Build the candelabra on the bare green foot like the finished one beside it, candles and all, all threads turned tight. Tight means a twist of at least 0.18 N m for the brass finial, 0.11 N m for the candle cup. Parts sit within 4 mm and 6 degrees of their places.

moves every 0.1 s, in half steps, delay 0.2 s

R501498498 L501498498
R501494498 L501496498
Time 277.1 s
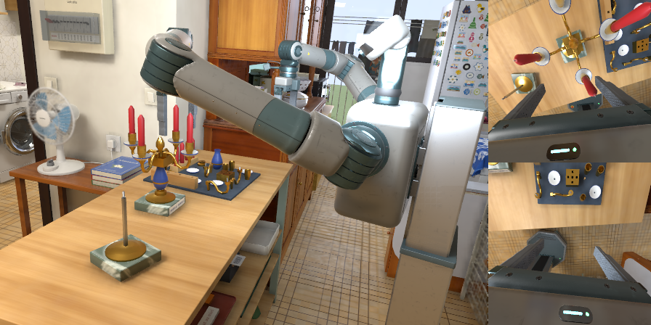C517 R542570603500600500550500587128e611517651 L453568538500600500550500587128e463512454

R501486498e496490501 L501486498e499492504
R501474496e496476501 L503474497e499478504
R501460496e496460501 L503458497e499462504
R503448497e496452499 L503448497e499452504
R503436497e496444499 L501436496e501446504
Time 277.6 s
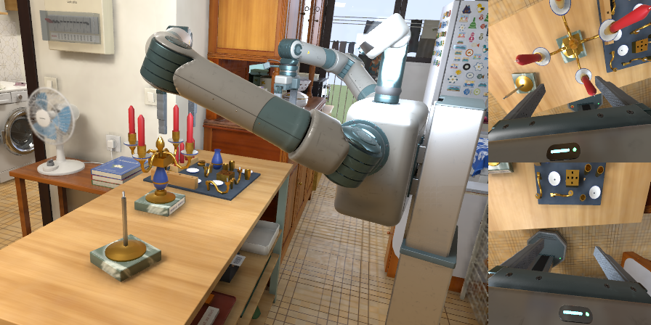C517 R542568604500600500550500587128e611514651 L453565538500600500550500587128e463509454

R501432498e496444499 L501432498e502444507
R501436498e494446498 L501438498e500446506
R501442498e496448501 L501444498e501448504
R501446496e496448501 L501446496e499450504
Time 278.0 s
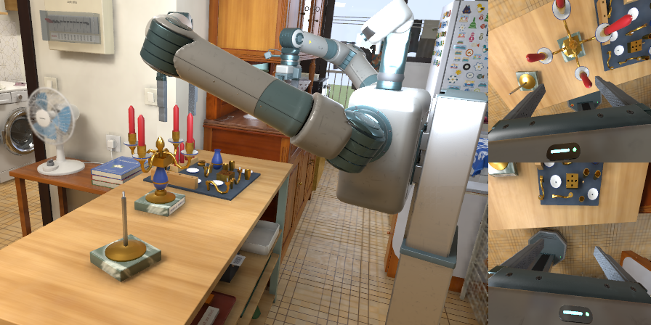C517 R542557603500600500550500587128e611504650 L453554538500600500550500587128e464498455

R501446496e496448501 L501446496e499450504
R503446497e496448501 L503444497e499450504
R503446497e496448501 L503446499e499450504
R503444499e496446499 L503444499e498448506
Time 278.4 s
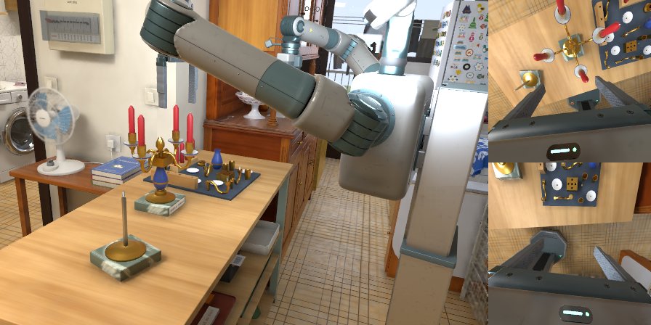C517 R542547603500600500550500587128e611495650 L453545538500600500550500587128e464489454

R501444498e496446501 L501446498e499448504
R501442498e496446499 L501442496e499448504
R501444496e496448501 L501444496e499450504
R501444496e496448501 L501444496e499450504
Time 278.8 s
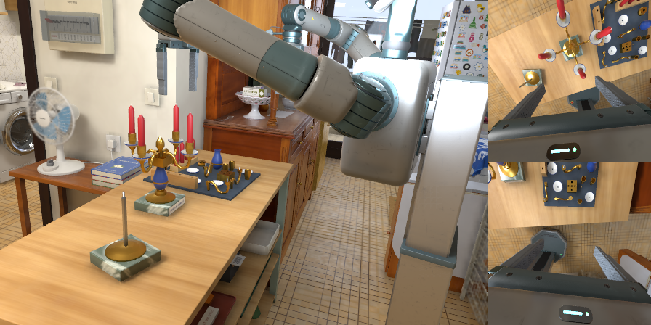C517 R542538604500600500550500587128e611485650 L453535538500600500550500587128e464480454

R501446496e496448501 L501446496e499450504
R501452496e496450501 L501452498e499452504
R501464496e496458501 L503464499e497460503
R501478498 L503478499
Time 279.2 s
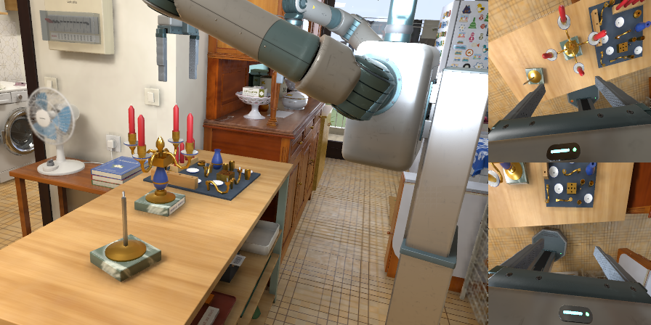C517 R542529603500600500550500587128e611476650 L453526538500600500550500587128e464470454

hold
L501496496
hold
hold
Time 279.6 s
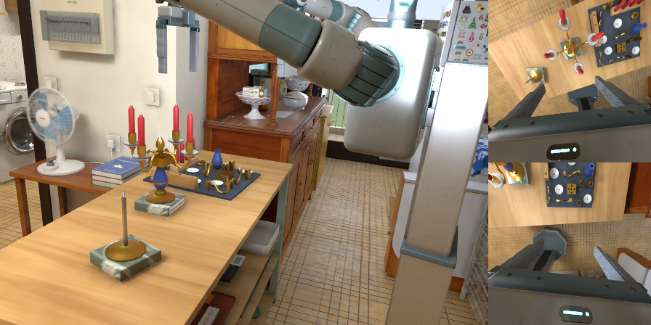C517 R542525603500600500550500587128e611472651 L453523538500600500550500587128e463467454

R503496497
hold
R503496497 B500500501
B500499507
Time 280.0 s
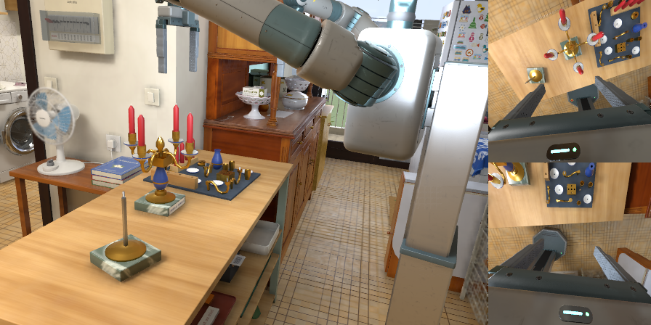C517 R542525604500600500550500587128e611472651 L453522538500600500550500587128e463467454

B500497517
B500495529
B500493540
B500492550
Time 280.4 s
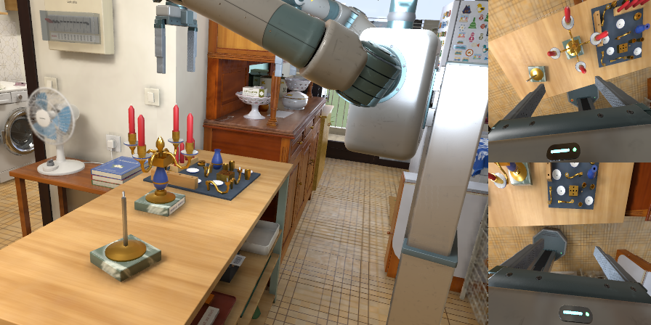C517 R537525601500600500545500589128e604472652 L452522531500600500545500589128e466467448

B501490558
B501489565
B501488571
B501488575
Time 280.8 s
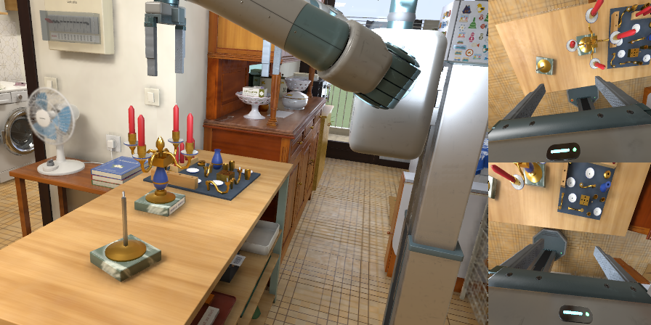C517 R521525591500600500529500596128e578472653 L448522508500600500529500596128e477467428

B501488577
B501488577
B500488575
B500488571
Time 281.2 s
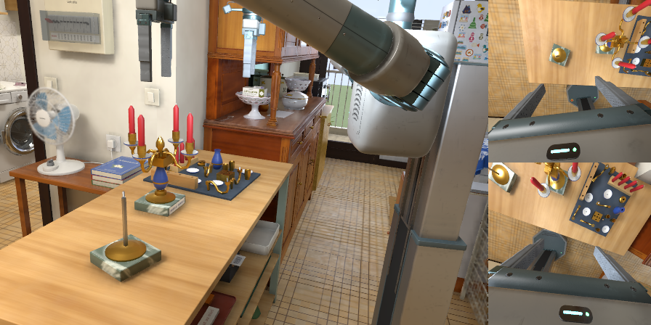C517 R504525576500600500509500600128e551472649 L450522479500600500509500600128e491467410

B501489565
B501490559
B500492551
B500493541
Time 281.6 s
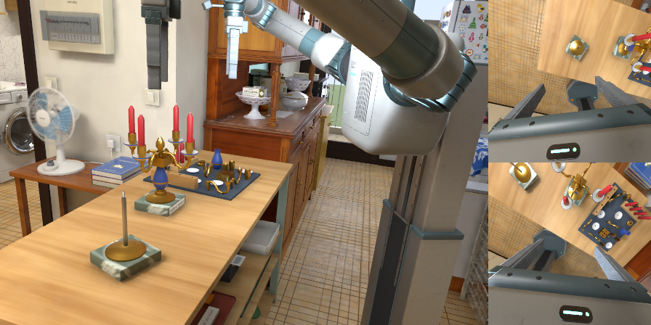C517 R489525555500600500486500599128e514472634 L459522448500600500486500599128e519467388

B500495530
B500497519
hold
hold
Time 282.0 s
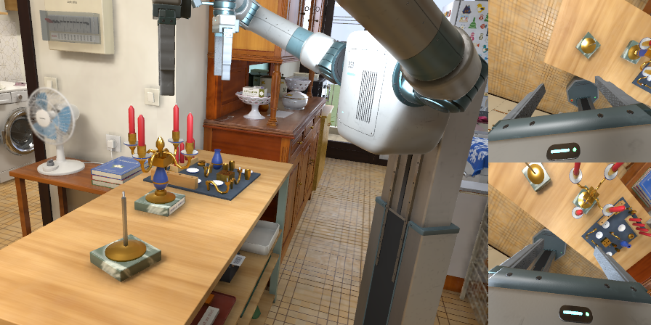C517 R484525545500600500477500597128e503472628 L464522436500600500476500597128e529467383

hold
hold
hold
R501508511499502502500 L507498490
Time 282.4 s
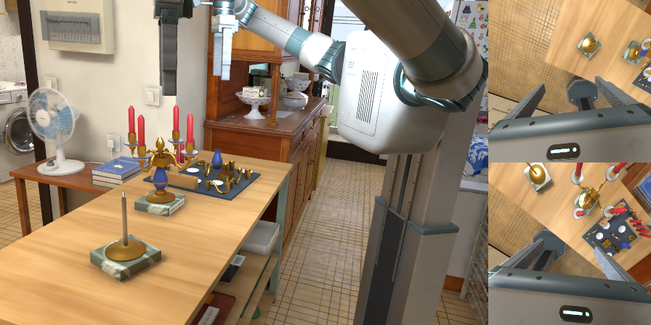C517 R484525545500600500476500597128e501472627 L465522436500600500476500597128e530467382

R498520527501504503493 L515498480
R491542556500510506500 L527498460
R485562581501514509494 L537498443
R481582605501518511500e558570582 L547498427
R479592619503520511494 L552498416
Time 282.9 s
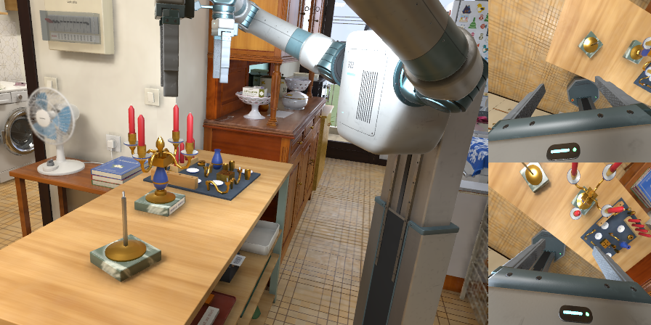C517 R482530551498600500480499598114e505479634 L467522431500600500476500597128e534468377

R477596625502522513500 L556498411
R476598627504522514494 L556498409e563512442
R476598627504522514500 L555498408e566512445
R474598626504522514494 L555498408e565514447
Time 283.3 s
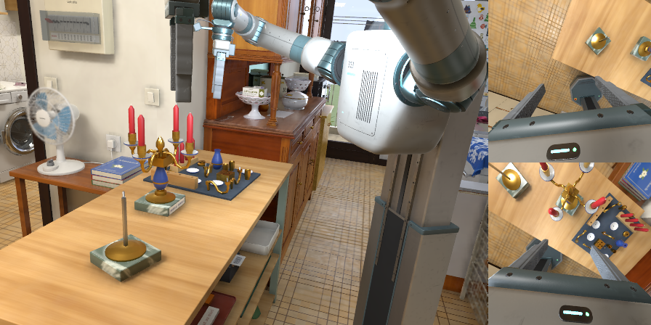C517 R478546571491600501492498600102e520493650 L476522417500600500476500597128e545470366

R474598628504522514500 L556498409e565520449
R474598628501522515493 L556498409e566520452
R476598629501522515500 L556500409e567520456
R476598629504522514494 L554500410
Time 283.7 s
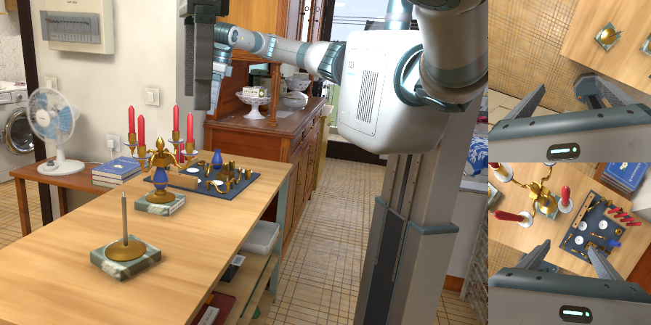C517 R473564594484599505505496600089e537505660 L485522402500600500476500597128e557473356

R474598628504522514500 L552498416
R473598630504522514494 L545498424
R473598630503522516500 L536500440
R473596630503524516494e546518508 L525500460
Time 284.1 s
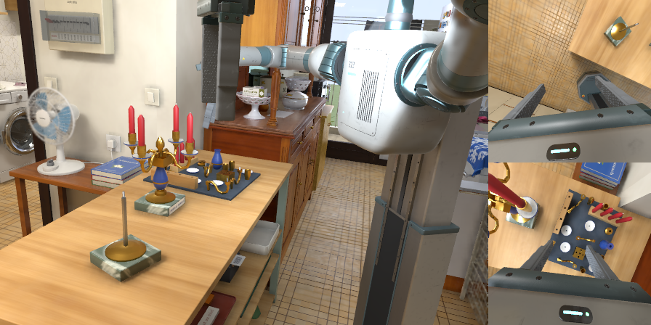C517 R469581616478597508519496598077e551512665 L494522386500600500476500597128e569477350

R473596630503524516500e532514506 L515498480
R473596630501522515493e518514502 L507498492
R473598630501522515500
R473598630503522516495 L503500499
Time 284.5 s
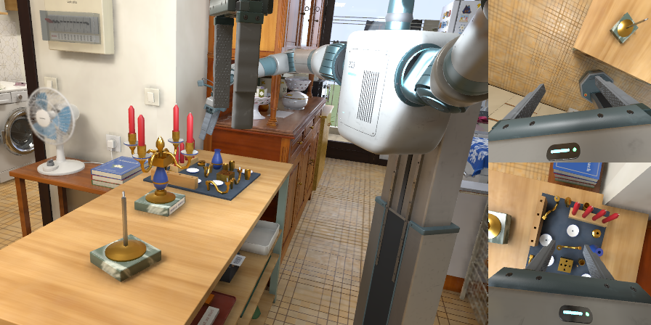C517 R464599639471595513533497595064e559515666 L498522380500600500476500597128e573479348

R473596624504522514500
R475594612502520513500
R481584586503514511500
R487572561502510507500
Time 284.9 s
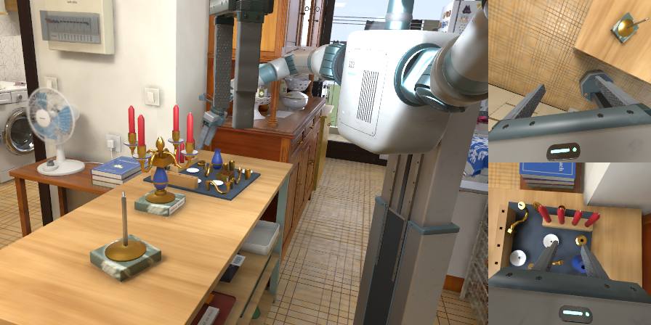C517 R460617661466592518545499590060e556515666 L497522380500600500476500597128e573479348

R492550531
R494528511
R499512502
hold
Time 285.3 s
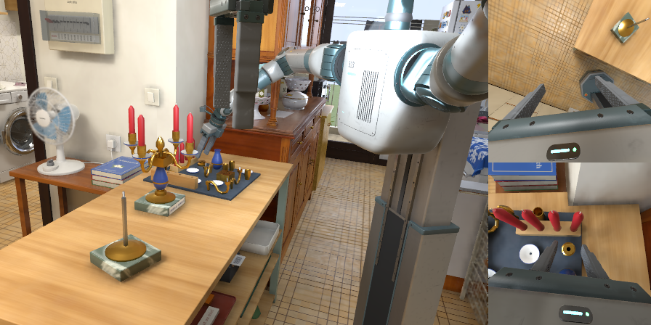C517 R458629671464591521549500587060e549515664 L497522380500600500476500597128e573479348

hold
hold
hold
hold
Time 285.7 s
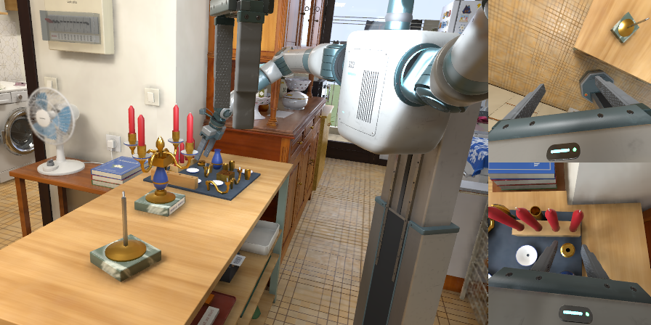C517 R458630671464591521550500587060e548515664 L497522380500600500476500597128e573479348

hold
R503494497 L505498497
hold
R503494497
L505498497
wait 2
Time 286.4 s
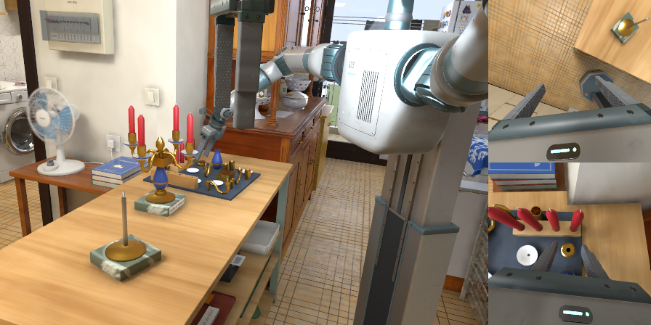C517 R458630671464591521550500587060e548515664 L498522379500600500476500597128e573479348

hold
R500506500499500502500
R500518500
R500532500
R501538498
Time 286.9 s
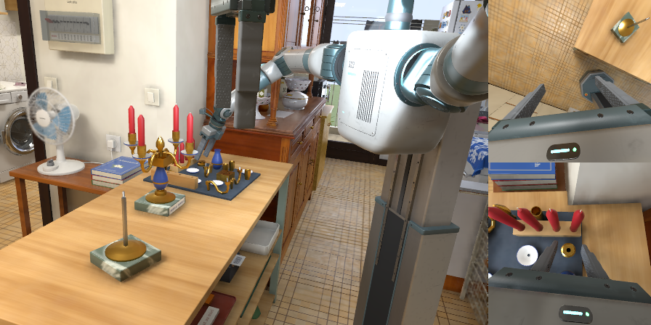C517 R458631671463591521550500587060e547515664 L498522379500600500476500597128e573479347

R501532498
R501520498
hold
R503500499500502500460
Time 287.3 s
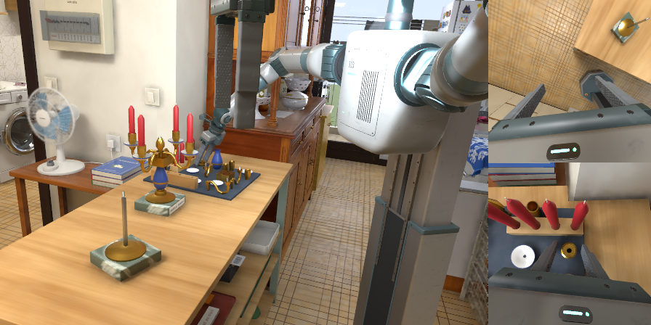C517 R457637671463591521550500587060e542515662 L498522379500600500476500597128e573479347

R503498499500502500460
R503496499500500500460
R503496499500500500490
R503496499500500500490
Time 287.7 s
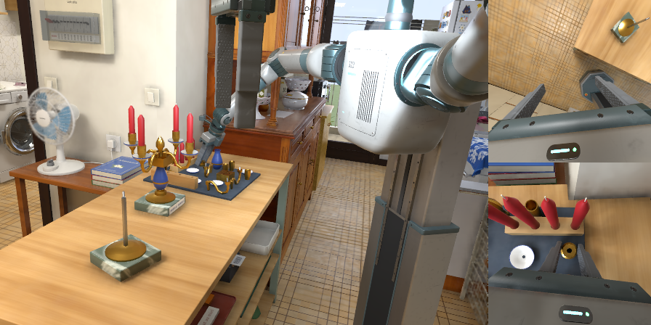C517 R457637671463591521550500587041e542516662 L498522379500600500476500597128e573479347

R503488499499500502490
R503474497
R500446487
R498420472502498501500
R495394450502496501500
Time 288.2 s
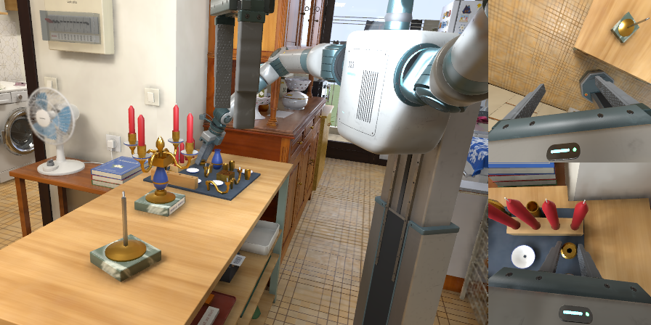C517 R457635671463591521550501587041e543515663 L498522379500600500476500597128e573479347

R492376432500494500500
R491366417500492500500
R489364410500492500500
R488362408500492500500
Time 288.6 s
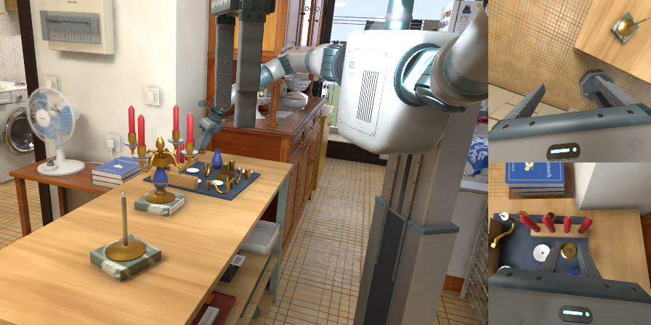C517 R456614660462590520547500588041e555514666 L498522379500600500476500597128e573479347

R488362406500492500500
R490364407500492500500
R491366405500492500500
R489368402500492500500
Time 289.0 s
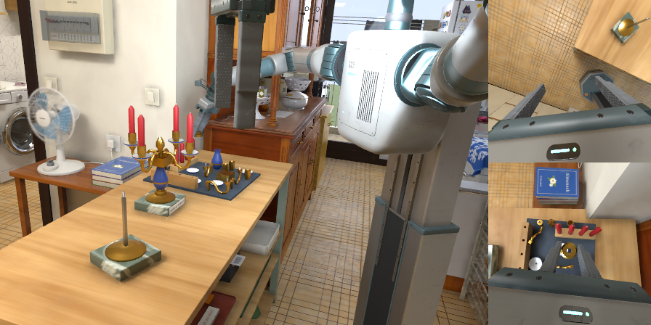C517 R453591644461590518543500590041e556513666 L498522379500600500476500597128e573479347

R488370400500492500500
R487370397500492500500
R485374395498492499500
R486378393498492499500
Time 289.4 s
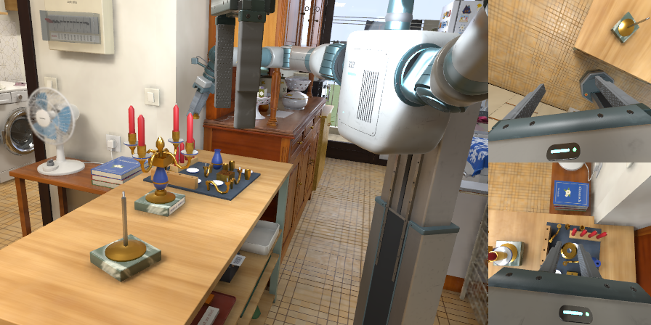C517 R451568627460590517539500592041e548510664 L498522379500600500476500597128e573479348

R487384389500492500500
R485404382500492500500
R485428371500492500500
R483458356500492500500
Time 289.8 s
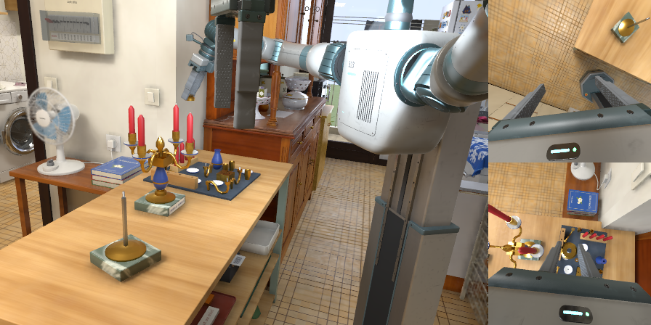C517 R448548608460590514535500594041e534504659 L498522379500600500476500597128e573479347

R482478345500492500500e384460423
R480492338500492500500e381462412
R478496338500492500500e384462402
R481498336500490500500e387470393
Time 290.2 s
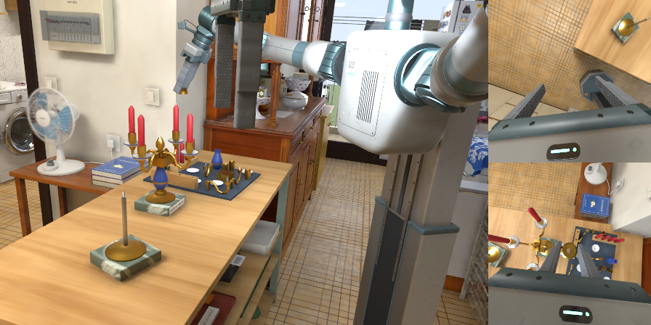C517 R444543583459590513530500595041e514498646 L498522379500600500476500597128e573479347

R481498336498490499500e394472384
R481498336498492499500e401476378
R480498338497492501500e408478368
R481498336499492502500e416482364
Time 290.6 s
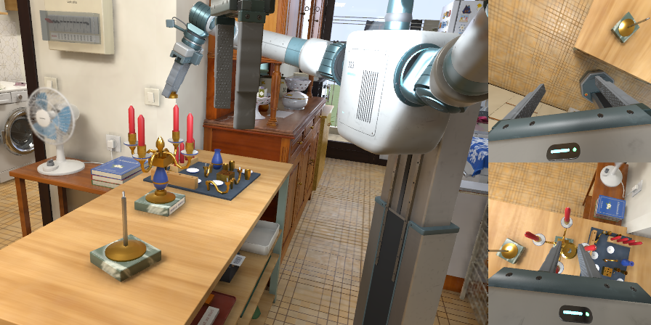C517 R441543558459591511526500597041e499493632 L498522379500600500476500597128e573479347

R480498338499492502500e426482359
R482502341499492502500
R483510343497492501500
R482530352497490501500
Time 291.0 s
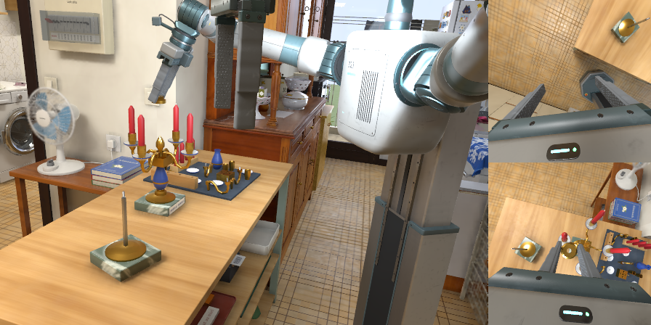C517 R436544526459591509521499598041e481489603 L498522379500600500476500597128e573479347

R483550362497490501500
R484576373499492502500
R484594379499492502500
R485606384499492502500
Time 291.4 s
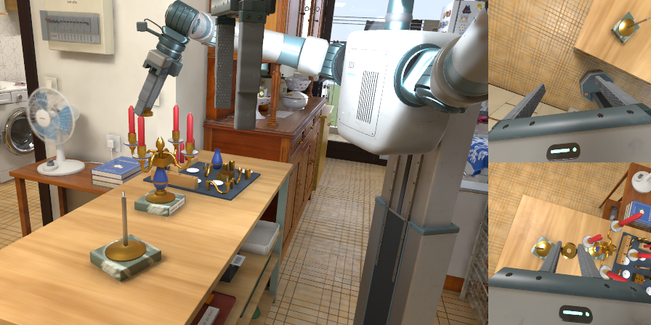C517 R433551500458591507516500599041e474492580 L498522379500600500476500597128e573479347

R486608386497492501500
R488610393497492501500
R489606402497492501500
R490596425499494502500
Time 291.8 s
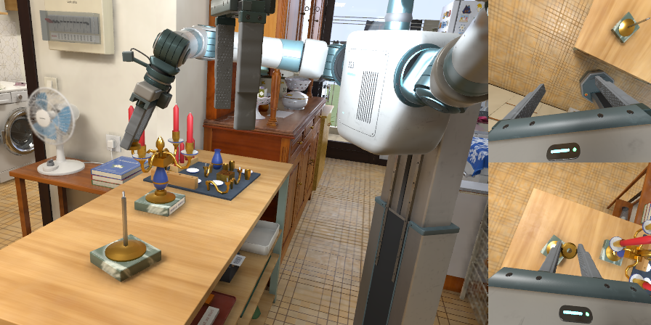C517 R430570479458591505512500599041e471503560 L498522379500600500476500597128e573479347

R492580451499494502500
R497556478
R498532493
hold
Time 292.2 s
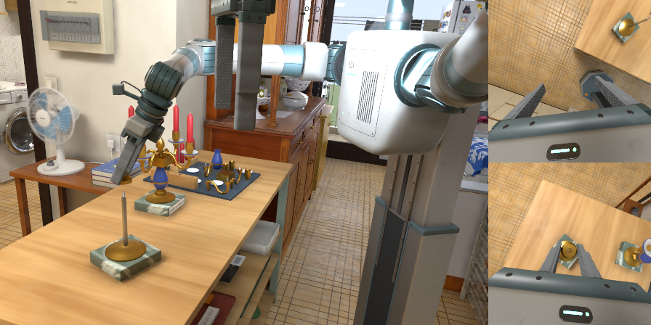C517 R428585468457590504509500600041e471512549 L498522379500600500476500597128e573479347

hold
hold
hold
hold
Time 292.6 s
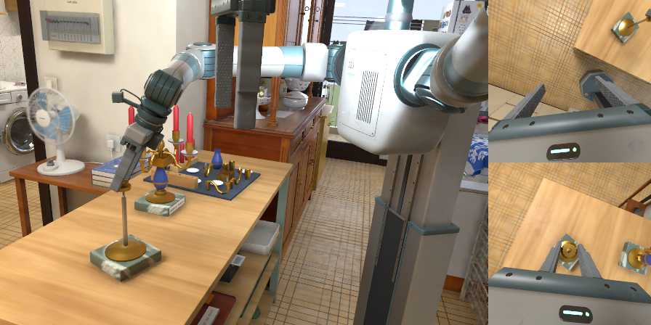C517 R428587468457590503508500600041e471513549 L498522379500600500476500597128e573479347

R503498505
R504498508
R503498509
R502498507
hold
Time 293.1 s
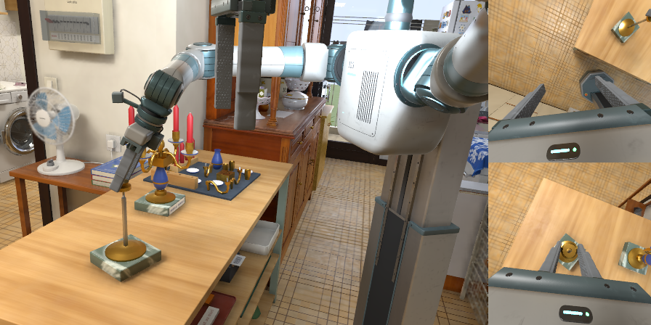C517 R428587468457590503508500600041e471513550 L498522379500600500476500597128e573479347

hold
hold
hold
hold
R503500503
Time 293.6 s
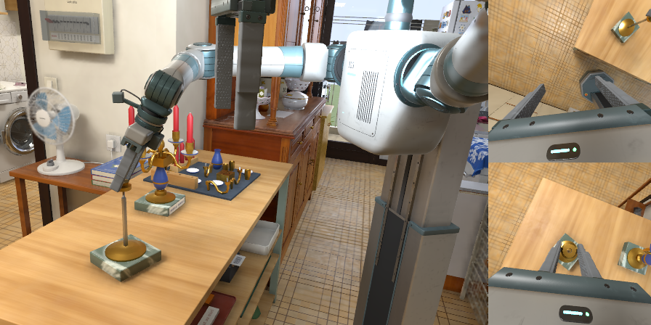C517 R428587469457590503508500600041e471513550 L498522379500600500476500597128e573479347

R506502502499500497500
R506506502
R503508503
R503510503
R501512503
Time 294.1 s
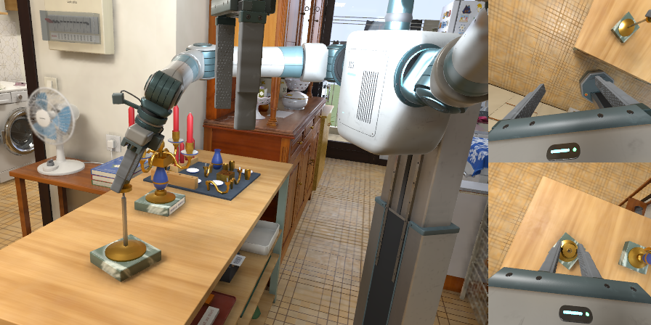C517 R429589469458591503508501600041e471514550 L498522379500600500476500597128e573479347

R501512503
R501510503
R501510503
R503510503
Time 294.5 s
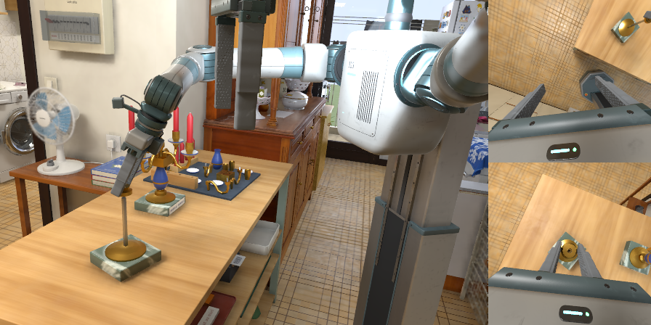C517 R429591469458591503508500600041e471515550 L498522379500600500476500597128e573479347

R503510503
R503510503
R501510503
R501510503
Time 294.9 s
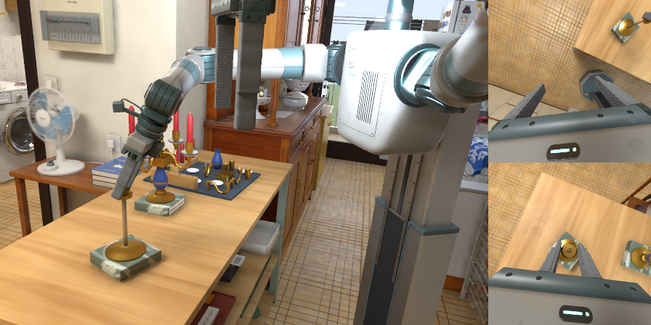C517 R429593469458591503508501600041e471517550 L498522379500600500476500597128e573479347

R501508503
hold
hold
hold
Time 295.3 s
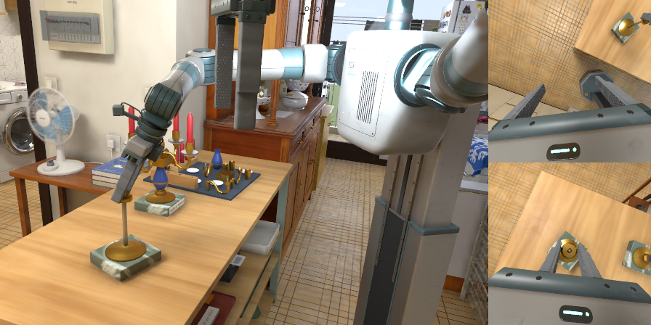C517 R429595469458591503508501600041e471518549 L498522379500600500476500597128e573479347

R503510503
R503528503
R501552503499500502500
R501572503
R503586503
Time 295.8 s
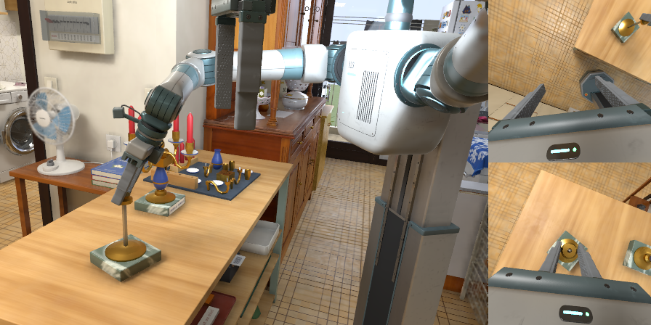C517 R429598469458591503509500600041e472520549 L498522379500600500476500597128e573479347

R503590503
R503590503
R502586501
R502572501499500502500
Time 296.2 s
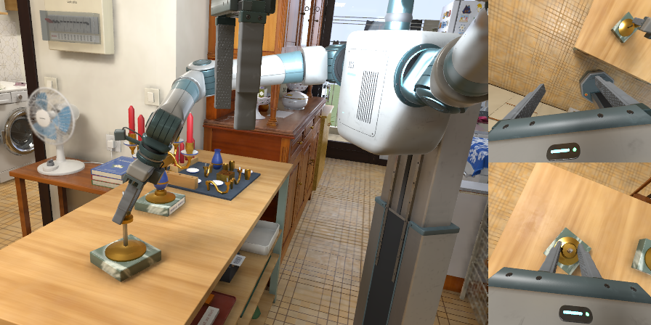C517 R429611469458591503509501600041e473527548 L498522379500600500476500597128e573479347

R503556503
R501534503
R501518503
R501506503
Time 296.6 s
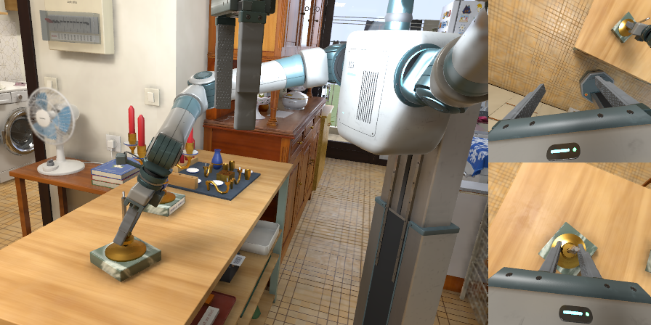C517 R429625469457590503509501600041e475535545 L498522379500600500476500597128e573479347

hold
hold
hold
R503500503500500500513
hold
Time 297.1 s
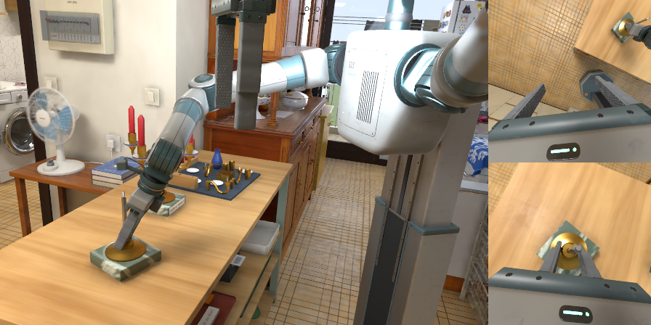C517 R429627469457590503509501600041e475537545 L498522379500600500476500597128e573479347

hold
hold
R501494503
R501482503
R501462503
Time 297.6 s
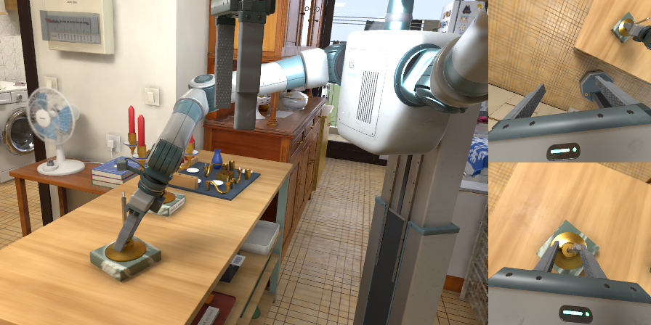C517 R429628469457590503509501600054e475537545 L498522379500600500476500597128e573479347

R501428503
R503396505501502498500
R504368514499504497500
R508354521499506496500
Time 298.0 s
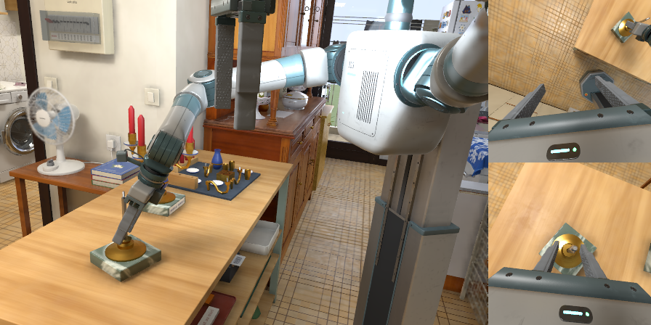C517 R429617469457590503509501600054e474531547 L498522379500600500476500597128e573479347

R509346530497508495500
R513346538498510493500
R515352551496510492500
R518360567499510491500
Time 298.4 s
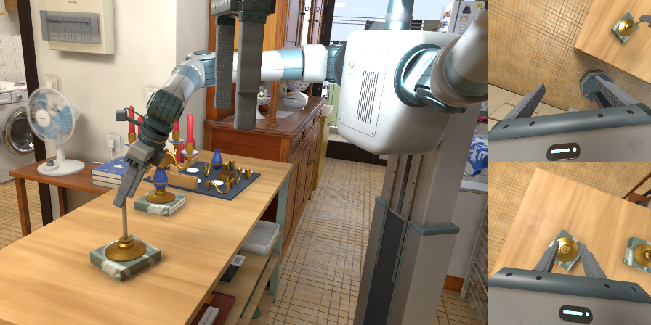C517 R430595472459591503512502599054e471519552 L498522379500600500476500597128e573479347

R523372587499510491500
R526378601499510491500
R530386610497512491500
R530388615497512491500
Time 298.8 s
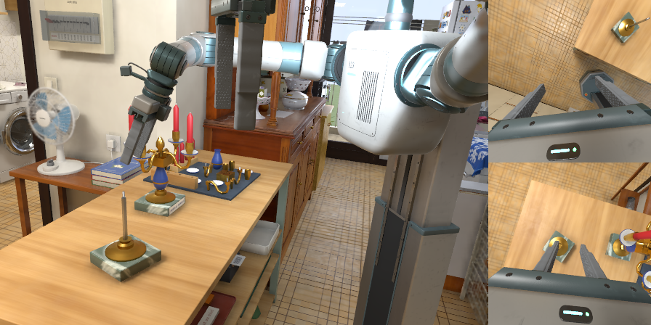C517 R433569486464593504519503598054e471502568 L498522379500600500476500597128e573479347

R532396617499512491500
R531406621498510493500
R534428631498510493500
R535452639499512491500
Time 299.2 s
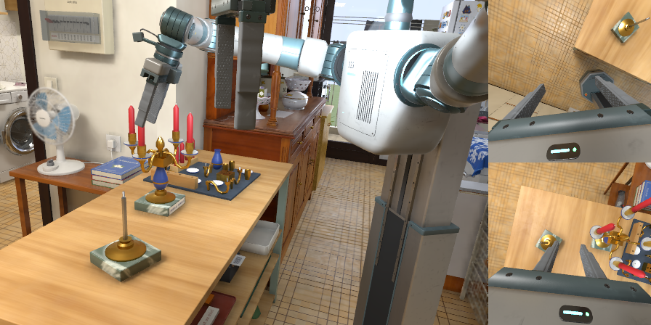C517 R438550506468595505525504597054e475493586 L498522379500600500476500597128e573479347

R538476651499512491500
R538490657499512491500
R539498660499510491500
R542500658497510491500
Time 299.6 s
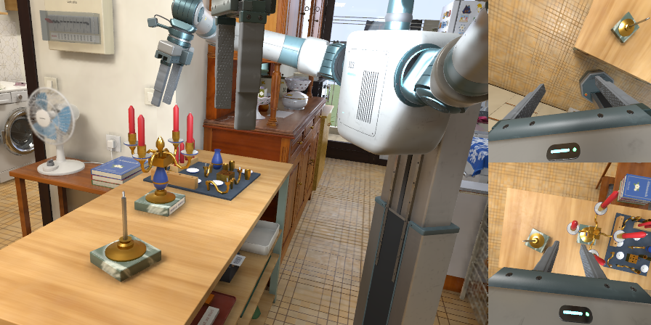C517 R444544530473596505531504595054e483492609 L498522379500600500476500597128e573479347

R542500658497512491500
R542500658499512491500e592516618
R540500656499512491500
R541500654499510491500
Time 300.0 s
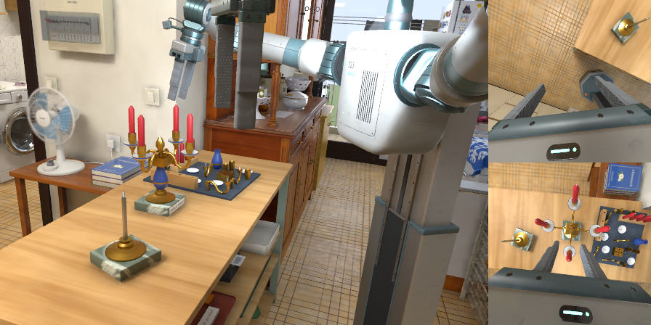C517 R451544558478597504538504593054e498495632 L498522379500600500476500597128e573479347

R541500654498510493500
R541502654498510493500
R541516648498512493500
R537534640499512491503
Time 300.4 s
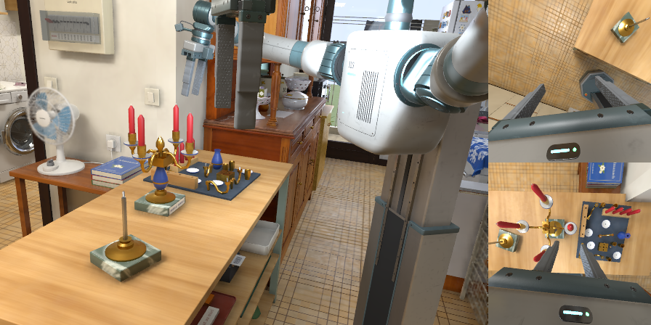C517 R458545584482598504543504590054e518500649 L498522379500600500476500597128e573479347

R534560629499510491500
R531582619498510493503
R532598615500510494500
R531606613500512494500
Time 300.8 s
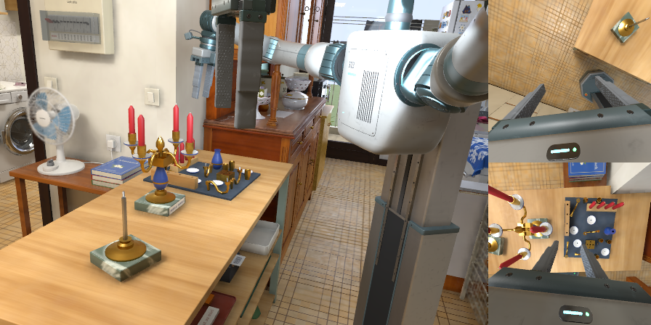C517 R464554608488599503549504587059e536506660 L498522379500600500476500597128e573479347

R532608611498510493500
R532608611498510493505
R532608611498510493500
R532610611498512493500e549512511 Le496502501
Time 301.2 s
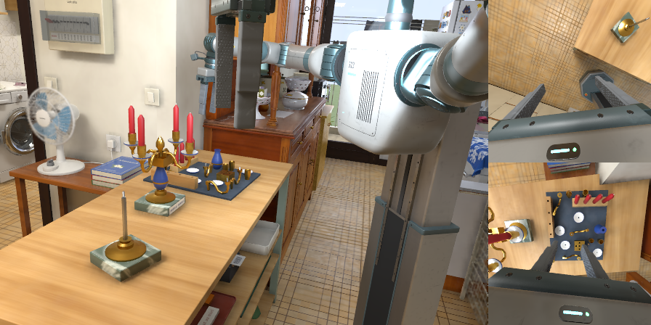C517 R469573627492600502555502584064e550509665 L498522379500600500476500597128e573479347

R530608610498512493500
R528608608499510496504
R530608604499510496500
R526604595499508496500
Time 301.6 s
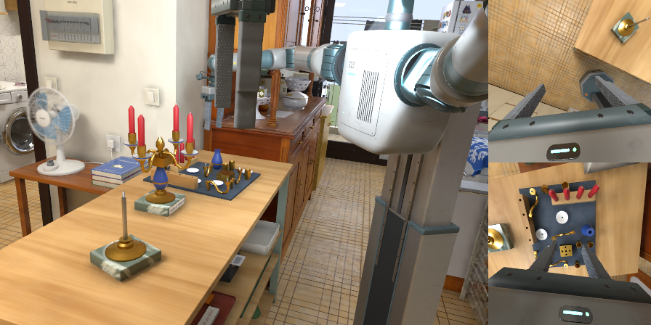C517 R474593647497600501560501580068e558511666 L498522379500600500476500597128e573479347

R521592572499506496500
R514576549501504498500
R509550524
R505528510502502501500
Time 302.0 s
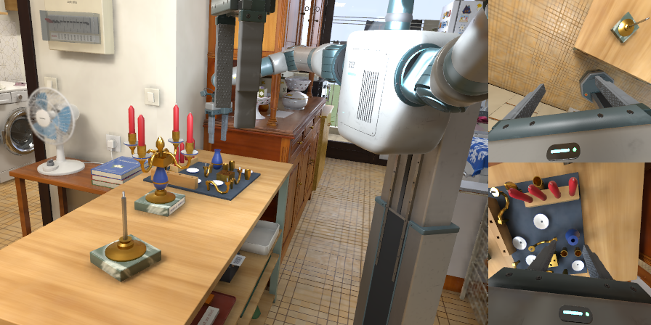C517 R477610661500600500563500577068e557511666 L498522379500600500476500597128e573479347

R504510501
hold
hold
hold
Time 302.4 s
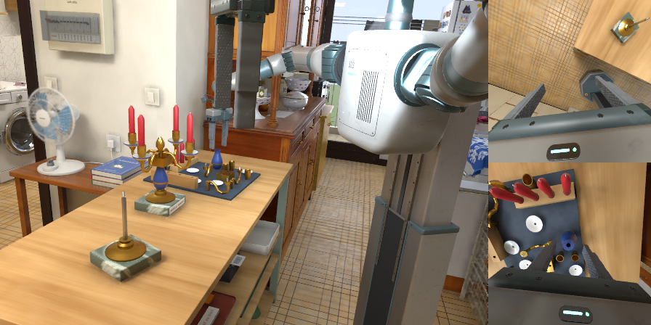C517 R478614662500600500564500577068e556511666 L498522379500600500476500597128e573479347

hold
hold
R501498496
R502498494
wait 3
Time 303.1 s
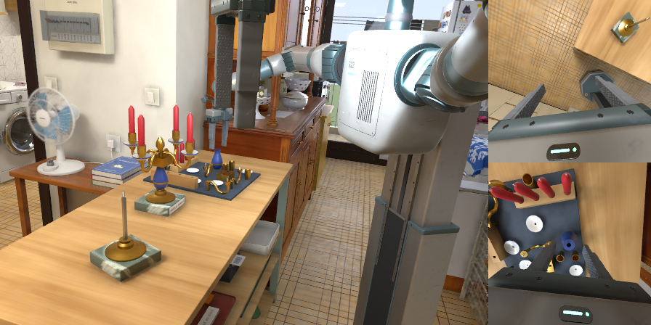C517 R478614661500600500564500577068e556511666 L498522379500600500476500597128e573479347

R501506498
R501516498
R501534498
R499548497498500499500
R501564498
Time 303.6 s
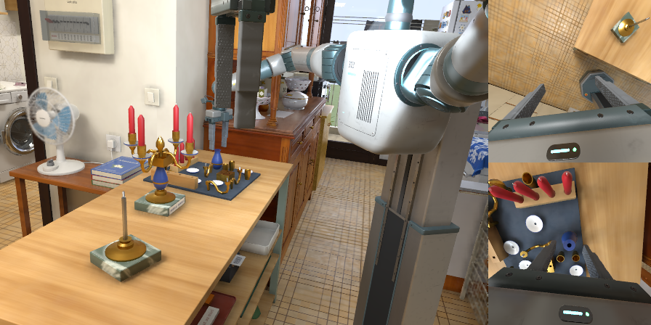C517 R478616661500600500564500577068e554512666 L498522379500600500476500597128e573479347

R503574499
R503572499
R503562499
R503542499
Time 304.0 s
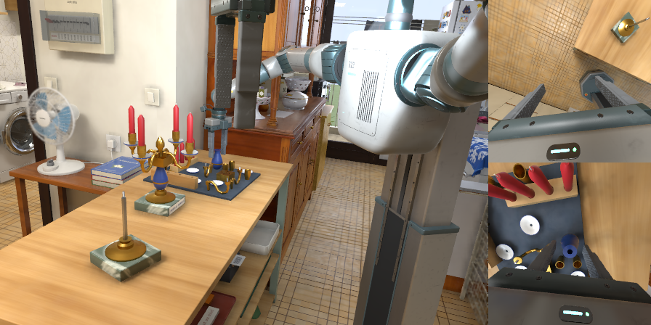C517 R477627661501600499564500577068e548514664 L498522379500600500476500597128e573479347

R503524499
hold
R503502499501500503460
R503498499501500503460
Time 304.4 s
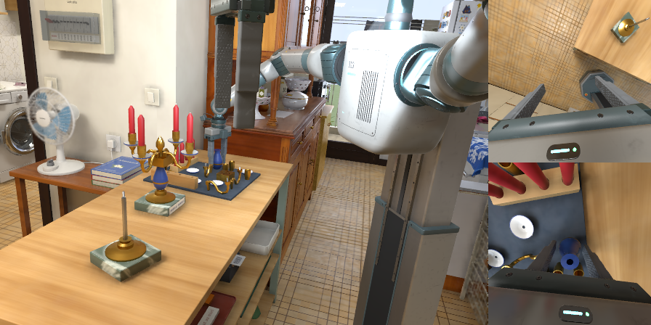C517 R477635661501600499564500577068e545515663 L498522379500600500476500597128e573479347

R503498499500500500460
R503498499500500500490
R502496501500500500490
R503488499500500500490
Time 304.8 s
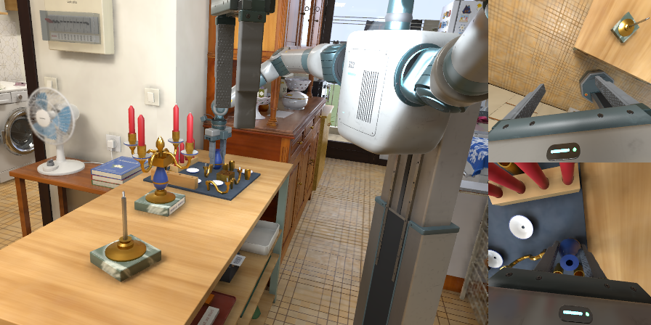C517 R478635661500600500564500577053e545515663 L498522379500600500476500597128e573479347

R501476498
R498450487500504500500
R496426473500508500500
R492400453500512500500
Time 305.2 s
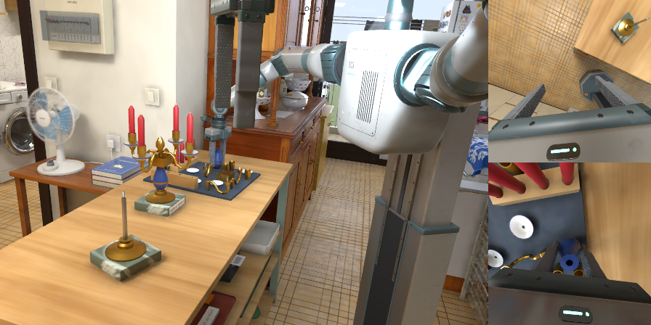C517 R477633661500600500564500577053e546514664 L498522379500600500476500597128e573479347

R487384435500516500500
R482374419500520500500
R481372410500524500500
R480370405500526500500
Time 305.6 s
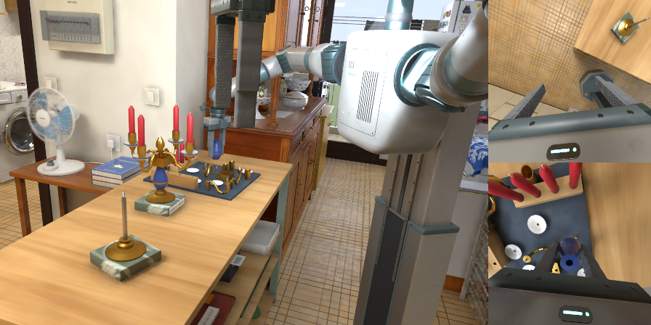C517 R475617653500600500570500572053e552511665 L498522379500600500476500597128e573479347

R480370405500526500500
R482372406498524499500
R482372406498524499500
R480372405498524499500
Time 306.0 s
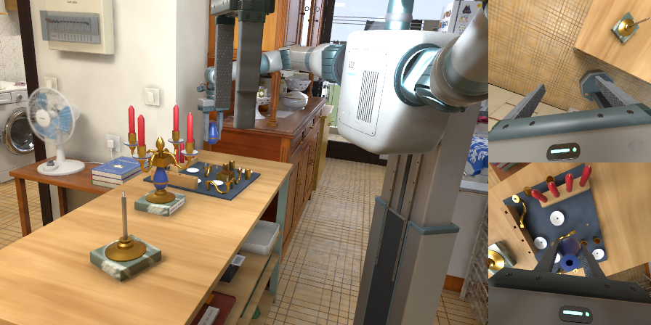C517 R471595637500600500580500560053e550510665 L498522379500600500476500597128e573479347

R480372405500526500500
R480372405500524500500e429480473 Le497500501
R480372405500524500500
R479368401500526500500
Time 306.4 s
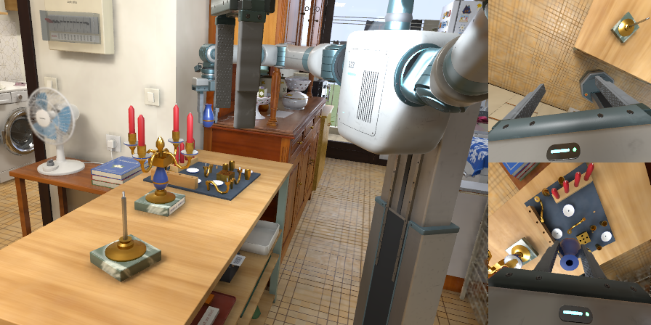C517 R467573620499600500588500547053e541509662 L498522379500600500476500597128e573479347

R479370397500526500500
R478392390501526498500
R475414381498524499500e401454437
R471440367498524499500e397456427
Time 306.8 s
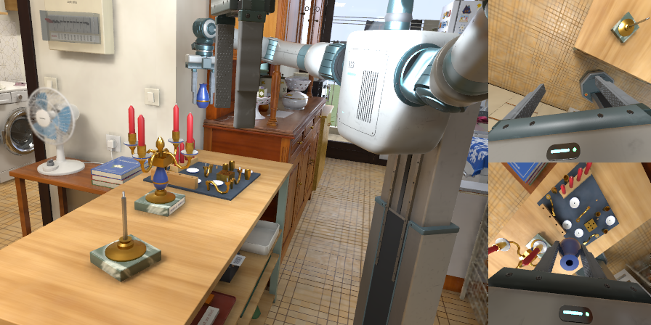C517 R463551604499600500594501533053e526502655 L498522379500600500476500597128e573479347

R470462356500524500500e396460418
R468480349500526500500e395462408
R467490347499526502500e401466403
R467496349499526502500e405470396
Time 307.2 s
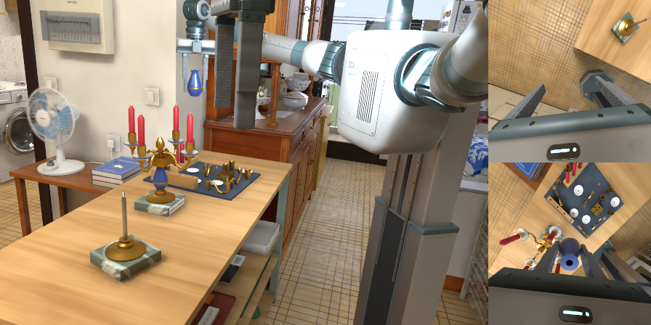C517 R458542581500600500598500519053e508495641 L498522379500600500476500597128e573479347

R467498347497524501500e410476389
R467500349497524501500e416476383
R467500347497524501500
R467504349499526502500
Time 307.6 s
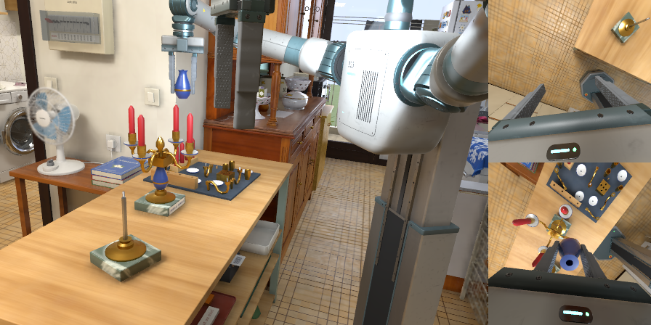C517 R451541554500600501600500504053e492490623 L498522379500600500476500597128e573479347

R467510349499526502500
R468518351499524502500
R467528353499524502500
R469546360497524501500
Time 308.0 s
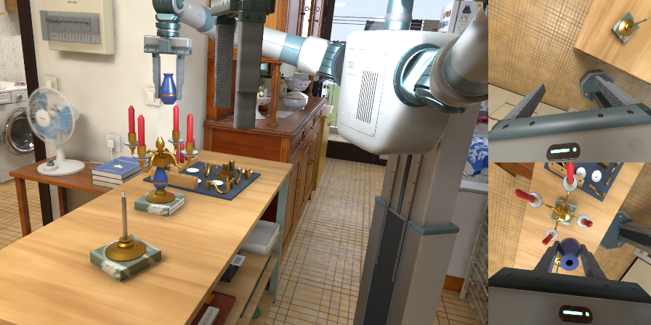C517 R446542530500600501599500490053e483488606 L498522379500600500476500597128e573479347

R469562368497526501500
R471578375497526501500
R471588380499526502500
R473594382499524502500e484548373
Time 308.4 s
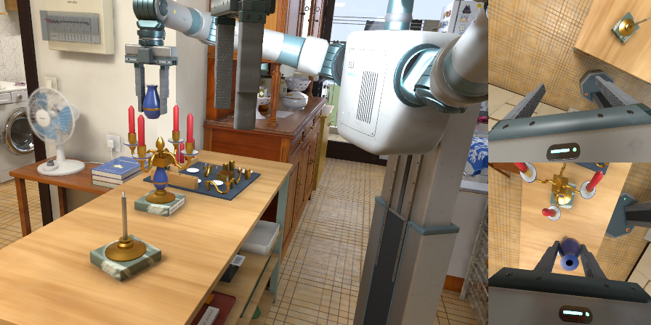C517 R440550505501600500597499475053e475490583 L498522379500600500476500597128e573479347

R472596384499524502500e492548369
R474596391499522504500e498556375
R476594404499520504500e504560384
R481584429499516504500
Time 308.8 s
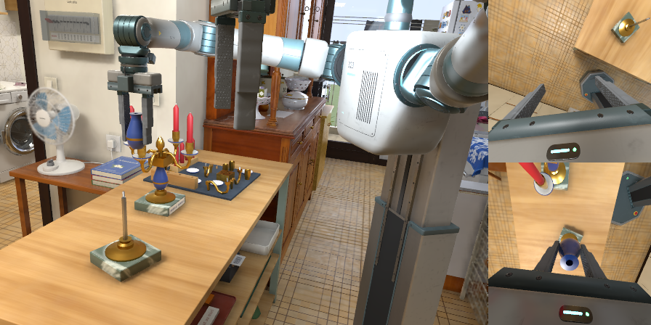C517 R434568481501600501591499459053e471500555 L498522379500600500476500597128e573479347

R487570454499512502500
R494550479
R497530497
hold
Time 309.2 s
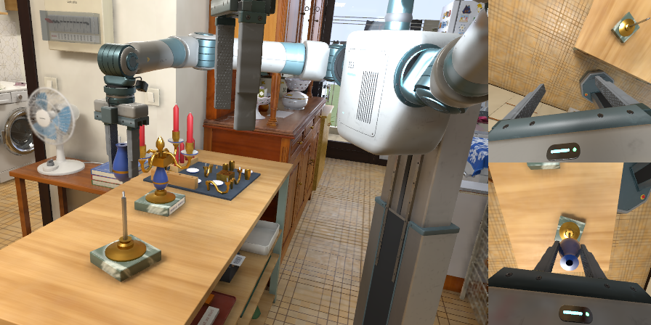C517 R431582468500600501587500451053e472508542 L498522379500600500476500597128e573479347

hold
hold
hold
hold
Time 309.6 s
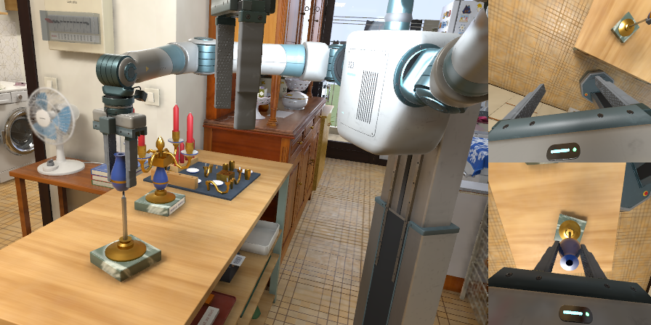C517 R431585468500600501587500450053e472509542 L498522379500600500476500597128e573479347

hold
R503498505
R504498508
hold
hold
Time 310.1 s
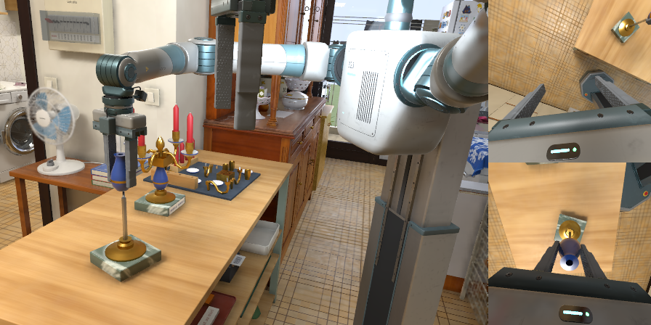C517 R431585468500600501587500450053e472509543 L498522379500600500476500597128e573479347

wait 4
R503498503
R503500503497500501500
R503504503
R503508503
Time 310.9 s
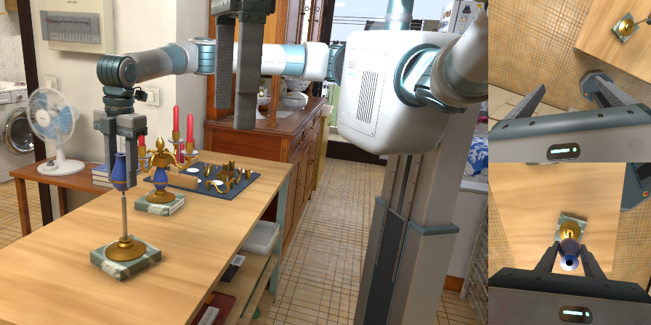C517 R431586468500600501587500450053e472509543 L498522379500600500476500597128e573479347

R503510503
R503510503
R503510503
R503510503
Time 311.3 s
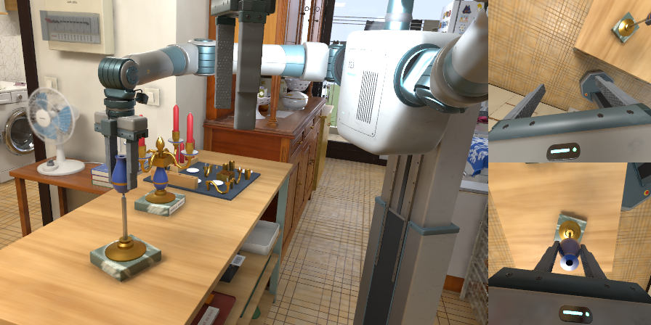C517 R431587468499600500587500450053e472510544 L498522379500600500476500597128e573479347

R503510503
R501510503
R501508503
R501510503
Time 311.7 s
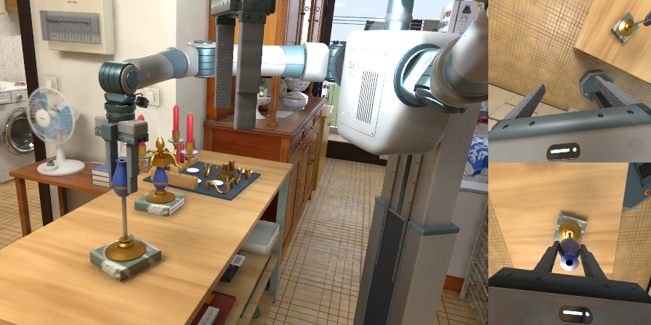C517 R431590468499600500587500450053e472512544 L498522379500600500476500597128e573479347

R503510503
R503510503
R503506503
hold
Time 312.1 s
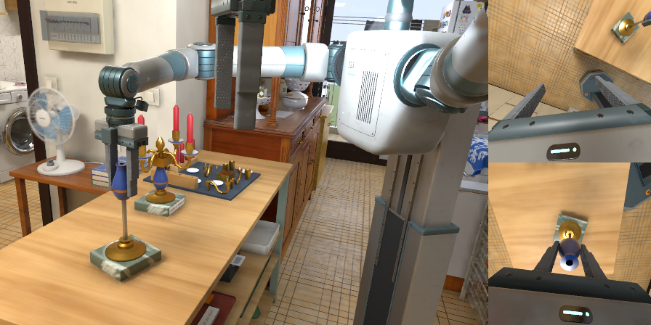C517 R431592468499600500587500450053e472513544 L498522379500600500476500597128e573479347

hold
hold
R503508503
R503522503
R501544503
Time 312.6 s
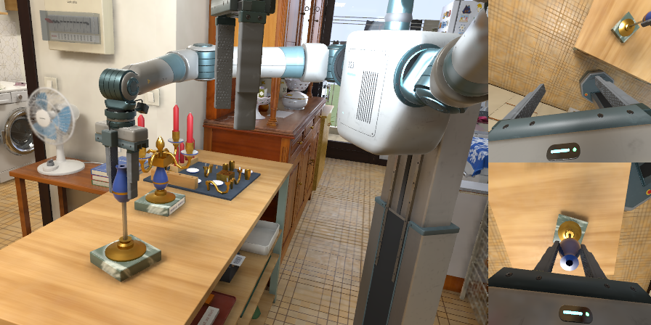C517 R431593468499600500587500450053e472514544 L498522379500600500476500597128e573479347

R501560503
R501574503
R503580503
R501578503
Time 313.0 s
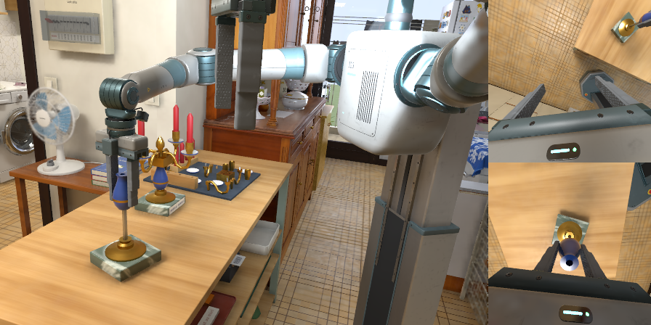C517 R431601468500600500587500450053e473520542 L498522379500600500476500597128e573479347

R503574503
R501558503
R504544501
R501524503
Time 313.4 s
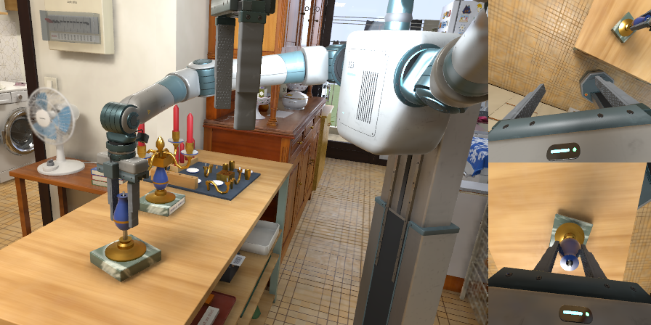C517 R431616468500600500587500450053e474528540 L498522379500600500476500597128e573479347

R503512503
R501502503
hold
hold
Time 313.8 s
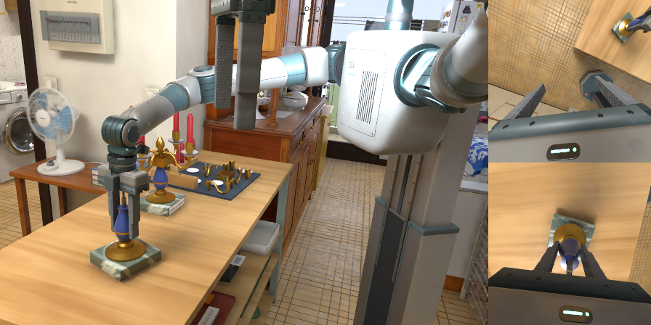C517 R431620468499600500587500450053e475530539 L498522379500600500476500597128e573479347

R501500503500500500512
hold
hold
R503498503
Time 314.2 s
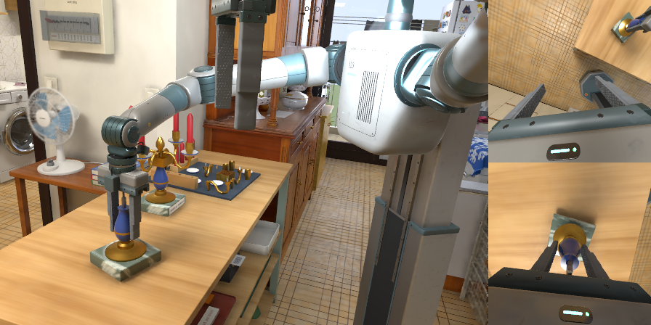C517 R431621468500600500587500450065e475530539 L498522379500600500476500597128e573479347

R503494503
R504482508500502500500
R506464514500504500500
R511432531498508499500
R518402548498514499500
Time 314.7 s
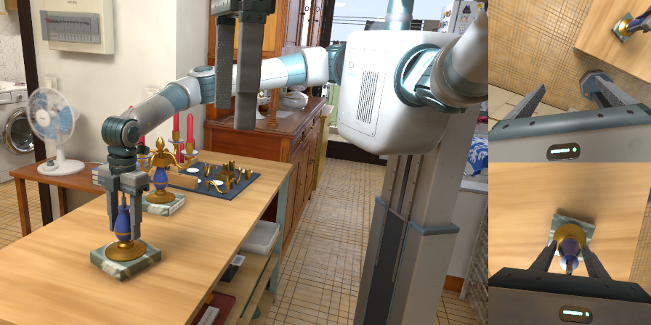C517 R431619469500600500587500450065e474529540 L498522379500600500476500597128e573479347

R526380569500520500500
R532370584501524498500
R535366593501528498500
R537364594501528498500
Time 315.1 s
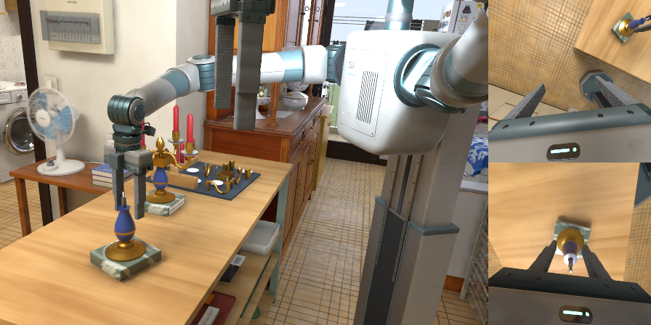C517 R434603477499600499582501442065e471517556 L498522379500600500476500597128e573479347

R537364594501528498500e508414601
R537364594501528498500e513420597
R537362596501530498500e519422592
R537364596501530496500e524428588
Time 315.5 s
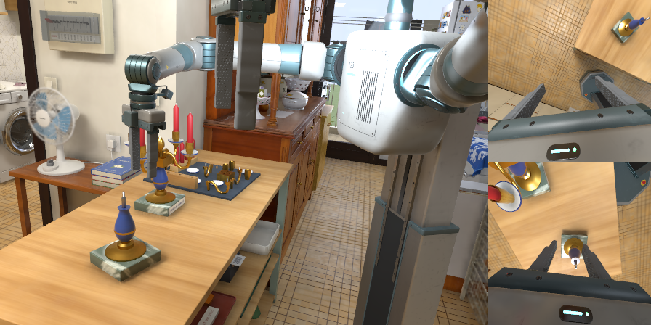C517 R440580493499600499571500430065e472502575 L498522379500600500476500597128e573479347

R537370600501528496500
R539380603501528498500
R543402615501528498500
R548430627501528498500
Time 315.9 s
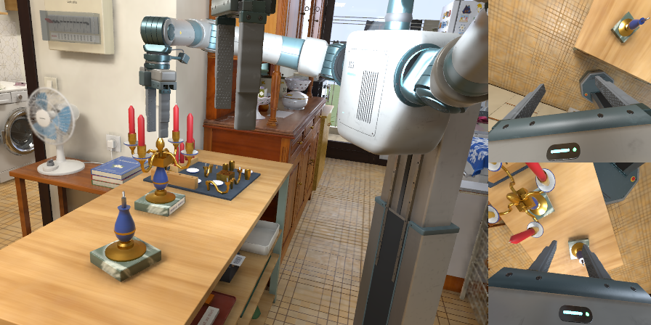C517 R446557509499600499558500418065e477490592 L498522379500600500476500597128e573479347

R554460641501528498500
R555482650501528498500
R557494655501530498500e577510632
R559498657501530496500
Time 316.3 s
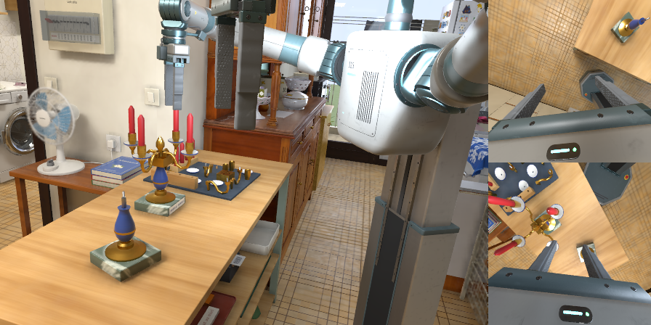C517 R454546530498600499543500410065e487488614 L498522379500600500476500597128e573479347

R559502657501528496500
R558508653501528498500
R555530644501528498500
R550554632503528499503
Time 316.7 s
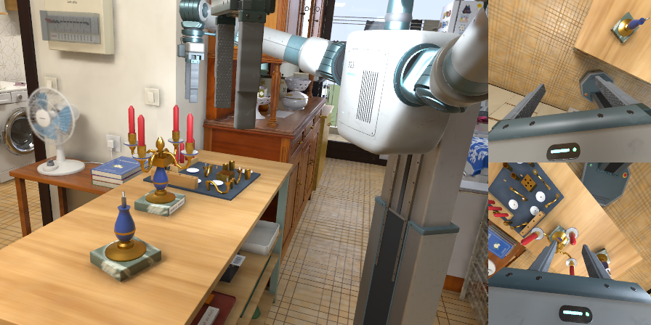C517 R463546557499600499527499404065e504492636 L498522379500600500476500597128e573479347

R545586615503528499500
R540608603501528498500
R538622598501528498500
R537628596500528500500
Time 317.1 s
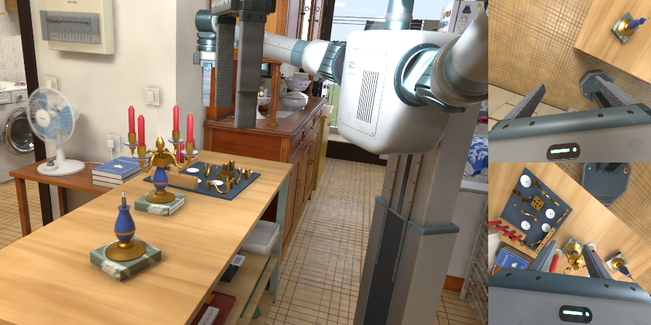C517 R471554577499600499512499401068e517499649 L498522379500600500476500597128e573479347

R537628596502528501500
R539628594502528501503
R537628594500528500500
R537628594500528500500
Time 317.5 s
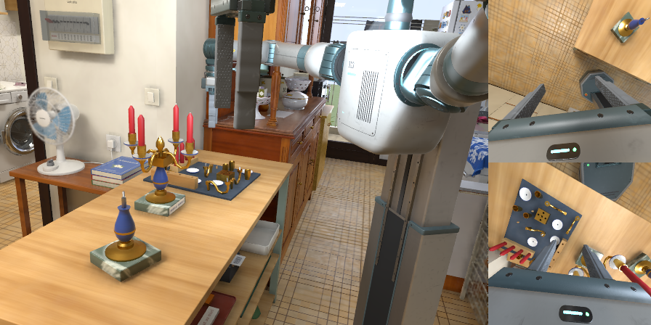C517 R477576594500600499495499400068e533508659 L498522379500600500476500597128e573479347

R537628596500528500500
R537626594502528501503
R534626591501528503500
R533622582501526503500e524508504
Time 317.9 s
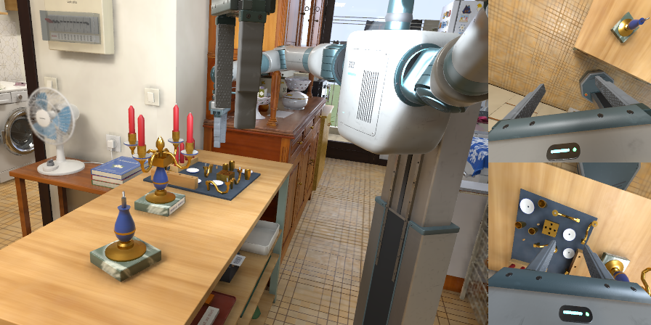C517 R484602613501600499476499403074e549512664 L498522379500600500476500597128e573479347

R525608565499520502500e506510500
R519588544500512500500e493510496
R512558523502506501500
R506532508
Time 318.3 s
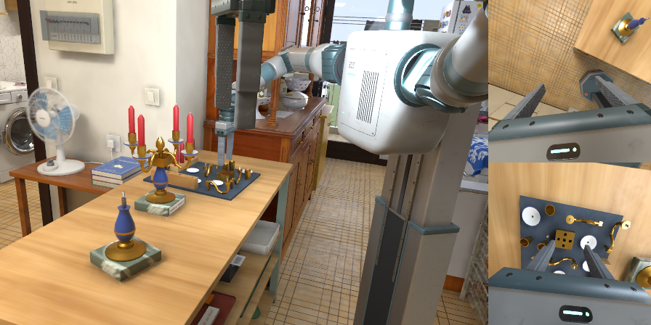C517 R489623626500600499463499407074e552513665 L498522379500600500476500597128e573479348

R501514503
hold
hold
hold
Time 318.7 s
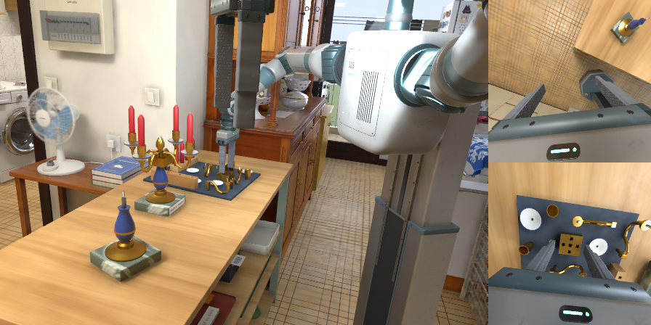C517 R490629628500600500461500408074e550514665 L498522379500600500476500597128e573479347

hold
hold
R501496496
R500496494
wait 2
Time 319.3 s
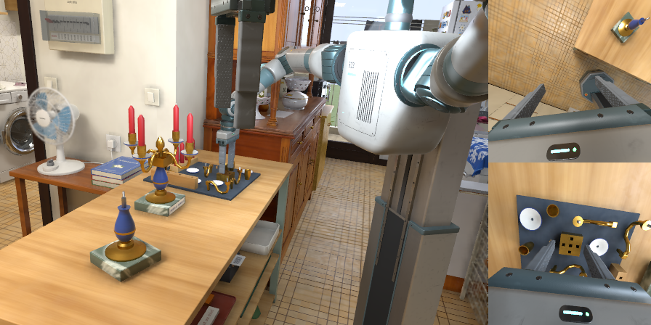C517 R489629628500600500461500408074e550514665 L498522379500600500476500597128e573479347

hold
R503508499
R503520499
R501536498
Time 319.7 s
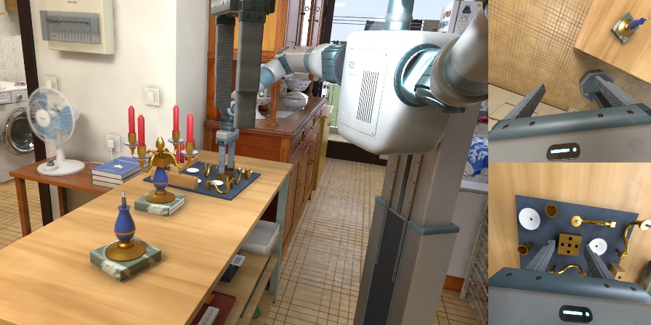C517 R489629628500600500461500408074e550514664 L498522379500600500476500597128e573479347

R501544498
R502538501
R502524501
R503510499
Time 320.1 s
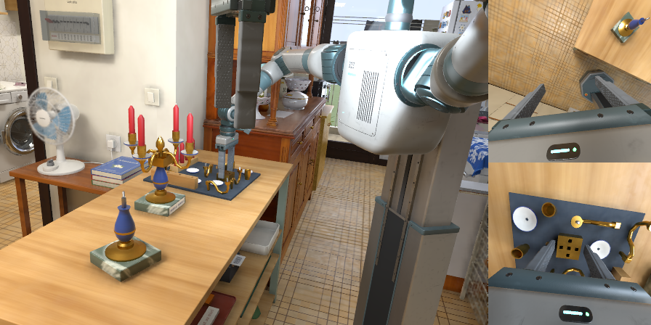C517 R489636627500600500461500408074e545515663 L498522379500600500476500597128e573479347

R503502499500500500460
R502498501500500500460
R502498501500500500460
R500498500500500500490
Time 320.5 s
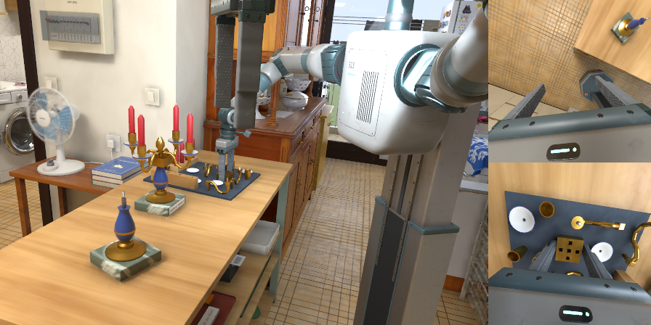C517 R489638627500600500461500408058e544516663 L498522379500600500476500597128e573479347

R501496498500500500490
R501488498500500500490
R499472496
R496444486
R495416471500502500500
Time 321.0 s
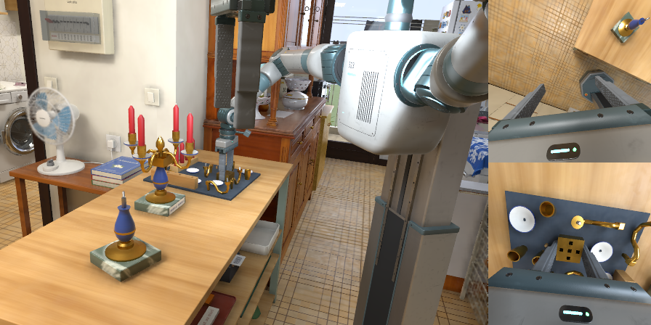C517 R489636627500600500461500408058e545515663 L498522379500600500476500597128e573479347

R487390450500504500500
R479374434
R474368423500504500500
R472366417500504500500
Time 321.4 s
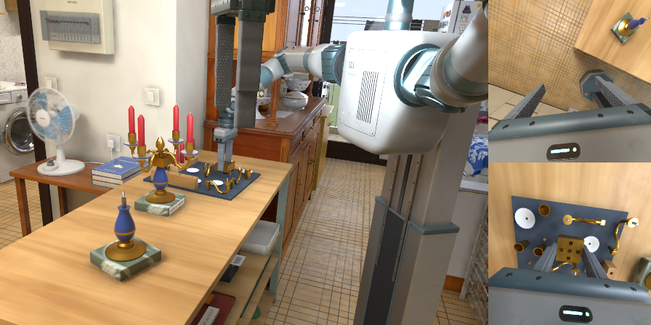C517 R486620620500600500460500409058e548513664 L498522379500600500476500597128e573479347

R471368413498504499500
R473368414498504499500
R473368414500506500500e435478475 Le497498501
R472368416e426470470
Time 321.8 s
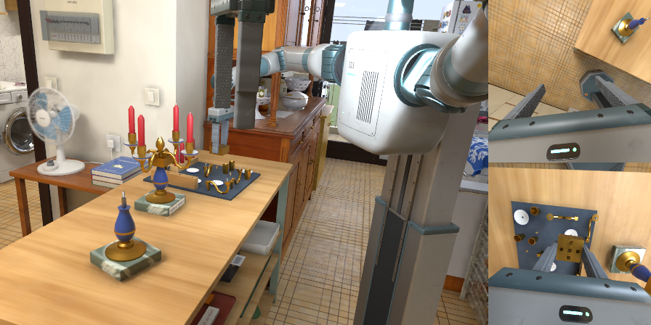C517 R481597606500600500457500410058e543512662 L498522379500600500476500597128e573479347

R471364413500506500500e417464463
R470362411e415456458
R471366413500504500500e413452451
R471368413500504500500e414446447
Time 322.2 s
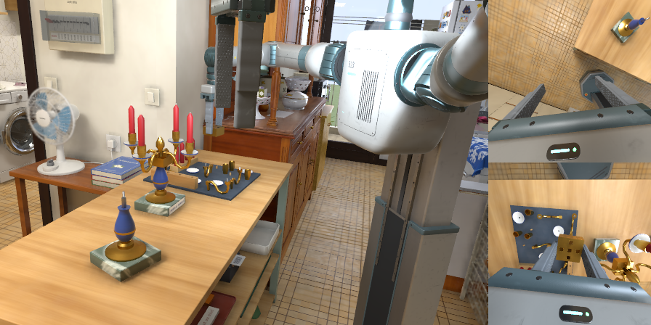C517 R476574591500600500454500411058e530506657 L498522379500600500476500597128e573479347

R472372411500506500500e413442438
R470382409e414438433
R468404397500504500500
R461428385500504500500
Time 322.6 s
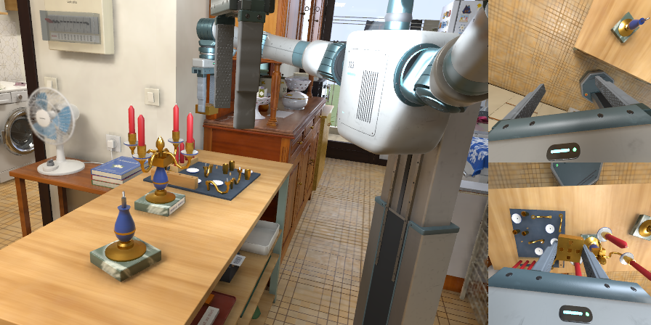C517 R470553576500600500452500412058e515496647 L498522379500600500476500597128e573479347

R455458370500506500500
R450480360
R450492354499504502500e407468376
R451498352499504502500e415474372
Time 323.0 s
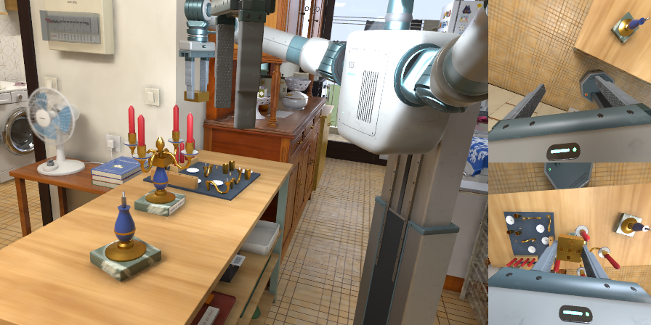C517 R462544554501600500449501414058e499488630 L498522379500600500476500597128e573479347

R451500352499506502500e423478366
R450506354e430488364
R451522358499506502500e438500365
R453538365e446512367
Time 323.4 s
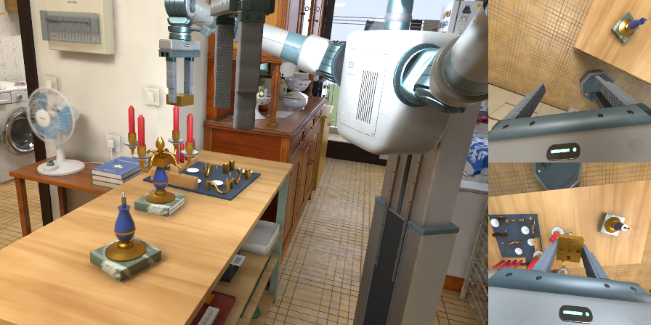C517 R453544528501600500447501415058e484484607 L498522379500600500476500597128e573479347

R455560372497504501500e452528373
R456574377497504501500e459538373
R456584381499506502500
R458588383499506504500
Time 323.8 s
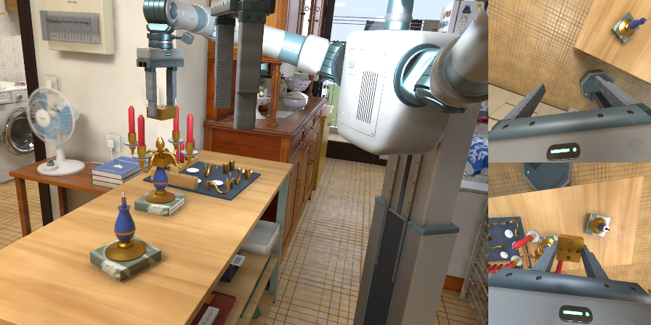C517 R445551508501600500445501417058e477485590 L498522379500600500476500597128e573479347

R458590383499506504500
R457592385
R459592392499504502500
R463590404499504502500
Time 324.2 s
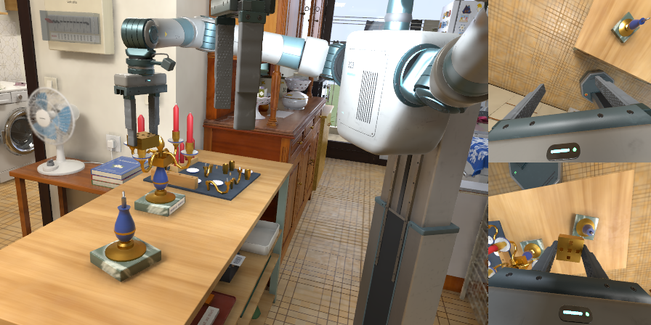C517 R437569484501600500442501419058e471496562 L498522379500600500476500597128e574479347

R473580428
R481568454
R490546480
R495528496
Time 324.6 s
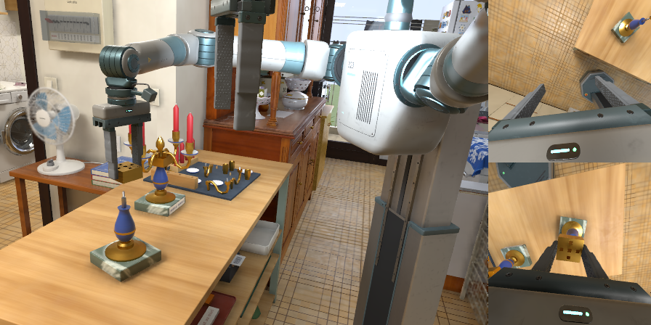C517 R432583469501600500440501420058e472506544 L498523378500600500476500597128e573479347

R499512504
hold
hold
hold
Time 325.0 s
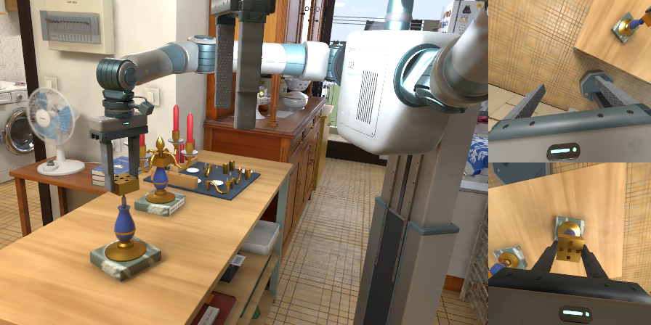C517 R431588468500600500440500420058e472508542 L498522379500600500476500597128e573479347

hold
hold
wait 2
R504494508
hold
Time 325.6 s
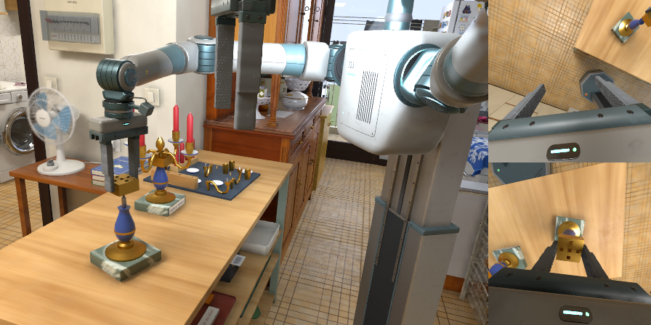C517 R431588468500600500440500420058e472508542 L498522379500600500476500597128e573479347

hold
R503496505
hold
hold
hold
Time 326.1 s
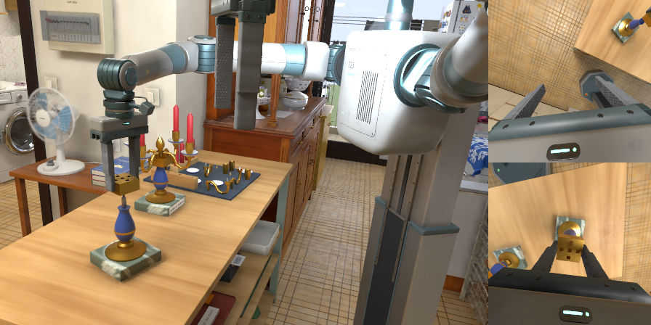C517 R431588468500600500440500420058e472508543 L498522379500600500476500597128e573479347

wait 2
R503498503
R504500501500502500500
R506504502
R506506502
R503508503
R501508504
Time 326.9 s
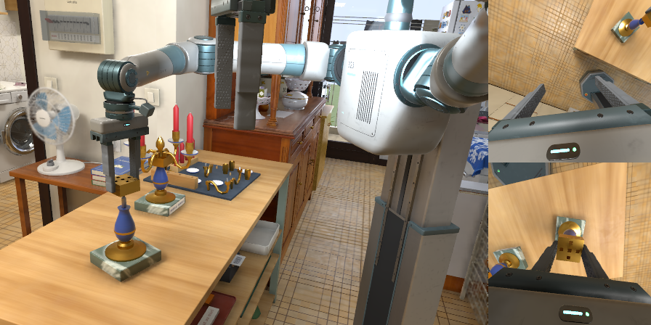C517 R431589468500600500440500420058e472509543 L498522379500600500476500597128e573479347

R501508503
R503508503
R503510503
R503510503
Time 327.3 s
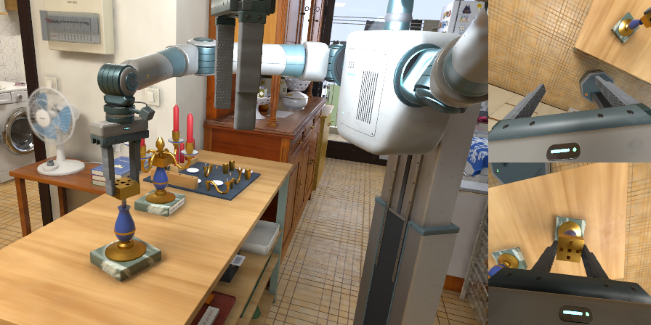C517 R431591468500600500440500420058e472510543 L498522379500600500476500597128e573479347

R503510503
R503510503
R503508503
R503508503
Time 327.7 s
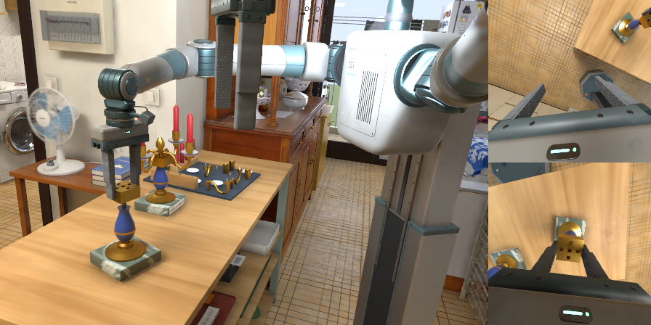C517 R431593468500600500440500420058e472511543 L498522379500600500476500597128e573479347

R501508503
R501510503
R501510503
R503510503
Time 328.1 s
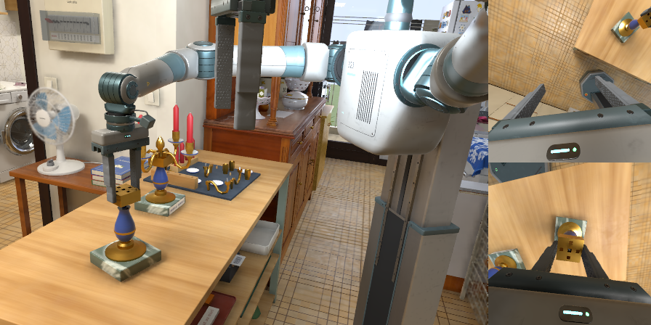C517 R431596468500600500440500420058e472513542 L498522379500600500476500597128e573479347

R503508503
R503508503
R503508503
R503510503
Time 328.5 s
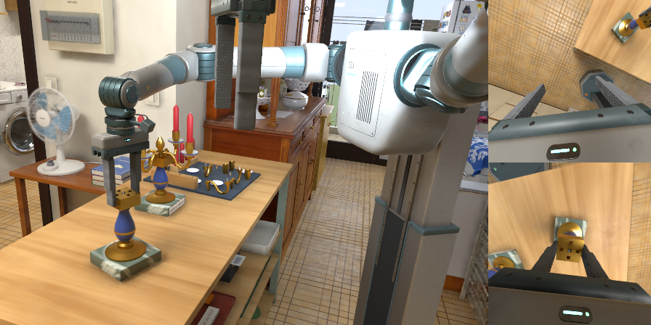C517 R431598468500600500440500420058e472514542 L498522379500600500476500597128e573479347

hold
R501502503
hold
hold
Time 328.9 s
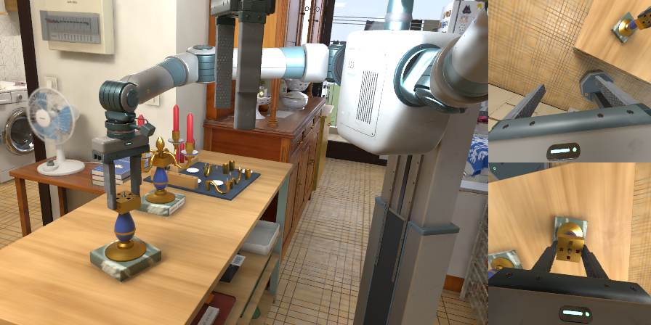C517 R431600468500600500440500420058e472515542 L498522379500600500476500597128e573479347

R503500503500500500512
hold
hold
hold
R501494503
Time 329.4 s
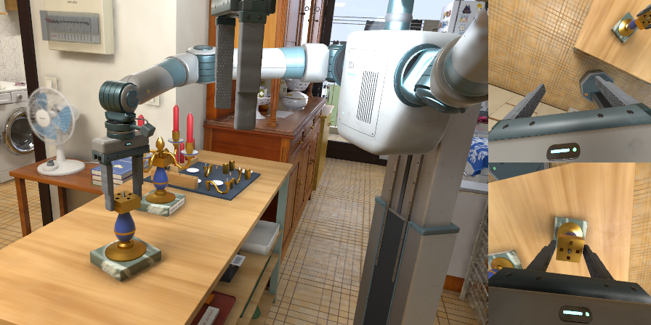C517 R431600468500600500440500420070e472515542 L498522379500600500476500597128e573479347

R501482503
R503462505
R505430510
R510402522
R519388546498498499500
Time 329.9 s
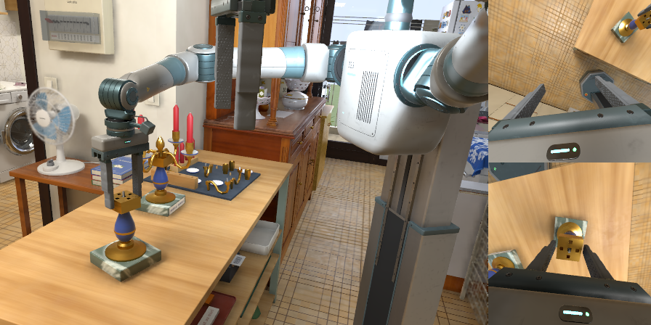C517 R431596468500600500440500420070e472512543 L498522379500600500476500597128e573479347

R531388573
R539396601500496500500
R546404620500496500500
R551410628501496498500e512442632
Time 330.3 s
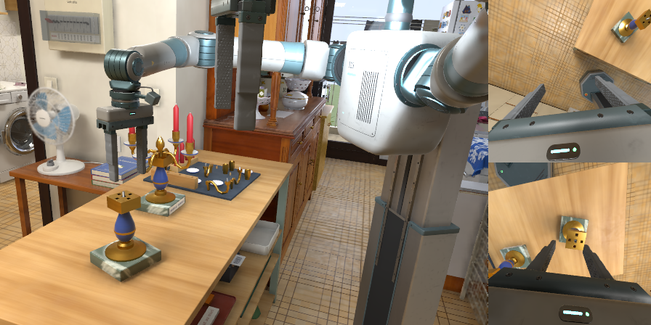C517 R435578477500600500440500420070e471500557 L498522379500600500476500597128e573479347

R555412631501496498500
R555412631501496498500
R556414633501496498500
R555418635501496498500
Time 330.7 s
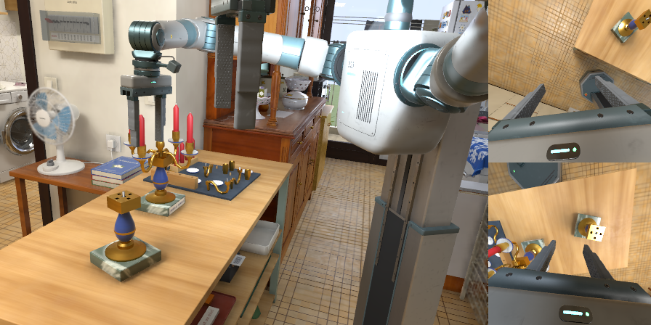C517 R443562498499600499442499418070e474490582 L498522379500600500476500597128e573479347

R555426637501496496500
R555444642501496496500
R558462647501496498500
R561482652501496498500e574506631
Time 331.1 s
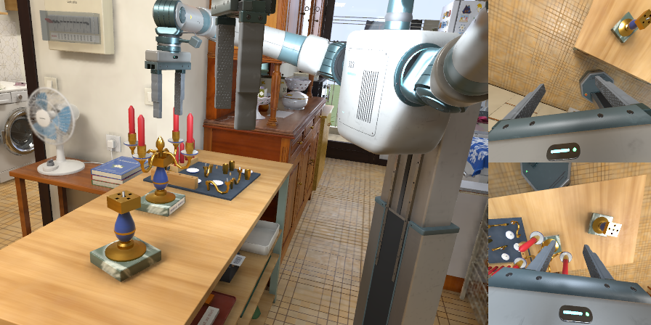C517 R452548521499600499444499417070e483485605 L498522379500600500476500597128e573479347

R562492654501496498500
R564498655501496498500
R563504652501496498500
R558524640503496499500
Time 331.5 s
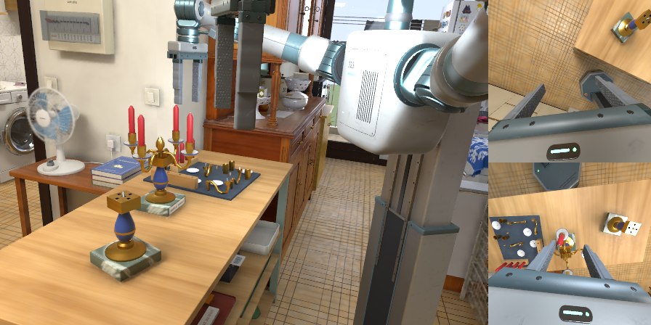C517 R461545543499600499446499416070e493486623 L498522379500600500476500597128e573479347

R552548626503496499500
R542584604503494499500
R535612587
R531632573501496498500e566552550
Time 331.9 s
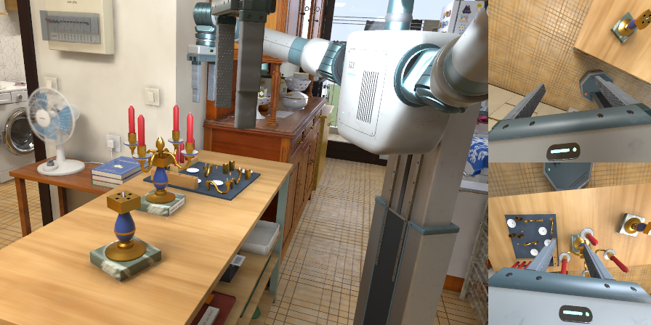C517 R472550570499600499448499414070e514496646 L498522379500600500476500597128e573479347

R531640569501496498497
R528642564500496500500
R526644557500496500484
R521648545500496500500
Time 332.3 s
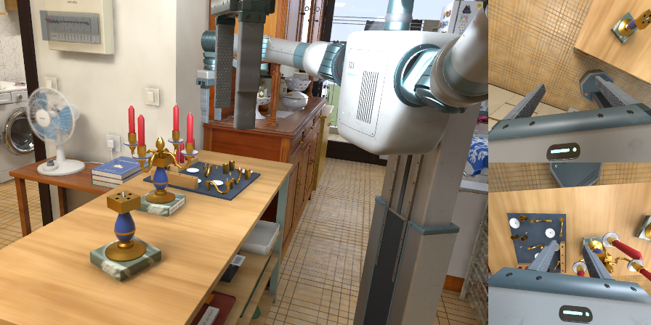C517 R477573583501600500451500413067e526506655 L498522379500600500476500597128e573479348

R515650532499496502481
R509650518499496502500
R506646508499496502494e470528482
R504626501
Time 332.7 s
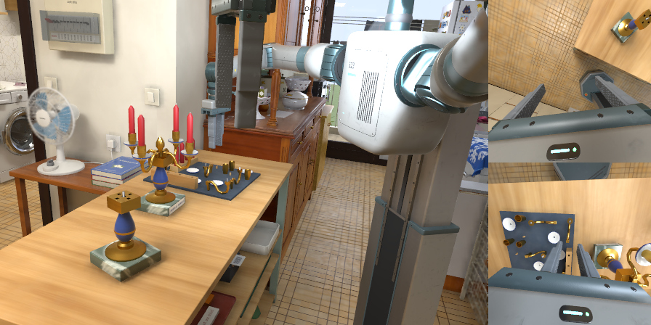C517 R480600591501600499453500412032e529512657 L498522379500600500476500597128e573479348

R502600501
R502566501
R502536501
R502514501
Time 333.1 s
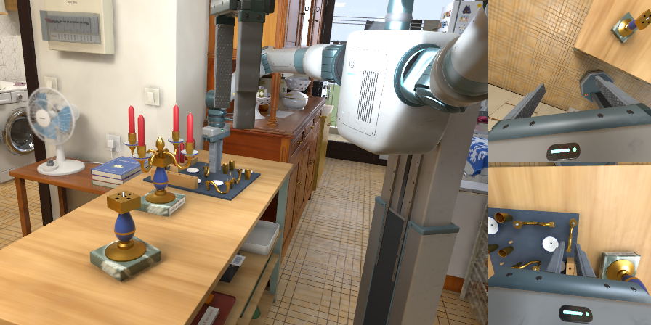C517 R480621591501600499454500411026e524516654 L498522379500600500476500597128e573479347

hold
hold
R503498499
hold
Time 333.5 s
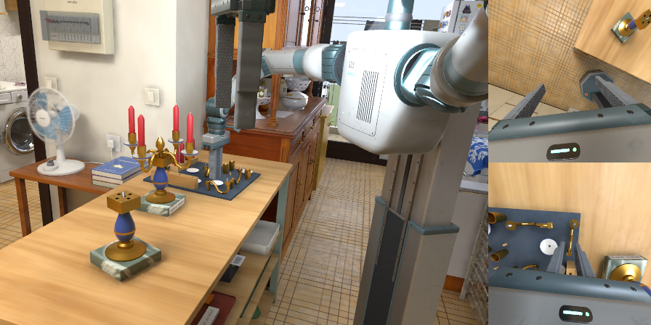C517 R480624591500600499454499411026e524517653 L498522379500600500476500597128e573479347

hold
hold
hold
R501498496
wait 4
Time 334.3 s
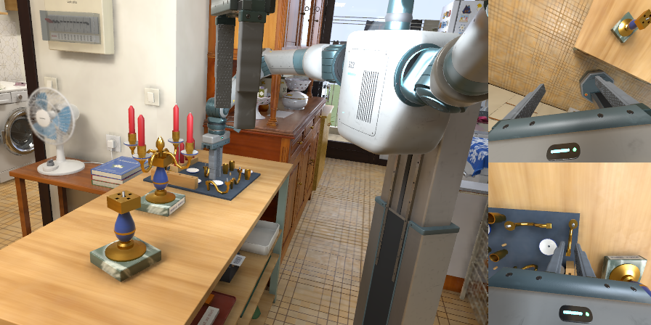C517 R480624591500600499454499411026e523517653 L498522379500600500476500597128e573479347

R503510499502498501500
R501522498
R501540498
R500548500
R502542501
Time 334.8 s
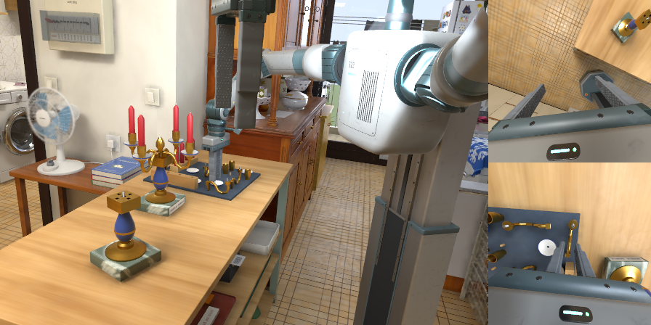C517 R480628590500600500455500411026e521518652 L498522379500600500476500597128e573479347

R502526501
hold
R502502501500500500474
hold
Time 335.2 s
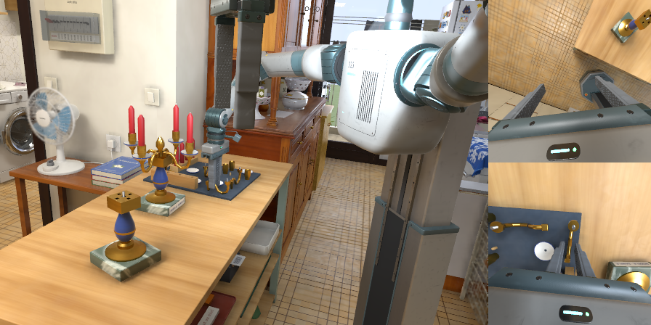C517 R480634591500600500455500411026e520520651 L498522379500600500476500597128e573479347

hold
hold
R501496498
R503488499
R503470499
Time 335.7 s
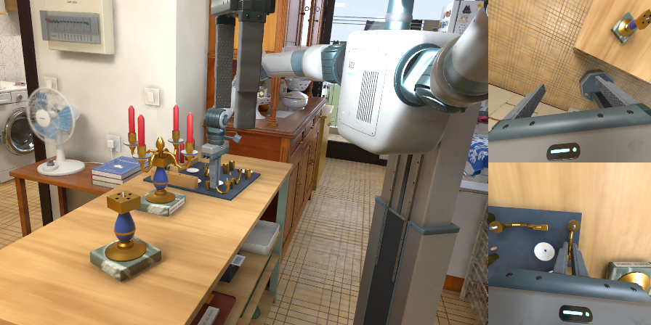C517 R480634591501600500455500411009e520521650 L498522379500600500476500597128e573479347

R502438501499500502500
R500404500501502503500e524468518
R502370501e533460523
R503350499501502503500e533458521
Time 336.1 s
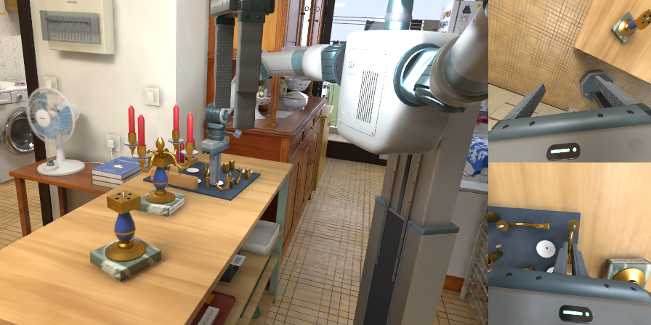C517 R480627591500600500455500411009e521519652 L498522379500600500476500597128e573479347

R503340499501502503500
R501338496501504503500
R498340487502504501500
R495342475502504501500
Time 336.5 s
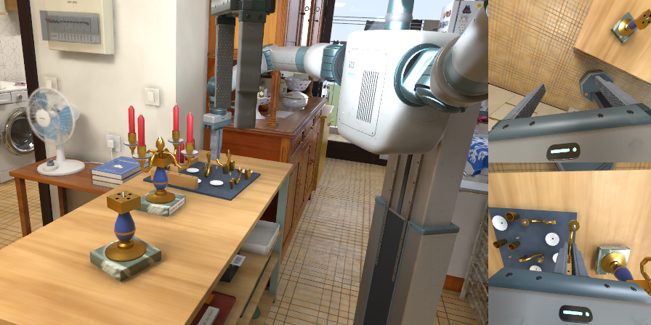C517 R479598590497600501453500412009e530511657 L498522379500600500476500597128e573479347

R489344461504504501500
R486346451e447452468
R485346443503504503500e439442462
R484348438e435434454
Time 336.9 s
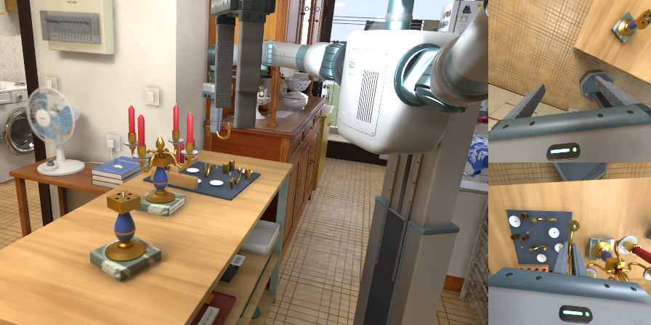C517 R478572585496600502451500413009e526505655 L498522379500600500476500597128e573479347

R483358429501504503500
R478374417501504503500
R474404399
R467434380501502503500
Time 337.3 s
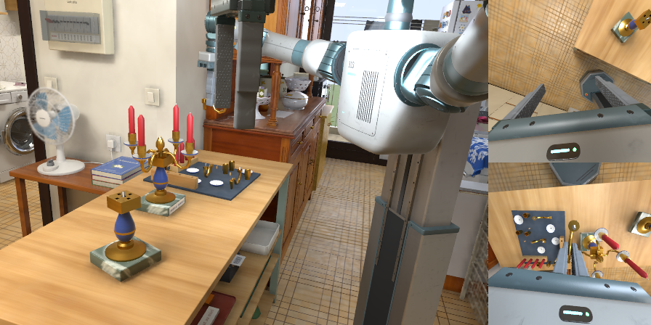C517 R474547573495600503449500414009e515493646 L498522379500600500476500597128e573479347

R462462364501504503500e401444384
R459482352501504503500e402450372
R458494348501504504500e409458364
R460502351501502504500
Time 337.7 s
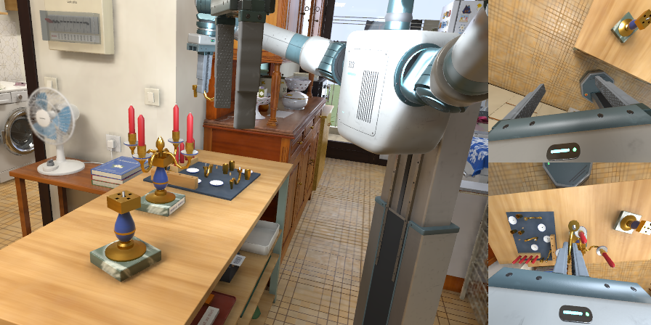C517 R467538551494600505447501415009e498483627 L498522379500600500476500597128e573479347

R461514353501504504500
R462530358501504504500
R462552364
R460570368501502504500
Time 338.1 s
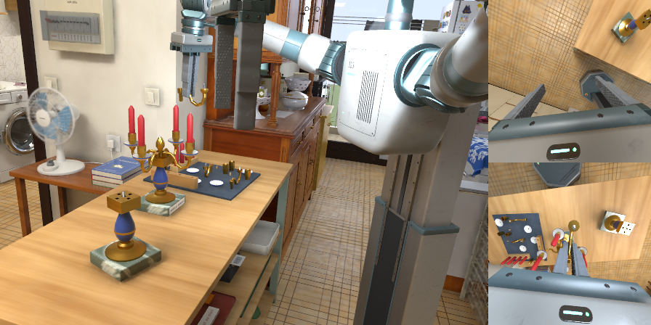C517 R460540525493599507445502416009e484479603 L498522379500600500476500597128e573479347

R461582372501504504500
R463588373500504506500e462540370
R462590375e469544366
R463590373498502506500
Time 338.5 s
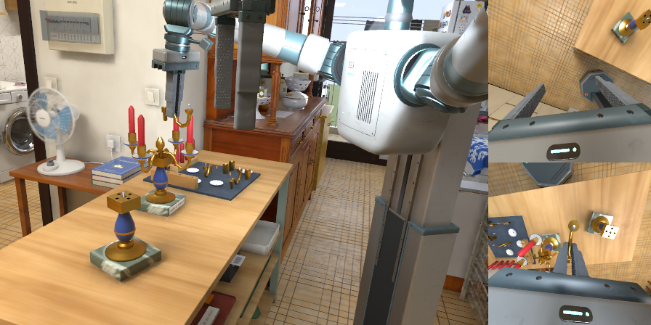C517 R453553501491599508443502418009e475484580 L498522379500600500476500597128e573479347

R461590374499504504500
R462590375501504504500
R463592381500504506500
R467590393
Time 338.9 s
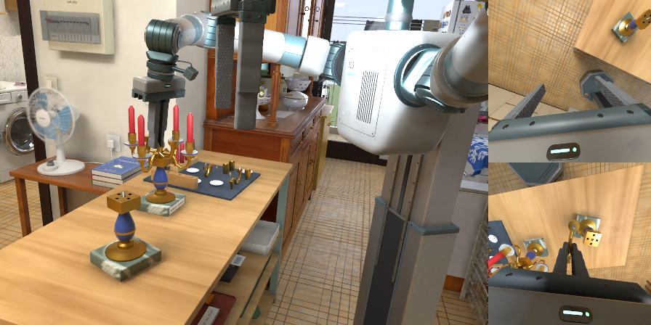C517 R447567481490599509442501419009e472490562 L498522379500600500476500597128e573479347

R474582418
R482572446499500504500
R489552475
R496530494
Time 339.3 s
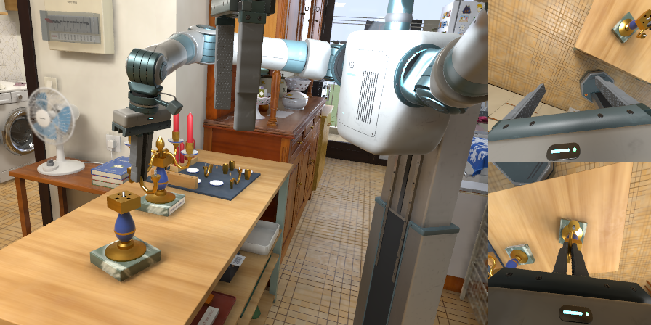C517 R441584462488599510440501420009e473503537 L498522378500600500476500597128e573479347

R499514504
hold
hold
hold
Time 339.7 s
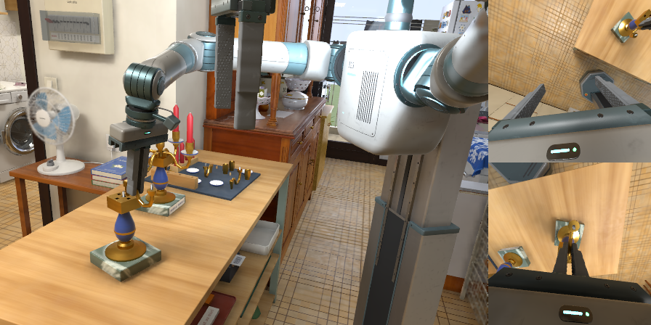C517 R440588461487599509441500420009e474506535 L498522379500600500476500597128e573479347

hold
R501496503
hold
hold
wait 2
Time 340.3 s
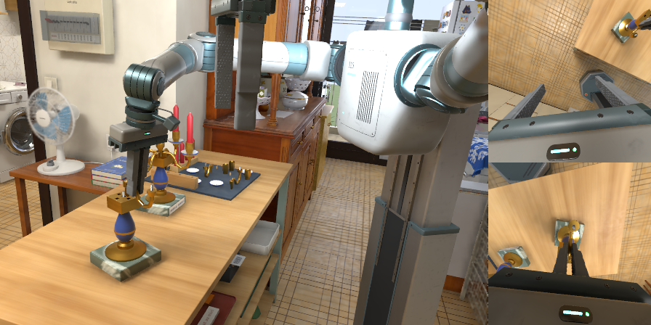C517 R440588461487599509441500420009e474506535 L498522379500600500476500597128e573479347

hold
hold
R503498505
hold
hold
R503496505
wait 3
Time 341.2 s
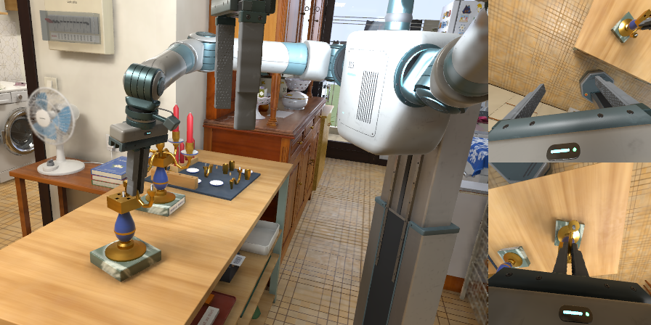C517 R440588461487599509441500420009e474506536 L498522379500600500476500597128e573479347

R503500503500502500500
R503504503
R505508504502504501500
R503510503
R503510503
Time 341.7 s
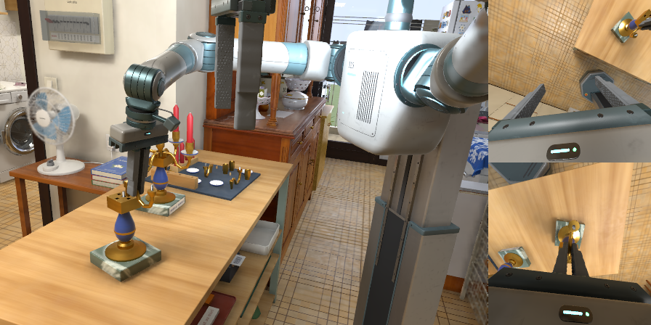C517 R440589461487599510440500420009e474506536 L498522379500600500476500597128e573479347

R503512503
R503512503
R503512503
R503512503
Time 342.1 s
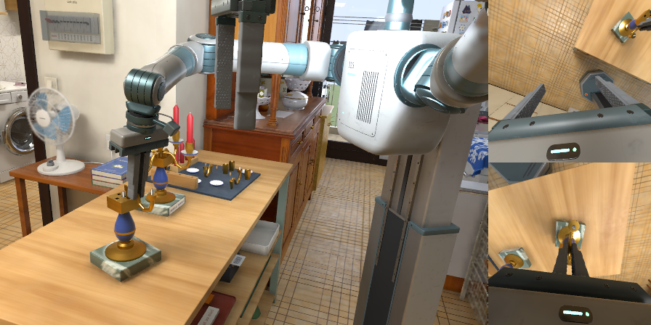C517 R441591461487599511439501421009e474508535 L498522379500600500476500597128e573479347

R501510503
R501510503
R501510503
R503512503
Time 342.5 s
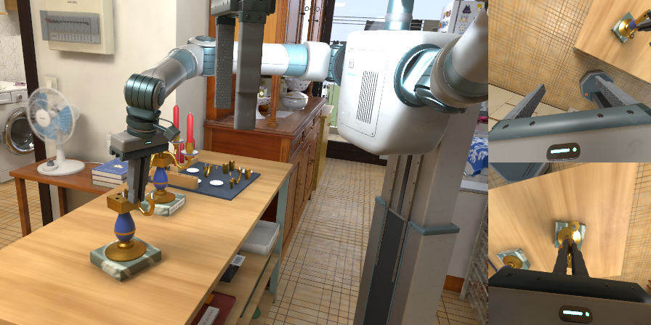C517 R441594461487599511439501421009e474509534 L498522379500600500476500597128e573479347

R503510503
R503508503
hold
hold
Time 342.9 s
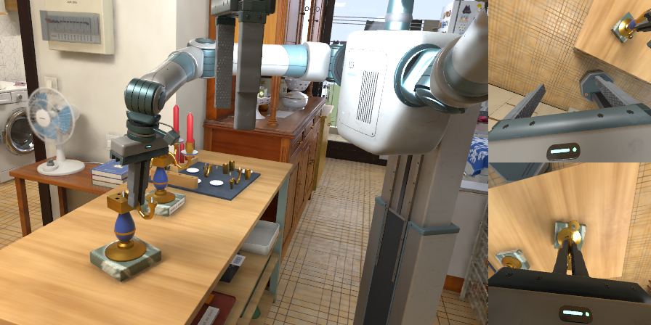C517 R441596461487599511439500421010e474511534 L498522379500600500476500597128e573479347

R503500503498500499510
R501500503498500499508
R501500503
hold
R503496503
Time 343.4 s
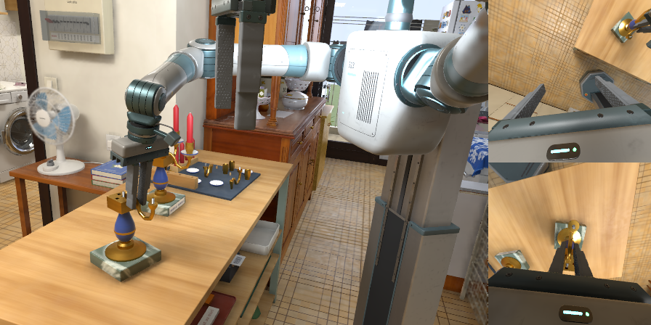C517 R441596461487599510439500421018e474511535 L498522379500600500476500597128e573479347

R503482503
R503462505
R501428511
R499400523
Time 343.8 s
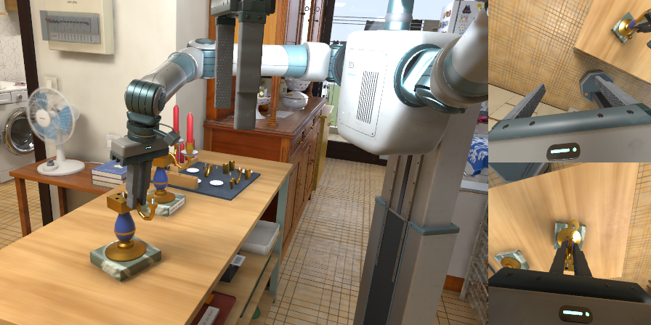C517 R441595461487599510439500421017e474510535 L498522379500600500476500597128e573479347

R497384549
R495382576501502498500
R492390604
R492398623501504498500
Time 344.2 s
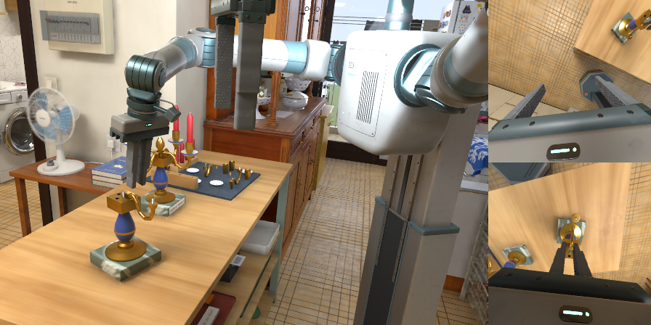C517 R440581464487599510439500421017e473502540 L498522379500600500476500597128e573479347

R491402634e503440616
R490404635500504500500
R490406635
R492414638501504498500
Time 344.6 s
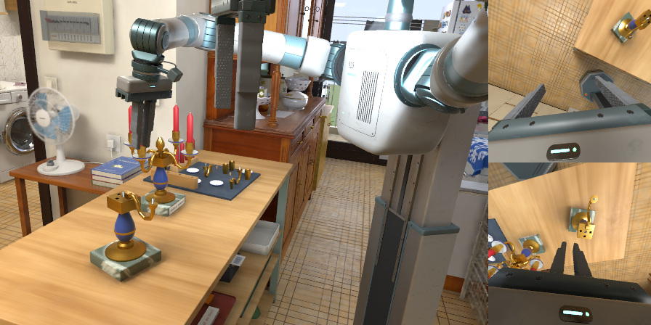C517 R438561487487599510438500422017e473488564 L498522379500600500476500597128e573479347

R490432642
R490452648503504499500
R488474656502504501500
R486486661
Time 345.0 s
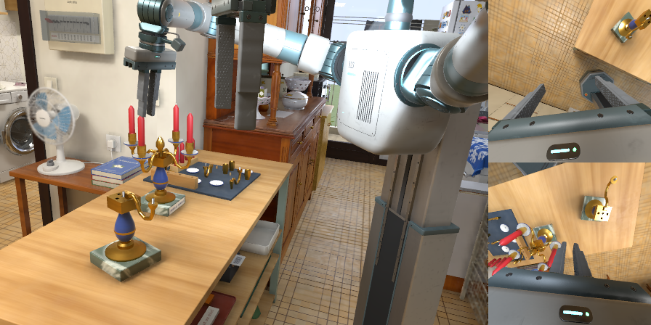C517 R436547510487599510436500423017e477482586 L498522379500600500476500597128e573479347

R487494666500504500500e545510622
R489498666e551512617
R489500666501504498500
R489500666
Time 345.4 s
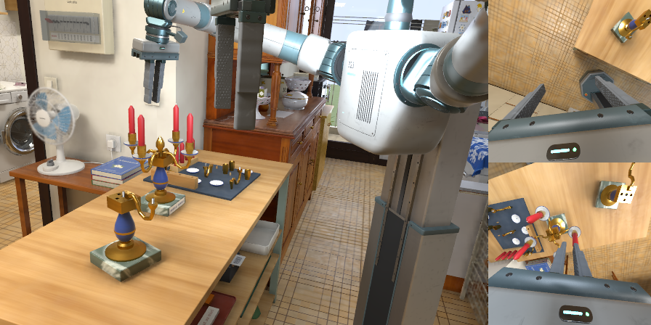C517 R434545534487599510435500424017e483483603 L498522379500600500476500597128e573479347

R487500666502504501500
R487498666502504501500
R487498664e557520577
R488500662500504500500e559518571
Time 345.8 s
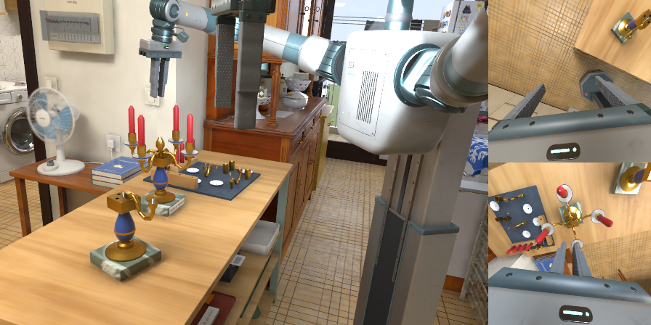C517 R431545567488599511433500426017e496488627 L498522379500600500476500597128e573479347

R489512654
R491530640502504501500
R492566615502504501500
R495600589502504501500
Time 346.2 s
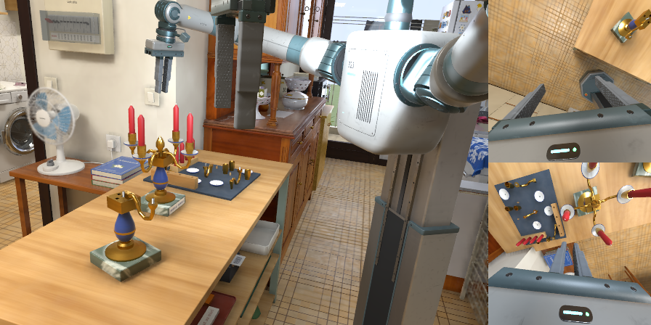C517 R429546595488599510432500427017e506492639 L498522379500600500476500597128e573479347

R496630564502504501500
R497646549e508548513
R499654544501504503500e507548511
R499656542499504502500e501546504
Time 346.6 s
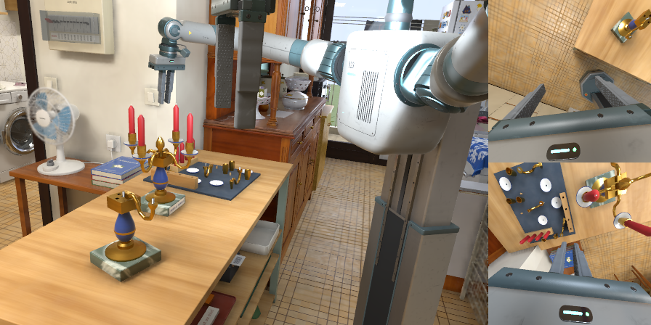C517 R428561609489599511430500428017e510498643 L498522379500600500476500597128e573479347

R499656542499504502500
R499656542499504502503
R500654540
R499646535
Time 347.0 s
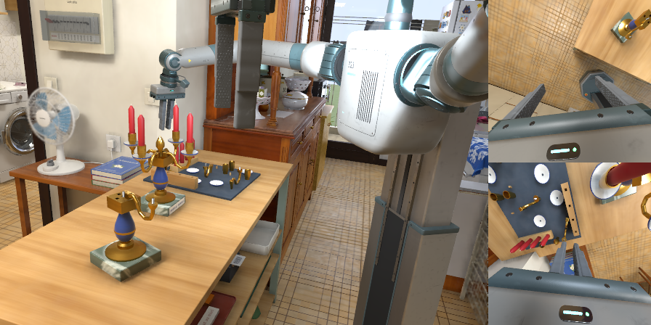C517 R427592618489599512428500430019e510509644 L498522379500600500476500597128e573479347

R500626527499502502500
R501600517e476538478
R503566509
R503536503
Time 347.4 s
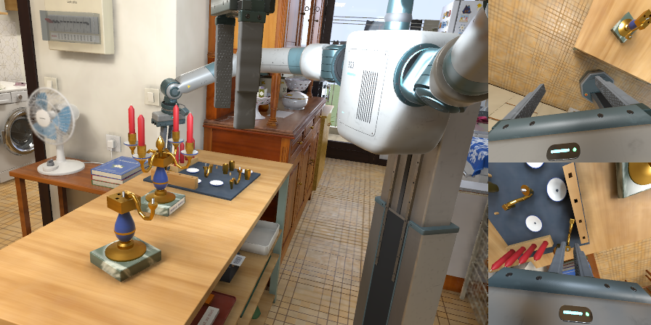C517 R426617623489599512427500431020e508517642 L498522379500600500476500597128e573479347

hold
R503504499
hold
hold
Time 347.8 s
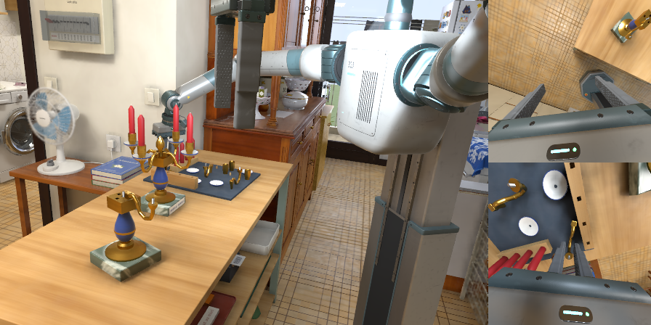C517 R426624624489599512427500432020e507519641 L498522379500600500476500597128e573479347

hold
hold
hold
R503496499
R503496497
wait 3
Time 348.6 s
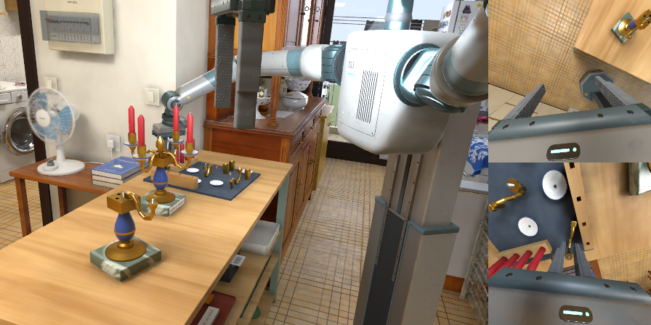C517 R426624624489599512427500431020e507519641 L498522379500600500476500597128e573479347

R501504498
R501514496502500501500
R502534494
R501548496
R501556498
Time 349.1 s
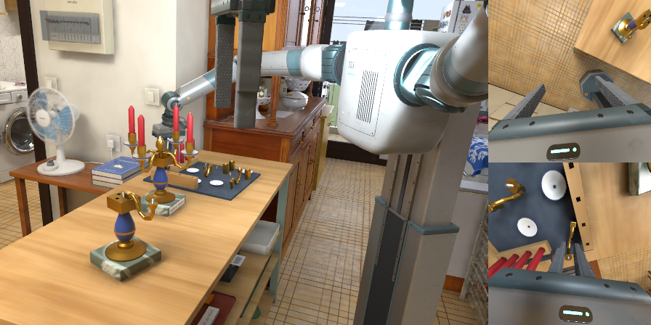C517 R426625624488599512427500431020e506519640 L498522379500600500476500597128e573479347

R501552498
R503536499
R503520499
hold
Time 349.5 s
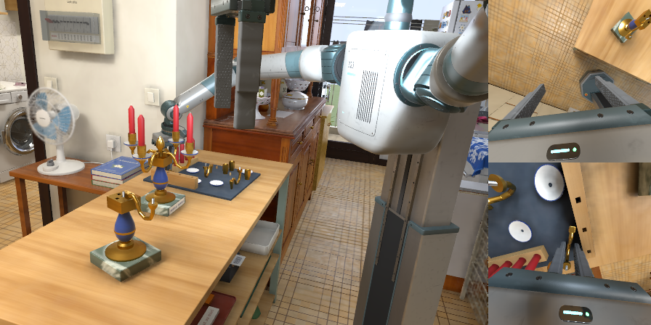C517 R426635623489599512427500432020e504524637 L498522379500600500476500597128e573479347

R502500501500500500479
hold
hold
hold
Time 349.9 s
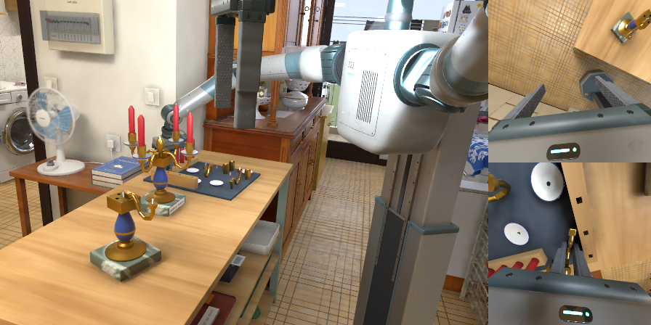C517 R426637623489599512427500431009e503525637 L498522379500600500476500597128e573479347

R503496499
R503486499
R503468499
R503436499
R504404495e511456518
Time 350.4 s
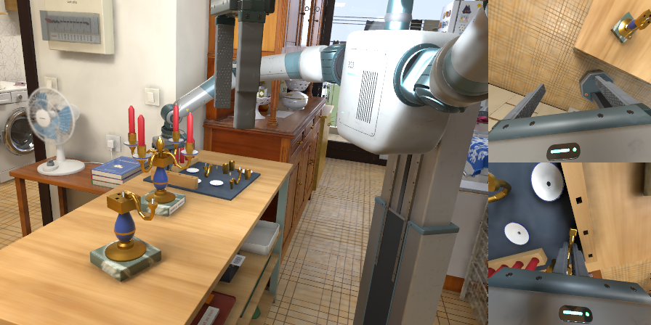C517 R426636623489599512427500431009e503525637 L498522379500600500476500597128e573479347

R503370490501498498500e516446522
R503350484499498497500e513440519
R503340478497496497500
R502338473497496497500
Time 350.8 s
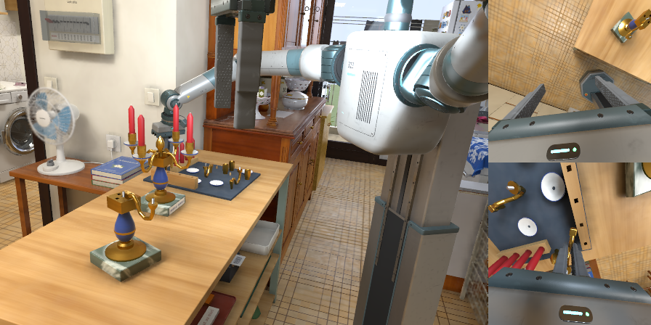C517 R426616622489599512428500431009e507516642 L498522379500600500476500597128e573479347

R502340467497496495500
R500340460
R500342454499496496500
R500344448e480448479
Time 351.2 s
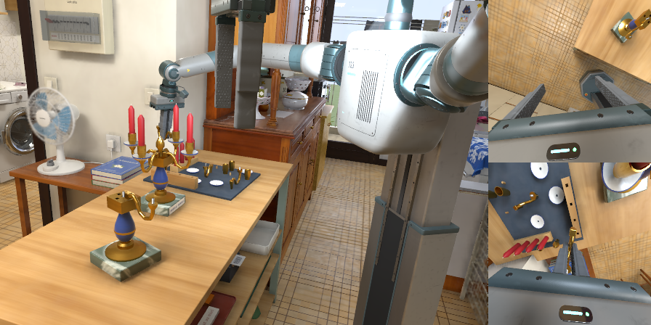C517 R426588617490599510429500430009e510507644 L498522379500600500476500597128e573479347

R499344443499496497500e477442474
R501346439497496497500e469438465
R500356433
R498372420497498497500
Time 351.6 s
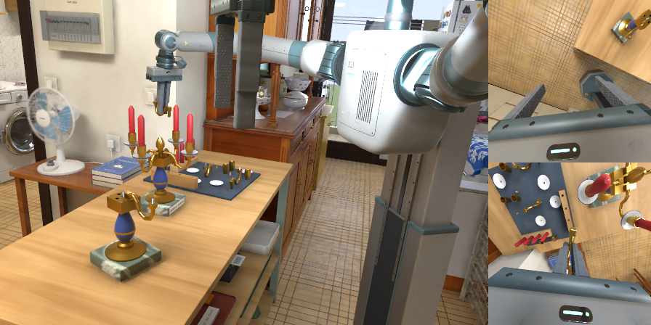C517 R425562607491599509431501428009e507497641 L498522379500600500476500597128e573479347

R498406396499496497500
R497438373499496497500
R494466353499496497500
R494482343497496497500e433474407
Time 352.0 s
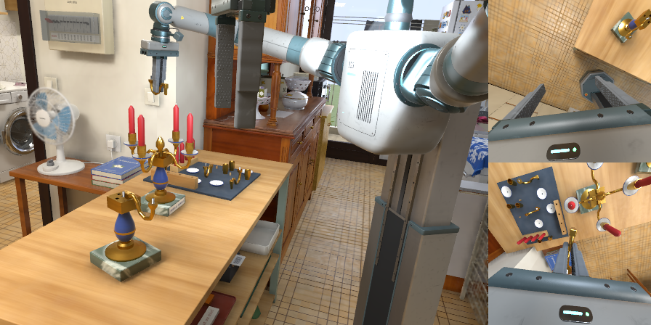C517 R425544591493599508432501427009e500489632 L498522379500600500476500597128e573479347

R494492336e434476399
R494496336497496497500
R496498337
R496498337497496497500
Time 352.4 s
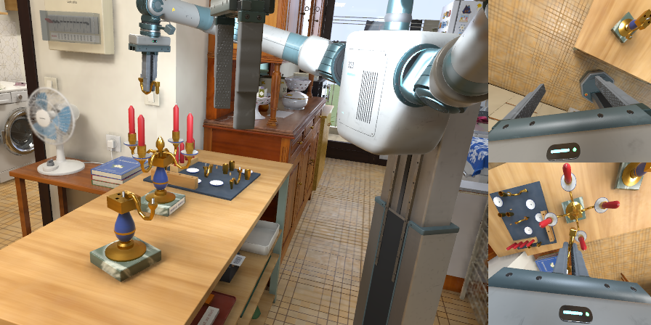C517 R423542563495600507434501425009e489485616 L498522379500600500476500597128e573479347

R496498337
R494498336496496499500
R495502339496496499500
R494508343
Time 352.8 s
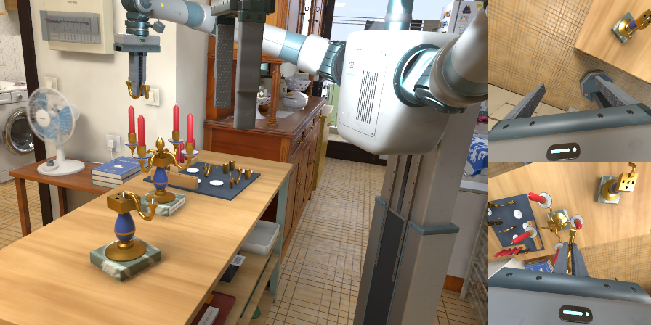C517 R421542534497600505435502424009e480483595 L498522379500600500476500597128e573479347

R494528353496496499500e471512367
R497552367
R497582386496496499500
R496606400
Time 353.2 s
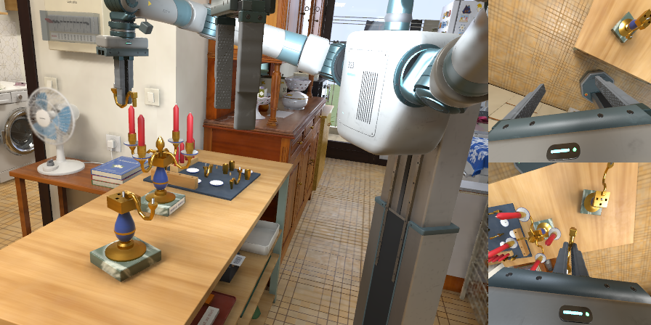C517 R420545510498600504437502423009e475484577 L498522379500600500476500597128e573479347

R498624409496496499500
R496630413
R497632417496498499500
R498628426498498499500
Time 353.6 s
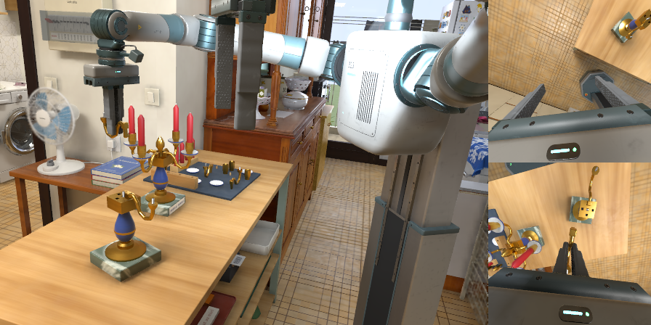C517 R419567490499600502439501421009e471496557 L498522379500600500476500597128e573479347

R499612443498498499500
R499592464
R501560484497498501500
R501534496
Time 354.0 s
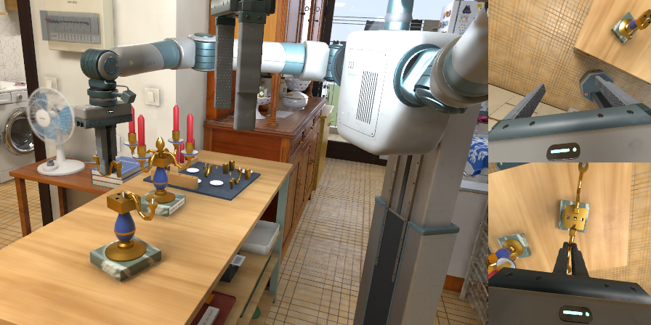C517 R418587478501600502439502421009e472509543 L498522378500600500476500597128e573479347

R501514503
hold
hold
hold
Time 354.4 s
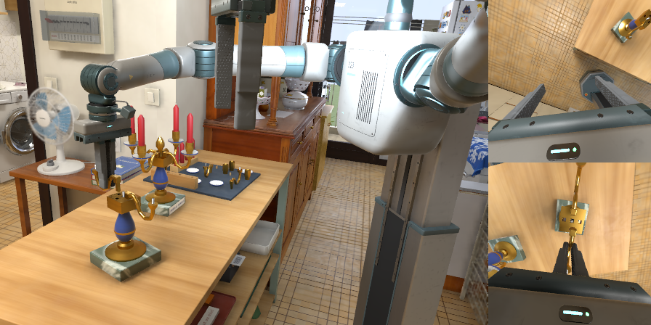C517 R418592477500600501440501420009e472512542 L498522379500600500476500597128e573479347

R503496503
hold
hold
hold
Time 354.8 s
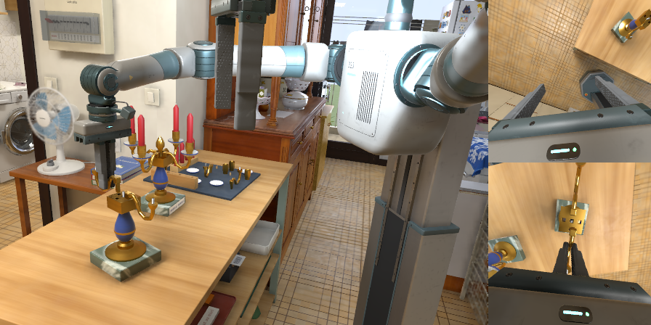C517 R418592477500600501440501420009e472512542 L498522379500600500476500597128e573479347

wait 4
R504498506
hold
hold
hold
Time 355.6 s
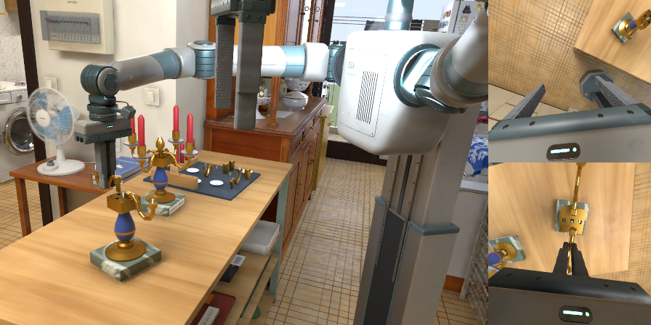C517 R418592477500600501440501420009e472512543 L498522379500600500476500597128e573479347

hold
R503496505501500503500
R502496507504500506500
R501496509508502509500
R501498509508502509500
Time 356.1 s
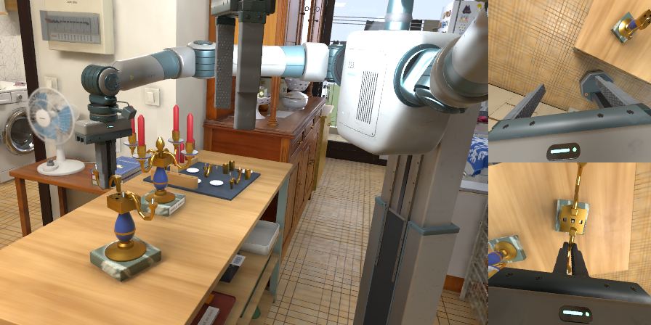C517 R418592478499600502440501420009e472512543 L498522379500600500476500597128e573479347

R502500507508500507500
R503506505
R503508503
R501512504
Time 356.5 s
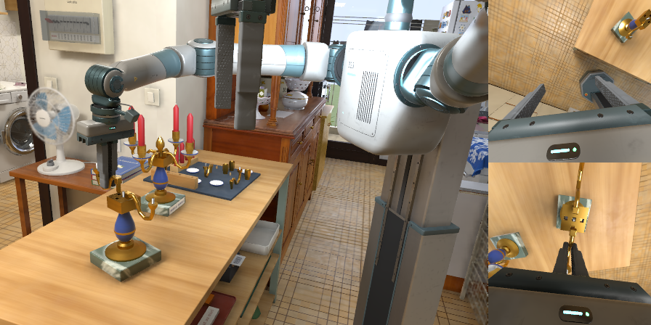C517 R418592478495600506440502420009e472511542 L498522379500600500476500597128e573479347

R501512504
R503512505
R503512505
R501512504
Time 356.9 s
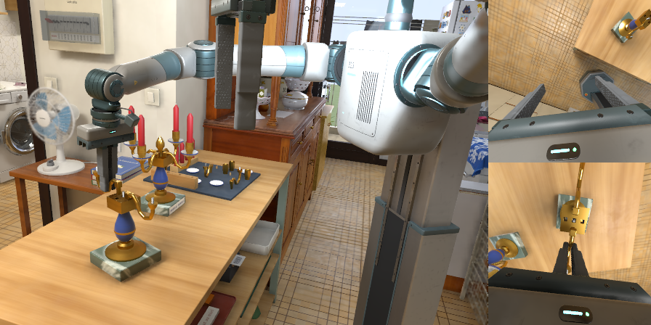C517 R418595478495600507440502420009e472512542 L498522379500600500476500597128e573479347

R501512504
R501510503
R501510503
R503510503
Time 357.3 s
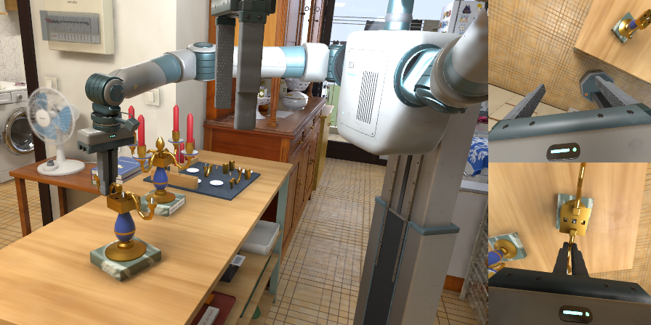C517 R418597479495600507440502420009e472514542 L498522379500600500476500597128e573479347

R503508503
hold
hold
R501500504
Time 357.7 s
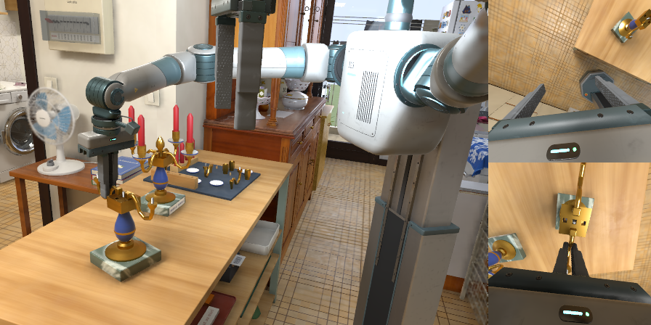C517 R418599479495600507440502420009e472515542 L498522379500600500476500597128e573479347

hold
hold
R501500503499500502510
R503500503499500502508
hold
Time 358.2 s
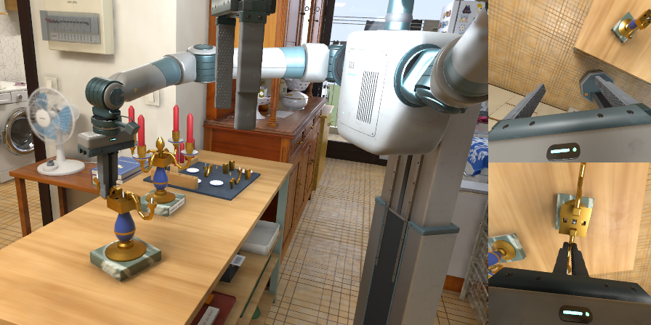C517 R418599479495600506440502420009e472515542 L498522379500600500476500597128e573479347

R503498503
R501494503
R503480503
R504460506
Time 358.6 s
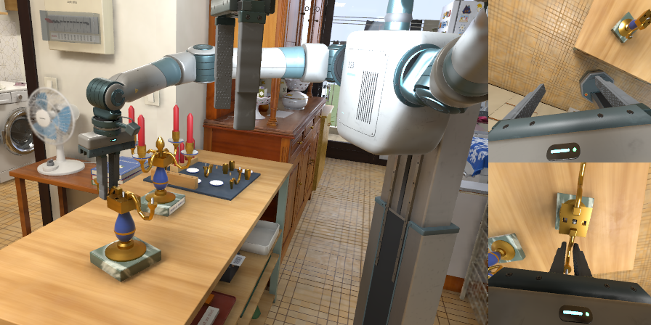C517 R418599479494600506440501420017e472515542 L498522379500600500476500597128e573479347

R506428514500494500500
R510398528500488500500
R516374549499478502500
R522364568499470502500
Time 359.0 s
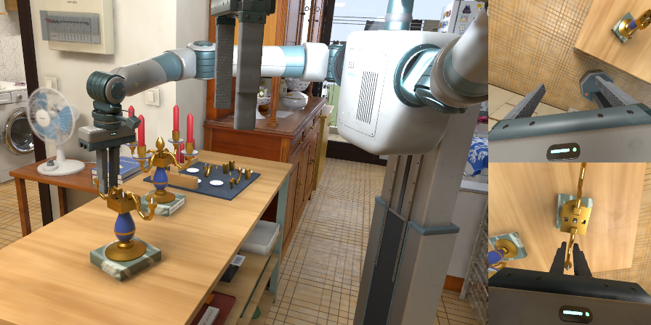C517 R418592480494600506441501419017e472508546 L498522379500600500476500597128e573479347

R527360580497464501500
R529360587498462499500
R530364589500460500500e516426600
R533374594500460500500e521428597
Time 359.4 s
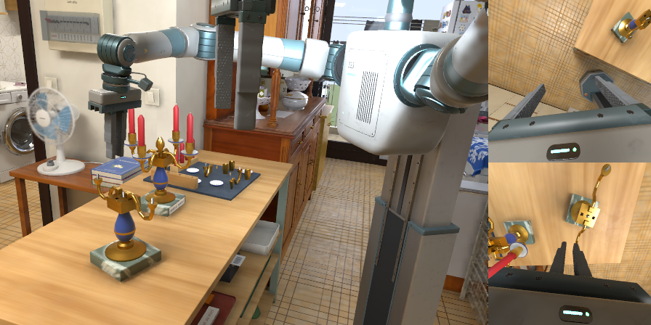C517 R422569491491600504456500410017e472494564 L498522379500600500476500597128e573479347

R537400606500460500500e527446612
R541428622500460500500
R545460641500460500500
R550480652498460499500
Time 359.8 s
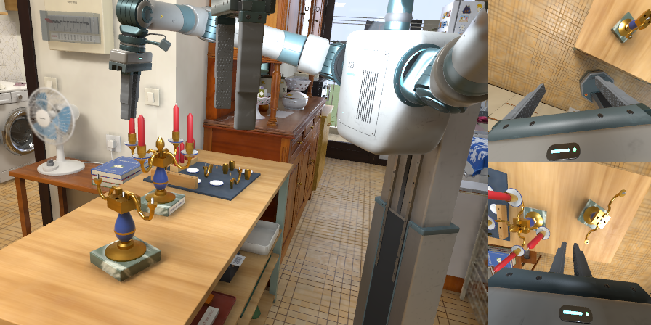C517 R427548507490599501479499402017e476483585 L498522379500600500476500597128e573479347

R552494659498460499500
R552498659500460500500
R552500658500460500500
R552500658500460500500
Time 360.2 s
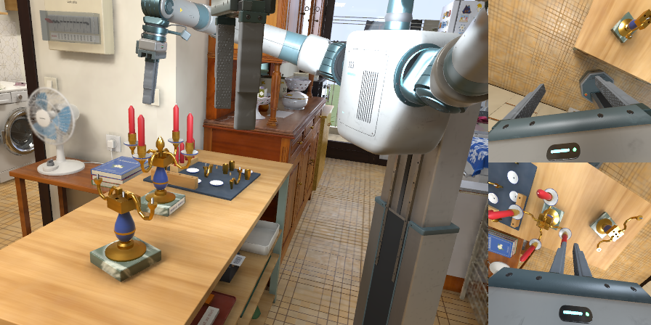C517 R435545533489599498503498400017e486486612 L498522379500600500476500597128e573479347

R554500658500460500500e593532629
R554500658500460500500e599530618
R555500656500460500500e604534609
R553500656500460500500e607540599
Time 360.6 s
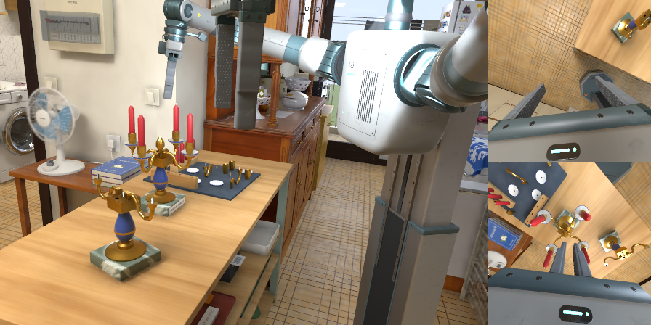C517 R444545560489599495527498404017e503491636 L498522379500600500476500597128e573479347

R552502653499460502500e607540587
R551510649499460502500
R547534635499460502500
R544562619500458500503
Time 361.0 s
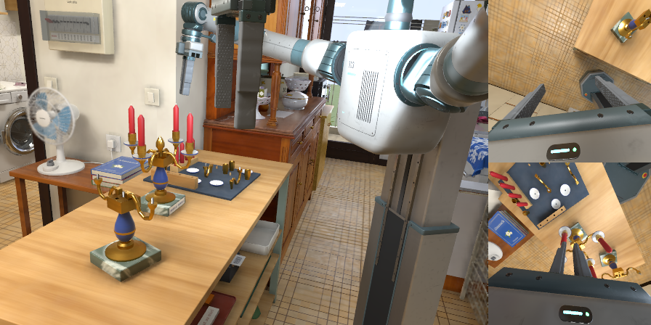C517 R452545584489599492547498412017e518496649 L498522379500600500476500597128e573479347

R537596600500458500500
R529620585501460503500
R528636576501460503500
R527640574499460502500
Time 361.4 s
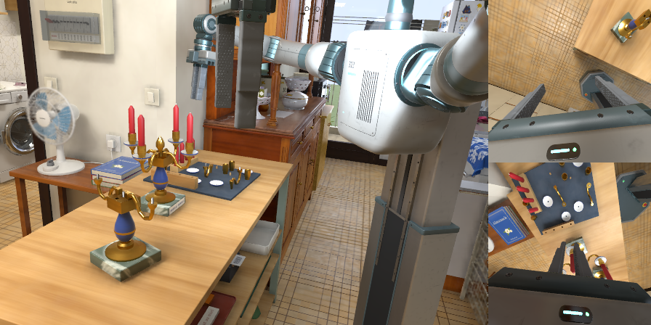C517 R460557608491599488570497428020e539506661 L498522379500600500476500597128e573479347

R529642574499460502500
R529642574499460502503
R529642574499460504500
R527642572499460504500
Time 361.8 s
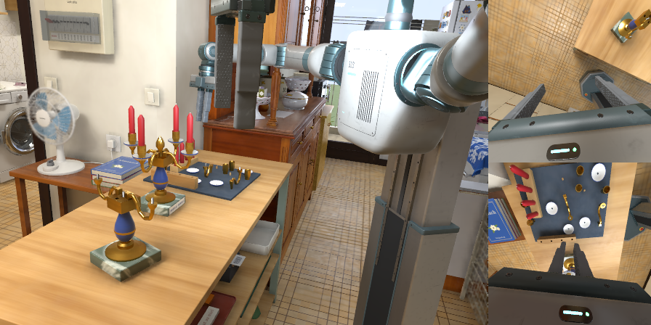C517 R464582621494599486585498447022e548510664 L498522379500600500476500597128e573479347

R526640569501462504500
R525634565501466503500
R520616550501472503500
R514594534501480503500
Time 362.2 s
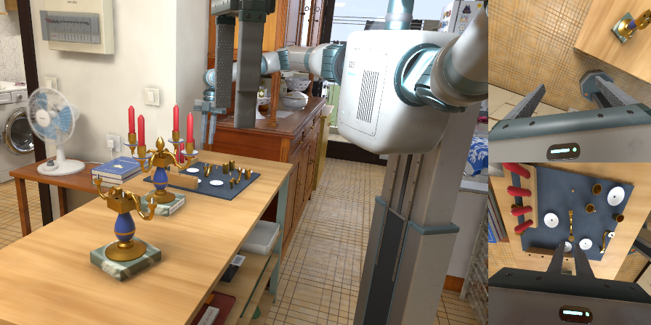C517 R468605632496599484594498466023e549512664 L498522379500600500476500597128e573479347

R509562518
R506536508
hold
R503504499500500500500
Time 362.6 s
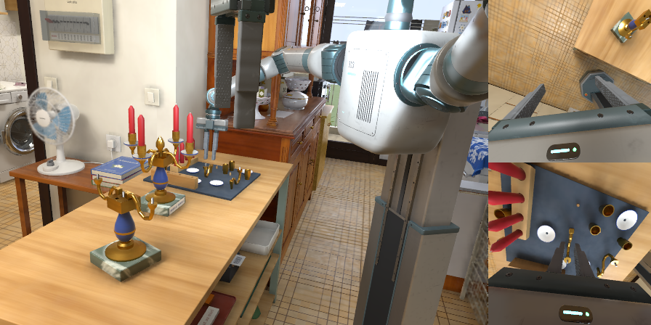C517 R471623639497599483598499479023e545514663 L498522379500600500476500597128e573479347

hold
hold
hold
hold
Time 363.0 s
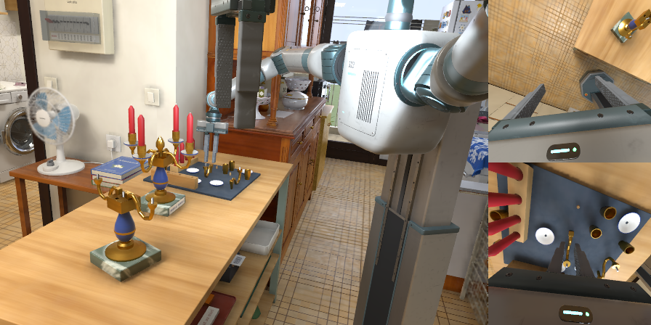C517 R471625639497599483598499479023e545514663 L498522379500600500476500597128e573479347

hold
R501496496
hold
R501496496
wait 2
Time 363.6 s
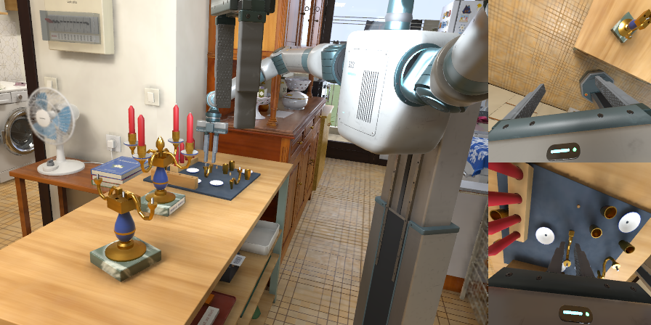C517 R471625639497599483598499479023e545514663 L498522379500600500476500597128e573479347

hold
R503508497
R504520495
R504538495
R503546497
R501540498
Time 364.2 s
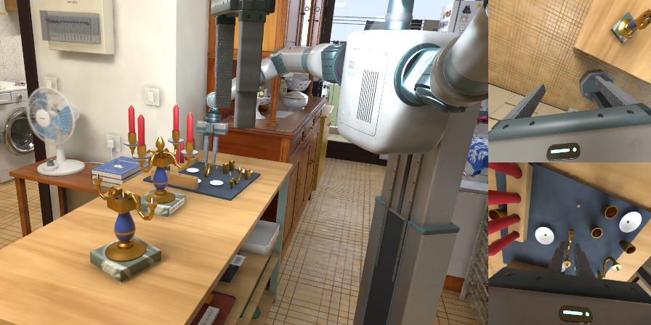C517 R471627638497599483598499479023e543515662 L498522379500600500476500597128e573479347

R501526498
hold
R502502501501498503477
R502498501
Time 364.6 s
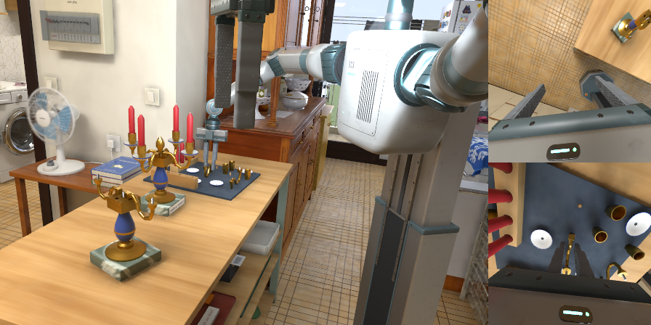C517 R471634638497599483598499479023e540516661 L498522379500600500476500597128e573479347

hold
R503498499500500500500
R503496499
R503486499
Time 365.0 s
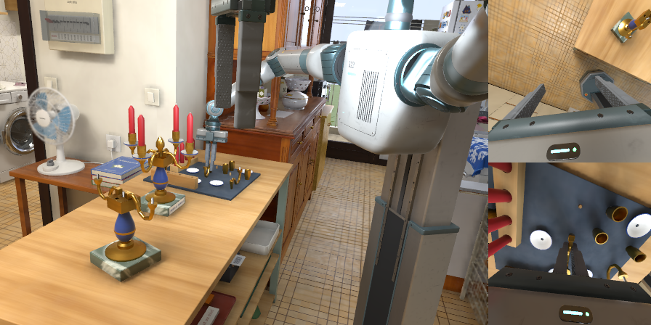C517 R471634638497599484598500480009e540516661 L498522379500600500476500597128e573479347

R501470496
R499438489500502500500
R498408479
R495378465503506499500
R490360453503506499500
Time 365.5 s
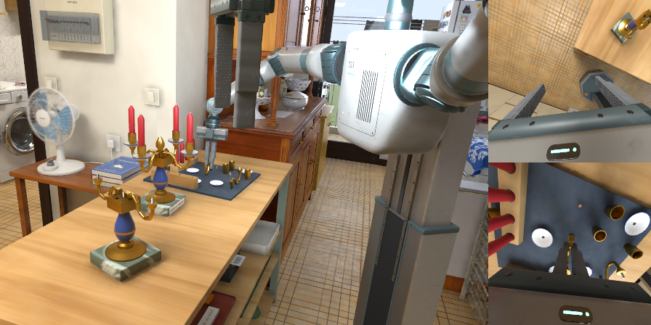C517 R470628637497599484598500479009e544514663 L498522379500600500476500597128e573479347

R486350445503508499500
R487348441503508499500
R487348441503508499500
R488348439503508499500
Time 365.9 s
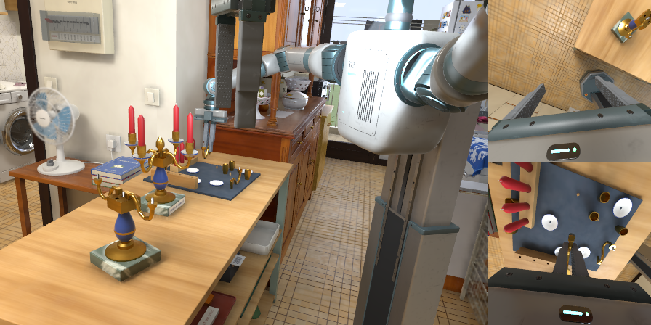C517 R468604629496599486597500476009e548511664 L498522379500600500476500597128e573479347

R488348439501508498500
R488350439501508498500
R488350439503506499500
R488350439503508497500
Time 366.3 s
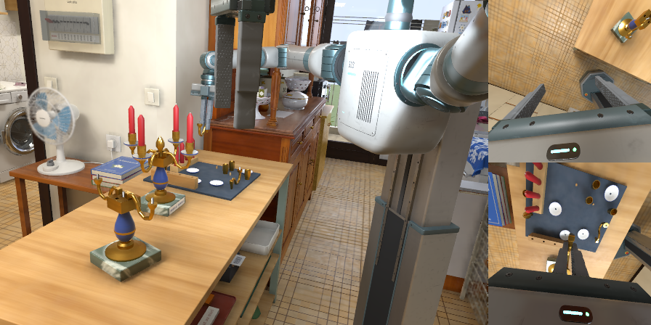C517 R466578619496599487596500471009e545509663 L498522379500600500476500597128e573479347

R485354434503508497500e426468470 Le497500501
R483362427503508499500
R479382409503508499500
R475406389503508499500
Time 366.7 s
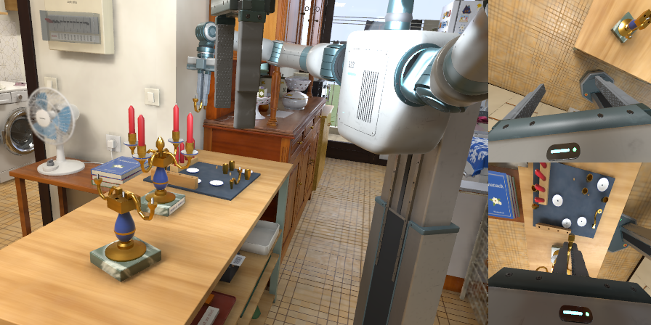C517 R463553609497599489594499466009e534505659 L498522379500600500476500597128e573479348

R471446369503508499500
R467474355503508499500
R463490345503506499500e393466415
R464496344503506499500e394466405
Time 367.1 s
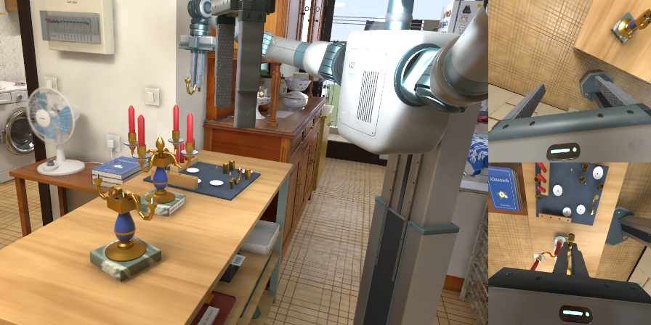C517 R458539589497600491592499462009e516498648 L498522379500600500476500597128e573479348

R464496344502508501500e397468396
R464498344502508501500e403470389
R464498344502508501500e406476380
R464498344502508501500e411480371
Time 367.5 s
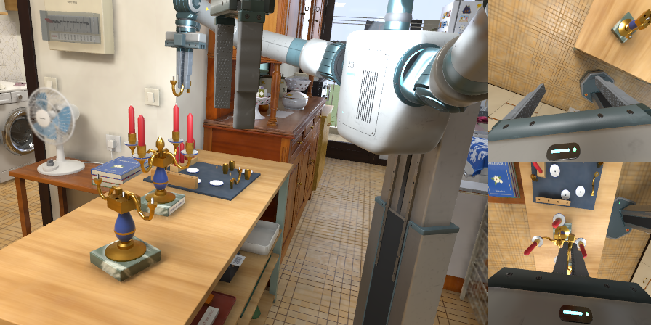C517 R451538562498600493591499457009e498492631 L498522379500600500476500597128e573479347

R464498344500508500500e419482365
R463498345500508500500e428482359
R465502348502508501500e437486356
R464508350502508501500e445490350
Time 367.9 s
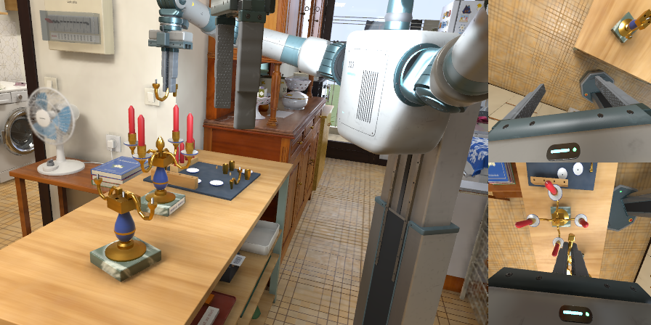C517 R444538535499600495588499453009e484488608 L498522379500600500476500597128e573479347

R465526354502508501500
R467544361502508501500
R469568373502508501500
R471586381501508503500
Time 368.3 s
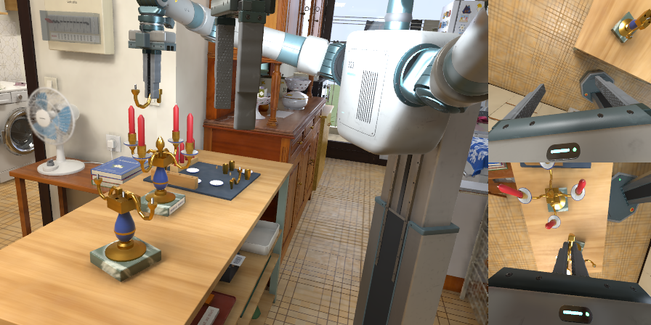C517 R438540511499600497586499449009e477487589 L498522379500600500476500597128e573479347

R469596387501506503500
R471602388502506501500
R471604388502508501500
R473606388502508501500
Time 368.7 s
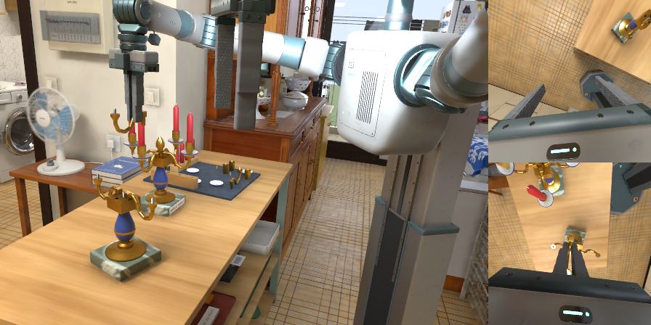C517 R431556487500600499583500445009e471496560 L498522379500600500476500597128e573479347

R472604397501508503500
R475602408
R480592431499504502500
R487576454499504502500
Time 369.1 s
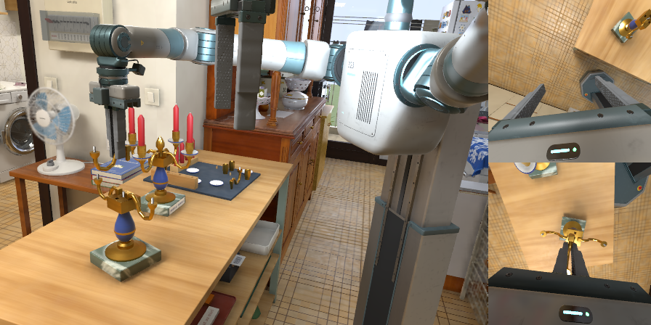C517 R426574467501600501581500441009e474506536 L498522379500600500476500597128e573479347

R494552479
R497532497
hold
hold
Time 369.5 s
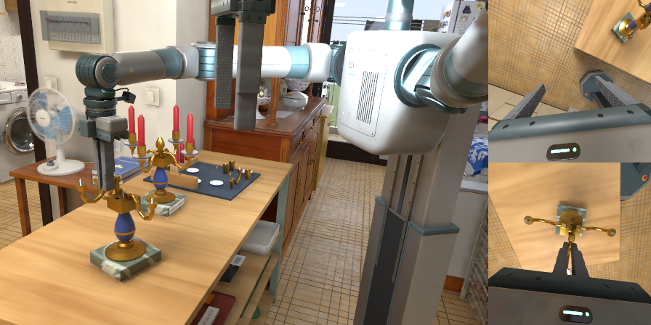C517 R424587458500600501579500439009e477513525 L498522379500600500476500597128e573479347

hold
R503498503
hold
hold
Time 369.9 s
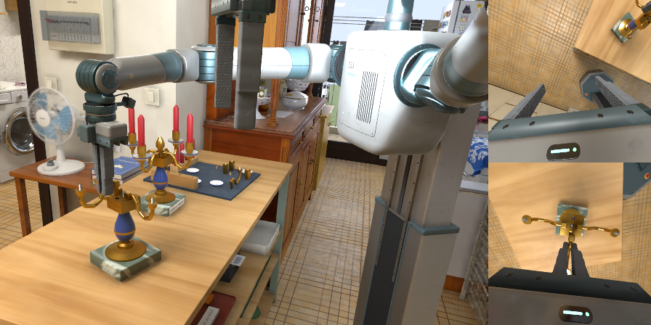C517 R424588458500600501579500439009e477514525 L498522379500600500476500597128e573479347

hold
hold
R504496508
R506496508
hold
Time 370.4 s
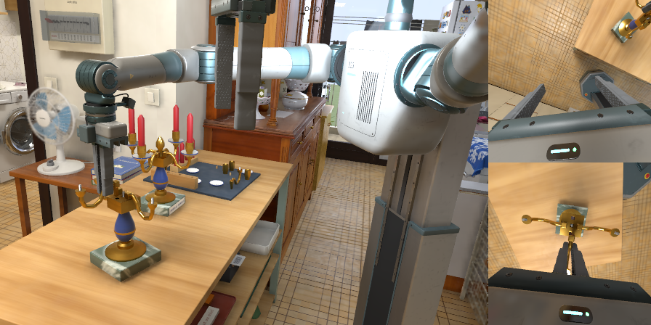C517 R424588458500600501579500439009e477514526 L498522379500600500476500597128e573479347

R504498506
hold
hold
hold
hold
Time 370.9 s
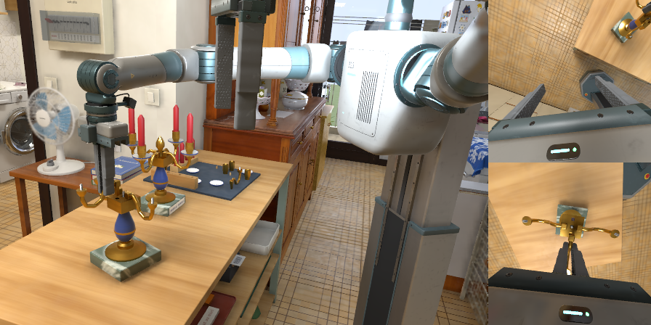C517 R424588459500600501579500439009e476514527 L498522379500600500476500597128e573479347

hold
R503498503
R501502504497500501500
R501506504
R501510504
R503510503
R503510503
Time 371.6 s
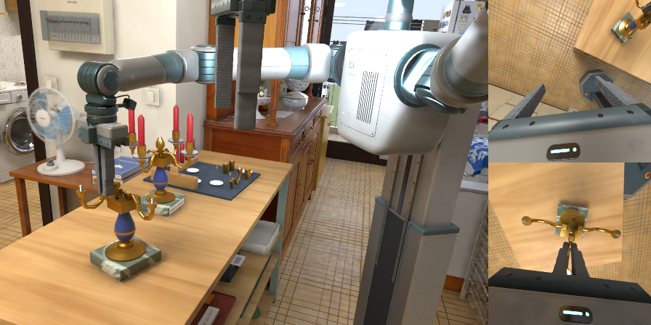C517 R424590459500600500579500439009e476514527 L498522379500600500476500597128e573479347

R503510503
R503510503
R503512503
R503512503
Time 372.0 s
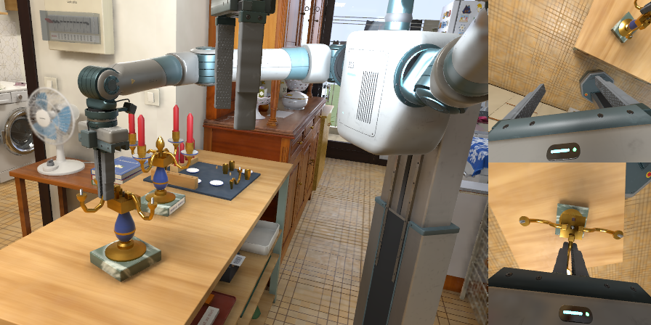C517 R424592459500600500579500439009e476516527 L498522379500600500476500597128e573479347

R503512503
R503510503
R503510503
R503510503
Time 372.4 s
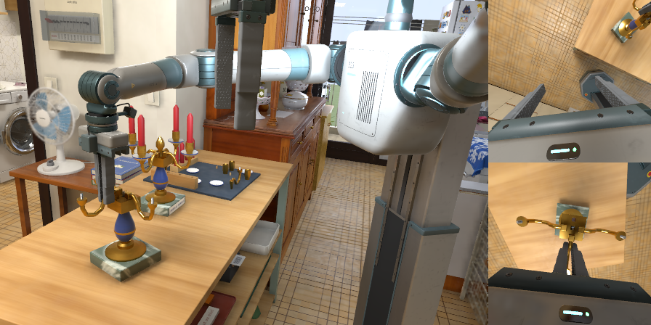C517 R424595459500600500579500439009e476517527 L498522379500600500476500597128e573479347

R503508503
hold
hold
R503500505500500500510
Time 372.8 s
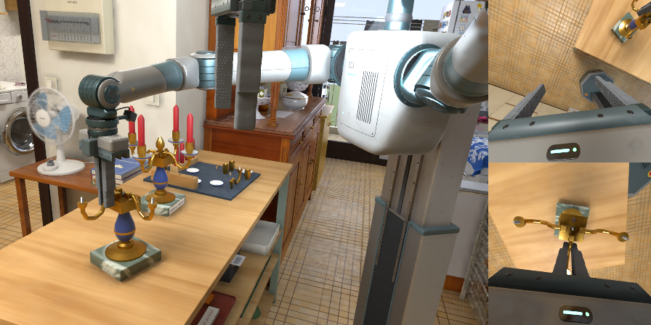C517 R424596459500600500579500439010e477518526 L498522379500600500476500597128e573479347

R503500505500500500508
hold
hold
R503494503
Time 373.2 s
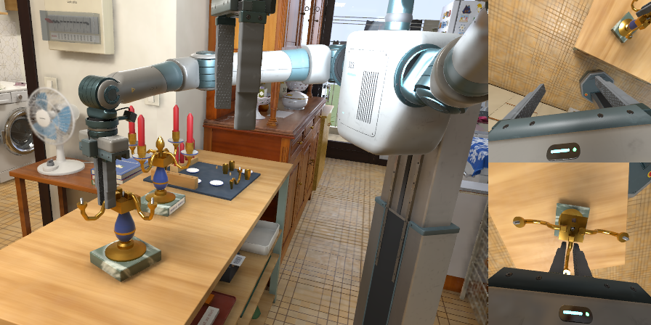C517 R424597459500600500580500439017e477518526 L498522379500600500476500597128e573479347

R503482503
R504464506
R512438521
R523416541500498500500
R536406572
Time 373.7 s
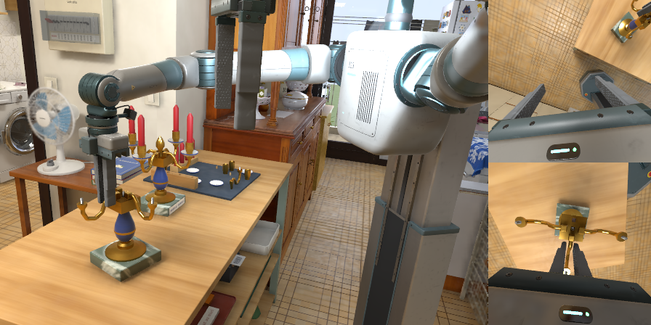C517 R424593459500600500579500439017e476515529 L498522379500600500476500597128e573479347

R549406597503496499500
R561412618503494497500
R567416626504494495500
R567418631504494495500
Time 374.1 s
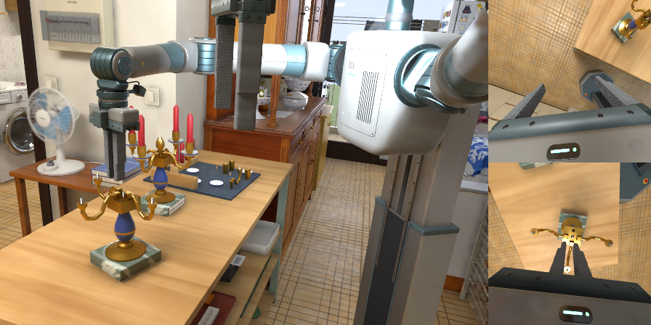C517 R430578471499600501581501441017e471505550 L498522379500600500476500597128e573479347

R567418631504494495500
R569418631504494495500e516450627
R569418633506494496500
R569420633506494496500
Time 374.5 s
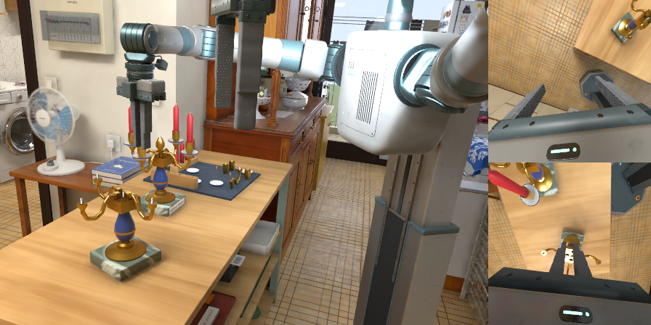C517 R441564493500600502583501444017e472497574 L498522379500600500476500597128e574479347

R569424633506492496500
R570436636
R569448638503494497500
R572468643504494495500
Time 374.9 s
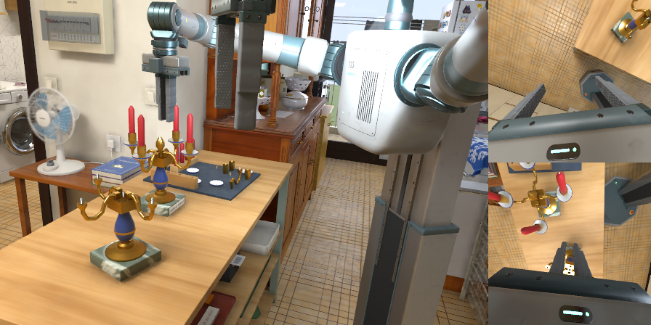C517 R453550515501600505585502447017e478490596 L498522379500600500476500597128e574479347

R575484646504492495500
R577494646504492495500e572508622
R577498646506494496500
R574508641506494496500
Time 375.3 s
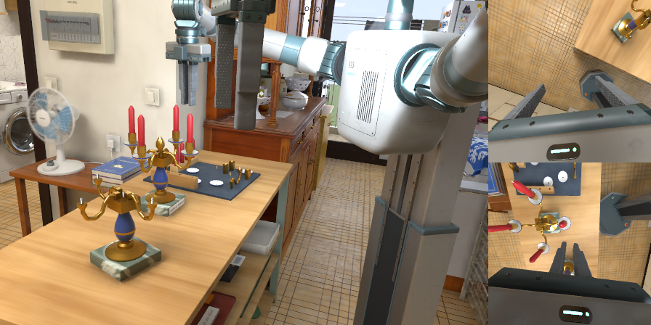C517 R465545539502600506587501451017e490490619 L498522379500600500476500597128e573479347

R571522634505494497500
R562552621503494497500
R554582606503494497503
R547610591504494495500
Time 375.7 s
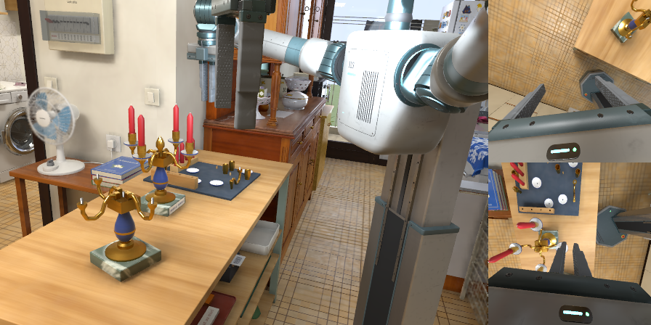C517 R477547563503600508589501454017e505495639 L498522379500600500476500597128e573479347

R543624581506494496500
R543632577505494497500e571548554
R541634576504494499500
R541634576503494499500
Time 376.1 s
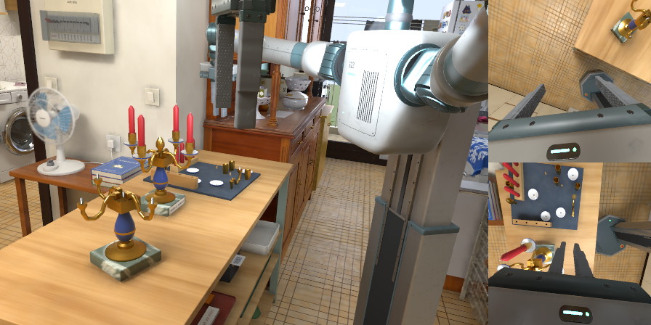C517 R485567579505599511590500457020e519505650 L498522379500600500476500597128e573479347

R541634574503494499503
R541636574503492499500
R539636574504492499500
R536632570
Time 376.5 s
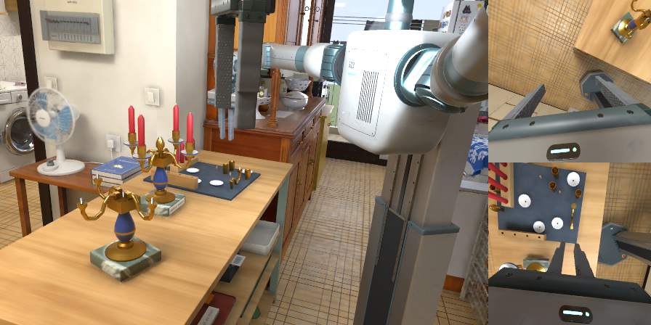C517 R491588591506599512592500460023e528510656 L498522379500600500476500597128e573479347

R534626563503496499500
R528610551502496501500
R521590534
R511558518
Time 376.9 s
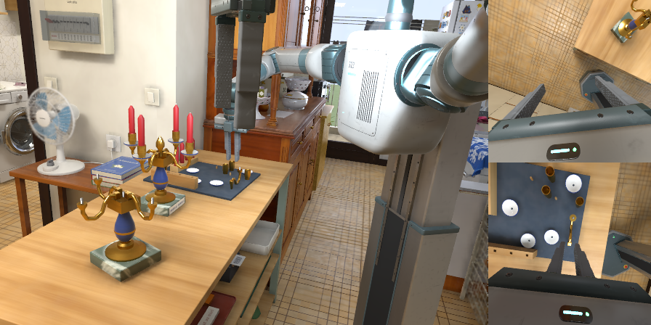C517 R497614604506599515593499464023e537516660 L498522379500600500476500597128e573479347

R504532506
R502514501500500500500
hold
hold
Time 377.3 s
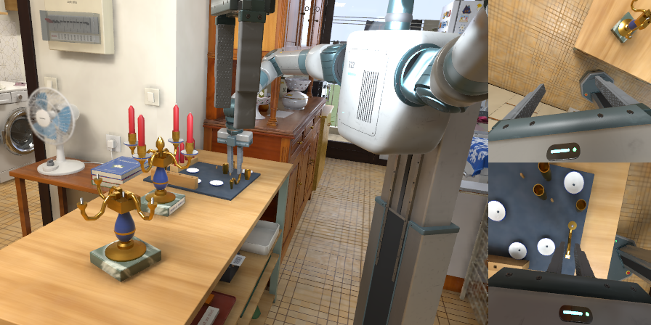C517 R499624607506599515594500465023e536517660 L498522379500600500476500597128e573479348

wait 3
R501498498
R499498496
hold
hold
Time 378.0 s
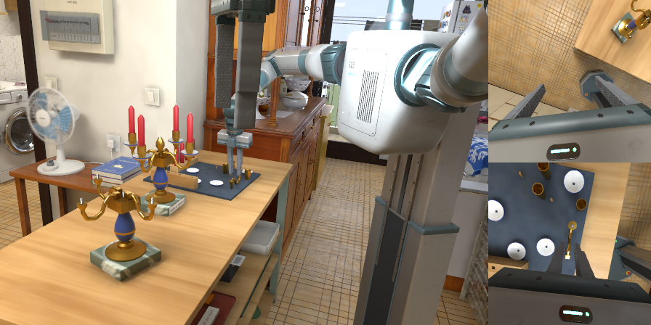C517 R499625607506599515594500465023e536517660 L498522379500600500476500597128e573479348

R503498499
hold
hold
R503508499
R503522499500498500500
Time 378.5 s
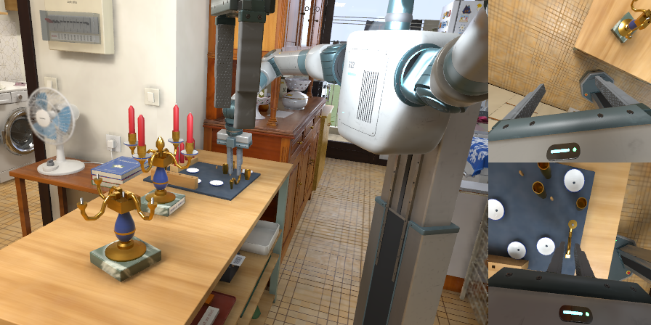C517 R499625607506599515594500465023e536518659 L498522379500600500476500597128e573479348

R502538501e480508491
R502546501e475510488
R500538500
R501526498
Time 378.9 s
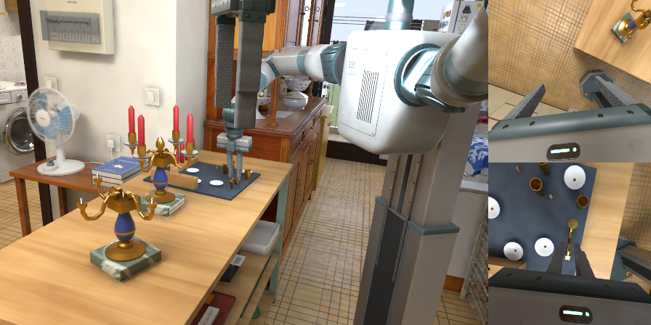C517 R499630607506599515594500466023e533519658 L498522379500600500476500597128e573479348

hold
R504502499499500502476
hold
hold
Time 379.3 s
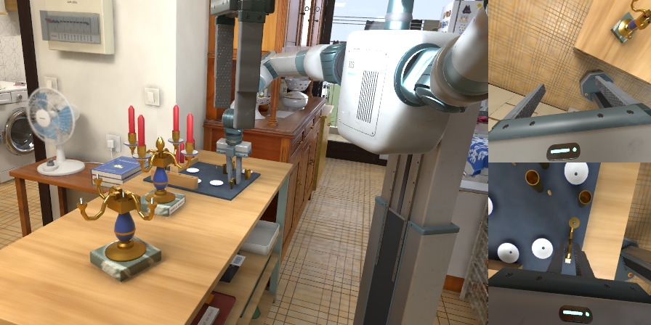C517 R499634607506599515594500466013e531520657 L498522379500600500476500597128e573479347

hold
hold
R500488500
R499474497
R497442489500502500500
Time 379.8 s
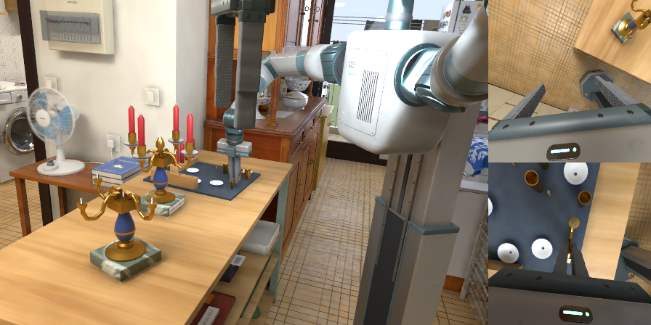C517 R499633607505599515594500466009e532520657 L498522379500600500476500597128e573479347

R494414479
R486384466498504499500
R480368452497504501500
R477358442497506501500
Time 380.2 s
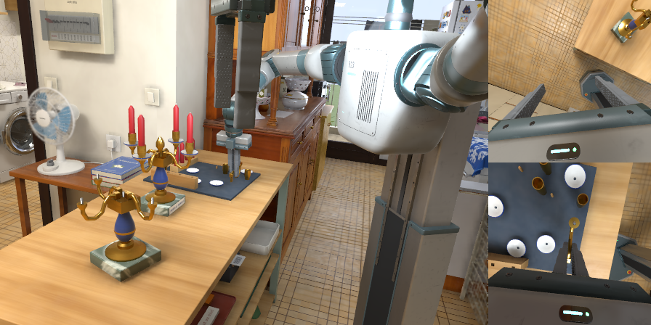C517 R498621604505599515593500464009e534517659 L498522379500600500476500597128e573479347

R475356440497506501500
R473354439497506501500e456470482
R472354436497506501500e447466475
R472354436497506501500e443460469
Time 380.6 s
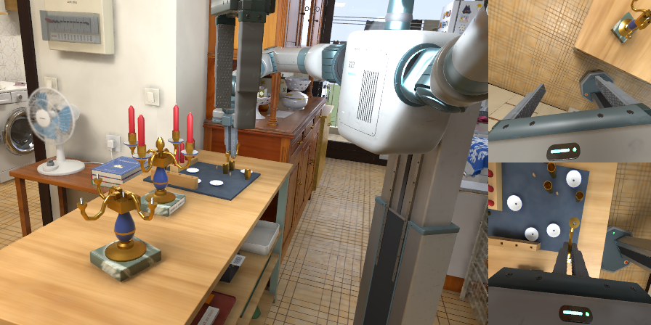C517 R493596594505599513592501461009e531513658 L498522379500600500476500597128e573479348

R474356437497506501500
R474356437497506501500
R474356437497506501500
R472356436497506501500
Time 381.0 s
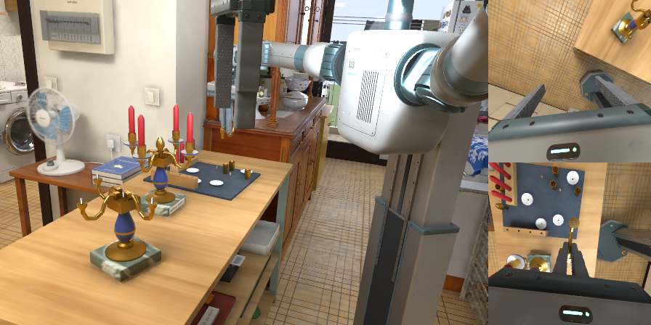C517 R488571583504599511591501458009e522506652 L498522379500600500476500597128e573479347

R471362432497506501500e432434443
R468378423497506501500
R462398410497506501500
R453430392497506501500
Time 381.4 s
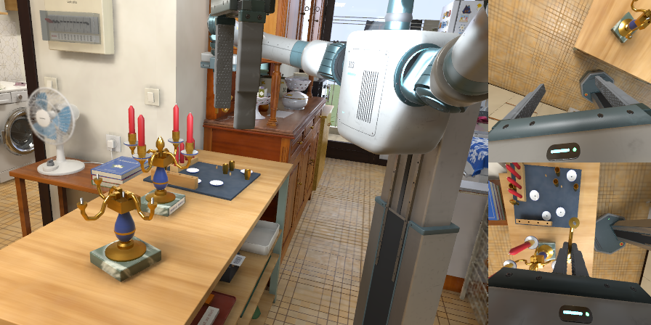C517 R482547571503600509589501454009e510495643 L498522379500600500476500597128e573479347

R445460375497506501500
R438482365497506503500
R436494358497506503500e416476376
R436502358495506503500e423484373
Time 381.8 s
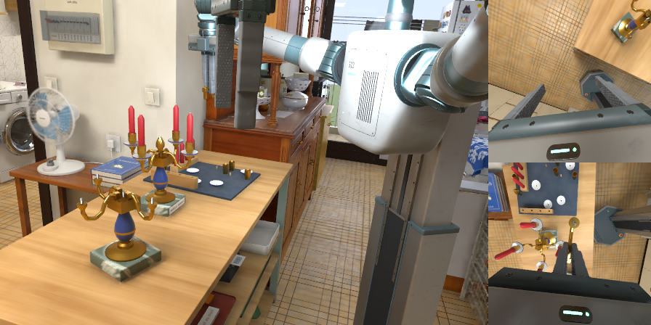C517 R472538551504600508587501451009e495487625 L498522379500600500476500597128e573479347

R438510360495506503500e431492373
R442528368494506504500e440504378
R444548375496506505500e449514385
R447572384496506505500
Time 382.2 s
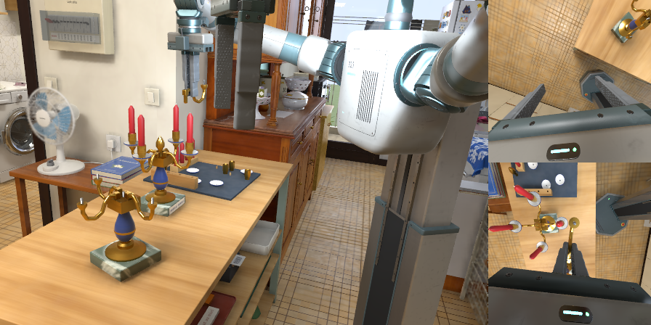C517 R461540526503600505585500448009e482485603 L498522379500600500476500597128e573478347

R447590391495506503500
R449602396495506503500
R451606396495506503500
R451606396496508505500
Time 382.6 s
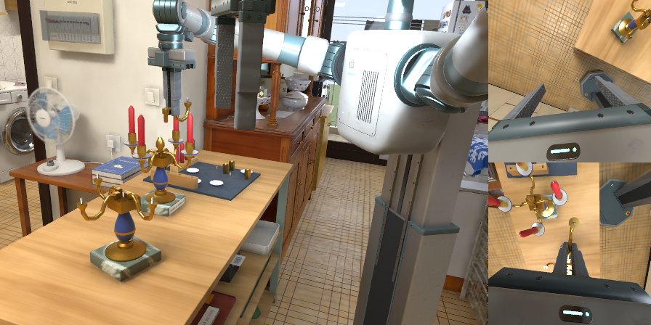C517 R453551508503600504584500445009e476489589 L498522379500600500476500597128e573479347

R451606398496508505500
R453606403496506505500
R458602415496504505500
R468592437497504503500
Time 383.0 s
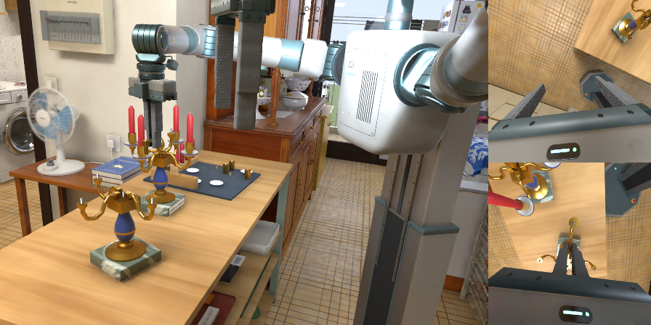C517 R443572487501600502581500441009e471502566 L498522379500600500476500597128e574479347

R479578460
R489554482
R495532496
hold
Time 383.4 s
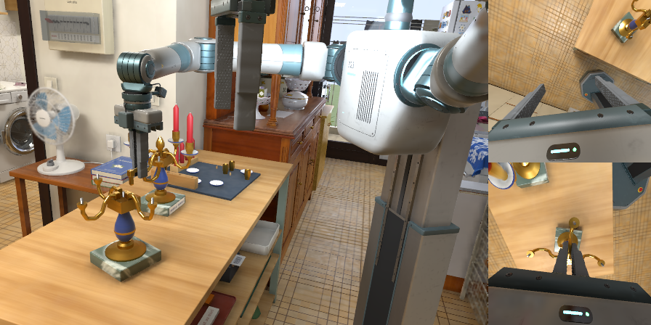C517 R439586477501600501580500440009e471510556 L498522379500600500476500597128e573478347

hold
hold
hold
hold
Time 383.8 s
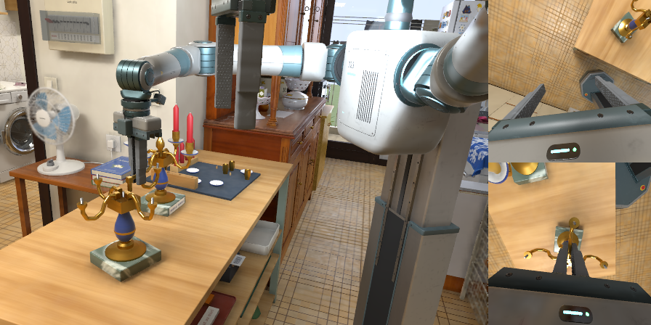C517 R438588477500600501580500440009e471512556 L498522379500600500476500597128e574478347

hold
R504498508
hold
hold
hold
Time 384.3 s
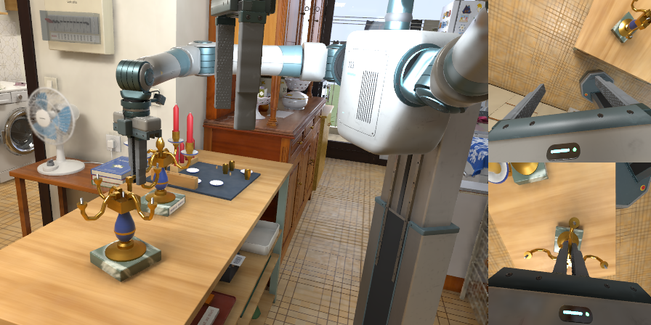C517 R438588478500600501580500440009e471512556 L498522379500600500476500597128e574479347

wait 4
R501498503
R500502500497500501500
R500506500
R501510503497500501500
R503510503
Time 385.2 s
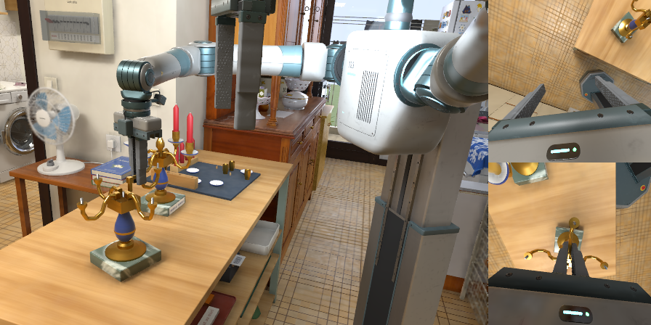C517 R438589478500600500580500440009e471512557 L498522379500600500476500597128e573479347

R503512503
R501512503
R501512503
R501510503
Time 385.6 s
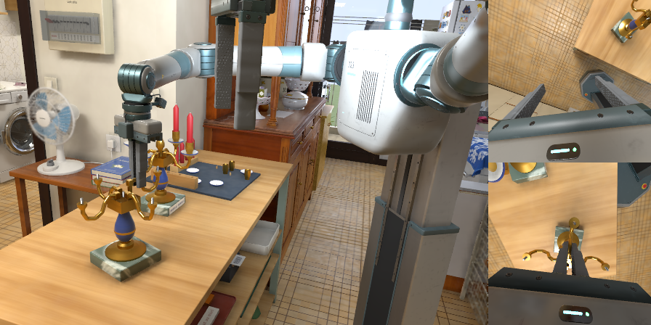C517 R438591478499600499580500440009e471514557 L498522379500600500476500597128e573479347

R501510503
R501510503
R501512503
R503510503
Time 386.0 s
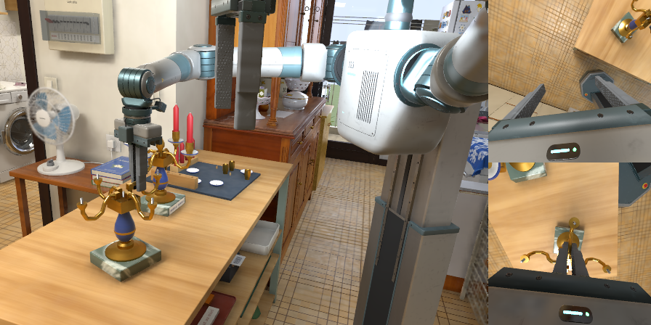C517 R438593478499600499580500440009e471515557 L498522379500600500476500597128e573479347

R503510503
R503508503
hold
hold
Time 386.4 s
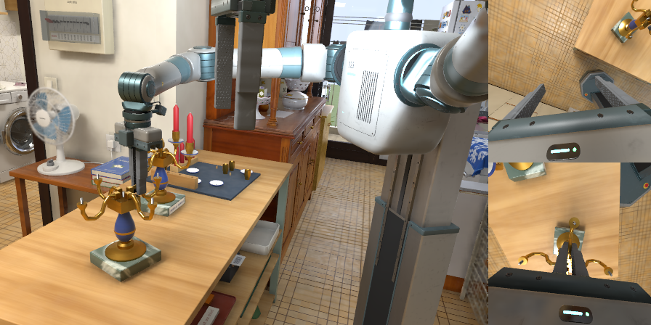C517 R438596478499600499580500440009e471516557 L498522379500600500476500597128e574479347

hold
hold
R502500501500500500510
R501500503500500500508
hold
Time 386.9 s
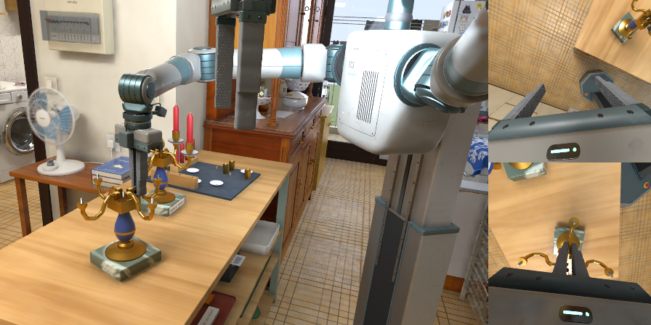C517 R438596478499600499580500440010e471516557 L498522379500600500476500597128e573479347

hold
R503494503
R503480503
R503462505
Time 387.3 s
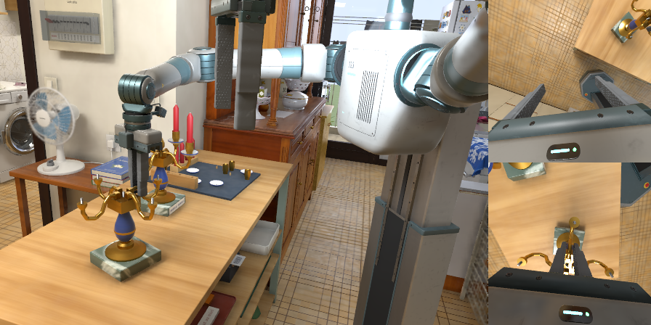C517 R438596478499600499580500440017e471516557 L498522379500600500476500597128e573479347

R499428516
R498400533
R494378557500498500500
R496370578e504428566
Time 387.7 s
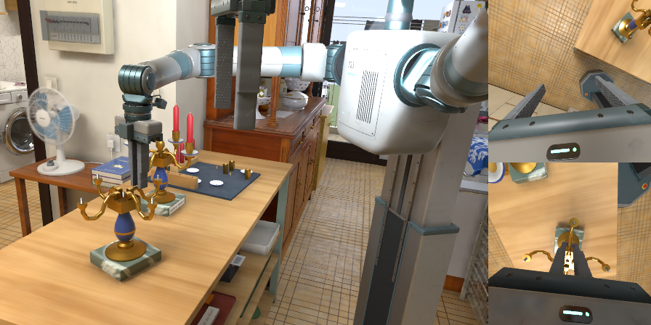C517 R438586480499600499580500440017e471511560 L498522379500600500476500597128e573478347

R493366592e509424576
R494368599501498498500
R492374603501496498500
R492386609
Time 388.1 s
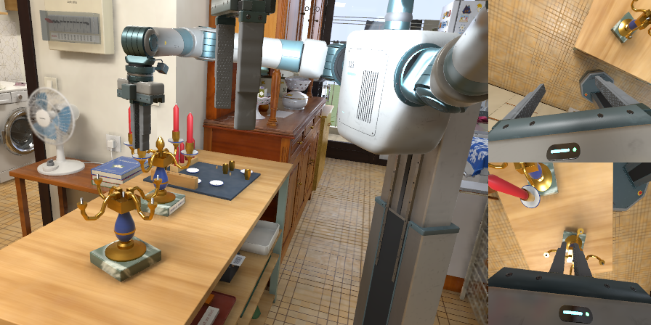C517 R436563494499600499580500441017e472497573 L498522379500600500476500597128e574478347

R490412623
R490438637501498498500
R487466651501496498500
R486486661
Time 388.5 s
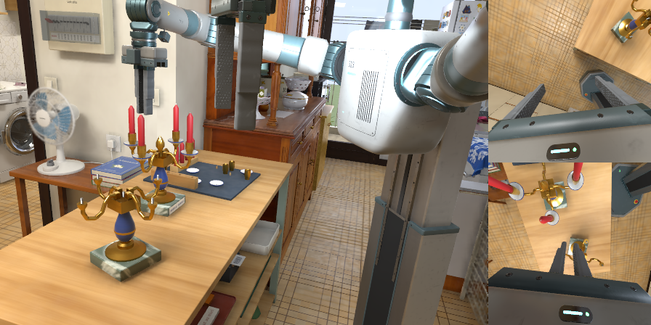C517 R435547514499600499581500442017e476490589 L498522379500600500476500597128e574478347

R485496665
R485498665502498501500e547510603
R487498664502496501500e549508596
R487498664e550508587
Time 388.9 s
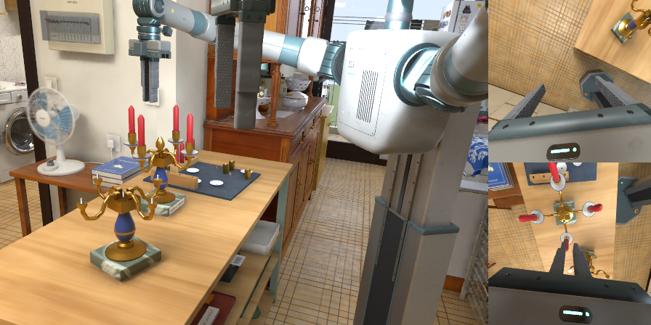C517 R432545542500600499582499443017e484492610 L498522379500600500476500597128e574478347

R487500666e552510582
R485500665500498500500
R485498665500498500500
R486502661502496501503
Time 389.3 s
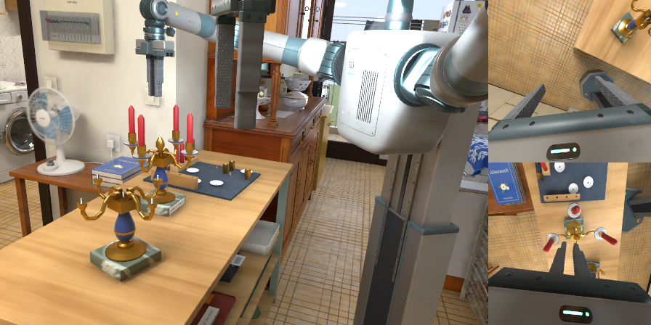C517 R429545571500600499583500445017e494493626 L498522379500600500476500597128e573479347

R487520651
R490544637502498501507
R491578619502498501500
R492606603502498501504
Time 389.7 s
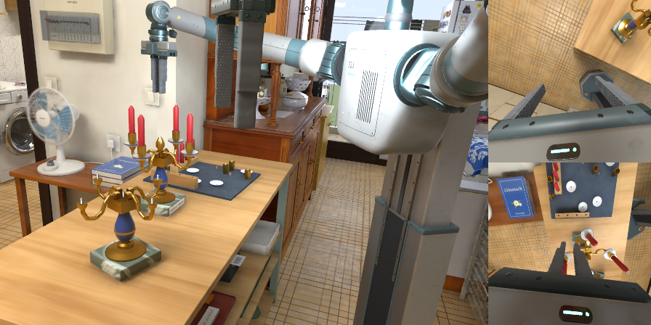C517 R426549598500600499584499446024e502497636 L498522379500600500476500597128e573479347

R493626592502496501500
R493634586502496501505e517546518
R494636584e511544512
R494636584500498500505e505544504
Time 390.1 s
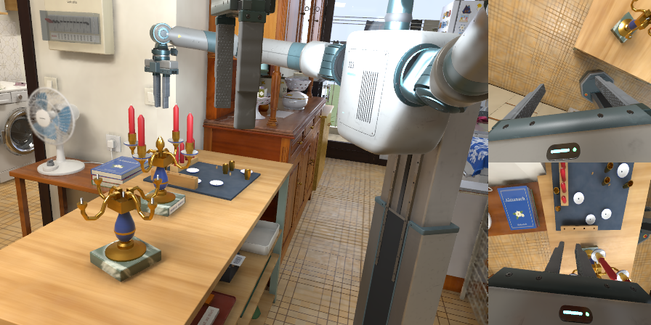C517 R425569615500600499585499448033e506505641 L498522379500600500476500597128e573479347

R494636584e499544497
R494638584501498503504
R493636580501498503500
R496630572501498503500
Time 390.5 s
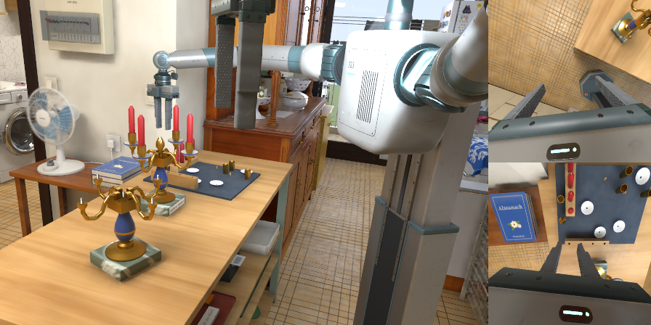C517 R423594630501600499586499449042e507513641 L498522379500600500476500597128e573479347

R497614556
R500592540501498503500
R500560519
R501534509
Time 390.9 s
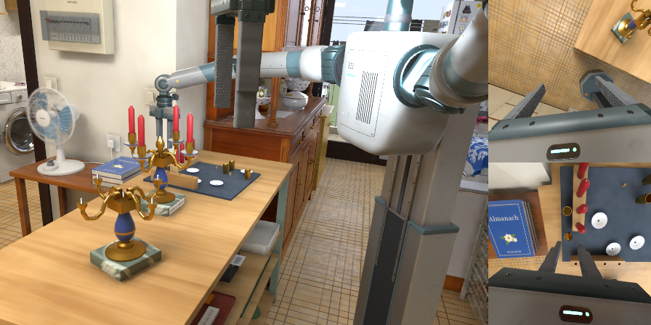C517 R422615640501600499587499450042e504522638 L498522379500600500476500597128e573479348

hold
hold
hold
hold
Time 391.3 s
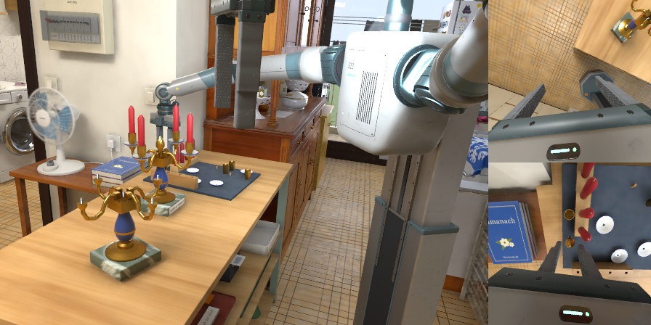C517 R422619642500600500587500450042e503524637 L498522379500600500476500597128e573479348

hold
R503496497
R504496493
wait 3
R503498499
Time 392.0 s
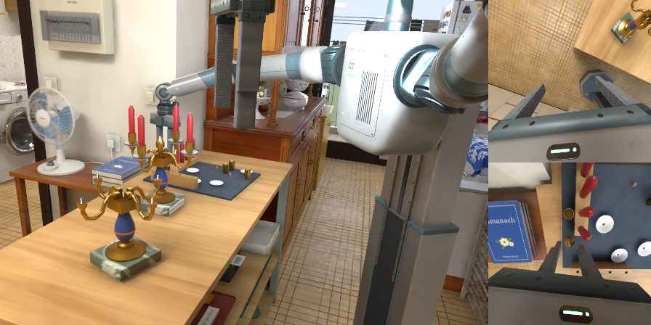C517 R422619641500600500587500450042e504524637 L498522379500600500476500597128e573479348

R503504499
R503514499
R503532499
R503548497
R503556499
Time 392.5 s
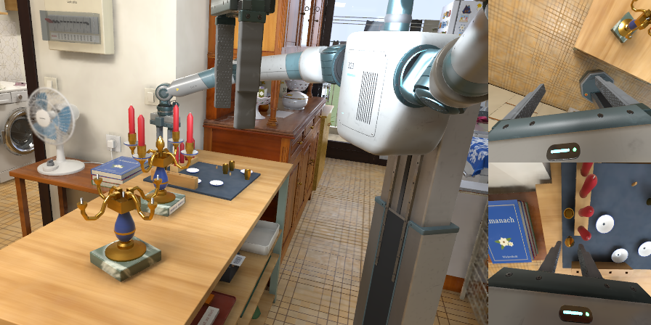C517 R422621641500600500587500450042e503526636 L498522379500600500476500597128e573479348

R503552499500500500500
R503536499
R503520499
hold
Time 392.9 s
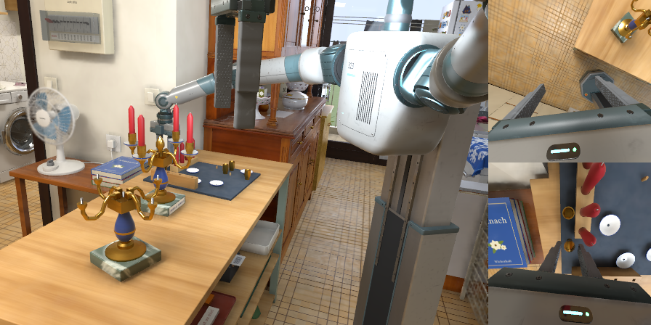C517 R422631641500600500587499451042e501531633 L498522379500600500476500597128e573479348

R503500499500500500460
R503498499500500500460
R503498499500500500461
hold
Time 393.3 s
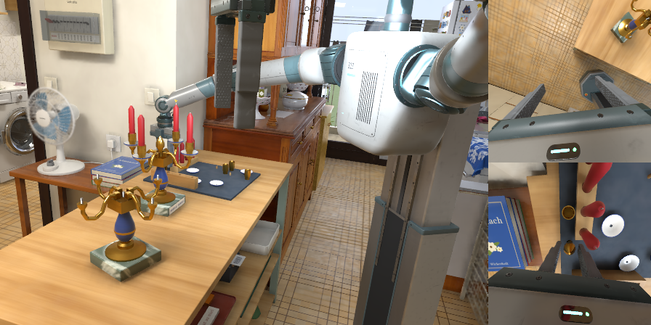C517 R422632641500600499587500450027e501532632 L498522379500600500476500597128e573479348

R503496499
R503486499
R503470497500498500500
R504438487500492500500
R505408472500482500500
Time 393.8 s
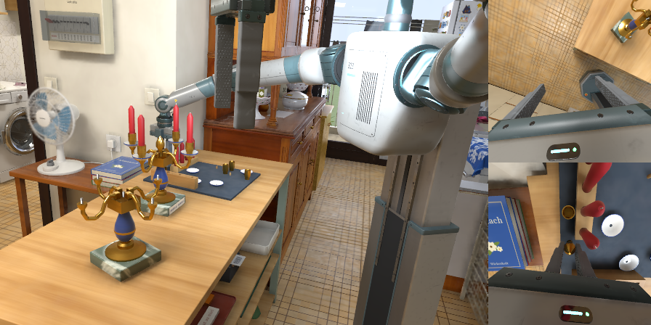C517 R422631641500600500587499451027e501531633 L498522379500600500476500597128e573479348

R506378456500470500500
R507362439500458500500
R506356428500452500500e510438516
R508354423498448499500e505440510
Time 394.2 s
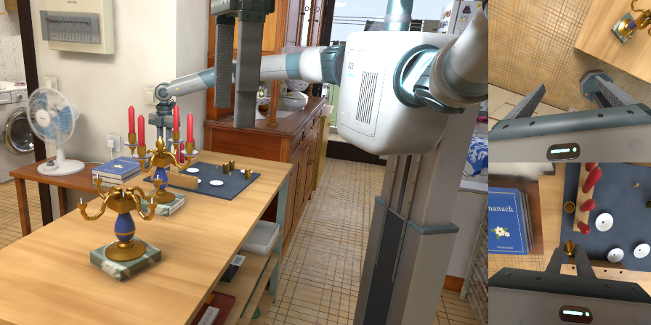C517 R422613634500600500594500465027e505521639 L498522379500600500476500597128e573479348

R509354421498446499500e497440503
R508356423498446499500
R506352422501446498500
R509352421501446498500
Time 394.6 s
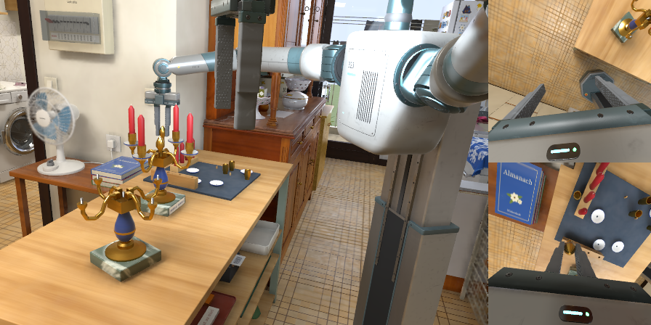C517 R423588621500600499600500496027e506511641 L498522379500600500476500597128e573479348

R507354420501446498500
R507356420500446500500
R508362415500446500500
R509374406500448500500
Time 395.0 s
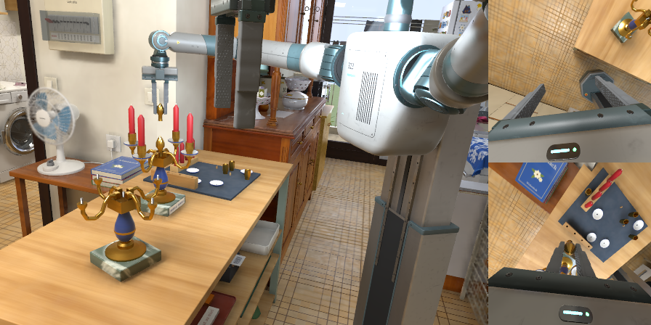C517 R424563607500600500596500528027e504502638 L498522379500600500476500597128e573479348

R511398388501448498500
R510422371501446498500e449460435
R510444356500446500500e449466431
R511458346498446499500e449468425
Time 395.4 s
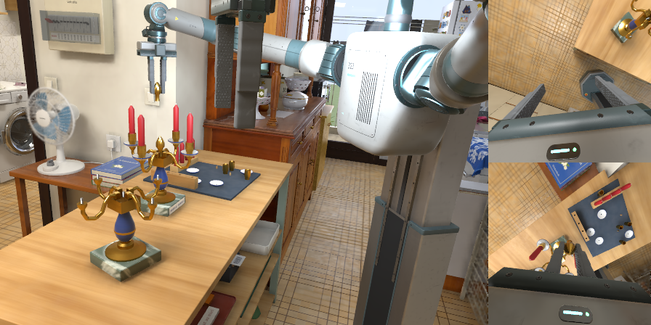C517 R425544589500600500582499557027e497495630 L498522379500600500476500597128e573479348

R513472342498448499500
R513480340498448499500
R513488340500448500500
R511494340500446500500
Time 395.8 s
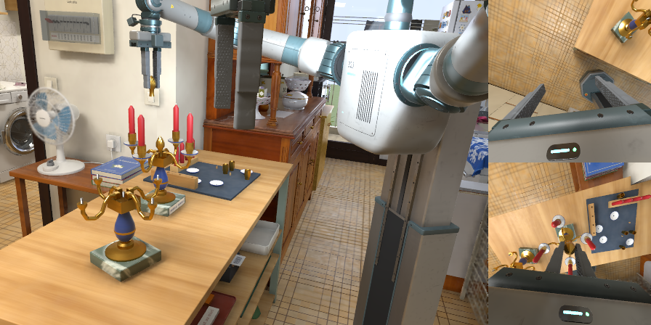C517 R426539565501600500563499578027e491491621 L498522379500600500476500597128e573479347

R512496338500446500500
R512500338498446499500
R513506342497448501500
R513518349497448501500e464502382
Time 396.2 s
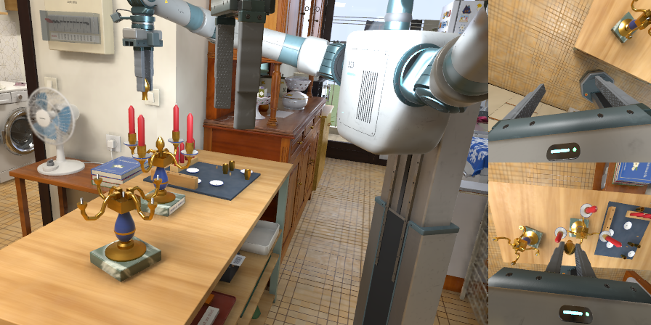C517 R428538533501600501531499595027e479489598 L498522379500600500476500597128e573479347

R512540357499448502500
R510562365500448500500
R510580371500448500500
R509592375497446501500
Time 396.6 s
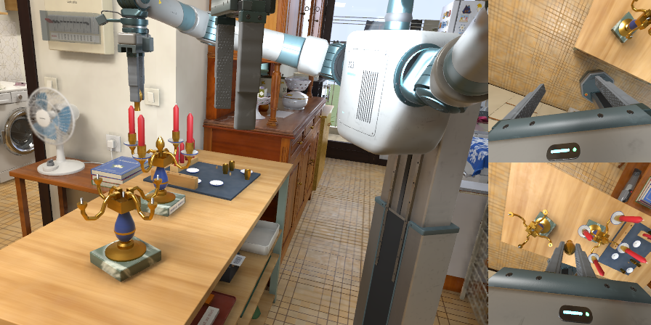C517 R429544507501600501499499600027e474490578 L498522379500600500476500597128e574479347

R510600377497446501500
R509602379497446501500
R509602385499450502500
R508600396499454502500
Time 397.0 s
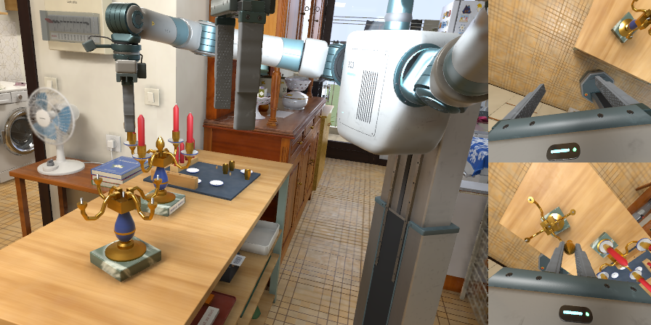C517 R430559488501600501471499596027e471497564 L498522379500600500476500597128e574479347

R507590420499464502500
R504574447497476501500
R502552475497488501500
R500530494
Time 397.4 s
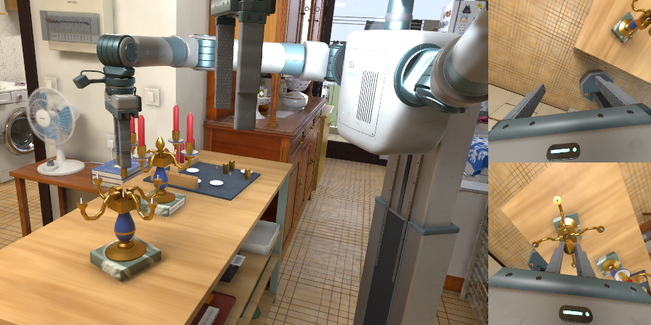C517 R431578469501600501446499584027e472509544 L498522378500600500476500597128e573478347

R502512501
hold
hold
hold
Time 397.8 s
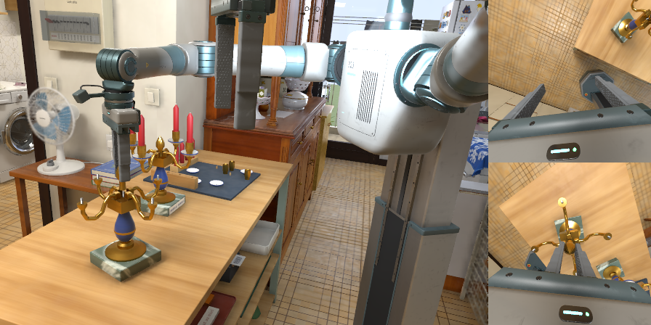C517 R431582468500600500444500583027e472511543 L498522379500600500476500597128e573478347

hold
hold
hold
R503498505
R502498507
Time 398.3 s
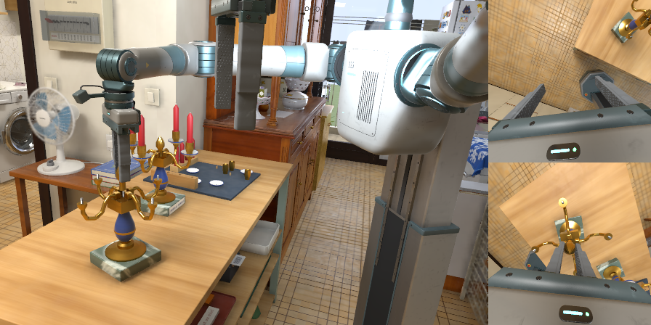C517 R431582468500600500444500583027e472511543 L498522379500600500476500597128e573478347

R503498509
hold
hold
hold
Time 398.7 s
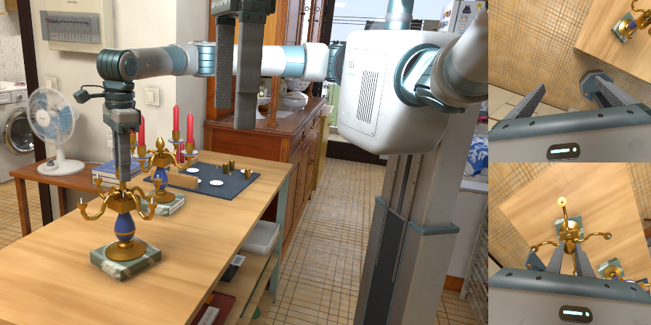C517 R431582468500600500444500583027e472511544 L498522379500600500476500597128e573478347

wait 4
R501498503
R503502503
R503506503502500501500
R503508503
R501510503
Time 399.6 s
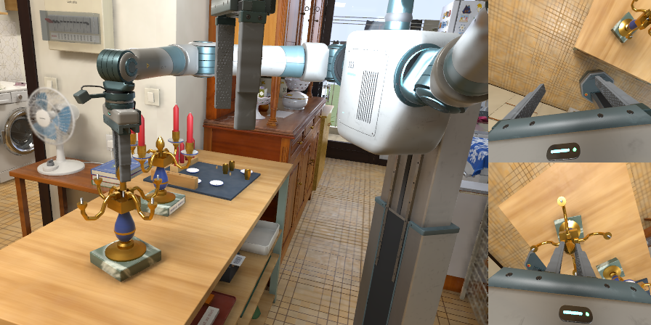C517 R431583468500600501444500583026e472512544 L498522379500600500476500597128e573478347

R501510504
R503510505
R503512503
R503510503
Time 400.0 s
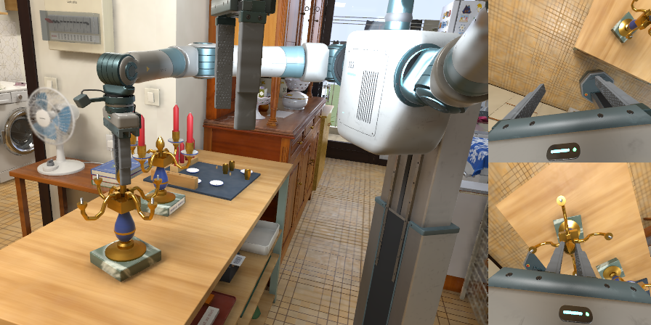C517 R431585468500600501444499583026e472513543 L498522379500600500476500597128e573478347

R501510503
R503496503
hold
hold
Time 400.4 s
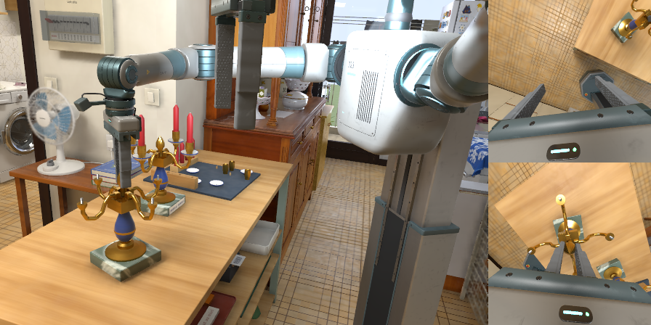C517 R431586469500600501444499583026e472514543 L498522379500600500476500597128e573478347

hold
hold
hold
R502496501499546502500
R502498501499592502500
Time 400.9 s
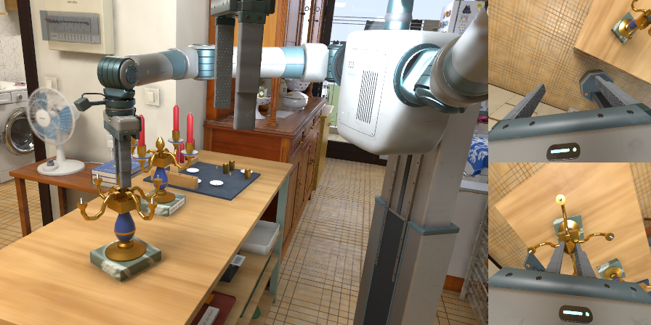C517 R431586469500600501444499583026e472513543 L498522379500600500476500597128e574478347

R502498501499626502500
R502498501500636500500
R502498501500640500500
R502498501500640500500
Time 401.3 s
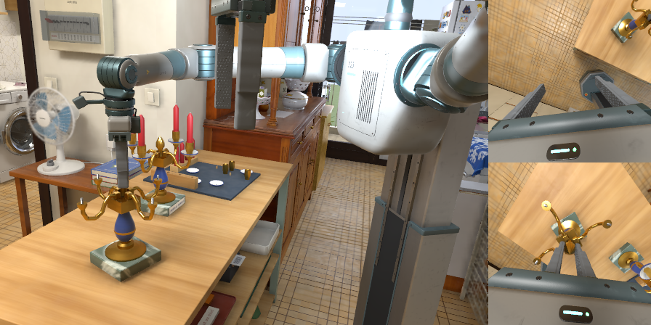C517 R431586469501600501494499600026e472514543 L498522379500600500476500597128e574478347

R502498501500640500500
R502498501500640500500
R502498501500640500500
R502498501500640500500
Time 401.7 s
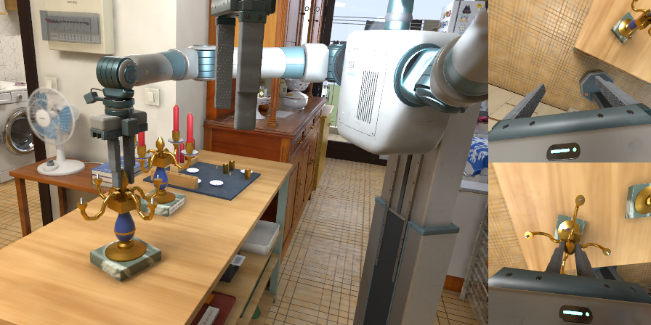C517 R431586468501600500570499571026e472514543 L498522379500600500476500597128e573479347

R502498501500640500500
R502498501500640500500
R502498501500640500500
R502498501501640498500
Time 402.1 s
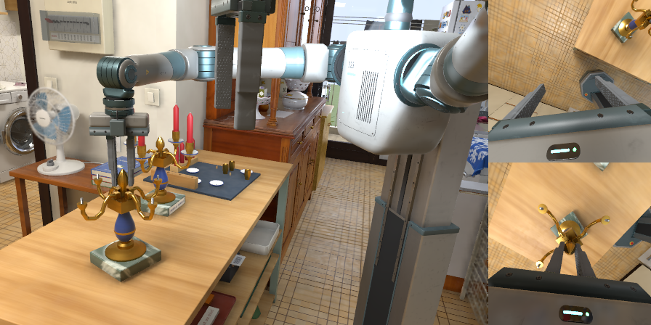C517 R431586468501600499600499495026e472515544 L498522379500600500476500597128e573479347

R501498503501640498500
R501498503501638498500
R501498503500638500500
R501498503500640500500
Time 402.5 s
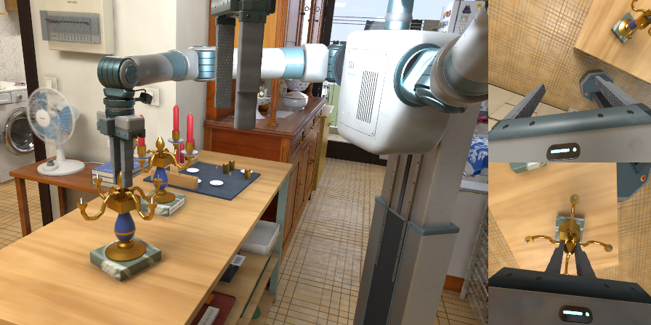C517 R431586468500600499563499422026e472515544 L498522379500600500476500597128e573479347

R501496503500640500500
R501498503500640500500
R501498503500634500500
R501496503500610500500
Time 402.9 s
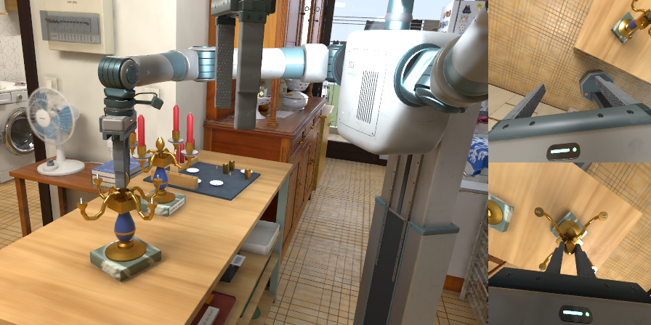C517 R431586468500600499494499400026e472515544 L498522379500600500476500597128e573479347

R501496503500580500500
R502496501500558500500
R502496501500548500500
R502496501500546500500
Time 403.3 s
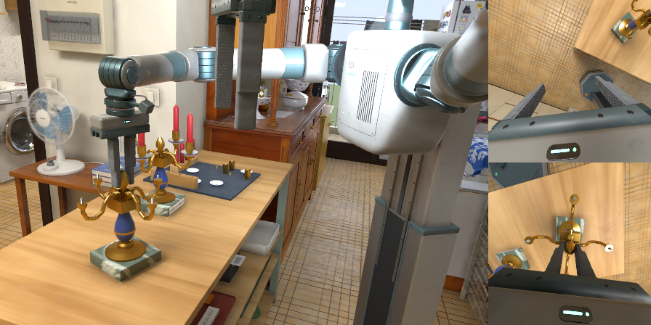C517 R431587469499600500432499426026e472515544 L498522379500600500476500597128e573479347

R502496501500548500500
R501496503500568500500
R503496503500598500500
R503496503500594500500
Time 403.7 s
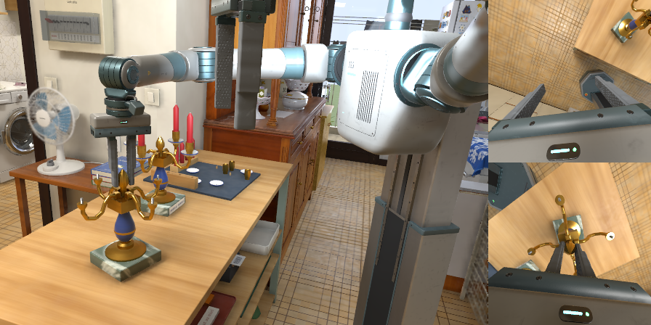C517 R431587469499600500414499449026e472515544 L498522379500600500476500597128e573479347

R504496501500562500500
hold
hold
hold
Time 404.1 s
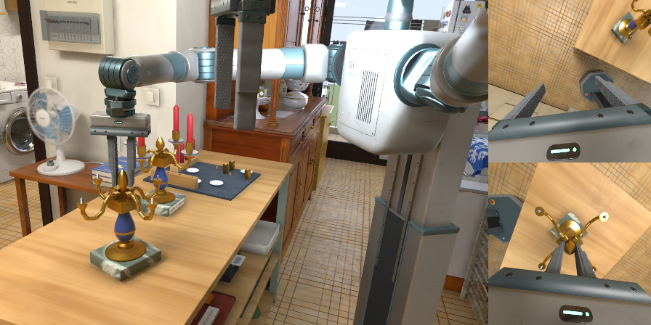C517 R431587469499600501400499498026e472516544 L498522379500600500476500597128e573479347

hold
R502498501500452500511
R502498501500406500500
R501498503500374500500
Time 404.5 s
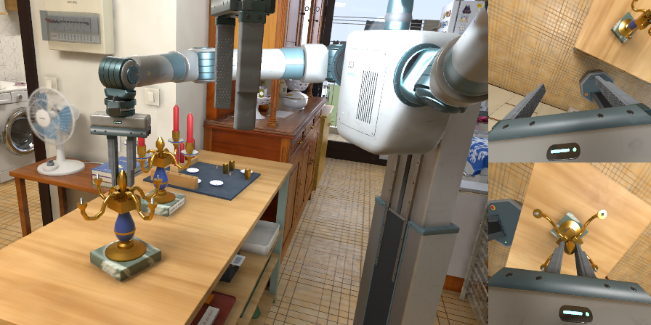C517 R431587469499600501400499498026e472516544 L498522379500600500476500597128e574479347

R501498504498364499500
R501498504498362499500
R501498503500362500500
R501498503500362500500
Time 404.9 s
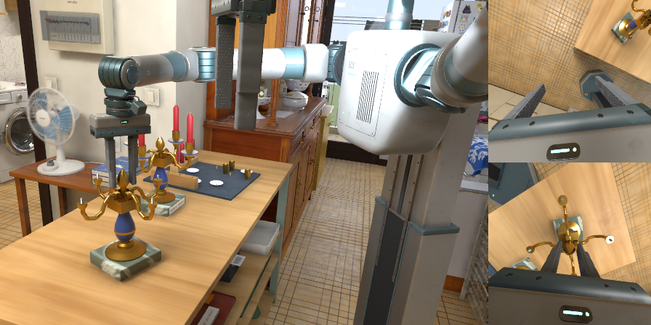C517 R431586468499600500427499432037e472515544 L498522379500600500476500597128e574479347

R502498501500360500500
R503498503500360500500
R503498503500360500500
R503498503500362500500
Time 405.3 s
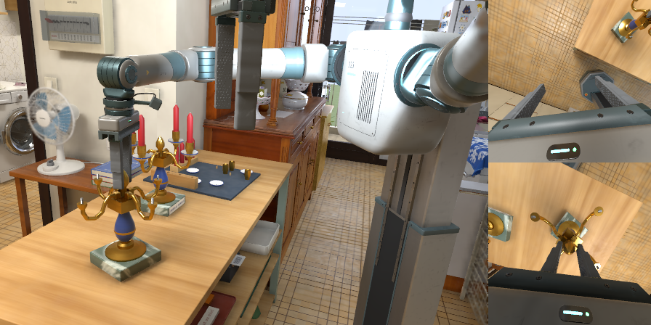C517 R431586468500600500501500400037e472515544 L498522379500600500476500597128e573478347

R503498503498362499500
R503498503498362499500
R503498503500362500500
R503498503499360502500
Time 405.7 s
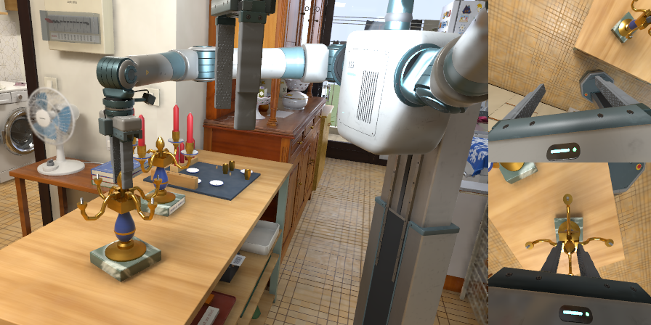C517 R431587468501600500581499442037e472515544 L498522379500600500476500597128e573478347

R504498501499360502500
R501498503500360500500
R501498503500362500500
R501498503500362500500
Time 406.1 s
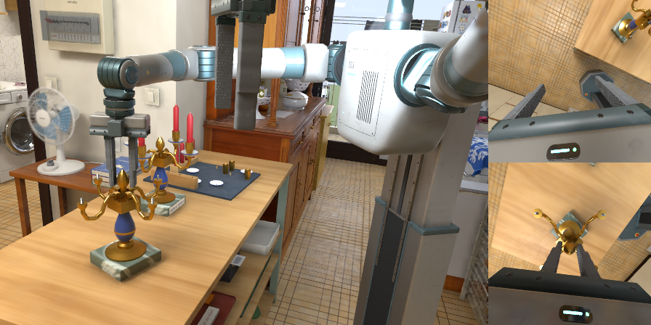C517 R431587468500600500598500522037e472514543 L498522379500600500476500597128e573478347

R503498503500362500500
R503498505500362500500
R501498504500362500500
R501498503500360500500
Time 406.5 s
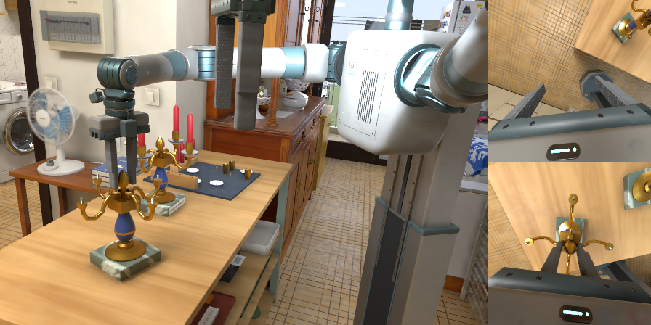C517 R431587468500600501550499587037e472514543 L498522379500600500476500597128e573478347

R501498503500360500500
R501498503500360500500
R503498503498370499500
R503498503498408499500
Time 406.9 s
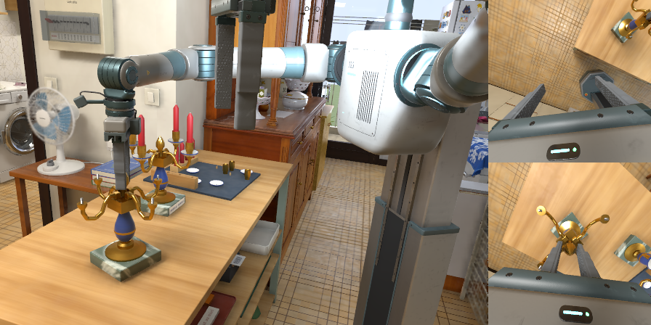C517 R431587468500600501468499595037e472514543 L498522379500600500476500597128e573478347

R503498503500460500463
R501498503499530502500
R501498503499588502500
R502498501500624500500
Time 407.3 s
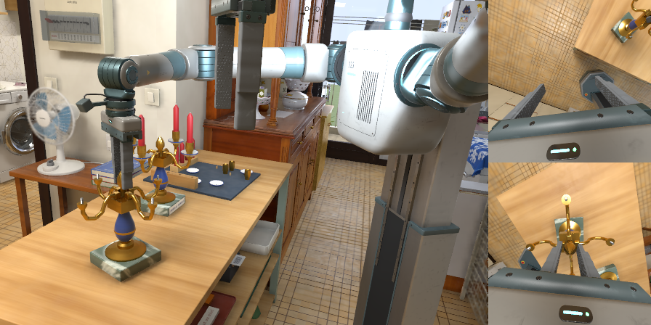C517 R431587468500600500440500580027e472514544 L498522379500600500476500597128e573478347

R502498501500638500500
R502498501500640500500
R502498501500642500500
R502498501500642500500
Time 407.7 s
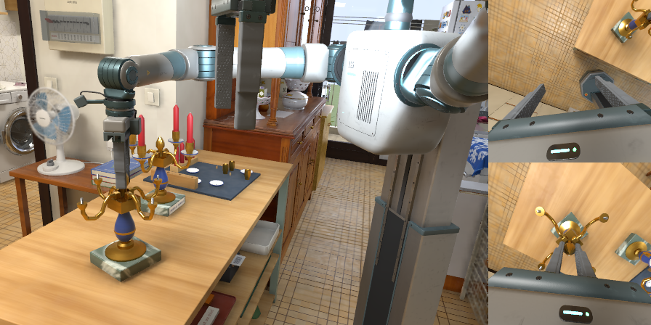C517 R431587468500600500513500599027e472514544 L498522379500600500476500597128e573479347

R504498501500642500500
R504498501500642500500
R504498501500640500500
R504498501500640500500
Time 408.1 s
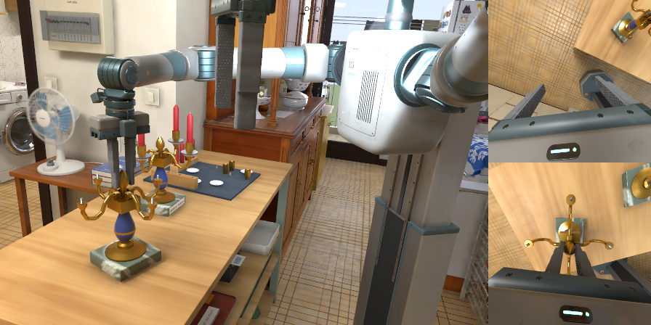C517 R431587469500600500583500556027e472515544 L498522379500600500476500597128e573479347

R502498501500642500500
R502498501500642500500
R502498501500642500500
R502498501500640500500
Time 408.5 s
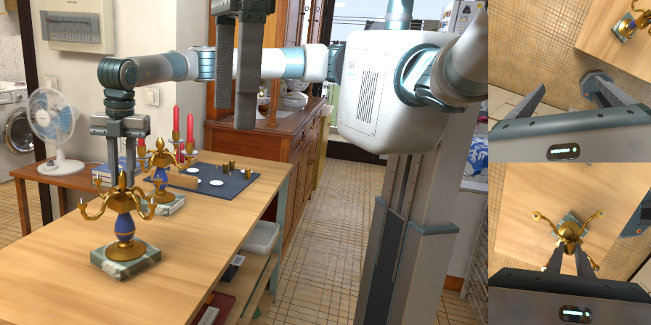C517 R431587469500600500597500474027e472515544 L498522379500600500476500597128e573479347

R502498501500642500500
R502498501500642500500
R502498501500642500500
R502498501500640500500
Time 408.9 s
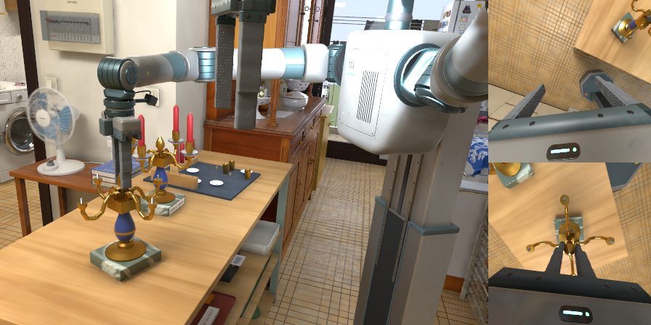C517 R431587468500600500544500410027e472515544 L498522379500600500476500597128e573479347

R502498501498640499500
R502498501498642499500
R502498501498642499500
R502498501498642499500
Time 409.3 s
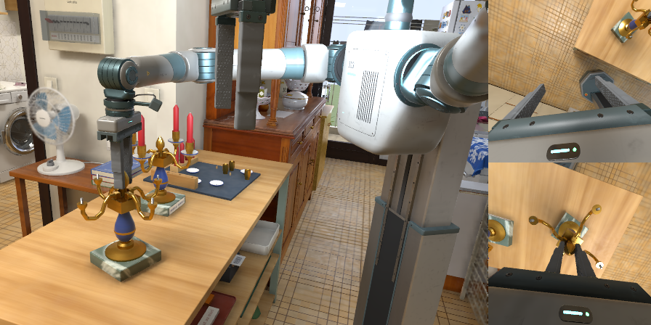C517 R431587468500600500462500407027e472516544 L498522379500600500476500597128e573479347

R502498501498642499500
R502498501500638500500
R502498501500602500500
R502498501498556499500
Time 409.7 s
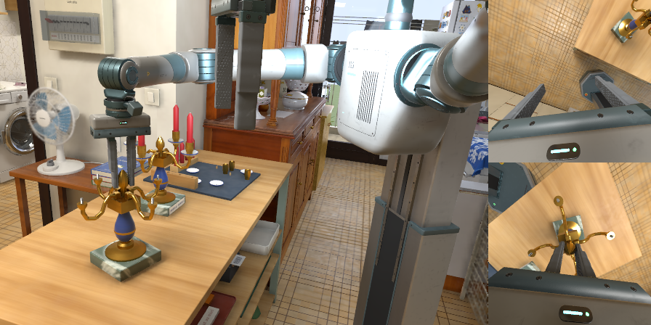C517 R431587468500600500406500467027e472517544 L498522379500600500476500597128e573479347

hold
hold
hold
hold
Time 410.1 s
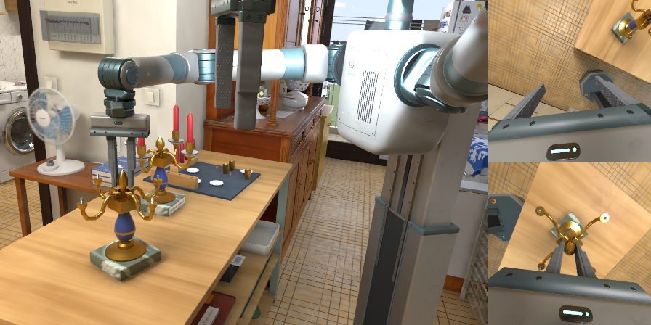C517 R431587468500600500400500492027e472517544 L498522379500600500476500597128e573479347

R502498501498454499510
R502498501498406499500
R501498503500372500500
R503496503500362500500
R503496503500360500500
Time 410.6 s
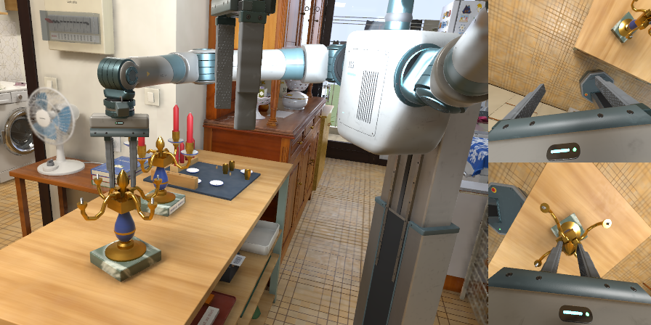C517 R431587468500600500408500460037e472517544 L498522379500600500476500597128e574479347

R503498503498360499500
R503498503498358499500
R503498505497358501500
R501498504499358502500
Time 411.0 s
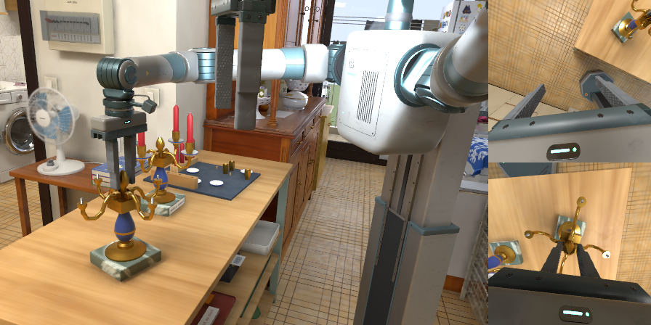C517 R431587468501600500469500405037e472516543 L498522379500600500476500597128e573478347

R501498504499360502500
R503498503500360500500
R503498503500360500500
R503498503500360500500
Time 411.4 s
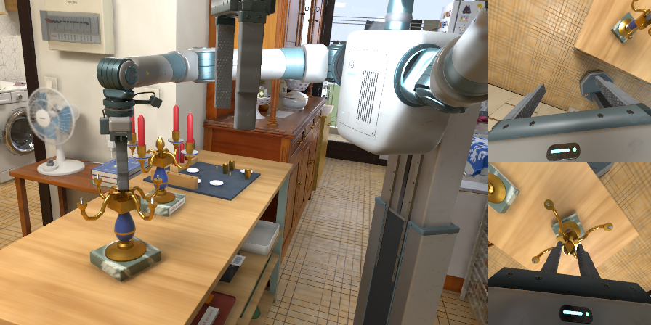C517 R431587468500600500551500414037e472515543 L498522379500600500476500597128e573478347

R501498503500358500500
R501498503500358500500
R501498503500360500500
R503498503500360500500
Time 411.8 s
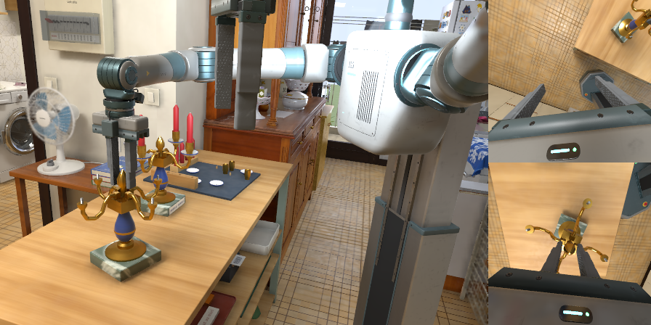C517 R431587468500600501598500481037e472515543 L498522379500600500476500597128e573478347

R503498503500360500500
R501498503500358500500
R501498503498358499500
R501496503500360500500
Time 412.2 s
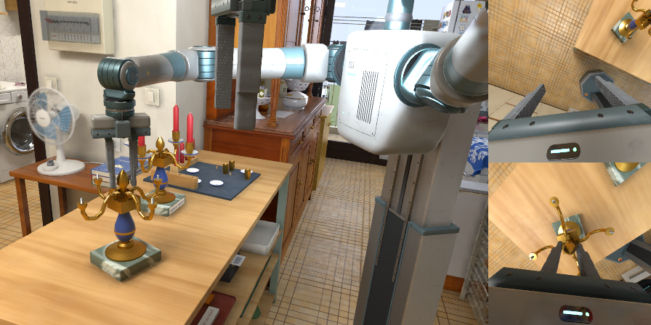C517 R431587468500600501579500561037e472515543 L498522379500600500476500597128e573478347

R503496503500360500500
R503498503500360500500
R503498503500358500500
R501498503500362500500
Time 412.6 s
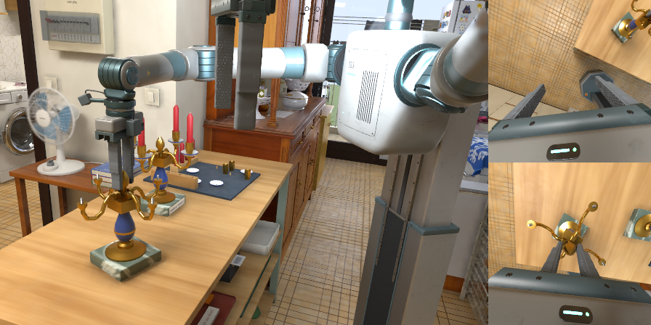C517 R431587468499600500506500600037e472514544 L498522379500600500476500597128e573478347

R501498503500398500500
R501498503500446500463
R503498503500516500500
R503498503500578500500
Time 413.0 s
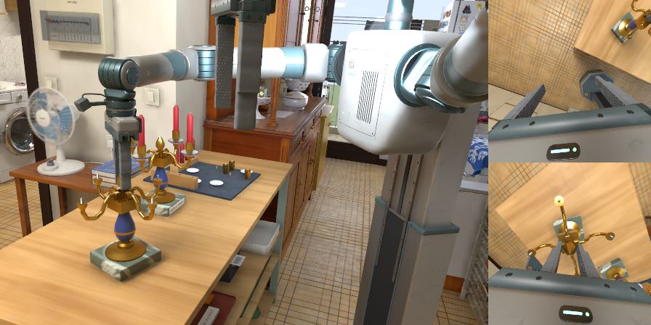C517 R431587468500600500439500579037e472514544 L498522379500600500476500597128e573478347

R504498501500620500500
R504498501500636500500
R504498501500640500500
R504498501500642500500
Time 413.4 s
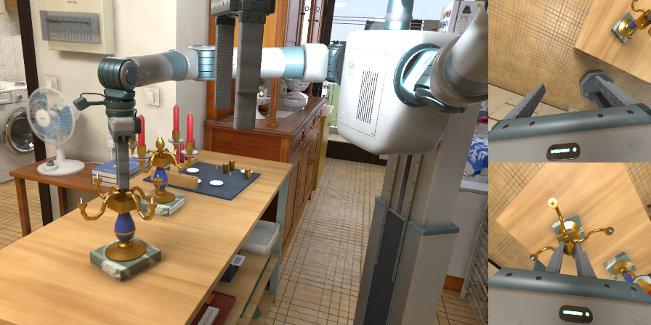C517 R431587468500600500479500598027e472514544 L498522379500600500476500597128e573479347

R504498501500642500500
R504498501500642500500
R504498501500640500500
R504498501500640500500
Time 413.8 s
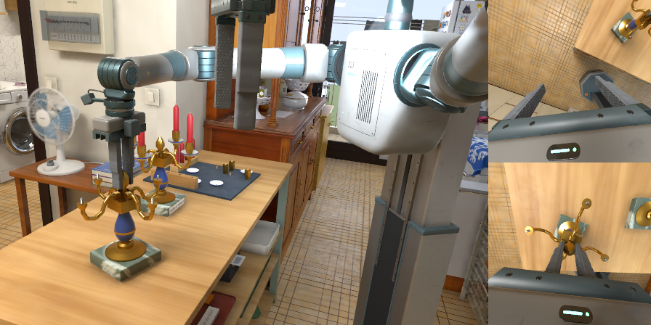C517 R431587469500600501559500580027e472515544 L498522379500600500476500597128e573479347

R504498501500642500500
R502498501500642500500
R502498501500642500500
R502498501500642500500
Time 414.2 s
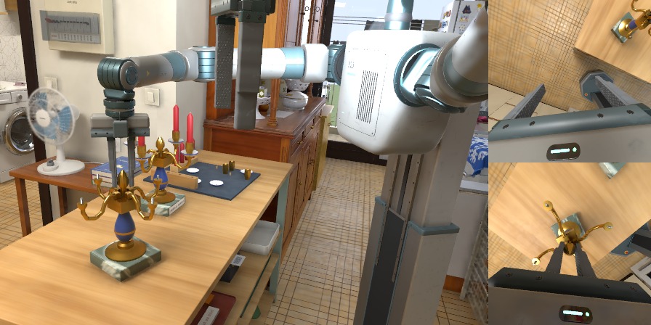C517 R431587469500600501598500519027e472515544 L498522379500600500476500597128e574479347

R502498501500642500500
R502498501500640500500
R502498501500640500500
R502498501500642500500
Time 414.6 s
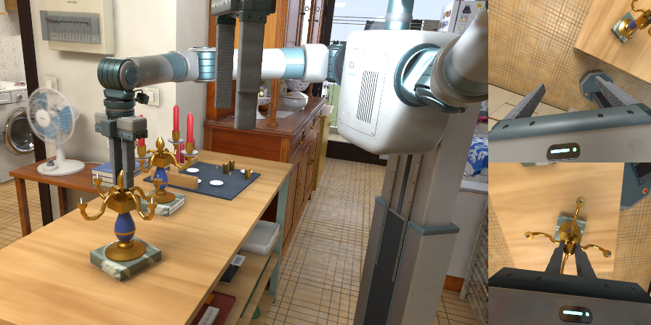C517 R431587469500600500572500431027e472516544 L498522379500600500476500597128e574479347

R502498501500642500500
R502498501500642500500
R502498501500642500500
R502498501500642500500e501498490
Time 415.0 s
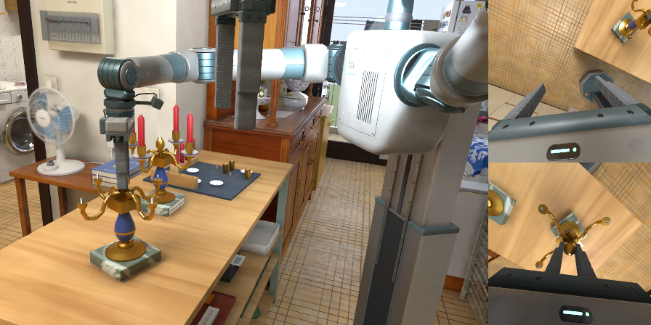C517 R431587468500600500496500400027e472516544 L498522379500600500476500597128e573479347

R502498501500642500500
R502498501500640500500
R501498503500640500500
R501498503500612500500
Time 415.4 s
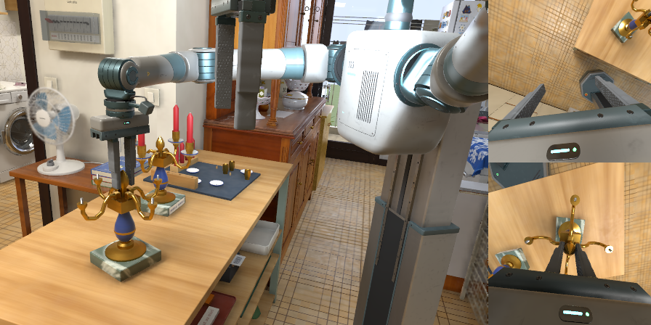C517 R431587468500600500422500438027e472516544 L498522379500600500476500597128e573478347

R501498503500566500500
hold
hold
R501498503500502500500
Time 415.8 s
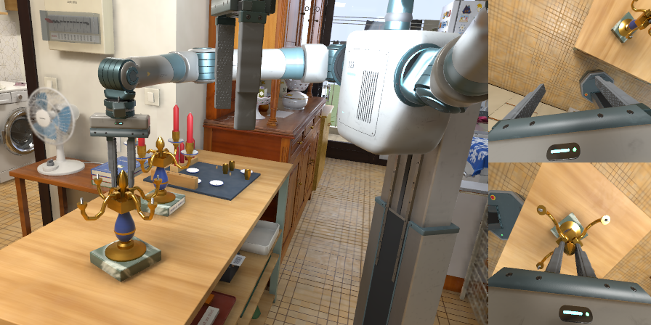C517 R431587468500600500400500492027e472516544 L498522379500600500476500597128e574478347

hold
hold
R501498503500452500510
R501498503500406500500
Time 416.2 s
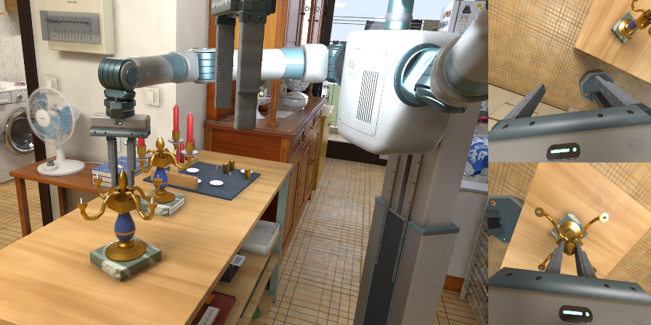C517 R431587468500600500400500493027e472516544 L498522379500600500476500597128e573478347

R503498503500372500500
R503498503500362500500
R503496503500360500500
R503496503500358500500
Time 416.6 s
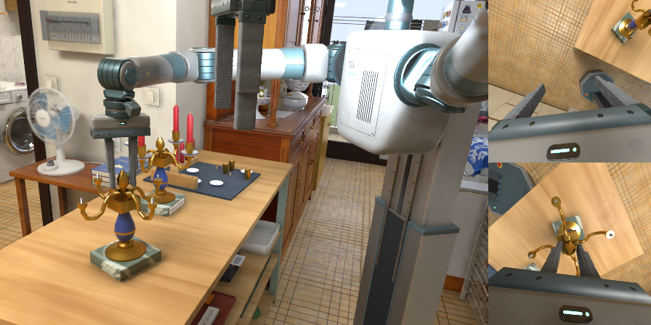C517 R431587468500600500418500443037e472516544 L498522379500600500476500597128e573478347

R503498503498358499500
R501498503498358499500
R501498503500360500500
R501498503500360500500
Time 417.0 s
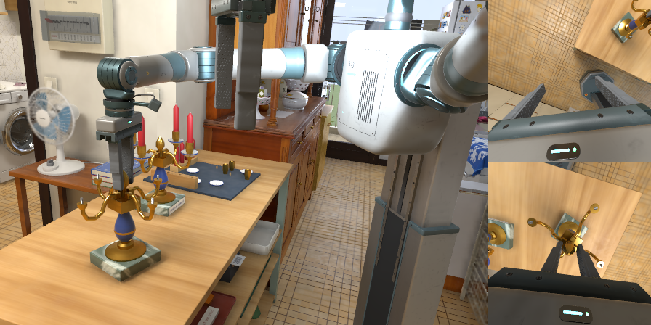C517 R431587468501600500500500400037e472515544 L498522379500600500476500597128e573478347

R503498503500358500500
R503498503498358499500
R503498503498358499500
R503498505497358501500
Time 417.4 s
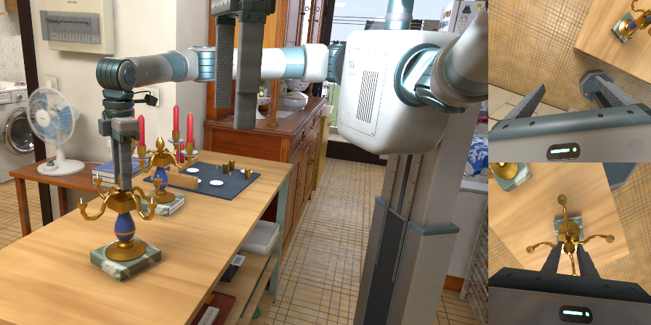C517 R431587468501600501567500426037e472515543 L498522379500600500476500597128e573478347

R501498504499358502500
R501498504500360500500
R501498503500360500500
R502498501500360500500
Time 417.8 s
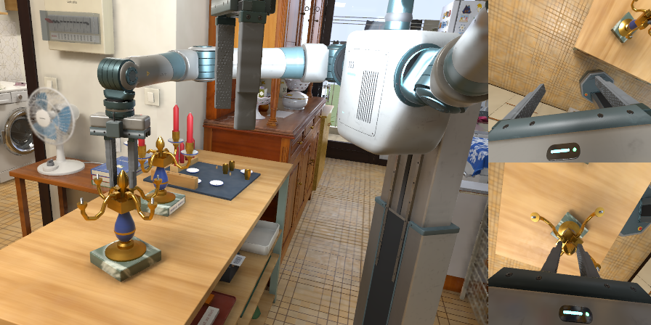C517 R431587468500600501599500513037e472515543 L498522379500600500476500597128e573478347

R502496501500358500500
R501496503500358500500
R503498503500358500500
R503498503500358500500
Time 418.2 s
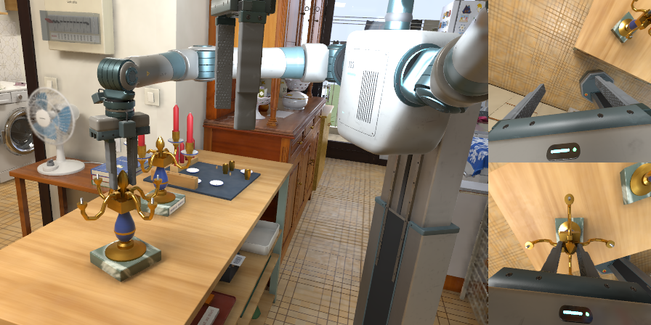C517 R431587468500600501556499583037e472514543 L498522379500600500476500597128e573478347

R503498503500358500500
R501498503500360500500
R501498503500362500500
R501498503500398500500
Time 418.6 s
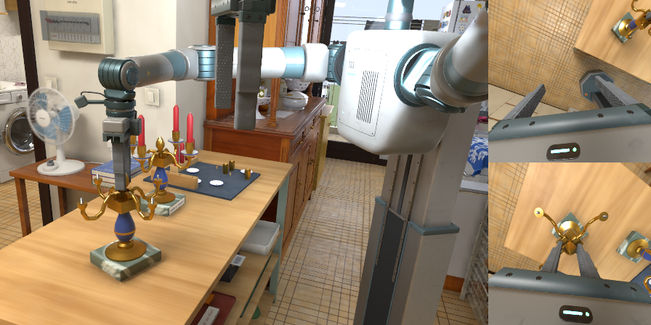C517 R431587468499600500475499597037e472514544 L498522379500600500476500597128e573478347

R503498503500446500463
R503498503500516500500
R503498503500578500500
R503498503500620500500
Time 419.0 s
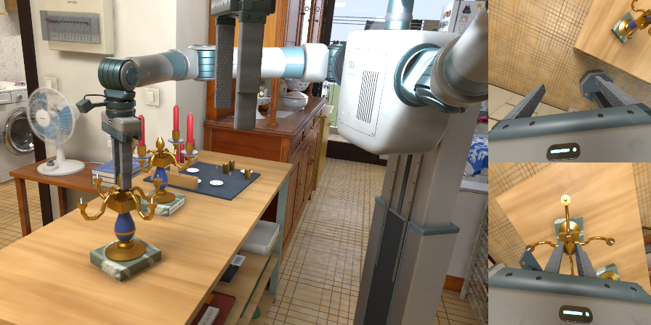C517 R431587468499600500439499579027e472514544 L498522379500600500476500597128e573478347

R504498501500636500500
R504498501500640500500
R504498501500640500500
R504498501500642500500
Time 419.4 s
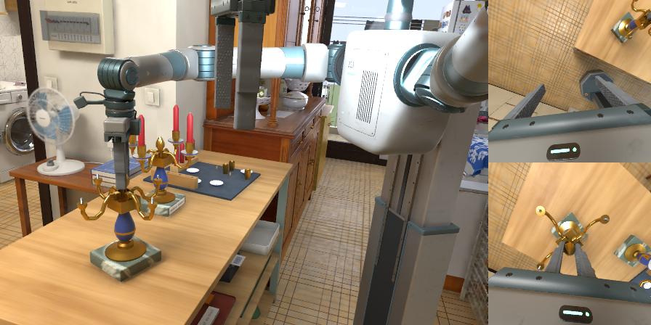C517 R431587468500600501499499600027e472514544 L498522379500600500476500597128e573478347

R504498501500642500500
R504498501500642500500
R504498501500642500500
R504498501500642500500
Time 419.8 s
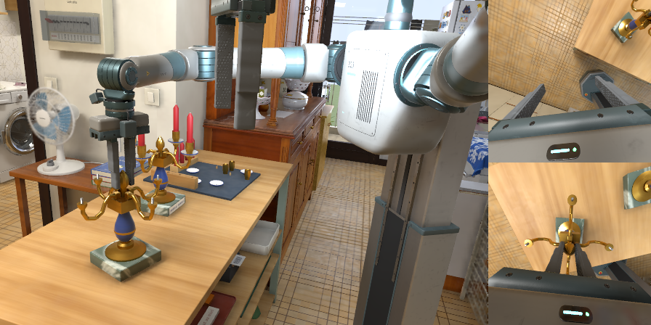C517 R431587469500600501581500558027e472515543 L498522379500600500476500597128e574478347

R502498501500640500500
R503498499500640500500
R503498499500642500500
R503498499500642500500
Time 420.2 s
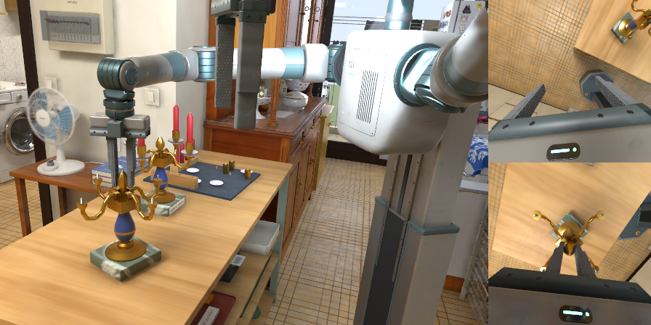C517 R431587469500600500597500478027e472515543 L498522379500600500476500597128e574479347

R502498501500642500500
R502498501500640500500
R502498501500642500500
R502498501500642500500
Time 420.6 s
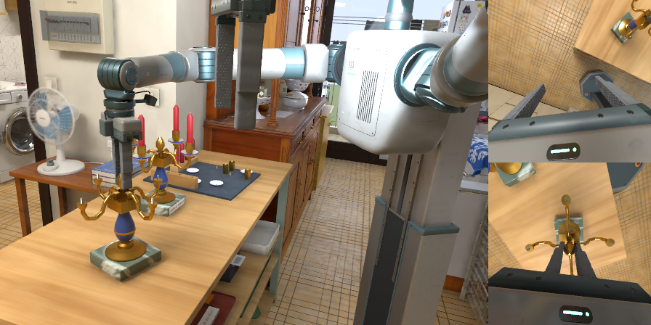C517 R431587469501600500547500412027e472516544 L498522379500600500476500597128e573479347

R500498500500642500500
R500498500500640500500
R500498500500640500500
R502498501500642500500
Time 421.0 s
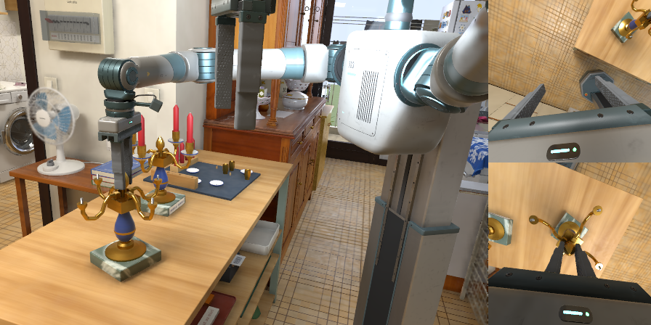C517 R431587468500600500465500406027e472516544 L498522379500600500476500597128e574479347

R501498503500642500500
R501498503500642500500
R501498503500612500500
R501498503500566500500
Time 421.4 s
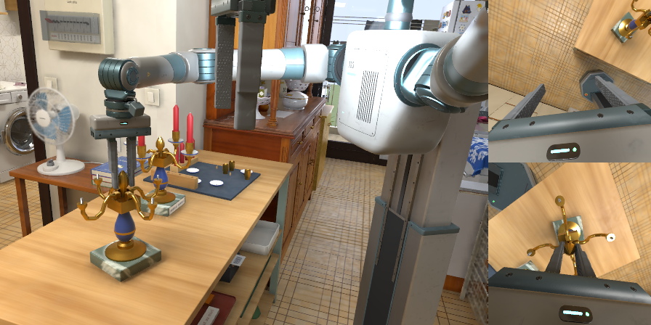C517 R431587468500600500411500455027e472516544 L498522379500600500476500597128e573478347

hold
hold
hold
hold
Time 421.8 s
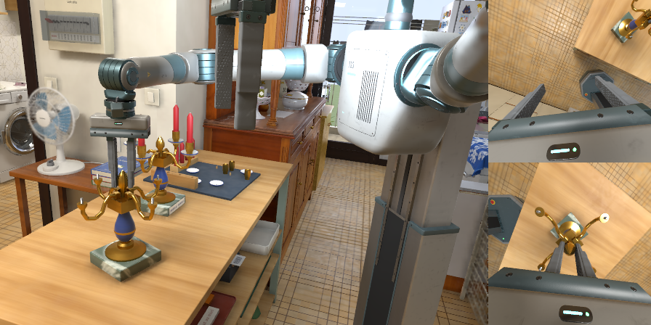C517 R431587468500600500400499493027e472517544 L498522379500600500476500597128e573478347

R501498503500454500510
R501498503500406500500
R503498503500372500500
R503498503500362500500
R503498503500360500500
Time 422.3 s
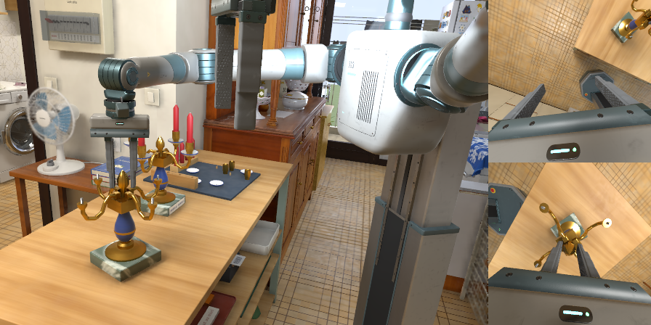C517 R431587468500600500408500461037e472517544 L498522379500600500476500597128e573478347

R503496503500360500500
R503496503500360500500
R501498503500360500500
R501498503500360500500
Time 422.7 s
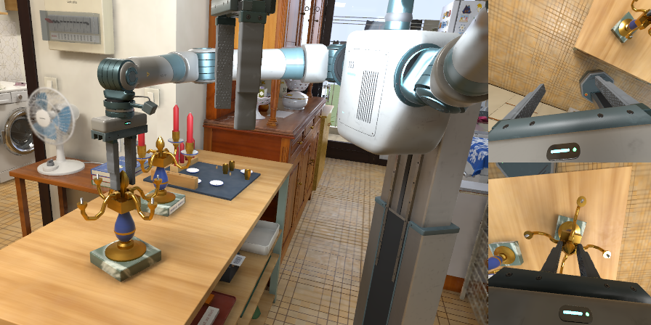C517 R431587468500600500468500405037e472516544 L498522379500600500476500597128e573478347

R501498503498360499500
R503498503498360499500
R503498505500360500500
R503498505500358500500
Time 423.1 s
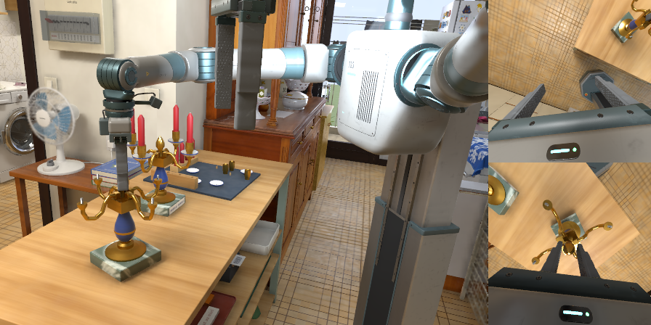C517 R431587468501600500549500413037e472516543 L498522379500600500476500597128e573478347

R503498503500358500500
R501498503500360500500
R501498503500360500500
R501498503498360499500
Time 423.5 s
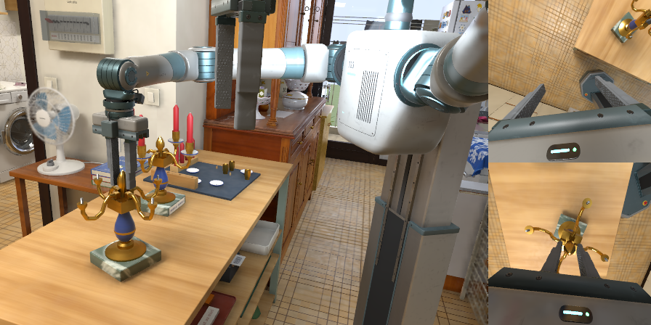C517 R431587468500600501598500480037e472515543 L498522379500600500476500597128e573478347

R503498503498360499500
R503498503500360500500
R501498503500360500500
R501498503500358500500
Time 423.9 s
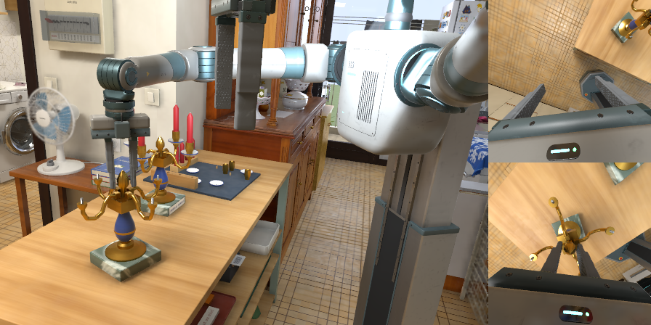C517 R431587468500600501580500560037e472515543 L498522379500600500476500597128e573478347

R501496503500366500500
R501496503500406500500
R501498503500460500463
R503498503500530500500
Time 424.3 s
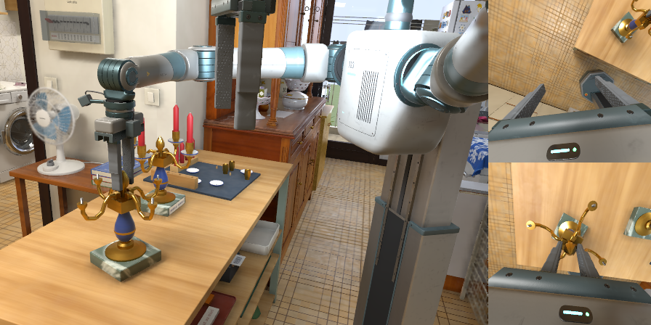C517 R431587468500600501520499598037e472515543 L498522379500600500476500597128e573478347

R503498503500586500500
R504498501500620500500
R504498501500634500500
R504498501499638502500
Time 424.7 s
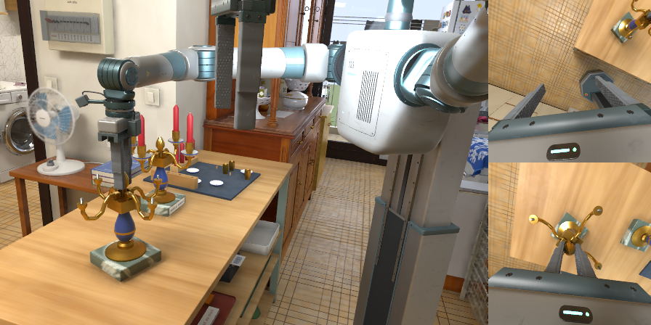C517 R431587469500600501531499595027e472515543 L498522379500600500476500597128e573478347

R504498501499638502500
R504498501500638500500
R502498501500638500500
R502498501500638500500
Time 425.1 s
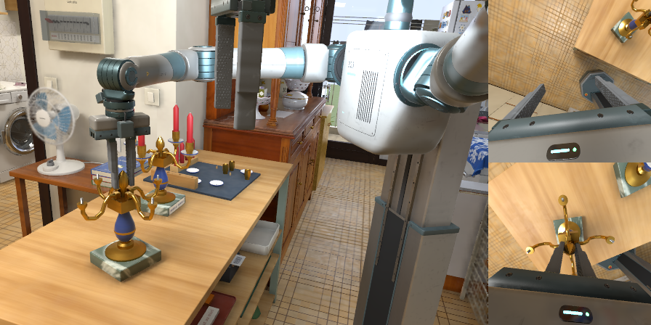C517 R431587469500600501586499551027e472515543 L498522379500600500476500597128e573478347

R502498501500636500500
R502498501500636500500
R502498501500638500500
R502498501500638500500
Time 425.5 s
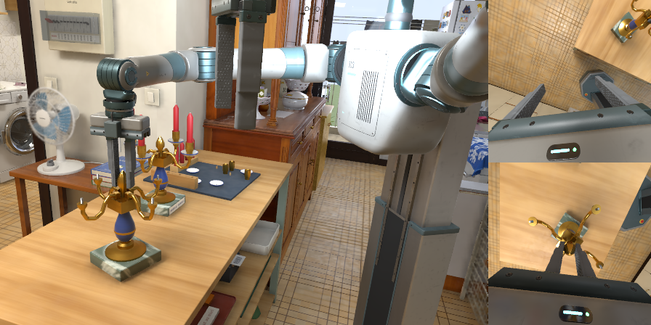C517 R431587469501600501596499472027e472515543 L498522379500600500476500597128e574479347

R502498501500638500500
R502498501500638500500
R502498501500638500500
R502498501500638500500
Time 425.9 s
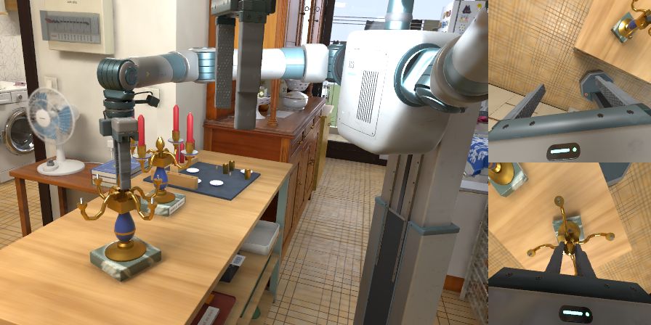C517 R431587469501600500534500406027e472516544 L498522379500600500476500597128e573479347

R502498501500638500500
R502498501500638500500
R502498501500638500500
R501498503500630500500
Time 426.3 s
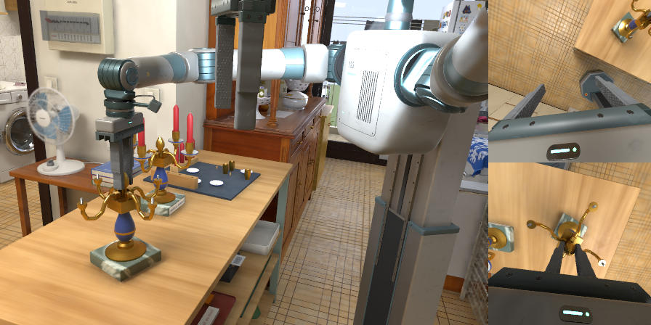C517 R431587468500600499454499411027e472516544 L498522379500600500476500597128e573478347

R501498503500592500500
hold
hold
R501498503500506500500
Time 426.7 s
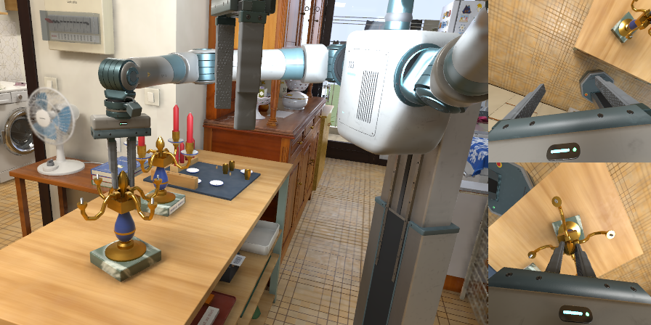C517 R431587468500600500410500456027e472517544 L498522379500600500476500597128e573478347

hold
hold
R501498503500502500513
hold
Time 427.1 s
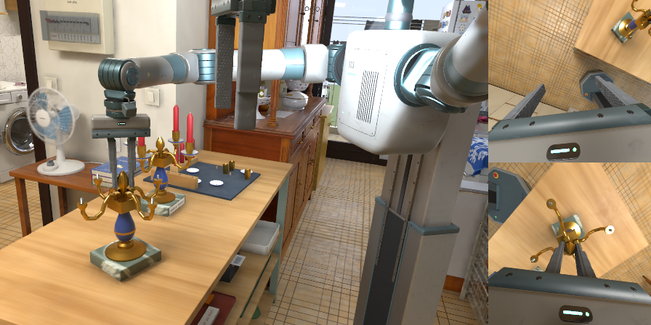C517 R431587468500600500407500463027e472517544 L498522379500600500476500597128e573478347

hold
hold
R503494503
R503488503
R503470503
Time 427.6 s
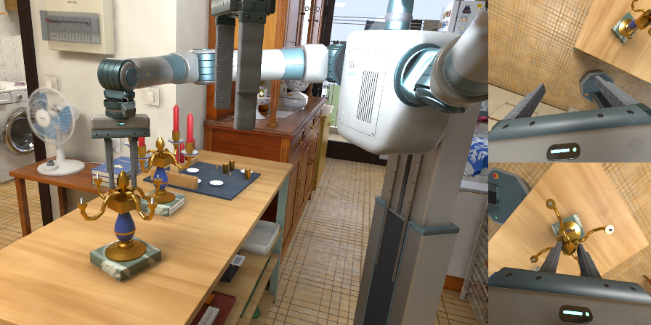C517 R431587468500600500407500463040e472517544 L498522379500600500476500597128e573478347

R501448503
R501428503
R503414503
R503418503
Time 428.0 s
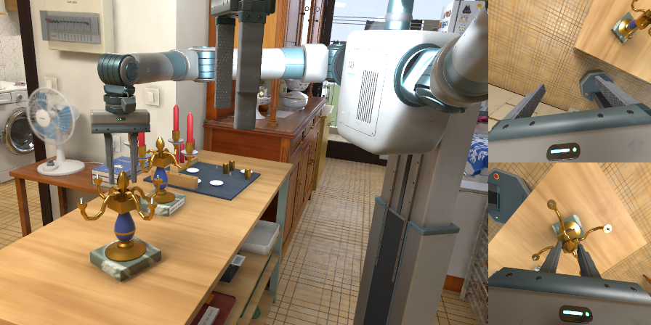C517 R431582468500600500407500463040e472513544 L498522379500600500476500597128e573478347

R503434503
R503458503
hold
R501490503
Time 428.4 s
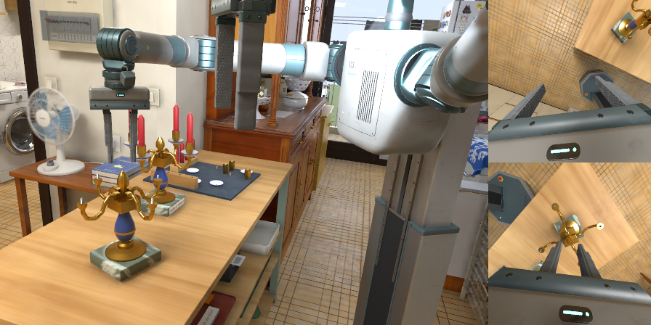C517 R431569468500600500407500463040e472506544 L498522379500600500476500597128e573478347

hold
hold
hold
B500501499
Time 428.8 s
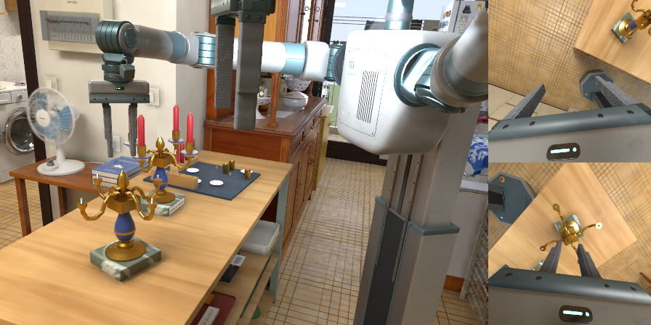C517 R431567468500600500407500463040e472506544 L498522379500600500476500597128e573478347

B503507491
B508519475
B514533459
B519544446
B522550439
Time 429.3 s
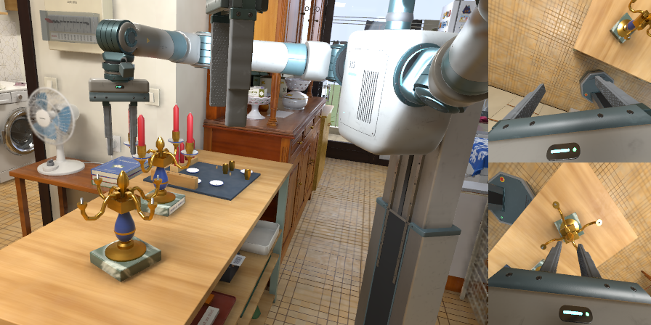C517 R429567473500600499405499468040e474506545 L491521380500600500481500598128e561479342

B523551436
B522548438
B519541446
B514531459
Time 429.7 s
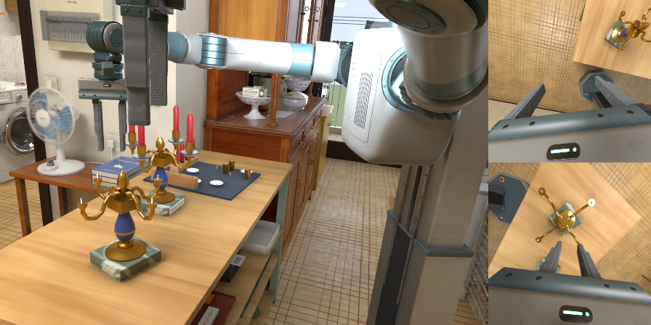C517 R420568482500600500401500486040e478506546 L463523379500600500499500600128e525479331

B508519474
hold
hold
R508496502
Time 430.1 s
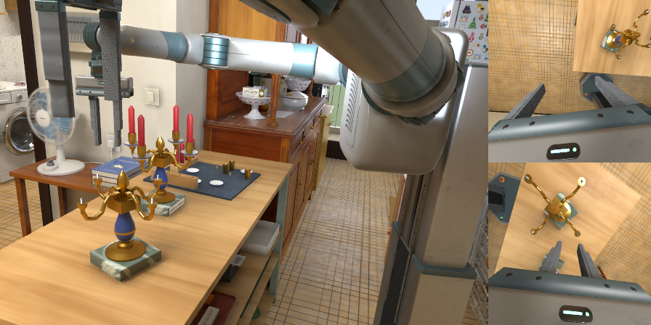C517 R415568491500600500400500498040e480506549 L447523384501600500511500599128e508478329

hold
hold
hold
hold
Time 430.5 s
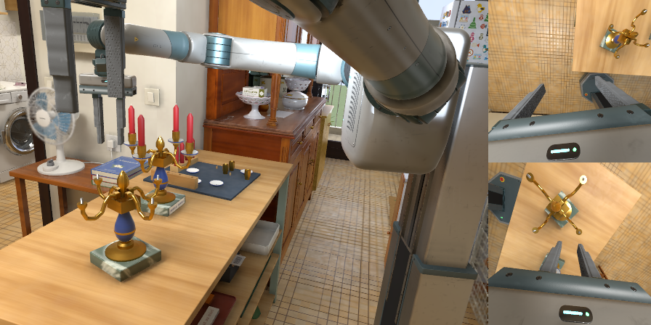C517 R417567491500600500400500497040e480506548 L449522384500600500510500599128e509478329

hold
hold
R518498510500496500500 L506496496
R534502517500492500500 L502498482
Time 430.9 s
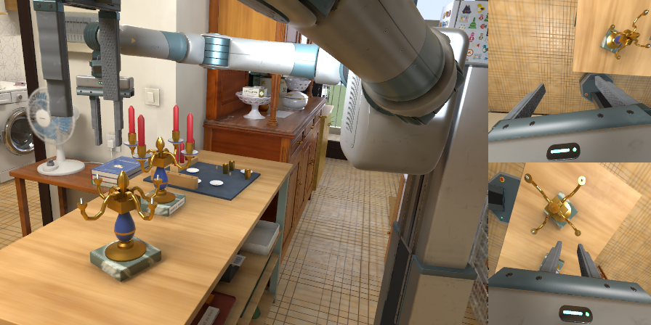C517 R416568490500600500400500497040e480506548 L448522384500600500510500599128e509478329

R565506533500486500500 L502500461
R593508551500478500500 L503498444
R620510566500472500500 L505498432
R638510576498468499500 L505496432
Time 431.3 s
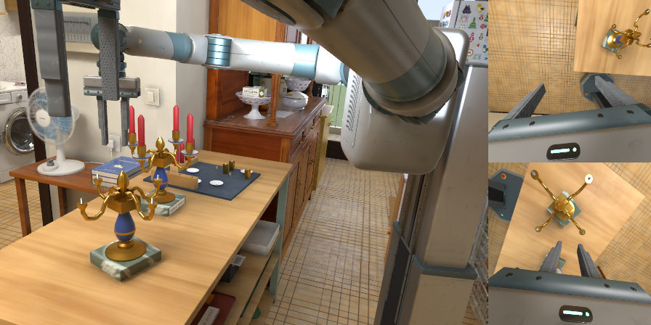C517 R423568494500600500400500492040e483507559 L448523379500600500510500599128e511480326

R647512579499466497500 L503498444
R649512579499466497500 L504498461
R647514579501466496500 L502498480
R646514581501466496500
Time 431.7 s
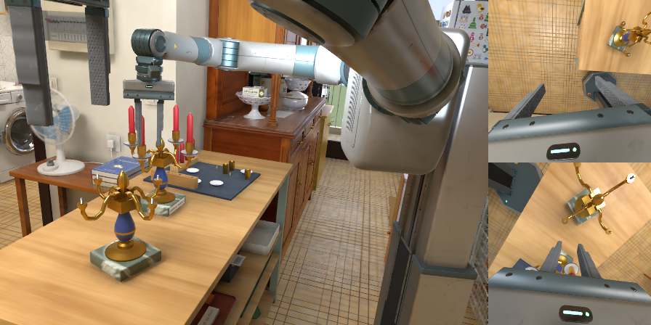C517 R446570506498600500404498473040e493509582 L449522368500600501510499599128e515483322

R643514584501466496500
R637514590501466498500
R623514602501466498500
R606512614499466497500e615504606
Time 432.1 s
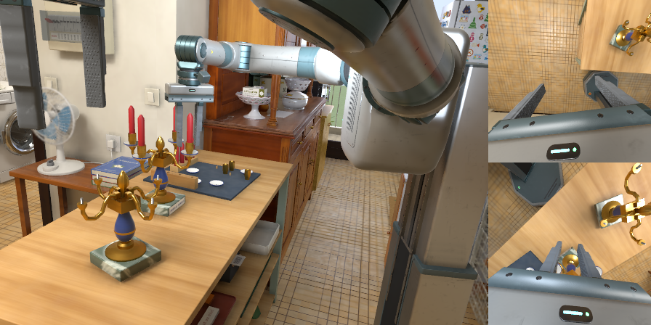C517 R470573520499600500411499454040e506512600 L449523366500600500510500599128e516483322

R580512631499466496500e625502601
R555514642501466496500e630502592
R528518650501466498500e630502579
R506522653501466498500 Le496494505
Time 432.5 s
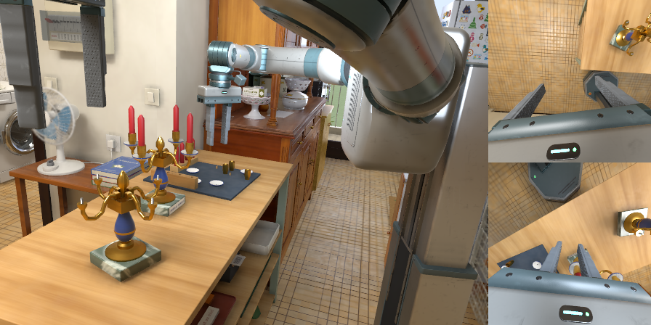C517 R487575540499600499422499437040e528512618 L449522366500600500510500599128e516483322

R491530653500466500500
R483542652502466501500
R480556647502464501500
R480568641502464501508
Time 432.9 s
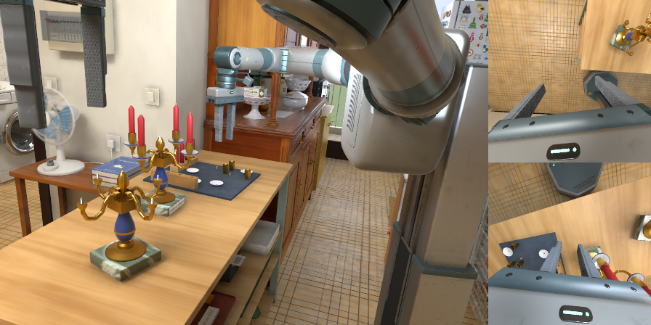C517 R487580566500600499437499422040e549513629 L449522366500600500510500599128e516482322

R482584629502466501500
R485600613501466503514
R487620594501466503500
R490634579501466503510
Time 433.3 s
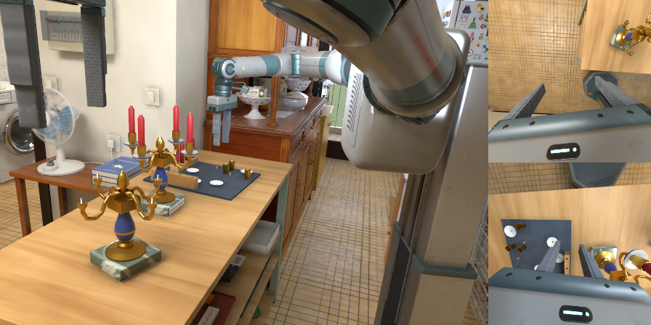C517 R484593590501600499454500411060e558517632 L449522367500600500510500599128e516482322

R489642566501466503500e483534493
R491640554501470503504e478540489
R493620542501476503500e473538487
R496598526501484503500
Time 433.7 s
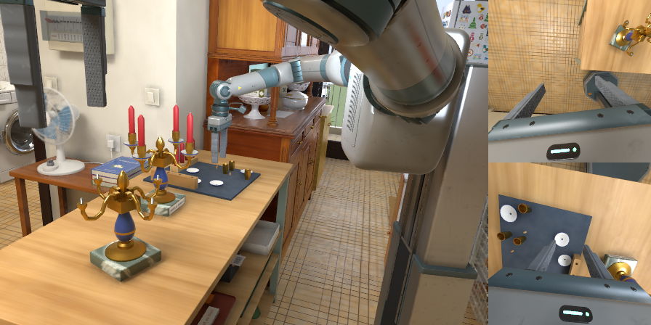C517 R482616604501600499473499404075e558523631 L449522367500600500510500599128e516482322

R498564512501490503500
R501536504
R500514500
R500504500502500501500
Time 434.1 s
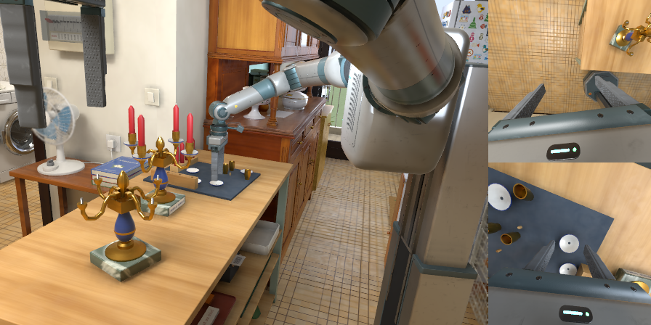C517 R481632609501600499483499402074e555527629 L449522367500600500510500599128e516482322

hold
hold
R503498499
hold
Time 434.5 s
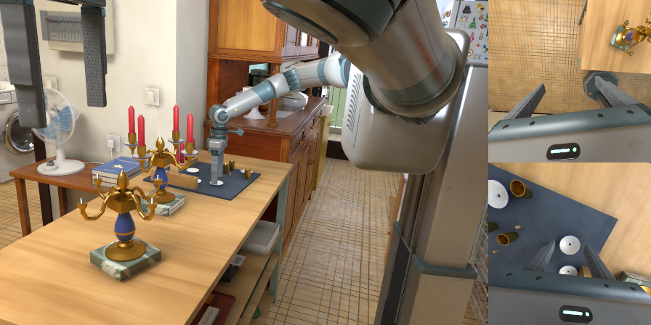C517 R481633609500600500483500401074e555528629 L449522367500600500510500599128e516482322

hold
R503498499
R501498496 L504498501
hold
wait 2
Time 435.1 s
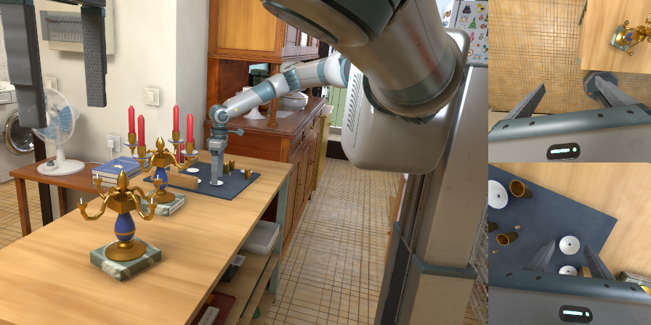C517 R481633608500600500483500401074e555528629 L449522367500600500510500599128e516482322

R501506498
R501512498
R500522500
R500524500
R501520498
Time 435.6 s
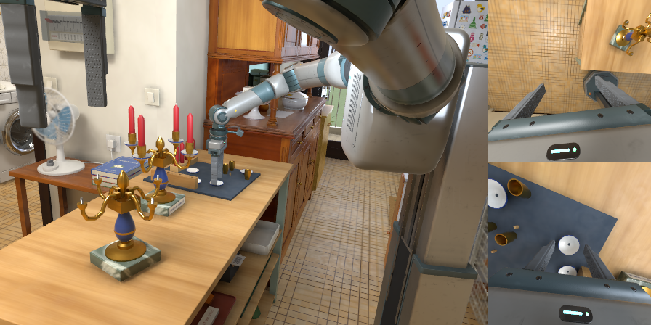C517 R481635608500600500483500402074e554529629 L449522367500600500510500599128e516482322

R501512498
hold
R502500501500500500460
R502498501500500500460
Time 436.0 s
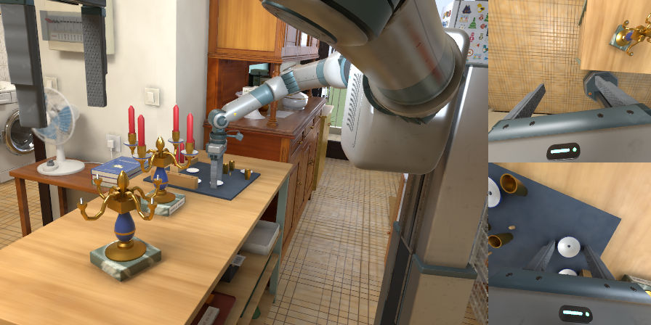C517 R481638608500600500483500402074e553530628 L449522367500600500510500599128e516482322

R502498501500500500460
R503498499500500500490
R503496499500500500490
R503488499500500500490
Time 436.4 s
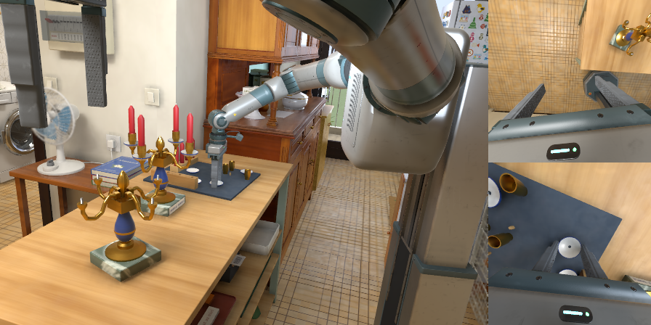C517 R481638608500600500483500402056e553530628 L449522367500600500510500599128e516482322

R503472499
R501440496
R502408492
R504378482
R509360473
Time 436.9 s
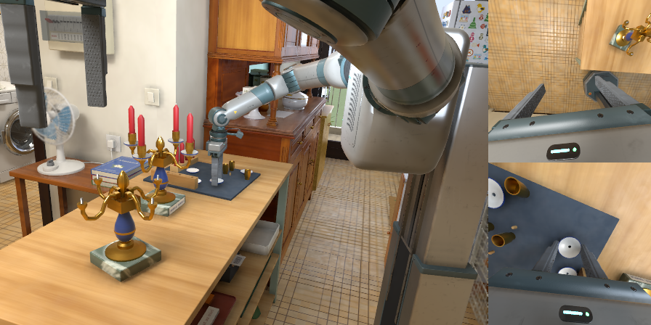C517 R481632608500600500483500402056e555527629 L449522367500600500510500599128e516482322

R510352461e516454509 L503498499
R511352451e508456507
R513362435e495458503
R515376419499500497500
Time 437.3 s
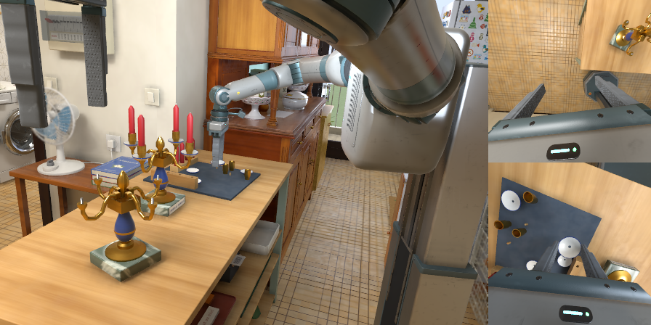C517 R482608603500600500483500402056e560519632 L449522367500600500510500599128e516482322

R519396395
R523416375
R526434359
R527444351
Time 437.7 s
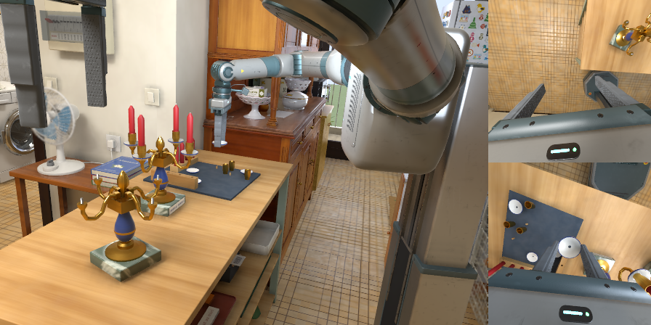C517 R484588588500600500482500402056e556514631 L449522367500600500510500599128e516482322

R527458349e407492464
R524470348497500497500e396490456
R515484347
R498492348
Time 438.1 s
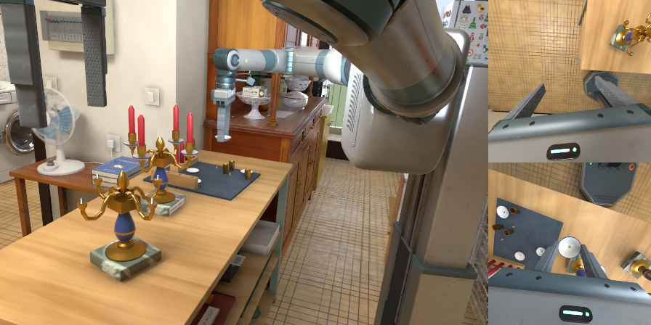C517 R488579563500600500482500402056e541512626 L449522367500600500510500599128e516482322

R476498354
R450498360
R423498374
R399498388e389498393
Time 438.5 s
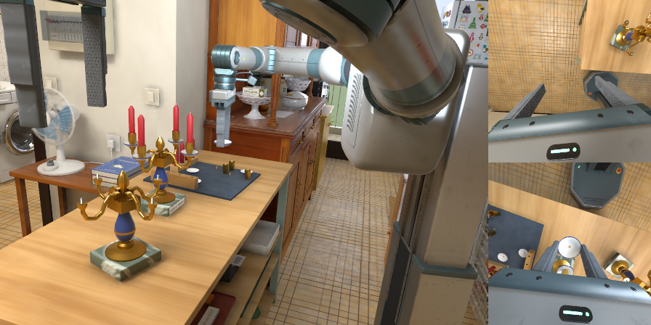C517 R486577537502600499483500402056e519513612 L449522367500600500510500599128e516482322

R382498403
R371498412
R364498419
R361500424
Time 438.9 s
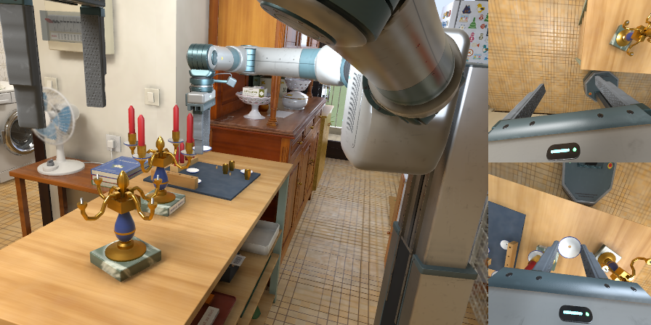C517 R468577517503600499482500402056e500513593 L449522366500600500510500599128e516482322

R360500426497500503500
R360500426
R360500426
R361500428
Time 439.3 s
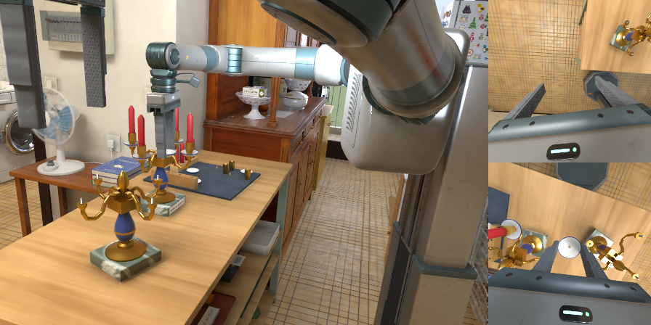C517 R444578503503600498482499402056e488513572 L449522366500600500510500599128e516482322

R370504433
R382510441
R409520456
R436530471
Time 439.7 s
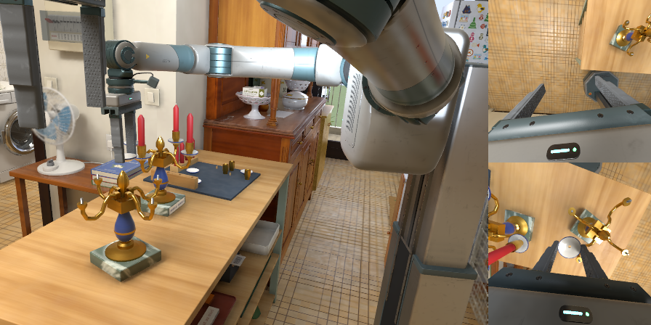C517 R420578490504600498482498402056e480513547 L449522366500600500510500599128e516482322

R464530488
R484522499
R494512504
R501504504500500500500
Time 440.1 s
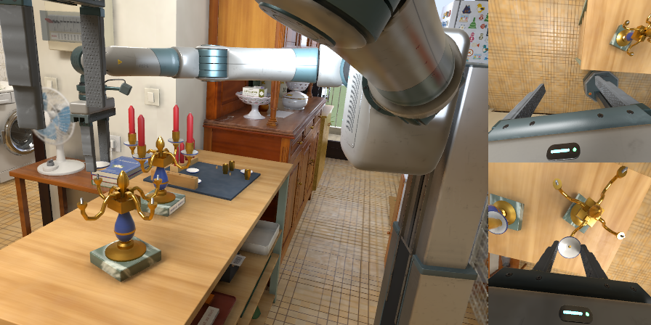C517 R409583484503600498482498402056e479515535 L449522366500600500510500599128e516482322

R503500503
hold
hold
hold
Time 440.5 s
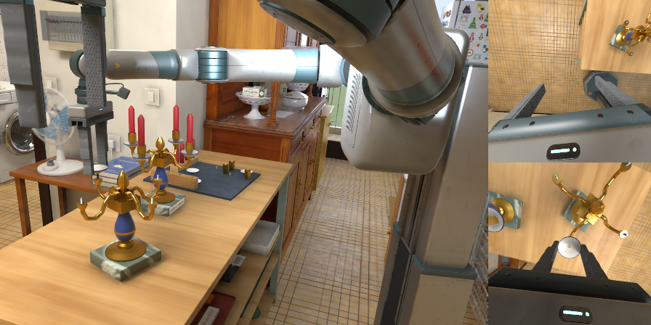C517 R409584484502600498482498402056e479515534 L449522367500600500510500599128e516482322

hold
hold
R504498506
R504498506
hold
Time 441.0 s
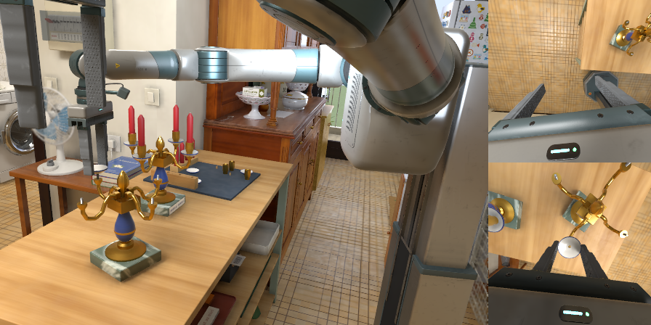C517 R409584484502600498482498402056e479515534 L449522366500600500510500599128e516482322

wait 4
R505498504
R504502506499500502500
R504506506
R504508506
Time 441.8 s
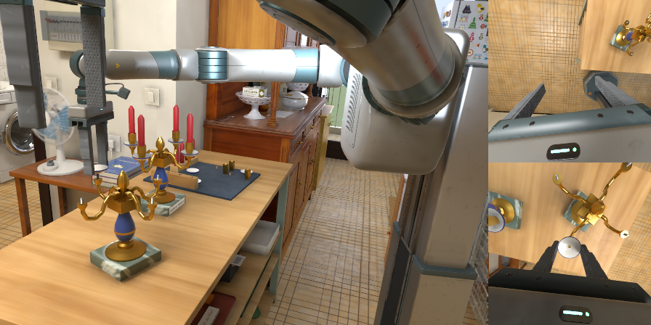C517 R409584485502600498482498402056e479515535 L449522366500600500510500599128e516482322

R505510504
R504510501
R504510501
R504510501
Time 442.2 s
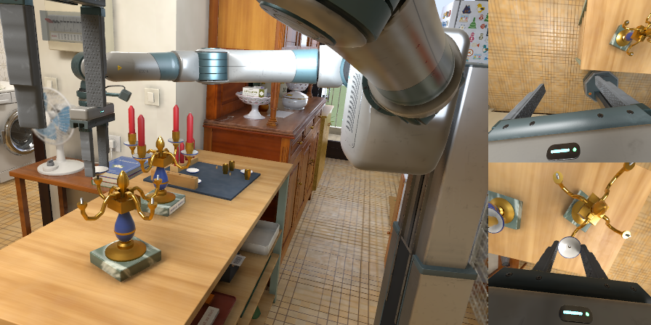C517 R409586485502600498482498402056e479516536 L449522366500600500510500599128e516482322

R504510501
R503510503
R503506503
hold
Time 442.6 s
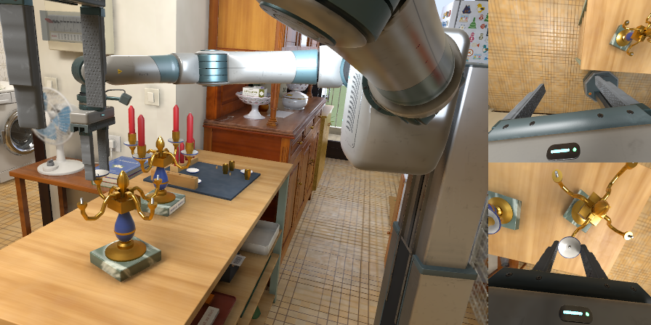C517 R409589485502600498482498402056e479518536 L449522366500600500510500599128e516482322

R504500501
hold
hold
hold
hold
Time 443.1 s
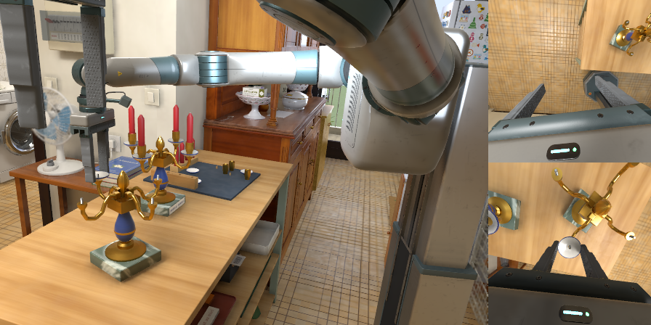C517 R409589485502600498482498402056e479518535 L449522366500600500510500599128e516482322

hold
R504498501
hold
hold
R504498501500500500514
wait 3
R505490504
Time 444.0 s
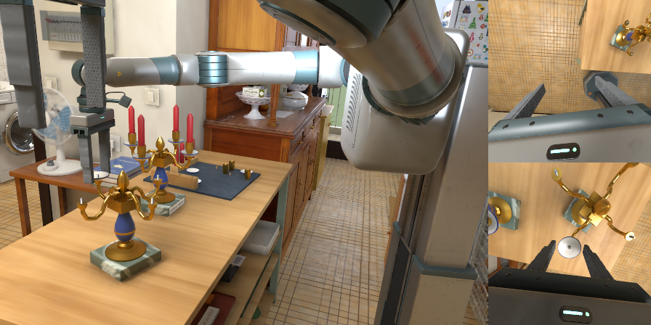C517 R409590485502600498482498402070e479518535 L449522366500600500510500599128e516482322

R506476506499502502500
R510448516499508502500
R513416531500516500500
R518388548500524500500
R527372561500532500500
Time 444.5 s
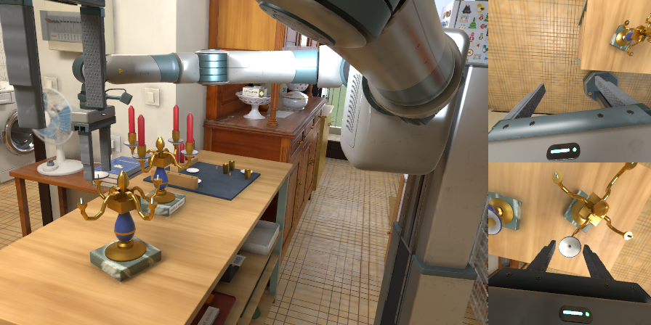C517 R410584486501600498480498402070e479514539 L449522366500600500510500599128e516482322

R532364571500536500500
R533362576501540498500
R536376585501540498500
R540398597501540498500
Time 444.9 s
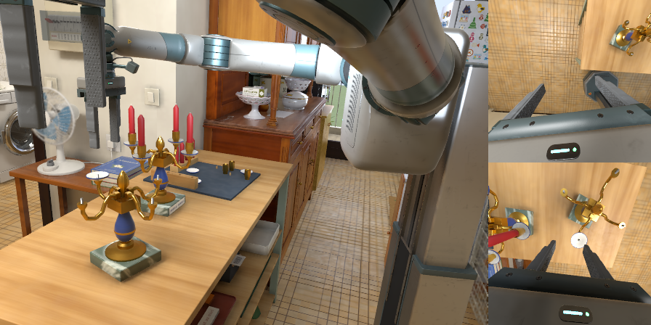C517 R413566495500600498464498407070e481505549 L449522366500600500510500599128e516482322

R548428614501540498500
R554460633501542498500
R559482645501542498500
R561494652501542498500
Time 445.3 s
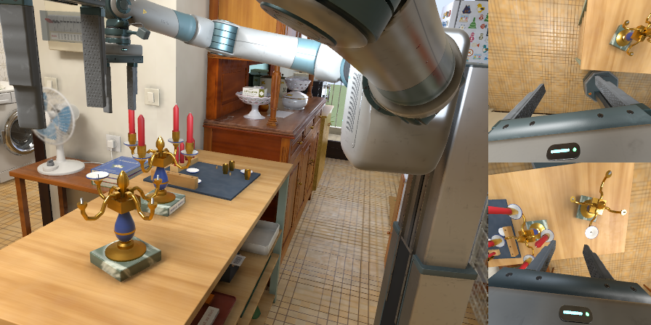C517 R420546514500600498440498420070e488495570 L449522366500600500510500599128e516482322

R561496652501540498500
R561498650501540498500
R561498650503540499500
R561500652503540499500
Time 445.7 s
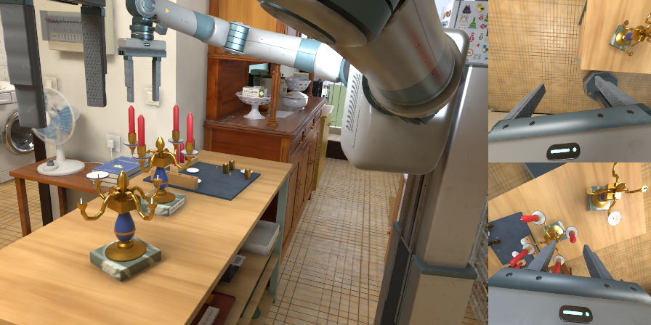C517 R430545540500600498422499437070e500496592 L449522367500600500510500599128e516482322

R563500652501540498500
R563498652501542498500e587506582
R561498652501542498500e588504574
R561498652503540499500e584502565
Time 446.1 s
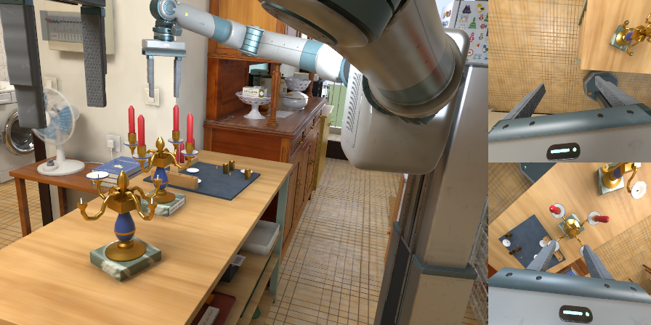C517 R441545566500600499409499458070e516498609 L449522366500600500510500599128e516482322

R559506645503540499500
R555518635503540499500
R547546616502542501503
R538580592500540500500
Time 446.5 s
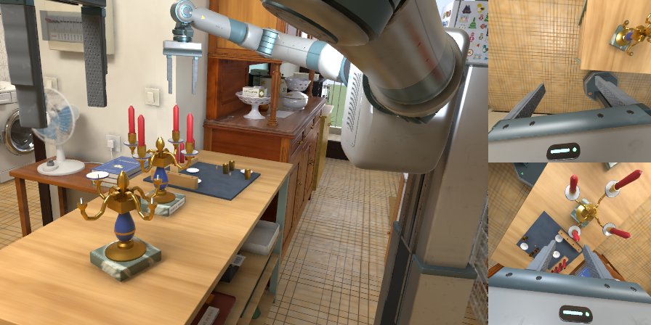C517 R450545589500600499402500479070e528498618 L449522367500600500510500599128e516482322

R529610566500538500500
R521630547503534499500
R514634530503526499500
R508632515502518501500e505540504
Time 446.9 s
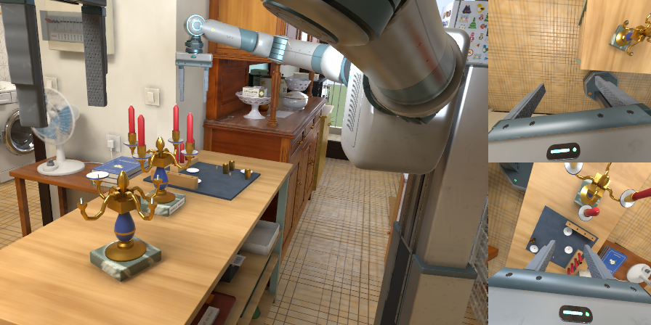C517 R457560607500600499400500506073e540506625 L449522367500600500510500599128e516482322

R506628508
R505622504
R504620501
R503620499
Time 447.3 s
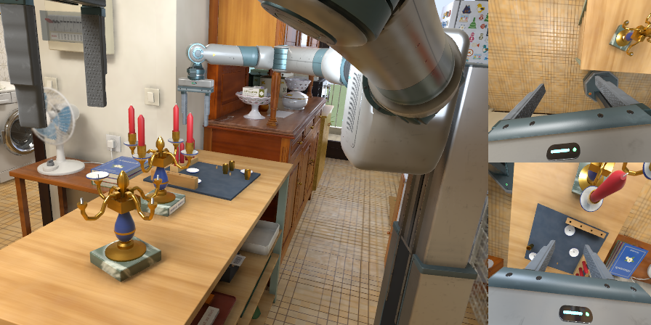C517 R458584610501600500401501516073e542514626 L449522367500600500510500599128e516482322

R501620498
R501620498
R503618499
R503618499
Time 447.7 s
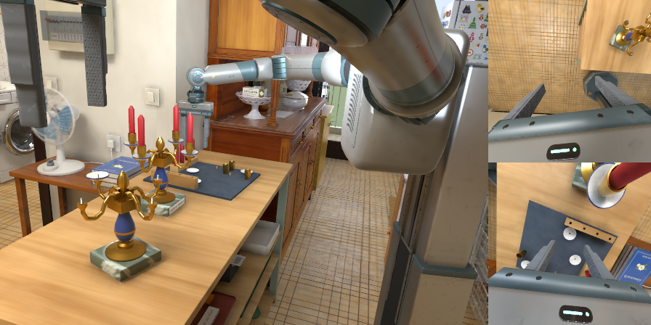C517 R458605610501600500401501516073e540522624 L449522367500600500510500599128e516482322

R504608501
R503594499
R502568501
R501542498
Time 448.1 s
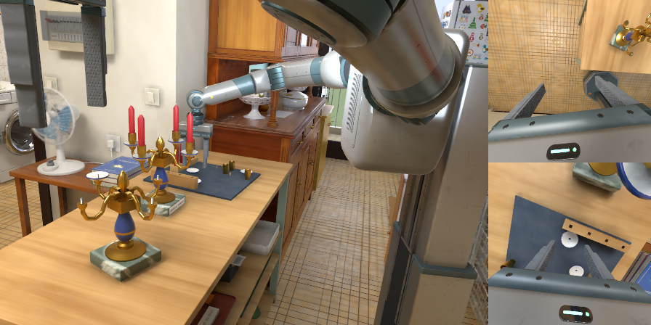C517 R458625610501600500401501516073e537530622 L449522367500600500510500599128e516482322

R503520499
R502508501
hold
hold
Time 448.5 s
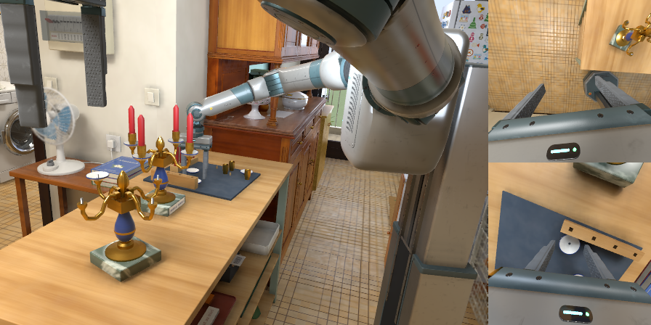C517 R458633610500600500401500516073e537533621 L449522367500600500510500599128e516482322

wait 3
R501496498
hold
hold
R501498498
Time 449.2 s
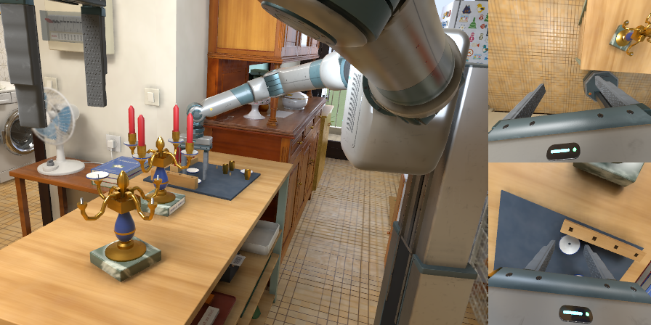C517 R458633610500600500401500516073e536533620 L449522367500600500510500599128e516482322

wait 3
R503504499500502500500e491498495
R503512499
R503520499
R503524499
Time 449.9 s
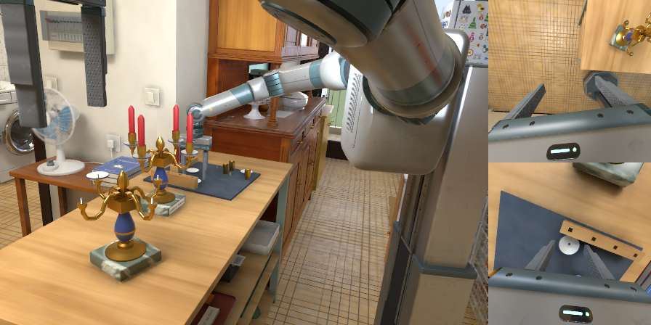C517 R458634610500600500401500517073e536533620 L449522367500600500510500599128e516482322

R503520499
R503514499
hold
R502500501500502500460
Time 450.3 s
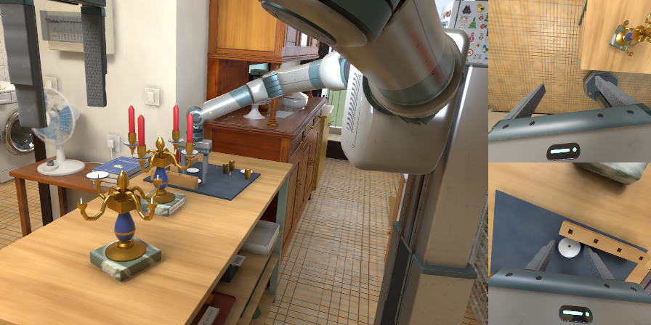C517 R458637610500600500401500517073e535534619 L449522367500600500510500599128e516482322

R502498501500502500460
R502498501500500500460
R503498499500500500490
R503496499499500502490
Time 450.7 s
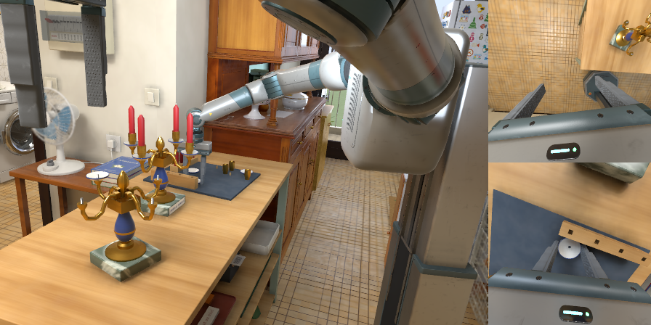C517 R458638610501600500402501518056e535535619 L449522367500600500510500599128e516482322

R503486499499500502490
R502472501
R500440500500498500500
R502408501500494500500
R502374501500490500500
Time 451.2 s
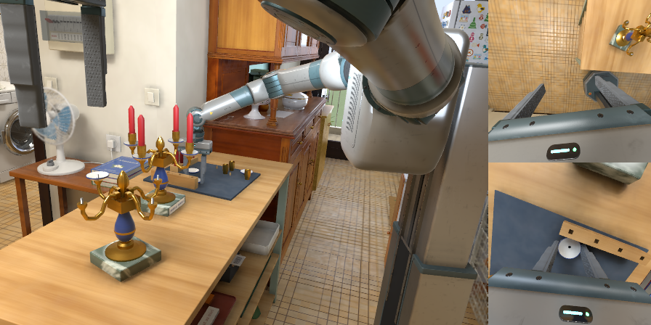C517 R458637610500600500402500518056e536534620 L449522367500600500510500599128e516482322

R503354499500484500500
R503342499501478498500
R503340499501474498500e511438512
R505342497501472498500e510440509
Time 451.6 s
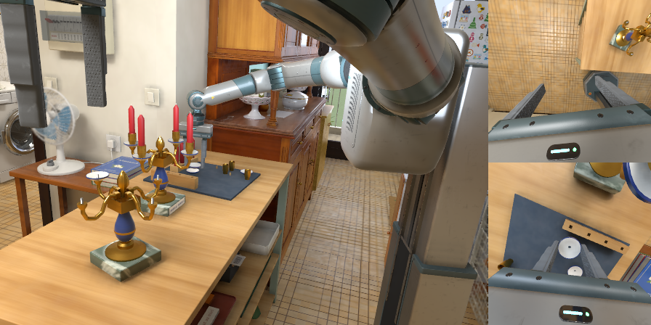C517 R458614610499600500401499511056e540523624 L449522367500600500510500599128e516482322

R509350490500470500500e504440508
R525374474500470500500e514456509
R543402451500472500500e520468511
R563440421501472498500e522484509
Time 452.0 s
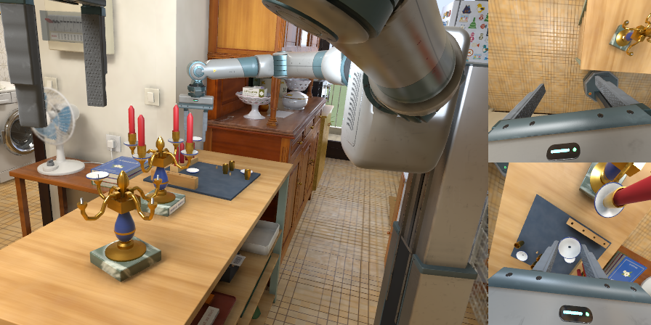C517 R458588609499600501400499494056e543513627 L449522367500600500510500599128e516482322

R577470397501472498500e522492509
R581488377500472500500e513494506
R581498366498472499500
R577500359498472499500
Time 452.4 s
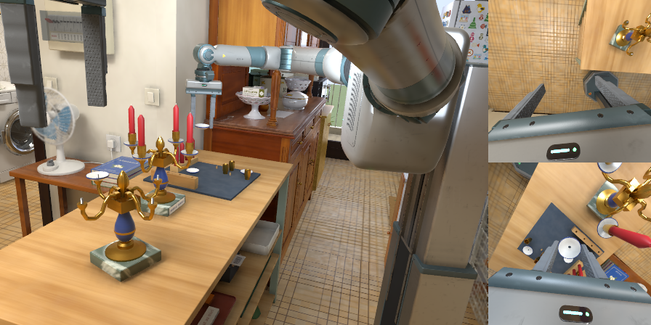C517 R469577595499600502403499476056e548510629 L449522367500600500510500599128e516482322

R574500356499470497500
R568500354499470497500
R560502353499472497500
R544502350498472499500
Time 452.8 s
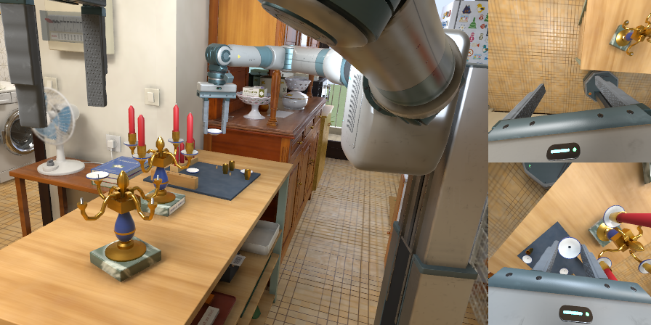C517 R481577571498600502408499460056e544511627 L449522367500600500510500599128e516482322

R525500349498472499500e389504439
R500500349498472499500e373500419 Le497496501
R479500348498472499500e363496402
R462500349498472499500
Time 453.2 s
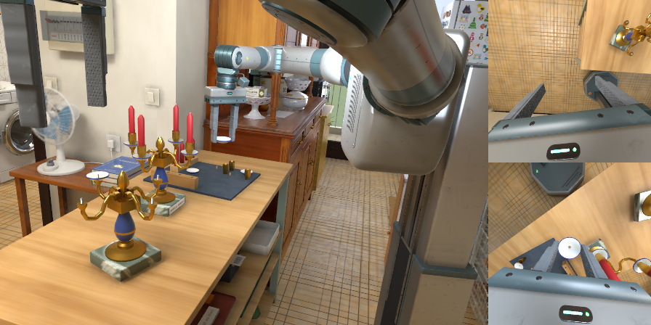C517 R488577546498600502417500445056e526511617 L449522367500600500510500599128e516482322

R453498351500472500500
R446498353500472500500
R446500353499472502500
R444500354497472501500
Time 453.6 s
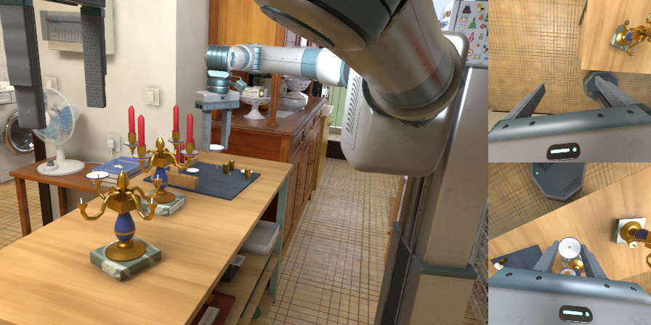C517 R481577520499600502427501432056e503511597 L448522367500600500510500599128e516483322

R444498354497470503500
R442498353499470502500e429500360
R442498353499470504500e438496352
R442500353499472502500e448494349
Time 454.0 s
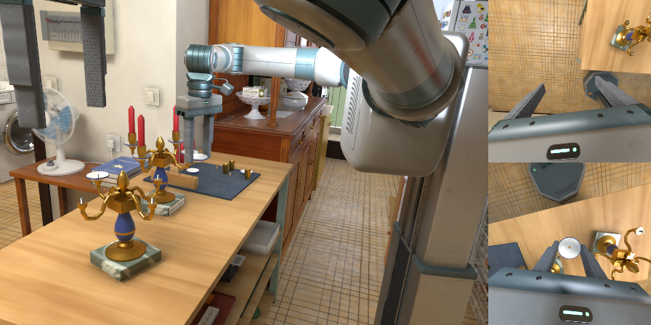C517 R471578494499600502440501420055e488512573 L449522366500600500510500599128e516483322

R443502356499472502500
R445506363499474504500
R451510377497476503500
R463522406497482503500
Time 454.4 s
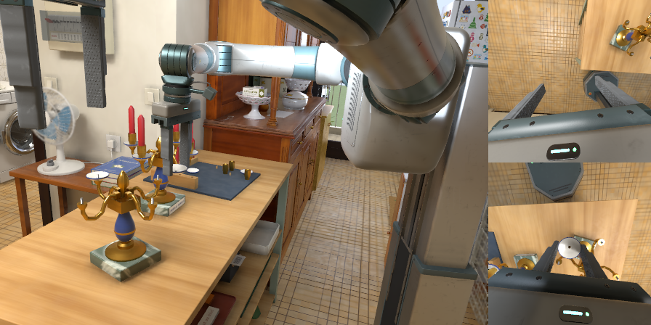C517 R460578468499600502455501411055e480511547 L449523366500600500510500599128e516482322

R473528439497486501500
R486528470
R495520490
R500510500499500502500
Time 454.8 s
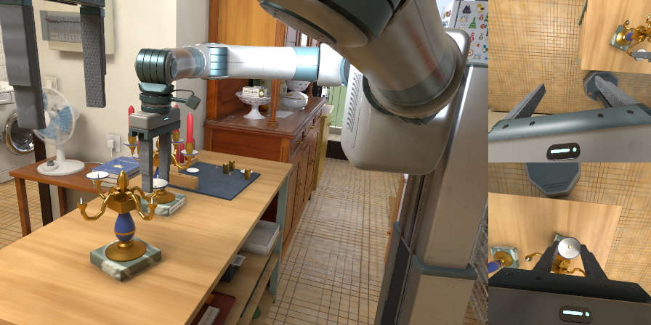C517 R454581453498600502464501407055e479513534 L449522366500600500510500599128e516482322

hold
R501500503
hold
hold
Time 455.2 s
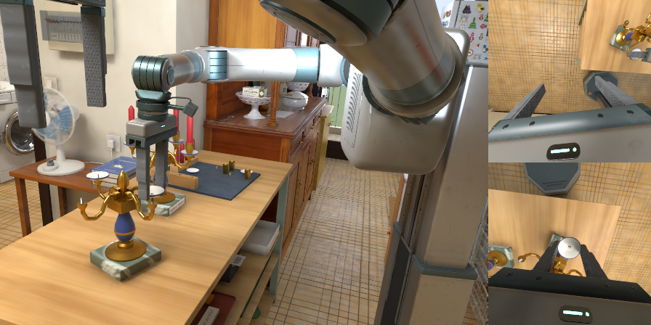C517 R453584451497600501466500406055e479514533 L449522367500600500510500599128e516482322

hold
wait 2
R504498506
hold
hold
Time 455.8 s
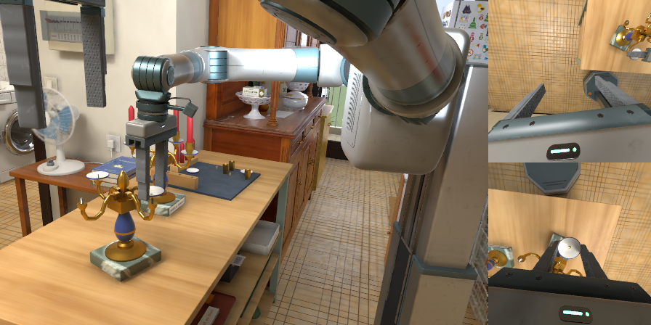C517 R453584451497600501466500406055e479515533 L449522366500600500510500599128e516482322

hold
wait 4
R501500503
R503502503
R503506503503500499500
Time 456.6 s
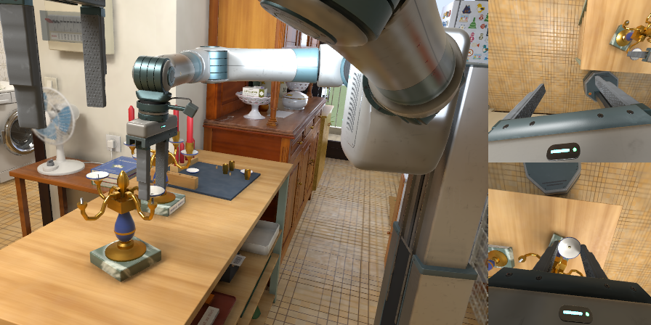C517 R453584452497600501466500406055e479515533 L449522366500600500510500599128e516482322

R503510503
R501510503
R501512503
R503510503
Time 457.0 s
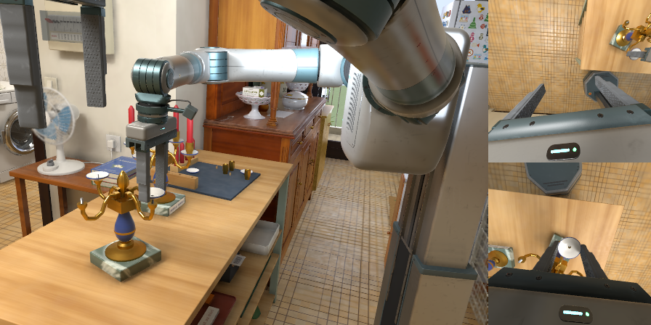C517 R453586452498600502466502406055e479515532 L449522366500600500510500599128e516482322

R503512503
R503510503
R502510501
R502506501
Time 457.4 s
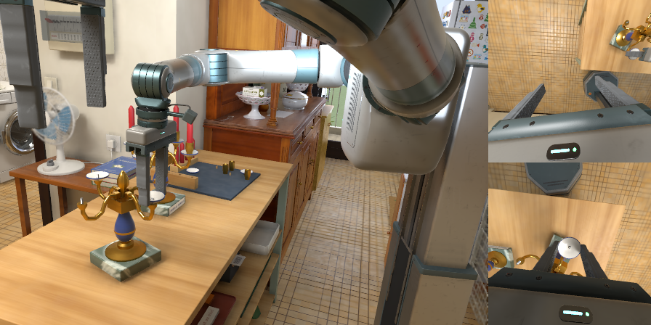C517 R453588452498600502466502406055e479517532 L449522366500600500510500599128e516482322

hold
hold
hold
R503498503498500499515
hold
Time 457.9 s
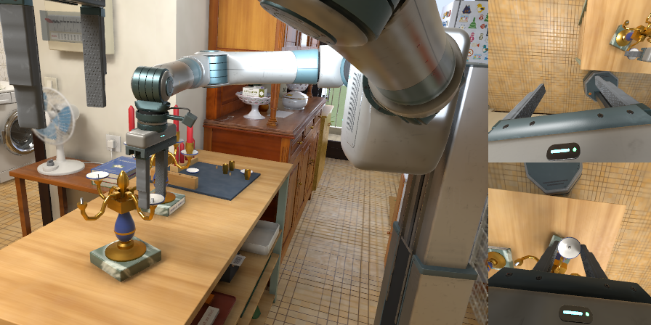C517 R453589452498600502466501406055e479517532 L449522366500600500510500599128e516482322

hold
hold
R502496501
R504484501
R504466506499498502500
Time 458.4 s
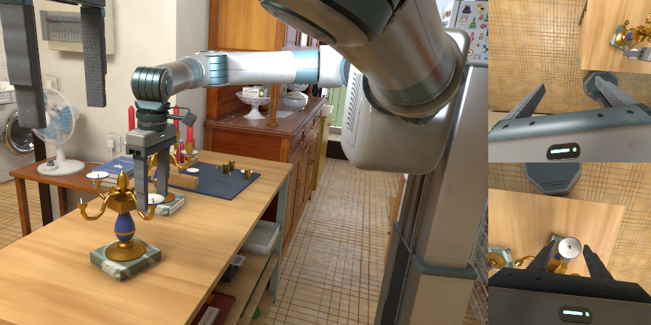C517 R453589452498600502466501406070e479518533 L449522366500600500510500599128e516482322

R511448525499492502500
R520440548500484500500
R534450582500470500500
R548466614501460498500
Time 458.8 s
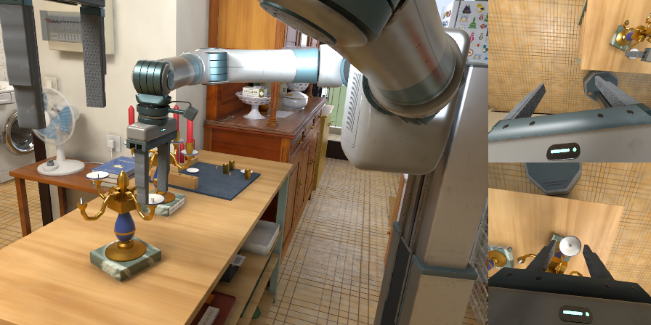C517 R453585453498600501467501406070e479515534 L449522366500600500510500599128e516482322

R557482636501450498500
R562490648501446498500
R565496651501444498500
R565498651503444499500
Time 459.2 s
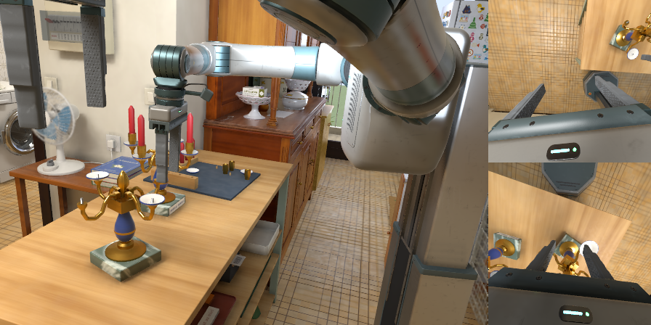C517 R462578473497600501492501400070e483511559 L449522367500600500510500599128e516482322

R567498652503444499500
R564498653503444499500
R566498654501444498500e593494641
R564500653501444496500
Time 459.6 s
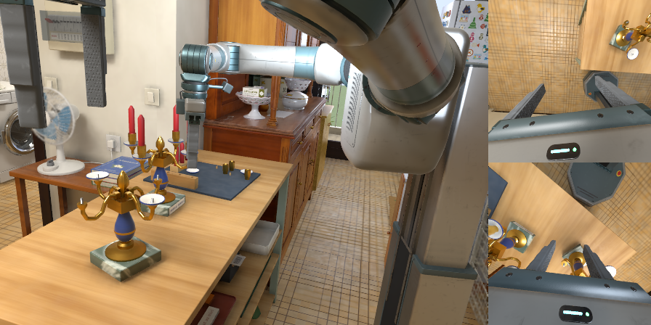C517 R471578496497600500522501402070e491511579 L449522367500600500510500599128e516482322

R563500652501444496500
R561498652501444498500
R554500652501444498500e636498613
R549502654503446499500
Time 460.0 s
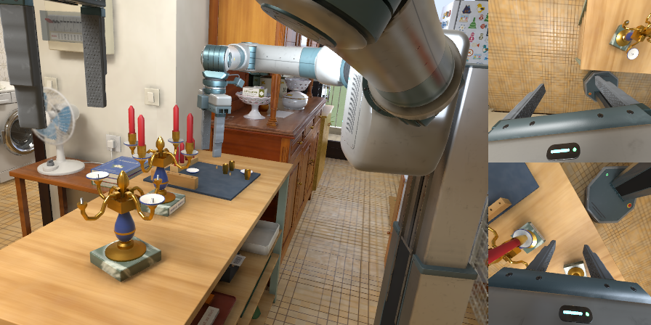C517 R483577525498600500556501417070e515511609 L449522367500600500510500599128e516483322

R544514653503446499500
R538528651503444499500
R535544648503444499500
R533558645503444499500
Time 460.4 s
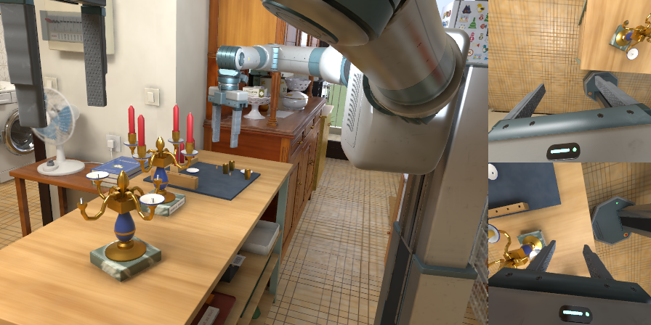C517 R491579552498600499580501440070e541511626 L449522367500600500510500599128e516482322

R532568643503444499500
R532572643500442500500
R532572643500442500500
R532572643502444501500
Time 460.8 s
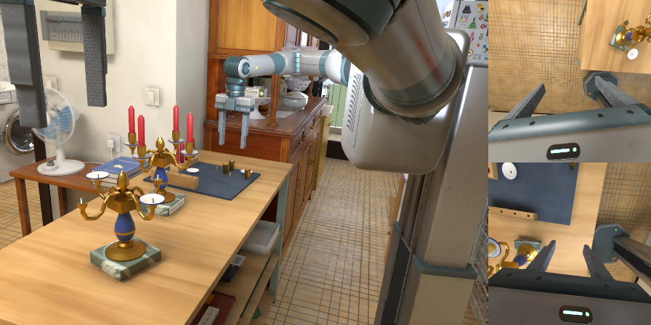C517 R496588574499600499594500466070e559514632 L449522367500600500510500599128e516482322

R532572643502444501500
R530572642502444501503
R530572642502442501500
R530572642502442501500
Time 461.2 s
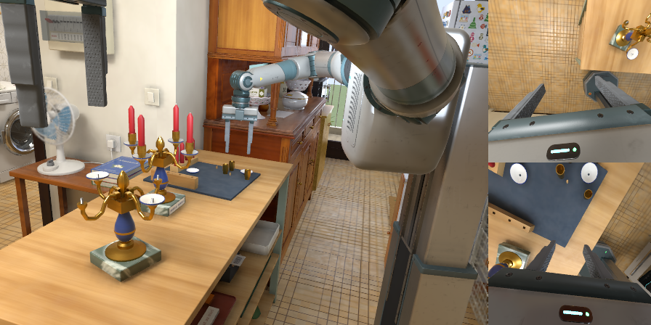C517 R502602602500600499600500504073e579514635 L449522367500600500510500599128e516482322

R532572643502442501500
R531572640502444501500
R531574634502446501500
R526574622502452501500
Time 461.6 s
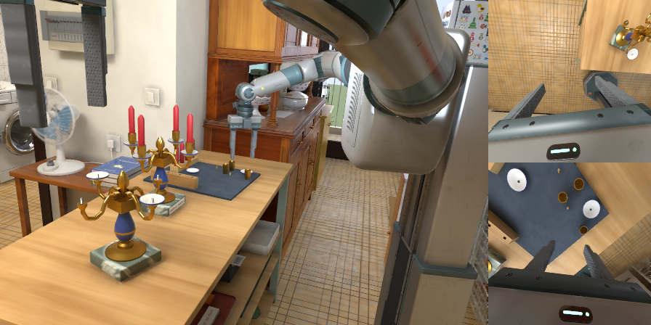C517 R507615626501600499593500538073e585515635 L449522367500600500510500599128e516482322

R521570593504462501500e477512501
R513560563504474501500
R506542533
R504526514502494501500
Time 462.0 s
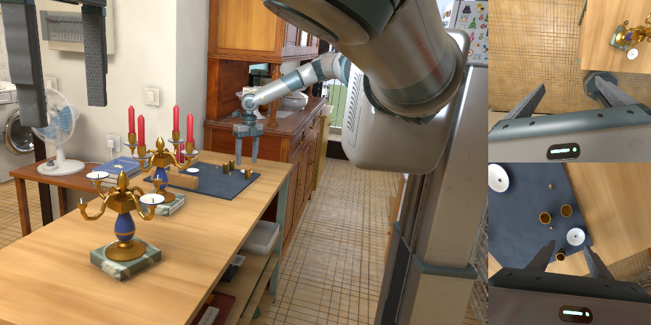C517 R511629646501600499579500561073e582517635 L449522367500600500510500599128e516482322

R504512501
R501504498
hold
R501498498
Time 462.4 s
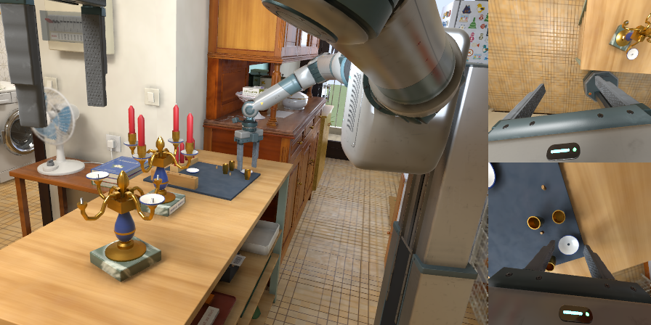C517 R512633650501600500577500564073e581518635 L449522367500600500510500599128e516482322

hold
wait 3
R501496496
R500496494
hold
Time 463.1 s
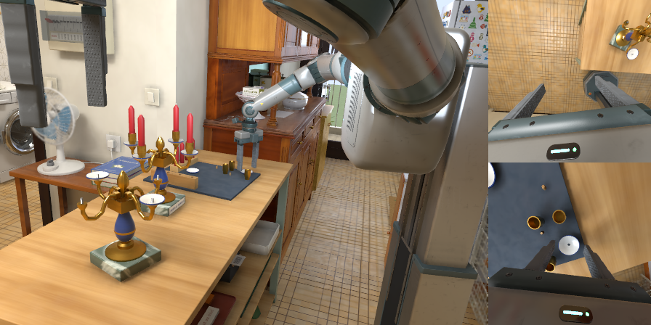C517 R512634649501600500577499564073e581518635 L449522367500600500510500599128e516482322

hold
hold
R501506498
R503512499
R503520499
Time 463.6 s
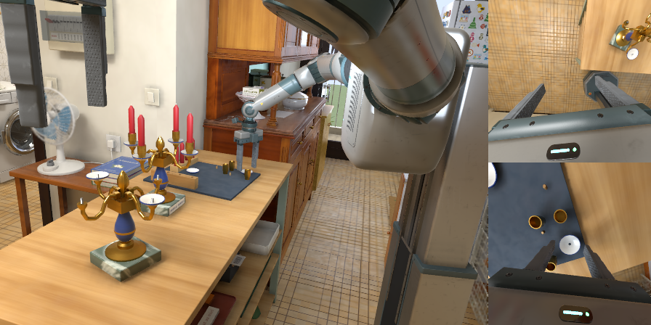C517 R512633649501600500577499564073e581518635 L449522367500600500510500599128e516482322

R503522499499500502500
R503520499
R503512499
hold
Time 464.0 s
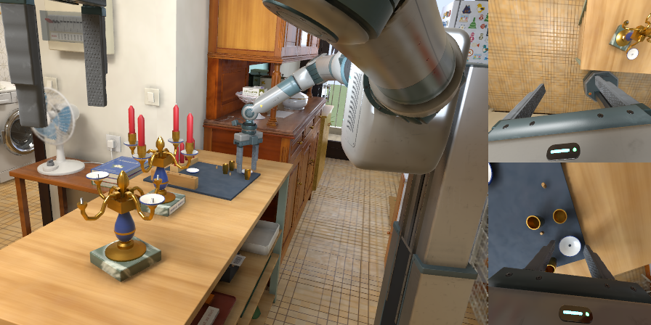C517 R512637649500600500577500564073e579519635 L449522367500600500510500599128e516482322

R501500498500500500460
R501498498500500500460
R503498499500500500460
R503498499500500500490
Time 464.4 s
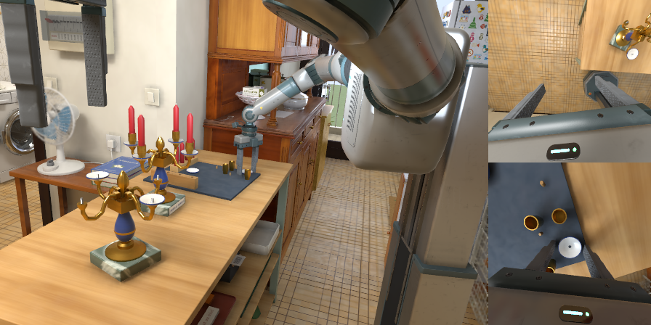C517 R512638649500600500577500564056e578519635 L449522367500600500510500599128e516482322

R503496499500500500490
R503486499500500500490
R501470498
R499442489
R496418473
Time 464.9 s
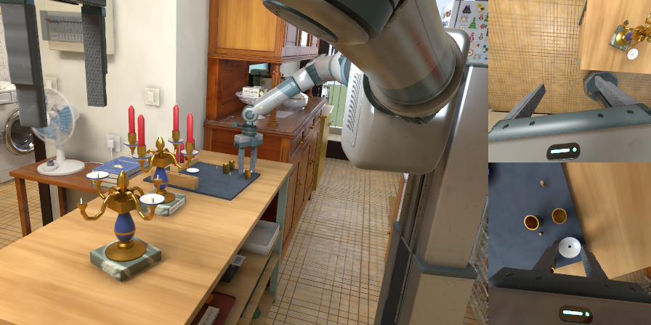C517 R512637649500600500577500564056e579519635 L449522367500600500510500599128e516482322

R491406443
R484404411
R479412382
R474418366
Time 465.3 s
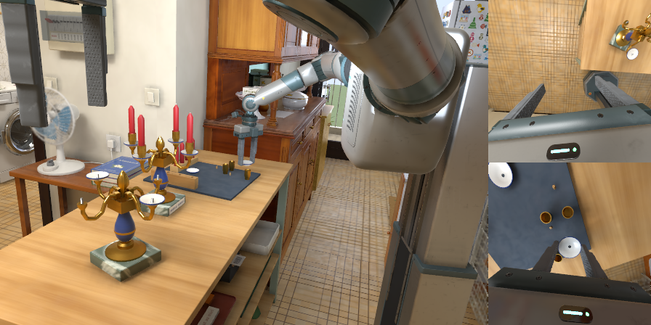C517 R510624643500600500577500564056e584515635 L449522367500600500510500599128e516482322

R472424357
R471426354
R474428353
R474428353e435498498
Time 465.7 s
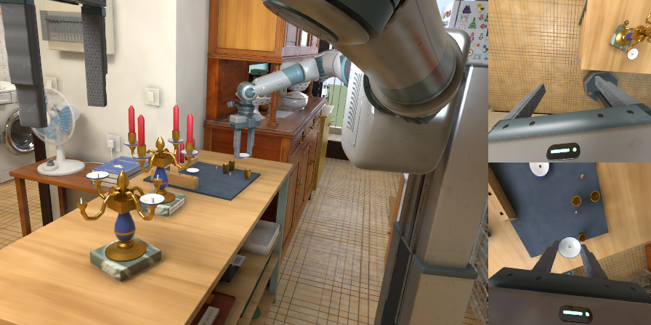C517 R505608617500600500577500564056e584514635 L449522367500600500510500599128e516482322

R474426353496498499500
R474426353
R474428353
R473428355498500499500
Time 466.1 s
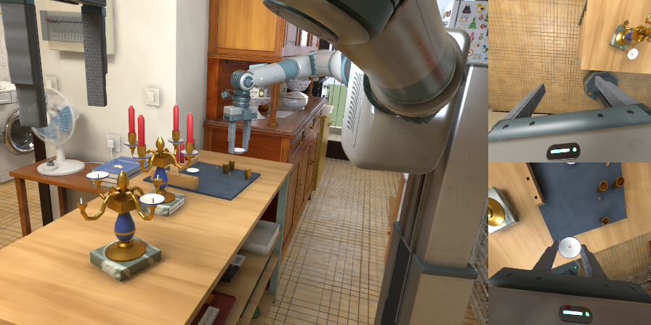C517 R500596591500600500576500565056e572513634 L449522367500600500510500599128e516482322

R473428355e374488468
R473430355e366480459
R472440352
R470452352
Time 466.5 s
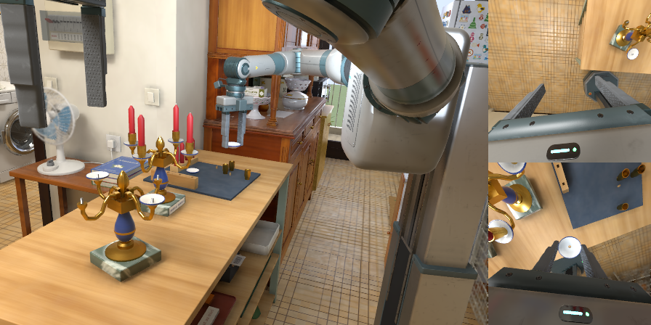C517 R494584566500600499576500564056e551512630 L449522367500600500510500599128e516482322

R465470352
R457484354497500501500
R442494360e360496399
R428498365
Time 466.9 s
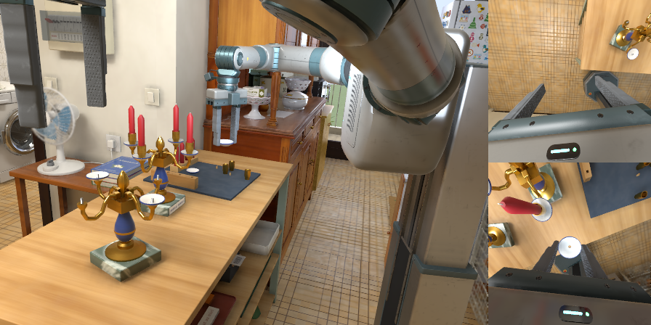C517 R488577540500600499577500564056e526510617 L449522367500600500510500599128e516482322

R411498373
R401498376
R396500379
R395500382
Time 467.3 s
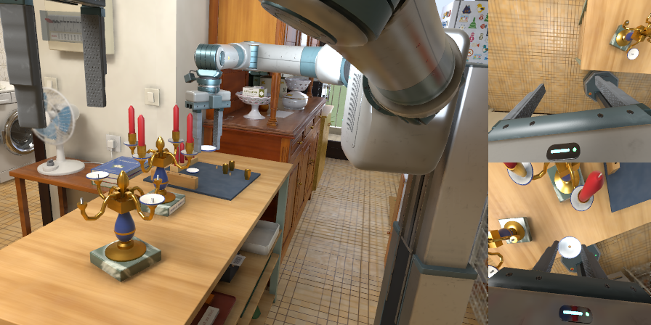C517 R473577517501600499577500564056e504510597 L449522366500600500510500599128e516482322

R397506387
R405512398
R426522422e455510406
R449530448
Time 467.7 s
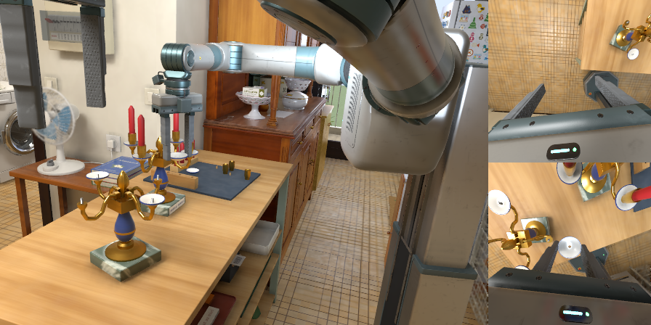C517 R455578497501600499576500564056e490511576 L449522366500600500510500599128e516482322

R474528475
R490522493
hold
R501504503
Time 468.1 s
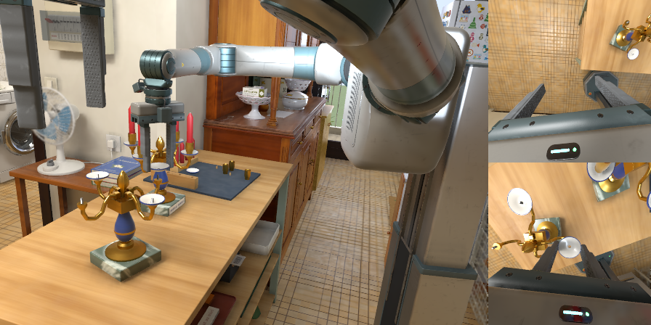C517 R448583490500600499576501564056e486513567 L449522366500600500510500599128e516482322

hold
hold
hold
hold
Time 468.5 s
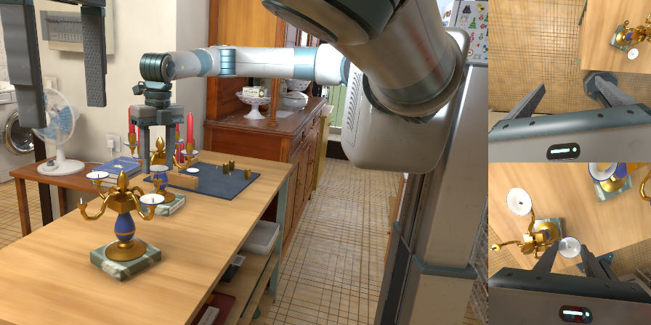C517 R448584490500600498576501564056e486513567 L449522366500600500510500599128e516482322

hold
hold
R504498506
R504498508
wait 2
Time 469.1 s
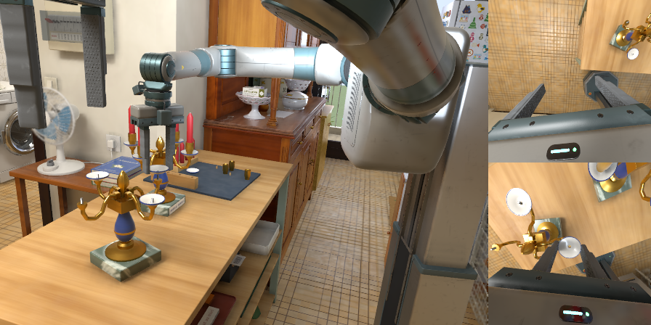C517 R448584490500600498576501564056e486513568 L449522366500600500510500599128e516482322

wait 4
R502500501499500502500
R502504501
R501508503499500504500
R501510503
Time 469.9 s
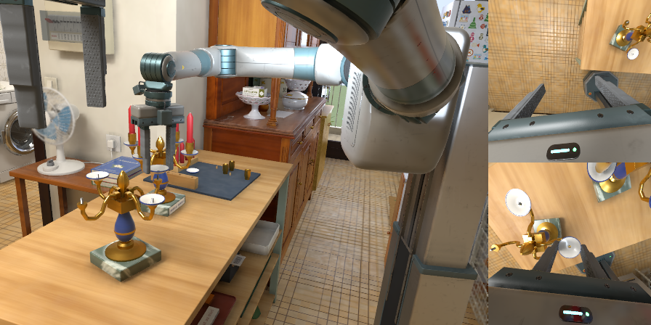C517 R448584490499600498576502564056e486514568 L449522366500600500510500599128e516482322

R501512503
R502512501
R502512501
R504512501
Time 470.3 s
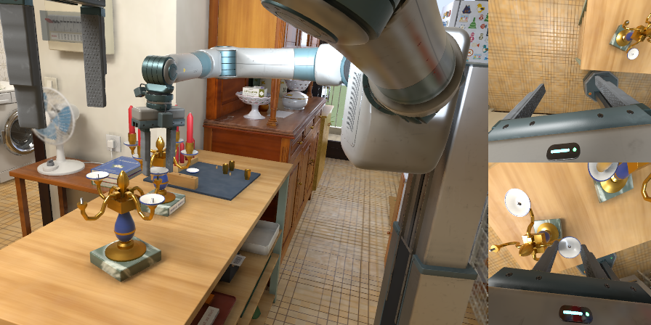C517 R448586490498600498576503564056e487515569 L449522366500600500510500599128e516482322

R504512501
R503512503
R501508503
hold
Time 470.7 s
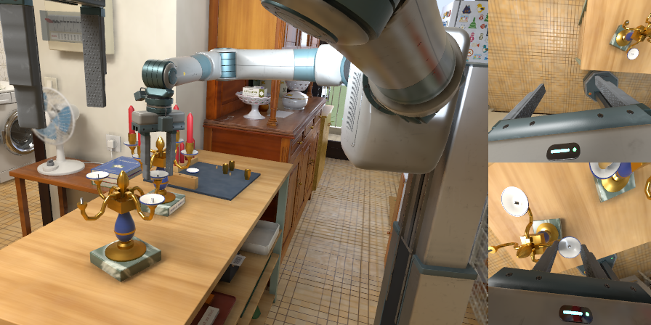C517 R448589490498600498576503564056e487516568 L449522366500600500510500599128e516482322

hold
hold
R502500501500500500514
hold
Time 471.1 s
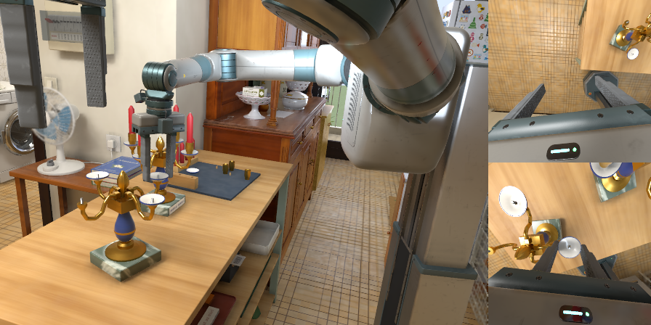C517 R448589490498600498576503564056e487517568 L449522366500600500510500599128e516482322

hold
hold
R503490503
R505476504
R511458512
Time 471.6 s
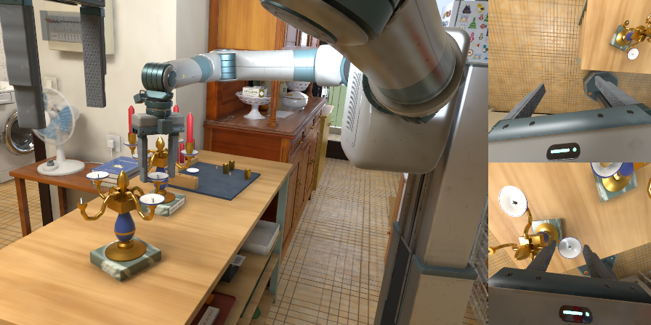C517 R448590490498600498576503564070e486517568 L449522366500600500510500599128e516482322

R524442524
R545442548500498500500
R569454573
R588472598501496498500
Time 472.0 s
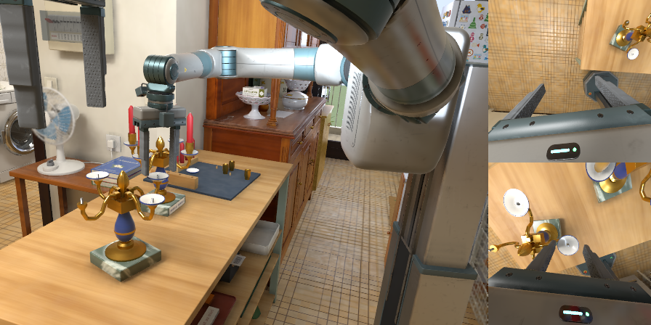C517 R450583492498600498576503564070e488512573 L449522366500600500510500599128e516482322

R601486610501496498500
R608492616501494498500
R610496617
R607498618501496498500e598494613
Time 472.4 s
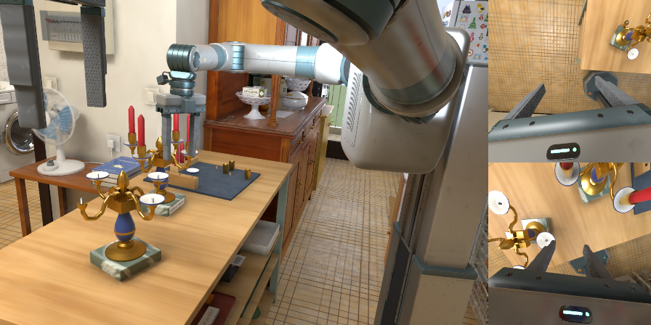C517 R464578509498600498575503566070e500510592 L449522367500600500510500599128e516482322

R601498623501496496500
R589500629501494496500
R574500637
R559508643501496498497
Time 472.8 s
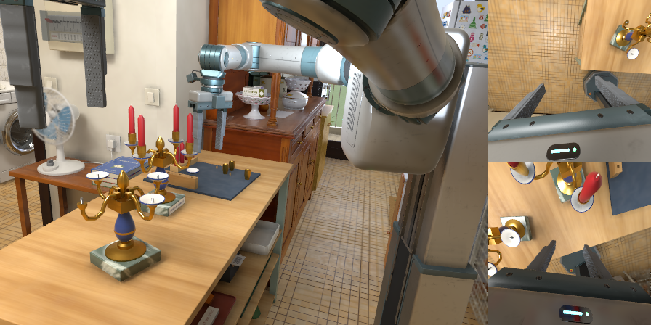C517 R482577529498600498573503568070e519510612 L449522366500600500510500599128e516482322

R550518646501496498500
R542534644503494499497e640510568
R539550641e632512553
R538562638503496499496e627510543
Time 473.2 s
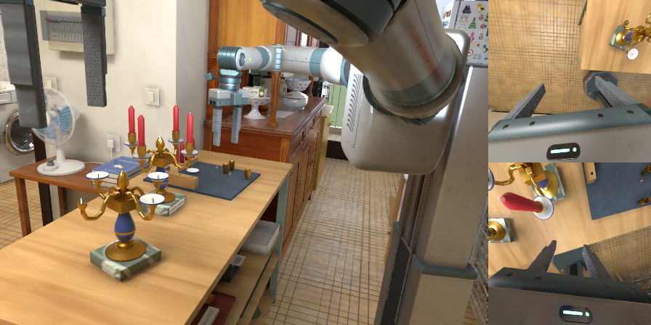C517 R492579554499600498571502570064e544512627 L449522367500600500510500599128e516482322

R538570638503496499500e623510535
R538572638502496501496
R538572638502496501500
R536572637502496501496
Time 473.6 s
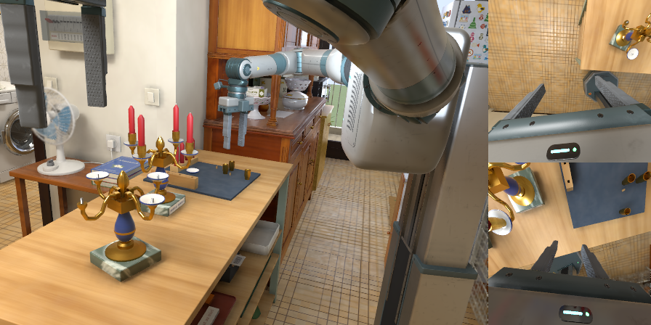C517 R498590578500600498569501572056e566513633 L449522367500600500510500599128e516482322

R538572636503494499500
R536572636502494501496
R536572636
R535572633502496501496
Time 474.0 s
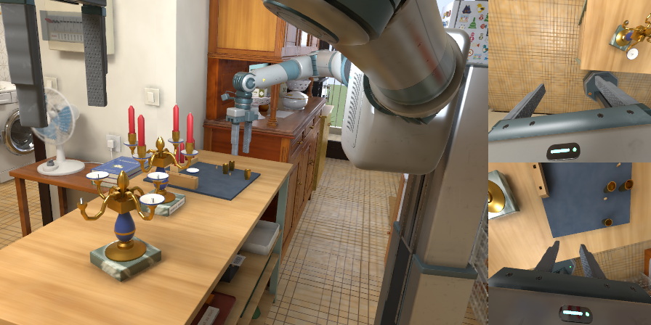C517 R504603602500600499567501574048e582514635 L449522367500600500510500599128e516482322

R534574624
R528570603504496501500
R520566574
R512552542
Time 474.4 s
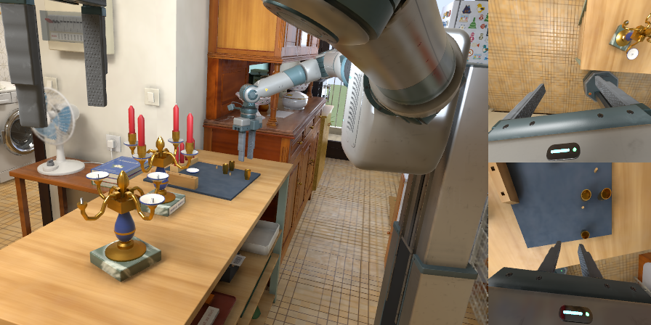C517 R510617624500600499565501576044e587514635 L449522367500600500510500599128e516482322

R505534518
R503516505
R502506501
hold
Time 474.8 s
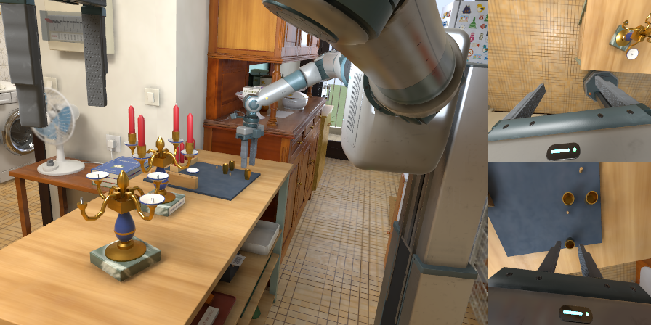C517 R512625632500600500564500577044e586515635 L449522367500600500510500599128e516482322

hold
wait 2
R501498496
R500498494
R500498494
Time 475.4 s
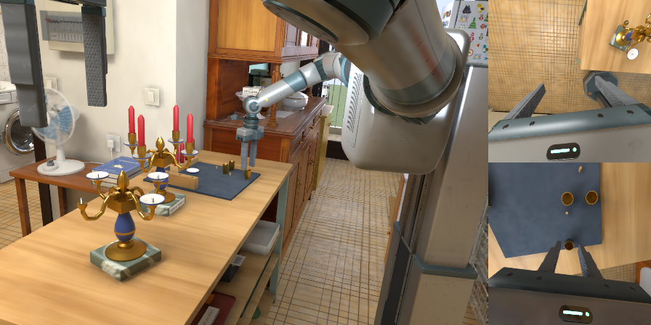C517 R512626632500600500564500577044e586515635 L449522367500600500510500599128e516482322

hold
hold
hold
R503508499
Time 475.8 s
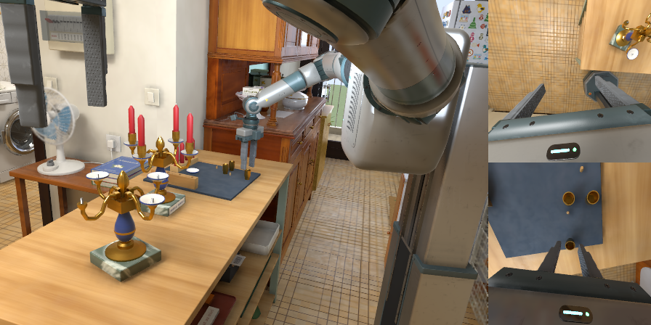C517 R512626632500600500564500577044e586515635 L449522367500600500510500599128e516482322

R504520499501500498500
R504534499
R504542501
R502536501
R501524498
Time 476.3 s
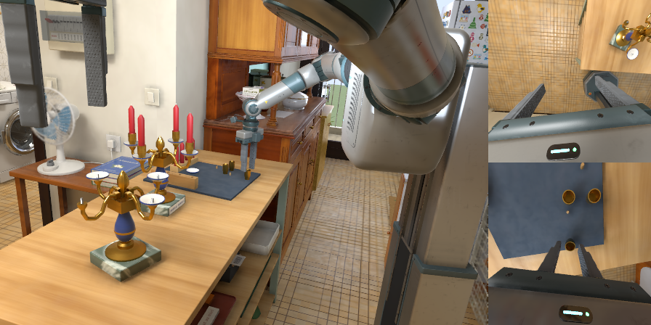C517 R512630632501600500564500577044e583517635 L449522367500600500510500599128e516482322

hold
R503502499500500500460
R503498499500500500460
R503498499500500500467
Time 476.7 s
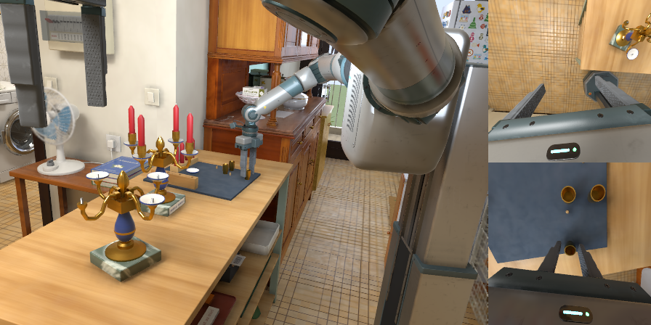C517 R512635632501600500564500577044e582518635 L449522367500600500510500599128e516482322

hold
hold
R501488498
R500474494500498500500
R497450478500494500500
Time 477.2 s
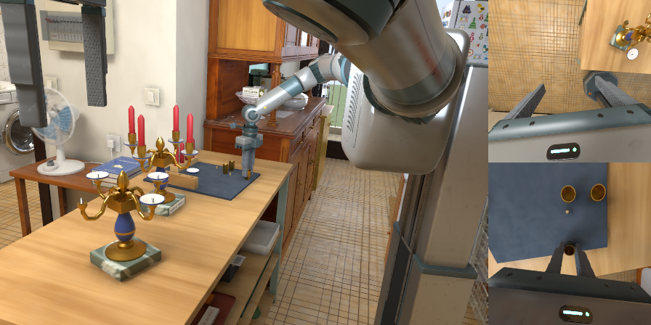C517 R512635632501600500564499577026e582518635 L449522367500600500510500599128e516482322

R491430457499488502500
R483416423499480502500
R477410396500472500500
R471410380500468500500
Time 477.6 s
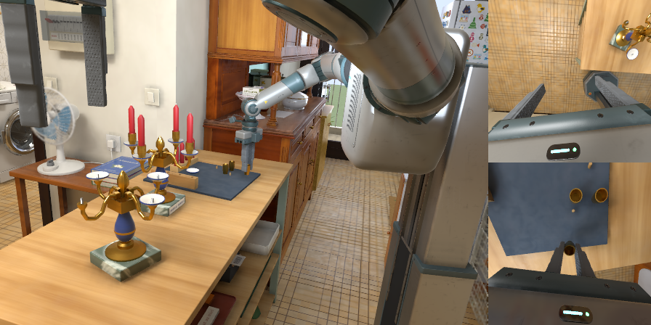C517 R511624625500600500559500581026e585516635 L449522367500600500510500599128e516482322

R468412372500466500500e456494499
R467414368498466499500e444496499
R469414366498464499500e428496494
R471414369498464499500e421498491
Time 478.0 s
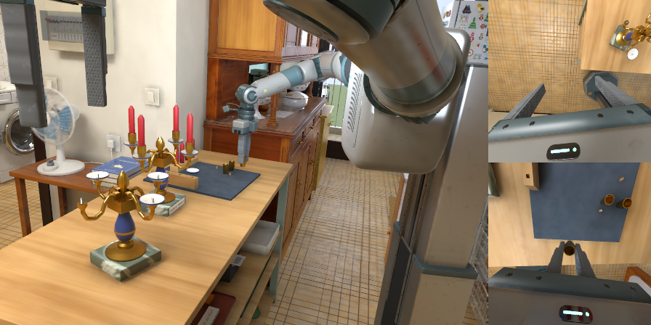C517 R506611606500600501545500590026e582515635 L449522367500600500510500599128e516482322

R471412369498464499500e409492488
R469414366498464499500
R469414366500464500500
R467416366500464500500
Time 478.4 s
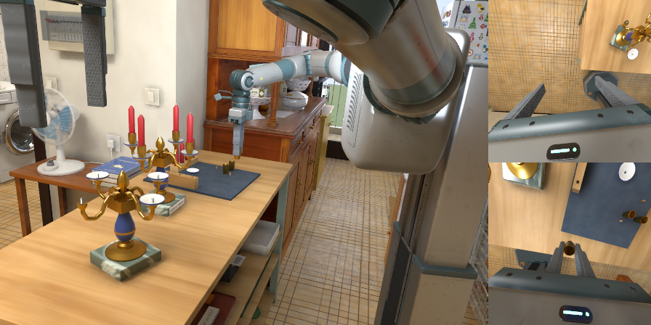C517 R499594581500600500522500598026e565513633 L449522367500600500510500599128e516482322

R469422366498466499500
R468434364497466501500e364478446
R467450361497466501500e363480435
R461466359499466502500e357484421
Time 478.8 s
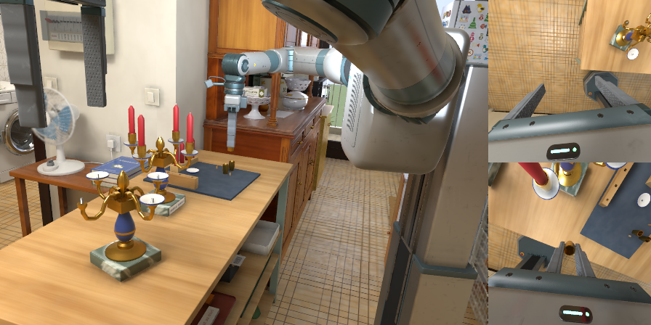C517 R493581557500600500501500600026e543511626 L449522367500600500510500599128e516482322

R453480359500466500500e355492407
R439488363498466499500e363494395
R423492368497464501500e373498390
R409492376497464501500e387496386
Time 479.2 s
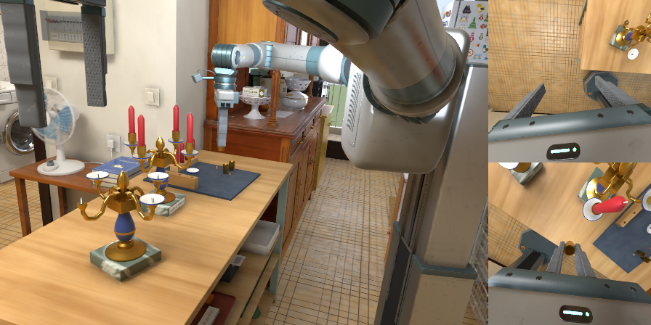C517 R486576536500600500483500598026e524509616 L449522367500600500510500599128e516482322

R402492380499464502500
R397492383499466504500
R394492384499466504500
R401496390499468504500
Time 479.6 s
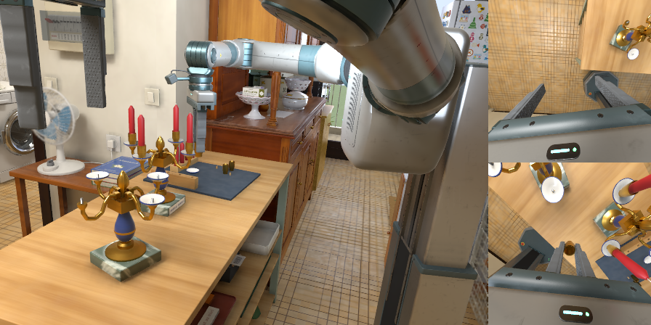C517 R467575511500600500459501591026e499508591 L449522366500600500510500599128e516482322

R410504402499470504500
R431516426499476504500
R453526451499484504500
R476526478
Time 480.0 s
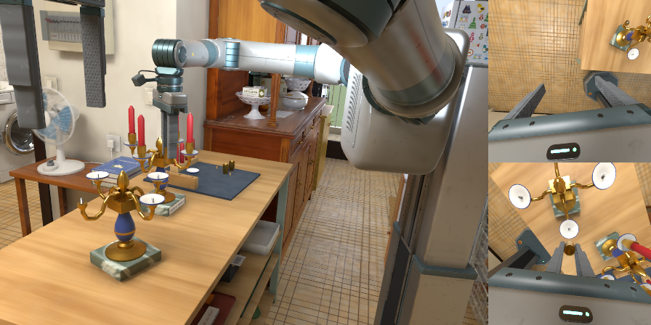C517 R451576493500600499443501582026e487508571 L448523366500600500510500599128e516482322

R491520495
hold
hold
hold
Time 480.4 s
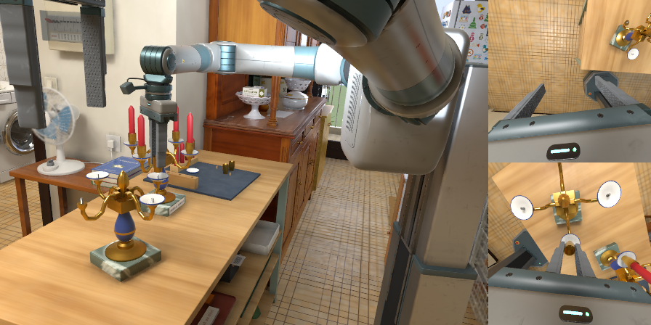C517 R448580490499600499441500580026e486511568 L449522367500600500510500599128e516482322

hold
hold
hold
R504498506
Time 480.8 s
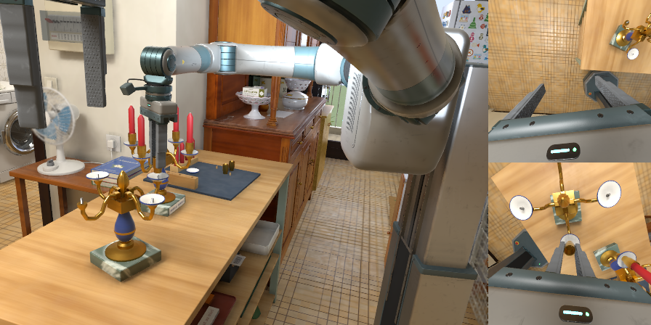C517 R448580490499600499441500580026e486511568 L449522366500600500510500599128e516482322

hold
hold
hold
hold
hold
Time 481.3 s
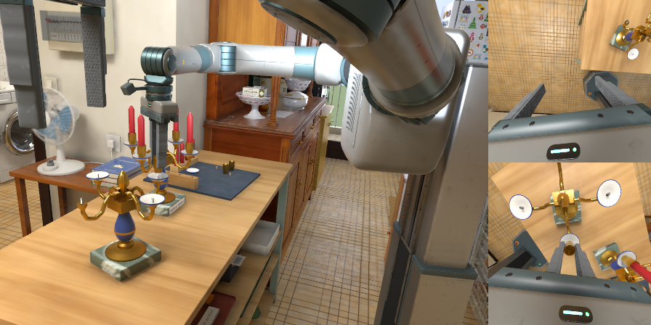C517 R448580490499600499441500581026e486511568 L449522366500600500510500599128e516482322

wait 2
R501500503
R501504503498500499500
R501508503
R503508503
R503510503
R503510503
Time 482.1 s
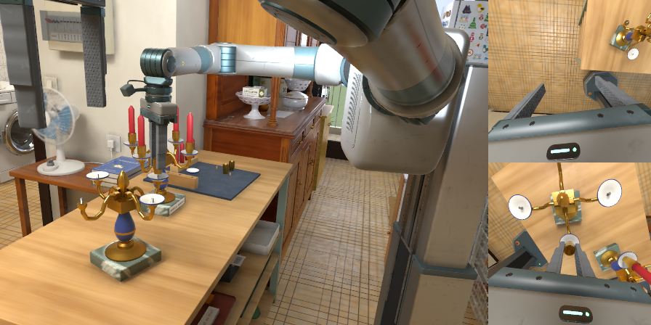C517 R448582490499600498441501580026e486512568 L449522366500600500510500599128e516482322

R504510501
R502510501
R502510501
R502510501
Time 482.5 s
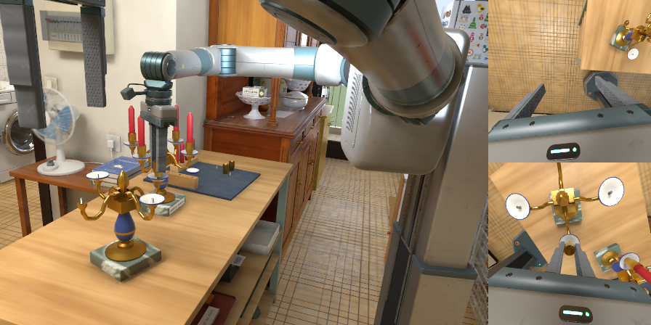C517 R448584490499600498441501581026e486513568 L449522366500600500510500599128e516482322

R503498503
hold
hold
hold
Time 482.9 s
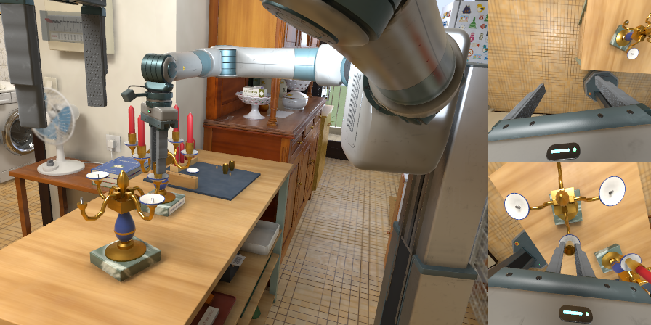C517 R448584490499600498441501581026e486514568 L449522366500600500510500599128e516482322

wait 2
R502498501500508500500
R502498501500546500500
R502498501499590497500
R502498501499622497500
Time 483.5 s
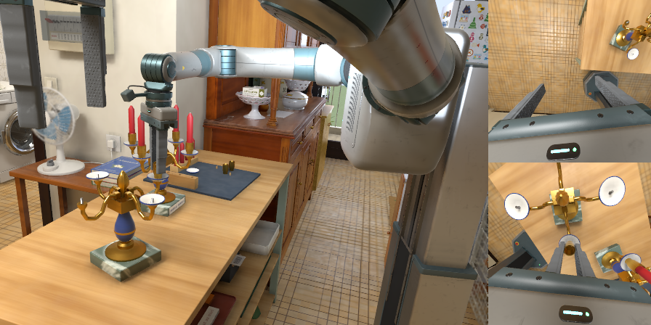C517 R448584490499600498443501582026e486514568 L449522366500600500510500599128e516482322

R502498501499634497500
R502498501499638497500
R502498501497640497500
R502498501496640499500
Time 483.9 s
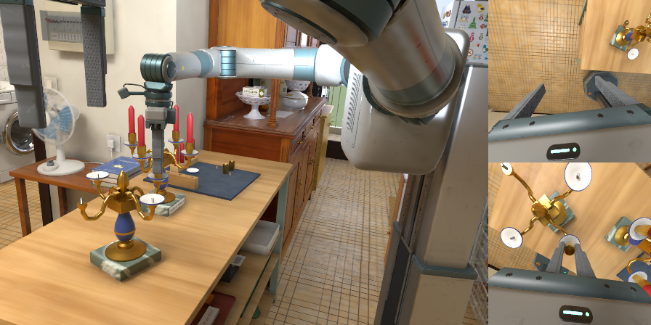C517 R448584490499600498510502599026e486515568 L449522366500600500510500599128e516482322

R502498501498640499500
R502498501499640497500
R502498501499640497500
R502498501498640499500
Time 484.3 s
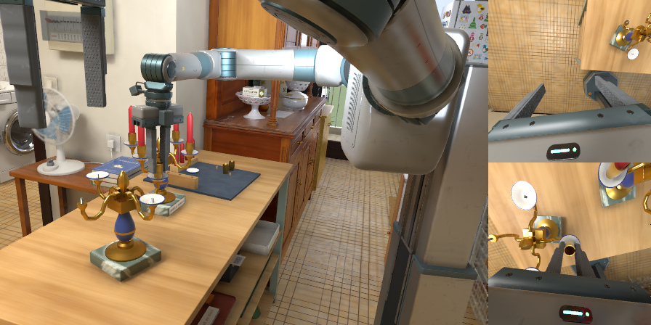C517 R448584490499600498574502567026e486516568 L449522366500600500510500599128e516482322

R502500501498640499500e500502500
R501500503498640499500
R501500503497640497500
R501498503497640497500
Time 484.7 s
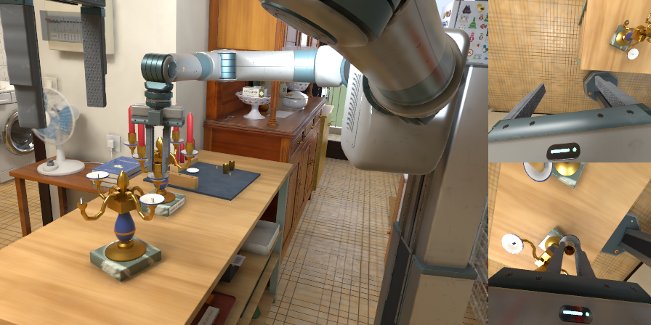C517 R448584490498600498598501478026e486517568 L449522366500600500510500599128e516482322

R501498503499640497500
R501498503499640497500
R502498501499640497500
R504500501499640497500
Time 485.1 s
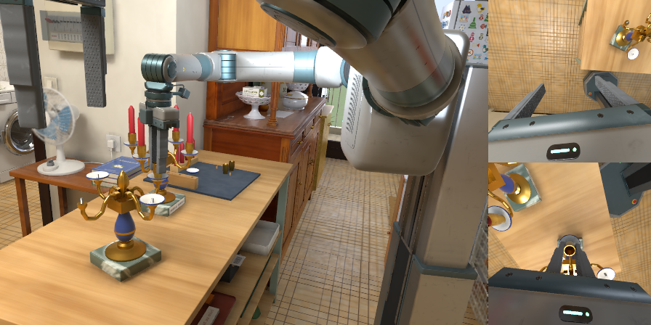C517 R448584490498600498549499413026e486518568 L449522366500600500510500599128e516482322

R504500501499640497500
R503500503499640497500
R501498503499640497500
R501498503499640497500
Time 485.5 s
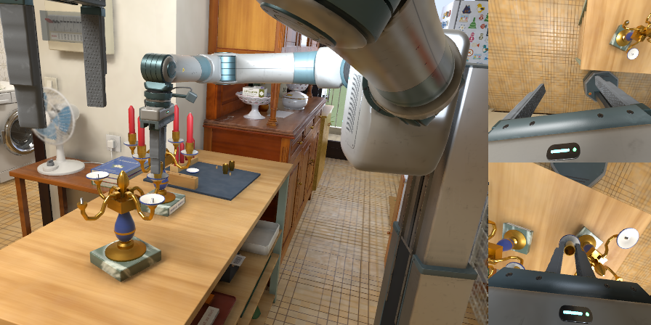C517 R448584490499600499467498405026e487520568 L449522366500600500510500599128e516482322

R502498501499640497500
R504498501499636497500
R504498501499602497500
R504498501498556499500
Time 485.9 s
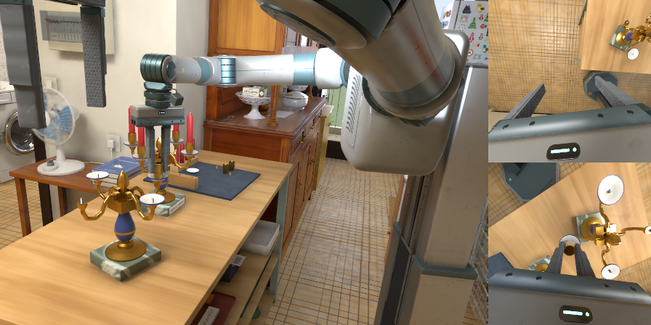C517 R448584490499600499408499461026e487523567 L449522366500600500510500599128e516482322

R502498501500522500500
hold
R501498503
hold
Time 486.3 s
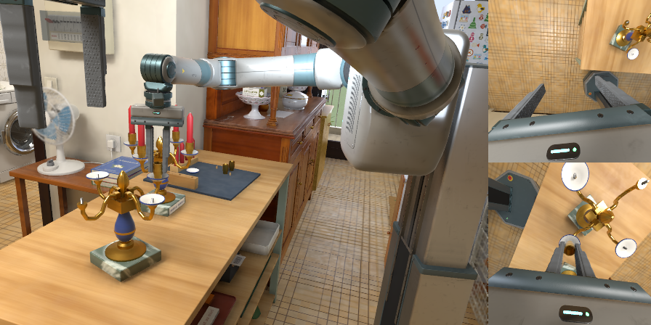C517 R448584490499600499400499495026e487523567 L449522366500600500510500599128e516482322

R501498503500482500510
R504498501499440502500
R504498501501398503500
R504498501501372503500
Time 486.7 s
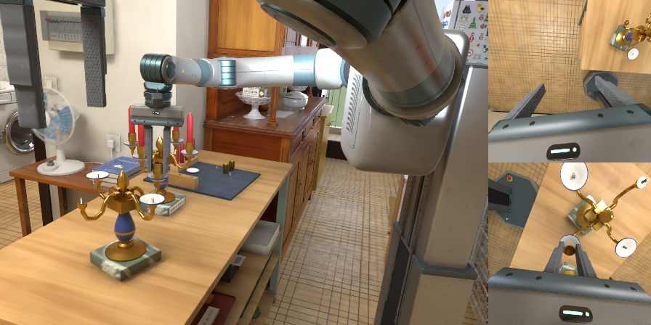C517 R447584490499600499401499490036e487523567 L449522366500600500510500599128e516482322

R501498503501364503500
R502500501501362503500
R501500503501362503500
R504498501501362503500e499484502
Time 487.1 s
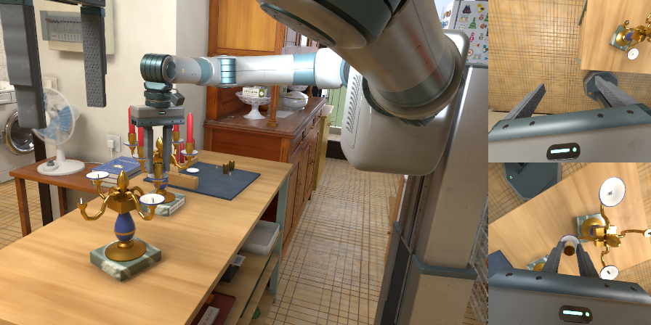C517 R448584490499600499434498425036e487521568 L449522366500600500510500599128e516482322

R504498501501362504500
R504496501501362504500
R503498503501362503500
R503498503501362503500
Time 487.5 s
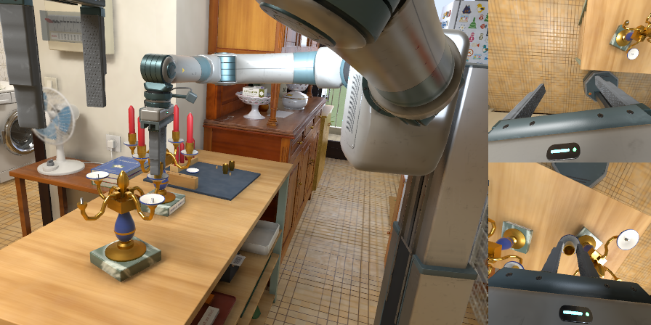C517 R448584490498600499511499401036e487519568 L449522366500600500510500599128e516482322

R501498503501362503500
R502498501501362503500
R502498501501362503500
R503498503501362503500
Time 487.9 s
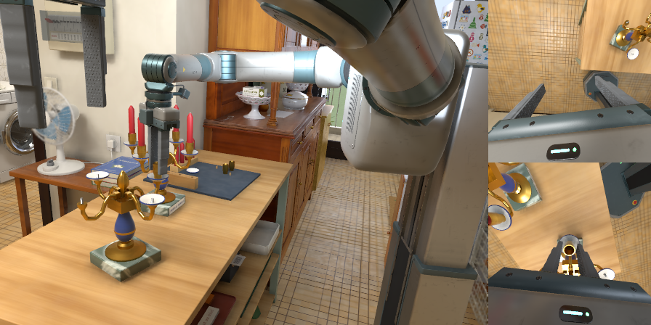C517 R448584490498600498581500441036e487518568 L449522366500600500510500599128e516482322

R503498503501362503500
R503498503501362503500
R503498503503362503500
R501498503503362503500
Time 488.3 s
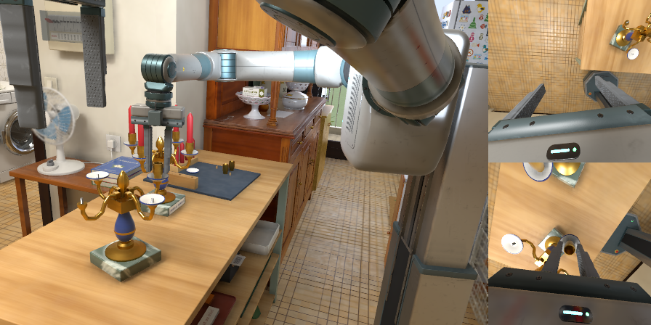C517 R448584490499600498598502520036e487517568 L449522366500600500510500599128e516482322

R502498501503360503500
R502498501501360503500e499490497
R504498501501362503500
R503498503501362503500
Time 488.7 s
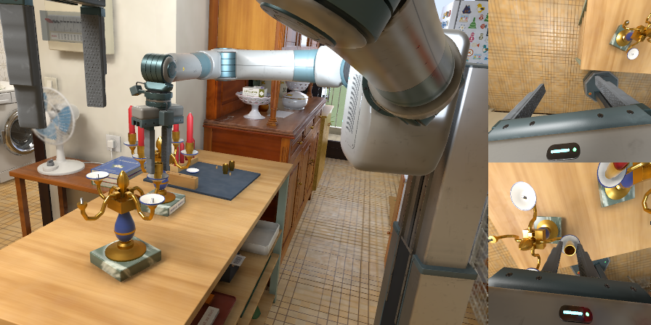C517 R448584490499600499560502580036e486516568 L449522366500600500510500599128e516482322

R503498503503362503500
R501498503503362503500
R502498501501378503500
R502498501501422503500
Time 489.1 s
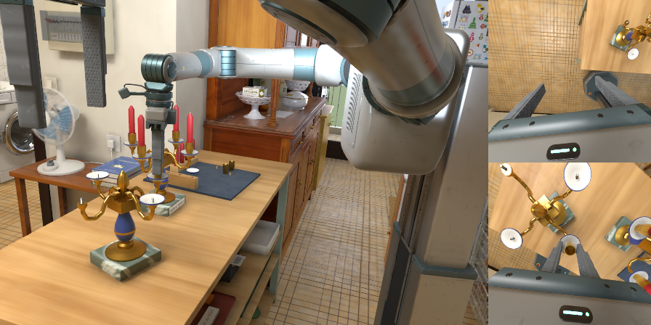C517 R448584490498600498470501596036e486514568 L449522366500600500510500599128e516482322

R503498503500480500464
R503498503500550500500
R503498503499602497500
R504498501499630497500
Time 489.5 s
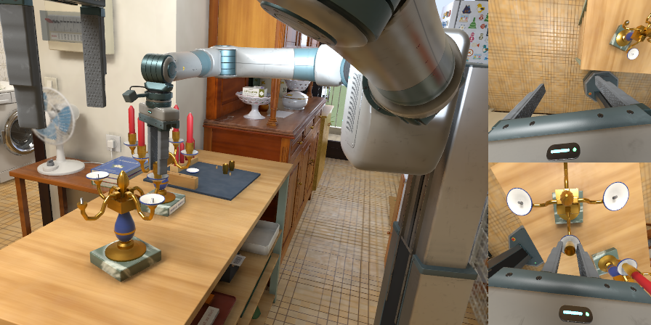C517 R448584490498600498434500575034e486514568 L449522366500600500510500599128e516482322

R502498501499638497500
R501498503499640497500
R501498503499642497500e499506496
R504500501497642497500
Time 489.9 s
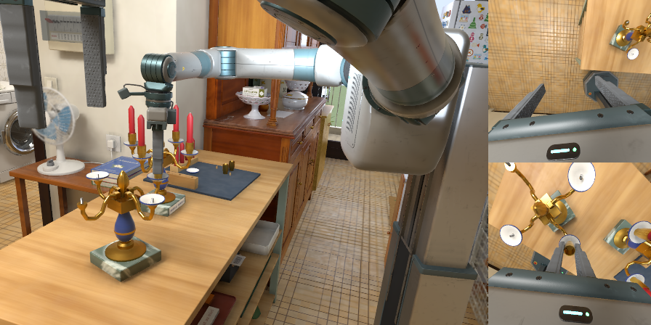C517 R448584490499600499506501600026e486515568 L449522366500600500510500599128e516482322

R504500501499642497500
R504500501499642497500
R502500501499642497500e499504497
R501500503499640497500
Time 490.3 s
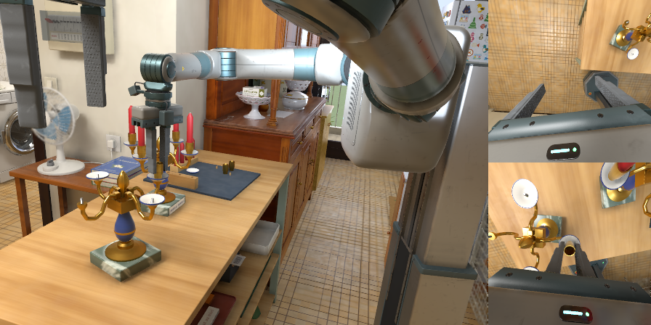C517 R448584490499600498579502561026e486516568 L449522367500600500510500599128e516481322

R501500503499640497500
R501500503499642497500
R502500501499642497500
R502500501499642497500
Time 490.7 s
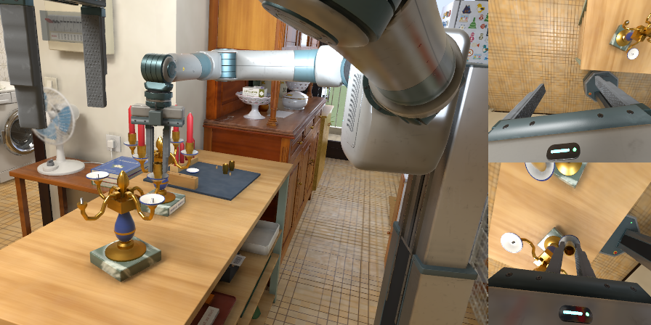C517 R448584490499600498598501481026e487517568 L449522366500600500510500599128e516482322

R502500501499640497500
R502500501499642497500
R502500501499642497500
R502500501497642497500
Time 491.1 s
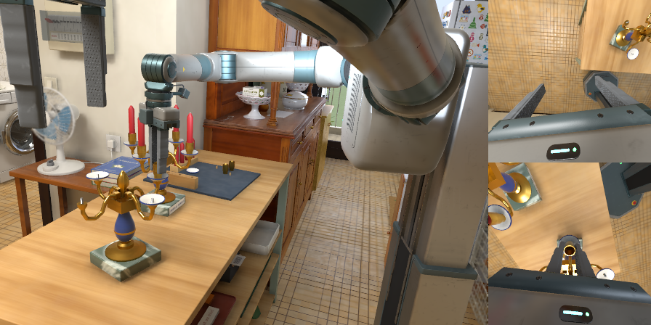C517 R448584490499600498550499414026e487519568 L449522366500600500510500599128e516482322

R502500501497640497500
R502500501497640497500
R502500501499642497500e498506493
R502500501499642497500
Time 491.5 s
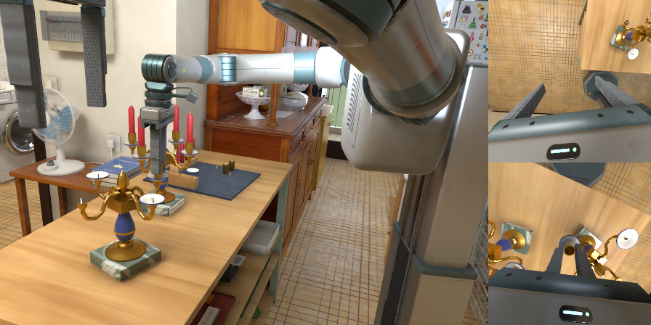C517 R448584490498600498468497405026e487521568 L449522366500600500510500599128e516482322

R502498501499642497500
R501498503499630497500
R501498503499590497500
hold
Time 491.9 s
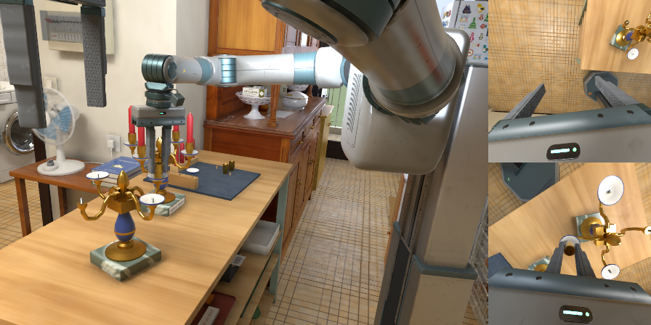C517 R448585490498600498408498461026e487522568 L449522366500600500510500599128e516482322

hold
hold
hold
R504498501499454502510
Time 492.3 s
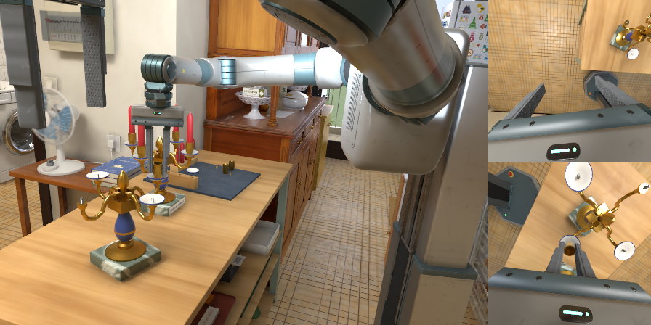C517 R448585490499600498401498489026e487523568 L449522366500600500510500599128e516482322

R504498501501406503500
R504498501501372503500
R501498503501362503500
R502498501501360503500
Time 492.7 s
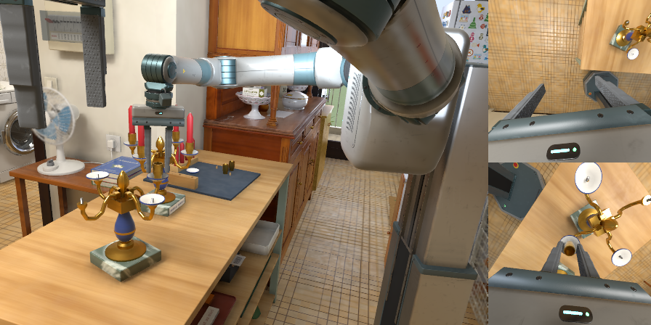C517 R448585490498600498409498458036e487522568 L449522366500600500510500599128e516482322

R501498503501358503500
R504500501501358503500
R503500503501358504500
R504498501501360504500
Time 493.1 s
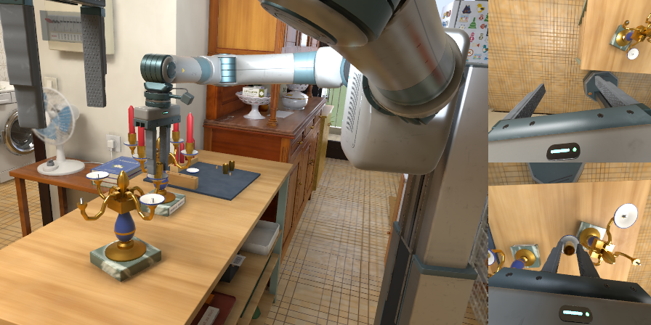C517 R448585490499600498472498404036e487520568 L449522366500600500510500599128e516482322

R503496503501360504500
R501496503501360503500
R501498503501358503500
R502500501501358503500e497488495
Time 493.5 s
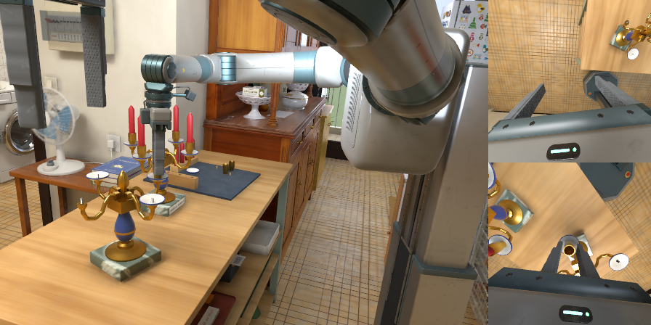C517 R448585490499600498553499415036e487519568 L449522366500600500510500599128e516482322

R504500501501358503500
R504498501501360503500
R503498503501360503500
R503498503501358503500
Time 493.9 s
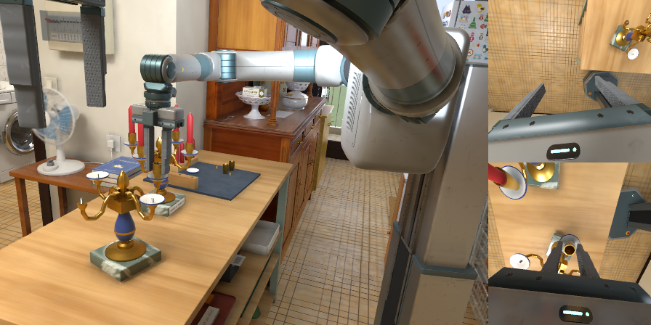C517 R448585490499600498599500484036e486517568 L449522366500600500510500599128e516482322

R501498503501358504500
R502498501501358504500
R502498501501360503500
R503498503503360503500
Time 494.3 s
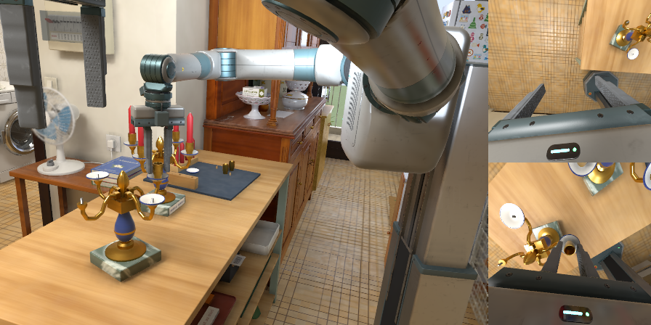C517 R448585490499600498577502564036e486516568 L449522366500600500510500599128e516482322

R503498503503360503500
R504498501501358503500
R504498501501358503500
R501498503501362503500
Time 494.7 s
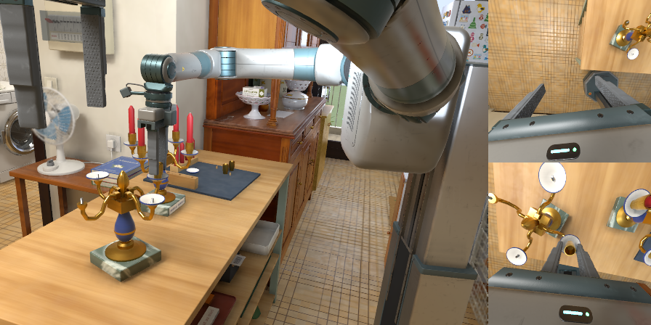C517 R448585490499600499503501600036e486515568 L449522366500600500510500599128e516482322

R501498503501398503500
R501498503501446503464
R504498501500516500500
R504498501498578499500
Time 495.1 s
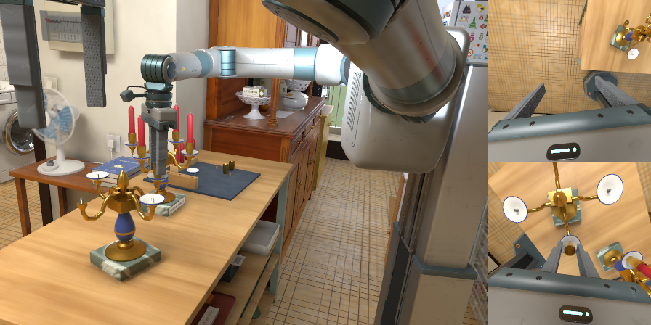C517 R448585490499600498436500577036e486514568 L449522366500600500510500599128e516482322

R504498501499620497500e499500497
R503498503499636497500
R501498503499640497500
R501498503499642497500
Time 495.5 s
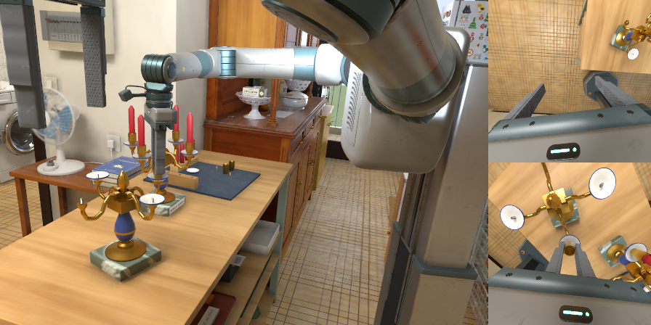C517 R448585490499600499475501597026e486514568 L449522366500600500510500599128e516482322

R501498503499642497500
R504498501499642497500
R504498501499640497500
R504500501499640497500
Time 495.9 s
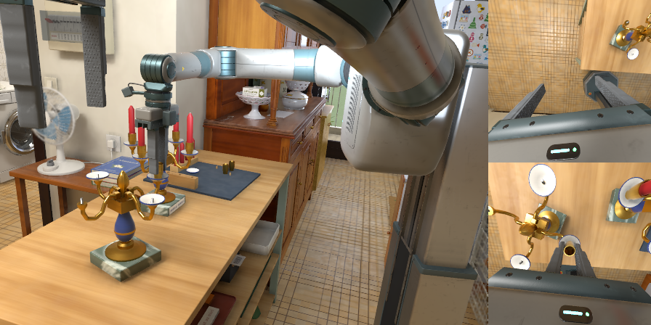C517 R448585490499600499557502582026e486515568 L449522366500600500510500599128e516482322

R502500501499640497500
R502500501499642497500
R502500501499642497500
R502500501499642497500
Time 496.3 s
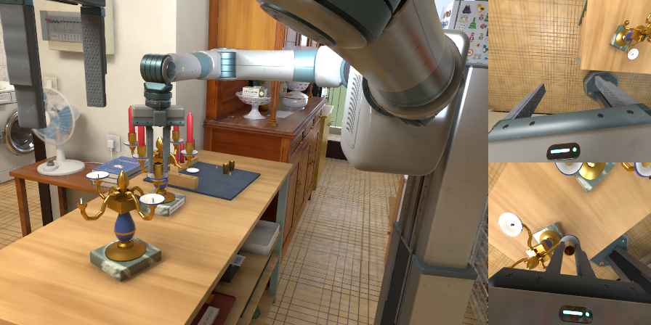C517 R448585490499600498599501512026e486517568 L449522366500600500510500599128e516482322

R502500501499642497500
R501500503499642497500
R501500503499640497500
R501500503499640497500
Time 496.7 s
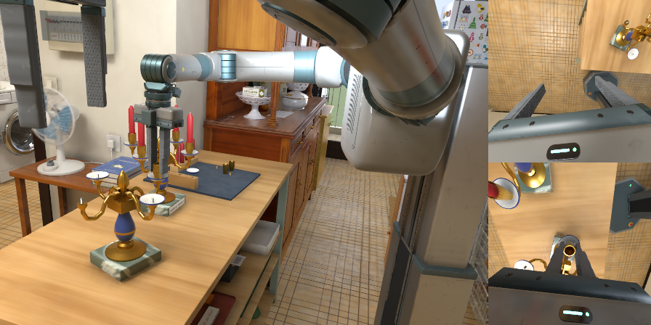C517 R448585490499600498574499433026e487518568 L449522366500600500510500599128e516482322

R502500501499642497500
R502500501499642497500
R502500501499642497500
R502500501499640497500
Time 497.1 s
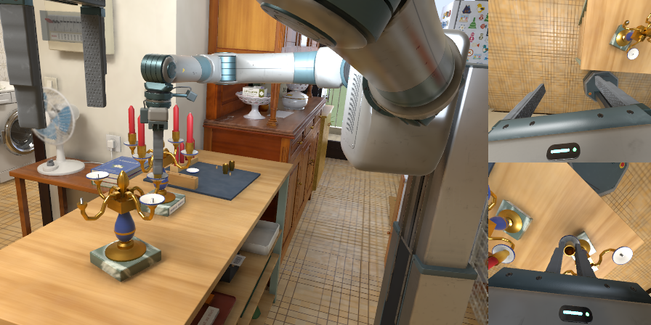C517 R448585490499600498499498400026e487520568 L449522366500600500510500599128e516482322

R502500501499642497500e499506496
R502500501499642497500
R502498501499640497500
R501498503499612497500
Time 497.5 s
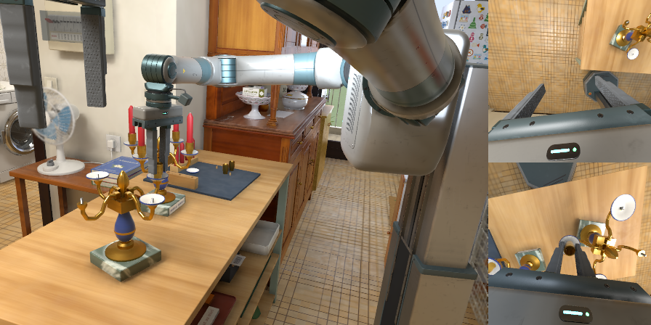C517 R448585490498600498424497435026e487521568 L449522366500600500510500599128e516482322

R501498503498566499500
hold
hold
R504498501500502500500
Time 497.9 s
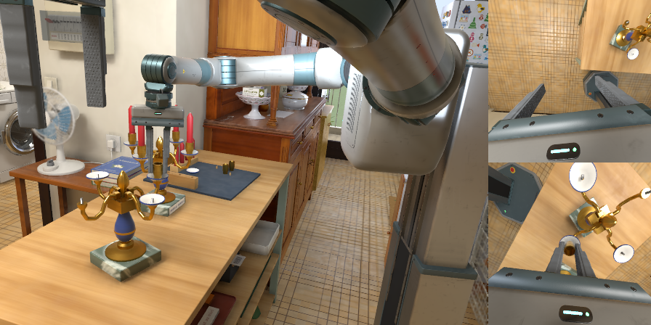C517 R448585490498600498401498488026e487523568 L449522366500600500510500599128e516482322

hold
hold
R502498501500452500510
R501498503501406503500
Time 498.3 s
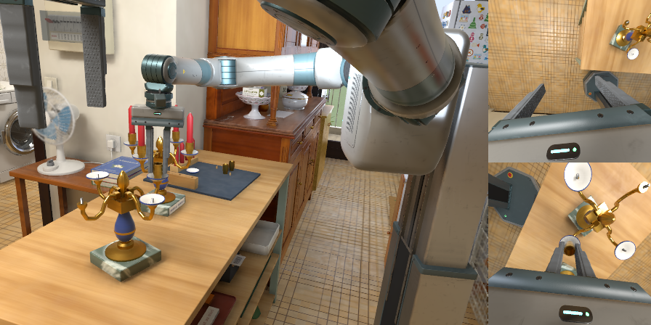C517 R448585490498600498401498490026e487523568 L449522366500600500510500599128e516482322

R503498503501372503500
R503498503501364503500
R504498501501360503500
R502498501501360503500
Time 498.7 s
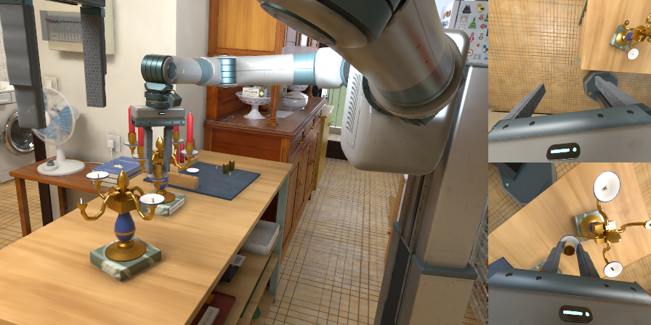C517 R448585490499600498426498432036e487521568 L449522366500600500510500599128e516482322

R502498501501360503500
R501498503501360503500
R503498503501360504500
R503498503501360504500
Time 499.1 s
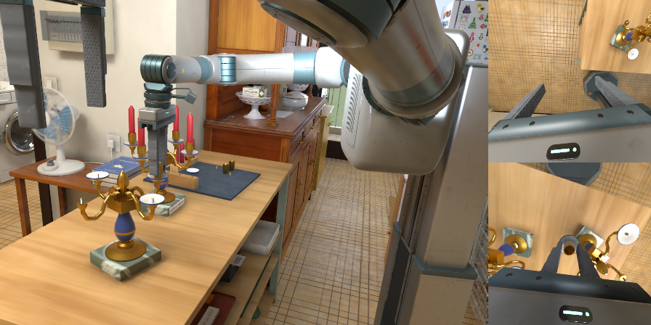C517 R448585490499600498501498400036e487520568 L449522366500600500510500599128e516482322

R504498501501360503500
R504498501501360503500e497488495
R504498501501360503500
R501498503501362503500
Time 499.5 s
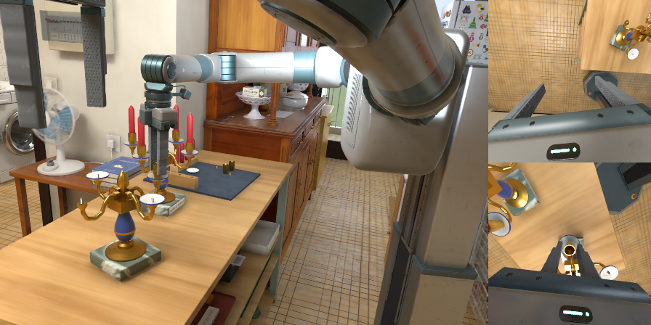C517 R448585490499600498568499427036e487519568 L449522366500600500510500599128e516482322

R501500503501362503500
R501498503501360503500
R503498503501360503500
R504498501501368503500
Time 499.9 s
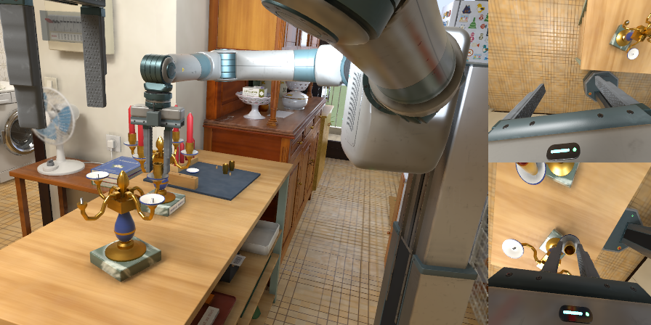C517 R448585490499600498600501502036e486517568 L449522366500600500510500599128e516482322

R504498501501406503500
R502498501499458502464
R501498503500530500500
R501498503499586497500
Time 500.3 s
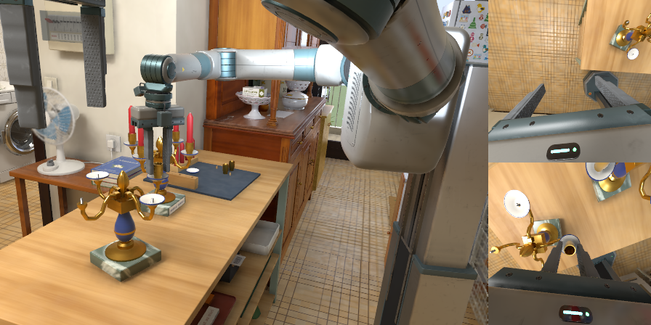C517 R448585490499600498575502566032e486516568 L449522366500600500510500599128e516482322

R502498501499622497500
R504498501499634497500
R504498501499636497500e499502497
R503498503499638497500
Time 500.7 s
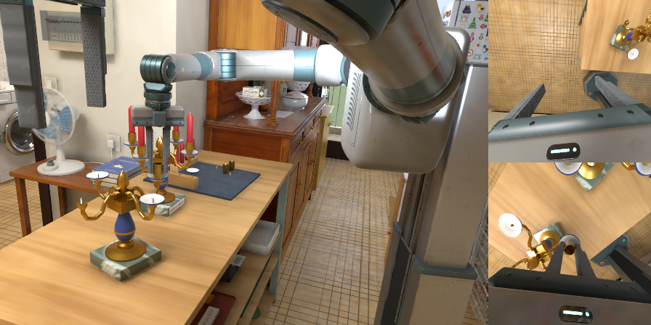C517 R448585490499600498599501512026e486517568 L449522366500600500510500599128e516482322

R503498503499638497500
R503498503499638497500
R503498503499638497500
R503498503499638497500
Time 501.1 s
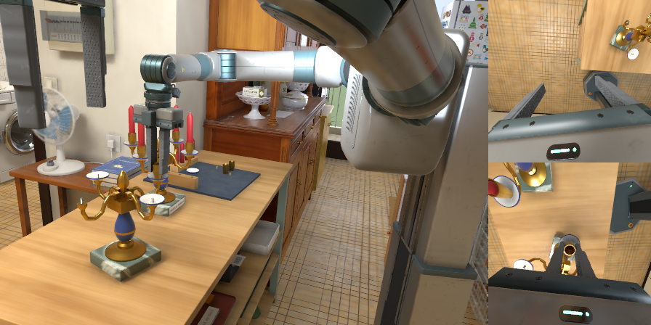C517 R448585490499600498582499443026e486517568 L449522366500600500510500599128e516482322

R503498503499638497500
R503498503499636497500
R503498503499636497500
R503498503499638497500
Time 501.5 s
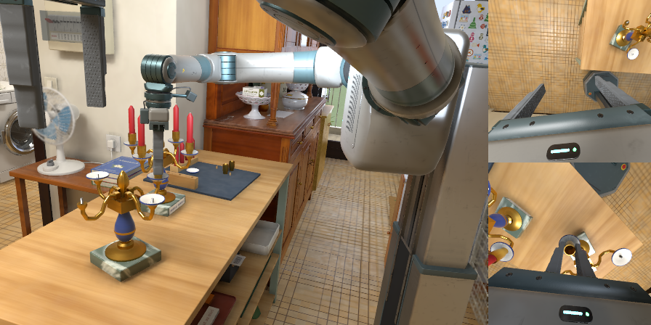C517 R448585490499600498504498400026e487519568 L449522366500600500510500599128e516482322

R502498501499638497500
R502498501499638497500
R502498501499624497500
R501500503499584497500
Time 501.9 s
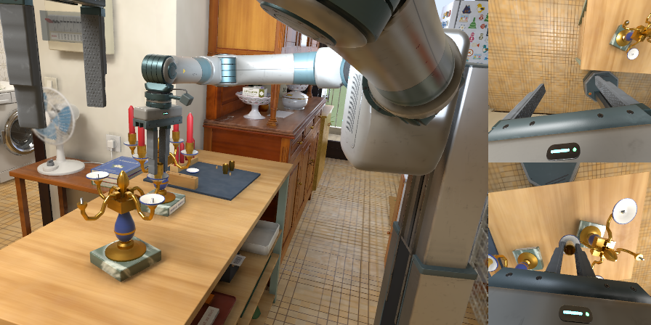C517 R448585490498600498429497429026e487521568 L449522366500600500510500599128e516482322

hold
hold
hold
hold
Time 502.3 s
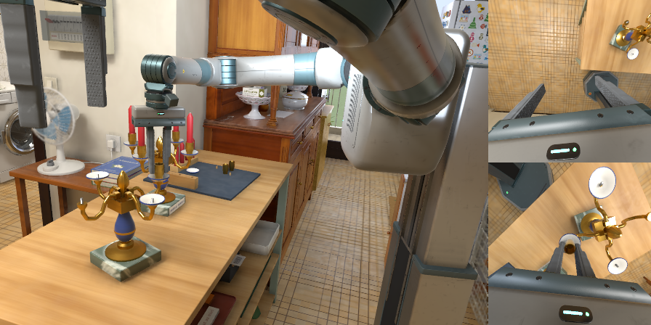C517 R448585491499600498409499458026e487522568 L449522367500600500510500599128e516482322

R501498503500500500500
hold
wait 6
R504498501500500500513
hold
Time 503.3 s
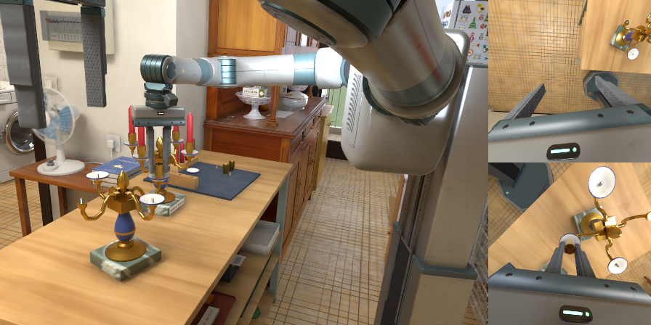C517 R448585491500600499409499458026e487522568 L449522366500600500510500599128e516482322

hold
R502486501499502502500
R500470500497502503500
R503444505497500501500
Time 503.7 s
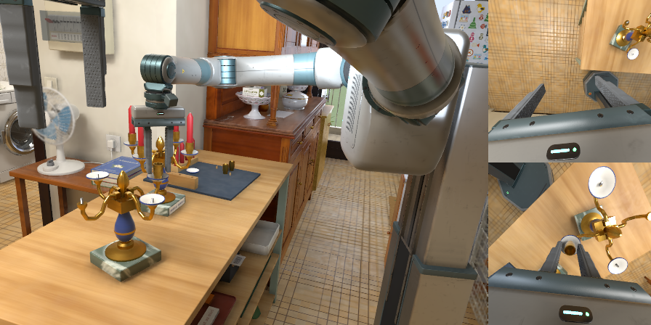C517 R448585491500600499409499458039e487522568 L449522366500600500510500599128e516482322

R512422514499494502500
R531422533500480500500
R555438558500462500500
R578468584501446498500
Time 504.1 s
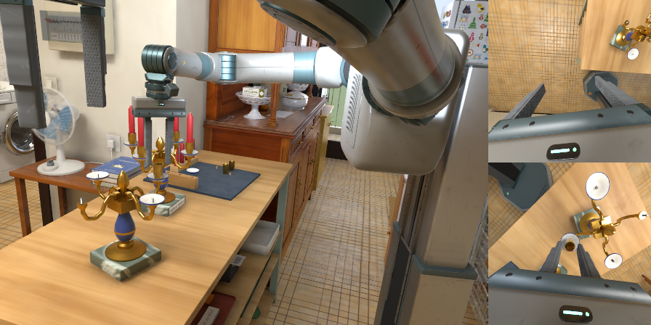C517 R448577491498600498409498458039e487518569 L449522366500600500510500599128e516482322

R595492604501434498500
R606510614501426498500
R610518617501424498500
R609520619501422498500
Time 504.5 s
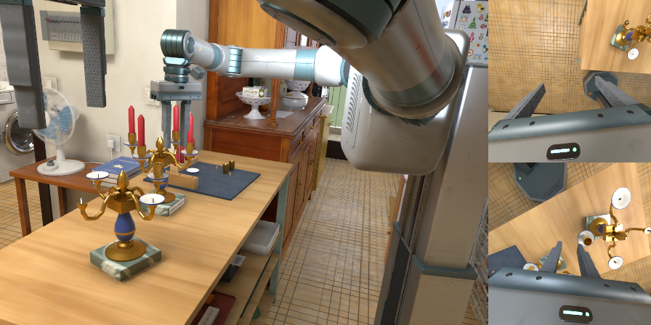C517 R462570506499600498428498430039e497515588 L449522366500600500510500599128e516482322

R606520620501422498500
R596520625501422496500
R583518634501422496500
R564520642501422498500e633500597
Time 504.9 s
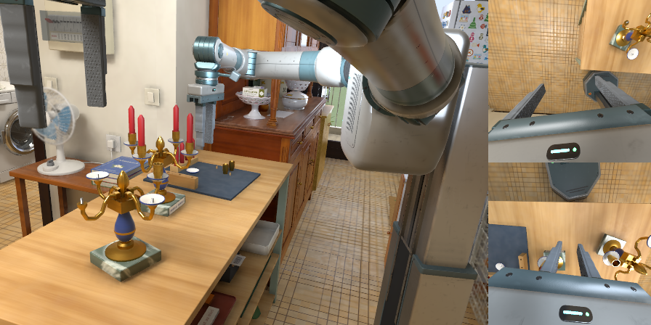C517 R480573526500600498467498406039e515518608 L449522366500600500510500599128e516482322

R543522646501424498500e634494587
R528530650502424501500
R516538648502424501500
R511546649502424501500
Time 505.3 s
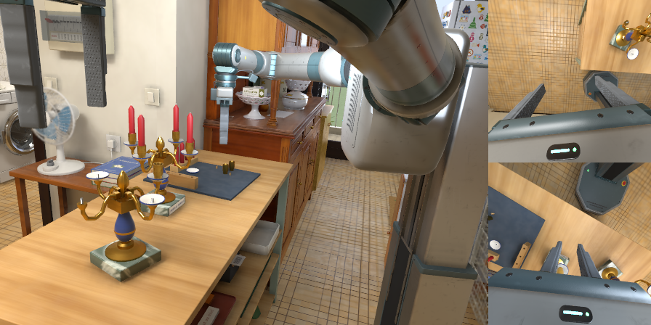C517 R490577550502600498513498401039e538517624 L449522367500600500510500599128e516482322

R507552647502422501500
R507556647502422501500
R506560645501422503500
R506560645501422503500
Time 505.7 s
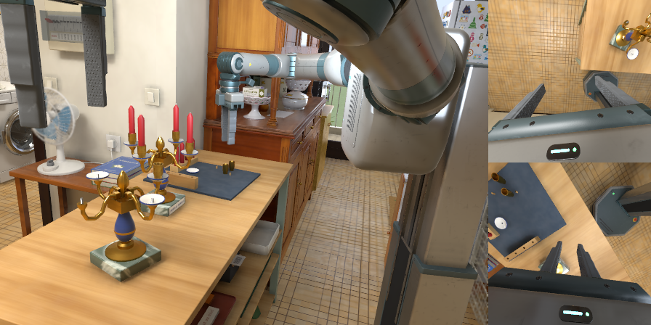C517 R492585576502600499556498417039e558518631 L449522367500600500510500599128e516482322

R506560647501422503500
R506558647501422503500
R506558647501422503500
R506558645501422503500
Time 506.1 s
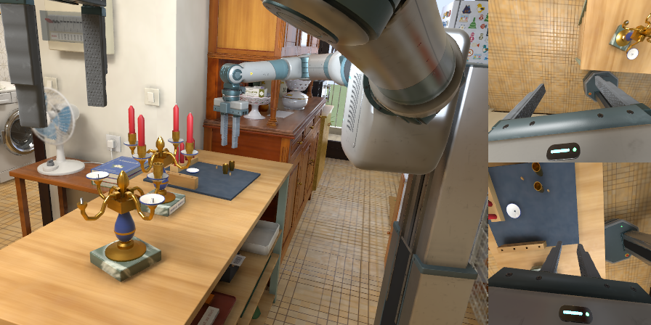C517 R492596602501600500587499451039e571517634 L449522367500600500510500599128e516482322

R506558645501422503503
R506560645501420503500
R506560645502422501500
R506560638502426501500e476516496
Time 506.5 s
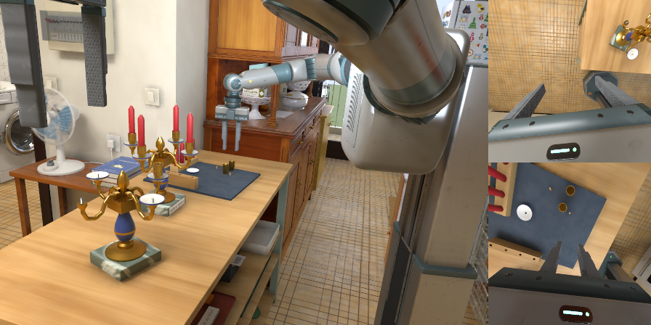C517 R493607627501600500600499495042e576518634 L449522367500600500510500599128e516482322

R503562627502430501500e468518494
R502560599501444503500
R501556568502460501500
R501544536502478501500
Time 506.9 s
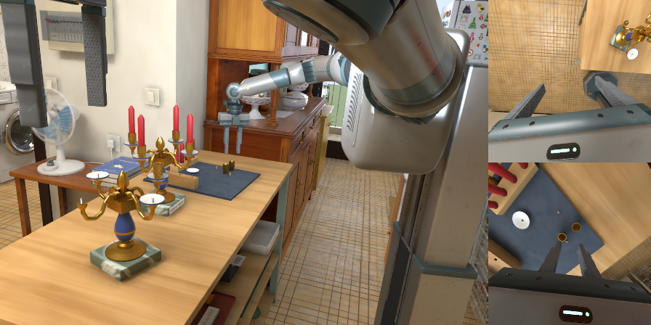C517 R494618651501600500592500538042e572521634 L449522367500600500510500599128e516482322

R500530515
hold
R501504498
hold
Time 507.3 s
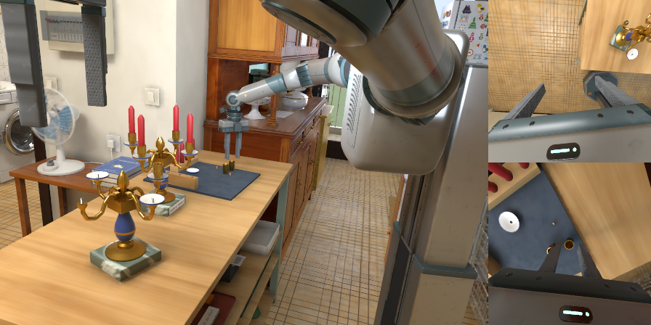C517 R495625658501600500587499550042e569523633 L449522367500600500510500599128e516482322

hold
hold
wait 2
R500496494
hold
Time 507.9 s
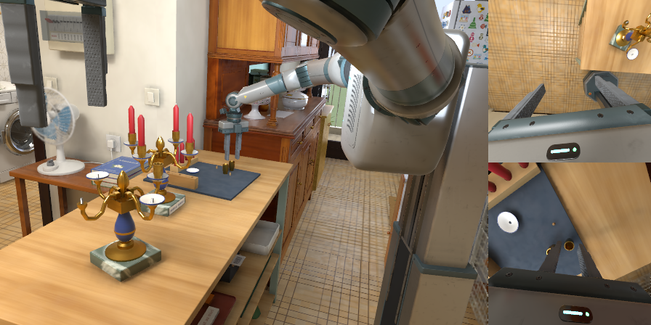C517 R495626658500600500586499550042e568524633 L449522367500600500510500599128e516482322

hold
hold
R503508499
R503520497
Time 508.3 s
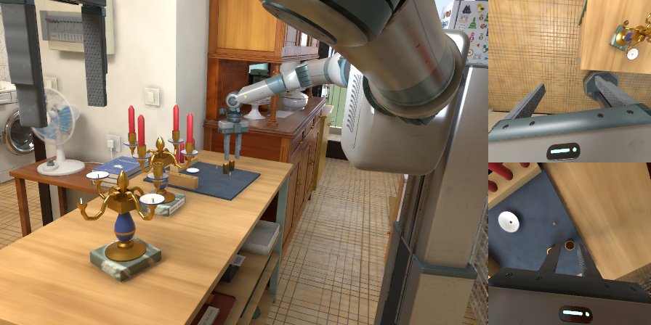C517 R494626657500600500586499550042e569524633 L449522367500600500510500599128e516482322

R503536497499500502500
R503544499
R503538499
R503524499
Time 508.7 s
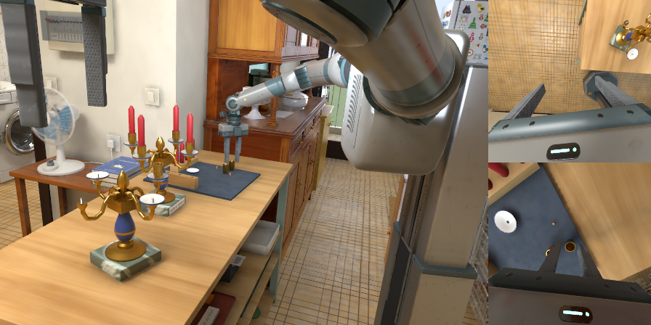C517 R494631657500600500587500550042e567526633 L449522367500600500510500599128e516482322

R501510498500500500500
R501502498500500500460
R503498499500500500460
R503498499500500500466
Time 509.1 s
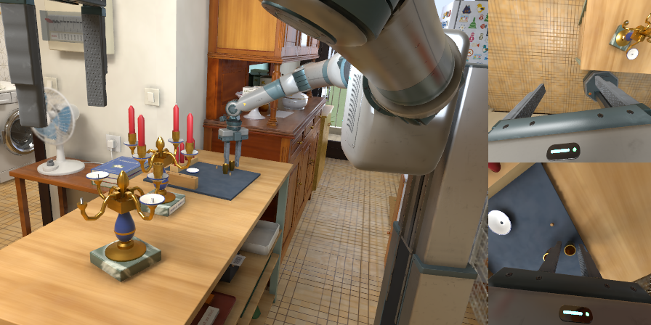C517 R494635657500600500587500550034e566527632 L449522367500600500510500599128e516482322

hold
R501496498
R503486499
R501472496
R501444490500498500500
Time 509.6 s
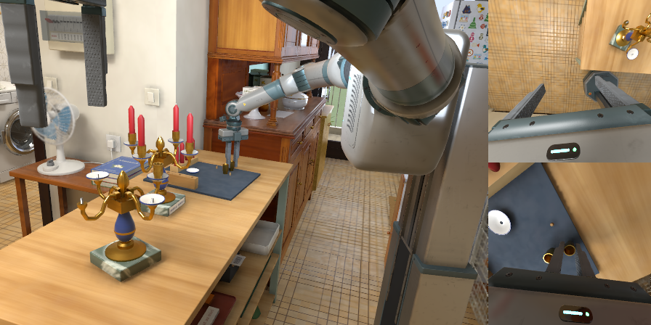C517 R494634657500600500586500550026e566527632 L449522367500600500510500599128e516482322

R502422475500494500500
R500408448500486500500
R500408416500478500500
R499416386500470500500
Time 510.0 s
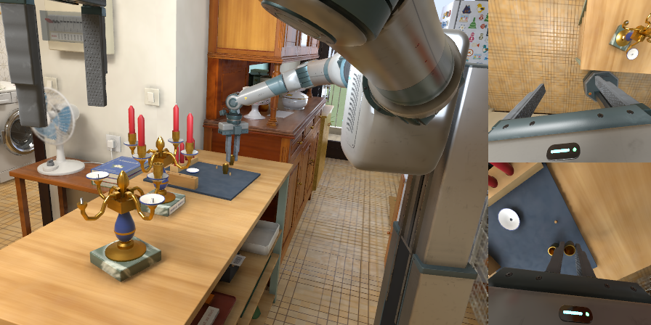C517 R494623653500600500585500553026e571522634 L449522367500600500510500599128e516482322

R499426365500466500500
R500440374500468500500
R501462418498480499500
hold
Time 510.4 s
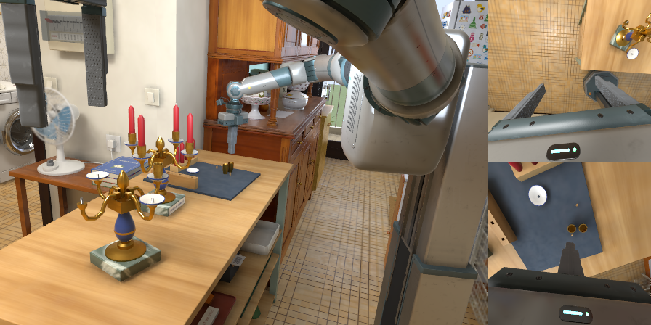C517 R494610633499600501573500568000e576518635 L449522367500600500510500599128e516482322

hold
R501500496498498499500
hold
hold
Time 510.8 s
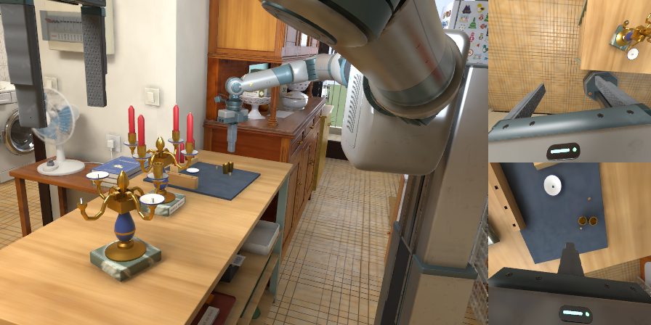C517 R494608628500600500571500571000e576518635 L449522367500600500510500599128e516482322

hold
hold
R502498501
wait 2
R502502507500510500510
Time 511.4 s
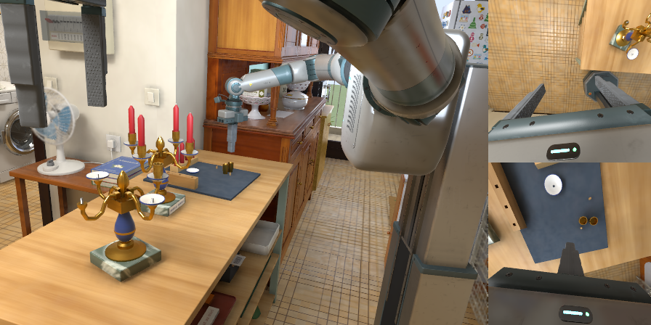C517 R493608628500600500570500571000e576518635 L449522367500600500510500599128e516482322

R501510515500524500512
R501522530500544500500
R501530542500560500509
R502536553502572501500
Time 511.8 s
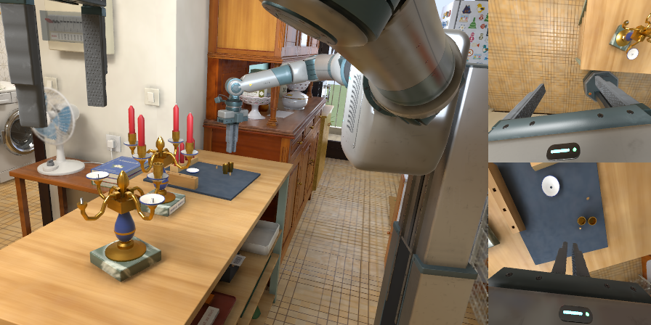C517 R493609630500600500576500565012e575518634 L449522367500600500510500599128e516482322

R503540558502578501510
R502542559502580501500
R500540559500580500509
R501540557500580500500
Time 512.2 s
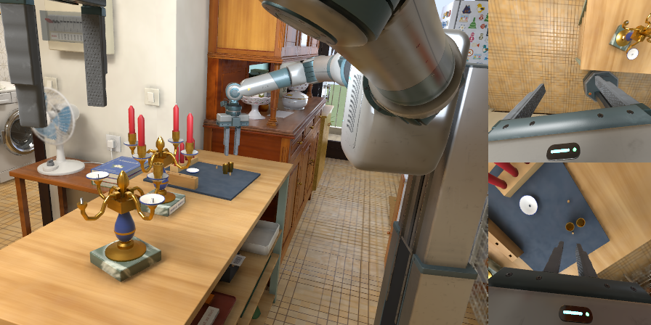C517 R494616639500600500596500527031e574521634 L449522367500600500510500599128e516482322

R501538555500576500503
R501530544502562501500
R501520530502544501500
R501508517502524501500
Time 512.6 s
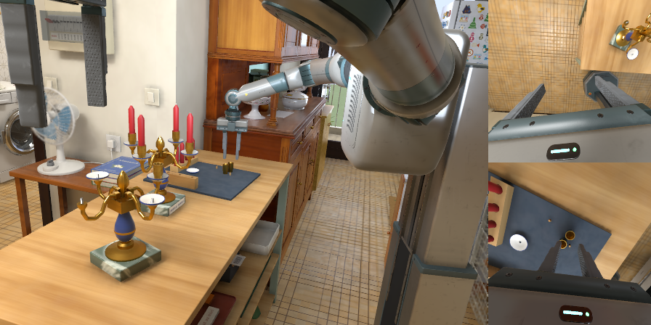C517 R493624649501600500598499480043e570524633 L449522367500600500510500599128e516482322

R502502507
hold
hold
R503508499499500502500
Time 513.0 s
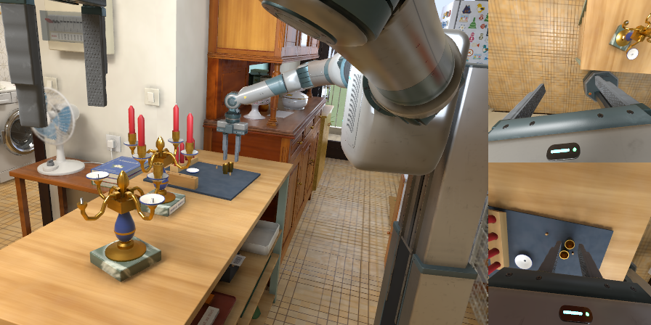C517 R493626652500600500594500466043e569525633 L449522367500600500510500599128e516482322

R504522501
R504538501
R502546501
R502538501
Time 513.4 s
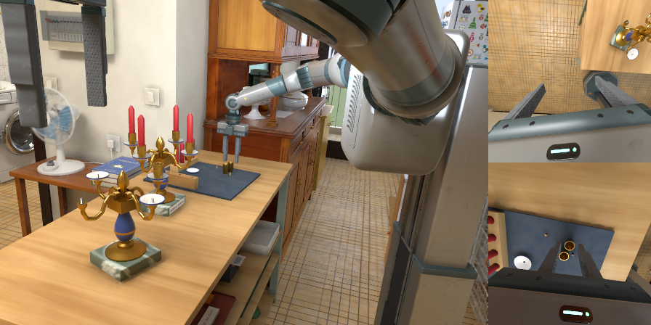C517 R494629653500600500594500466043e569526633 L449522367500600500510500599128e516482322

R502524501
R502510501
R503502497501500503460
R503498497502500501460
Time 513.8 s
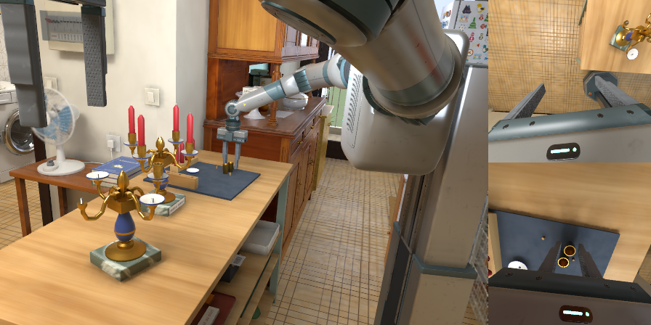C517 R493635653500600500594500466043e567528632 L449522367500600500510500599128e516482322

R503498499500500500464
hold
R500496500
R501486498
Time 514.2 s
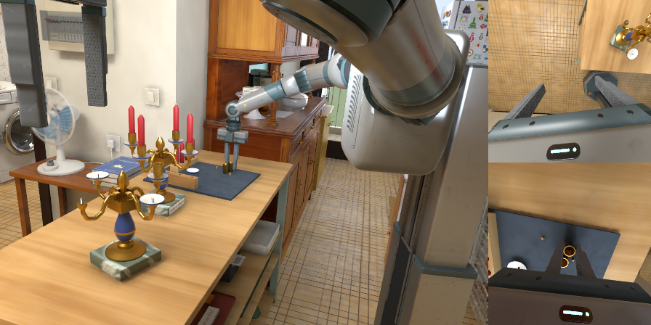C517 R494635653499600500594501466026e567528632 L449522367500600500510500599128e516482322

R501472498
R503442497
R502412492500498500500
R503392472500490500500
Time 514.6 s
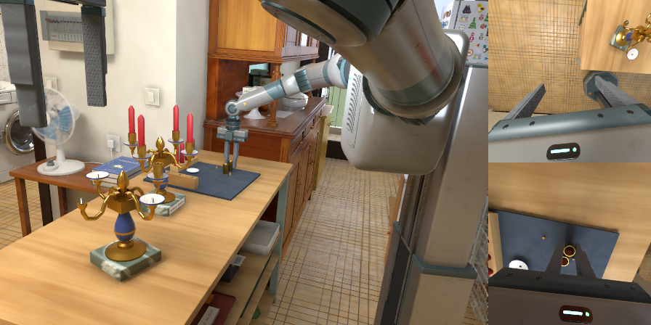C517 R493631653500600500594500466026e569527633 L449522367500600500510500599128e516482322

R501390446500480500500
R501404410500466500500
R500418382500454500500
R500432363501446498500
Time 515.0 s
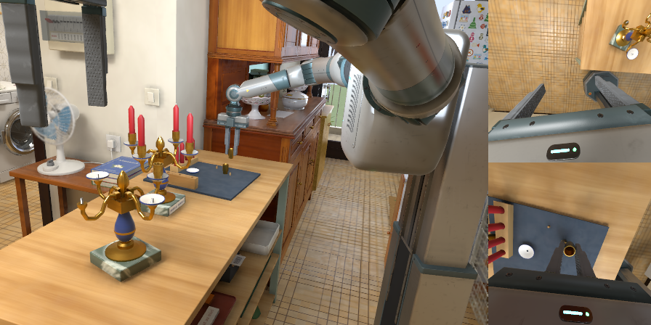C517 R493613645499600500597501476026e575520634 L449522367500600500510500599128e516482322

R498436355501444498500e489486501
R500440351499442497500
R500440349498442499500
R500440349498442499500
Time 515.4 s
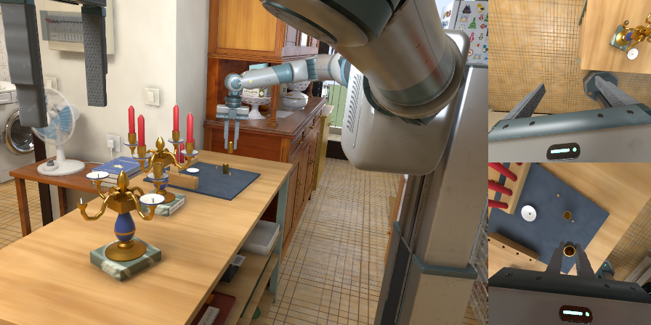C517 R493602621499600501600501508026e576517635 L449522367500600500510500599128e516482322

R500438349498442499500
R498438348499442497500
R498440348499442497500
R498440348499442497500e402504477
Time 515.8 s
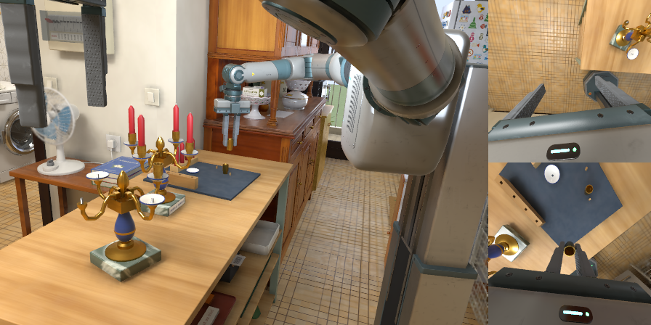C517 R492591595499600501591500542026e568518634 L449522367500600500510500599128e516482322

R498442350500442500500e392498470
R500446349500442500500
R500454349500442500500
R494466347499442497500
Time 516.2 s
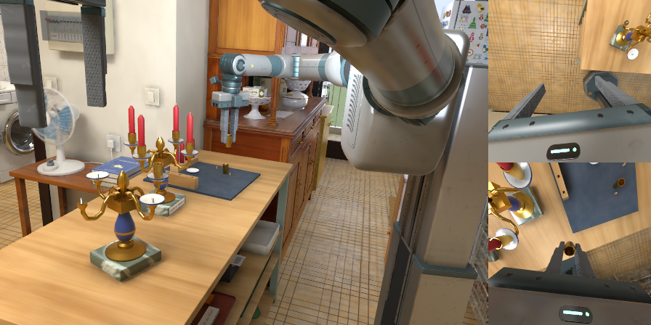C517 R491582569499600501571500570026e551518629 L449522367500600500510500599128e516482322

R486476348499442497500
R475486347499442497500
R467492349500444500500e356506397
R458494350500444500500
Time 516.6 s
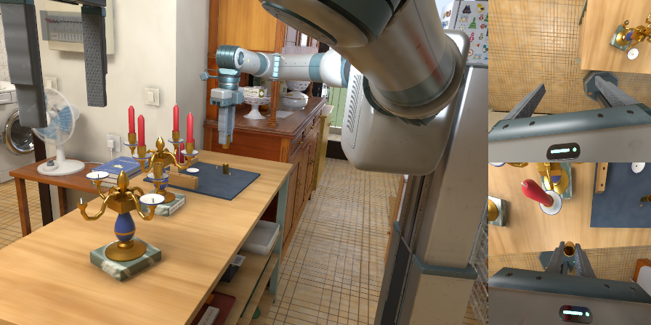C517 R489577542500600501542499591026e526520617 L449522367500600500510500599128e516482322

R451494352499444502500
R446492353499442502500
R444494354499442502500
R444494354500442500500
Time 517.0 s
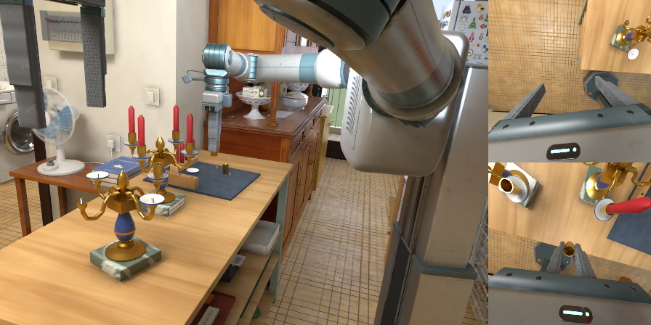C517 R480576516500600502509498600026e503520596 L449522366500600500510500599128e516483322

R444494354498444499500
R444494354497444501500
R441494355497442501500
R441492355499442502500
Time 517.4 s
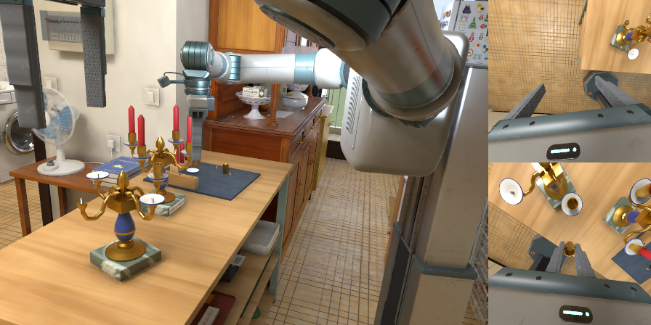C517 R471576494500600502479498598026e491520577 L449522366500600500510500599128e516483322

R443494358499444502500
R447500365499446502500
R451508379497452503500
R462518408497462503500
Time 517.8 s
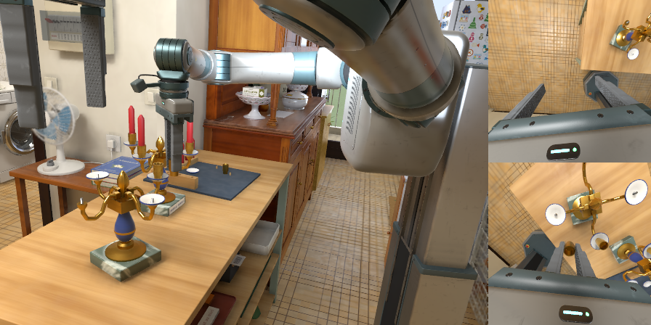C517 R459575465500600502443498582026e480518546 L449522366500600500510500599128e516483322

R473526439499476504500
R486526470499488502500
R495518490
hold
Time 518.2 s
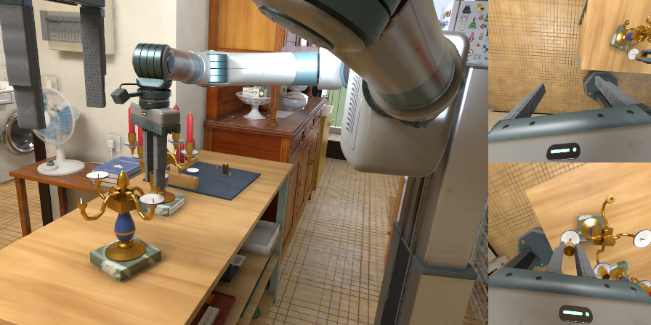C517 R454579451499600502429498571026e479518532 L449522366500600500510500599128e516483322

R501502503
hold
hold
hold
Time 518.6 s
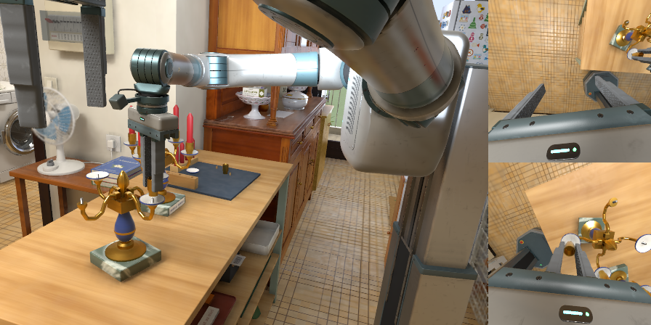C517 R453580451499600502429498570026e479519532 L449522367500600500510500599128e516483322

hold
hold
R503498503
R504498506
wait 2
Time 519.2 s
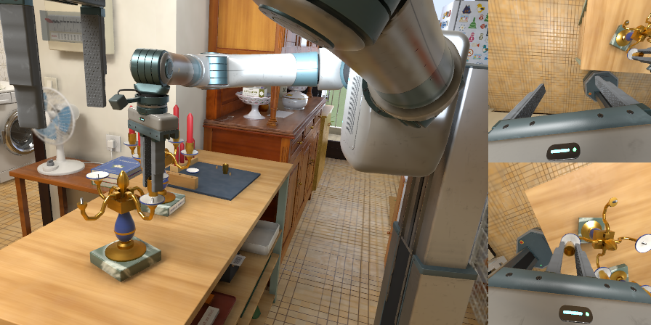C517 R453581451499600502429498571026e479519532 L449522366500600500510500599128e516483322

R503498503
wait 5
R501498503
R497500501
R497504501
R498508499
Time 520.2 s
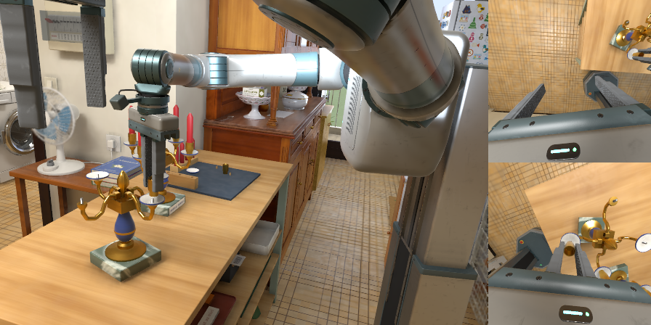C517 R453581452499600502429498571026e479519532 L449522366500600500510500599128e516483322

R500508500
R501510503
R503510503
R503510503
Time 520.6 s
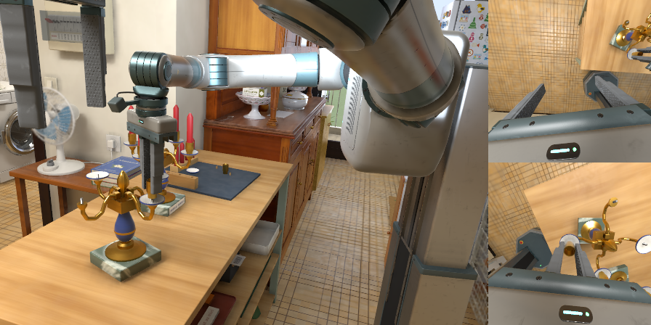C517 R453582452499600502429498571026e479520532 L449522366500600500510500599128e516483322

R503510503
R501508503
R501506503
R503498503
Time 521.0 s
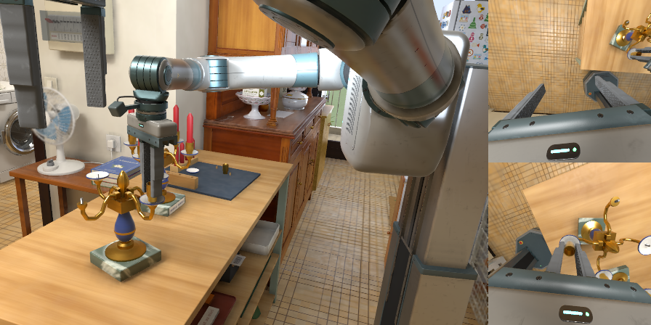C517 R453584452499600502429498571026e479521532 L449522366500600500510500599128e516483322

hold
R501496503
hold
hold
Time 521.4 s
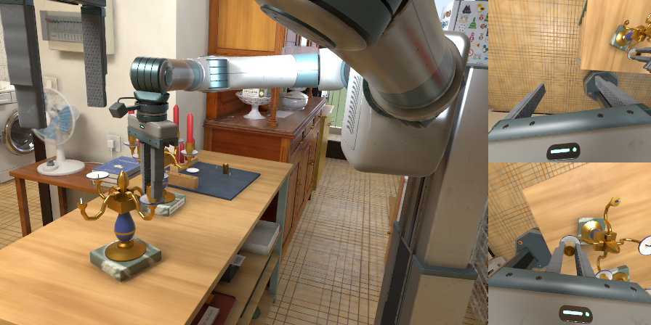C517 R453584452499600502429498570026e479521532 L449522366500600500510500599128e516483323

hold
R501498503499546502500
R501498503497592501500
R503498505497626501500
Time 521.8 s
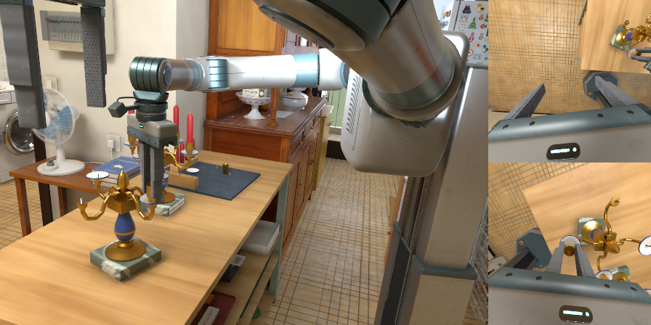C517 R453584452499600502430498572026e479522532 L449522366500600500510500599128e516483322

R503498505497636501500
R503498505499638502500
R503498503499640502500e502520492
R503498503499640502500
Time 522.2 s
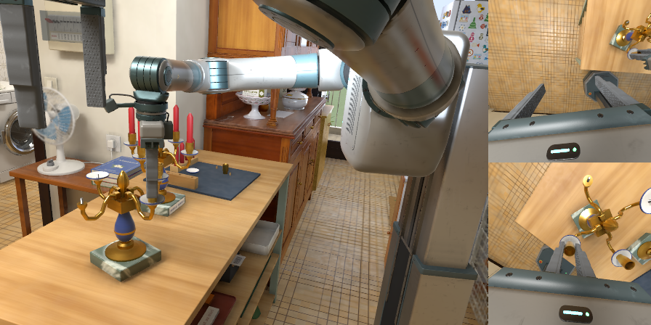C517 R453584452499600501485499599026e479523533 L449522366500600500510500599128e516483322

R503498503499640504500
R503498503497640503500
R503498503497640503500e503526490
R503498503497640501500
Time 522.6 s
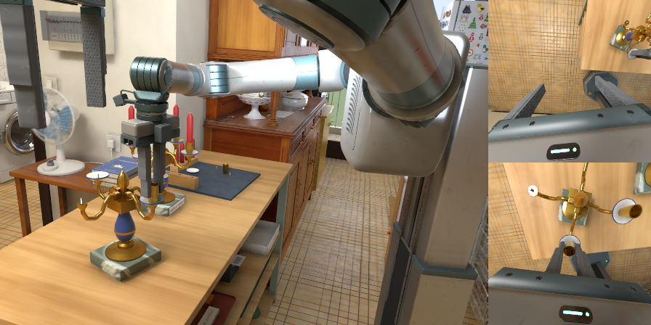C517 R453584452499600501571500570026e480527532 L449522366500600500510500599128e516483322

R503498503497640501500
R504498501499640502500
R504498501499640502500
R504498501499640502500e505528483
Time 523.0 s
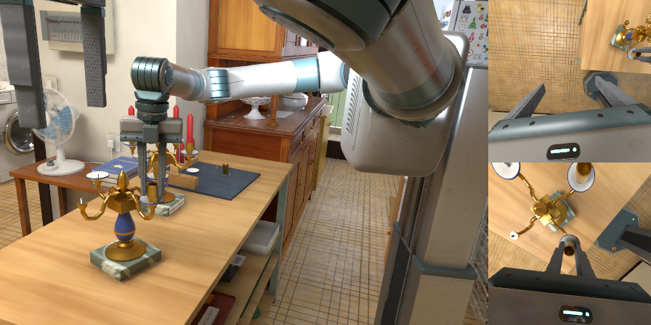C517 R453584452498600501600502493026e480531531 L449522366500600500510500599128e516483322

R504498501497642501500
R504498501497644501500
R504498501497646501500
R504498501499646502500e509532480
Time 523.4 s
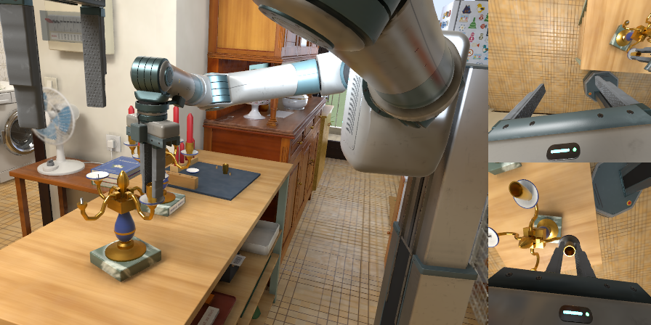C517 R453584452499600502561502421026e481536529 L449522366500600500510500599128e516483322

R502500501499646502500
R502500501499646502500
R502500501497648501500
R501498503497646501500e514542475
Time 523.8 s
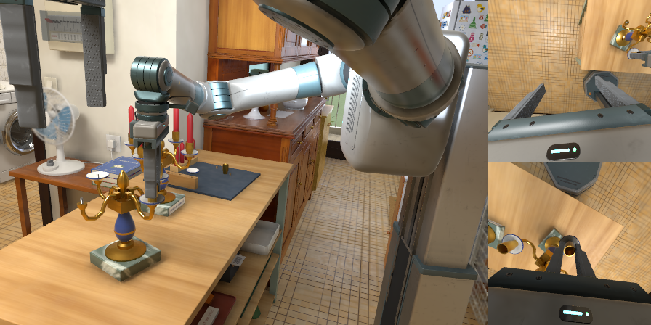C517 R453584452499600502478502402026e483542527 L449522366500600500510500599128e516483322

R501498503497644501500
R501500503499628502500e510526482
R501500503499586502500
hold
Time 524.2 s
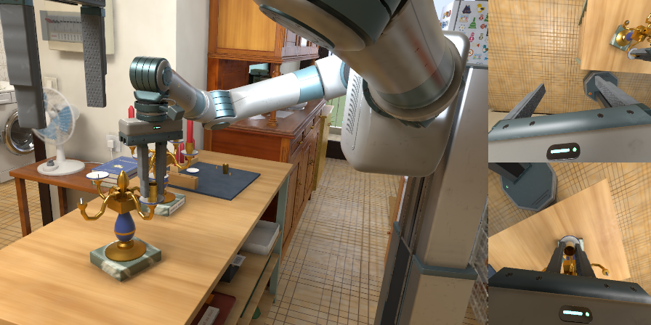C517 R453584452499600501411500454026e485548523 L449522366500600500510500599128e516483323

hold
hold
hold
R502498501500450500510e479438527
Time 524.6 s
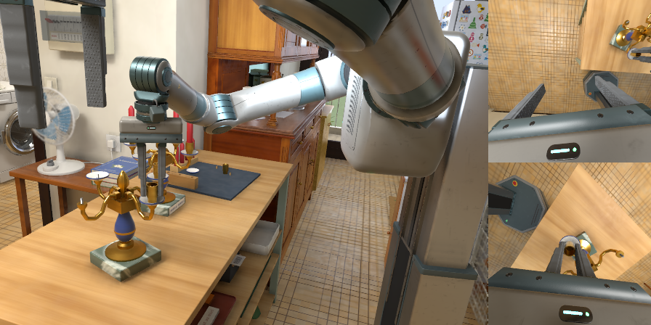C517 R453584452499600502402499480026e485549523 L449522366500600500510500599128e516483323

R504498501501402498500e464380547
R503496503501368498500e460336554
R504498508501362496500e472358535
R504496506501360496500
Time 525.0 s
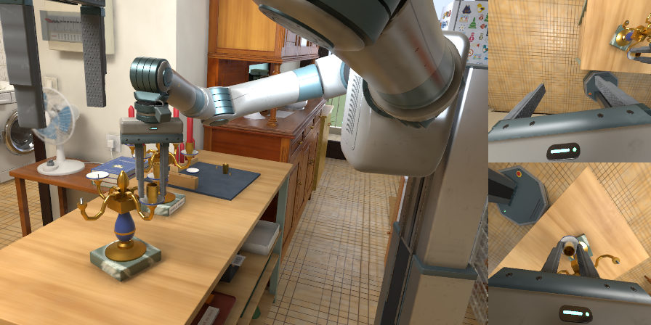C517 R453585451499600502415500448036e481533529 L448522366500600500510500599128e516483323

R505496504501360496500
R503498503501360498500
R501498503501360498500
R501498503501360498500
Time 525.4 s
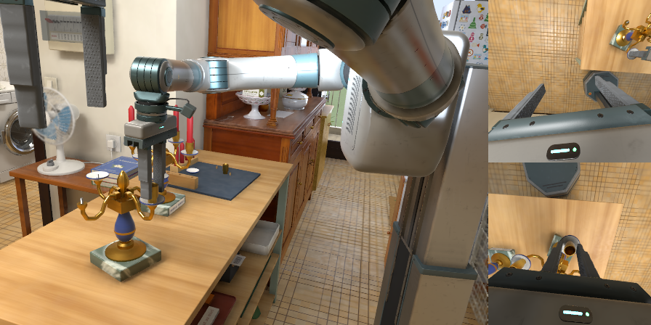C517 R453584452499600502482502402036e479521532 L449522366500600500510500599128e516483322

R503498503501360496500
R503498503501360496500
R501498503501360498500
R501496503501360498500
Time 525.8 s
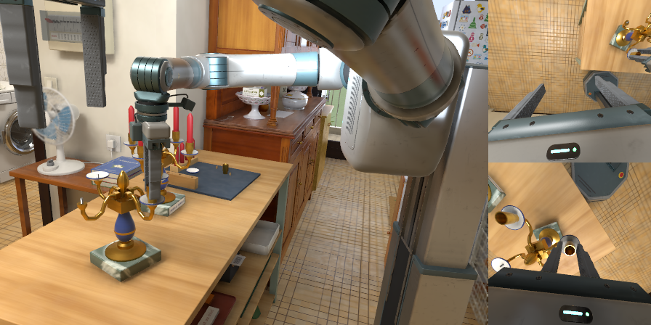C517 R453585452499600502561502421036e479519532 L449522366500600500510500599128e516483322

R501496503501360498500
R503498503501360498500
R503498503501362498500
R504498501503362499500
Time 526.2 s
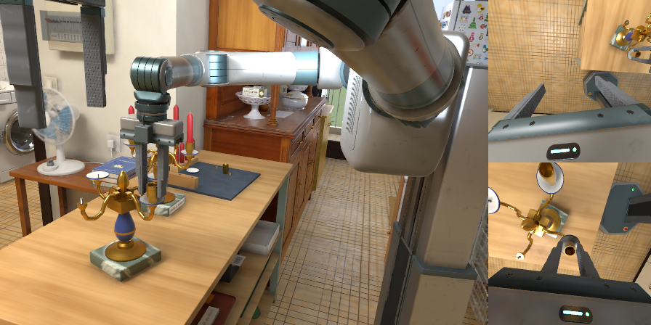C517 R453584452499600502600501493036e479517533 L449522366500600500510500599128e516483322

R502498501503360499500
R502498501503360497500
R502498501501360496500
R502498501501360498500
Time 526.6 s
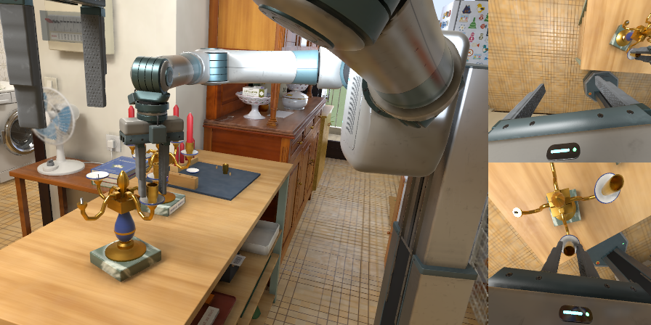C517 R453585452498600502572500570036e479515533 L449522366500600500510500599128e516483322

R503498503501360498500
R503498503503360499500
R503496503503360499500
R502496501503366499500
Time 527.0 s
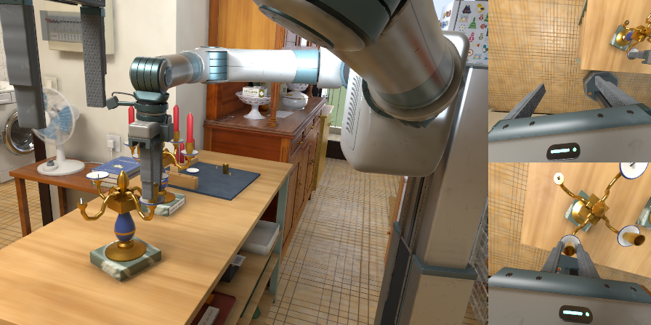C517 R453585452499600501496499600036e479514533 L449522366500600500510500599128e516483322

R502498501501402498500
R504498501500452500464
R503498503499524502500
R503498503499584502500
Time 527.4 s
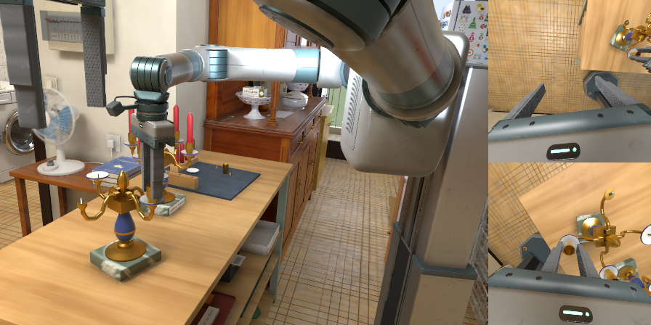C517 R453584452499600502435498576036e478514532 L449522366500600500510500599128e516483322

R501498503499622502500
R501498503497638501500
R501498503497640501500
R503498503499642502500
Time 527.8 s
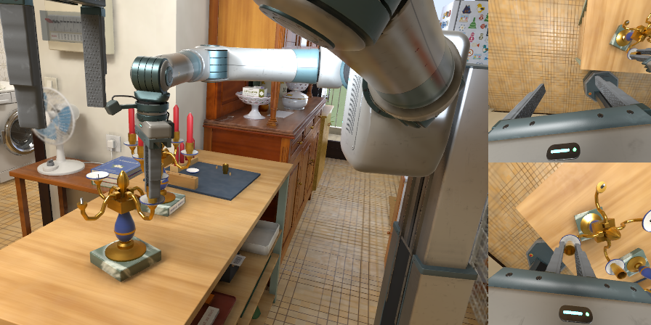C517 R453584452499600502473498596026e478514532 L449522366500600500510500599128e516483322

R503500503499642502500
R503500503499642502500
R503500503497642501500
R503498503497640501500
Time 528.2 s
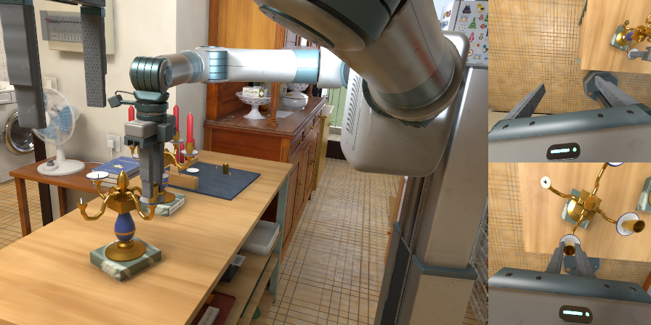C517 R453584452499600502555499584026e479515532 L449522366500600500510500599128e516483322

R501498503497640501500
R501500503497642501500
R501500503497642501500
R503500503499642502500
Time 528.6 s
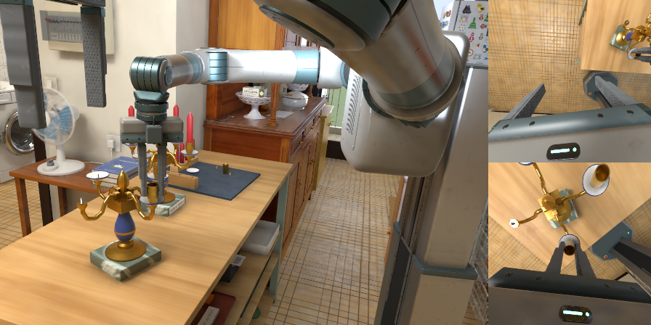C517 R453584452499600502599501515026e479516532 L449522366500600500510500599128e516483322

R503500503497642501500e500518494
R503500503497642501500
R503500503497640501500
R503500503497640501500
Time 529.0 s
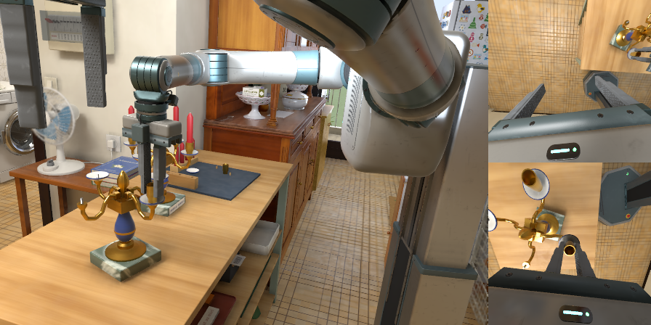C517 R453584452499600502582502443026e479517532 L449522366500600500510500599128e516483322

R501500503497642501500
R502500501497642501500
R502500501497642501500
R503500503497640501500
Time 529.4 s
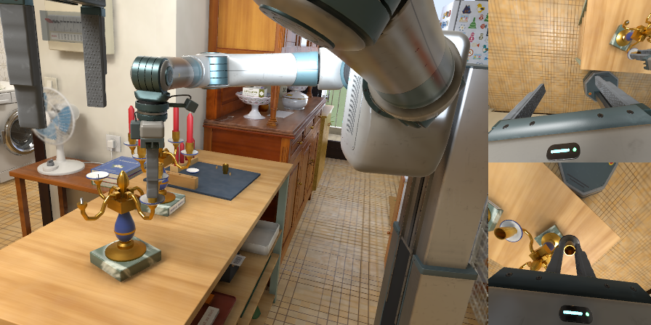C517 R453584452498600501501501400026e479520533 L449522366500600500510500599128e516483323

R503500503497640501500
R503500503497642501500
R501500503497640501500
R501500503497608501500
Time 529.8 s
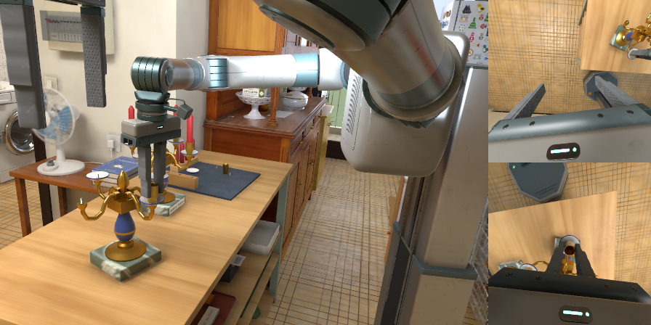C517 R453584452498600501426500433026e479522533 L449522366500600500510500599128e516483323

R501500503498562499500
hold
hold
hold
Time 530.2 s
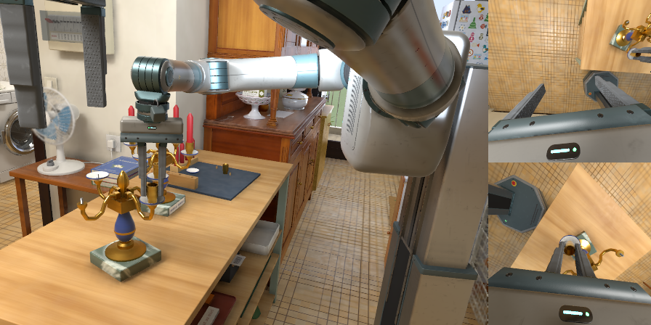C517 R453584452498600501401499484026e479523532 L449522366500600500510500599128e516483322

hold
R501498503500500500500
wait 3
R503500503500452500510e496468499
R503500503501404498500
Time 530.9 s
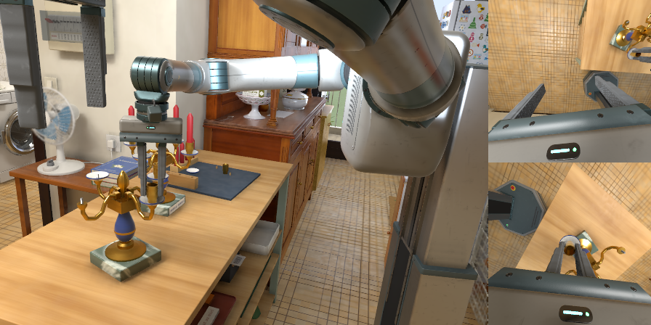C517 R453584452499600501401499486026e479523532 L449522366500600500510500599128e516483323

R501498503501372498500
R504498501501362498500
R504496501501360498500
R504498501501360498500
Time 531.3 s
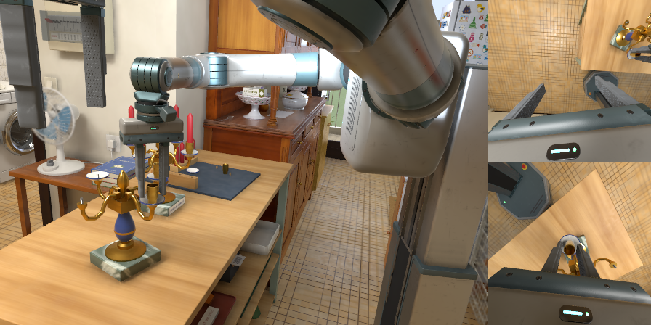C517 R453585452499600501422500437036e479518533 L449522366500600500510500599128e516483323

R501498503501360498500
R501498503501360498500
R503498503501360498500
R504498501501360498500
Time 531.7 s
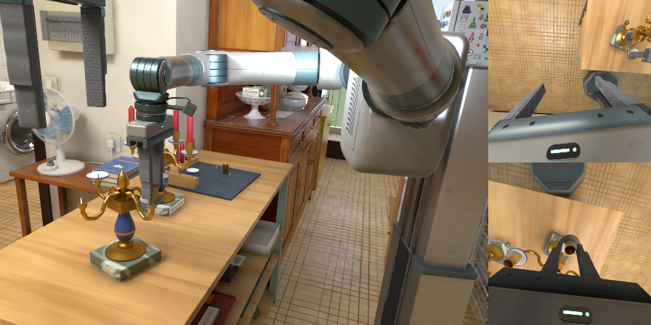C517 R453585452499600501495501400036e479517533 L449522366500600500510500599128e516483323

R504498501501360498500
R502498501500360500500
R501498503500360500500
R501498503501360498500
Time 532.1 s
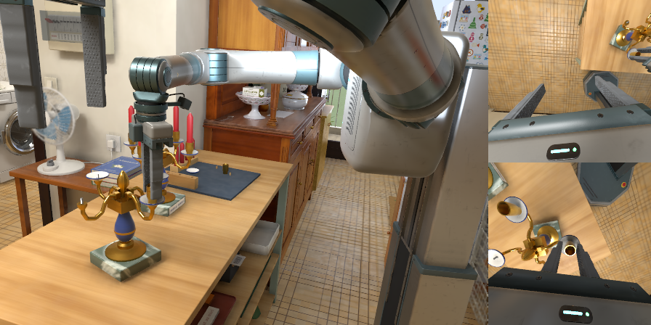C517 R453585452500600502572501430036e479516533 L449522366500600500510500599128e516483323

R503498503503360499500
R504498501503360499500
R504498501503360499500
R503498503501360498500
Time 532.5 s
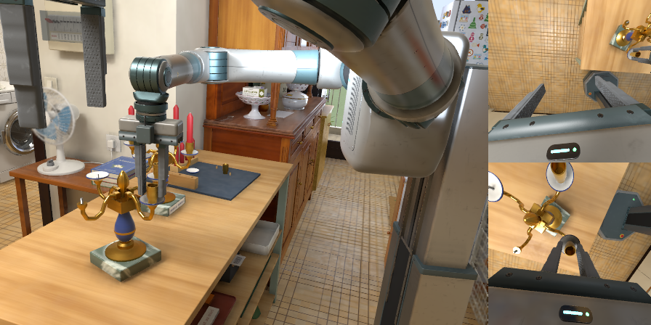C517 R453585452499600502600501507036e478515532 L449522366500600500510500599128e516483323

R501498503501360498500
R501498503501360498500
R502498501503360499500
R504498501503360499500
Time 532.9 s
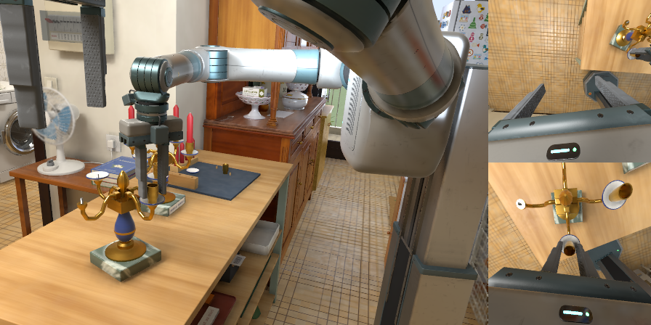C517 R453585452499600502561499579036e478514533 L449522366500600500510500599128e516483323

R504498501503360499500
R503498503501360498500
R503496503501360498500
R503496503503368499500
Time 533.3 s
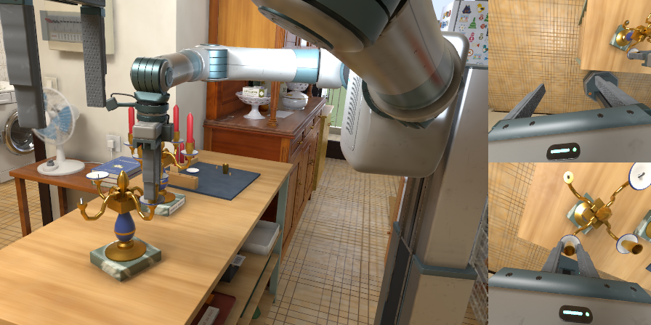C517 R453585452498600502481498598036e478513533 L449522366500600500510500599128e516483323

R501498503503406499500
R502498501503458499464
R502498501500530500500
R501498503499590502500
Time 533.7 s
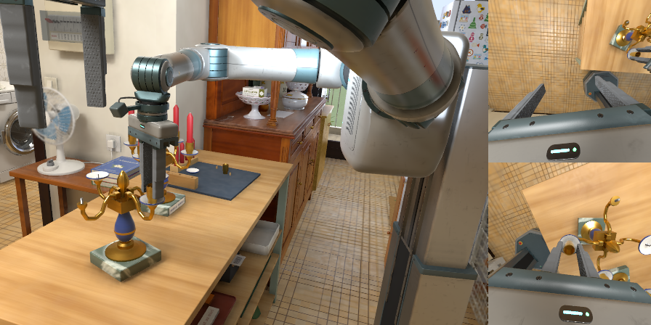C517 R453585452498600502423498564035e478513532 L449522366500600500510500599128e516483323

R503498505499624504500
R503498505499638504500
R501498503497640501500
R501498503497642501500
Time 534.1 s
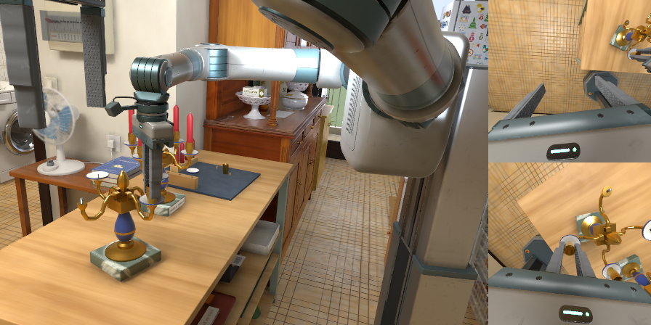C517 R453585452499600502463498593026e478513533 L449522366500600500510500599128e516483323

R501498503499642502500
R503500503499642502500
R503500503499640502500
R503498503499640504500
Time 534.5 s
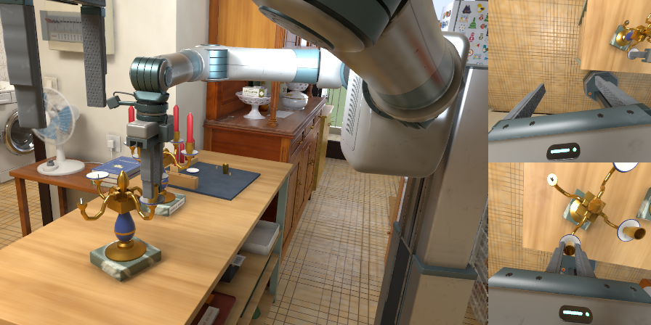C517 R453585452499600502546499589026e478514532 L449522366500600500510500599128e516483323

R501498503497642501500
R501498503497642501500
R501500503497642501500
R503500503499642502500
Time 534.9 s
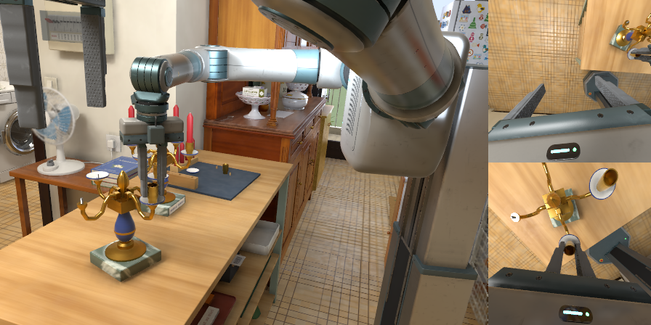C517 R453585452499600502597500525026e478514532 L449522366500600500510500599128e516483323

R503500503497642501500
R503500503497640501500
R503500503497640501500
R503500503497642501500
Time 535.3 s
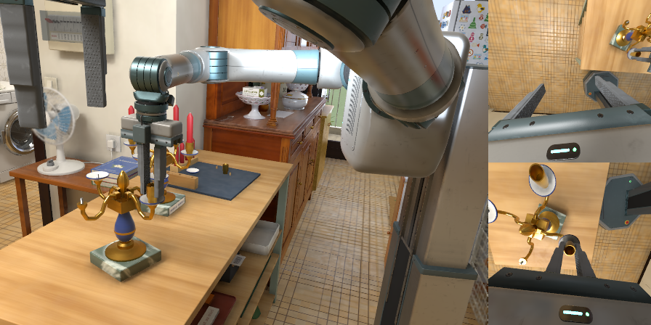C517 R453585452499600502582502443026e479515533 L449522366500600500510500599128e516483323

R502500501497642501500
R502500501497642501500
R502500501497640501500
R503500503497640501500
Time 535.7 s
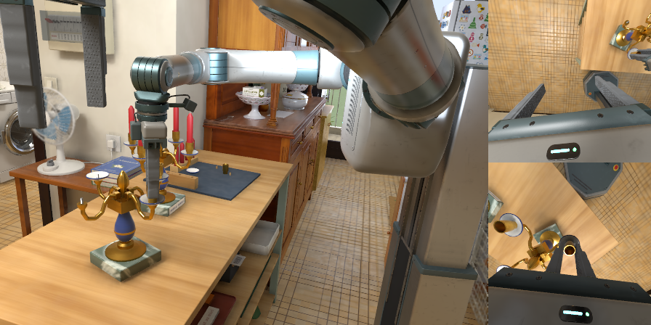C517 R453585452499600501522502403026e479516533 L449522366500600500510500599128e516483323

R503500503497642501500
R503500503497642501500
R501500503497638501500
R501500503498604499500
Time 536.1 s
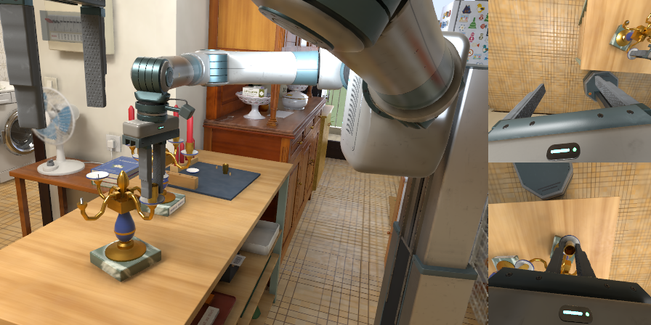C517 R453585452498600501433500426026e479517533 L449522366500600500510500599128e516483323

R501498503498558499500
hold
hold
hold
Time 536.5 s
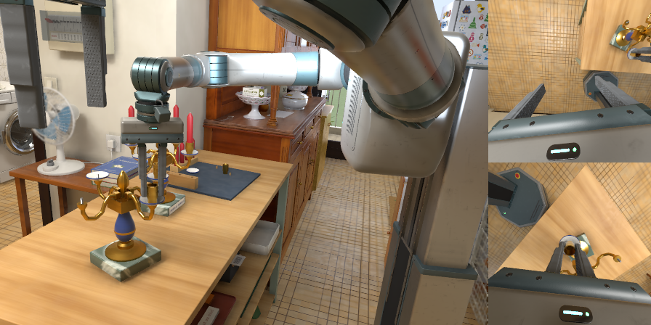C517 R453585452498600501404499472026e479518533 L449522366500600500510500599128e516483323

hold
R504500501500454500510
R504500501501406498500
R504500501501372498500
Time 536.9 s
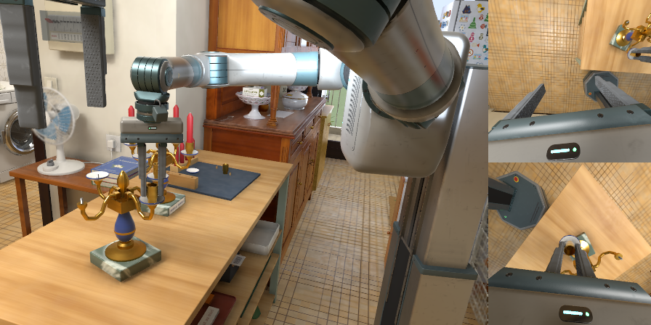C517 R453585452498600501406499467027e479518533 L449522366500600500510500599128e516483323

R502498501501362498500
R503498503503360499500
R503498503503360499500
R504498501501360498500
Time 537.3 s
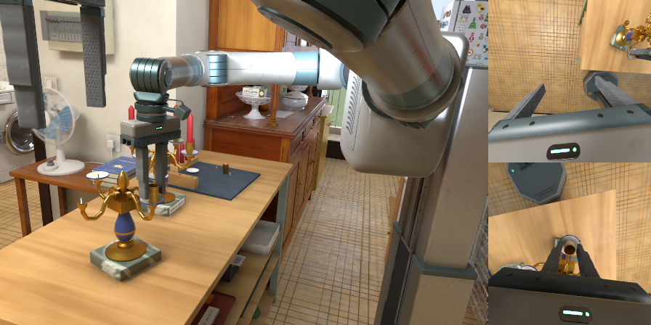C517 R453585452499600501457501410036e479517533 L449522366500600500510500599128e516483323

R502496501501362498500
R502496501501362498500
R501498503501360498500
R503498503501360498500
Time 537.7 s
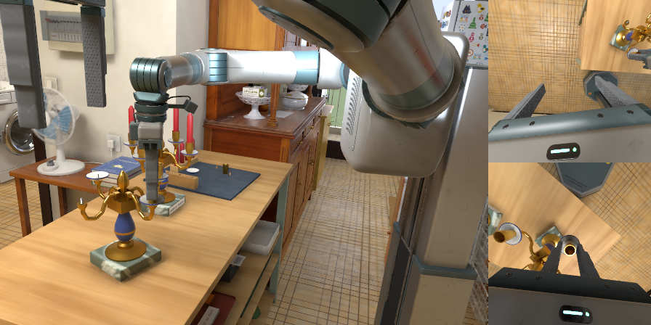C517 R453585452499600502538502408036e479516533 L449522366500600500510500599128e516483323

R503498503501360498500
R503498503501360498500
R501498503501360498500
R501498503501360498500
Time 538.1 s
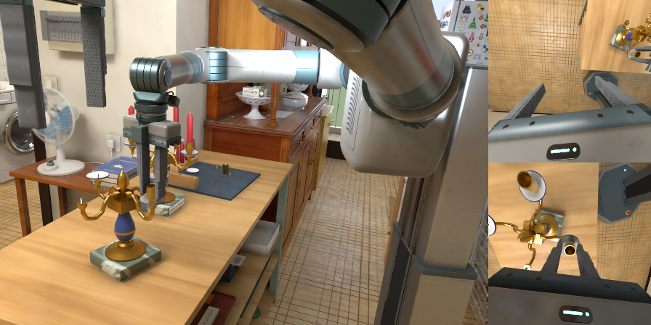C517 R453585452499600502594501467036e479515533 L449522366500600500510500599128e516483323

R502498501503360499500
R504498501503360499500
R504498501501368498500
R503498503501408498500
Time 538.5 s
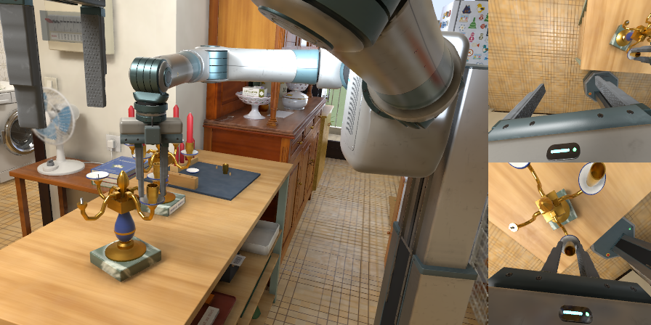C517 R453585452499600502592500539036e478514532 L449522366500600500510500599128e516483323

R503498503500460500464
R503498503499530502500
R502498501499586502500
R502498501497620501500
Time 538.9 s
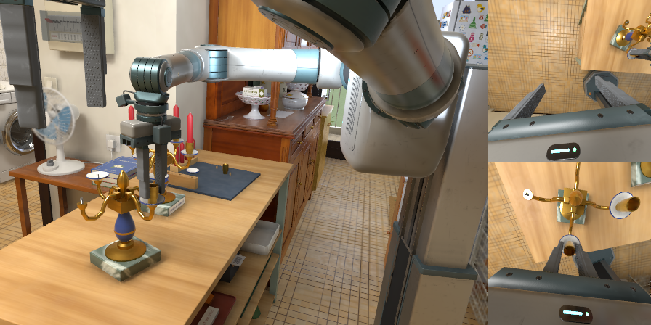C517 R453585452499600502567499574026e478514533 L449522366500600500510500599128e516483323

R502498501497634501500
R503498503499636502500
R503498503499638502500
R503498503499638502500
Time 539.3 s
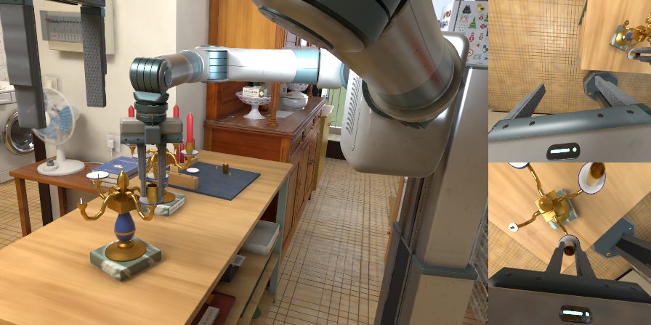C517 R453585452499600502600501508026e478514532 L449522366500600500510500599128e516483323

R503498503497638501500
R501498503497638501500
R501500503497638501500
R501500503499638502500
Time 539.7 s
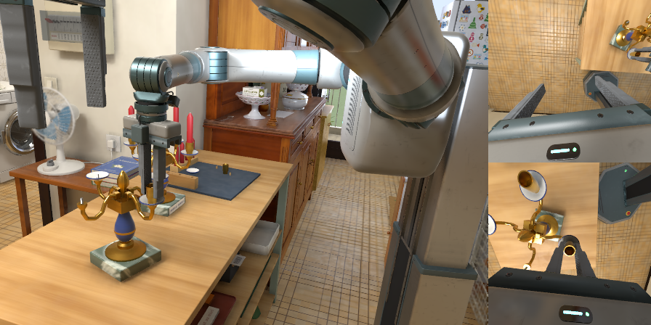C517 R453585452499600501573501432026e479515533 L449522366500600500510500599128e516483323

R503500503499638502500
R503500503499636502500
R501500503497636501500
R501500503497638501500
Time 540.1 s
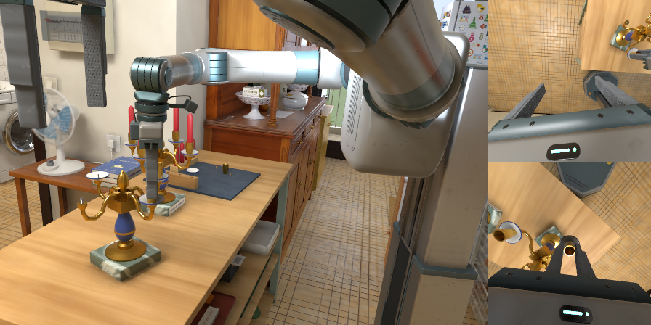C517 R453585452499600502500502400026e479516533 L449522366500600500510500599128e516483323

R501500503497638501500
R501500503497624501500
R503500505500584500500
hold
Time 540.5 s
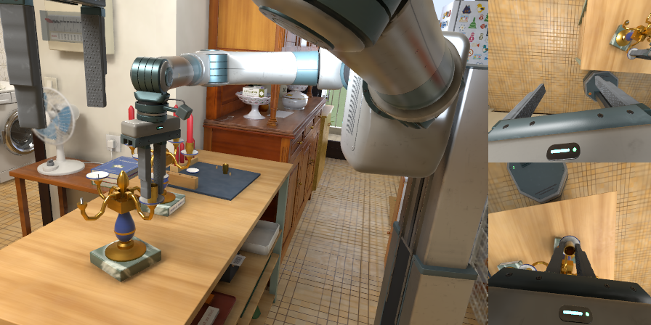C517 R453585451498600501428499430026e479517533 L449522366500600500510500599128e516483323

R505498504
hold
hold
R504498501500510500500
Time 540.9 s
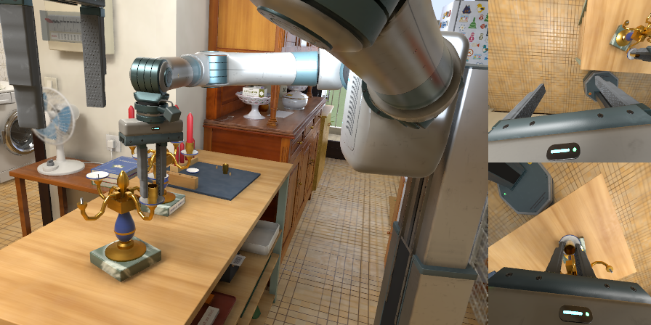C517 R453585452499600501417500445026e479518533 L449522366500600500510500599128e516483323

R504498501500520500500
R503498503500528500500
R503498503500528500500
R503498503500520500500
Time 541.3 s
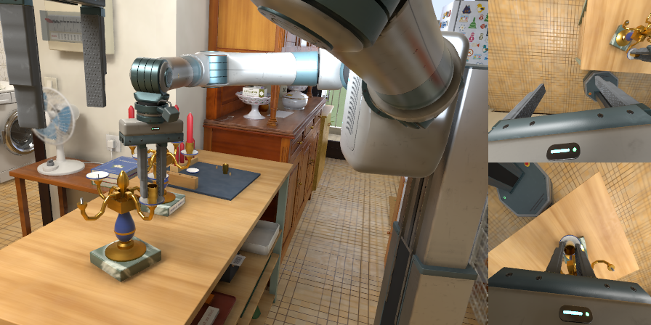C517 R453585452499600501412499452026e479518533 L449522366500600500510500599128e516483323

R503498505500512500500
hold
hold
hold
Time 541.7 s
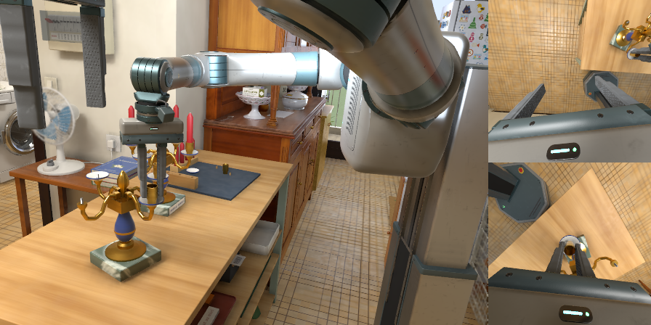C517 R453585451498600501409499460026e479518533 L449522366500600500510500599128e516483323

R503498505502502501513
hold
hold
hold
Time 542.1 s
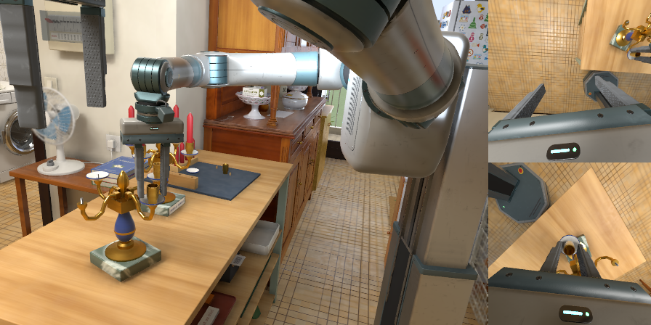C517 R453585452498600501408499460039e479518533 L449522367500600500510500599128e516483323

R504490501
R504474501
R504450506500498500500
R508424513500494500500
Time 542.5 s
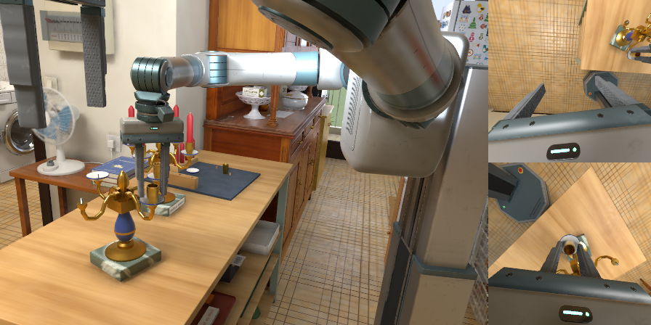C517 R453584452498600501408499461039e479517533 L449522366500600500510500599128e516483323

R516416537498482499500
R529430568498468499500
R543458602500450500500
R553486628500436500500
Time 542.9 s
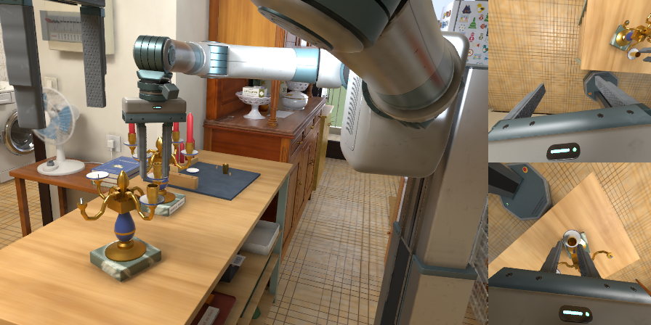C517 R455571457498600501412499452039e479510539 L449522366500600500510500599128e516483323

R561502643501428498500
R563512650501426498500
R565514651501424498500
R567514652501424498500
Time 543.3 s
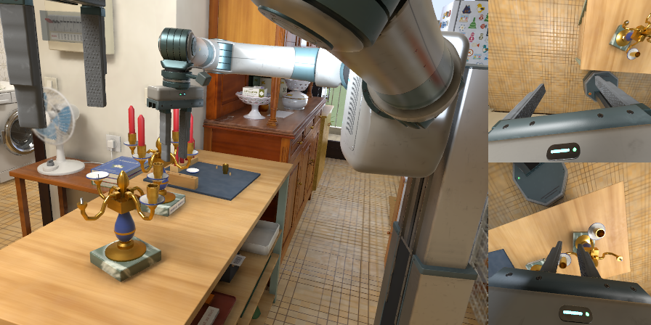C517 R464570480498600500438498422039e484510563 L449522367500600500510500599128e516483323

R567514652501422498500
R566514654501422498500
R564516653501424498500
R564514653501424498500
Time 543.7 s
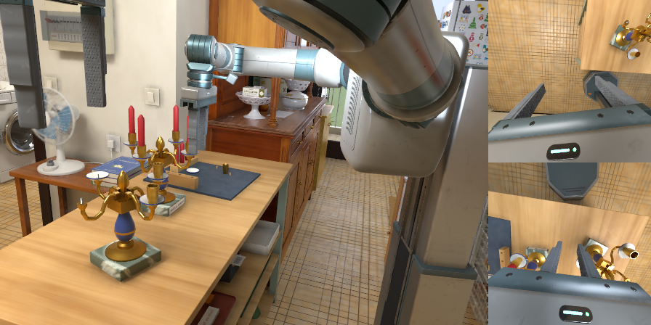C517 R475572506498600499480498402039e498514589 L449522366500600500510500599128e516483322

R561514650501426498500
R557514650503426499500
R547514649503426499500e635500604
R534516650503426499500
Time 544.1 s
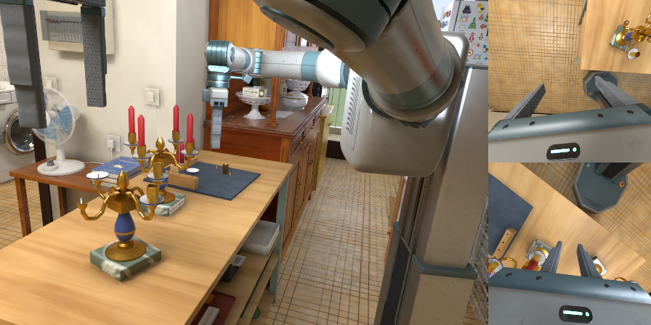C517 R485575532499600498525498403039e519516612 L449522367500600500510500599128e516483322

R521522650501426498500
R511534650503426499500
R505544649502426501500
R501556647502424501500
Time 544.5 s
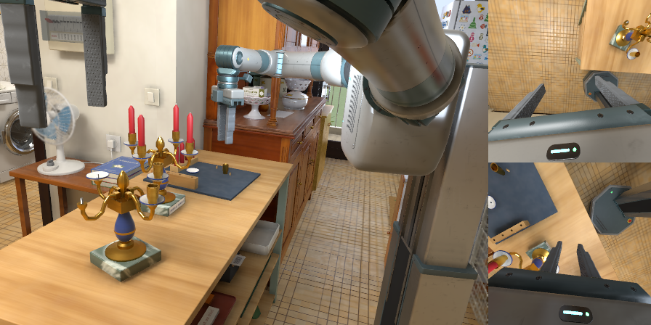C517 R490579558501600498564498423039e542516626 L449522367500600500510500599128e516483322

R499564647502424501500
R499568649502422501500
R499568649502422501500
R497568648501422503500
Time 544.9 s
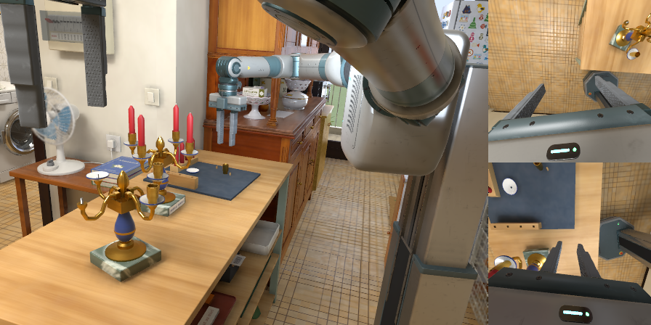C517 R489590584501600499591498459039e560518632 L449522367500600500510500599128e516483322

R497568646501424503500
R497568646501424503500
R497568646503422503503
R497568646503422503500e502508501
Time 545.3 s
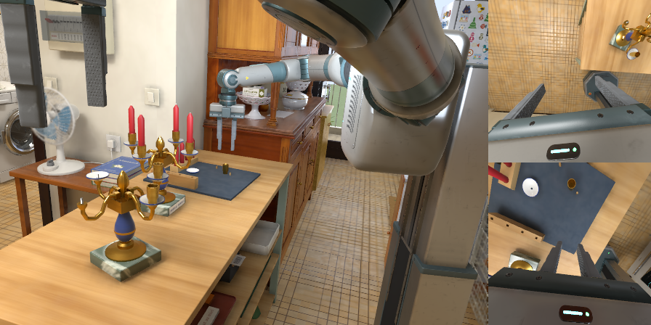C517 R489601606501600499600499498039e567518633 L449522367500600500510500599128e516483322

R497570642501424503500e494510498
R495570633501428503500e480516496
R496570612501440503500e473520493
R497566581501456503500
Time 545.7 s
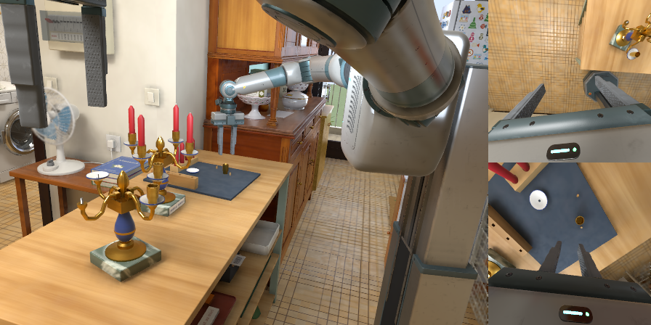C517 R489615635501600499588500547042e569520634 L449522367500600500510500599128e516483322

R497552549501472503500
R498536520
R499518504
hold
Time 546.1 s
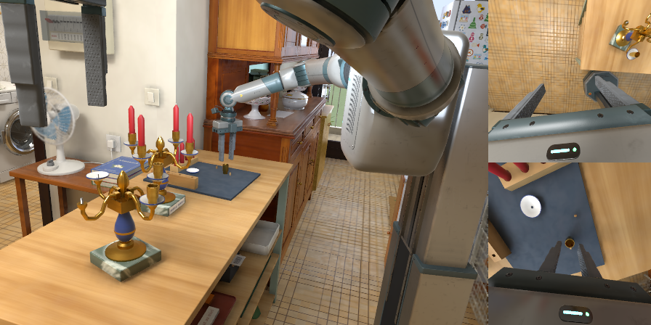C517 R488625646500600499577500564042e566524633 L449522367500600500510500599128e516483322

R501500498502500501500
hold
hold
hold
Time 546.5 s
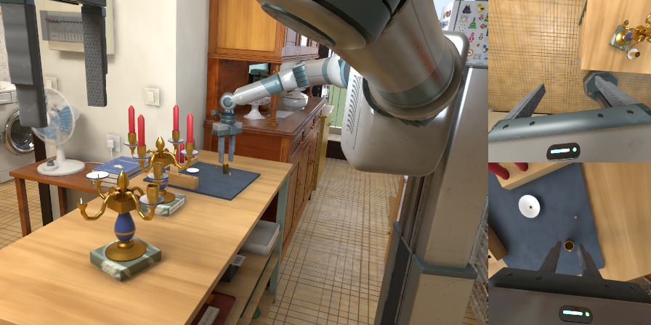C517 R488626646500600500576500565042e565524632 L449522367500600500510500599128e516483322

hold
R501498496
R500498494
hold
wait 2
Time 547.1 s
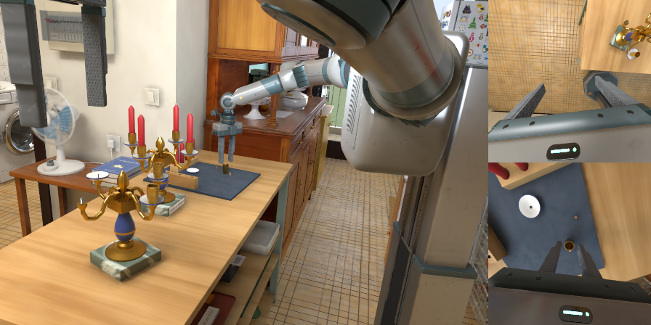C517 R488626646500600500576500565042e565524632 L449522367500600500510500599128e516483322

R503508499
R503520497
R503536497
R501544498
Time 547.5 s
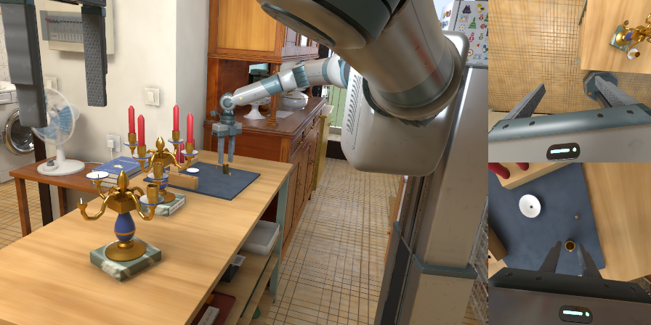C517 R488627646500600500576500565042e565525632 L449522367500600500510500599128e516483322

R502538501
R502524501
R503510499500500500500
R501502498500500500460
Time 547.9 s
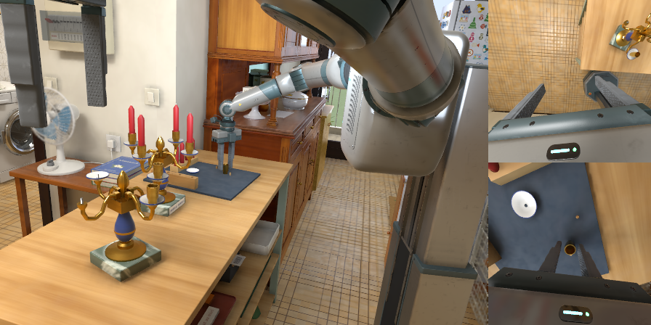C517 R488634646500600500576500565042e563527631 L449522367500600500510500599128e516483322

R503498499500500500460
R501498498500500500460
hold
R501496498
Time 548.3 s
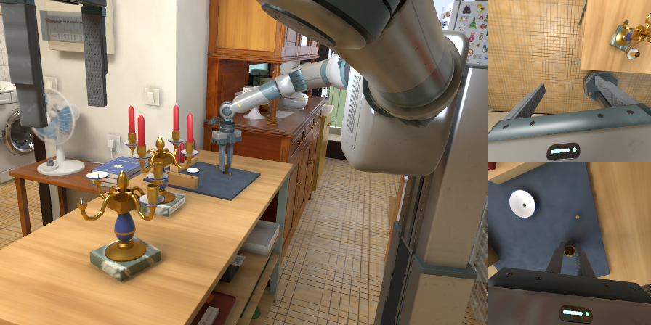C517 R488635646500600500576500565026e562528631 L449522367500600500510500599128e516483322

R503486499
R502472492
R504450476500498500500
R503430451500494500500
R505416420500488500500
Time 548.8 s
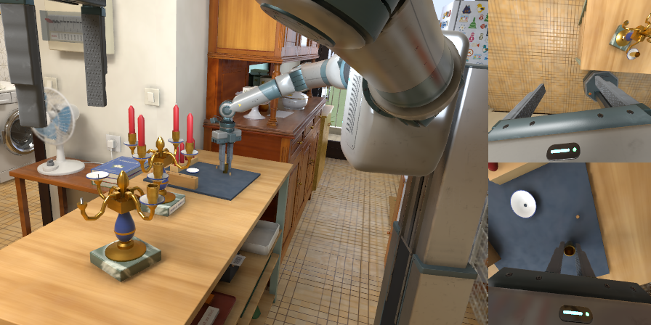C517 R488632645500600500576500565026e564526632 L449522367500600500510500599128e516483322

R506412391498484499500
R507412372498480499500
R507414361498480499500
R508416358498480499500
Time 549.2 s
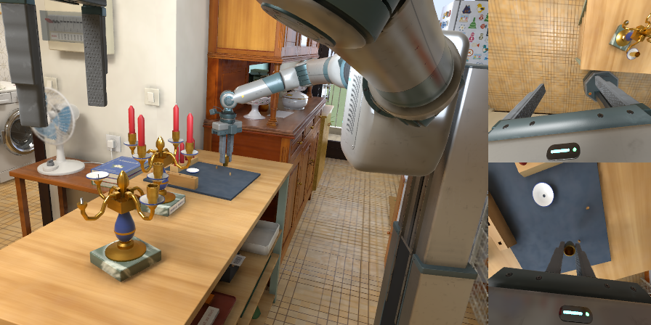C517 R488619631500600500571500570026e569521633 L449522367500600500510500599128e516483322

R506416357498480499500
R508418358499478497500e464488495
R508416358499478497500e451490490
R508416358499478497500e442488490
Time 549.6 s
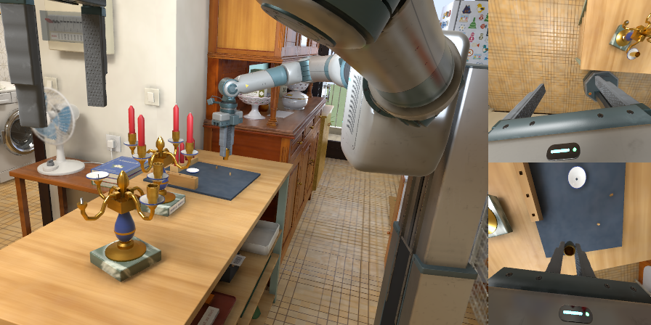C517 R489606610500600500564500577026e569519634 L449522367500600500510500599128e516483322

R506416357496478499500
R508418358496478499500
R506420357499480497500
R507430355499480497500
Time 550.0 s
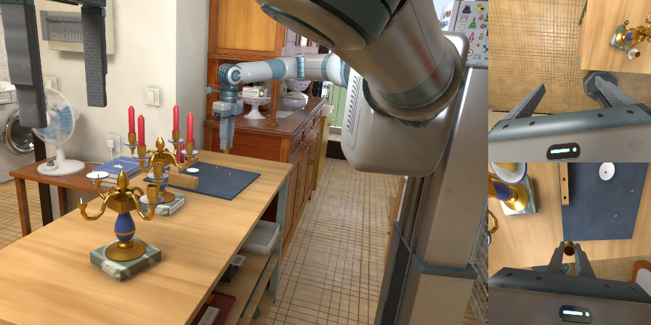C517 R490592585500600500553500585026e560517632 L449522367500600500510500599128e516483323

R506442351499480497500
R498462348498478499500e372490440
R488476347498478499500
R470488352498480499500
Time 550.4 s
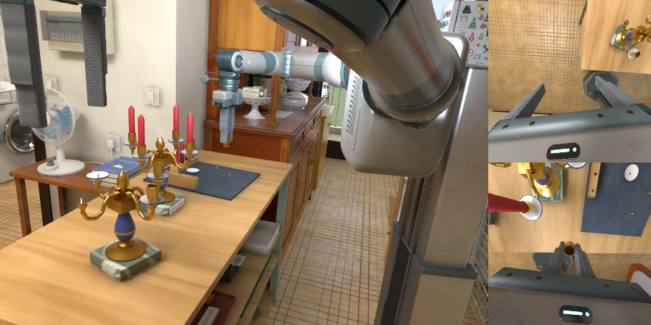C517 R490579557501600500541500591026e537515624 L449522367500600500510500599128e516483323

R448492360498480499500
R423494373498480499500
R402494387497480501500
R384494402497480501500
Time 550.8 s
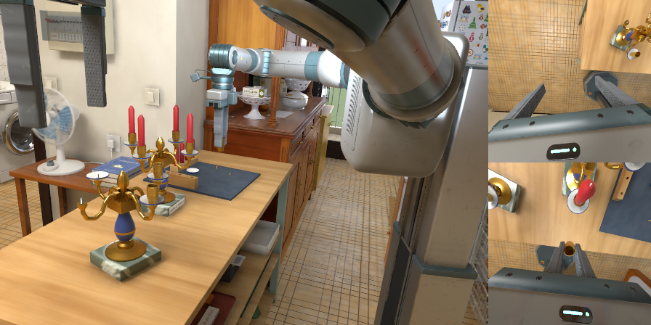C517 R485577534502600500531500595026e519515612 L449522367500600500510500599128e516483323

R372494413497480501500e413494392
R364494421497478501500
R361494424499478504500
R358496425499480504500
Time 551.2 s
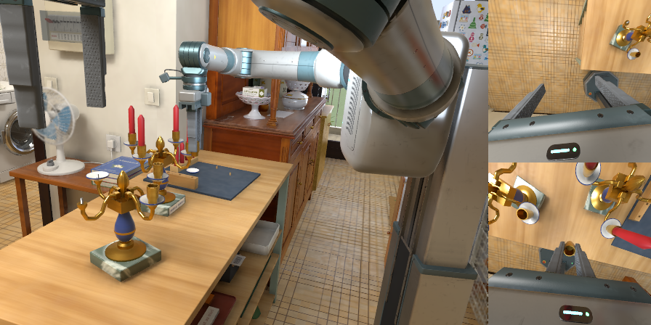C517 R463576514503600499517501599026e497515588 L449522366500600500510500599128e516483322

R358494425499480504500
R357494427499480504500
R359494428499480504500
R370500435499480504500
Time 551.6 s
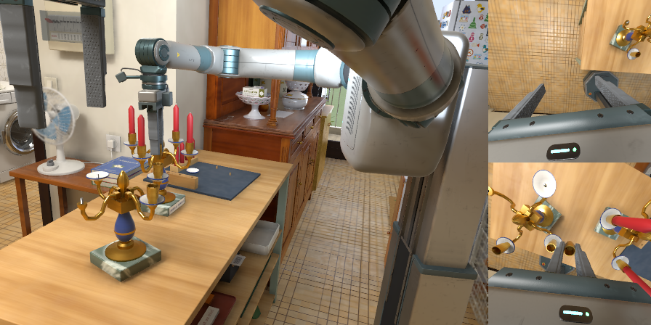C517 R438575500504600499504501600026e485514566 L449522366500600500510500599128e516483322

R382506441499482504500
R407516456501486504500
R434524470501490504500
R462526488
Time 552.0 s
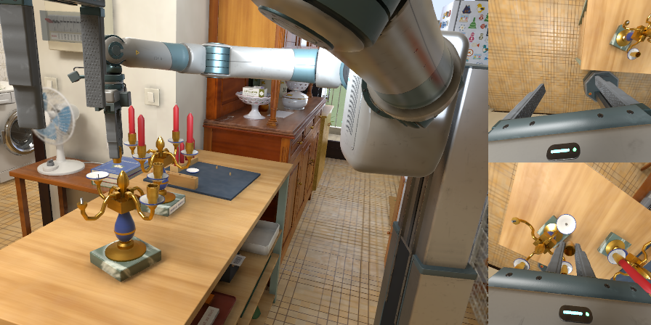C517 R416576488504600498493502600026e479512541 L449522366500600500510500599128e516483322

R484522499
hold
hold
R503500505
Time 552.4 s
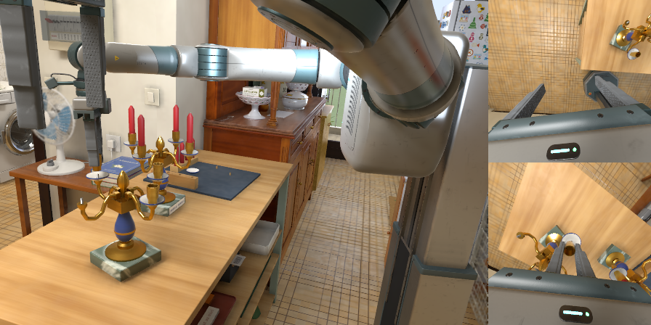C517 R409580484503600499490502599026e479514533 L449522366500600500510500599128e516483322

hold
hold
hold
hold
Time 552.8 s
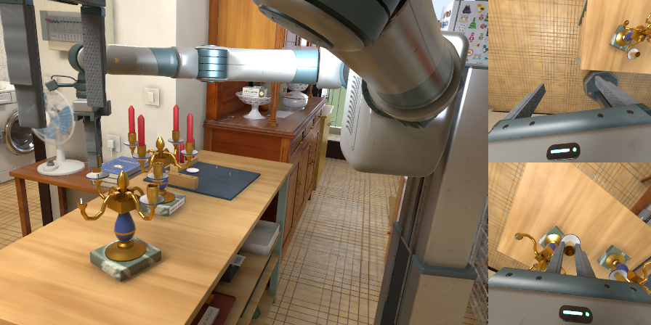C517 R409581484503600499490502599026e479514533 L449522366500600500510500599128e516483322

hold
R505496504
R506496506
hold
hold
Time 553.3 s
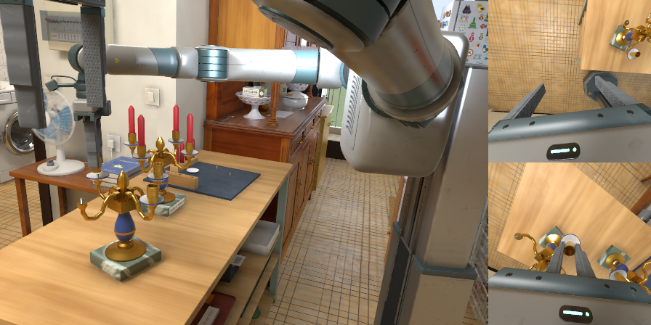C517 R409581485502600499490502599026e479514534 L449522366500600500510500599128e516483322

R505498504
hold
hold
hold
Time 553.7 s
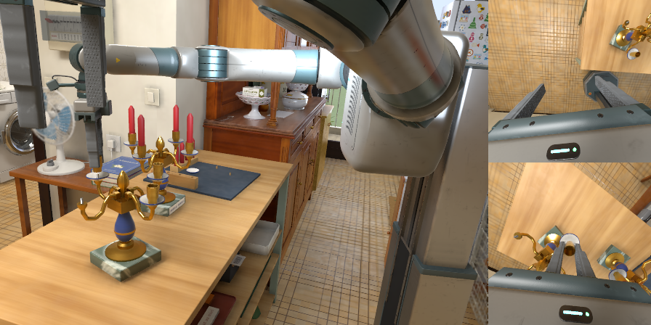C517 R409581485503600499490502599026e479514535 L449522366500600500510500599128e516483322

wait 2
R504500501
R502502501
R502506501
R502508501
R504508501
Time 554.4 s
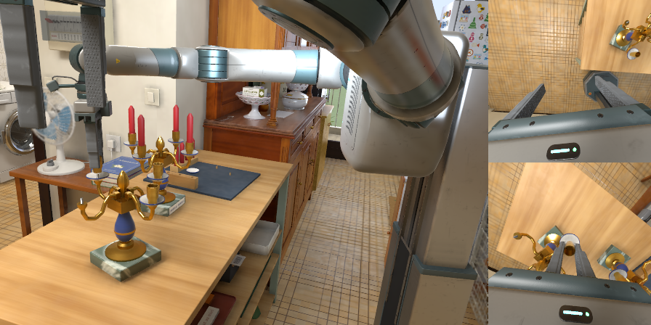C517 R409581485503600499490502599026e479515534 L449522366500600500510500599128e516483322

R506508502
R505508504
R503510503
R503510503
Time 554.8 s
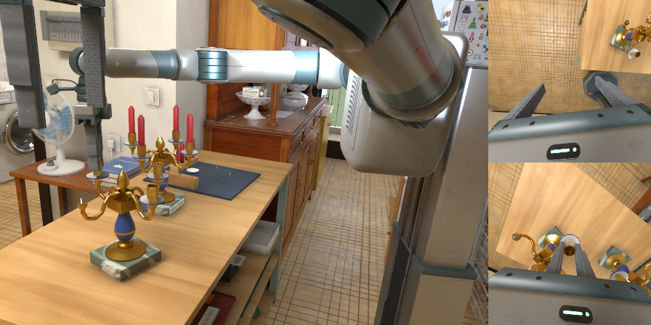C517 R409583485502600499490502599026e479516534 L449522366500600500510500599128e516483322

R504510501
R504506501
R504506501
R504498501500500500500
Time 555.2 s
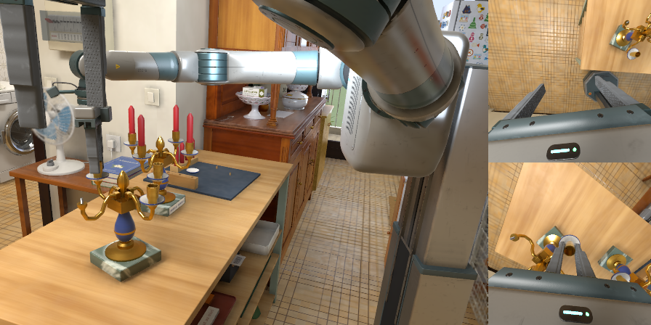C517 R409585485503600498490502599026e479516534 L449522366500600500510500599128e516483322

hold
hold
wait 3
R504498501500546500500
R504498501503594499500
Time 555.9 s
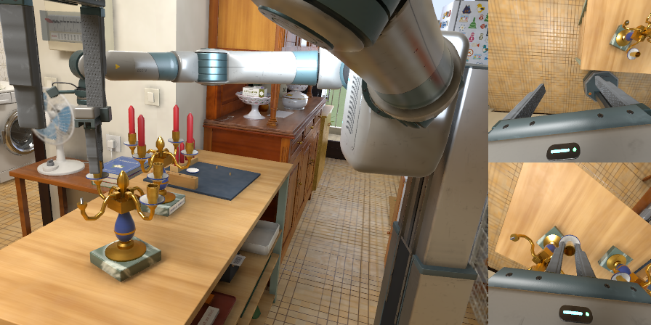C517 R409585485503600498490502599026e479516534 L449522366500600500510500599128e516483322

R504498501503626499500
R504498501503636499500
R506498502503638499500
R505498504503640499500
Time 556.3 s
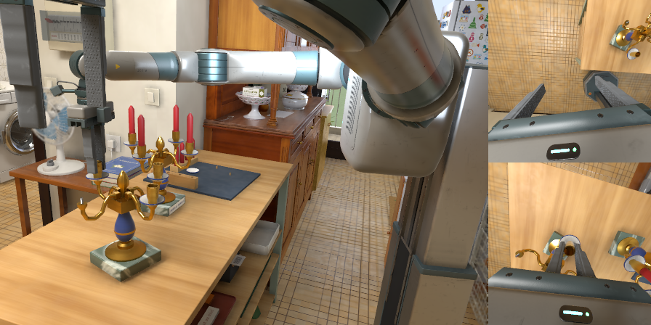C517 R409585485502600499542500591026e479516534 L449522366500600500510500599128e516483322

R504498501503640499500
R504498501503640499500
R504498501503640499500
R504498501503640499500
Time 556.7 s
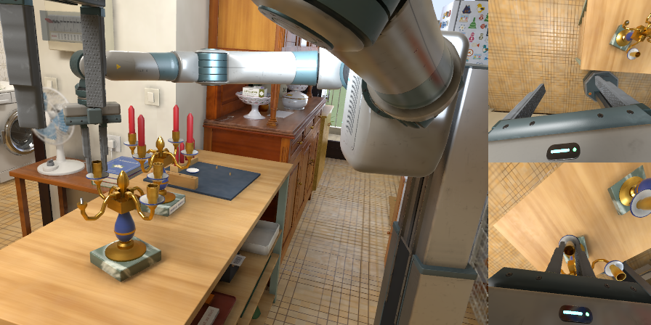C517 R409585485502600499592498540026e479517535 L449522366500600500510500599128e516483322

R504498501503640499500
R504498501503640499500
R503498503503640499500
R503498503503640499500
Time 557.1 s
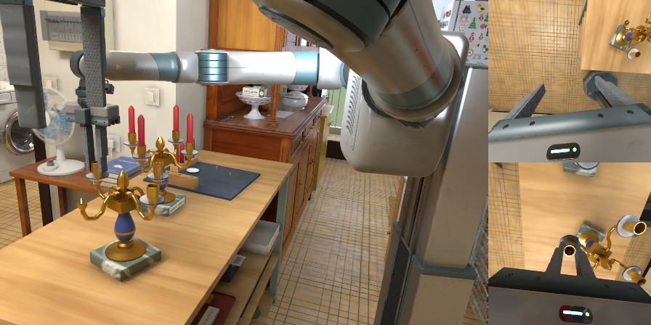C517 R409585485502600499586498448026e479517534 L449522366500600500510500599128e516483322

R503498503503640499500
R503498503503640499500
R503498503503640499500
R504498501503640497500
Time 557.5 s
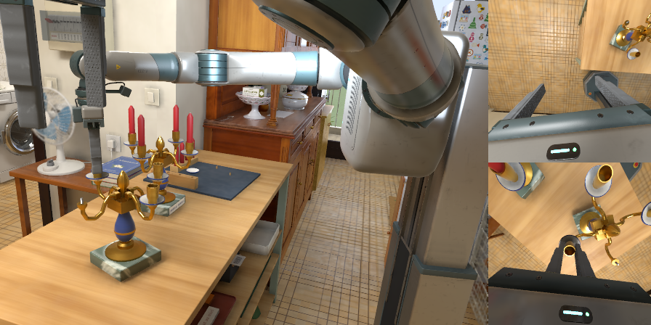C517 R409585485502600499519498402026e479517534 L449522366500600500510500599128e516483322

R504498501505640497500e502512482
R504498501505640497500
R504498501504640499500
R503498503503640499500
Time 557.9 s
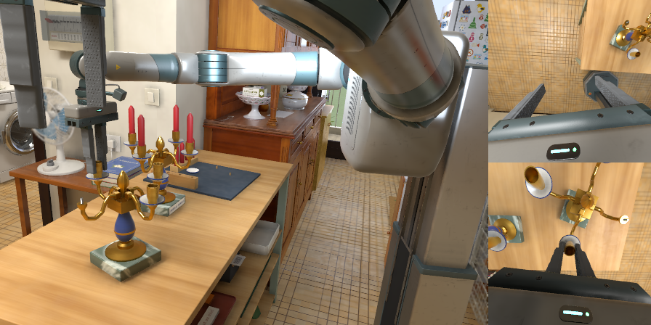C517 R409585485503600499439501421026e479519534 L449522366500600500510500599128e516483322

R503500503503640499500
R503500503503640497500
R503498503503636497500
R504498501503602499500
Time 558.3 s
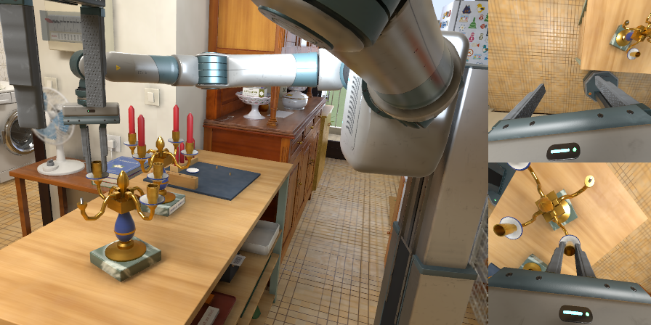C517 R409585485503600498400503493026e479520534 L449522366500600500510500599128e516483322

hold
R504498501500522500500
R503498503500506500500
hold
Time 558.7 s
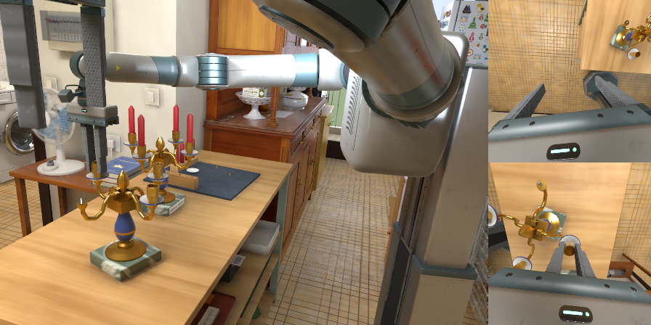C517 R409585485503600498411503545026e479520534 L449522366500600500510500599128e516483322

hold
R504498501499454502510
R504498501497408501500
R504498501497374501500
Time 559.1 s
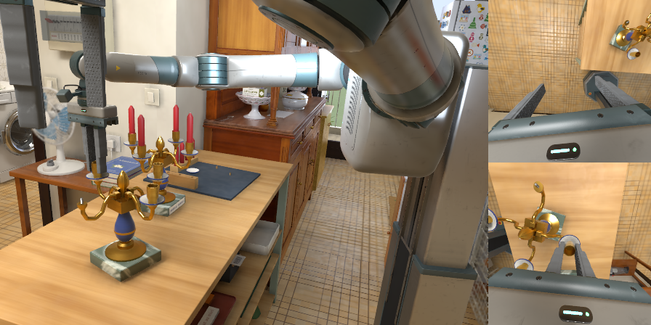C517 R409585485503600498411503546027e479520534 L449522366500600500510500599128e516483322

R504498501497364503500
R504498501497362503500
R503498503497362503500
R503496503495362503500
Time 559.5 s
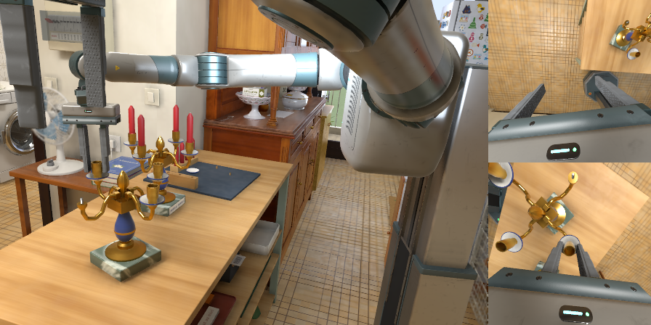C517 R409585485503600499401503486036e479519533 L449522366500600500510500599128e516483322

R503496503495362503500
R503496503495360503500
R504498501497360503500
R504498501497362503500
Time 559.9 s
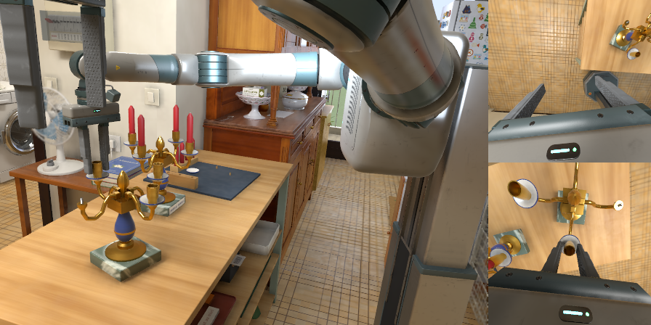C517 R409585485503600498453500412036e479518534 L449522366500600500510500599128e516483322

R504498501497362503500
R503496503497362503500
R503496503497362503500
R505498504496362501500
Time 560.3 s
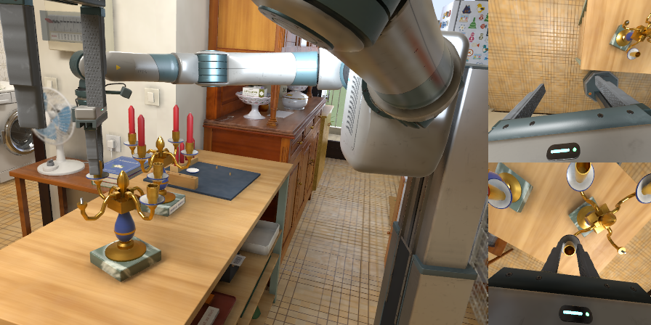C517 R409585485502600499534498406036e479517534 L449522366500600500510500599128e516483322

R506498502496362501500
R504498501497360501500
R504498501497360503500
R504498501497362503500
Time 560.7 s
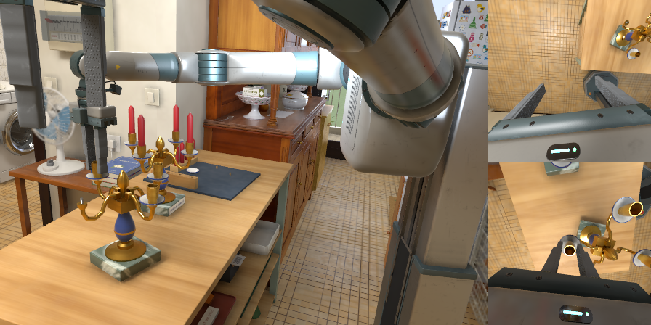C517 R409585485503600498592497462036e479517534 L449522366500600500510500599128e516483322

R503498503495362503500
R503498503496362501500
R503498503497362501500
R504496501497362503500
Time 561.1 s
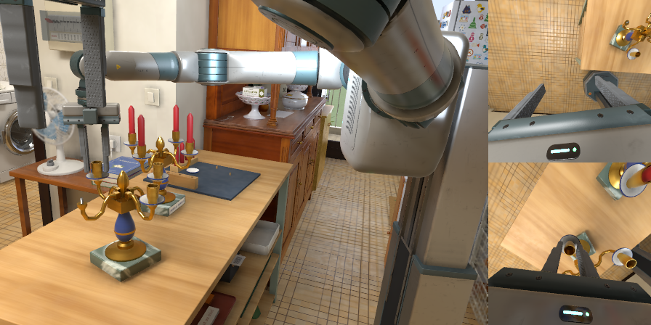C517 R409585485502600498590499543036e479516535 L449522366500600500510500599128e516483322

R504496501497362503500
R503498503497360503500
R503498503497368503500
R503498503497408501500
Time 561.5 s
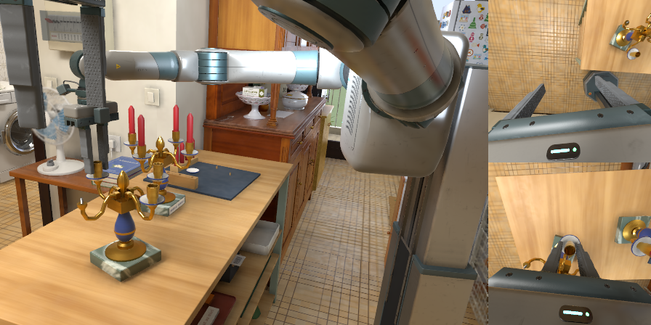C517 R409585485502600499529501596036e479516535 L449522366500600500510500599128e516483322

R504496501500460500464
R504498501500530500500
R504498501503588499500
R504498501503624499500
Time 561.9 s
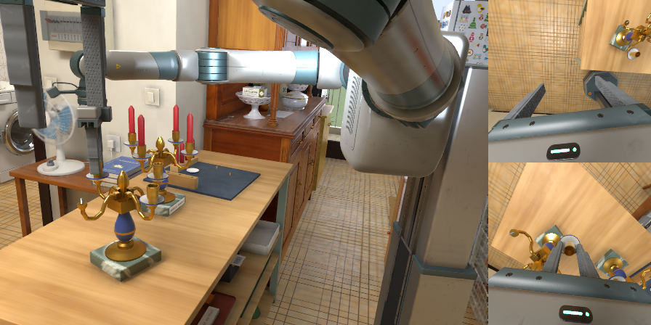C517 R409585485502600499481502598026e479516534 L449522366500600500510500599128e516483322

R504498501503638497500
R504498501503640499500
R504498501503642499500
R506498502503642499500e497512489
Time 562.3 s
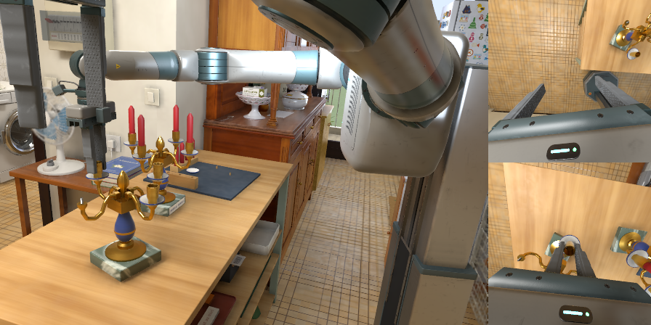C517 R409585485502600499541500591026e479516534 L449522366500600500510500599128e516483322

R506498502503642497500
R504498501503640497500
R504498501503640499500
R504498501503642499500
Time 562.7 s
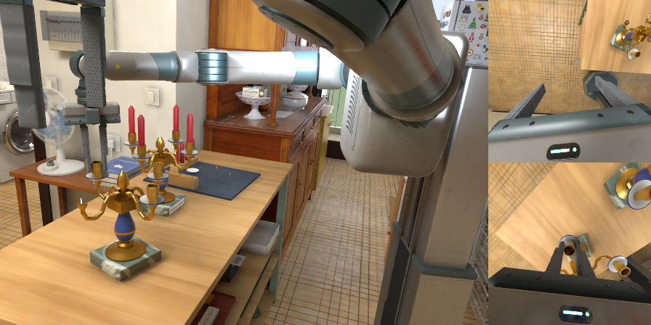C517 R409585485503600499598498519026e479517534 L449522366500600500510500599128e516483322

R504498501503642499500
R503498503503642499500
R503498503503640499500
R503498503503642499500
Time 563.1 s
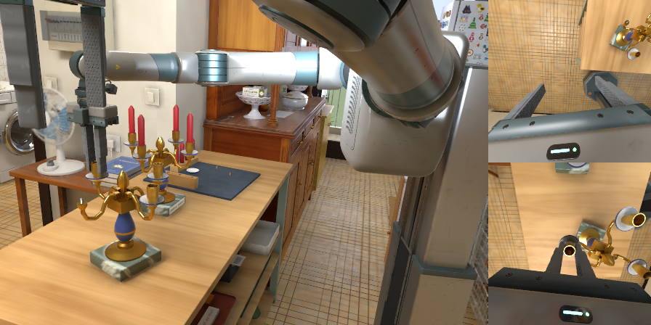C517 R409585485503600499579497439026e479517534 L449522366500600500510500599128e516483322

R503498503503642499500
R503498503503642497500
R503498503503640497500
R503498503503640497500
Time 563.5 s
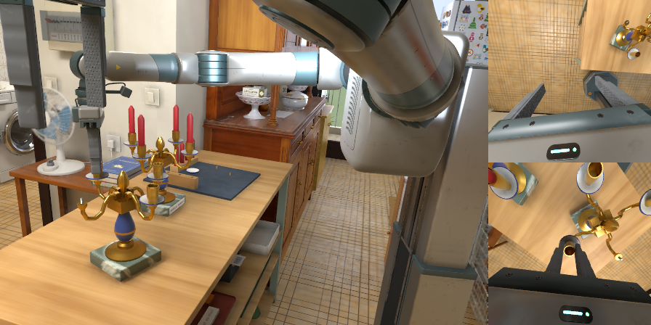C517 R409585485503600498506498400026e479518534 L449522366500600500510500599128e516483322

R503496503504642499500
R503496503504642499500
R501498503503642499500
R501498503503642497500
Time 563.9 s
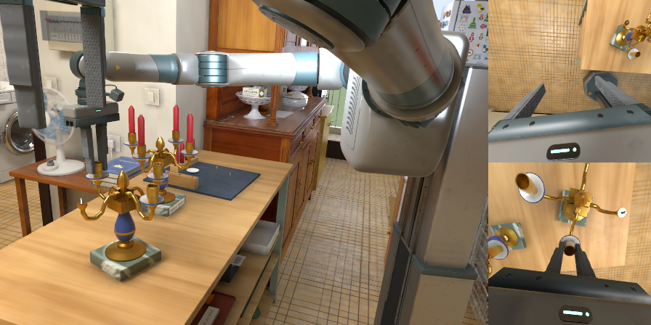C517 R409585485502600498429501429026e479518534 L449522366500600500510500599128e516483322

R501498503503642497500
R503496503503638499500
R503496503503602499500
R503498503503558499500
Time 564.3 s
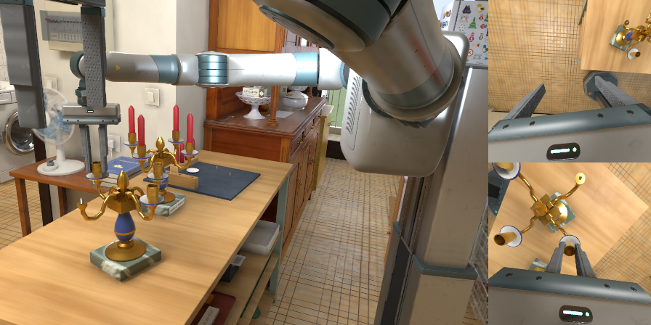C517 R409585485503600498400503496026e479519534 L449522366500600500510500599128e516483322

R503498503500522500500
hold
hold
hold
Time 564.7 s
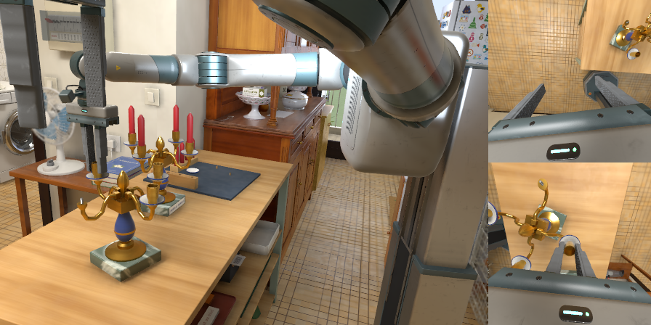C517 R409585485502600498409503541026e479519534 L449522366500600500510500599128e516483322

R504498501499454502510
R504498501497408501500
R504498501497374501500
R504496501497366503500
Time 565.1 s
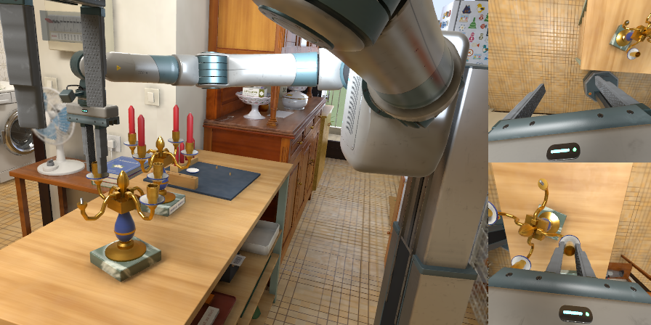C517 R409585485502600498404503528036e479519534 L449522366500600500510500599128e516483322

R504496501497364503500
R503496503497362503500
R503498503497362503500
R504498501495362503500
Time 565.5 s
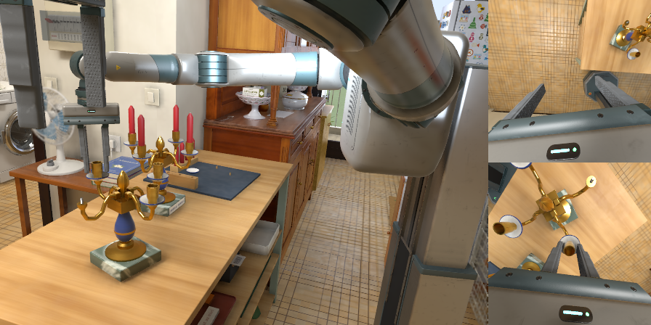C517 R409585485502600499413501451036e479518534 L449522366500600500510500599128e516483322

R504498501495364503500
R504498501497364501500
R503498503497364503500
R504498501497362503500
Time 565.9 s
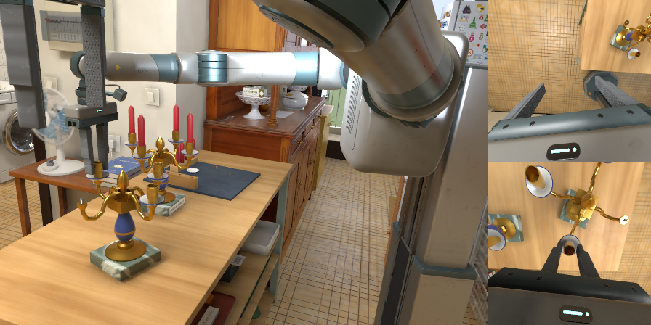C517 R409585485503600498468499405036e479518534 L449522366500600500510500599128e516483322

R503498503497362503500
R503498503497362501500
R503498503496364501500
R504498501496364501500
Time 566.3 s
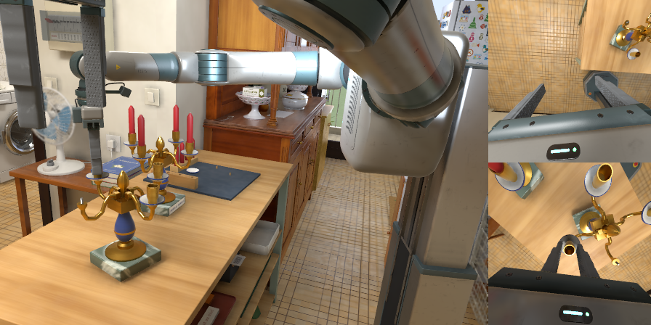C517 R409585485502600499556498417036e479517534 L449522366500600500510500599128e516483322

R506498502495364503500
R506496502497362503500
R503496503497362503500
R504498501497362503500
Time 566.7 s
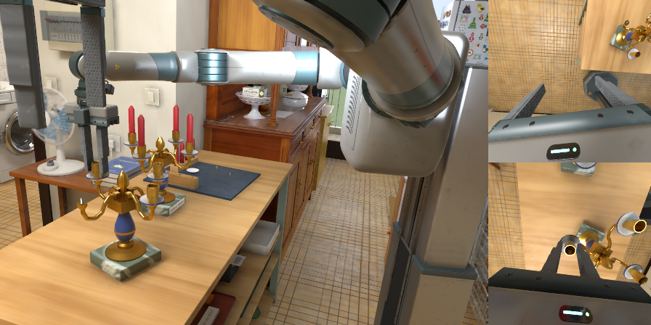C517 R409585485503600499599497485036e479516534 L449522366500600500510500599128e516483322

R504498501495364503500
R504498501497364501500
R503498503497364501500
R503498503497362503500
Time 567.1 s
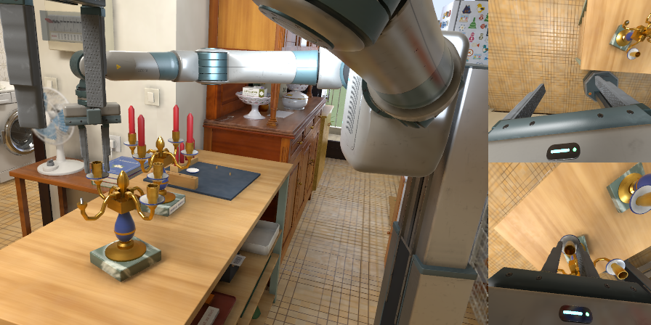C517 R409585485502600498578499563036e479516535 L449522366500600500510500599128e516483322

R503498503495362503500
R503496503497370503500
R504496501497408501500
R504498501500460500464
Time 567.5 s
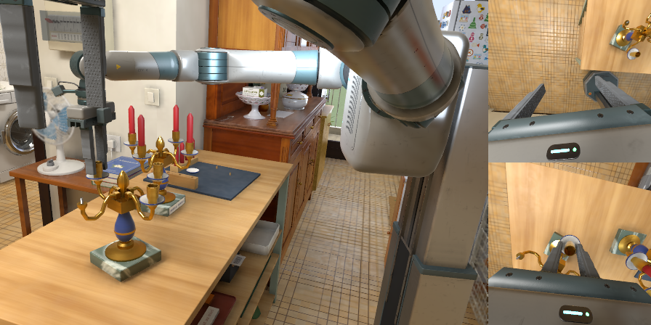C517 R409585485502600498507502600036e479516535 L449522366500600500510500599128e516483322

R504498501501532498500
R504498501503590499500
R504498501503624499500e498510487
R504498501503636499500
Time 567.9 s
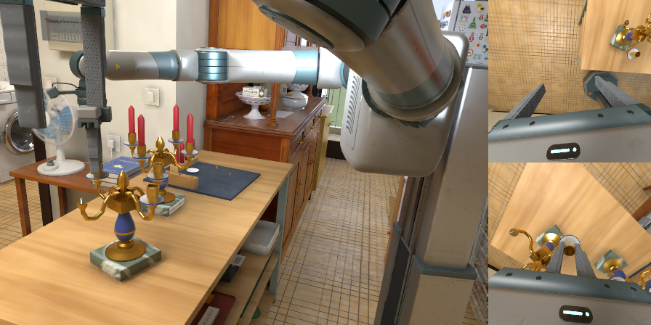C517 R409585485503600499485502599026e479515534 L449522366500600500510500599128e516483322

R506498502503640499500
R506498502503642497500
R504498501503642497500
R504498501503642497500
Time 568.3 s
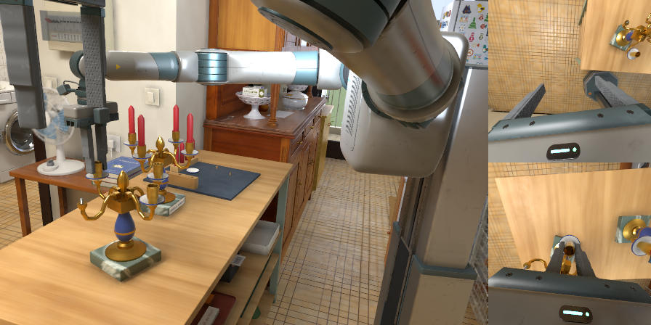C517 R409585485502600499566499575026e479516534 L449522366500600500510500599128e516483322

R504498501503640499500
R504498501503640499500
R504498501503642499500
R504498501503642497500
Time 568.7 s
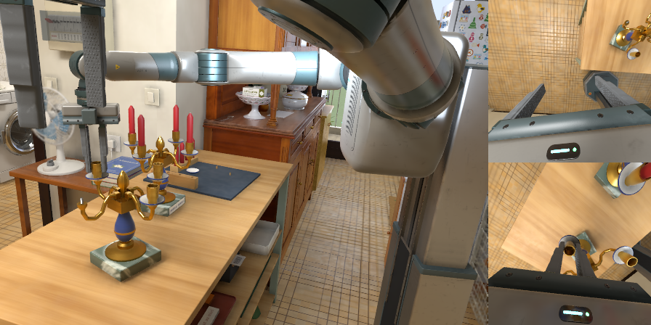C517 R409585485503600499600497499026e479517534 L449522366500600500510500599128e516483322

R504498501503642497500
R504498501503640497500
R503498503503640499500
R503498503503642499500
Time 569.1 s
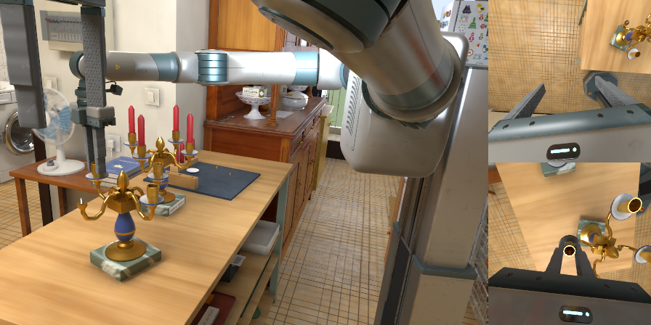C517 R409585485503600498565497424026e479517534 L449522366500600500510500599128e516483322

R503498503503642499500e499514489
R503498503503642497500
R503498503503642497500
R503498503503642497500
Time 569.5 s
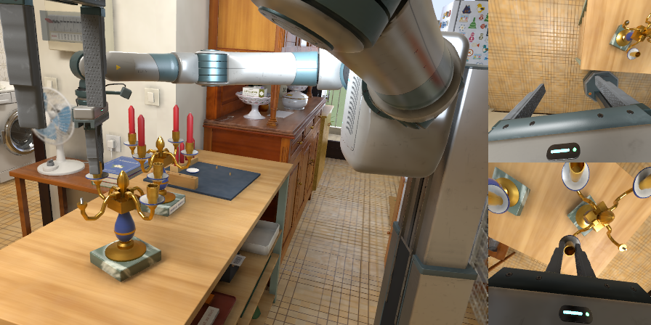C517 R409585485503600498497498400026e479518534 L449522366500600500510500599128e516483322

R503498503503642499500
R503498503503640499500
R503498503503640497500
R503498503503642497500
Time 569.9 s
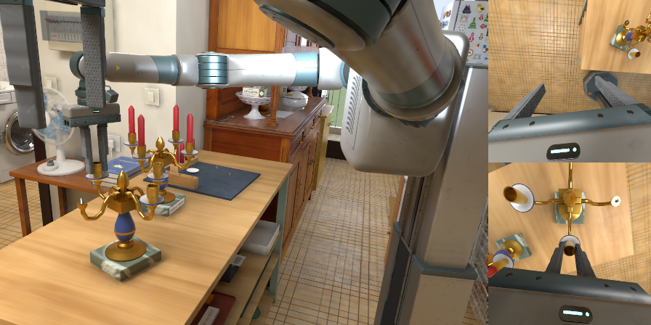C517 R409585485502600498416501445026e479519534 L449522366500600500510500599128e516483322

R503498503503638497500
R504496501503604499500
hold
R504498501500522500500
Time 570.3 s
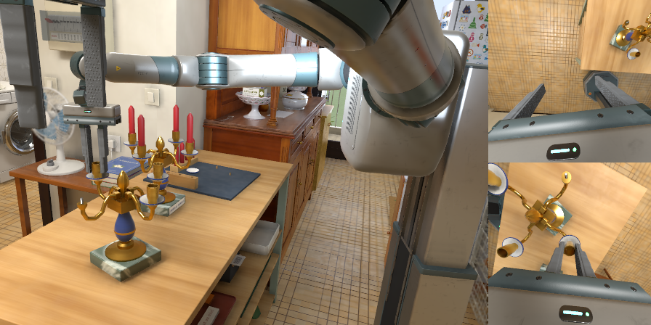C517 R409585485503600498403503525026e479520534 L449522366500600500510500599128e516483322

R503498503
hold
hold
R503498503499452502510
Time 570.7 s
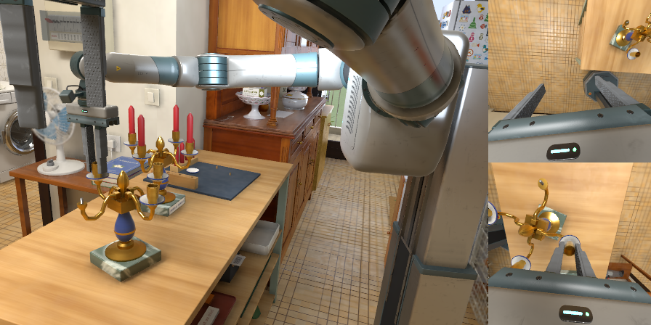C517 R409585485502600498408503540026e479520534 L449522366500600500510500599128e516483322

R504498501497406501500
R503498503497374503500
R504496501497364503500
R504496501497362503500
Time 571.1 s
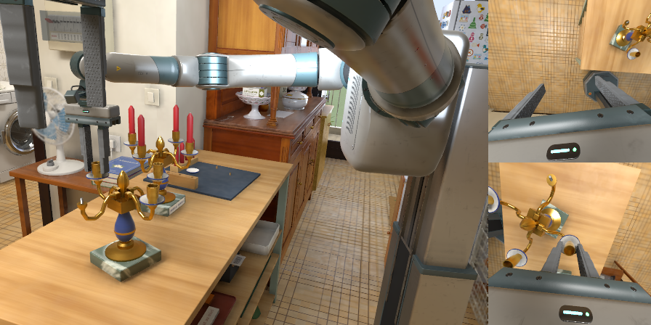C517 R409585485502600498400503508036e479519534 L449522366500600500510500599128e516483322

R504498501497360503500
R504498501497360503500
R504498501495360503500
R504498501496360501500
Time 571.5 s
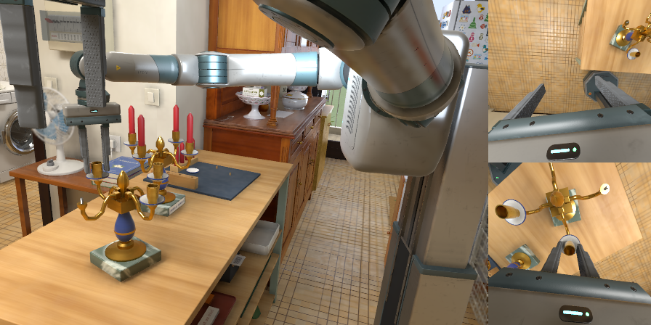C517 R409585485502600499427501432036e479519534 L449522366500600500510500599128e516483322

R503498503497362501500
R503498503497362503500
R504496501497360503500
R504496501495360503500
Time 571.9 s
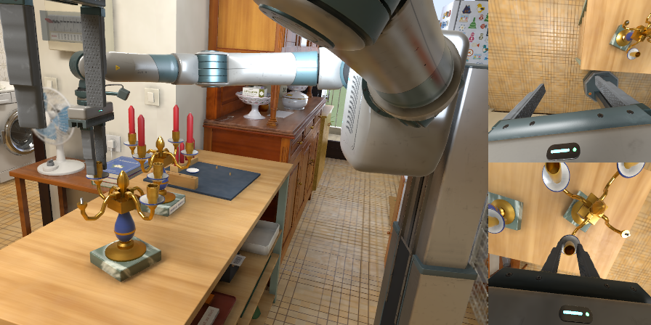C517 R409585485503600499502499400036e479518534 L449522366500600500510500599128e516483322

R504496501495360503500
R503498503495362503500
R503498503497362503500
R503498503497360503500
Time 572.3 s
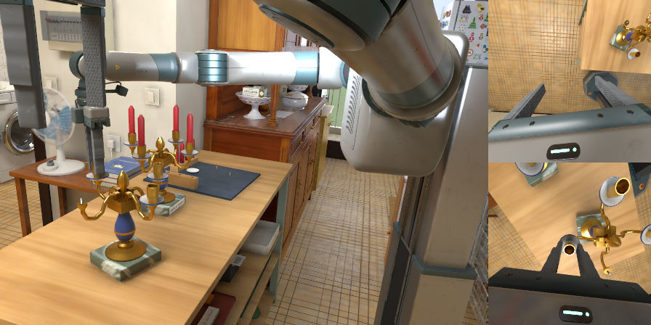C517 R409585485503600498576497435036e479517534 L449522366500600500510500599128e516483322

R506498502497368503500
R506498502497406501500
R503498503500460500464
R503498503501530498500
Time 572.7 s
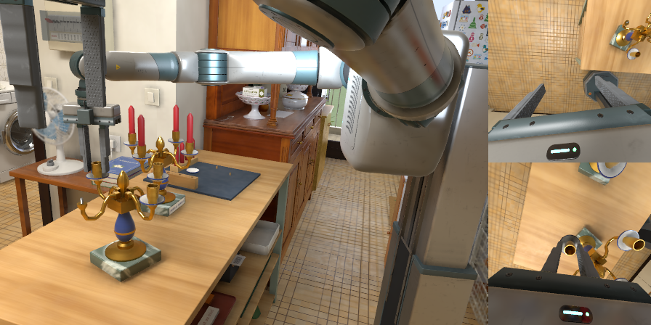C517 R409585485502600499600498510036e479517535 L449522366500600500510500599128e516483322

R504498501503586499500
R504498501503620499500
R504498501503634499500
R503498503503636499500
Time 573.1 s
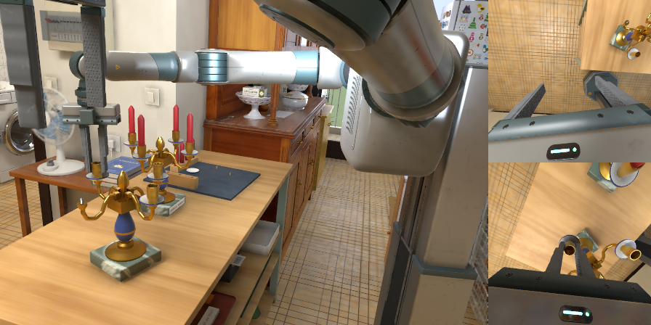C517 R409585485503600499600497499026e479516534 L449522366500600500510500599128e516483322

R504498501503638499500
R504498501503638499500
R504498501503638499500e499514489
R503498503503636499500
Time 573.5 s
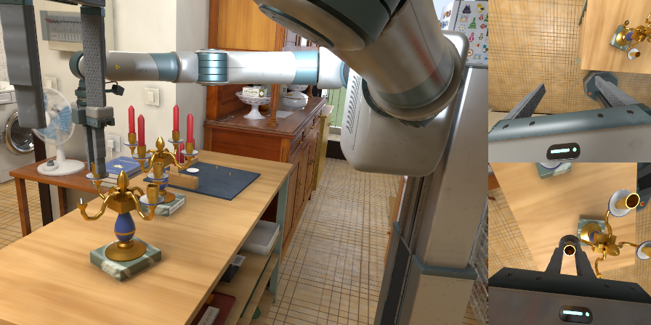C517 R409585485503600499560497420026e479517534 L449522366500600500510500599128e516483322

R503498503503636497500
R503498503503638497500
R504498501505638497500
R504498501504638499500
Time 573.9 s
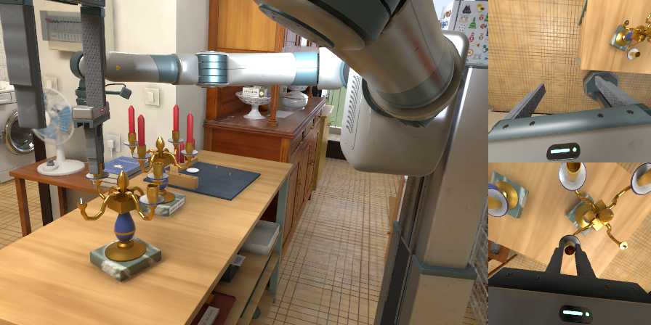C517 R409585485503600498483499401026e479519534 L449522366500600500510500599128e516483322

R504498501504638499500
R503498503503638499500
R503500503503638497500
R503498503503624497500
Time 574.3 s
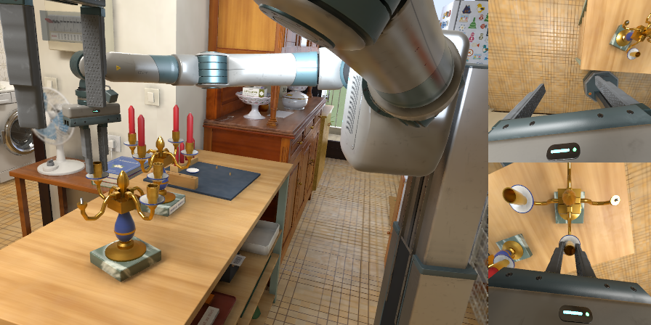C517 R409585485502600498416501446026e479519534 L449522366500600500510500599128e516483322

R504498501503582499500
hold
hold
R502498501499504502500
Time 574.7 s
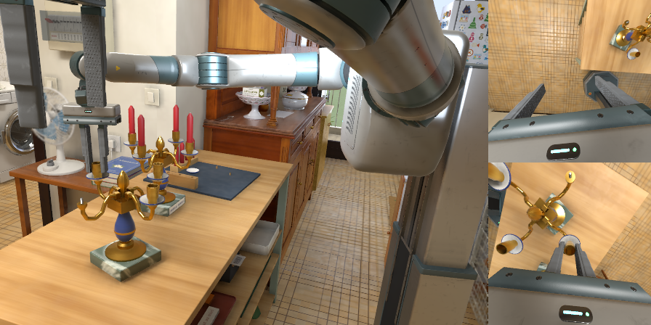C517 R409585485503600498400503505026e479520534 L449522366500600500510500599128e516483322

R502498501
hold
R502498501499502502513
hold
hold
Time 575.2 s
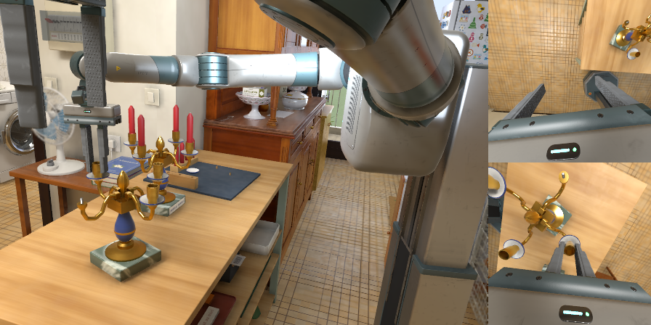C517 R409585485503600499401503510026e479520534 L449522366500600500510500599128e516483322

hold
hold
R503494503
R503488503
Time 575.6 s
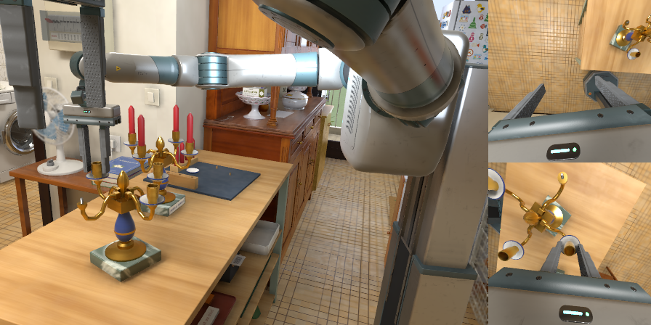C517 R409585485502600499401502511039e479520534 L449522366500600500510500599128e516483322

R504482501
R504476501
R504476501
R503478503
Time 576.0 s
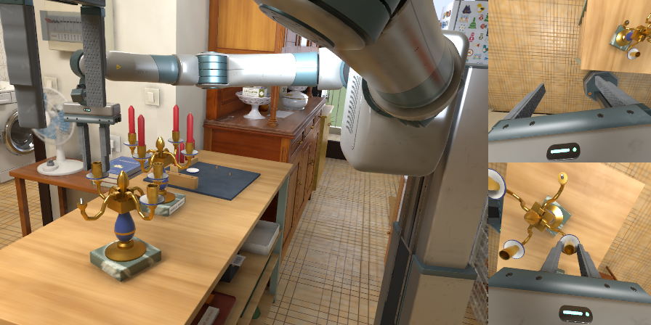C517 R409583485502600499401502511039e479518534 L449522366500600500510500599128e516483322

R504484501
hold
hold
hold
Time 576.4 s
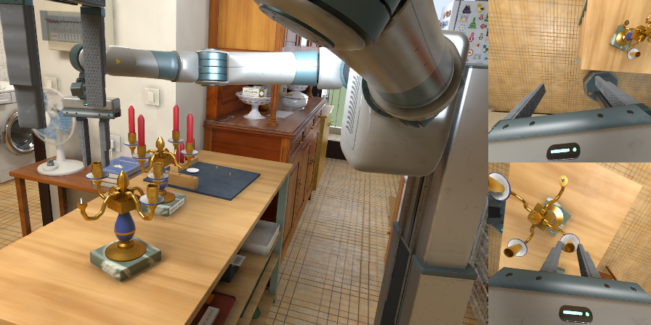C517 R409580485502600499401502511039e479517534 L449522366500600500510500599128e516483322

R503498503
R503492503 L503490503
R503476503e500480487 L503476503e494480504
R503458503e500462487 L503456503e494462504
R505442504e500448487 L503442503e494448504
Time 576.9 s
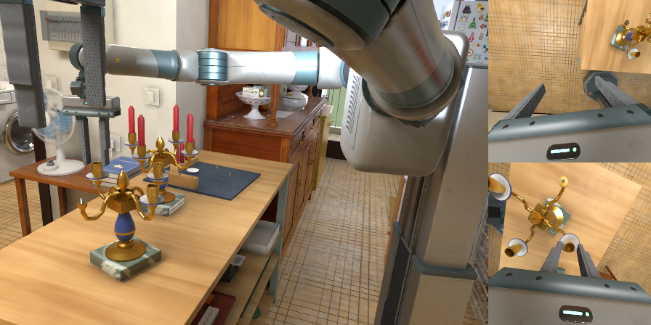C517 R409579485502600499401502511039e479516534 L449521366500600500510500599128e516482322

R506440502e500446487 L506440502e494446504
R506446502e500450487 L504446501e494450504
R504462501e500460487 L503460503e495458503
L501478503
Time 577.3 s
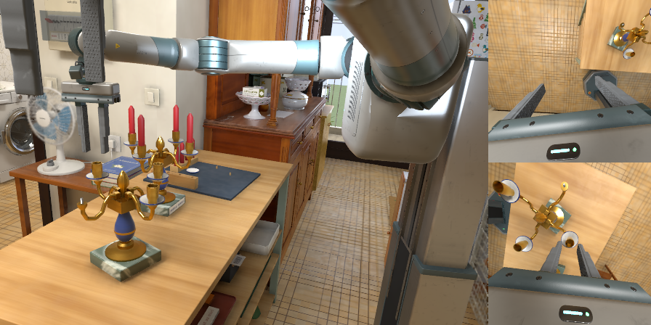C517 R409569485502600499401502511039e479507534 L449512366500600500510500599128e516473323

hold
hold
hold
hold
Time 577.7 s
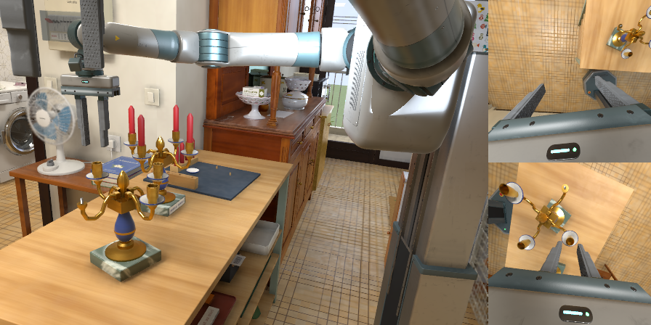C517 R409567485502600499401502511039e479504534 L449509366500600500510500599128e516470322

hold
R505496504
B500497506
B499490520
B498482536
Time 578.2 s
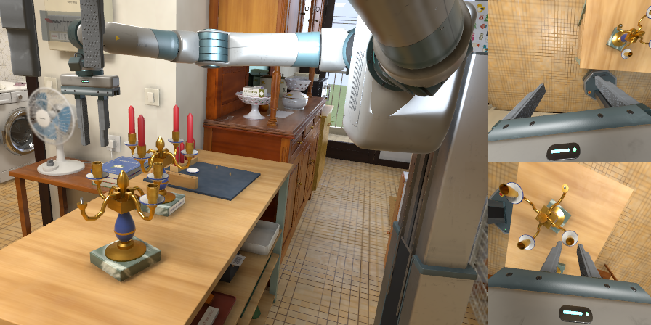C517 R409567484502600499401502510039e478504534 L449509366500600500510500600128e517470322

B498475549
B498470559
B497467566
B497466568
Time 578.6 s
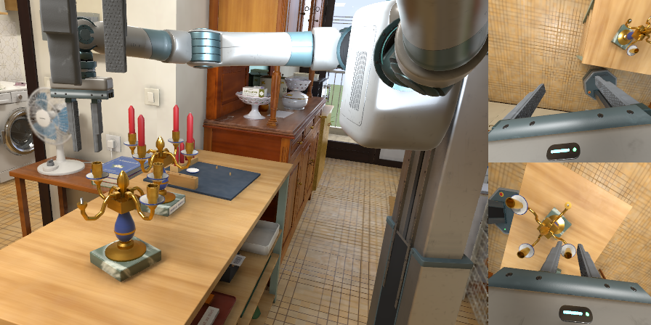C517 R410567467502600499400502496039e471504527 L467509356500600500495500600128e540469323

B498467567
B498470562
B498475553
B499481540
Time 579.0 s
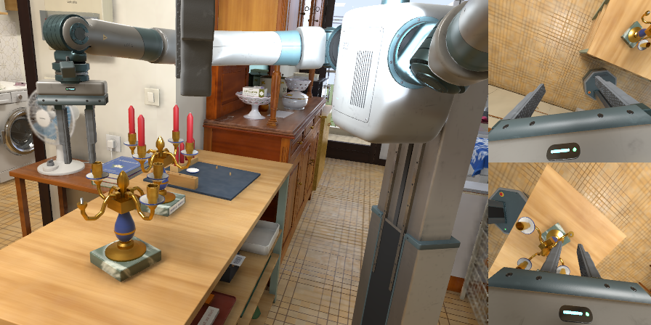C517 R416567444502600499403502476039e464504514 L494509347500600500475500597128e572470328

B499488525
hold
hold
hold
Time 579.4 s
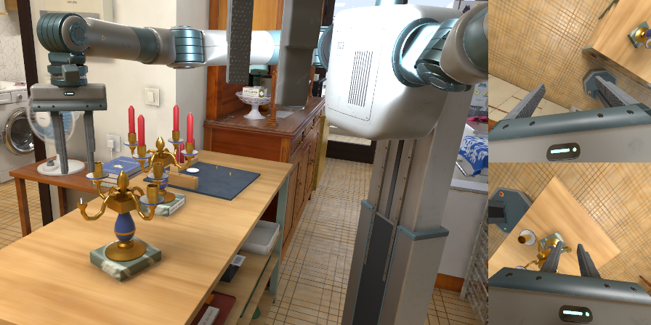C517 R419567435502600500405502468039e462504509 L505509344500600500467500595128e585470332

hold
hold
hold
hold
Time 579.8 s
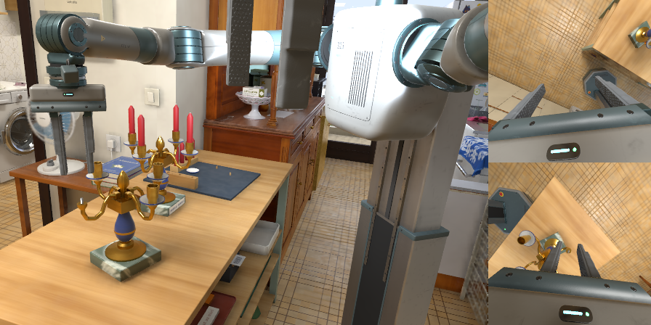C517 R419567435502600500405502468039e462504509 L505509343500600500467500595128e585470332

hold
hold
R503498505
R505494518500496500500
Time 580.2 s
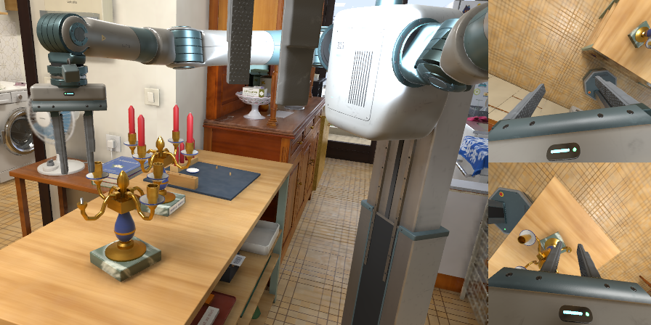C517 R419567435502600500405502468039e462504509 L505509344500600500468500595128e585470332

R507488536500488500500
R513476569500476500500
R518466602500466500500
R521458631500456500500
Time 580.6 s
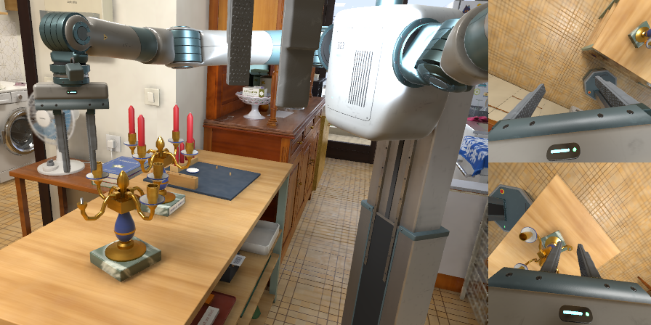C517 R420565440502600500408502462039e459504516 L505509344500600500467500595128e585470332

R524454646500450500500
R526452655501446498500
R528452656501444498500
R528450656503444499500e502474644
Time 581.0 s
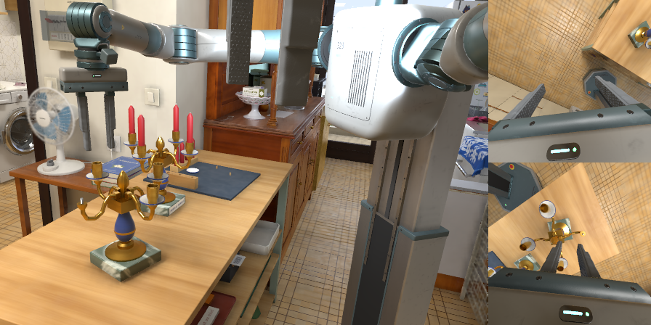C517 R423558463501600500422501438039e454502542 L505509344500600500468500595128e585470332

R526450655503444499500e511458642 Le491500501
R525452657503446499500e521458643
R527456658501446498500
R527466658501446498500
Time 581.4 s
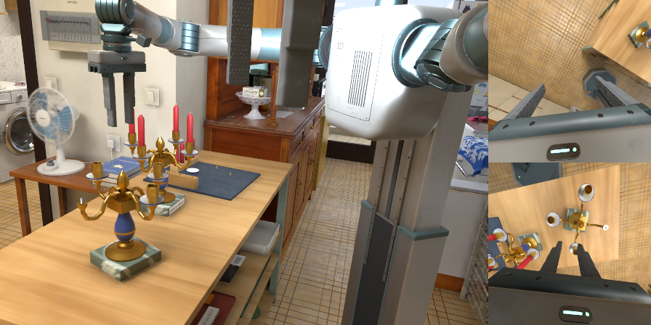C517 R428550489500600501446501416039e456496568 L505509344500600500467500595128e585470332

R527476658501446498500
R527486660501446498500
R527492660501446498500
R527496660503446499500
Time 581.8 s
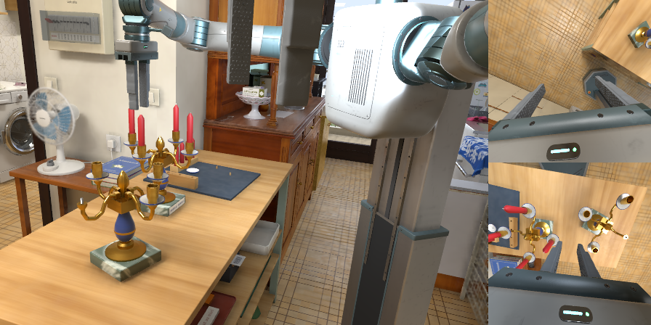C517 R432545516500600501476501403039e464494593 L505509344500600500467500595128e585469332

R527498660502446501500
R527498660500444500500
R527498660500444500500
R527498660500446500500
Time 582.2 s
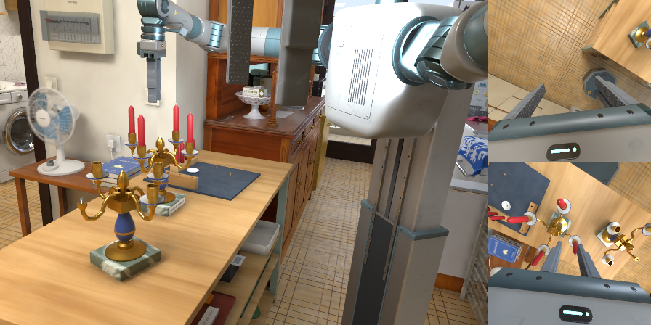C517 R436545544499600501509501400039e478496616 L505509344500600500468500595128e585469332

R529500658500446500500
R527498658501446498500
R527498658503444499500
R527498658502444501500
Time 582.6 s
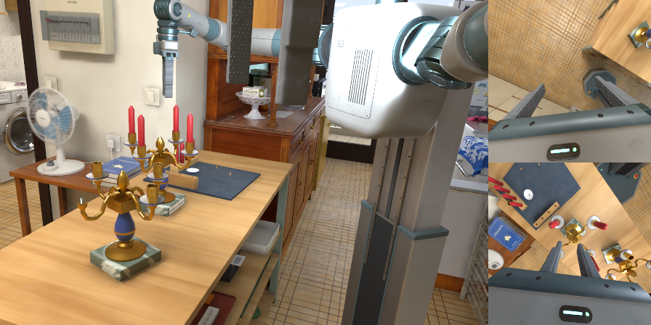C517 R441545572499600500541501409039e497496634 L505509344500600500468500595128e585469332

R528502656500446500500
R525516645500446500500
R524538629500446500500
R519574605502446501500e567506528
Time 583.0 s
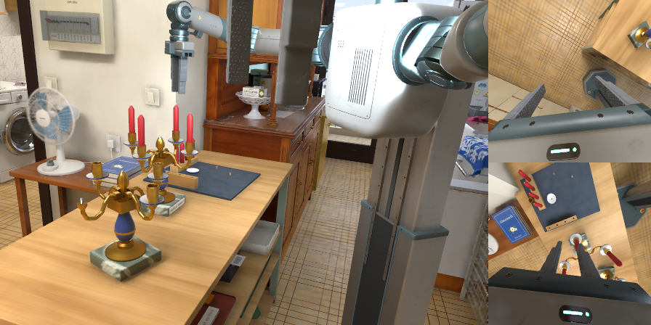C517 R445546599499600500568501427039e515495645 L505509344500600500468500595128e585469332

R516604587502446501500e553506523
R513626571502446501500e539508517
R513636565500446500503e528504511
R513642563500444500500e513504504
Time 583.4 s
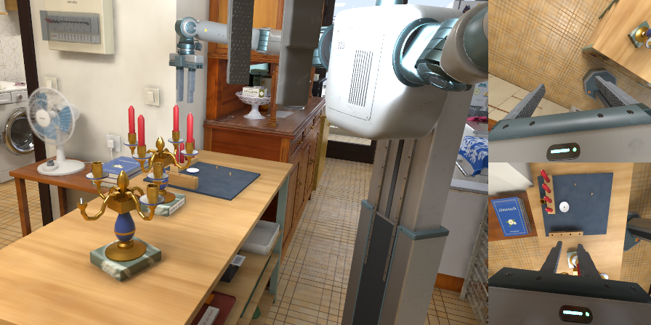C517 R448559614499600500586500449039e525496649 L505509344500600500467500595128e584470332

R513644563500444500509e505506504
R513644563500444500500e494508498
R512644561501446503511e485512495
R512644561501446503500e473518491
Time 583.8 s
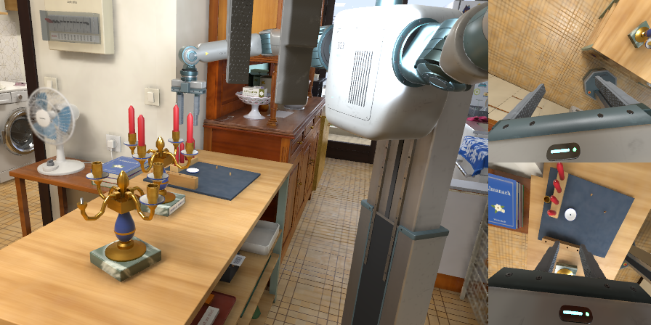C517 R449584625500600499598499480051e528497650 L505509344500600500468500595128e584470332

R512644561501446503509
R512642561502448501500
R510636554502454501503
R508616540502464501500
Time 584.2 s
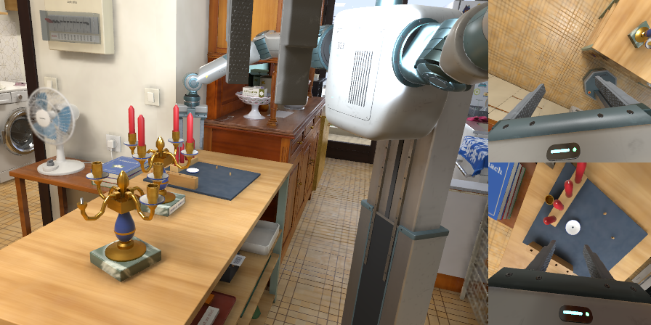C517 R451613637500600500599500517071e523501648 L505509344500600500467500595128e584470332

R506592527501476503500
R506560514501486503500
R504534508
hold
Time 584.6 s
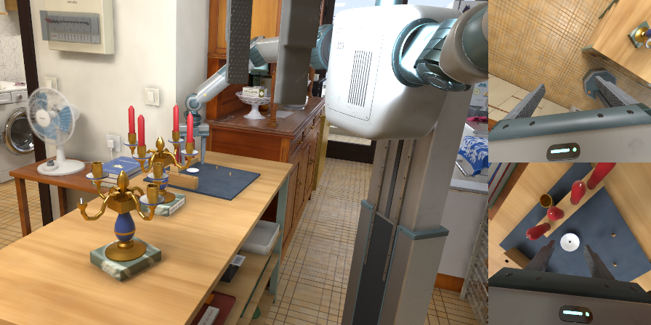C517 R452632643500600500594500533074e516507645 L505509345500600500468500595128e584470332

R503502499500500500500
hold
hold
hold
hold
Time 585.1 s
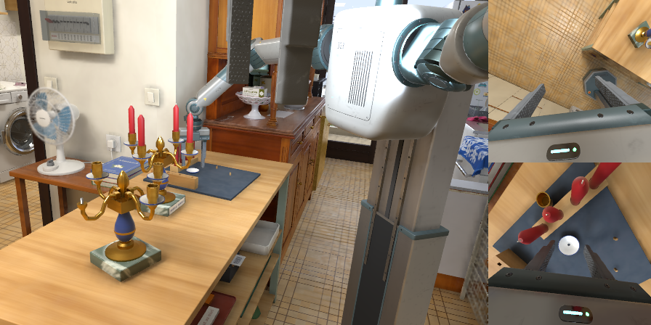C517 R452633643500600500594500534074e515508644 L505509344500600500467500595128e584470332

hold
R501496496
R502496494
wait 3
R503504499
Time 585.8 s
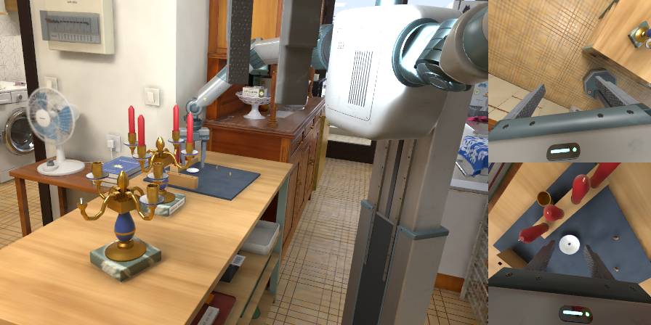C517 R452633642500600500594500534074e515508644 L505509344500600500467500595128e584470332

R501512498
R501520498
R500524500
R502520501e484508491
R503512499
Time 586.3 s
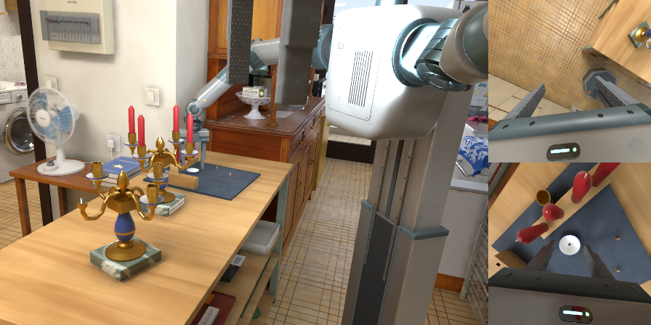C517 R452636642500600500594500534074e514510643 L505509344500600500467500595128e584470332

hold
R503500499502500501460
R502498501499500502460
R502498501500500500460
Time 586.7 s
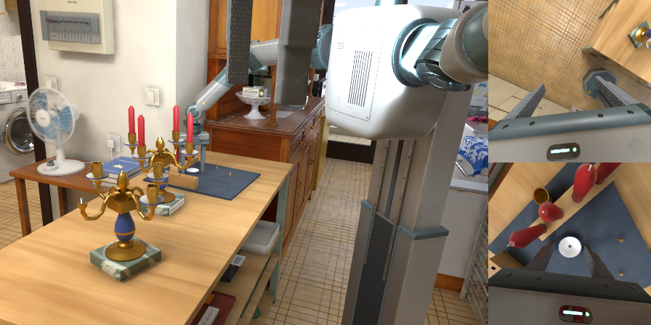C517 R452638642500600500594500534072e512510643 L505509344500600500468500595128e584470332

R502498501500500500490
R501496498500500500490
R501486498500500500490
R501470496
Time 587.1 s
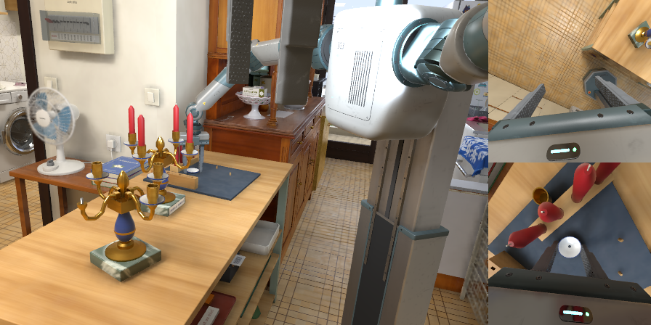C517 R452638642500600500594500534057e512510643 L505509344500600500467500595128e584470332

R501438490
R499408477
R495378463
R493360449
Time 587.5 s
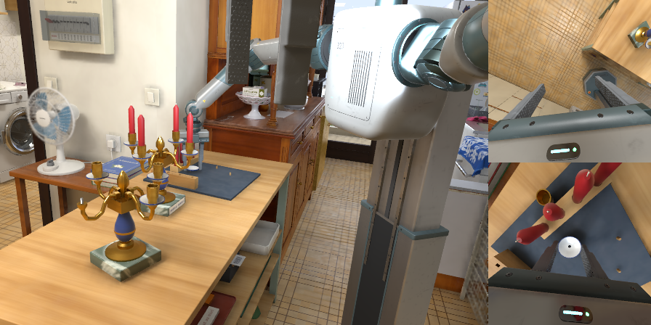C517 R452632641500600500594500534057e516506645 L505509345500600500468500595128e584470332

R492350441
R491346436
R491346436
R490346438
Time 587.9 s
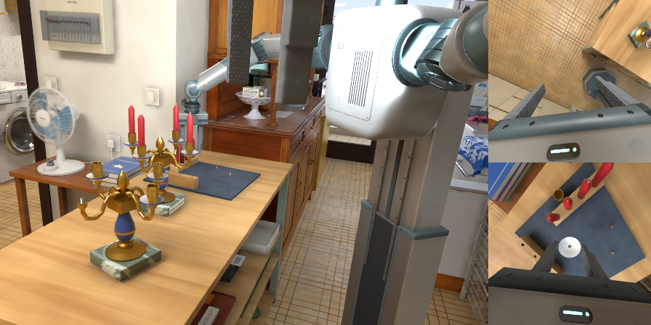C517 R450612634500600500594500534057e523501648 L505509344500600500467500595128e584470332

R491348436
R491348436
R492348434
R492348434
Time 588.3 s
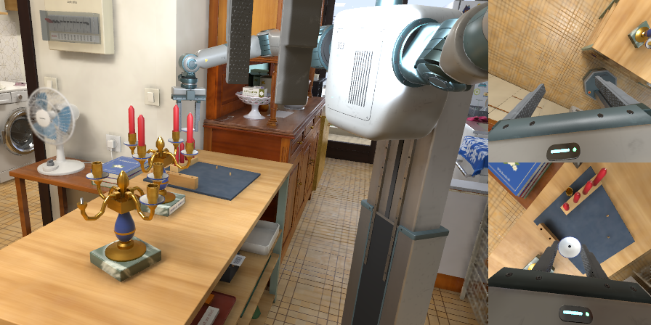C517 R448582622499600500594500534057e527497650 L505509344500600500467500595128e584470332

R491356430
R490368421
R485398403
R481428383e409498456 Le496500501
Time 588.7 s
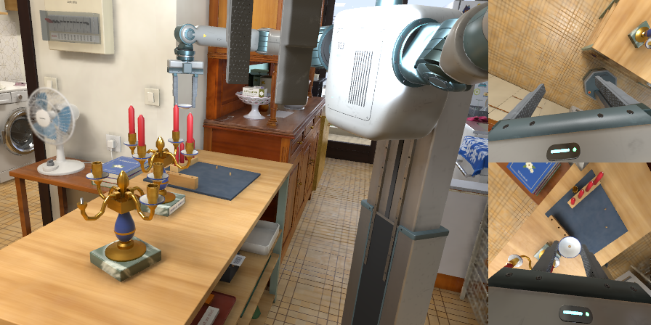C517 R446556610499600500594500534057e521496648 L505509344500600500468500595128e584470332

R475460362
R473480349
R473494340
R475498336
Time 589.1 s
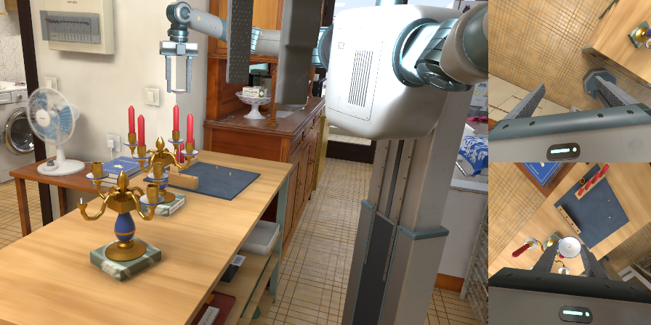C517 R442544590500600500594500534057e505496639 L505509344500600500468500595128e584470332

R475498336500498500500
R474498338e391498396
R473498340e397492389
R473498340
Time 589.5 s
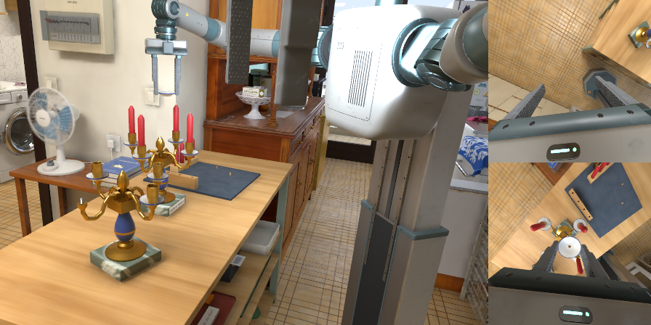C517 R437544562500600501594499534057e486497624 L505509344500600500468500595128e584470332

R474498338
R474498338
R473502340
R473508342
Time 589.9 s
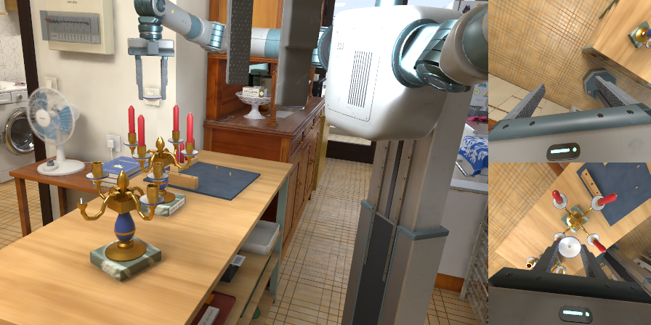C517 R431544534501600501594499535056e469496603 L505509344500600500467500595128e584470332

R474522347
R474536351
R475554355
R476566360
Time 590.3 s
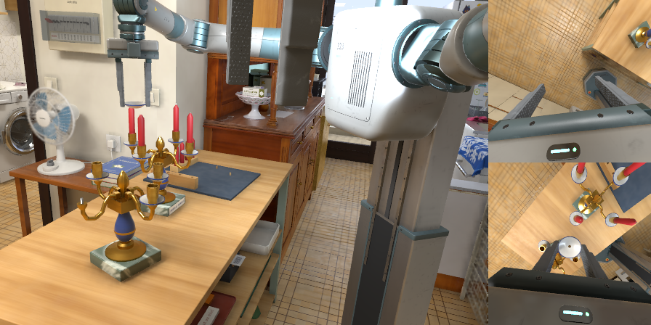C517 R426547506501600501594499535056e459497579 L505509344500600500468500595128e585470332

R475574362
R475576362
R475578362499500502500
R476578364
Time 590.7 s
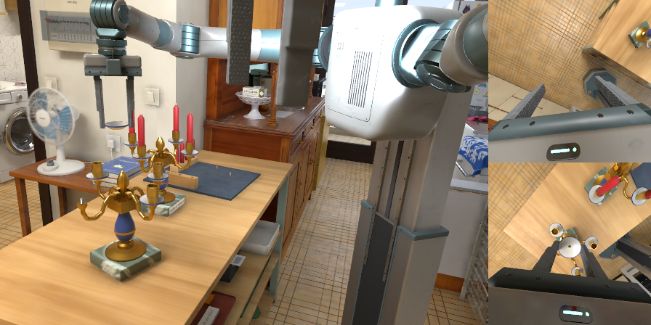C517 R422556484501600501594498535056e455501561 L505509344500600500467500595128e585470332

R476580371
R478578384497500501500
R482574412
R487566441
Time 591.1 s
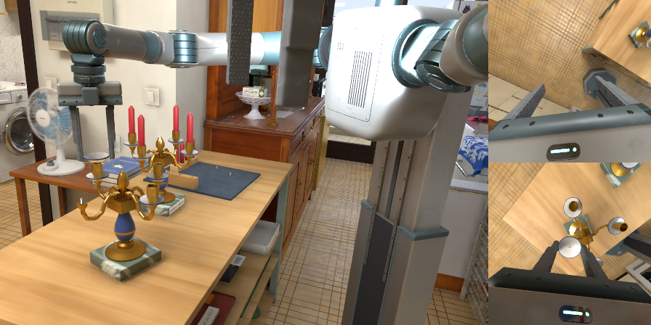C517 R417572457502600502594498534056e456508529 L505509344500600500467500595128e585470332

R492548472
R496530492
R499512502
hold
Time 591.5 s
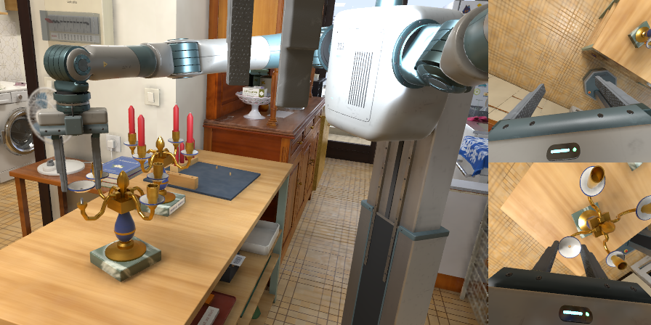C517 R415583446501600501594498534056e459512519 L505509344500600500467500595128e585470332

hold
hold
hold
hold
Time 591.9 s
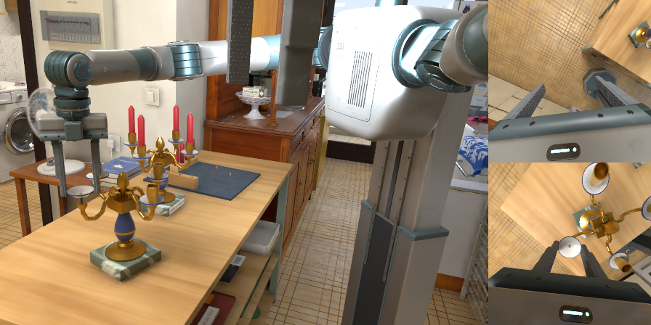C517 R415584446501600501594499534056e459513519 L505509344500600500468500595128e585470332

R502498507
hold
hold
hold
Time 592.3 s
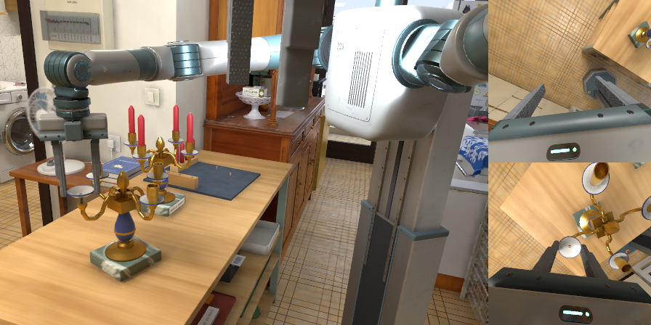C517 R415584446501600501594499535056e459513519 L505509344500600500467500595128e585470332

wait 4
R503500505502500501500
R503504505
R503508505503500499500
R501510504503500499500
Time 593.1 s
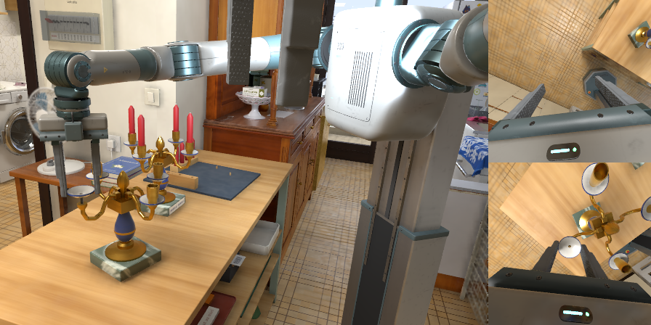C517 R415584446501600502594499534056e459513518 L505509344500600500467500595128e585470332

R501510503
R503512505
R503512505
R503512505
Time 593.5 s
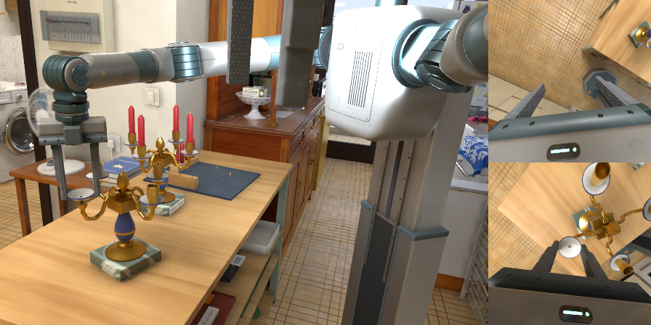C517 R415587446502600503594497534056e460514517 L505509344500600500467500595128e585470332

R503510503
R503510503
R501508503
hold
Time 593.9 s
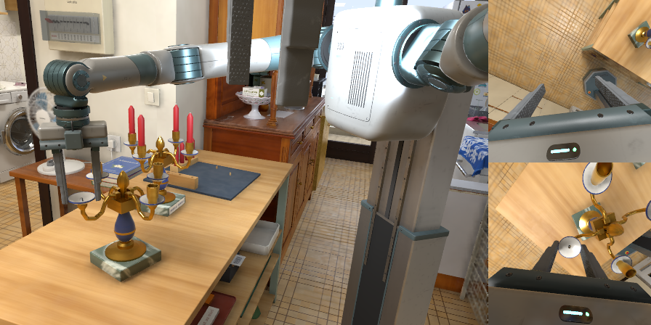C517 R415589447502600503594497534056e460515517 L505509344500600500468500595128e585470332

hold
hold
R503500503500500500514
hold
hold
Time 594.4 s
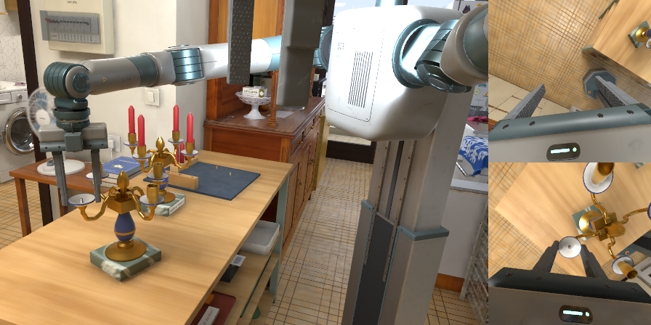C517 R415589447502600503594497534056e460515517 L505509344500600500467500595128e585470332

hold
R502490507
R502478513499502502500
R503458530499508502500
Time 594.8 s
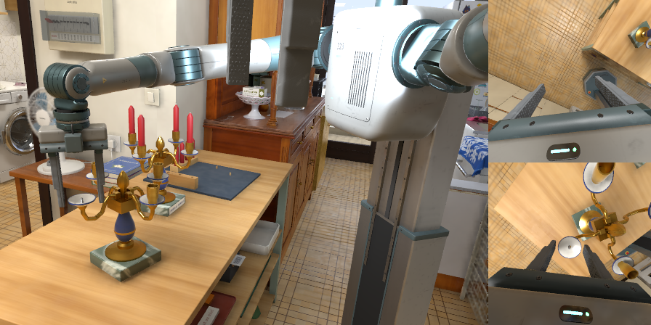C517 R415590446502600503594497534070e460515516 L505509344500600500468500595128e585470332

R506436554500516500500
R509420585498526499500
R508412612498532499500
R511410630500538500500
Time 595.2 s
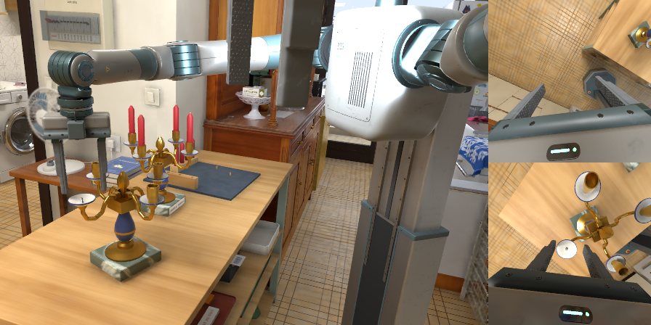C517 R415580454501600503596498527070e457511527 L505509344500600500468500595128e585470332

R511410636500540500500
R512410638501542498500
R512410638501542498500
R512412638501540498500
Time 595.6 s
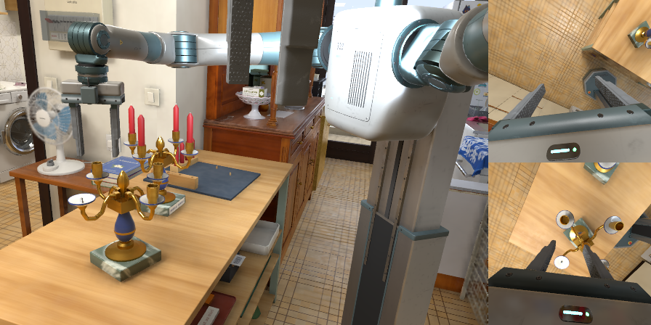C517 R417565476501600502600499504070e454505552 L505509344500600500468500595128e585470332

R510412638501540498500
R511424642501540498500
R511438649501542498500e533450620
R512458653501542498500e542458625
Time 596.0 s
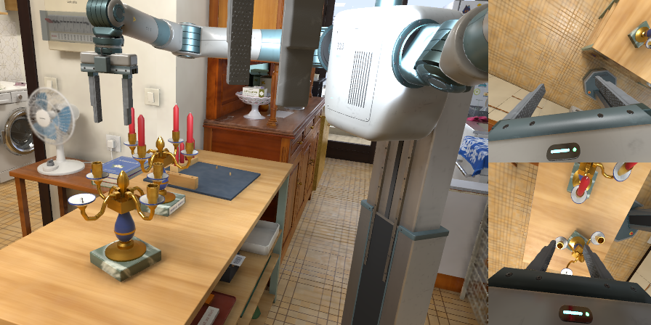C517 R418550500501600501598499479070e457498574 L505509344500600500467500595128e585470332

R513474657500542500500e547476622
R514488660500540500500e553494618
R513496662502540501500
R511500661503540499500
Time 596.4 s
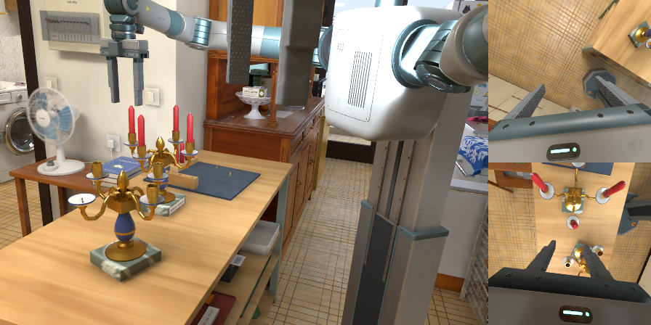C517 R420545527501600501590499456070e466493596 L505509344500600500468500595128e585470332

R511498661500540500500
R511498661500540500500
R513498662500540500500
R514498660502540501500
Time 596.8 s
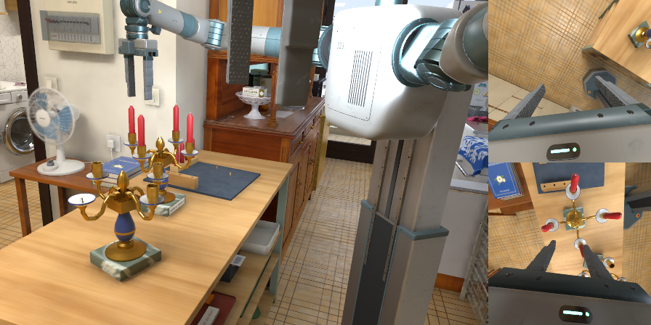C517 R422545555501600500576499435070e478494616 L505509344500600500468500595128e585470332

R514500660502540501500
R513504657502542501500
R512512653500542500500
R511530644500540500496
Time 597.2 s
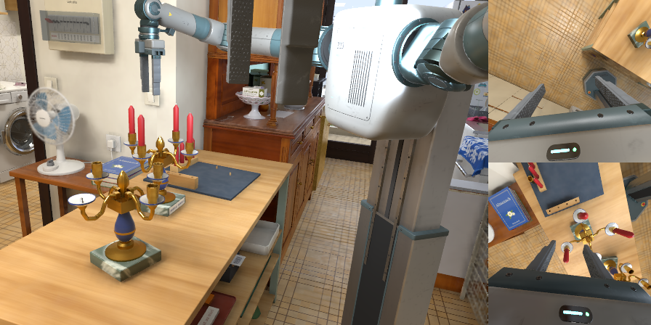C517 R424545583501600500558500419070e492495630 L505509344500600500467500595128e585470332

R510556633502540501500
R511582623502540501496
R510600614502540501500
R509610608501540503496
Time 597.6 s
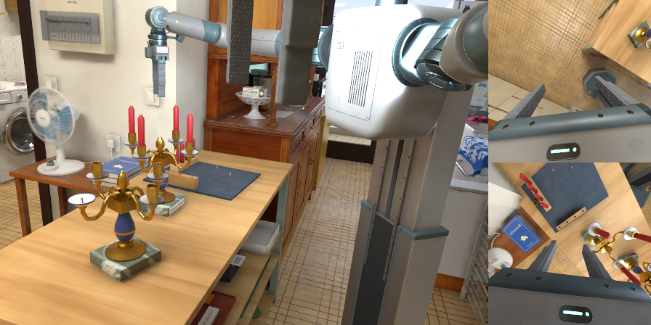C517 R425554606501600500536499407062e503498638 L505509344500600500467500595128e584470332

R508616606501540503500
R508618606501540503496
R509618604501542503500
R511618604501542503496
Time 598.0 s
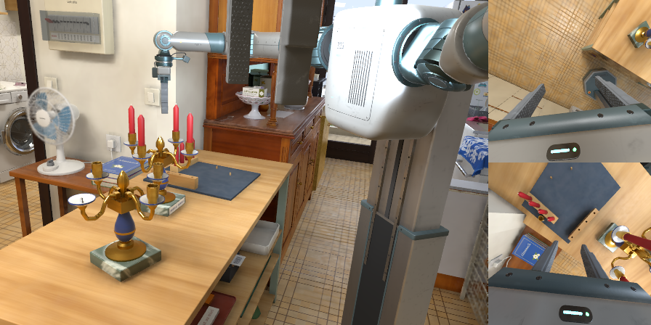C517 R426574625501600500513500401054e509501642 L505509344500600500467500595128e584470332

R509618604501540503500
R508618606502540501496e479522487
R509618604502540501500
R507614597501536503497
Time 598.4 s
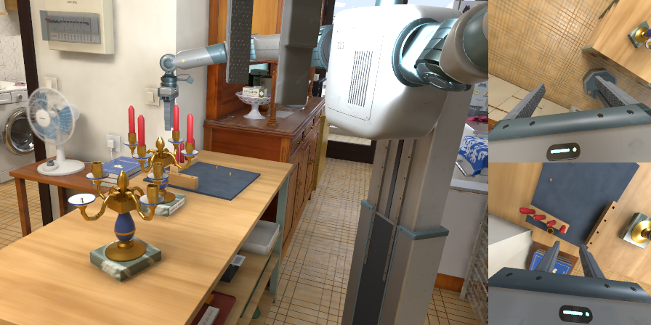C517 R428596644501600500488500401046e509504642 L505509344500600500468500595128e584470332

R506614580501530503500
R504606558501522503500
R504592535501514503500
R503568516
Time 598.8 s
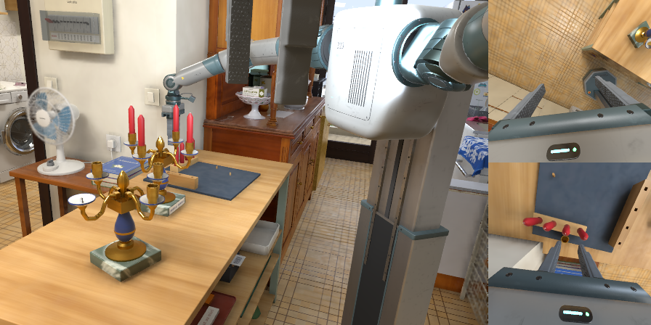C517 R429616659501600499469499405043e502512636 L505509345500600500467500595128e584470332

R503542505
R503520499502502501500
R503506499
hold
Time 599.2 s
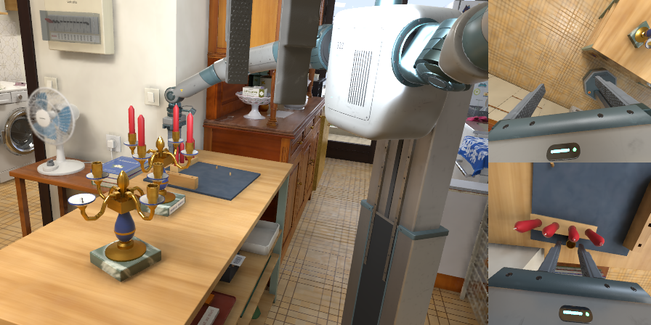C517 R429626661500600500466500406043e499518633 L505509344500600500468500595128e584470332

hold
hold
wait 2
R502496494
hold
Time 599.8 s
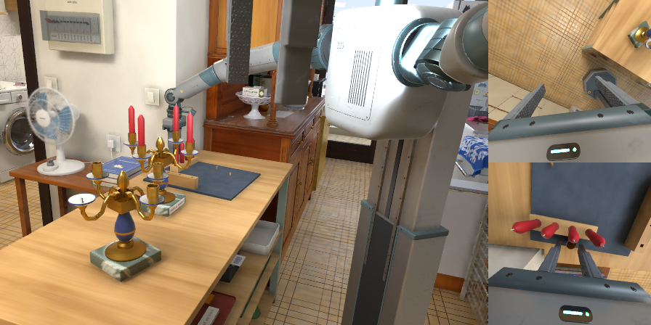C517 R429626661500600500465500406043e499518633 L505509344500600500467500595128e584470332

hold
hold
R503506497
R504518495
R504534495
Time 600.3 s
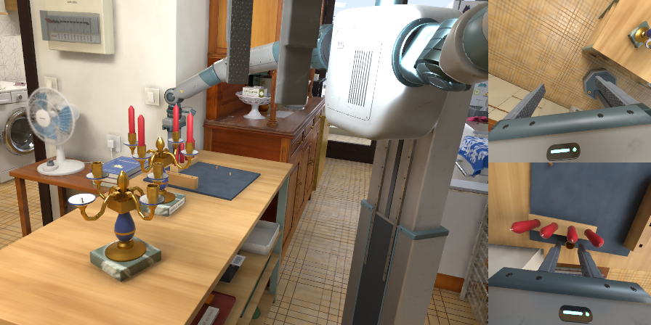C517 R429626660500600500465500406043e499518633 L505509344500600500467500595128e584470332

R505542497500498500500
R503536497
R503522499
R503508499
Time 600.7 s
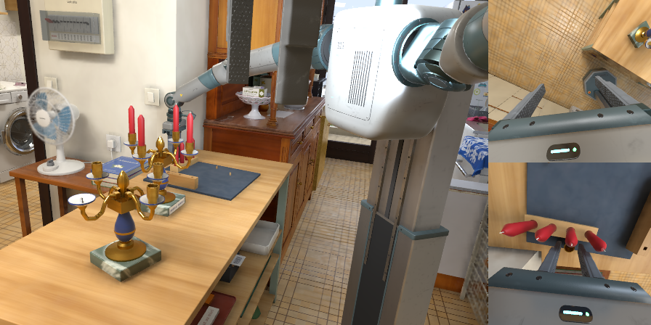C517 R429632660500600500466500406043e497523630 L505509344500600500467500595128e584470332

R503500499500500500460
R503498499500500500460
R503498499500500500474
hold
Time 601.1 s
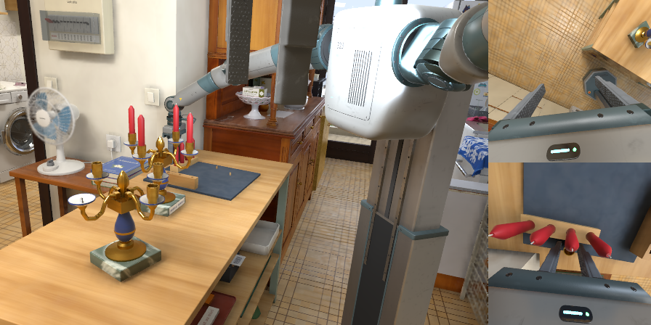C517 R429634660500600500466500406026e496524629 L505509344500600500468500595128e584470332

R503496499
R503486499
R503470499
R503438499
R503406499
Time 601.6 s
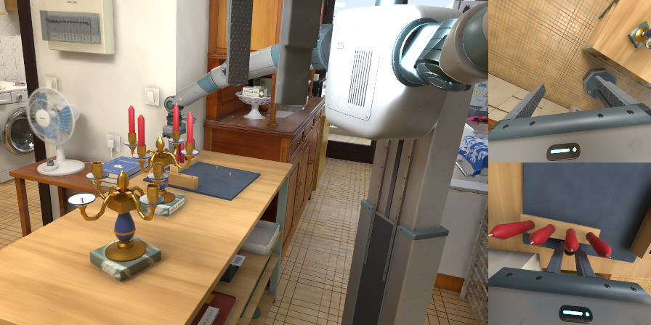C517 R429634659500600500466500406026e497523630 L505509344500600500467500595128e584470332

R502376492497496501500
R504360480497488501500
R503360459498474499500
R500366435500458500500
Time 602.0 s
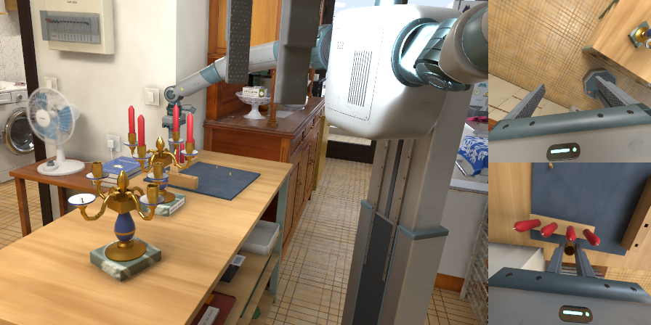C517 R429621659500600500467500406026e501514636 L505509345500600500468500595128e584470332

R496374413500444500500
R494380399500434500500
R495382391500428500500
R496384389500426500500
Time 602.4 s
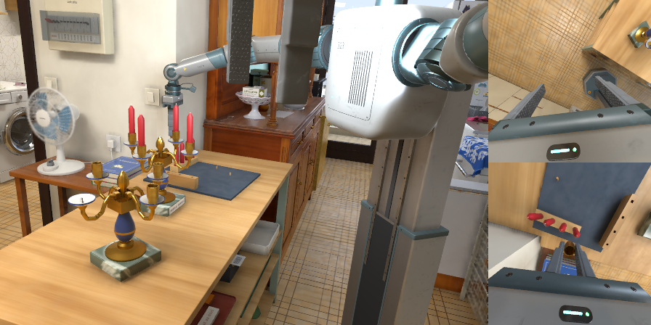C517 R428595647500600500493500400026e511503643 L505509345500600500467500595128e584470332

R497384390500426500500
R497384390498428499500
R496386387498428499500e468482483 Le496500501
R496386387498426499500
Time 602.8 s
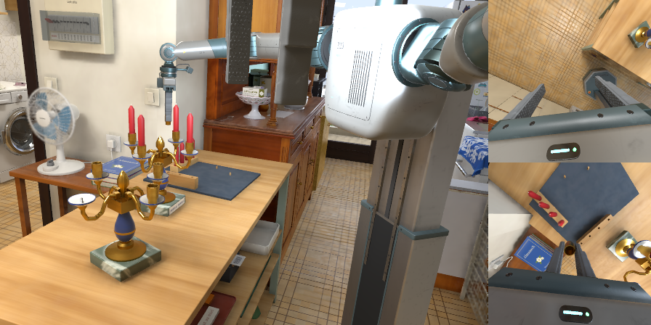C517 R427577631499600501531501405026e512500643 L505509344500600500467500595128e584470332

R495388385500426500500
R495392385501426498500
R495406379501426498500
R495422370498426499500
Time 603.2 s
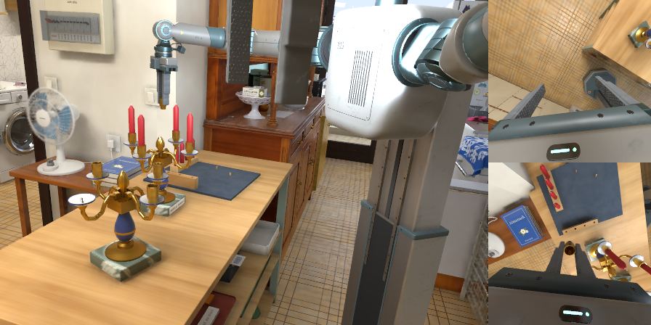C517 R426556609499600500573501431026e504497639 L505509344500600500468500595128e584470332

R495444358498426499500
R493460351498428499500
R495474345500428500500e420484428
R494482343498428499500
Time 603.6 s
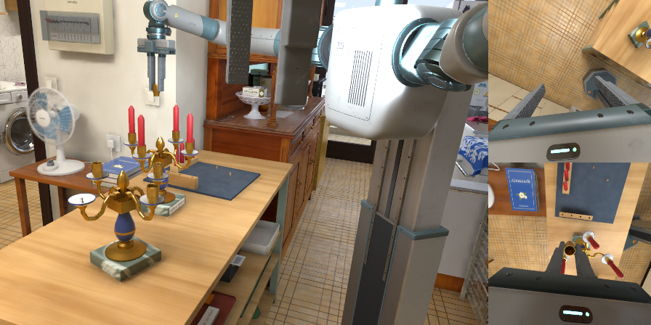C517 R424543586500600499595500470026e492494630 L505509344500600500468500595128e584470332

R494488343498426499500
R493494344498426499500
R493498344498428499500
R493500344498428499500
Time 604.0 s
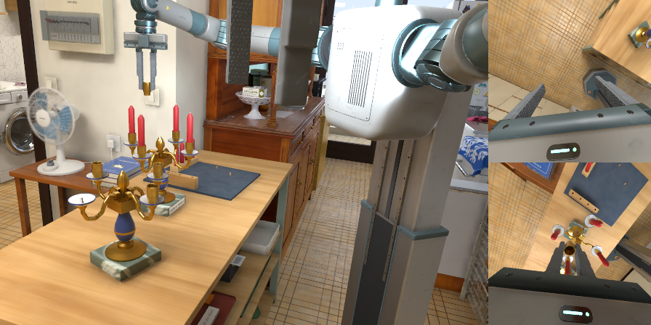C517 R422540559501600499599499514026e479492616 L505509344500600500467500595128e584470332

R495500345498428499500
R495502345499428502500e437494383
R494512347499428502500e442494379
R493524351499428502500e447502376
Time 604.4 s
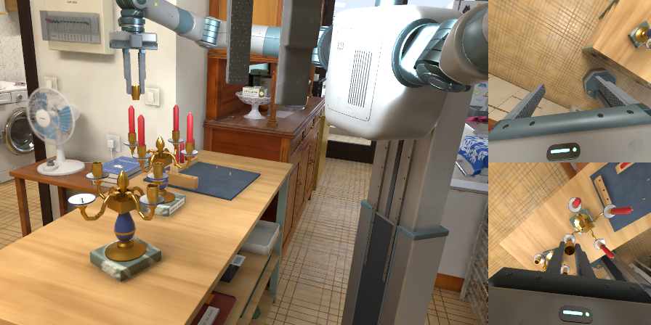C517 R420540532502600499584499555026e466492597 L505509344500600500468500595128e584470332

R494538353498428499500
R493554357498426499500
R493564359498426499500
R493566359499426502500
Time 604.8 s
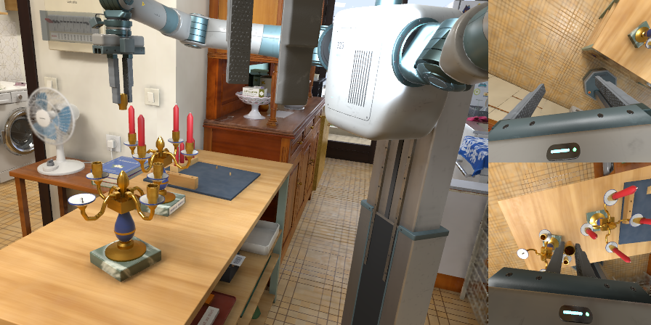C517 R419545505502600500552499585026e458493576 L505509344500600500468500595128e585469332

R493566359499426502500
R494566362499426502500
R494566362499428502500
R493566363499428502500
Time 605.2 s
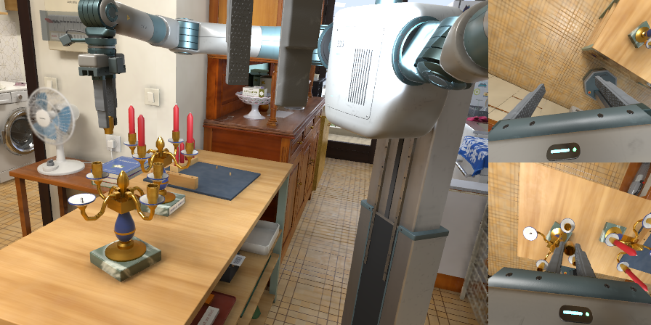C517 R417556483503600501515499599026e455497558 L505509344500600500467500595128e585469332

R493568372499432502500
R493568384499438502500
R494566414497452503500
R495558444499468504500
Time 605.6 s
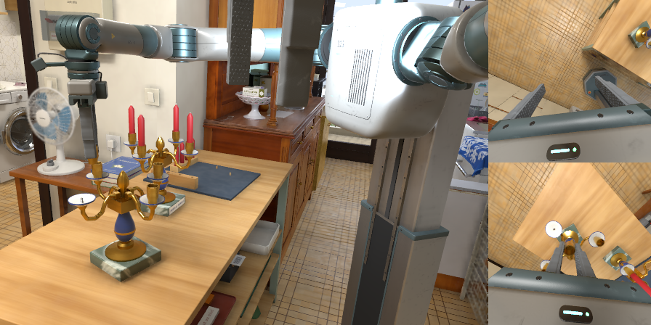C517 R416569456503600502467499595026e457504526 L505509344500600500467500595128e585469332

R498540474
R500526494499494502500
hold
R501502504
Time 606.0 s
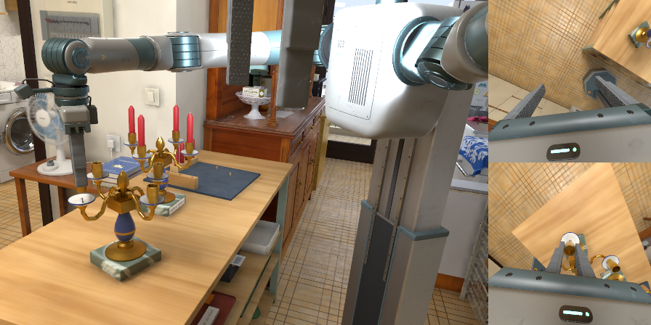C517 R415579445501600503451498587026e459508517 L505509344500600500467500595128e585469332

hold
hold
hold
hold
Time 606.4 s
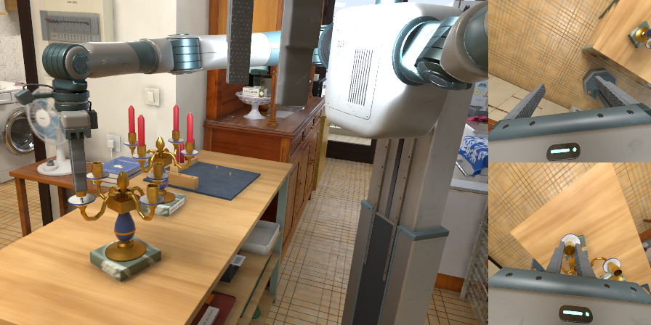C517 R415580446501600502450498587026e459508517 L505509344500600500468500595128e585469332

R502498507
R501498509
R501498509
hold
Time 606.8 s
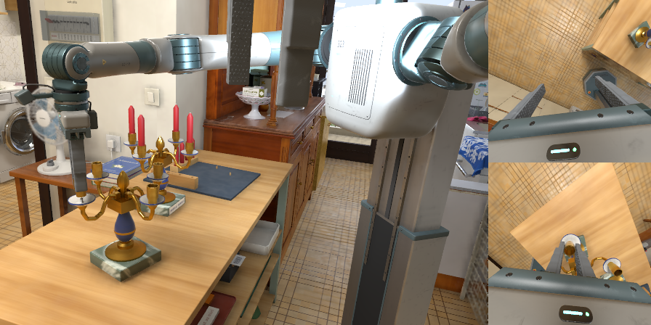C517 R415580446501600502450498587026e459508518 L505509344500600500467500595128e585469332

hold
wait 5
R503502505
R503506505
R503508505
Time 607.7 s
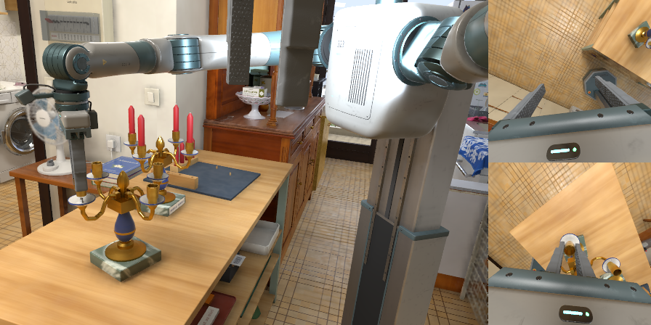C517 R415580446501600502450498587026e459508518 L505509344500600500467500595128e585469332

R501508504
R501510503
R503510503
R503510503
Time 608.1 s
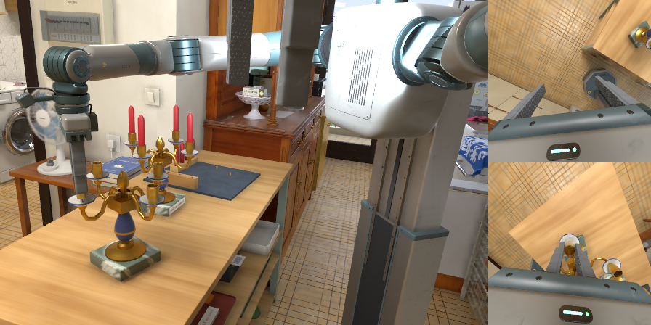C517 R414582446501600502450498587026e459509518 L505509344500600500467500595128e585469332

R503508505
R503508505498500499500
R503506503
hold
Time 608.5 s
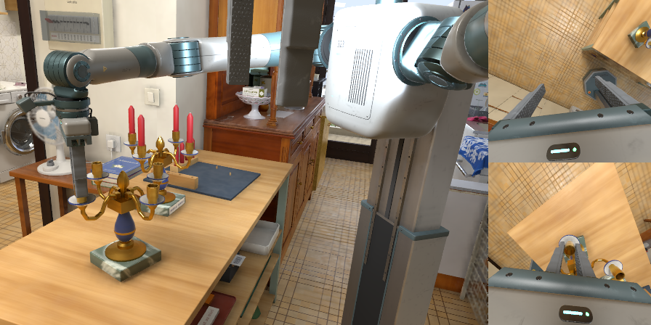C517 R414584446501600502450498587026e459510518 L505509344500600500467500595128e585469332

R503496505
R503496505
R503496505500500500500
hold
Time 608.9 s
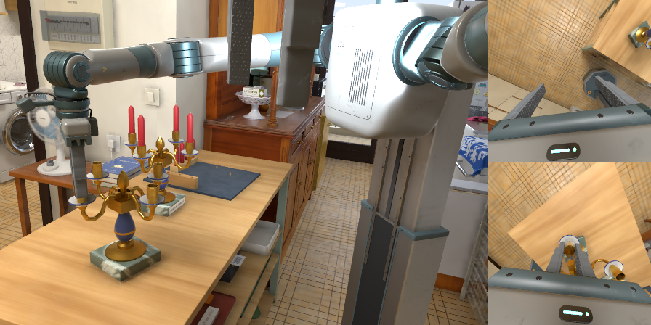C517 R414584446501600502450499587026e459510518 L505509344500600500467500595128e585469332

hold
hold
R503496503500546500500
R503498503501594503500
R503498503501626503500
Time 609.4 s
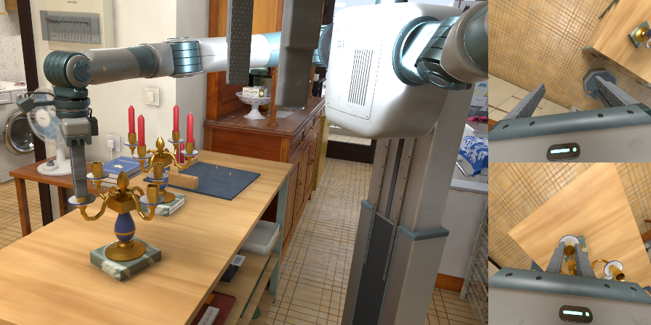C517 R414584446501600502456499590026e459510518 L505509344500600500468500595128e585469332

R505498504501636503500
R503498505501638503500
R503498505501640503500
R503498505501640503500
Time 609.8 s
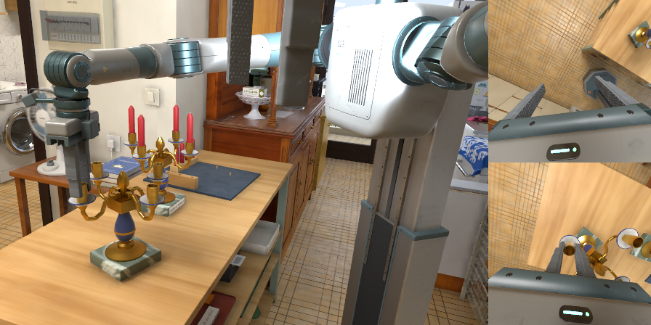C517 R415584446501600502522498598026e459511518 L505509344500600500468500595128e585469332

R503498503499640502500
R503498503499640502500
R503498503499640502500
R503498503501640503500
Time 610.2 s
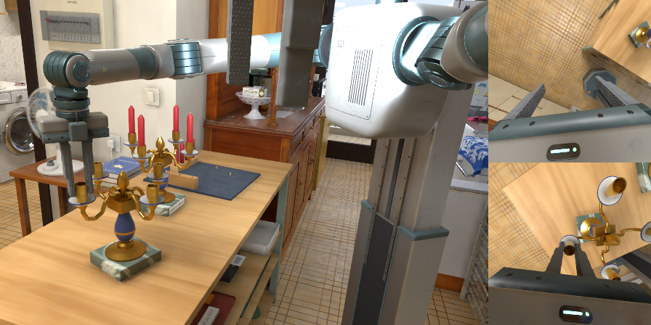C517 R415584447501600502592498539026e460511518 L505509344500600500467500595128e585469332

R503498503501640503500
R503498503501640503500
R503498503501638503500
R503498503501638504500e504516493
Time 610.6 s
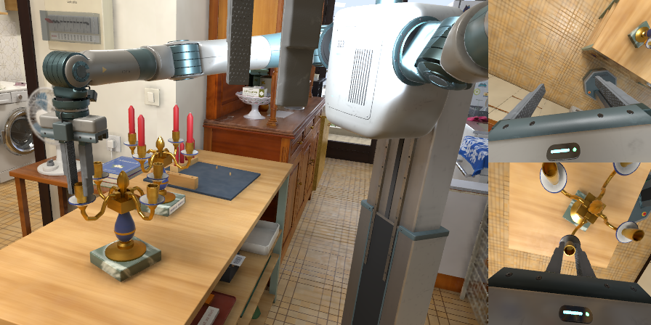C517 R415584447502600502591499458026e460512518 L505509344500600500468500595128e585469332

R501498503501640504500
R501498503501640504500
R501498503501640503500
R501498503501640503500
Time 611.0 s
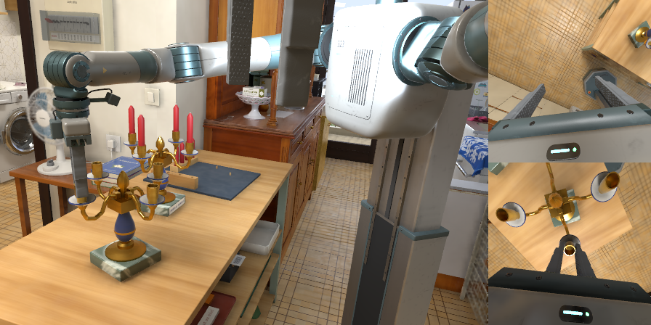C517 R415584447502600502539501408026e460514518 L505509344500600500467500595128e585469332

R501498503501640503500
R503498503501640504500
R503498503501640504500
R501498503501640504500
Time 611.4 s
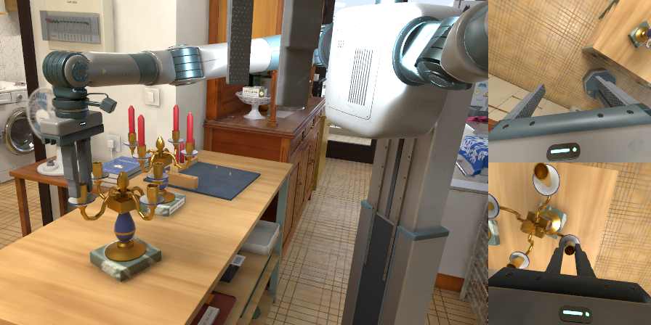C517 R415584446502600502448502414026e460516517 L505509344500600500468500595128e585469332

R501498503501640503500
R503498503501636503500
R503498505499602502500
hold
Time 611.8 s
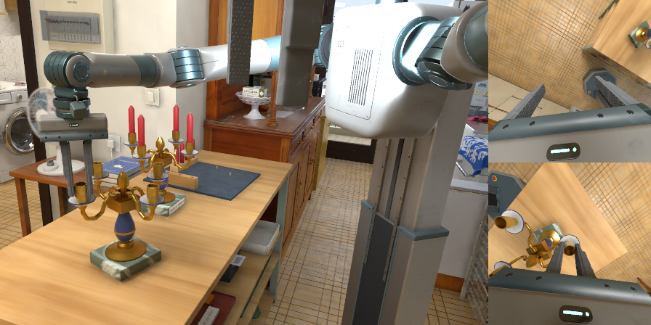C517 R415584446501600502402501481026e461517517 L505509344500600500467500595128e585469332

R503498505500520500500
R503498503
hold
hold
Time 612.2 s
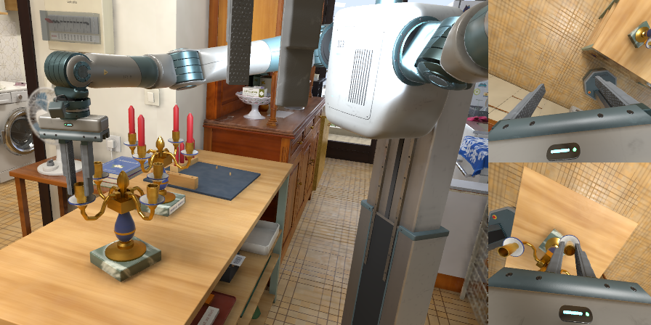C517 R415584446501600501400501505026e461518518 L505509344500600500467500595128e585469332

R503498503500456500510
R503498505499408497500
R503498505499376497500
R503496505499366497500
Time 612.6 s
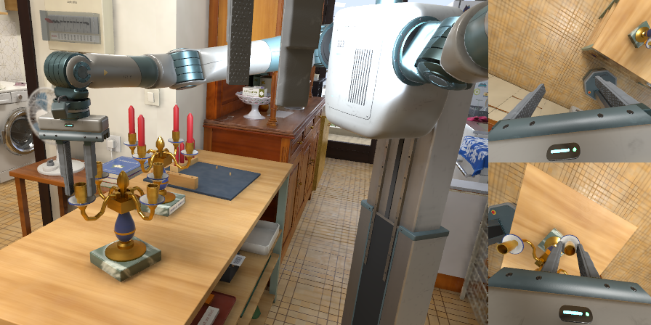C517 R415584446501600502401501483036e461517518 L505509344500600500468500595128e585469332

R501498503499364497500
R501496503497362497500
R501498503497362497500
R503498503496362499500
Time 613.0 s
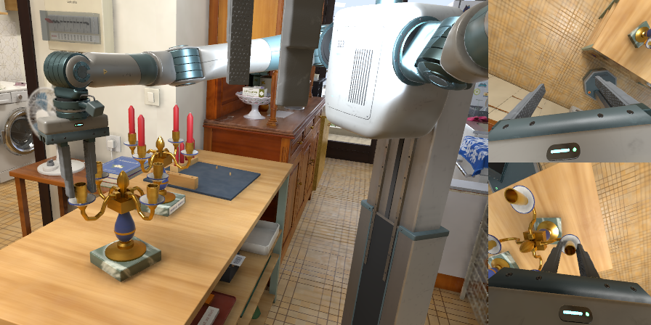C517 R415584446501600502445503417036e460515517 L505509344500600500468500595128e585469332

R503498503498362499500
R503498505499362497500
R503496503499362497500
R503498503497362497500
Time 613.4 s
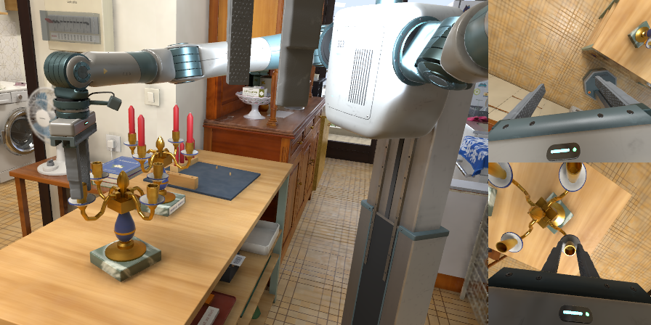C517 R415584447501600502514502401036e460514518 L505509344500600500467500595128e585469332

R501498503497362497500
R501498503499362497500
R503498503499362497500
R503498503499362497500
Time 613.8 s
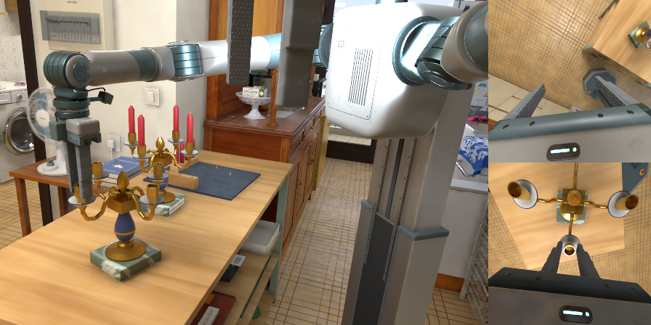C517 R415584446502600502588500452036e460512518 L505509344500600500467500595128e585469332

R503498505497362497500
R501498504497362497500
R501498504497362497500
R501496503499362497500
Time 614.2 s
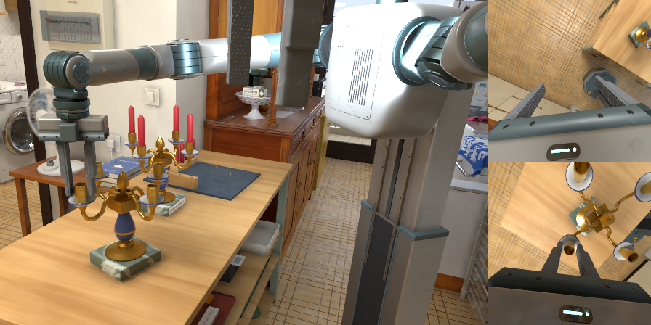C517 R415584447501600502594498533036e459511518 L505509344500600500468500595128e585469332

R503496503498362499500
R503498503498362499500
R503498503499362497500
R503498503499362497500
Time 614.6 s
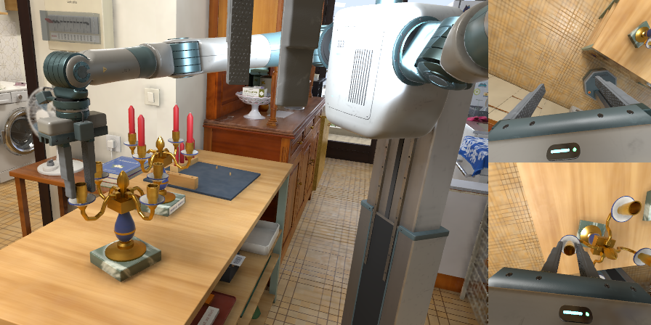C517 R415584447501600502539498592036e459510518 L505509344500600500468500595128e585469332

R503498503499362497500
R503498503499370497500
R501498503499408497500
R501498503500460500464
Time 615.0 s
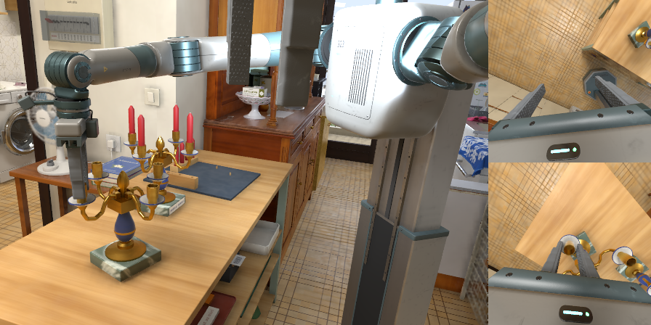C517 R415584447501600502459498591036e459509518 L505509344500600500467500595128e585469332

R503498503500532500500e504510487
R503498503501590503500
R503498503501624503500
R503498503501636503500
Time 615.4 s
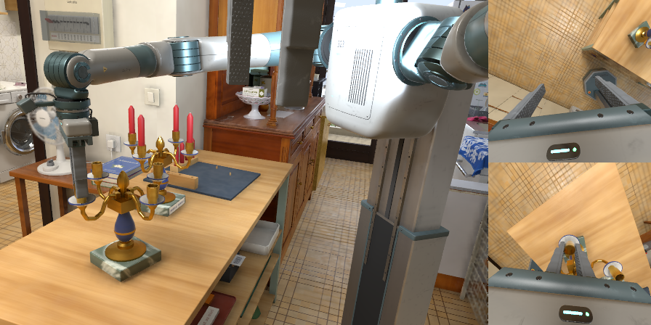C517 R415584446501600502462498593025e459510518 L505509344500600500467500595128e585469332

R503498503501640503500
R503498505501642503500
R503498505501642503500
R503498505501642503500
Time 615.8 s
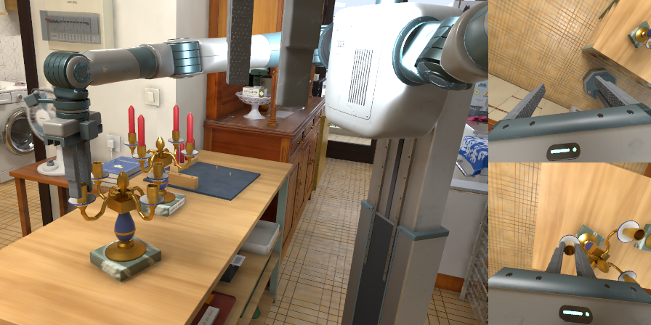C517 R415584446501600503543497590026e459511518 L505509344500600500467500595128e585469332

R503498505501642503500
R503498503501642503500
R503498503501640503500
R503498503499640502500
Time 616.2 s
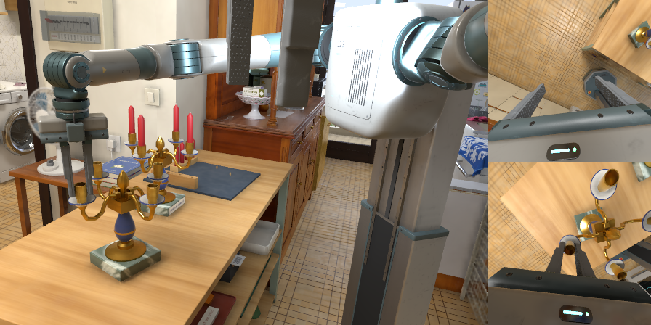C517 R415584446501600503593498537026e460511518 L505509344500600500467500595128e585469332

R503498503499642502500e504516493
R503498505501642503500
R503500505501642503500
R503500503501640503500
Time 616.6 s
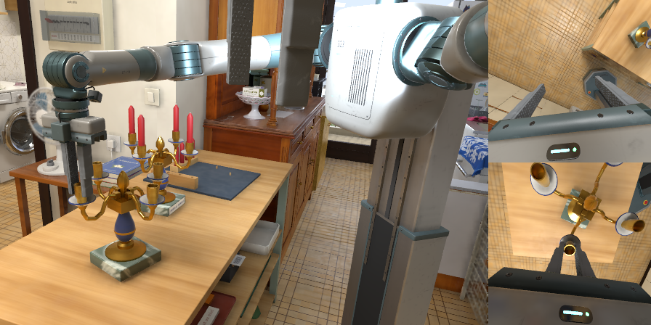C517 R415584446502600502584500445026e460513517 L505509344500600500468500595128e585469332

R503500503501640504500
R503500503501642504500
R503500503501642504500
R501500504501642503500
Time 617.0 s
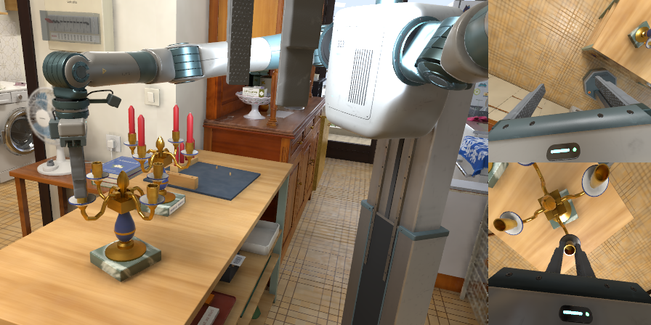C517 R415584446501600502525502403026e460514517 L505509344500600500467500595128e585469332

R501500504501642503500
R503500503501642503500
R503498503501640504500
R503498503501640504500
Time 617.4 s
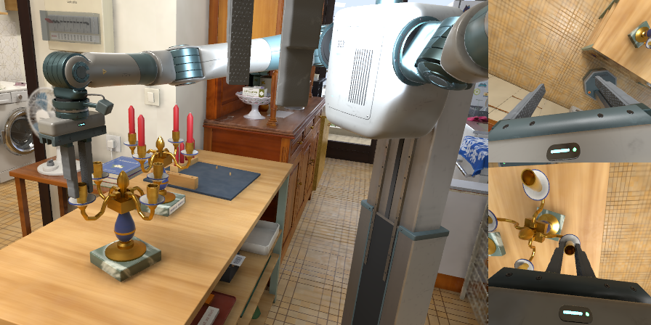C517 R415584446502600502435503424026e460516517 L505509344500600500467500595128e585469332

R501498504501638504500
R501498503499604502500
R503498503499558502500
R503498503
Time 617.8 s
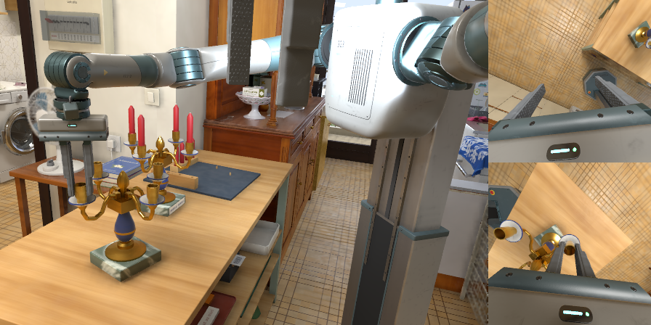C517 R415585447501600502400501493026e461517518 L505509344500600500468500595128e585469332

hold
hold
hold
R503498503498454499510
R503498503499408497500
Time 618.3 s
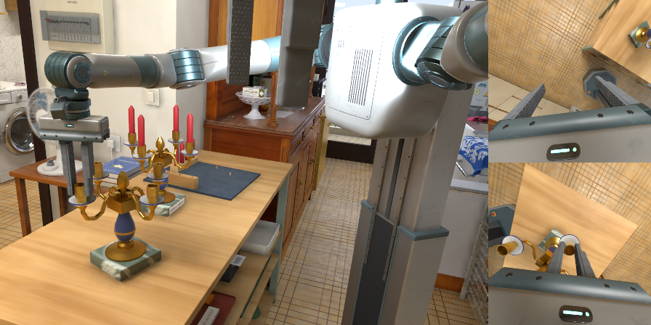C517 R415584447501600502400501502026e461518518 L505509344500600500467500595128e585469332

R501498503499376497500
R501498503499366497500
R501498503497364497500
R501498503496362499500
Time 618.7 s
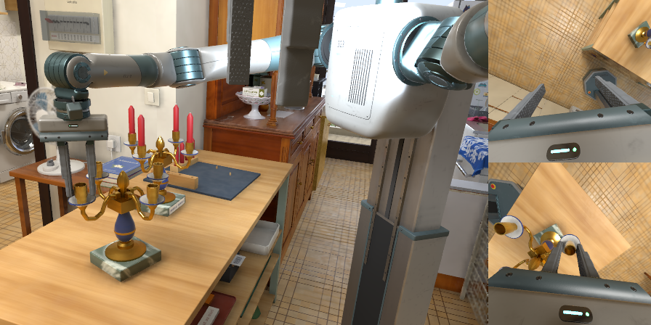C517 R415585447501600502412502452036e460516518 L505509344500600500467500595128e585469332

R501496504496362499500
R503496505498362499500
R503498505499364497500
R504498501499364497500
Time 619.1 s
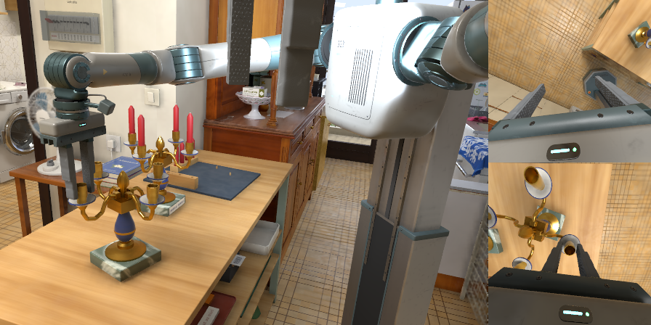C517 R415585447501600501476502403036e460514518 L505509344500600500467500595128e585469332

R504498501499364497500
R501498503498362499500e502498488
R501498503497362497500
R503498505497362497500
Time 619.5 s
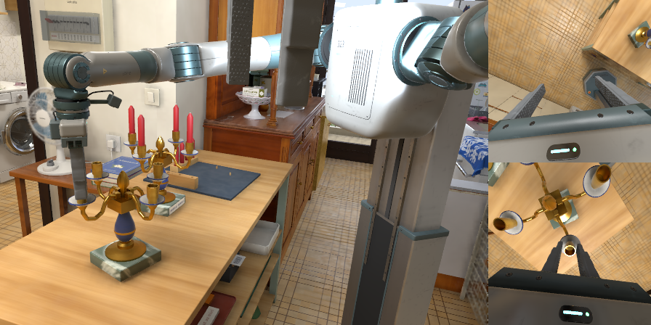C517 R415585446501600502546501411036e460513518 L505509344500600500468500595128e585469332

R503498505499364497500
R503496505499364497500
R503498503499364497500
R501498503499362497500
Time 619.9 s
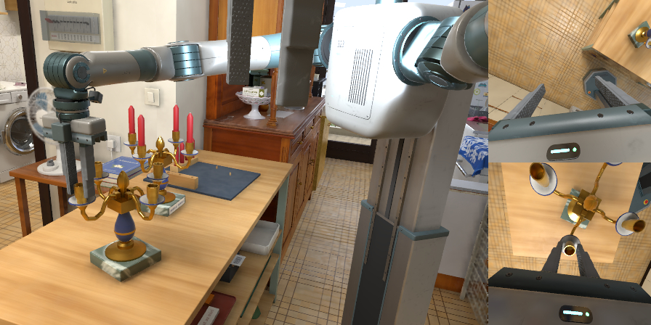C517 R415585447501600502599499484036e460512518 L505509344500600500467500595128e585469332

R503498503499362497500
R501496503497362497500
R501496503497364497500
R501498504499364497500
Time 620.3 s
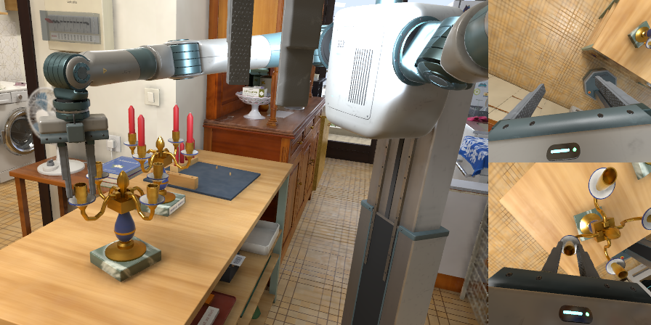C517 R415585446501600503579498562036e460511518 L505509344500600500467500595128e585469332

R503498505499364497500
R503498503499362497500
R503498503499362497500
R503498503499370497500
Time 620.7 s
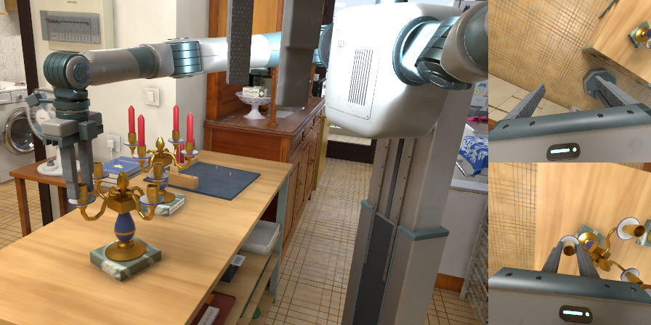C517 R415585447501600502518497598036e459510518 L505509344500600500467500595128e585469332

R503498503498408499500
R501498503498460499464
R501498503500532500500
R503498503501590503500
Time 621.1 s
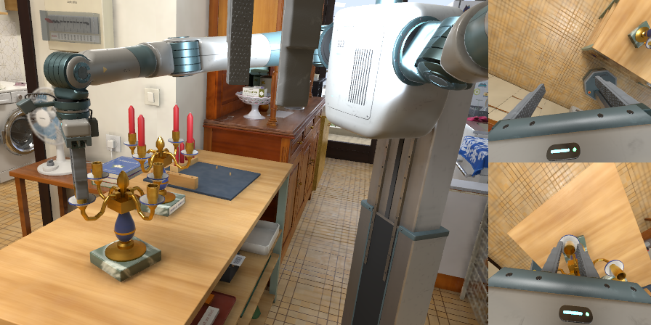C517 R415585446501600502443499582035e459509518 L505509344500600500467500595128e585469332

R503498503501624503500
R503498503501636503500
R503498505501640503500e506514489
R503498503501642503500
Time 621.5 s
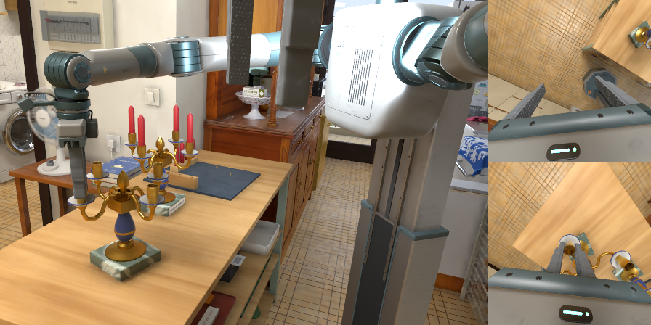C517 R415585446501600502490498600026e459510518 L505509344500600500468500595128e585469332

R503498503501642503500
R503498505501642503500
R503498505501642503500
R503498505499642502500
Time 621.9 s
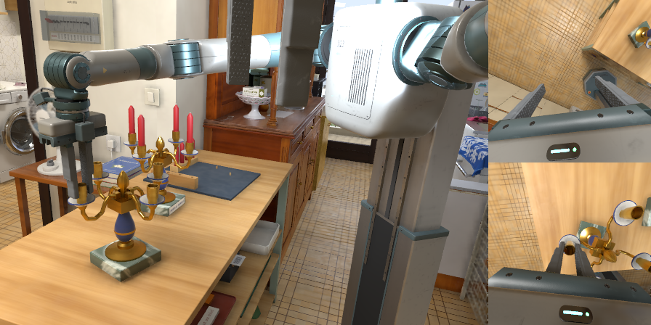C517 R415585446501600503568497573026e460512517 L505509344500600500467500595128e585469332

R503498505501640503500
R503498503501640503500
R503498503501640503500
R505498504501642503500
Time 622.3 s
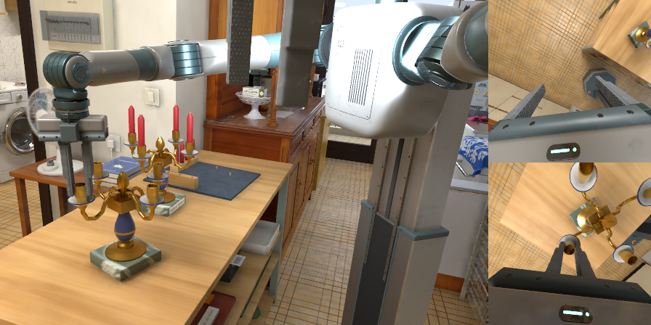C517 R414585446501600502600498507026e460512518 L505509344500600500467500595128e585469332

R503498503501642503500
R503500505501642503500
R503500505501642503500
R503500503501642504500
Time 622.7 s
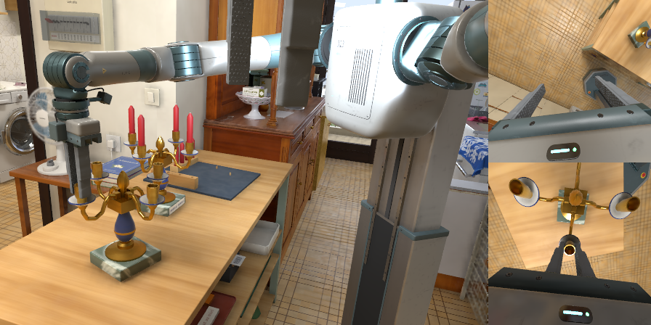C517 R415585446502600502571500430026e460513518 L505509344500600500468500595128e585469332

R503500503501642503500
R503500503501640503500e507518490
R503498505501640503500
R503498503501640503500
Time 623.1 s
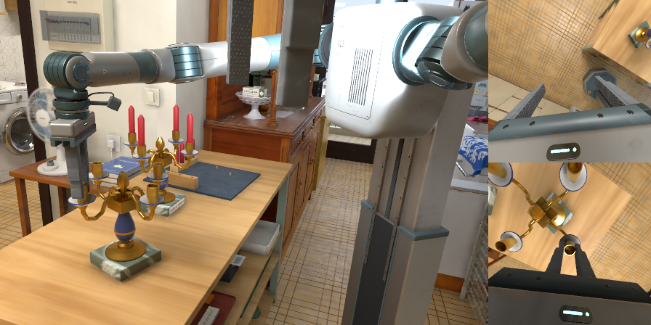C517 R415585446501600502483502401026e460515518 L505509344500600500467500595128e585469332

R503498505501642503500
R503498503501642503500
R503498503501638503500
R501498503501604503500
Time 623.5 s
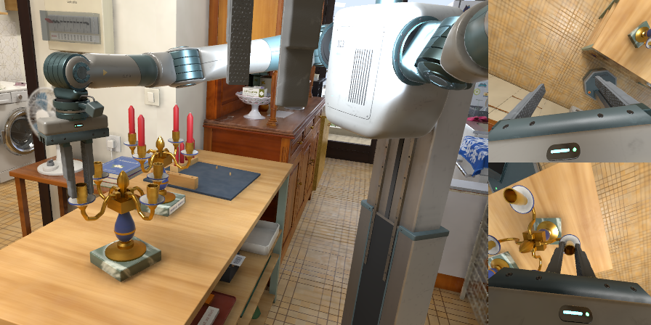C517 R415585446501600502415502447026e461517518 L505509344500600500468500595128e585469332

R501498503499558502500
hold
hold
hold
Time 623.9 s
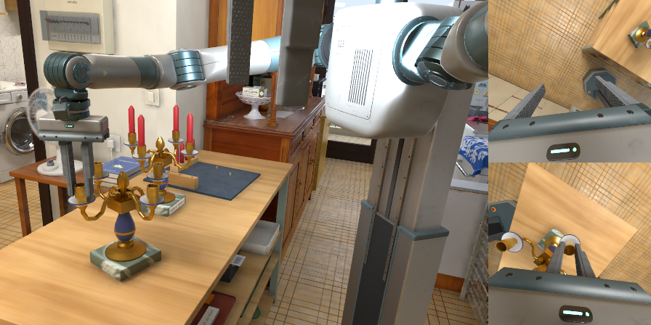C517 R415585447501600502400501500026e461518517 L505509344500600500468500595128e585469332

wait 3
R502498501
hold
hold
R502498501498454499510
R502498501498406499500
R501498503498374499500
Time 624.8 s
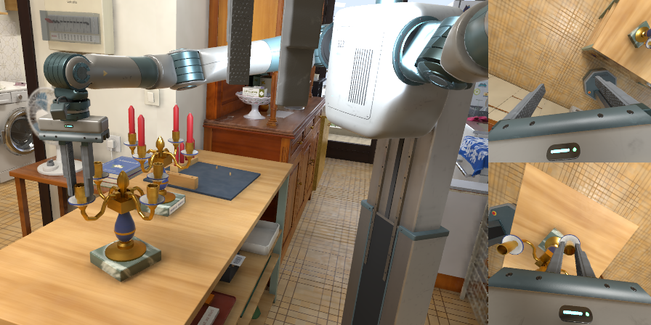C517 R415585447501600502400501501026e461518517 L505509344500600500468500595128e585469332

R503498505498364499500
R503498505499362497500
R503498505497360497500
R503498503497360497500
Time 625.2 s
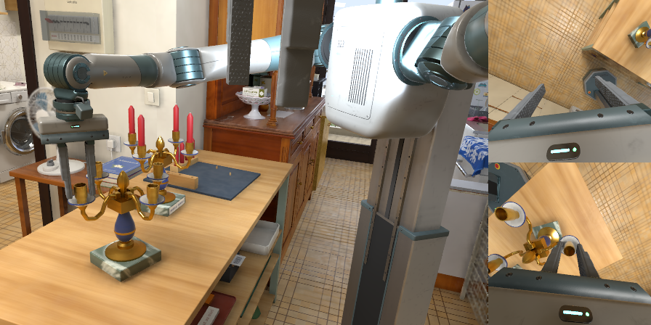C517 R415585446501600502426502433036e460516517 L505509344500600500467500595128e585469332

R501498503497360497500
R503498503499362497500
R503498503499362497500
R503498503499362497500
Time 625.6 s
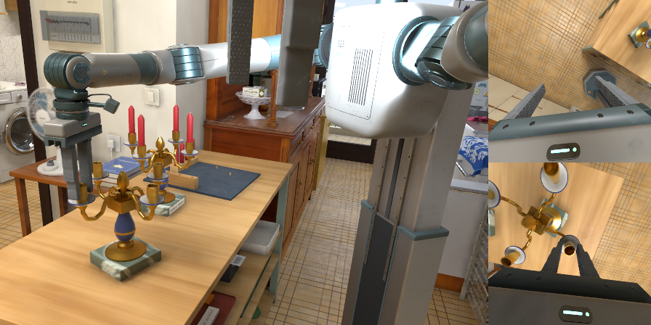C517 R415585446501600502500502400036e460514517 L505509344500600500468500595128e585469332

R501496503497360497500
R501496503496360499500
R503496503497360497500
R503498505499360497500
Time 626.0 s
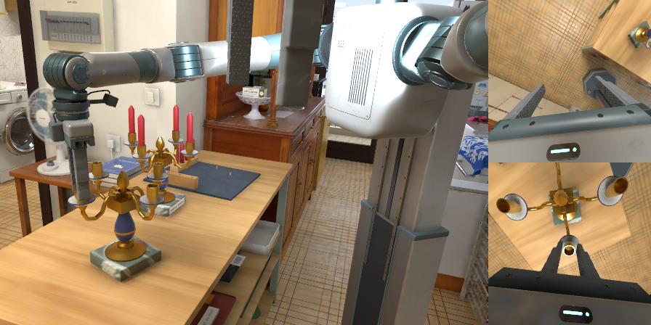C517 R415585446502600502574500433036e460513517 L505509344500600500467500595128e585469332

R503498505499362497500
R503498503499362497500
R503498503499368497500
R501498503498406499500
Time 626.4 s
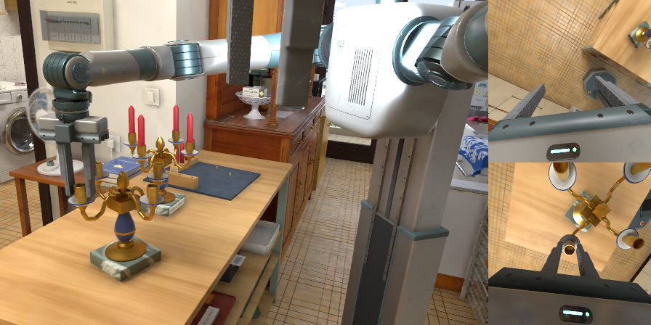C517 R415585446501600502600499500036e460512517 L505509344500600500467500595128e585469332

R501498503498458499464
R501498504500530500500
R503498505500586500500
R503498503501622503500
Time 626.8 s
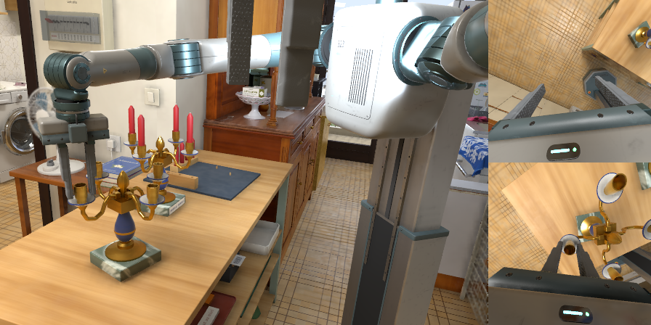C517 R415585446501600502583498556026e460511517 L505509344500600500467500595128e585469332

R503498503501634503500e506514489
R503498503501638503500
R503498503501638503500
R503498503501638503500
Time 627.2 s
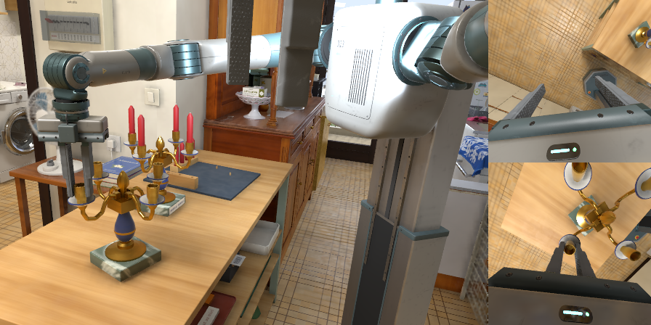C517 R414585446501600502599499489026e460513517 L505509344500600500467500595128e585469332

R503498503501638503500
R503498503501638503500
R503498503501638503500
R503498503501638503500
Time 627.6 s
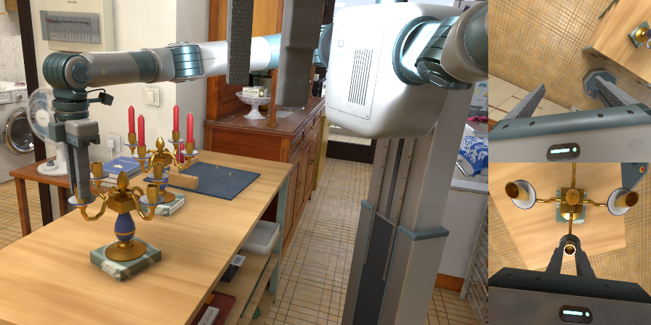C517 R414585446501600502559501419026e460514517 L505509344500600500468500595128e585469332

R503498503501638503500
R503498503499636504500
R503498503501636504500
R501498503501638504500
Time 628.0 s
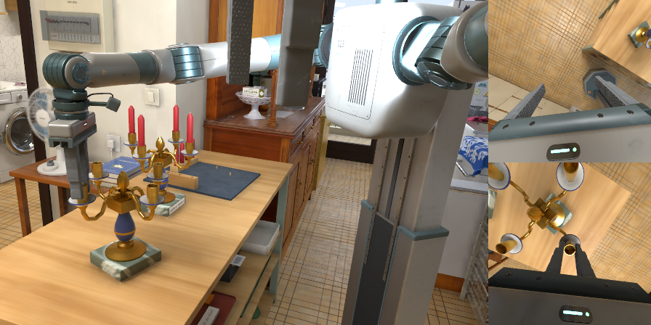C517 R415585446502600502480503402026e460515517 L505509344500600500468500595128e585469332

R501500503501638503500
R501498503499624502500
R501498503499584502500
hold
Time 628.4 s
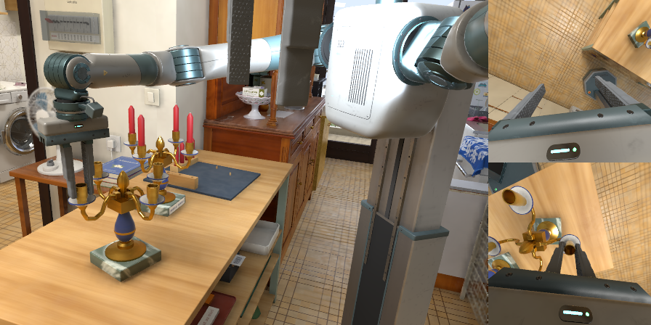C517 R415585446501600502415502447026e461516517 L505509344500600500468500595128e585469332

hold
R506498502
hold
hold
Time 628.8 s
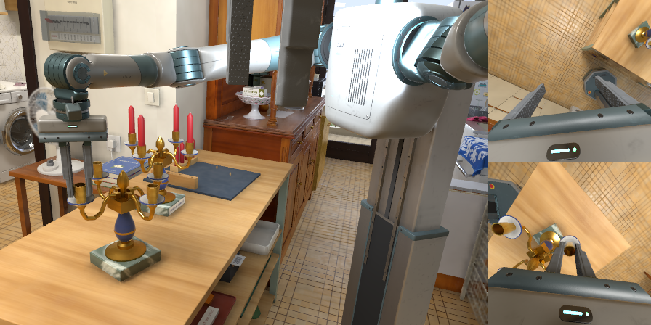C517 R414585446501600502404501471026e461517518 L505509344500600500468500595128e585469332

R503498503500502500513
hold
hold
R503486505e504504489
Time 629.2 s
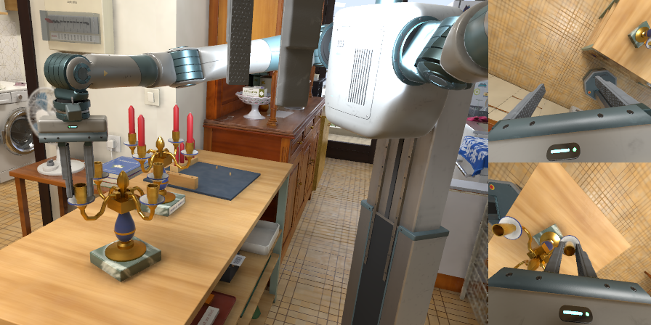C517 R415585446501600502404501471039e461517518 L505509344500600500467500595128e585469332

R503470505e501492492
R505446518500494500500e493480510
R506424540500484500500
R508412572500468500500
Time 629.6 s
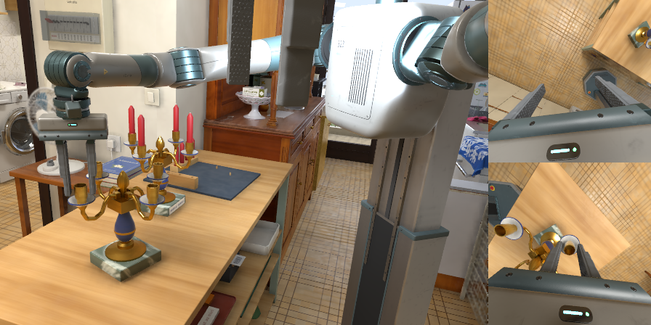C517 R415582446501600502404501472039e460516518 L505509344500600500467500595128e585469332

R511414604498454499500
R513420630500442500500
R513424643500436500500
R516428648501432498500e491448640
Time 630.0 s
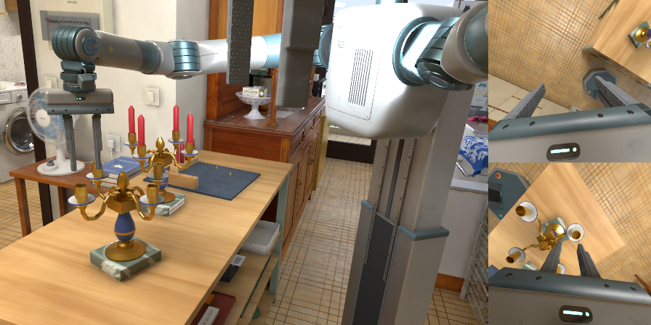C517 R416568459499600501412500453039e456510537 L505509344500600500468500595128e585469332

R517428650501432498500
R517430650501432498500e509442637
R517432650501432498500e517442636
R516442652501432498500e528454635
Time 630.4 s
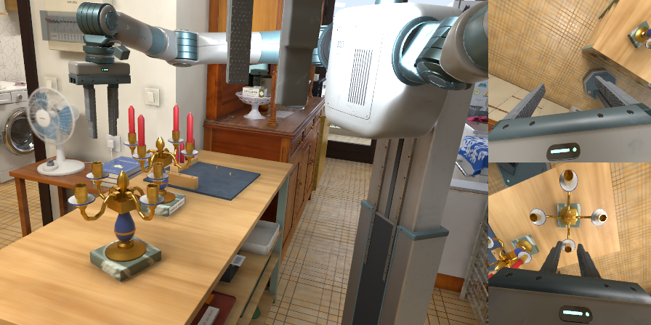C517 R418556484498600501437500423039e455502563 L505509344500600500468500595128e585469332

R517454657501430498500e536472631
R516470659501430498500e545490630
R515484662501432498500e553496628
R517494663501432498500
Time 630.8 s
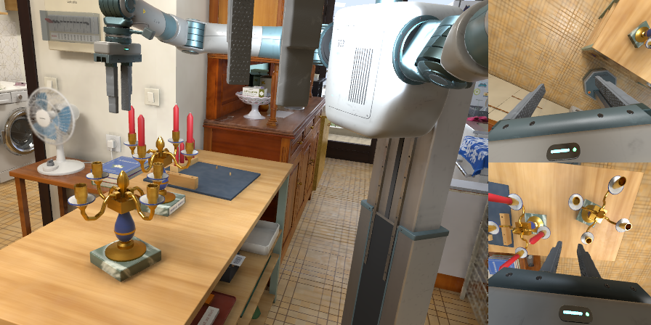C517 R421546510498600501474500404039e461496587 L505509344500600500468500595128e585469332

R517496663501432498500
R517496663501432498500
R517498663500432500500
R519500664500432500500
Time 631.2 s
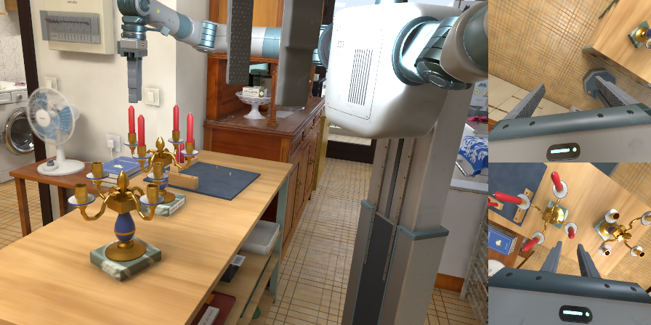C517 R423545538499600500514500401039e473496609 L505509344500600500468500595128e585469332

R520500662500432500500
R518498661501432498500
R518498661501432498500
R518502661503432499500
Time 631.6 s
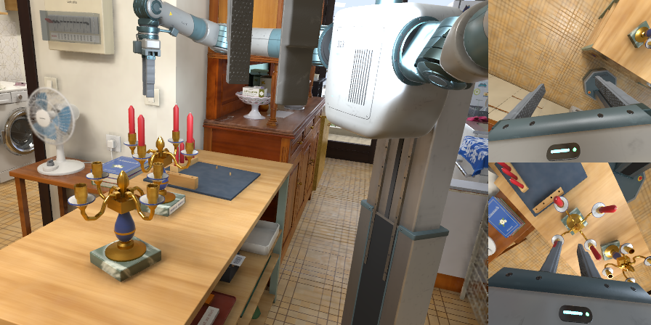C517 R426545566499600499553500415039e488497627 L505509344500600500468500595128e585469332

R517508657502432501500
R516526648502432501500
R515550637502432501500
R515578624502430501500
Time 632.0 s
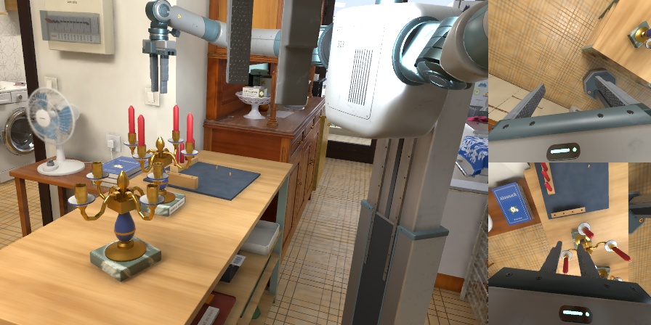C517 R428546591500600499579499439039e499497636 L505509344500600500468500595128e585469332

R512602613502430501500
R513616605502432501500
R511622602502432501500
R511622602502432501500
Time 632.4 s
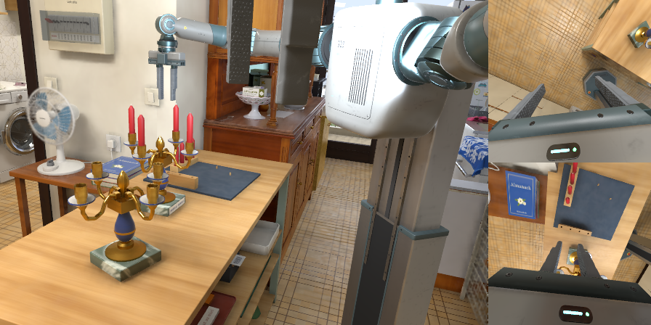C517 R430558613500600499597499476039e510498642 L505509344500600500467500595128e585469332

R511622602501432503497
R513620599501434503500
R512618592501438503500
R510608575501450503500
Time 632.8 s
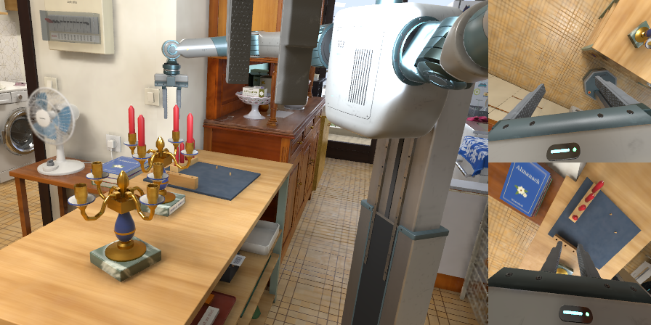C517 R432582633501600499598499521036e515500645 L505509344500600500467500595128e584469332

R508592553501464503500
R505564529502478501500
R504538514502490501500
R501516503
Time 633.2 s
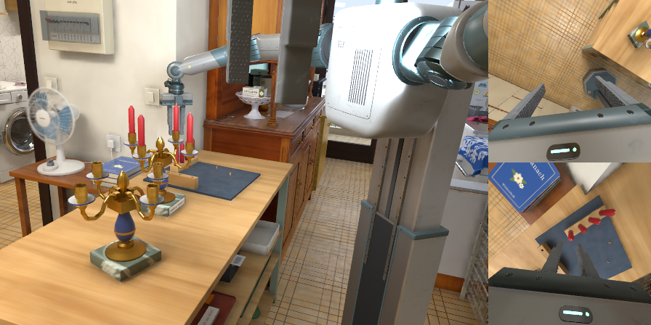C517 R434601646500600500588500548036e513504644 L505509345500600500468500595128e584469332

hold
hold
R503498499
hold
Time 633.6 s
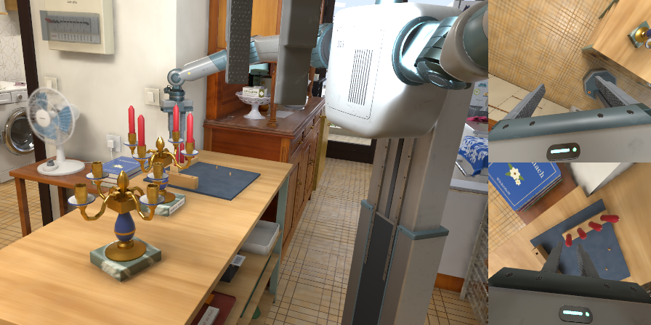C517 R434605647500600500587500550036e513505643 L505509344500600500468500595128e584469332

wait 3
R503496497
hold
R503496497
hold
hold
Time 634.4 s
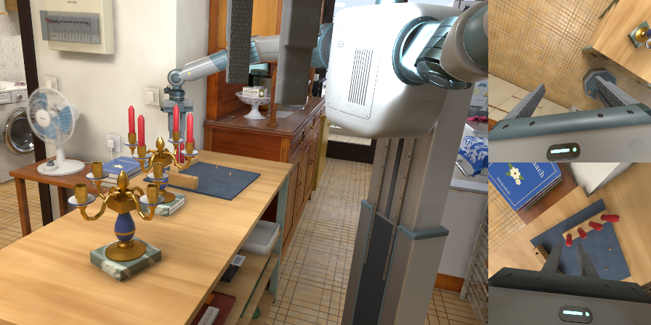C517 R434605646500600500587500550036e513505643 L505509344500600500467500595128e584469332

R501504498
R501512498
R501528496
R501542496
R503556497e473518485
R503564499
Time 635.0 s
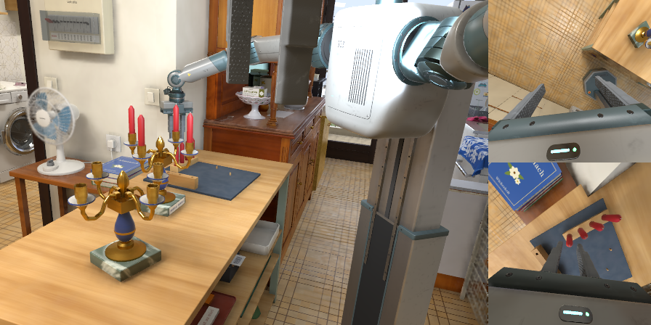C517 R433608646500600500587500550036e511506642 L505509344500600500468500595128e584469332

R502558501
R502548501
R504530501
R503516499
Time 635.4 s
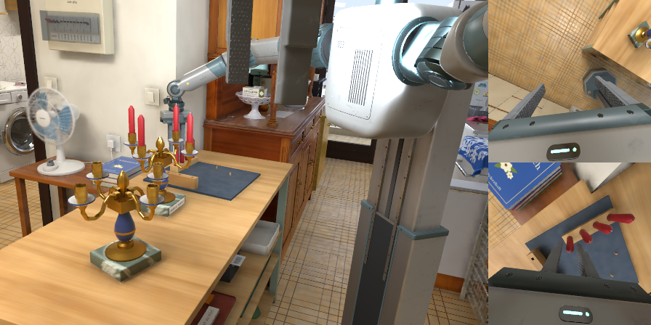C517 R433619646500600500587500550036e507510640 L505509344500600500467500595128e584469332

hold
R503500499499500502464
hold
hold
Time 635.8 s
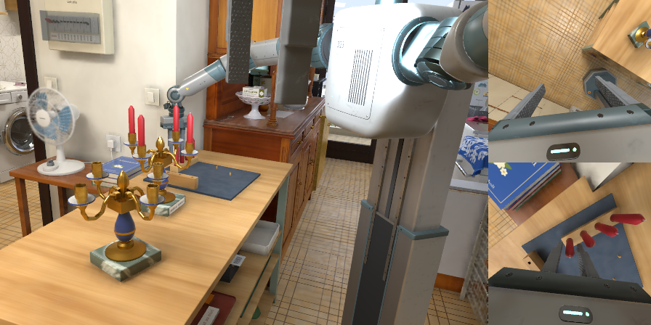C517 R433622646500600500587500550036e507511639 L505509344500600500468500595128e584469332

R503498499500500500500
R503496499
R503488499
R503476499
R503454499
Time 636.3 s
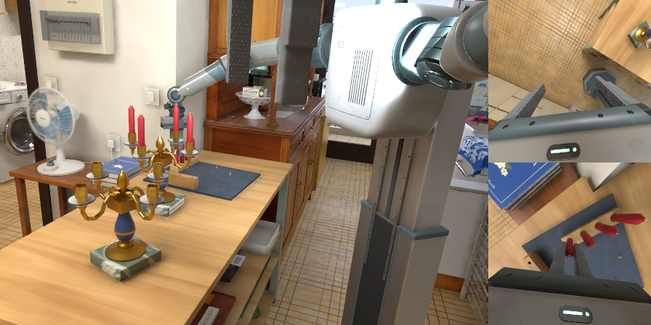C517 R433622646500600500587500550019e507511640 L505509344500600500467500595128e584469332

R502430494
R501404477
R498384461
R496372440
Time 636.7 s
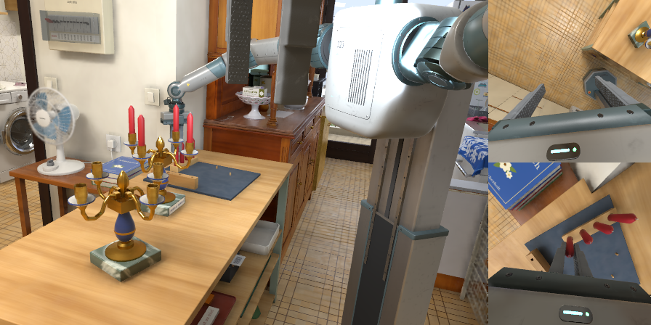C517 R433614645500600500587500550019e510506642 L505509345500600500468500595128e584469332

R495368423
R496366415
R495366410
R495366410
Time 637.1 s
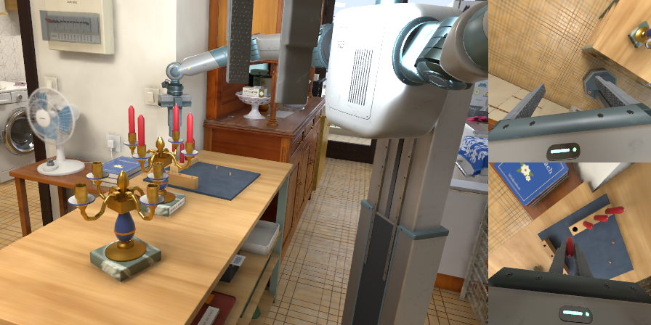C517 R432592635499600500587500550019e515501645 L505509344500600500467500595128e584469332

R495366410
R495366410501500498500
R496368408
R494370406e446486472
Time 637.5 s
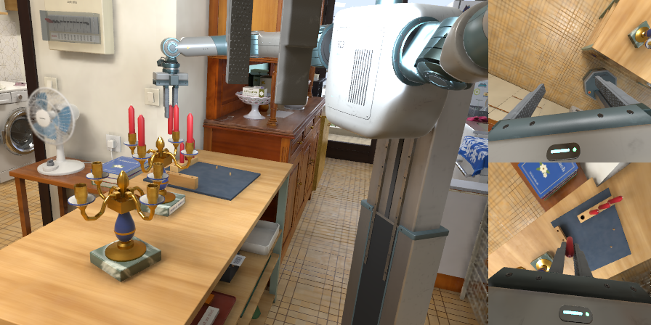C517 R431569619499600500587500550019e512499644 L505509344500600500467500595128e584469332

R494372406e440482464
R494376401e432478457 Le497496501
R494384395e426478449
R493400384e420478441
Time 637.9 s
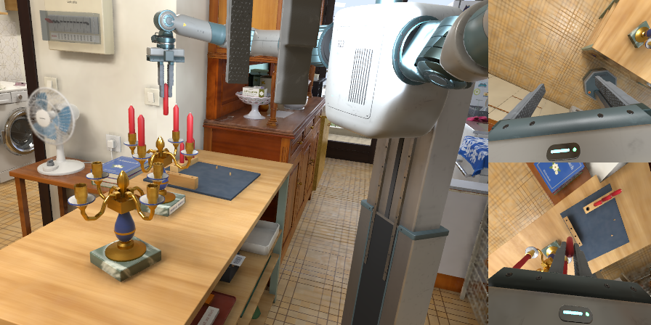C517 R429547603500600501587500550019e503496638 L505509344500600500468500595128e585469332

R492418375e418478434
R490448362e418472428
R491470352e423462425
R491486346e425458419
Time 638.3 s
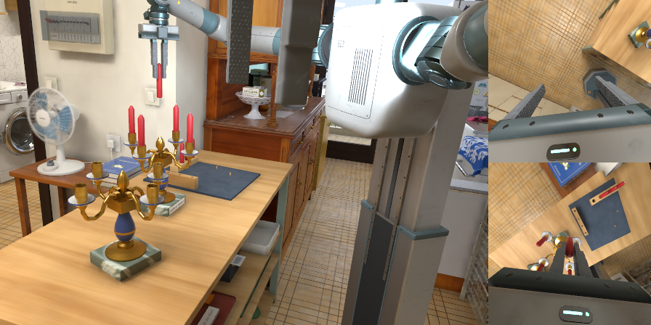C517 R428531586500600501587499550019e493493631 L505509344500600500467500595128e585469332

R489494343e429452414
R489498343500500500500e429456406
R489498343
R490498341
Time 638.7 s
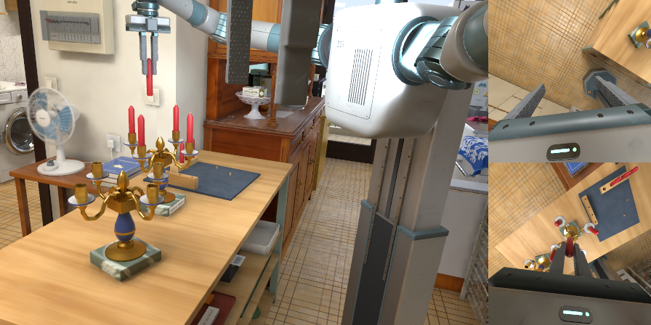C517 R425528556501600501587499550019e478484614 L505509344500600500468500595128e585469332

R488500341
R487506343
R489514345
R490528348
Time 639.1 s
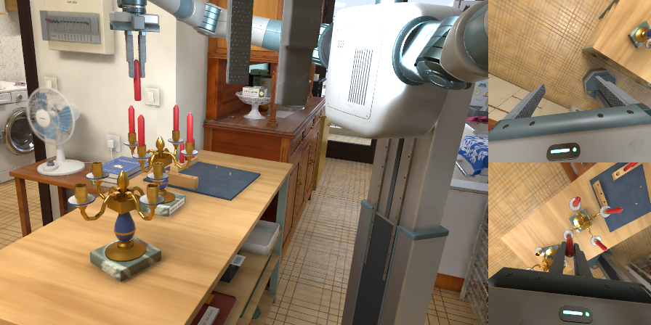C517 R422528528501600502587498550019e466481594 L505509344500600500467500595128e585469332

R489538350e458506369
R489546351
R488550353
R490554354
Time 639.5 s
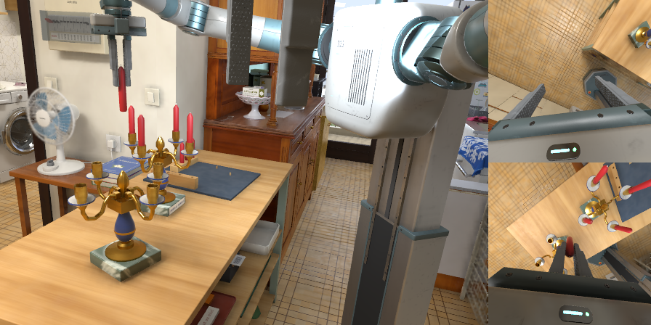C517 R420533501501600502587498550019e458482571 L505509344500600500467500595128e585469332

R488554353
R488554353
R487554357
R489556364499500502500
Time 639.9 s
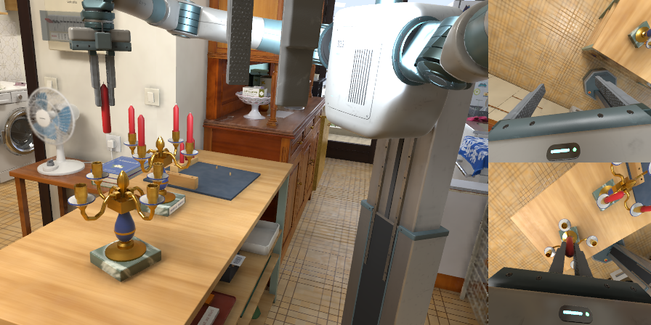C517 R417543475501600502587498550019e455486546 L505509344500600500467500595128e585469332

R490558379
R494556408
R494554439
R497540472
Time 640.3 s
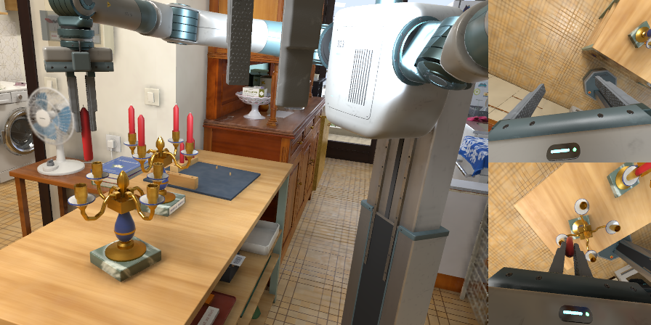C517 R415553451502600502587497550019e458491522 L505509344500600500467500595128e585469332

R498526493
hold
hold
hold
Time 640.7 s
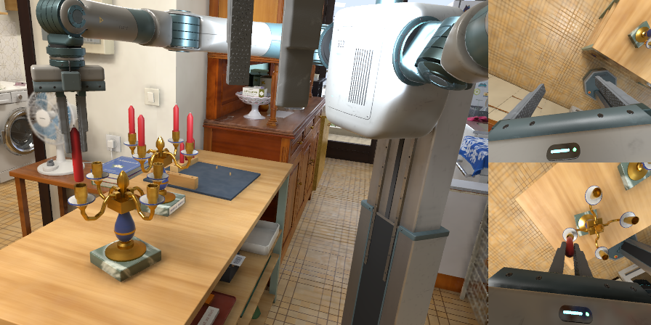C517 R414560445501600502587498550019e459494518 L505509344500600500468500595128e585469332

hold
hold
hold
R502498507
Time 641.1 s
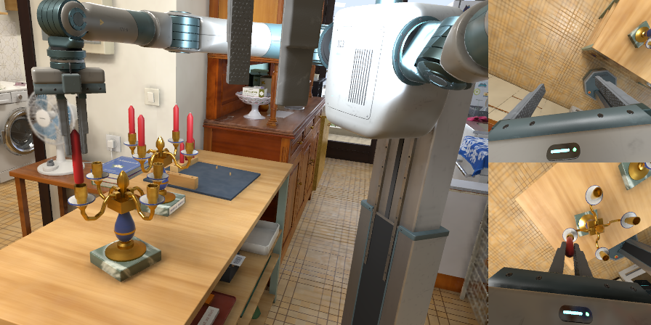C517 R414560445501600502587499550019e459494518 L505509344500600500468500595128e585469332

hold
R502498507
hold
hold
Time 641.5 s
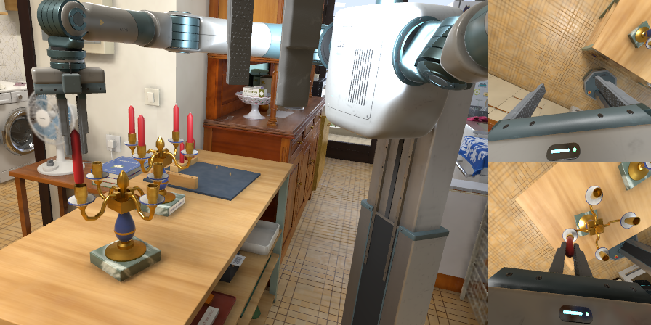C517 R414560446501600502587499550019e458494518 L505509344500600500467500595128e585469332

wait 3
R503498503502500501500
R505498504508500502500
R506500502509500505500
R506502502507500504500
R503506503
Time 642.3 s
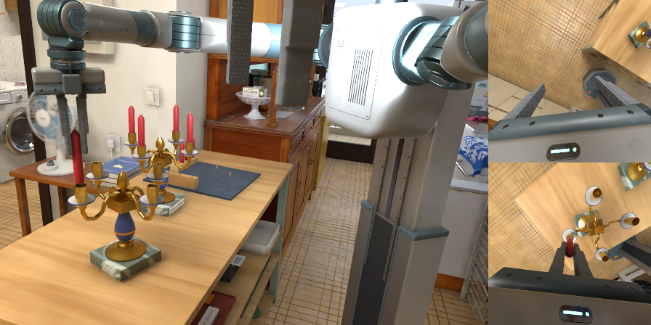C517 R415560446500600504587498550019e459494516 L505509344500600500467500595128e585469332

R503510505502500501500
R502512507
R503512505
R503512505
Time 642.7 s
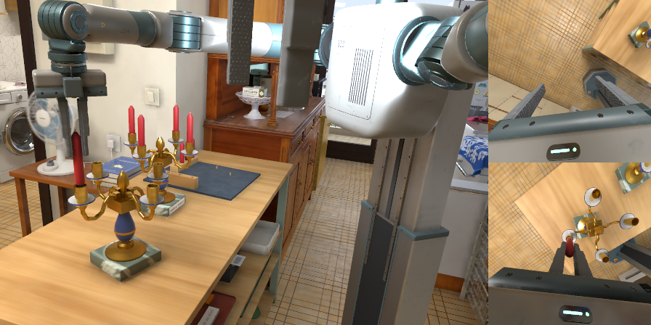C517 R415562445499600507587498550019e459494515 L505509344500600500467500595128e585469332

R503498503
hold
hold
hold
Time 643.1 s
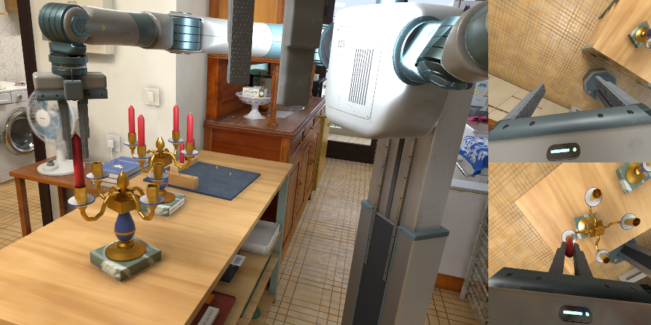C517 R415562445498600507587498550019e459494515 L505509344500600500467500595128e585469332

hold
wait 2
R501500504
R501502504
R503504505
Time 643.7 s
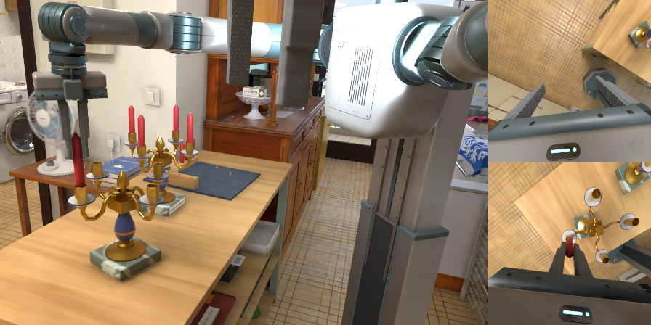C517 R415562445499600507587498550019e459494515 L505509344500600500468500595128e585469332

hold
R503506505
hold
hold
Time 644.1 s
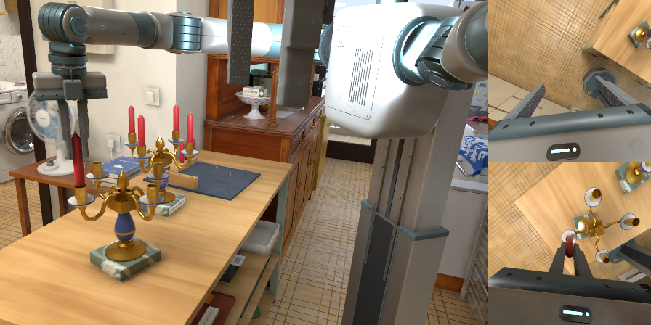C517 R415562445498600507587498550019e459495515 L505509344500600500467500595128e585469332

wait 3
R506504506
hold
R505506504
R503506503
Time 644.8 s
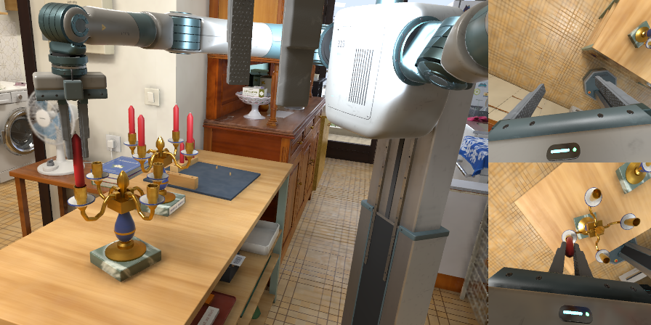C517 R415562445498600507587499550019e459495515 L505509344500600500467500595128e585469332

R501506503
hold
hold
R500504506
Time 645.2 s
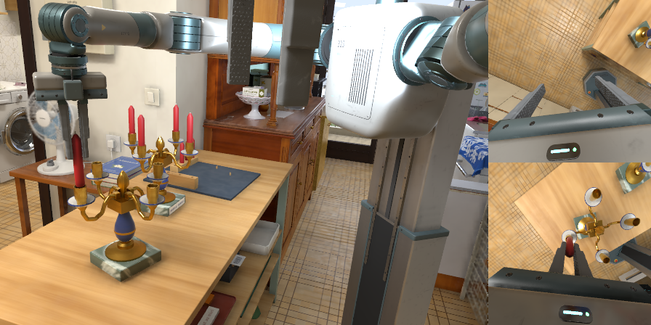C517 R415562445498600507587498550019e459495515 L505509344500600500468500595128e585469332

hold
R499506508
R501506509
R504506508
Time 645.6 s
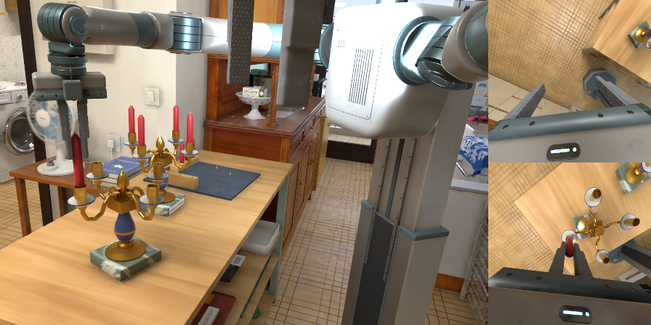C517 R415562445499600507587498550019e459495515 L505509344500600500467500595128e585469332

R506506508
R506504508
R506506508
R508506507
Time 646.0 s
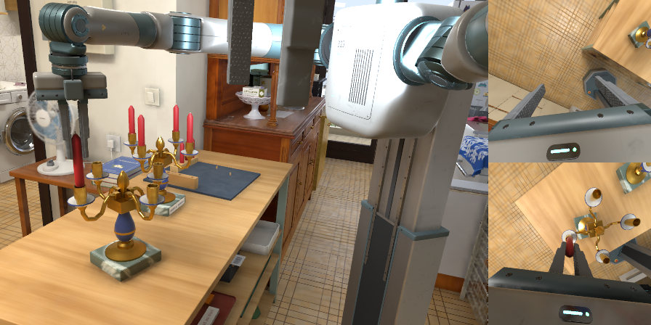C517 R415562446498600506587499550019e459495516 L505509344500600500467500595128e585469332

hold
R509506505
R507506504
R506506502
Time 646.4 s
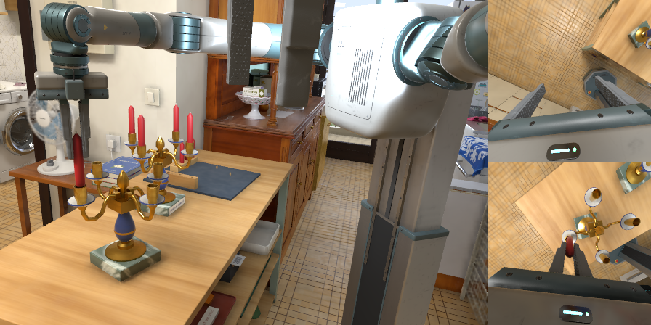C517 R415562446497600506587499550019e459495517 L505509344500600500467500595128e585469332

hold
R504506501
R503506499
hold
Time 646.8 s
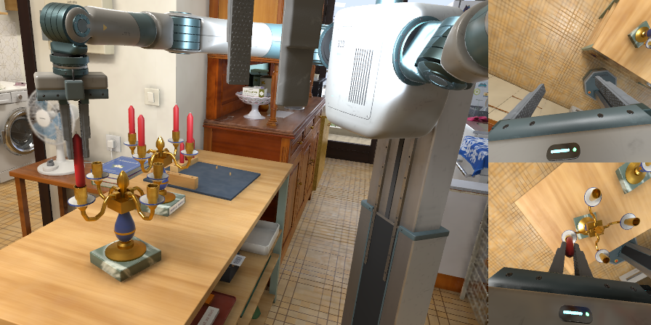C517 R415562445498600507587498550019e459495515 L505509344500600500468500595128e585469332

R502504501
hold
R501506503
hold
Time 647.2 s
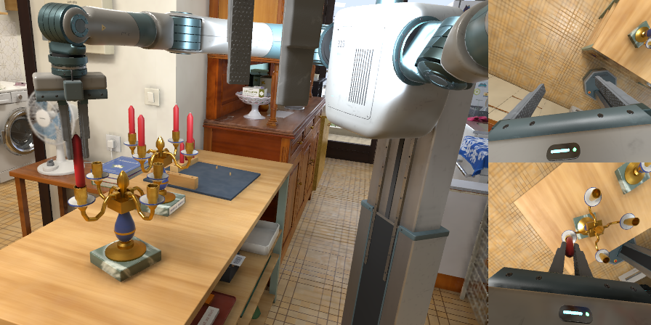C517 R415562445498600508587498550019e460495514 L505509344500600500468500595128e585469332

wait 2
R501504503
R499504502
R497506501
R495506503
R499504504
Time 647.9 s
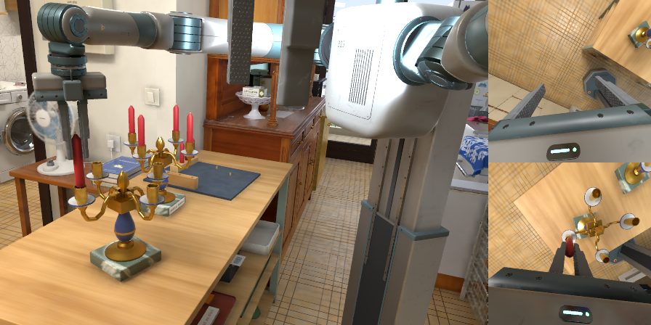C517 R415562445499600508587497550019e460495513 L505509344500600500467500595128e585469332

R503504503
R503506503
hold
hold
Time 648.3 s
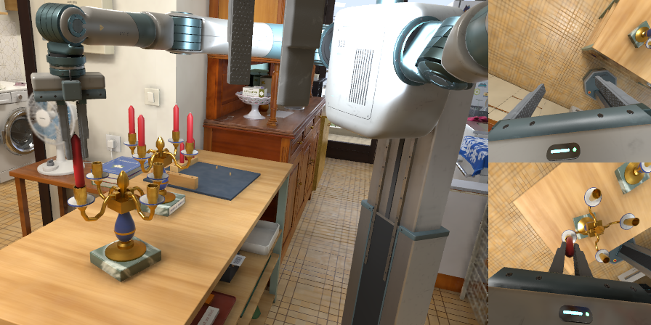C517 R415562445499600508587497550019e460495514 L505509344500600500467500595128e585469332

R501504503
R499504504
R498506506
R496506507
R498504508
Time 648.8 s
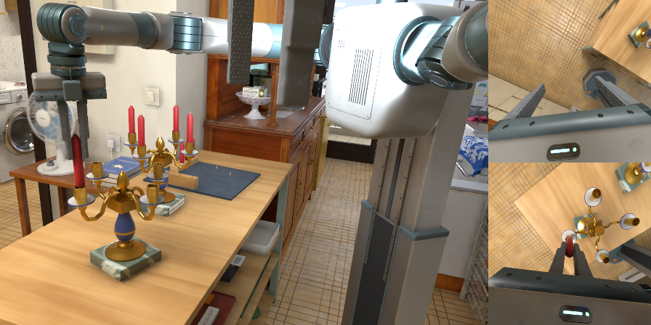C517 R415562445499600507587497550019e460495514 L505509344500600500468500595128e585469332

R499504510
hold
R501506511
hold
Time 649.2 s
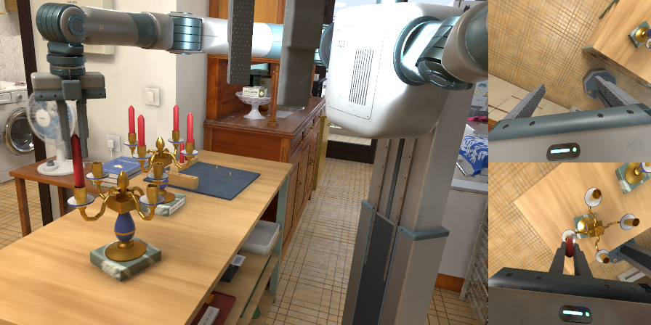C517 R414562446499600507587498550019e459495515 L505509344500600500467500595128e585469332

R503506509
R506506508
R508506509
R508506509
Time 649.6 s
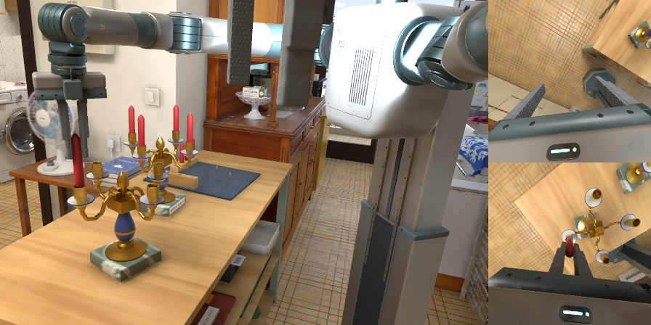C517 R414562446498600506587498550019e459495516 L505509344500600500467500595128e585469332

R508506509
R508506509
R508506507
R509506505
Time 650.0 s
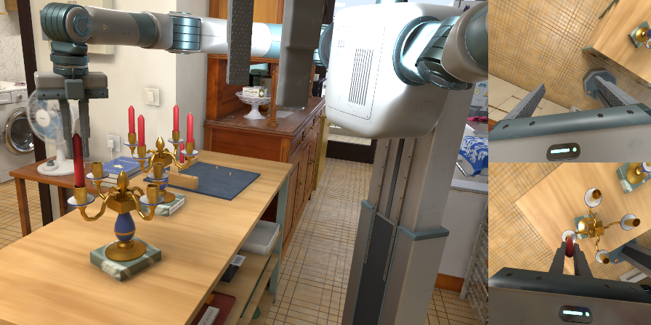C517 R415562446498600506587499550019e459495517 L505509344500600500467500595128e585469332

R508506502
R508506501
R506506500
hold
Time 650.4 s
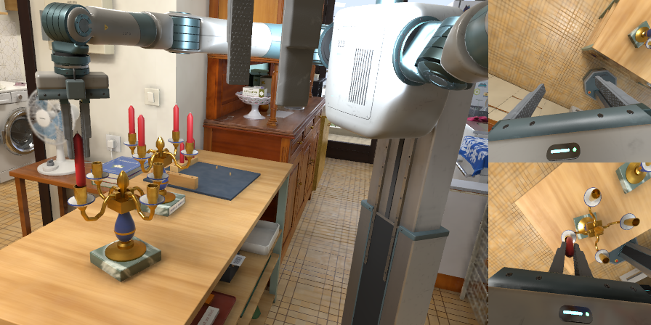C517 R415562446498600506587499550019e459494517 L505509344500600500468500595128e585469332

R504506499
R503506499
R503506497
R501506496
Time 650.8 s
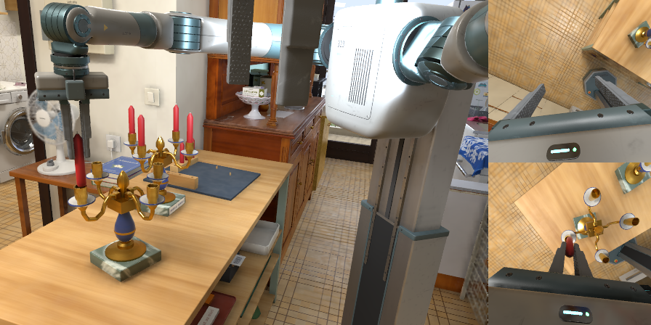C517 R415562445498600507587498550019e459495515 L505509344500600500468500595128e585469332

R503504499
R503504503
R503506505
hold
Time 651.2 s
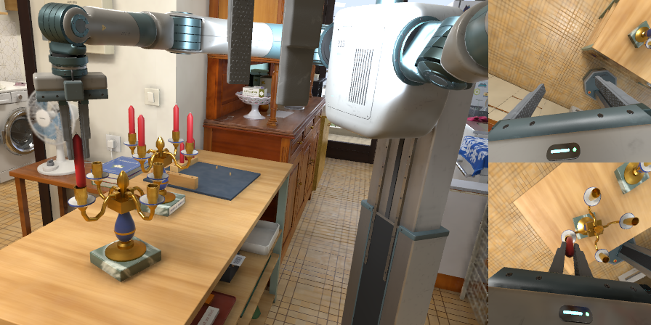C517 R415562445498600508587497550019e460495514 L505509344500600500468500595128e585469332

hold
R501504503
R500504500
R496506499
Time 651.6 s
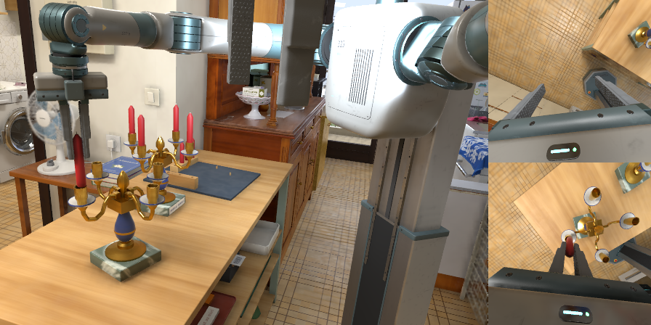C517 R415562445498600507587498550019e459495515 L505509344500600500467500595128e585469332

hold
hold
R501504504
hold
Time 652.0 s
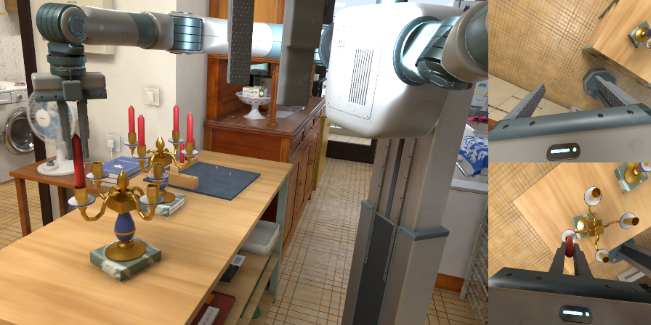C517 R415562445499600508587497550019e460495513 L505509344500600500468500595128e585469332

R501506504
hold
hold
R499504502
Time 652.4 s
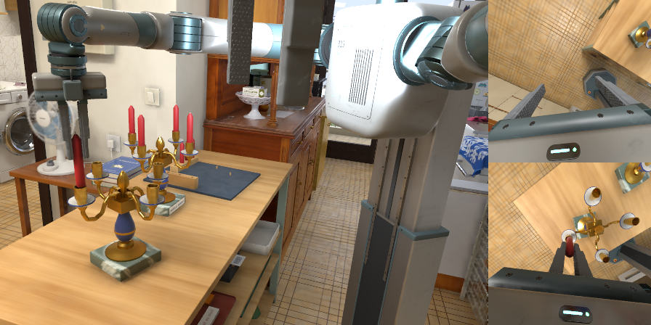C517 R415562445499600507587497550019e460495514 L505509344500600500467500595128e585469332

R495506503
R492506504
hold
R499504504
R503504503
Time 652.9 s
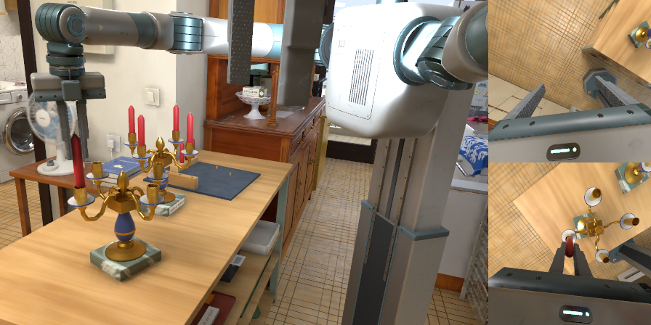C517 R414562445500600507587497550019e460495513 L505509344500600500467500595128e585469332

R504500506
R505500504
R503502503500500500500
R503504503
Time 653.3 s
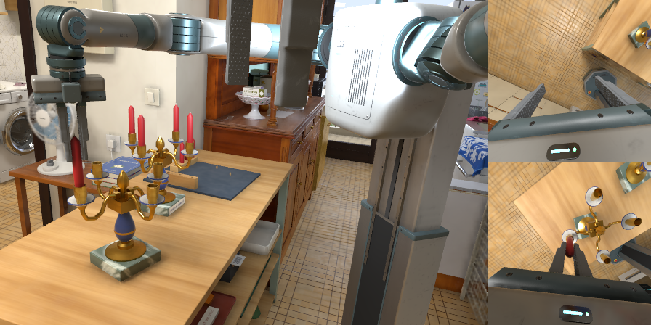C517 R414564445499600507587498550019e459495515 L505509344500600500467500595128e585469332

R503506503
R503508503
R503508505
R503508505498500499500
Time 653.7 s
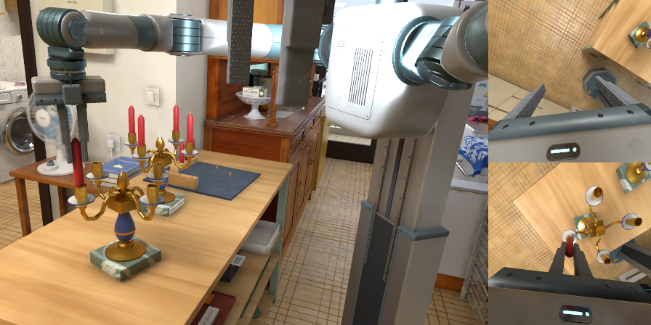C517 R415565445499600507587497550019e460496514 L505509344500600500467500595128e585469332

R503508505
R503508503
R503508503
R503508503
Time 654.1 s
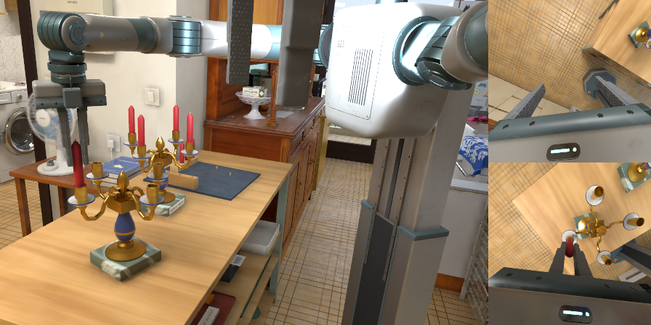C517 R415567445499600506587497550019e459497515 L505509344500600500468500595128e585469332

R503508503
R503506503499500497500
R503506503
R503508503
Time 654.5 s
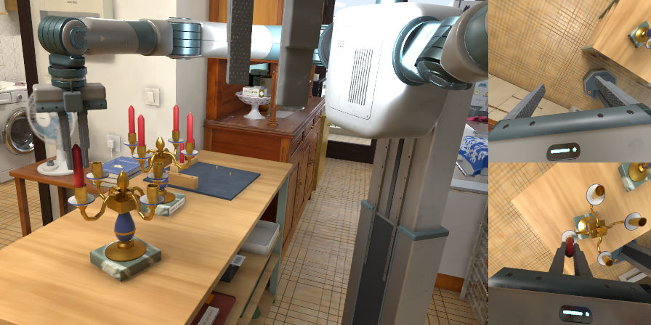C517 R415568445500600506587497550019e459498515 L505509344500600500468500595128e585469332

R503508503
R503508503
R503510505500500500500
R503508505
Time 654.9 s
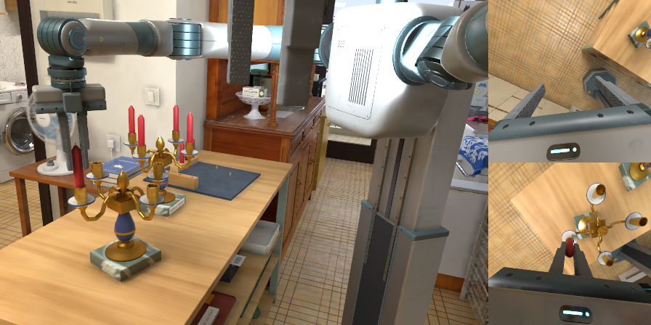C517 R415569445500600506587497550019e460498514 L505509344500600500467500595128e585469332

hold
R503506505
hold
R501498503
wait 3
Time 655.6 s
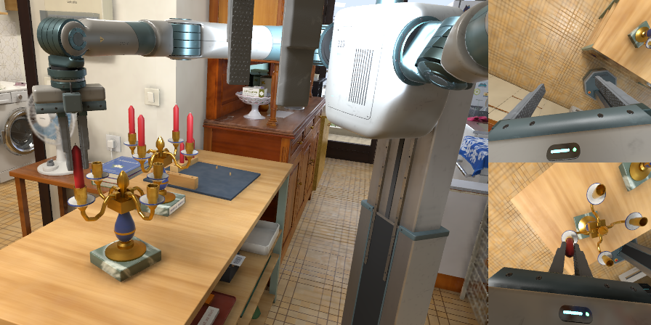C517 R415568445500600506587497550019e460498514 L505509344500600500467500595128e585469332

hold
R503500505497500501513
hold
R501500504
hold
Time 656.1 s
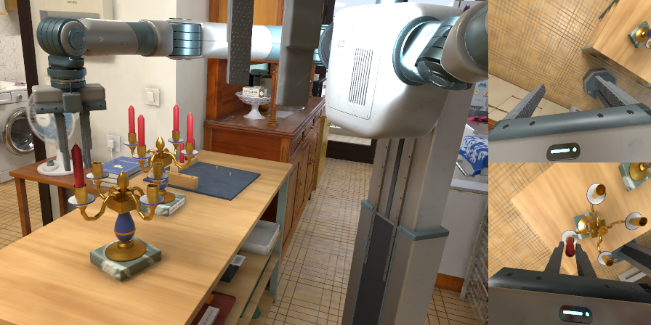C517 R415569445500600506587497550032e459498515 L505509344500600500467500595128e585469332

R503494503500500500500
R503482503
R503460503
R503426505
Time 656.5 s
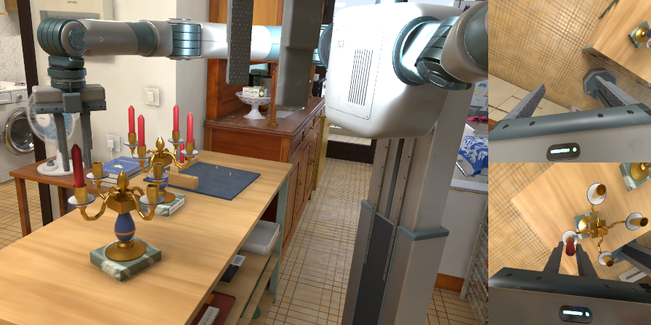C517 R414568445500600506587497550032e459498515 L505509344500600500467500595128e585469332

R503396509
R505388529
R510398556
R512430594
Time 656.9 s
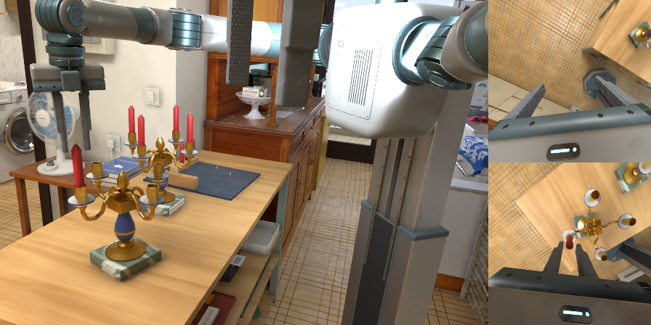C517 R415553446500600506587497550032e459490516 L505509344500600500468500595128e585469332

R514460628
R516484652498500499500
R519494664
R520498668
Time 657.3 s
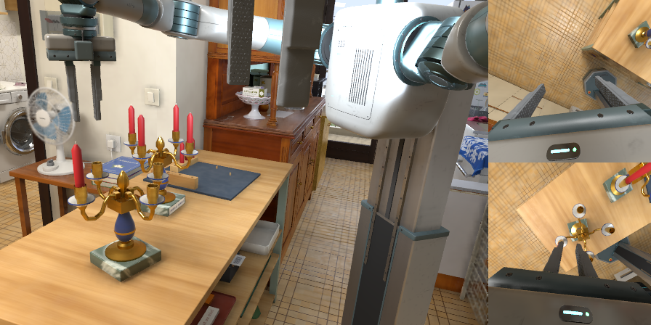C517 R417544465499600505587498550032e455485538 L505509344500600500468500595128e585469332

R522500667499500497500
R522502667
R520502666
R520502668
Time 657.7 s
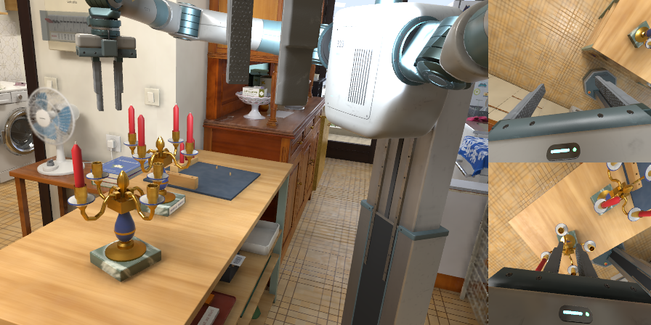C517 R420544493499600504586499550032e456486568 L505509344500600500467500595128e585469332

R520502668
R520502668499500497500
R520502666e565508632
R521500664
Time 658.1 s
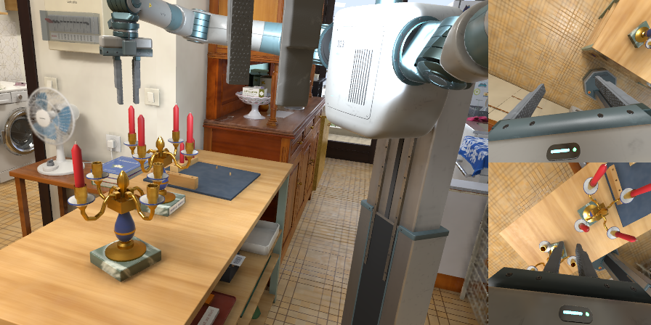C517 R423544522499600504586499550032e465488594 L505509344500600500468500595128e585469332

R521500664
R519500664500500500500
R519500664
R519500664
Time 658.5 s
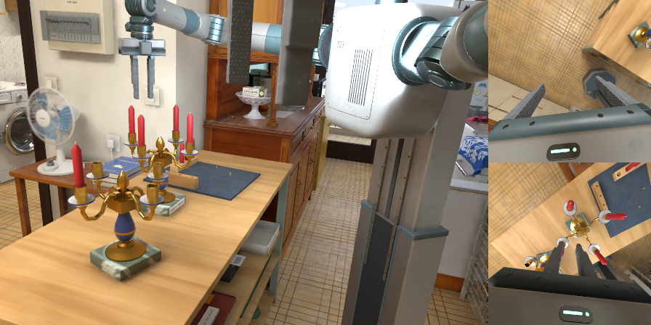C517 R426544551500600503586499550032e478490615 L505509344500600500468500595128e585469332

R521500664500500500500
R521500664
R522502662
R519512657500500500500
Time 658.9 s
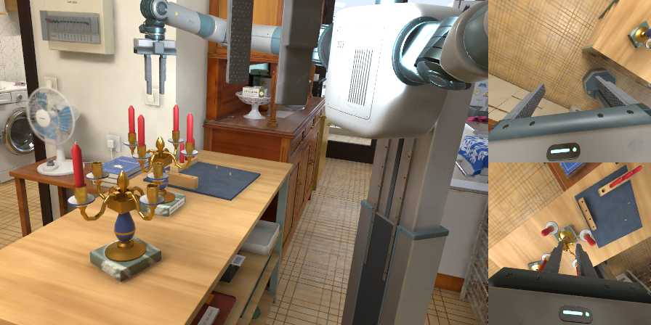C517 R429545579499600502586500550032e494493632 L505509344500600500468500595128e585469332

R519528651
R517554638
R515578629500500500503
R514596620
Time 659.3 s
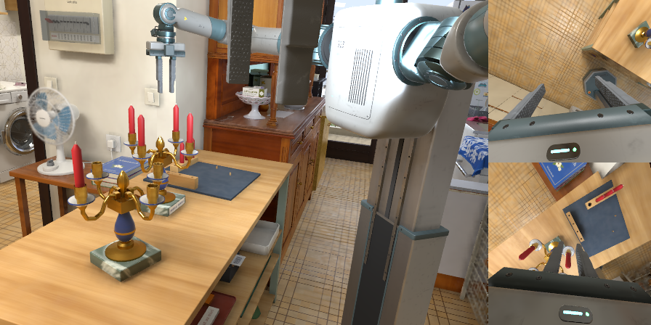C517 R432549606500600501586500550032e508495641 L505509344500600500467500595128e585469332

R515606616
R516610614500502500500
R516612614499502502500
R514612614499500502500
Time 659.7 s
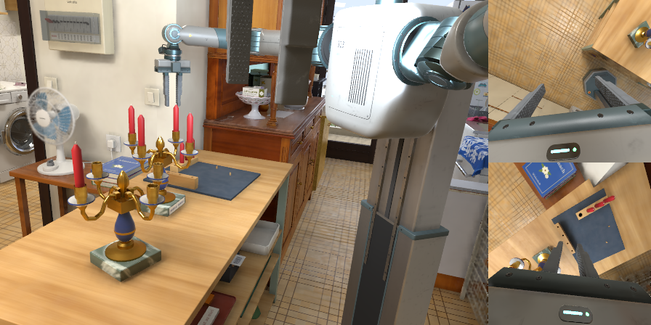C517 R434568626500600500586499550035e517497646 L505509344500600500468500595128e585469332

R514612614499500502500
R514612607
R513610599
R510598575
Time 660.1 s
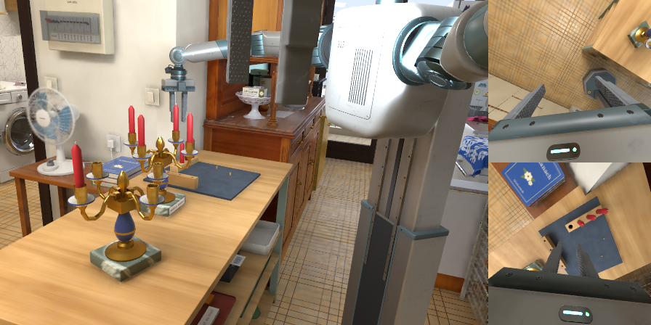C517 R437588646500600499587500550035e519499647 L505509344500600500467500595128e585469332

R508580553
R506554527
R503530509
hold
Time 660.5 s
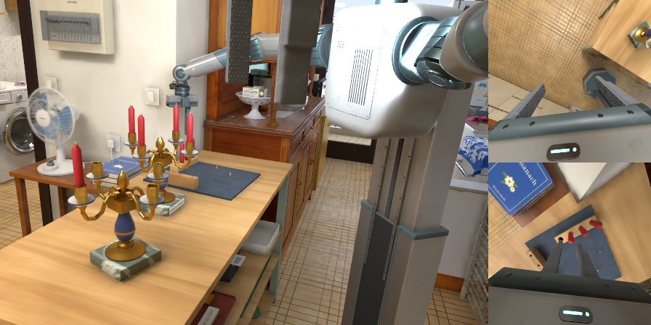C517 R438602657500600499587500550035e516502645 L505509345500600500467500595128e585469332

R503502499
hold
hold
hold
hold
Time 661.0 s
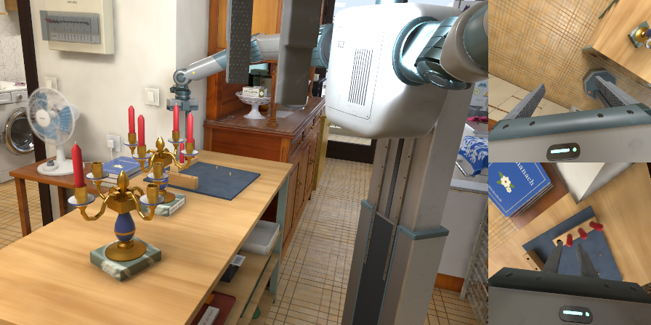C517 R438605657500600500587500550035e515503645 L505509344500600500467500595128e585469332

hold
R502496494
hold
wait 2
R503504499
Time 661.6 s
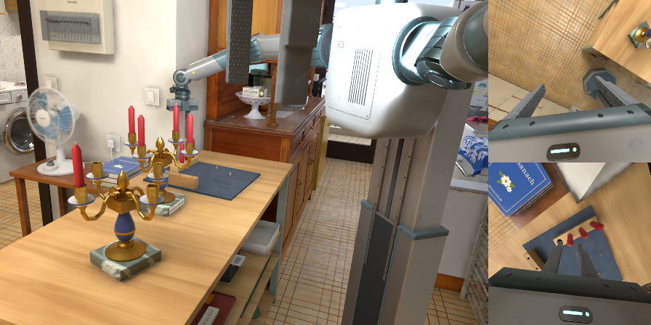C517 R438605657500600500587500550035e515503645 L505509344500600500467500595128e585469332

R504512499
R504528499
R504540499
R503554499
R502560501
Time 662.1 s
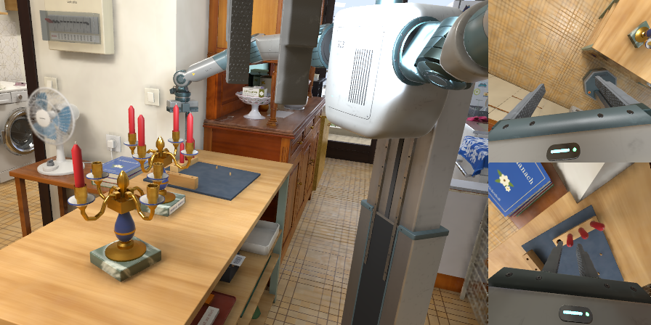C517 R438607657500600500587500550035e514503644 L505509344500600500468500595128e585469332

R503558499
R503548499
R503530499
R503516499
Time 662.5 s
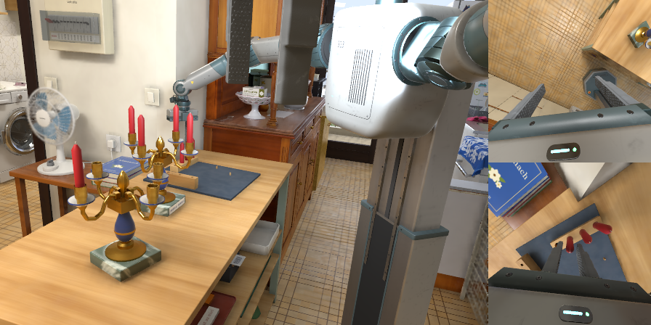C517 R438619657500600500587500550035e510508641 L505509344500600500467500595128e585469332

hold
R502500501500500500465
hold
hold
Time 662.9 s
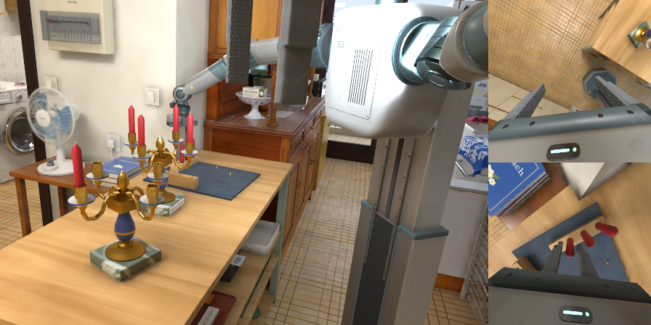C517 R438622657500600500587500550035e509509641 L505509344500600500468500595128e585469332

hold
R503496499
R503488499
R503476499
R503452497
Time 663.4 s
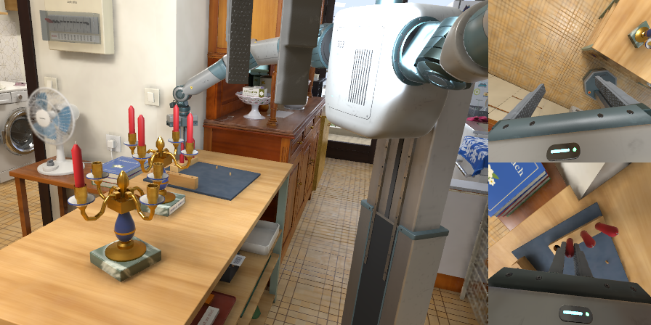C517 R438622657500600500587500550019e509509641 L505509344500600500467500595128e585469332

R505426491
R506400475
R506382456
R508372435
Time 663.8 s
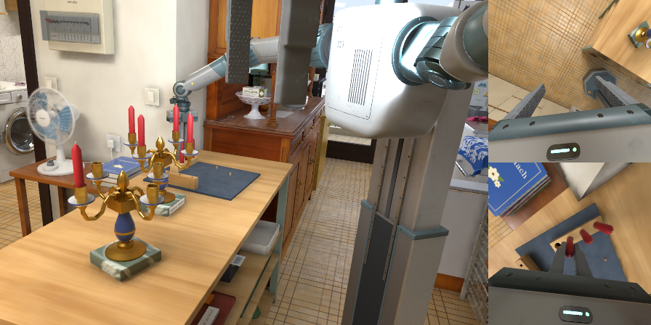C517 R438616656500600500587500550019e512506643 L505509345500600500468500595128e585469332

R509368419
R510366409
R510366404
R510366404
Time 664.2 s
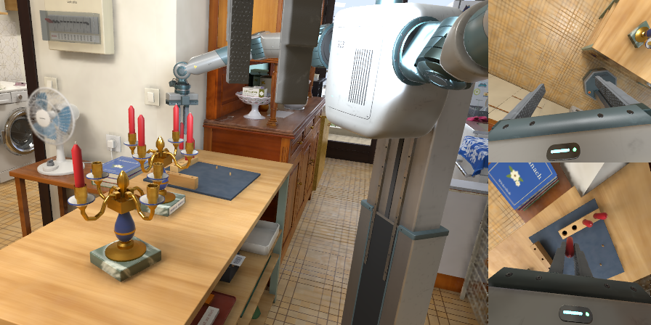C517 R439595647499600500587500550019e520500647 L505509344500600500467500595128e585469332

R510366402
R512366403500500500500
R512368403
R512368403
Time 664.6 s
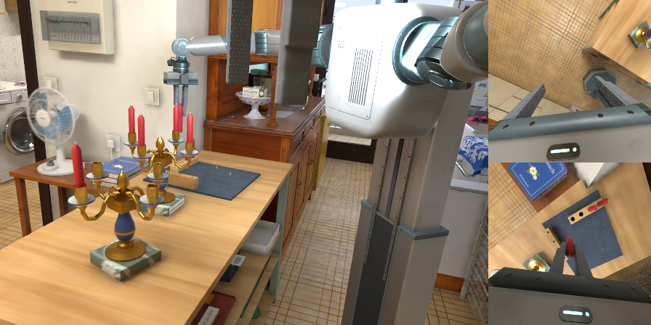C517 R440569628499600500587501550019e523496648 L505509344500600500467500595128e585469332

R511368401
R511370401
R510378396e433486468 Le496502501
R511400386
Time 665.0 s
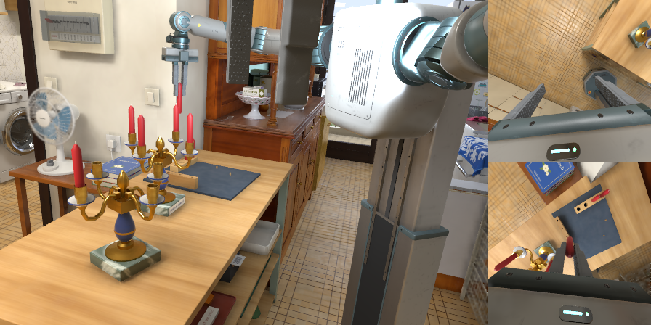C517 R441546612499600501587501550019e517495646 L505509344500600500467500595128e585469332

R514422372
R515448356
R517476348500500500500
R517492344
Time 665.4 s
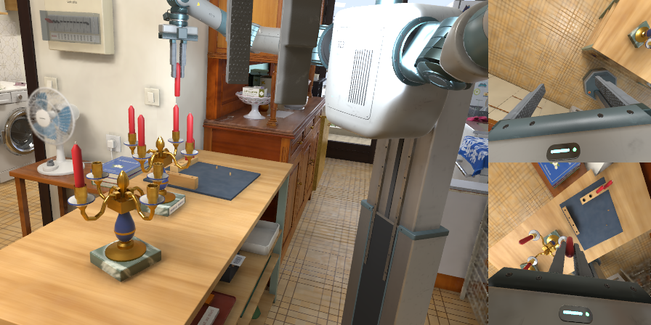C517 R442531595499600500587501550019e508493641 L505509344500600500468500595128e584469332

R518498340
R516498339e409480418
R516500339e411468411
R515504341e413468403
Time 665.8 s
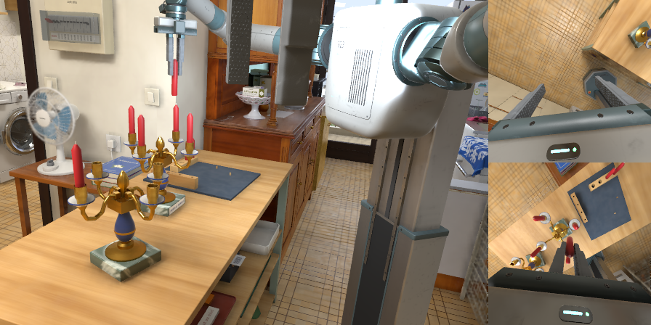C517 R445528564499600501587501550019e489491627 L505509344500600500467500595128e585469332

R517510342e418466396
R518522344e423468391
R516530345
R516538345
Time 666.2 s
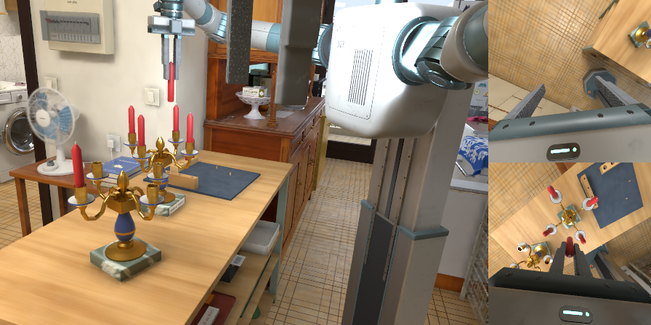C517 R447529536499600501587500550019e475484610 L505509344500600500467500595128e585469332

R515544347499500502500
R515546347
R515546347e447508357
R515546347
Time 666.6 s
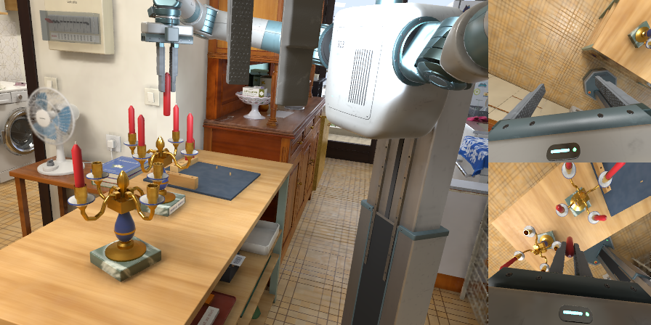C517 R449535513499600502587500550019e465484594 L505509344500600500467500595128e585469332

R515544347
R515546347
R515546349
R512548357
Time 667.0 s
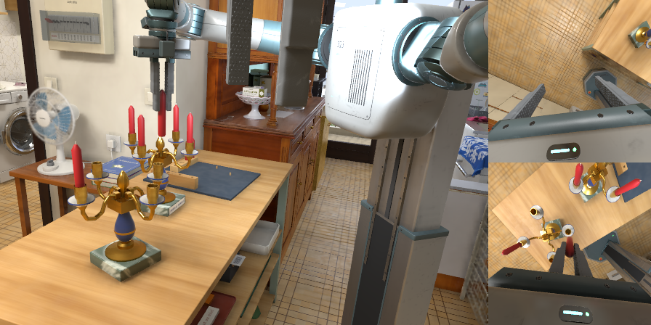C517 R452544482498600502587500550019e456486562 L505509344500600500467500595128e585469332

R512552370
R509552400
R507550433
R502538467
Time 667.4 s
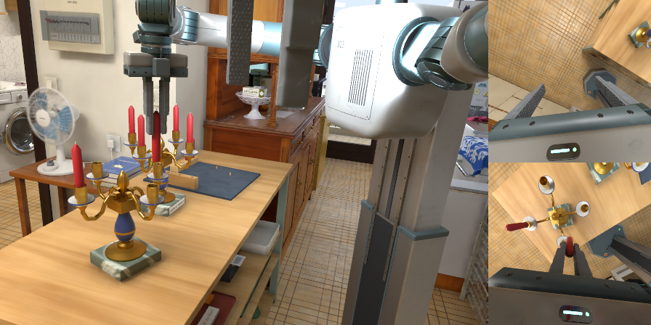C517 R453552459498600502587500550019e454490544 L505509344500600500467500595128e585469332

R501524490
R499512502
hold
hold
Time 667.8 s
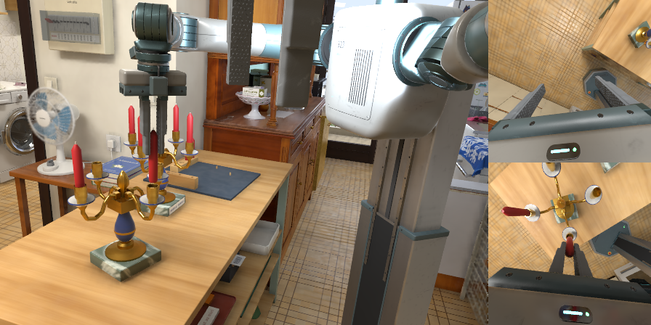C517 R454560450498600501587501550019e455495535 L505509344500600500467500595128e585469332

hold
hold
hold
R503498505
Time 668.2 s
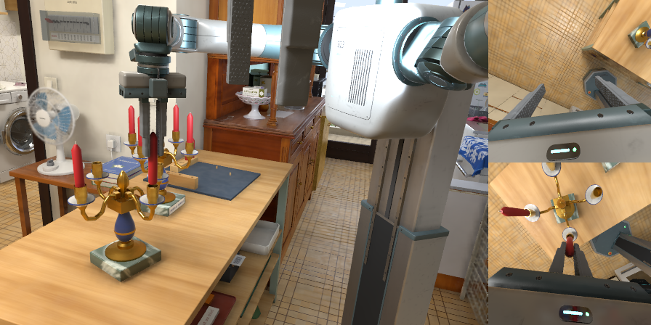C517 R454560450498600501587501550019e455495535 L505509344500600500468500595128e585469332

R502498507
R502498507
hold
hold
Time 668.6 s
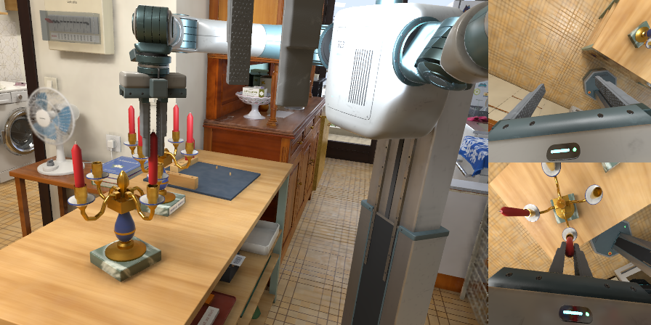C517 R454560451498600501587501550019e455495535 L505509344500600500467500595128e585469332

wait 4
R501500504499500502500
R500504506
R500508506501500503500
R501510504
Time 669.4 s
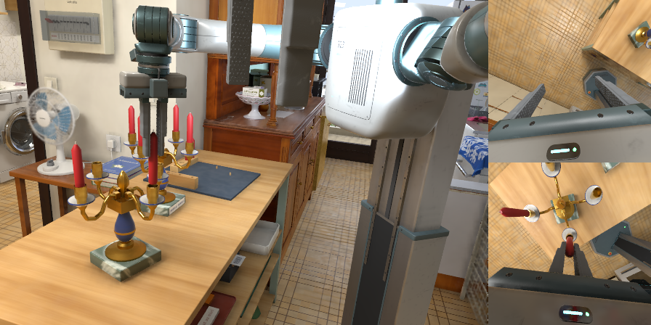C517 R454561451497600501587502550019e455495536 L505509344500600500468500595128e585469332

R501510504
R501510503
R501510503
R501512504
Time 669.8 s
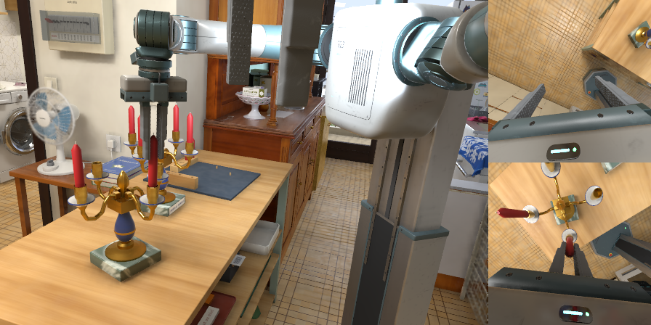C517 R454563451497600502587502550019e455496536 L505509344500600500468500595128e585469332

R501512504
R501512504
R501512504
R501512504
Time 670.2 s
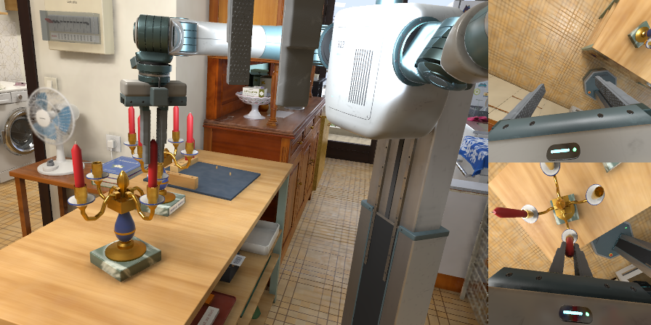C517 R454565451497600502587502550019e455497536 L505509344500600500467500595128e585469332

R501510504
R501510504
R501510504
R499512504
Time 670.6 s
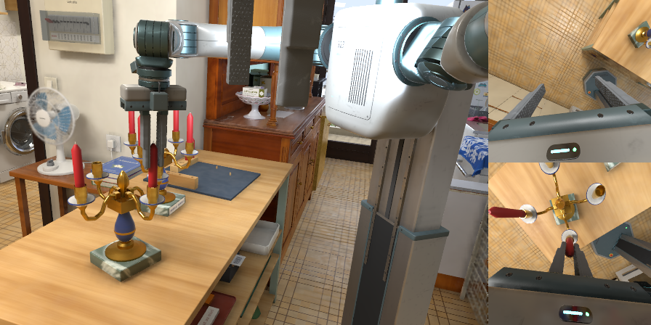C517 R454567451497600502587502550019e455499536 L505509344500600500467500595128e585469332

hold
hold
R501498504
hold
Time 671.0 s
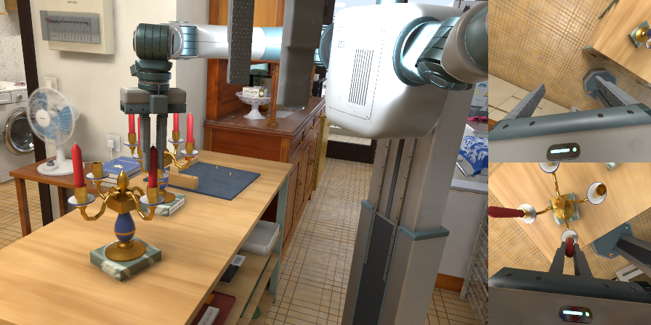C517 R454568451497600502587502550019e455500536 L505509344500600500467500595128e585469332

hold
hold
hold
hold
R501498504499500502513
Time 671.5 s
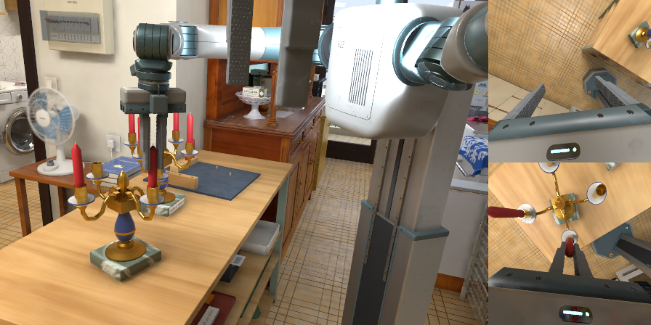C517 R454568451497600502587502550019e455499536 L505509344500600500468500595128e585469332

hold
hold
hold
R501490503
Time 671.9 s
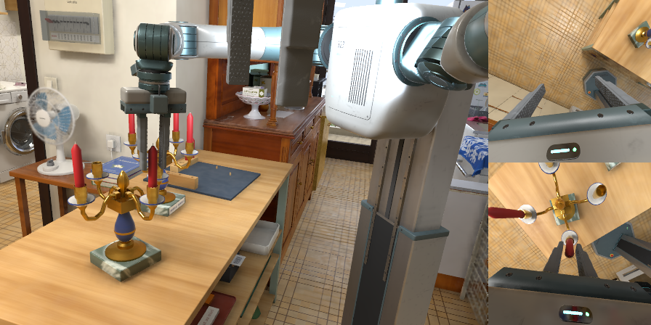C517 R453568452496600501587502550032e455499536 L505509344500600500468500595128e585469332

R503474503
R501444503
R501408504
R501388517
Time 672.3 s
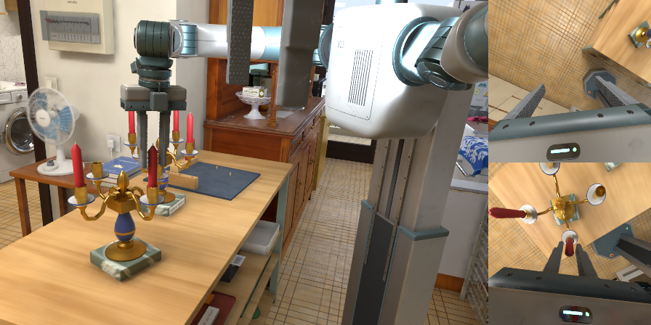C517 R453565452496600501587502550032e455497536 L505509344500600500468500595128e585469332

R502390540
R498414577501502498500
R495446614
R492474642
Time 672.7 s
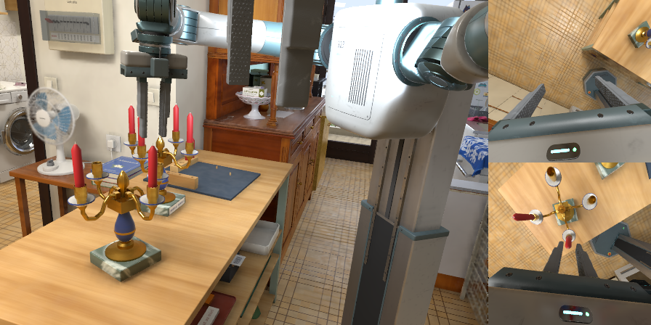C517 R453547457496600501587503550032e455487542 L505509344500600500468500595128e585469332

R493492659501502498500
R493498666501504498500
R495500666e530508655
R495500666501504498500e541508654
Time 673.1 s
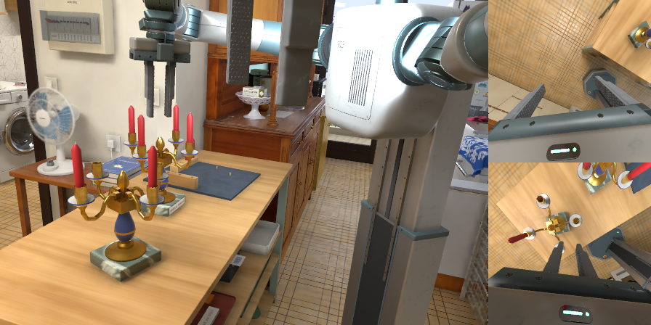C517 R452544479497600501587502549032e455487560 L505509344500600500468500595128e585469332

R495500666e552510653
R492500668500504500500e562514648
R492502668500504500500e572514643
R492502668503504499500e579510634
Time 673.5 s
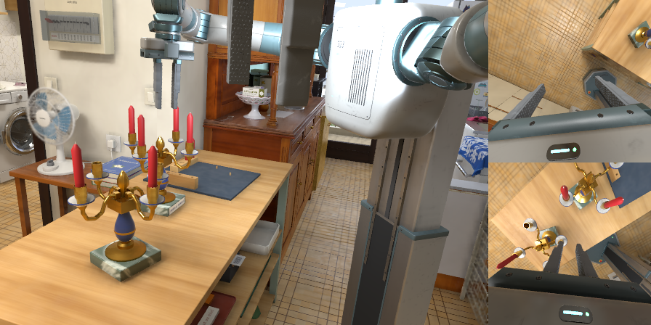C517 R450544511497600500588502547032e465489595 L505509344500600500467500595128e585469332

R492502668503504499500
R493500666
R493500666500504500500
R494500664500504500500
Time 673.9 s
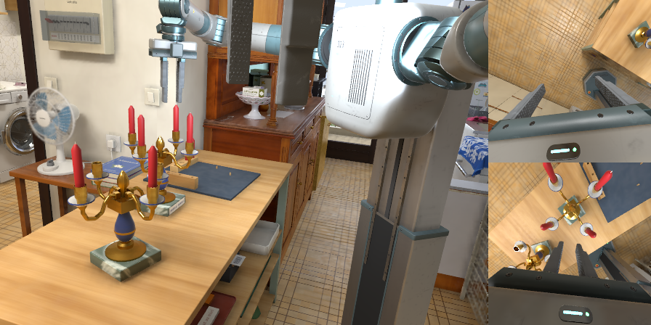C517 R449544540498600501589502545032e481491618 L505509344500600500468500595128e585469332

R493500666500504500500
R493500666
R493500666503504499500
R494502664503504499500
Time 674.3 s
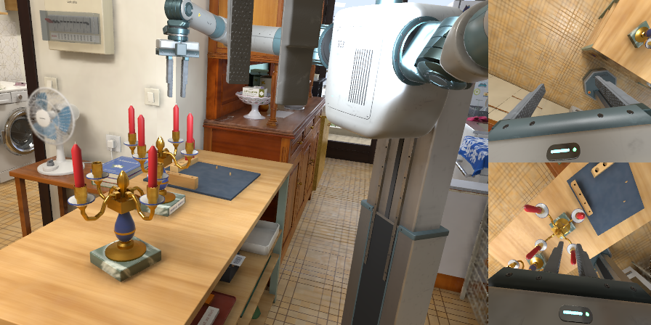C517 R447545569498600500590502543032e499494636 L505509344500600500467500595128e585469332

R494502662
R493514659502504501500
R494532651
R494554643500504500500
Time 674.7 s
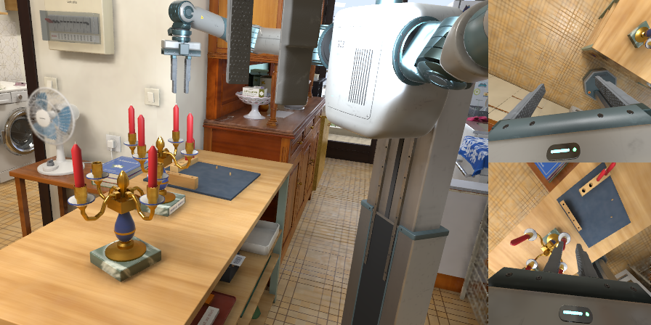C517 R446546598499600500591501541032e515495645 L505509344500600500468500595128e585469332

R495578635500504500500
R495594628502504501503
R496602625502504501500e529508514
R494604624e518510508
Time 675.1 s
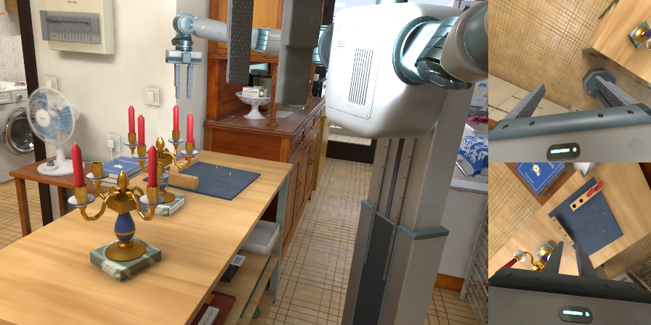C517 R444558622499600500592501539034e525496649 L505509344500600500467500595128e585469332

R494606624502504501500e508510502
R494606622501504503500e494508498
R494606622501504503500
R496606618
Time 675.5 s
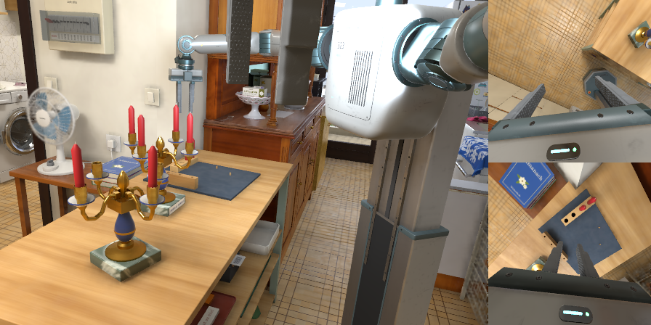C517 R443577644500600500593500537035e528497650 L505509344500600500467500595128e584470332

R496606612502504501500
R495600593
R495588568
R495566541
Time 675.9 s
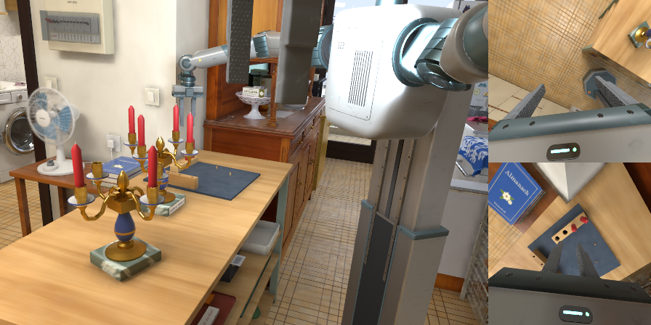C517 R443595664500600499594500535035e522500648 L505509345500600500467500595128e584470332

R498542518e470510488
R501520504e483502493
hold
hold
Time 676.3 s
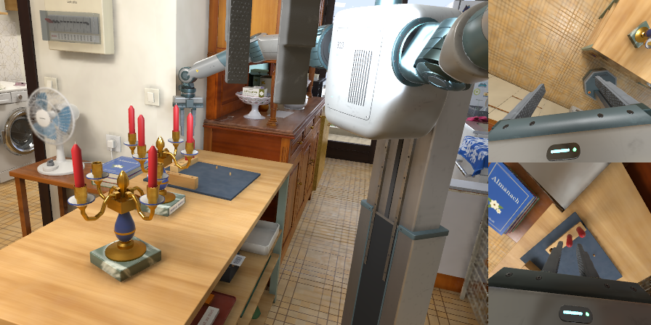C517 R442605669500600500594500535035e517502646 L505509345500600500468500595128e584469332

hold
hold
hold
R503498499
R503498497
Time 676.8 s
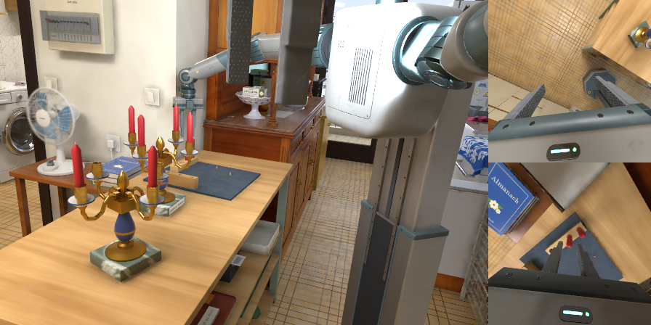C517 R442605669500600500594500535035e517502645 L505509344500600500467500595128e585469332

R504498495
hold
hold
hold
R503504497
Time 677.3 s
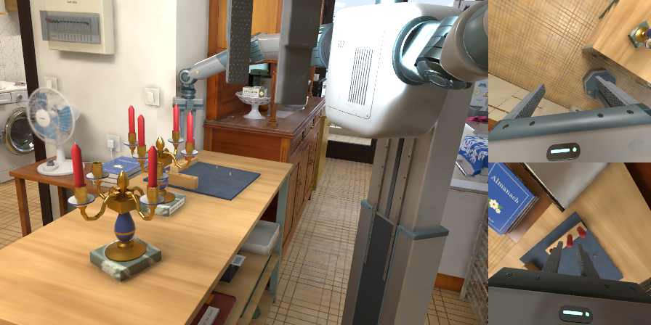C517 R442605668500600500594500535035e517502646 L505509344500600500468500595128e585469332

R503512497500502500500
R504526495
R506540496
R506554496
R503562497
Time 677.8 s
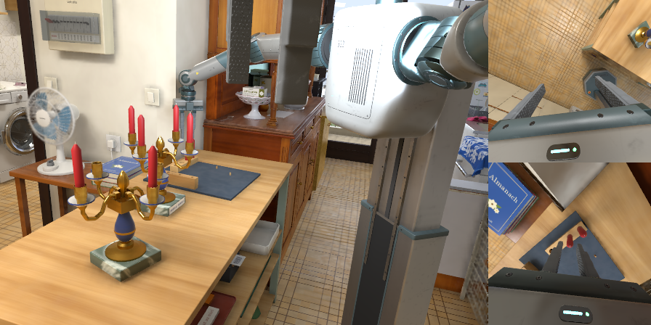C517 R442608668500600500594500534035e515503645 L505509344500600500467500595128e585469332

R503558499500500500500
R502546501
R503530499
R503516499
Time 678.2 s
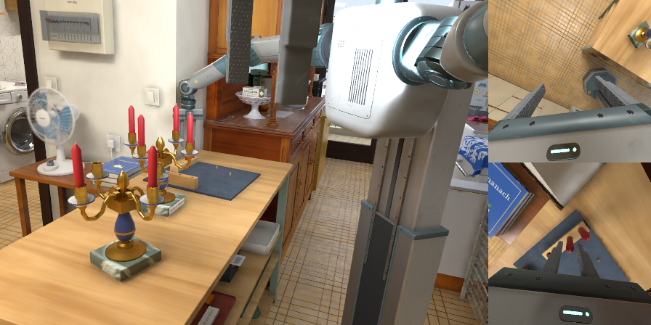C517 R442619668500600500594500534035e511507642 L505509344500600500467500595128e585469332

hold
R503500499500500500465
hold
hold
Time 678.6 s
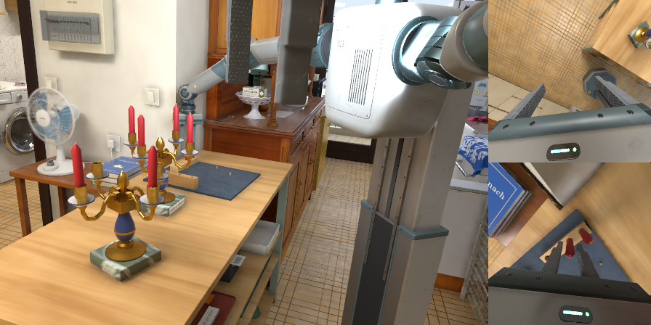C517 R442622668500600500594500534035e510509641 L505509345500600500468500595128e585469332

hold
R503496499
R503488499
R503476499
R503450499
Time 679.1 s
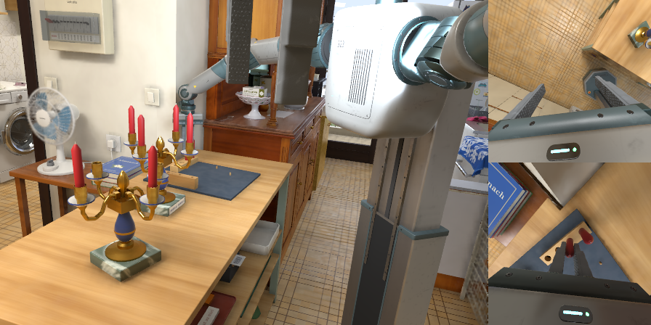C517 R442622667500600500594500534019e510509641 L505509344500600500467500595128e585469332

R503422497
R501396484
R498380466
R490376438
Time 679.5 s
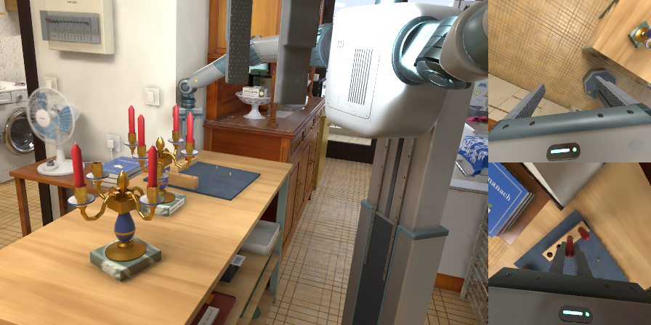C517 R442611667500600500594500534019e515504645 L505509345500600500468500595128e585469332

R486378412
R482382391
R481384383
R480386378
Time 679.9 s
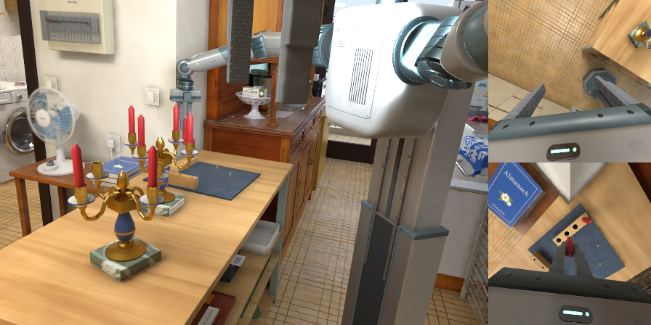C517 R440590654500600500594500534019e522499648 L505509345500600500467500595128e584469332

R481388376
R481388374
R481388376
R483388377497500497500
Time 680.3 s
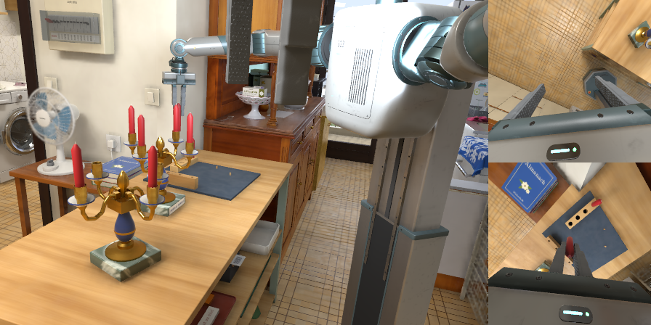C517 R436573635500600501594500534019e521497648 L505509344500600500467500595128e584469332

R481388376e436484469 Le497500501
R481388376
R480384374
R479380369
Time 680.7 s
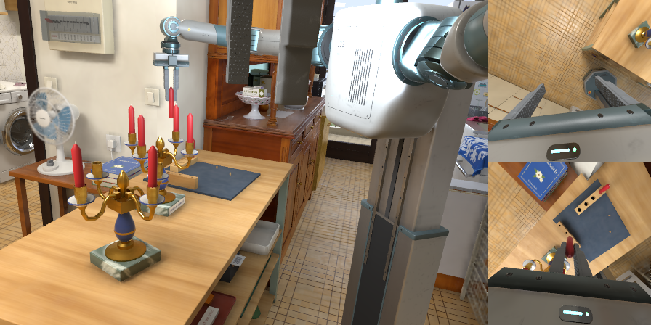C517 R432553612501600499594500534019e511496643 L505509344500600500467500595128e585469332

R482392372
R481410368
R479432363
R477458356e416470423
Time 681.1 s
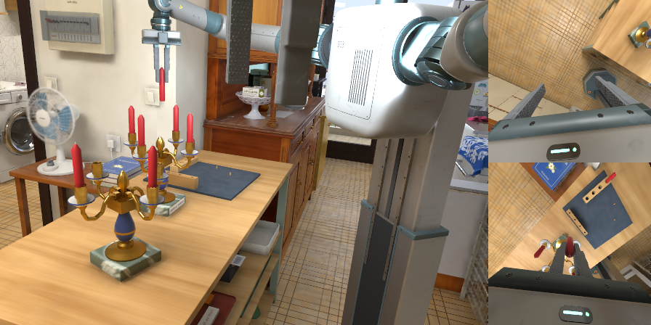C517 R428535592501600499594499534019e500491636 L505509344500600500468500595128e585469332

R475478347e414474414
R475490341e415478405
R474496338e417480398
R474498338
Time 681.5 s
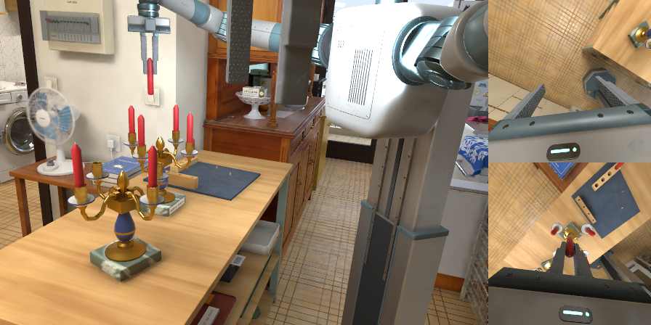C517 R423528563501600500594499534019e482485619 L505509344500600500468500595128e585469332

R474500338
R476502339
R475510341
R475528347498500499500
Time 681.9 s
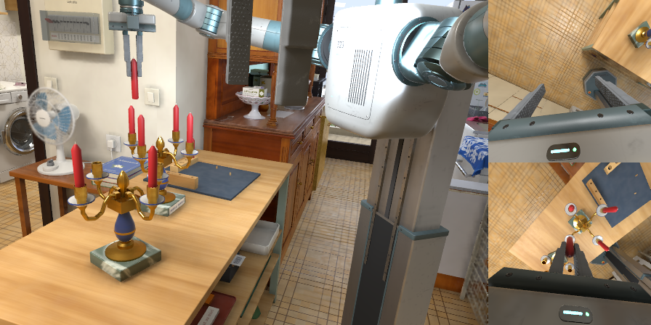C517 R418528535502600500594499534019e469482600 L505509344500600500467500595128e585469332

R477550356
R478572365e459522384
R478588371e465534386
R478596379
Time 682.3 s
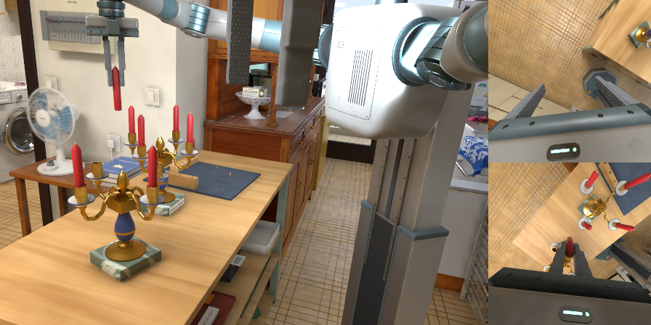C517 R414534511503600499594498534019e461483583 L505509344500600500467500595128e585469332

R481598389
R486590414
R491578443
R496554473
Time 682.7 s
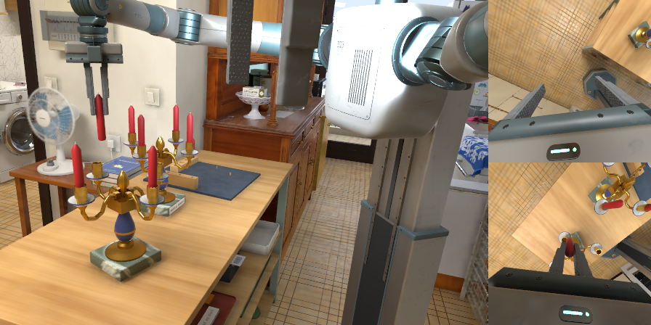C517 R410552488503600499594498534019e455491560 L505509344500600500467500595128e585469332

R501532492497500501500
R501514503
hold
hold
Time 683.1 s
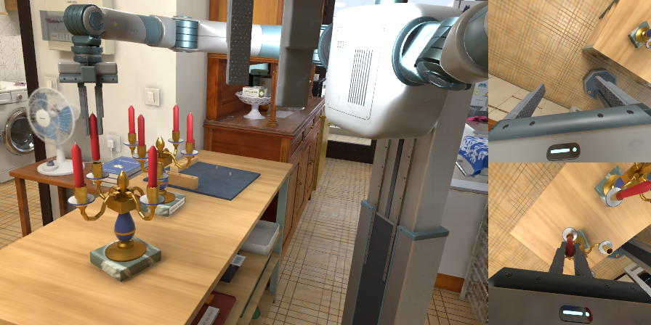C517 R409560484502600499594499534019e455495557 L505509344500600500467500595128e585469332

hold
hold
hold
R502498507
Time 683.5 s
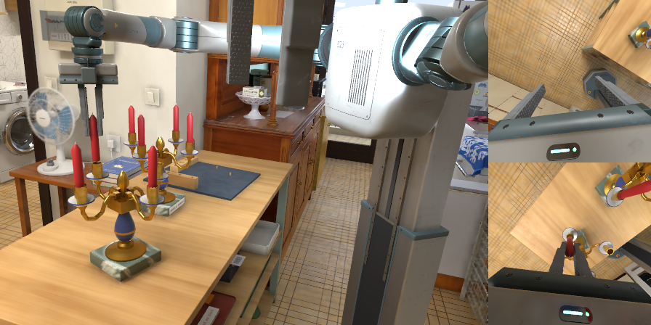C517 R409560484502600499594499534019e455496557 L505509344500600500467500595128e585469332

hold
R502498507
hold
hold
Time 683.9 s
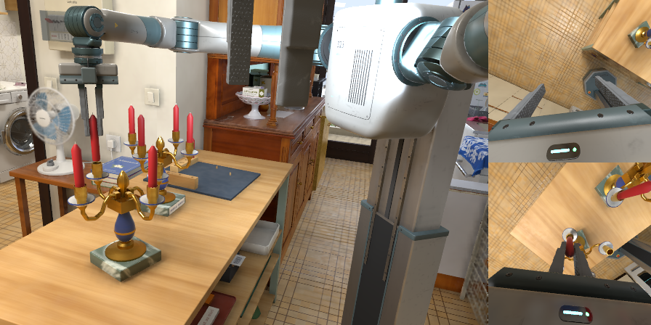C517 R409560485502600499594499534019e455496558 L505509344500600500467500595128e585469332

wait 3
R503498505
R503502505497500501500
R503506505
R503510505
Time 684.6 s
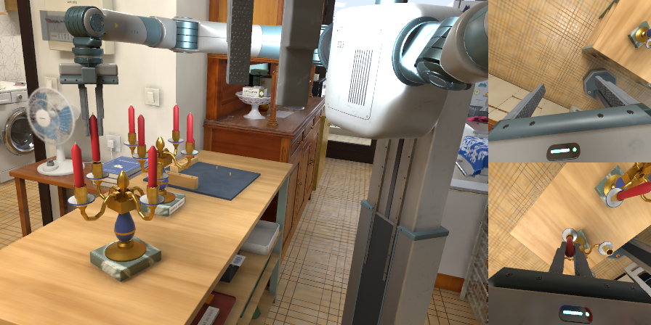C517 R409560485502600498594499534019e455496558 L505509344500600500468500595128e585469332

R503510505
R501512503
R501512503
R501512503
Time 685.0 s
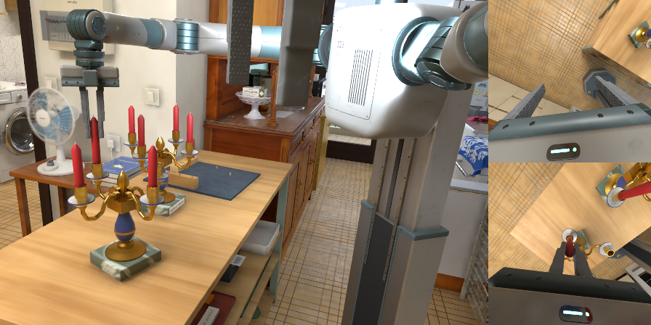C517 R409562485501600498594499534019e455497559 L505509344500600500468500595128e585469332

R503510503
R503510503
R503510503
R504512501
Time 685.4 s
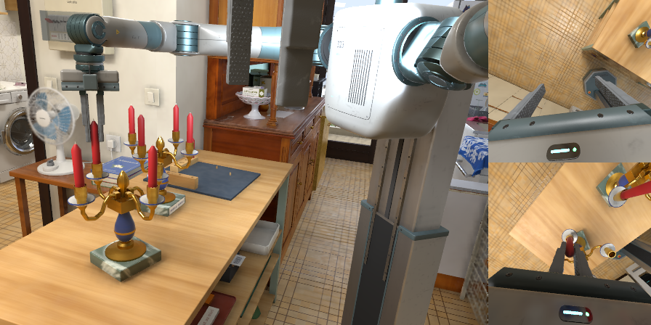C517 R409565485501600498594500534019e455498559 L505509344500600500467500595128e585469332

R504512501
R504512501
R504510501
R504510501
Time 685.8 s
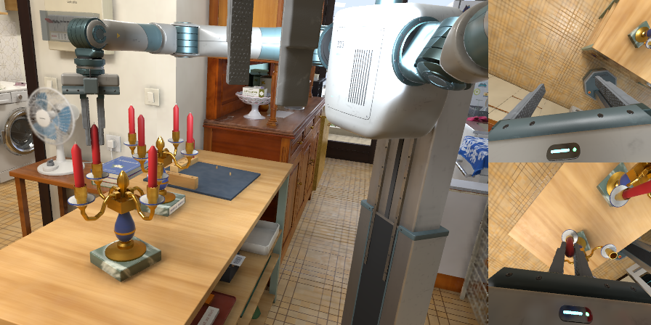C517 R409567485501600498594500534019e455499559 L505509344500600500468500595128e585469332

R504508501
hold
hold
R501498503500500500500
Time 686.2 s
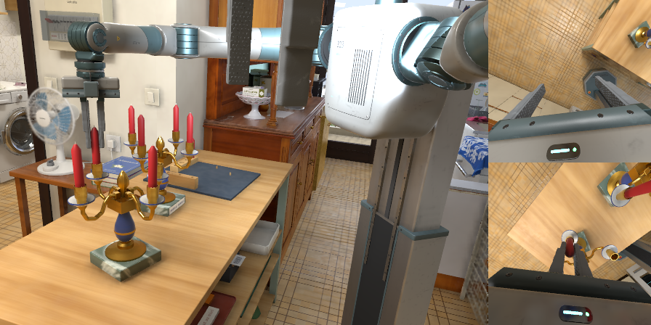C517 R409568485501600498594500534019e455500559 L505509344500600500468500595128e585469332

hold
hold
hold
R503498503500500500513
hold
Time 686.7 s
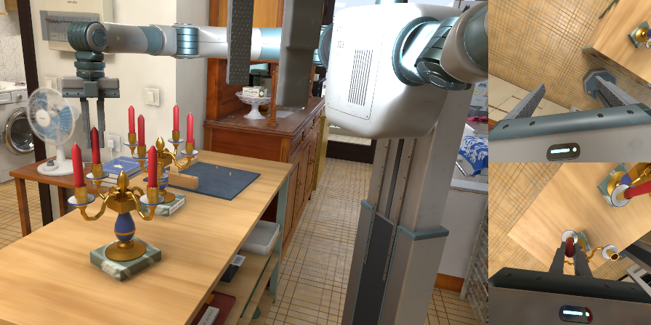C517 R409568485501600498594500534019e455500559 L505509344500600500467500595128e585469332

hold
R501498503
hold
R501486503498500499500
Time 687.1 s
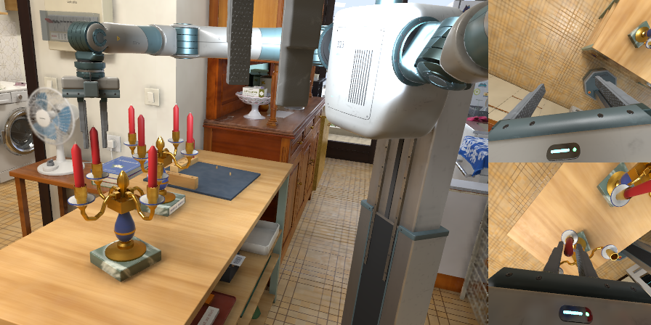C517 R409568485501600498594500534032e455500559 L505509344500600500467500595128e585469332

R503470503
R503436503
R504402506
R507386523498502499500
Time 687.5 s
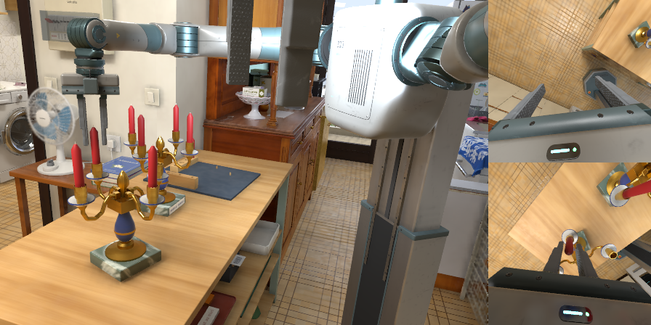C517 R409564485501600498594499534032e455498559 L505509344500600500468500595128e585469332

R511394550500504500500
R518424588501508498500
R524456621501512498500
R528482648501514498500
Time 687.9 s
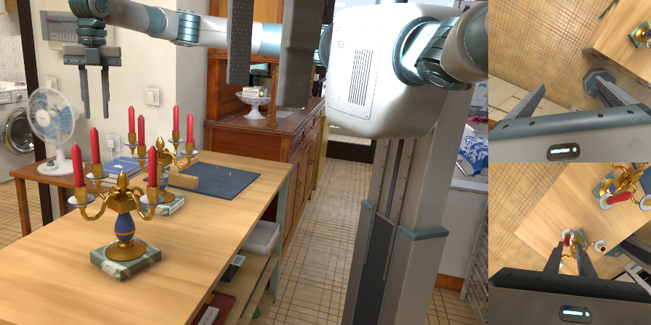C517 R411546492501600498595500532032e456489565 L505509344500600500467500595128e585469332

R532496662500514500500
R534500664500516500500
R535502665501516498500
R534500662501516498500e563504623
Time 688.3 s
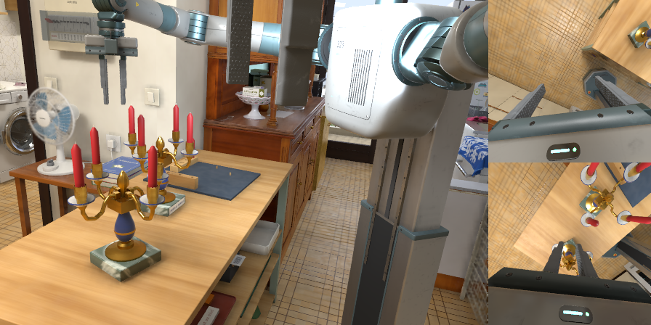C517 R415544518501600497597500523032e463490590 L505509344500600500468500595128e585469332

R534502662503516499500
R534502662503516499500
R534502664503516499500
R534502664501516498500
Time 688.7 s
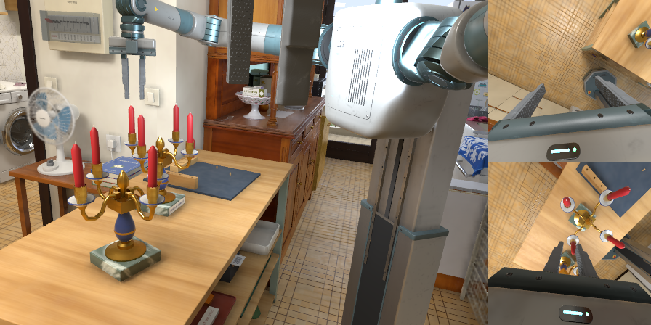C517 R421545546501600498599500514032e476491612 L505509344500600500467500595128e585469332

R534500664500516500500
R534500662502516501500
R534500662502516501500
R533506660503516499500
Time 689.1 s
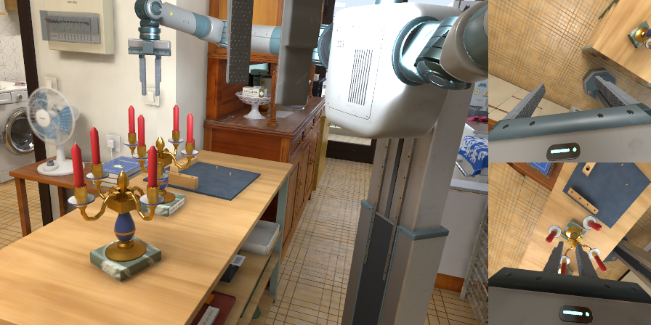C517 R427545575501600497600500504032e492493630 L505509344500600500468500595128e585469332

R533512660503516499500
R532526655503514499500
R532542651502514501500
R531558646502516501500
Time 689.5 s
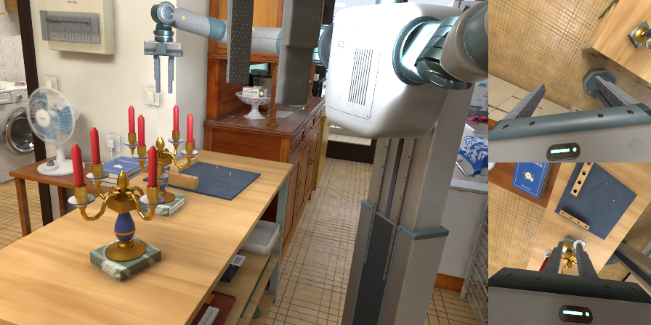C517 R432548603501600498600499495032e507495641 L505509344500600500467500595128e585469332

R530568644502516501503
R530574642502516501500
R529576639502516501500
R529578639502516501500
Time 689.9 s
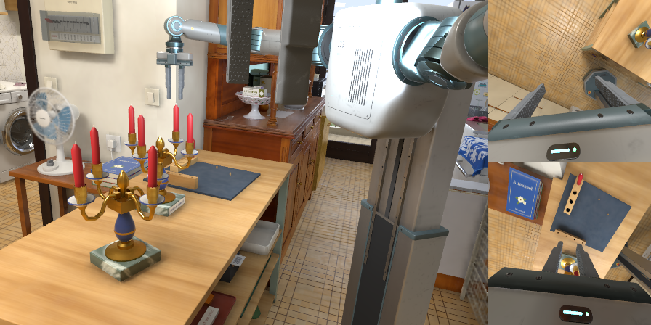C517 R437559628501600498599499485035e520496647 L505509344500600500467500595128e585469332

R528576641502516501500
R530576642502516501500
R531576640501516503500
R529580633501514503500
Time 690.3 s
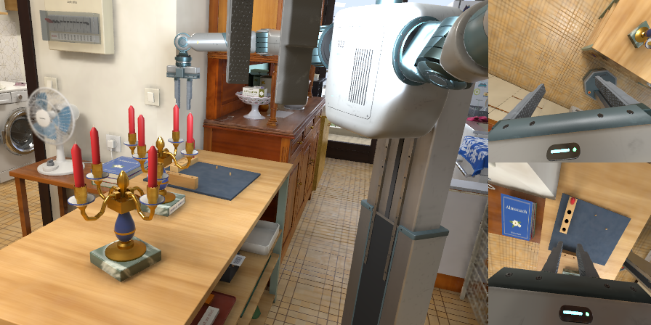C517 R442573653501600498597498476035e526497649 L505509344500600500467500595128e585469332

R527582624502514501500
R519588597504510501500
R514596568504508501500
R507594536
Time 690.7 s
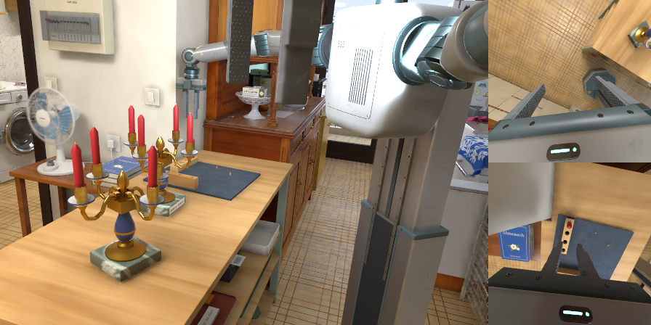C517 R446588674501600498595499468035e523498648 L505509345500600500467500595128e585469332

R504584514
R503560503
R504536499
hold
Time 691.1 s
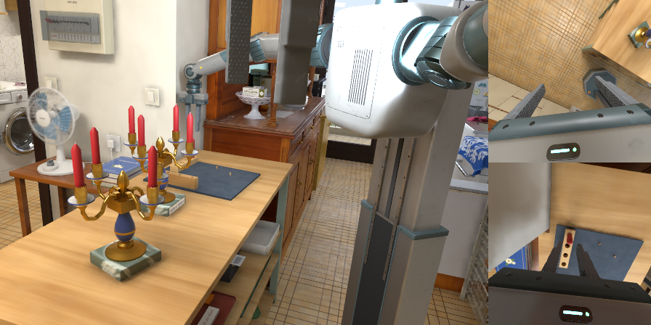C517 R447603679501600499594499466035e517502646 L505509345500600500468500595128e585469332

R503504499
hold
hold
hold
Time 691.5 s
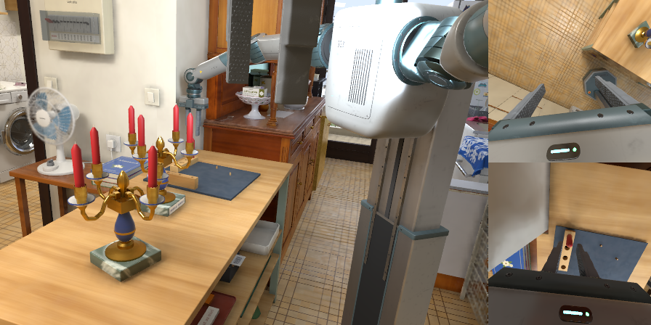C517 R447606679500600499594499466035e517503645 L505509345500600500467500595128e585469332

hold
hold
R503496497
R504494495
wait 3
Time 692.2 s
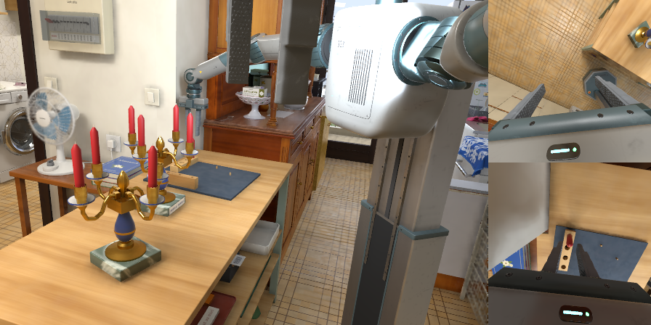C517 R447606679500600499594499466035e517503646 L505509345500600500468500595128e585469332

R501498496
R501508496
R503520497
R503542499
R503558499
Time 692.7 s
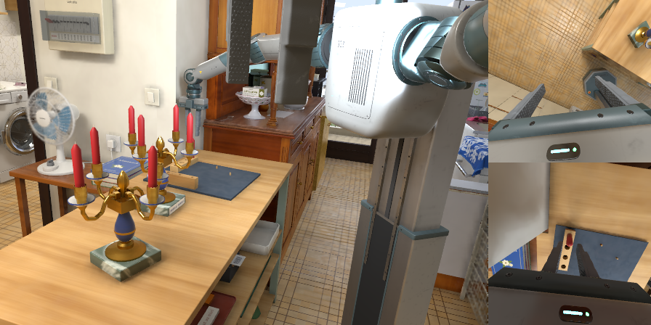C517 R447607678500600499594499466035e516503645 L505509344500600500467500595128e585469332

R503568499
R503566499502502501500
R502548501
R504528499
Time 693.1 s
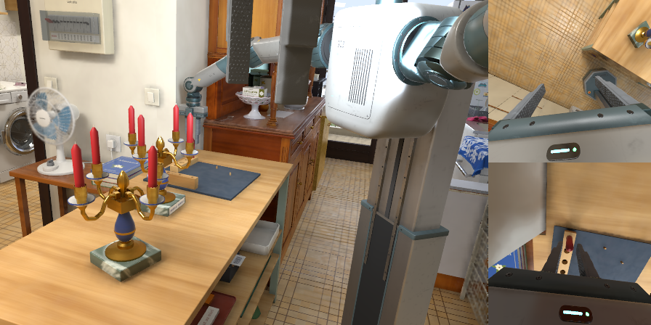C517 R447618678500600499594499466035e511509642 L505509344500600500467500595128e585469332

R504510499
R504502499499500502465
hold
hold
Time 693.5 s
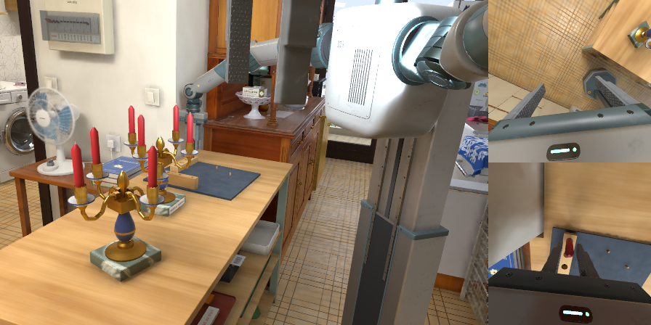C517 R447622678500600500594500465035e510511641 L505509345500600500468500595128e585469332

hold
R501496498
R501488498
R503476499
R504452499
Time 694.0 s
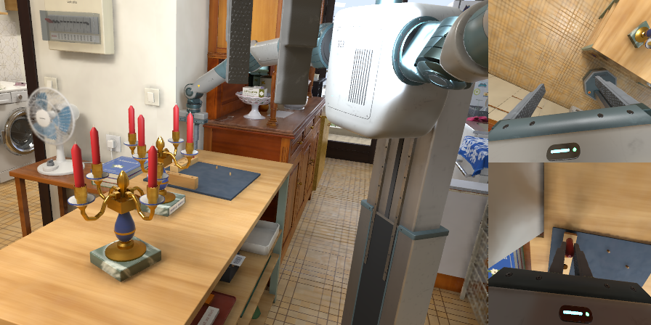C517 R447622678500600499594500465019e510511641 L505509345500600500467500595128e585469332

R503428497
R502404486
R503388472
R504380447
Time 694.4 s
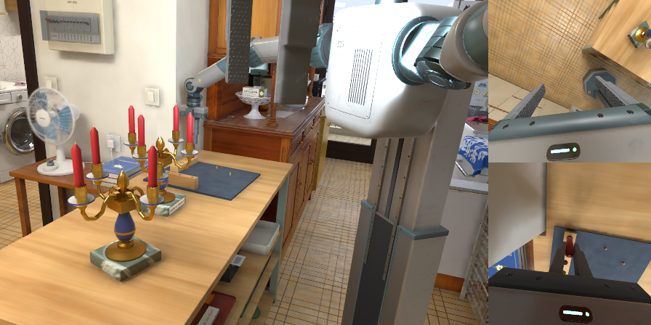C517 R447611678500600500594500465019e516505645 L505509345500600500467500595128e585469332

R504380422
R505384401
R504386390
R504390384
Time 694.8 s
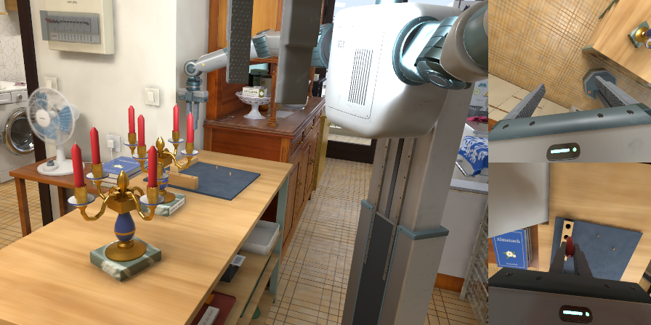C517 R447591666499600500594501465019e527497650 L505509345500600500467500595128e585469332

R502390381e520494509
R505392380
R505392380
R505392380
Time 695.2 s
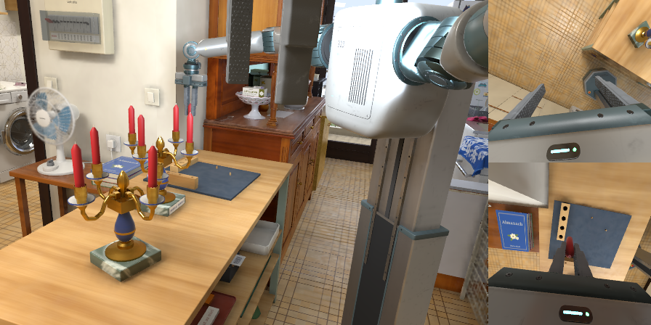C517 R447572646499600500594501465019e532494651 L505509344500600500467500595128e584469332

R505392380496498499500
R506392378
R504392377
R504392377
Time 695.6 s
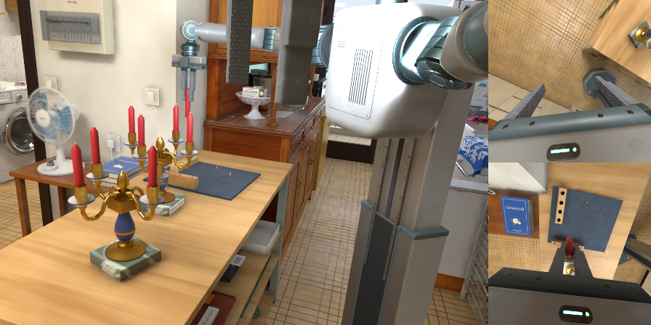C517 R447554626499600500594501465019e530494651 L505509344500600500467500595128e584469332

R504394377
R504404375
R505418372
R504442363e410494452
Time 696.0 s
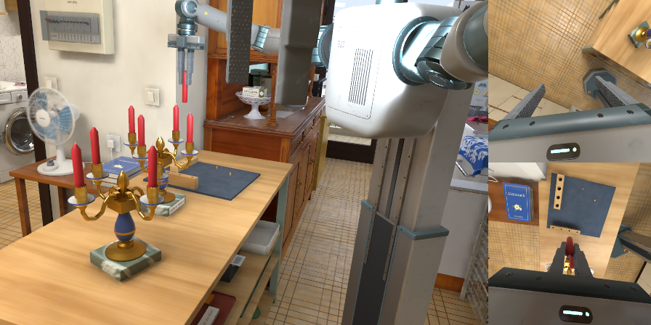C517 R447536605499600499594501466019e518494646 L505509344500600500468500595128e584469332

R505466354498500499500e408490445
R506484349
R506492344
R506496342
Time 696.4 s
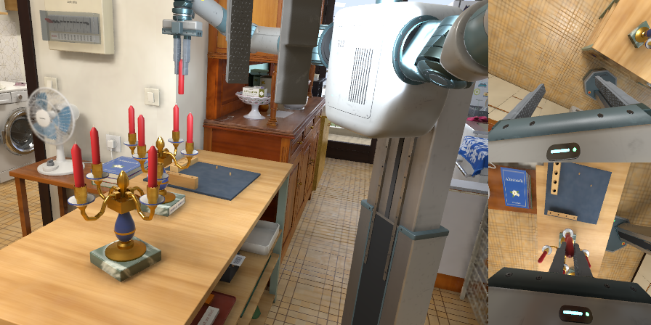C517 R447528580499600499594501465019e503493638 L505509344500600500467500595128e585469332

R504498342e403486416
R506502344e407476409
R505508346e416462408
R506522351e421472405
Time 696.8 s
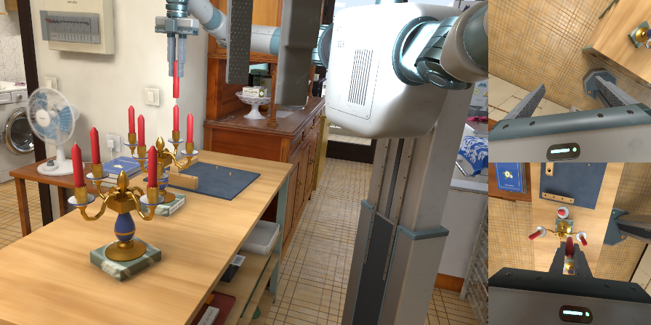C517 R448528553499600499594500465019e485491624 L505509344500600500468500595128e585469332

R505538354e425486400
R505554359
R505566361
R504574363
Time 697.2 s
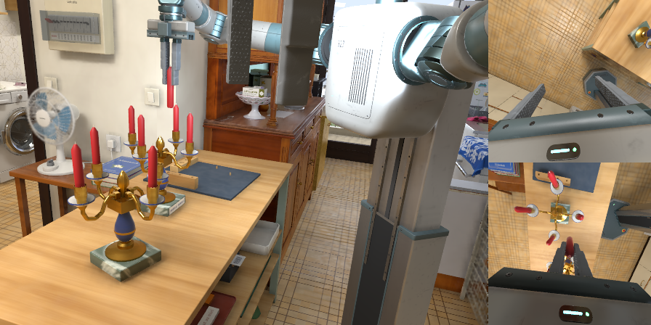C517 R448533530499600499594500465019e475487611 L505509344500600500467500595128e585469332

R503576367497500501500
R502576375
R505576386
R505570413e474534424
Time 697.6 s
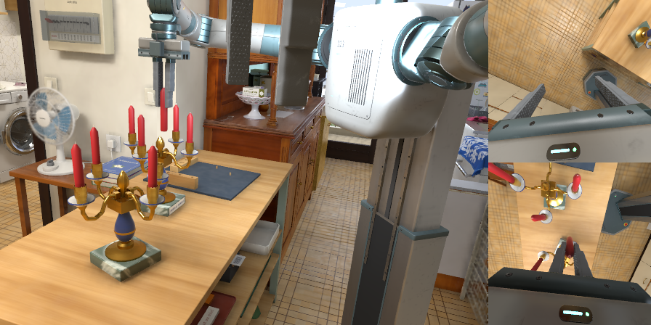C517 R448547503499600499594500466019e462493587 L505509344500600500468500595128e585469332

R504562442
R500544473497500501500
R501528492
hold
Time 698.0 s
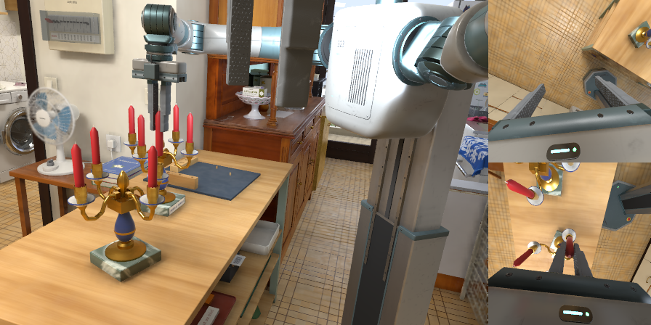C517 R449557491499600499594500466019e458497577 L505509344500600500468500595128e585469332

hold
hold
hold
hold
R501498504
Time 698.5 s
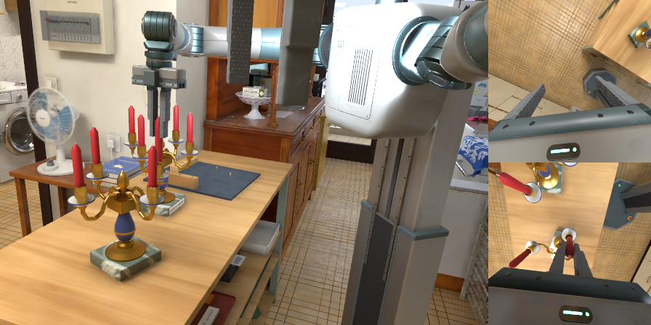C517 R448560490499600498594500466019e458499576 L505509344500600500467500595128e585469332

R500500506
R499500508
hold
hold
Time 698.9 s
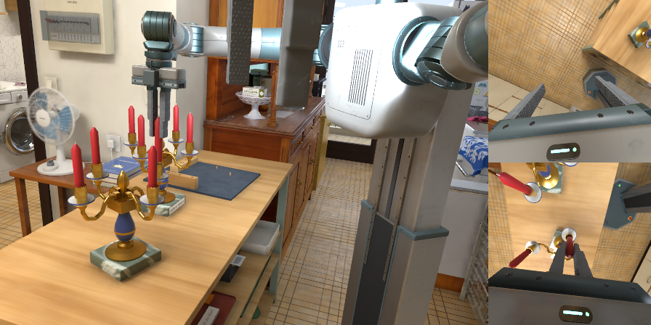C517 R448560490499600498594500466019e458499576 L505509344500600500467500595128e585469332

R503498503
hold
hold
hold
hold
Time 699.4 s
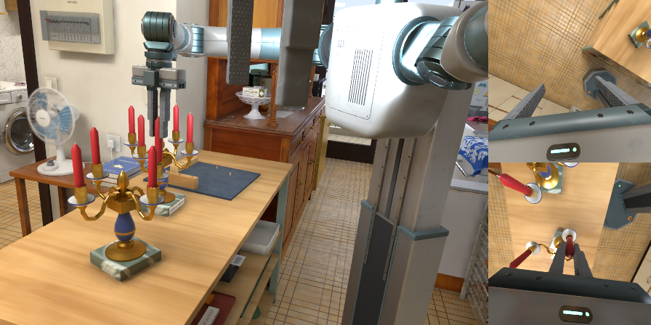C517 R448560491499600498594500466019e458499577 L505509344500600500468500595128e585469332

hold
R501500504
R499502504497500501500
R498506506
R501510504497500501500
R501512504
R501512503
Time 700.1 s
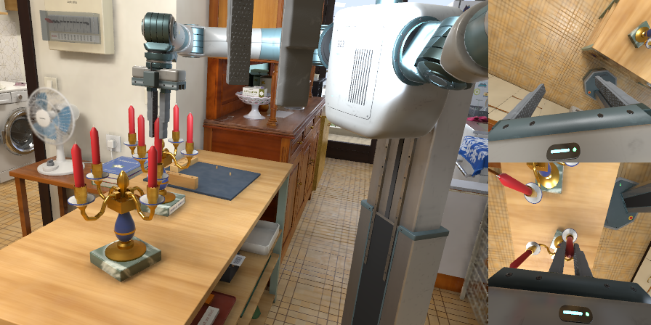C517 R448561491498600497594501466019e458500578 L505509344500600500468500595128e585469332

R502512501
R502512501
R501512503
R501512503
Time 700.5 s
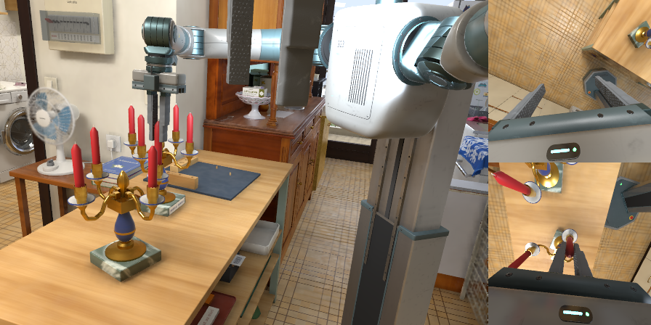C517 R448564491498600497594501466019e458502578 L505509344500600500467500595128e585469332

R501512503
R501512503
R501512503
R501512503
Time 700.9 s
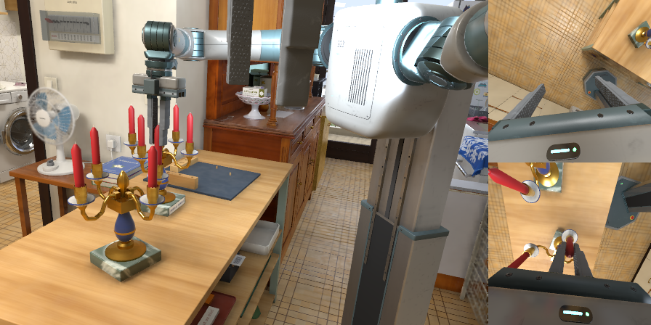C517 R448566491498600497594501466019e459503578 L505509344500600500467500595128e585469332

R502512501
R500512500
hold
R501498503
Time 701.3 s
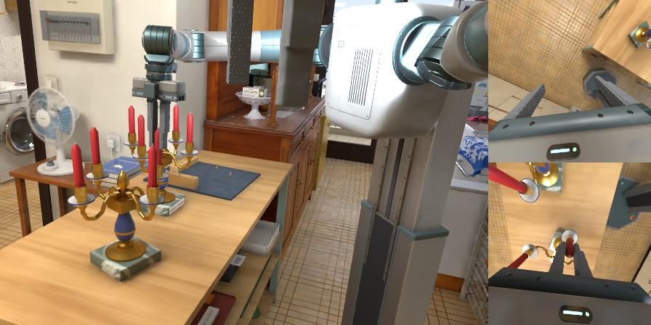C517 R448568491498600497594500466019e459504578 L505509344500600500468500595128e585469332

hold
hold
hold
hold
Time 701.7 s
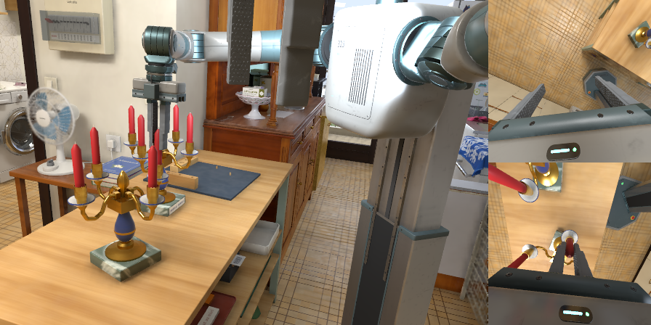C517 R448568491498600497594501466019e459504578 L505509344500600500468500595128e585469332

hold
R501500503500500500513
hold
R501498503
R501490503
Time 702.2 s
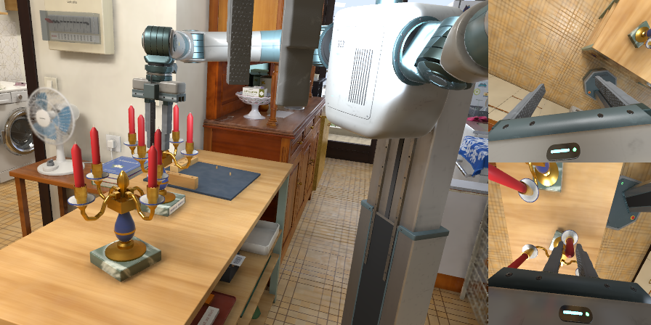C517 R448568491498600497594501466032e459504578 L505509344500600500467500595128e585469332

R501478503
R501456503
R503432503498500499503
R508412501
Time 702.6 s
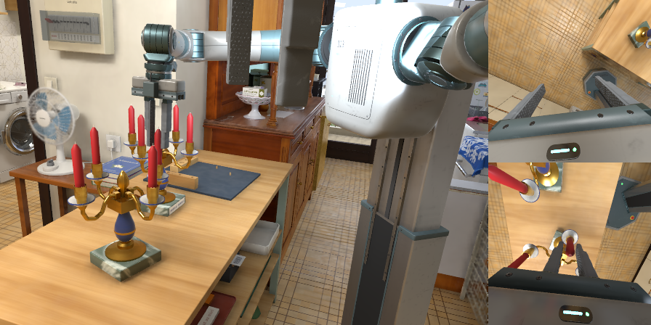C517 R448565491498600497594501466032e458503578 L505509344500600500467500595128e585469332

R515402499500500500506
R534408492
R558420483500500500509
R584438474500500500500
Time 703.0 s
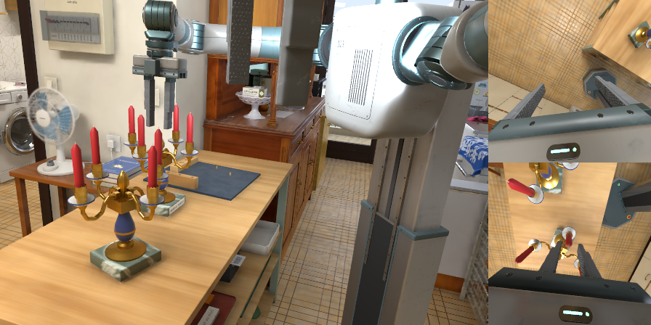C517 R450550490498600496594500466041e458495577 L505509344500600500467500595128e585469332

R604450470500500500508
R611460468e492466447
R606464471e494462448
R588472476e494472452
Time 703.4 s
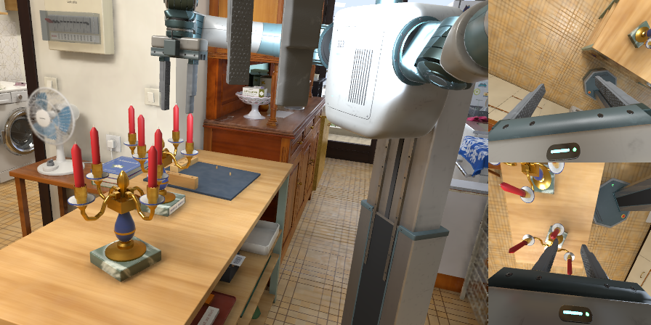C517 R463541485498600496594501465058e457490572 L505509344500600500467500595128e585469332

R564480483e496480465
R536488493e498490479
R517492499501500498503e499496491
Re499500497
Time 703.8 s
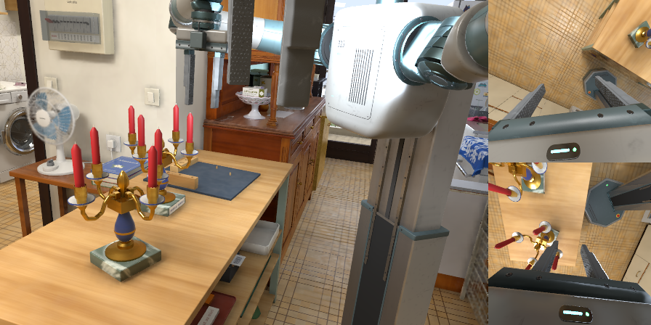C517 R477537481498600497594501465058e456484564 L505509344500600500467500595128e585469332

hold
hold
hold
hold
hold
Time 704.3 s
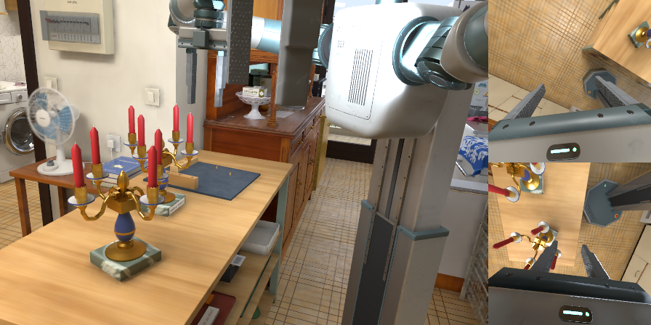C517 R478536481498600497594500465061e456483563 L505509344500600500468500595128e585469332

hold
hold
hold
hold
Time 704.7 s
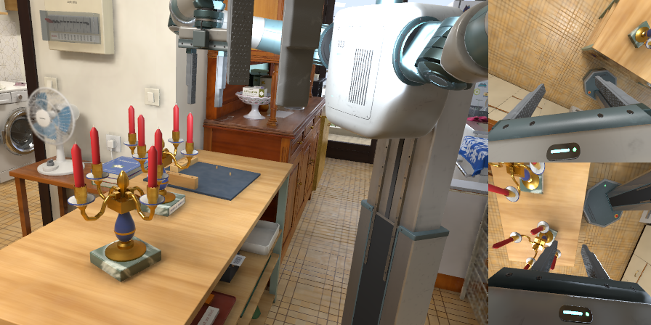C517 R479536480498600497594500465061e456483563 L505509344500600500467500595128e585469332

hold
hold
hold
hold
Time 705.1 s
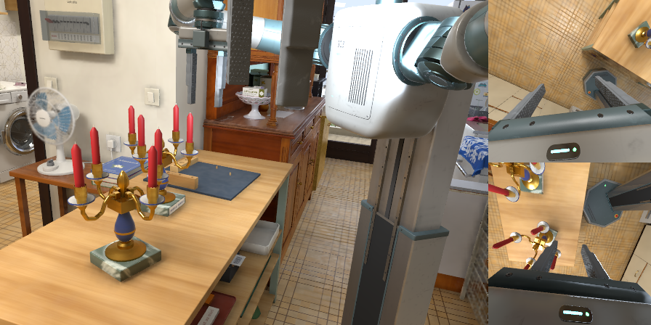C517 R479536481498600497594500465061e456483563 L505509344500600500467500595128e585469332

done
